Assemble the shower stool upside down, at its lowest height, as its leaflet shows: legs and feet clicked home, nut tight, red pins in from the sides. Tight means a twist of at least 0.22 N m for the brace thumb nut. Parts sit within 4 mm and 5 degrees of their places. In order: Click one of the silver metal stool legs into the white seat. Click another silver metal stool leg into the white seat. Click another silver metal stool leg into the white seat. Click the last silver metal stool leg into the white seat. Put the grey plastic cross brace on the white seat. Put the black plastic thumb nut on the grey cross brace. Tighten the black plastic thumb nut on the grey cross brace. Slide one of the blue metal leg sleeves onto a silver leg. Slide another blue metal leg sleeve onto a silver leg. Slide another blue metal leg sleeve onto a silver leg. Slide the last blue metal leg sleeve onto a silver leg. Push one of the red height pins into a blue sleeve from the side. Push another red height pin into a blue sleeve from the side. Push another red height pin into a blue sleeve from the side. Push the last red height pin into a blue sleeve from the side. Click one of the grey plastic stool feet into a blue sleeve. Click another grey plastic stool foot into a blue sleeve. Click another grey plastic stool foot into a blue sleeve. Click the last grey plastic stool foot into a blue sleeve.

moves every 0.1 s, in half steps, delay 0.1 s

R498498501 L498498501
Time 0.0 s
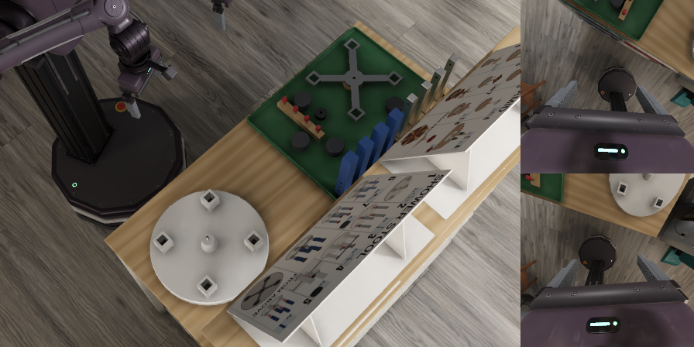C565 R428819449500600500460500408110e360742417 L475832522500600500461500408110e447749590

B501500497
R496500502 B504502489
B508503477
R500500500 B513504466
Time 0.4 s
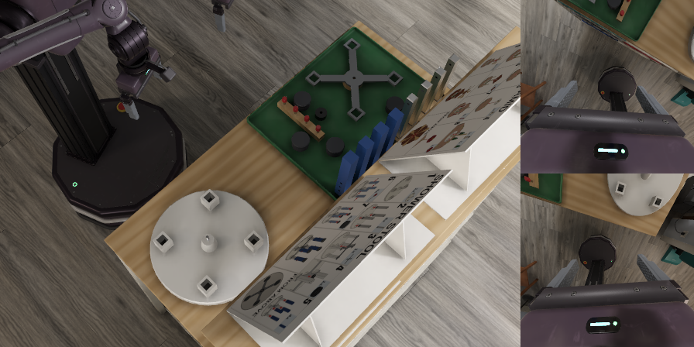C565 R427818448500600500458500409110e359742417 L476831519500600500459500409110e448749589

B516506456
B519507448
B522507440
L495498502 B525508433
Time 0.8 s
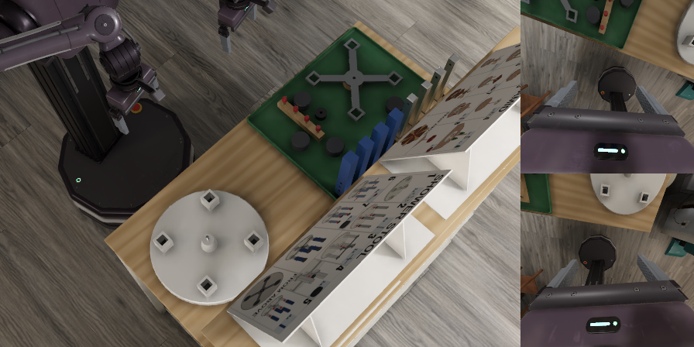C565 R422819434500600500443500418110e349742416 L482832497500600500444500417110e467749569

B527509428
B528509425
B528509424
B528509424
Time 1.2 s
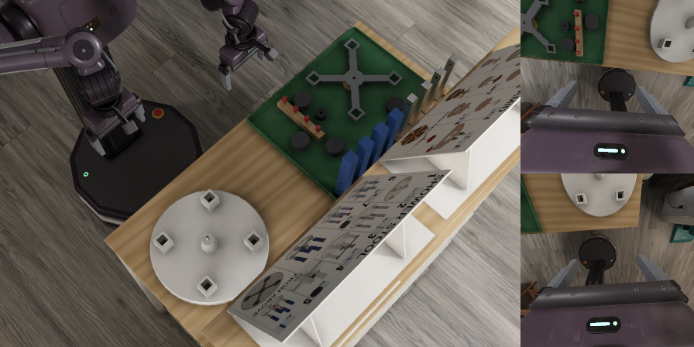C565 R412819419500600500426500433110e336742418 L484832465500600500426500432110e486749539

B527508426
B526508429
B524508434
B522507441
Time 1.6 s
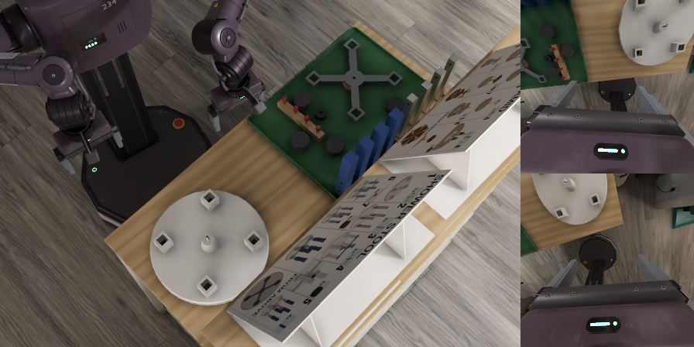C565 R399819407500600500414500449110e327742421 L480832439500600500415500448110e496749515

B519506449
B515506458
B511505468
B508503479
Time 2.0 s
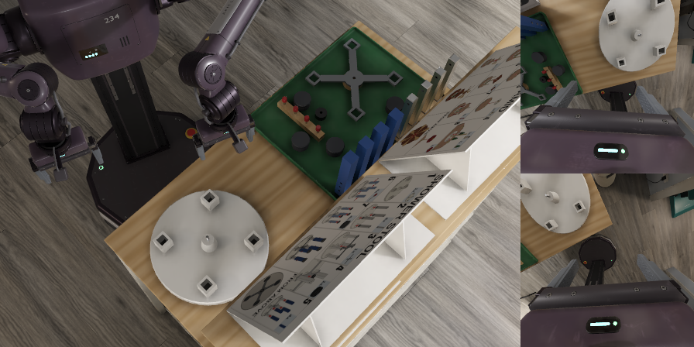C565 R389819400500600500408500462110e318742425 L473832420500600500408500461110e501749491

B504501490
hold
hold
hold
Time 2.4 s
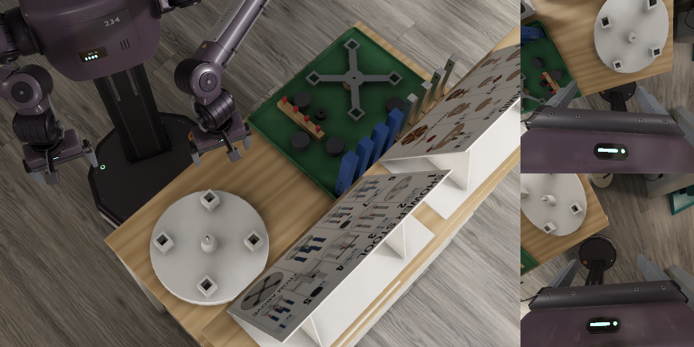C565 R387819400500600500407500464110e316742426 L472832417500600500407500464110e501749485

hold
hold
hold
R497498499
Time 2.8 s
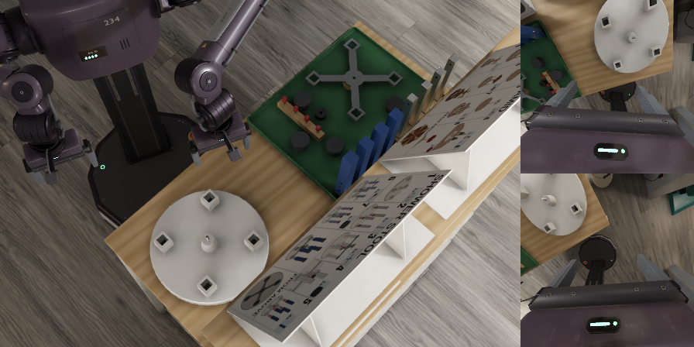C565 R387819399500600500407500464110e317742426 L472832416500600500407500464110e501749485

R491494495498500496500
R485490487498498495500e484500509
R480486478497498493500e480498515
R476482471495498489500e471500519
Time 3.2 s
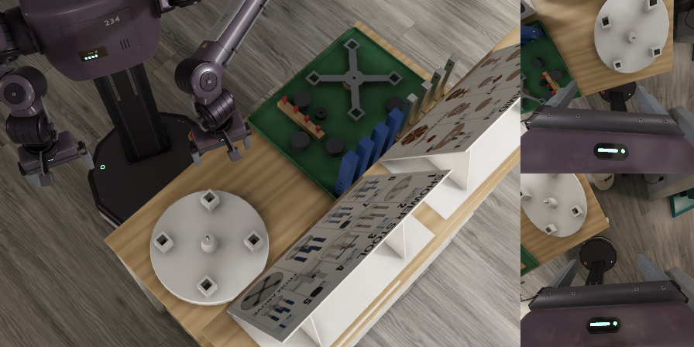C565 R384817396504600499407503464110e313742429 L472832417500600500407500464110e501749485

R470480465495496485500e462504523
R463476461495494483500e457508526
R458474459492494482500e452512530
R455474457490492478500e448518531
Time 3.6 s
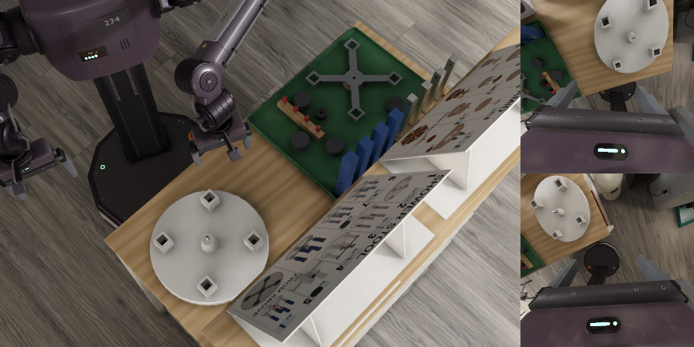C565 R378813388515599496409512460110e305743433 L472832416500600500407500464110e501749485

R450476456489490474500e443526534
R450478456486488473500e443532534
R451480458483486472500e444542531
R452486460482484469500e444552531
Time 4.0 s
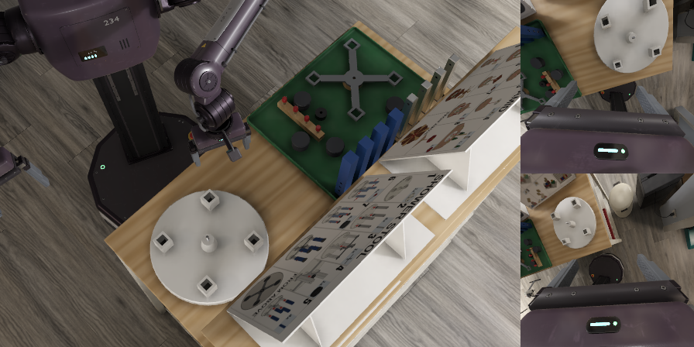C565 R367808378535593489417525451110e292749441 L472832416500600500407500464110e501749485

R456494460479482468500e447560528
R462502462477482468500e453568518
R469512463478484470500e460576509
R475526463479484472500e470580500
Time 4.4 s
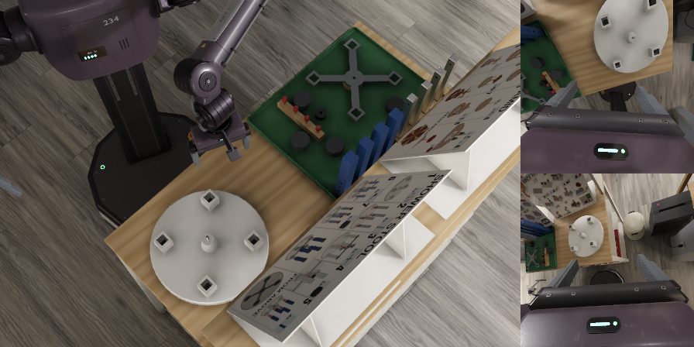C565 R357807369559579482432535435110e280764448 L472832416500600500407500464110e501749485

R484542463480484474500e479582492
R496558467480484478500e490584482
R509570472482484484500e495586474
R525578478485482487500e508584468
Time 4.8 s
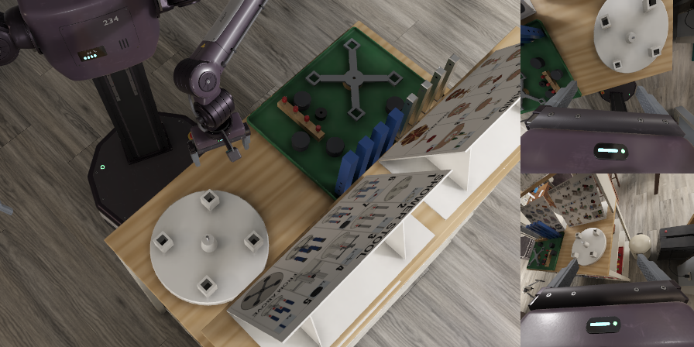C565 R355820359576562480450535420110e274787445 L472832416500600500407500464110e501749485

R542582486487480490500e516580458
R556584493486478493500e526576454
R572572499483476496500e533566451
R579572505485474500500e540552447
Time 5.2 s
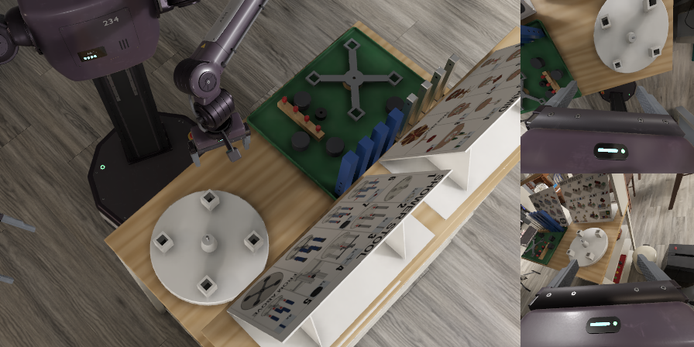C565 R365836356582556486465529411110e277799438 L472832416500600500407500464110e501749485

R583562510483472501500e545544448
R583556514483472501500e546536451
R577550516484474503500e545528454
R572540519483476505500e544520457
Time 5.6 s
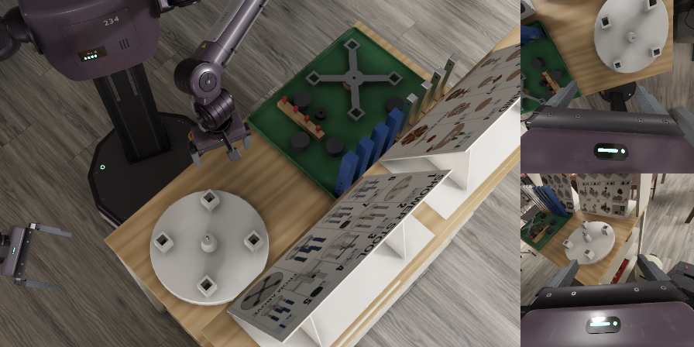C565 R383851358584555498486517403110e286809428 L472832416500600500407500464110e501749485

R565536519485476505500e544514461
R556530519486478504500e541508464
R547524517487482506500e535504471
R537518514489486505500
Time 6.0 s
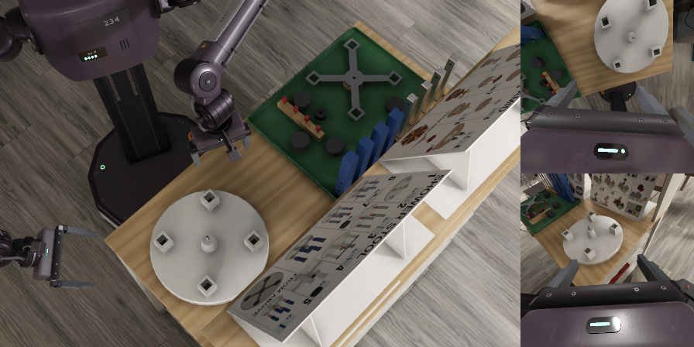C565 R398859361581559506505505400110e296812418 L472832416500600500407500464110e501749485

R526512510491488504500
R517508508495492502500
R509502505
hold
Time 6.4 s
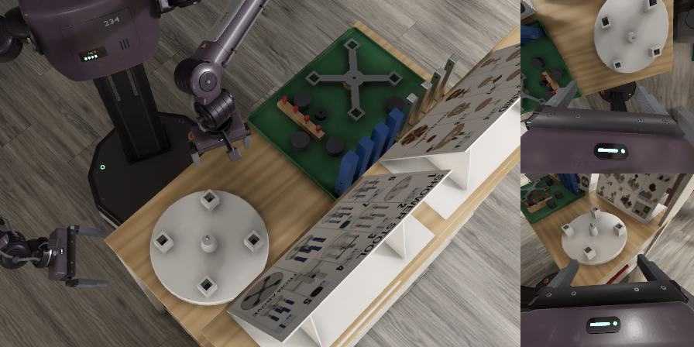C565 R402862362579560509511500401110e299813416 L472832416500600500407500464110e501749485

R500498504
hold
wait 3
R500496504
hold
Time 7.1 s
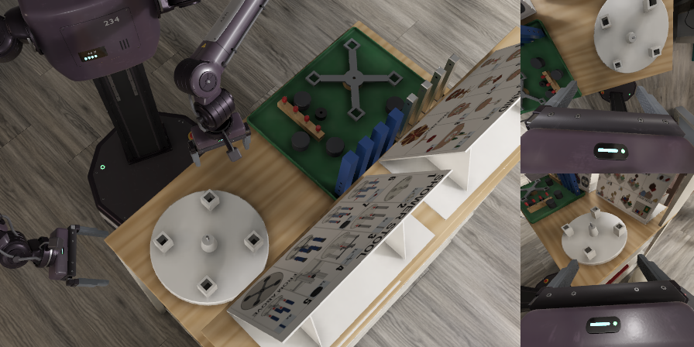C565 R402862363579560509511501401110e299813416 L472832416500600500407500464110e501749485

hold
R502498504
hold
L502500504500500500460
L510504509497500499460
L524510516497500499460
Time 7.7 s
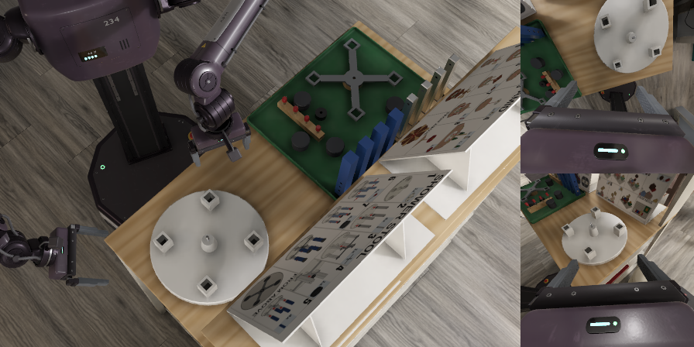C565 R402861363579560509511501401110e299813416 L472832417500600500407500464110e502750485

L548520525492498497500
R502498504498500501500 L570532535486496493460
L586540541479494492460e551538576
L592542540475492489471e549546588
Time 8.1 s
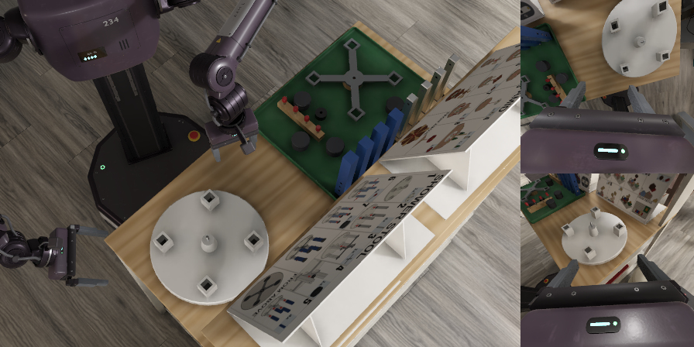C565 R402861363579560509511500401110e299813416 L482837421503600494407501463071e508754493

L592542540475492487500e545560592
L589542539475494487500e544588594
L588542540475494487500e537616599
L588540542475492487500e520626605
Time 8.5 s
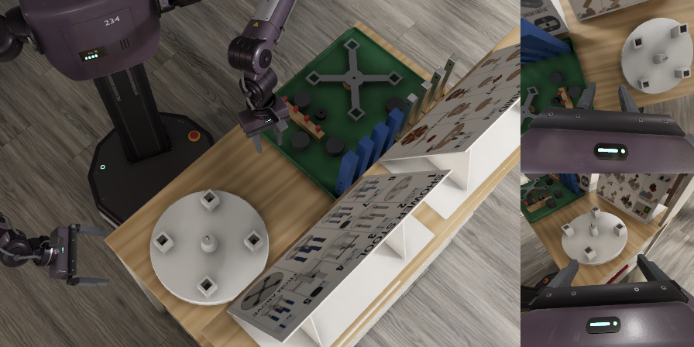C565 R403861363579561508511500401110e299813416 L502846429512596475409500458042e519769515

L592538545475490487500e497620608
L593536547476490484500e477608606
L590532550478490484500e459590601
L591530552478488485500
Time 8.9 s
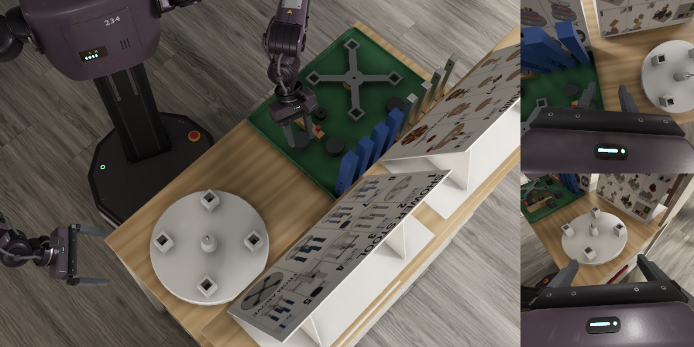C565 R403861363579561508511500401110e299812416 L522855438523588458412500452042e519796540

L589528555480488485500
L589526555479490483500
L588526557479490483500e428552569
L587526558478488484500e431544552
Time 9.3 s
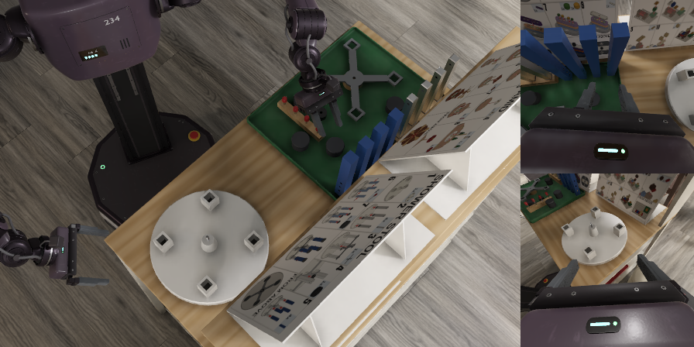C565 R403861363579561508511500401110e299813416 L545863451538576447417502444042e501814564

L587524558478488484500e440532542
L587526560479488483500e448528531
L587526558479490483500e460528518
L588524555477490482500e471526508
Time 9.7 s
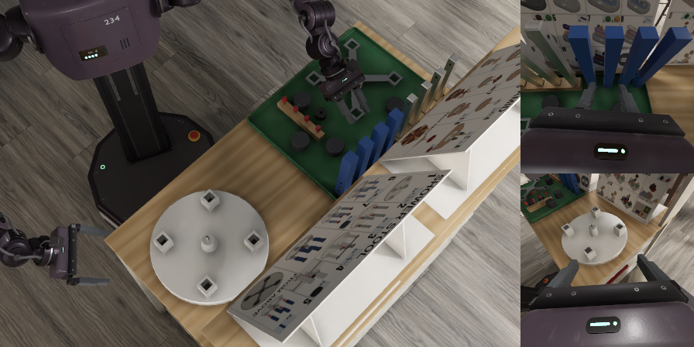C565 R403861363579561508511500401110e300813416 L562869463550564441422502437042e491819571

L580522548479490483500e482526499
L568520540482490484500
L551514521484494489500
L536510508489496494500
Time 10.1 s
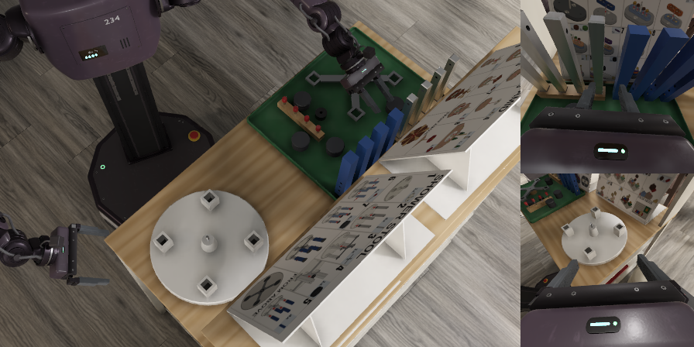C565 R403861363579561508511500401110e300813416 L581874474561548437428501431042e486825571

L523504497494498496500
L510504493
L504500494499500498500
hold
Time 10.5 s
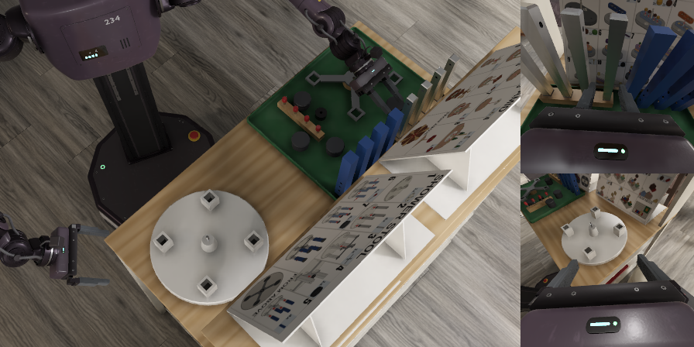C565 R403861363579561508511500401110e300813416 L587877474564542436429500430042e489827568

L498498501
hold
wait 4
L496496502
hold
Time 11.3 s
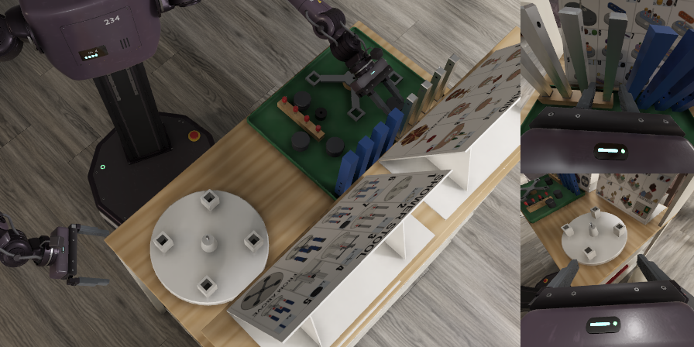C565 R403861363579561508511500401110e300813416 L587877473564542436429500430042e489827568

hold
hold
L502500495
L507506486
L517512475
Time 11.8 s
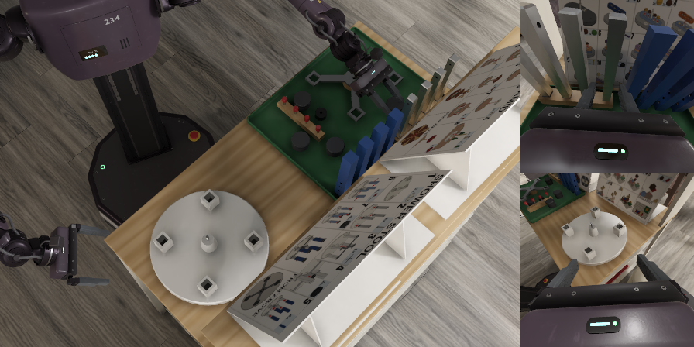C565 R403861363579561508511500401110e300813416 L587877473564542436429500430042e489827568

L525518467
L528516470e528518464
L525514478e504548459
L515510485e492552462
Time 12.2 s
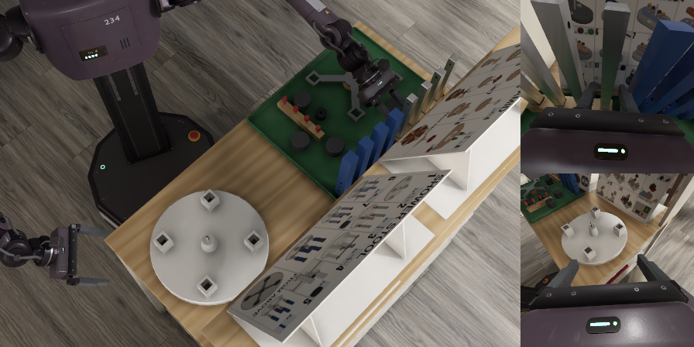C565 R403861363579561508511500401110e300813416 L592881466564542436429500430042e495830561

L504506489500500500460e495532474
L500502496500500500460e500516485
L501500497500500500460e502508490
Le503504492
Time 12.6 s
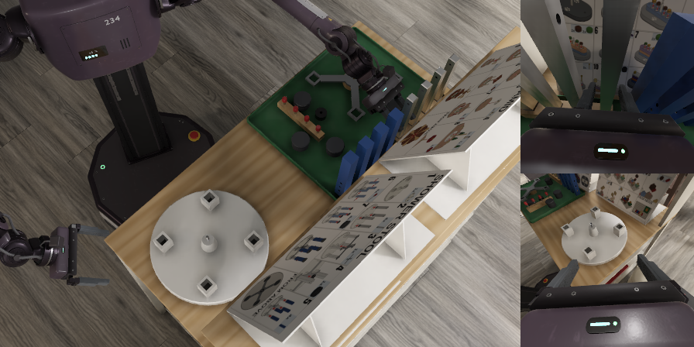C565 R403861363579561508511500401110e299813416 L595883464564542436429500430042e493838556

hold
L497496503500500500468
hold
hold
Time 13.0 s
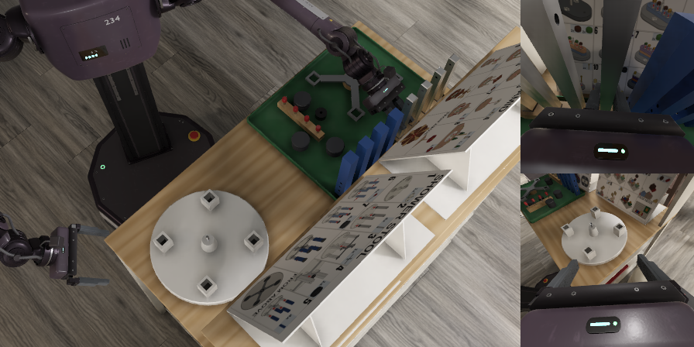C565 R403861363579561508511500401110e299813416 L595883463564542436429500430022e493838555

hold
L497482499
L497466499
L496452502
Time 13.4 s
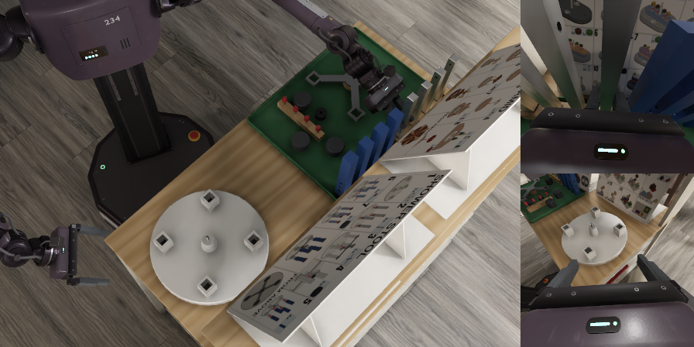C565 R403861363579561508511500401110e299813416 L595881463564542435429500430021e493838556

L495446504
L485454515503496501500
L470468531503490503500
L442472543507482506500e459492542
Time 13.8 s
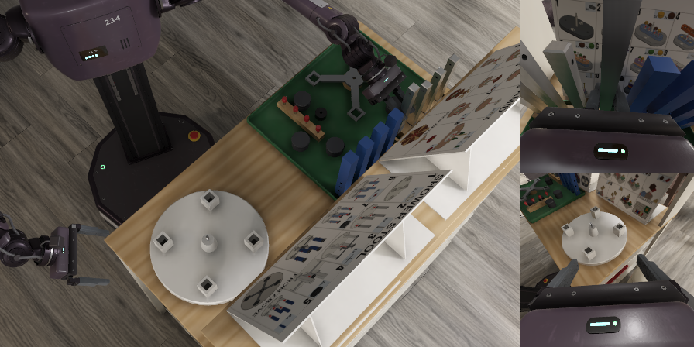C565 R403861363579561508511500401110e299813416 L593871465565544438431500428021e493835559

L418470542509478505500e460468557
L404472520506480504500e475444557
L399478494503484503500e496434541
L405482467500488500500e522430521
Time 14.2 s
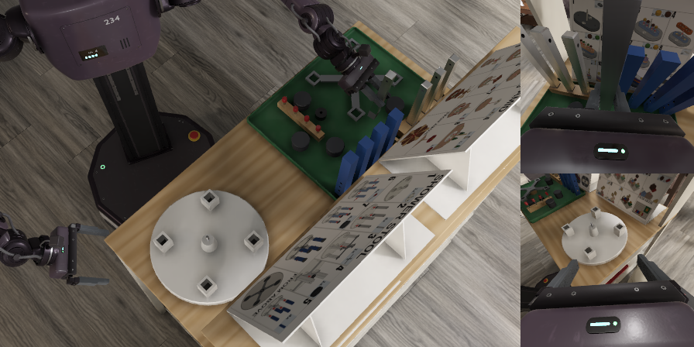C565 R403861363579561508511500401110e299813416 L575865472571549450442502419021e484828571

L409486446497492499500e548432499
L414488433497496497500e570432476
L418490427496500495500e589430450
L422492423496502495500e603424422
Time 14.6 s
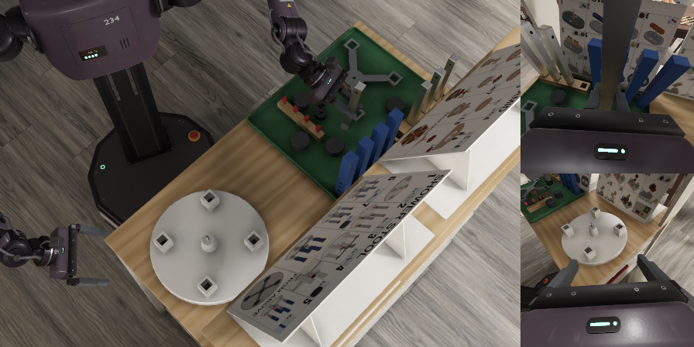C565 R403861363579561508511500401110e300813416 L556862460575547453446502416021e493813572

L424492422496502495500e601432397
L427492418496502495500e592450377
L427494418496504495500
L428494416496504495500
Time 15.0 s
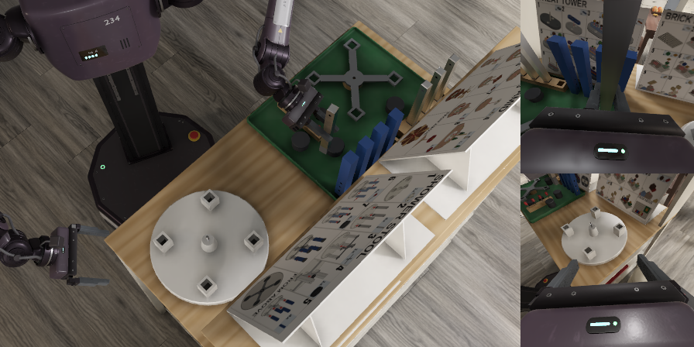C565 R403861363579561508511500401110e300813416 L539861442575543451445501417021e514799551

L428494416496504495500e541506360
L428494416496504495500e525512362
L426498417497506497500e511514375
L430492415496506495500
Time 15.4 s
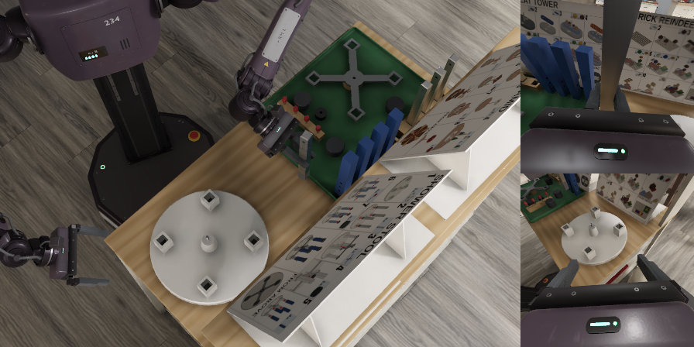C565 R403861363579561508511500401110e299813416 L522860420575539446442500419021e523799514

L427498418497506497500
L429496418497506499500
L428498420498506501500
L428498420499506498500
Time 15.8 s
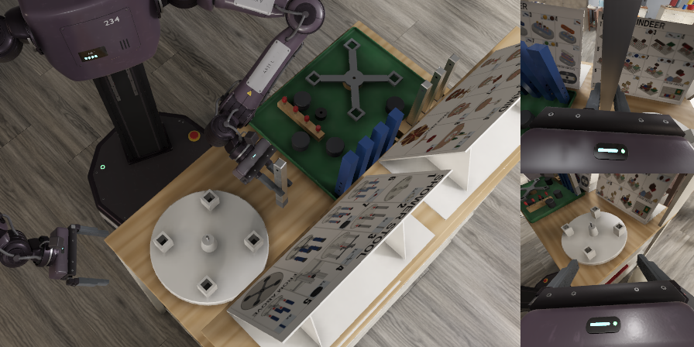C565 R402861363579561508511500401110e299813416 L506860401573537443439499421021e519806493

L427498418499506498500
L427498418500506500500
L428500420501508502500
L429500422501508502500
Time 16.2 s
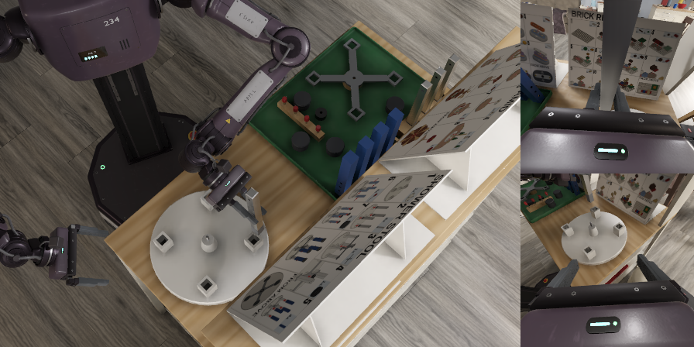C565 R402861363579561508511500401110e299813416 L492860384571537441436500423021e512813480

L429500422501506502500
L426502421502506504500
L427504423503508503500
L433504427503508501500
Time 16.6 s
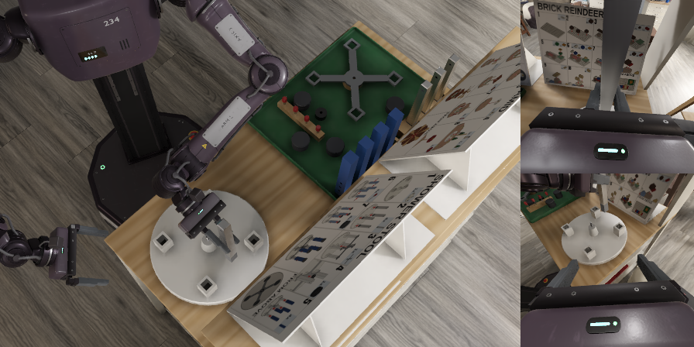C565 R402861363579561508511500401110e299813416 L474861364568540438432500426021e494825464

L439504435501506502500
L452506451502506504500
L468508466
L485514485
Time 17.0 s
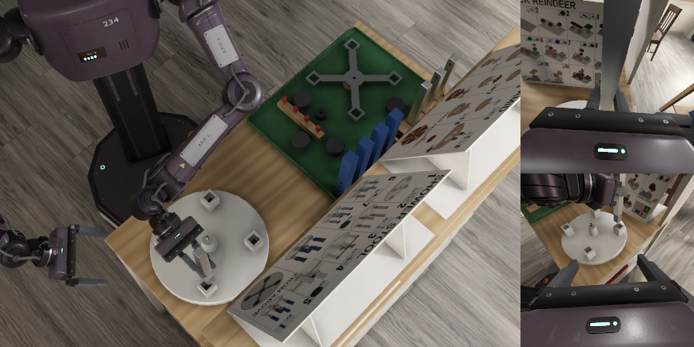C565 R402861363579561508511500401110e299813416 L463863353565542437430500428021e483829458

L497514499500502500500
L502508504
hold
hold
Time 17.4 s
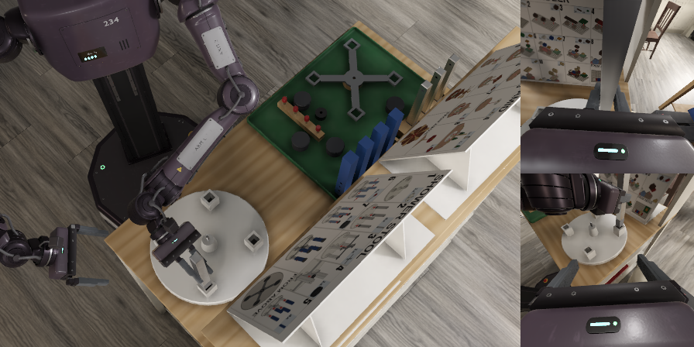C565 R402861363579561508511500401110e299813416 L462866352564543436430500429021e480831457

L501498502
hold
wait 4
L502498505
L505500507498498501500
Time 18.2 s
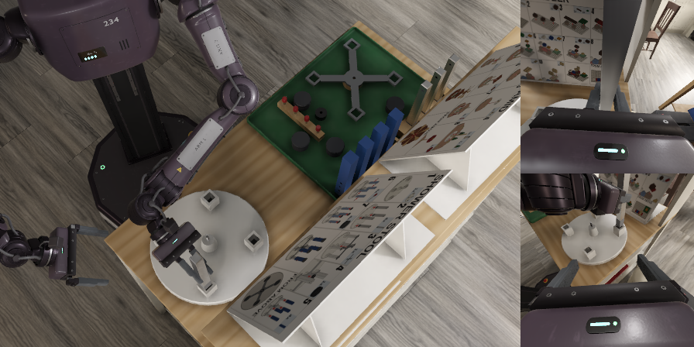C565 R402861363579561508511500401110e299813416 L462866351564542436429500429021e480831457

L505504507
L502504504
L500504504
L500506504
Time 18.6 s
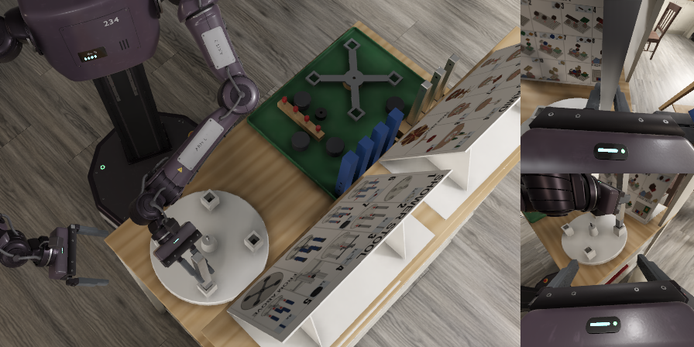C565 R402861363579561508511500401110e299813416 L463867352565542437430500428021e480831457

L502508504
L501510502
L499518503
L500528504
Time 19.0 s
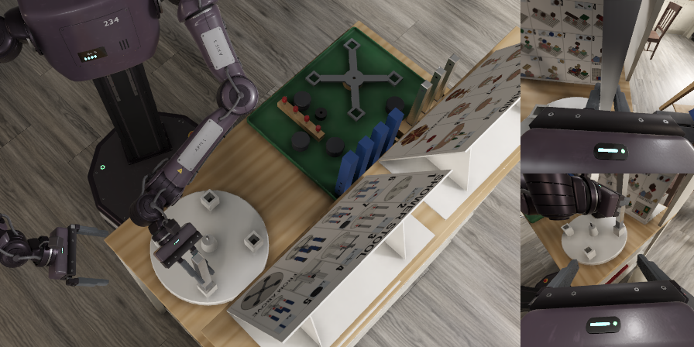C565 R402861363579561508511500401110e299813416 L462869352565542437430500428021e480832457

L502532504
L502530504
L502528504
L500524504
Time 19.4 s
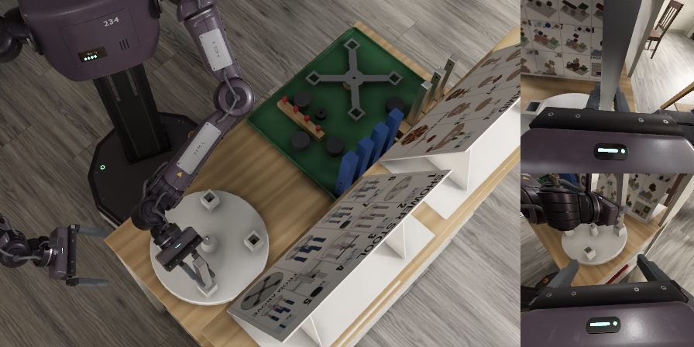C565 R402861363579561508511500401110e299813416 L462876352565542437430500428021e477834458

L502516504
L502520504
R503500501
hold
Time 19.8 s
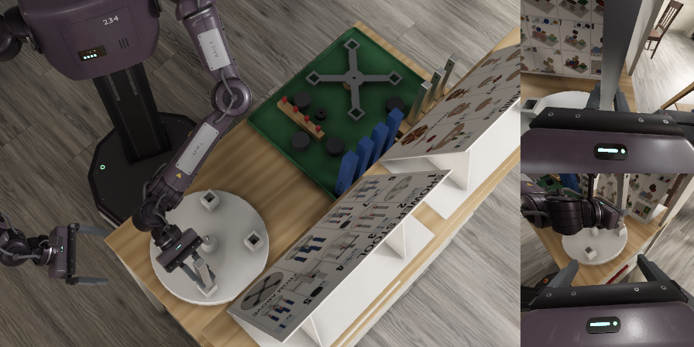C565 R402861363579561508511500401110e299813416 L462878352565542436430500428021e476835458

L502512504
L502504504
L502496504
L502490504
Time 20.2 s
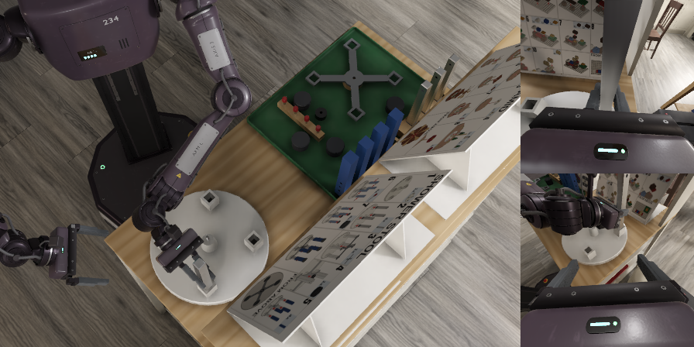C565 R402861363579561508511500401110e300813416 L462878352565542436430500428021e476835458

hold
hold
hold
L500490504
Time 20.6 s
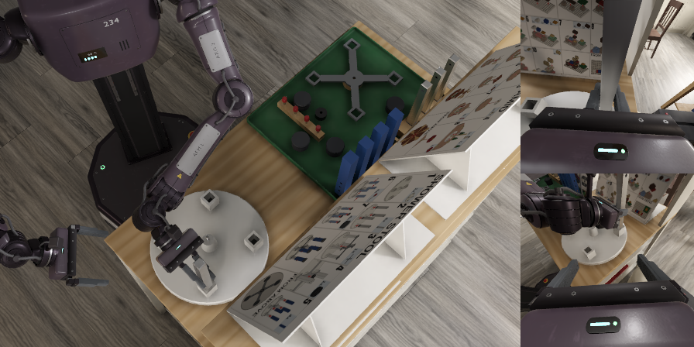C565 R402861363579561508511500401110e299813416 L462878352565542437430500428021e477835458

hold
hold
L499498503500500500521
L499500503
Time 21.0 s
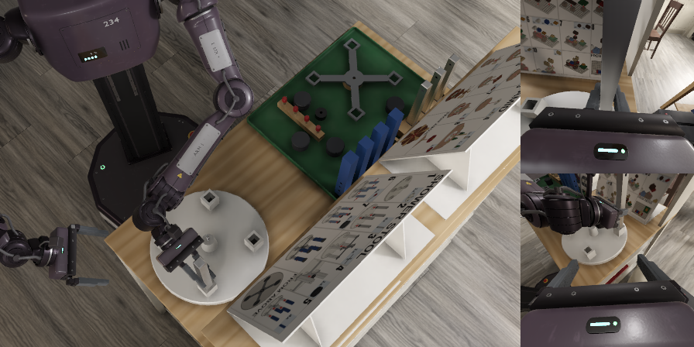C565 R402861363579561508511500401110e299813416 L463878352565542436430500428021e477834458

L499500503
hold
hold
hold
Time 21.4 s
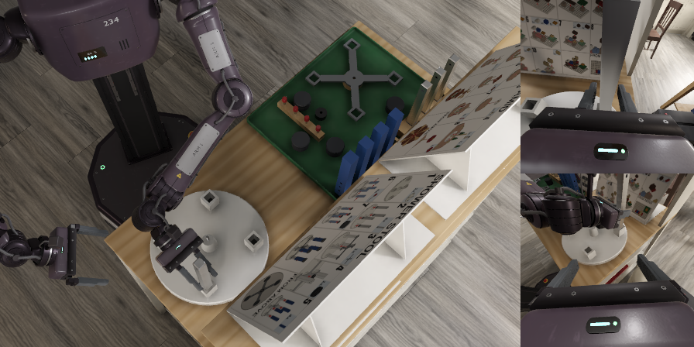C565 R402861363579561508511500401110e299813416 L462877352565542436430500429042e476834458

hold
hold
hold
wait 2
L502498505
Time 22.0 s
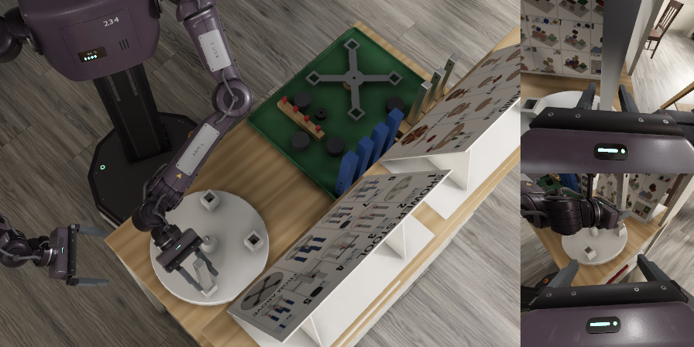C565 R402861363579561508511500401110e299813416 L462878352565542436430500428042e476835458

L505498507
hold
hold
hold
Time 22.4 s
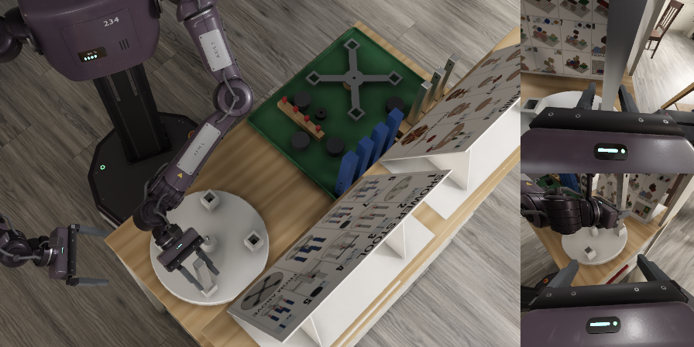C565 R402861363579561508511500401110e299813416 L463878352565542436430500428042e477835458

L492492512
L482486523
L472478532
L467476539
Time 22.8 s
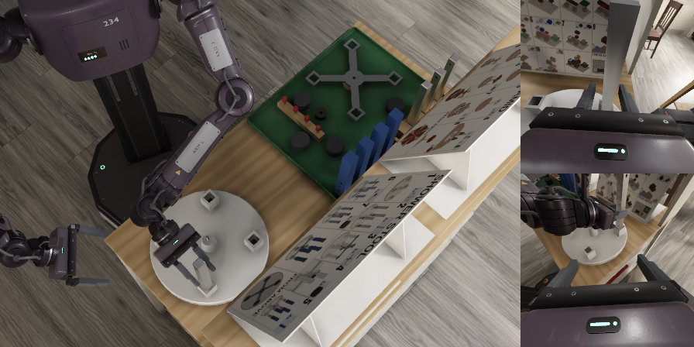C565 R402861363579561508511500401110e299813416 L459875356565542436430499429042e479833458

L478480540
L498486540502502499500
L524494555503504501500
L547498571503504501500
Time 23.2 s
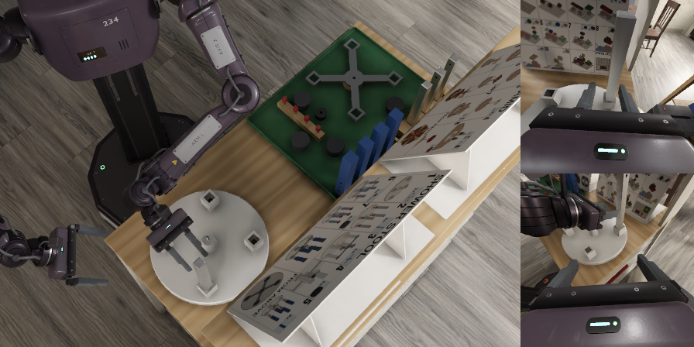C565 R402861363579561508511500401110e299813416 L457872364564542436429500430042e482830458

L561502580503506501500
L568502580503506501500
L570504581503506501500
L571504578502506499500
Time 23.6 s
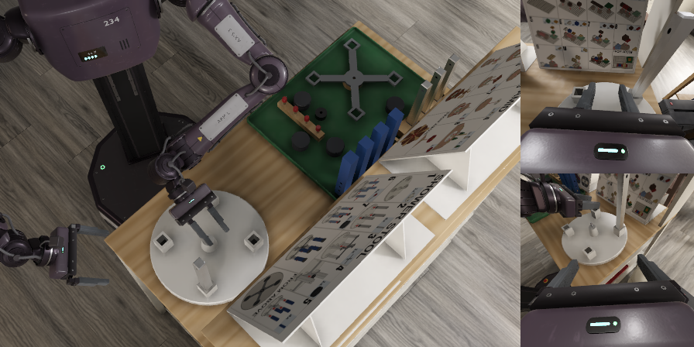C565 R403861363579561508511500401110e299813416 L470873381560545434426501433042e499825468

L573506577502504499500
L574504574502502499500
L577504576502502499500
L577504576e541464583
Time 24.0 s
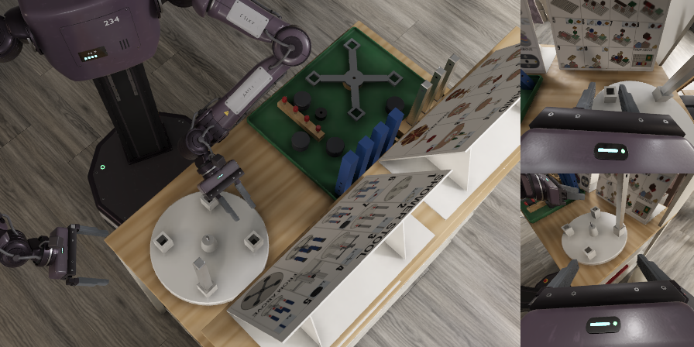C565 R402861363579561508511500401110e299813416 L487874397558546432424502436042e513816484

L578504573e534462583
L578504573499500498500e524470585
L578504573e519484592
L579502570498496496500e507486595
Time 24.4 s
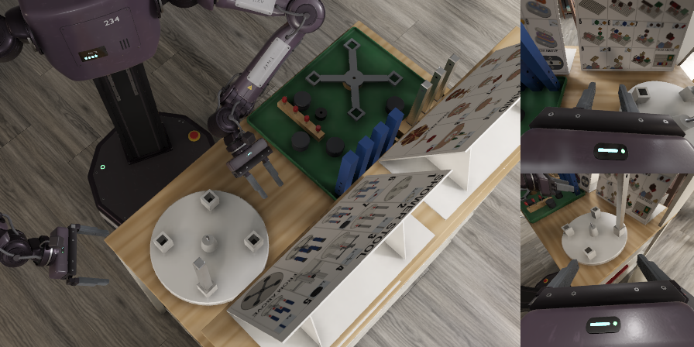C565 R403861363579561508511500401110e299813416 L505875413558545432423503436042e521808503

L583502569498494496500
L584500568497494497500
L583500569497494497500
L582498567497494497500
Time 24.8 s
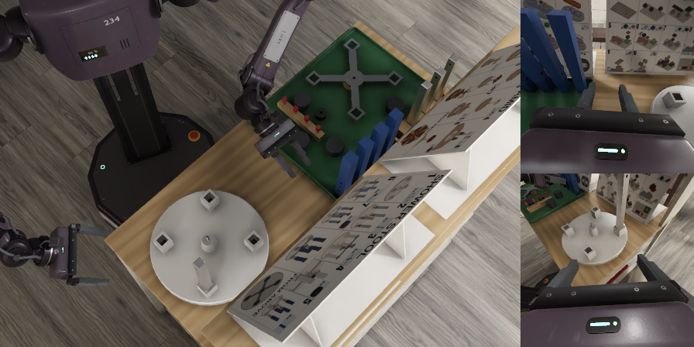C565 R403861363579561508511500401110e299813416 L526876430562542434426503433042e522802529

L584498566497496497500
L584496566497496497500
L582496567499496498500
L582498567500496500500
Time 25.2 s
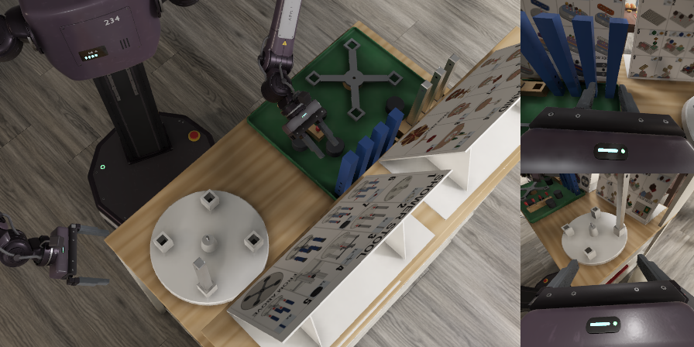C565 R403861363579561508511500401110e299813416 L542875442565540435428503431042e519797541

L580498568498496501500
L580496568
L580496568
L579498570
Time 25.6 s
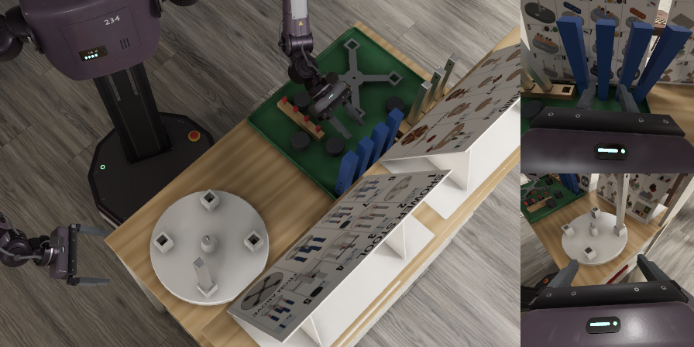C565 R403861363579561508511500401110e299813416 L561875457566540436430502429042e513791552

L579498570499500503500
L578498568
L577498567501500502500e493500510
L576498565501500502500e496506506
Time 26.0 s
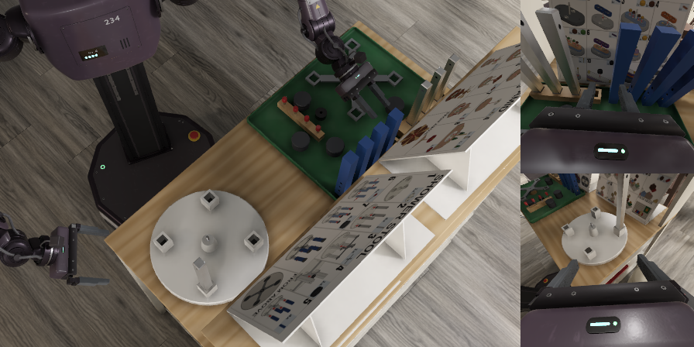C565 R403861363579561508511500401110e300813416 L581875474565541436429501429042e510788558

L568498555
L555500546501502502500
L541500528
L527502512
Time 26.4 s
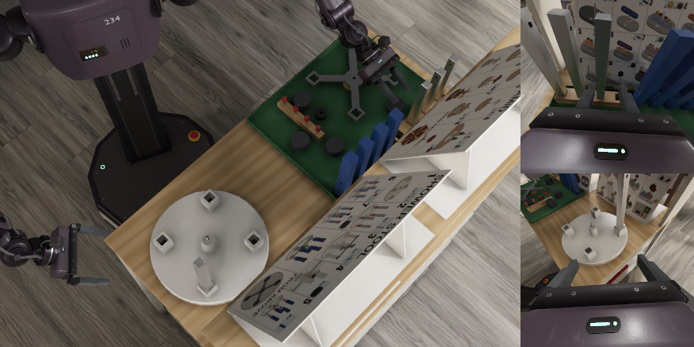C565 R403861363579561508511500401110e300813416 L594876483564542435429500430042e510788557

L516502502
L507502497
L501500497
L500500500
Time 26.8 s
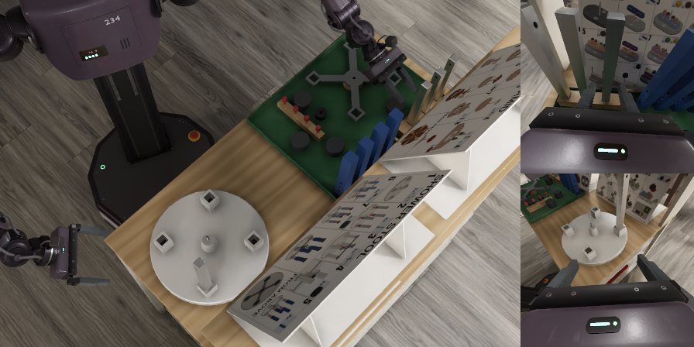C565 R403861363579561508511500401110e300813416 L597877483564542435429500430042e512790555

L500498500
hold
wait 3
L496498502
L493498499
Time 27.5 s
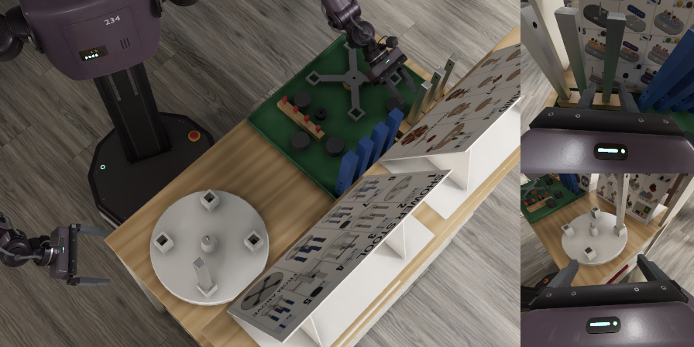C565 R403861363579561508511500401110e299813416 L598877483564542435429500430042e512790555

hold
hold
L505504491
L515512480
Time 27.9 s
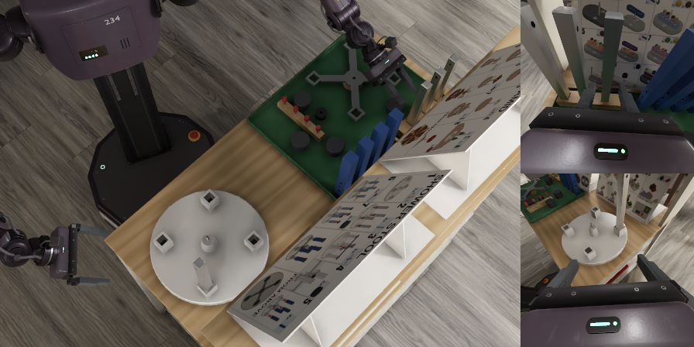C565 R403861363579561508511500401110e300813416 L597877482564542435429500430042e512791554

L526518469
L532520464
L526516469
L514508483500500500460
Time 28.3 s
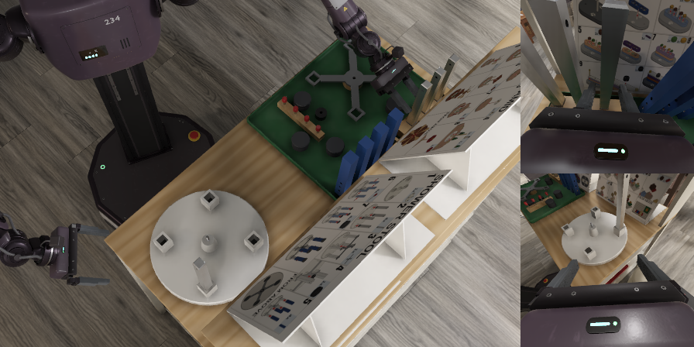C565 R403861363579561508511500401110e300813416 L603881476564542435429500430042e516794547

L506502493500500500460
L502500499500500500460
hold
L498498501500500500463
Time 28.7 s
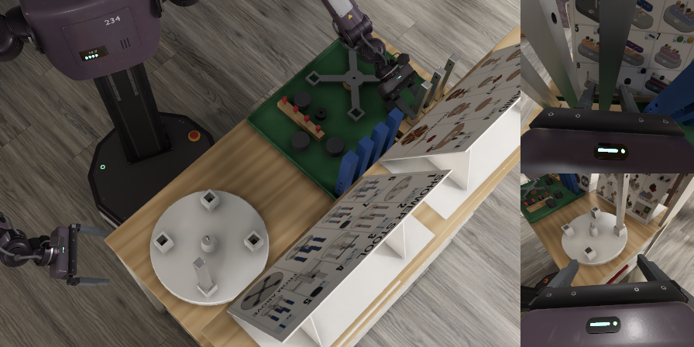C565 R403861363579561508511500401110e299813416 L605883473563542435428500430037e518796543

hold
hold
hold
hold
L496482500
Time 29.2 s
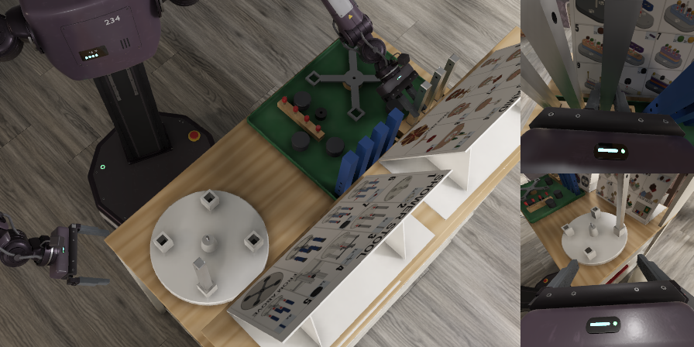C565 R403861363579561508511500401110e299813416 L606883473563542435429500430021e518796543

L496464500
L496450500500500500500
L494444501
L481452502500498500500
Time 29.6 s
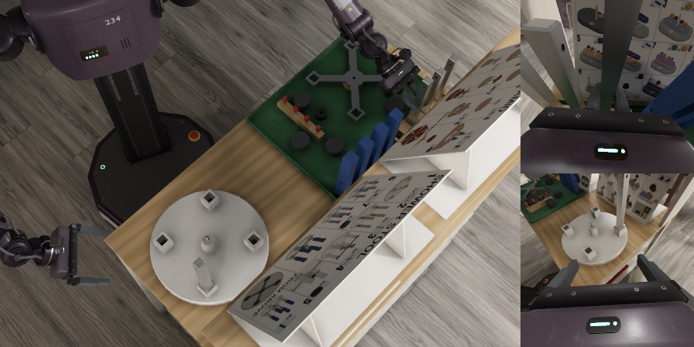C565 R403861363579561508511500401110e299813416 L605875473564543436429501430021e516794548

L461466502499496498500
L432474499500494496500
L408478494502492495500e467484545
L397480489501492493500
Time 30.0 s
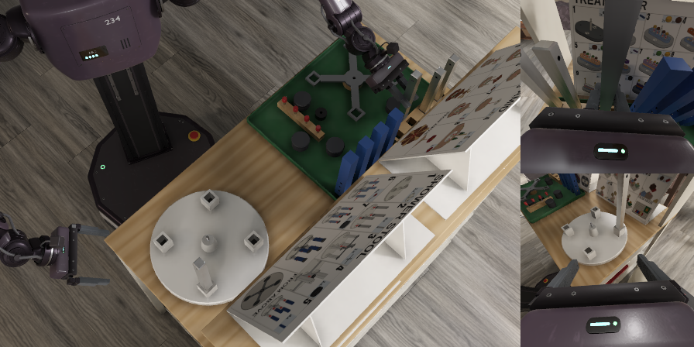C565 R403861363579561508511500401110e299813416 L594869473567542438431502427021e510789556

L395484480499492494500
L398488471500492496500
L401490463500492496500
L405490452498494496500
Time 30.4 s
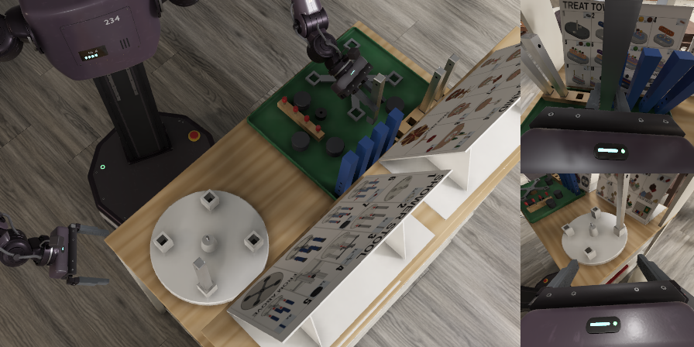C565 R403861363579561508511500401110e299813416 L571865468572539443437505423021e506786562

L411492441497496497500
L417494431495496498500
L421494425
L428494420496498500500
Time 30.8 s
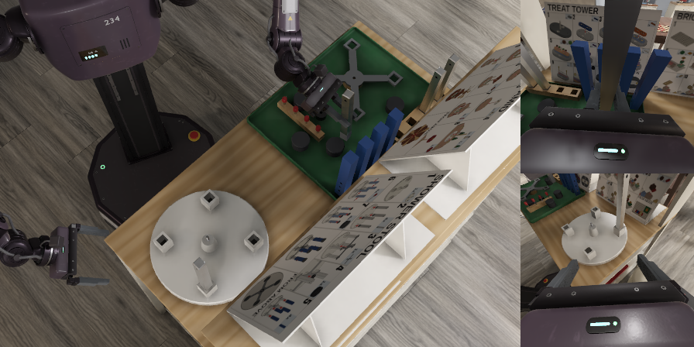C565 R403861363579561508511500401110e300813416 L550864452575537445439505421021e513791552

L431494417496500500500
L432496414496502502500
L434496413496502502500
L435494413496502502500e524536391
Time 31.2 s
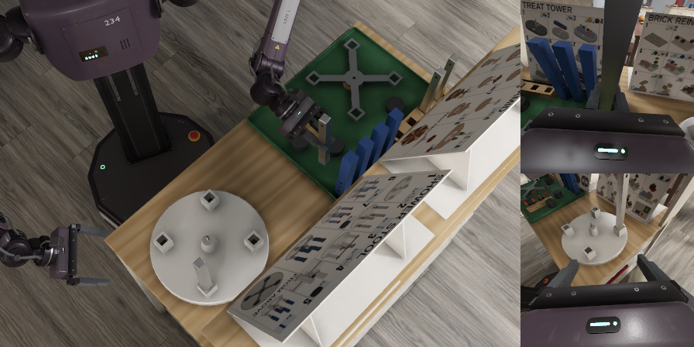C565 R403861363579561508511500401110e299813416 L537863435574536444439502421021e520798538

L434494413e512530388
L432492414498504501500e503526396
L429494418501506502500e496526412
L427492418502506504500e491530425
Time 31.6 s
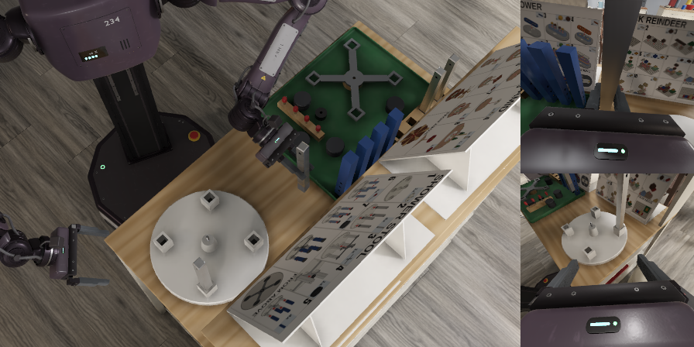C565 R403861363579561508511500401110e299813416 L522863415573536442437500422021e523805514

L425494419502506504500
L424494422502508504500
L425496424502508504500
L429498428502508504500
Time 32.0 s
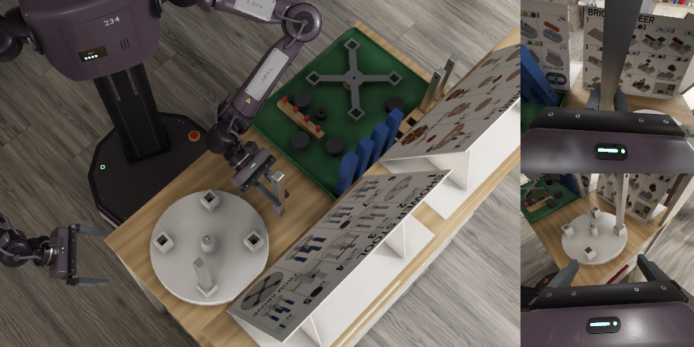C565 R403861363579561508511500401110e299813416 L506861397569539439434500425021e519813498

L435500437503508503500
L449502453503506503500
L465508470501504502500
L484514488
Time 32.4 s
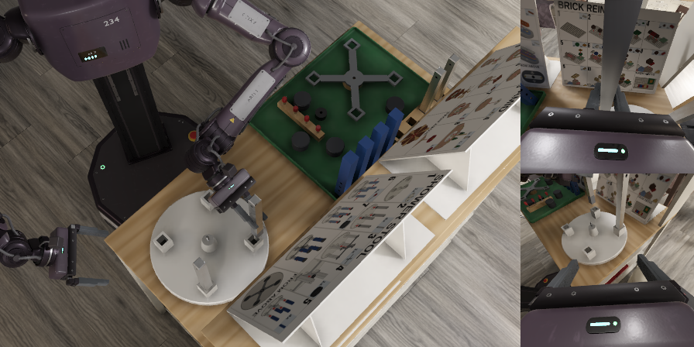C565 R402861363579561508511500401110e299813416 L494862383565542437430500428021e512822486

L496516500500502500500
L501510502
hold
L500498504
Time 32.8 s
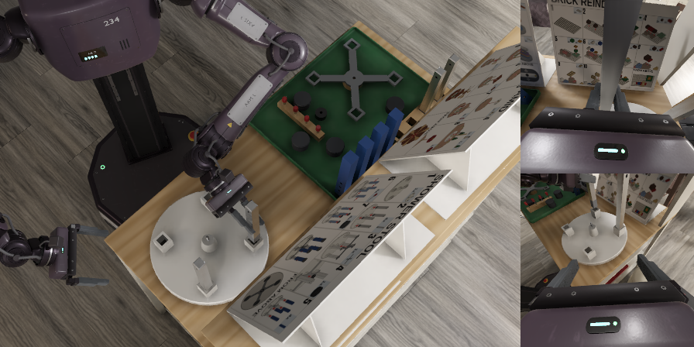C565 R403861363579561508511500401110e299813416 L492865382564542436430500429021e510824484

hold
hold
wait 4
L499504503498498501500
L498510501
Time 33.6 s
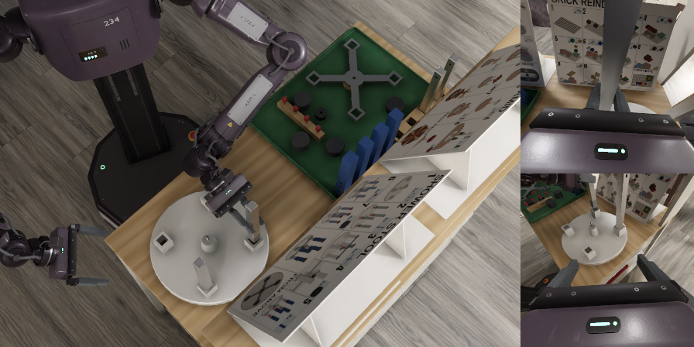C565 R402861363579561508511500401110e299813416 L492865382565542436430500429021e510824484

L498512501
L499510503
L498510505
L498512505
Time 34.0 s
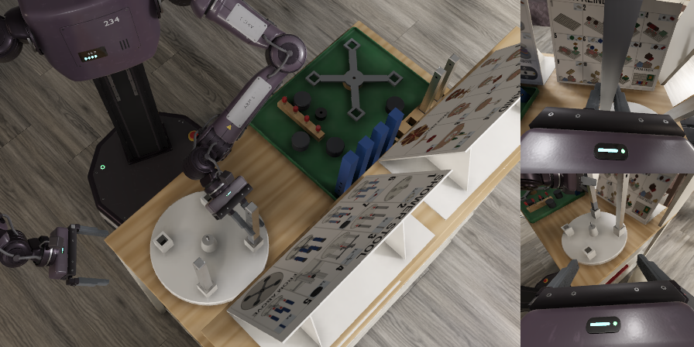C565 R402861363579561508511500401110e299813416 L492868382565542437430500428021e510824483

L499518503
L499526503
L499532503
L500532504
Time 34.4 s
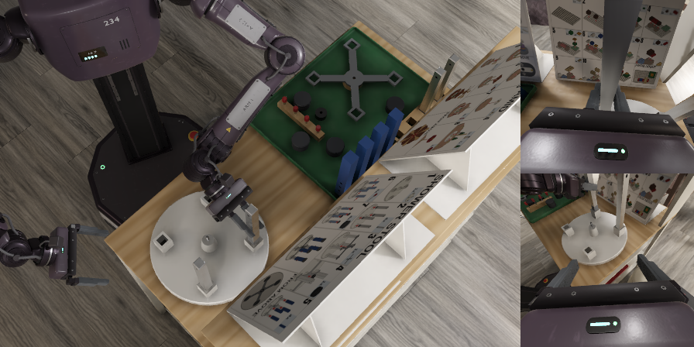C565 R402861363579561508511500401110e299813416 L492873382565542437430500428021e508826482

L500528504
L499524503
L499518503
L500522504
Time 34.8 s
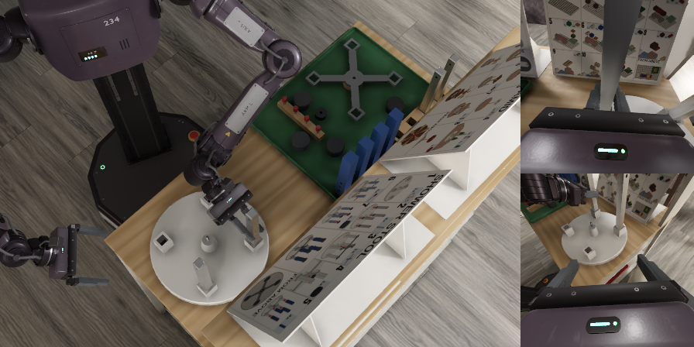C565 R402861363579561508511500401110e299813416 L492878382565541437430500428021e507827481

hold
hold
L501514502
L500504504
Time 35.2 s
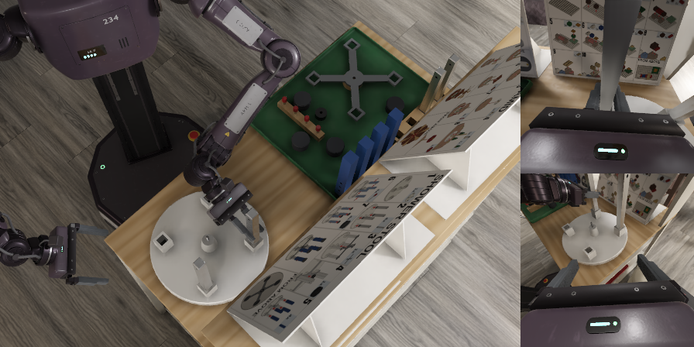C565 R402861363579561508511500401110e300813416 L492878382565541437431499428021e507827481

L500498504
L499492503
L499490503
hold
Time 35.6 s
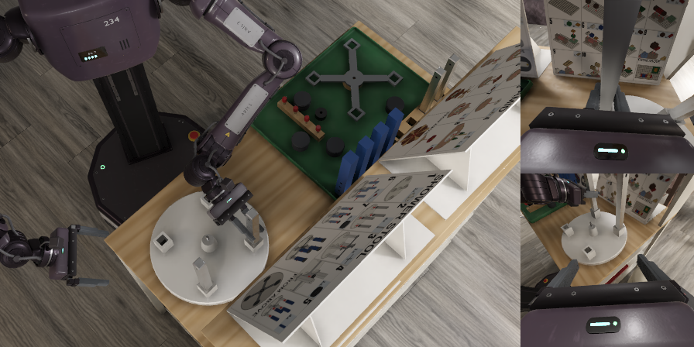C565 R403861363579561508511500401110e299813416 L492878382565542437430500428021e507827481

hold
hold
L498492505499500503500
hold
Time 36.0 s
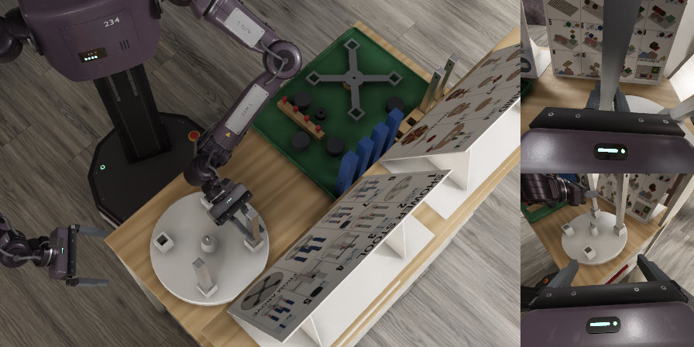C565 R402861363579561508511500401110e299813416 L492878382565541436430500429021e508826481

L500494504499500503521
L500498504
L498502505
L498502505
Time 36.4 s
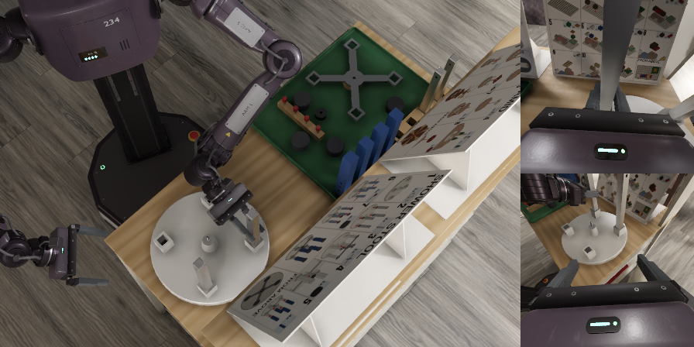C565 R402861363579561508511500401110e299813416 L493877382565541436430500428030e508827481

hold
hold
hold
hold
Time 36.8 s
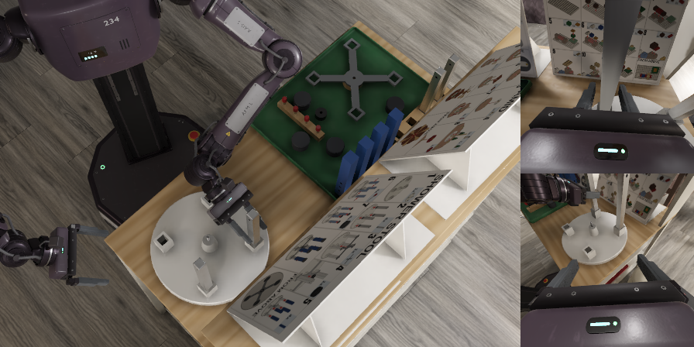C565 R402861363579561508511500401110e299813416 L492878382565542436430499428042e507827482

hold
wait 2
L502500504
L502500505
hold
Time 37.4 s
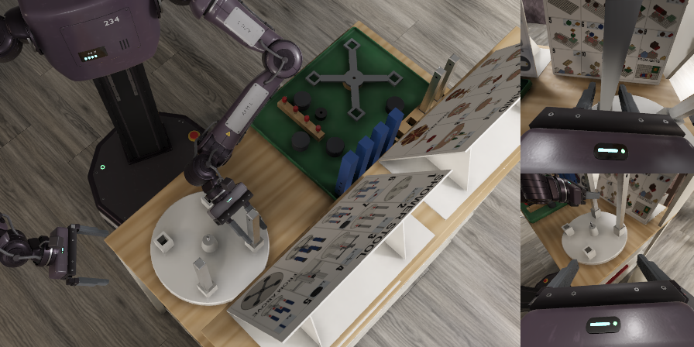C565 R402861363579561508511500401110e299813416 L492878382565542436430499428042e508827482

hold
hold
L490492511
L479486522
L468478532
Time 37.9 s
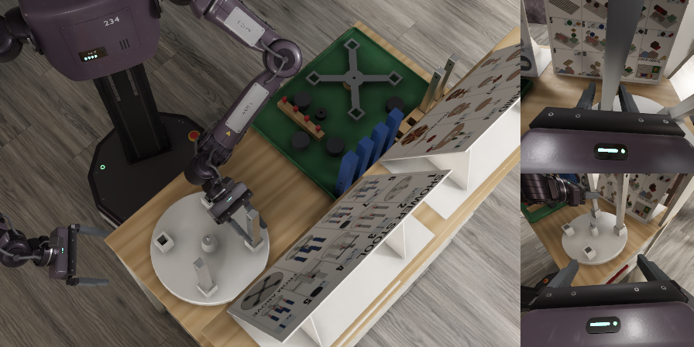C565 R402861363579561508511500401110e299813416 L492878383565542436430499429042e508826482

L465474539
L479480542501500502500
L500488546501502502500
L528496560501504502500
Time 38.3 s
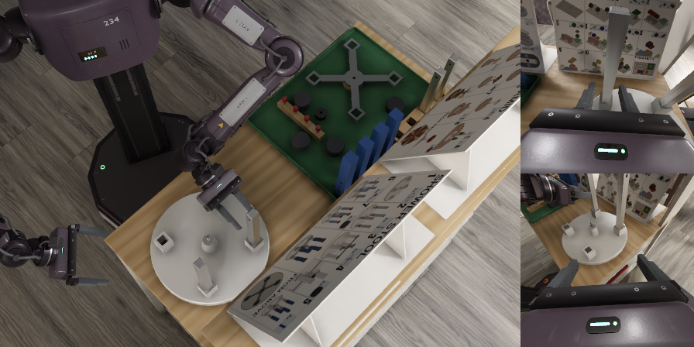C565 R402861363579561508511500401110e299813416 L486873392564543436430499429042e511816479

L552500573503504503500
L567502582503504503500
L570504585502506504500e539482623
L573506582502506504500e530482638
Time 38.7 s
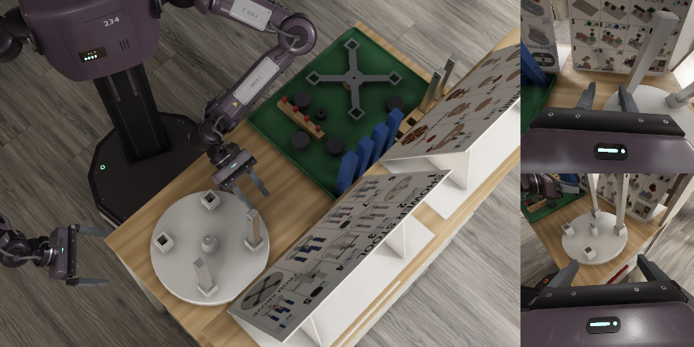C565 R403861363579561508511500401110e299813416 L496873405561545435428499431042e518811492

L575508581502504504500e517476634
L576506578501504502500
L577504576
L579504575
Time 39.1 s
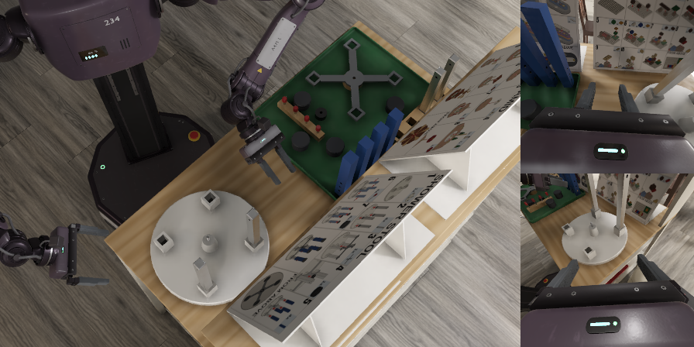C565 R403861363579561508511500401110e299813416 L515875425557547433425498434042e522802528

L580502572
L581502571
L583502570502498499500
L587498569501496497500
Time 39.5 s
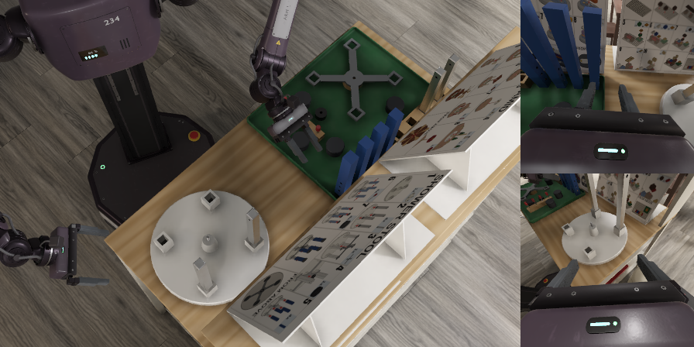C565 R403861363579561508511500401110e299813416 L531876438557547433425498434042e518796543

L587496569499496498500e471478554
L587496569500496500500
L586494567500496500500
L584494568502496499500
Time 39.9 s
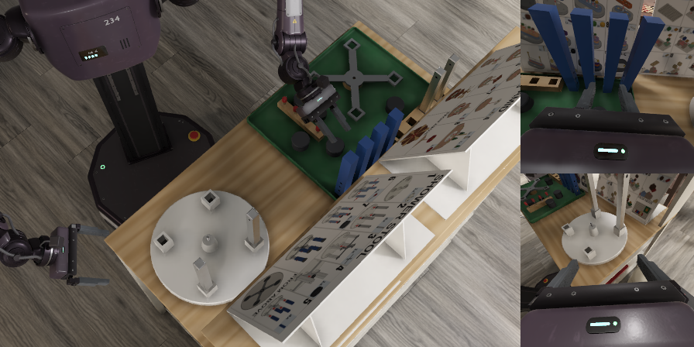C565 R403861363579561508511500401110e299813416 L551875453560547435427499432042e511790555

L584494568503496501500
L584494568503498503500
L584494568505498502500
L584494568505498502500
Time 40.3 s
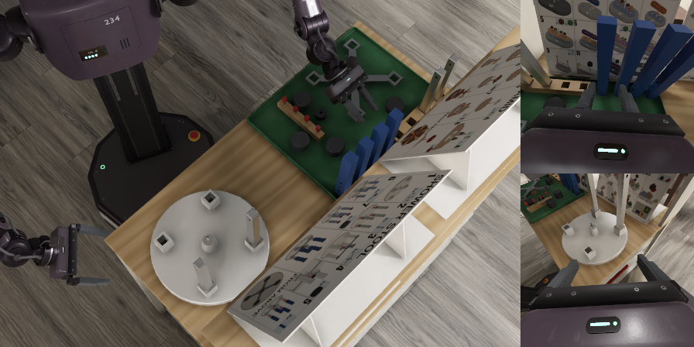C565 R403861363579561508511500401110e300813416 L570875468560549437428499430042e507786561

L584494568504498505500e497502503
L584494568504500505500e502506499
L584496566506500504500e510508489
L575498557506500504500e516510482
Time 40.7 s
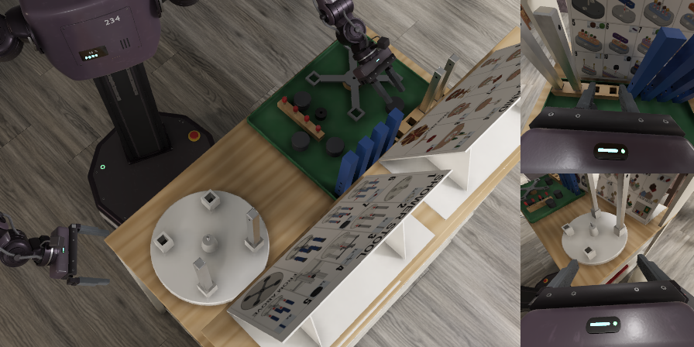C565 R403861363579561508511500401110e300813416 L592874485559554440429500430042e507786561

L563498544504500505500
L548500529
L533502516503498501500
L517504504
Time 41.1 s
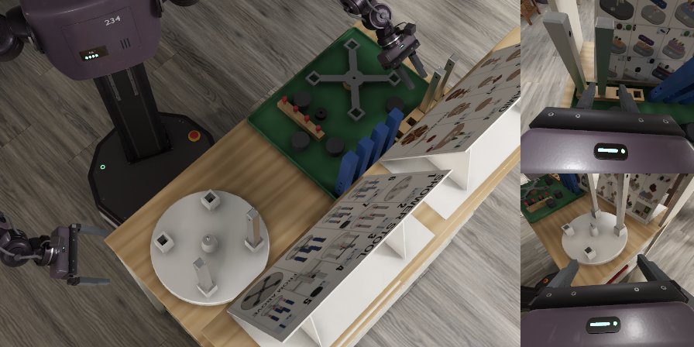C565 R403861363579561508511500401110e299813416 L606874493557557441429500430042e510788557

L507504497
L503502497
hold
L498498501
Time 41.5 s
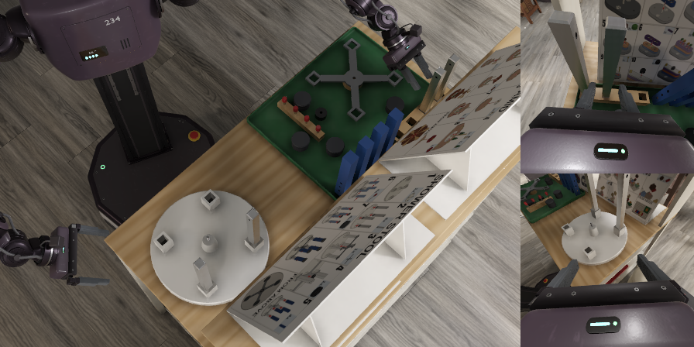C565 R403861363579561508511500401110e299813416 L608875492558558442429500430042e511789556

hold
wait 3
L495496498
hold
hold
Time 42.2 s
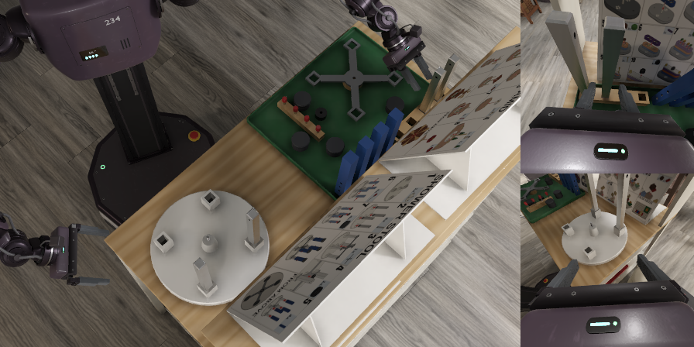C565 R403861363579561508511500401110e299813416 L608875492558558442429500430042e511789556

hold
L505506491500502500500
L513516481
L525526472497502499500
L529530467
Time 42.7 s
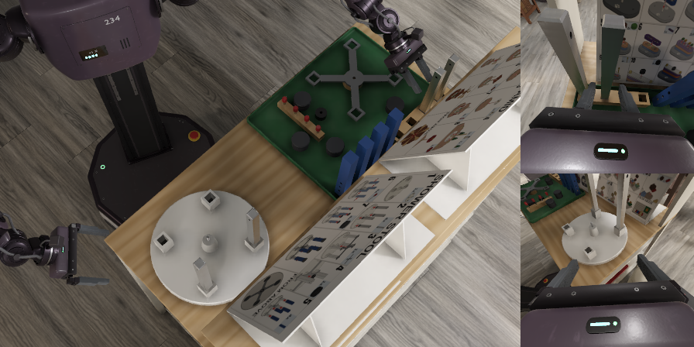C565 R403861363579561508511500401110e299813416 L610877490557558442428500430042e513791553

L524524474500500500500
L513512485502500499460
L504504494500500500460
L499500498500498500460
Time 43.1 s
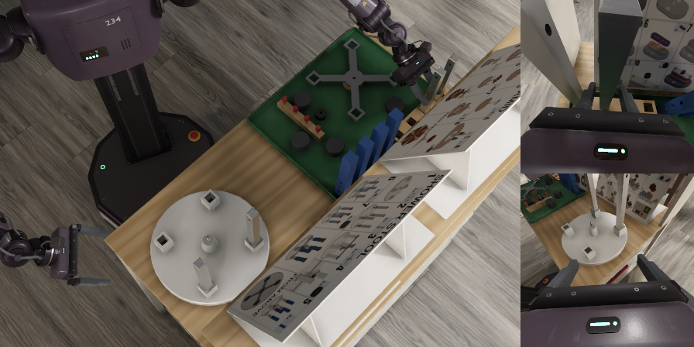C565 R403861363579561508511500401110e299813416 L615883484557557441428500431042e518796543

L498498501500500500463
hold
hold
hold
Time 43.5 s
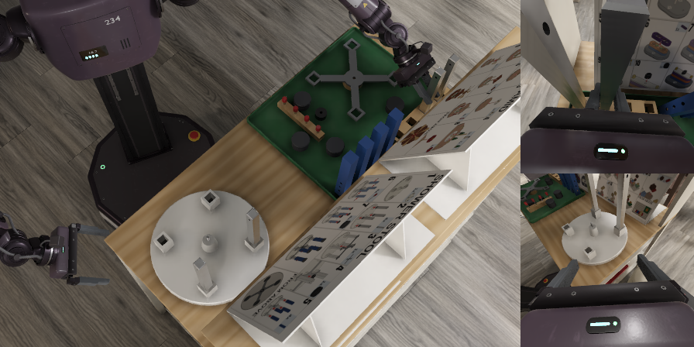C565 R403861363579561508511500401110e299813416 L616884484557557441428500431021e518796542

L497496499499500498500
hold
hold
hold
L497482499
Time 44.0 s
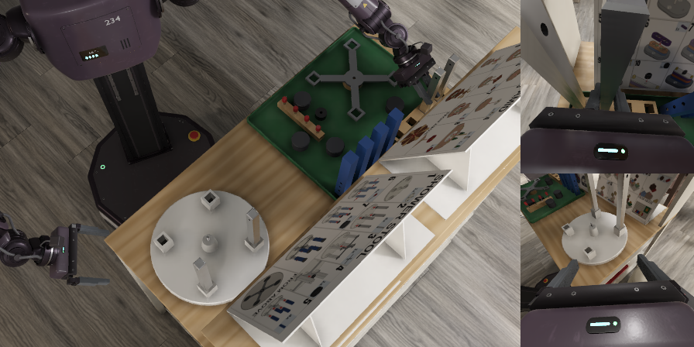C565 R403861363579561508511500401110e299813416 L616883484557557441428500431021e518796542

L497466499
L497448499
L494442501
L481452495
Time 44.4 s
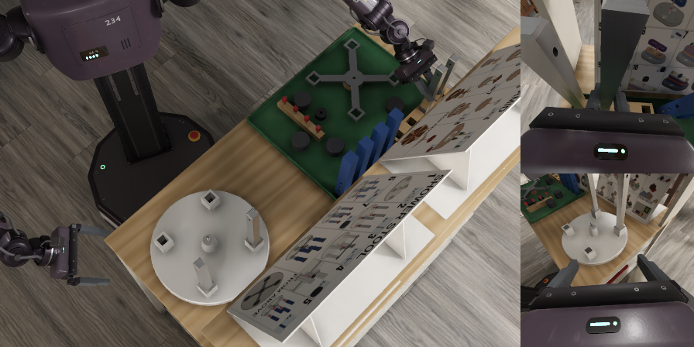C565 R403861363579561508511500401110e299813416 L616878484557558441428501431021e516794547

L462468488497498497500
L436478478496498495500
L413482471496498495500
L401482465496498495500e470490541
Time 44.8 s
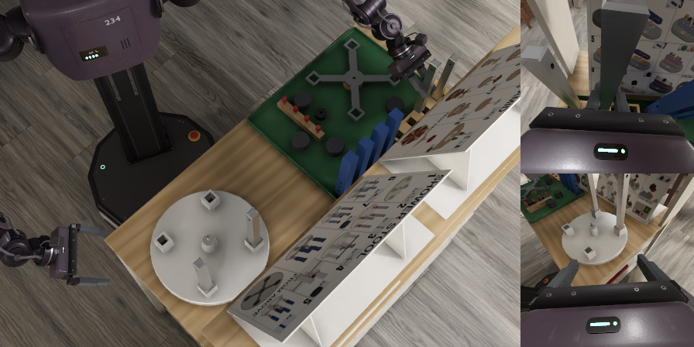C565 R403861363579561508511500401110e299813416 L608870481558555441429500430021e512790555

L398484462494500496500e473490534
L398488462494500496500e478488525
L400492461497498497500e484494518
L401492458497498497500
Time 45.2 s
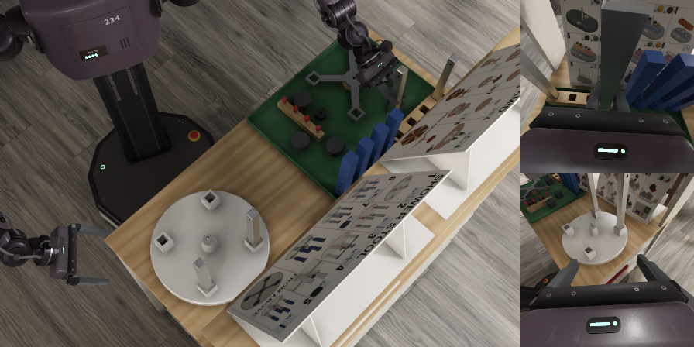C565 R403861363579561508511500401110e299813416 L586867473561551440430500429021e505786563

L400492456496500495500
L400492456496500495500
L402492456497498497500
L404492450
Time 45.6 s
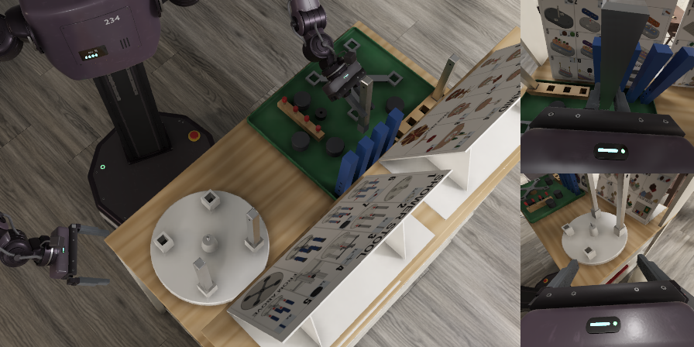C565 R403861363579561508511500401110e300813416 L561866462564547439431500428021e504786564

L405494448499500498500
L407494447498500496500
L408494444
L411496441500500500500
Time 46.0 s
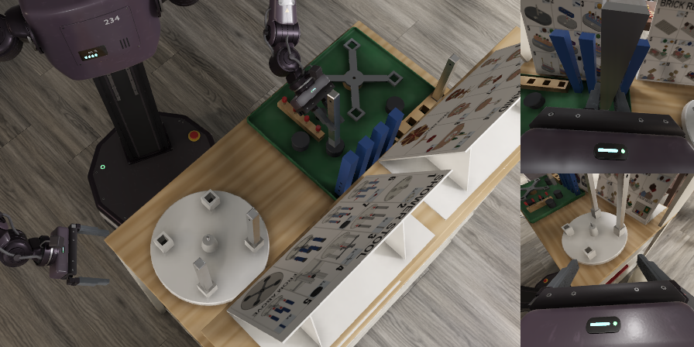C565 R403861363579561508511500401110e300813416 L540865450565546439431501428021e511789555

L412496438
L415494435503500501500
L416494432
L415496430503500501500
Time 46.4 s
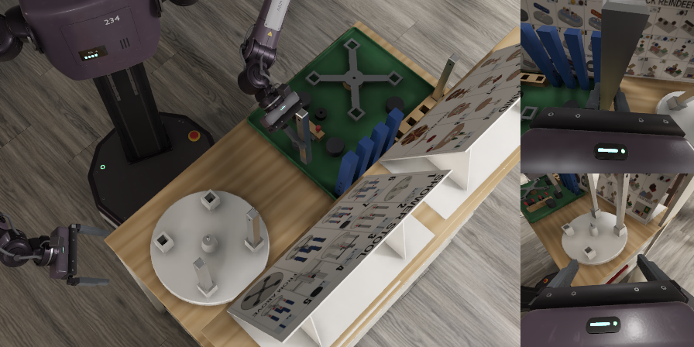C565 R403861363579561508511500401110e300813416 L523864438564547440431501427021e518796542

L416498432505500502500e519540380
L416496434503502503500e507530386
L413494436503502503500e498540390
L410498439503502503500
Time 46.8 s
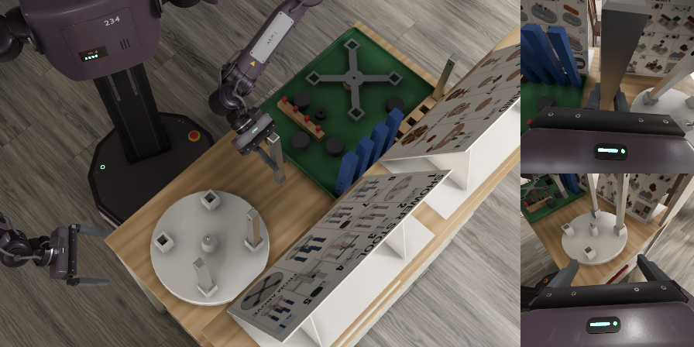C565 R403861363579561508511500401110e299813416 L505863422563550441431502428021e523805516

L409496442503502503500
L408496444502502504500
L407498447502500505500
L405496448
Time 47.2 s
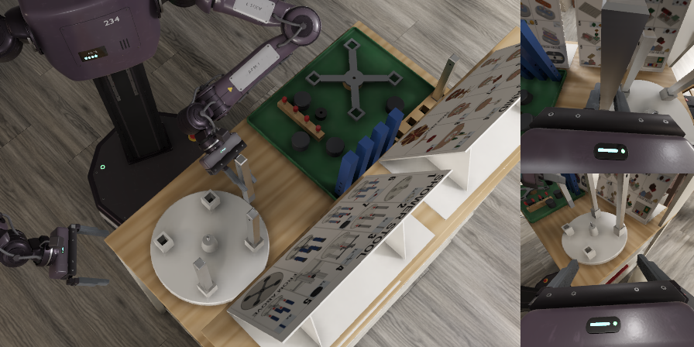C565 R403861363579561508511500401110e299813416 L485863408561553441430502429021e518813492

L404496450502502504500
L405496452
L405498457502502504500
L405496457
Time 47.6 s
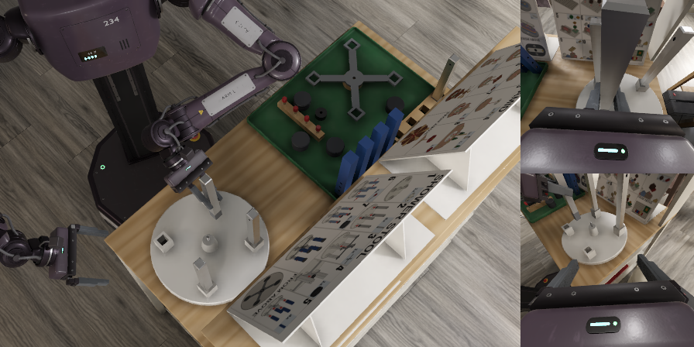C565 R402861363579561508511500401110e299813416 L464863396560555442430502429021e505821473

L405498459e418520433
L409500461499500503500
L418500466
L438504477499502503500
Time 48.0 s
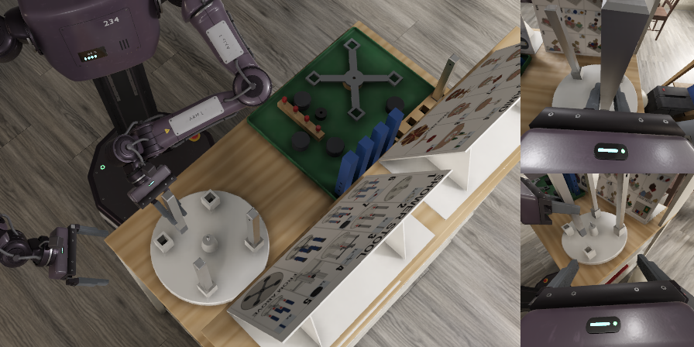C565 R402861363579561508511500401110e299813416 L440863385559557443430501429021e483826456

L459508485
L481512495
L496516502
L502512504
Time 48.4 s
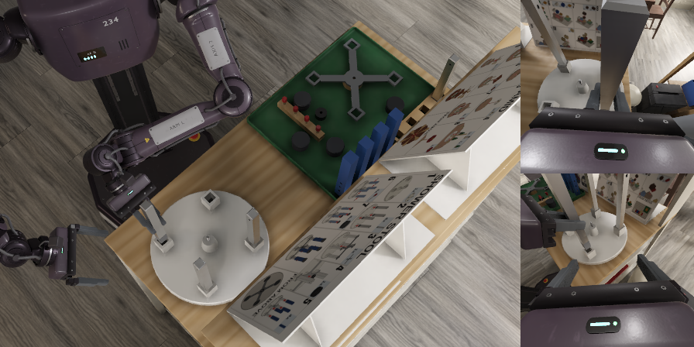C565 R402861363579561508511500401110e299813416 L432865382558557442429500429021e478828454

hold
hold
hold
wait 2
L506498504
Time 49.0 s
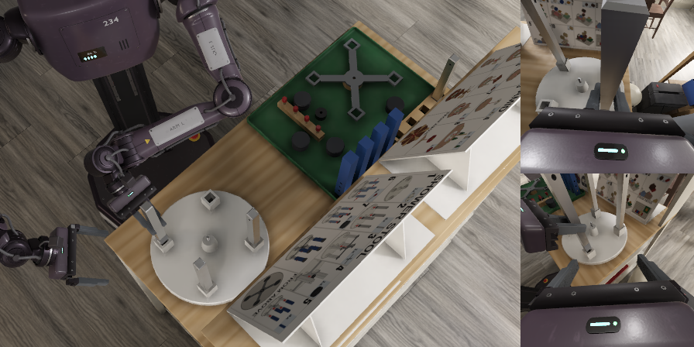C565 R402861363579561508511500401110e299813416 L432866382558557442429500430021e478829454

hold
hold
hold
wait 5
L499504503501498502500
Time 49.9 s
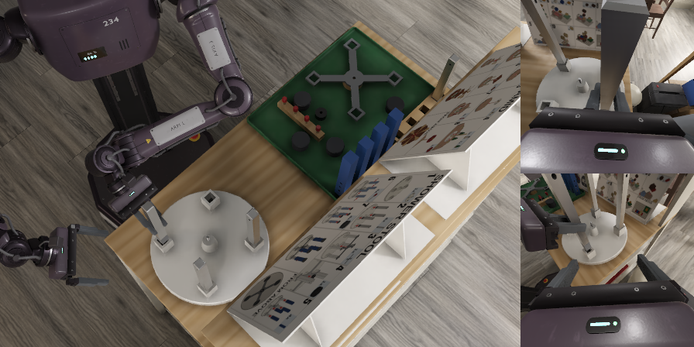C565 R402861363579561508511500401110e299813416 L432866382558557442429500430021e478828455

L497508503
L499508503
L501506502
L502508504
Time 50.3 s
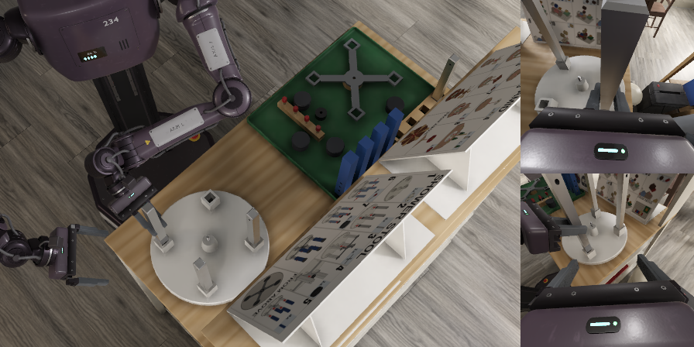C565 R402861363579561508511500401110e299813416 L432868382558558443430500429021e477830455

L500512504
L500520504
L502526504
L502530504
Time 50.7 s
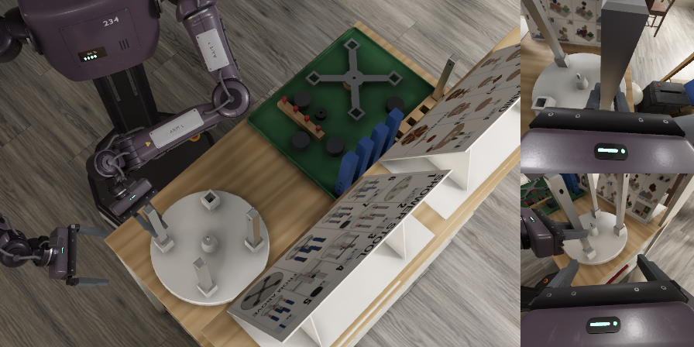C565 R402861363579561508511500401110e299813416 L432872382558558443430500429021e477831455

L502532504
L502530504
L500524504
L500516504
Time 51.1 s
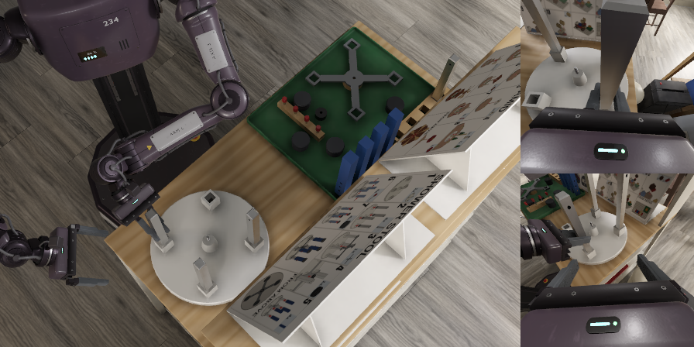C565 R402861363579561508511500401110e299813416 L432879382558558442430500429021e475833457

L502520504
L502522504
L502520504
L502512504
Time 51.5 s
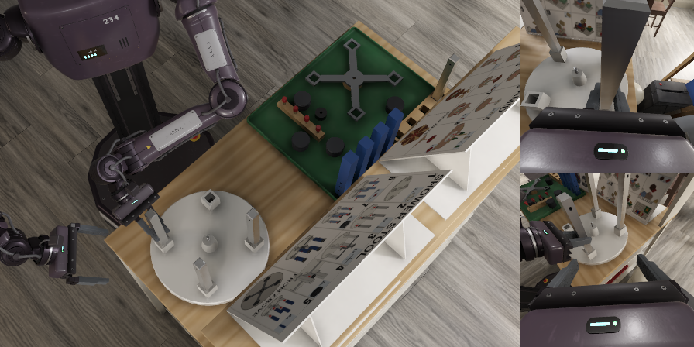C565 R402861363579561508511500401110e300813416 L432879382558557442430500429022e475834456

L502502504
L502496504
L502490504
L502488504
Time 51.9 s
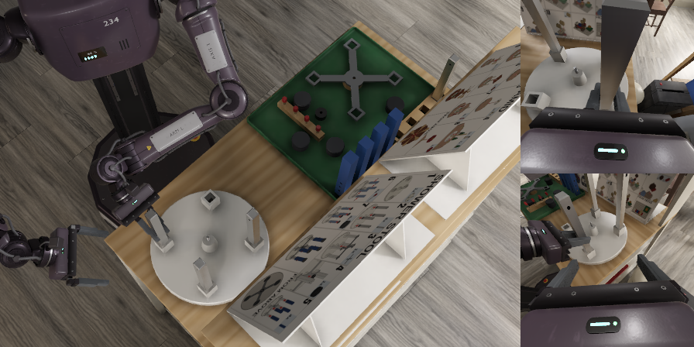C565 R402862363579561509511500401110e300813416 L432879382558557442430500429021e475833456

hold
hold
hold
hold
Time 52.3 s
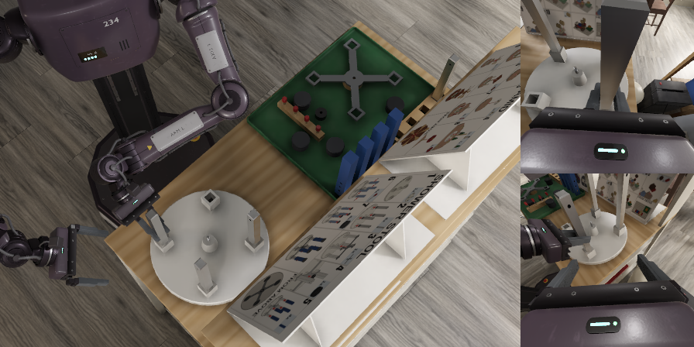C565 R402861363579561508511500401110e299813416 L432878382558558442430500429021e476833457

L500498504502498499521
L500502504
hold
hold
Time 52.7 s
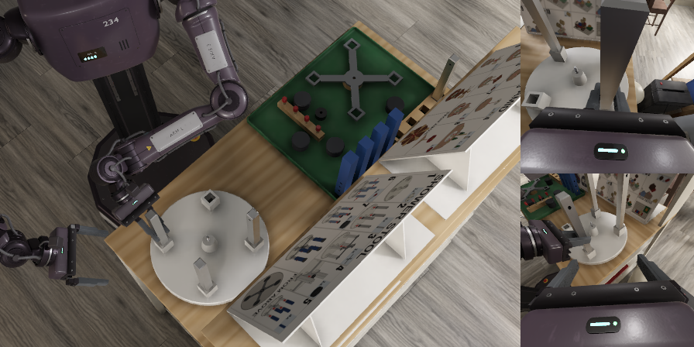C565 R402861363579561508511500401110e299813416 L432879382558558443430500429021e475834456

hold
hold
L500502504500500500500
hold
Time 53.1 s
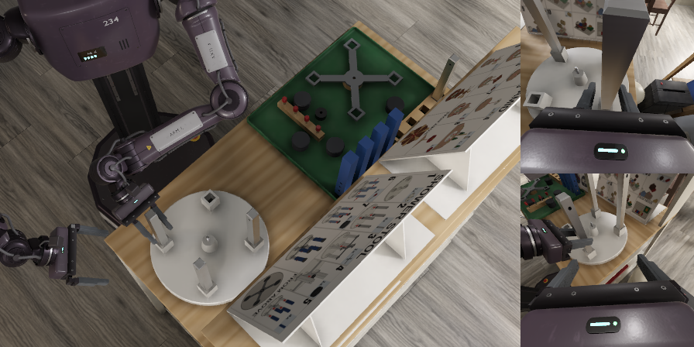C565 R402861363579561508511500401110e299813416 L432879382558558443430500428042e475834457

hold
hold
L494490511
L483480521
L471468533
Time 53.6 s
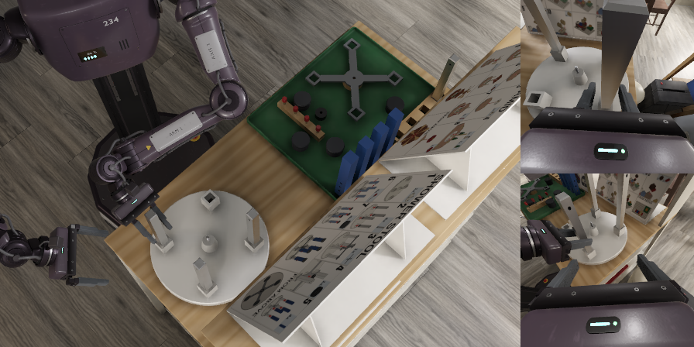C565 R402861363579561508511500401110e299813416 L431878383558558443430500428042e475833456

L462460543
L474462546500502500500
L497472547500504500500
L531482552502506499500
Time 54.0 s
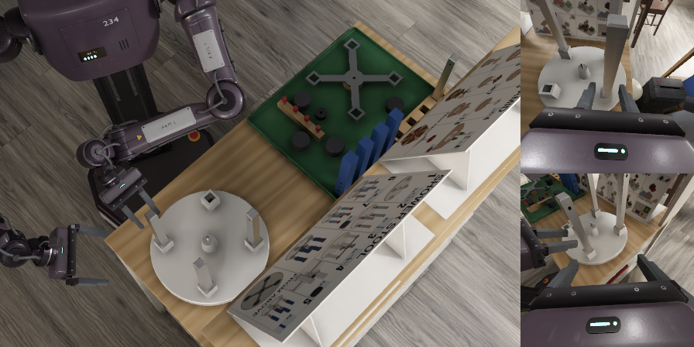C565 R402861363579561508511500401110e299813416 L425871391558558442429500429042e474828453

L560492557501508497500e566470521
L580500557501508497500e580466533
L591506552502508499500e587470549
L593510549502508499500
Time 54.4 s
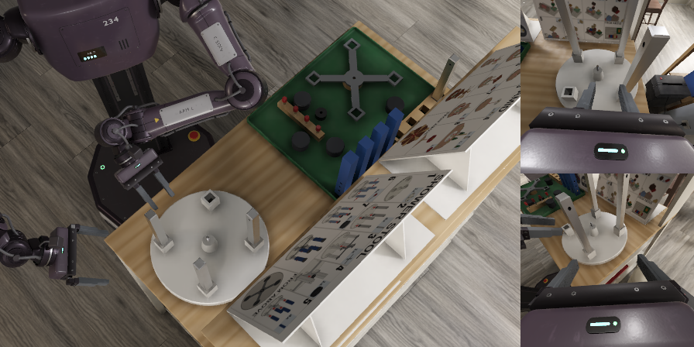C565 R403861363579561508511500401110e299813416 L436869403555558439425502434042e489821457

L594512546502508499500
L595514543502508499500
L597514543502508499500
L599512542502506499500
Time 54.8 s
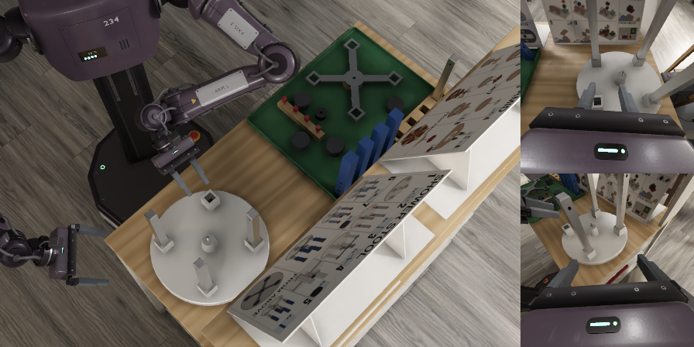C565 R402861363579561508511500401110e299813416 L457872412551559437421503439042e508814473

L594510540503504501500
L575508532503504501500
L555506526
L546504521502502499500
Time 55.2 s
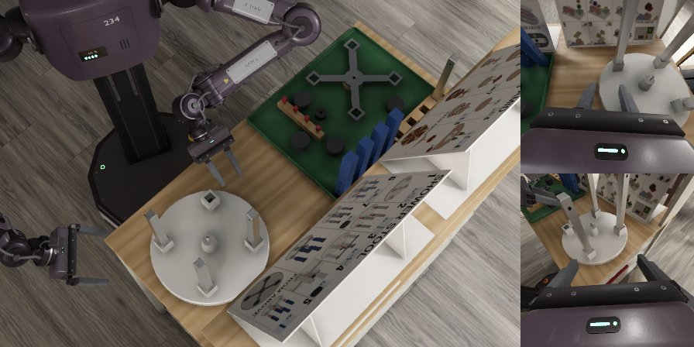C565 R403861363579561508511500401110e299813416 L479874420548560436418503443042e521809501

L545504522503502501500
L545504524
L545502522
L544502520502500499500
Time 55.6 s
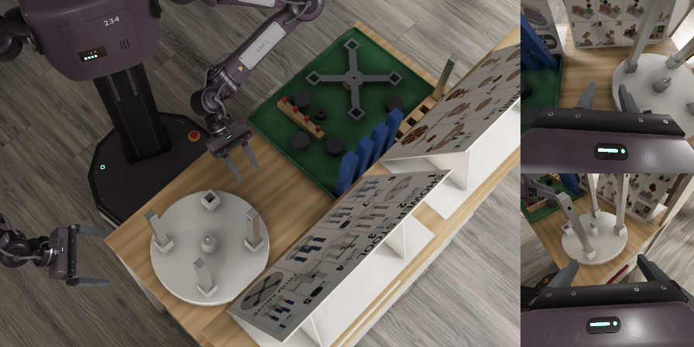C565 R403861363579561508511500401110e299813416 L489875424547561436418504443042e521813522

L542504521503502501500e497472558
L552504525e497458554
L573504536503500503500
L589502544505498502500
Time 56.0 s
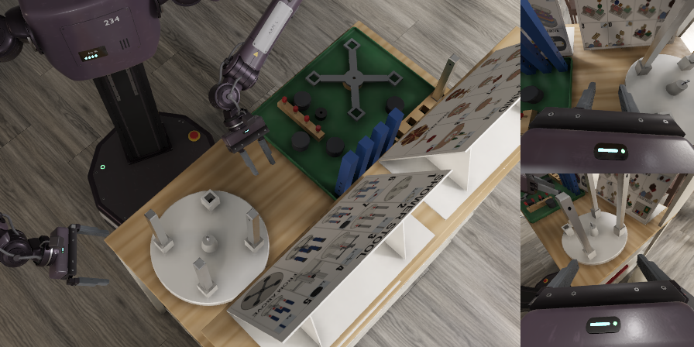C565 R403861363579561508511500401110e299813416 L499876428546562437417505444042e520807532

L597502547503498503500
L597500547503498503500
L594498550
L593498553503498501500
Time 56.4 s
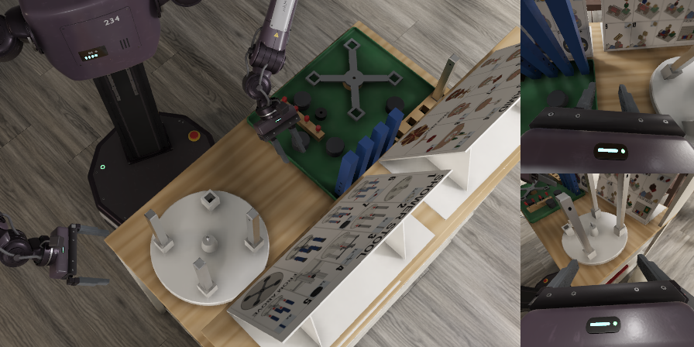C565 R403861363579561508511500401110e299813416 L522876439546565440418505443042e517785544

L591498554501496502500
L590496556500494500500
L589494559500496500500
L589494559500496500500
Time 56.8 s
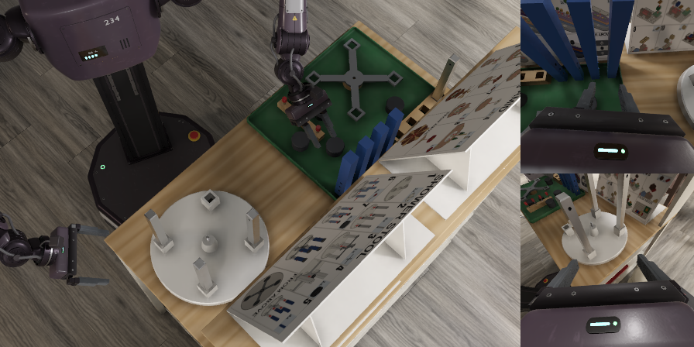C565 R403861363579561508511500401110e299813416 L543876451547566442420505441042e513775548

L586496563500494500500
L585494563497494499500
L585494563
L584494566497496497500
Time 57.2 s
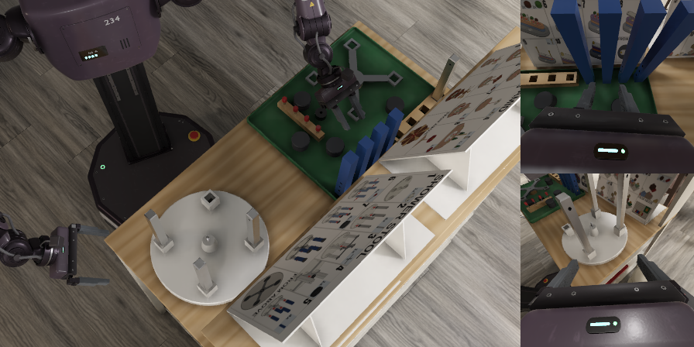C565 R403861363579561508511500401110e299813416 L563875464549566443422504438042e510770550

L584494566495494498500
L582494567495494498500
L582494567497496497500
L582494567497496497500
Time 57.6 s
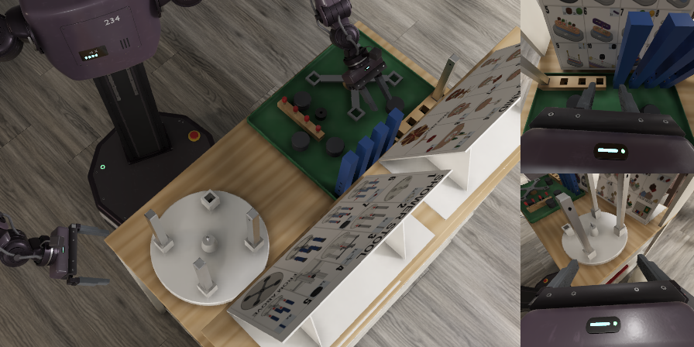C565 R403861363579561508511500401110e299813416 L582874479552563442424503435042e511771550

L582494567495494498500
L580494568495494498500
L580496568495494498500
L577496562494494496500
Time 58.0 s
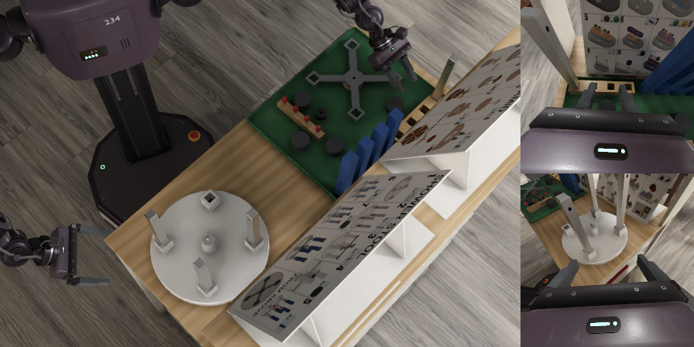C565 R403861363579561508511500401110e299813416 L599873491554561442426502433042e512775549

L568498551
L553500536497498497500
L537504521
L523506507499498498500
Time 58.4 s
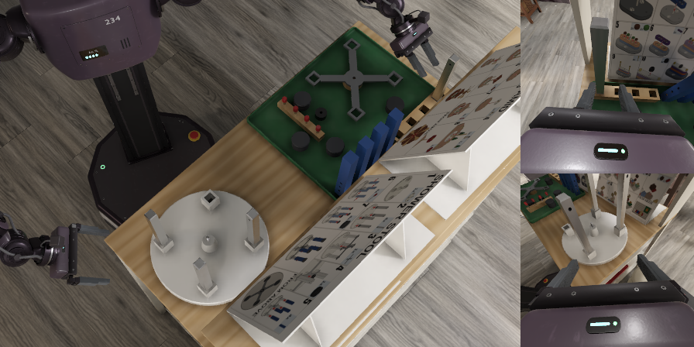C565 R403861363579561508511500401110e299813416 L614874503557558441428500431042e516784546

L513504499
L505502498
L501500497
hold
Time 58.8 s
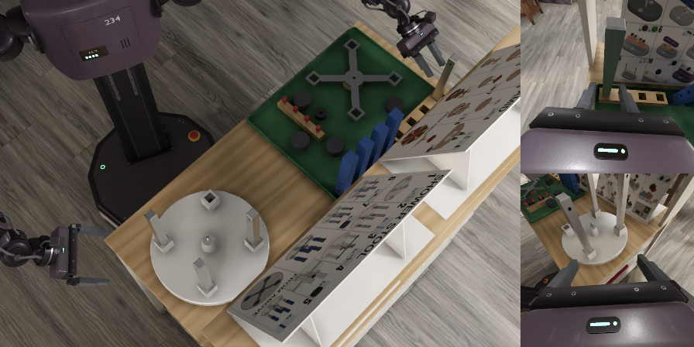C565 R403861363579561508511500401110e299813416 L618875503557558442428500430042e517789544

L498498501
hold
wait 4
L494498501
hold
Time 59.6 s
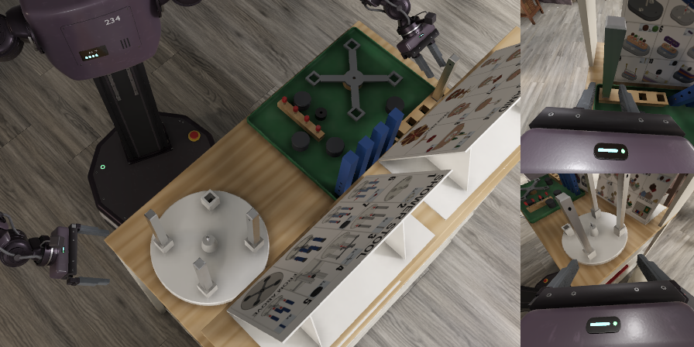C565 R403861363579561508511500401110e299813416 L619875502557558442429501430042e517789544

hold
L505504491
L515514480498498501500
L525526472
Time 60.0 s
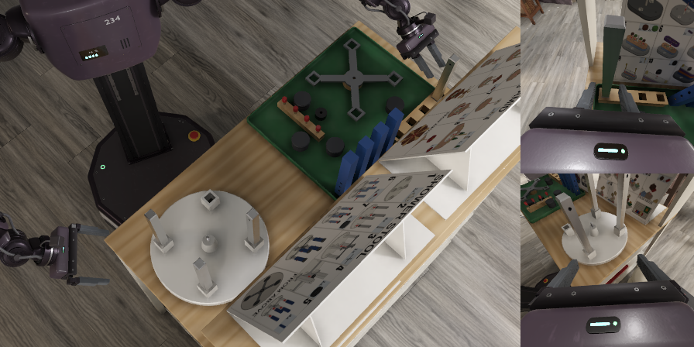C565 R403861363579561508511500401110e299813416 L619876502557557442429501430042e517790544

L529530467
L524524474
L513514485499500498460
L506504493499500498460
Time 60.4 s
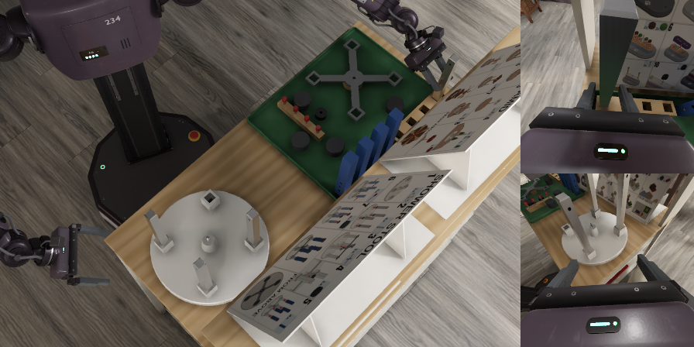C565 R403861363579561508511500401110e299813416 L625883495557557442429500430042e520802537

L499500498500500500460
hold
L498498501500500500469
hold
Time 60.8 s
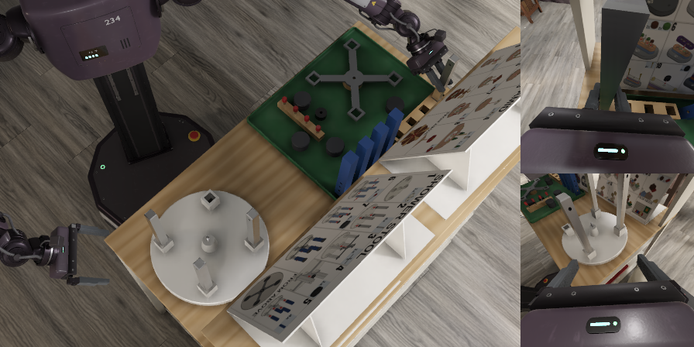C565 R403861363579561508511500401110e299813416 L626883494558557442429500430022e520803536

hold
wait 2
L497484499
L497466499
L496448502499500498500
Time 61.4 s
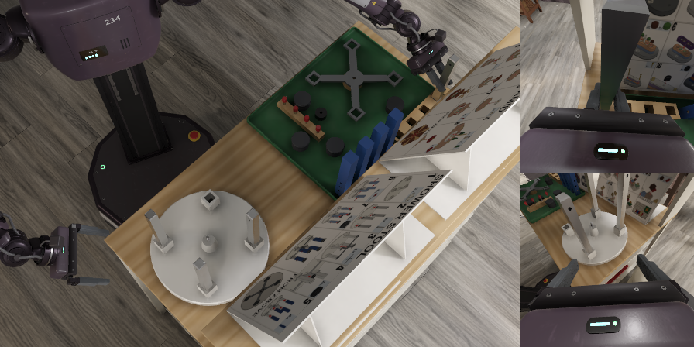C565 R403861363579561508511500401110e299813416 L626883494558557442429500430021e520802536

L494442501
L482452495498500501500
L464466487
L439472475497498503500
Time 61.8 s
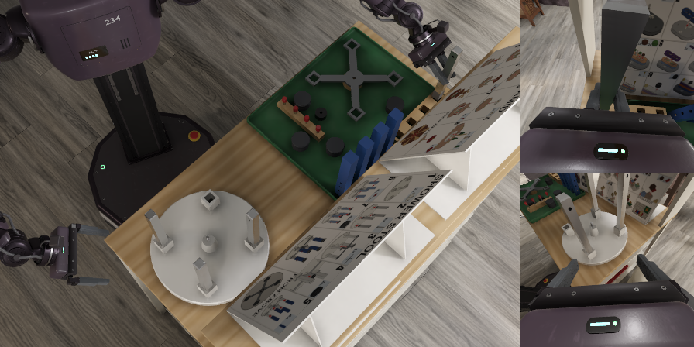C565 R403861363579561508511500401110e299813416 L625872493558557442429500429021e518793542

L417474464495498504500
L405476459496498506500
L401478454496498506500
L402482451495498504500
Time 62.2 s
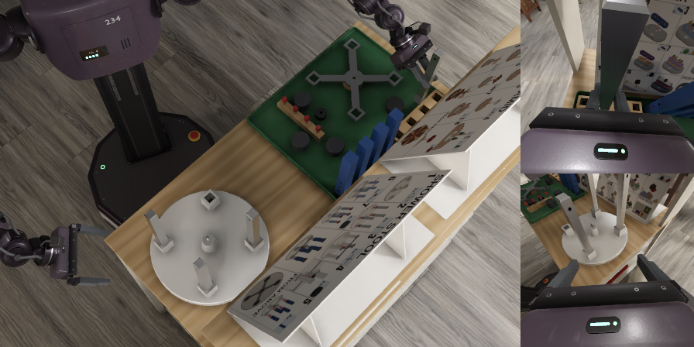C565 R403861363579561508511500401110e299813416 L608867486557558442431496428021e513779550

L405486452497498503500
L406488450497498503500
L406488450496498502500
L407488447496498500500
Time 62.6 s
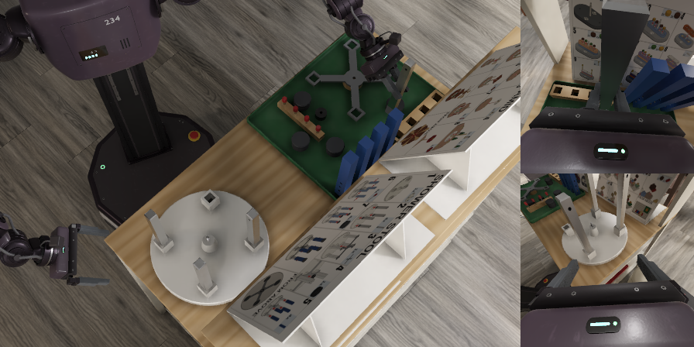C565 R403861363579561508511500401110e300813416 L587864475557558442433492427021e508771554

L408490444496498500500
L409492442497498499500
L411494441499498498500
L412494438498498496500
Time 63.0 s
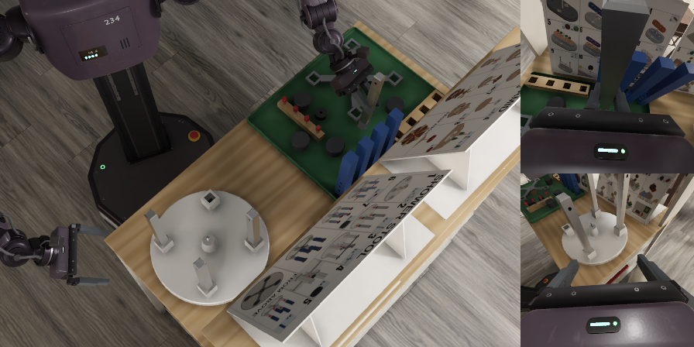C565 R403861363579561508511500401110e299813416 L567863463558556441434490425021e507770555

L414496437498498495500
L415498437499498494500
L415498437499500494500
L414500437499500494500
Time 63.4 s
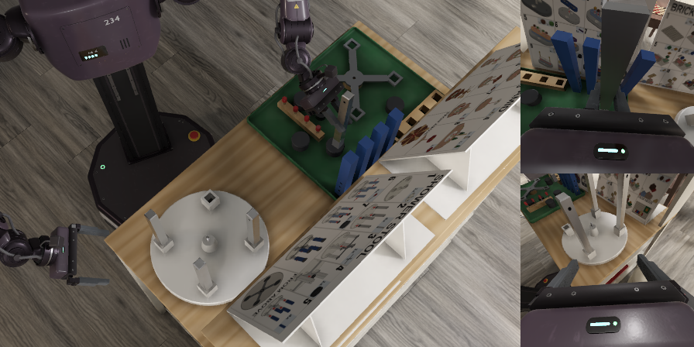C565 R403861363579561508511500401110e299813416 L548862449561554442435492424021e511776552

L411500441501500493500
L410500444
L409500446500502496500
L405500452503502497500
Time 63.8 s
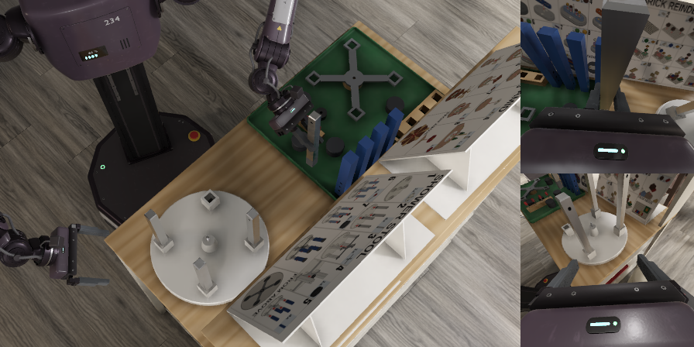C565 R403861363579561508511500401110e299813416 L526862434564551442434496425021e519794539

L402498456504502498500
L401498458502502499500e511566416
L399500464502502499500e508554405
L400496465503504501500e498554407
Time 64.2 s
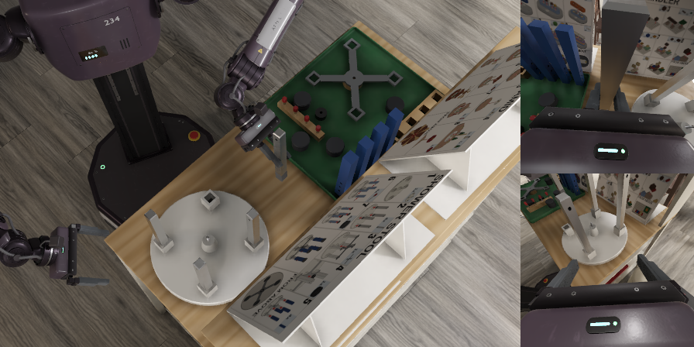C565 R403861363579561508511500401110e299813416 L504862424563551442433499426021e522809522

L398502471505504502500e488560407
L396500471505504502500e478562405
L397500473503504503500e468560407
L403500477502502504500e460556415
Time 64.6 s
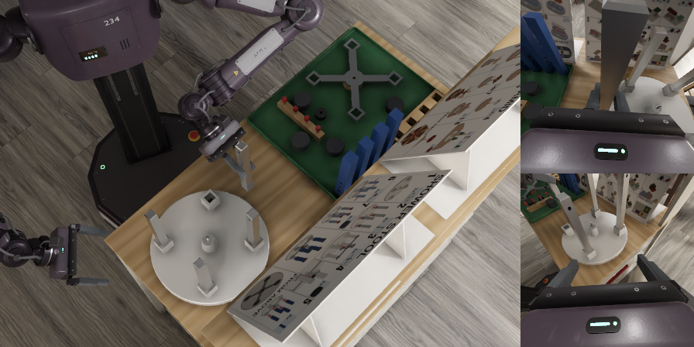C565 R403861363579561508511500401110e299813416 L484862417561554442431500427021e519818506

L411502482503502503500e458548424
L431506487503504503500
L453508492
L478512499
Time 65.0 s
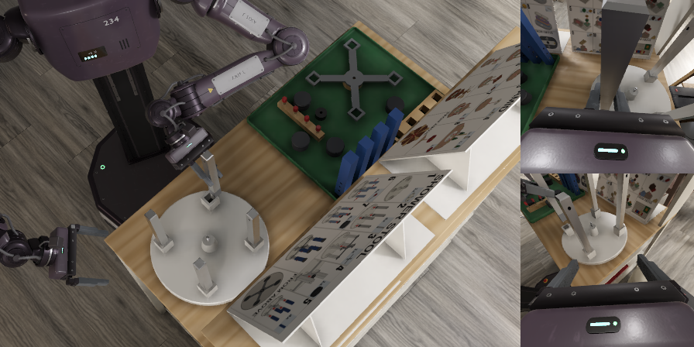C565 R402861363579561508511500401110e299813416 L465863413559557443430501429021e511828490

L495516502501500502500
L501512502
hold
hold
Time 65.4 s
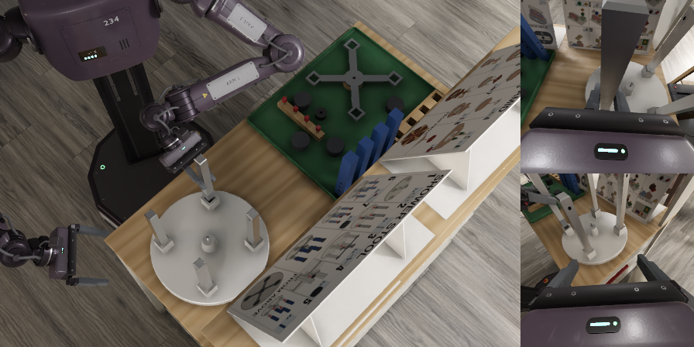C565 R402861363579561508511500401110e299813416 L462866412558558443430501429021e509830487

L502498504
hold
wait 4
L502504504
L502510504497498499500
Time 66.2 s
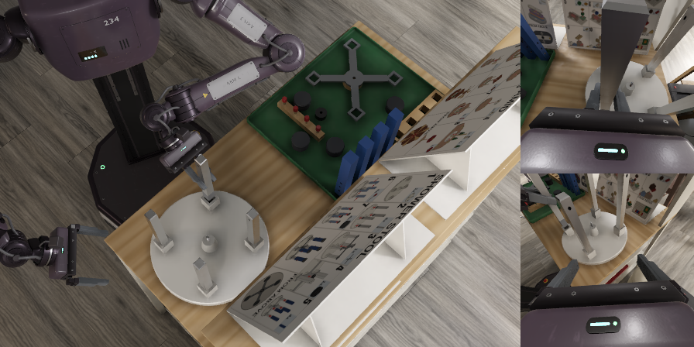C565 R402861363579561508511500401110e299813416 L462866412558558443430501429021e509829487

L502512504
L501508502
L501508502
L501512502
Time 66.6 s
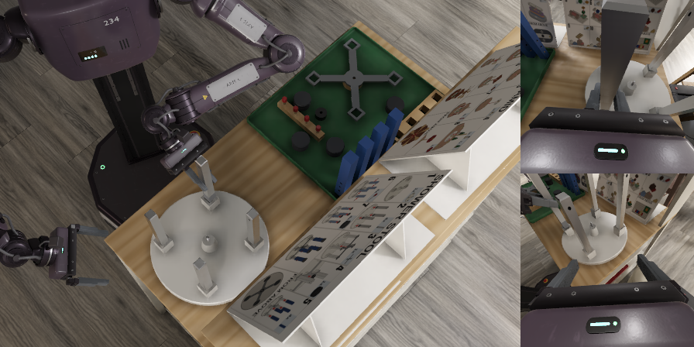C565 R402861363579561508511500401110e299813416 L462869412559557443430500428021e509829486

L499520503
L501528502
L501532502
L502532504
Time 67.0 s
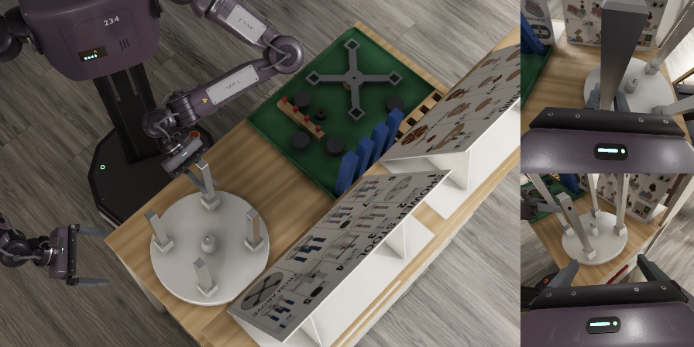C565 R402861363579561508511500401110e299813416 L462875412559557443430500428021e508828485

L502528504
L502524504
L502520504
L501522502
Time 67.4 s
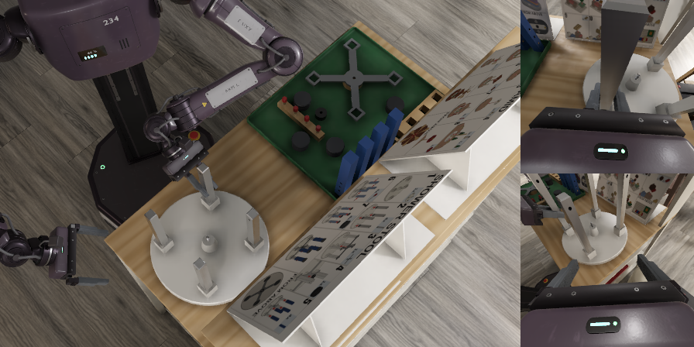C565 R402861363579561508511500401110e299813416 L462879412559556442430500428021e508828484

L503522501
hold
L503514503
L502504504
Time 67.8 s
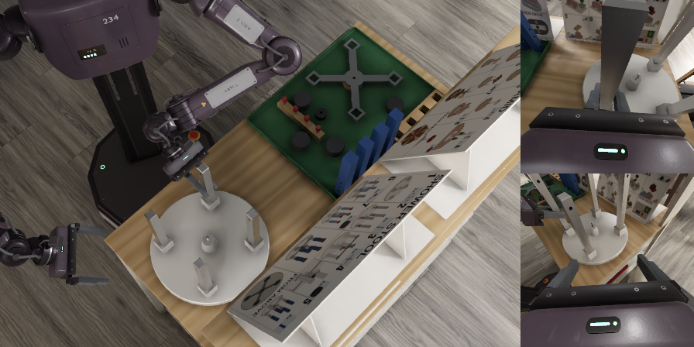C565 R402861363579561508511500401110e300813416 L462879412559556442430500428021e508828484

L502498504
L502492504
L502490504
L500492504501500502500
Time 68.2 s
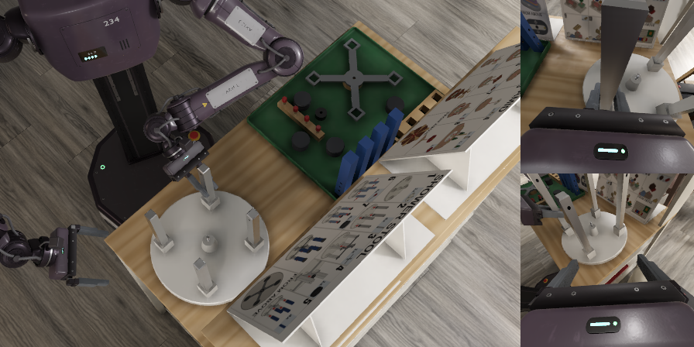C565 R402861363579561508511500401110e299813416 L462878412559557442430500429021e508828484

L498494505
hold
hold
hold
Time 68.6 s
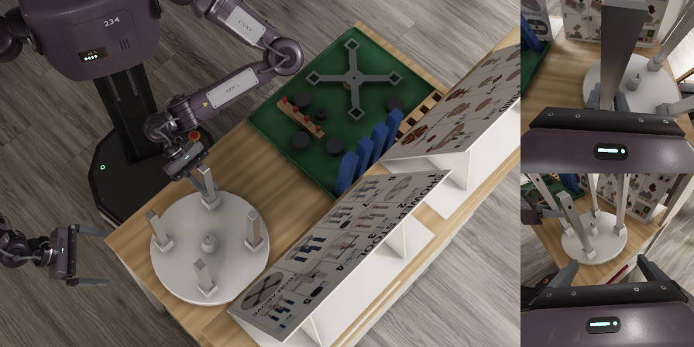C565 R402861363579561508511500401110e299813416 L462878412559557442430500429021e508828484

L500500504498500501521
L500502504
L499500503501500502500
hold
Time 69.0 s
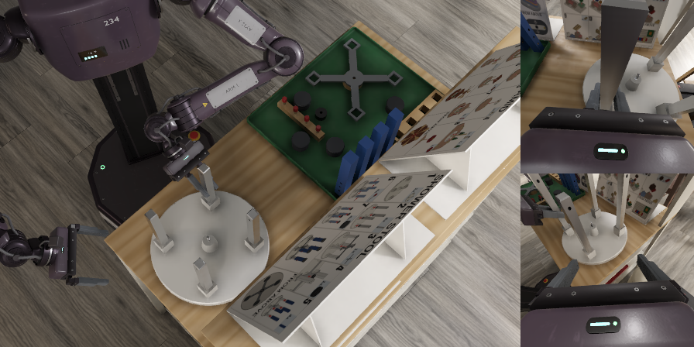C565 R402861363579561508511500401110e299813416 L462879412559556442430500429021e508827484

hold
hold
hold
hold
hold
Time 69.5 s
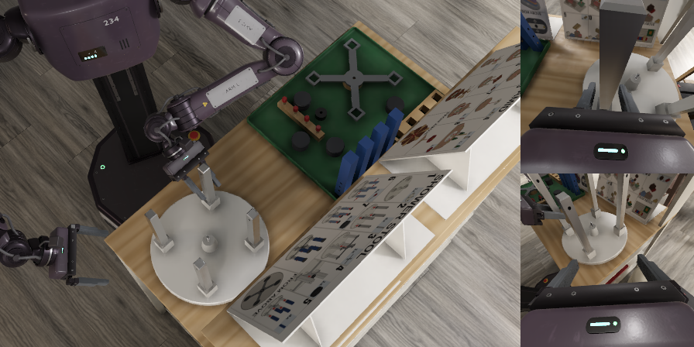C565 R402861363579561508511500401110e299813416 L462879412559557442430500429042e508828485

hold
L502500504
L504502505
hold
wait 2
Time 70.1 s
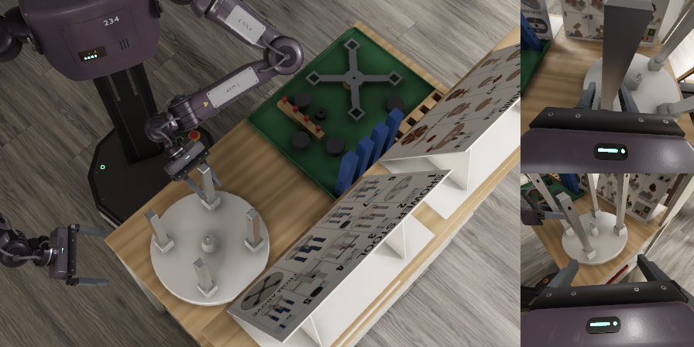C565 R402861363579561508511500401110e299813416 L463879412559557442430500429042e509828485

R499486507499500498500 L491490510
R498472510500502496500 L481480521
R496454515501506488500 L466466537
R495444519501510482500 L459458546500500500534
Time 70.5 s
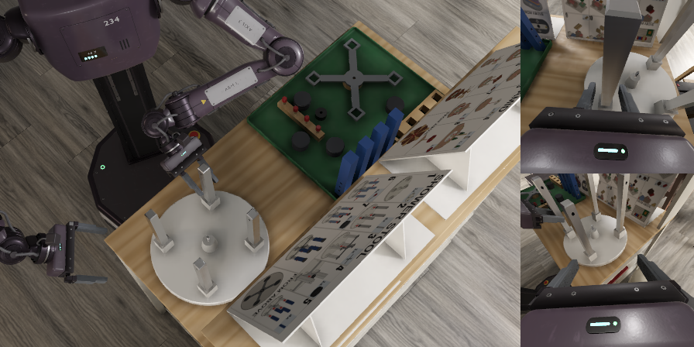C565 R402856364582557507508500400110e296812419 L458875417558557442430500429042e508828484

R497444519501510482500 L468462551502500499500
R498452516503508486500 L487472549504500500500
R500466511502504490500 L517490549507502501500
R501478508499502494500 L546506550509504500500
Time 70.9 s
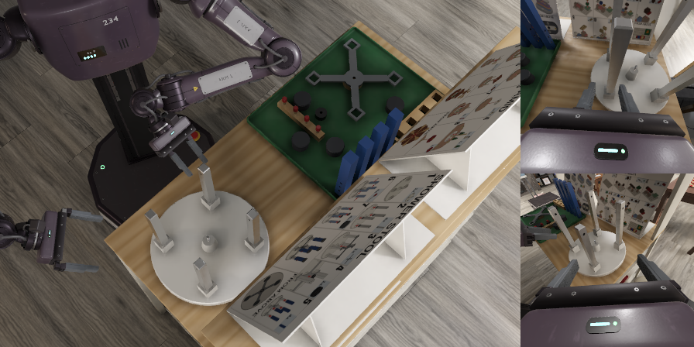C565 R401846367588548502502500400110e290811423 L454869426558559443429501429046e507829484

R502484505 L571520547511504500500
R501488506 L587528545512504501500
L595534541512502501500
R500496504 L596536539511502500500
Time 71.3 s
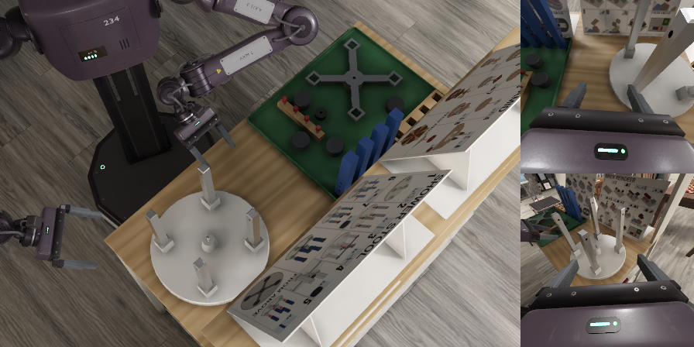C565 R401843368588547502502500400110e289810425 L474875437556564448427507432076e519818508

L595536537511502500500
L595534537510500502500
L596530541510498502500
R499498503 L596526545509496500500
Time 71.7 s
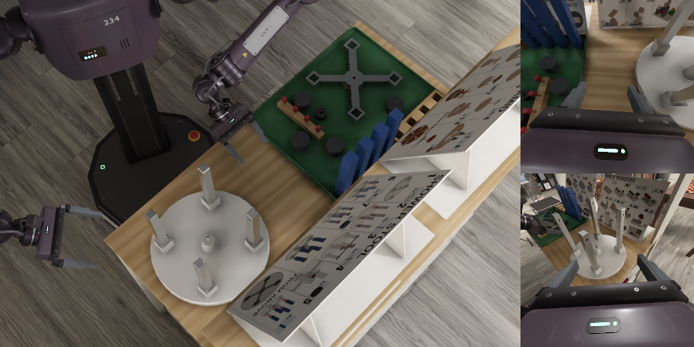C565 R401843368588547502502500400110e289810425 L492882443555568452427512433076e522808524

L593522553506496499500
L593516558504494500500
L587510564504490500500
L583502570502488499500e475456561
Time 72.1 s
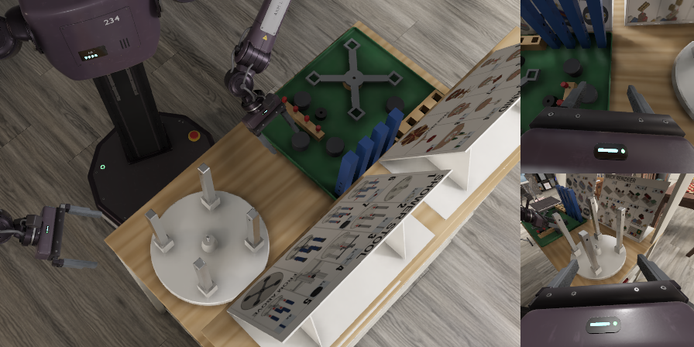C565 R401843368588547502502500400110e289810425 L514886454557570458430515430076e519796540

L578496577500488500500
L571490582498488501500
L565490587496490502500
L561492589496492502500
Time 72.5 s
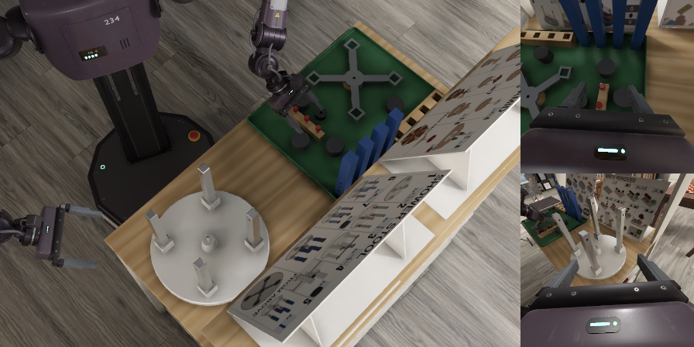C565 R401843368588547502502500400110e289810425 L533885474560571463437514424076e509781557

L556496589495496502500
L553498590493500503500
L550502594493504503500e463464525
L550508594495506502500
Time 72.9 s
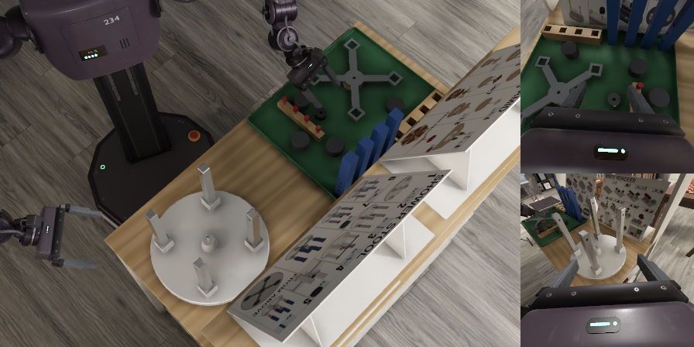C565 R401843368588547502502500400110e289810425 L544884491559571461437510423076e502772562

L548512590493508505500
L546514589493510505500
L541516578493510505500
L534518564495508504500
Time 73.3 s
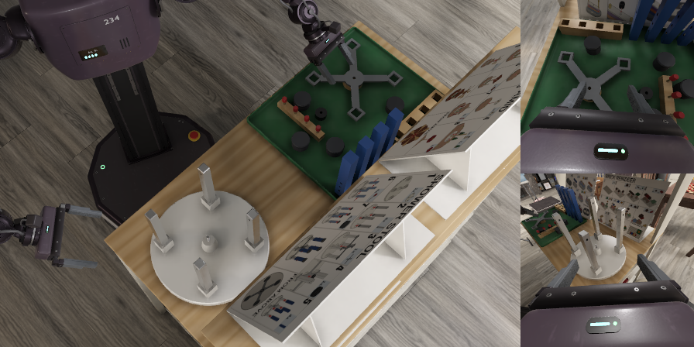C565 R401843368588547502502500400110e289810425 L555887511554570454432504427076e498768565

L525518542497506503500
L517516523499504503500
L510512509
L503508501500500500500
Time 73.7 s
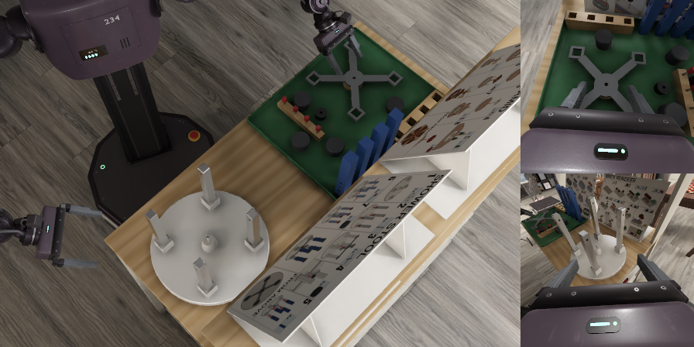C565 R402843368588547502502500400110e289810425 L560891519550571450429500430076e500771564

L501504497
L500502500
hold
L498500501
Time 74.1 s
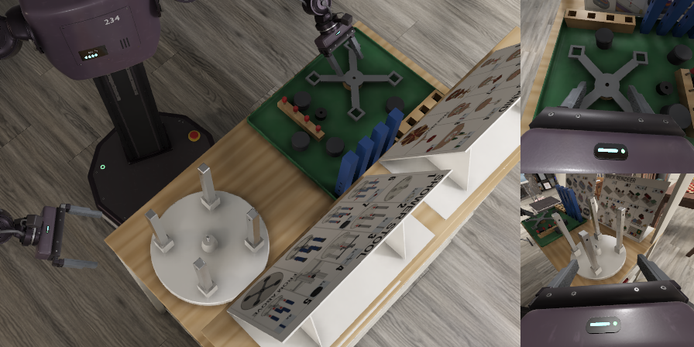C565 R401843368588547502502500400110e289810425 L561893518550571450429500430076e501773563

hold
L498498501
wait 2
R496500500
L496496500
hold
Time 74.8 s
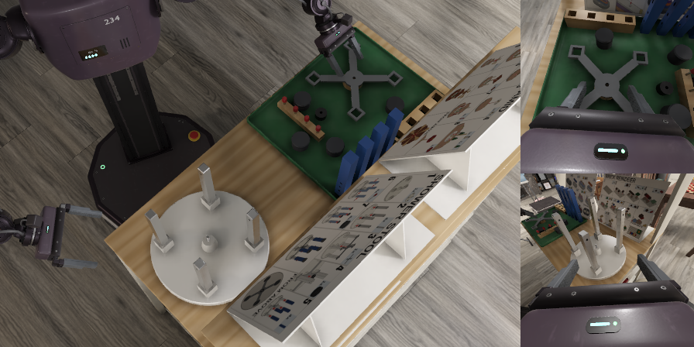C565 R401843368588547502502500400110e289810425 L561893518550571450429500430076e502773563

hold
R496498502
hold
L502504499
L506512493
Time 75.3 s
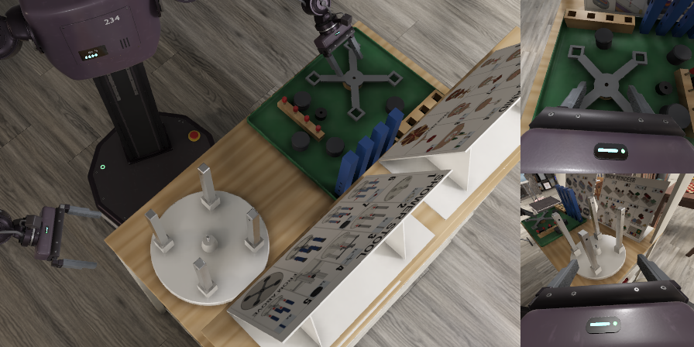C565 R401843368588547502502500400110e289810425 L561892518550571450429500430076e501772563

L510524489
L515534485
L515532485
L510522489
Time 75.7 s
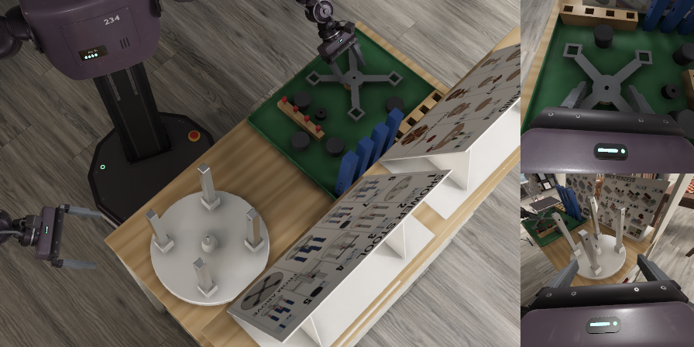C565 R401843368588547502502500400110e289810425 L564899515550571450429500430076e505777561

L505512496499500498460
L502506499499500498460
L497502499500500500460
L498498501
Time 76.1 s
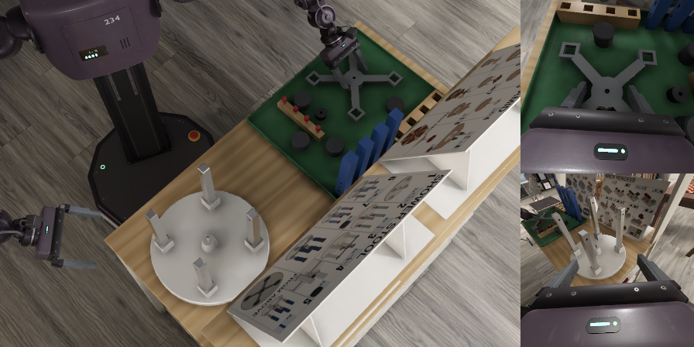C565 R401843368588547502502500400110e289810425 L565902514550571450429500430075e508781558

hold
L498498501500500500460
L498498501500500500490
L498498501500500500490
L498498501500500500490
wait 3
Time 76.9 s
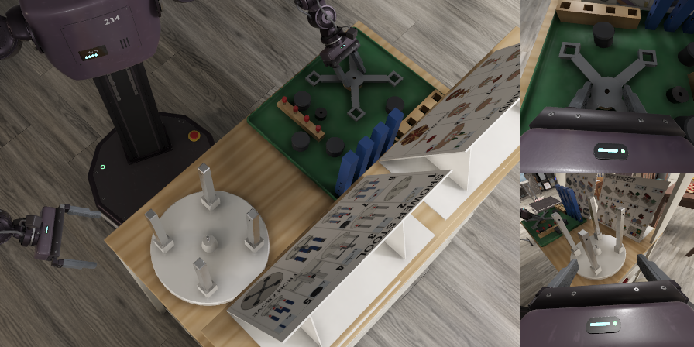C565 R401843368588547502502500400110e289810425 L565902514550571450429500430059e508781559

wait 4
L498486501
L496472500498502501500
L485462485498508501500
L471456469500514500500
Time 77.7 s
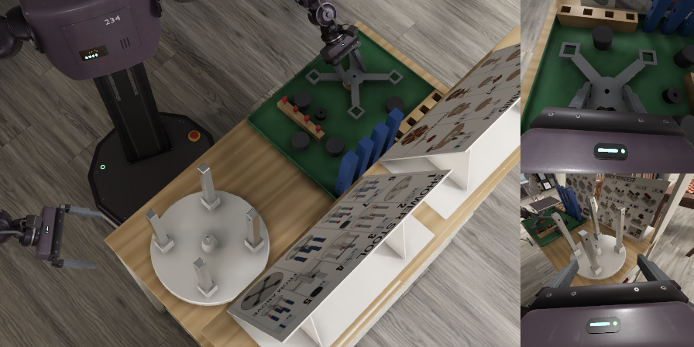C565 R401843368588547502502500400110e289810425 L565898513549571449428500431059e506779560

R496500502 L454452446498520501500
L443448429497524503500
L435450421497526503500
L432454420497528503500
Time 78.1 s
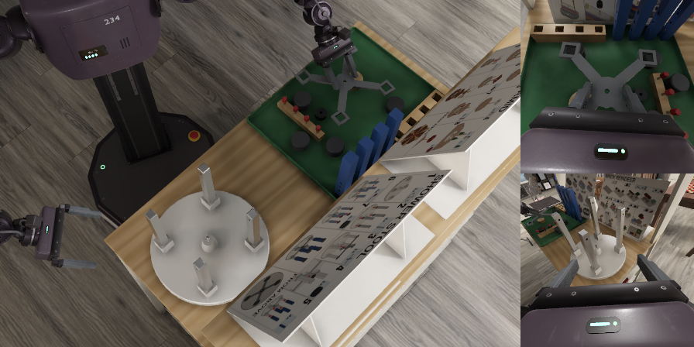C565 R401843368588547502502500400110e289810425 L554888500539571441418498443059e502771562

L432454420497528503500e485480505
L432454420497526503500
L432452420495526504500
L433452422495528504500
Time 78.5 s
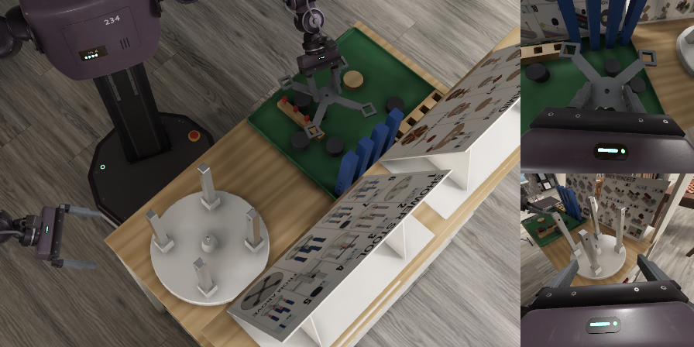C565 R401843368588547502502500400110e289810425 L539878482524571433408495461059e498766563

L434450424495528502500
L435446426495528502500
L433442427495528504500
L434442429495528504500
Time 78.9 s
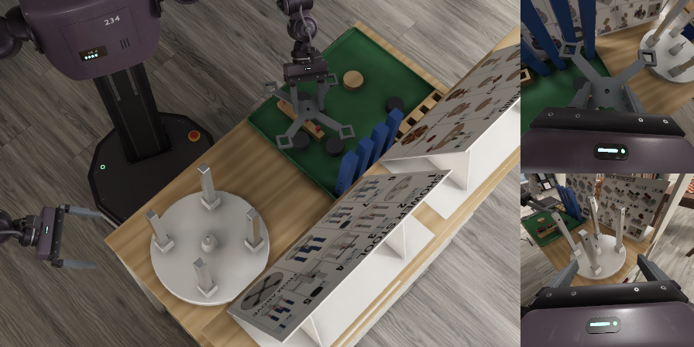C565 R401843368588547502502500400110e289810425 L523865463505568427402491485059e497763562

L434442429493528503500
L436442428493528503500
L436444428495528502500
L434446429496528500500
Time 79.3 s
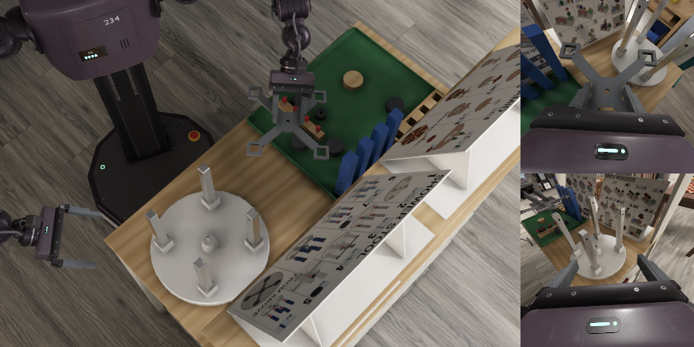C565 R401843368588547502502500400110e289810425 L508853446487565425401488507059e500765560

L433450427496528500500
L434454424497528499500
L435462421497528497500
L434468420498528496500
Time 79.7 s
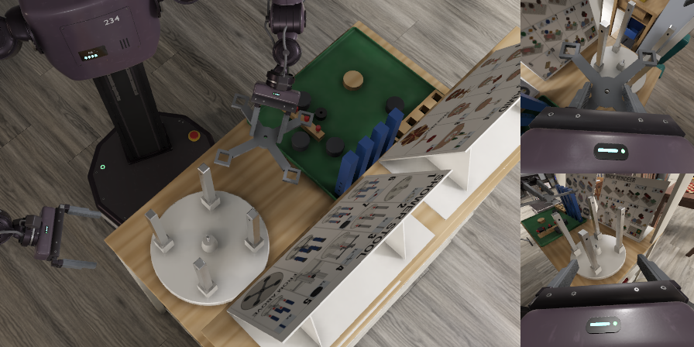C565 R401843368588547502502500400110e289810425 L493843429472564429405490529059e511775552

L434472420500526496500
L436476419499524494500
L436480419499524494500e535634367
L433484418501524493500e516610347
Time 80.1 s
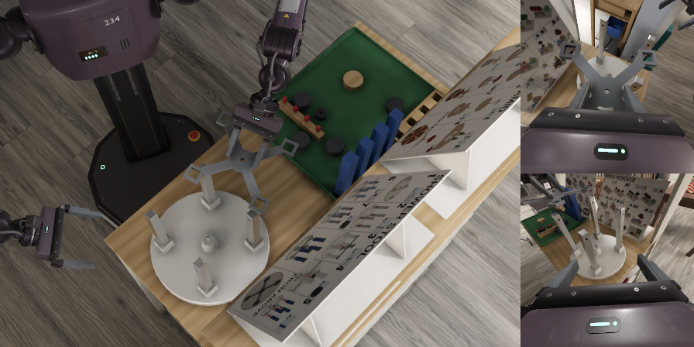C565 R401843368588547502502500400110e289810425 L479838410461565435412493547059e522802528

Re501496497 L431488417500526491500
L430492419500526491500
L435496426503524492500
L444502433501522493500
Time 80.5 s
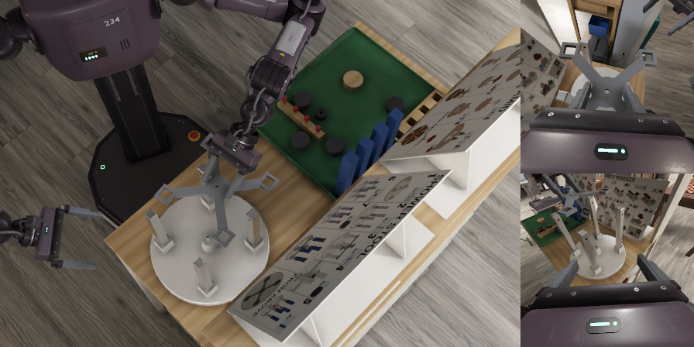C565 R401843367588547502502500400110e288809425 L466837394454568443421498561059e521812504

L459508450499518494500
L474514470500512496500
L488516488499506498500
L498516501
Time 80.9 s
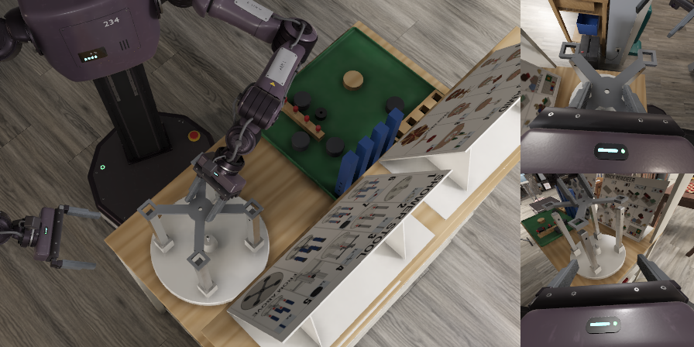C565 R401843368588547502502500400110e288809425 L458840384450571450429500571059e515814485

L502510505
L502504504
hold
hold
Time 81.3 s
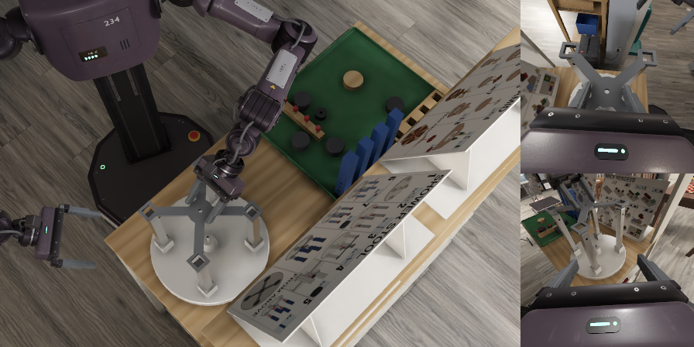C565 R401843368588547502502500400110e288809425 L458842384450571450429500571059e515815485

hold
hold
L502496504
L502496505
hold
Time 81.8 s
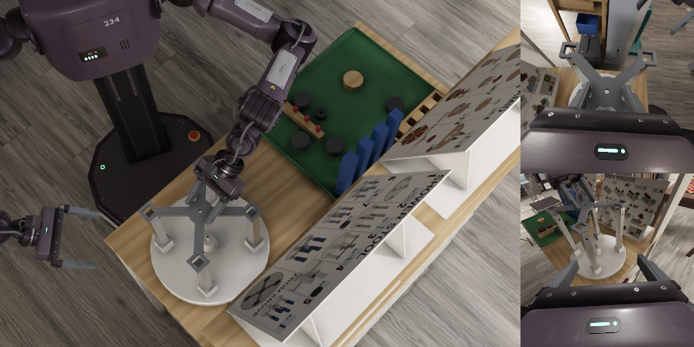C565 R401843368588547502502500400110e288809425 L458841384450571450429500571059e515815485

hold
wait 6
L501504502
L501510502
L501512502
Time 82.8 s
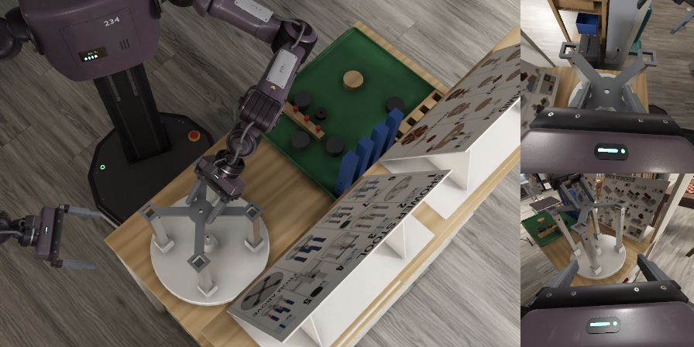C565 R401843368588547502502500400110e288809425 L458843384450571450429500571059e515815486

L501510502
L501510502
L500514504
L500528504
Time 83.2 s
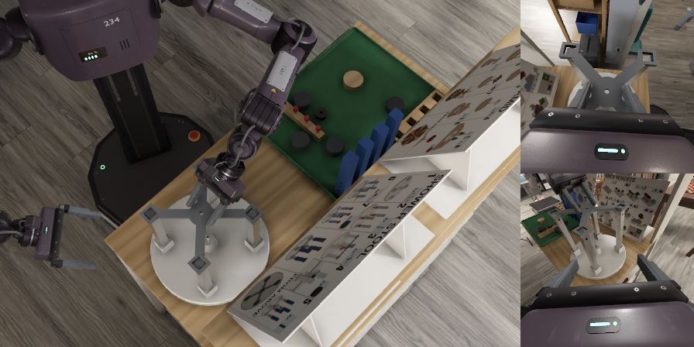C565 R401843368588547502502500400110e288809425 L458845383450571450429500571059e515816486

L501542502
L501558502
L500568504
L502574504
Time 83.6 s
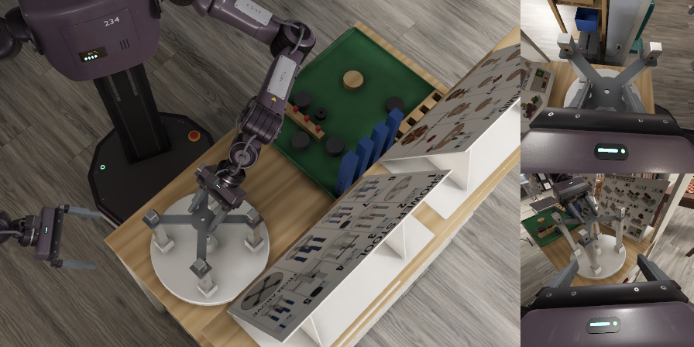C565 R401843368588547502502500400110e288809425 L458857384450571450429500571059e514820488

L502574504
L499574503
L501572502
L502566504
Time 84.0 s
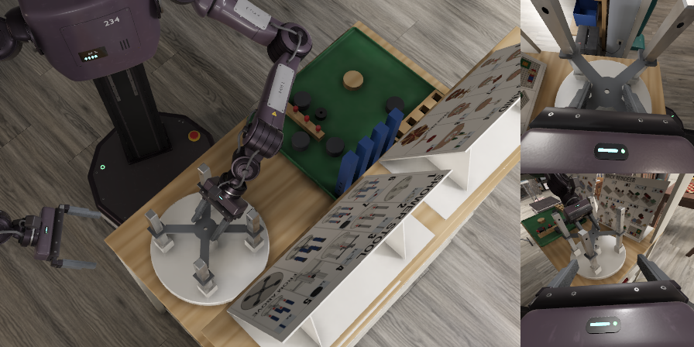C565 R401843368588547502502500400110e288809425 L458876383450571450429500571059e512827491

L500554504
L500540504
L501526502
L501518502
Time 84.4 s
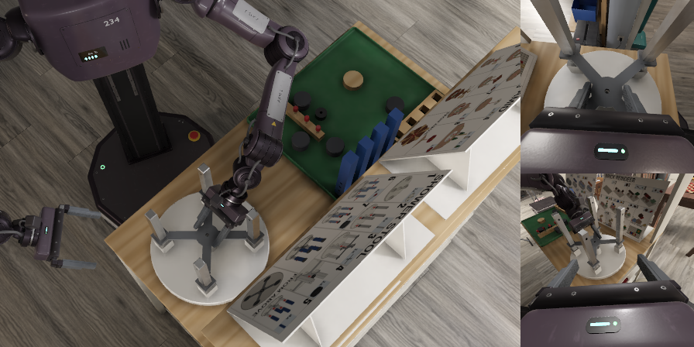C565 R401843368588547502502500400110e288809425 L459885384450571450429500571059e510830491

L499518503
L500522504e497500493
L502524504
L503516501
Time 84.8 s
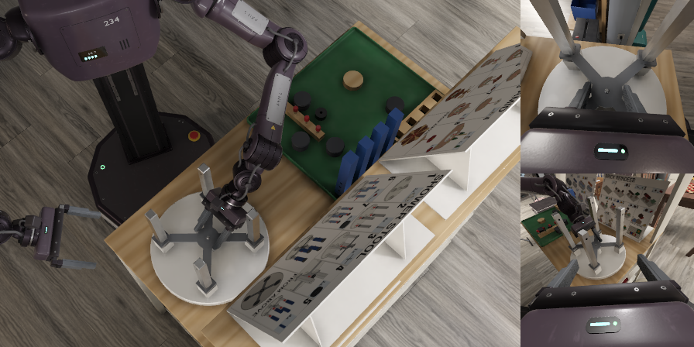C565 R401843368588547502502500400110e288809425 L458890384450571450429500571059e510831491

L499510503
L499504503
hold
hold
L501500502500500500517
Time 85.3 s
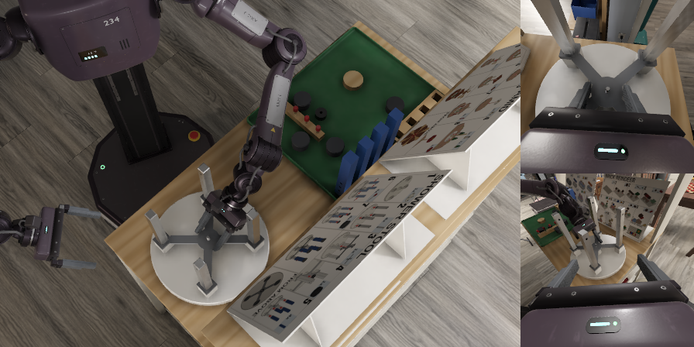C565 R401843368588547502502500400110e288809425 L458892384450571450429500571059e509832491

hold
L501498502
hold
hold
hold
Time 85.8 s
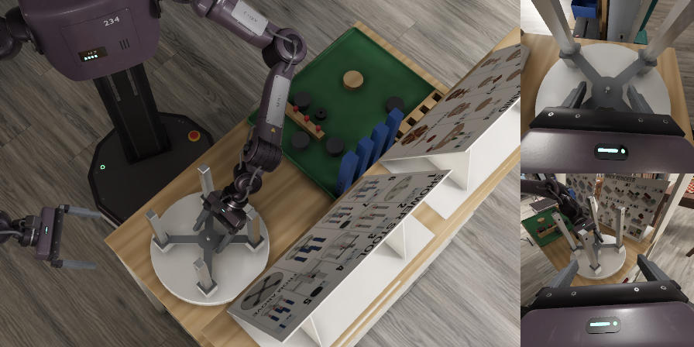C565 R401843368588547502502500400110e288809425 L459892384450571450429500571076e509832491

hold
hold
R509506505500496500460 L507488512
R517514508500490500460 L517476519
R522520510499482503460 L525464528
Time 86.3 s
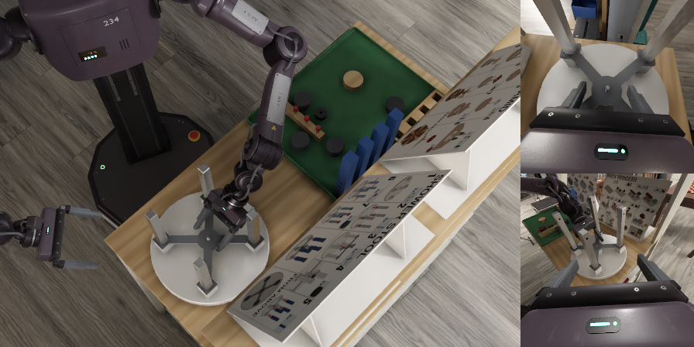C565 R402844368588547504504500400110e289809425 L460890385450571450429500571076e510831492

R526524510497474503500 L534456538502500499476
R532528512497470503500 L546462550505498496500
R532530512498468505460 L555474561510498493500
R534534513498466505462 L565490574513498490500
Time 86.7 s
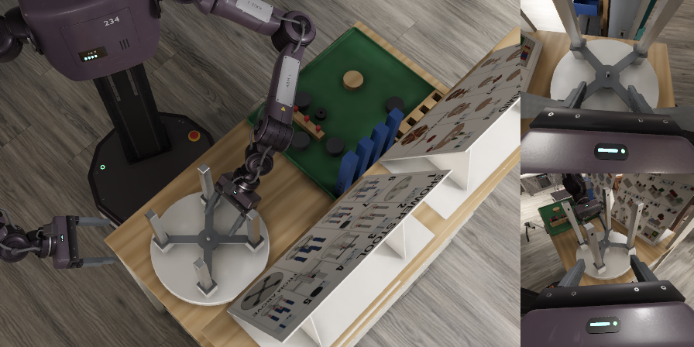C565 R408851370585549521524499403077e298812417 L468882394453573451428500570076e515826500

R538536512498466505500 L571500582515496489500
R537534514496466506500 L573506586517496488500
R531530517496466506500 L572510589516496486500
R523526518497466508500e601456462 L569510592516496486500
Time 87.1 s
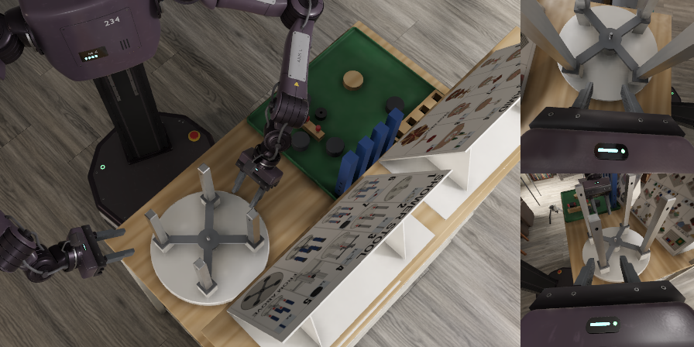C565 R416858372574552541549499413046e316810406 L484883411461582459426499568052e520817512

R516520517496468506500e596450471 L567508593518496486500
R514518518497474503500e582458482 L564508592519494488500
R513520520498480505500e567470493 L562506593517494488500
R511516519497488503500 L561504595516496486500
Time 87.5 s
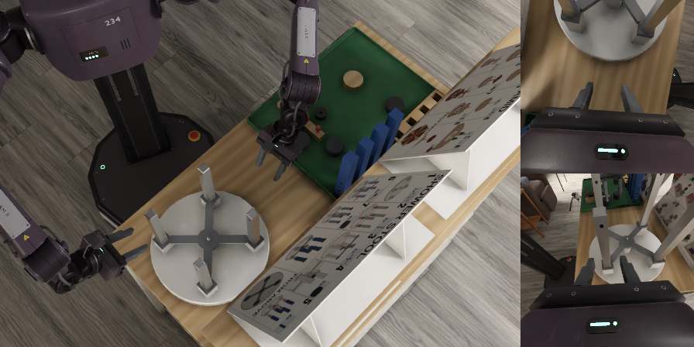C565 R421864376561556556568500426046e335801400 L500885432471591469423498564052e522808525

R511514519498494501500 L561506595516496486500
R507512516 L559504594516496486500
R504506509 L561504594518496486500
R501502506 L561504594518496486500
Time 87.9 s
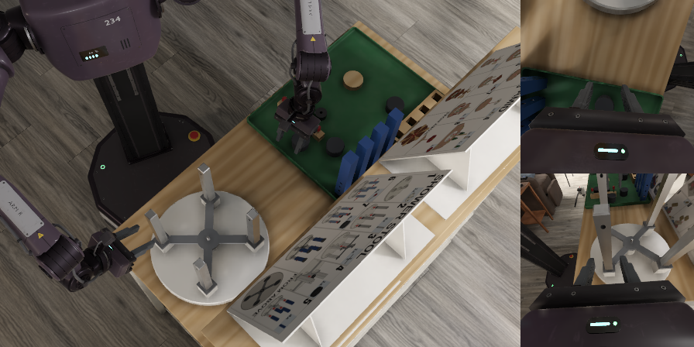C565 R423866379558557558571500429046e339800399 L514886453482596479421498561052e520796536

L561506595516494486500
R497500503 L561508595516494486500
L560510592516496486500
L551518582516496486500
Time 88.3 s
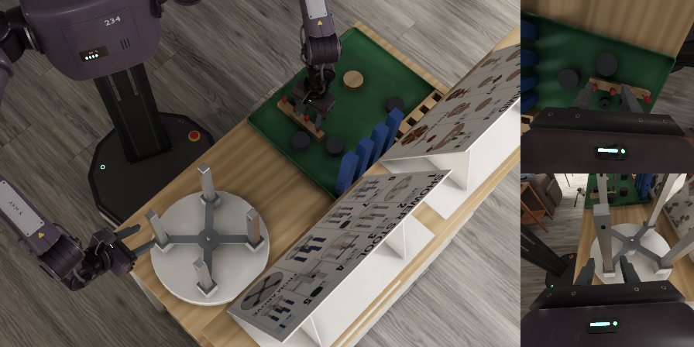C565 R423867379558557558571500429046e339801399 L529888473493599491419499558052e517786543

L542522565513496490500
L527526543510496493500
L514526522507498495500
L502522510
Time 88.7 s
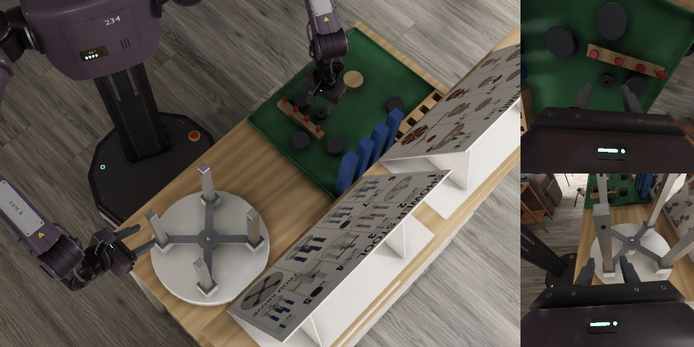C565 R423867379558557558571500429046e339801399 L537894485499600500417499556052e516783545

L499512503
L496506500
hold
L496500502
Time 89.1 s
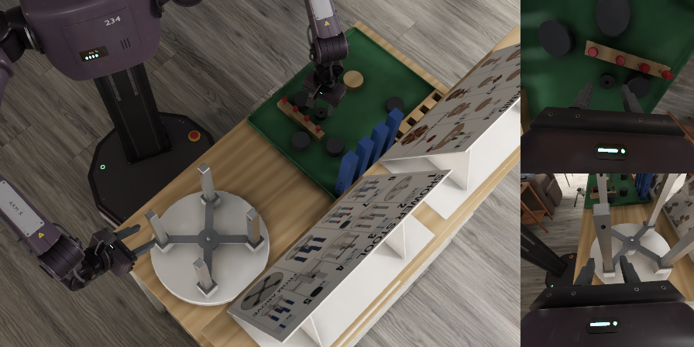C565 R423867379558557558571500429046e339801399 L538897486500600500417500556052e517785544

hold
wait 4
L496498500
hold
hold
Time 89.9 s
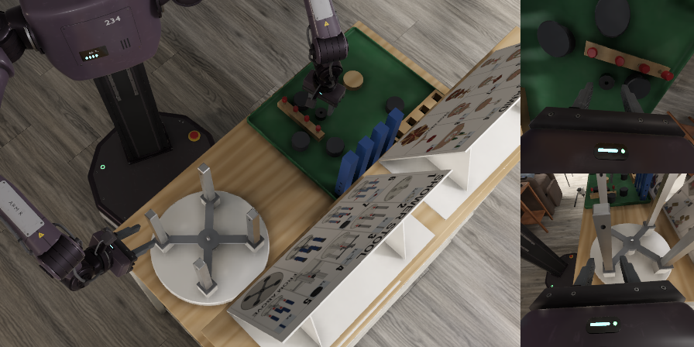C565 R423867379558557558571500429046e339801399 L537897486500600501417500556052e517785544

hold
R505506511 L498510501499500498500
R513516520 L498522501
R522524530 L497536499
R528526534 L497542499
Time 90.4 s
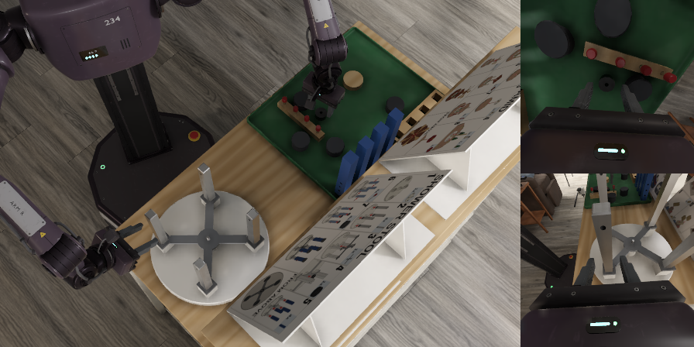C565 R425869381558557558571500429046e339803399 L537899486501600500417500556052e517786543

R523522527 L498534501
R512514517500500500460 L496520502500502500460
R504506509500500500460 L496508502497500499460
R501502506500500500460 L496502502497500499460
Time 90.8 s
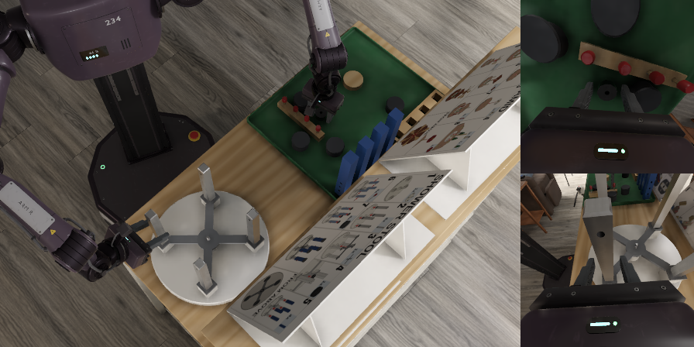C565 R431874386558557558571500429046e340807400 L537907485500600500417500556052e519790541

L496500502500500500500
R497500503500500500460 L498500501500500500460
R497500503500500500472 L498498501500500500490
L498498501500500500490
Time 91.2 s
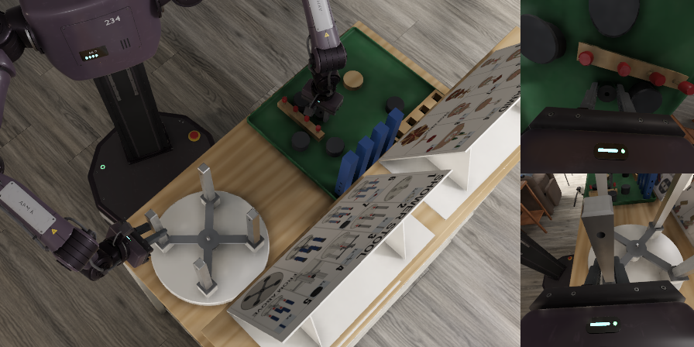C565 R431874387558557558571500429021e340807400 L537908485500600500417501556034e519791541

L498498501500500500490
hold
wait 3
L498484501
L497466499
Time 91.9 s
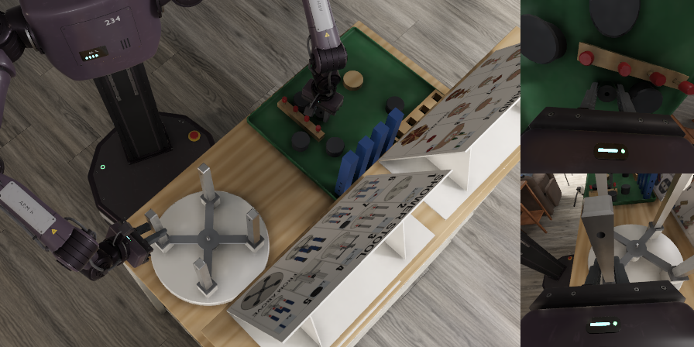C565 R431874387558557558571500429021e340807400 L537907485500600500417500556034e519791541

L495440493
L490418482498500501500
L482414464495500504500e494490511
L475420443492500506500e500510504
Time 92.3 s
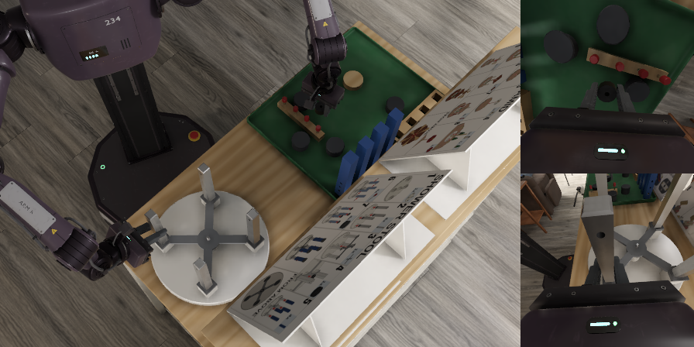C565 R431874387558557558571500429021e340807400 L536893482500600498417501556034e517785543

L467434425490500507500
L460450415490500507500
L455464408490500507500
L452474405490500507500
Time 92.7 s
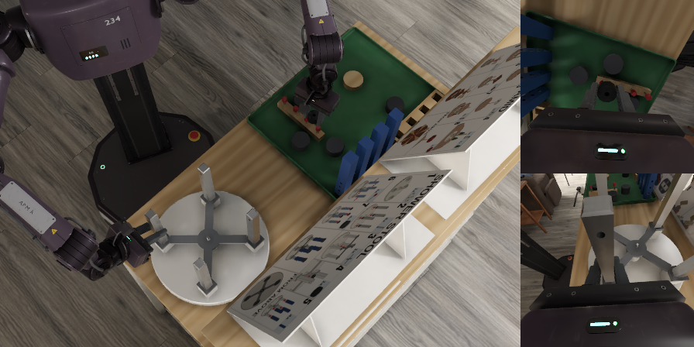C565 R431874387558557558571500429021e340807400 L529880465495599491417501556034e518789542

L451480408492500506500
L449482409492500506500
L445482409493500503500
L441480410493502503500e508536418
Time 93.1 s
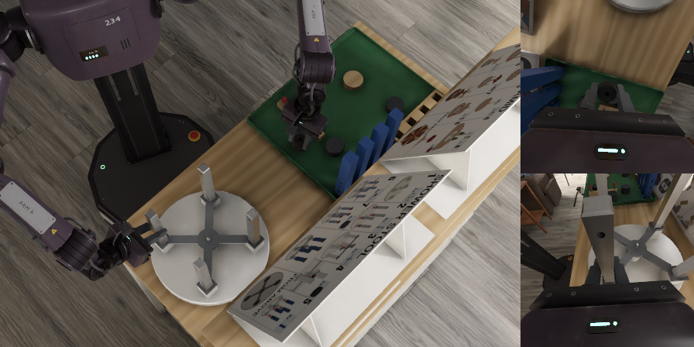C565 R431874387558557558571500429021e340807400 L516875441490598484417501556034e522804526

L439478415e505516413
L438476418497502499500e503502411
L433476422e498490407
L432472425499502498500e493478405
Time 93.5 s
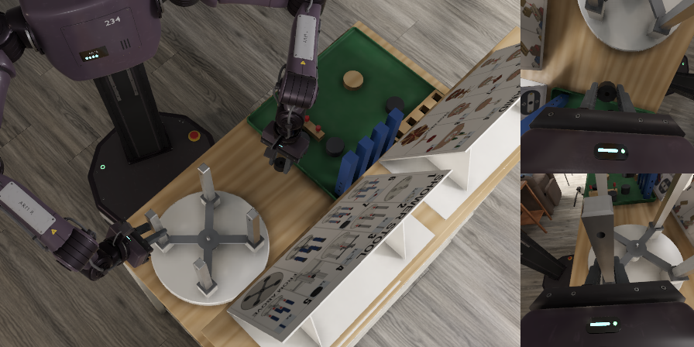C565 R431874387558557558571500429021e340807400 L504871425489598482418501557034e523805512

L429472428501504497500e486466399
L426472432503506497500e478460396
L424474435506506493500e468460396
L420476437508506492500e455456393
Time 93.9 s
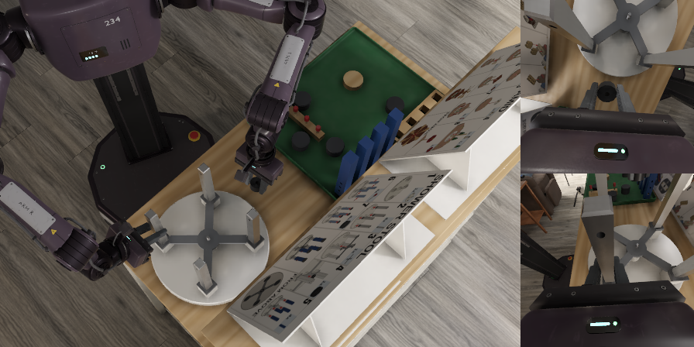C565 R431874387558557558571500429021e340807400 L489866409491598484420502560034e520798491

L420484437508506492500e439450391
L419494439509508492500e427444394
L422510442510510493500e417452401
L428528444510510493500e408462409
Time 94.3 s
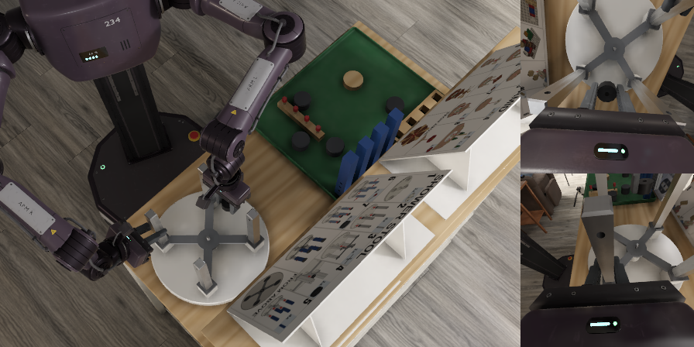C565 R431874387558557558571500429021e339808400 L471864395496600492424502565034e507787468

L441552454508510494500e406480421
L456566465507510495500e413498436
L473566479504506498500e439518457
L488560492502504499500e465530474
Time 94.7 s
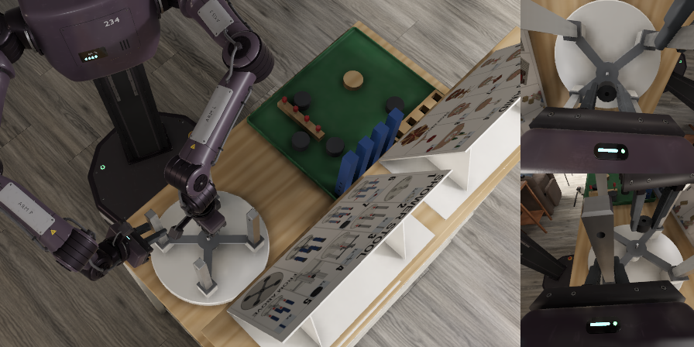C565 R431874387558557558571500429021e340808400 L459876385501600500429501570034e488782452

L496546502
L500528504
L499510503
L499502503
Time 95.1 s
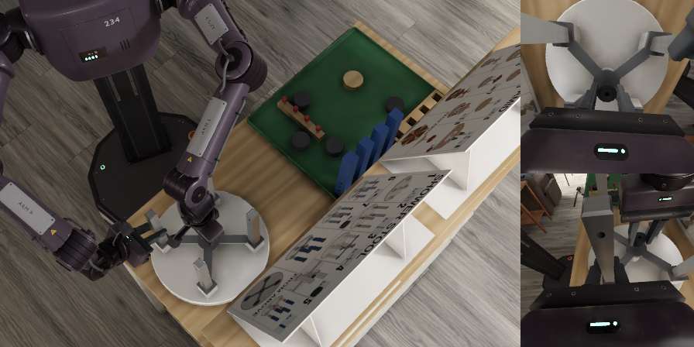C565 R431874387558557558571500429021e339808400 L459885384501600500429500571034e484786449

hold
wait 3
L502498505
hold
hold
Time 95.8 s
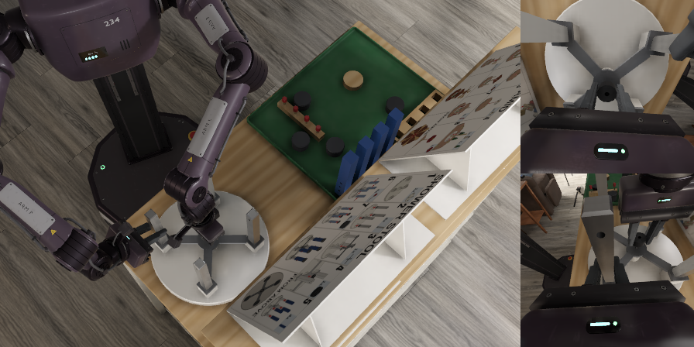C565 R431874387558557558571500429021e339808400 L459885384501600500429500571034e484787449

hold
L499500503
hold
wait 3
L498502501500500500505
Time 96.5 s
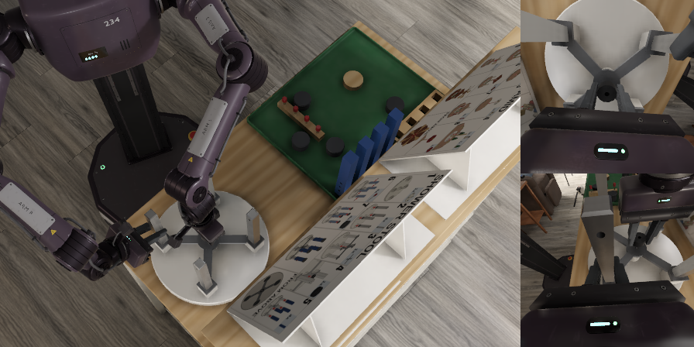C565 R431874387558557558571500429021e339808400 L459885384501600500429500571034e484787449

L497506499
L498508501
L499506503
L502508504
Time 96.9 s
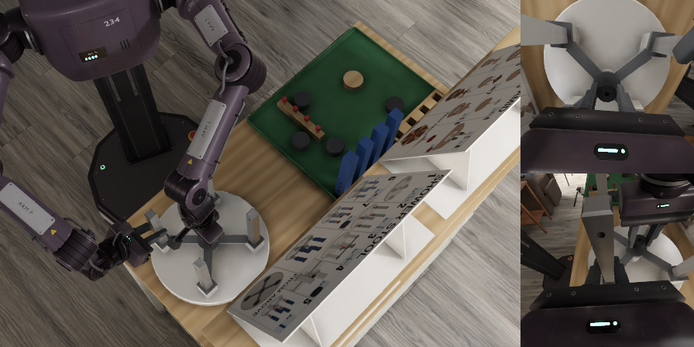C565 R431874387558557558571500429021e339808400 L459887384501600500429500571034e483788448

L502510504
L499510503
L499510503
L499508503
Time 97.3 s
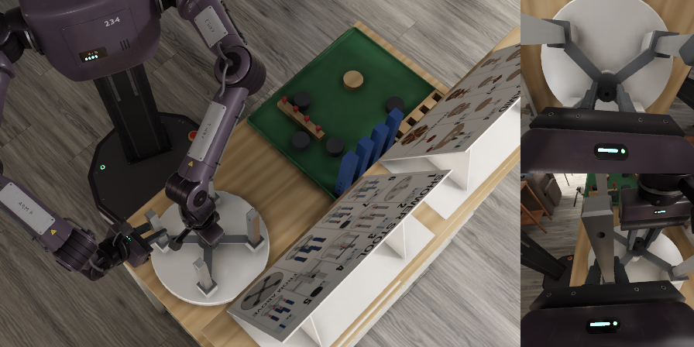C565 R431874387558557558571500429021e339808400 L459889384501600500429500571034e483789448

L499504503500506500500
L500502504500538500500
L498502505500572500500
L499502507500588500500
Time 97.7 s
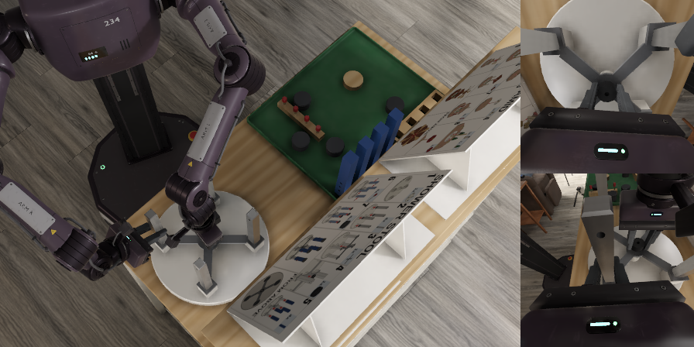C565 R431874387558557558571500429021e340807400 L458890384500600500452500588034e483788448

L499502507500590500500e484480494
L501502506500590500500
L501502506500590500500e492496497
L501502506500590500500e494508496
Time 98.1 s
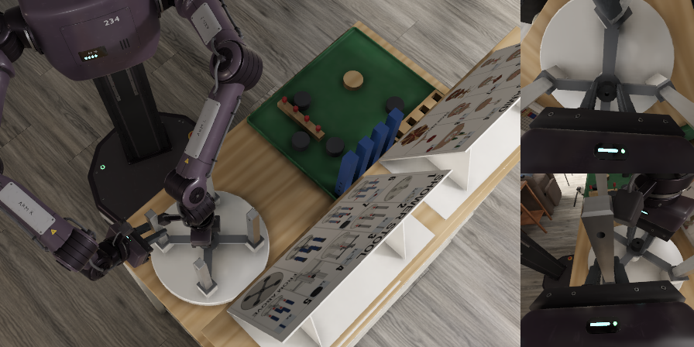C565 R431874387558557558571500429021e340807400 L458890385500600500510500600034e481784447

L502502505500590500500e497508497
L502502505500590500500e499510498
L502502505500590500500e499512498
L504502505500590500500e497508497
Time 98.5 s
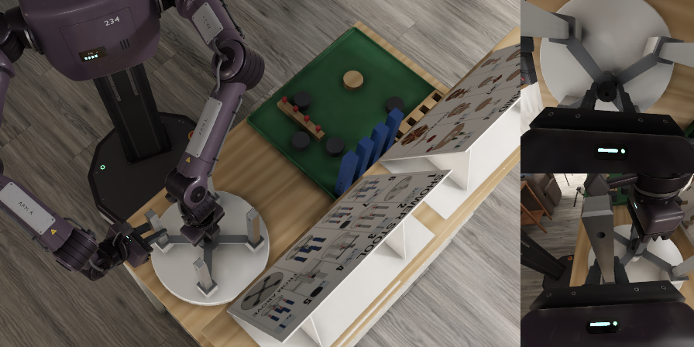C565 R431874387558557558571500429021e340807400 L459890386500600500576500565034e483784448

L504502505500592500500e494504496
L504502505500592500500e494506496
L503502503500590500500e494506496
L503502503500590500500e494506496
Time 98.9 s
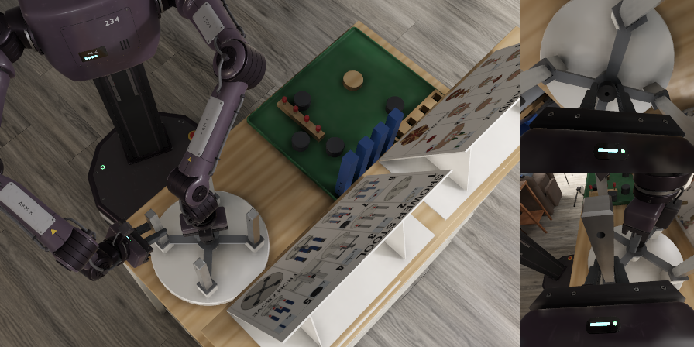C565 R431874387558557558571500429021e340807400 L459890386500600500600500509034e483784448

L503502503500590500500e494506496
L504502500500590500500e490510493
L503502501500590500500e490510493
L503502501500590500500e494508496
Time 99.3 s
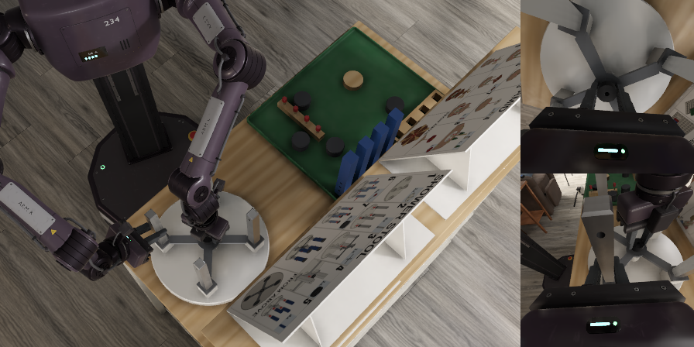C565 R431874387558557558571500429021e340808400 L460890386500600500583500444034e483784448

L502502499500590500500e490512493
L502502499500590500500e488508492
L502502499500590500500e491506495
L499502498500590500500
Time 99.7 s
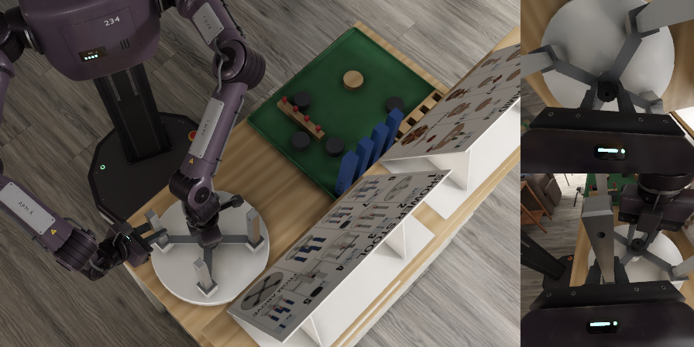C565 R431874387558557558571500429021e340807400 L461890385500600500529500404034e483784448

L499502498500584500500
L500502500500552500500
L501502502500518500500
hold
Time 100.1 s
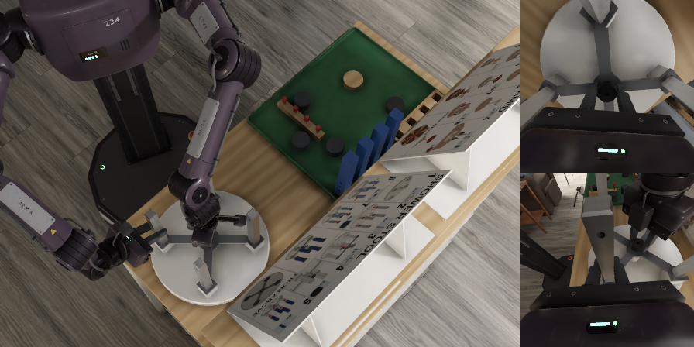C565 R431874387558557558571500429021e340808400 L461890384500600500481500402034e481782447

hold
L499502503500500500510
L499502503500500500508
hold
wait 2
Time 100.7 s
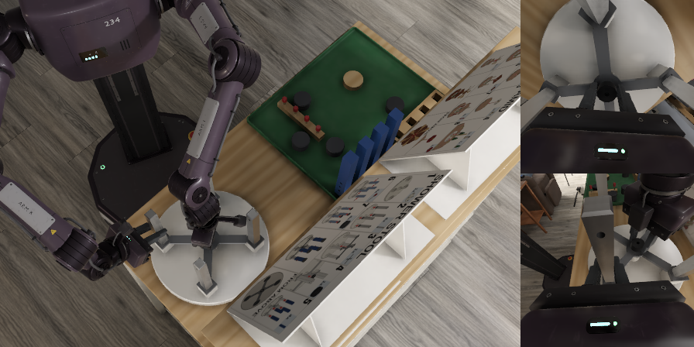C565 R431874387558557558571500429021e339808400 L461890384500600500480500402042e480782447

hold
L500498504500478500500
L501498506499440498500
L501500506499414498500
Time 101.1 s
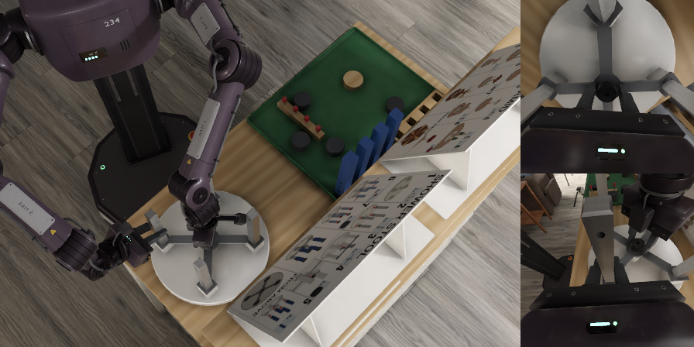C565 R431874387558557558571500429021e339808400 L461890385500600500494500400042e481783447

L501500506500408500500
L498498505500408500500
L496498506500408500500
L496500506500406500500
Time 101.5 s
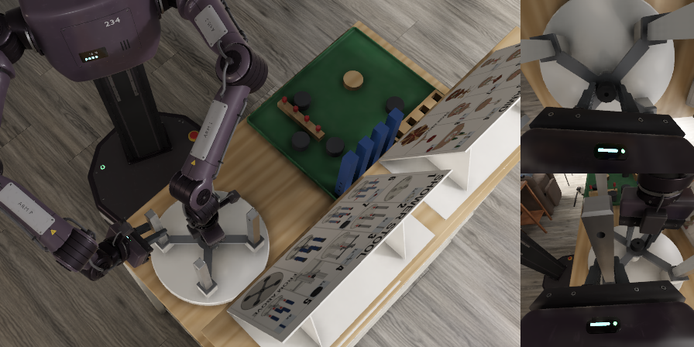C565 R431874387558557558571500429021e339808400 L461890385500600501560500420042e484788448

L496500506500406500500
L495498504499408498500
L495498504499408498500
L495498504500406500500e496512495
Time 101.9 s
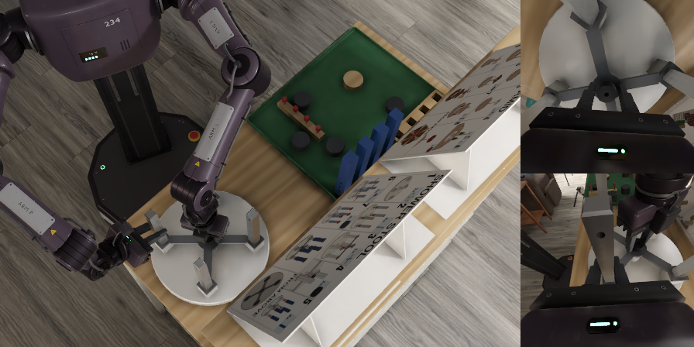C565 R431874387558557558571500429021e339808400 L460890386500600500599500488042e487794450

L495500504500406500500e492502492
L494498501500408500500e489502494
L496498500500408500500e489504496
L496498500499406498500e489504494
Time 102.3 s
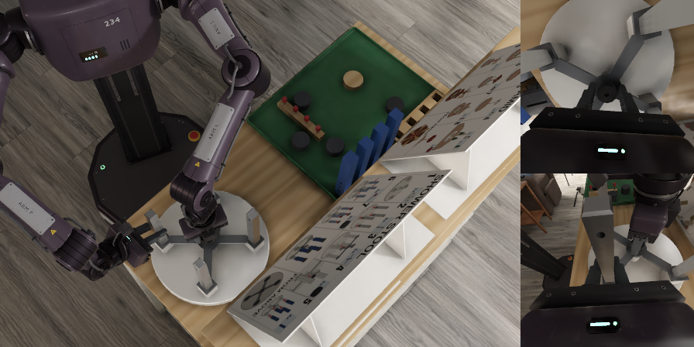C565 R431874387558557558571500429021e339808400 L459890386500600501587500549042e486794449

L496498500499406498500e489504494
L497498499500408500500e489506496
L498500501500408500500e489502496
L497500499500406500500
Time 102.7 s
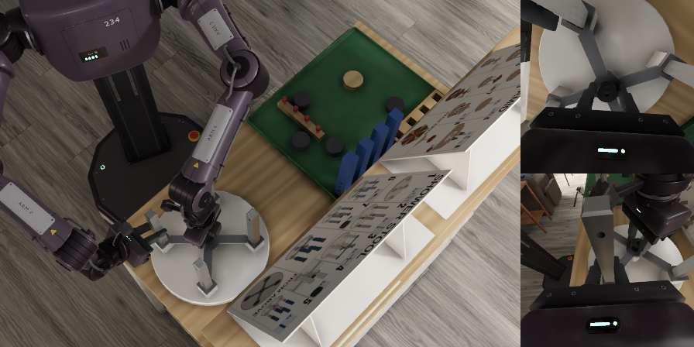C565 R431874387558557558571500429021e339808400 L458890385500600500533500594042e486795449

L499498498500406500500e488500492
L502500499500408500500
L501496497499408498500e489502494
L501500502500406500500e491500495
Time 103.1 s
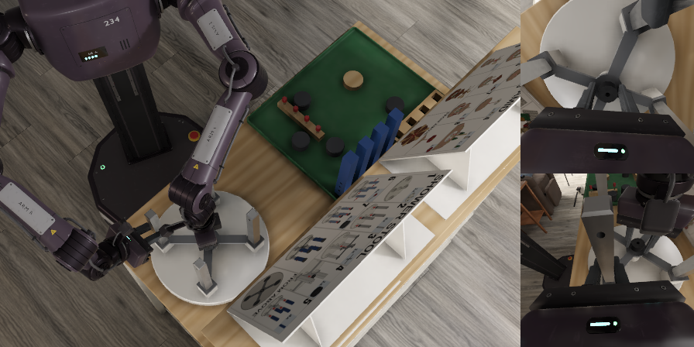C565 R431874387558557558571500429021e340807400 L458890384500600500463500593042e485795449

L500498500500406500500e490504493
L504498500500406500500e492504497
L503500501500408500500e492506497
L503498501500408500500e493504499
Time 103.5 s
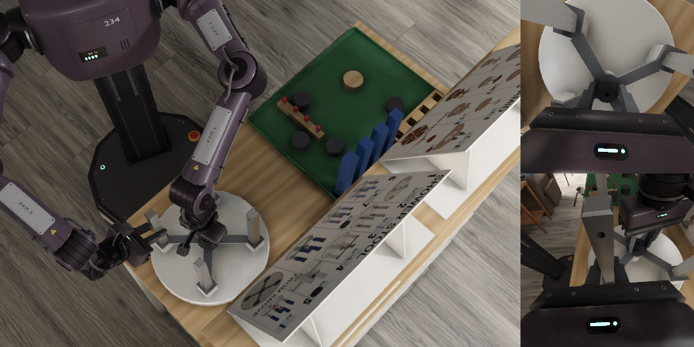C565 R431874387558557558571500429021e340807400 L459890383500600500407500537042e484795448

L502498504500406500500e495504493
L503498503500406500500e495502498
L503498503500408500500
L503498503500408500500e498516501
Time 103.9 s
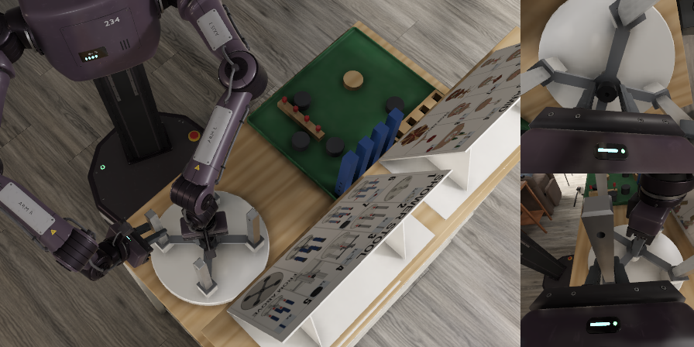C565 R431874387558557558571500429021e339808400 L460890383500600500403500475042e485795448

L505500507500406500500
L502498505499428498500
L500500504500466500500
L499498503
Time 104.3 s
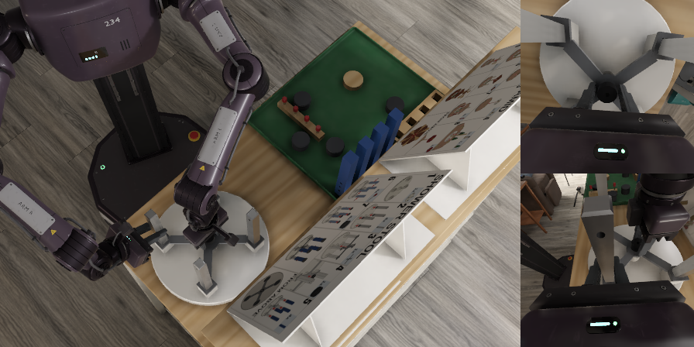C565 R431874387558557558571500429021e339808400 L460890384500600500433500426042e486799449

hold
L499498503500502500495
hold
hold
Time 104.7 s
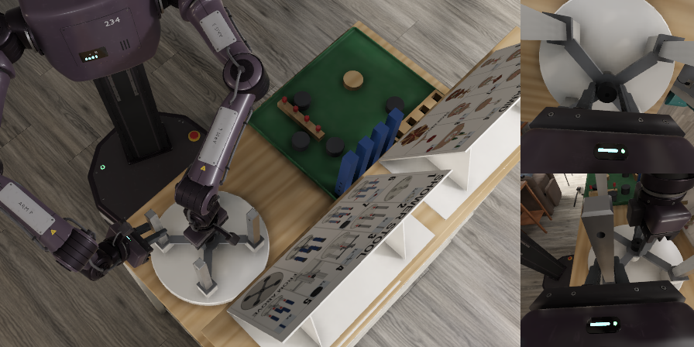C565 R431874387558557558571500429021e339808400 L461890384500600500434500425042e486799450

L499498503500500500495
hold
L499498503500500500495
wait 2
L499498503500522500500
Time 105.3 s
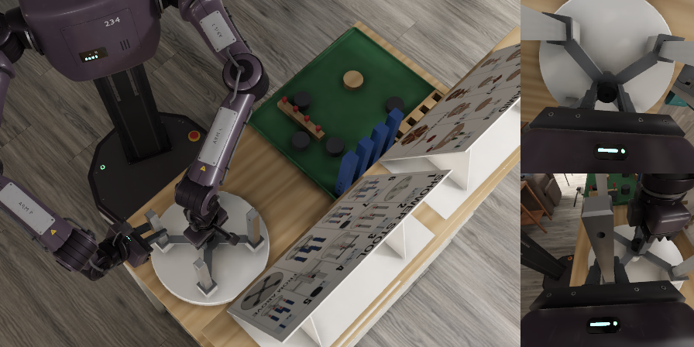C565 R431874387558557558571500429021e339808400 L461890384500600500434500425034e486799449

L496498502500560500500
L496498502500586500500e484480489
L495498502500594500500
L495498502500594500500
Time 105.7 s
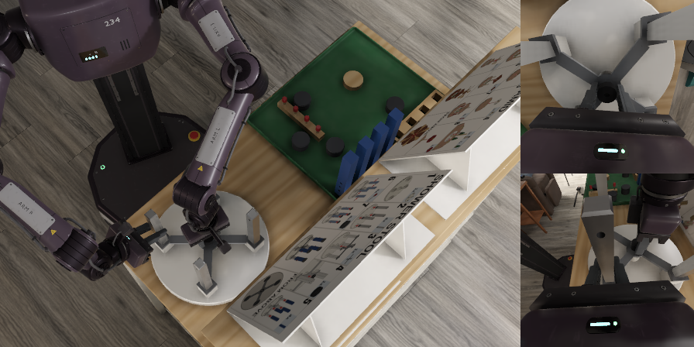C565 R431874387558557558571500429021e339808400 L460890383500600500410500456034e485796449

L495498504500594500500
L495498504500594500500e485478491
L496500506500594500500
L496500506500594500500
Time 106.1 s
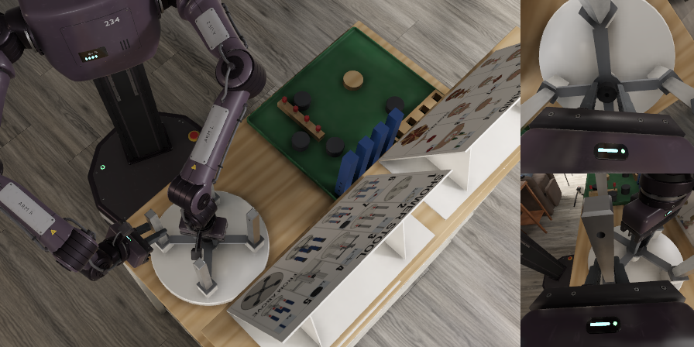C565 R431874387558557558571500429021e339807400 L459890383500600500407500536034e483790448

L496500506500594500500
L499500507500594500500e484476494
L499500507500594500500e487486495
L499500507500594500500e495498498
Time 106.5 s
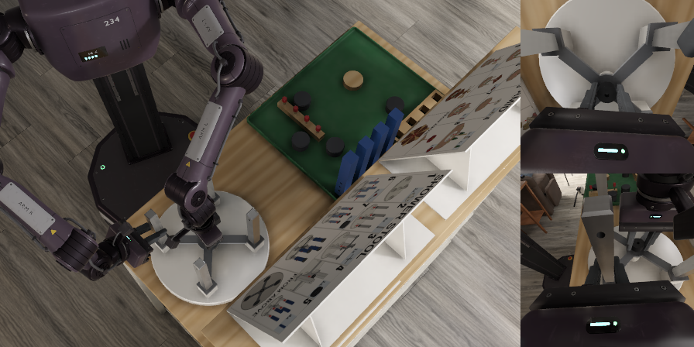C565 R431874387558557558571500429021e340807400 L458890384500600500454500589034e481785447

L501500508500592500500e497502499
L501500508500594500500e497502499
L503500507500594500500e497508497
L503500507500594500500e497506497
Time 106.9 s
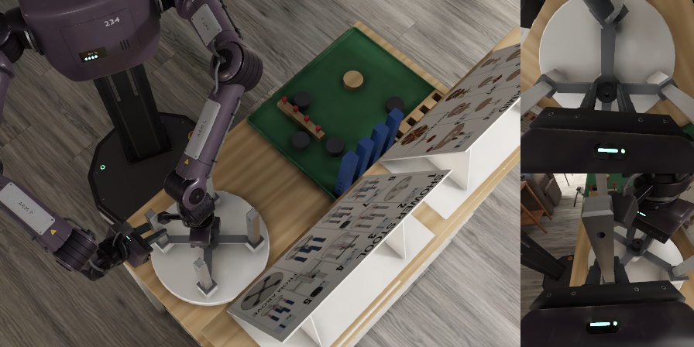C565 R431874387558557558571500429021e339808400 L458891385500600500516500599034e481785447

L503500507500594500500e497508497
L504500505502594499500e497508497
L504500505500594500500
L504500505500594500500e497502499
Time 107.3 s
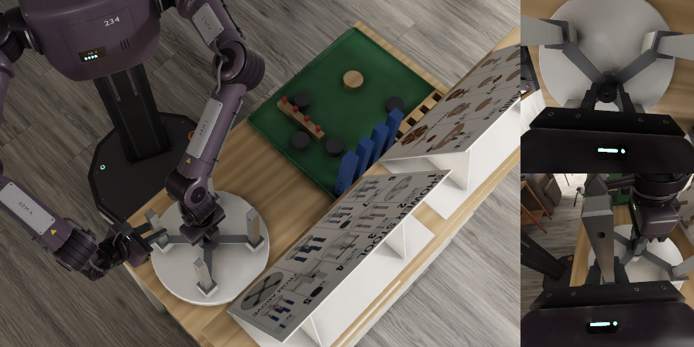C565 R431874387558557558571500429021e340807400 L459891386500600500577500564034e482785448

L506500504502594499500e497508497
L505500502500594500500e494504496
L505500502500594500500e494504496
L504500500500594500500e497510497
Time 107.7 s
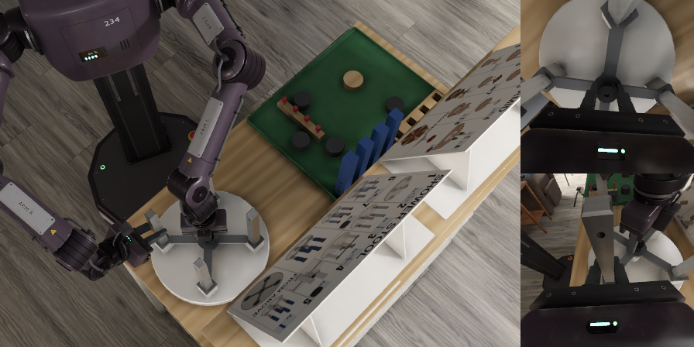C565 R431874387558557558571500429021e340808400 L460891386500600500600500496034e483784448

L504500500500594500500e497508497
L504500498500594500500e491504495
L502500499500594500500e494506496
L502500499500594500500e490510493
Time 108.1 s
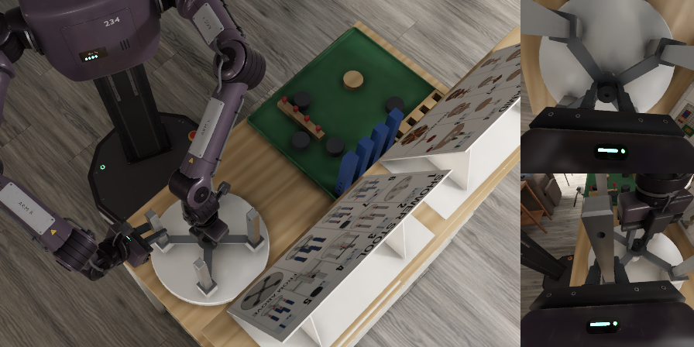C565 R431874387558557558571500429021e340808400 L461891386500600500566500425034e483784448

L501500497500594500500e490510493
L499500498500594500500
L499500498500596500500
L500500500500574500500
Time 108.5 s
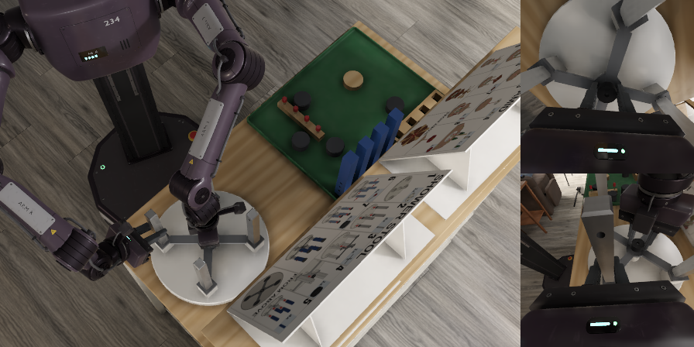C565 R431874387558557558571500429021e340807400 L461891385500600500509500400034e482784448

L498500501500534500500
L499500503
hold
hold
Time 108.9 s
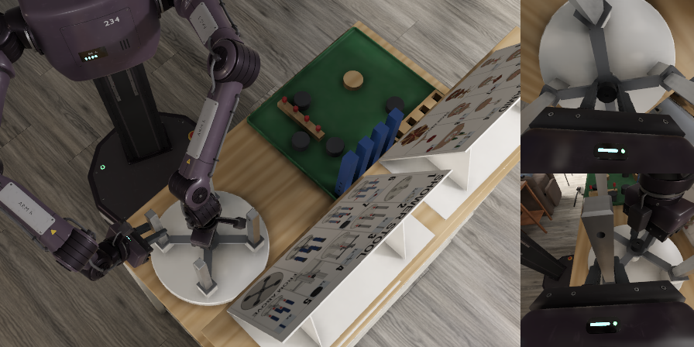C565 R431874387558557558571500429021e340807400 L461891384500600500475500403034e480782447

L499500503500500500510
L499500503500500500508
hold
hold
L501498502500478500500
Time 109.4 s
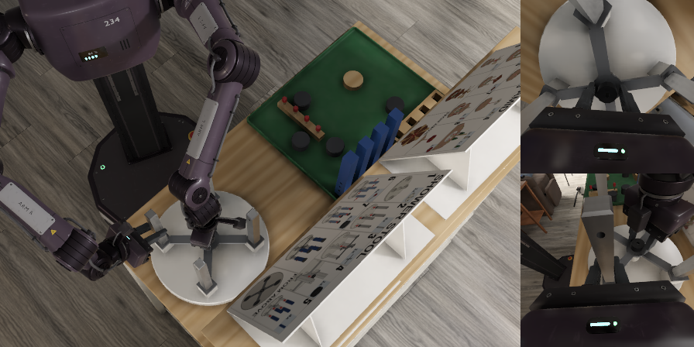C565 R431874387558557558571500429021e340808400 L461891384500600500475500403044e480782447

L500498504500440500500
L499498507500414500500
L499498507500406500500
L499498507500406500500
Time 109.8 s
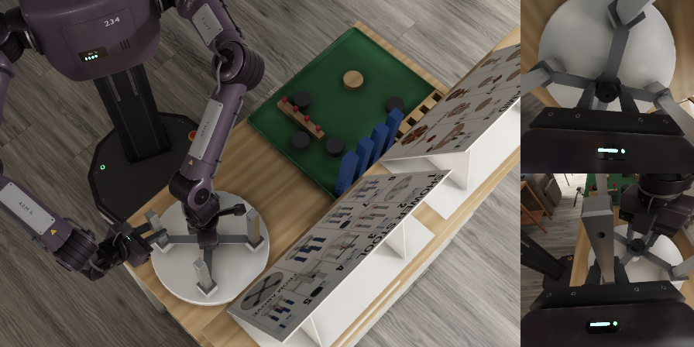C565 R431874387558557558571500429021e339808400 L461891385500600500532500405042e483786448

L497498508500408500500
L498500505500408500500
L495500504500406500500
L496498506499406498500
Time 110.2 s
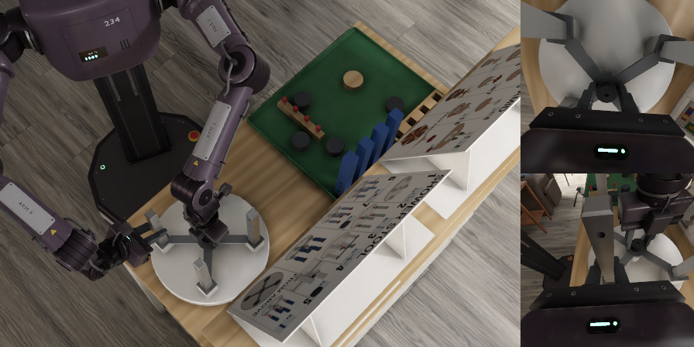C565 R431874387558557558571500429021e339808400 L460891386500600500581500442042e485790449

L496498506499408498500
L495498502500408500500
L495500502500406500500e490506493
L496500502500406500500
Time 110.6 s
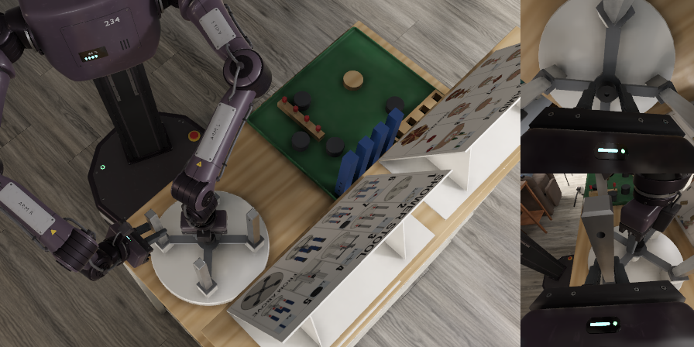C565 R431874387558557558571500429021e339807400 L460891386500600500599500510042e487795450

L496498500500408500500e489502494
L496498502500408500500e490500491
L496496500500406500500e490502491
L496500500500406500500e489506494
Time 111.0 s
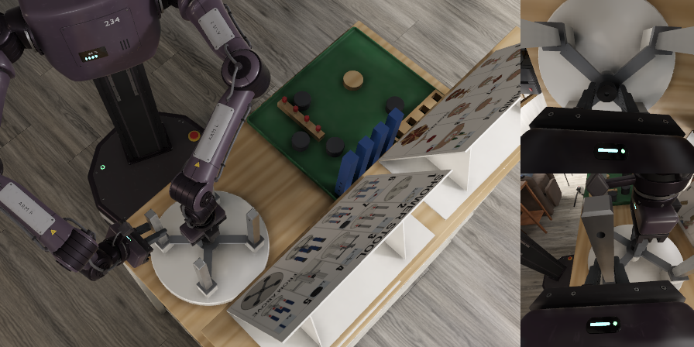C565 R431874387558557558571500429021e339808400 L459891386500600500561500579042e486795449

L497500499500408500500e490508491
L497498499500408500500e488498492
L499498498500406500500
L499498498500406500500e489502494
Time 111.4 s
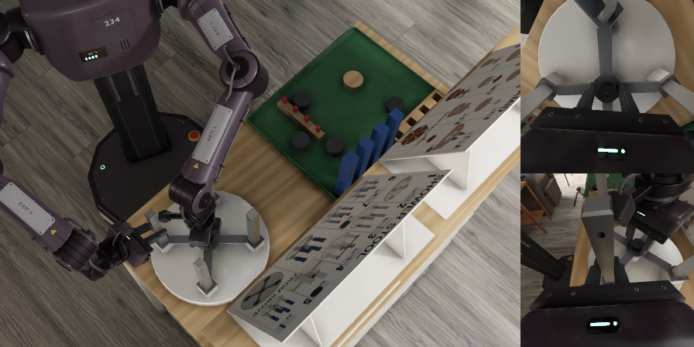C565 R431874387558557558571500429021e340807400 L458891384500600500494500600042e485795449

L503500501500406500500
L502496499499408498500e490502493
L503500501502408499500e486502493
L502498499500406500500e490502491
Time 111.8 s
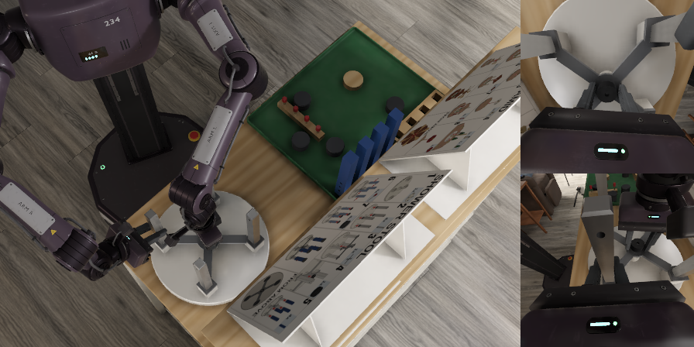C565 R431874387558557558571500429021e339808400 L459891384501600500437500577042e485795449

L501500502500406500500e491502495
L503498501500408500500
L503498501500408500500e492504497
L503500503500406500500
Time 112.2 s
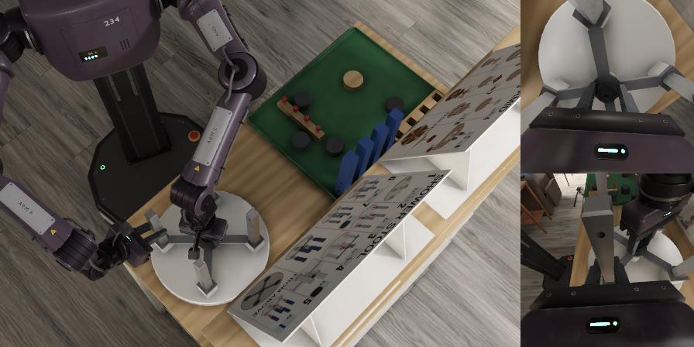C565 R431874387558557558571500429021e340807400 L460891384500600501400500507042e484796448

L503496503499406498500e497512497
L505500507500406500500
L504498505500408500500
L502498505500428500500
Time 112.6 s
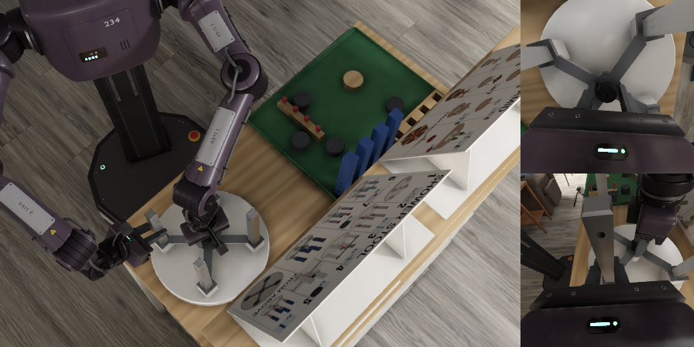C565 R431874387558557558571500429021e339808400 L460891384500600500415500447042e485798449

L499498503500466500500
hold
L499498503
L499498503500502500495
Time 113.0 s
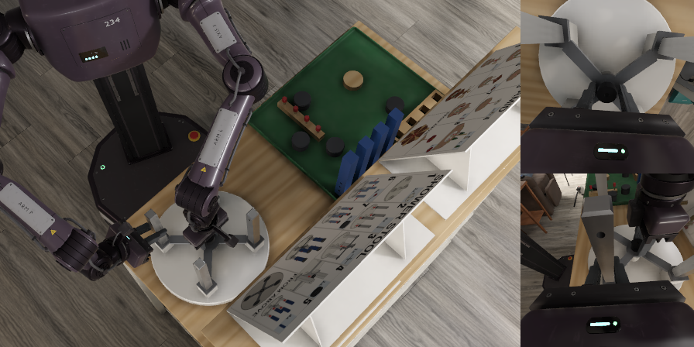C565 R431874387558557558571500429021e339808400 L460891384500600501430501428042e486800449

hold
hold
hold
hold
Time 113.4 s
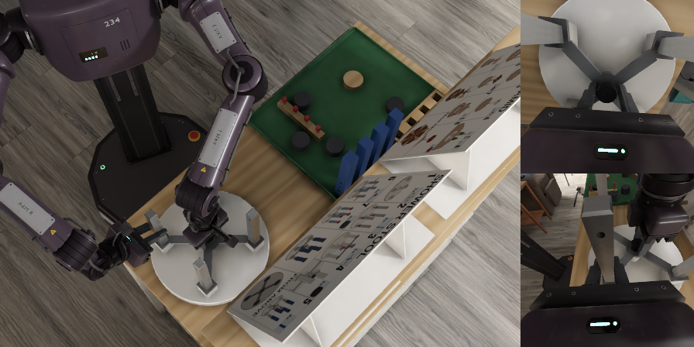C565 R431874387558557558571500429021e339808400 L460891384500600501430501429037e486800449

L500500504498500501495
hold
L499500503500500500495
hold
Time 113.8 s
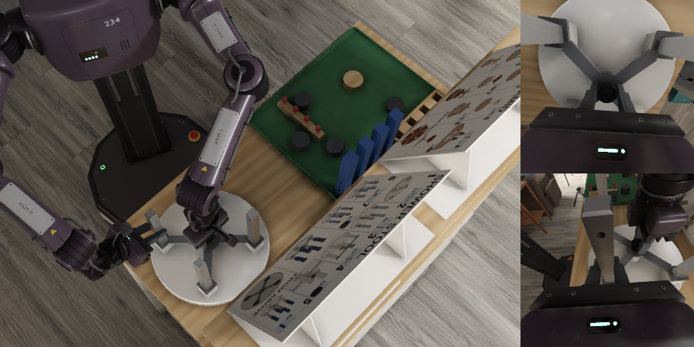C565 R431874387558557558571500429021e339808400 L461891384500600500430500429034e486800450

hold
L499498503500522500500
L496500502500560500500e486486489
L496500502500586500500
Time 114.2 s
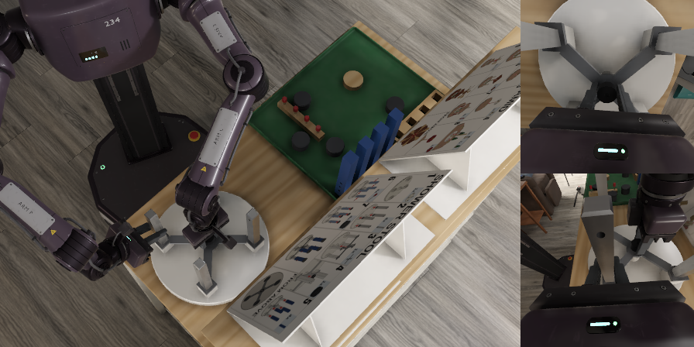C565 R431874387558557558571500429021e339808400 L460891384500600500421500439034e486800450

L496500502500592500500
L495500502500594500500
L495500504500594500500e484476489
L495500504500594500500
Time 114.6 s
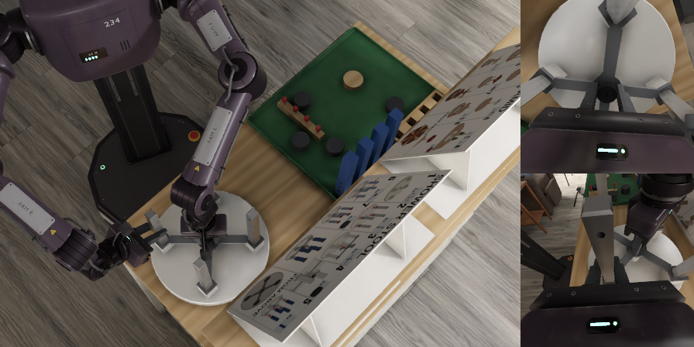C565 R431874387558557558571500429021e339808400 L459891383500600500401500514034e484794448

L496500506500594500500
L496500506500594500500
L499500507500594500500
L499500507500594500500e487476495
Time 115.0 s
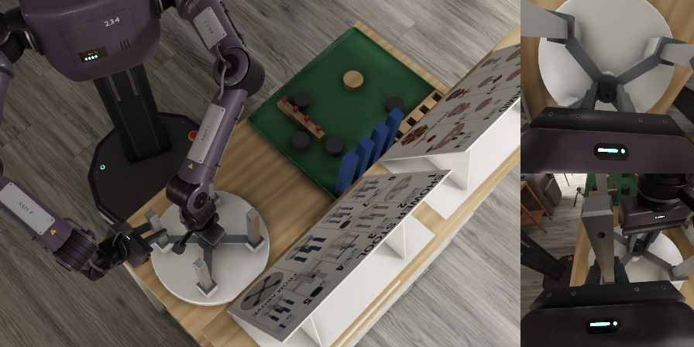C565 R431874387558557558571500429021e339808400 L458891384500600500435500576034e482789447

L499500507500594500500
L499500507500594500500e492492497
L501500508500594500500
L501500508500594500500e497500499
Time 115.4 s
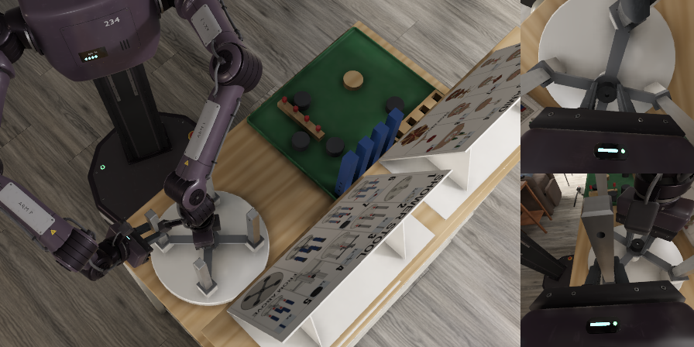C565 R431874387558557558571500429021e340808400 L458891385500600500493500600034e481785447

L503500507500594500500e502510499
L503500507500594500500e502512499
L505500507500594500500e494504496
L504500505500594500500e497506497
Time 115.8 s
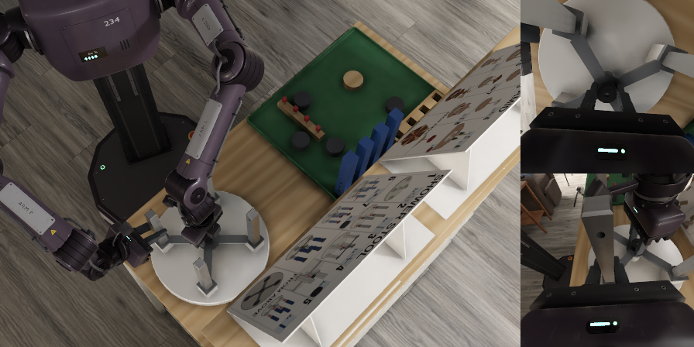C565 R431874387558557558571500429021e340807400 L459891386500600500568500573034e482785448

L504500505500594500500e499508498
L506500504500594500500
L505500502500594500500e495500498
L505500502500594500500e497512497
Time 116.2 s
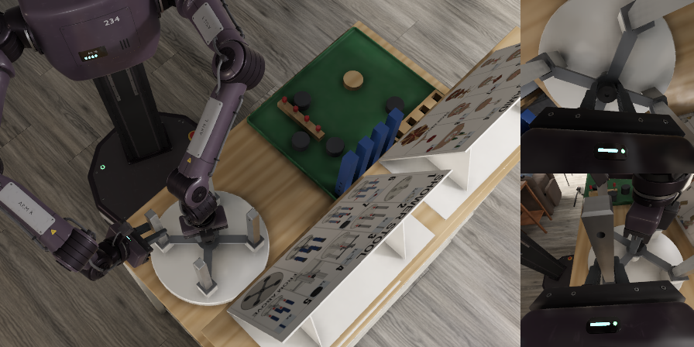C565 R431874387558557558571500429021e340807400 L459891386500600500598500518034e482784448

L505500502500594500500e499512498
L504500500500594500500e494504496
L504500500500594500500e491504495
L504500498500594500500e491506495
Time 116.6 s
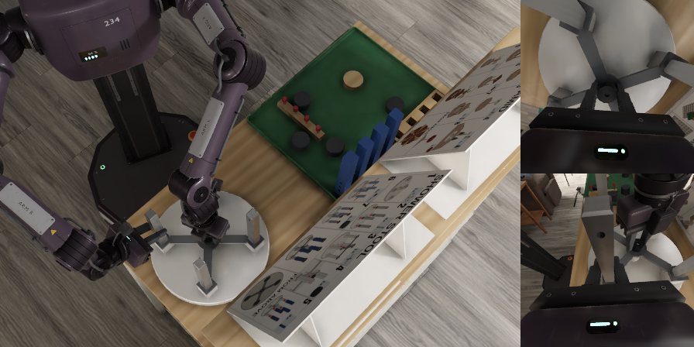C565 R431874387558557558571500429021e340808400 L460891386500600500586500448034e483785448

L504500498500594500500e490512493
L502500499500594500500e490512493
L501500497500594500500e490514493
L499500498500594500500
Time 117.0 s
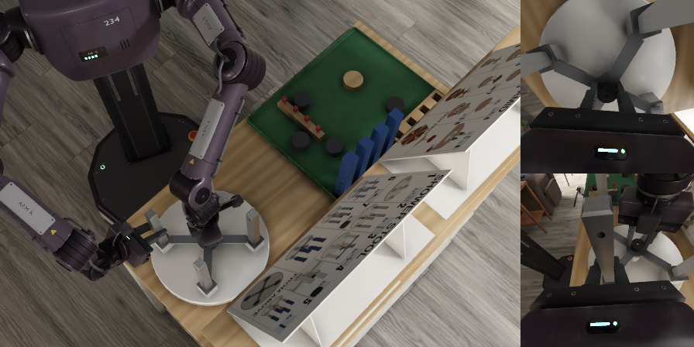C565 R431874387558557558571500429021e340807400 L461891385500600500530500405034e483785448

L499500498500594500500
L500500500500572500500
L498500501500534500500
L499500503
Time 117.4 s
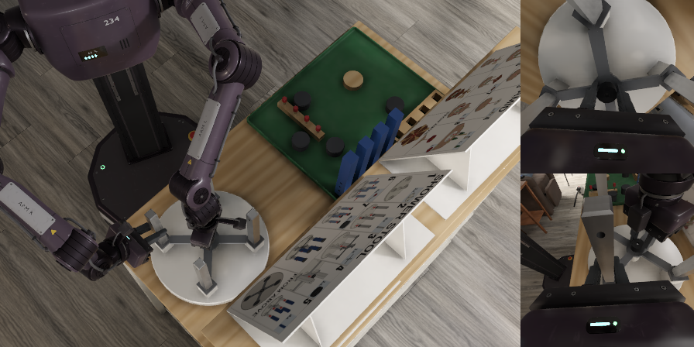C565 R431874387558557558571500429021e340807400 L461891384500600500472500404034e481783447

hold
hold
L499500503500500500510
L499500503500500500508
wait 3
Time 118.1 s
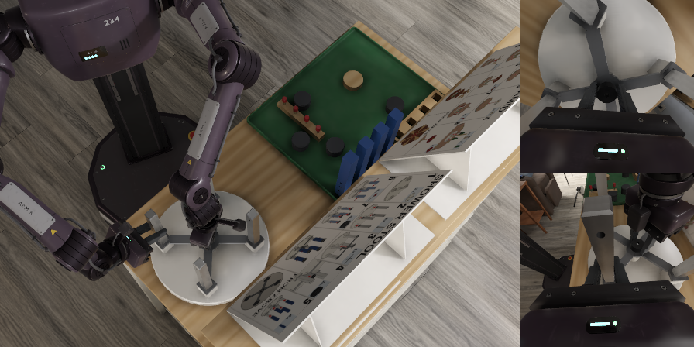C565 R431874387558557558571500429021e340807400 L461891384500600500470500405044e480783447

hold
L500498504500478500500
L500498504500440500500
L501498506500414500500
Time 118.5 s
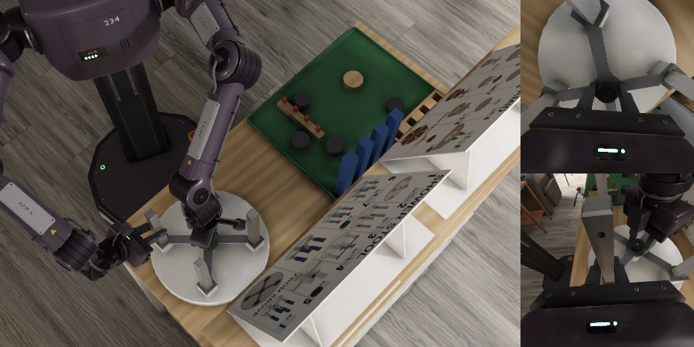C565 R431874387558557558571500429021e340807400 L461891384500600500477500403042e481783447

L501498506500406500500
L499500507500408500500
L499500507500408500500
L498498505499406498500
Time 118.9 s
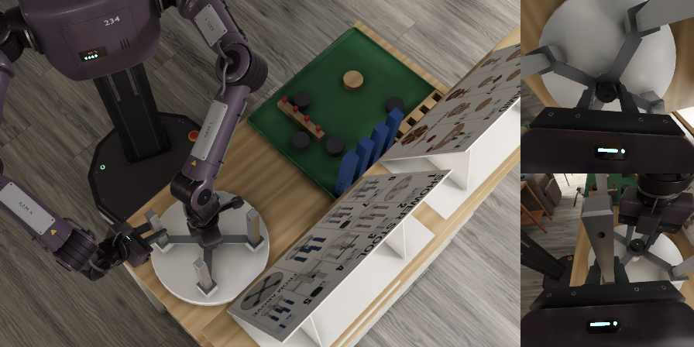C565 R431874387558557558571500429021e340807400 L461891385500600500551500414042e485790449

L495498504499406498500
L495500504500408500500
L495498504500408500500
L495498504500406500500e496514495
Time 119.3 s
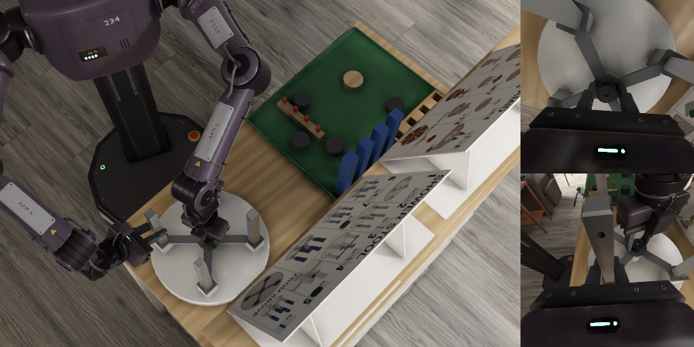C565 R431874387558557558571500429021e340807400 L460891386500600500592500461042e486794450

L495500502500406500500
L496498502500408500500e491502495
L496498502500408500500
L496498500500406500500e489500494
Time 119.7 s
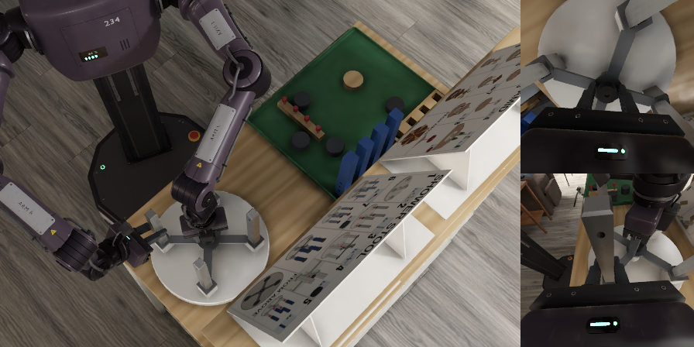C565 R431874387558557558571500429021e339808400 L459891386500600500595500532042e487795450

L496500502500406500500e489498494
L497496497499408498500e486500493
L497500499500406500500e489506494
L497500499500406500500e489506494
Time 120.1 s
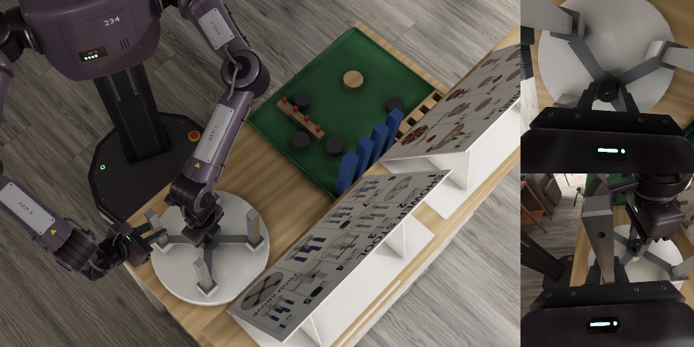C565 R431874387558557558571500429021e340807400 L459891385500600500543500590042e485795449

L500498500500408500500e490502493
L500498500500408500500
L499498498500406500500e488504492
L502500499500406500500e489500494
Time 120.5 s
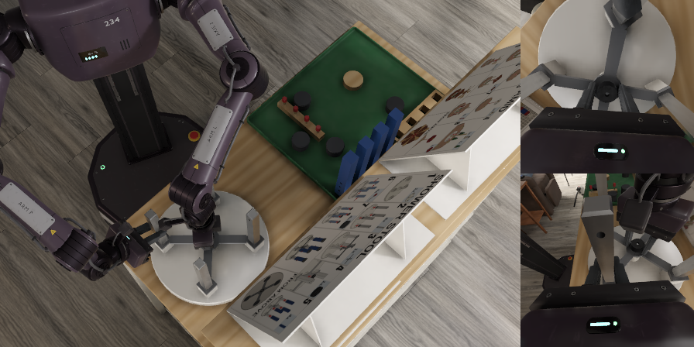C565 R431874387558557558571500429021e339808400 L458891384500600500481500598042e485796449

L502498499500408500500e490502493
L503500501500406500500e492506497
L502498499500406500500e490504493
L503498501500406500500e491500495
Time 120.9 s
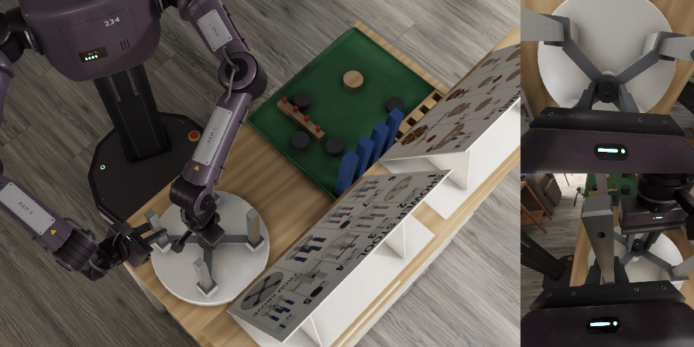C565 R431874387558557558571500429021e339808400 L459891384500600500416500554042e484796448

L503498501500408500500e492502497
L503498503500408500500e494502496
L504498505500406500500
L503498503500406500500e497516499
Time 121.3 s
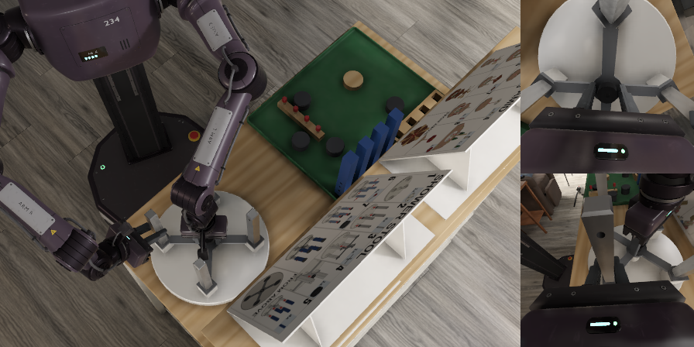C565 R431874387558557558571500429021e340808400 L460891383500600500400500494042e484796448

L504500505500406500500
L501500506500428500500
L500498504500468500500
L499498503
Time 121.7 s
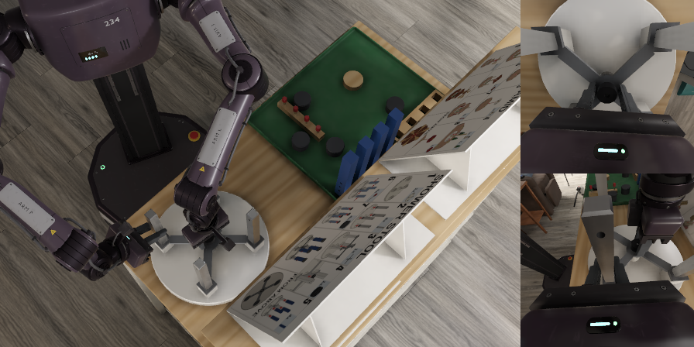C565 R431874387558557558571500429021e339808400 L460891384500600500425500434042e486799449

L499498503500500500500
L499498503500500500495
hold
hold
hold
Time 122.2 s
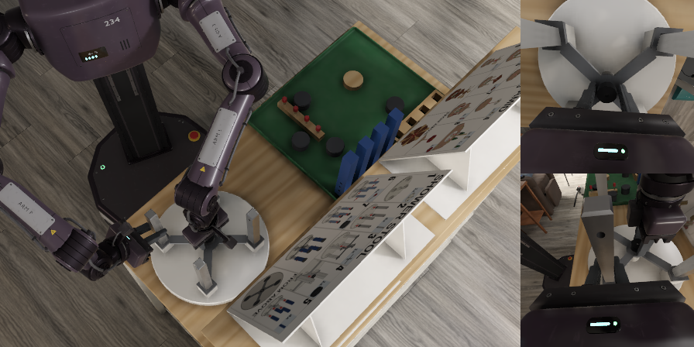C565 R431874387558557558571500429021e339808400 L460891384500600500427500432037e486799449

L499500503500500500495
hold
L499500503500500500495
hold
L499500503500522500500
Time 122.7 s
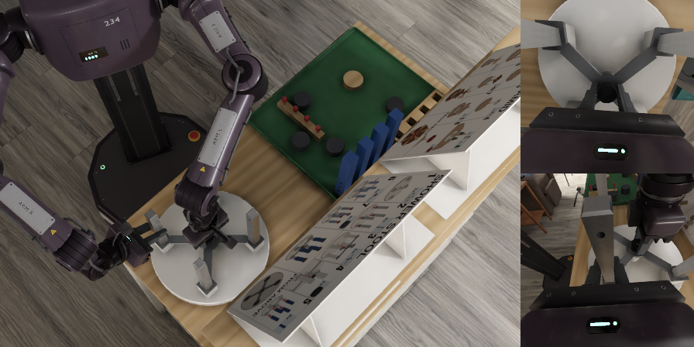C565 R431874387558557558571500429021e340808400 L460891384500600500427500432034e486799449

L498500501500560500500e487488490
L496500502500586500500
L496500502500594500500
L495500502500594500500e483480492
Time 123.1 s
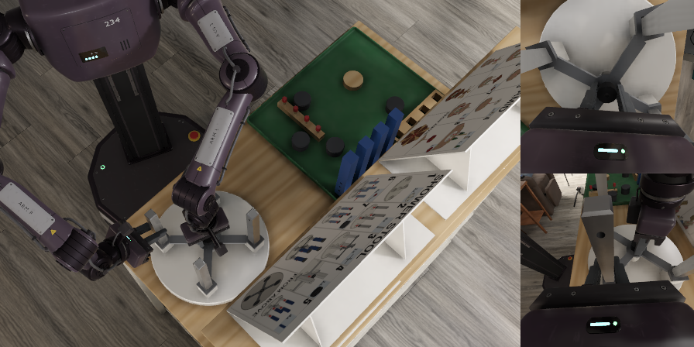C565 R431874387558557558571500429021e339808400 L460891383500600500406500465034e485797448

L495500504500594500500
L495500504500594500500
L496500506500594500500
L496500506500594500500e486478493
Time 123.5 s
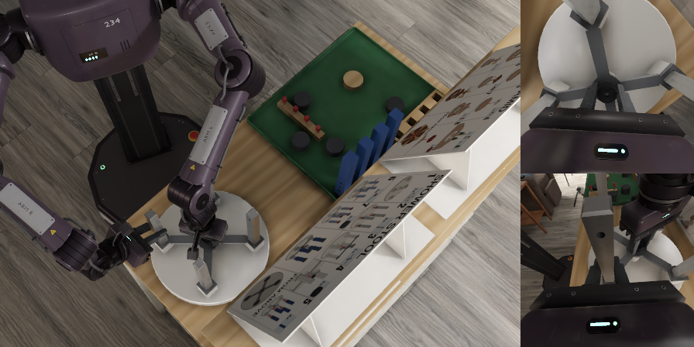C565 R431874387558557558571500429021e339808400 L459891383500600500407500536034e483792448

L499500507500594500500
L499500507500594500500
L499500507500594500500
L501500506500594500500e495496498
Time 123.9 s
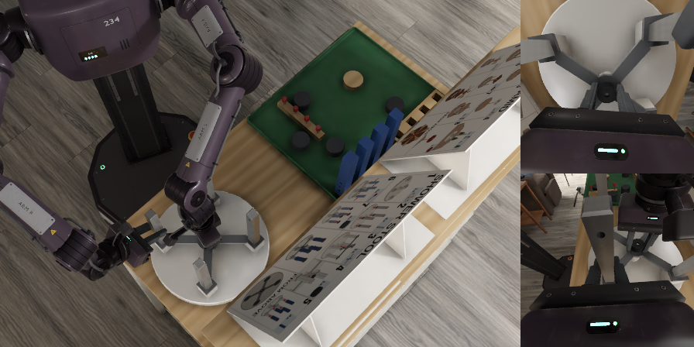C565 R431874387558557558571500429021e340808400 L458891384501600500455500589034e481787447

L501500508501594502500e500504500
L501500508501594502500e499510498
L503500507500594500500e499510498
L503500507500594500500e495500498
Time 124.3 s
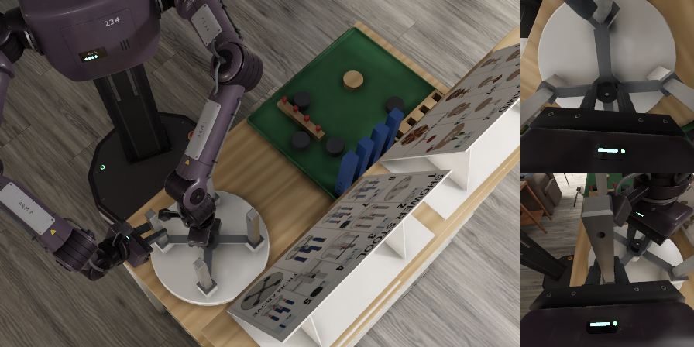C565 R431874387558557558571500429021e340807400 L458891385500600500525500597034e482785447

L505500507500594500500e495502498
L504500505500594500500e499510498
L504500505500594500500
L506500504500594500500e494504496
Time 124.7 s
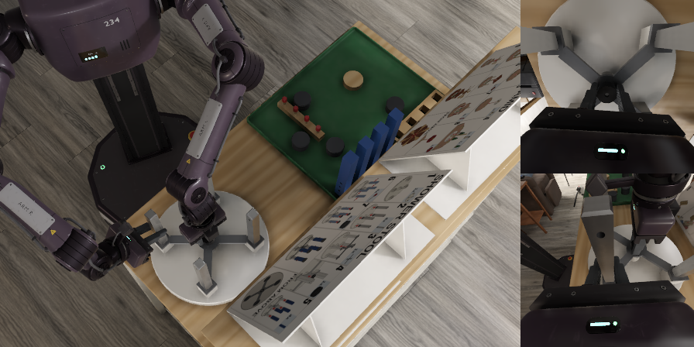C565 R431874387558557558571500429021e340808400 L459891386500600500583500555034e482785448

L505500502500594500500e499512498
L505500502500594500500e497510497
L505500502500594500500e494506496
L504500500500594500500e497508497
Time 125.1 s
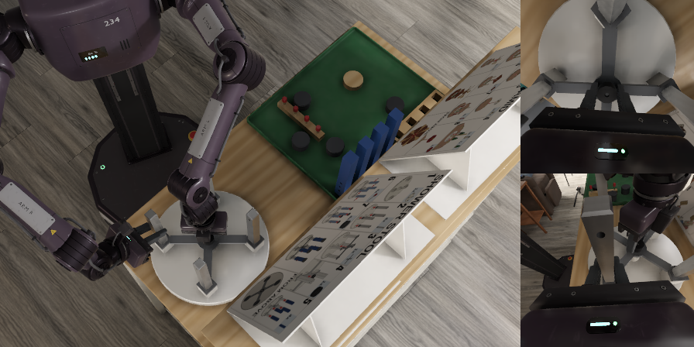C565 R431874387558557558571500429021e340808400 L460891386500600500599500486034e483785448

L504500500500594500500e494506496
L504500498500594500500e491502495
L504500498500594500500e491504495
L502500499500594500500e494510496
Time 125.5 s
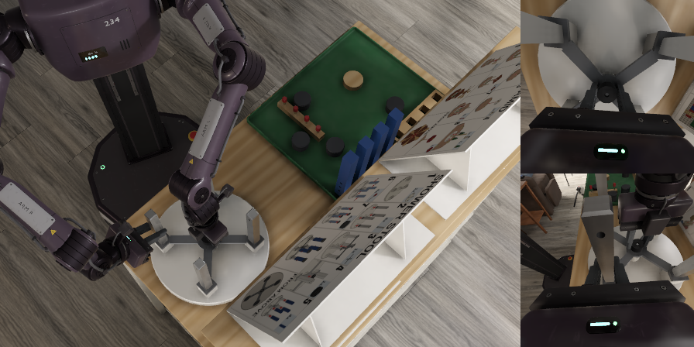C565 R431874387558557558571500429021e340808400 L461891386500600500565500424034e483785448

L501500497500594500500
L501500497500594500500
L499500498500594500500
L500500500500572500500
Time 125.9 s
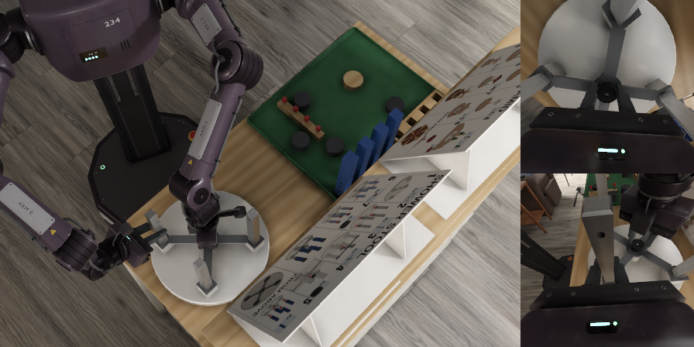C565 R431874387558557558571500429021e339808400 L461891385500600500489500401034e480782447

L501500502500534500500
L499500503
hold
L499500503500500500500
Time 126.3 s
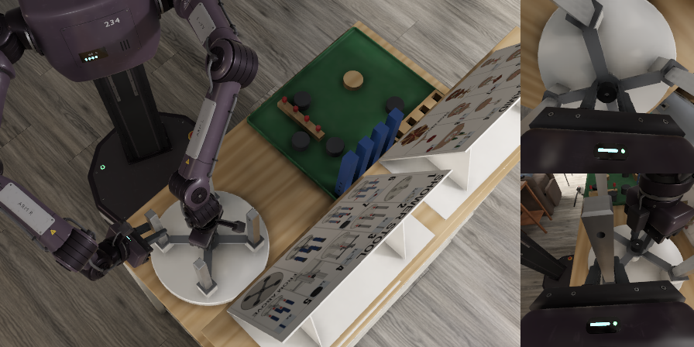C565 R431874387558557558571500429021e339808400 L461891384500600500466500406034e479781447

L499500503500500500510
L499500503500500500508
hold
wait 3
L502498504500478500500
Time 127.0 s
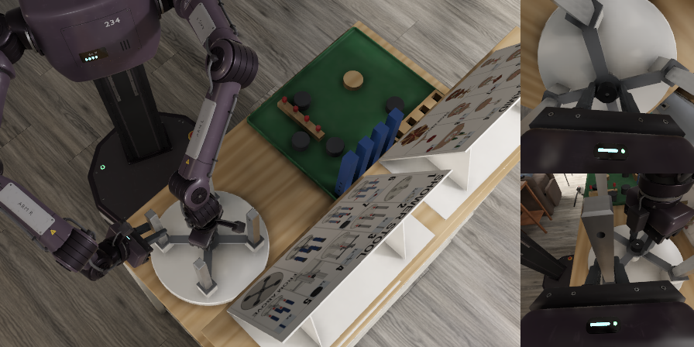C565 R431874387558557558571500429021e339808400 L461892384500600500466500406042e479781447

L501498506500440500500
L501498506500416500500
L500498504500408500500
L498500505500406500500
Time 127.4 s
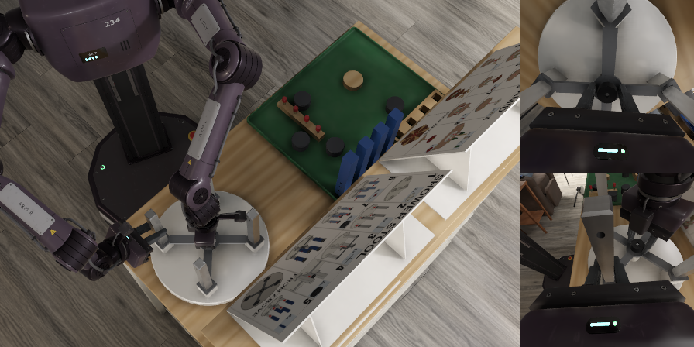C565 R431874387558557558571500429021e339808400 L461892385500600500504500400042e481784448

L499500507500406500500
L497498508499408498500
L496498506499408498500
L495498504500408500500
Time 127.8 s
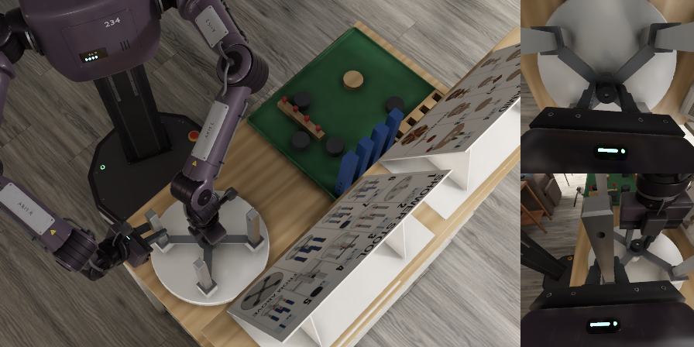C565 R431874387558557558571500429021e339808400 L461892386500600500569500428042e485789449

L497498503500406500500
L495500504500406500500
L495500504500408500500e495514498
L495498502500408500500
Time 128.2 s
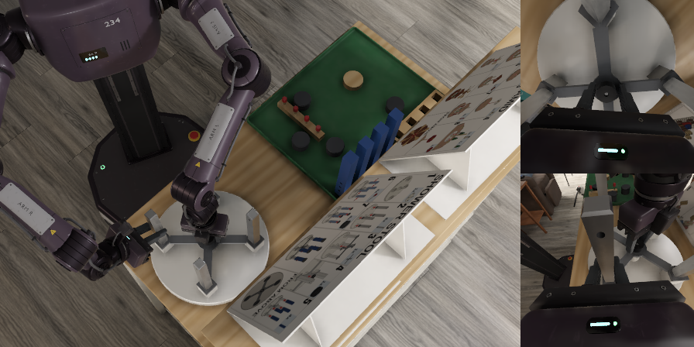C565 R431874387558557558571500429021e339808400 L460892386500600500600500491042e487795450

L494498501500406500500e490508491
L496500502500406500500e491504495
L496498500499408498500e488500492
L497498499500408500500
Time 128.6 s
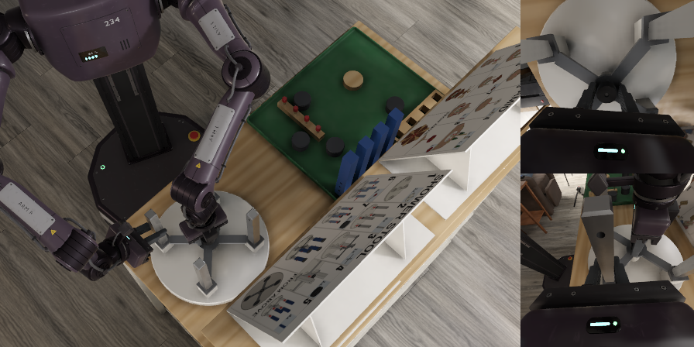C565 R431874387558557558571500429021e339808400 L459892386500600500581500559042e486796449

L497498499500406500500e489502494
L498500501500406500500e489496494
L497498499500408500500e489500494
L499498498500406500500e490506491
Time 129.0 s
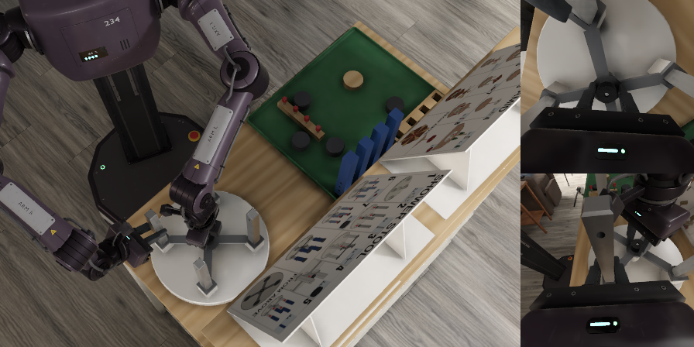C565 R431874387558557558571500429021e340807400 L458892385500600500513500599042e485796449

L501498497500406500500e489504496
L502498499500408500500e490500493
L502498499500408500500
L500498500500406500500e490504493
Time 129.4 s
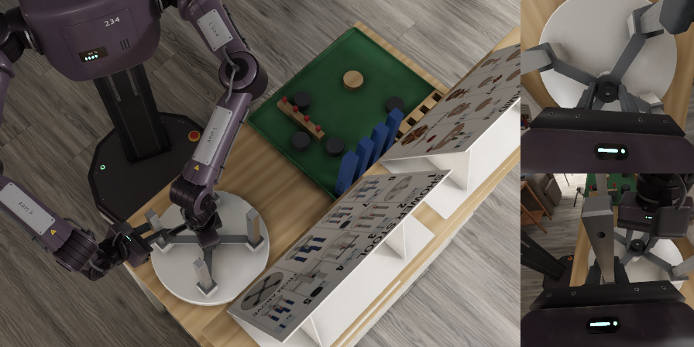C565 R431874387558557558571500429021e339808400 L459892384500600500452500588042e485796449

L503500501500406500500
L503498501500408500500e491502495
L503500503502406499500e488502492
L503498501500406500500e492502492
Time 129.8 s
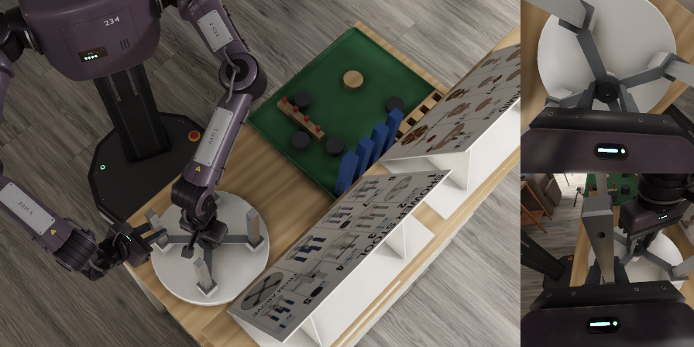C565 R431874387558557558571500429021e340807400 L459891383500600500403500526042e484796448

L503498503500408500500
L506498504500408500500
L503500507500406500500
L502498505499428498500
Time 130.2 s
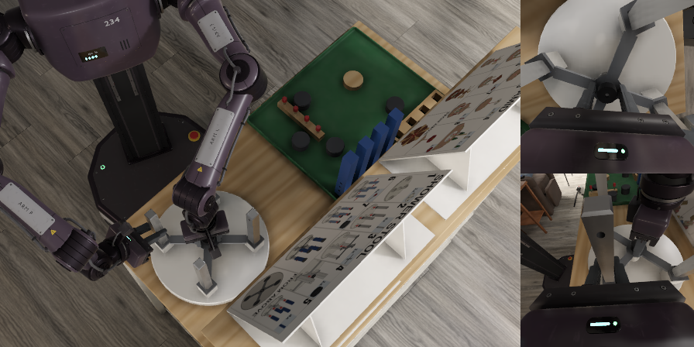C565 R431874387558557558571500429021e339808400 L460892383500600500407500464042e485798449

L502498504500466500500
hold
hold
L499500503500502500495
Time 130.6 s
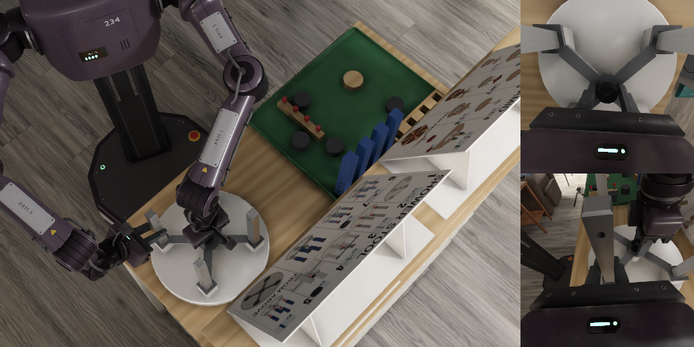C565 R431874387558557558571500429021e339808400 L461891384500600500424500435042e486801450

Le490496493
hold
hold
hold
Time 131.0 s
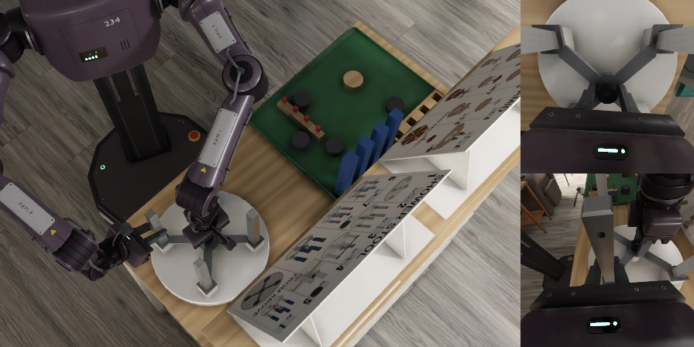C565 R431874387558557558571500429021e339808400 L461892384500600500423500436037e486800449

L499498503500500500495
hold
L499498503499500498495
hold
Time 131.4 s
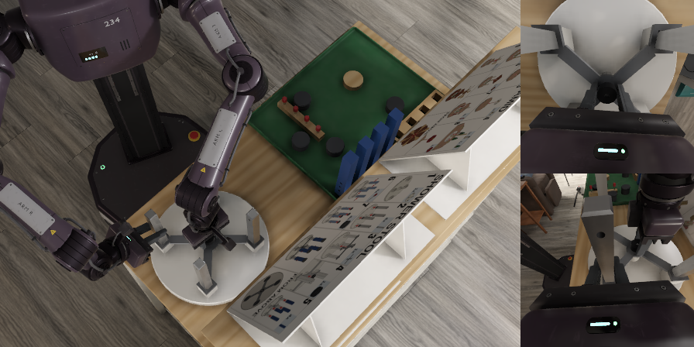C565 R431874387558557558571500429021e339808400 L460892384500600500423500436034e486800449

L499498503500500500500
L499498503500522500500
L496498502500560500500
L496498502500586500500
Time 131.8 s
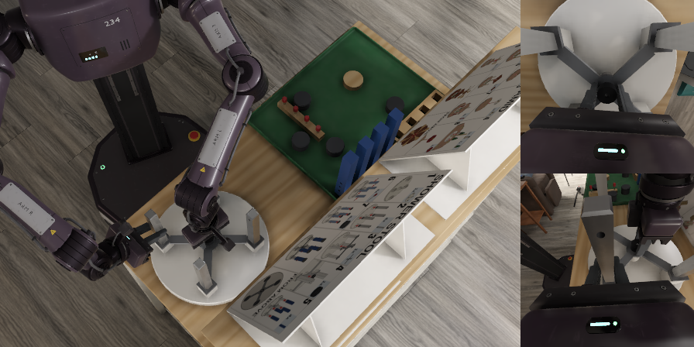C565 R431874387558557558571500429021e339808400 L460892384500600500419500441034e485800449

L495498502500592500500e485478491
L495498504500594500500
L495498504500594500500
L496498506500594500500
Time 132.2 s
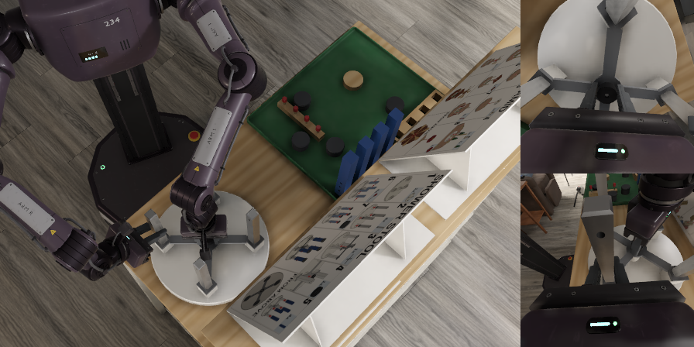C565 R431874387558557558571500429021e339808400 L459892383500600500401500515034e484794448

L496498506500594500500
L499498507500594500500e484476494
L499498507500594500500
L499498507500594500500
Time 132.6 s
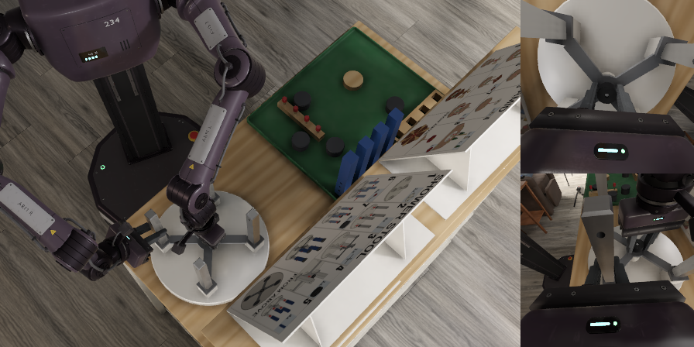C565 R431874387558557558571500429021e339808400 L458892384500600500436500577034e482789447

L501498508500594500500
L501498508500594500500e489490496
L503498507500594500500e494504496
L503498507500594500500e497506497
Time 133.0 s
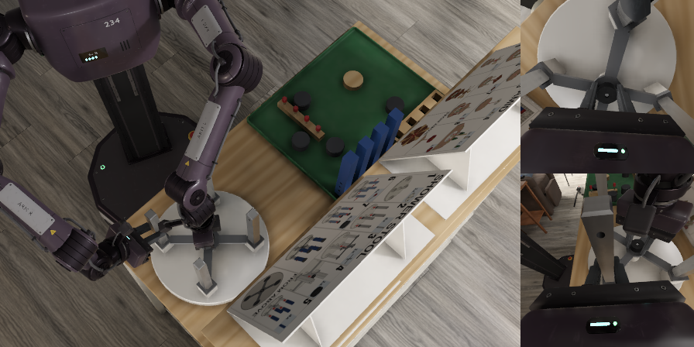C565 R431874387558557558571500429021e339808400 L458892385500600500494500600034e481786447

L505498507500594500500e495500498
L505498507500594500500e497502499
L505498507500594500500e499508498
L506498504500594500500e499506498
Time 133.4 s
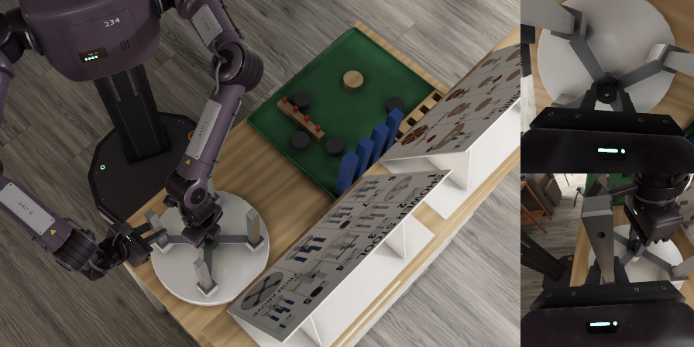C565 R431874387558557558571500429021e339808400 L458892386500600500562500578034e482785448

L506498504500594500500e497508497
L505498502500594500500
L505498502500594500500e494502496
L505498502500572500500
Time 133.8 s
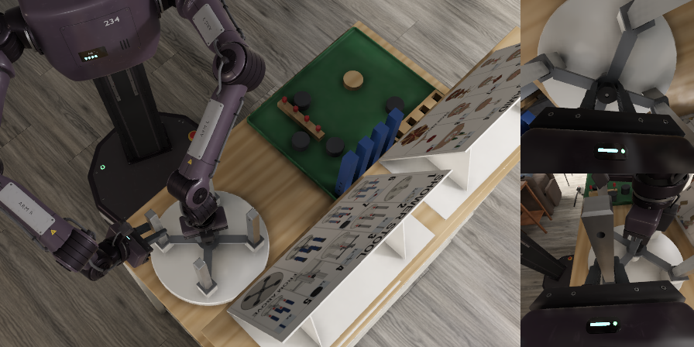C565 R431874387558557558571500429021e340807400 L459892386500600501600500509035e483785448

R499500503 L504498500500536500500
hold
L502500499497504499500
hold
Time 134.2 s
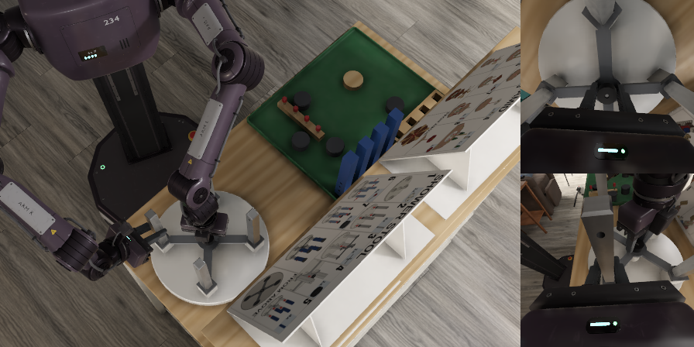C565 R431874387558557558571500429021e340807400 L460892387500600501599500485035e482785448

hold
R499500503500500500525 L501498497500502500511
hold
hold
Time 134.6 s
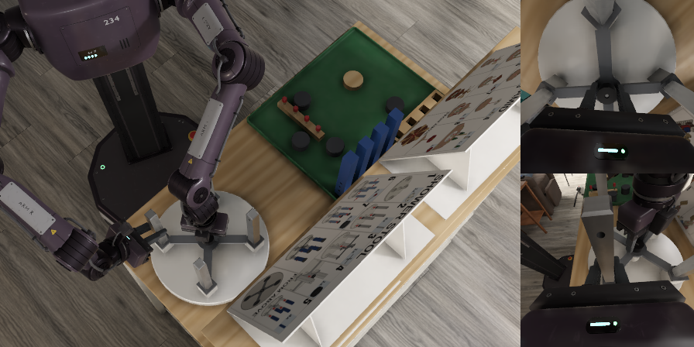C565 R431874387558557558571500429021e340807400 L460892387500600501599500485035e482785448

hold
R501496502
L501500502
L498500505497494499500
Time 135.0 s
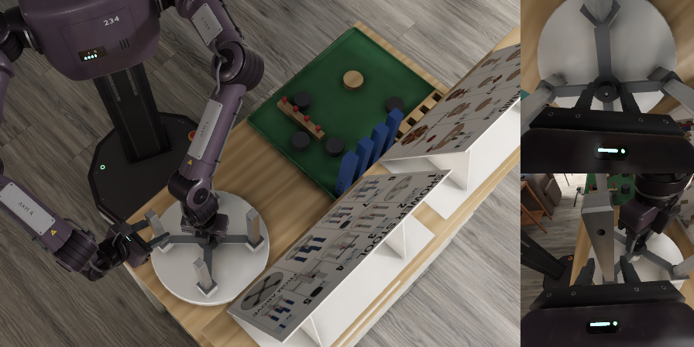C565 R431875386558557558571500429046e340807400 L460892386500600501599500484046e482785448

L498498505497462499500
L495498504500428500500
L496500502500414500500
L496500502500412500500
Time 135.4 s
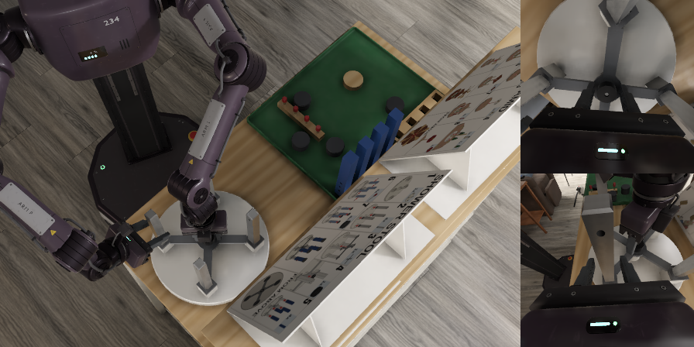C565 R431874386558557558571500429046e340807400 L459892386500600500598500521046e484789448

L496500502500412500500
L498498501500412500500
L498498501500412500500
L497500499500412500500
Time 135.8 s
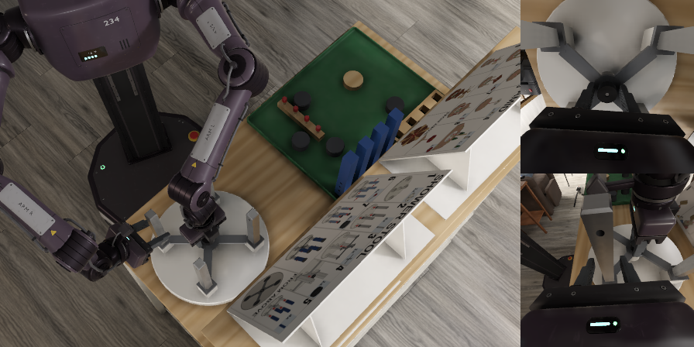C565 R431874386558557558571500429046e340807400 L459892385500600500563500578046e485794449

L497500499500412500500e491520495
L500500500500412500500e490508493
L502500499500412500500e489502496
L502498499500412500500e490504491
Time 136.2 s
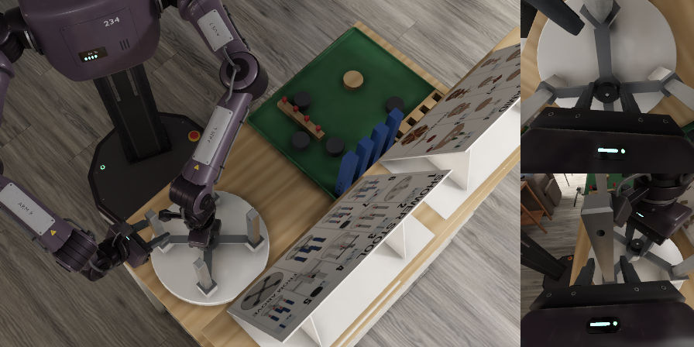C565 R431874386558557558571500429046e340808400 L458892385500600500508500600046e485796449

L502500499500412500500e489504496
L500500500499418498500e488502492
L501500502500450500500
L500500504500482500500
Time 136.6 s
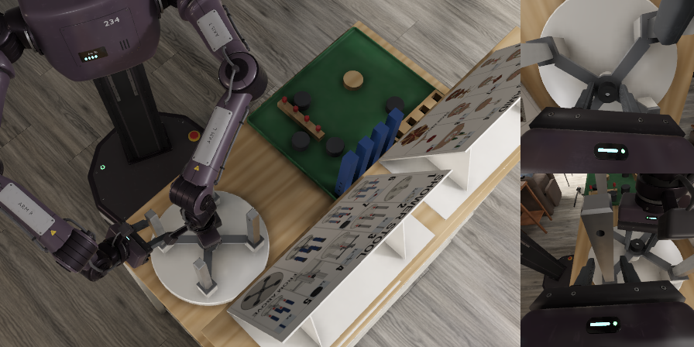C565 R431874386558557558571500429046e340808400 L459892384500600500445500584046e485796448

hold
hold
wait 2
R501498506
hold
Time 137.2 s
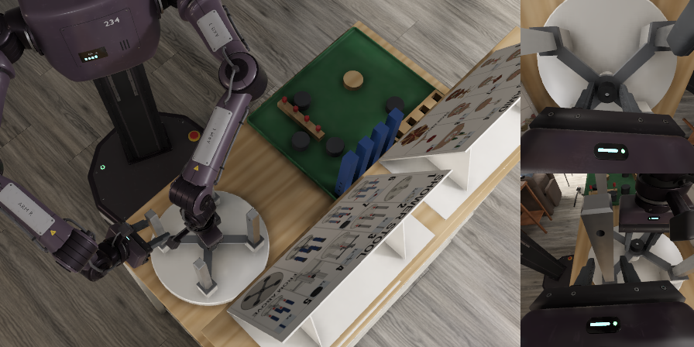C565 R431874386558557558571500429046e340808400 L459892384500600500439500579046e485796449

hold
R500498504
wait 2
R491490495 L501484502e492486492
R483480486500500500540 L501464502500500500496e494472496
R468466472500502500540 L502434504498496501500e511460506
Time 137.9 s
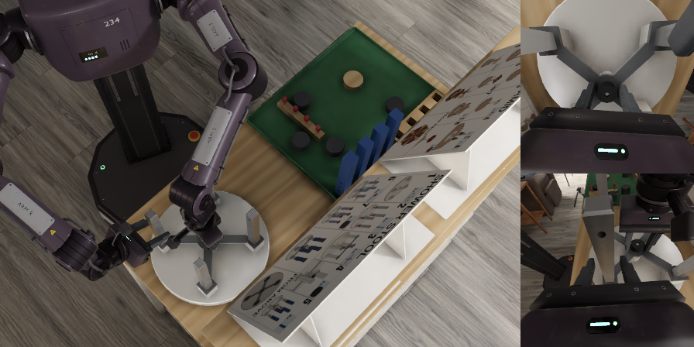C565 R430874386558557558571500429046e339807400 L459891384500600500439500579046e485795448

R455454461502504499540 L508414509494490501500e523444518
R453444457505512491540 L517408514486482502500e544442535
R455440461507522486540 L528416523482474504500e560454552
R452434466511528484540 L534430527481470506500e563472560
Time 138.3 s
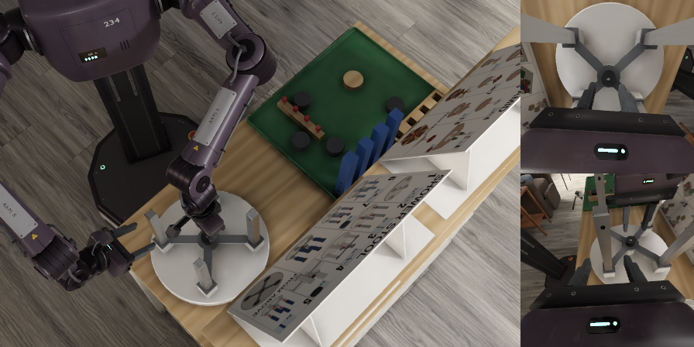C565 R422864377562554556567499426068e334802400 L461874385500600494433504574042e492783454

R452430471512530484528 L536444528480468504500
R456432474511530484500 L539456529480468504500
R460436474509530485500 L541462530478470505500
R468444477509526485500 L542470532477470503500
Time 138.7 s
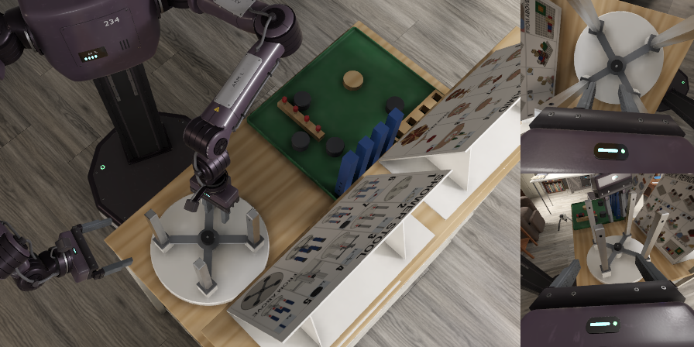C565 R411850369579542544549499413110e315805405 L469861391500598478417512554042e506778468

R475452483506520489500 L546474535477470503500
R482464488504512494500 L549480537477472503500
R486476493503506497500 L552488543477472502500
R491486495501504497500 L555496546477472502500
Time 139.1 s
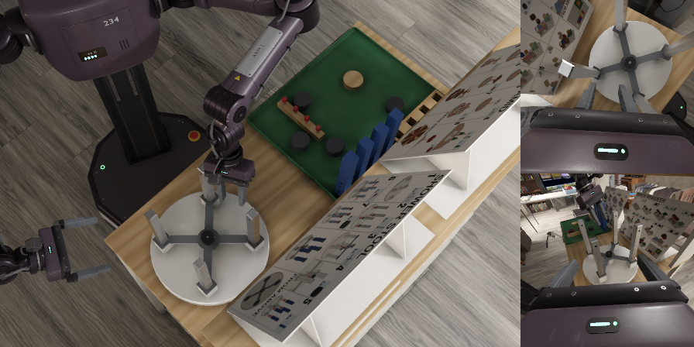C565 R404839365589533532534500406110e304808412 L480855399505591460406518528042e519782490

R495490498 L558502547476472500500
R496494502 L560506548476472500500
L563510549476472500500
R499498503 L567512547473472499500
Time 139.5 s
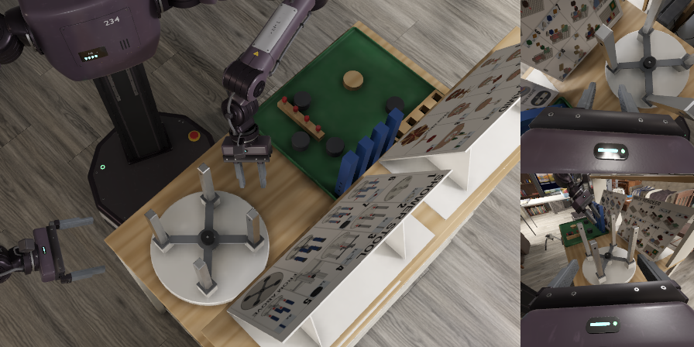C565 R403837364589533531533500406110e303808412 L492855408514584447402520507042e523787506

L567514547473472499500
L568512545475472498500
L569510542475472498500
L568508540475472498500
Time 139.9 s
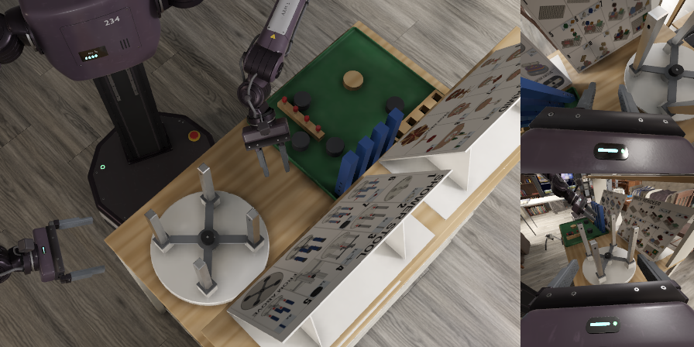C565 R403837364589533531533500406110e303808412 L507858417527572436404520481042e522794529

L567506538475472498500
R499498503 L568504536476472500500
L567504534476470500500
L568504531476470500500e485504526
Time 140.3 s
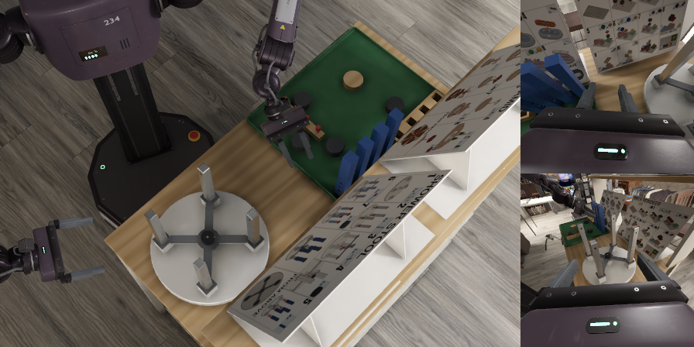C565 R403837364589533531533500406110e304808412 L522860426542559431411514457042e517796545

L567504529476472500500e492506512
L562500523478474499500e500502500
L552504519482478499500
L538504507487484499500
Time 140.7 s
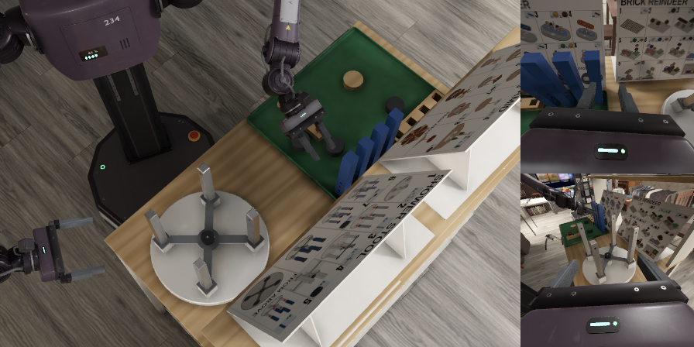C565 R403837364589533531533500406110e304808412 L539861432559546434424504435042e515796549

L526504500491488500500
L515504494493494499500
L508504494497498499500
L503502497
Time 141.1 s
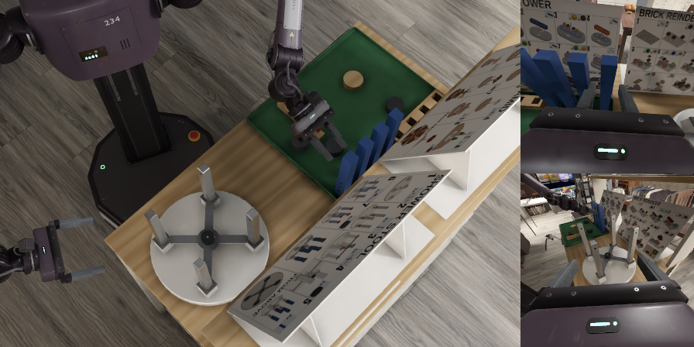C565 R403837364589533531533500406110e304808412 L544863432564542435429500430042e516796546

L502498499
L500498500
hold
hold
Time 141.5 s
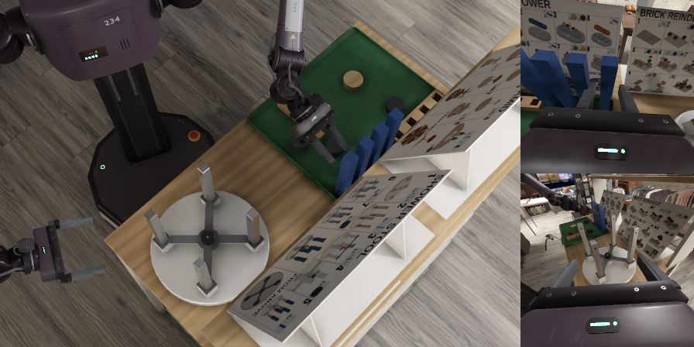C565 R403837364589533531533500406110e304808412 L545863431564542436429500430042e517796545

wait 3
R498498501
L496498502
hold
hold
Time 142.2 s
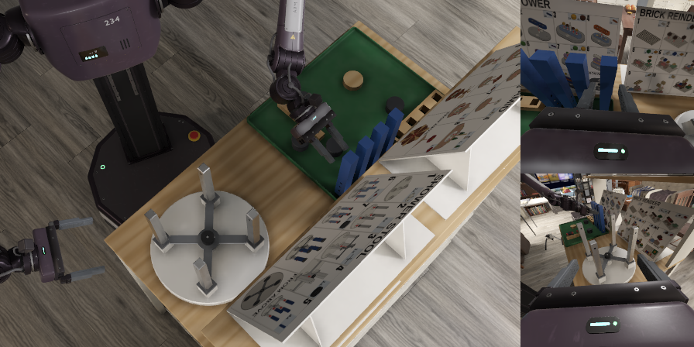C565 R403837363589533531533500406110e304808412 L545863431564542436429500430042e517796545

hold
L508504492
L521508482500502500500
L529514472
L534518468
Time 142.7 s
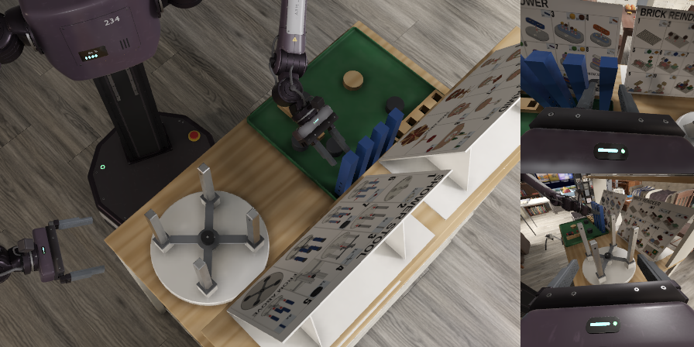C565 R403837363589533531533500406110e304808412 L548865428563542435428500430042e519797541

L526516474
L515510485500500500460
L507504495498500501460
L500500500500500500460
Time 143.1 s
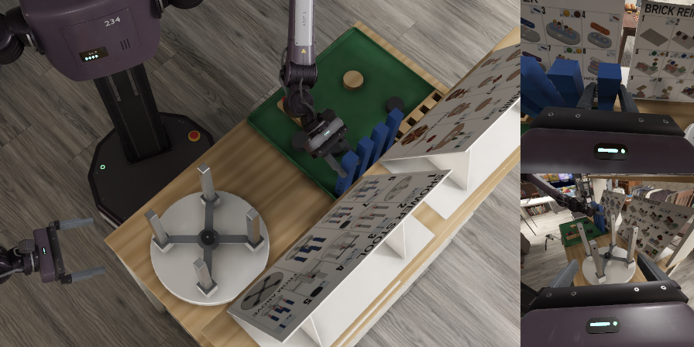C565 R403837363589533531533500406110e304808412 L553868422563542435428500430042e520797536

L498500501
L498498501500500500465
hold
hold
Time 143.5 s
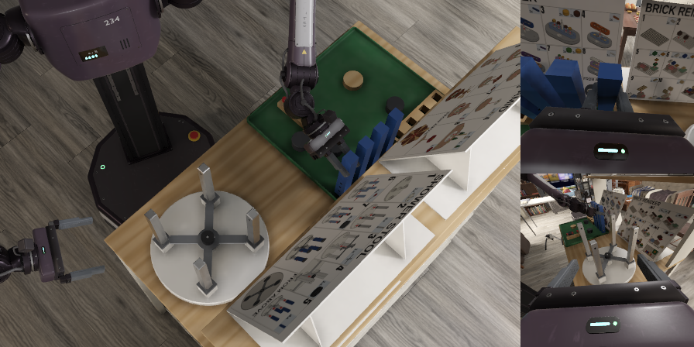C565 R403837363589533531533500406110e304808412 L553868422563542435428500430029e521797535

hold
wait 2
L498484501
L498466501
L499448503
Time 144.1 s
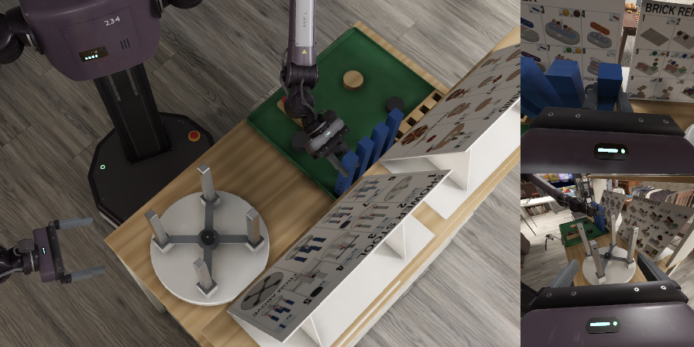C565 R403837363589533531533500406110e304808412 L553866422563542435428500430029e520797537

L496440502
L485440491497500497500
L471444478493498494500
L451444463490498493500
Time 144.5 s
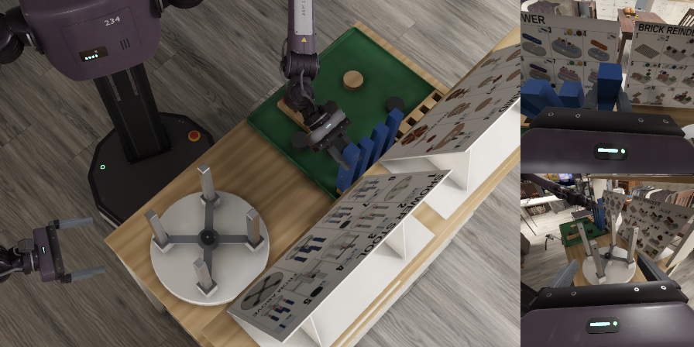C565 R403837364589533531533500406110e304808412 L551854421564541434428500430029e519796540

L434440448487498490500
L424440442484498489500e520496432
L420444441485498491500e517490420
L422446442485498491500e516490412
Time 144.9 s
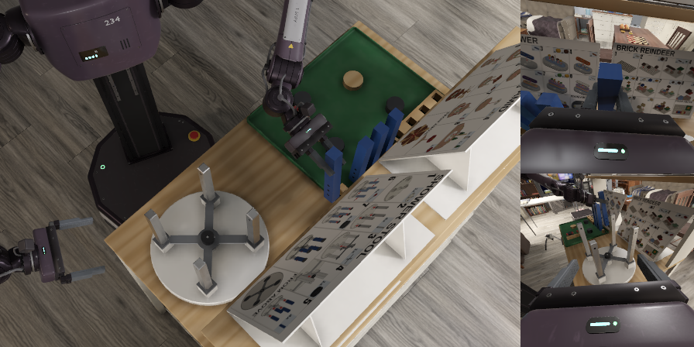C565 R403837363589533531533500406110e304807412 L539843410567531432429498429029e522796531

L422446442484498489500e511490401
L422444442485498491500e502486399
L423444444488500492500
L425442443490500493500
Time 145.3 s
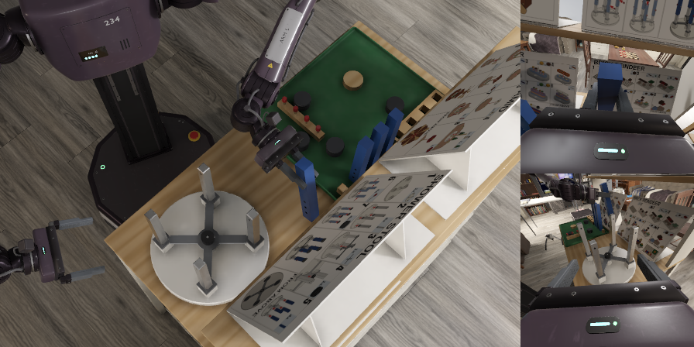C565 R403837363589533531533500406110e304808412 L522831397569519431430495429029e523793511

L425442443492502497500
L425444443
L428444444
L425446443503502503500
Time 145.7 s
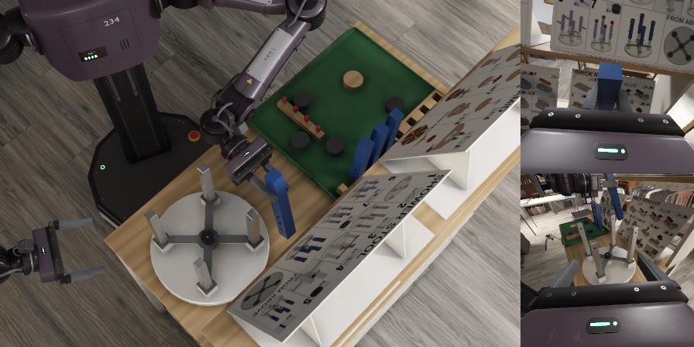C565 R403837363589533531533500406110e303808412 L503817382569514429429493430029e519800490

L424448442507502506500
L424454442510502509500
L422456441513502510500
L420462441515500509500
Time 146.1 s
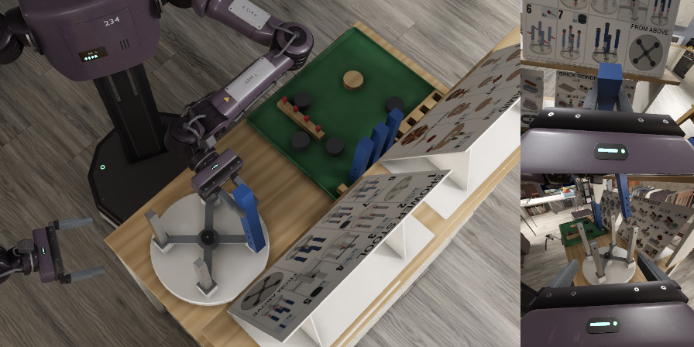C565 R403837363589533531533500406110e303808412 L486807369567523430429494430029e506813470

L420466443517500510500
L425472448517502510500
L434484455515502509500
L453496468511500506500
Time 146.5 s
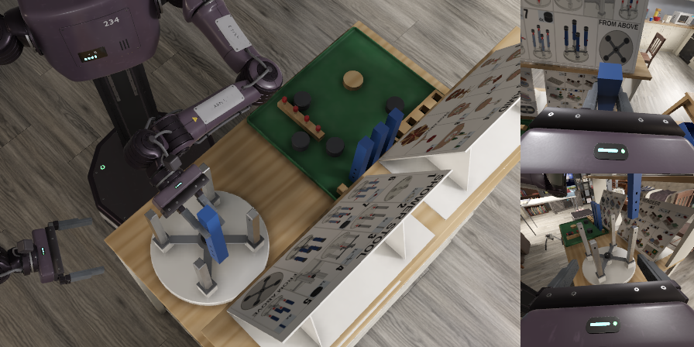C565 R403837363589533531533500406110e303808412 L470801357566536433429499429029e491815456

L470506481507500506500
L486514493
L498518501
L502512505
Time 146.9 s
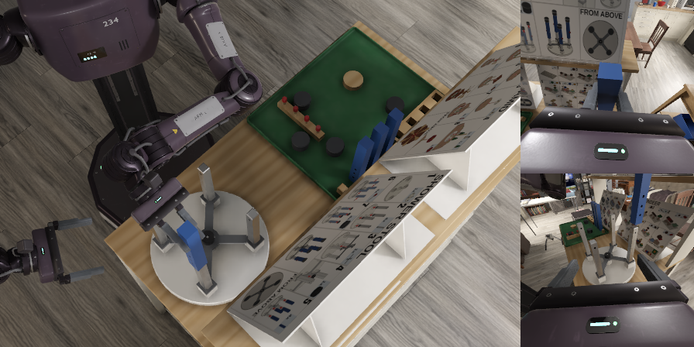C565 R403837363589533531533500406110e303808412 L462803351564542436429500429029e482815450

L502502504500500500500
hold
hold
hold
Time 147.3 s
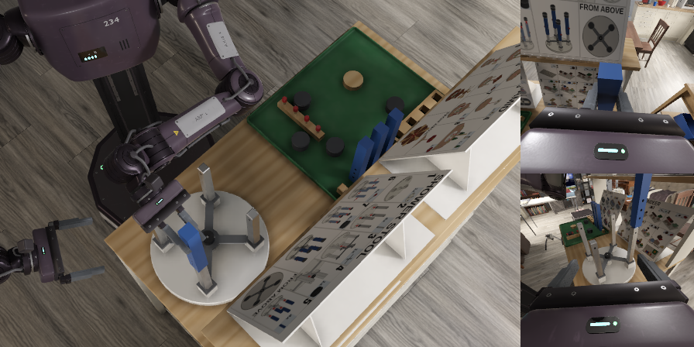C565 R403837363589533531533500406110e303808412 L462804351564542436429500429029e482815450

hold
L505496507
hold
hold
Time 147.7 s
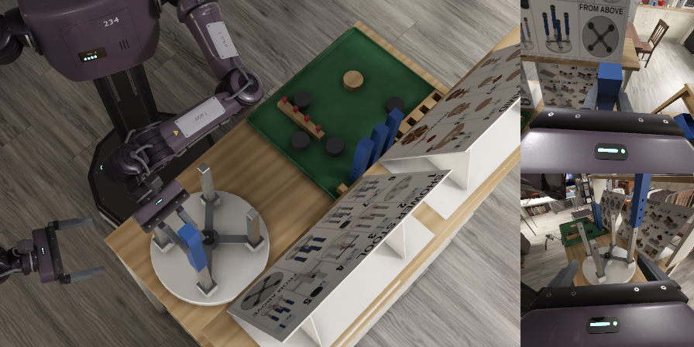C565 R403837363589533531533500406110e303808412 L462804351564542436429500429029e482815451

hold
L502498504
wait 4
L501500506
L499502507
hold
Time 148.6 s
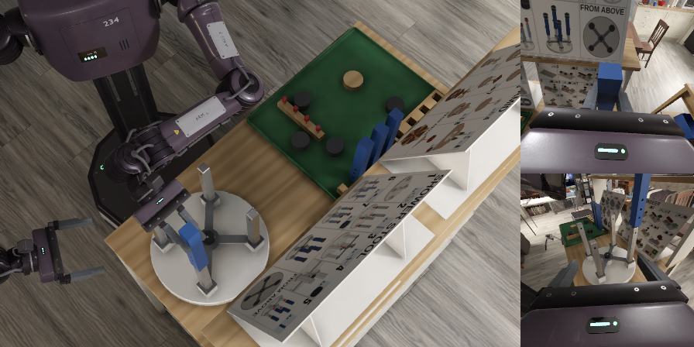C565 R403837363589533531533500406110e303808412 L463804352564542436429500429029e482815451

hold
L502500504
L502504504
L502508505
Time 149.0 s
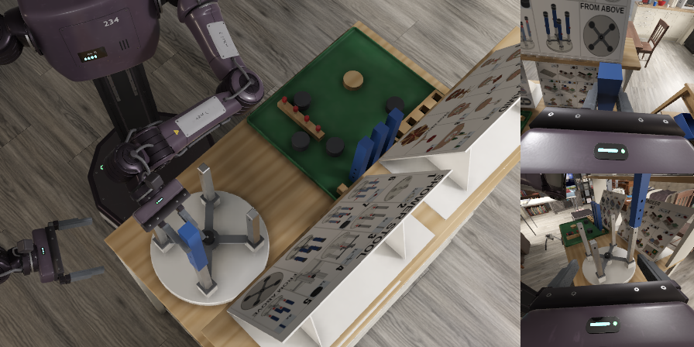C565 R403837363589533531533500406110e303808412 L462805352564542436429500429029e482816451

L502512505
L502526504
L502544504
L500558504
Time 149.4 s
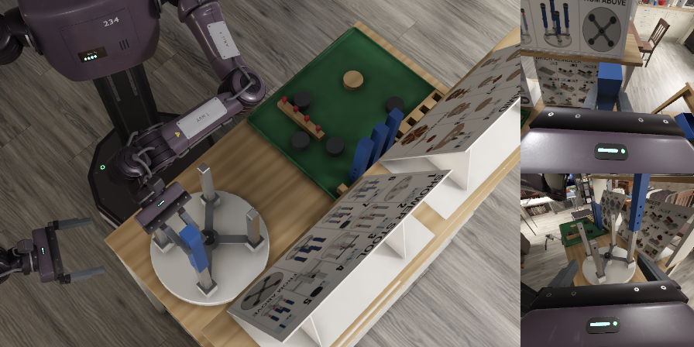C565 R403837363589533531533500406110e303808412 L462810352564542436429500429029e483817452

L502566504
L502566504
L502560504
L502542504
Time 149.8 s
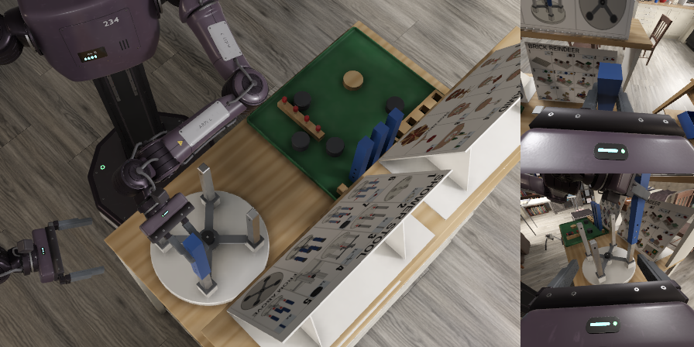C565 R403837363589533531533500406110e303808412 L462826352564542436429500429029e485821455

L502526504
L502514504
L502508504
hold
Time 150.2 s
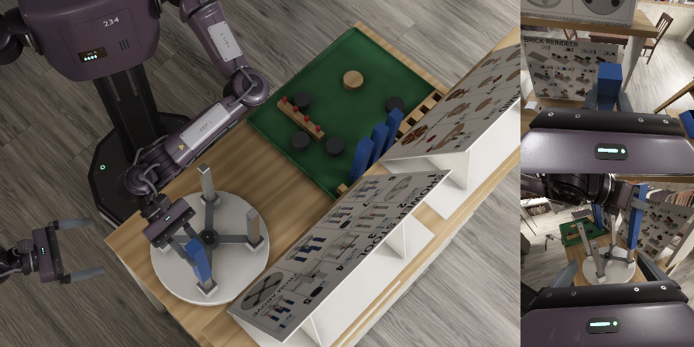C565 R403837363589533531533500406110e303808412 L462831352564542436429500429029e486822455

L500500504
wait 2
L502498504
hold
L502498504500500500513
hold
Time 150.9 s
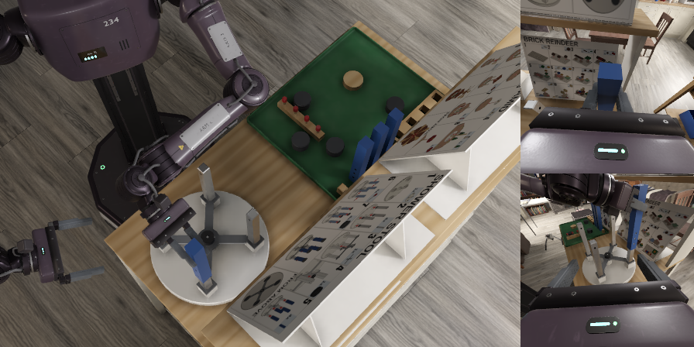C565 R403837363589533531533500406110e303808412 L462831352564542436429500429029e486822455

hold
hold
hold
hold
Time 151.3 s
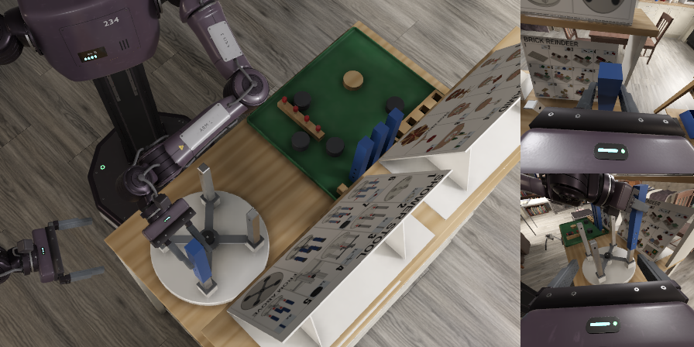C565 R403837363589533531533500406110e303808412 L462831352564542436429500429042e486822455

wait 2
L494492511
L485486520
L471478533
L462474543
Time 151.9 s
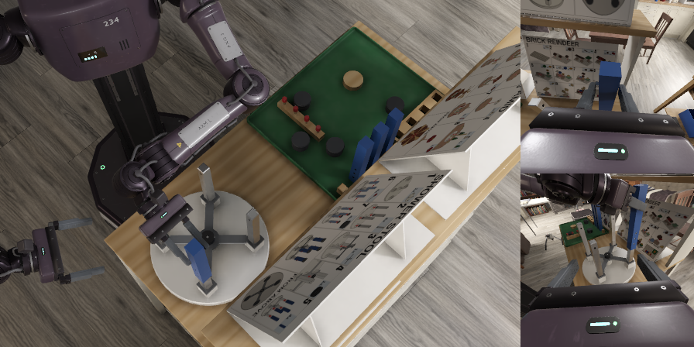C565 R403837363589533531533500406110e303808412 L459828356564542436429500429042e486821455

L468478542501504502500
L482488538503506501500
L498498545500502500500
L508502549500494500500
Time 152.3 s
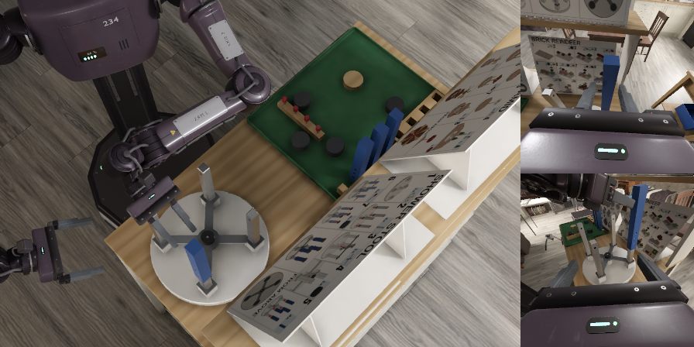C565 R403837363589533531533500406110e303808412 L454825363562543434427500431042e487821456

L509502540500494500500
L502500525
L501498513500498500500
hold
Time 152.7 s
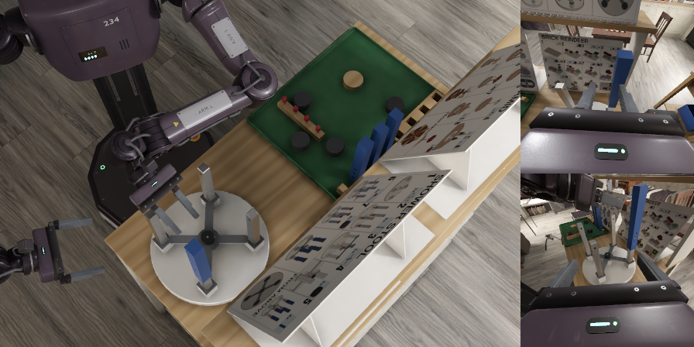C565 R403837363589533531533500406110e304808412 L455826370564543436429500429042e491821458

hold
L502500504
hold
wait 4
B497497505
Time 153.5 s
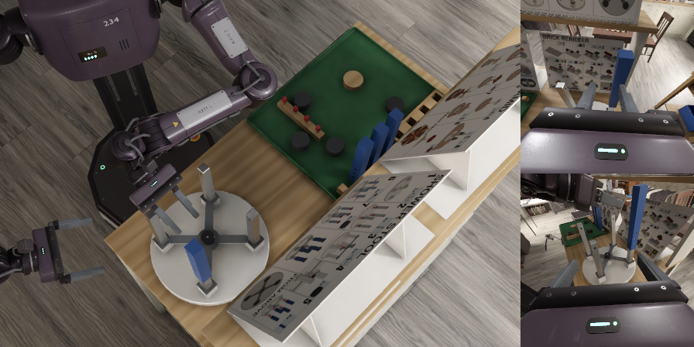C565 R403837363589533531533500406110e303808412 L455826370564543437430500429042e491821458

B489489519
L498498505 B478479536
B470471549
B468468553
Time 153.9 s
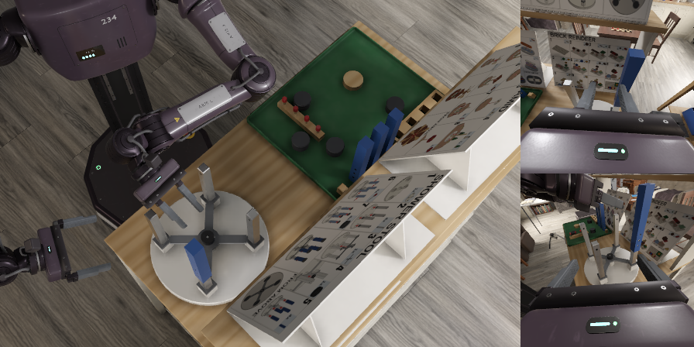C565 R407837368587533538540500408110e302808409 L458827379569543442435500424042e485820473

B471470549
L503502497500500500500 B478479536
B490490517
hold
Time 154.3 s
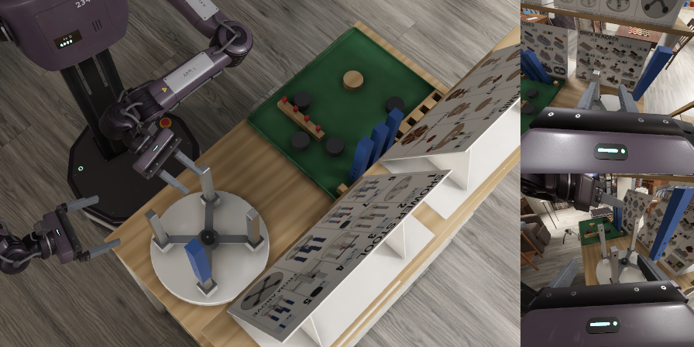C565 R408836378581532548551499414110e302808405 L457825396576542450445500416042e476821488

hold
hold
hold
hold
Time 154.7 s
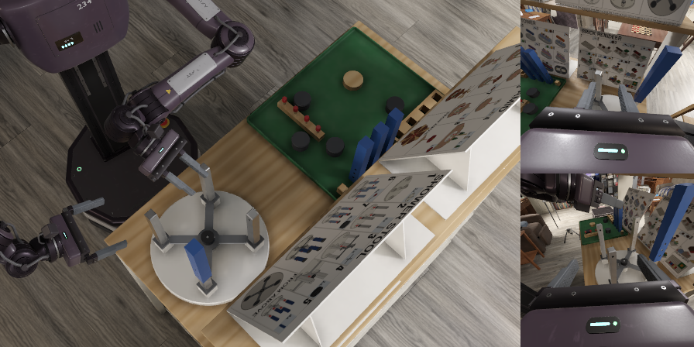C565 R411837377581533549552500414110e302808405 L460827395576543451446500416042e476821489

hold
hold
hold
hold
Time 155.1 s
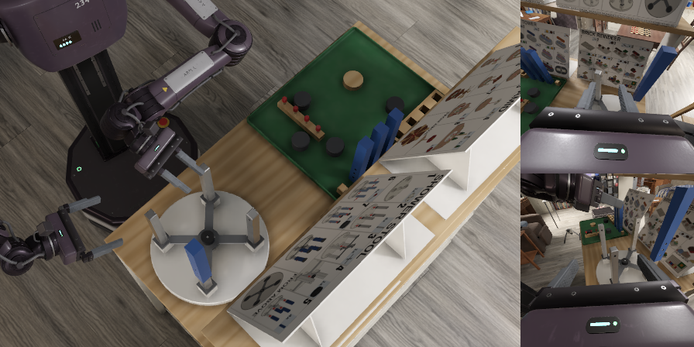C565 R409837378581532549551500414110e302808405 L459826396576543451446500416042e476821489

L511502510
L523506518
L548516529499502498500
L569524538497504497500
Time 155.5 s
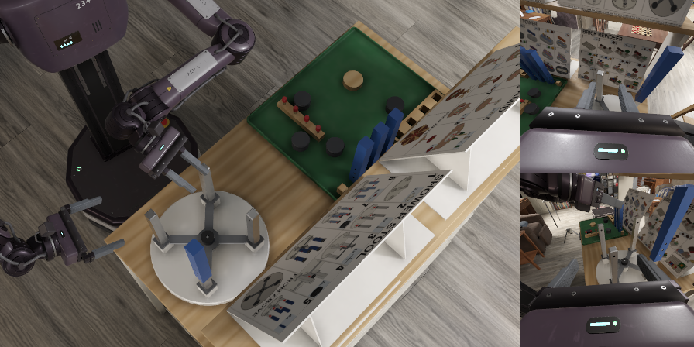C565 R409837378581533549552500414110e302808405 L461827397576543451446500416042e478821491

L581528545495504493500
L584528548495504493500
L584528548497506493500
L583530549497506493500
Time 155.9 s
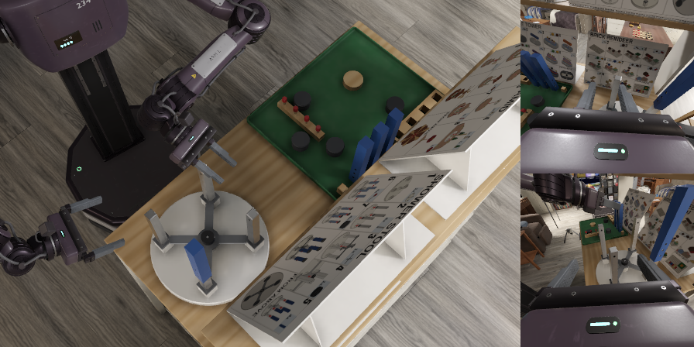C565 R410837378581533549552500414110e302808405 L479833406576538448443500418042e488821508

L583530549495506493500
L584530548495506493500
L586530547498506495500
L584530546501506497500
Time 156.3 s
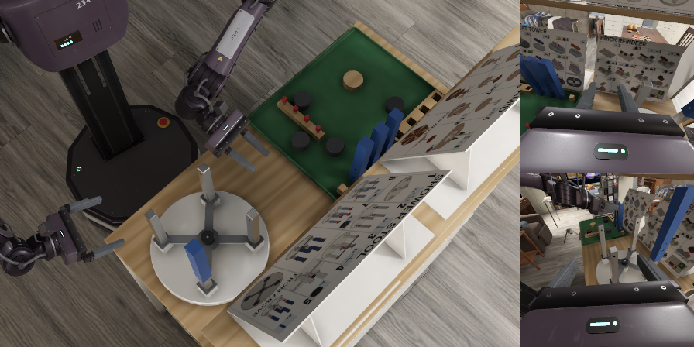C565 R409837378581533549552500414110e302808405 L497840416575532443439501420042e495815528

L584532548502506499500
L584532548501506502500
L583530549502506504500
L583532549504506505500
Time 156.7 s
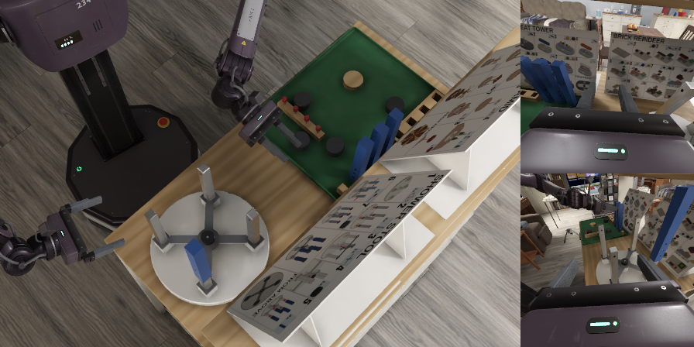C565 R410837378581533549552500414110e302808405 L519848427572533439435502424042e494812550

L582532547504506505500e496472541
L582530547504506505500
L583530544503506507500
L579532542503506507500
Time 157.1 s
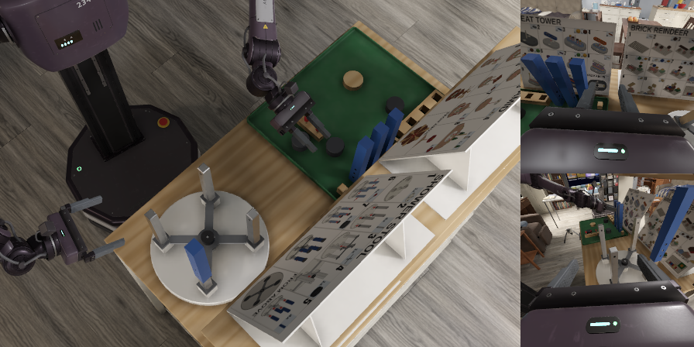C565 R410837378581533549552500414110e302807405 L536854436569537437432502427042e493808557

L570526535504504505500
L555522526504504505500
L538516512
L525512502501502502500
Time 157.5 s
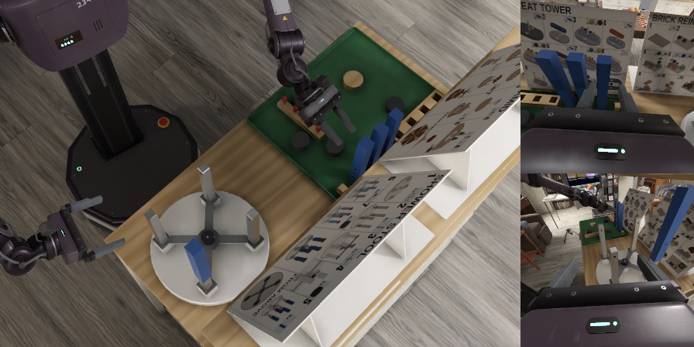C565 R410837378581533549552500414110e302808405 L552861443564542436429501429042e493806560

L514506496
L507502497
L503500497
L501500497
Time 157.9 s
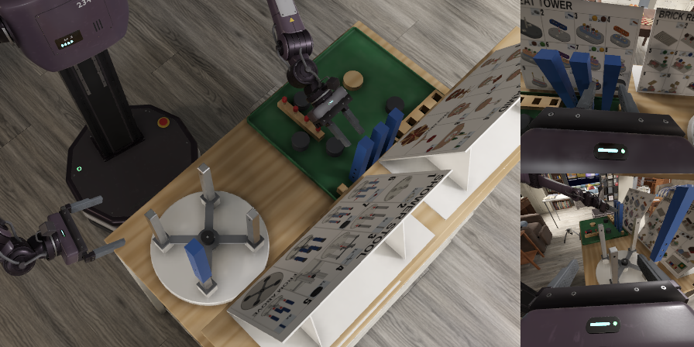C565 R410837378581533549552500414110e302808405 L556863442563543435429500430042e493807558

hold
hold
hold
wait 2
L496496500
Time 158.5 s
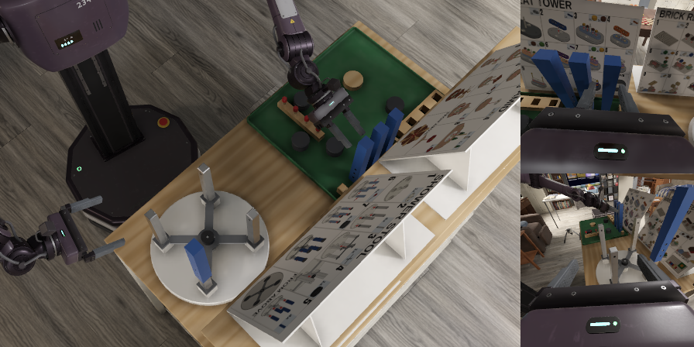C565 R410837378581533549552500414110e302808405 L556864442563543436429500430042e493808558

L495496498
hold
hold
hold
L505502491
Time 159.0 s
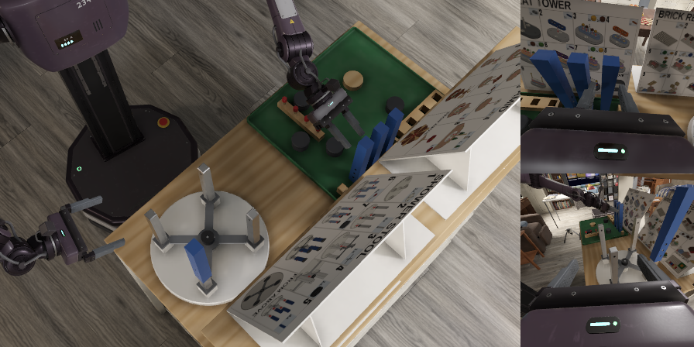C565 R410837378581533549552500414110e302808405 L556863441563543436429500430042e493808558

L515506478
L523512468
L530518465
L525514472
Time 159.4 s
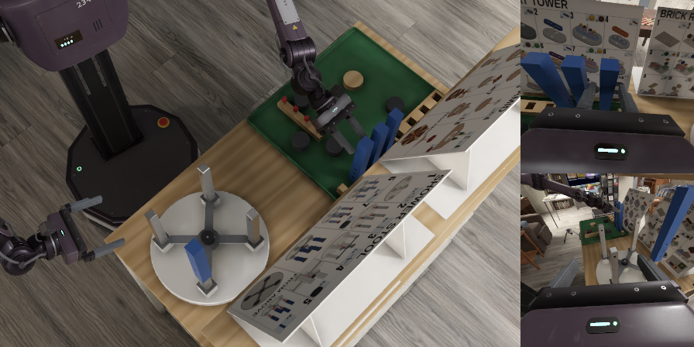C565 R410837378581533549551500414110e302808405 L559865437563543435429500430042e494811553

L515508485499500498460
L507502495499500498460e503502481
L500500500500500500460
hold
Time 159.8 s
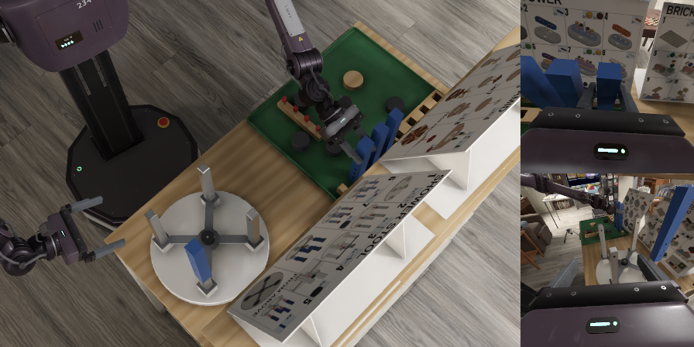C565 R410837378581533549552500414110e302808405 L563868432564542435429501430042e495814547

hold
L498500501500500500471
hold
hold
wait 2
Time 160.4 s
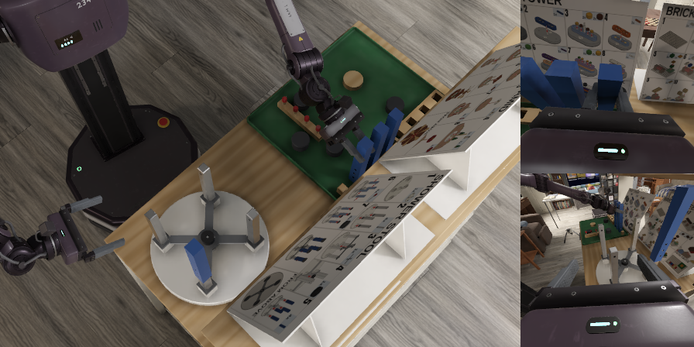C565 R410837378581533549552500414110e302808405 L564868432564542435429500430029e495813546

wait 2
L498484501
L498466501
L499444503
L496432500
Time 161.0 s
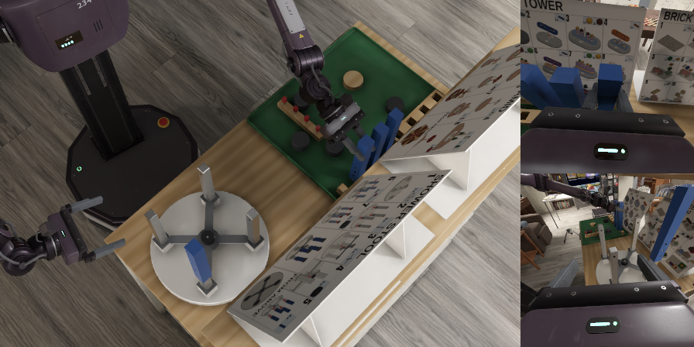C565 R410837378581533549552500414110e302808405 L564864432563543435429500430029e495812547

L483428490
L467428480
L451426467501500502500
L438426459503500503500
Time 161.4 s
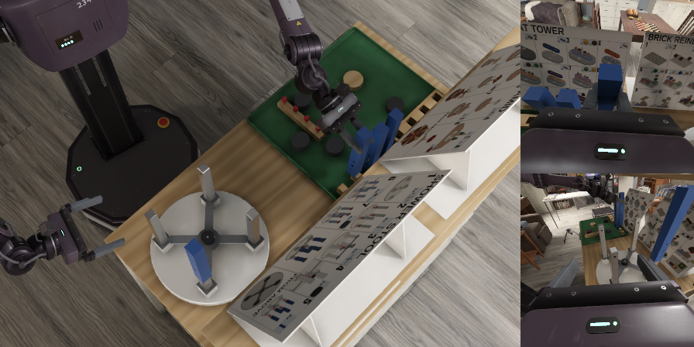C565 R410837378581533549552500414110e302808405 L559848429563543436429500430029e495808549

L432426454e508490464
L429428453503502501500e508488453
L429430453
L429430453503502501500
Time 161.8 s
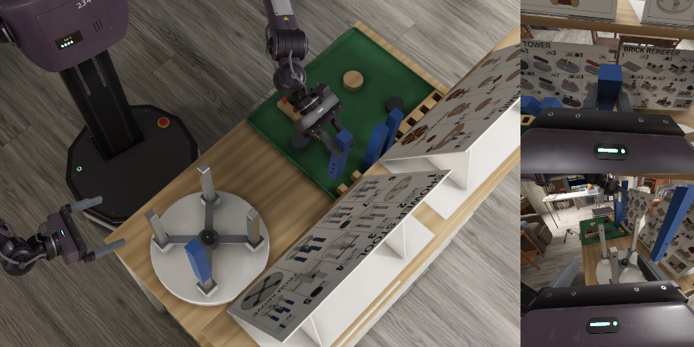C565 R410837378581533549552500414110e302808405 L544833418562545436428501431029e497806543

L427432453504502500500
L427432453504502498500
L426434452
L424438450501500497500
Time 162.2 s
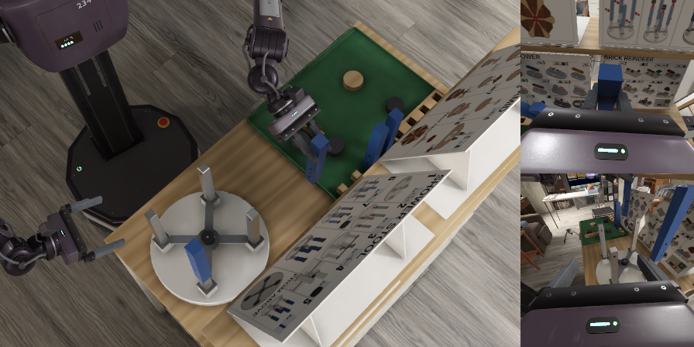C565 R410837378581533549552500414110e302808405 L526816406561546436427503432029e497804525

L423444449e481484408
L419448446497498499500e477482407
L419454444496498500500e467480410
L420458443496498500500
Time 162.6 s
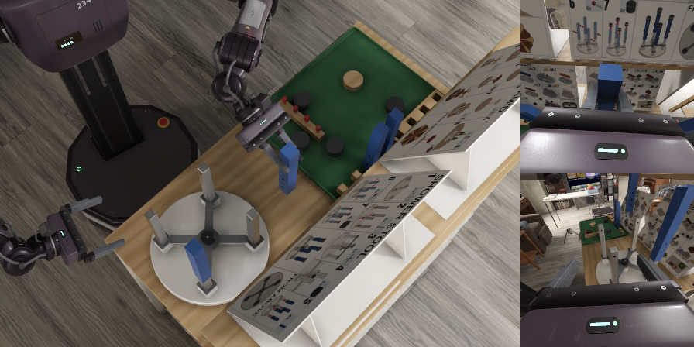C565 R410837378581533549552500414110e302808405 L508805394563545436428503431029e492801505

L427466447496496500500
L434478455496496500500
L451492469496498500500
L468506481
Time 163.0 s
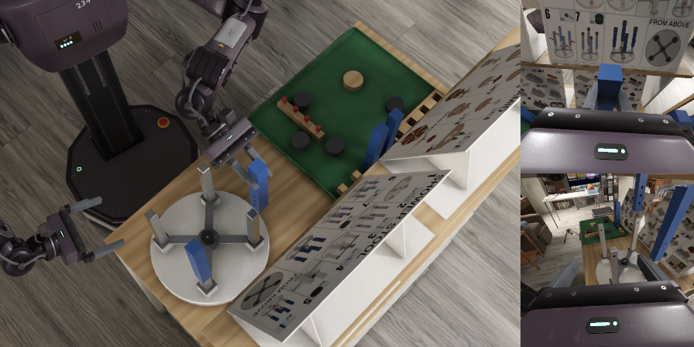C565 R409837377581533549552500414110e302808405 L494800383564542436429501429029e483799491

L487514495498500501500
L497518503
hold
L500502504
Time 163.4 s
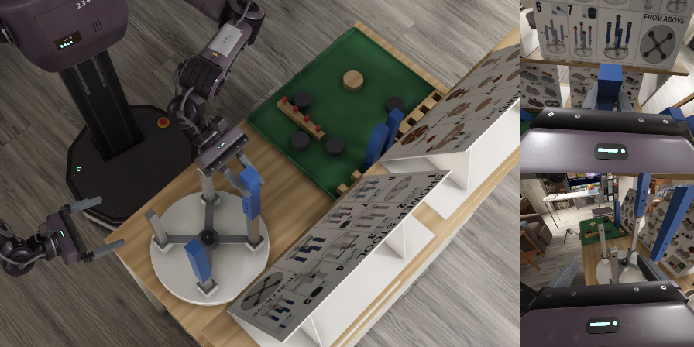C565 R410837378581533549552500414110e302808405 L492804381564542436429500429029e483801490

hold
hold
hold
hold
L501498506
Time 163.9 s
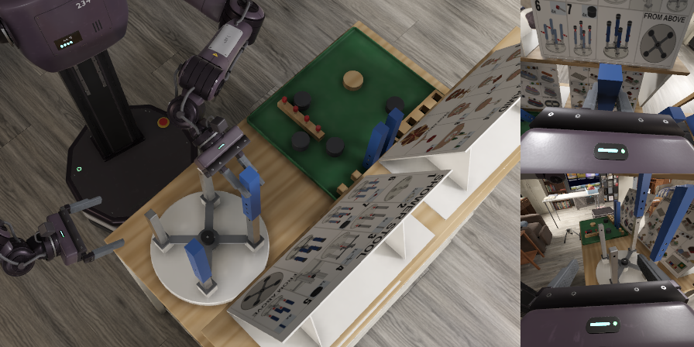C565 R409837378581533549552500414110e302808405 L492804381564542436429500429029e483801490

L501498508
R500498504
L501496506
hold
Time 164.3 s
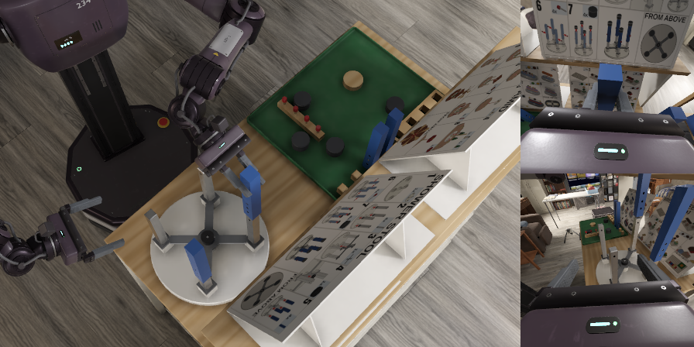C565 R409837378581533549552500414110e302807405 L493804382564542436429500429029e483801490

L500498504
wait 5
L498502505
L498504505
L500506504498498501500
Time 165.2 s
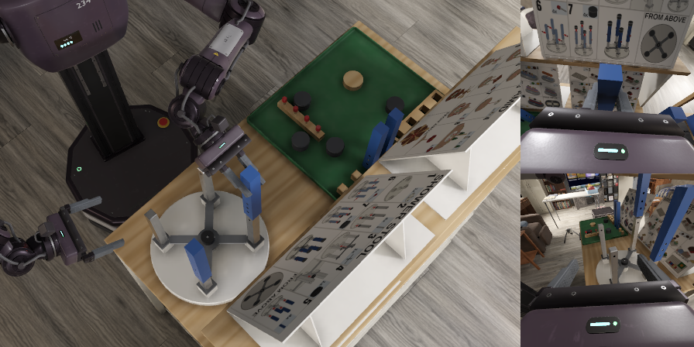C565 R409837378581533549552500414110e302807405 L492804382564542436429500429029e483801491

L500506504e503494501
L498508505500500500500
L500512504
L500526504
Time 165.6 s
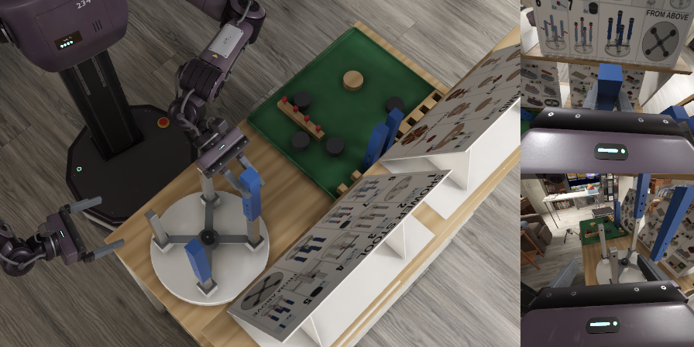C565 R409837378581533549552500414110e302807405 L492806382565542436430500429029e484801491

L500542504
L500558504
L500566504
L501566506
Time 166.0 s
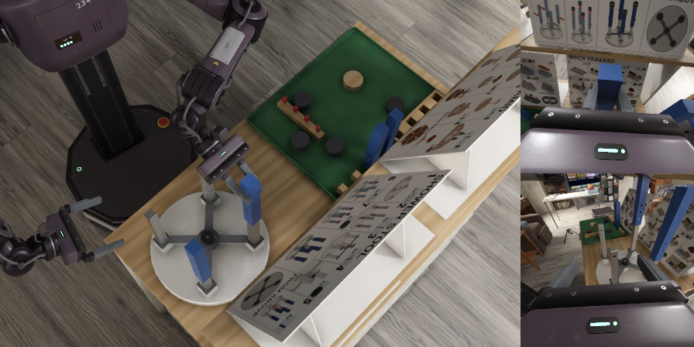C565 R409837378581533549552500414110e302807405 L492815382565542436430500429029e485804494

L500558504e507502512
L500542504e505496507
L500526504
L500516504
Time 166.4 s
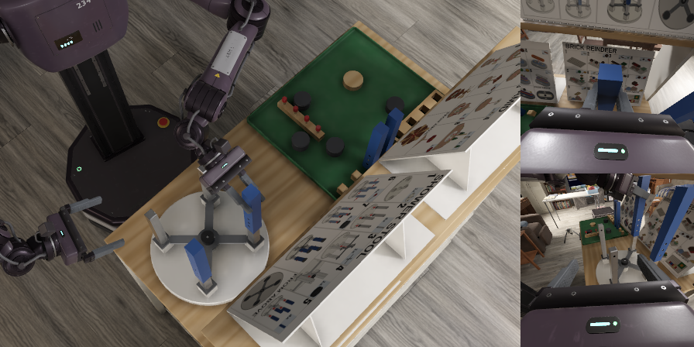C565 R409837378581533549552500414110e302807405 L492828382565542436430500429029e487806497

L500508504
L500502504
hold
hold
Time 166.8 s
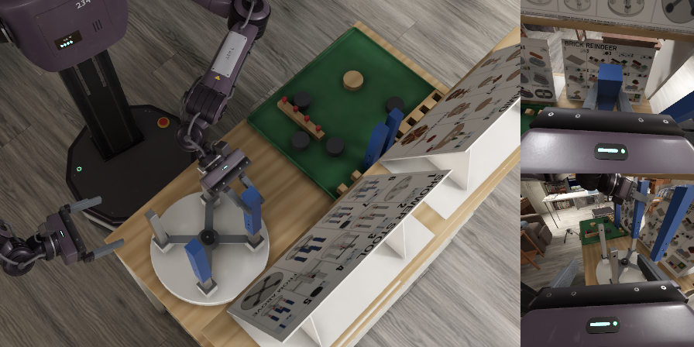C565 R409837378581533549552500414110e302807405 L492831382565542436430500429029e487806498

L502500504500500500513
hold
hold
hold
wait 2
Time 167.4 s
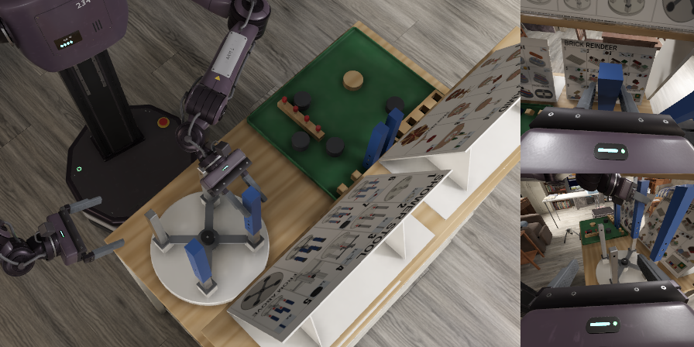C565 R409837378581533549552500414110e302807405 L493831382565542436430500429042e487806498

hold
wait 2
L490490513
L478484525
L467480534
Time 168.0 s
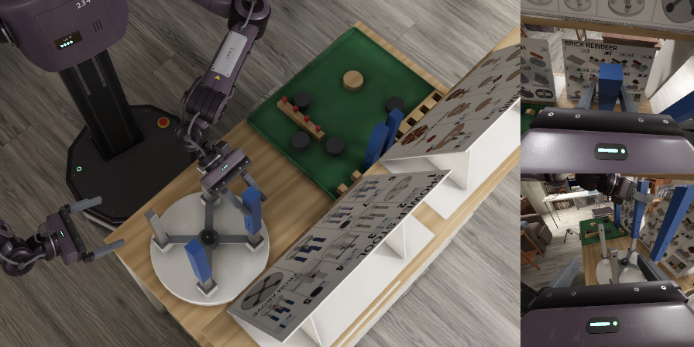C565 R409837378581533549552500414110e302807405 L492830383565542436430500429042e487806498

L465478539
L479486542e500520504
L500500546500502500500
L525518561501504502500
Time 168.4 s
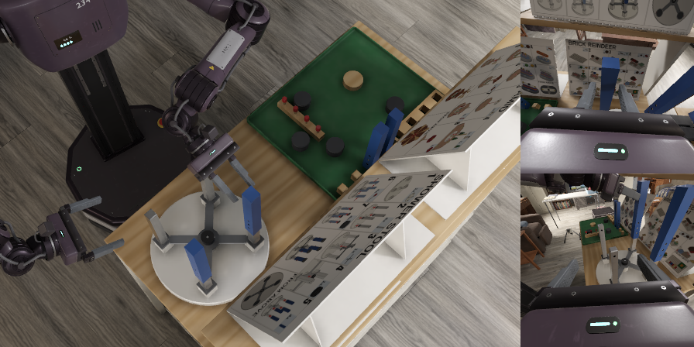C565 R409837378581533549552500414110e302807405 L486826390564542436429500429042e486812499

L544532577501504502500
L554540583501504502500
L558542584501504502500
L562542577e523462612
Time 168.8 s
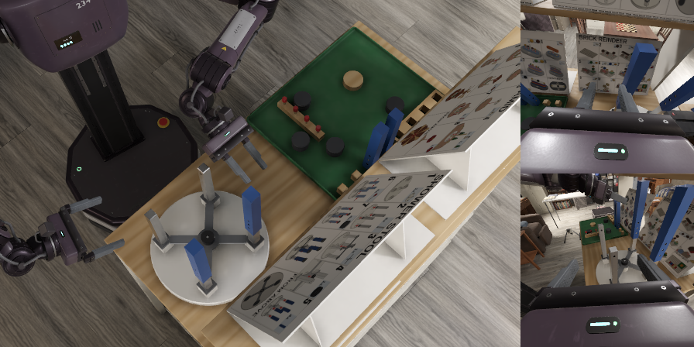C565 R410837378581533549552500414110e302807405 L496834408562543434427499432042e496809525

L567542573498502501500
L574540568
L578542564497500499500
L582540558497496497500
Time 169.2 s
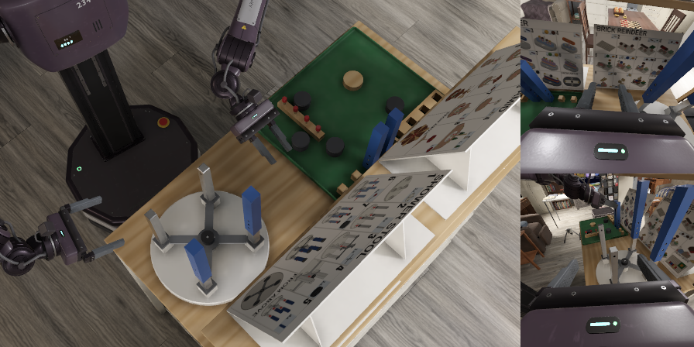C565 R409837378581533549552500414110e302808405 L512844423561543433426499432042e496803548

L585540554496496495500
L585538554495496493500
L585540554493496494500
L583540555493498494500
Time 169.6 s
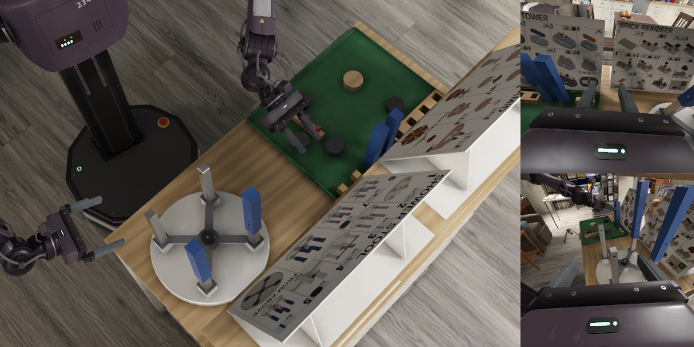C565 R410837378581533549552500414110e302808405 L529852433564539434428499430042e494803556

L583538555494500492500
L581540556494500492500
L578540553492500492500e502506495
L571536547492500492500
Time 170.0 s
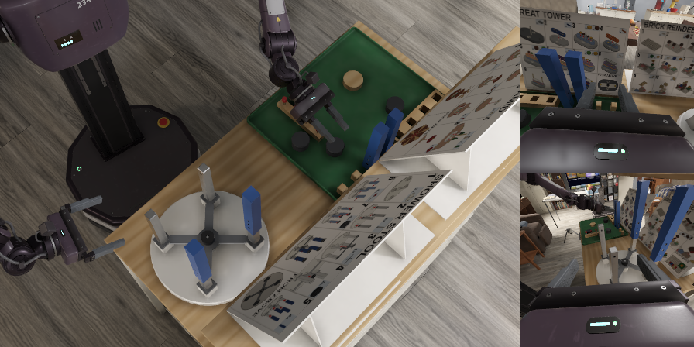C565 R410837378581533549552500414110e302808405 L548861445566533433429500430042e493803561

L562526536494500492500
L545524522496500495500
L532514508
L519508498
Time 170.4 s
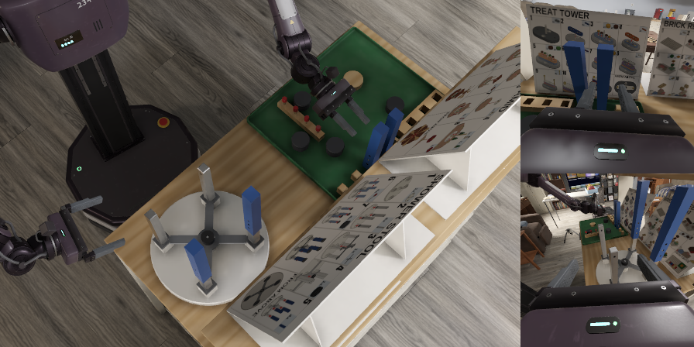C565 R410837378581533549552500414110e302808405 L563869453567526431429500430042e493806559

L509502496
L503500497
L501498497
hold
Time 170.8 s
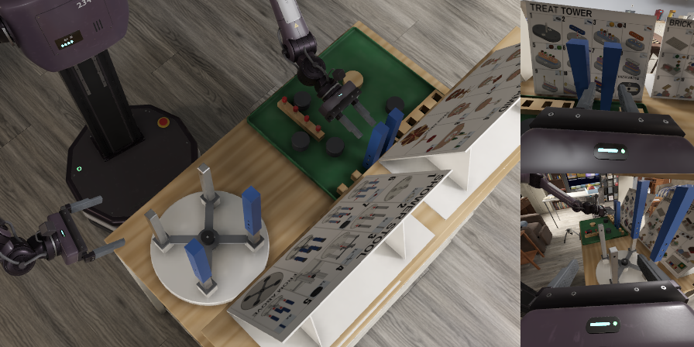C565 R410837378581533549552500414110e302808405 L565870452568526431429500430042e494807557

hold
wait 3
L495498498
hold
hold
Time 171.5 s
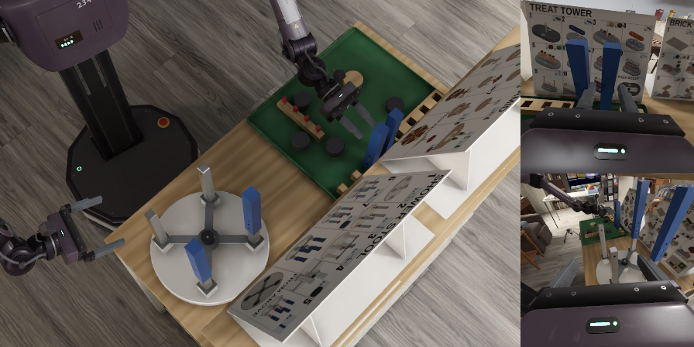C565 R410837378581533549552500414110e302808405 L565870452568526431429500430042e494807557

hold
L507500490499500498500
L517504479
L529510466
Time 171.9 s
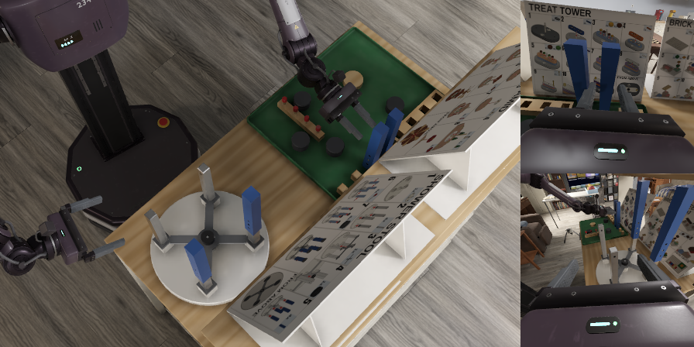C565 R410837378581533549552500414110e302808405 L566870450568525431429500430042e494808554

L535512461
L526508469
L515504485500500500460
L507500495500500500460
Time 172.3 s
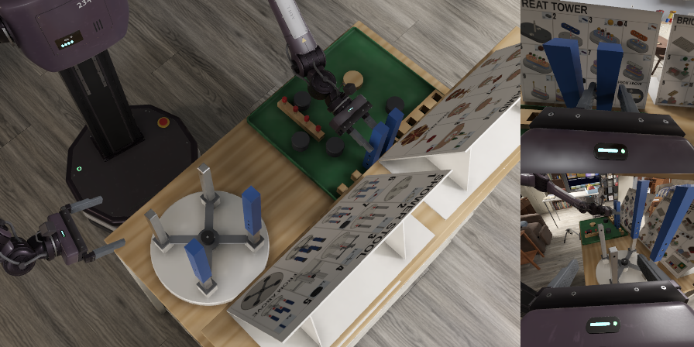C565 R410837378581533549552500414110e302808405 L573873443568525431429500430042e495812547

L502498499500500500460
hold
L499498498
L497498499500500500471
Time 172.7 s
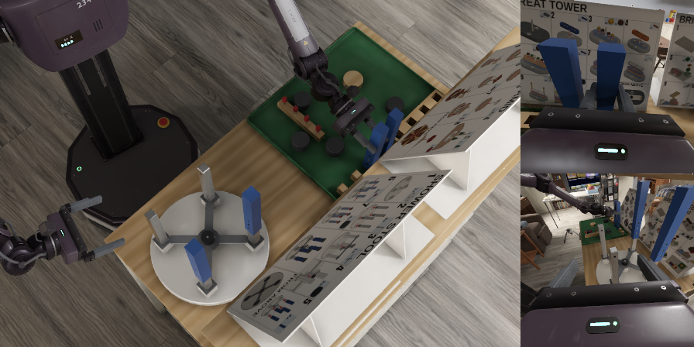C565 R410837378581533549552500414110e302808405 L574873442568526431429500430029e495813545

hold
hold
hold
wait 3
L498482501
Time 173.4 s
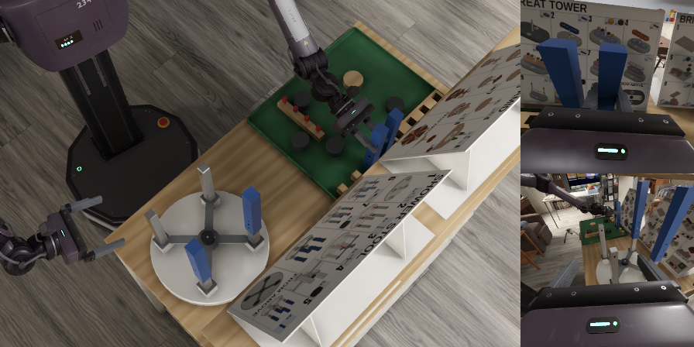C565 R410837378581533549552500414110e302808405 L574873442568526431429500430029e495813545

L498466501
L498448501
L494440501
L482444495499500498500e504476509
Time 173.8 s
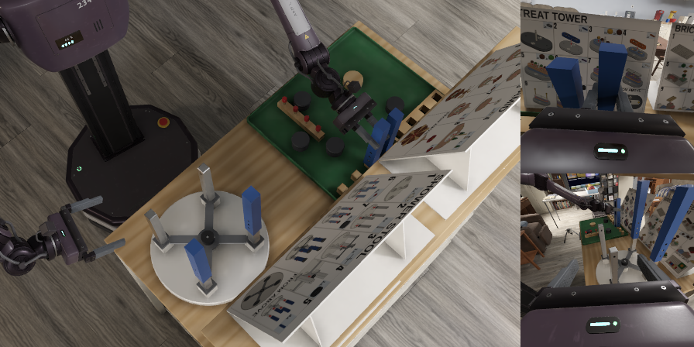C565 R410837378581533549552500414110e302808405 L574864442568526431429500430029e495809549

L468454488
L446456476499500498500
L425454468497500499500
L411452461497498499500
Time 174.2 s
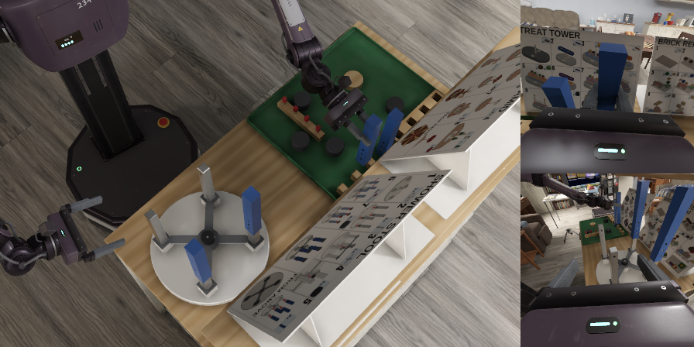C565 R410837378581533549552500414110e302808405 L565856438568525431429501430029e495805552

L406454460498498496500
L405454459
L408458460497500499500
L408456460497500497500e508498468
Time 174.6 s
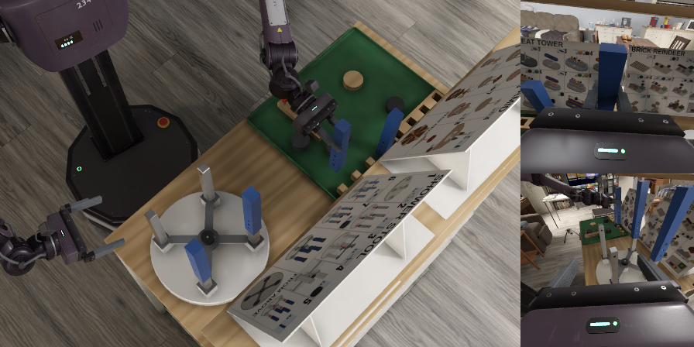C565 R410837378581533549552500414110e302808405 L544846429569523431429501429029e495804552

L405458459497498497500
L408454460
L406456460497500499500
L406454460497500497500
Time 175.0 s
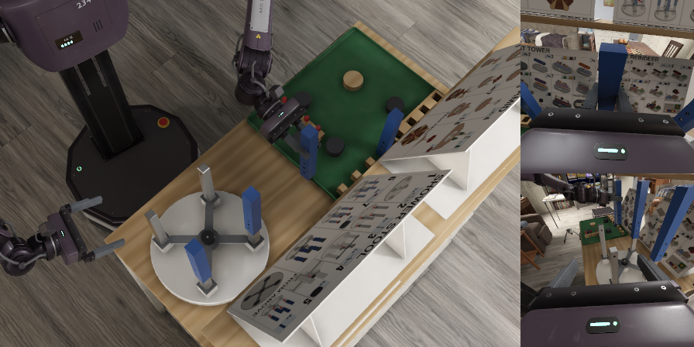C565 R410837378581533549552500414110e302808405 L521835418570520432430500429029e497805544

L407454462
L407454462497500499500e502502434
L407454462e499502428
L407456462498500501500e497504423
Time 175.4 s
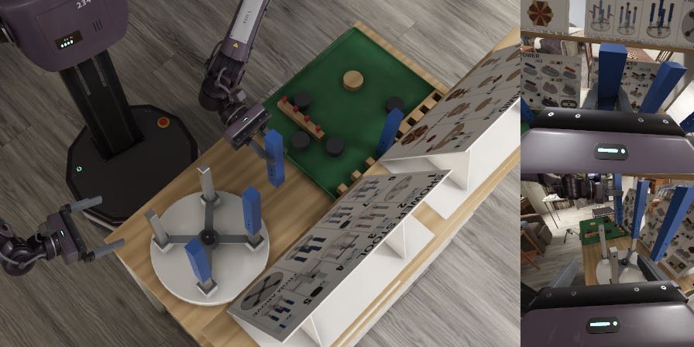C565 R410837378581533549552500414110e302807405 L503827411570519431430500428029e497806534

L407458462e490510422
L407456462e483514416
L405462463501500502500e474520411
L403466464e468514412
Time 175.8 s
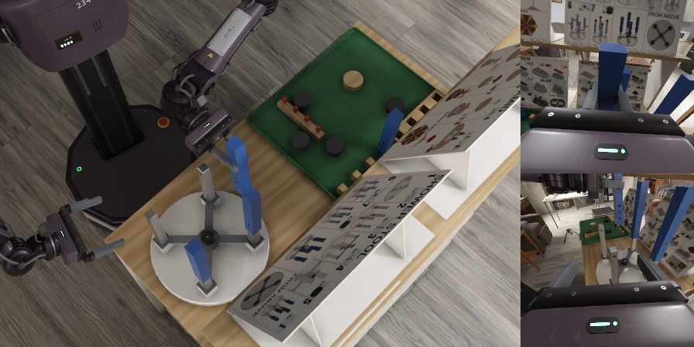C565 R409837378581533549552500414110e302808405 L482817402570519431430499428029e495807517

L405466463501500502500e461508410
L405466463e454508411
L403470462503502503500e446506412
L403470462503502503500e439502415
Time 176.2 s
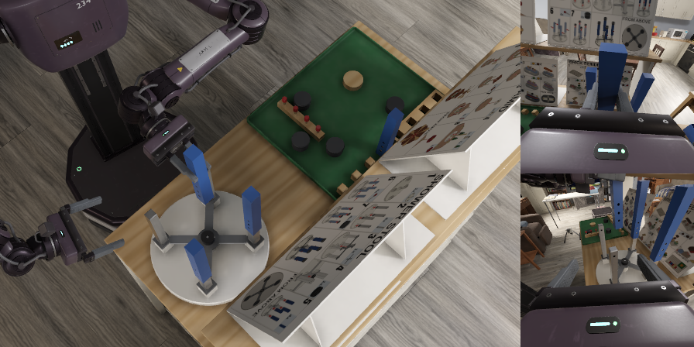C565 R409837378581533549552500414110e302808405 L461811393570521432430499428029e486809497

L405474463503502503500
L411480467503502501500
L420484472503502501500
L440496478
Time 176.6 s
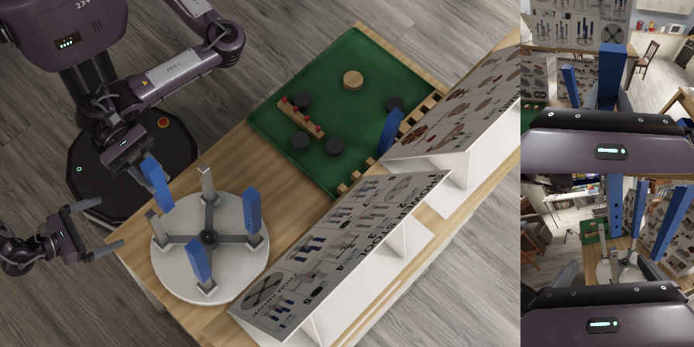C565 R409837378581533549552500414110e302808405 L440806384569524432430500429029e472809480

L461506486501500502500
L481514495501500502500
L496516502
L502510504
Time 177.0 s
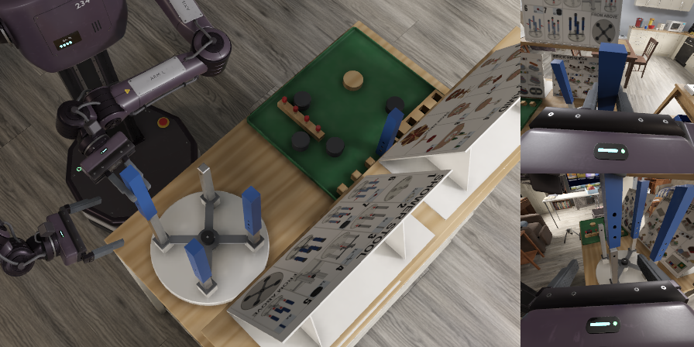C565 R409837378581533549552500414110e302808405 L432808381569526432430500429029e464808474

hold
hold
hold
L500498504
hold
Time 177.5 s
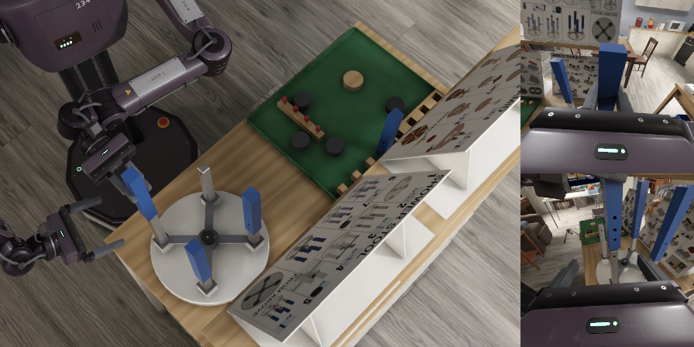C565 R409837378581533549552500414110e302808405 L432809381569526432429500429029e465809474

L503500507
hold
L502498505
hold
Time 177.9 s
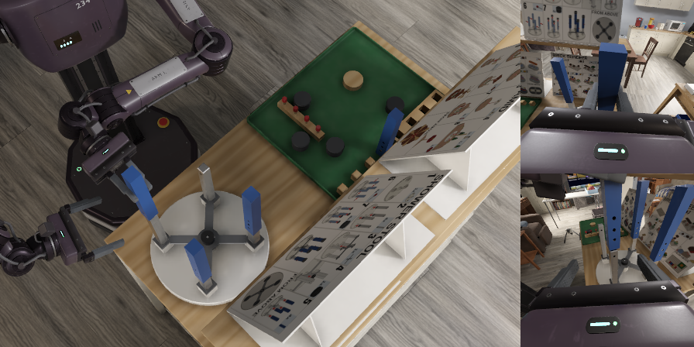C565 R409837378581533549552500414110e302808405 L433809382569526432429500429029e465809475

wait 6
L500500504
L500504504
L500506504
L500506504
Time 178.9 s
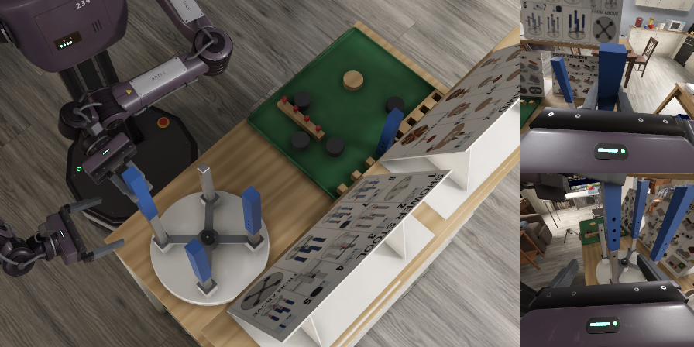C565 R409837378581533549552500414110e302808405 L432810382569526432429500429029e465809475

L502508504
L502512504
L502526504
L500542504
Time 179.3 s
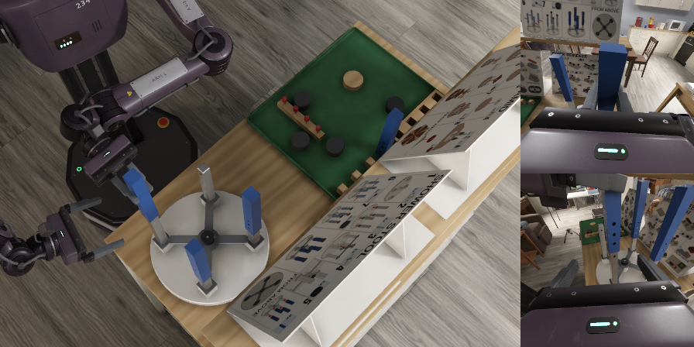C565 R409837378581533549552500414110e302808405 L433814382569526432429500429029e465809475

L500558504
L502568504
L502566504
L502558504
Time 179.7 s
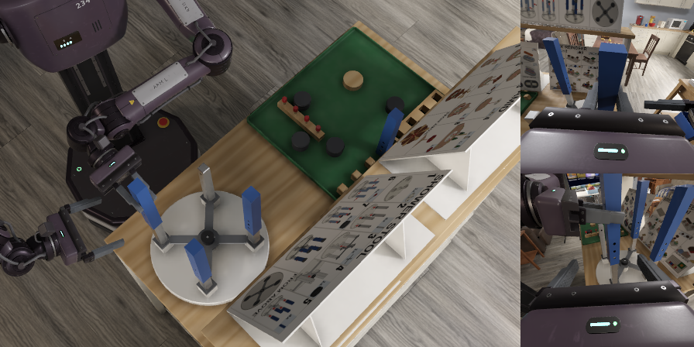C565 R409837378581533549552500414110e302808405 L433828382569525432429500429029e466811475

L500542504
L500526504
L500516504
L500508504
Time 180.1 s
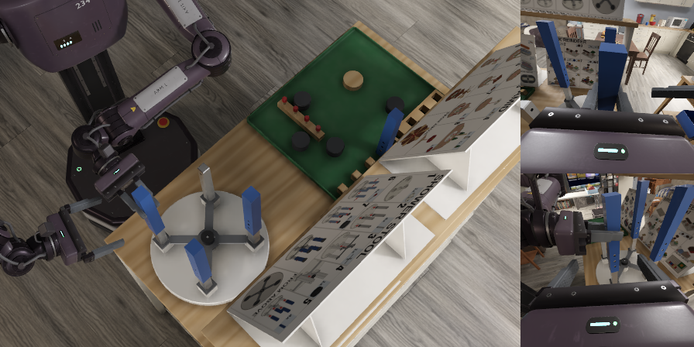C565 R409837378581533549552500414110e302808405 L433836382569526432429500429029e465812475

L502502504
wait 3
L500498504500500500513
hold
hold
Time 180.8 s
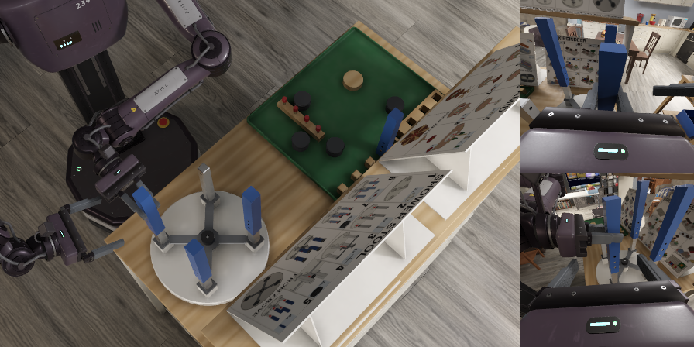C565 R409837378581533549552500414110e302808405 L433836382568526432429500429029e465812476

hold
hold
L501498502
hold
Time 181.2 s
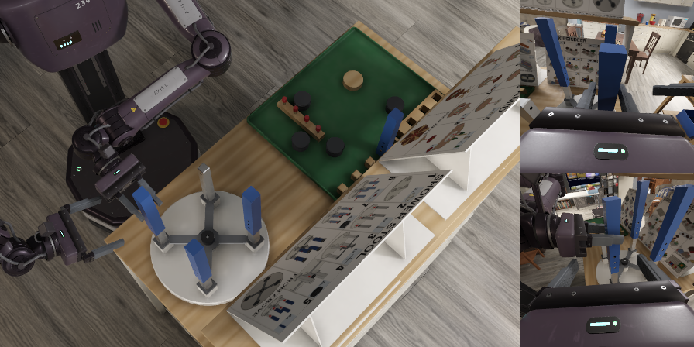C565 R409837378581533549552500414110e302808405 L433836382568526432429500429042e465812476

hold
hold
L489494516
L477488528
L466484537
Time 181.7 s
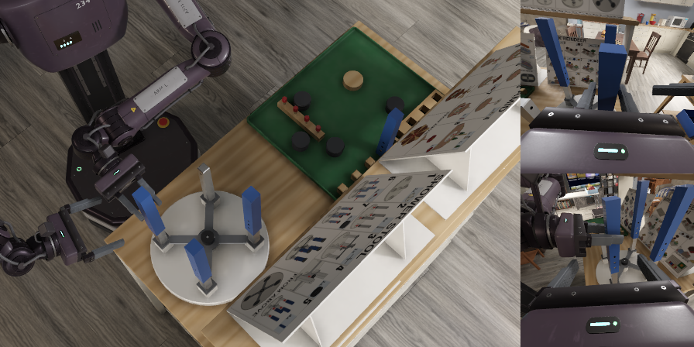C565 R409837378581533549552500414110e302808405 L432836383568526432429500429042e465812475

L462484543
L475486548
L500490550501500502500
L534498557502502504500
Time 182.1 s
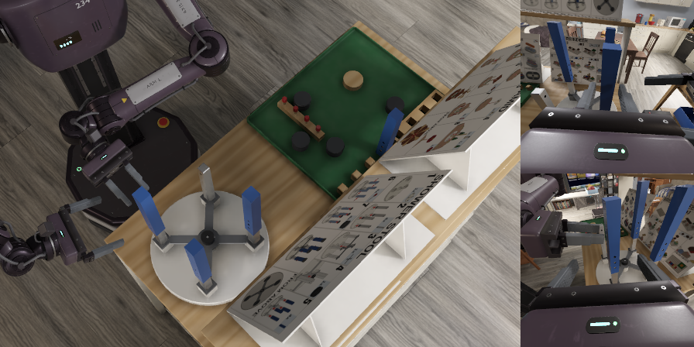C565 R409837378581532549552500414110e302808405 L425833391568526432429500429042e465810475

L564504566502504504500
L582508567502504504500
L589510564503502503500
L592510560503502503500
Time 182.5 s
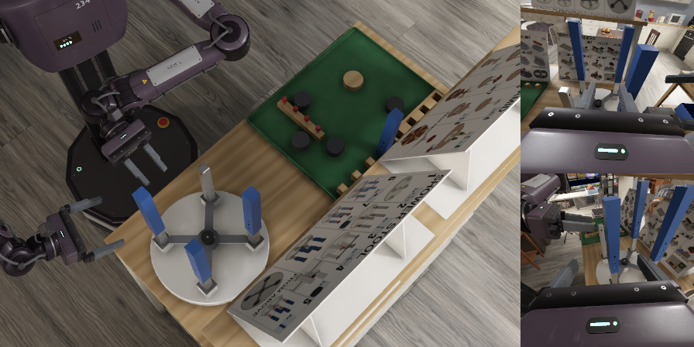C565 R410837378581533549552500414110e302808405 L437834404566529430427499431042e479809487

L592512556
L595512552501502502500
L596514550501502502500
L600516548503500501500
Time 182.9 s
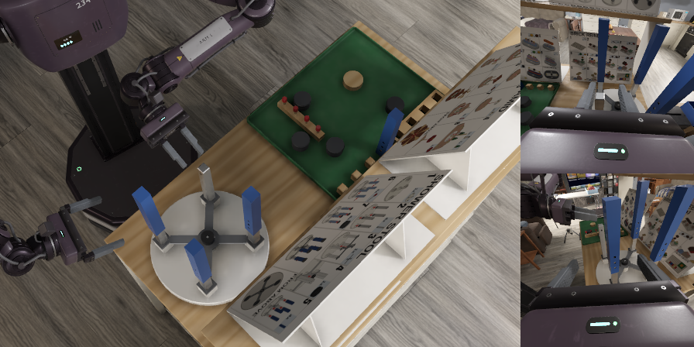C565 R409837378581533549552500414110e302808405 L458836416564531429426499433042e493805510

L601514545
L600516544
L601518541500498500500
L601520541
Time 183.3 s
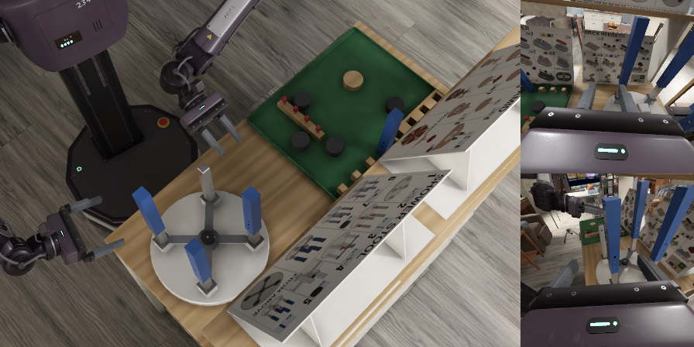C565 R409837378581533549552500414110e302807405 L480840426563532430426499433042e498801535

L601522541499498498500
L599524542499496498500
L599524542499496498500
L597526543499498498500
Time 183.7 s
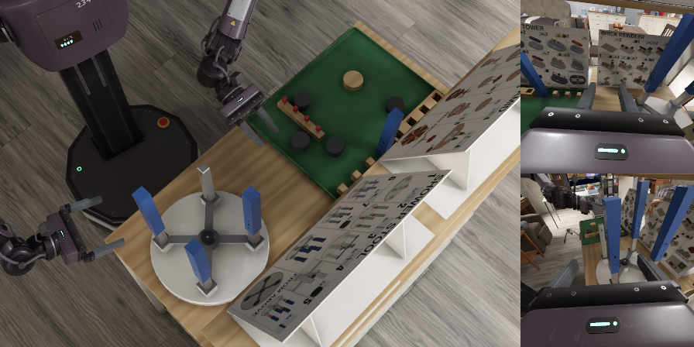C565 R410837378581533549552500414110e302807405 L506845435565532431428500431042e495799556

L595526543498498496500
L594528546
L593528547497498499500
L592530549497498499500
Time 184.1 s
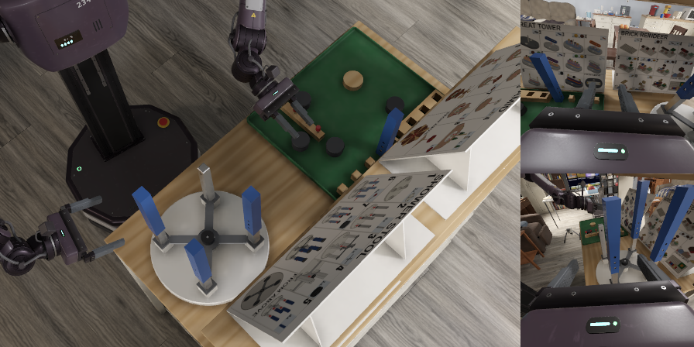C565 R410837378581533549552500414110e302807405 L525851443567530432428501430042e492798563

L592532549498500496500
L592532549
L589532548497500499500
L589534548
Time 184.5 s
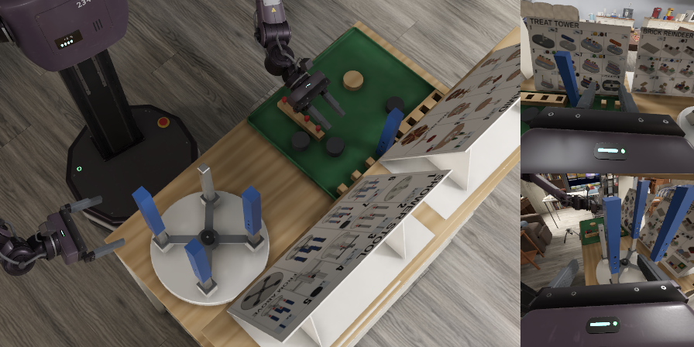C565 R410837378581533549552500414110e302807405 L546858453567528432429501430042e491798567

L587536545499500498500
L581530535499500498500e516508467
L570526526
L552516510497500499500
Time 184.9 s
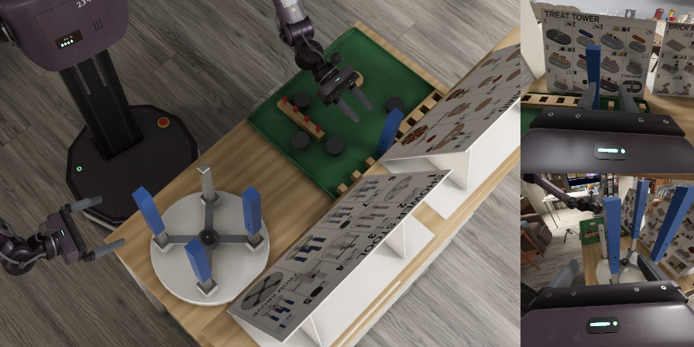C565 R410837378581533549551500414110e302807405 L566867463567527431429500430042e492800564

L533516501
L517506495
L508500494
L502500495
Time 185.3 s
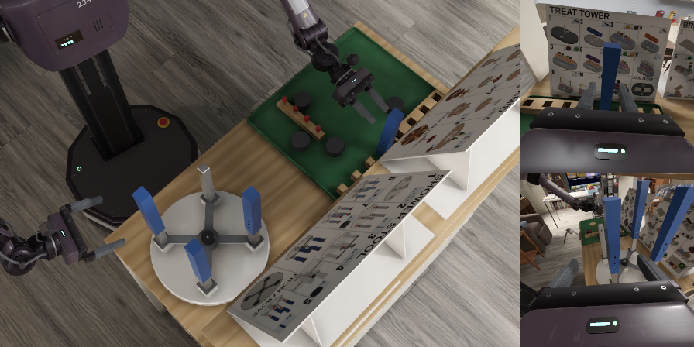C565 R410837378581533549552500414110e302807405 L575870463567526431428500430042e494802558

L501500497
hold
hold
hold
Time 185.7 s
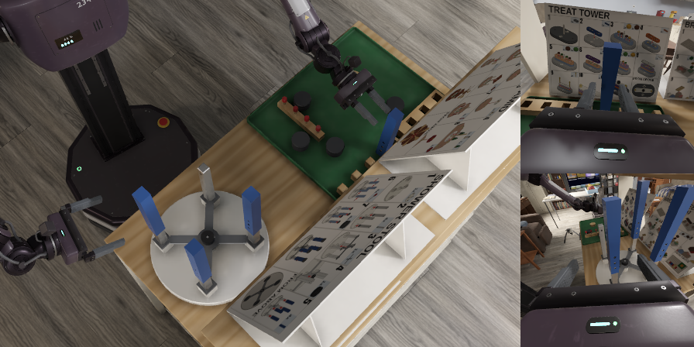C565 R410837378581533549552500414110e302807405 L576870462568526431429500430042e494803557

hold
hold
L495496498
hold
L496496500
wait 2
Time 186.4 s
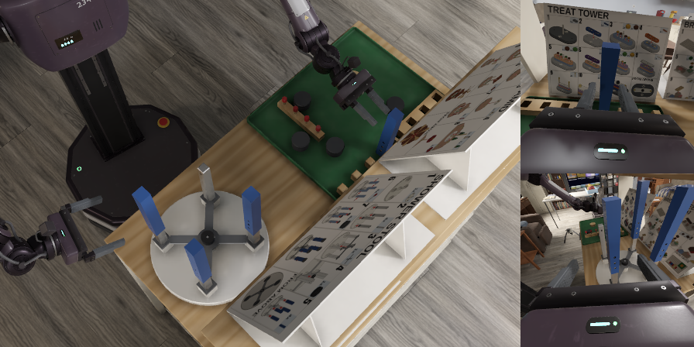C565 R410837378581533549552500414110e302807405 L575870462567526431429500430042e494802557

L507500490
L519506479501498497500
L529510467
L534510463
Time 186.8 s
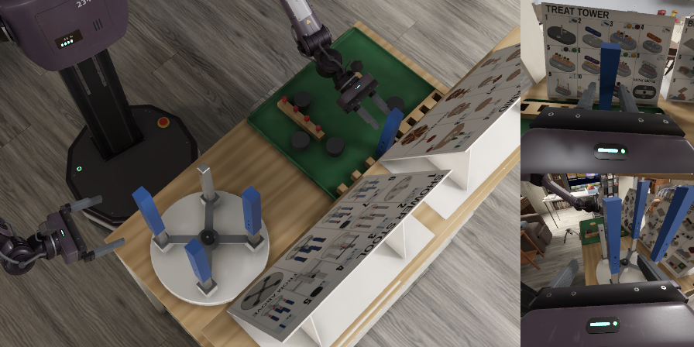C565 R410837378581533549551500414110e302807405 L579871459568526432429501430042e495804554

L527508471
L515504485500500500460
L507500495500500500460
L502498499500500500460
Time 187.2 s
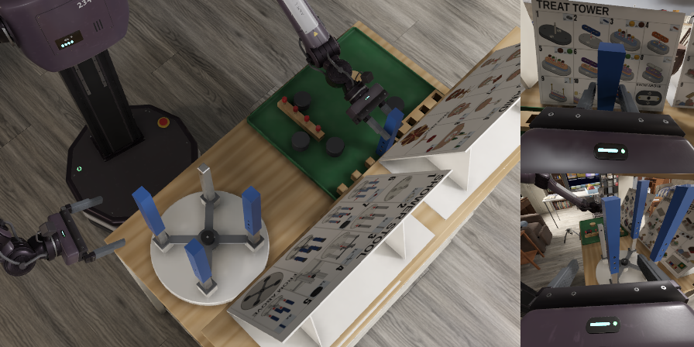C565 R410837378581533549552500414110e302807405 L584873453568526431429501430042e496808545

L500498500
L497498499500500500461
hold
hold
hold
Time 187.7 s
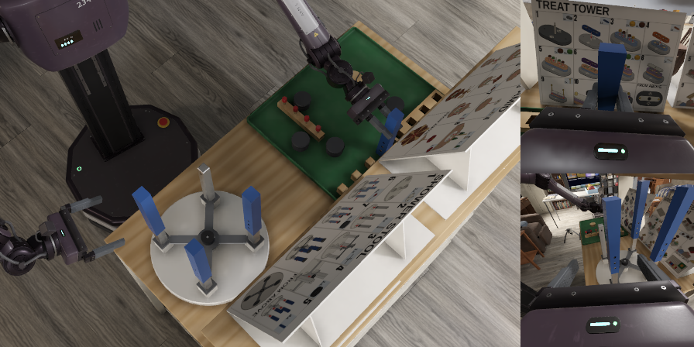C565 R410837378581533549552500414110e302807405 L585873452568526431429501430029e496808544

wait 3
L498484501
L498468501e505484502
L498450501
L496442502
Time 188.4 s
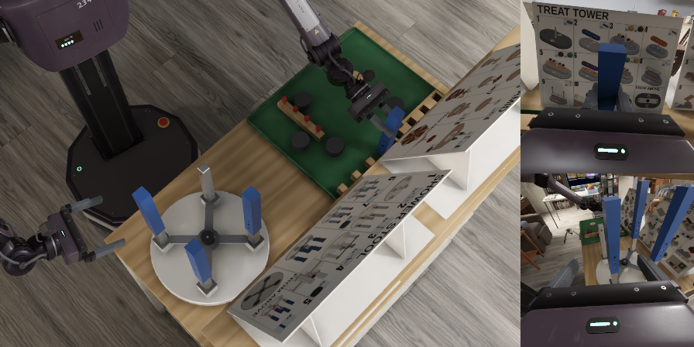C565 R410837378581533549552500414110e302808405 L585868452568526431429501430029e497805546

L487446499
L475454493499500498500
L453454483498498495500
L431450478497496493500
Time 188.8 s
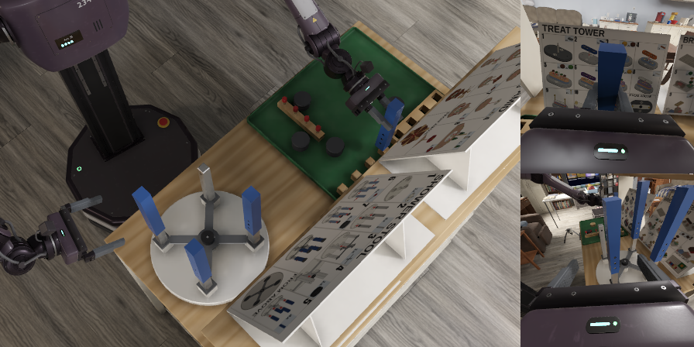C565 R410837378581533549552500414110e302808405 L581859451569525432429501429029e496801551

L416446473496496491500
L412448473494496492500
L413448471494496492500
L412450469494496492500e504490494
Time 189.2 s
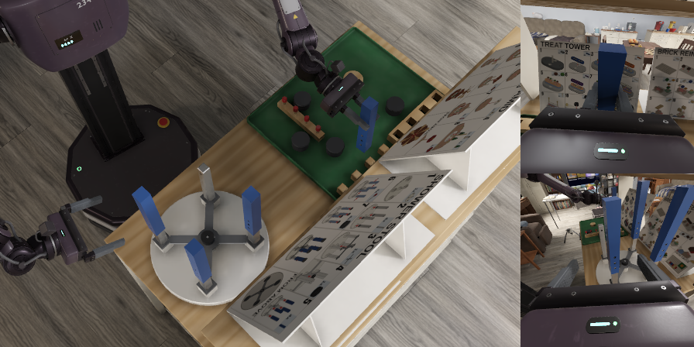C565 R410837378581533549552500414110e302808405 L560846444573518433432503427029e494799559

L413450471495496493500e505494491
L413448471495496493500e505498487
L414450472494496492500
L413448471494496492500
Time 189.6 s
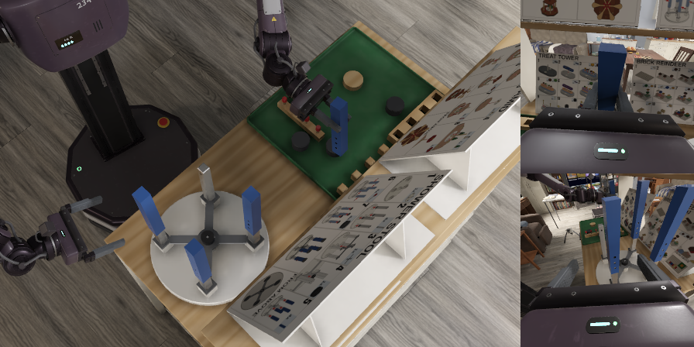C565 R410837378581533549552500414110e302808405 L544837439575512435434504425029e494798558

L413448471493496494500
L415446472494498496500
L414448472497498497500
L413448471497500499500e510490443
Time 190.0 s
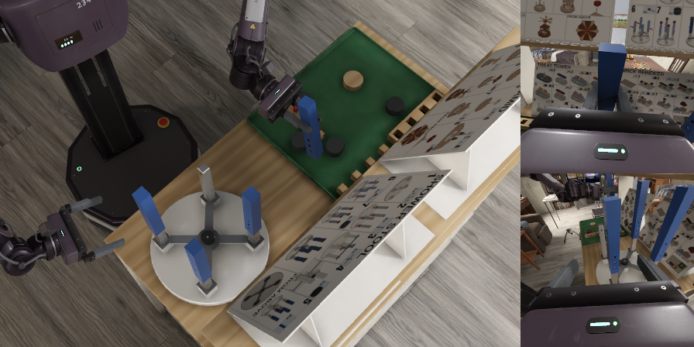C565 R410837378581533549552500414110e302808405 L525826432577507436436503423029e496798552

L410452469e510484434
L410454469499500503500e508484429
L408458470502502505500
L407460471502504505500
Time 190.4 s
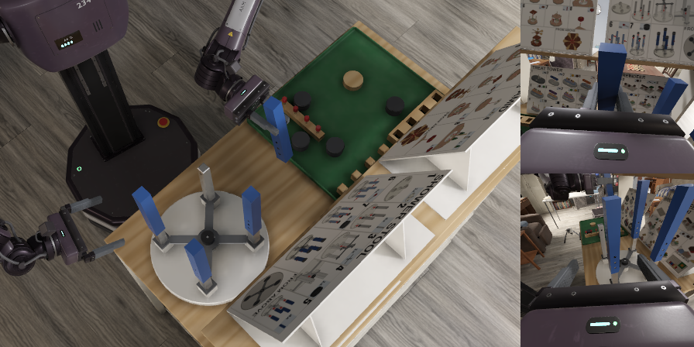C565 R410837378581533549552500414110e302808405 L502814424576509436435502424029e498795536

L405468474503504507500
L405470472506504508500
L402474471508506509500
L404476470507506510500
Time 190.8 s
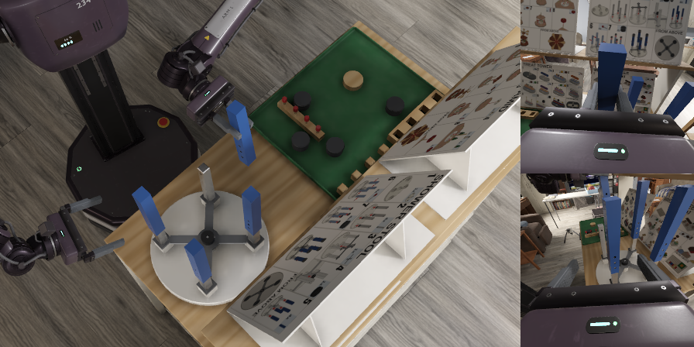C565 R409837378581533549552500414110e302808405 L484808418574515434433501426029e497795524

L414482474507506510500e475512419
L425486478506506508500e476510430
L443498486505504507500
L464508492
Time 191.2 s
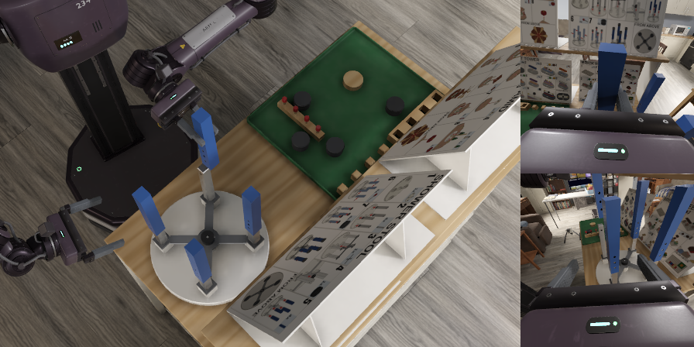C565 R409837378581533549552500414110e302808405 L466805412569524432430500429029e493797508

L482514499501502502500
L496516502
L502512504
hold
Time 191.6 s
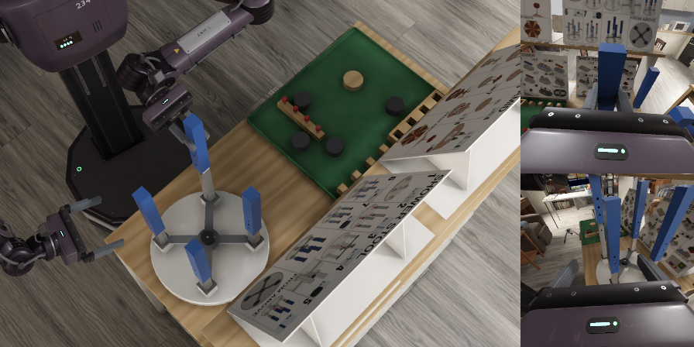C565 R409837378581533549552500414110e302808405 L462808411568526432429500429029e491798503

hold
hold
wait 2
L502500505
hold
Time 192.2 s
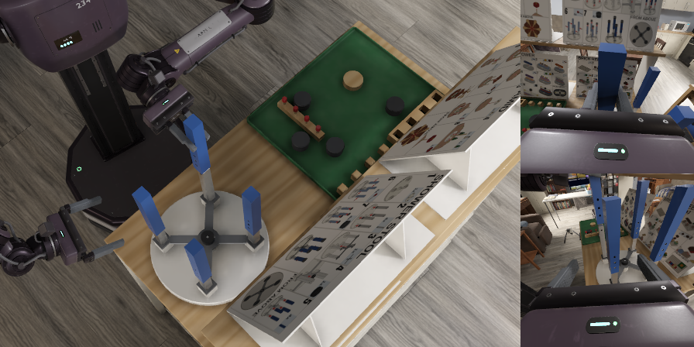C565 R409837378581533549552500414110e302808405 L463809411568526432429500429029e491798504

L501498506
hold
hold
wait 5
L500504504
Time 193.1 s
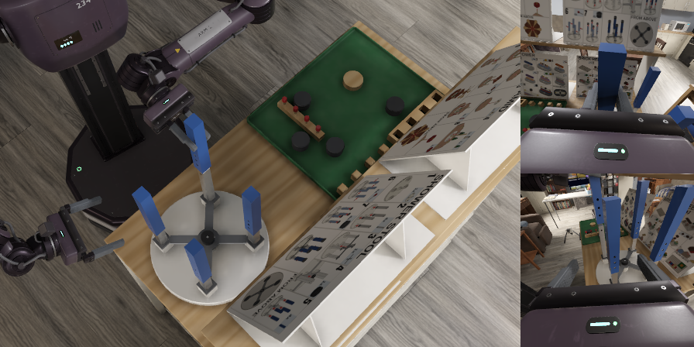C565 R409837378581533549552500414110e302808405 L463809412568526432429500429029e491798504

L500508504500498500500
L501508506
L500506504
L500508504
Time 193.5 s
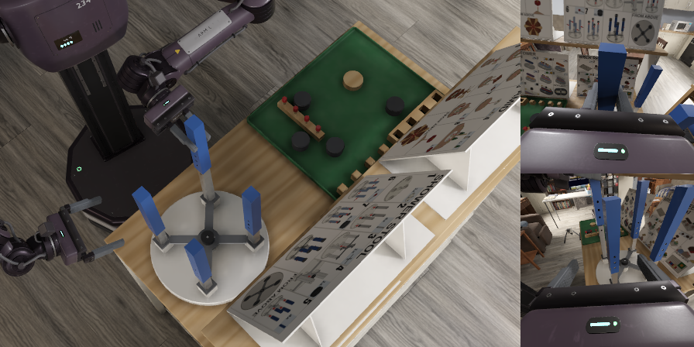C565 R409837378581533549552500414110e302808405 L463810412569526432430500429029e491797504

L500514504
L502526504
L502542504
L500558504
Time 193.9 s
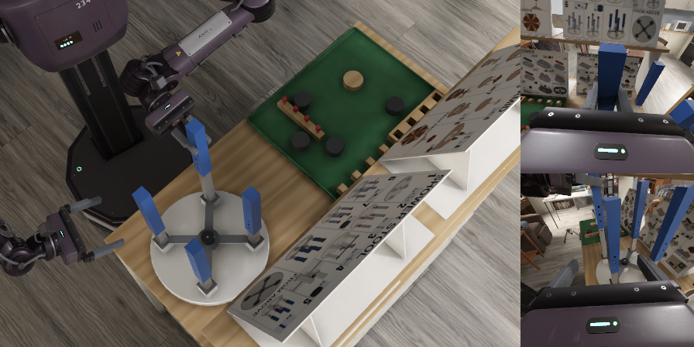C565 R409837378581533549552500414110e302808405 L463815412569526432430500429029e491797504

L499568503
L499568503
L500560504
L500544504
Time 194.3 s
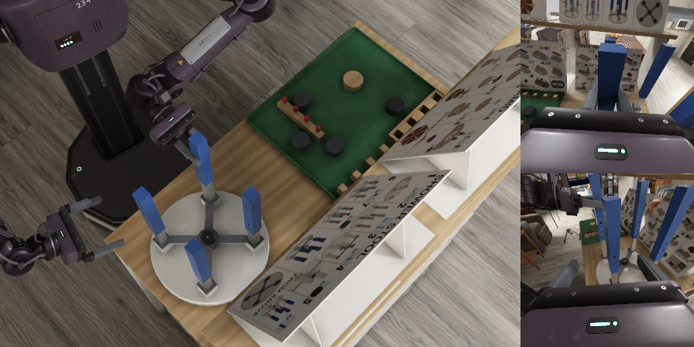C565 R409837378581533549552500414110e302808405 L463830412569525432430500429029e491795502

L500528504
L500516504
L500508504
L500502504
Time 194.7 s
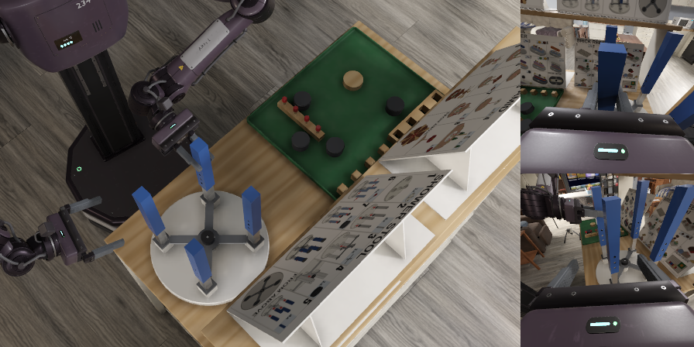C565 R409837378581533549552500414110e302808405 L463836412569526432430500429029e490794500

L500500504
hold
hold
L500498504500500500513
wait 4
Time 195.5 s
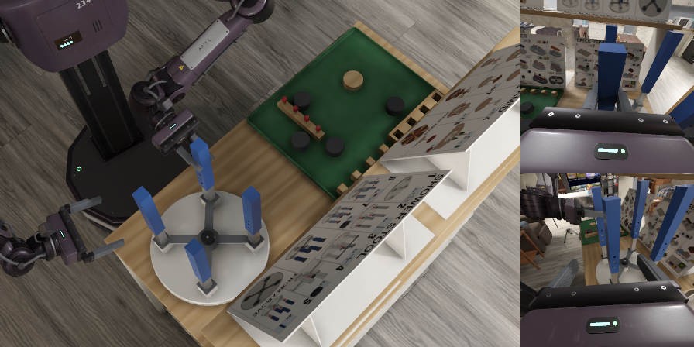C565 R409837378581533549552500414110e302808405 L463836412569526432430500429030e490794500

hold
hold
hold
L490496513e497494493
L480490524e493482490
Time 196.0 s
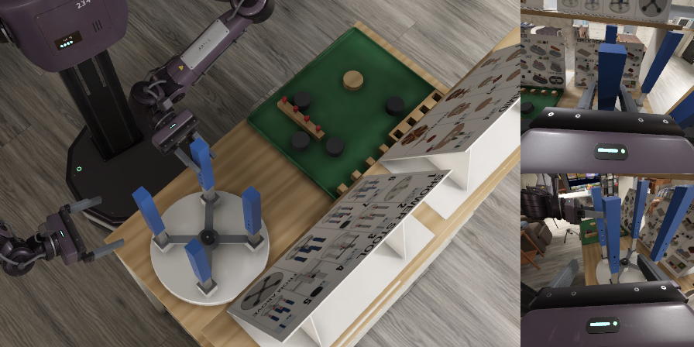C565 R409837378581533549552500414110e302808405 L463836412569526433430500428042e490794500

L467486534
L463486540500500500488
L472494541501500502500
L489506540502498505500
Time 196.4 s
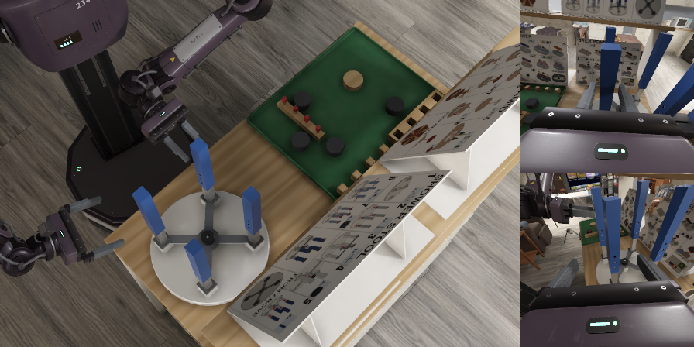C565 R409837378581533549552500414110e302808405 L455833419569526432430500429042e488788497

L515528548507498512500
L535546561510498518500
L552558564509496520500
L560562563508494518500e530534589
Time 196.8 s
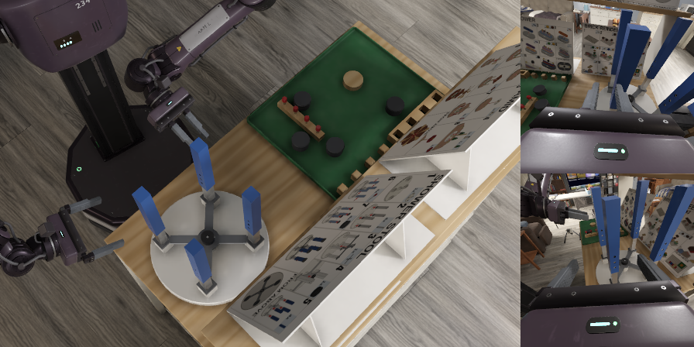C565 R409837378581533549552500414110e302808405 L462843432566539436431496427030e494791510

L565564559509492516500e523544593
L567562554509492516500e515560598
L574560550507488512500e505570596
L578554549505484507500e492572582
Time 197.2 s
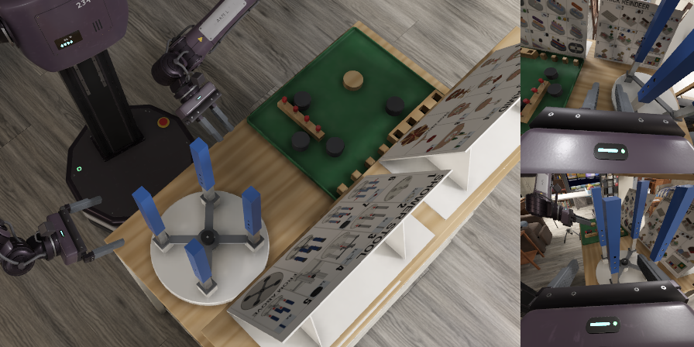C565 R409837378581533549551500414110e302808405 L475855442565550442436494423030e497799526

L571544543503484503500e484566564
L561534534503484501500
L557530530503484501500
L552528530503484501500
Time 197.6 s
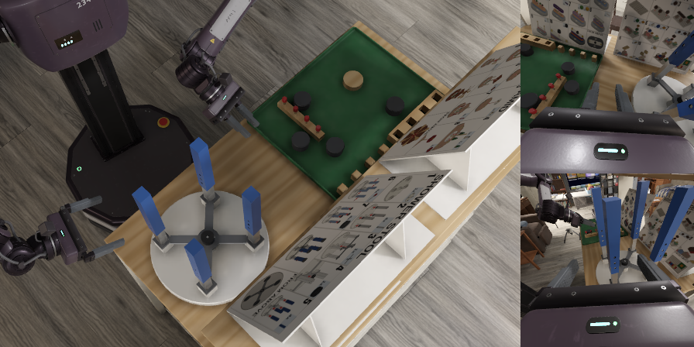C565 R410837378581533549552500414110e302808405 L492865450570553453447495415030e494816545

L551526532504484500500
L549522531503486501500
L546522530503488501500
L544520531503488503500
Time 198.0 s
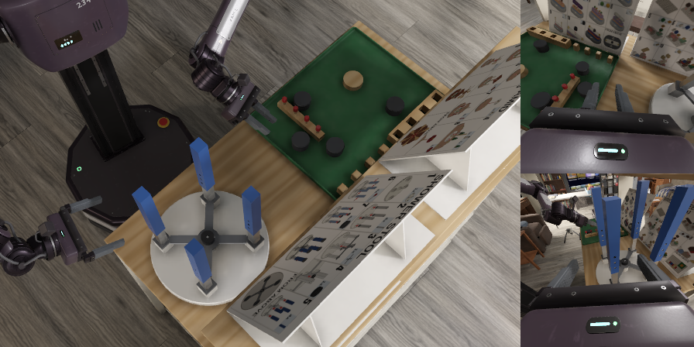C565 R410837378581533549552500414110e302808405 L504871457575555462457497410030e487826557

L543518529502490504500
L542520532502490504500
L550524535502488505500
L562532541505486507500
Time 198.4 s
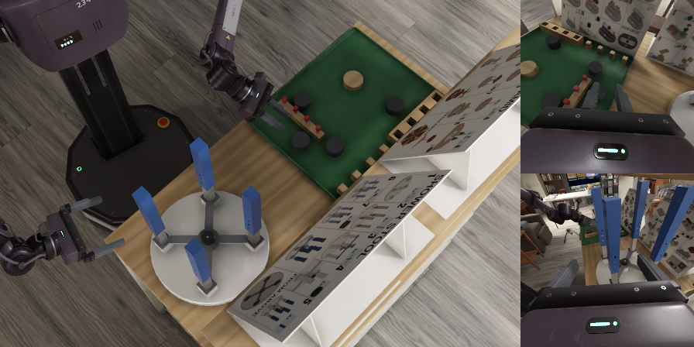C565 R409837378581533549552500414110e302808405 L514876463575558470464498407030e475837567

L568538545506484508500
L563538538503486507500
L550536528502490505500
L535528515502496504500
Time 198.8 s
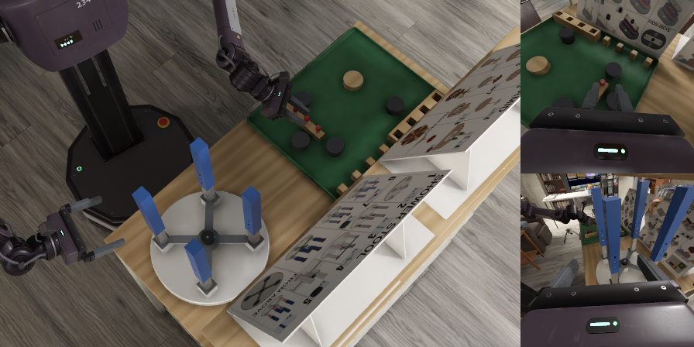C565 R410837378581533549552500414110e303808405 L526884470574563479473499404030e464847569

L521520504501498502500e494510487
L509512500
L506504499
L503502501
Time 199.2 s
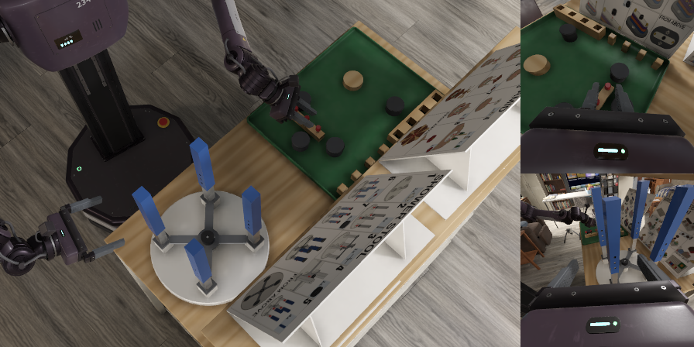C565 R410837378581533549552500414110e303807405 L531888471574565481475500403030e461850567

L501502502
hold
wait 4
L498498501
hold
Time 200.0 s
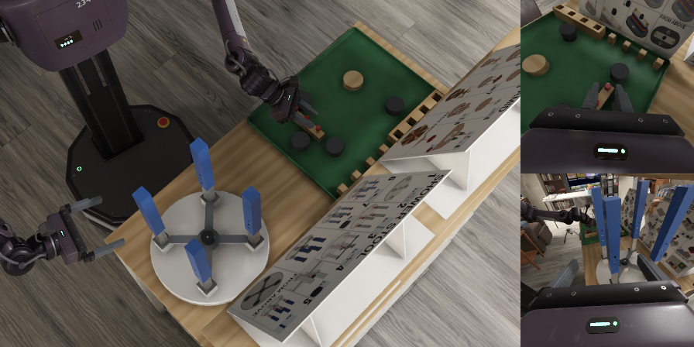C565 R410837378581533549552500414110e303807405 L531889471574565480475500403030e461850567

hold
L505506498
L511514495
L517524495
L520528496
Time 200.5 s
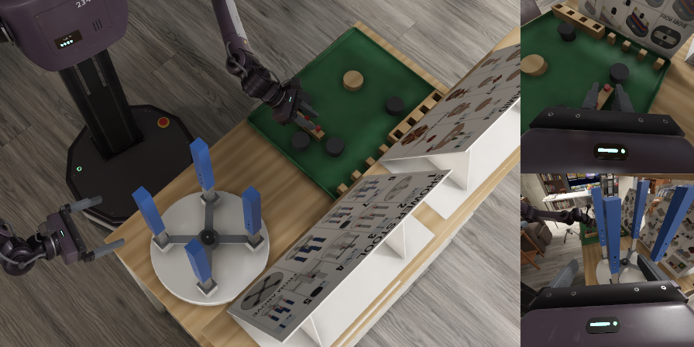C565 R409837378581533549552500414110e303807405 L532891470574565481475500403030e461851565

L516522497
L510514498502500499470
L504506500
L501502502
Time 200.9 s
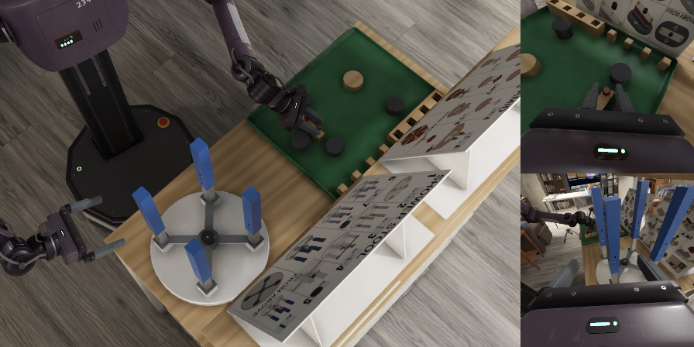C565 R410837378581533549552500414110e303807405 L536896469574565481475501403030e462852562

hold
L499500503
hold
hold
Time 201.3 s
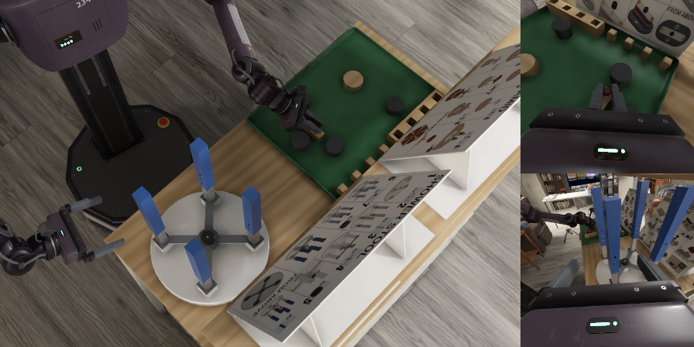C565 R410837378581533549552500414110e302807405 L536896469574564481475501403014e462852562

hold
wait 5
Le512492501
Le530476509
Le542464510
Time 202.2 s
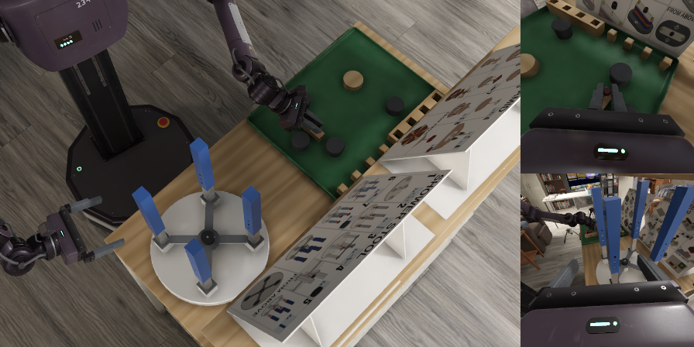C565 R409837378581533549552500414110e303808405 L536896469574564481475501403013e465849564

Le544460507
L500502500e543460503
Le539460500
L501498502e532466499
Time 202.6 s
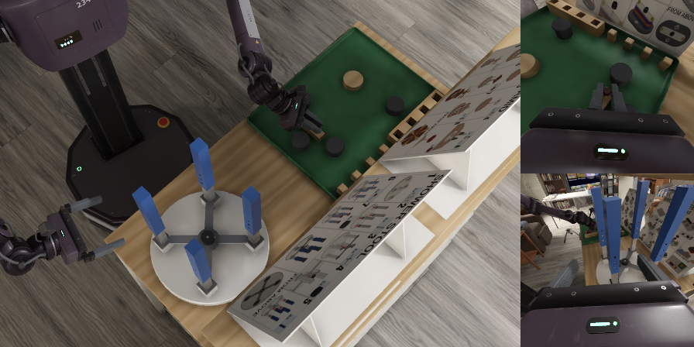C565 R410837378581533549552500414110e303808405 L536896469574564481475501403013e472842565

L501484502e527468501
L501470502498500501500
L498462501496500502500
L495460493495502502500
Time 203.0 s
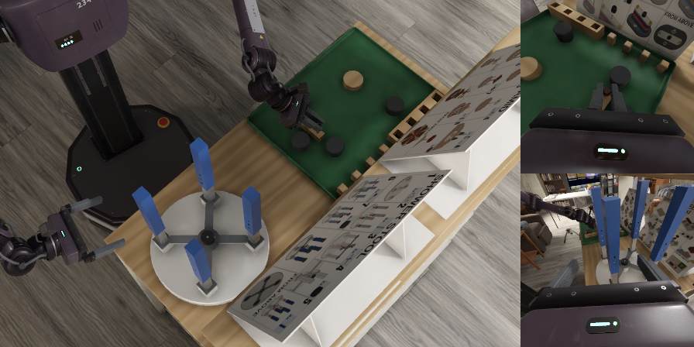C565 R410837378581533549552500414110e303808405 L537892469574565481475500403013e476837566

L489464481486502508500
L486468467478502514500
L483472457475504518500
L482470449471504519500
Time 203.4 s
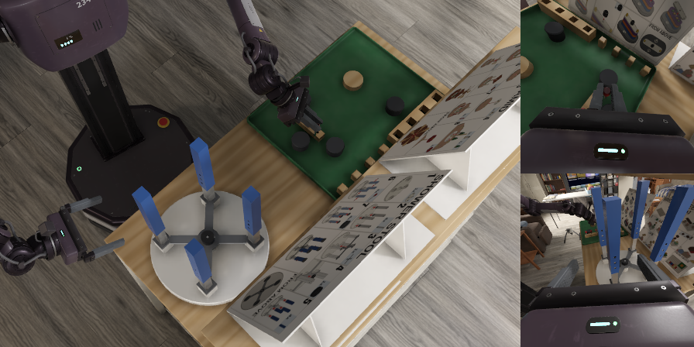C565 R410837378581533549552500414110e302808405 L534885463568568471473486405013e470844566

L480470445469504520500e463550451
L478472444469504520500e470542446
L478472444471504519500e472538442
L477472442471506519500e475532439
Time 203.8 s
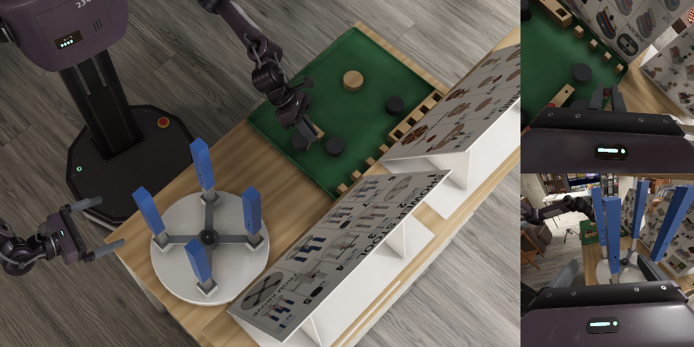C565 R410837378581533549552500414110e303807405 L530879451556569454475461411013e461855556

L477470442470506522500e481524436
L476468441470504522500e490516443
L476466441470504522500e500508450
L477466442472506521500
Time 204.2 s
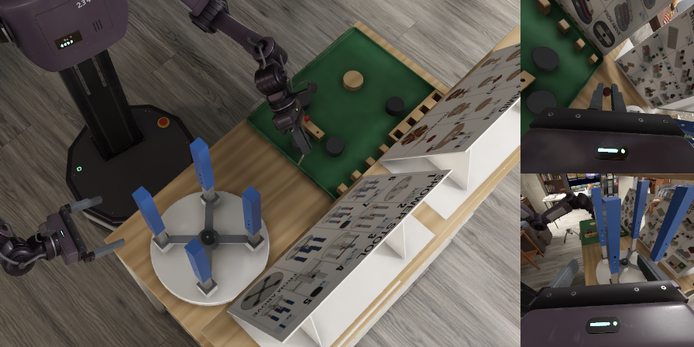C565 R410837378581533549552500414110e302808405 L524872435542564435481436425013e457861541

L475466443472506521500
L476468445470506522500
L474468446470506522500
L475468448472506521500
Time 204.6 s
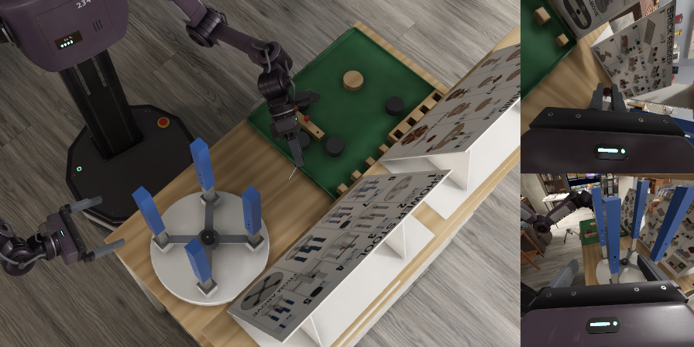C565 R410837378581533549552500414110e302808405 L519865424530555422489421440013e455862533

L476468450472506521500
L475468452472506521500
L475470454472506521500
L475470454472506521500
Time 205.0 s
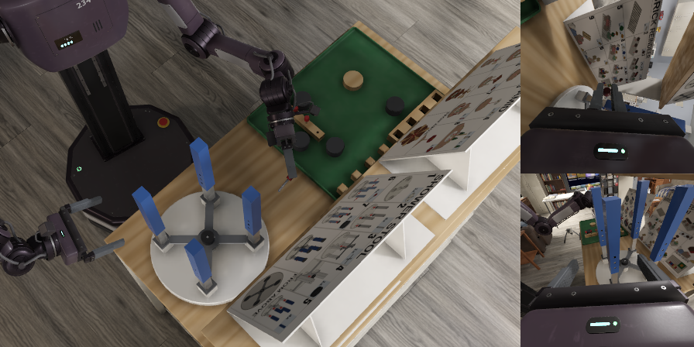C565 R409837378581533549552500414110e302808405 L514859412518542411501409458013e452862524

L473472453472504521500
L472474456473504518500
L472478460477504517500
L472486466483504512500
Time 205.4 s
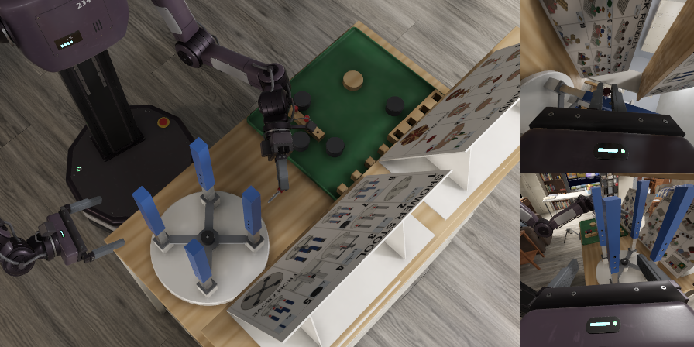C565 R409837378581533549552500414110e302808405 L508853401509525404514404477013e448862516

L477494477
L484496488498500501500
L492498497
hold
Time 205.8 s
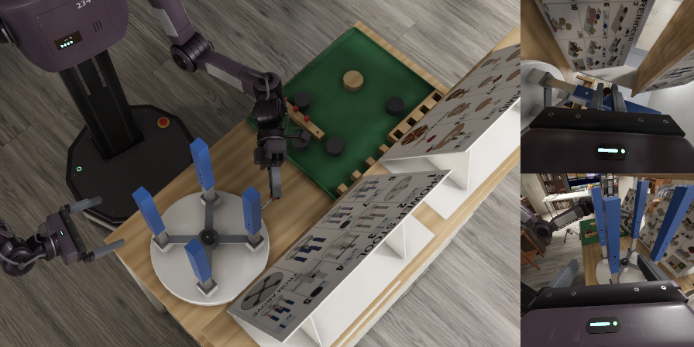C565 R409837378581533549552500414110e302808405 L503852396507520402518403482013e445862513

hold
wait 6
L498498501498498501500
L495496498
L494496496
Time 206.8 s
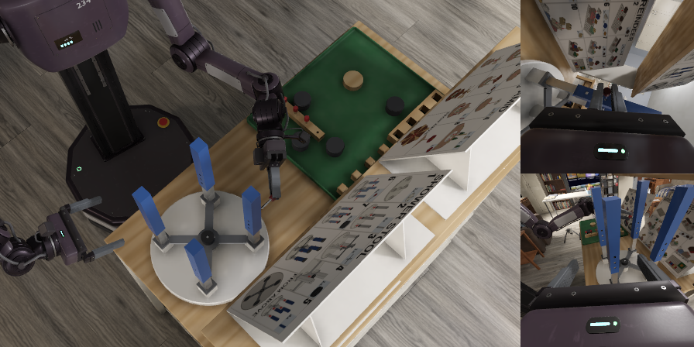C565 R409837378581533549552500414110e302808405 L503852396508520402518403482013e445862513

L495498498500498500500
L494500496
L491500495
L489498490
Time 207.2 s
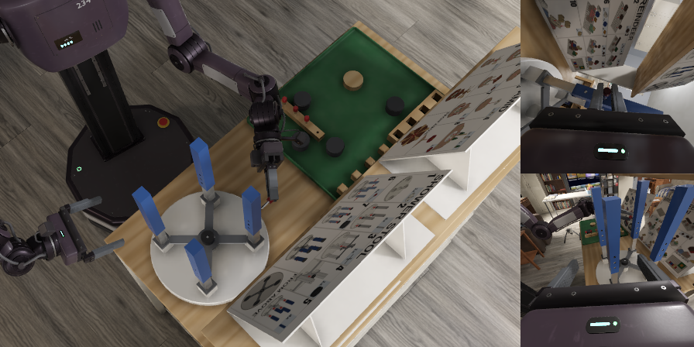C565 R409837378581533549552500414110e302808405 L502852395508519402518403482013e443863512

L483498486
L480498485
L482498484
L483498486
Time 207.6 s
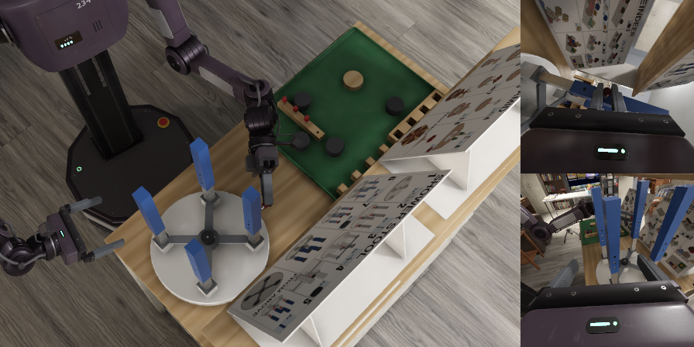C565 R409837378581533549552500414110e302808405 L498852391509519402518403482013e441863511

L486498489
L491498495
L495498498
hold
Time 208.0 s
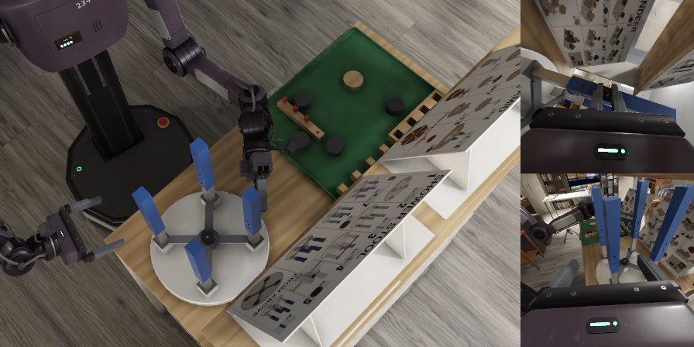C565 R409837378581533549552500414110e302808405 L495852388509519402518403482013e440863509

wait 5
L502498504
hold
hold
hold
L502498504500500500517
hold
hold
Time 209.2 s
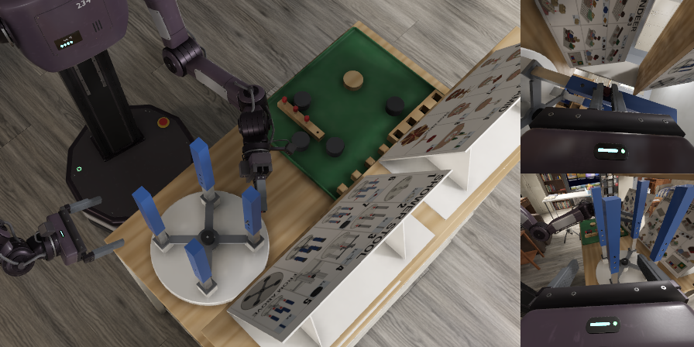C565 R409837378581533549552500414110e302808405 L495852388509520402518403482013e440862509

hold
hold
hold
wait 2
L503498512
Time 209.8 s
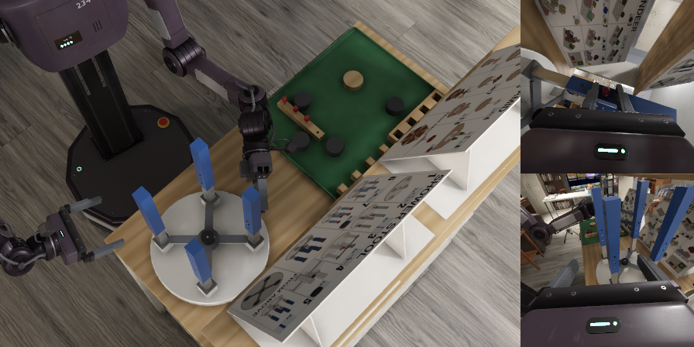C565 R409837378581533549552500414110e302808405 L495852388509520402518403482030e440862509

L507496521
L511496530
L513494536
L510496528
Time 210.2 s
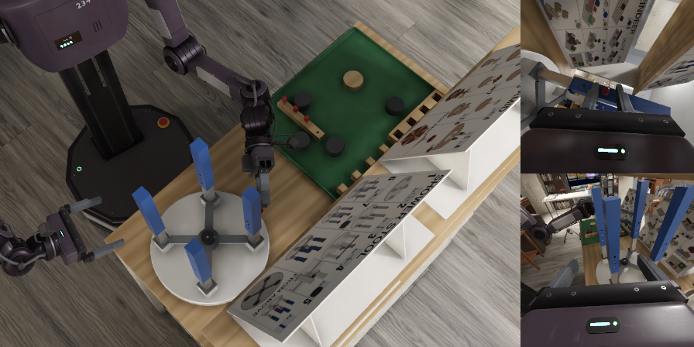C565 R409837378581533549552500414110e302808405 L497851393509520402518403482030e440863512

L508496518
L504498509
hold
hold
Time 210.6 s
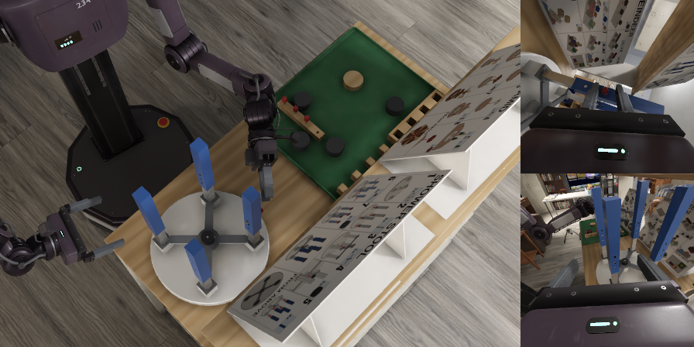C565 R409837378581533549552500414110e302808405 L498851395509520402518403482030e441864513

L500500504
L501506508504500498500e513498505
L506516515513500494500e522498515
L510530524520498491500e528498523
L515542535527496488500e534498533
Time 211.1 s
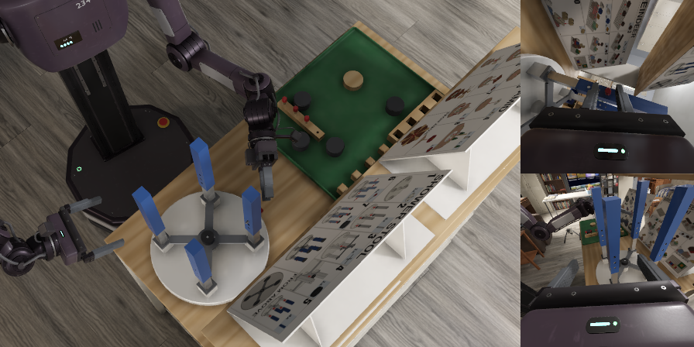C565 R409837378581533549552500414110e302808405 L499853397509524403516404478030e443864515

L520552546537496484500e542494541
L524562559544494481500e548490549
L528566573548490479500e552486558
L531570587552488475500e556480563
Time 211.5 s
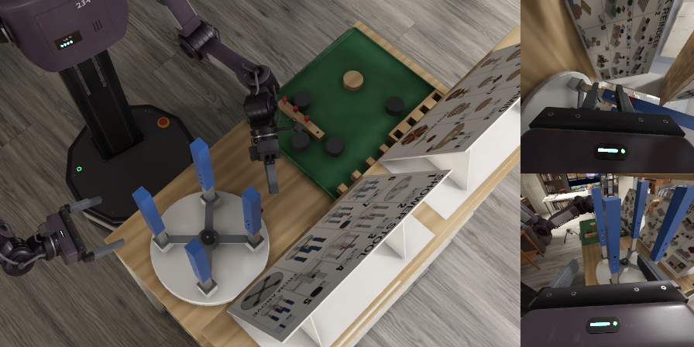C565 R409837378581533549552500414110e302808405 L503864406517547413506412453030e451863525

L533570599556488473500e558472566
L533566610555486471500e558466566
L535556620554486470500e553460566
L535548624553486470500e549454562
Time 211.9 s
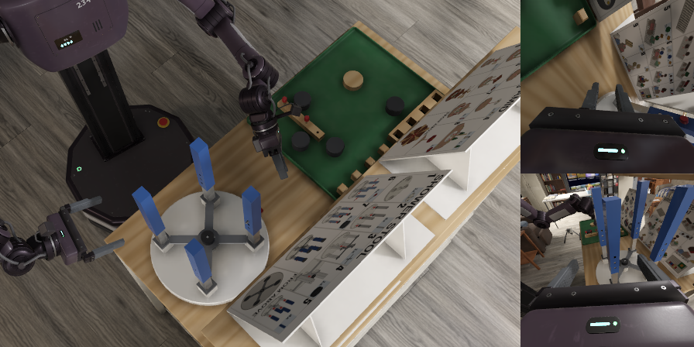C565 R409837378581533549552500414110e302808405 L511880427537572441497438422030e463857541

L533536625550486469500e546450556
L530524622547486468500e541450550
L526514613542486471500e533452540
L521504602534488474500e527456532
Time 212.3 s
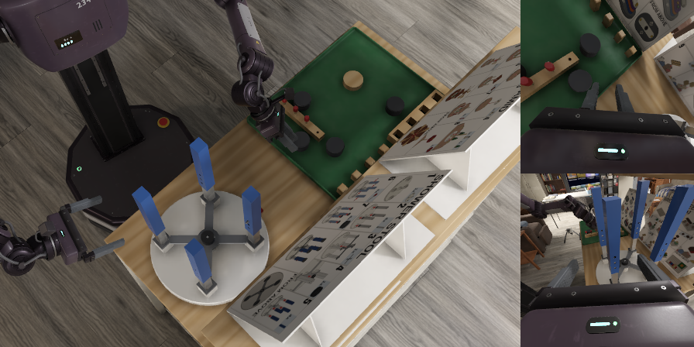C565 R410837378581533549552500414110e302808405 L518889455560576475495473404030e473846555

L516500587530492478500
L513496569522494481500
L506496550516494486500
L504496529510496493500
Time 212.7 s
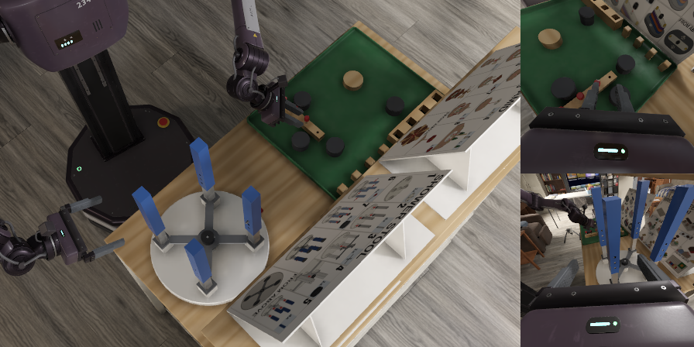C565 R410837378581533549552500414110e302808405 L523889475575566497499497400030e479835563

L500496511
hold
hold
hold
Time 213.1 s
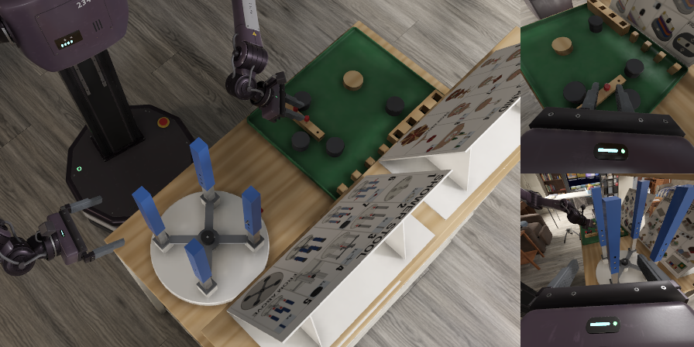C565 R410837378581533549552500414110e302808405 L523888477576565500500500400030e479835563

hold
hold
hold
L498500501
hold
L498498501
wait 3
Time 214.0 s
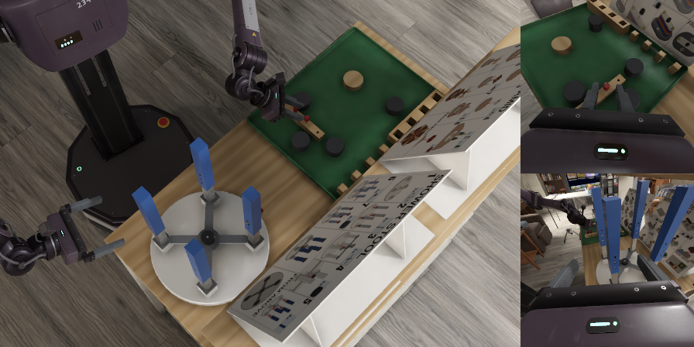C565 R410837378581533549552500414110e302808405 L523889477576565500500500400030e479835563

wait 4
L503506503499500498500
L512516503
L519524503501500497500
L521528502
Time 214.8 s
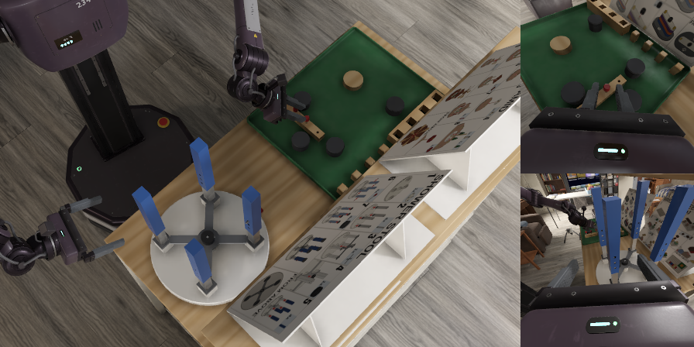C565 R410837378581533549551500414110e302808405 L525892477577564500500500400030e482832562

L519522505
L511514504500500500470
L503506503
L501502502
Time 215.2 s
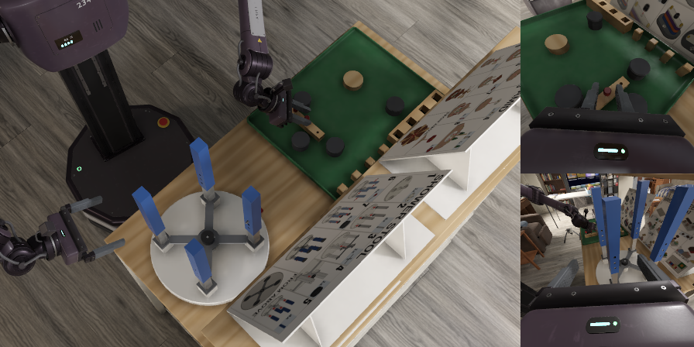C565 R410837378581533549552500414110e302808405 L529896478577563501501501400030e484829560

L500500500
hold
hold
hold
hold
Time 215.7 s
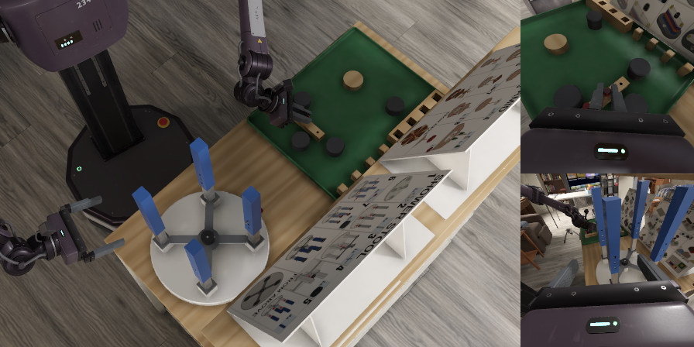C565 R410837378581533549552500414110e302808405 L529896477577563501501500400013e484829560

hold
L499486503
L498470501
L496460500496502502500
L495460498495502504500
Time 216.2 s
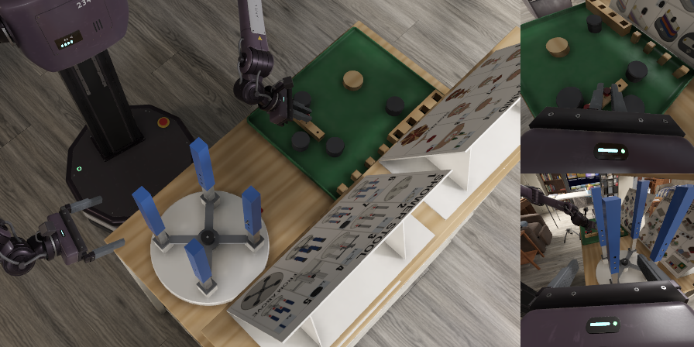C565 R410837378581533549552500414110e302808405 L529892477577564500500500400013e483830561

L486462489486504508500
L478466479477506512500e483516512
L472468471473506514500e486516508
L468470466471508515500e481516511
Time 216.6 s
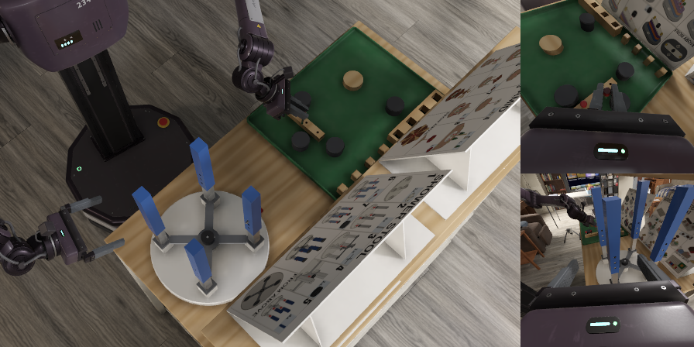C565 R409837378581533549552500414110e302808405 L525884474572569488497487401013e479834565

L462470464468510516500e480512513
L462470464468510516500e486508513
L462470462469510518500e488508507
L459470461469508518500
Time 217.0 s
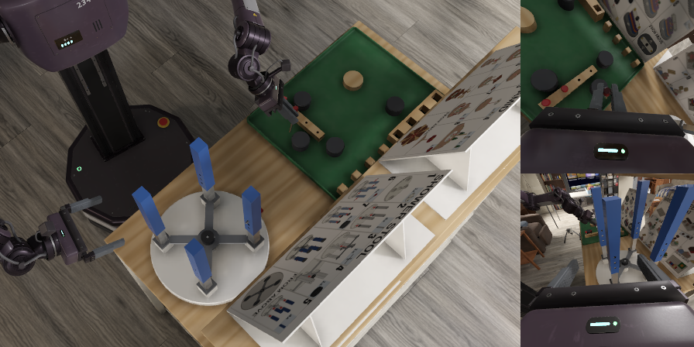C565 R410837378581533549552500414110e303808405 L517878465561572467493463407013e475836569

L458470459468508516500
L456468460470510515500
L456466460470510517500
L454466459469510518500e484514503
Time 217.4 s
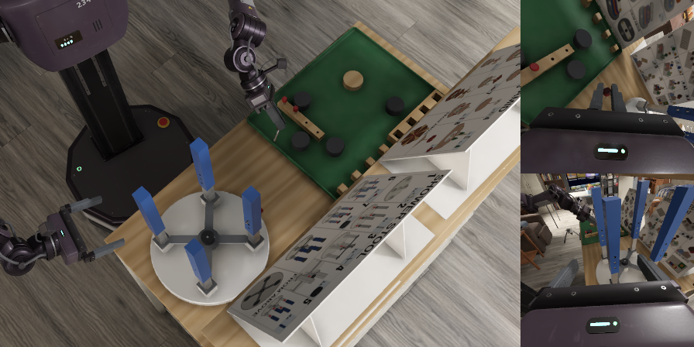C565 R410837378581533549552500414110e303808405 L508871456548569447494442419013e471839571

L452468460468510516500e483512505
L453468462468510516500
L455468463469510518500
L456468465469510518500
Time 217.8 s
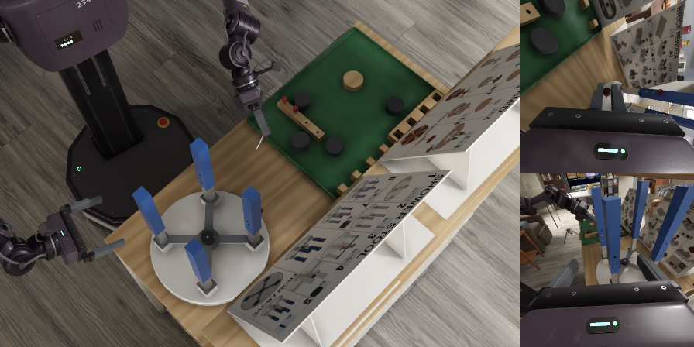C565 R410837378581533549552500414110e303808405 L497864447535560428498424435013e467842572

L457470466468510516500
L458472468468510516500
L458472468469510518500
L458472468469510518500e474522492
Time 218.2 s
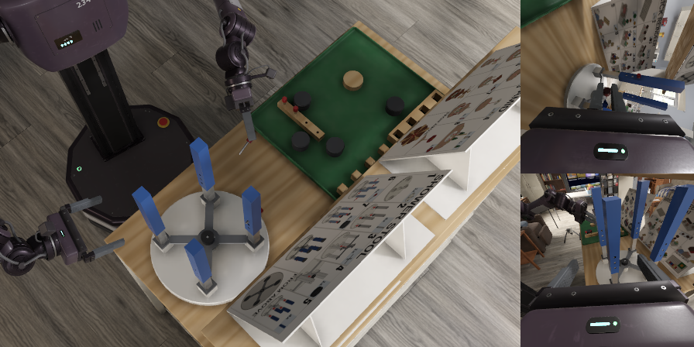C565 R410837378581533549552500414110e303808405 L488858439521545413505411455013e460848572

L458474468470510515500
L458476468471510515500
L459480470475508513500
L463484470479506511500
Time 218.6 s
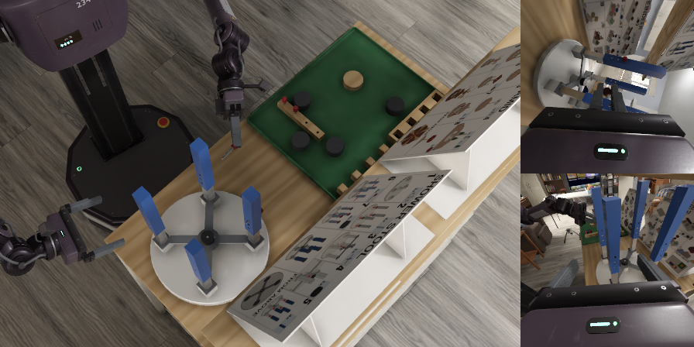C565 R410837378581533549552500414110e303808405 L478853431510526404514404475013e453853570

L472492477
L480496485496502502500
hold
L498500501
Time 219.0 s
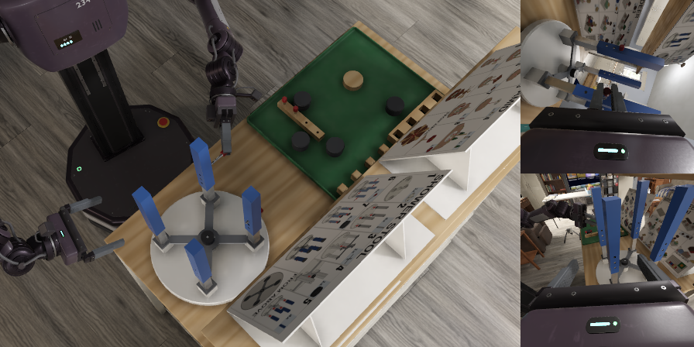C565 R409837378581533549552500414110e303808405 L473851426507520402518403482013e450857566

hold
hold
L499498503
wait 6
L498500501
L498502501
L497502499500502500500
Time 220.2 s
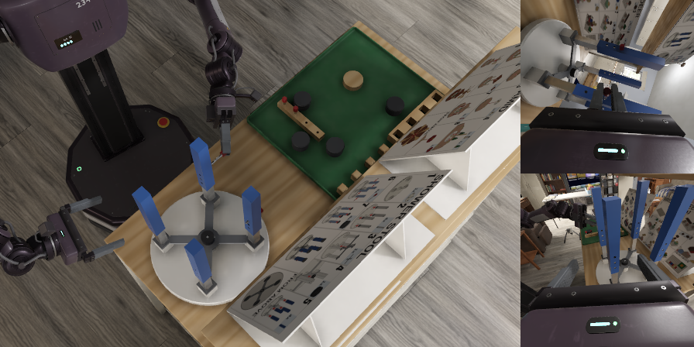C565 R409837378581533549552500414110e303808405 L473852426507520402518403482013e449857566

L494500496
L493498494
L490500493
L487500490
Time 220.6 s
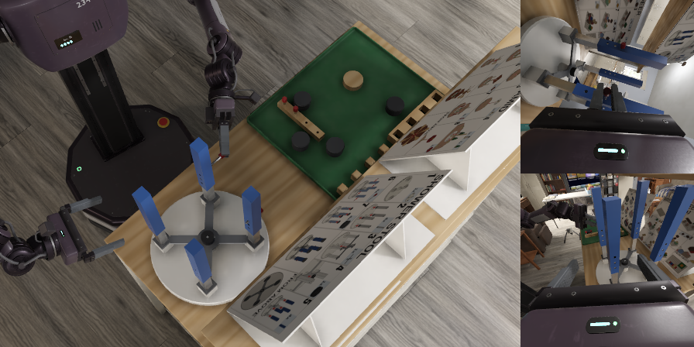C565 R409837378581533549552500414110e303808405 L472852425506520402518403481013e450857565

L484498488
L480498485
L479498483
L483498486
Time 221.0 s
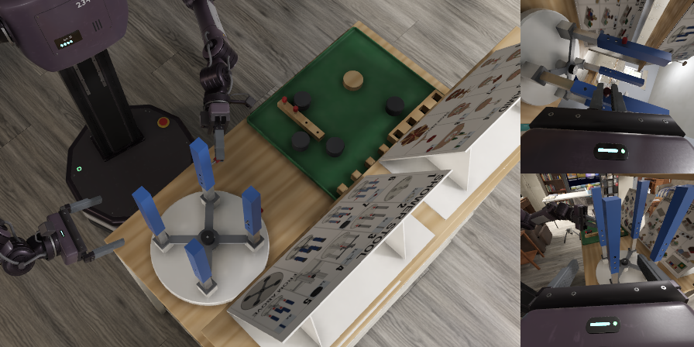C565 R409837378581533549552500414110e303808405 L468852421506520402518403481013e448860561

L486498489
L490500493
L495500498
hold
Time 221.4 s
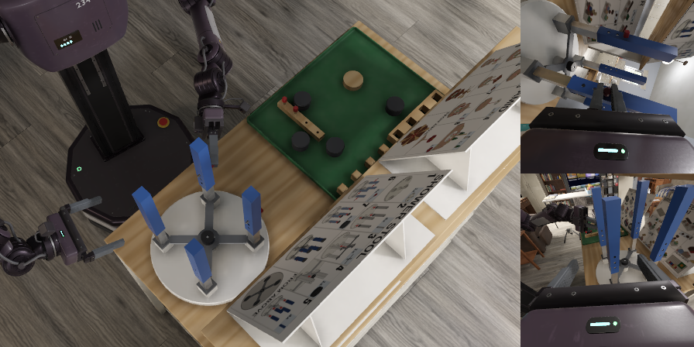C565 R409837378581533549552500414110e303808405 L465852418506520402518403481013e447861559

hold
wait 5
L502498504500500500517
hold
hold
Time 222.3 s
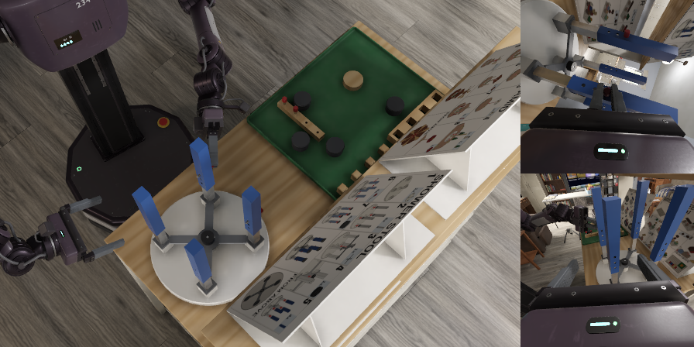C565 R409837378581533549552500414110e303808405 L465852418506520402518403481013e447861559

hold
hold
hold
hold
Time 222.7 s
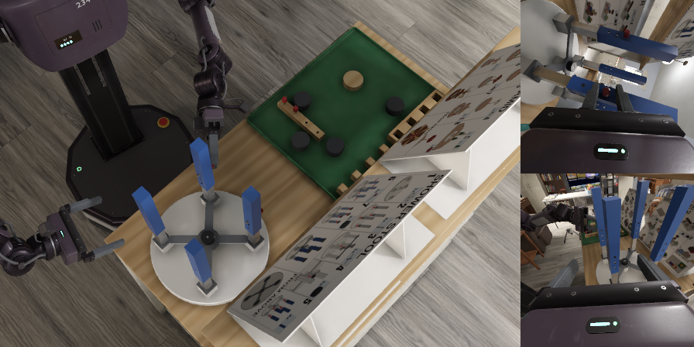C565 R409837378581533549552500414110e303808405 L465852418506520402518403481030e447861559

hold
R498486505 L505498515
R495470509 L511496530
R489448516 L517494543e509482535
R485428520 L518492547e510480537
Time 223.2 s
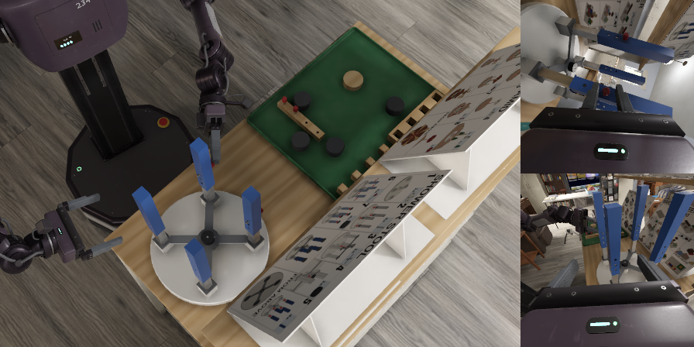C565 R409833378581533549552500414110e302807405 L467852422506520402518403481030e448860561

R484412522 L509482531501498497500e511486519
R484406522 L502472510503498497500
R484410522 L498458496502500499500
R485414522 L497448493499502503500
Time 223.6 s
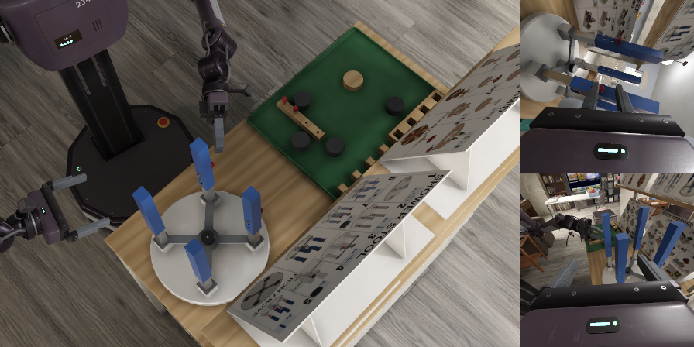C565 R405811383581533548551500414110e296802407 L468846427507521403517403480030e451856566

R489426520 L498456496
R491442519 L500472500498500501500
R493460514 L499486503
R495476509 L499494503
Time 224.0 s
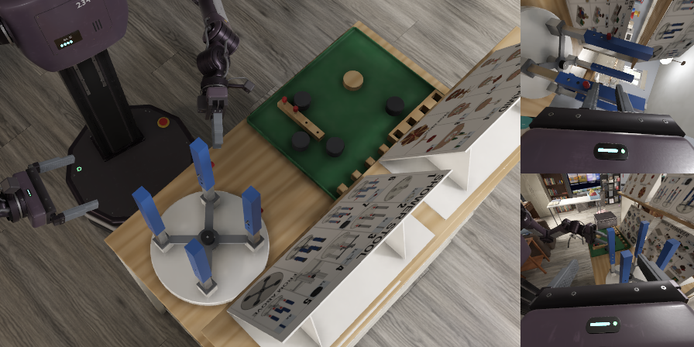C565 R403799386581533548551500414110e295799407 L468839426506520402517403481030e454856563

R498488505
hold
hold
hold
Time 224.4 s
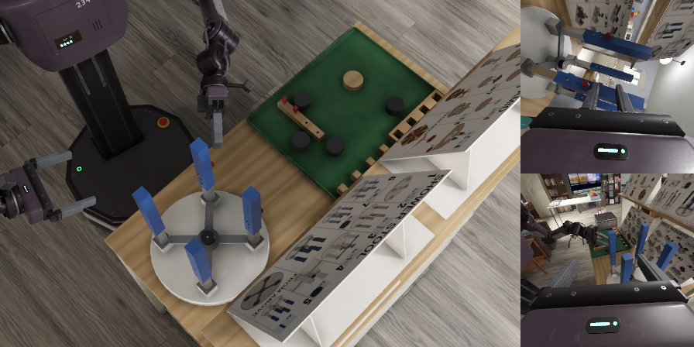C565 R402797387581533549552500414110e295798407 L468839426506520402517403481030e454856563

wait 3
R502500504
hold
hold
R500498504
hold
B502504505
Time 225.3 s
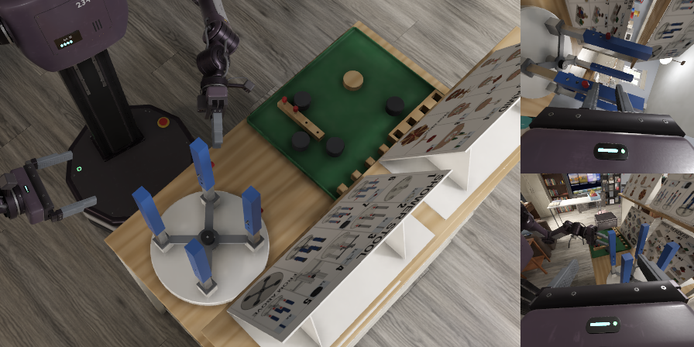C565 R403797387581533549552500414110e295798407 L468839426506520402517403481030e454856563

B508514519
B515527536
B520537549
B521541555
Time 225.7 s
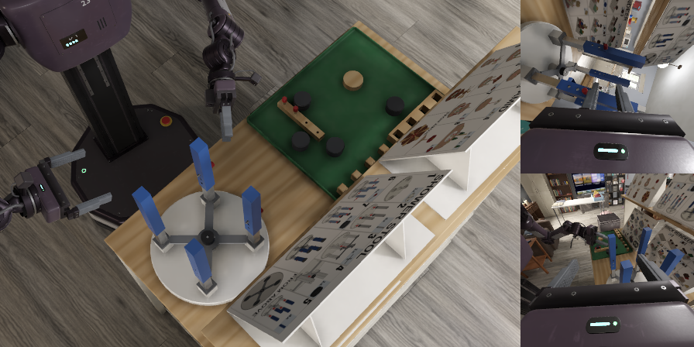C565 R414797389579532553556500417110e309798403 L478838432512520403518403482030e458856569

L505500507498500501500 B520538550
B515529537
B507514519
hold
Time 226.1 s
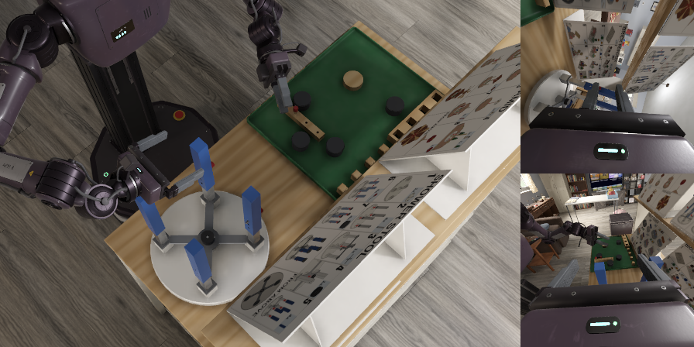C565 R457797402569533564568500427110e344798398 L512840453526520405522403486030e468856584

hold
hold
hold
hold
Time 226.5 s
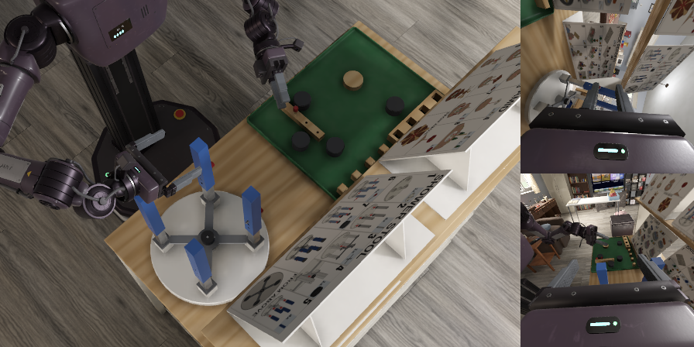C565 R453797401569532565568500427110e345798398 L509838453527520406521403486030e468856585

hold
hold
hold
hold
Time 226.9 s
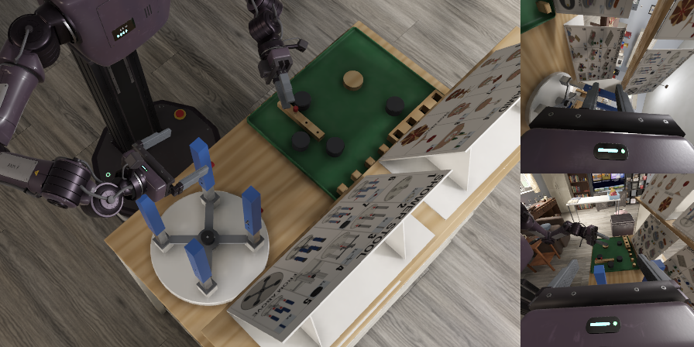C565 R456797402569533565569500427110e346798398 L512839454527520406521403486030e468856585

hold
L501502502501502497500
L499506498510506487500
L497514493520514471500
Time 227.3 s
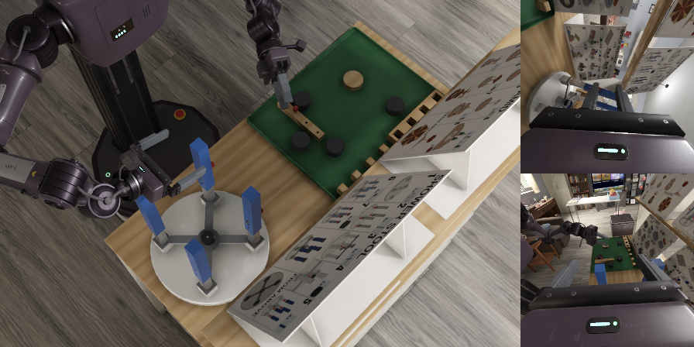C565 R455797401569533565568500427110e346798398 L511839453526520406520403485030e468856585

L499524494531524456500
L511534500542530442500e577460492
L529540511552532429500e584448492
L550540530558534424500e585434495
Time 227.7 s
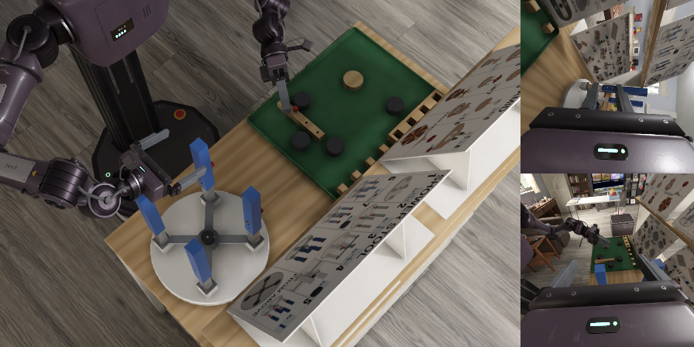C565 R455797402569533565568500427110e346798398 L513845452519537409477412459030e485847584

L573534551561532425500e581424500
L589522568561528430500e570420504
L594508579558524438500e555422506
L587496578552518449500e540432506
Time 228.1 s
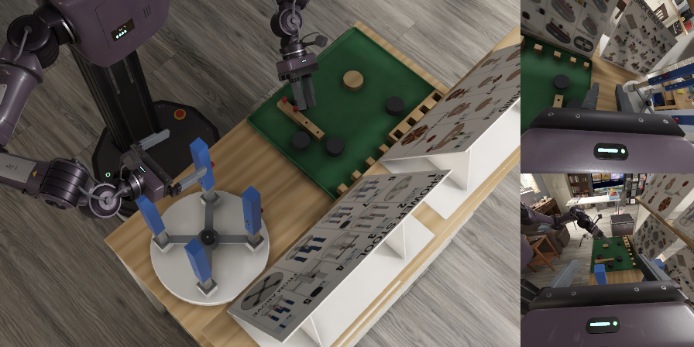C565 R455797402569533565568500427110e346798398 L527852461527560424431457442030e497834585

L568490566540512463500
L544490546524506476500
L519496524512502488500
hold
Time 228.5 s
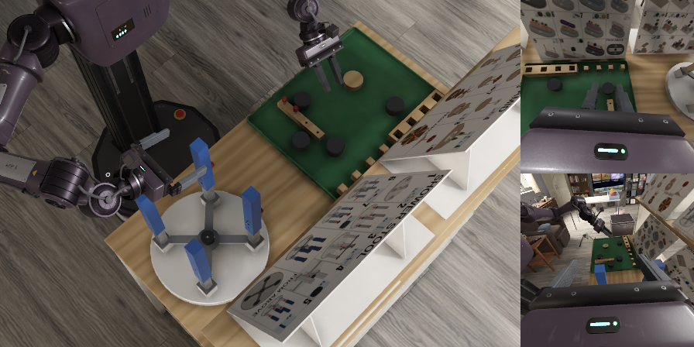C565 R455797402569533565569500427110e346798398 L543851475539570441418498443030e503822588

hold
hold
hold
R504504514498500501460
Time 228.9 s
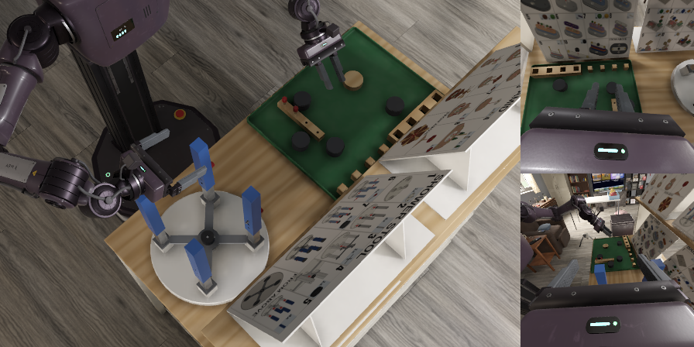C565 R455797402569533565568500427110e346798398 L544851476541571442418500443030e503821587

R512512527495502504460
R524520550491504510460
R535526570487506515500 L499498503
R540530581484508518460
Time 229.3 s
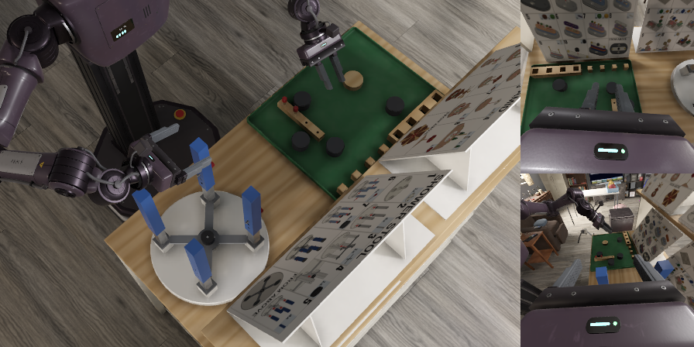C565 R460801409568540562567500426090e346800398 L544850476541571442418500443030e503821587

R541534584484508518460
R541538584485508515462
R541542583489508514500
R539548579491508510500
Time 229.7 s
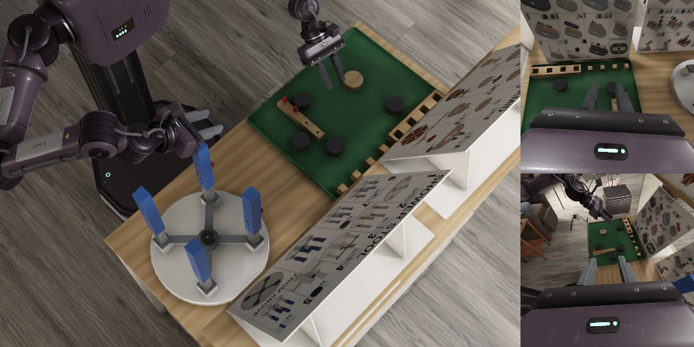C565 R470809428565555552562500422032e354801397 L544850476541571442418500443030e503821587

R539554575492510508500
R538560571495510504500e546516501
R536566567499510503500
R534570564500512500500
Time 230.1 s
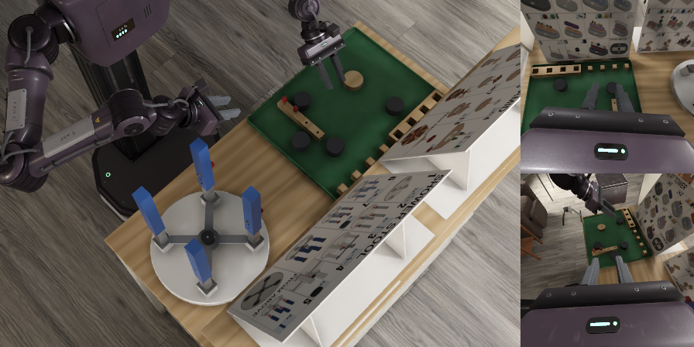C565 R479822444565561545557500418030e365805396 L544851476541571442418500443030e503821587

R535572559499512498500
R535574555501512497500
R533576555502512499500
R532578554502514499500
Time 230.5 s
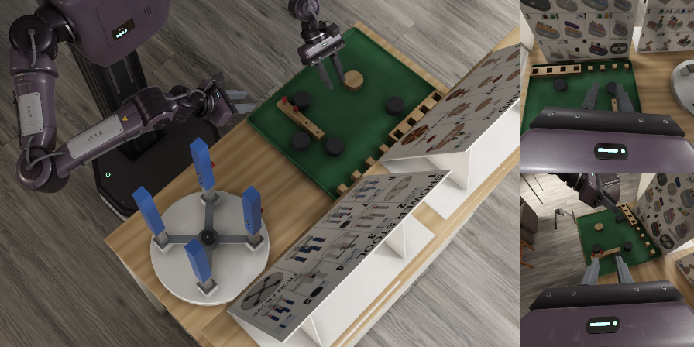C565 R489841459570561538548500412030e376816400 L544851476541571442418500443030e503821587

R534578553501514497500
R533580551500514500500
R533580551499514503500e542542532
R534580548499514503500e544540535
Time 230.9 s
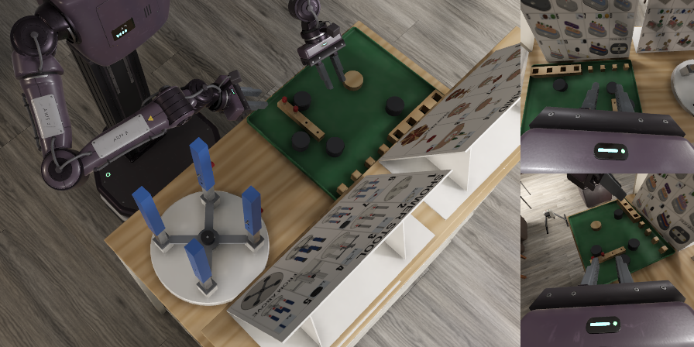C565 R496856469573561532539501408030e382825405 L544850476541571442418500443030e503821587

R536582547498514501500e544542540
R539582544498514501500
R537578540497512503500
R533570531497508503500
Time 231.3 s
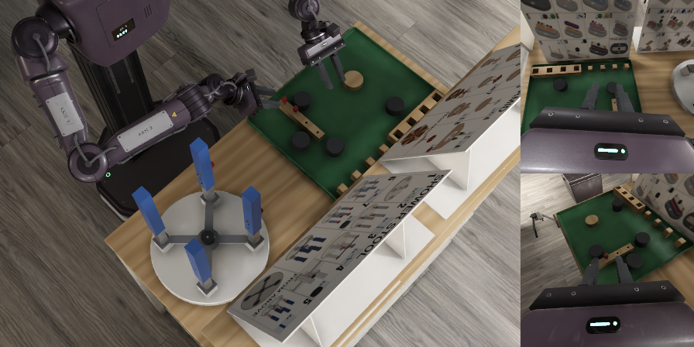C565 R505874480574562524530501405030e392834413 L544851476541571442418500443030e503822587

R529558522498506501500
R523542512500504500500
R515528504500502500500
R510516502
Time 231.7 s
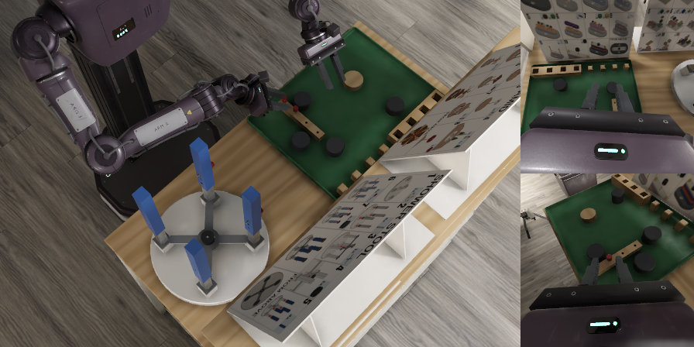C565 R512886484574564520526500403030e398839421 L544851476541571442418500443030e503822587

R504510500
R502504499
R500502500
hold
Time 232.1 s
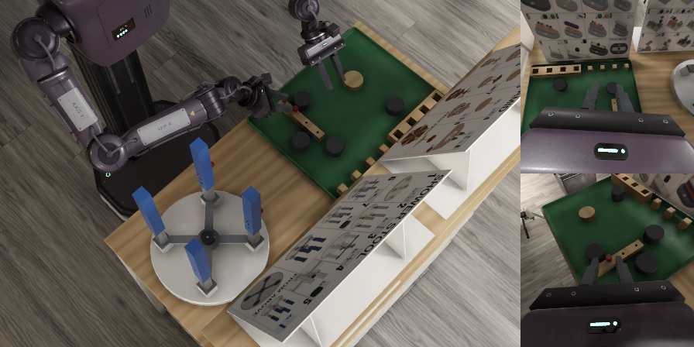C565 R514888485574564520526500403030e400840423 L544851476541571442418500443030e503822587

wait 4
R497498497
hold
hold
hold
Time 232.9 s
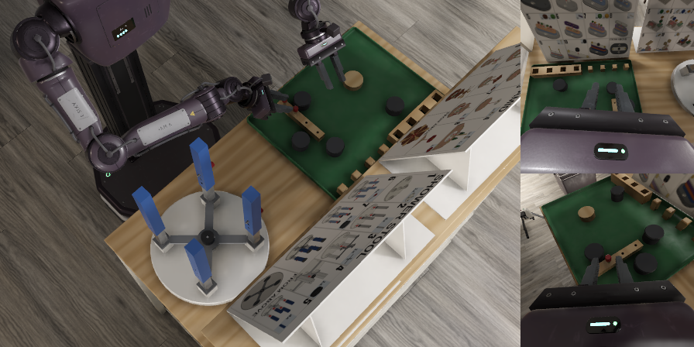C565 R514888484574564520526500403030e400840423 L544851476541571442418500443030e503822587

R504504500
R514514503e518494512
R522526506498500501500
R526532504
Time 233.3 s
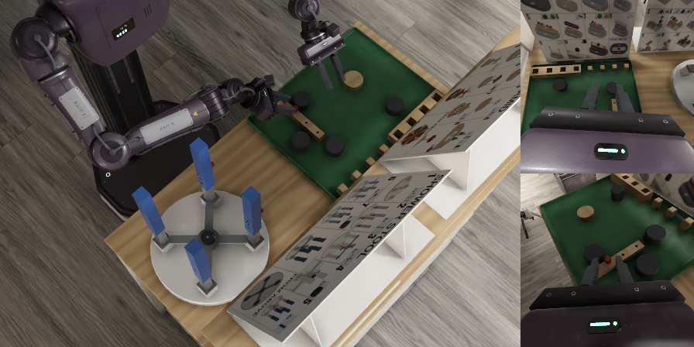C565 R516891485574564520526500403030e401839424 L544850476541571442418500443030e503821587

R518526505
R511514504502500499470
R504508500
hold
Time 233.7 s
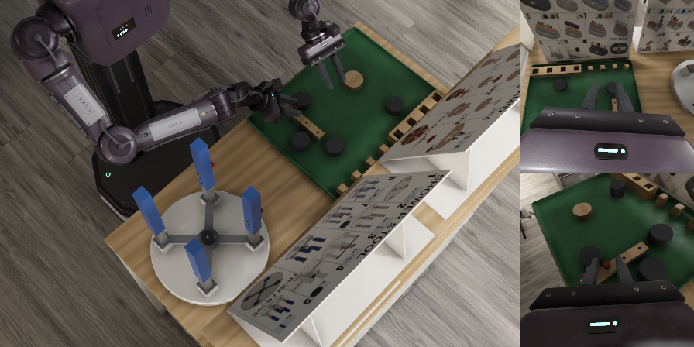C565 R521896485574564520526500403026e405840428 L544851476541571442418500443030e503821587

R498500501
hold
hold
hold
hold
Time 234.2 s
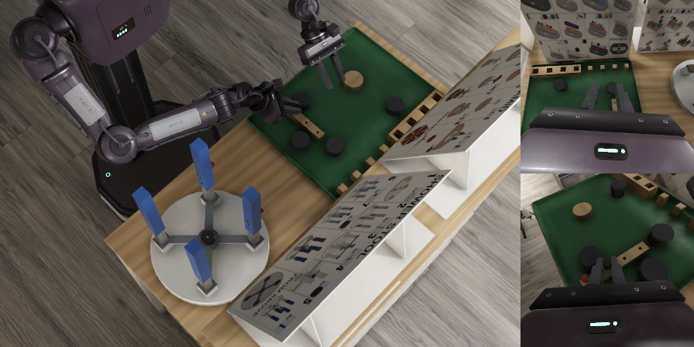C565 R521896486574564520526500403013e405840429 L544850476541571442418500443030e503821587

R497486499
R497470499
R495462498
R489460494504500498500
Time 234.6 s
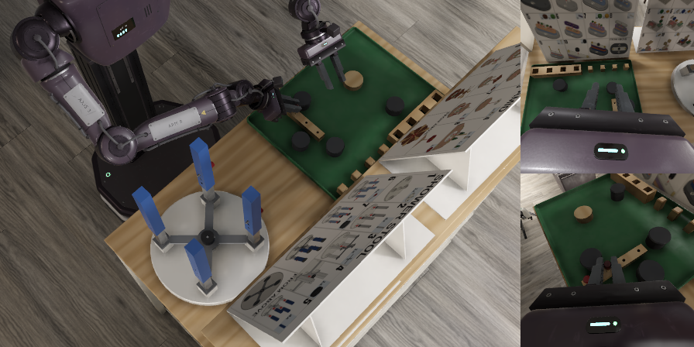C565 R521892485574564520526500403013e405840428 L544851476541571442418500443030e503821587

R471468480509502496500
R450478465517504495500e445504459
R431484452523506492500e417506449
R420486443525506491500e400504450
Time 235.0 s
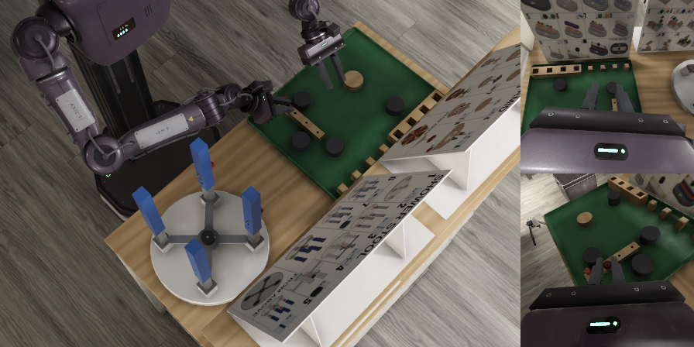C565 R513886480576560524524508403013e397840421 L544851476541571442418500443030e503821587

R417488440525504493500
R417490440525504493500
R418492438524506494500
R418494438524506494500e398476477
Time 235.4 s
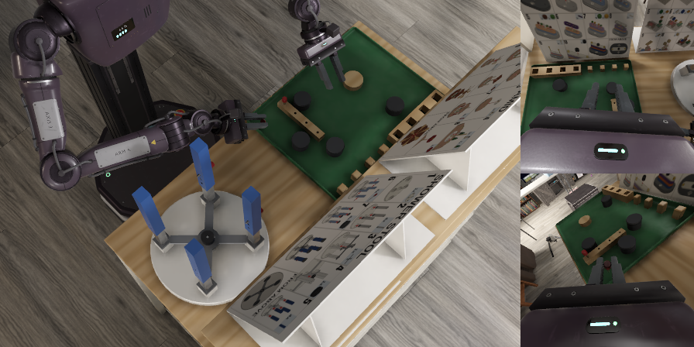C565 R492884465581550531520527406013e367839411 L544850476541571442418500443030e503821587

R418494438524504494500
R417494436522504495500
R419494435520506496500
R419494435520506496500
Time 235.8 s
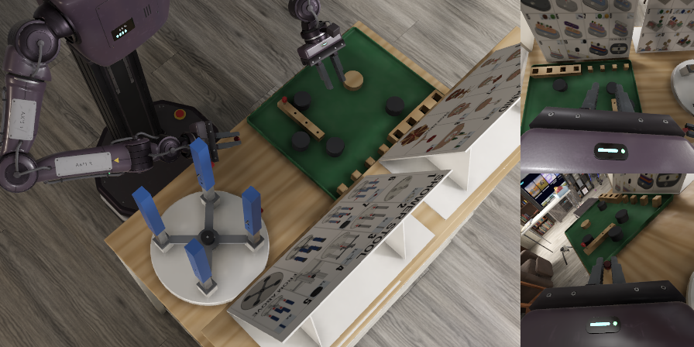C565 R476883452584542535518541410013e350833408 L544850476541571442418500443030e503821587

R419492435520504496500
R420492432521504497500
R420494432519506498500
R422494432519506498500
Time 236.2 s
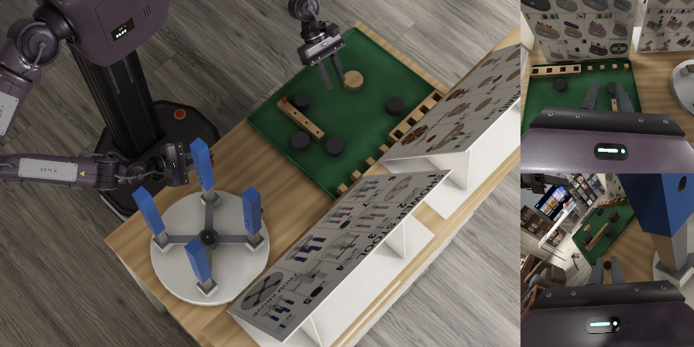C565 R458881437586534538515554417013e332823409 L544850476541571442418500443030e503821587

R422492432519506498500
R425490428517506499500
R427490427517506499500
R428490427517508499500
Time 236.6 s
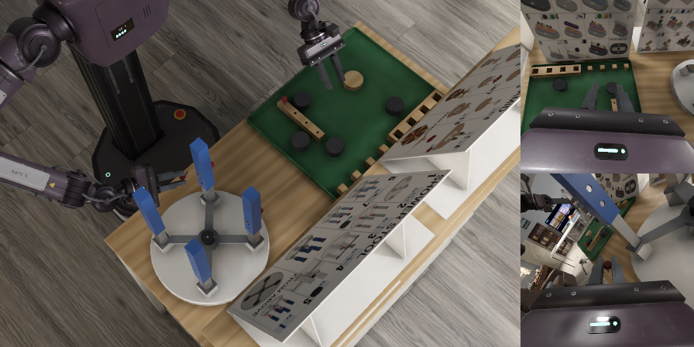C565 R439879420588528538511566426013e320809412 L544850476541571442418500443030e503822587

R430488424518508501500
R433488422518508501500
R439486420517508499500
R443482416516510497500
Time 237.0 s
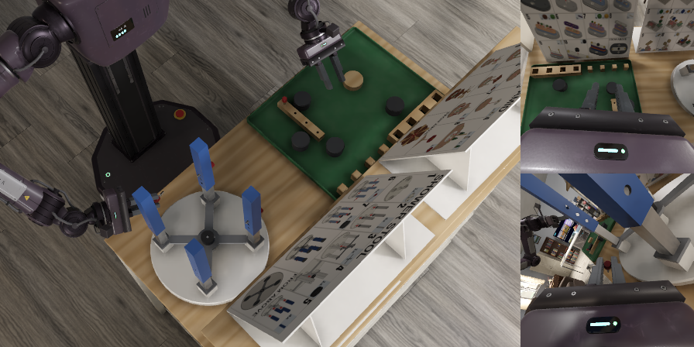C565 R426877404590524536507575434013e316803414 L544850476541571442418500443030e503822587

R452478410518512496500
R462476408520512496500
R475472404521514493500
R492466401522516490500
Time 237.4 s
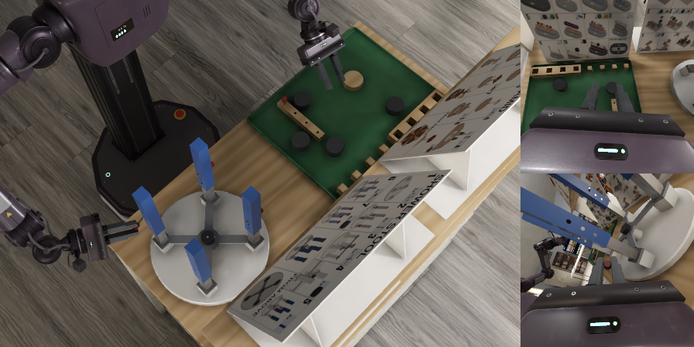C565 R415871381594515530503584446013e317805414 L544850476541571442418500443030e503822587

R514462402523518488500e529548487
R531460406522520486500
R548456411523522483500
R558456418523522483500
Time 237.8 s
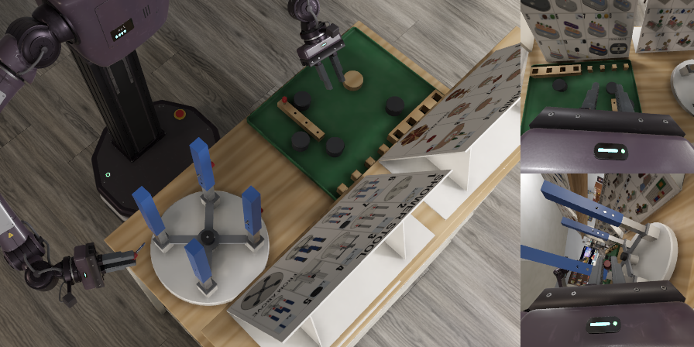C565 R419864361598503520506591459013e322813412 L544850476541571442418500443030e503822587

R567456425521522484500
R572456431521522482500
R574460444519520483500
R568466457518518486500
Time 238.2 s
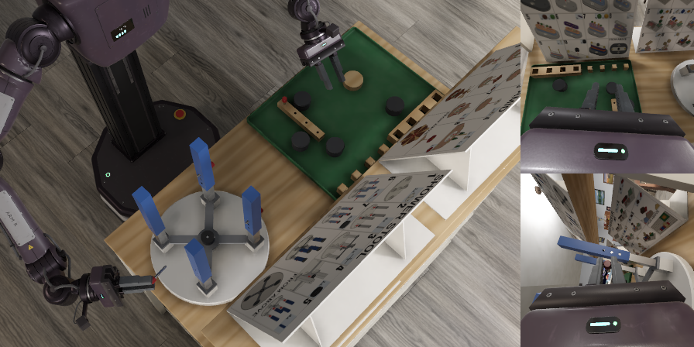C565 R434855345599487503513596474013e332824410 L544850476541571442418500443030e503822587

R557474475515514489500
R544482491510510493500
R529488507505506496500
R517496514e506510504
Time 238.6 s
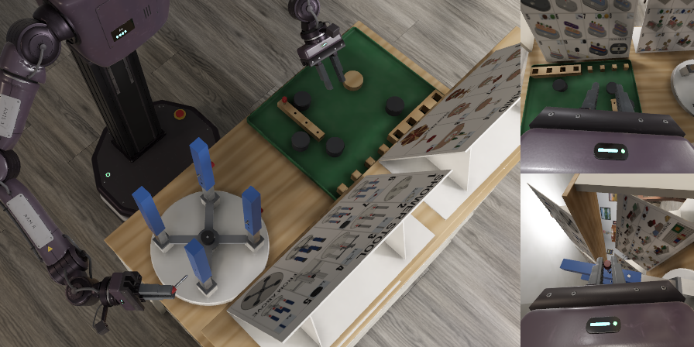C565 R445850339598480493518597481013e339829409 L544850476541571442418500443030e503821587

R507500512e502510505
hold
hold
hold
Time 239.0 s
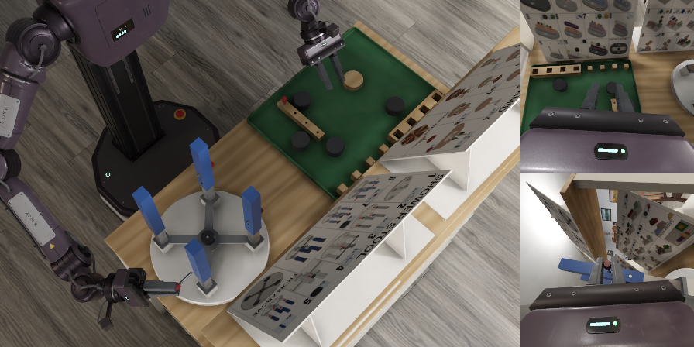C565 R447851341598480493518597482013e339830410 L544850476541571442418500443030e503821587

hold
hold
R500496504
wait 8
R503502503498500501500
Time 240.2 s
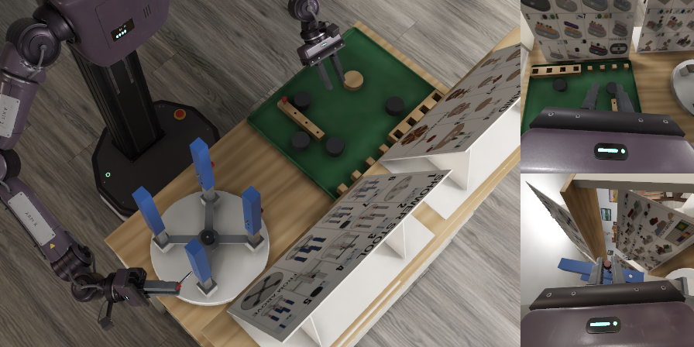C565 R447850341598480493518597482013e339830410 L544850476541571442418500443030e503821587

R506504504497498503500
R504502505
R500498504
R501498506
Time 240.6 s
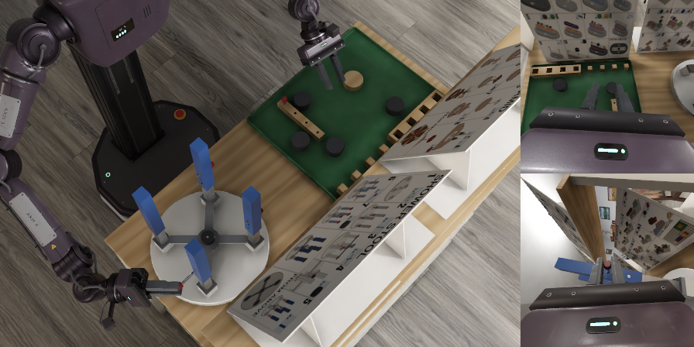C565 R448851342598481494517597481013e340830410 L544850476541571442418500443030e503821587

R503498507
R507498510
R507498512
R511498515
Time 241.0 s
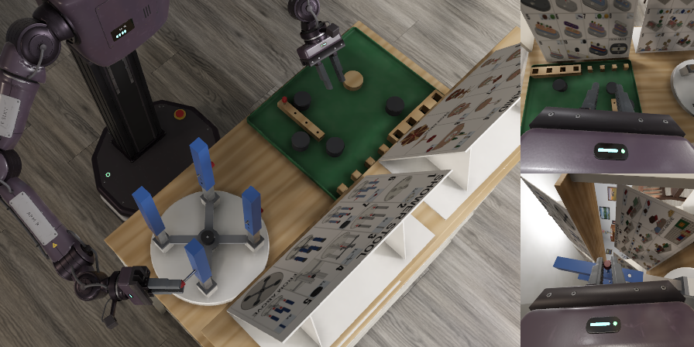C565 R450851343598481494517597481013e339830410 L544850476541571442418500443030e503821587

R514498518
R516498521
R519498522
R515498520
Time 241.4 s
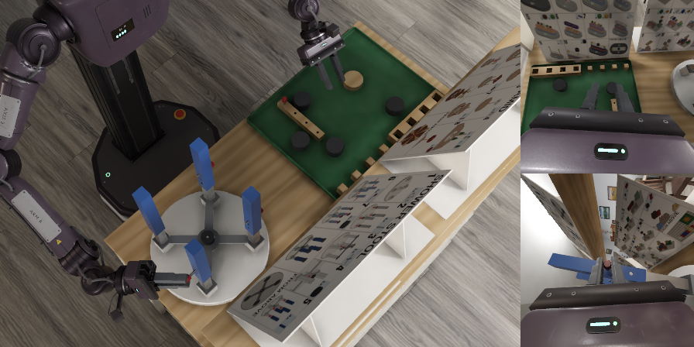C565 R453851347598481494517597481013e339830410 L544850476541571442418500443030e503821587

R512498517
R507498512
R506498508
hold
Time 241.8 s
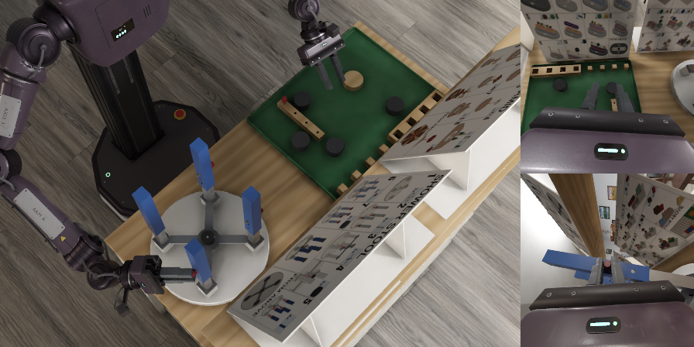C565 R456851349598482494517597481013e339831410 L544850476541571442418500443030e503821587

hold
hold
R499498503500500500517
hold
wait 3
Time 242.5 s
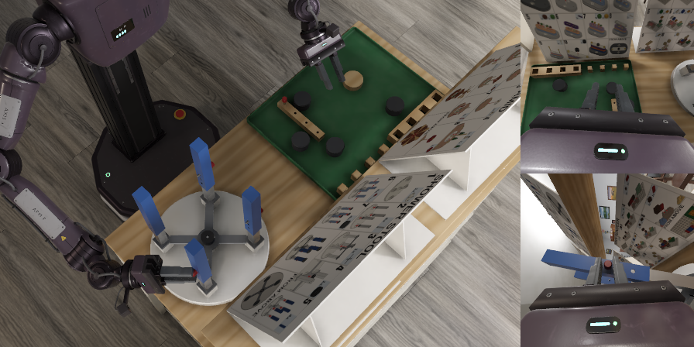C565 R456851349598482494517597481026e339831410 L544850476541571442418500443030e503821587

hold
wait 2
R485498496
R469500489
R452502486498500501500
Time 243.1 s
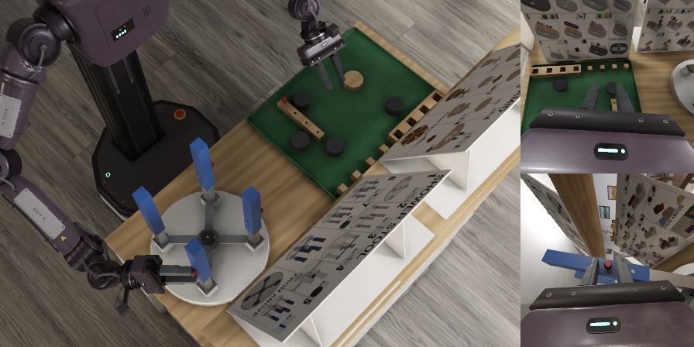C565 R455851349598482494517597481030e339831410 L544850476541571442418500443030e503821587

R442506486496500500500
R429510503490500502500
R422518527487498506500
R420520551482498508500
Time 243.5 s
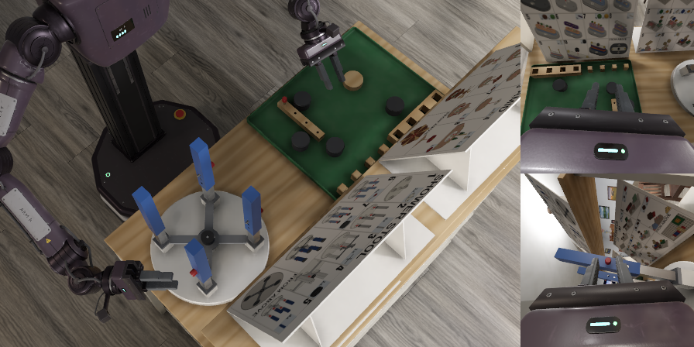C565 R443853347598483494516596477030e333829412 L544850476541571442418500443030e503821587

R425522568480498509500e443452514
R432526580478498510500
R442528587476498510500
R453528593476498510500
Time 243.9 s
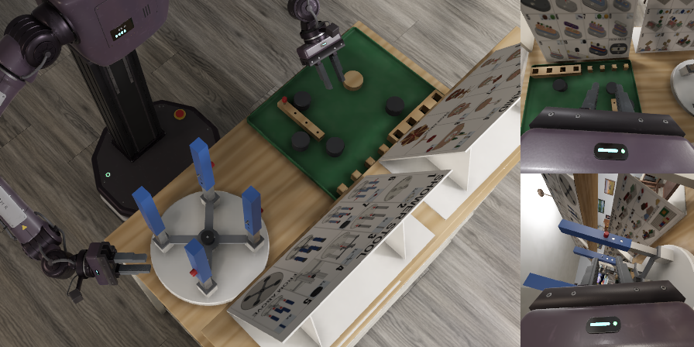C565 R426859360599489497509593463030e319818416 L544850476541571442418500443030e503821587

R462528597476498510500
R474530601476496510500
R490528601474496511500
R509528601474496511500
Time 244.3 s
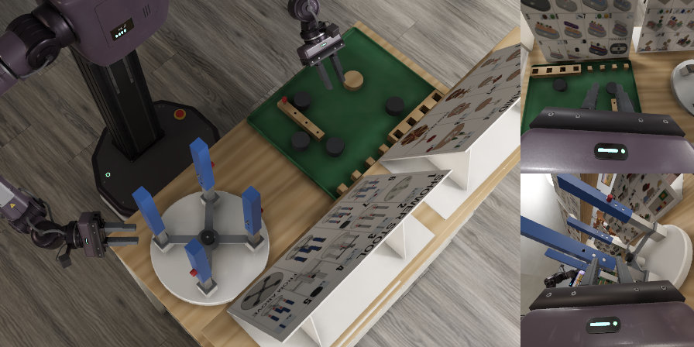C565 R418865381600498500501585447030e314805417 L544850476541571442418500443030e503821587

R524528601476496510500
R540526596478496510500
R552522589478496510500
R561518585478494510500
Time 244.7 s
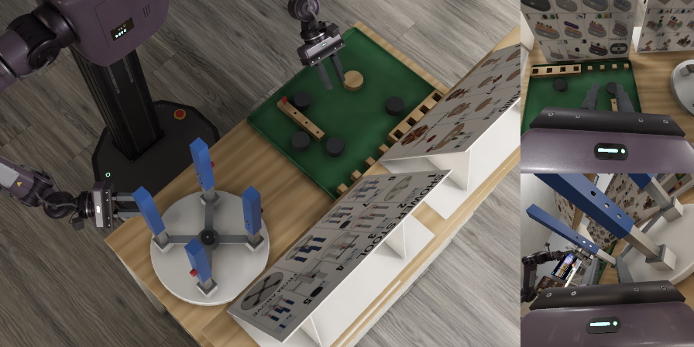C565 R425872405600508502496572431030e313804417 L544850476541571442418500443030e503821587

R564518581480494509500
R567516578480496509500
R570514576481496511500
R570512576482494510500e525566507
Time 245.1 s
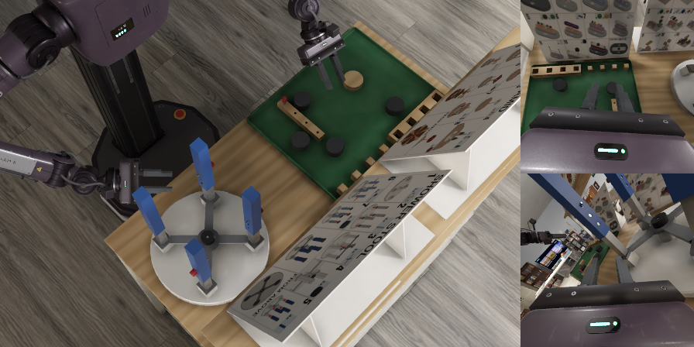C565 R438876421599514503494562421030e314813418 L544850476541571442418500443030e503821587

R570510576482494508500e533570505
R570508576482496508500
R569508577482496510500
R567506578481494511500
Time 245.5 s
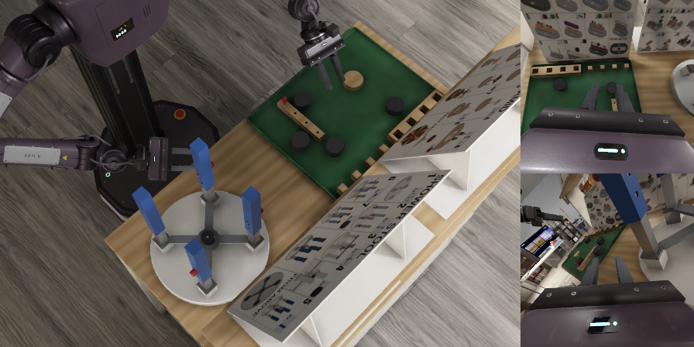C565 R457879440597522504493548413030e323833422 L544851476541571442418500443030e503822587

R565506579481494511500
R564506581481496511500
R564504581480496509500
R562504582481494511500e578560533
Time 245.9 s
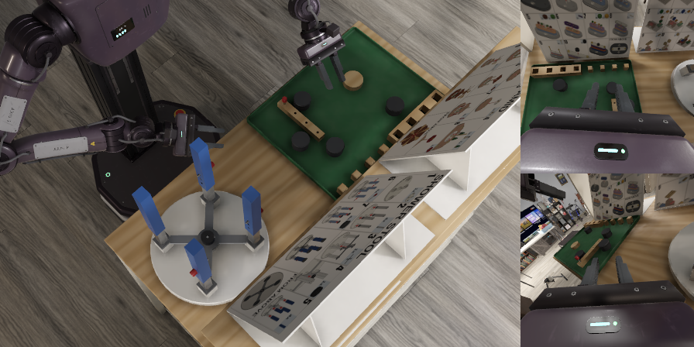C565 R470880455596529505494535407030e333846426 L544850476541571442418500443030e503822587

R560504581481494511500e585552535
R560506581480494509500e586550543
R560508583481494511500e590544550
R561508580481494511500e594534550
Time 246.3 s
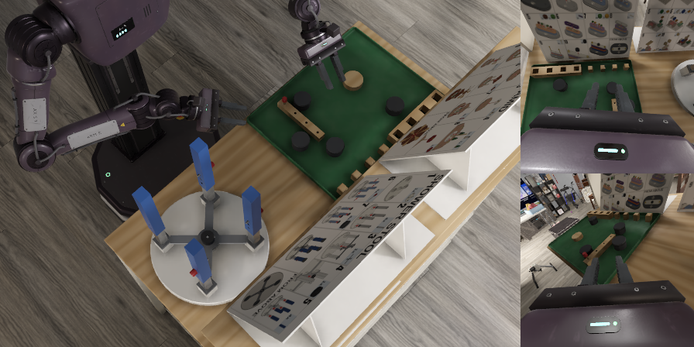C565 R485882473593537504496520402030e351859435 L544851476541571442418500443030e503822587

R560510576480494509500e594524550
R554514564482496508500e584514546
R545516548486498508500e570506539
R533518529492498506500
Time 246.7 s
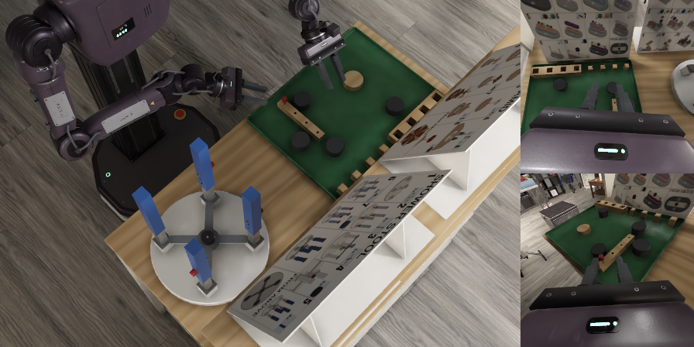C565 R501885491589545501499504400030e375865448 L544851476541571442418500443030e503822587

R523516514495498502500
R513512505
R504506500
R502502499
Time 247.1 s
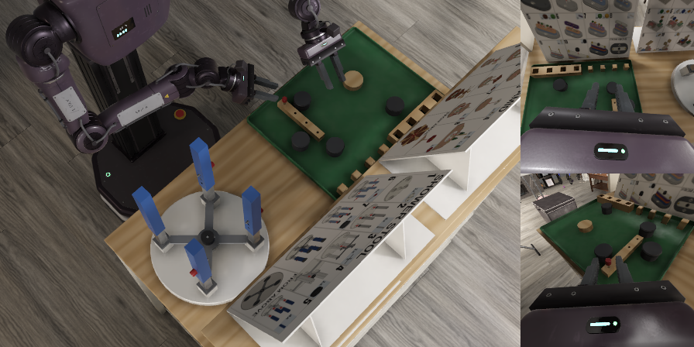C565 R506888494588547500500500400030e379865450 L544851476541571442418500443030e503822587

R502502499
R500500500
hold
hold
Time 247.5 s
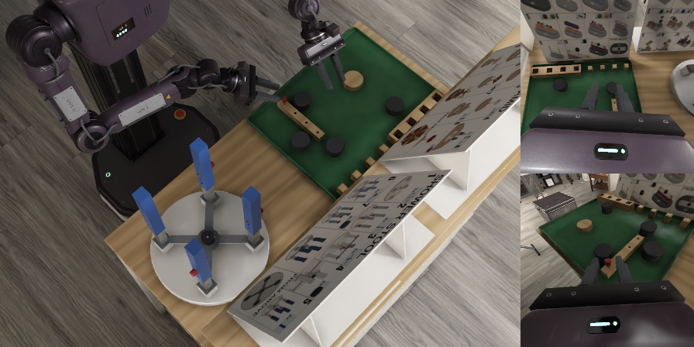C565 R507889494588547500500500400030e379865450 L544851476541571442418500443030e503822587

hold
hold
R496498500
R495498498
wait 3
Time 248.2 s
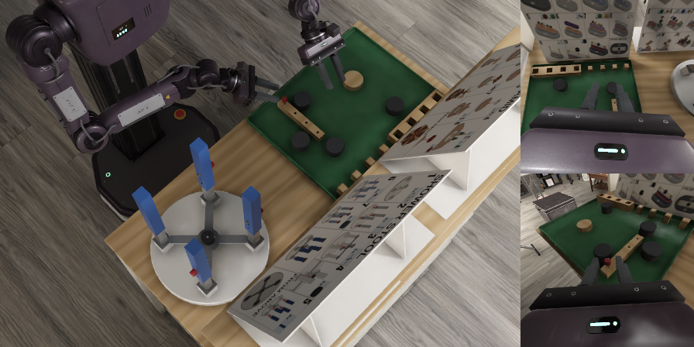C565 R506889493588547500500500400030e379865450 L544851476541571442418500443030e503822587

R504506500
R511516500499500498500
R518522501
R522526501
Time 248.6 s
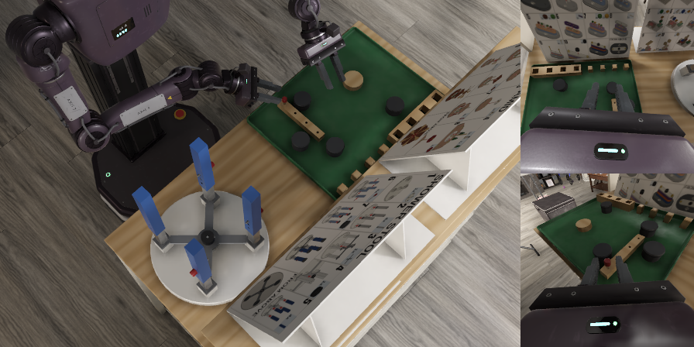C565 R508892493589546500500500400030e380865451 L544851476541571442418500443030e503822587

R520520500
R511512500500500500470
R504504498
R502502499
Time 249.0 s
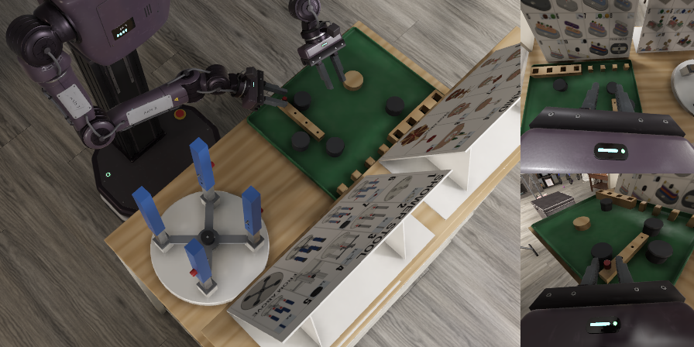C565 R512896494589546500500500400030e383864453 L544851476541571442418500443030e503822587

hold
hold
hold
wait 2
R496484500
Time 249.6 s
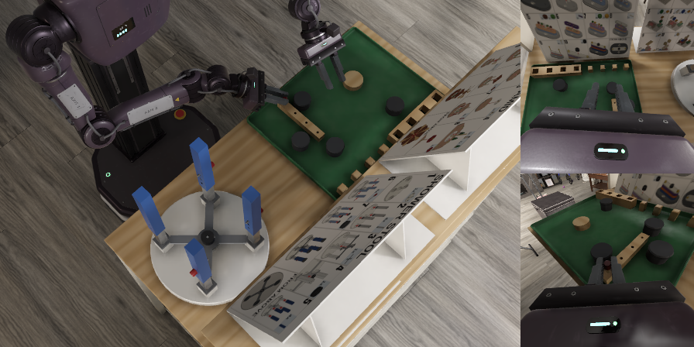C565 R513896493589546500500500400013e384864454 L544851476541571442418500443030e503822587

R496468500
R497462497
R490464491503500497500
R473468473509502492500e469500474
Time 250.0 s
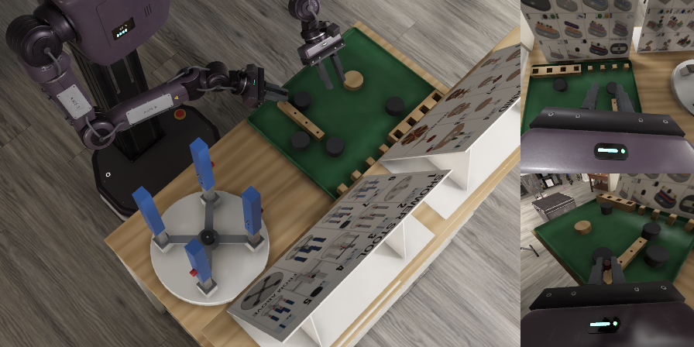C565 R512890493589546500500500400013e383864452 L544851476541571442418500443030e503822587

R455474452517506488500e443502464
R439476435522506486500e421498458
R428478427524506485500e406492456
R426480426523506483500e404482455
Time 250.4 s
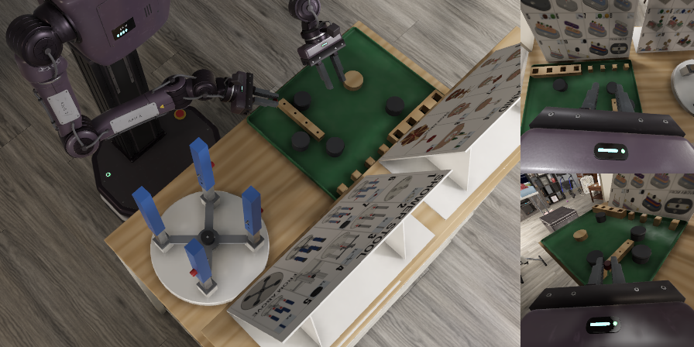C565 R502884481592538502497514401013e365864443 L544850476541571442418500443030e503822587

R426482426523506483500e407474458
R424482426524508485500e410466459
R423482429524506485500
R421482430522506486500
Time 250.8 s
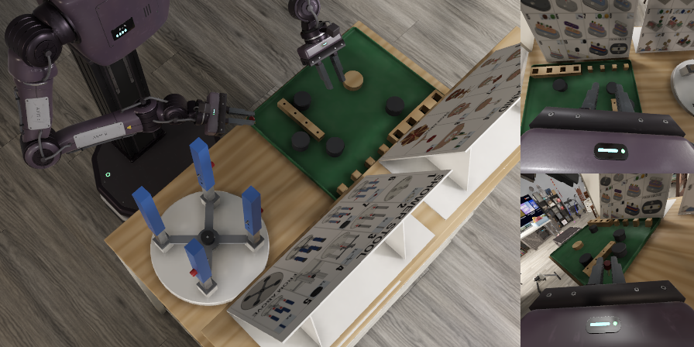C565 R487881467596528503494530405013e349859436 L544850476541571442418500443030e503821587

R419482429522506486500
R417482431522506486500
R416482434522504486500
R415482437522504486500
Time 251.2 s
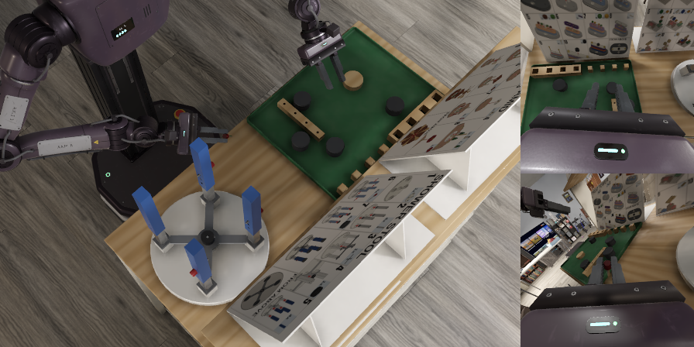C565 R469877451598517503494547412013e330846429 L544850476541571442418500443030e503821587

R414480437523504488500
R414480437523504488500e454416474
R414480437523504488500
R416480434523504488500
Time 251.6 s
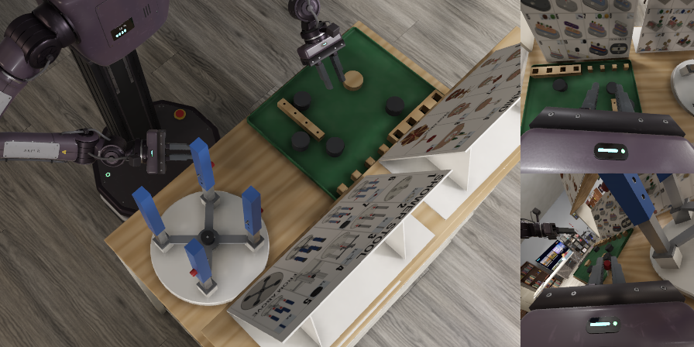C565 R450873438600508503497562422013e317828424 L544850476541571442418500443030e503821587

R419478431523504488500
R423476424524506485500
R426476421525508487500
R434476415523508488500
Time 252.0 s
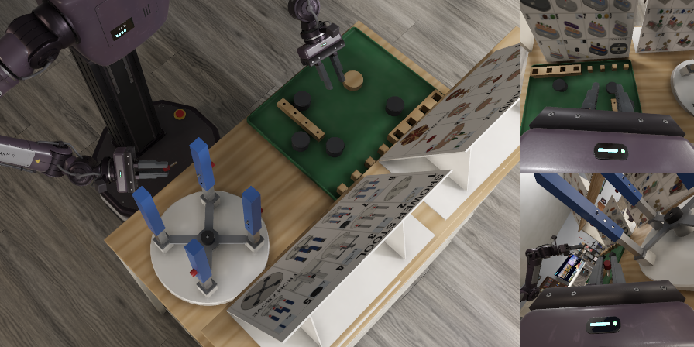C565 R432868422600498501502576435013e312811420 L544850476541571442418500443030e503821587

R441474410522508486500
R449474404524510485500
R454474400525512487500
R459472398525512487500
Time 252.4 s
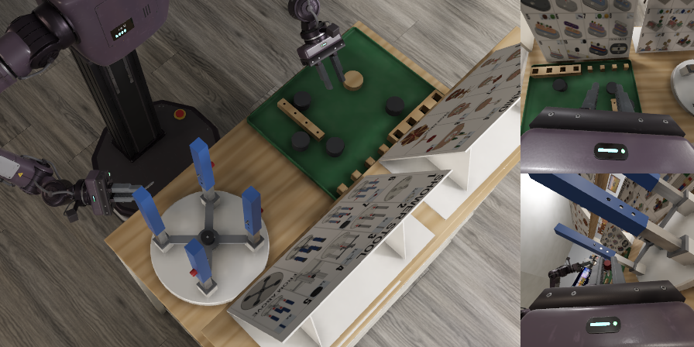C565 R417862400599489493507587452013e312803418 L544850476541571442418500443030e503821587

R467470394525512487500
R476470395525514487500
R483470401527514486500
R496472421522512486500
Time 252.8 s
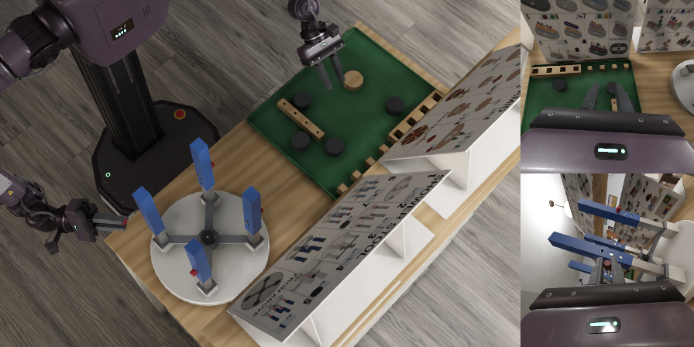C565 R411855377597482482512594469013e312806418 L544850476541571442418500443030e503821587

R510480448519510489500
R522486481514508492500
R529490507509506496500
R526494519
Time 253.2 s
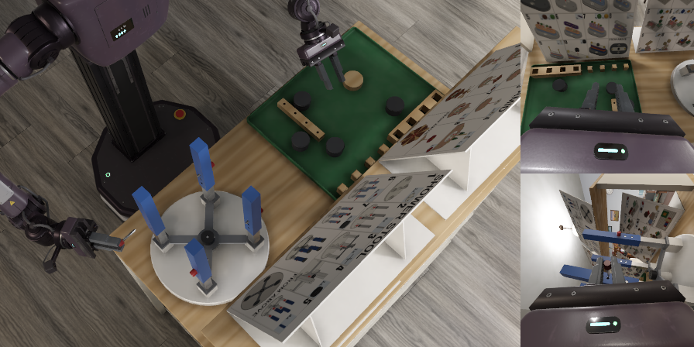C565 R413852368594477474518596480013e312809419 L544850476541571442418500443030e503821587

R517498519502500499500
R507500512
hold
hold
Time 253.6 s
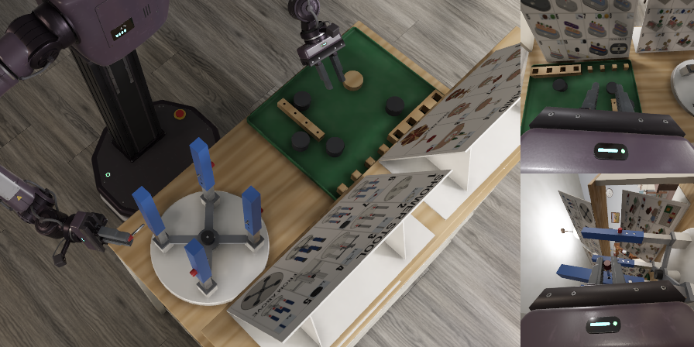C565 R417851371593477473519597482013e313810419 L544850476541571442418500443030e503821587

hold
hold
R502498504
hold
hold
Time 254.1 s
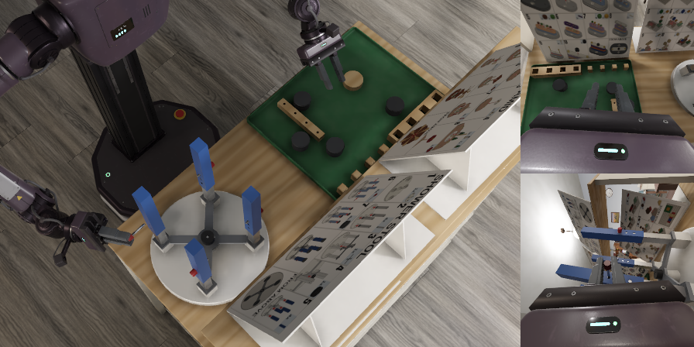C565 R418851371593477473518597482013e313810419 L544850476541571442418500443030e503821587

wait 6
R501496506498500501500
R502496510
R504498509498500501500
R504498509
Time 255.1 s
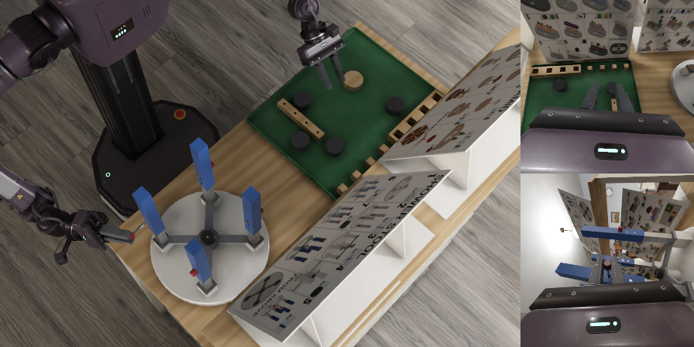C565 R418851372594477473518597481013e313809419 L544850476541571442418500443030e503821587

R506498508
R507498510
R511496515
R515498520
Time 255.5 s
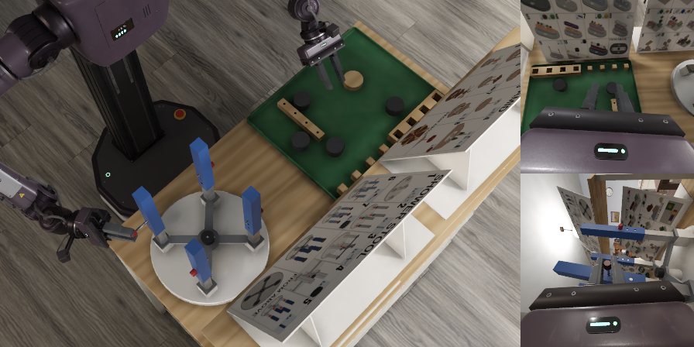C565 R420851374594477473518596481013e313810419 L544850476541571442418500443030e503821587

R518498521
R518498521
R515498520
R512498517
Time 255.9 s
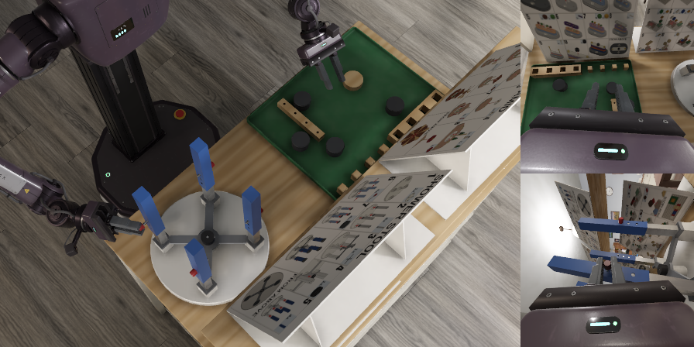C565 R424851378594477473518596481013e313811419 L544850476541571442418500443030e503821587

R509498511
R506498508
hold
hold
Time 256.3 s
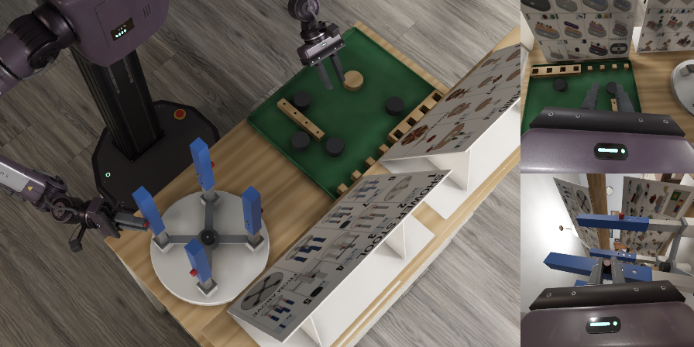C565 R426851380594477473518596481013e313812419 L544850476541571442418500443030e503821587

hold
R499500503500500500517
hold
R498498501
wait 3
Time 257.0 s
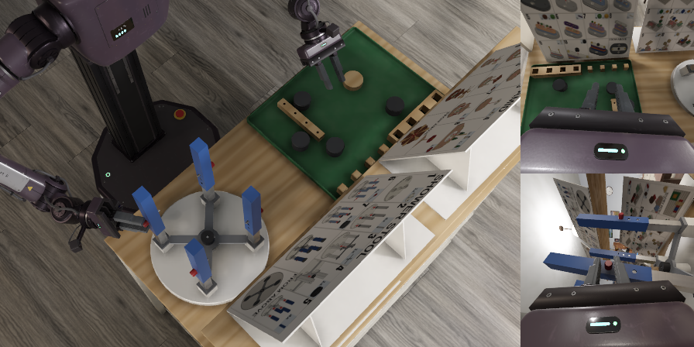C565 R426851379594477473518596481029e313812419 L544850476541571442418500443030e503821587

hold
hold
hold
hold
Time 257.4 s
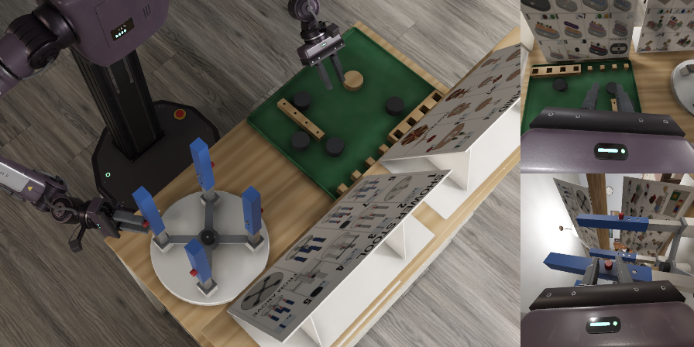C565 R426851379594477473518596481030e313812419 L544850476541571442418500443030e503821587

R487500499
R474502496
R460504489501500502500
R452504486
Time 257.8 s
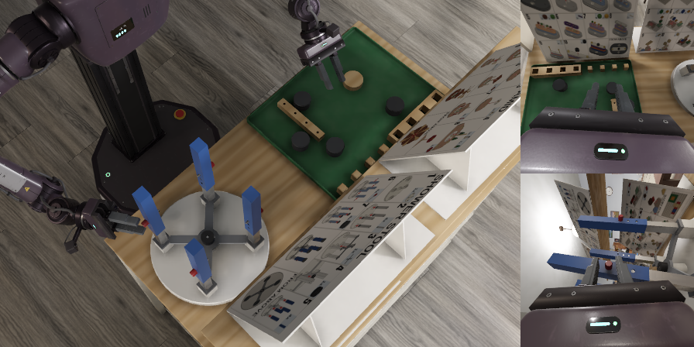C565 R421852378594478473517597481030e312809419 L544850476541571442418500443030e503821587

R462502503503500503500
R477502523503498503500
R486498539500500500500
R488494547496502495500
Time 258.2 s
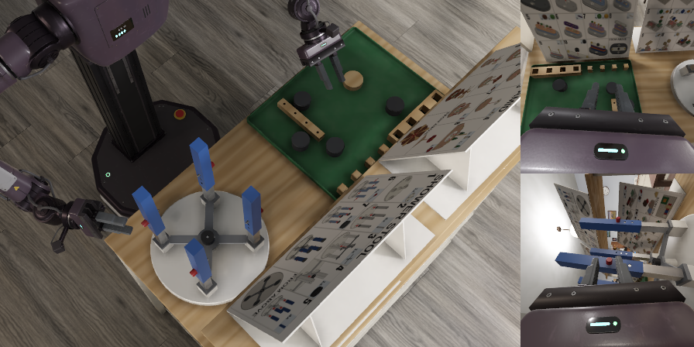C565 R415852380594480473515597483030e312804418 L544850476541571442418500443030e503821587

R490496537
R493498523
R496498511
hold
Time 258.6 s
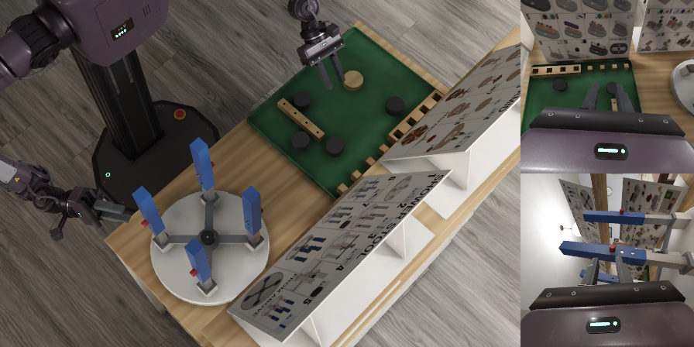C565 R413852387594478473517597481030e312803418 L544850476541571442418500443030e503821587

R499498503
hold
hold
B500492492
B501478479
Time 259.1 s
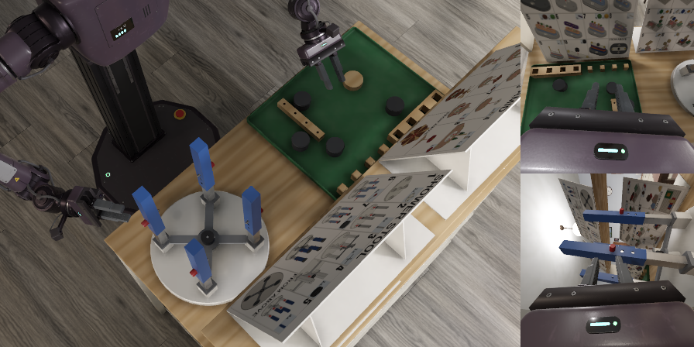C565 R413852387594478473517597481030e312803418 L544850476541571442418500443030e503821587

B501464465
B500454456
B500451453
B501454457
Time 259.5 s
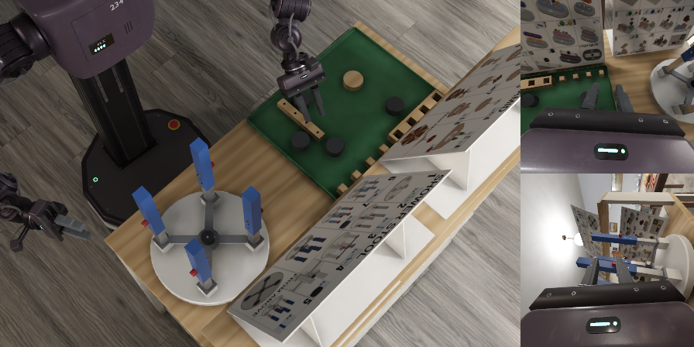C565 R386852373590478462515597479030e292803416 L525851446534571438412500453030e499822566

B501463465
B500477477
B500492491
hold
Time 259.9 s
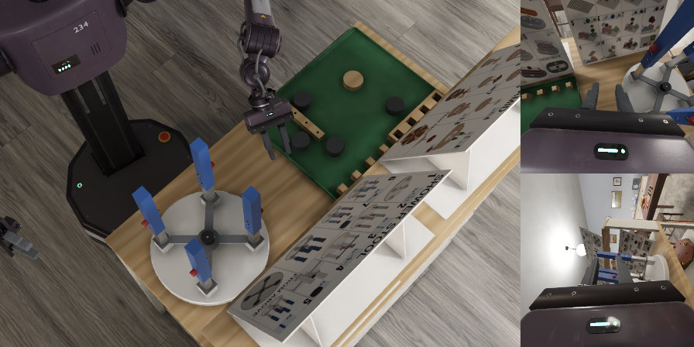C565 R360852364586478454513597478030e269803416 L506850424528571435408501461030e491821543

hold
hold
L489496496500500500500
hold
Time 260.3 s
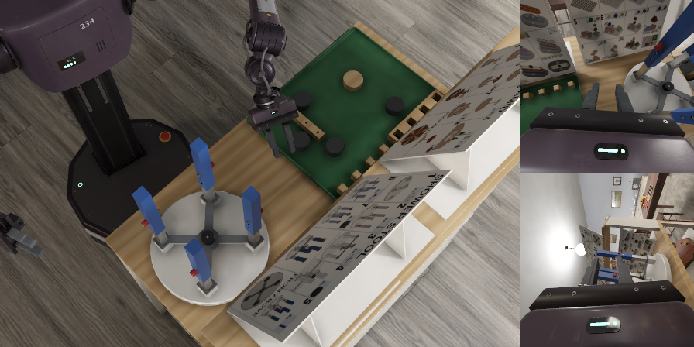C565 R363852365586478454513597478030e269803416 L509851425528571435408500461030e492821542

hold
hold
hold
R508496503494500501540 L505508511500502500540
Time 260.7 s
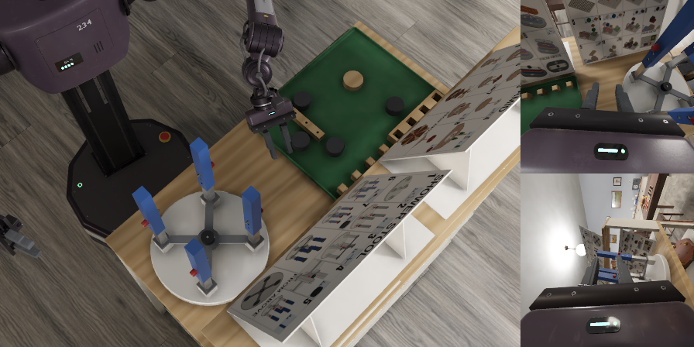C565 R362852365586478454513597478030e269803416 L508850425528571435408500461030e491822542

R514496503487500501540 L509520520498508501540
R523494503479500503540 L515536530496516502540
R528492505472500506540 L523546538497526503540
R531492506466500506540 L526550539497532503539
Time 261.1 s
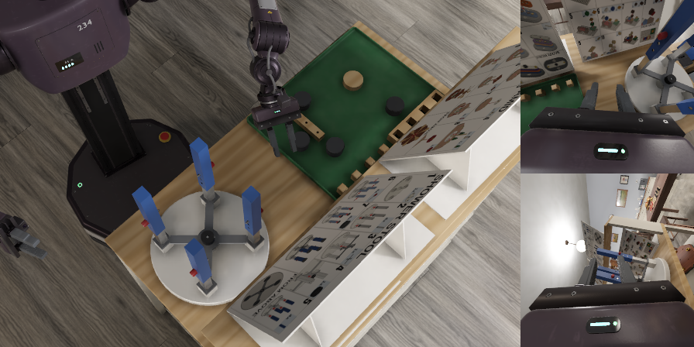C565 R366851365587474457511593466044e269807417 L511857430521570432405499469040e490817550

R531494506464500507540 L526550539495534502500
R530494504464498507540 L525550542494534501500
R530494504463498505530 L525552548494534501500
R533494505463500505500 L524554555493534503500
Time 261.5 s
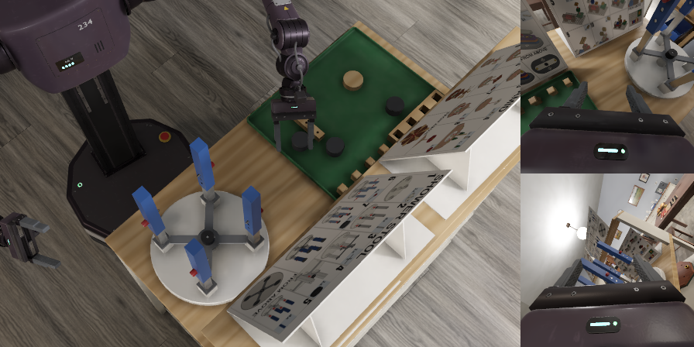C565 R375850366588467467507579439109e271816419 L518870440499568426400496499072e488809558

R533494505464500507500 L524554559492534501500
R536492506464500507500 L522552565491534500500
R536494506464498507500 L516548567491534500500
R536494506464498507500 L512544567491534500500
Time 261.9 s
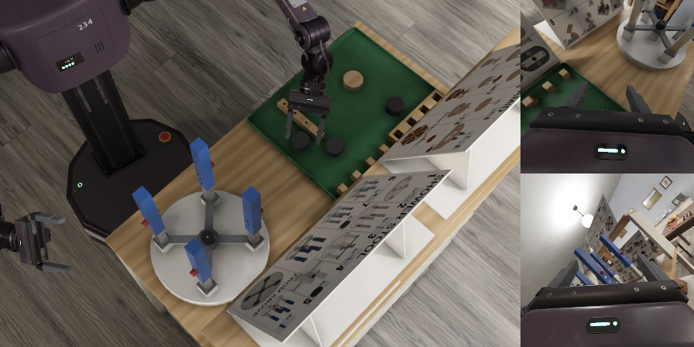C565 R382849367590464476504561421110e273821418 L523880451481563425403496522072e488809558

R535494504463500505500 L510540563491532500500
R535496504463500505500 L505534552491528500500
R533496505464498507500 L501528537493522499500
R531496506464498507500 L496524521497516499500
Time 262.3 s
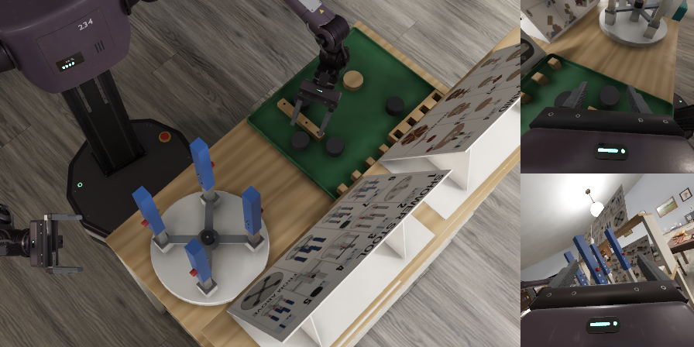C565 R390848367592463487502537407110e277825416 L525889464464558427410499544072e490812553

R528498505466500506500 L492518508497510499500
R526498504467500506500 L494512501
R524496505472498506500 L493508499
R519498505480498504500 L495502498
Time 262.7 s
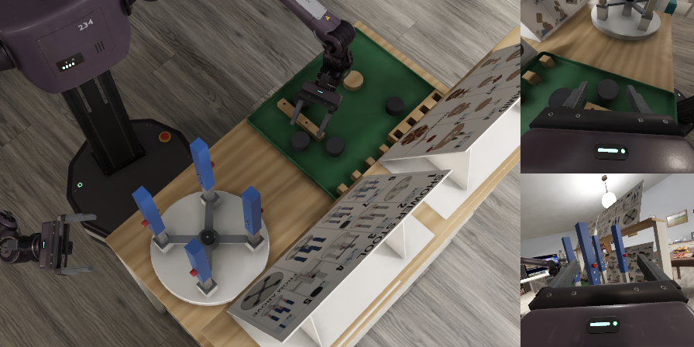C565 R397847368594465497501511401110e280826413 L525893465460557428413500549072e492816547

R512498503486500502500 L495502498
R508498503492500501500
R505498502495500502500
R503498501
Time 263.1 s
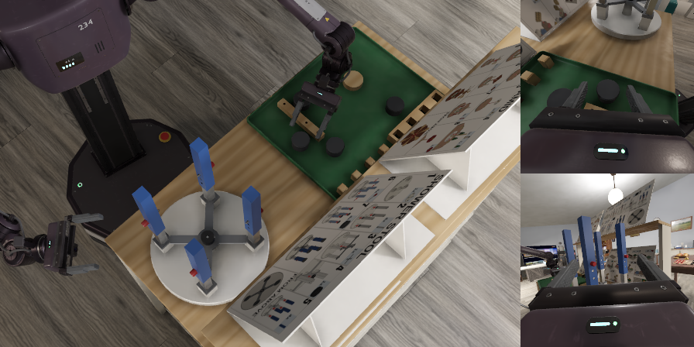C565 R401847369594467501502502400110e282826411 L525894465460557428413500549072e492816547

R502498499
hold
hold
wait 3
R494500501 L496496500
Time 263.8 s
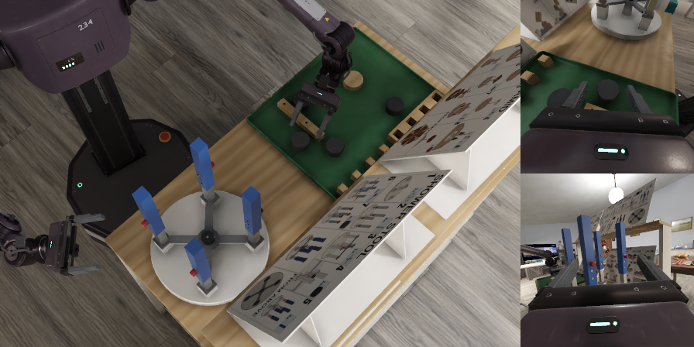C565 R401847369595468501502501400110e282826411 L525894465460557428413500549072e492816547

hold
hold
hold
L490510498502502499500
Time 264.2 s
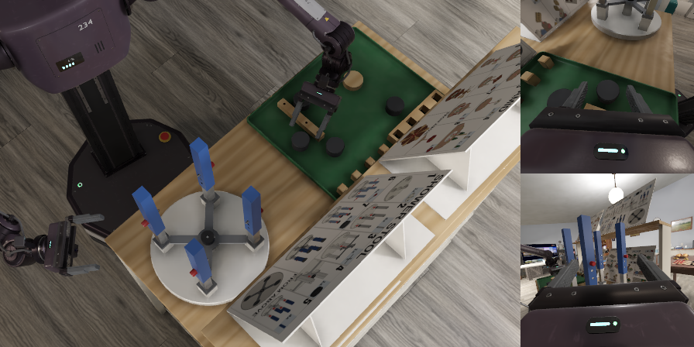C565 R401847368595468501502501400110e282826411 L524894465460557428413500549072e492816547

L485522491
L482534484
L482540479
L486532482
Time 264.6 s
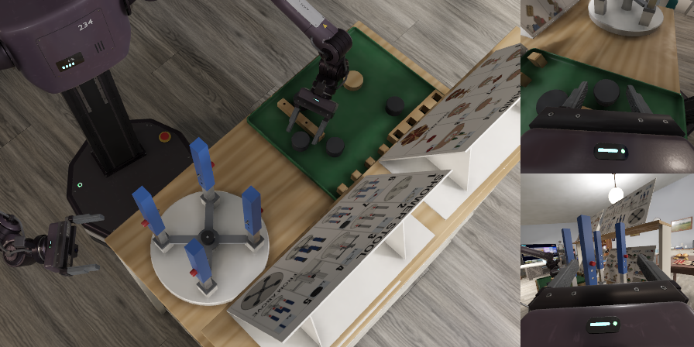C565 R401847368595468501502501400110e282826411 L521901461459558429413500550072e491821544

L489520490500500500460
L494510496500500500460
L495504498500500500460
hold
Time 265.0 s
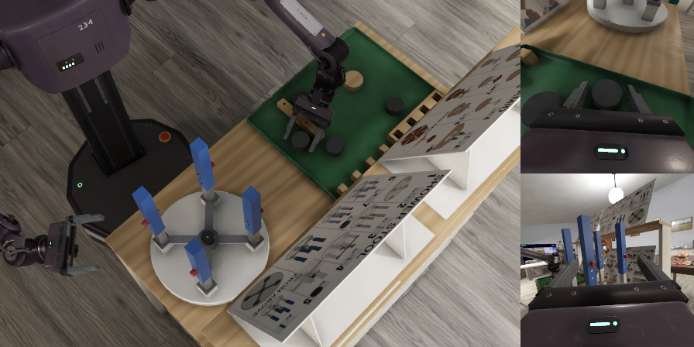C565 R401847368595468501502501400110e282826411 L520904459459558429413500550056e491823542

L496498502499500498460
L496498502499500498490
L498498501500500500490
L498498501500500500490
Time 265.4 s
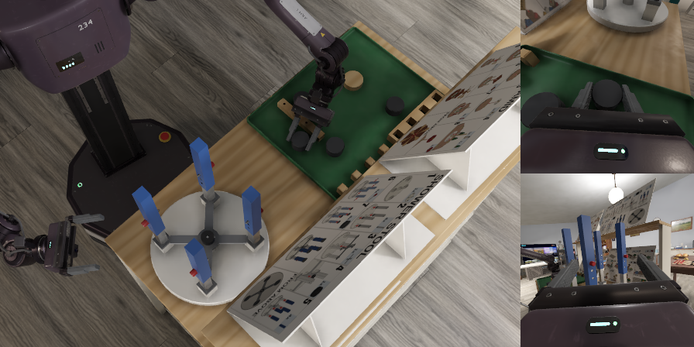C565 R401847368595468501502501400110e282826411 L520904459459558429413500550052e491823542

hold
hold
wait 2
L496484502
L496468500
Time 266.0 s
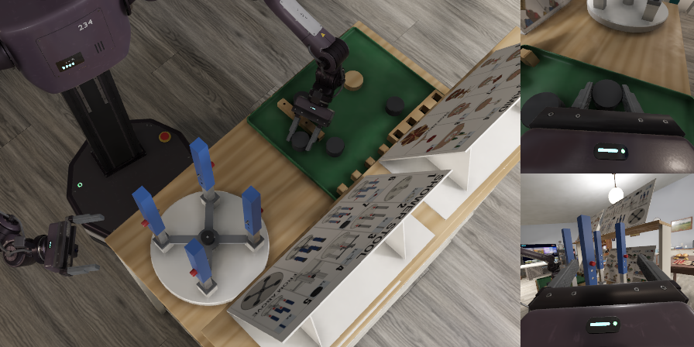C565 R401847368595468501502501400110e282826411 L520904459459558429413500550052e491822543

L491444489
L483422477500498500500
L474412466501496502500
L468410457501494502500
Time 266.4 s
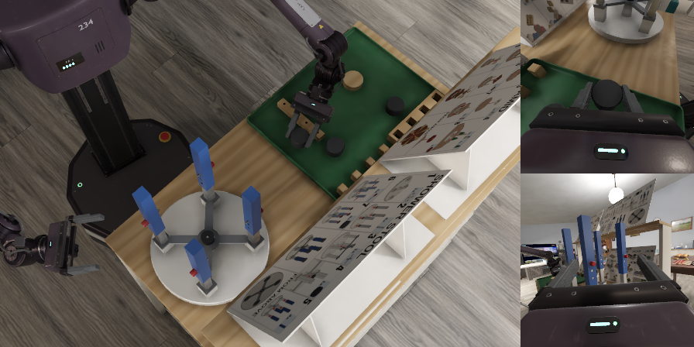C565 R401847369595468501502501400110e282826411 L518891456460558429413500549052e490815550

L466412452500494500500
L465414450500496500500
L464414448498496501500
L464416448498494501500
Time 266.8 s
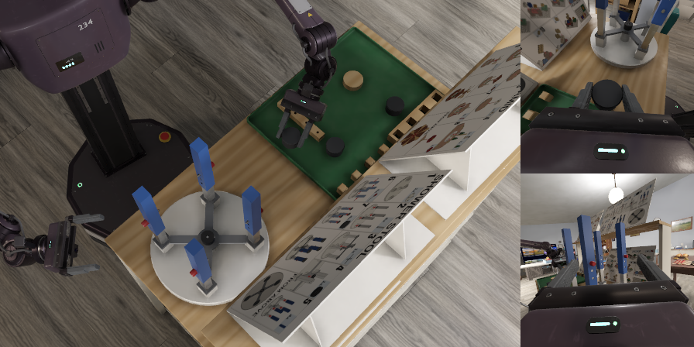C565 R401847368595468501502501400110e282826411 L512874446463558428411499546052e490810553

L462418449500494500500
L460416448498494501500
L457418447498492501500
L457418447498492501500
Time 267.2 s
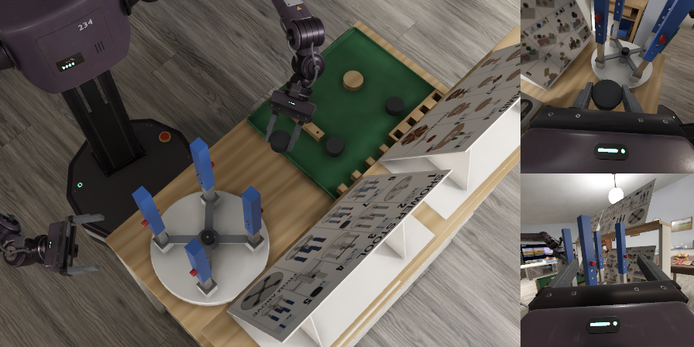C565 R401847368595468501502501400110e282826411 L504856434466558426409499541052e491809552

L457420447498492501500
L455422448498492501500
L453424447497492499500
L452424445496490500500
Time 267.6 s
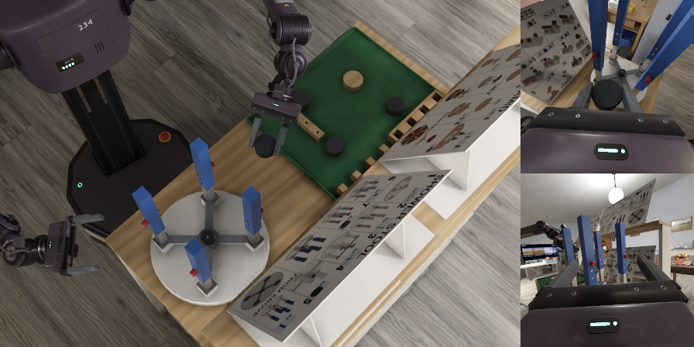C565 R401847368595468501502501400110e282826411 L493836420471557423406499534052e494815542

L451426443496488500500
L450432441497488499500
L450436435497488499500
L452440429497488499500
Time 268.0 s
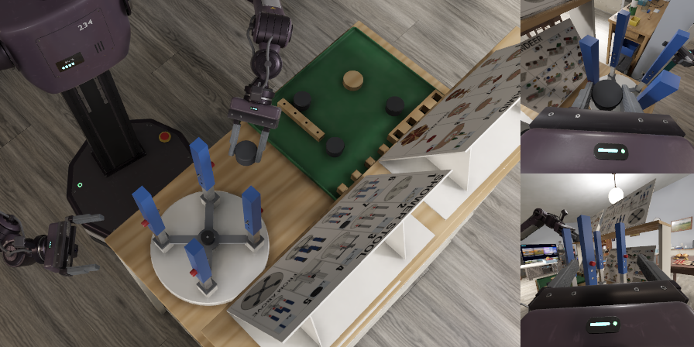C565 R401847368595468501502501400110e282826411 L484822408478555420404500527052e496818530

L452446425497488499500
L455452422500488500500e502466401
L458458418500488500500e497454403
L461460417500488500500e484464398
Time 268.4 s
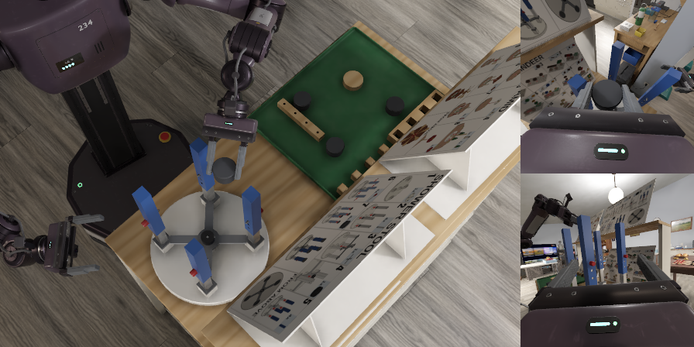C565 R401847368595468501502501400110e282826411 L472810388486555417401501517052e496812502

L462466414502488499500
L463472411502488499500
L466478412503490501500
L469484415503490501500
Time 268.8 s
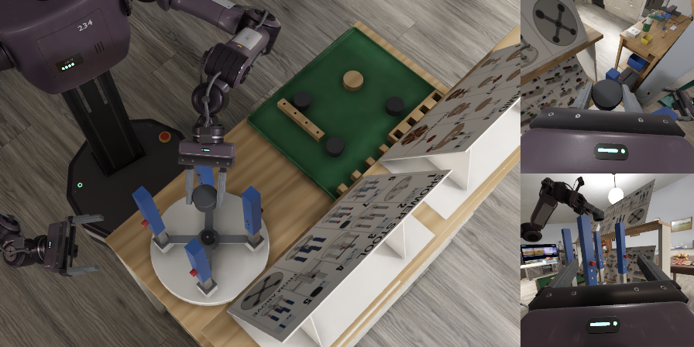C565 R401847368595468501502501400110e282826411 L463803368494556417400501508052e489804480

L477492427501490502500
L482500444501492502500
L492510466500494500500
L498516486
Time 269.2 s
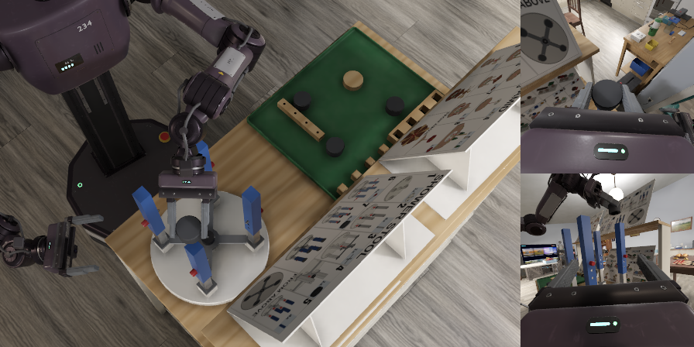C565 R400847368595467501502501400110e282826411 L458801354498558418400500502052e482800470

L502516499
L502510504
L500506504
R499498503 L499504503
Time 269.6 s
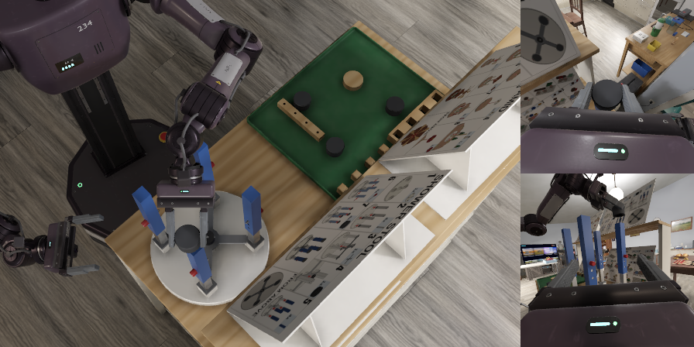C565 R401847368595468501502501400110e282826411 L458805351500557418400500501052e481802469

hold
hold
hold
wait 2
L502498505
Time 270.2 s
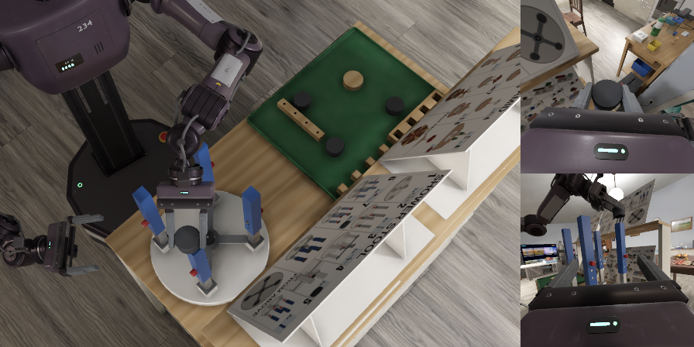C565 R401847368595468501502501400110e282826411 L458805351500557418400500501052e481802469

L503498507
L503498507
hold
hold
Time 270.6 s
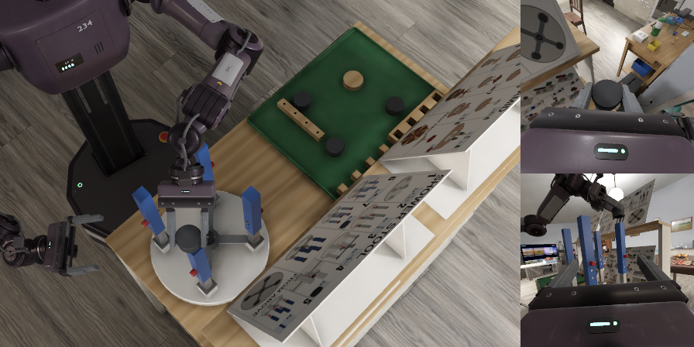C565 R401847368595468501502501400110e282826411 L458805352500557418400500501052e482802470

L502500504500504500500
L501504502500510500500
L501510502501520502500
L502514504501528502500
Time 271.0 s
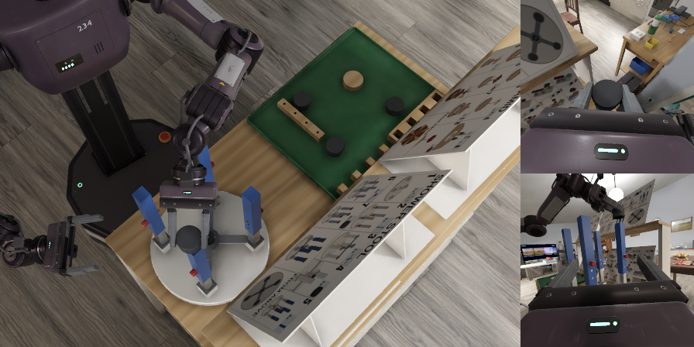C565 R401847368595468501502501400110e282826411 L458806351495558418400500507052e482802470

L503514503498526501500
L502512504498522501500
L499510503500518500500
L499506503500512500500
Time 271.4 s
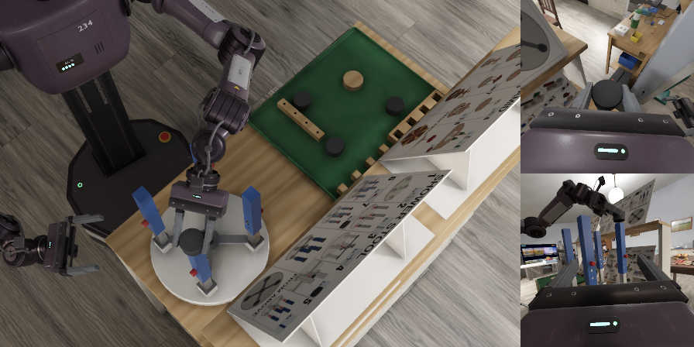C565 R401847368595468501502501400110e282826411 L459810351479557421403500525052e483804471

L499502503500506500500
L500500504500504500500
hold
hold
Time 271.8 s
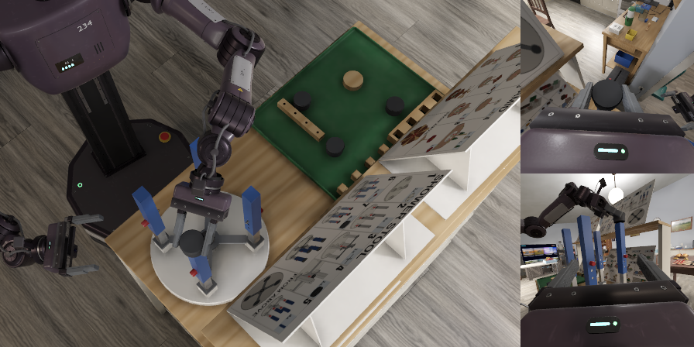C565 R401847368595468501502501400110e282826411 L458811351475558422405500530052e483804471

L502500504
hold
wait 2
L501500506500502500500
L501502506
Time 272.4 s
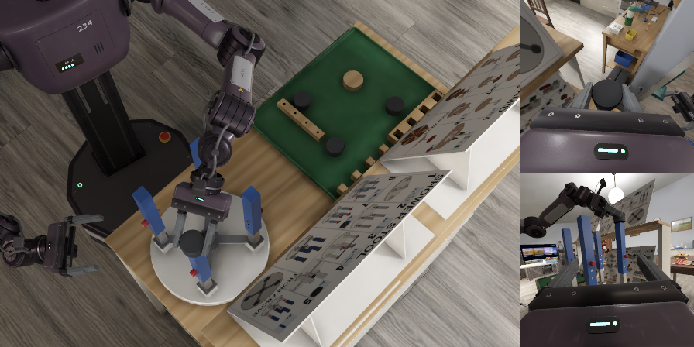C565 R401847368595468501502501400110e282826411 L458811351475558422405500530052e483804471

L500506504
L500506504
L500508504
L500510504
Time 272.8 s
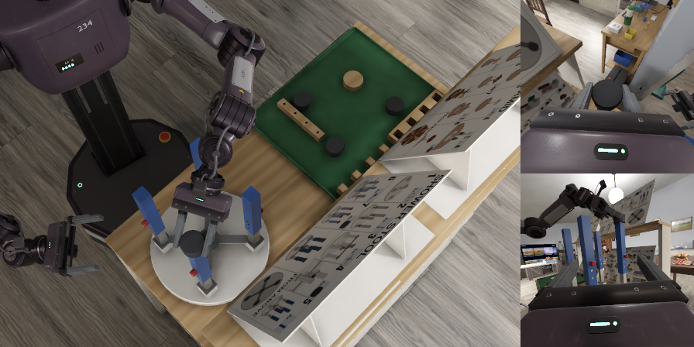C565 R401847368595468501502501400110e282826411 L458812351475558422405500531052e483805472

L502518504
L502524504
L500526504
L500524504
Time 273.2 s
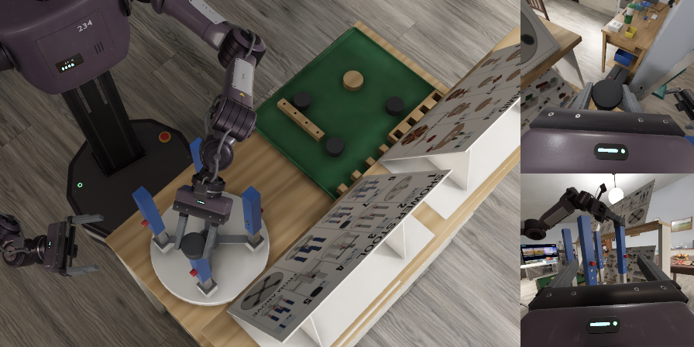C565 R401847368595468501502501400110e282826411 L458816351474558422405500531052e483807472

L502526504
L502532504
hold
hold
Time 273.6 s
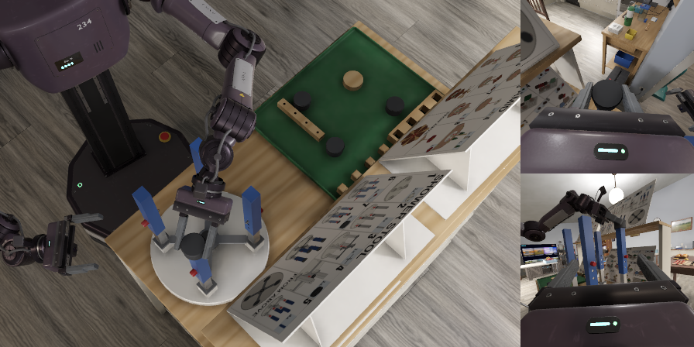C565 R400847369595467501502501400110e282826411 L458817351475556421405500531052e484809473

L502520504
L502510504
L501500502
L502492504
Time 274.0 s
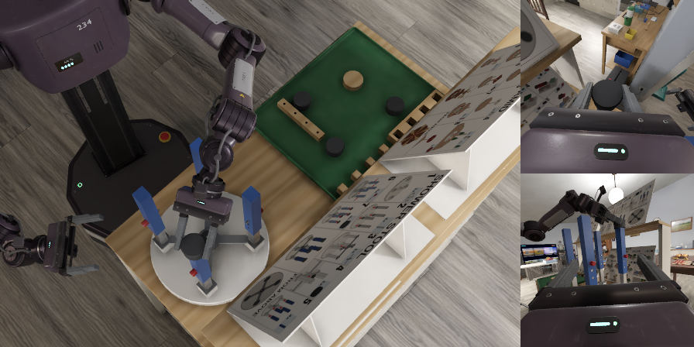C565 R401847368595468501502501400110e282826411 L458817351474556421405500531052e483809473

hold
hold
hold
L500494504
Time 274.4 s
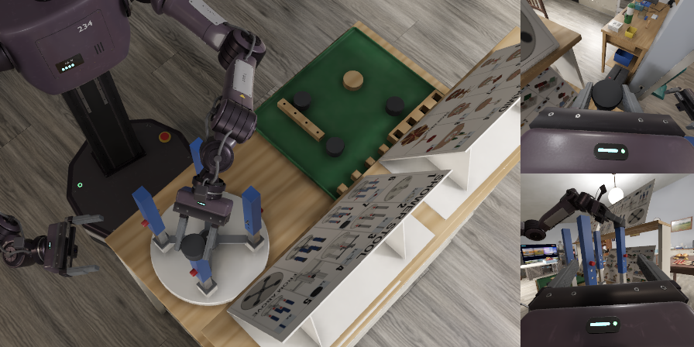C565 R401847368595468501502501400110e282826411 L458817351474558422405500531052e483807472

hold
hold
hold
L501500506498500501520
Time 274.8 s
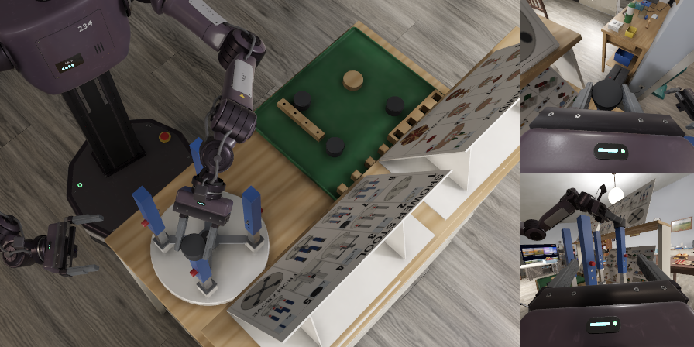C565 R401847368595468501502501400110e282826411 L458817351475558423405500531052e483807472

L501504506
L500504504500500500500
hold
hold
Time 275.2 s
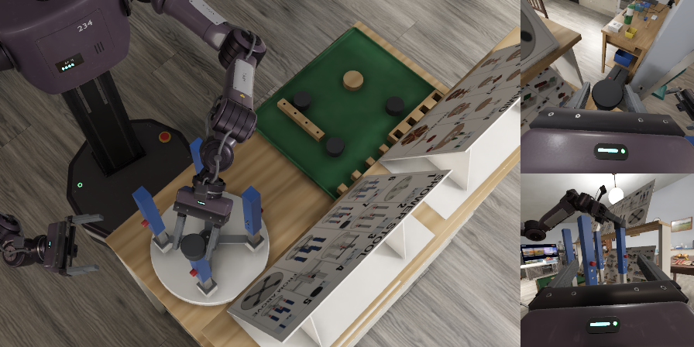C565 R401847368595468501502501400110e282826411 L458817351474557422405500531069e483808473

hold
hold
hold
L504486514
L508472523
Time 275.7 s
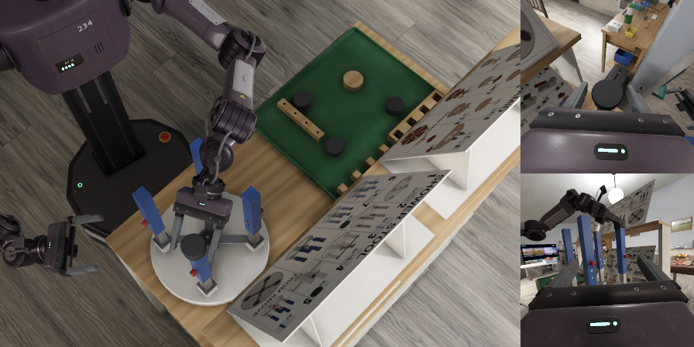C565 R401847368595468501502501400110e282826411 L458817351474558422405500531072e483808473

L510454533e514476511
L511444541
L521450548
L530464553501498497500
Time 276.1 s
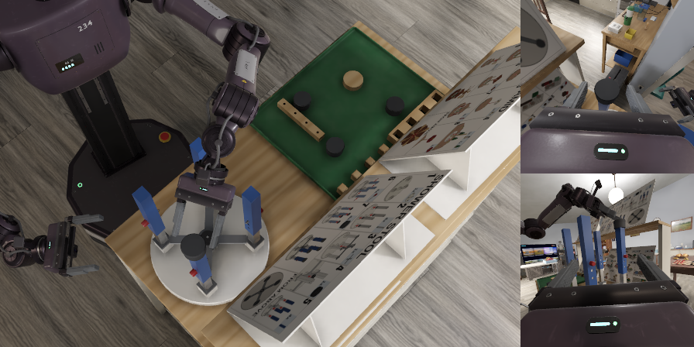C565 R401847368595468501502501400110e282826411 L460809357475557422405500531072e486804476

L547482567501496497500
L564498581501494497500
L571512587501494497500e538504586
L571520587500494496500e534502592
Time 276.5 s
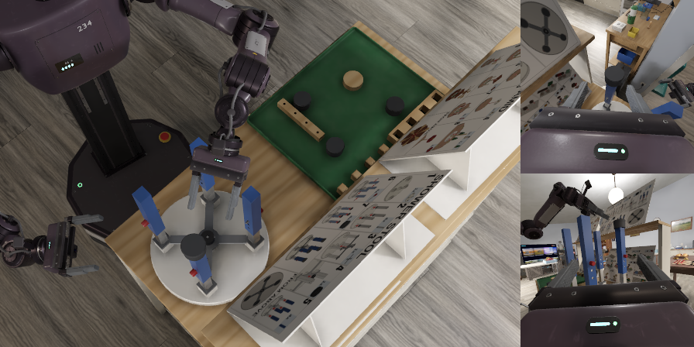C565 R401847368595468501502501400110e282826411 L473805373479558422404501527072e495804492

L569526583502494495500e524510584
L566534580503496497500e516514580
L566542576504496498500
L566548576504494498500
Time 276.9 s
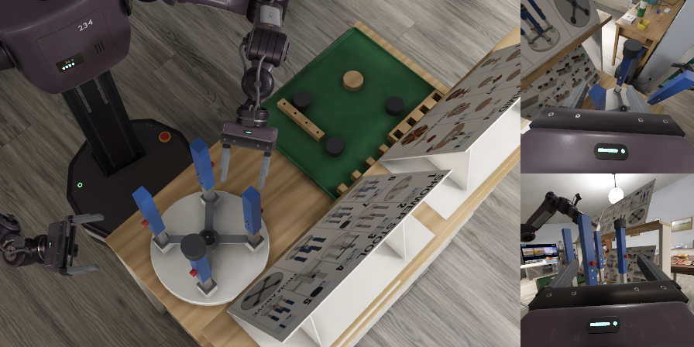C565 R401847368595468501502501400110e282826411 L486810389484560422403504523072e499806507

L561556574504494498500
L557562571504494500500
L554568568504494500500
L552574564505494502500
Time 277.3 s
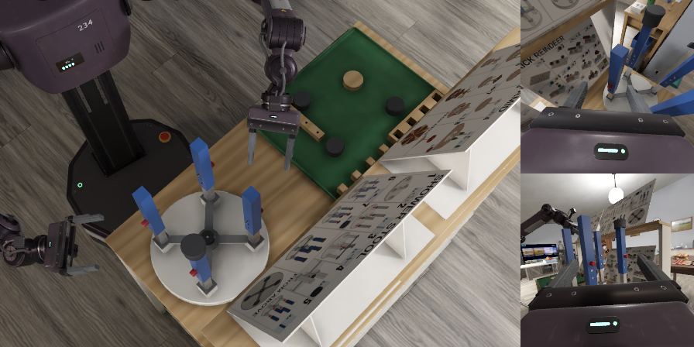C565 R401847368595468501502501400110e282826411 L500823405488562423402504519072e499808526

L549576562505494502500
L548578560507494501500
L547578562507494501500
L546578565505494502500
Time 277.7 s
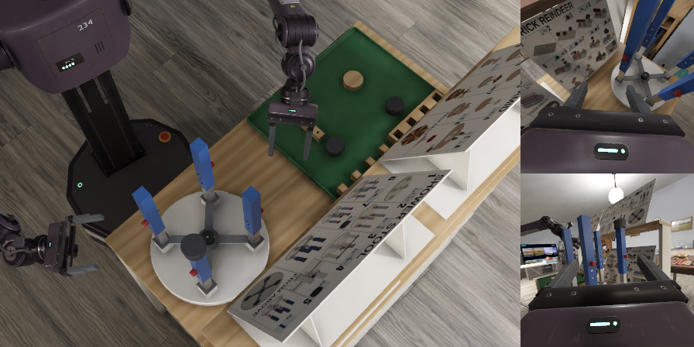C565 R401847368595468501502501400110e282826411 L513842420490566426401502514072e495806544

L546576565503494501500
L547572567503494501500
L548570569504494500500
L548570569504494500500
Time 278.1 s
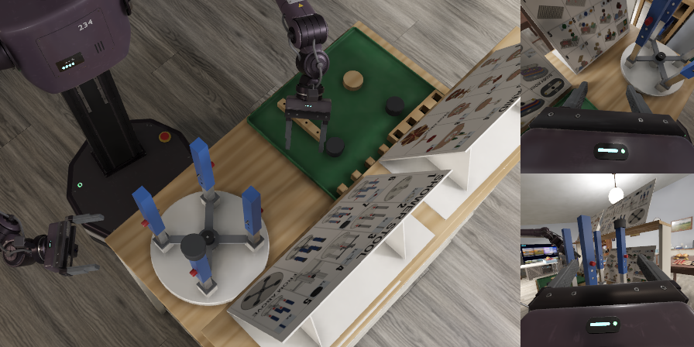C565 R401847368595468501502501400110e282826411 L523857433493568427401501511072e493802551

L549568568503494501500
L548568571503494501500
L550568570502492499500
L547566567502492499500
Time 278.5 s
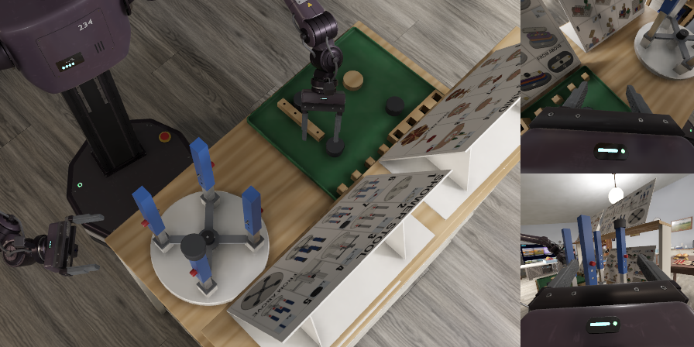C565 R401847368595468501502501400110e282826411 L535873448495570428400500506072e492799554

L541562558502494499500
L535556546502496499500
L523546527502496499500
L513532510
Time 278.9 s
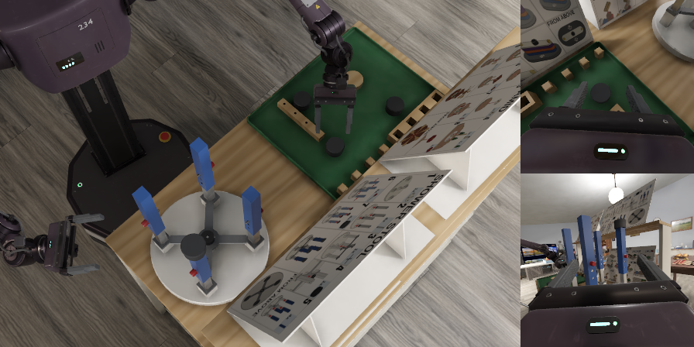C565 R401847369595468501502501400110e282826411 L546888461499571429400500501072e492804553

R496498502499500498500 L504520500
L498510496500498500500
L497504497
hold
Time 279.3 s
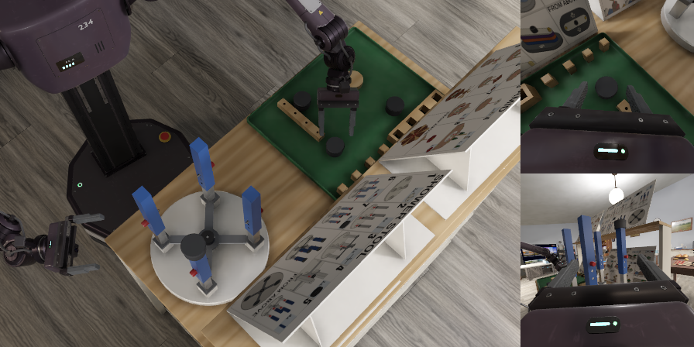C565 R401847369594467502502500400110e282826411 L547893461500571429400500500072e492807552

hold
L498498501
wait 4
L496498500
L493498499
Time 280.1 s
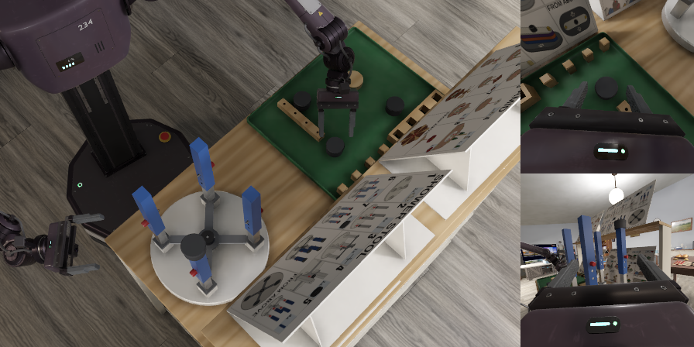C565 R401847369594467502502500400110e282826411 L547893461500571430400500500072e492807552

hold
hold
L499508494
L500524485
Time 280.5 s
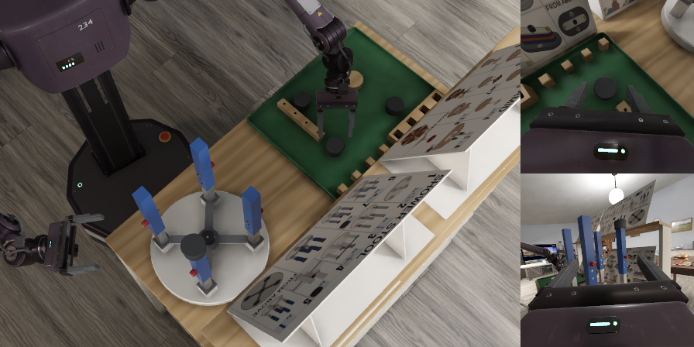C565 R401847369594467502502500400110e282826411 L546893460500571430400500500072e492807552

L497538477
L498544475499500498500
L498536481
L497522488500500500460
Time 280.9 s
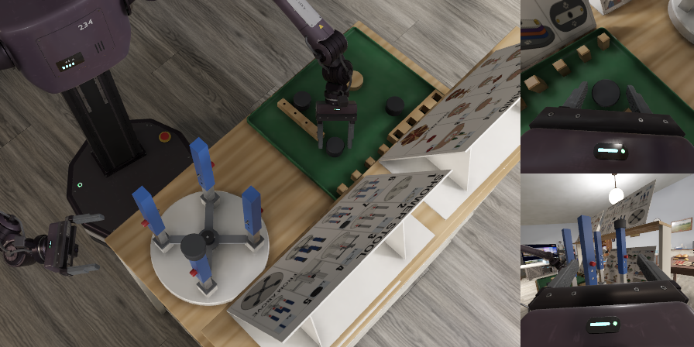C565 R401847368594467501502500400110e282826411 L547903455500571429400500500072e492816545

L498510495500500500460
L497504499500500500460
hold
hold
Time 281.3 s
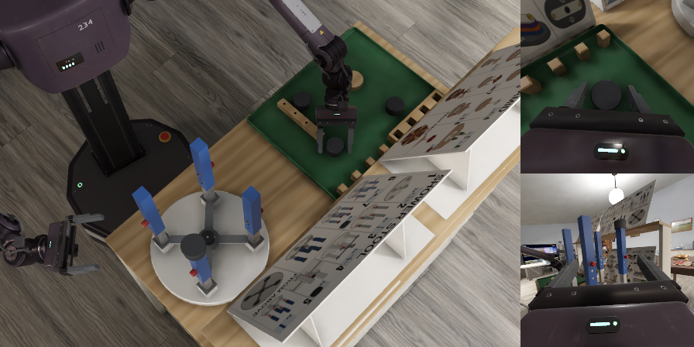C565 R401847369594467502502500400110e282826411 L547905454500571429400500500063e492818544

L498498501500500500460
L496498502500500500460
L496498502499498498490
L498498501499500498490
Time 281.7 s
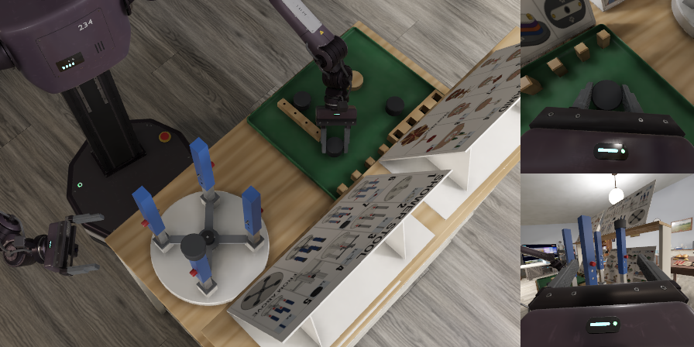C565 R401847369594467502502500400110e282826411 L547905454501571429400501500051e492818544

L498498501500500500490
hold
hold
L496484502
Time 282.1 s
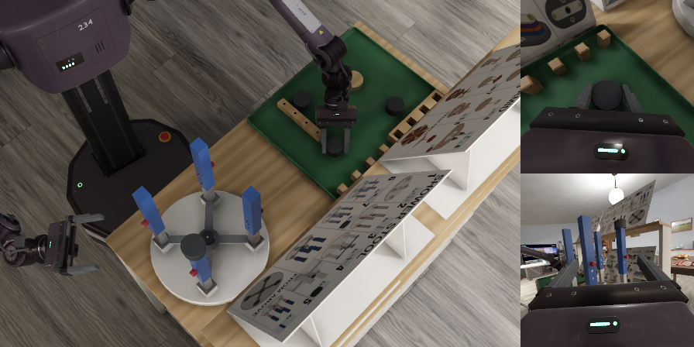C565 R401847369594467502502500400110e282826411 L547905454500571429400500500051e492818544

L496466500502502499500
L492440491505504502500
L484418479507506506500
L477408467511510510500
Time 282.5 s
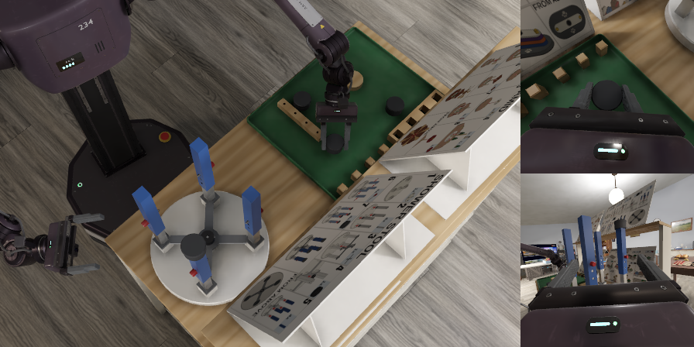C565 R401847369594467502502500400110e282826411 L546895452498572431400499502051e493814546

R497500499 L471408458515514513500
L468410453516514512500
L465412450516514512500
L461412451516516512500e522478416
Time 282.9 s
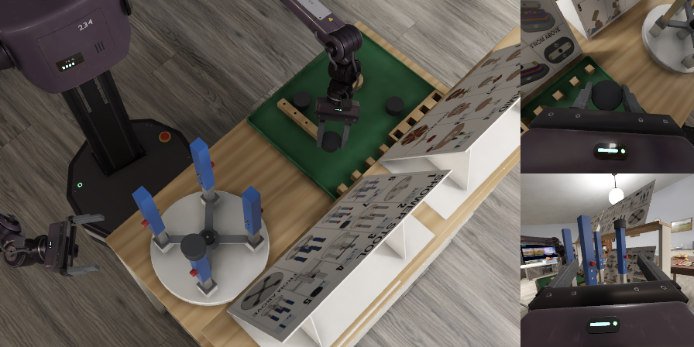C565 R401847368594467501502500400110e282826411 L540876443486579440401490510051e496811539

L459412452517516510500e522460412
L464418457517514508500e514450417
L466428462514512507500e509442426
L467428464511510504500e507432440
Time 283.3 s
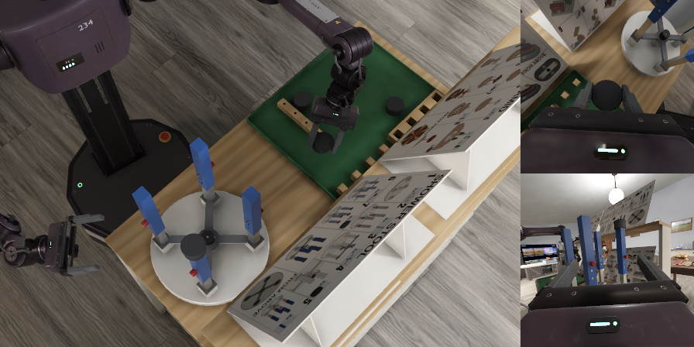C565 R401847368594467501502500400110e282826411 L532858433474584452404481519051e500803522

L463420461510510502500e497416443
L459414461509510500500e491410440
L456410458505508498500e487422451
L452414455502506495500e486438463
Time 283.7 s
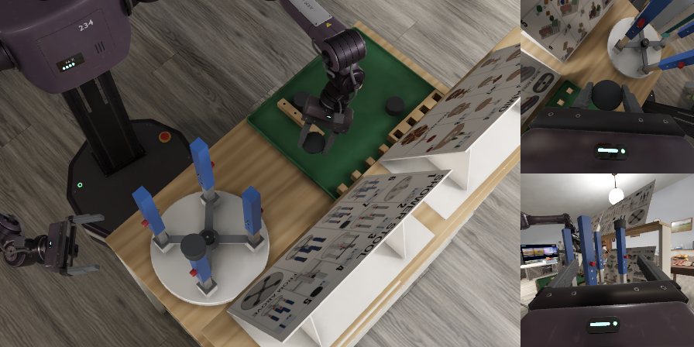C565 R401847368594467501502500400110e282826411 L524840424469587460406478525051e500786511

L448420451498506495500e484444474
L445426445490504493500e485448487
L443432440486500493500e487456495
L441436434484498494500e489472494
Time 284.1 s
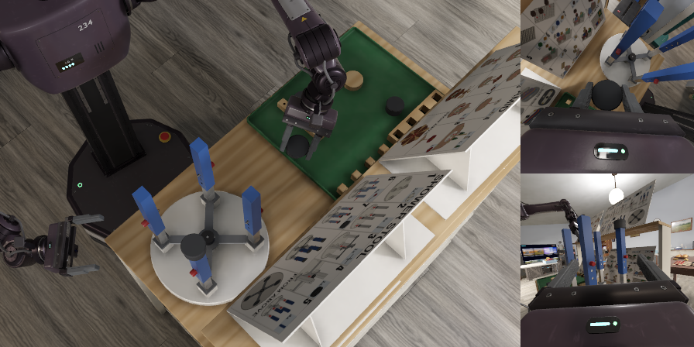C565 R401847368594467502502500400110e282826411 L513823412472586458405483528051e497773507

L441440430480498494500e493486490
L442444427478498494500
L442446427476496495500
L443452429476496495500
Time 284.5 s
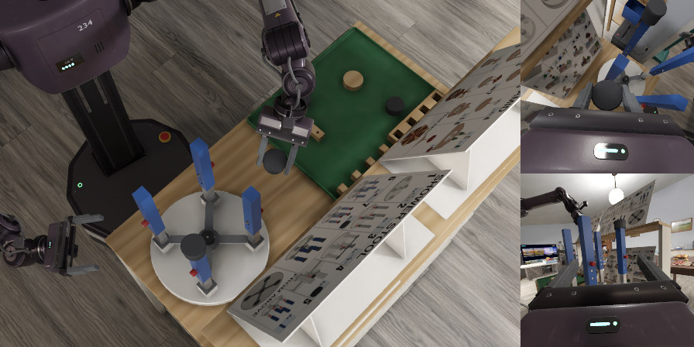C565 R401847368594467502502500400110e282826411 L498809394478579443404493528051e495769506

L450458437478498494500
L461472451483498496500
L473486468488498499500
L486500484493498499500
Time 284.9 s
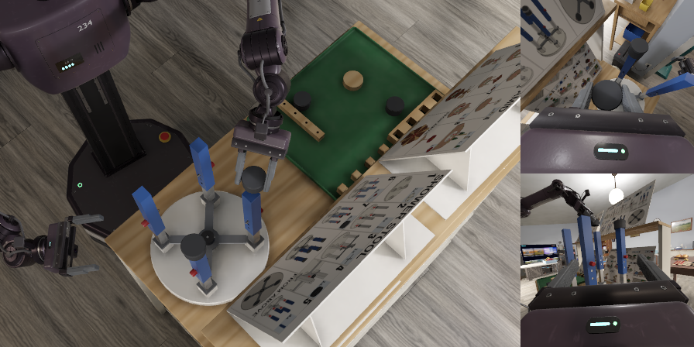C565 R401847368594467502502501400110e282826411 L490803383481573434404499527051e495769502

L496506495496500500500
L499508503
L500506504
hold
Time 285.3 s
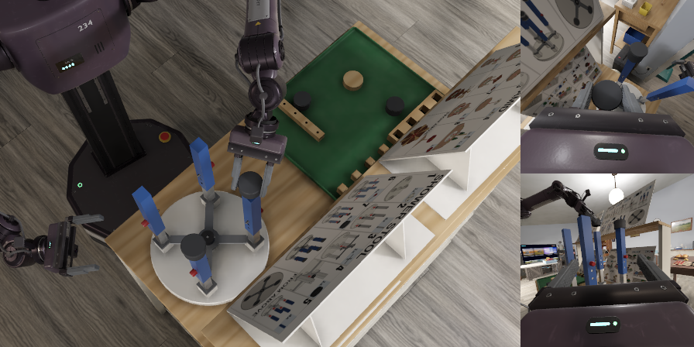C565 R401847368594467502502500400110e282826411 L488805381481571432404500527051e495771502

hold
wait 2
L502500504
L502500505
hold
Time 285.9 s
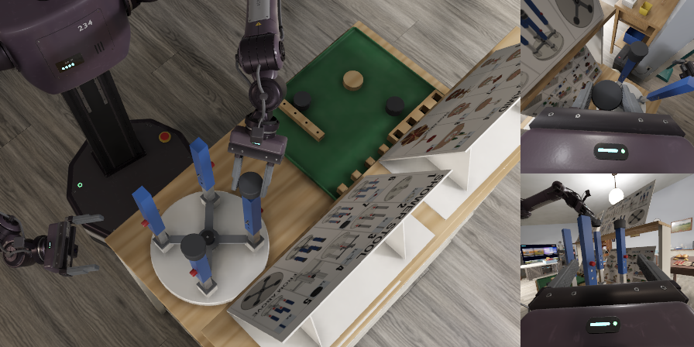C565 R401847368594467502502500400110e282826411 L489805381481571432404500527051e495771502

hold
hold
L499502503500496500500
L499504503500490500500
L502508504499482498500
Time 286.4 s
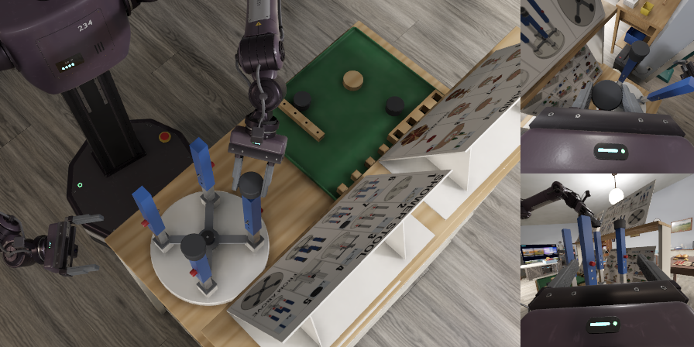C565 R401847368594467502502500400110e282826411 L489806381483571432403500524051e495771503

L502512505499476498500
L502514505498472501500
L504514505498472501500
L502512504500476500500
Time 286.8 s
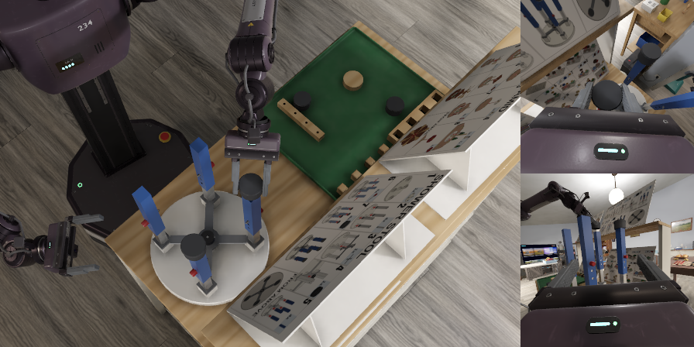C565 R401847368594467502502500400110e282826411 L489809381496571429400500506051e496773504

L502510504500482500500
L500506504499488498500
L502504504499492498500
L500502504500494500500
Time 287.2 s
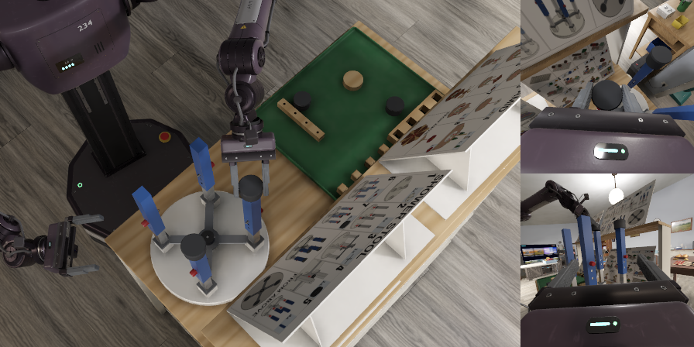C565 R401847368594467501502501400110e282826411 L490811382505570429400501493051e496774504

hold
hold
L501500502500498500500
hold
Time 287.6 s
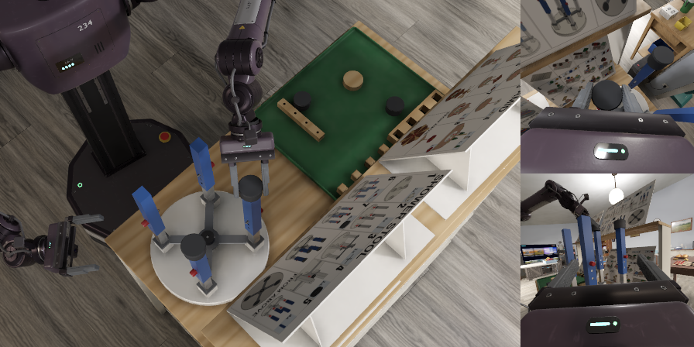C565 R401847368594467502502500400110e282826411 L490811382507570429400500490051e496774504

hold
L500498504
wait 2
L500500500
L499502498
L499502498501502502500
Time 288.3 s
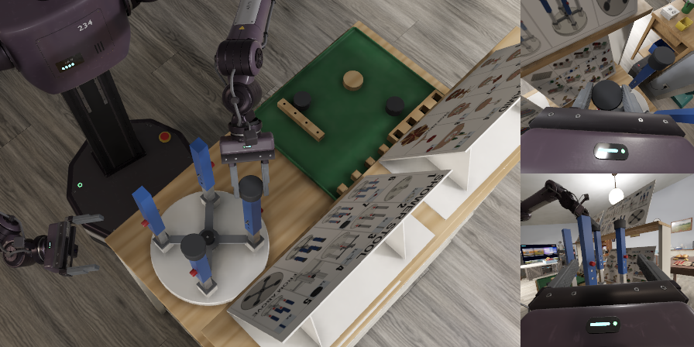C565 R401847368594467502502500400110e282826411 L490811381507570429400501490051e496774503

L499502503
L499506503
L500510504
L500518504
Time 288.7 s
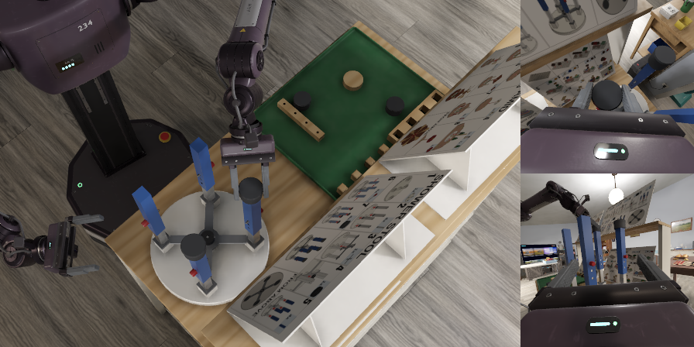C565 R401847368594467501502501400110e282826411 L490813381506571430400500491051e496774503

L499526503
L499526503
L500524504
L500524504
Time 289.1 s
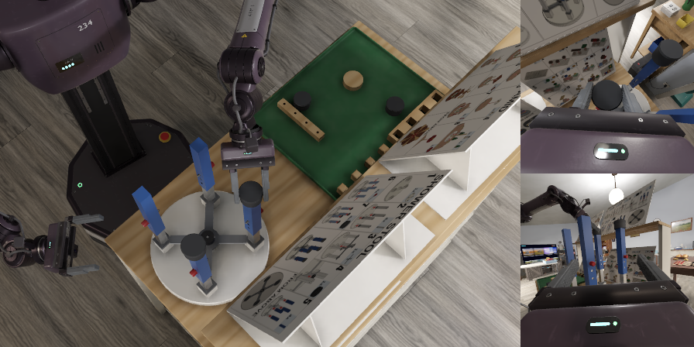C565 R401847368594467502502500400110e282826411 L490817381506570429400500491051e497777504

L502530504e500504496
hold
L501528502
L501518502
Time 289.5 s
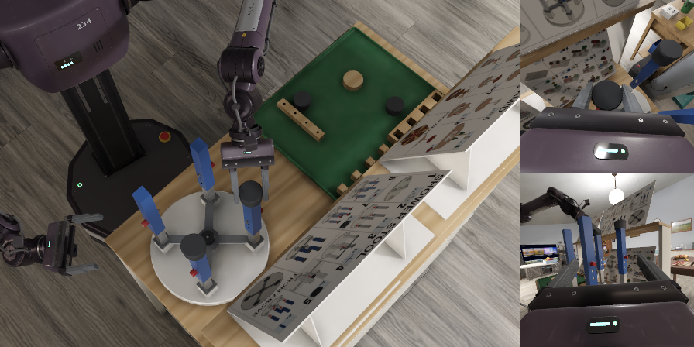C565 R400847369594467502502500400110e282826411 L490817381507569428400500491051e497776504

L502508504
L502498504
L500490504
hold
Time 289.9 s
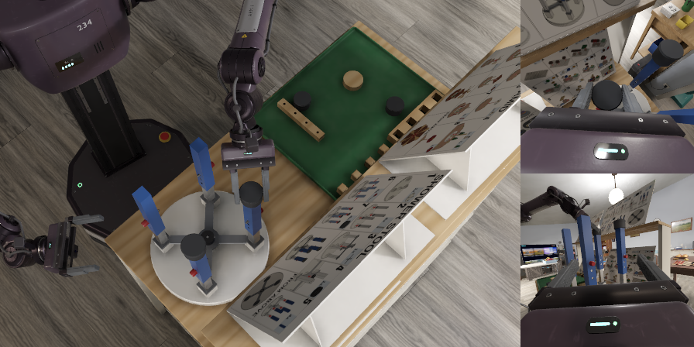C565 R401847368594467501502501400110e282826411 L490817381506570429400500491051e497776503

L498490505
hold
hold
hold
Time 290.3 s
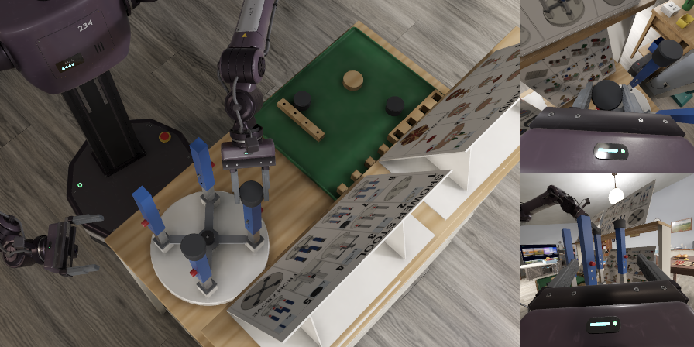C565 R401847368594467501502501400110e282826411 L490817381506571430400500491051e497776503

L499498503499500498521
L499502503
hold
hold
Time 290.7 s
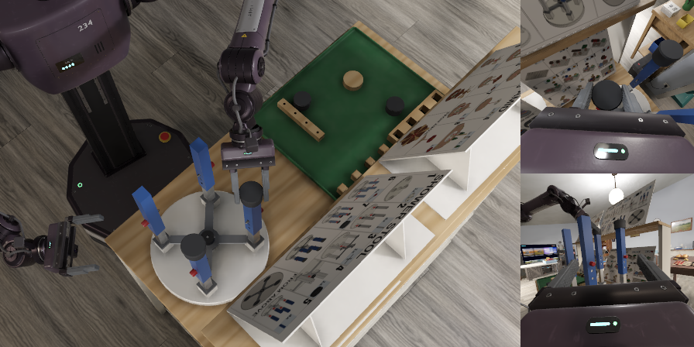C565 R401847368594467502502500400110e282826411 L490817381507571430400500491051e497776503

hold
hold
hold
hold
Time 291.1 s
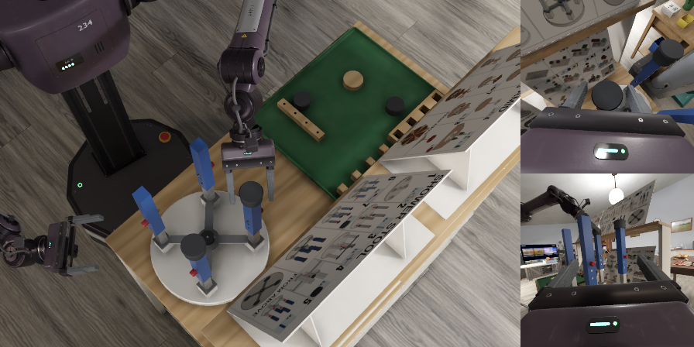C565 R401847368594467502502501400110e282826411 L490817381507571430400500491072e497776503

L499486512
L497470519
L497454528
L497448532
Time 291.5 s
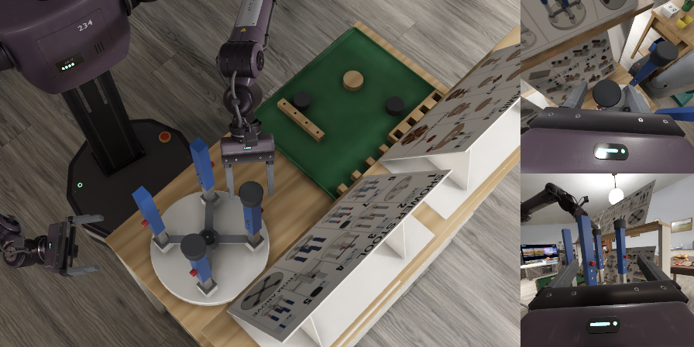C565 R401847368594467502502501400110e282826411 L490813383507571430400500491072e497775505

L500462535501502502500
L503488538501506502500
L514516553500512500500e508516549
L520538570501516502500e509524570
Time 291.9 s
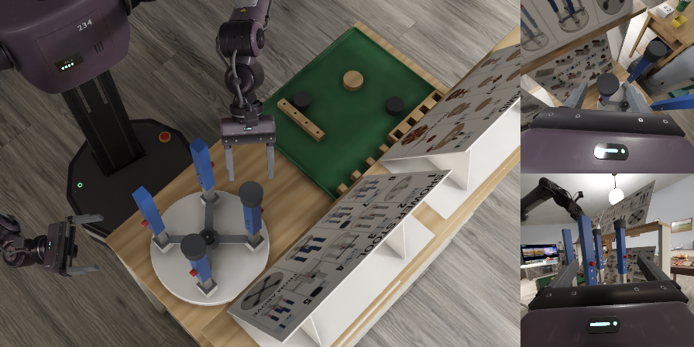C565 R401847368594467502502501400110e282826411 L490807391504571429400500494072e498774510

L525552583502518504500
L528558588501518502500
L526562589501520502500
L524562585501520502500
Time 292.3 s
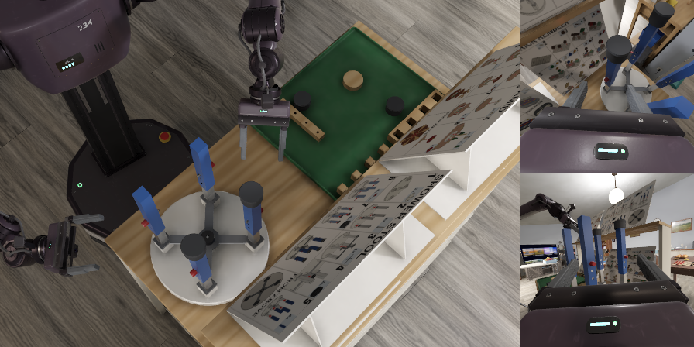C565 R401847368594467502502500400110e282826411 L497821411492571430401498510072e499784534

L525562583501518502500
L525562583503518501500
L526562585503520501500
L528562584501518502500
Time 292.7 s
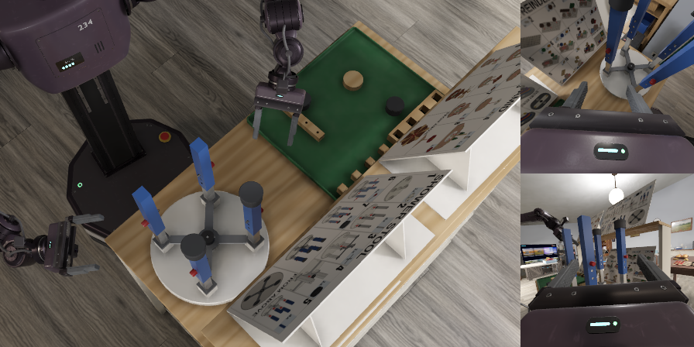C565 R401847368594467502502500400110e282826411 L502833427483572433403498523072e496789545

L527564582501518502500
L527564582500518500500
L527564582500518500500
L525564583500518500500
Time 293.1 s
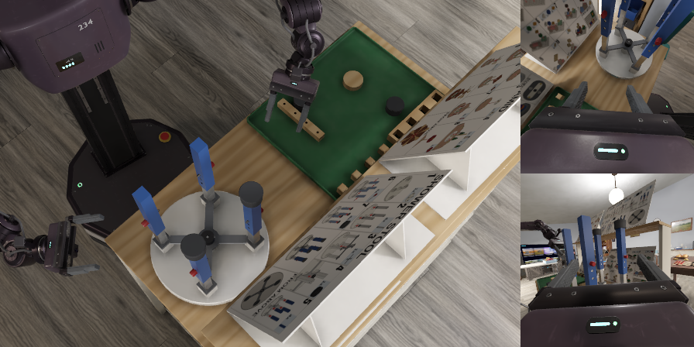C565 R401847368594467502502500400110e282826411 L509848446473572436407497536072e491794556

L525562583499518498500
L525562583499518498500
L526562585499518498500
L528562584499518498500
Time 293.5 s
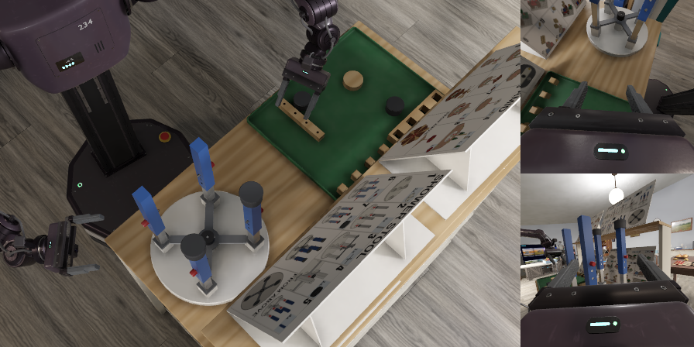C565 R401847368594467502502500400110e282826411 L516864466463571440414498550072e488795561

L525564583499518498500
L525562581499518498500
L524562584500516500500
L523562582499516498500
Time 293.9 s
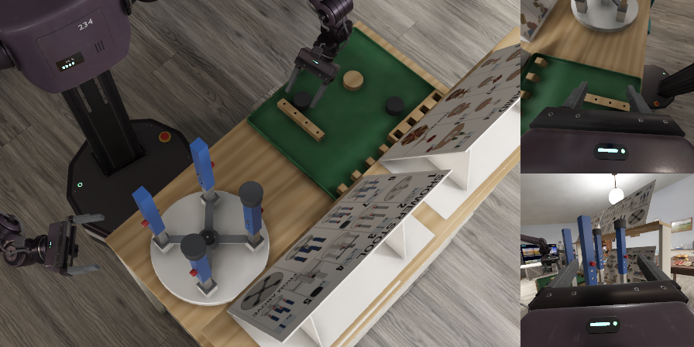C565 R401847368594467502502500400110e282826411 L522878485456571445421499561072e491795556

L521556572499516498500
L516548561499514498500
L510538542499512498500e516506458
L502528523500508500500
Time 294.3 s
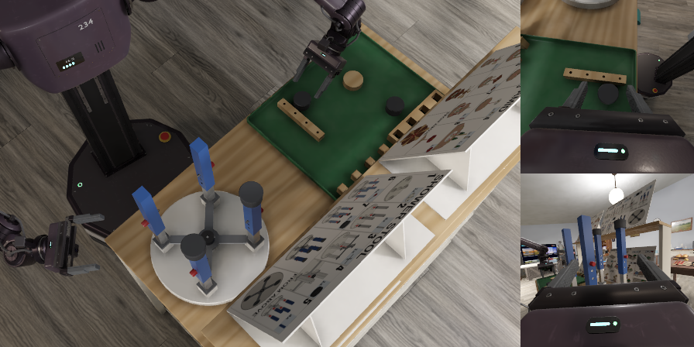C565 R401847368594467502502500400110e282826411 L526889497451571449427500569072e494798549

L497516508
L493512503
L495504498
L496502500
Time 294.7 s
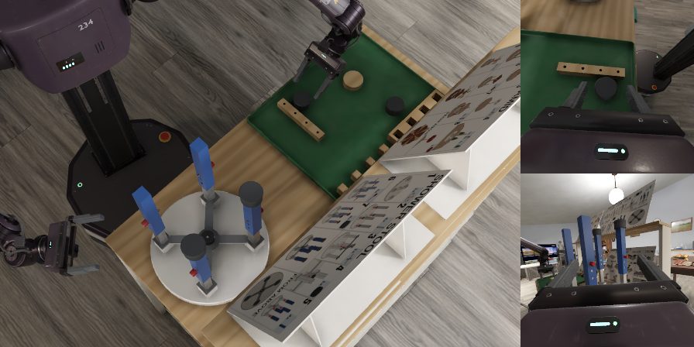C565 R401847368594467502502500400110e282826411 L526893499450571450429500571072e496798546

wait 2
L497498499
hold
L497500499
L493510494499500498500
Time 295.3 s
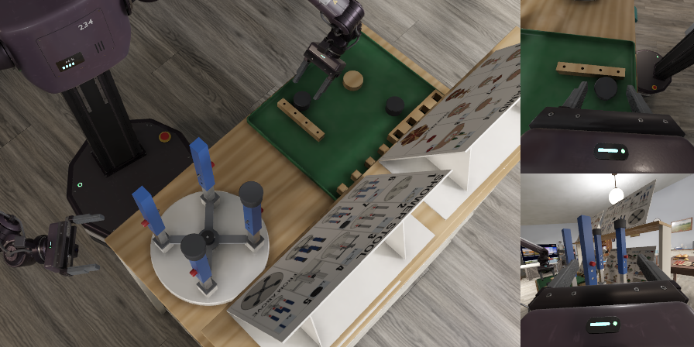C565 R401847368594467502502500400110e282826411 L526893499450571450429500571072e496799546

L488522488
L484536483
L481544482
L483536486
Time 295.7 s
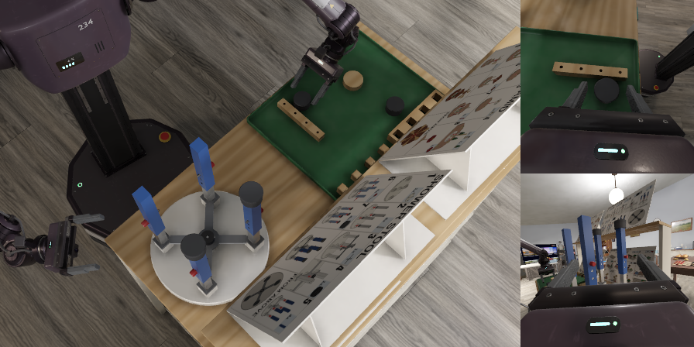C565 R401847369594467502502500400110e282826411 L524900496450571450429500571072e496801545

L487522490499500498460
L494510496499500498460
L497504499501500497460
L498500501502500499500
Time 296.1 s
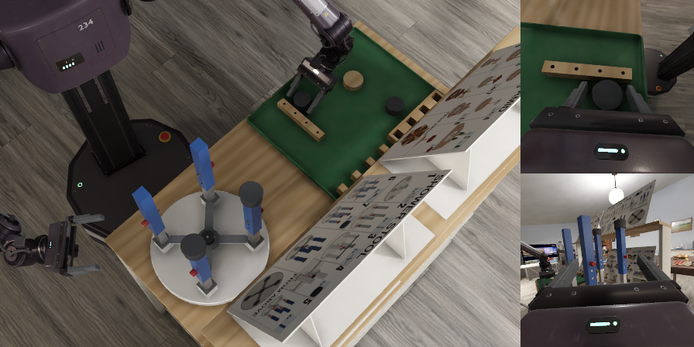C565 R401847368594467502502500400110e282826411 L522905494450571450429501571072e496802545

L498498501500500500500
L496498502500500500460
L496498502500500500490
L498498501500500500490
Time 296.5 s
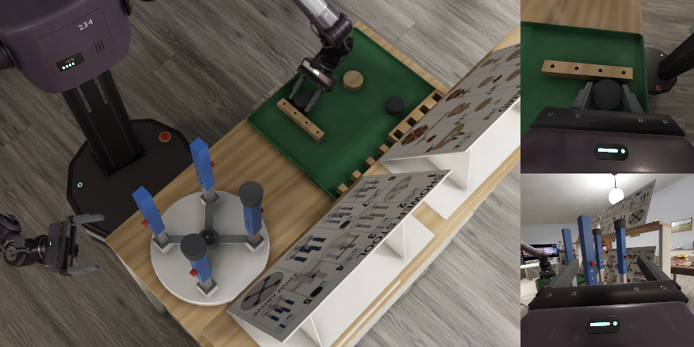C565 R401847368594467502502500400110e282826411 L522905494450571450429500571052e496802545

L498498501500500500490
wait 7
L497498497
hold
hold
hold
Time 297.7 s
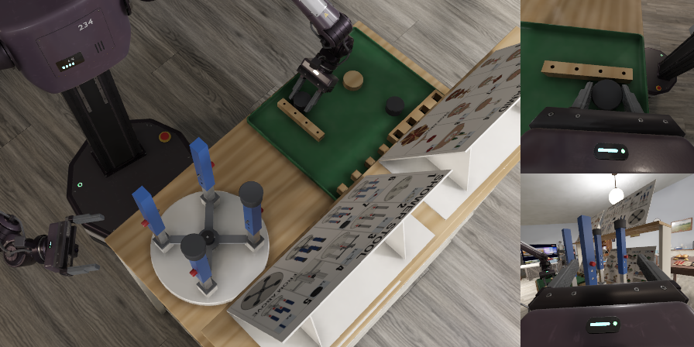C565 R401847368594467502502500400110e282826411 L522905493450571450429500571052e496802545

L496482502
L496464500
L488438488
L479418477498498501500
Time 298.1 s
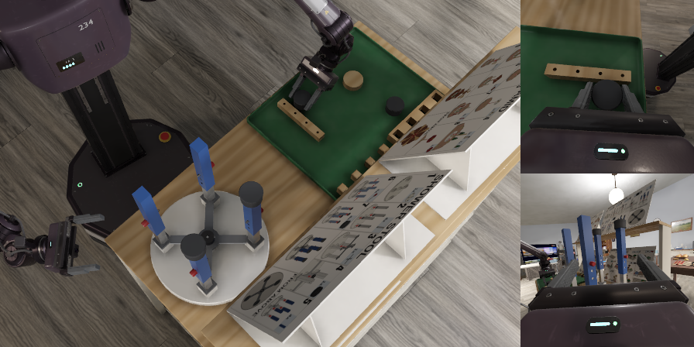C565 R401847368594467502502500400110e282826411 L522901493451571450429500571052e495800547

L468408466499498503500
L459408457499498503500
L457410451499498503500
L456412449500498504500
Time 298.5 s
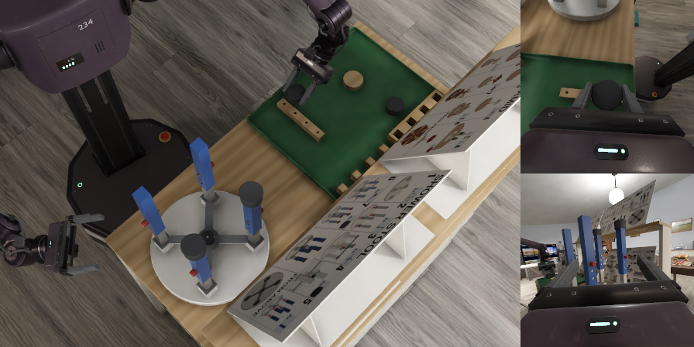C565 R401847369594467502502500400110e282826411 L515883486451571449428500569052e490796557

L453414448498498505500
L451416447497498503500
L451416447497498503500
L451418447497498503500
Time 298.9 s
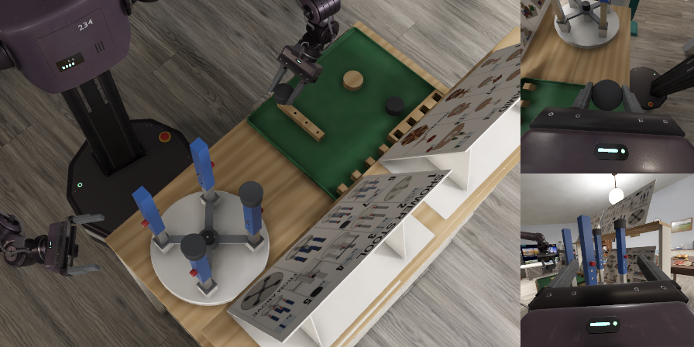C565 R401847368594467502502500400110e282826411 L504861473450569447426499568052e486794563

L450418446499496503500
L450418446499496503500
L450420446497498503500
L449420444497498503500
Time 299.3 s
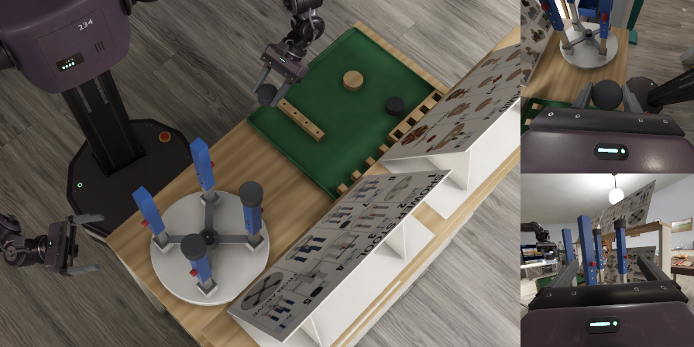C565 R401847368594467502502500400110e282826411 L495846462451568446425498566052e486794564

L447422445497496503500
L445424443497496503500
L444426442497496503500
L443430440498496501500
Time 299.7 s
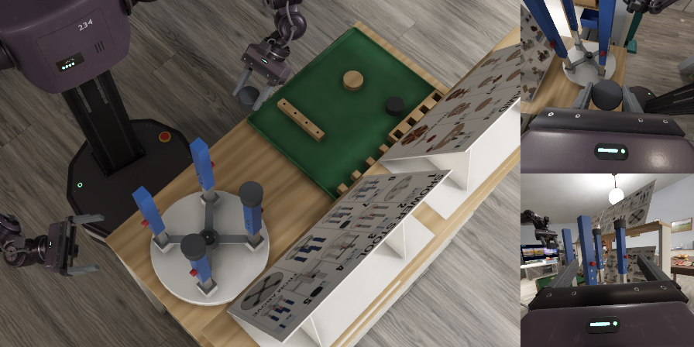C565 R401847368594467502502500400110e282826411 L483829450451566443423497564052e489793560

L441434436498496501500
L441440434498496501500e525476448
L437446431500494500500e525468439
L436452430500494500500e524468430
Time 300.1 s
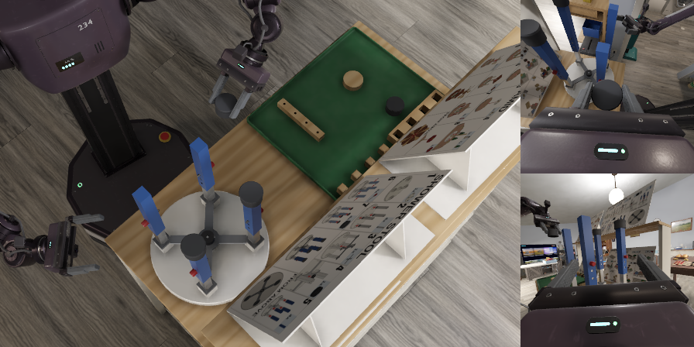C565 R401847368594467501502500400110e282826411 L471814435452565441421497561052e494790549

L435462426500494500500e520464421
L436464423499494498500e516464412
L436470423501494497500e510462404
L435476421501494497500
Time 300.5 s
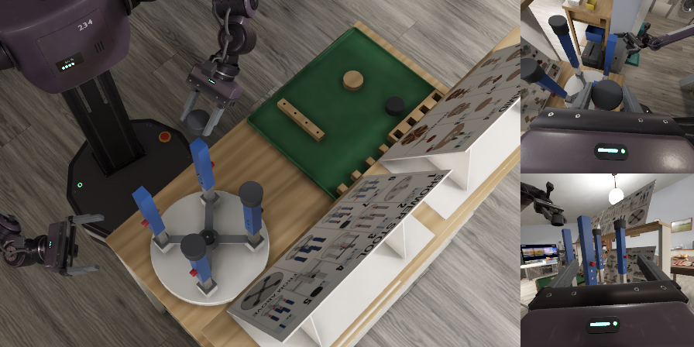C565 R401847368594467501502500400110e282826411 L454804416456566440418497557052e499779527

L434480420500494496500
L434484420502496495500
L437488421503496497500
L439494422503494497500e468466403
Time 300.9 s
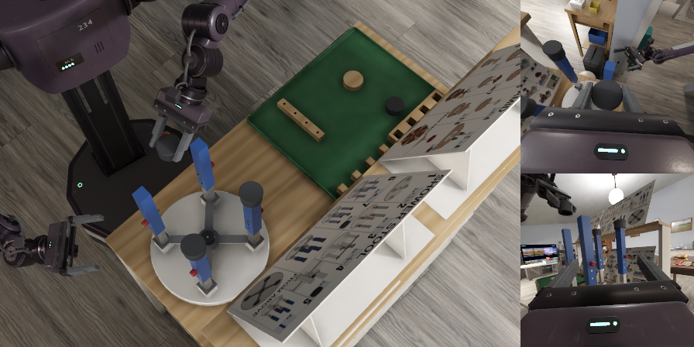C565 R401847368594467501502501400110e282826411 L440801398460569440416499554052e496772503

L446500432501494497500e466472417
L457504447500496496500
L475512467
L489516485500498500500
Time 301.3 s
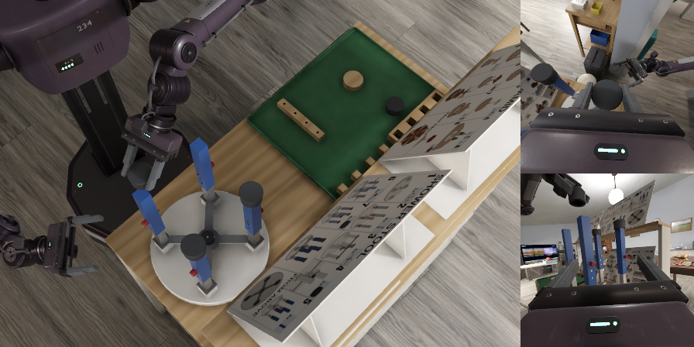C565 R400847368594467501502501400110e282826411 L428801383464571440414500551052e489767489

L499514498
L502510504
L502506504
L499504503
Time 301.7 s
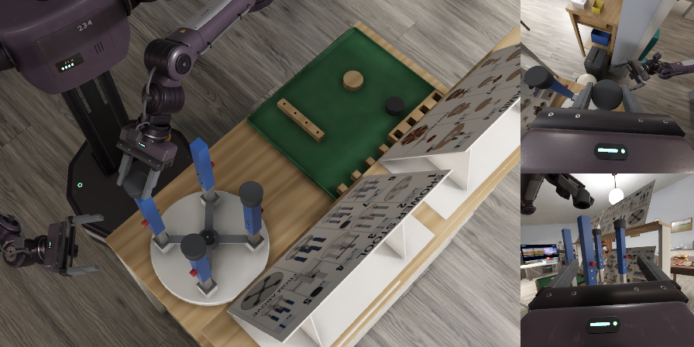C565 R401847368594467502502501400110e282826411 L428804382464571439414500551052e489768488

hold
hold
hold
hold
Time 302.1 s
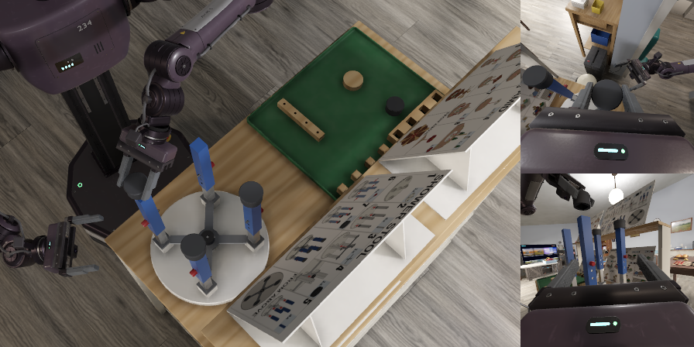C565 R401847368594467501502501400110e282826411 L427805381464571440414500551052e489769488

hold
hold
L502498505
L503498507
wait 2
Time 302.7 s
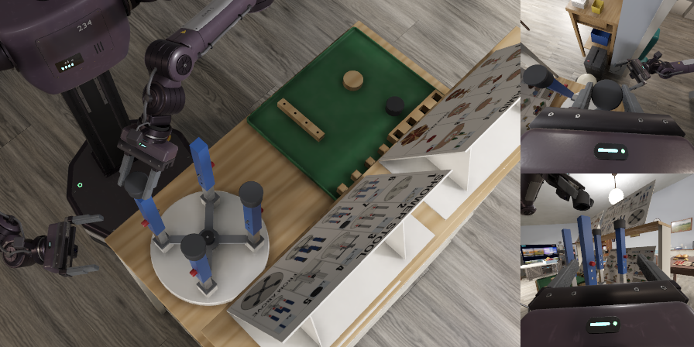C565 R401847368594467501502501400110e282826411 L428805382464571440414500551052e490769488

hold
L499502503500504500500
L499508503499508498500
L500514504497514499500
L498518505498520501500
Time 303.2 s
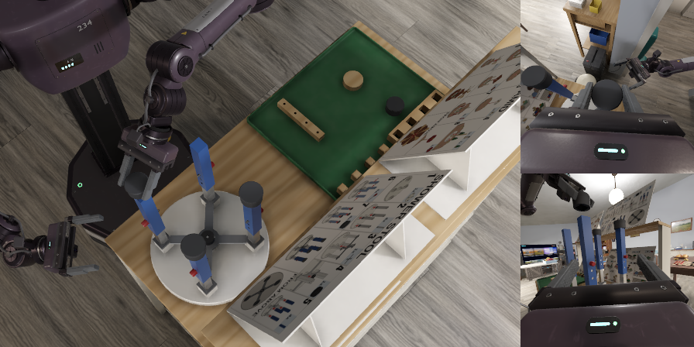C565 R401847368594467501502501400110e282826411 L428806382463571441415500553052e490769488

L500516504500520500500
L500512504500514500500
L498508505500510500500
L500506504500506500500
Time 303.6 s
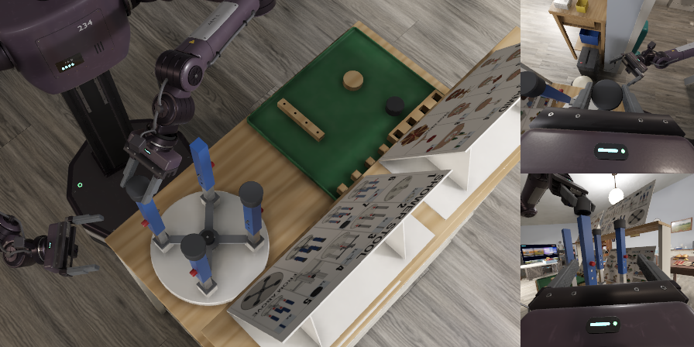C565 R401847368594467501502501400110e282826411 L427810382455571446424500565052e490772488

L500502504500504500500
L500500504
L502500504500502500500
hold
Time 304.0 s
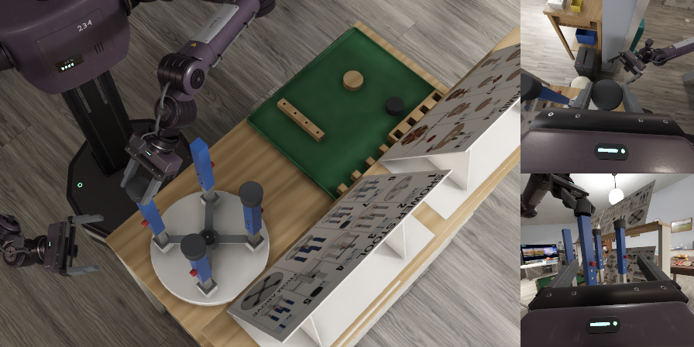C565 R401847368594467501502501400110e282826411 L427811382453571448426500567052e490772487

hold
L499498503
hold
hold
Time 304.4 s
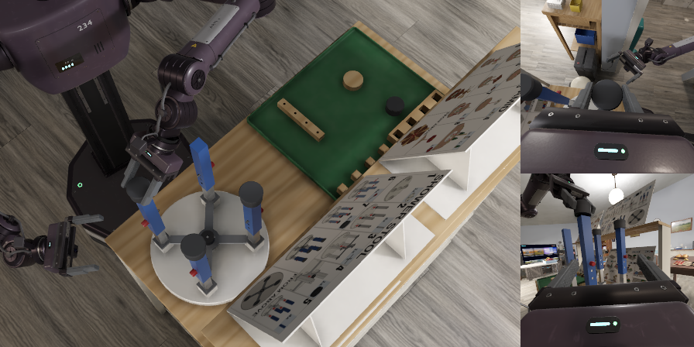C565 R401847368594467501502501400110e282826411 L427811382453571448426500567052e490772487

L500500504
L499502503498502501500
L499504503
L500506504
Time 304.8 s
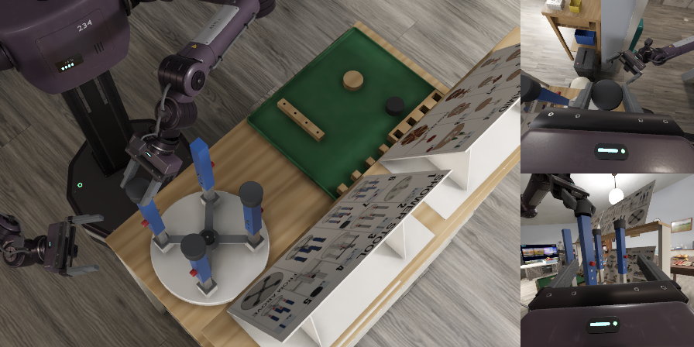C565 R401847368594467501502501400110e282826411 L427812382452571448427501568052e490773487

L500508504
L502512504
L502518504e499502498
L502524504
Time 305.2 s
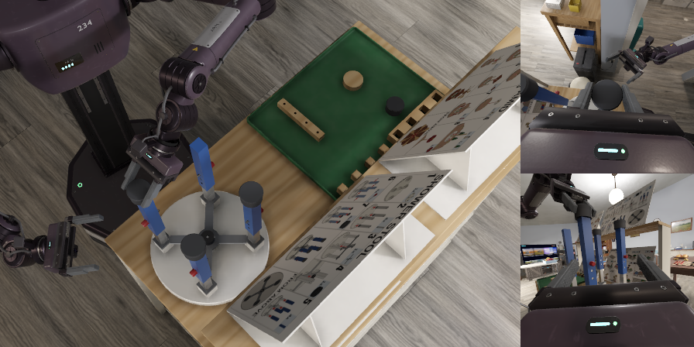C565 R401847368594467502502501400110e282826411 L427814382452571448427500568052e491774487

L502524504
L500524504
L500524504
L502530504
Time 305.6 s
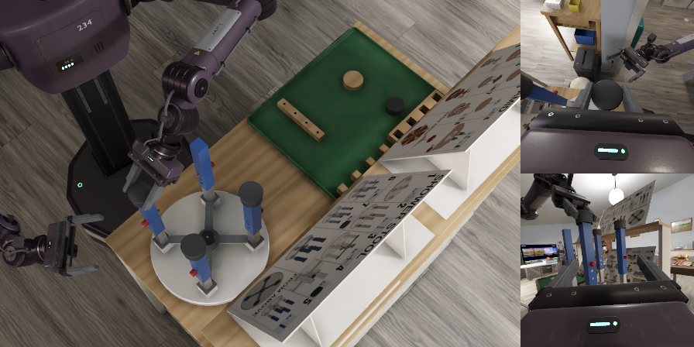C565 R400847369594467502502500400110e282826411 L427817382452570447427501568052e492775488

L502530504504500498500
hold
L502518504
L502508504
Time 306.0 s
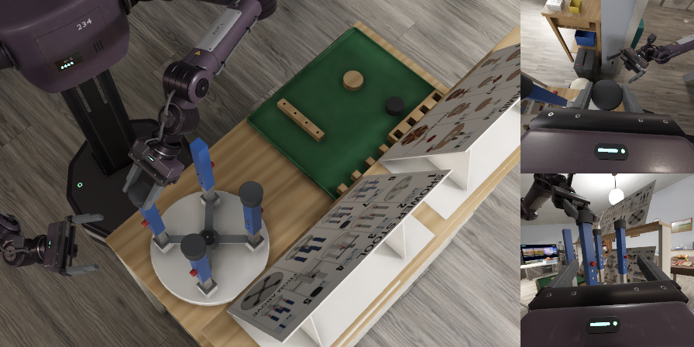C565 R400847368594467502502500400110e282827411 L427818382452569447427501568052e492776488

L501498502
L500490504
hold
hold
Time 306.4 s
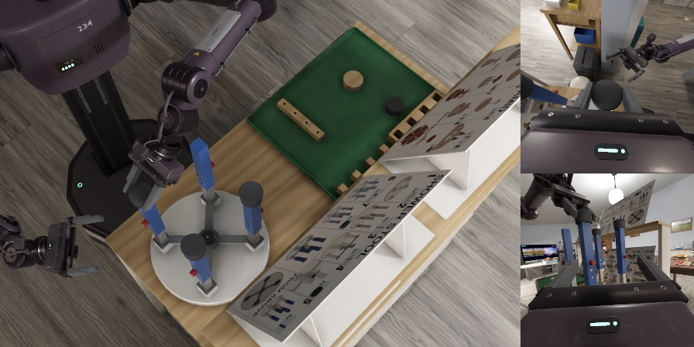C565 R401847368594467501502501400110e282826411 L427817382452571448427501568052e491775487

hold
L500492504
hold
hold
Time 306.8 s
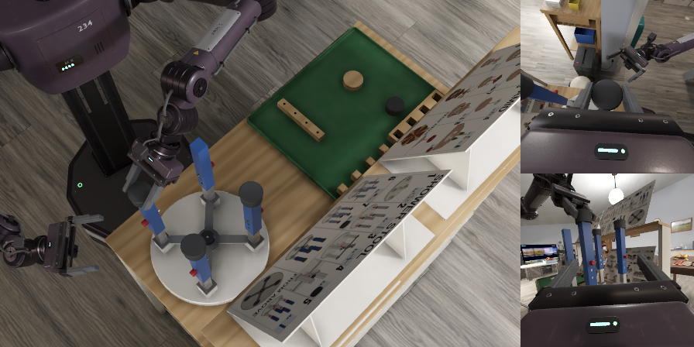C565 R401847368594467501502501400110e282826411 L427817382453571448427501568052e491775487

hold
hold
L500498504500500500520
L500502504
hold
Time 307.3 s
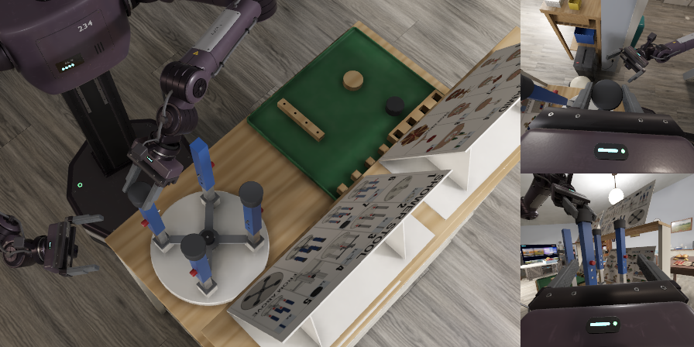C565 R401847368594467502502501400110e282826411 L427817382453571448427501568052e491775487

hold
hold
hold
L502502504
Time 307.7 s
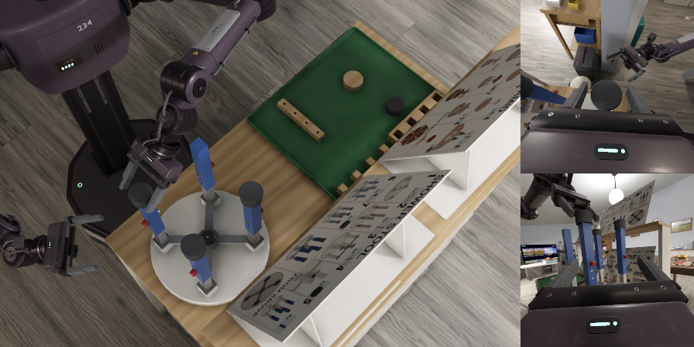C565 R401847368594467501502501400110e282826411 L427817382453571448427501568072e491775487

hold
hold
hold
L506484508
L511468515
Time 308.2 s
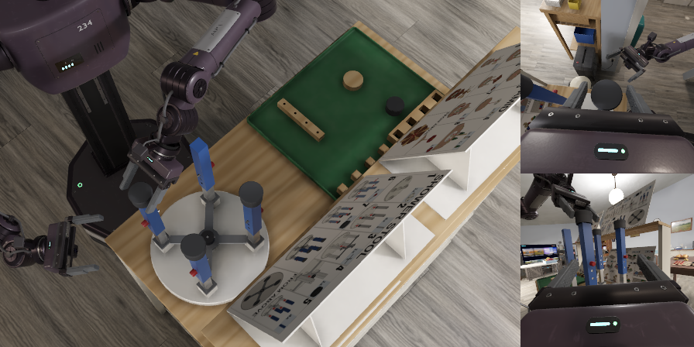C565 R401847368594467502502500400110e282826411 L427818382453571448427501568072e491775487

L517452523
L521442528e504478524
L528450529500496500500e504478529
L536464532500492500500
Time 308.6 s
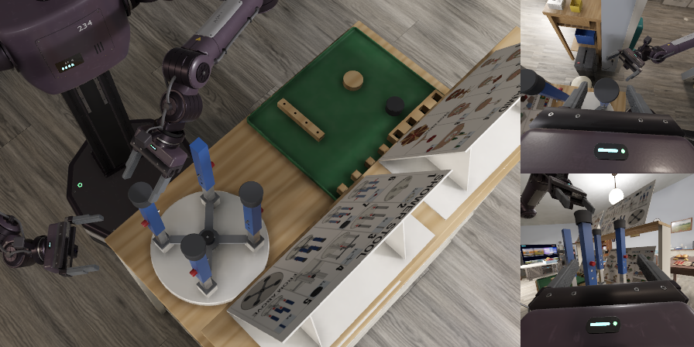C565 R401847368594467502502500400110e282826411 L430808386453571448427501568072e492772491

L557480545500484500500
L578492558500478500500
L589502564500476500500
L591510567500474500500e516520587
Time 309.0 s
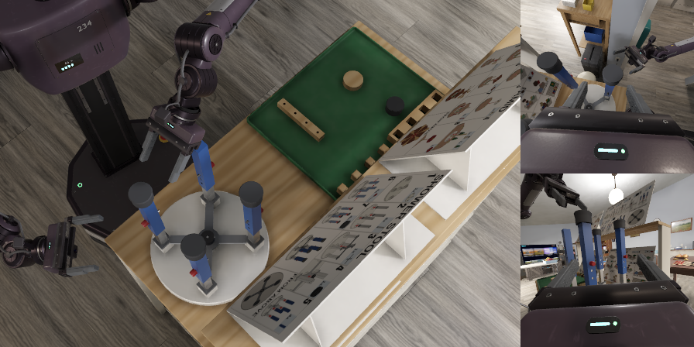C565 R400847368594467502502501400110e282826411 L442803395459571443419501559072e496772504

L590516565500474500500e510520587
L589520564500476500500
L588524562500476500500
L588526562500476500500
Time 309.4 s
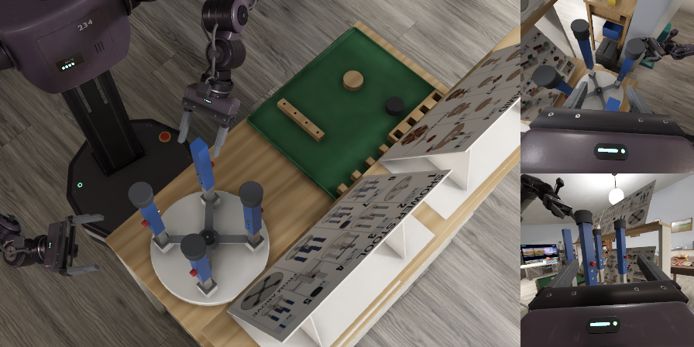C565 R401847368594467502502500400110e282826411 L466807410472571435408501540072e499780529

L588528562500476500500
L588530562500476500500
L586532563502476499500
L586534563502476499500
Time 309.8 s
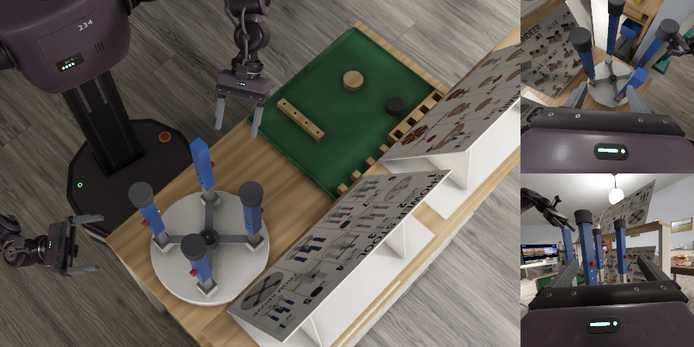C565 R401847368594467502502500400110e282826411 L483813422483570431403501524072e497786542

L584536562500476500500
L584540562500476500500
L584542562500478500500
L583544560500478500500
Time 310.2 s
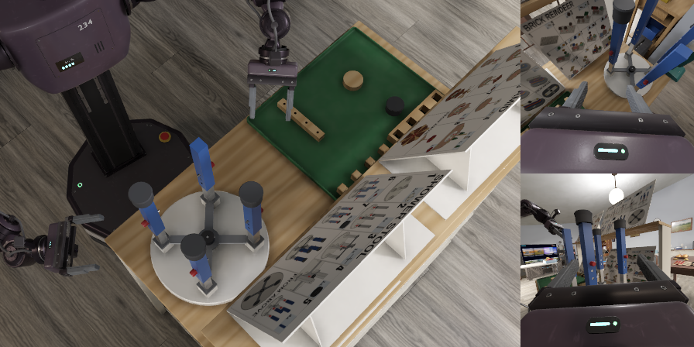C565 R401847368594467502502500400110e282826411 L505823437497571429400500504072e490793558

L583546560500476500500
L580548559500478500500e480516529
L580548559500478500500e481518521
L578550558499478498500
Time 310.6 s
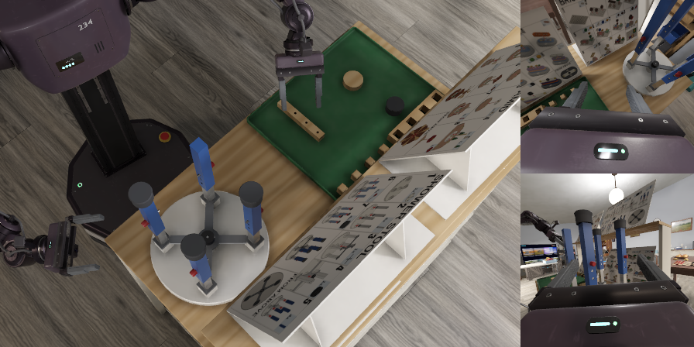C565 R401847368594467502502500400110e282827411 L521832448508571430401500489072e485795564

L576552558501478497500
L577556560502478499500
L575554557500478500500
L575558557500478500500
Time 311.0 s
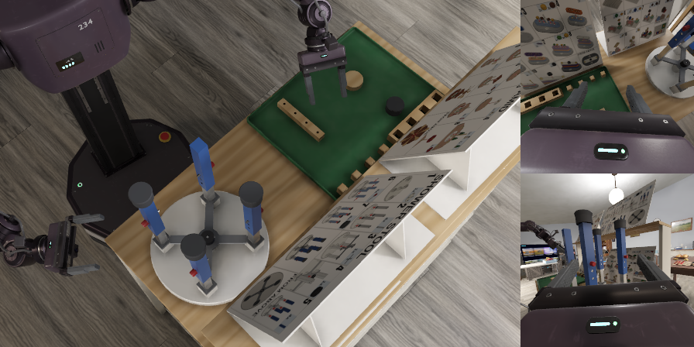C565 R401847368594467502502500400110e282826411 L539844461519571432404500473072e482797569

L575558557500478500500
L572558556500478500500
L572560556499478498500
L572562554499478498500e512502484
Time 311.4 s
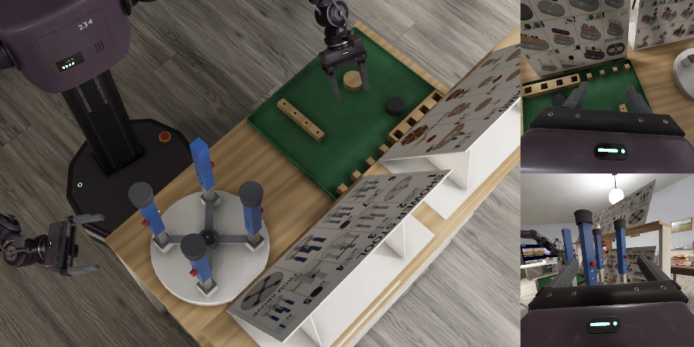C565 R401847368594467502502500400110e282826411 L557858473530571436410500457072e481797569

L569562553500478500500e516504478
L570562550500478500500
L570566550499478498500
L568566546501478497500
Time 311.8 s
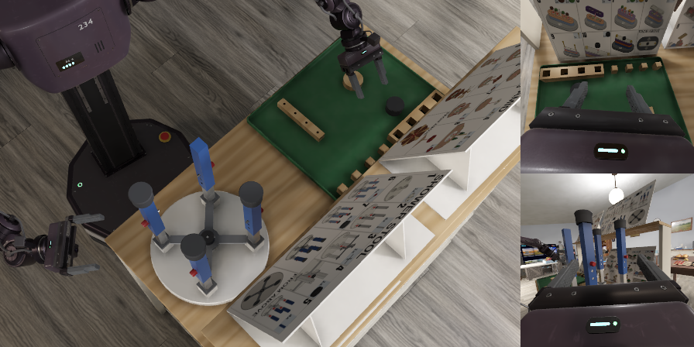C565 R401847369594467502502500400110e282826411 L575874487541571443419500441072e487797562

L560562537500480500500
L548556525500484500500
L532544512499490498500
L518530501499494498500e514520463
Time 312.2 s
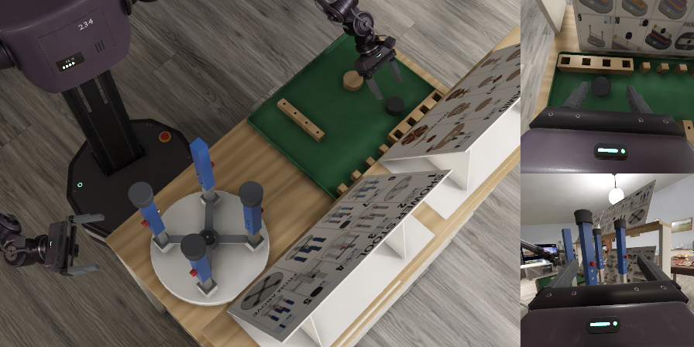C565 R401847368594467501502500400110e282826411 L589888494549571449427501431072e494797550

L507518497500496500500e511516475
L501512497
L502504495
hold
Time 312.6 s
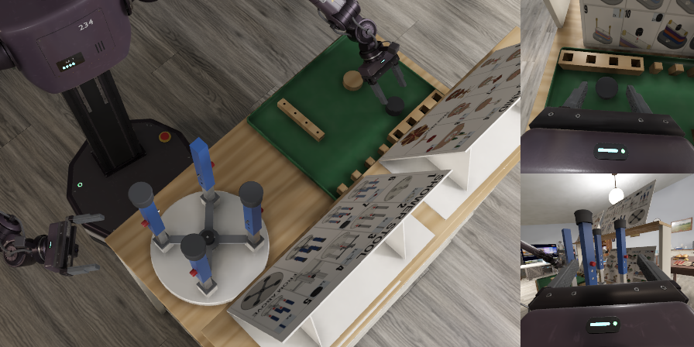C565 R401847369594467502502500400110e282826411 L591893494550571450429500430072e495800547

hold
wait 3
L497496499
L494496496
hold
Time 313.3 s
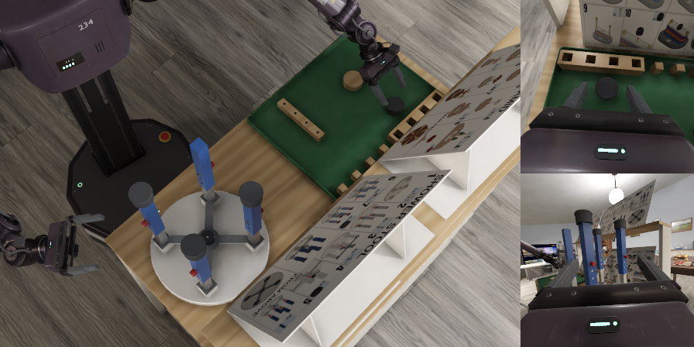C565 R401847368594467502502500400110e282826411 L591893493550571450429500430072e495800547

hold
L497498499
L502510495
L507524490500498500500
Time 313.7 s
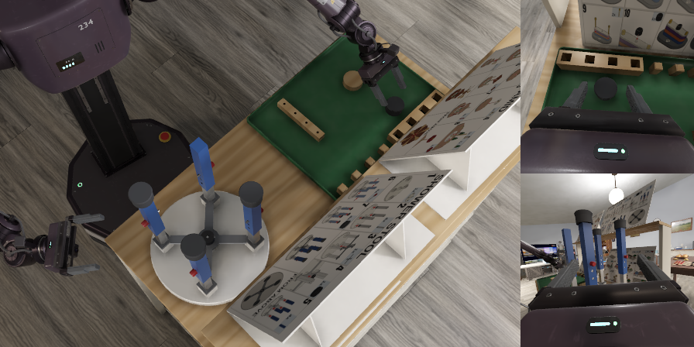C565 R401847369594467502502500400110e282826411 L591894493550571450429500430072e496800545

L514538487
L516544482
L509536485
L504520494499500498460
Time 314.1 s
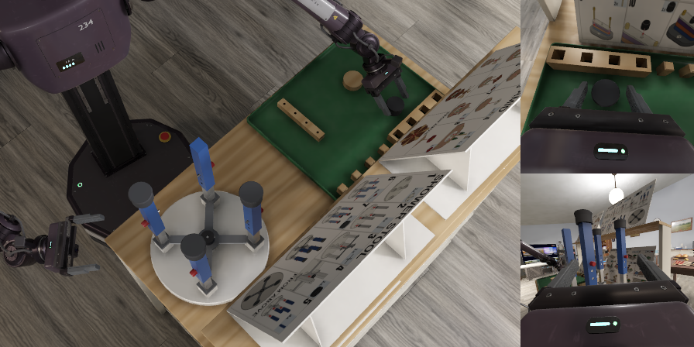C565 R401847368594467501502500400110e282826411 L594902489550571450429500429072e497806537

L502508499499500498460
L498502501500500500460
L497500499
hold
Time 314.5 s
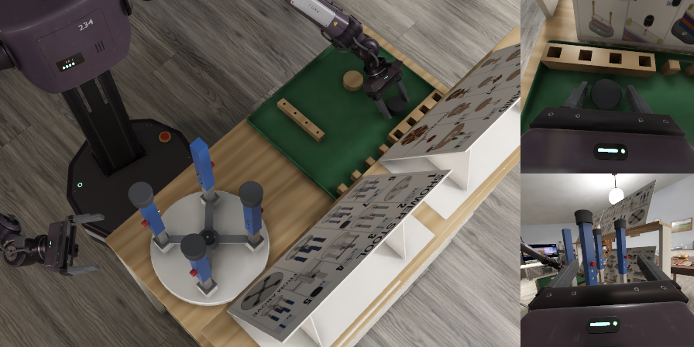C565 R401847369594467502502500400110e282826411 L595905489550571450429500429072e497811533

hold
L498496501499500498460
L496496502500500500460
L496496502500498500490
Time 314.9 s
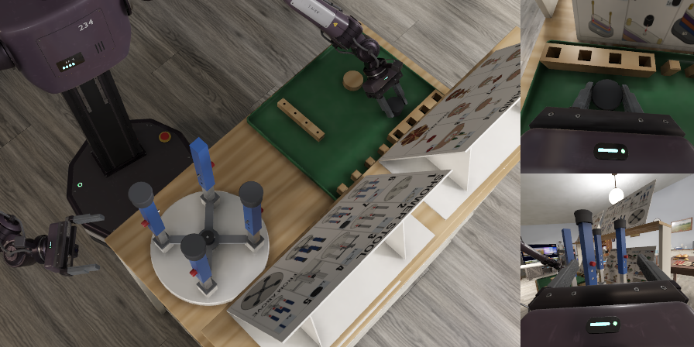C565 R401847368594467502502500400110e282826411 L595905489550571450429500429051e497811533

L497496499500500500490
L497496499500500500490
hold
hold
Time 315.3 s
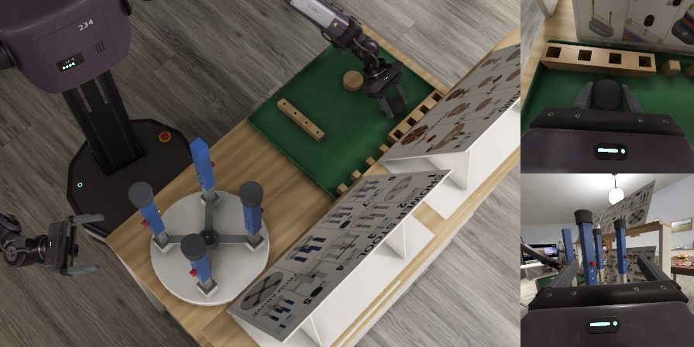C565 R401847368594467502502500400110e282826411 L595905488550571450430500429051e497811533

L496484502
L494468501500502500500
L483452490500506500500
L465442480500512500500
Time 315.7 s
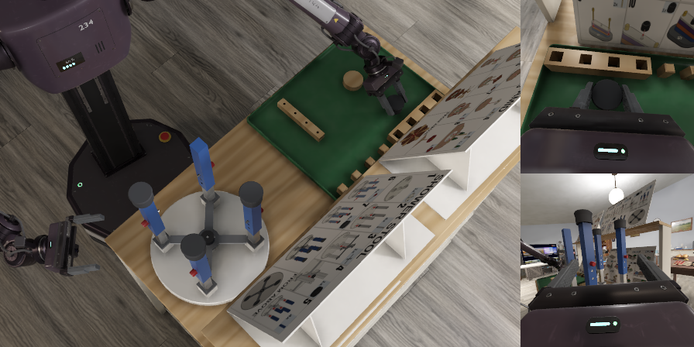C565 R401847368594467502502500400110e282826411 L594901488550571450429500430051e498808536

L446436467500516500500
L431432456499520503500
L423432449499524503500
L423436449499524503500
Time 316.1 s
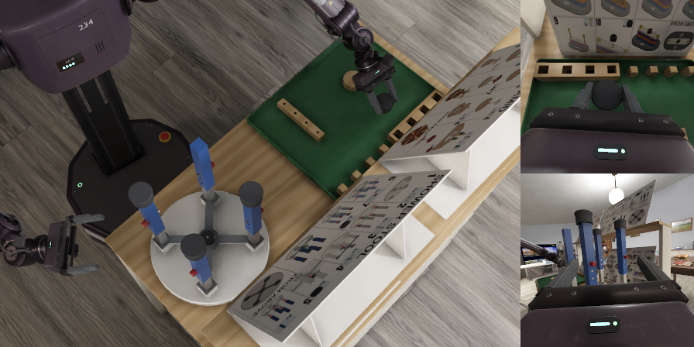C565 R401847369594467502502500400110e282826411 L582887480543571444421499439051e495798548

L421440449499522503500
L421440449499522503500
L421440449500522500500
L420440448500522500500
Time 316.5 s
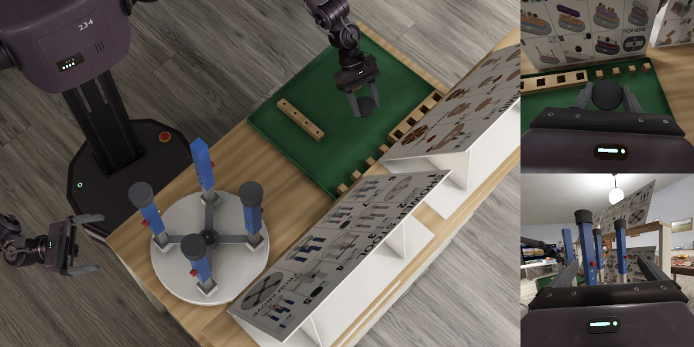C565 R401847368594467502502500400110e282826411 L565874469532571437411498454051e490796558

L419440450499522503500
L419438450499524503500
L422438451498524501500
L422438451498522501500
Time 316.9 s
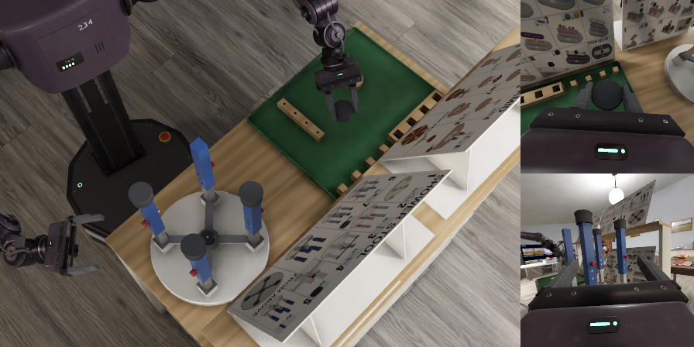C565 R401847368594467502502500400110e282826411 L547861458520571432405498470051e487795562

L421438454500522500500
L422438456500522500500
L422438456498522501500
L422436456498522501500
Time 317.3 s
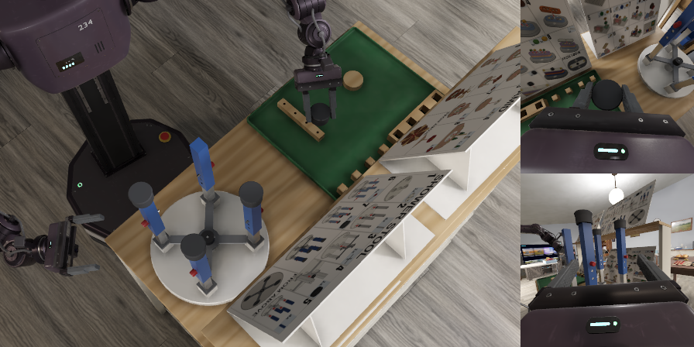C565 R401847368594467502502500400110e282826411 L530847448508570430401498486051e487795562

L420438457500522500500
L418440457500520500500
L418440457500520500500
L416442458500522500500
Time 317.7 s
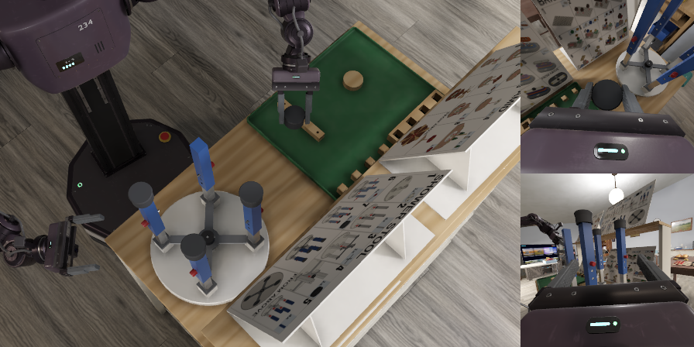C565 R401847368594467502502500400110e282826411 L513834438497570429400498502051e489794559

L414442459499522498500
L414444459499522498500e519480459
L415446461500522500500e520472452
L415446461500522500500
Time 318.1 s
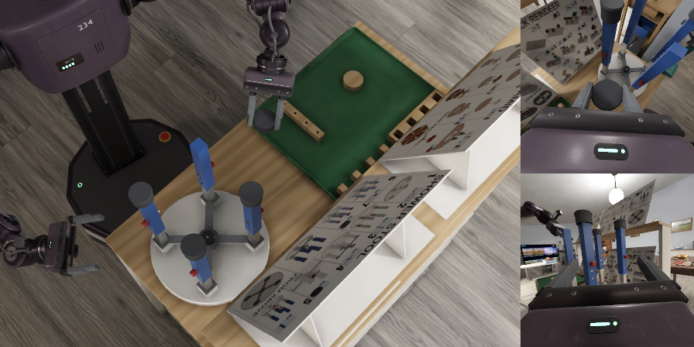C565 R401847368594467502502500400110e282826411 L494821429486570430402499518051e494790551

L414450459500522500500
L412448460499522498500
L413450462499522498500
L414454463500522500500e508462438
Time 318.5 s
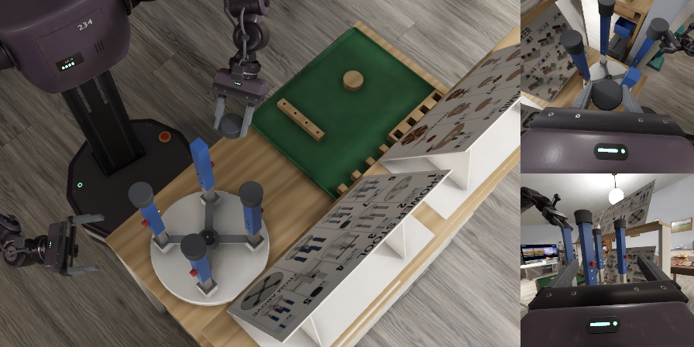C565 R401847368594467501502501400110e282826411 L475810419475571434406500535051e497784539

L425460468500520500500
L440468474500518500500
L458486484500514500500
L477500493500508500500
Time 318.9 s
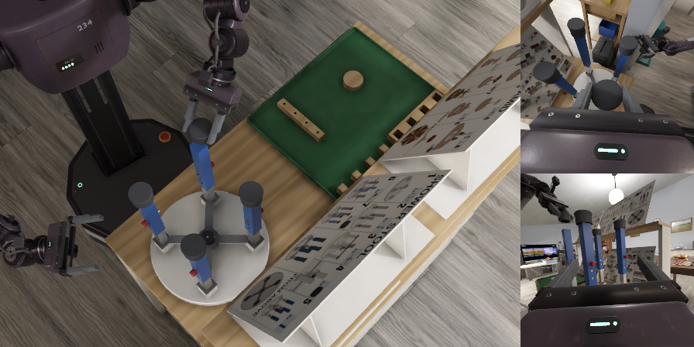C565 R401847368594467501502501400110e282826411 L460803412466571438412500548051e498777526

L491506500
L497508503
L500506504
L501502502
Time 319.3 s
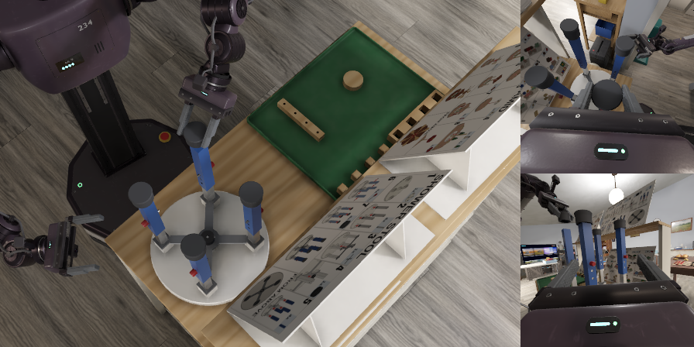C565 R401847368594467502502500400110e282826411 L458804412464571439413499550051e499777524

hold
L499500503
hold
hold
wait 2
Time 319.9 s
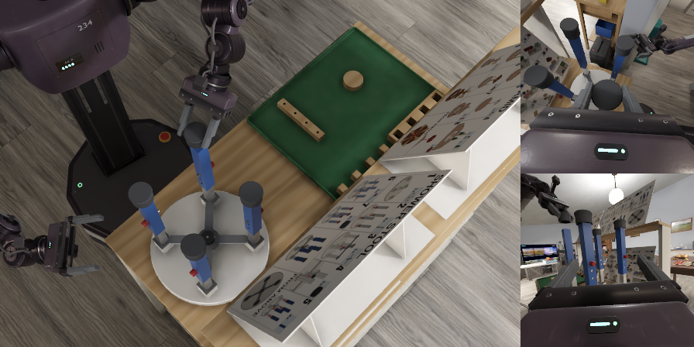C565 R401847368594467502502500400110e282826411 L458805411464571439413500550051e499777524

L502500504
L502500505
hold
hold
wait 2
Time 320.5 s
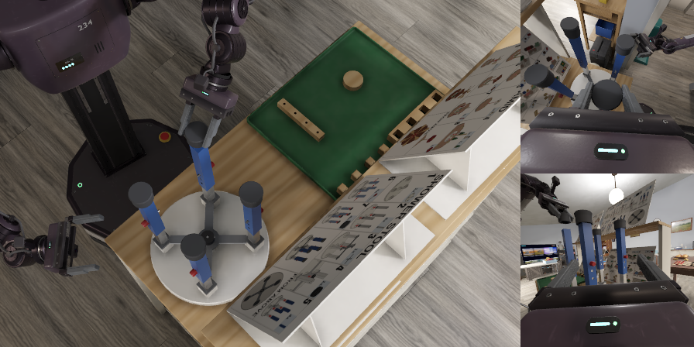C565 R401847368594467502502500400110e282826411 L458805412465571439413500550051e499777525

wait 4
L499506503499504498500
L497514503499508498500
L496520502498508501500
L496524502498508501500
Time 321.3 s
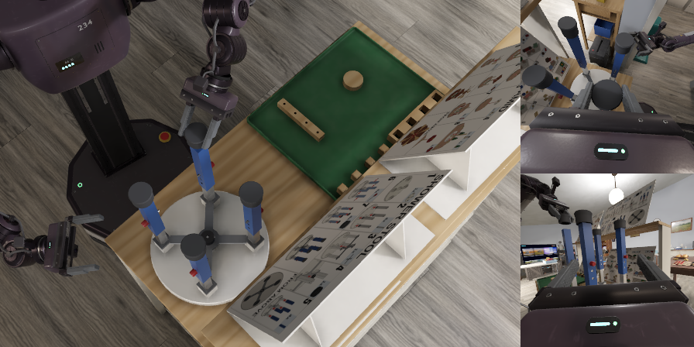C565 R401847368594467502502500400110e282826411 L458806412463571440415500553051e499778524

L497522503500508500500
L497518503500504500500
L499512503
L499508503
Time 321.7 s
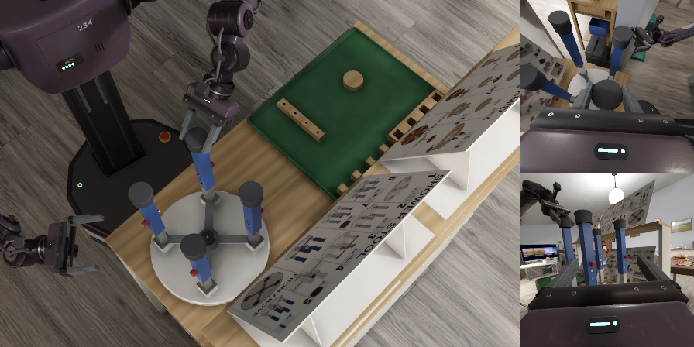C565 R401847368594467502502500400110e282826411 L457812412460571442418500557051e499780525

L499508503
L499510503
L499518503
L499524503
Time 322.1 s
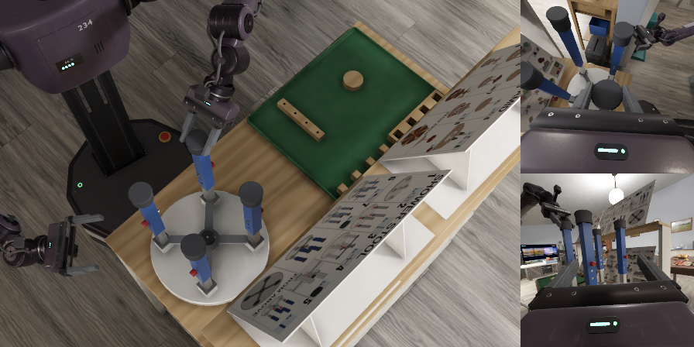C565 R401847368594467502502500400110e282826411 L457814412460571442418500557051e499781525

L500526504
L500524504
L500526504
L501530502
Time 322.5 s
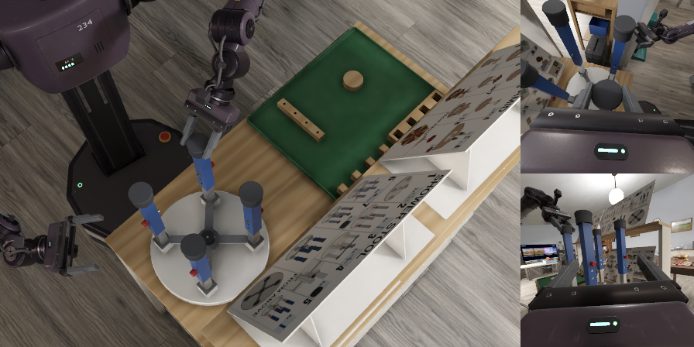C565 R401847368594467502502500400110e282826411 L457818412460570441418501557051e500783526

L501530502
L501528502
L501520502
L501508502
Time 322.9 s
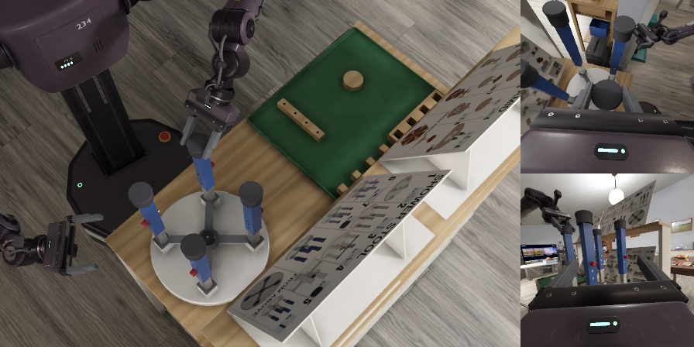C565 R400847369594467502502500400110e282827411 L457818412460569440418501557051e500783526

L501500502
L499492503
L500490504
hold
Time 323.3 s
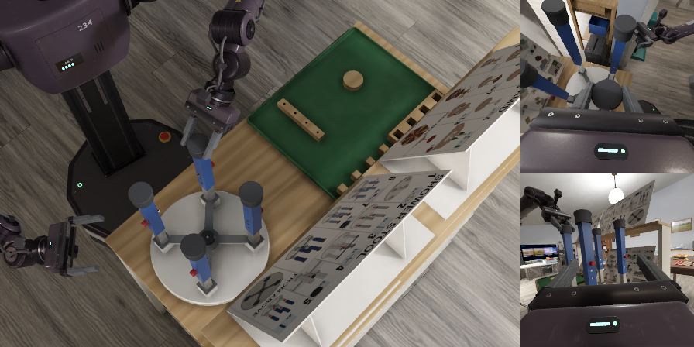C565 R401847368594467501502501400110e282827411 L457818411460571442418500557051e500783525

hold
L499494503
hold
hold
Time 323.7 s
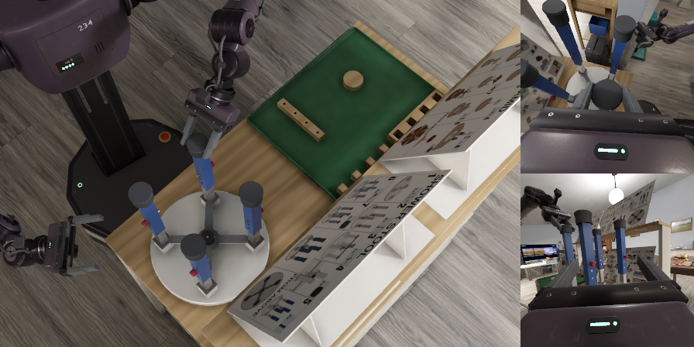C565 R401847368594467501502500400110e282826411 L457817412460571442418500557051e500783525

hold
hold
L500498504500500500521e499494498
L499502503e500492500
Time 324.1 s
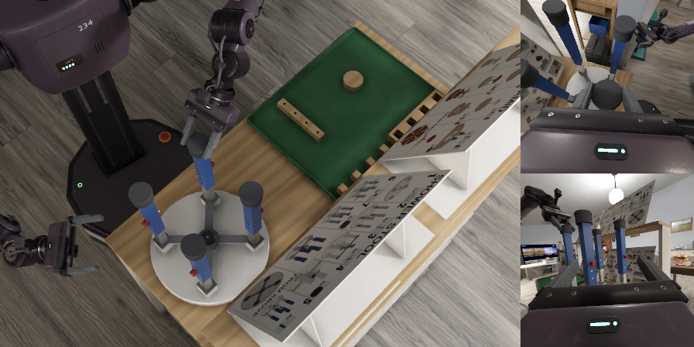C565 R401847368594467502502500400110e282826411 L457817412460571442418500557051e500782525

L499504503e501500497
L500502504e501502497
L500502504500500500500
hold
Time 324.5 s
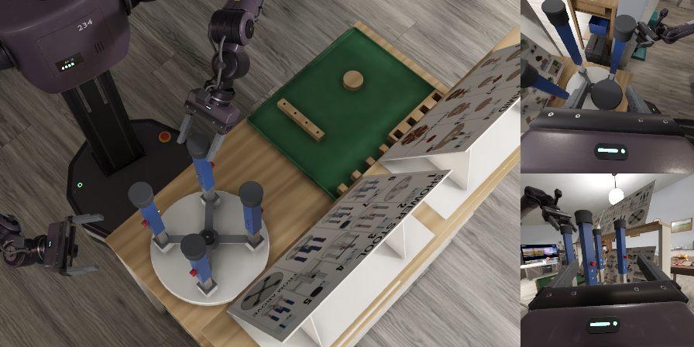C565 R401847368594467502502500400110e282826411 L457817412460571442418500557072e499782526

hold
hold
L503488507
L506474515
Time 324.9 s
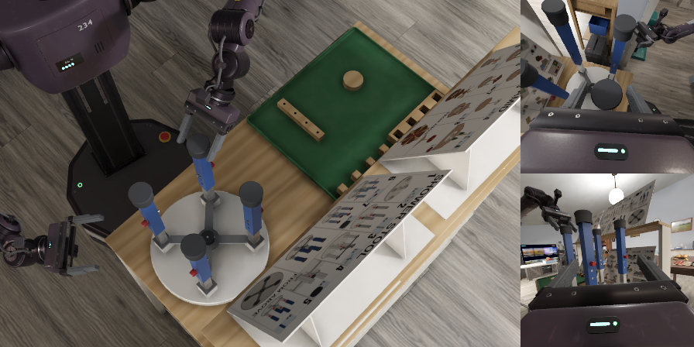C565 R401847368594467502502501400110e282826411 L458817412460571442418500557072e499782526

L511454521
L515442529
L515448529503502501500
L513468525507504501500
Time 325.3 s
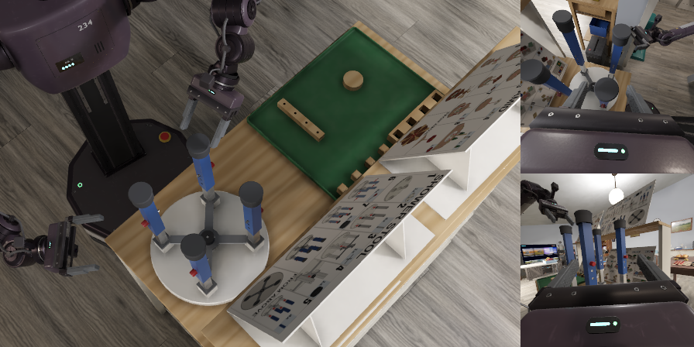C565 R401847368594467502502500400110e282826411 L461806417460571442418500557072e499780529

L518500531508500499500
L526528545507496497500
L537540560503494497500
L542542567498494496500
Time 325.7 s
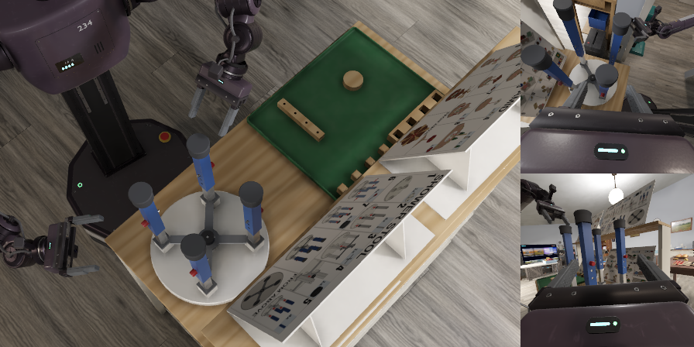C565 R401847368594467501502501400110e282826411 L467810426462574445417499555072e498782537

L536536563498500496500
L529528551501506497500
L519520533502506499500
L511514521
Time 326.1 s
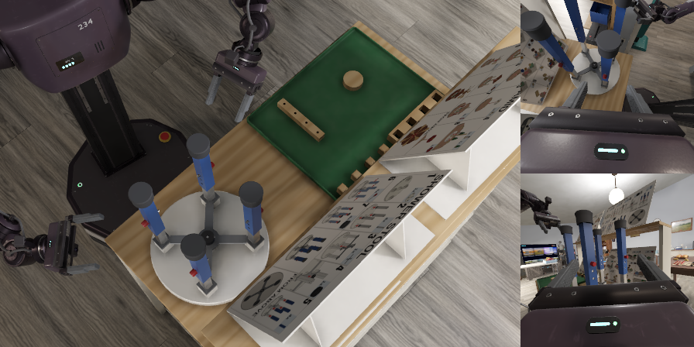C565 R401847369594467502502500400110e282826411 L474816437463575445418500557072e495787546

L506508515
L502504510
L501500508
L501500506
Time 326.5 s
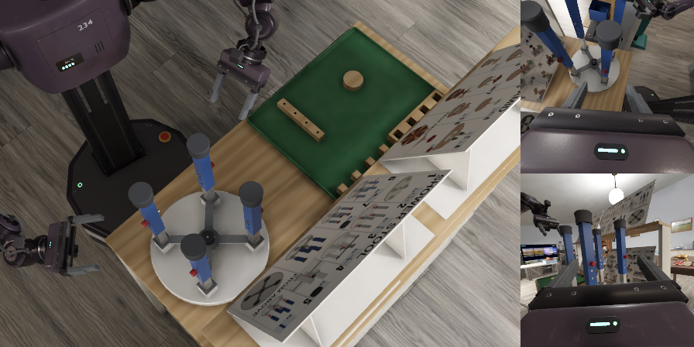C565 R401847368594467502502500400110e282826411 L475818439462575445418500557072e494788549

hold
hold
hold
hold
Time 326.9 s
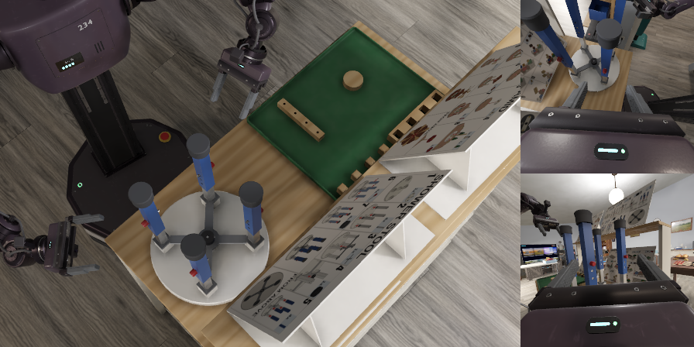C565 R401847368594467502502500400110e282826411 L475819439462575445418500557072e494789549

hold
hold
hold
hold
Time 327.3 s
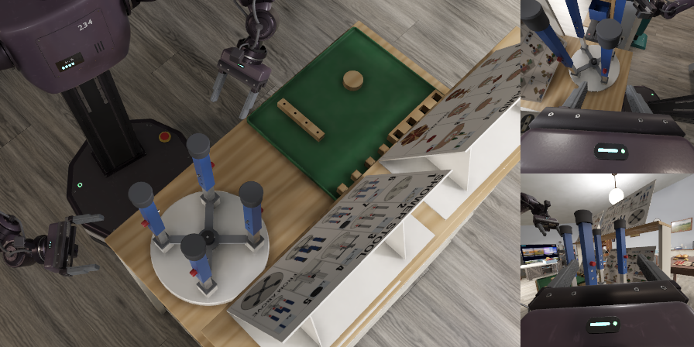C565 R401847368594467502502500400110e282826411 L475818439462575445418500557072e494789549

done
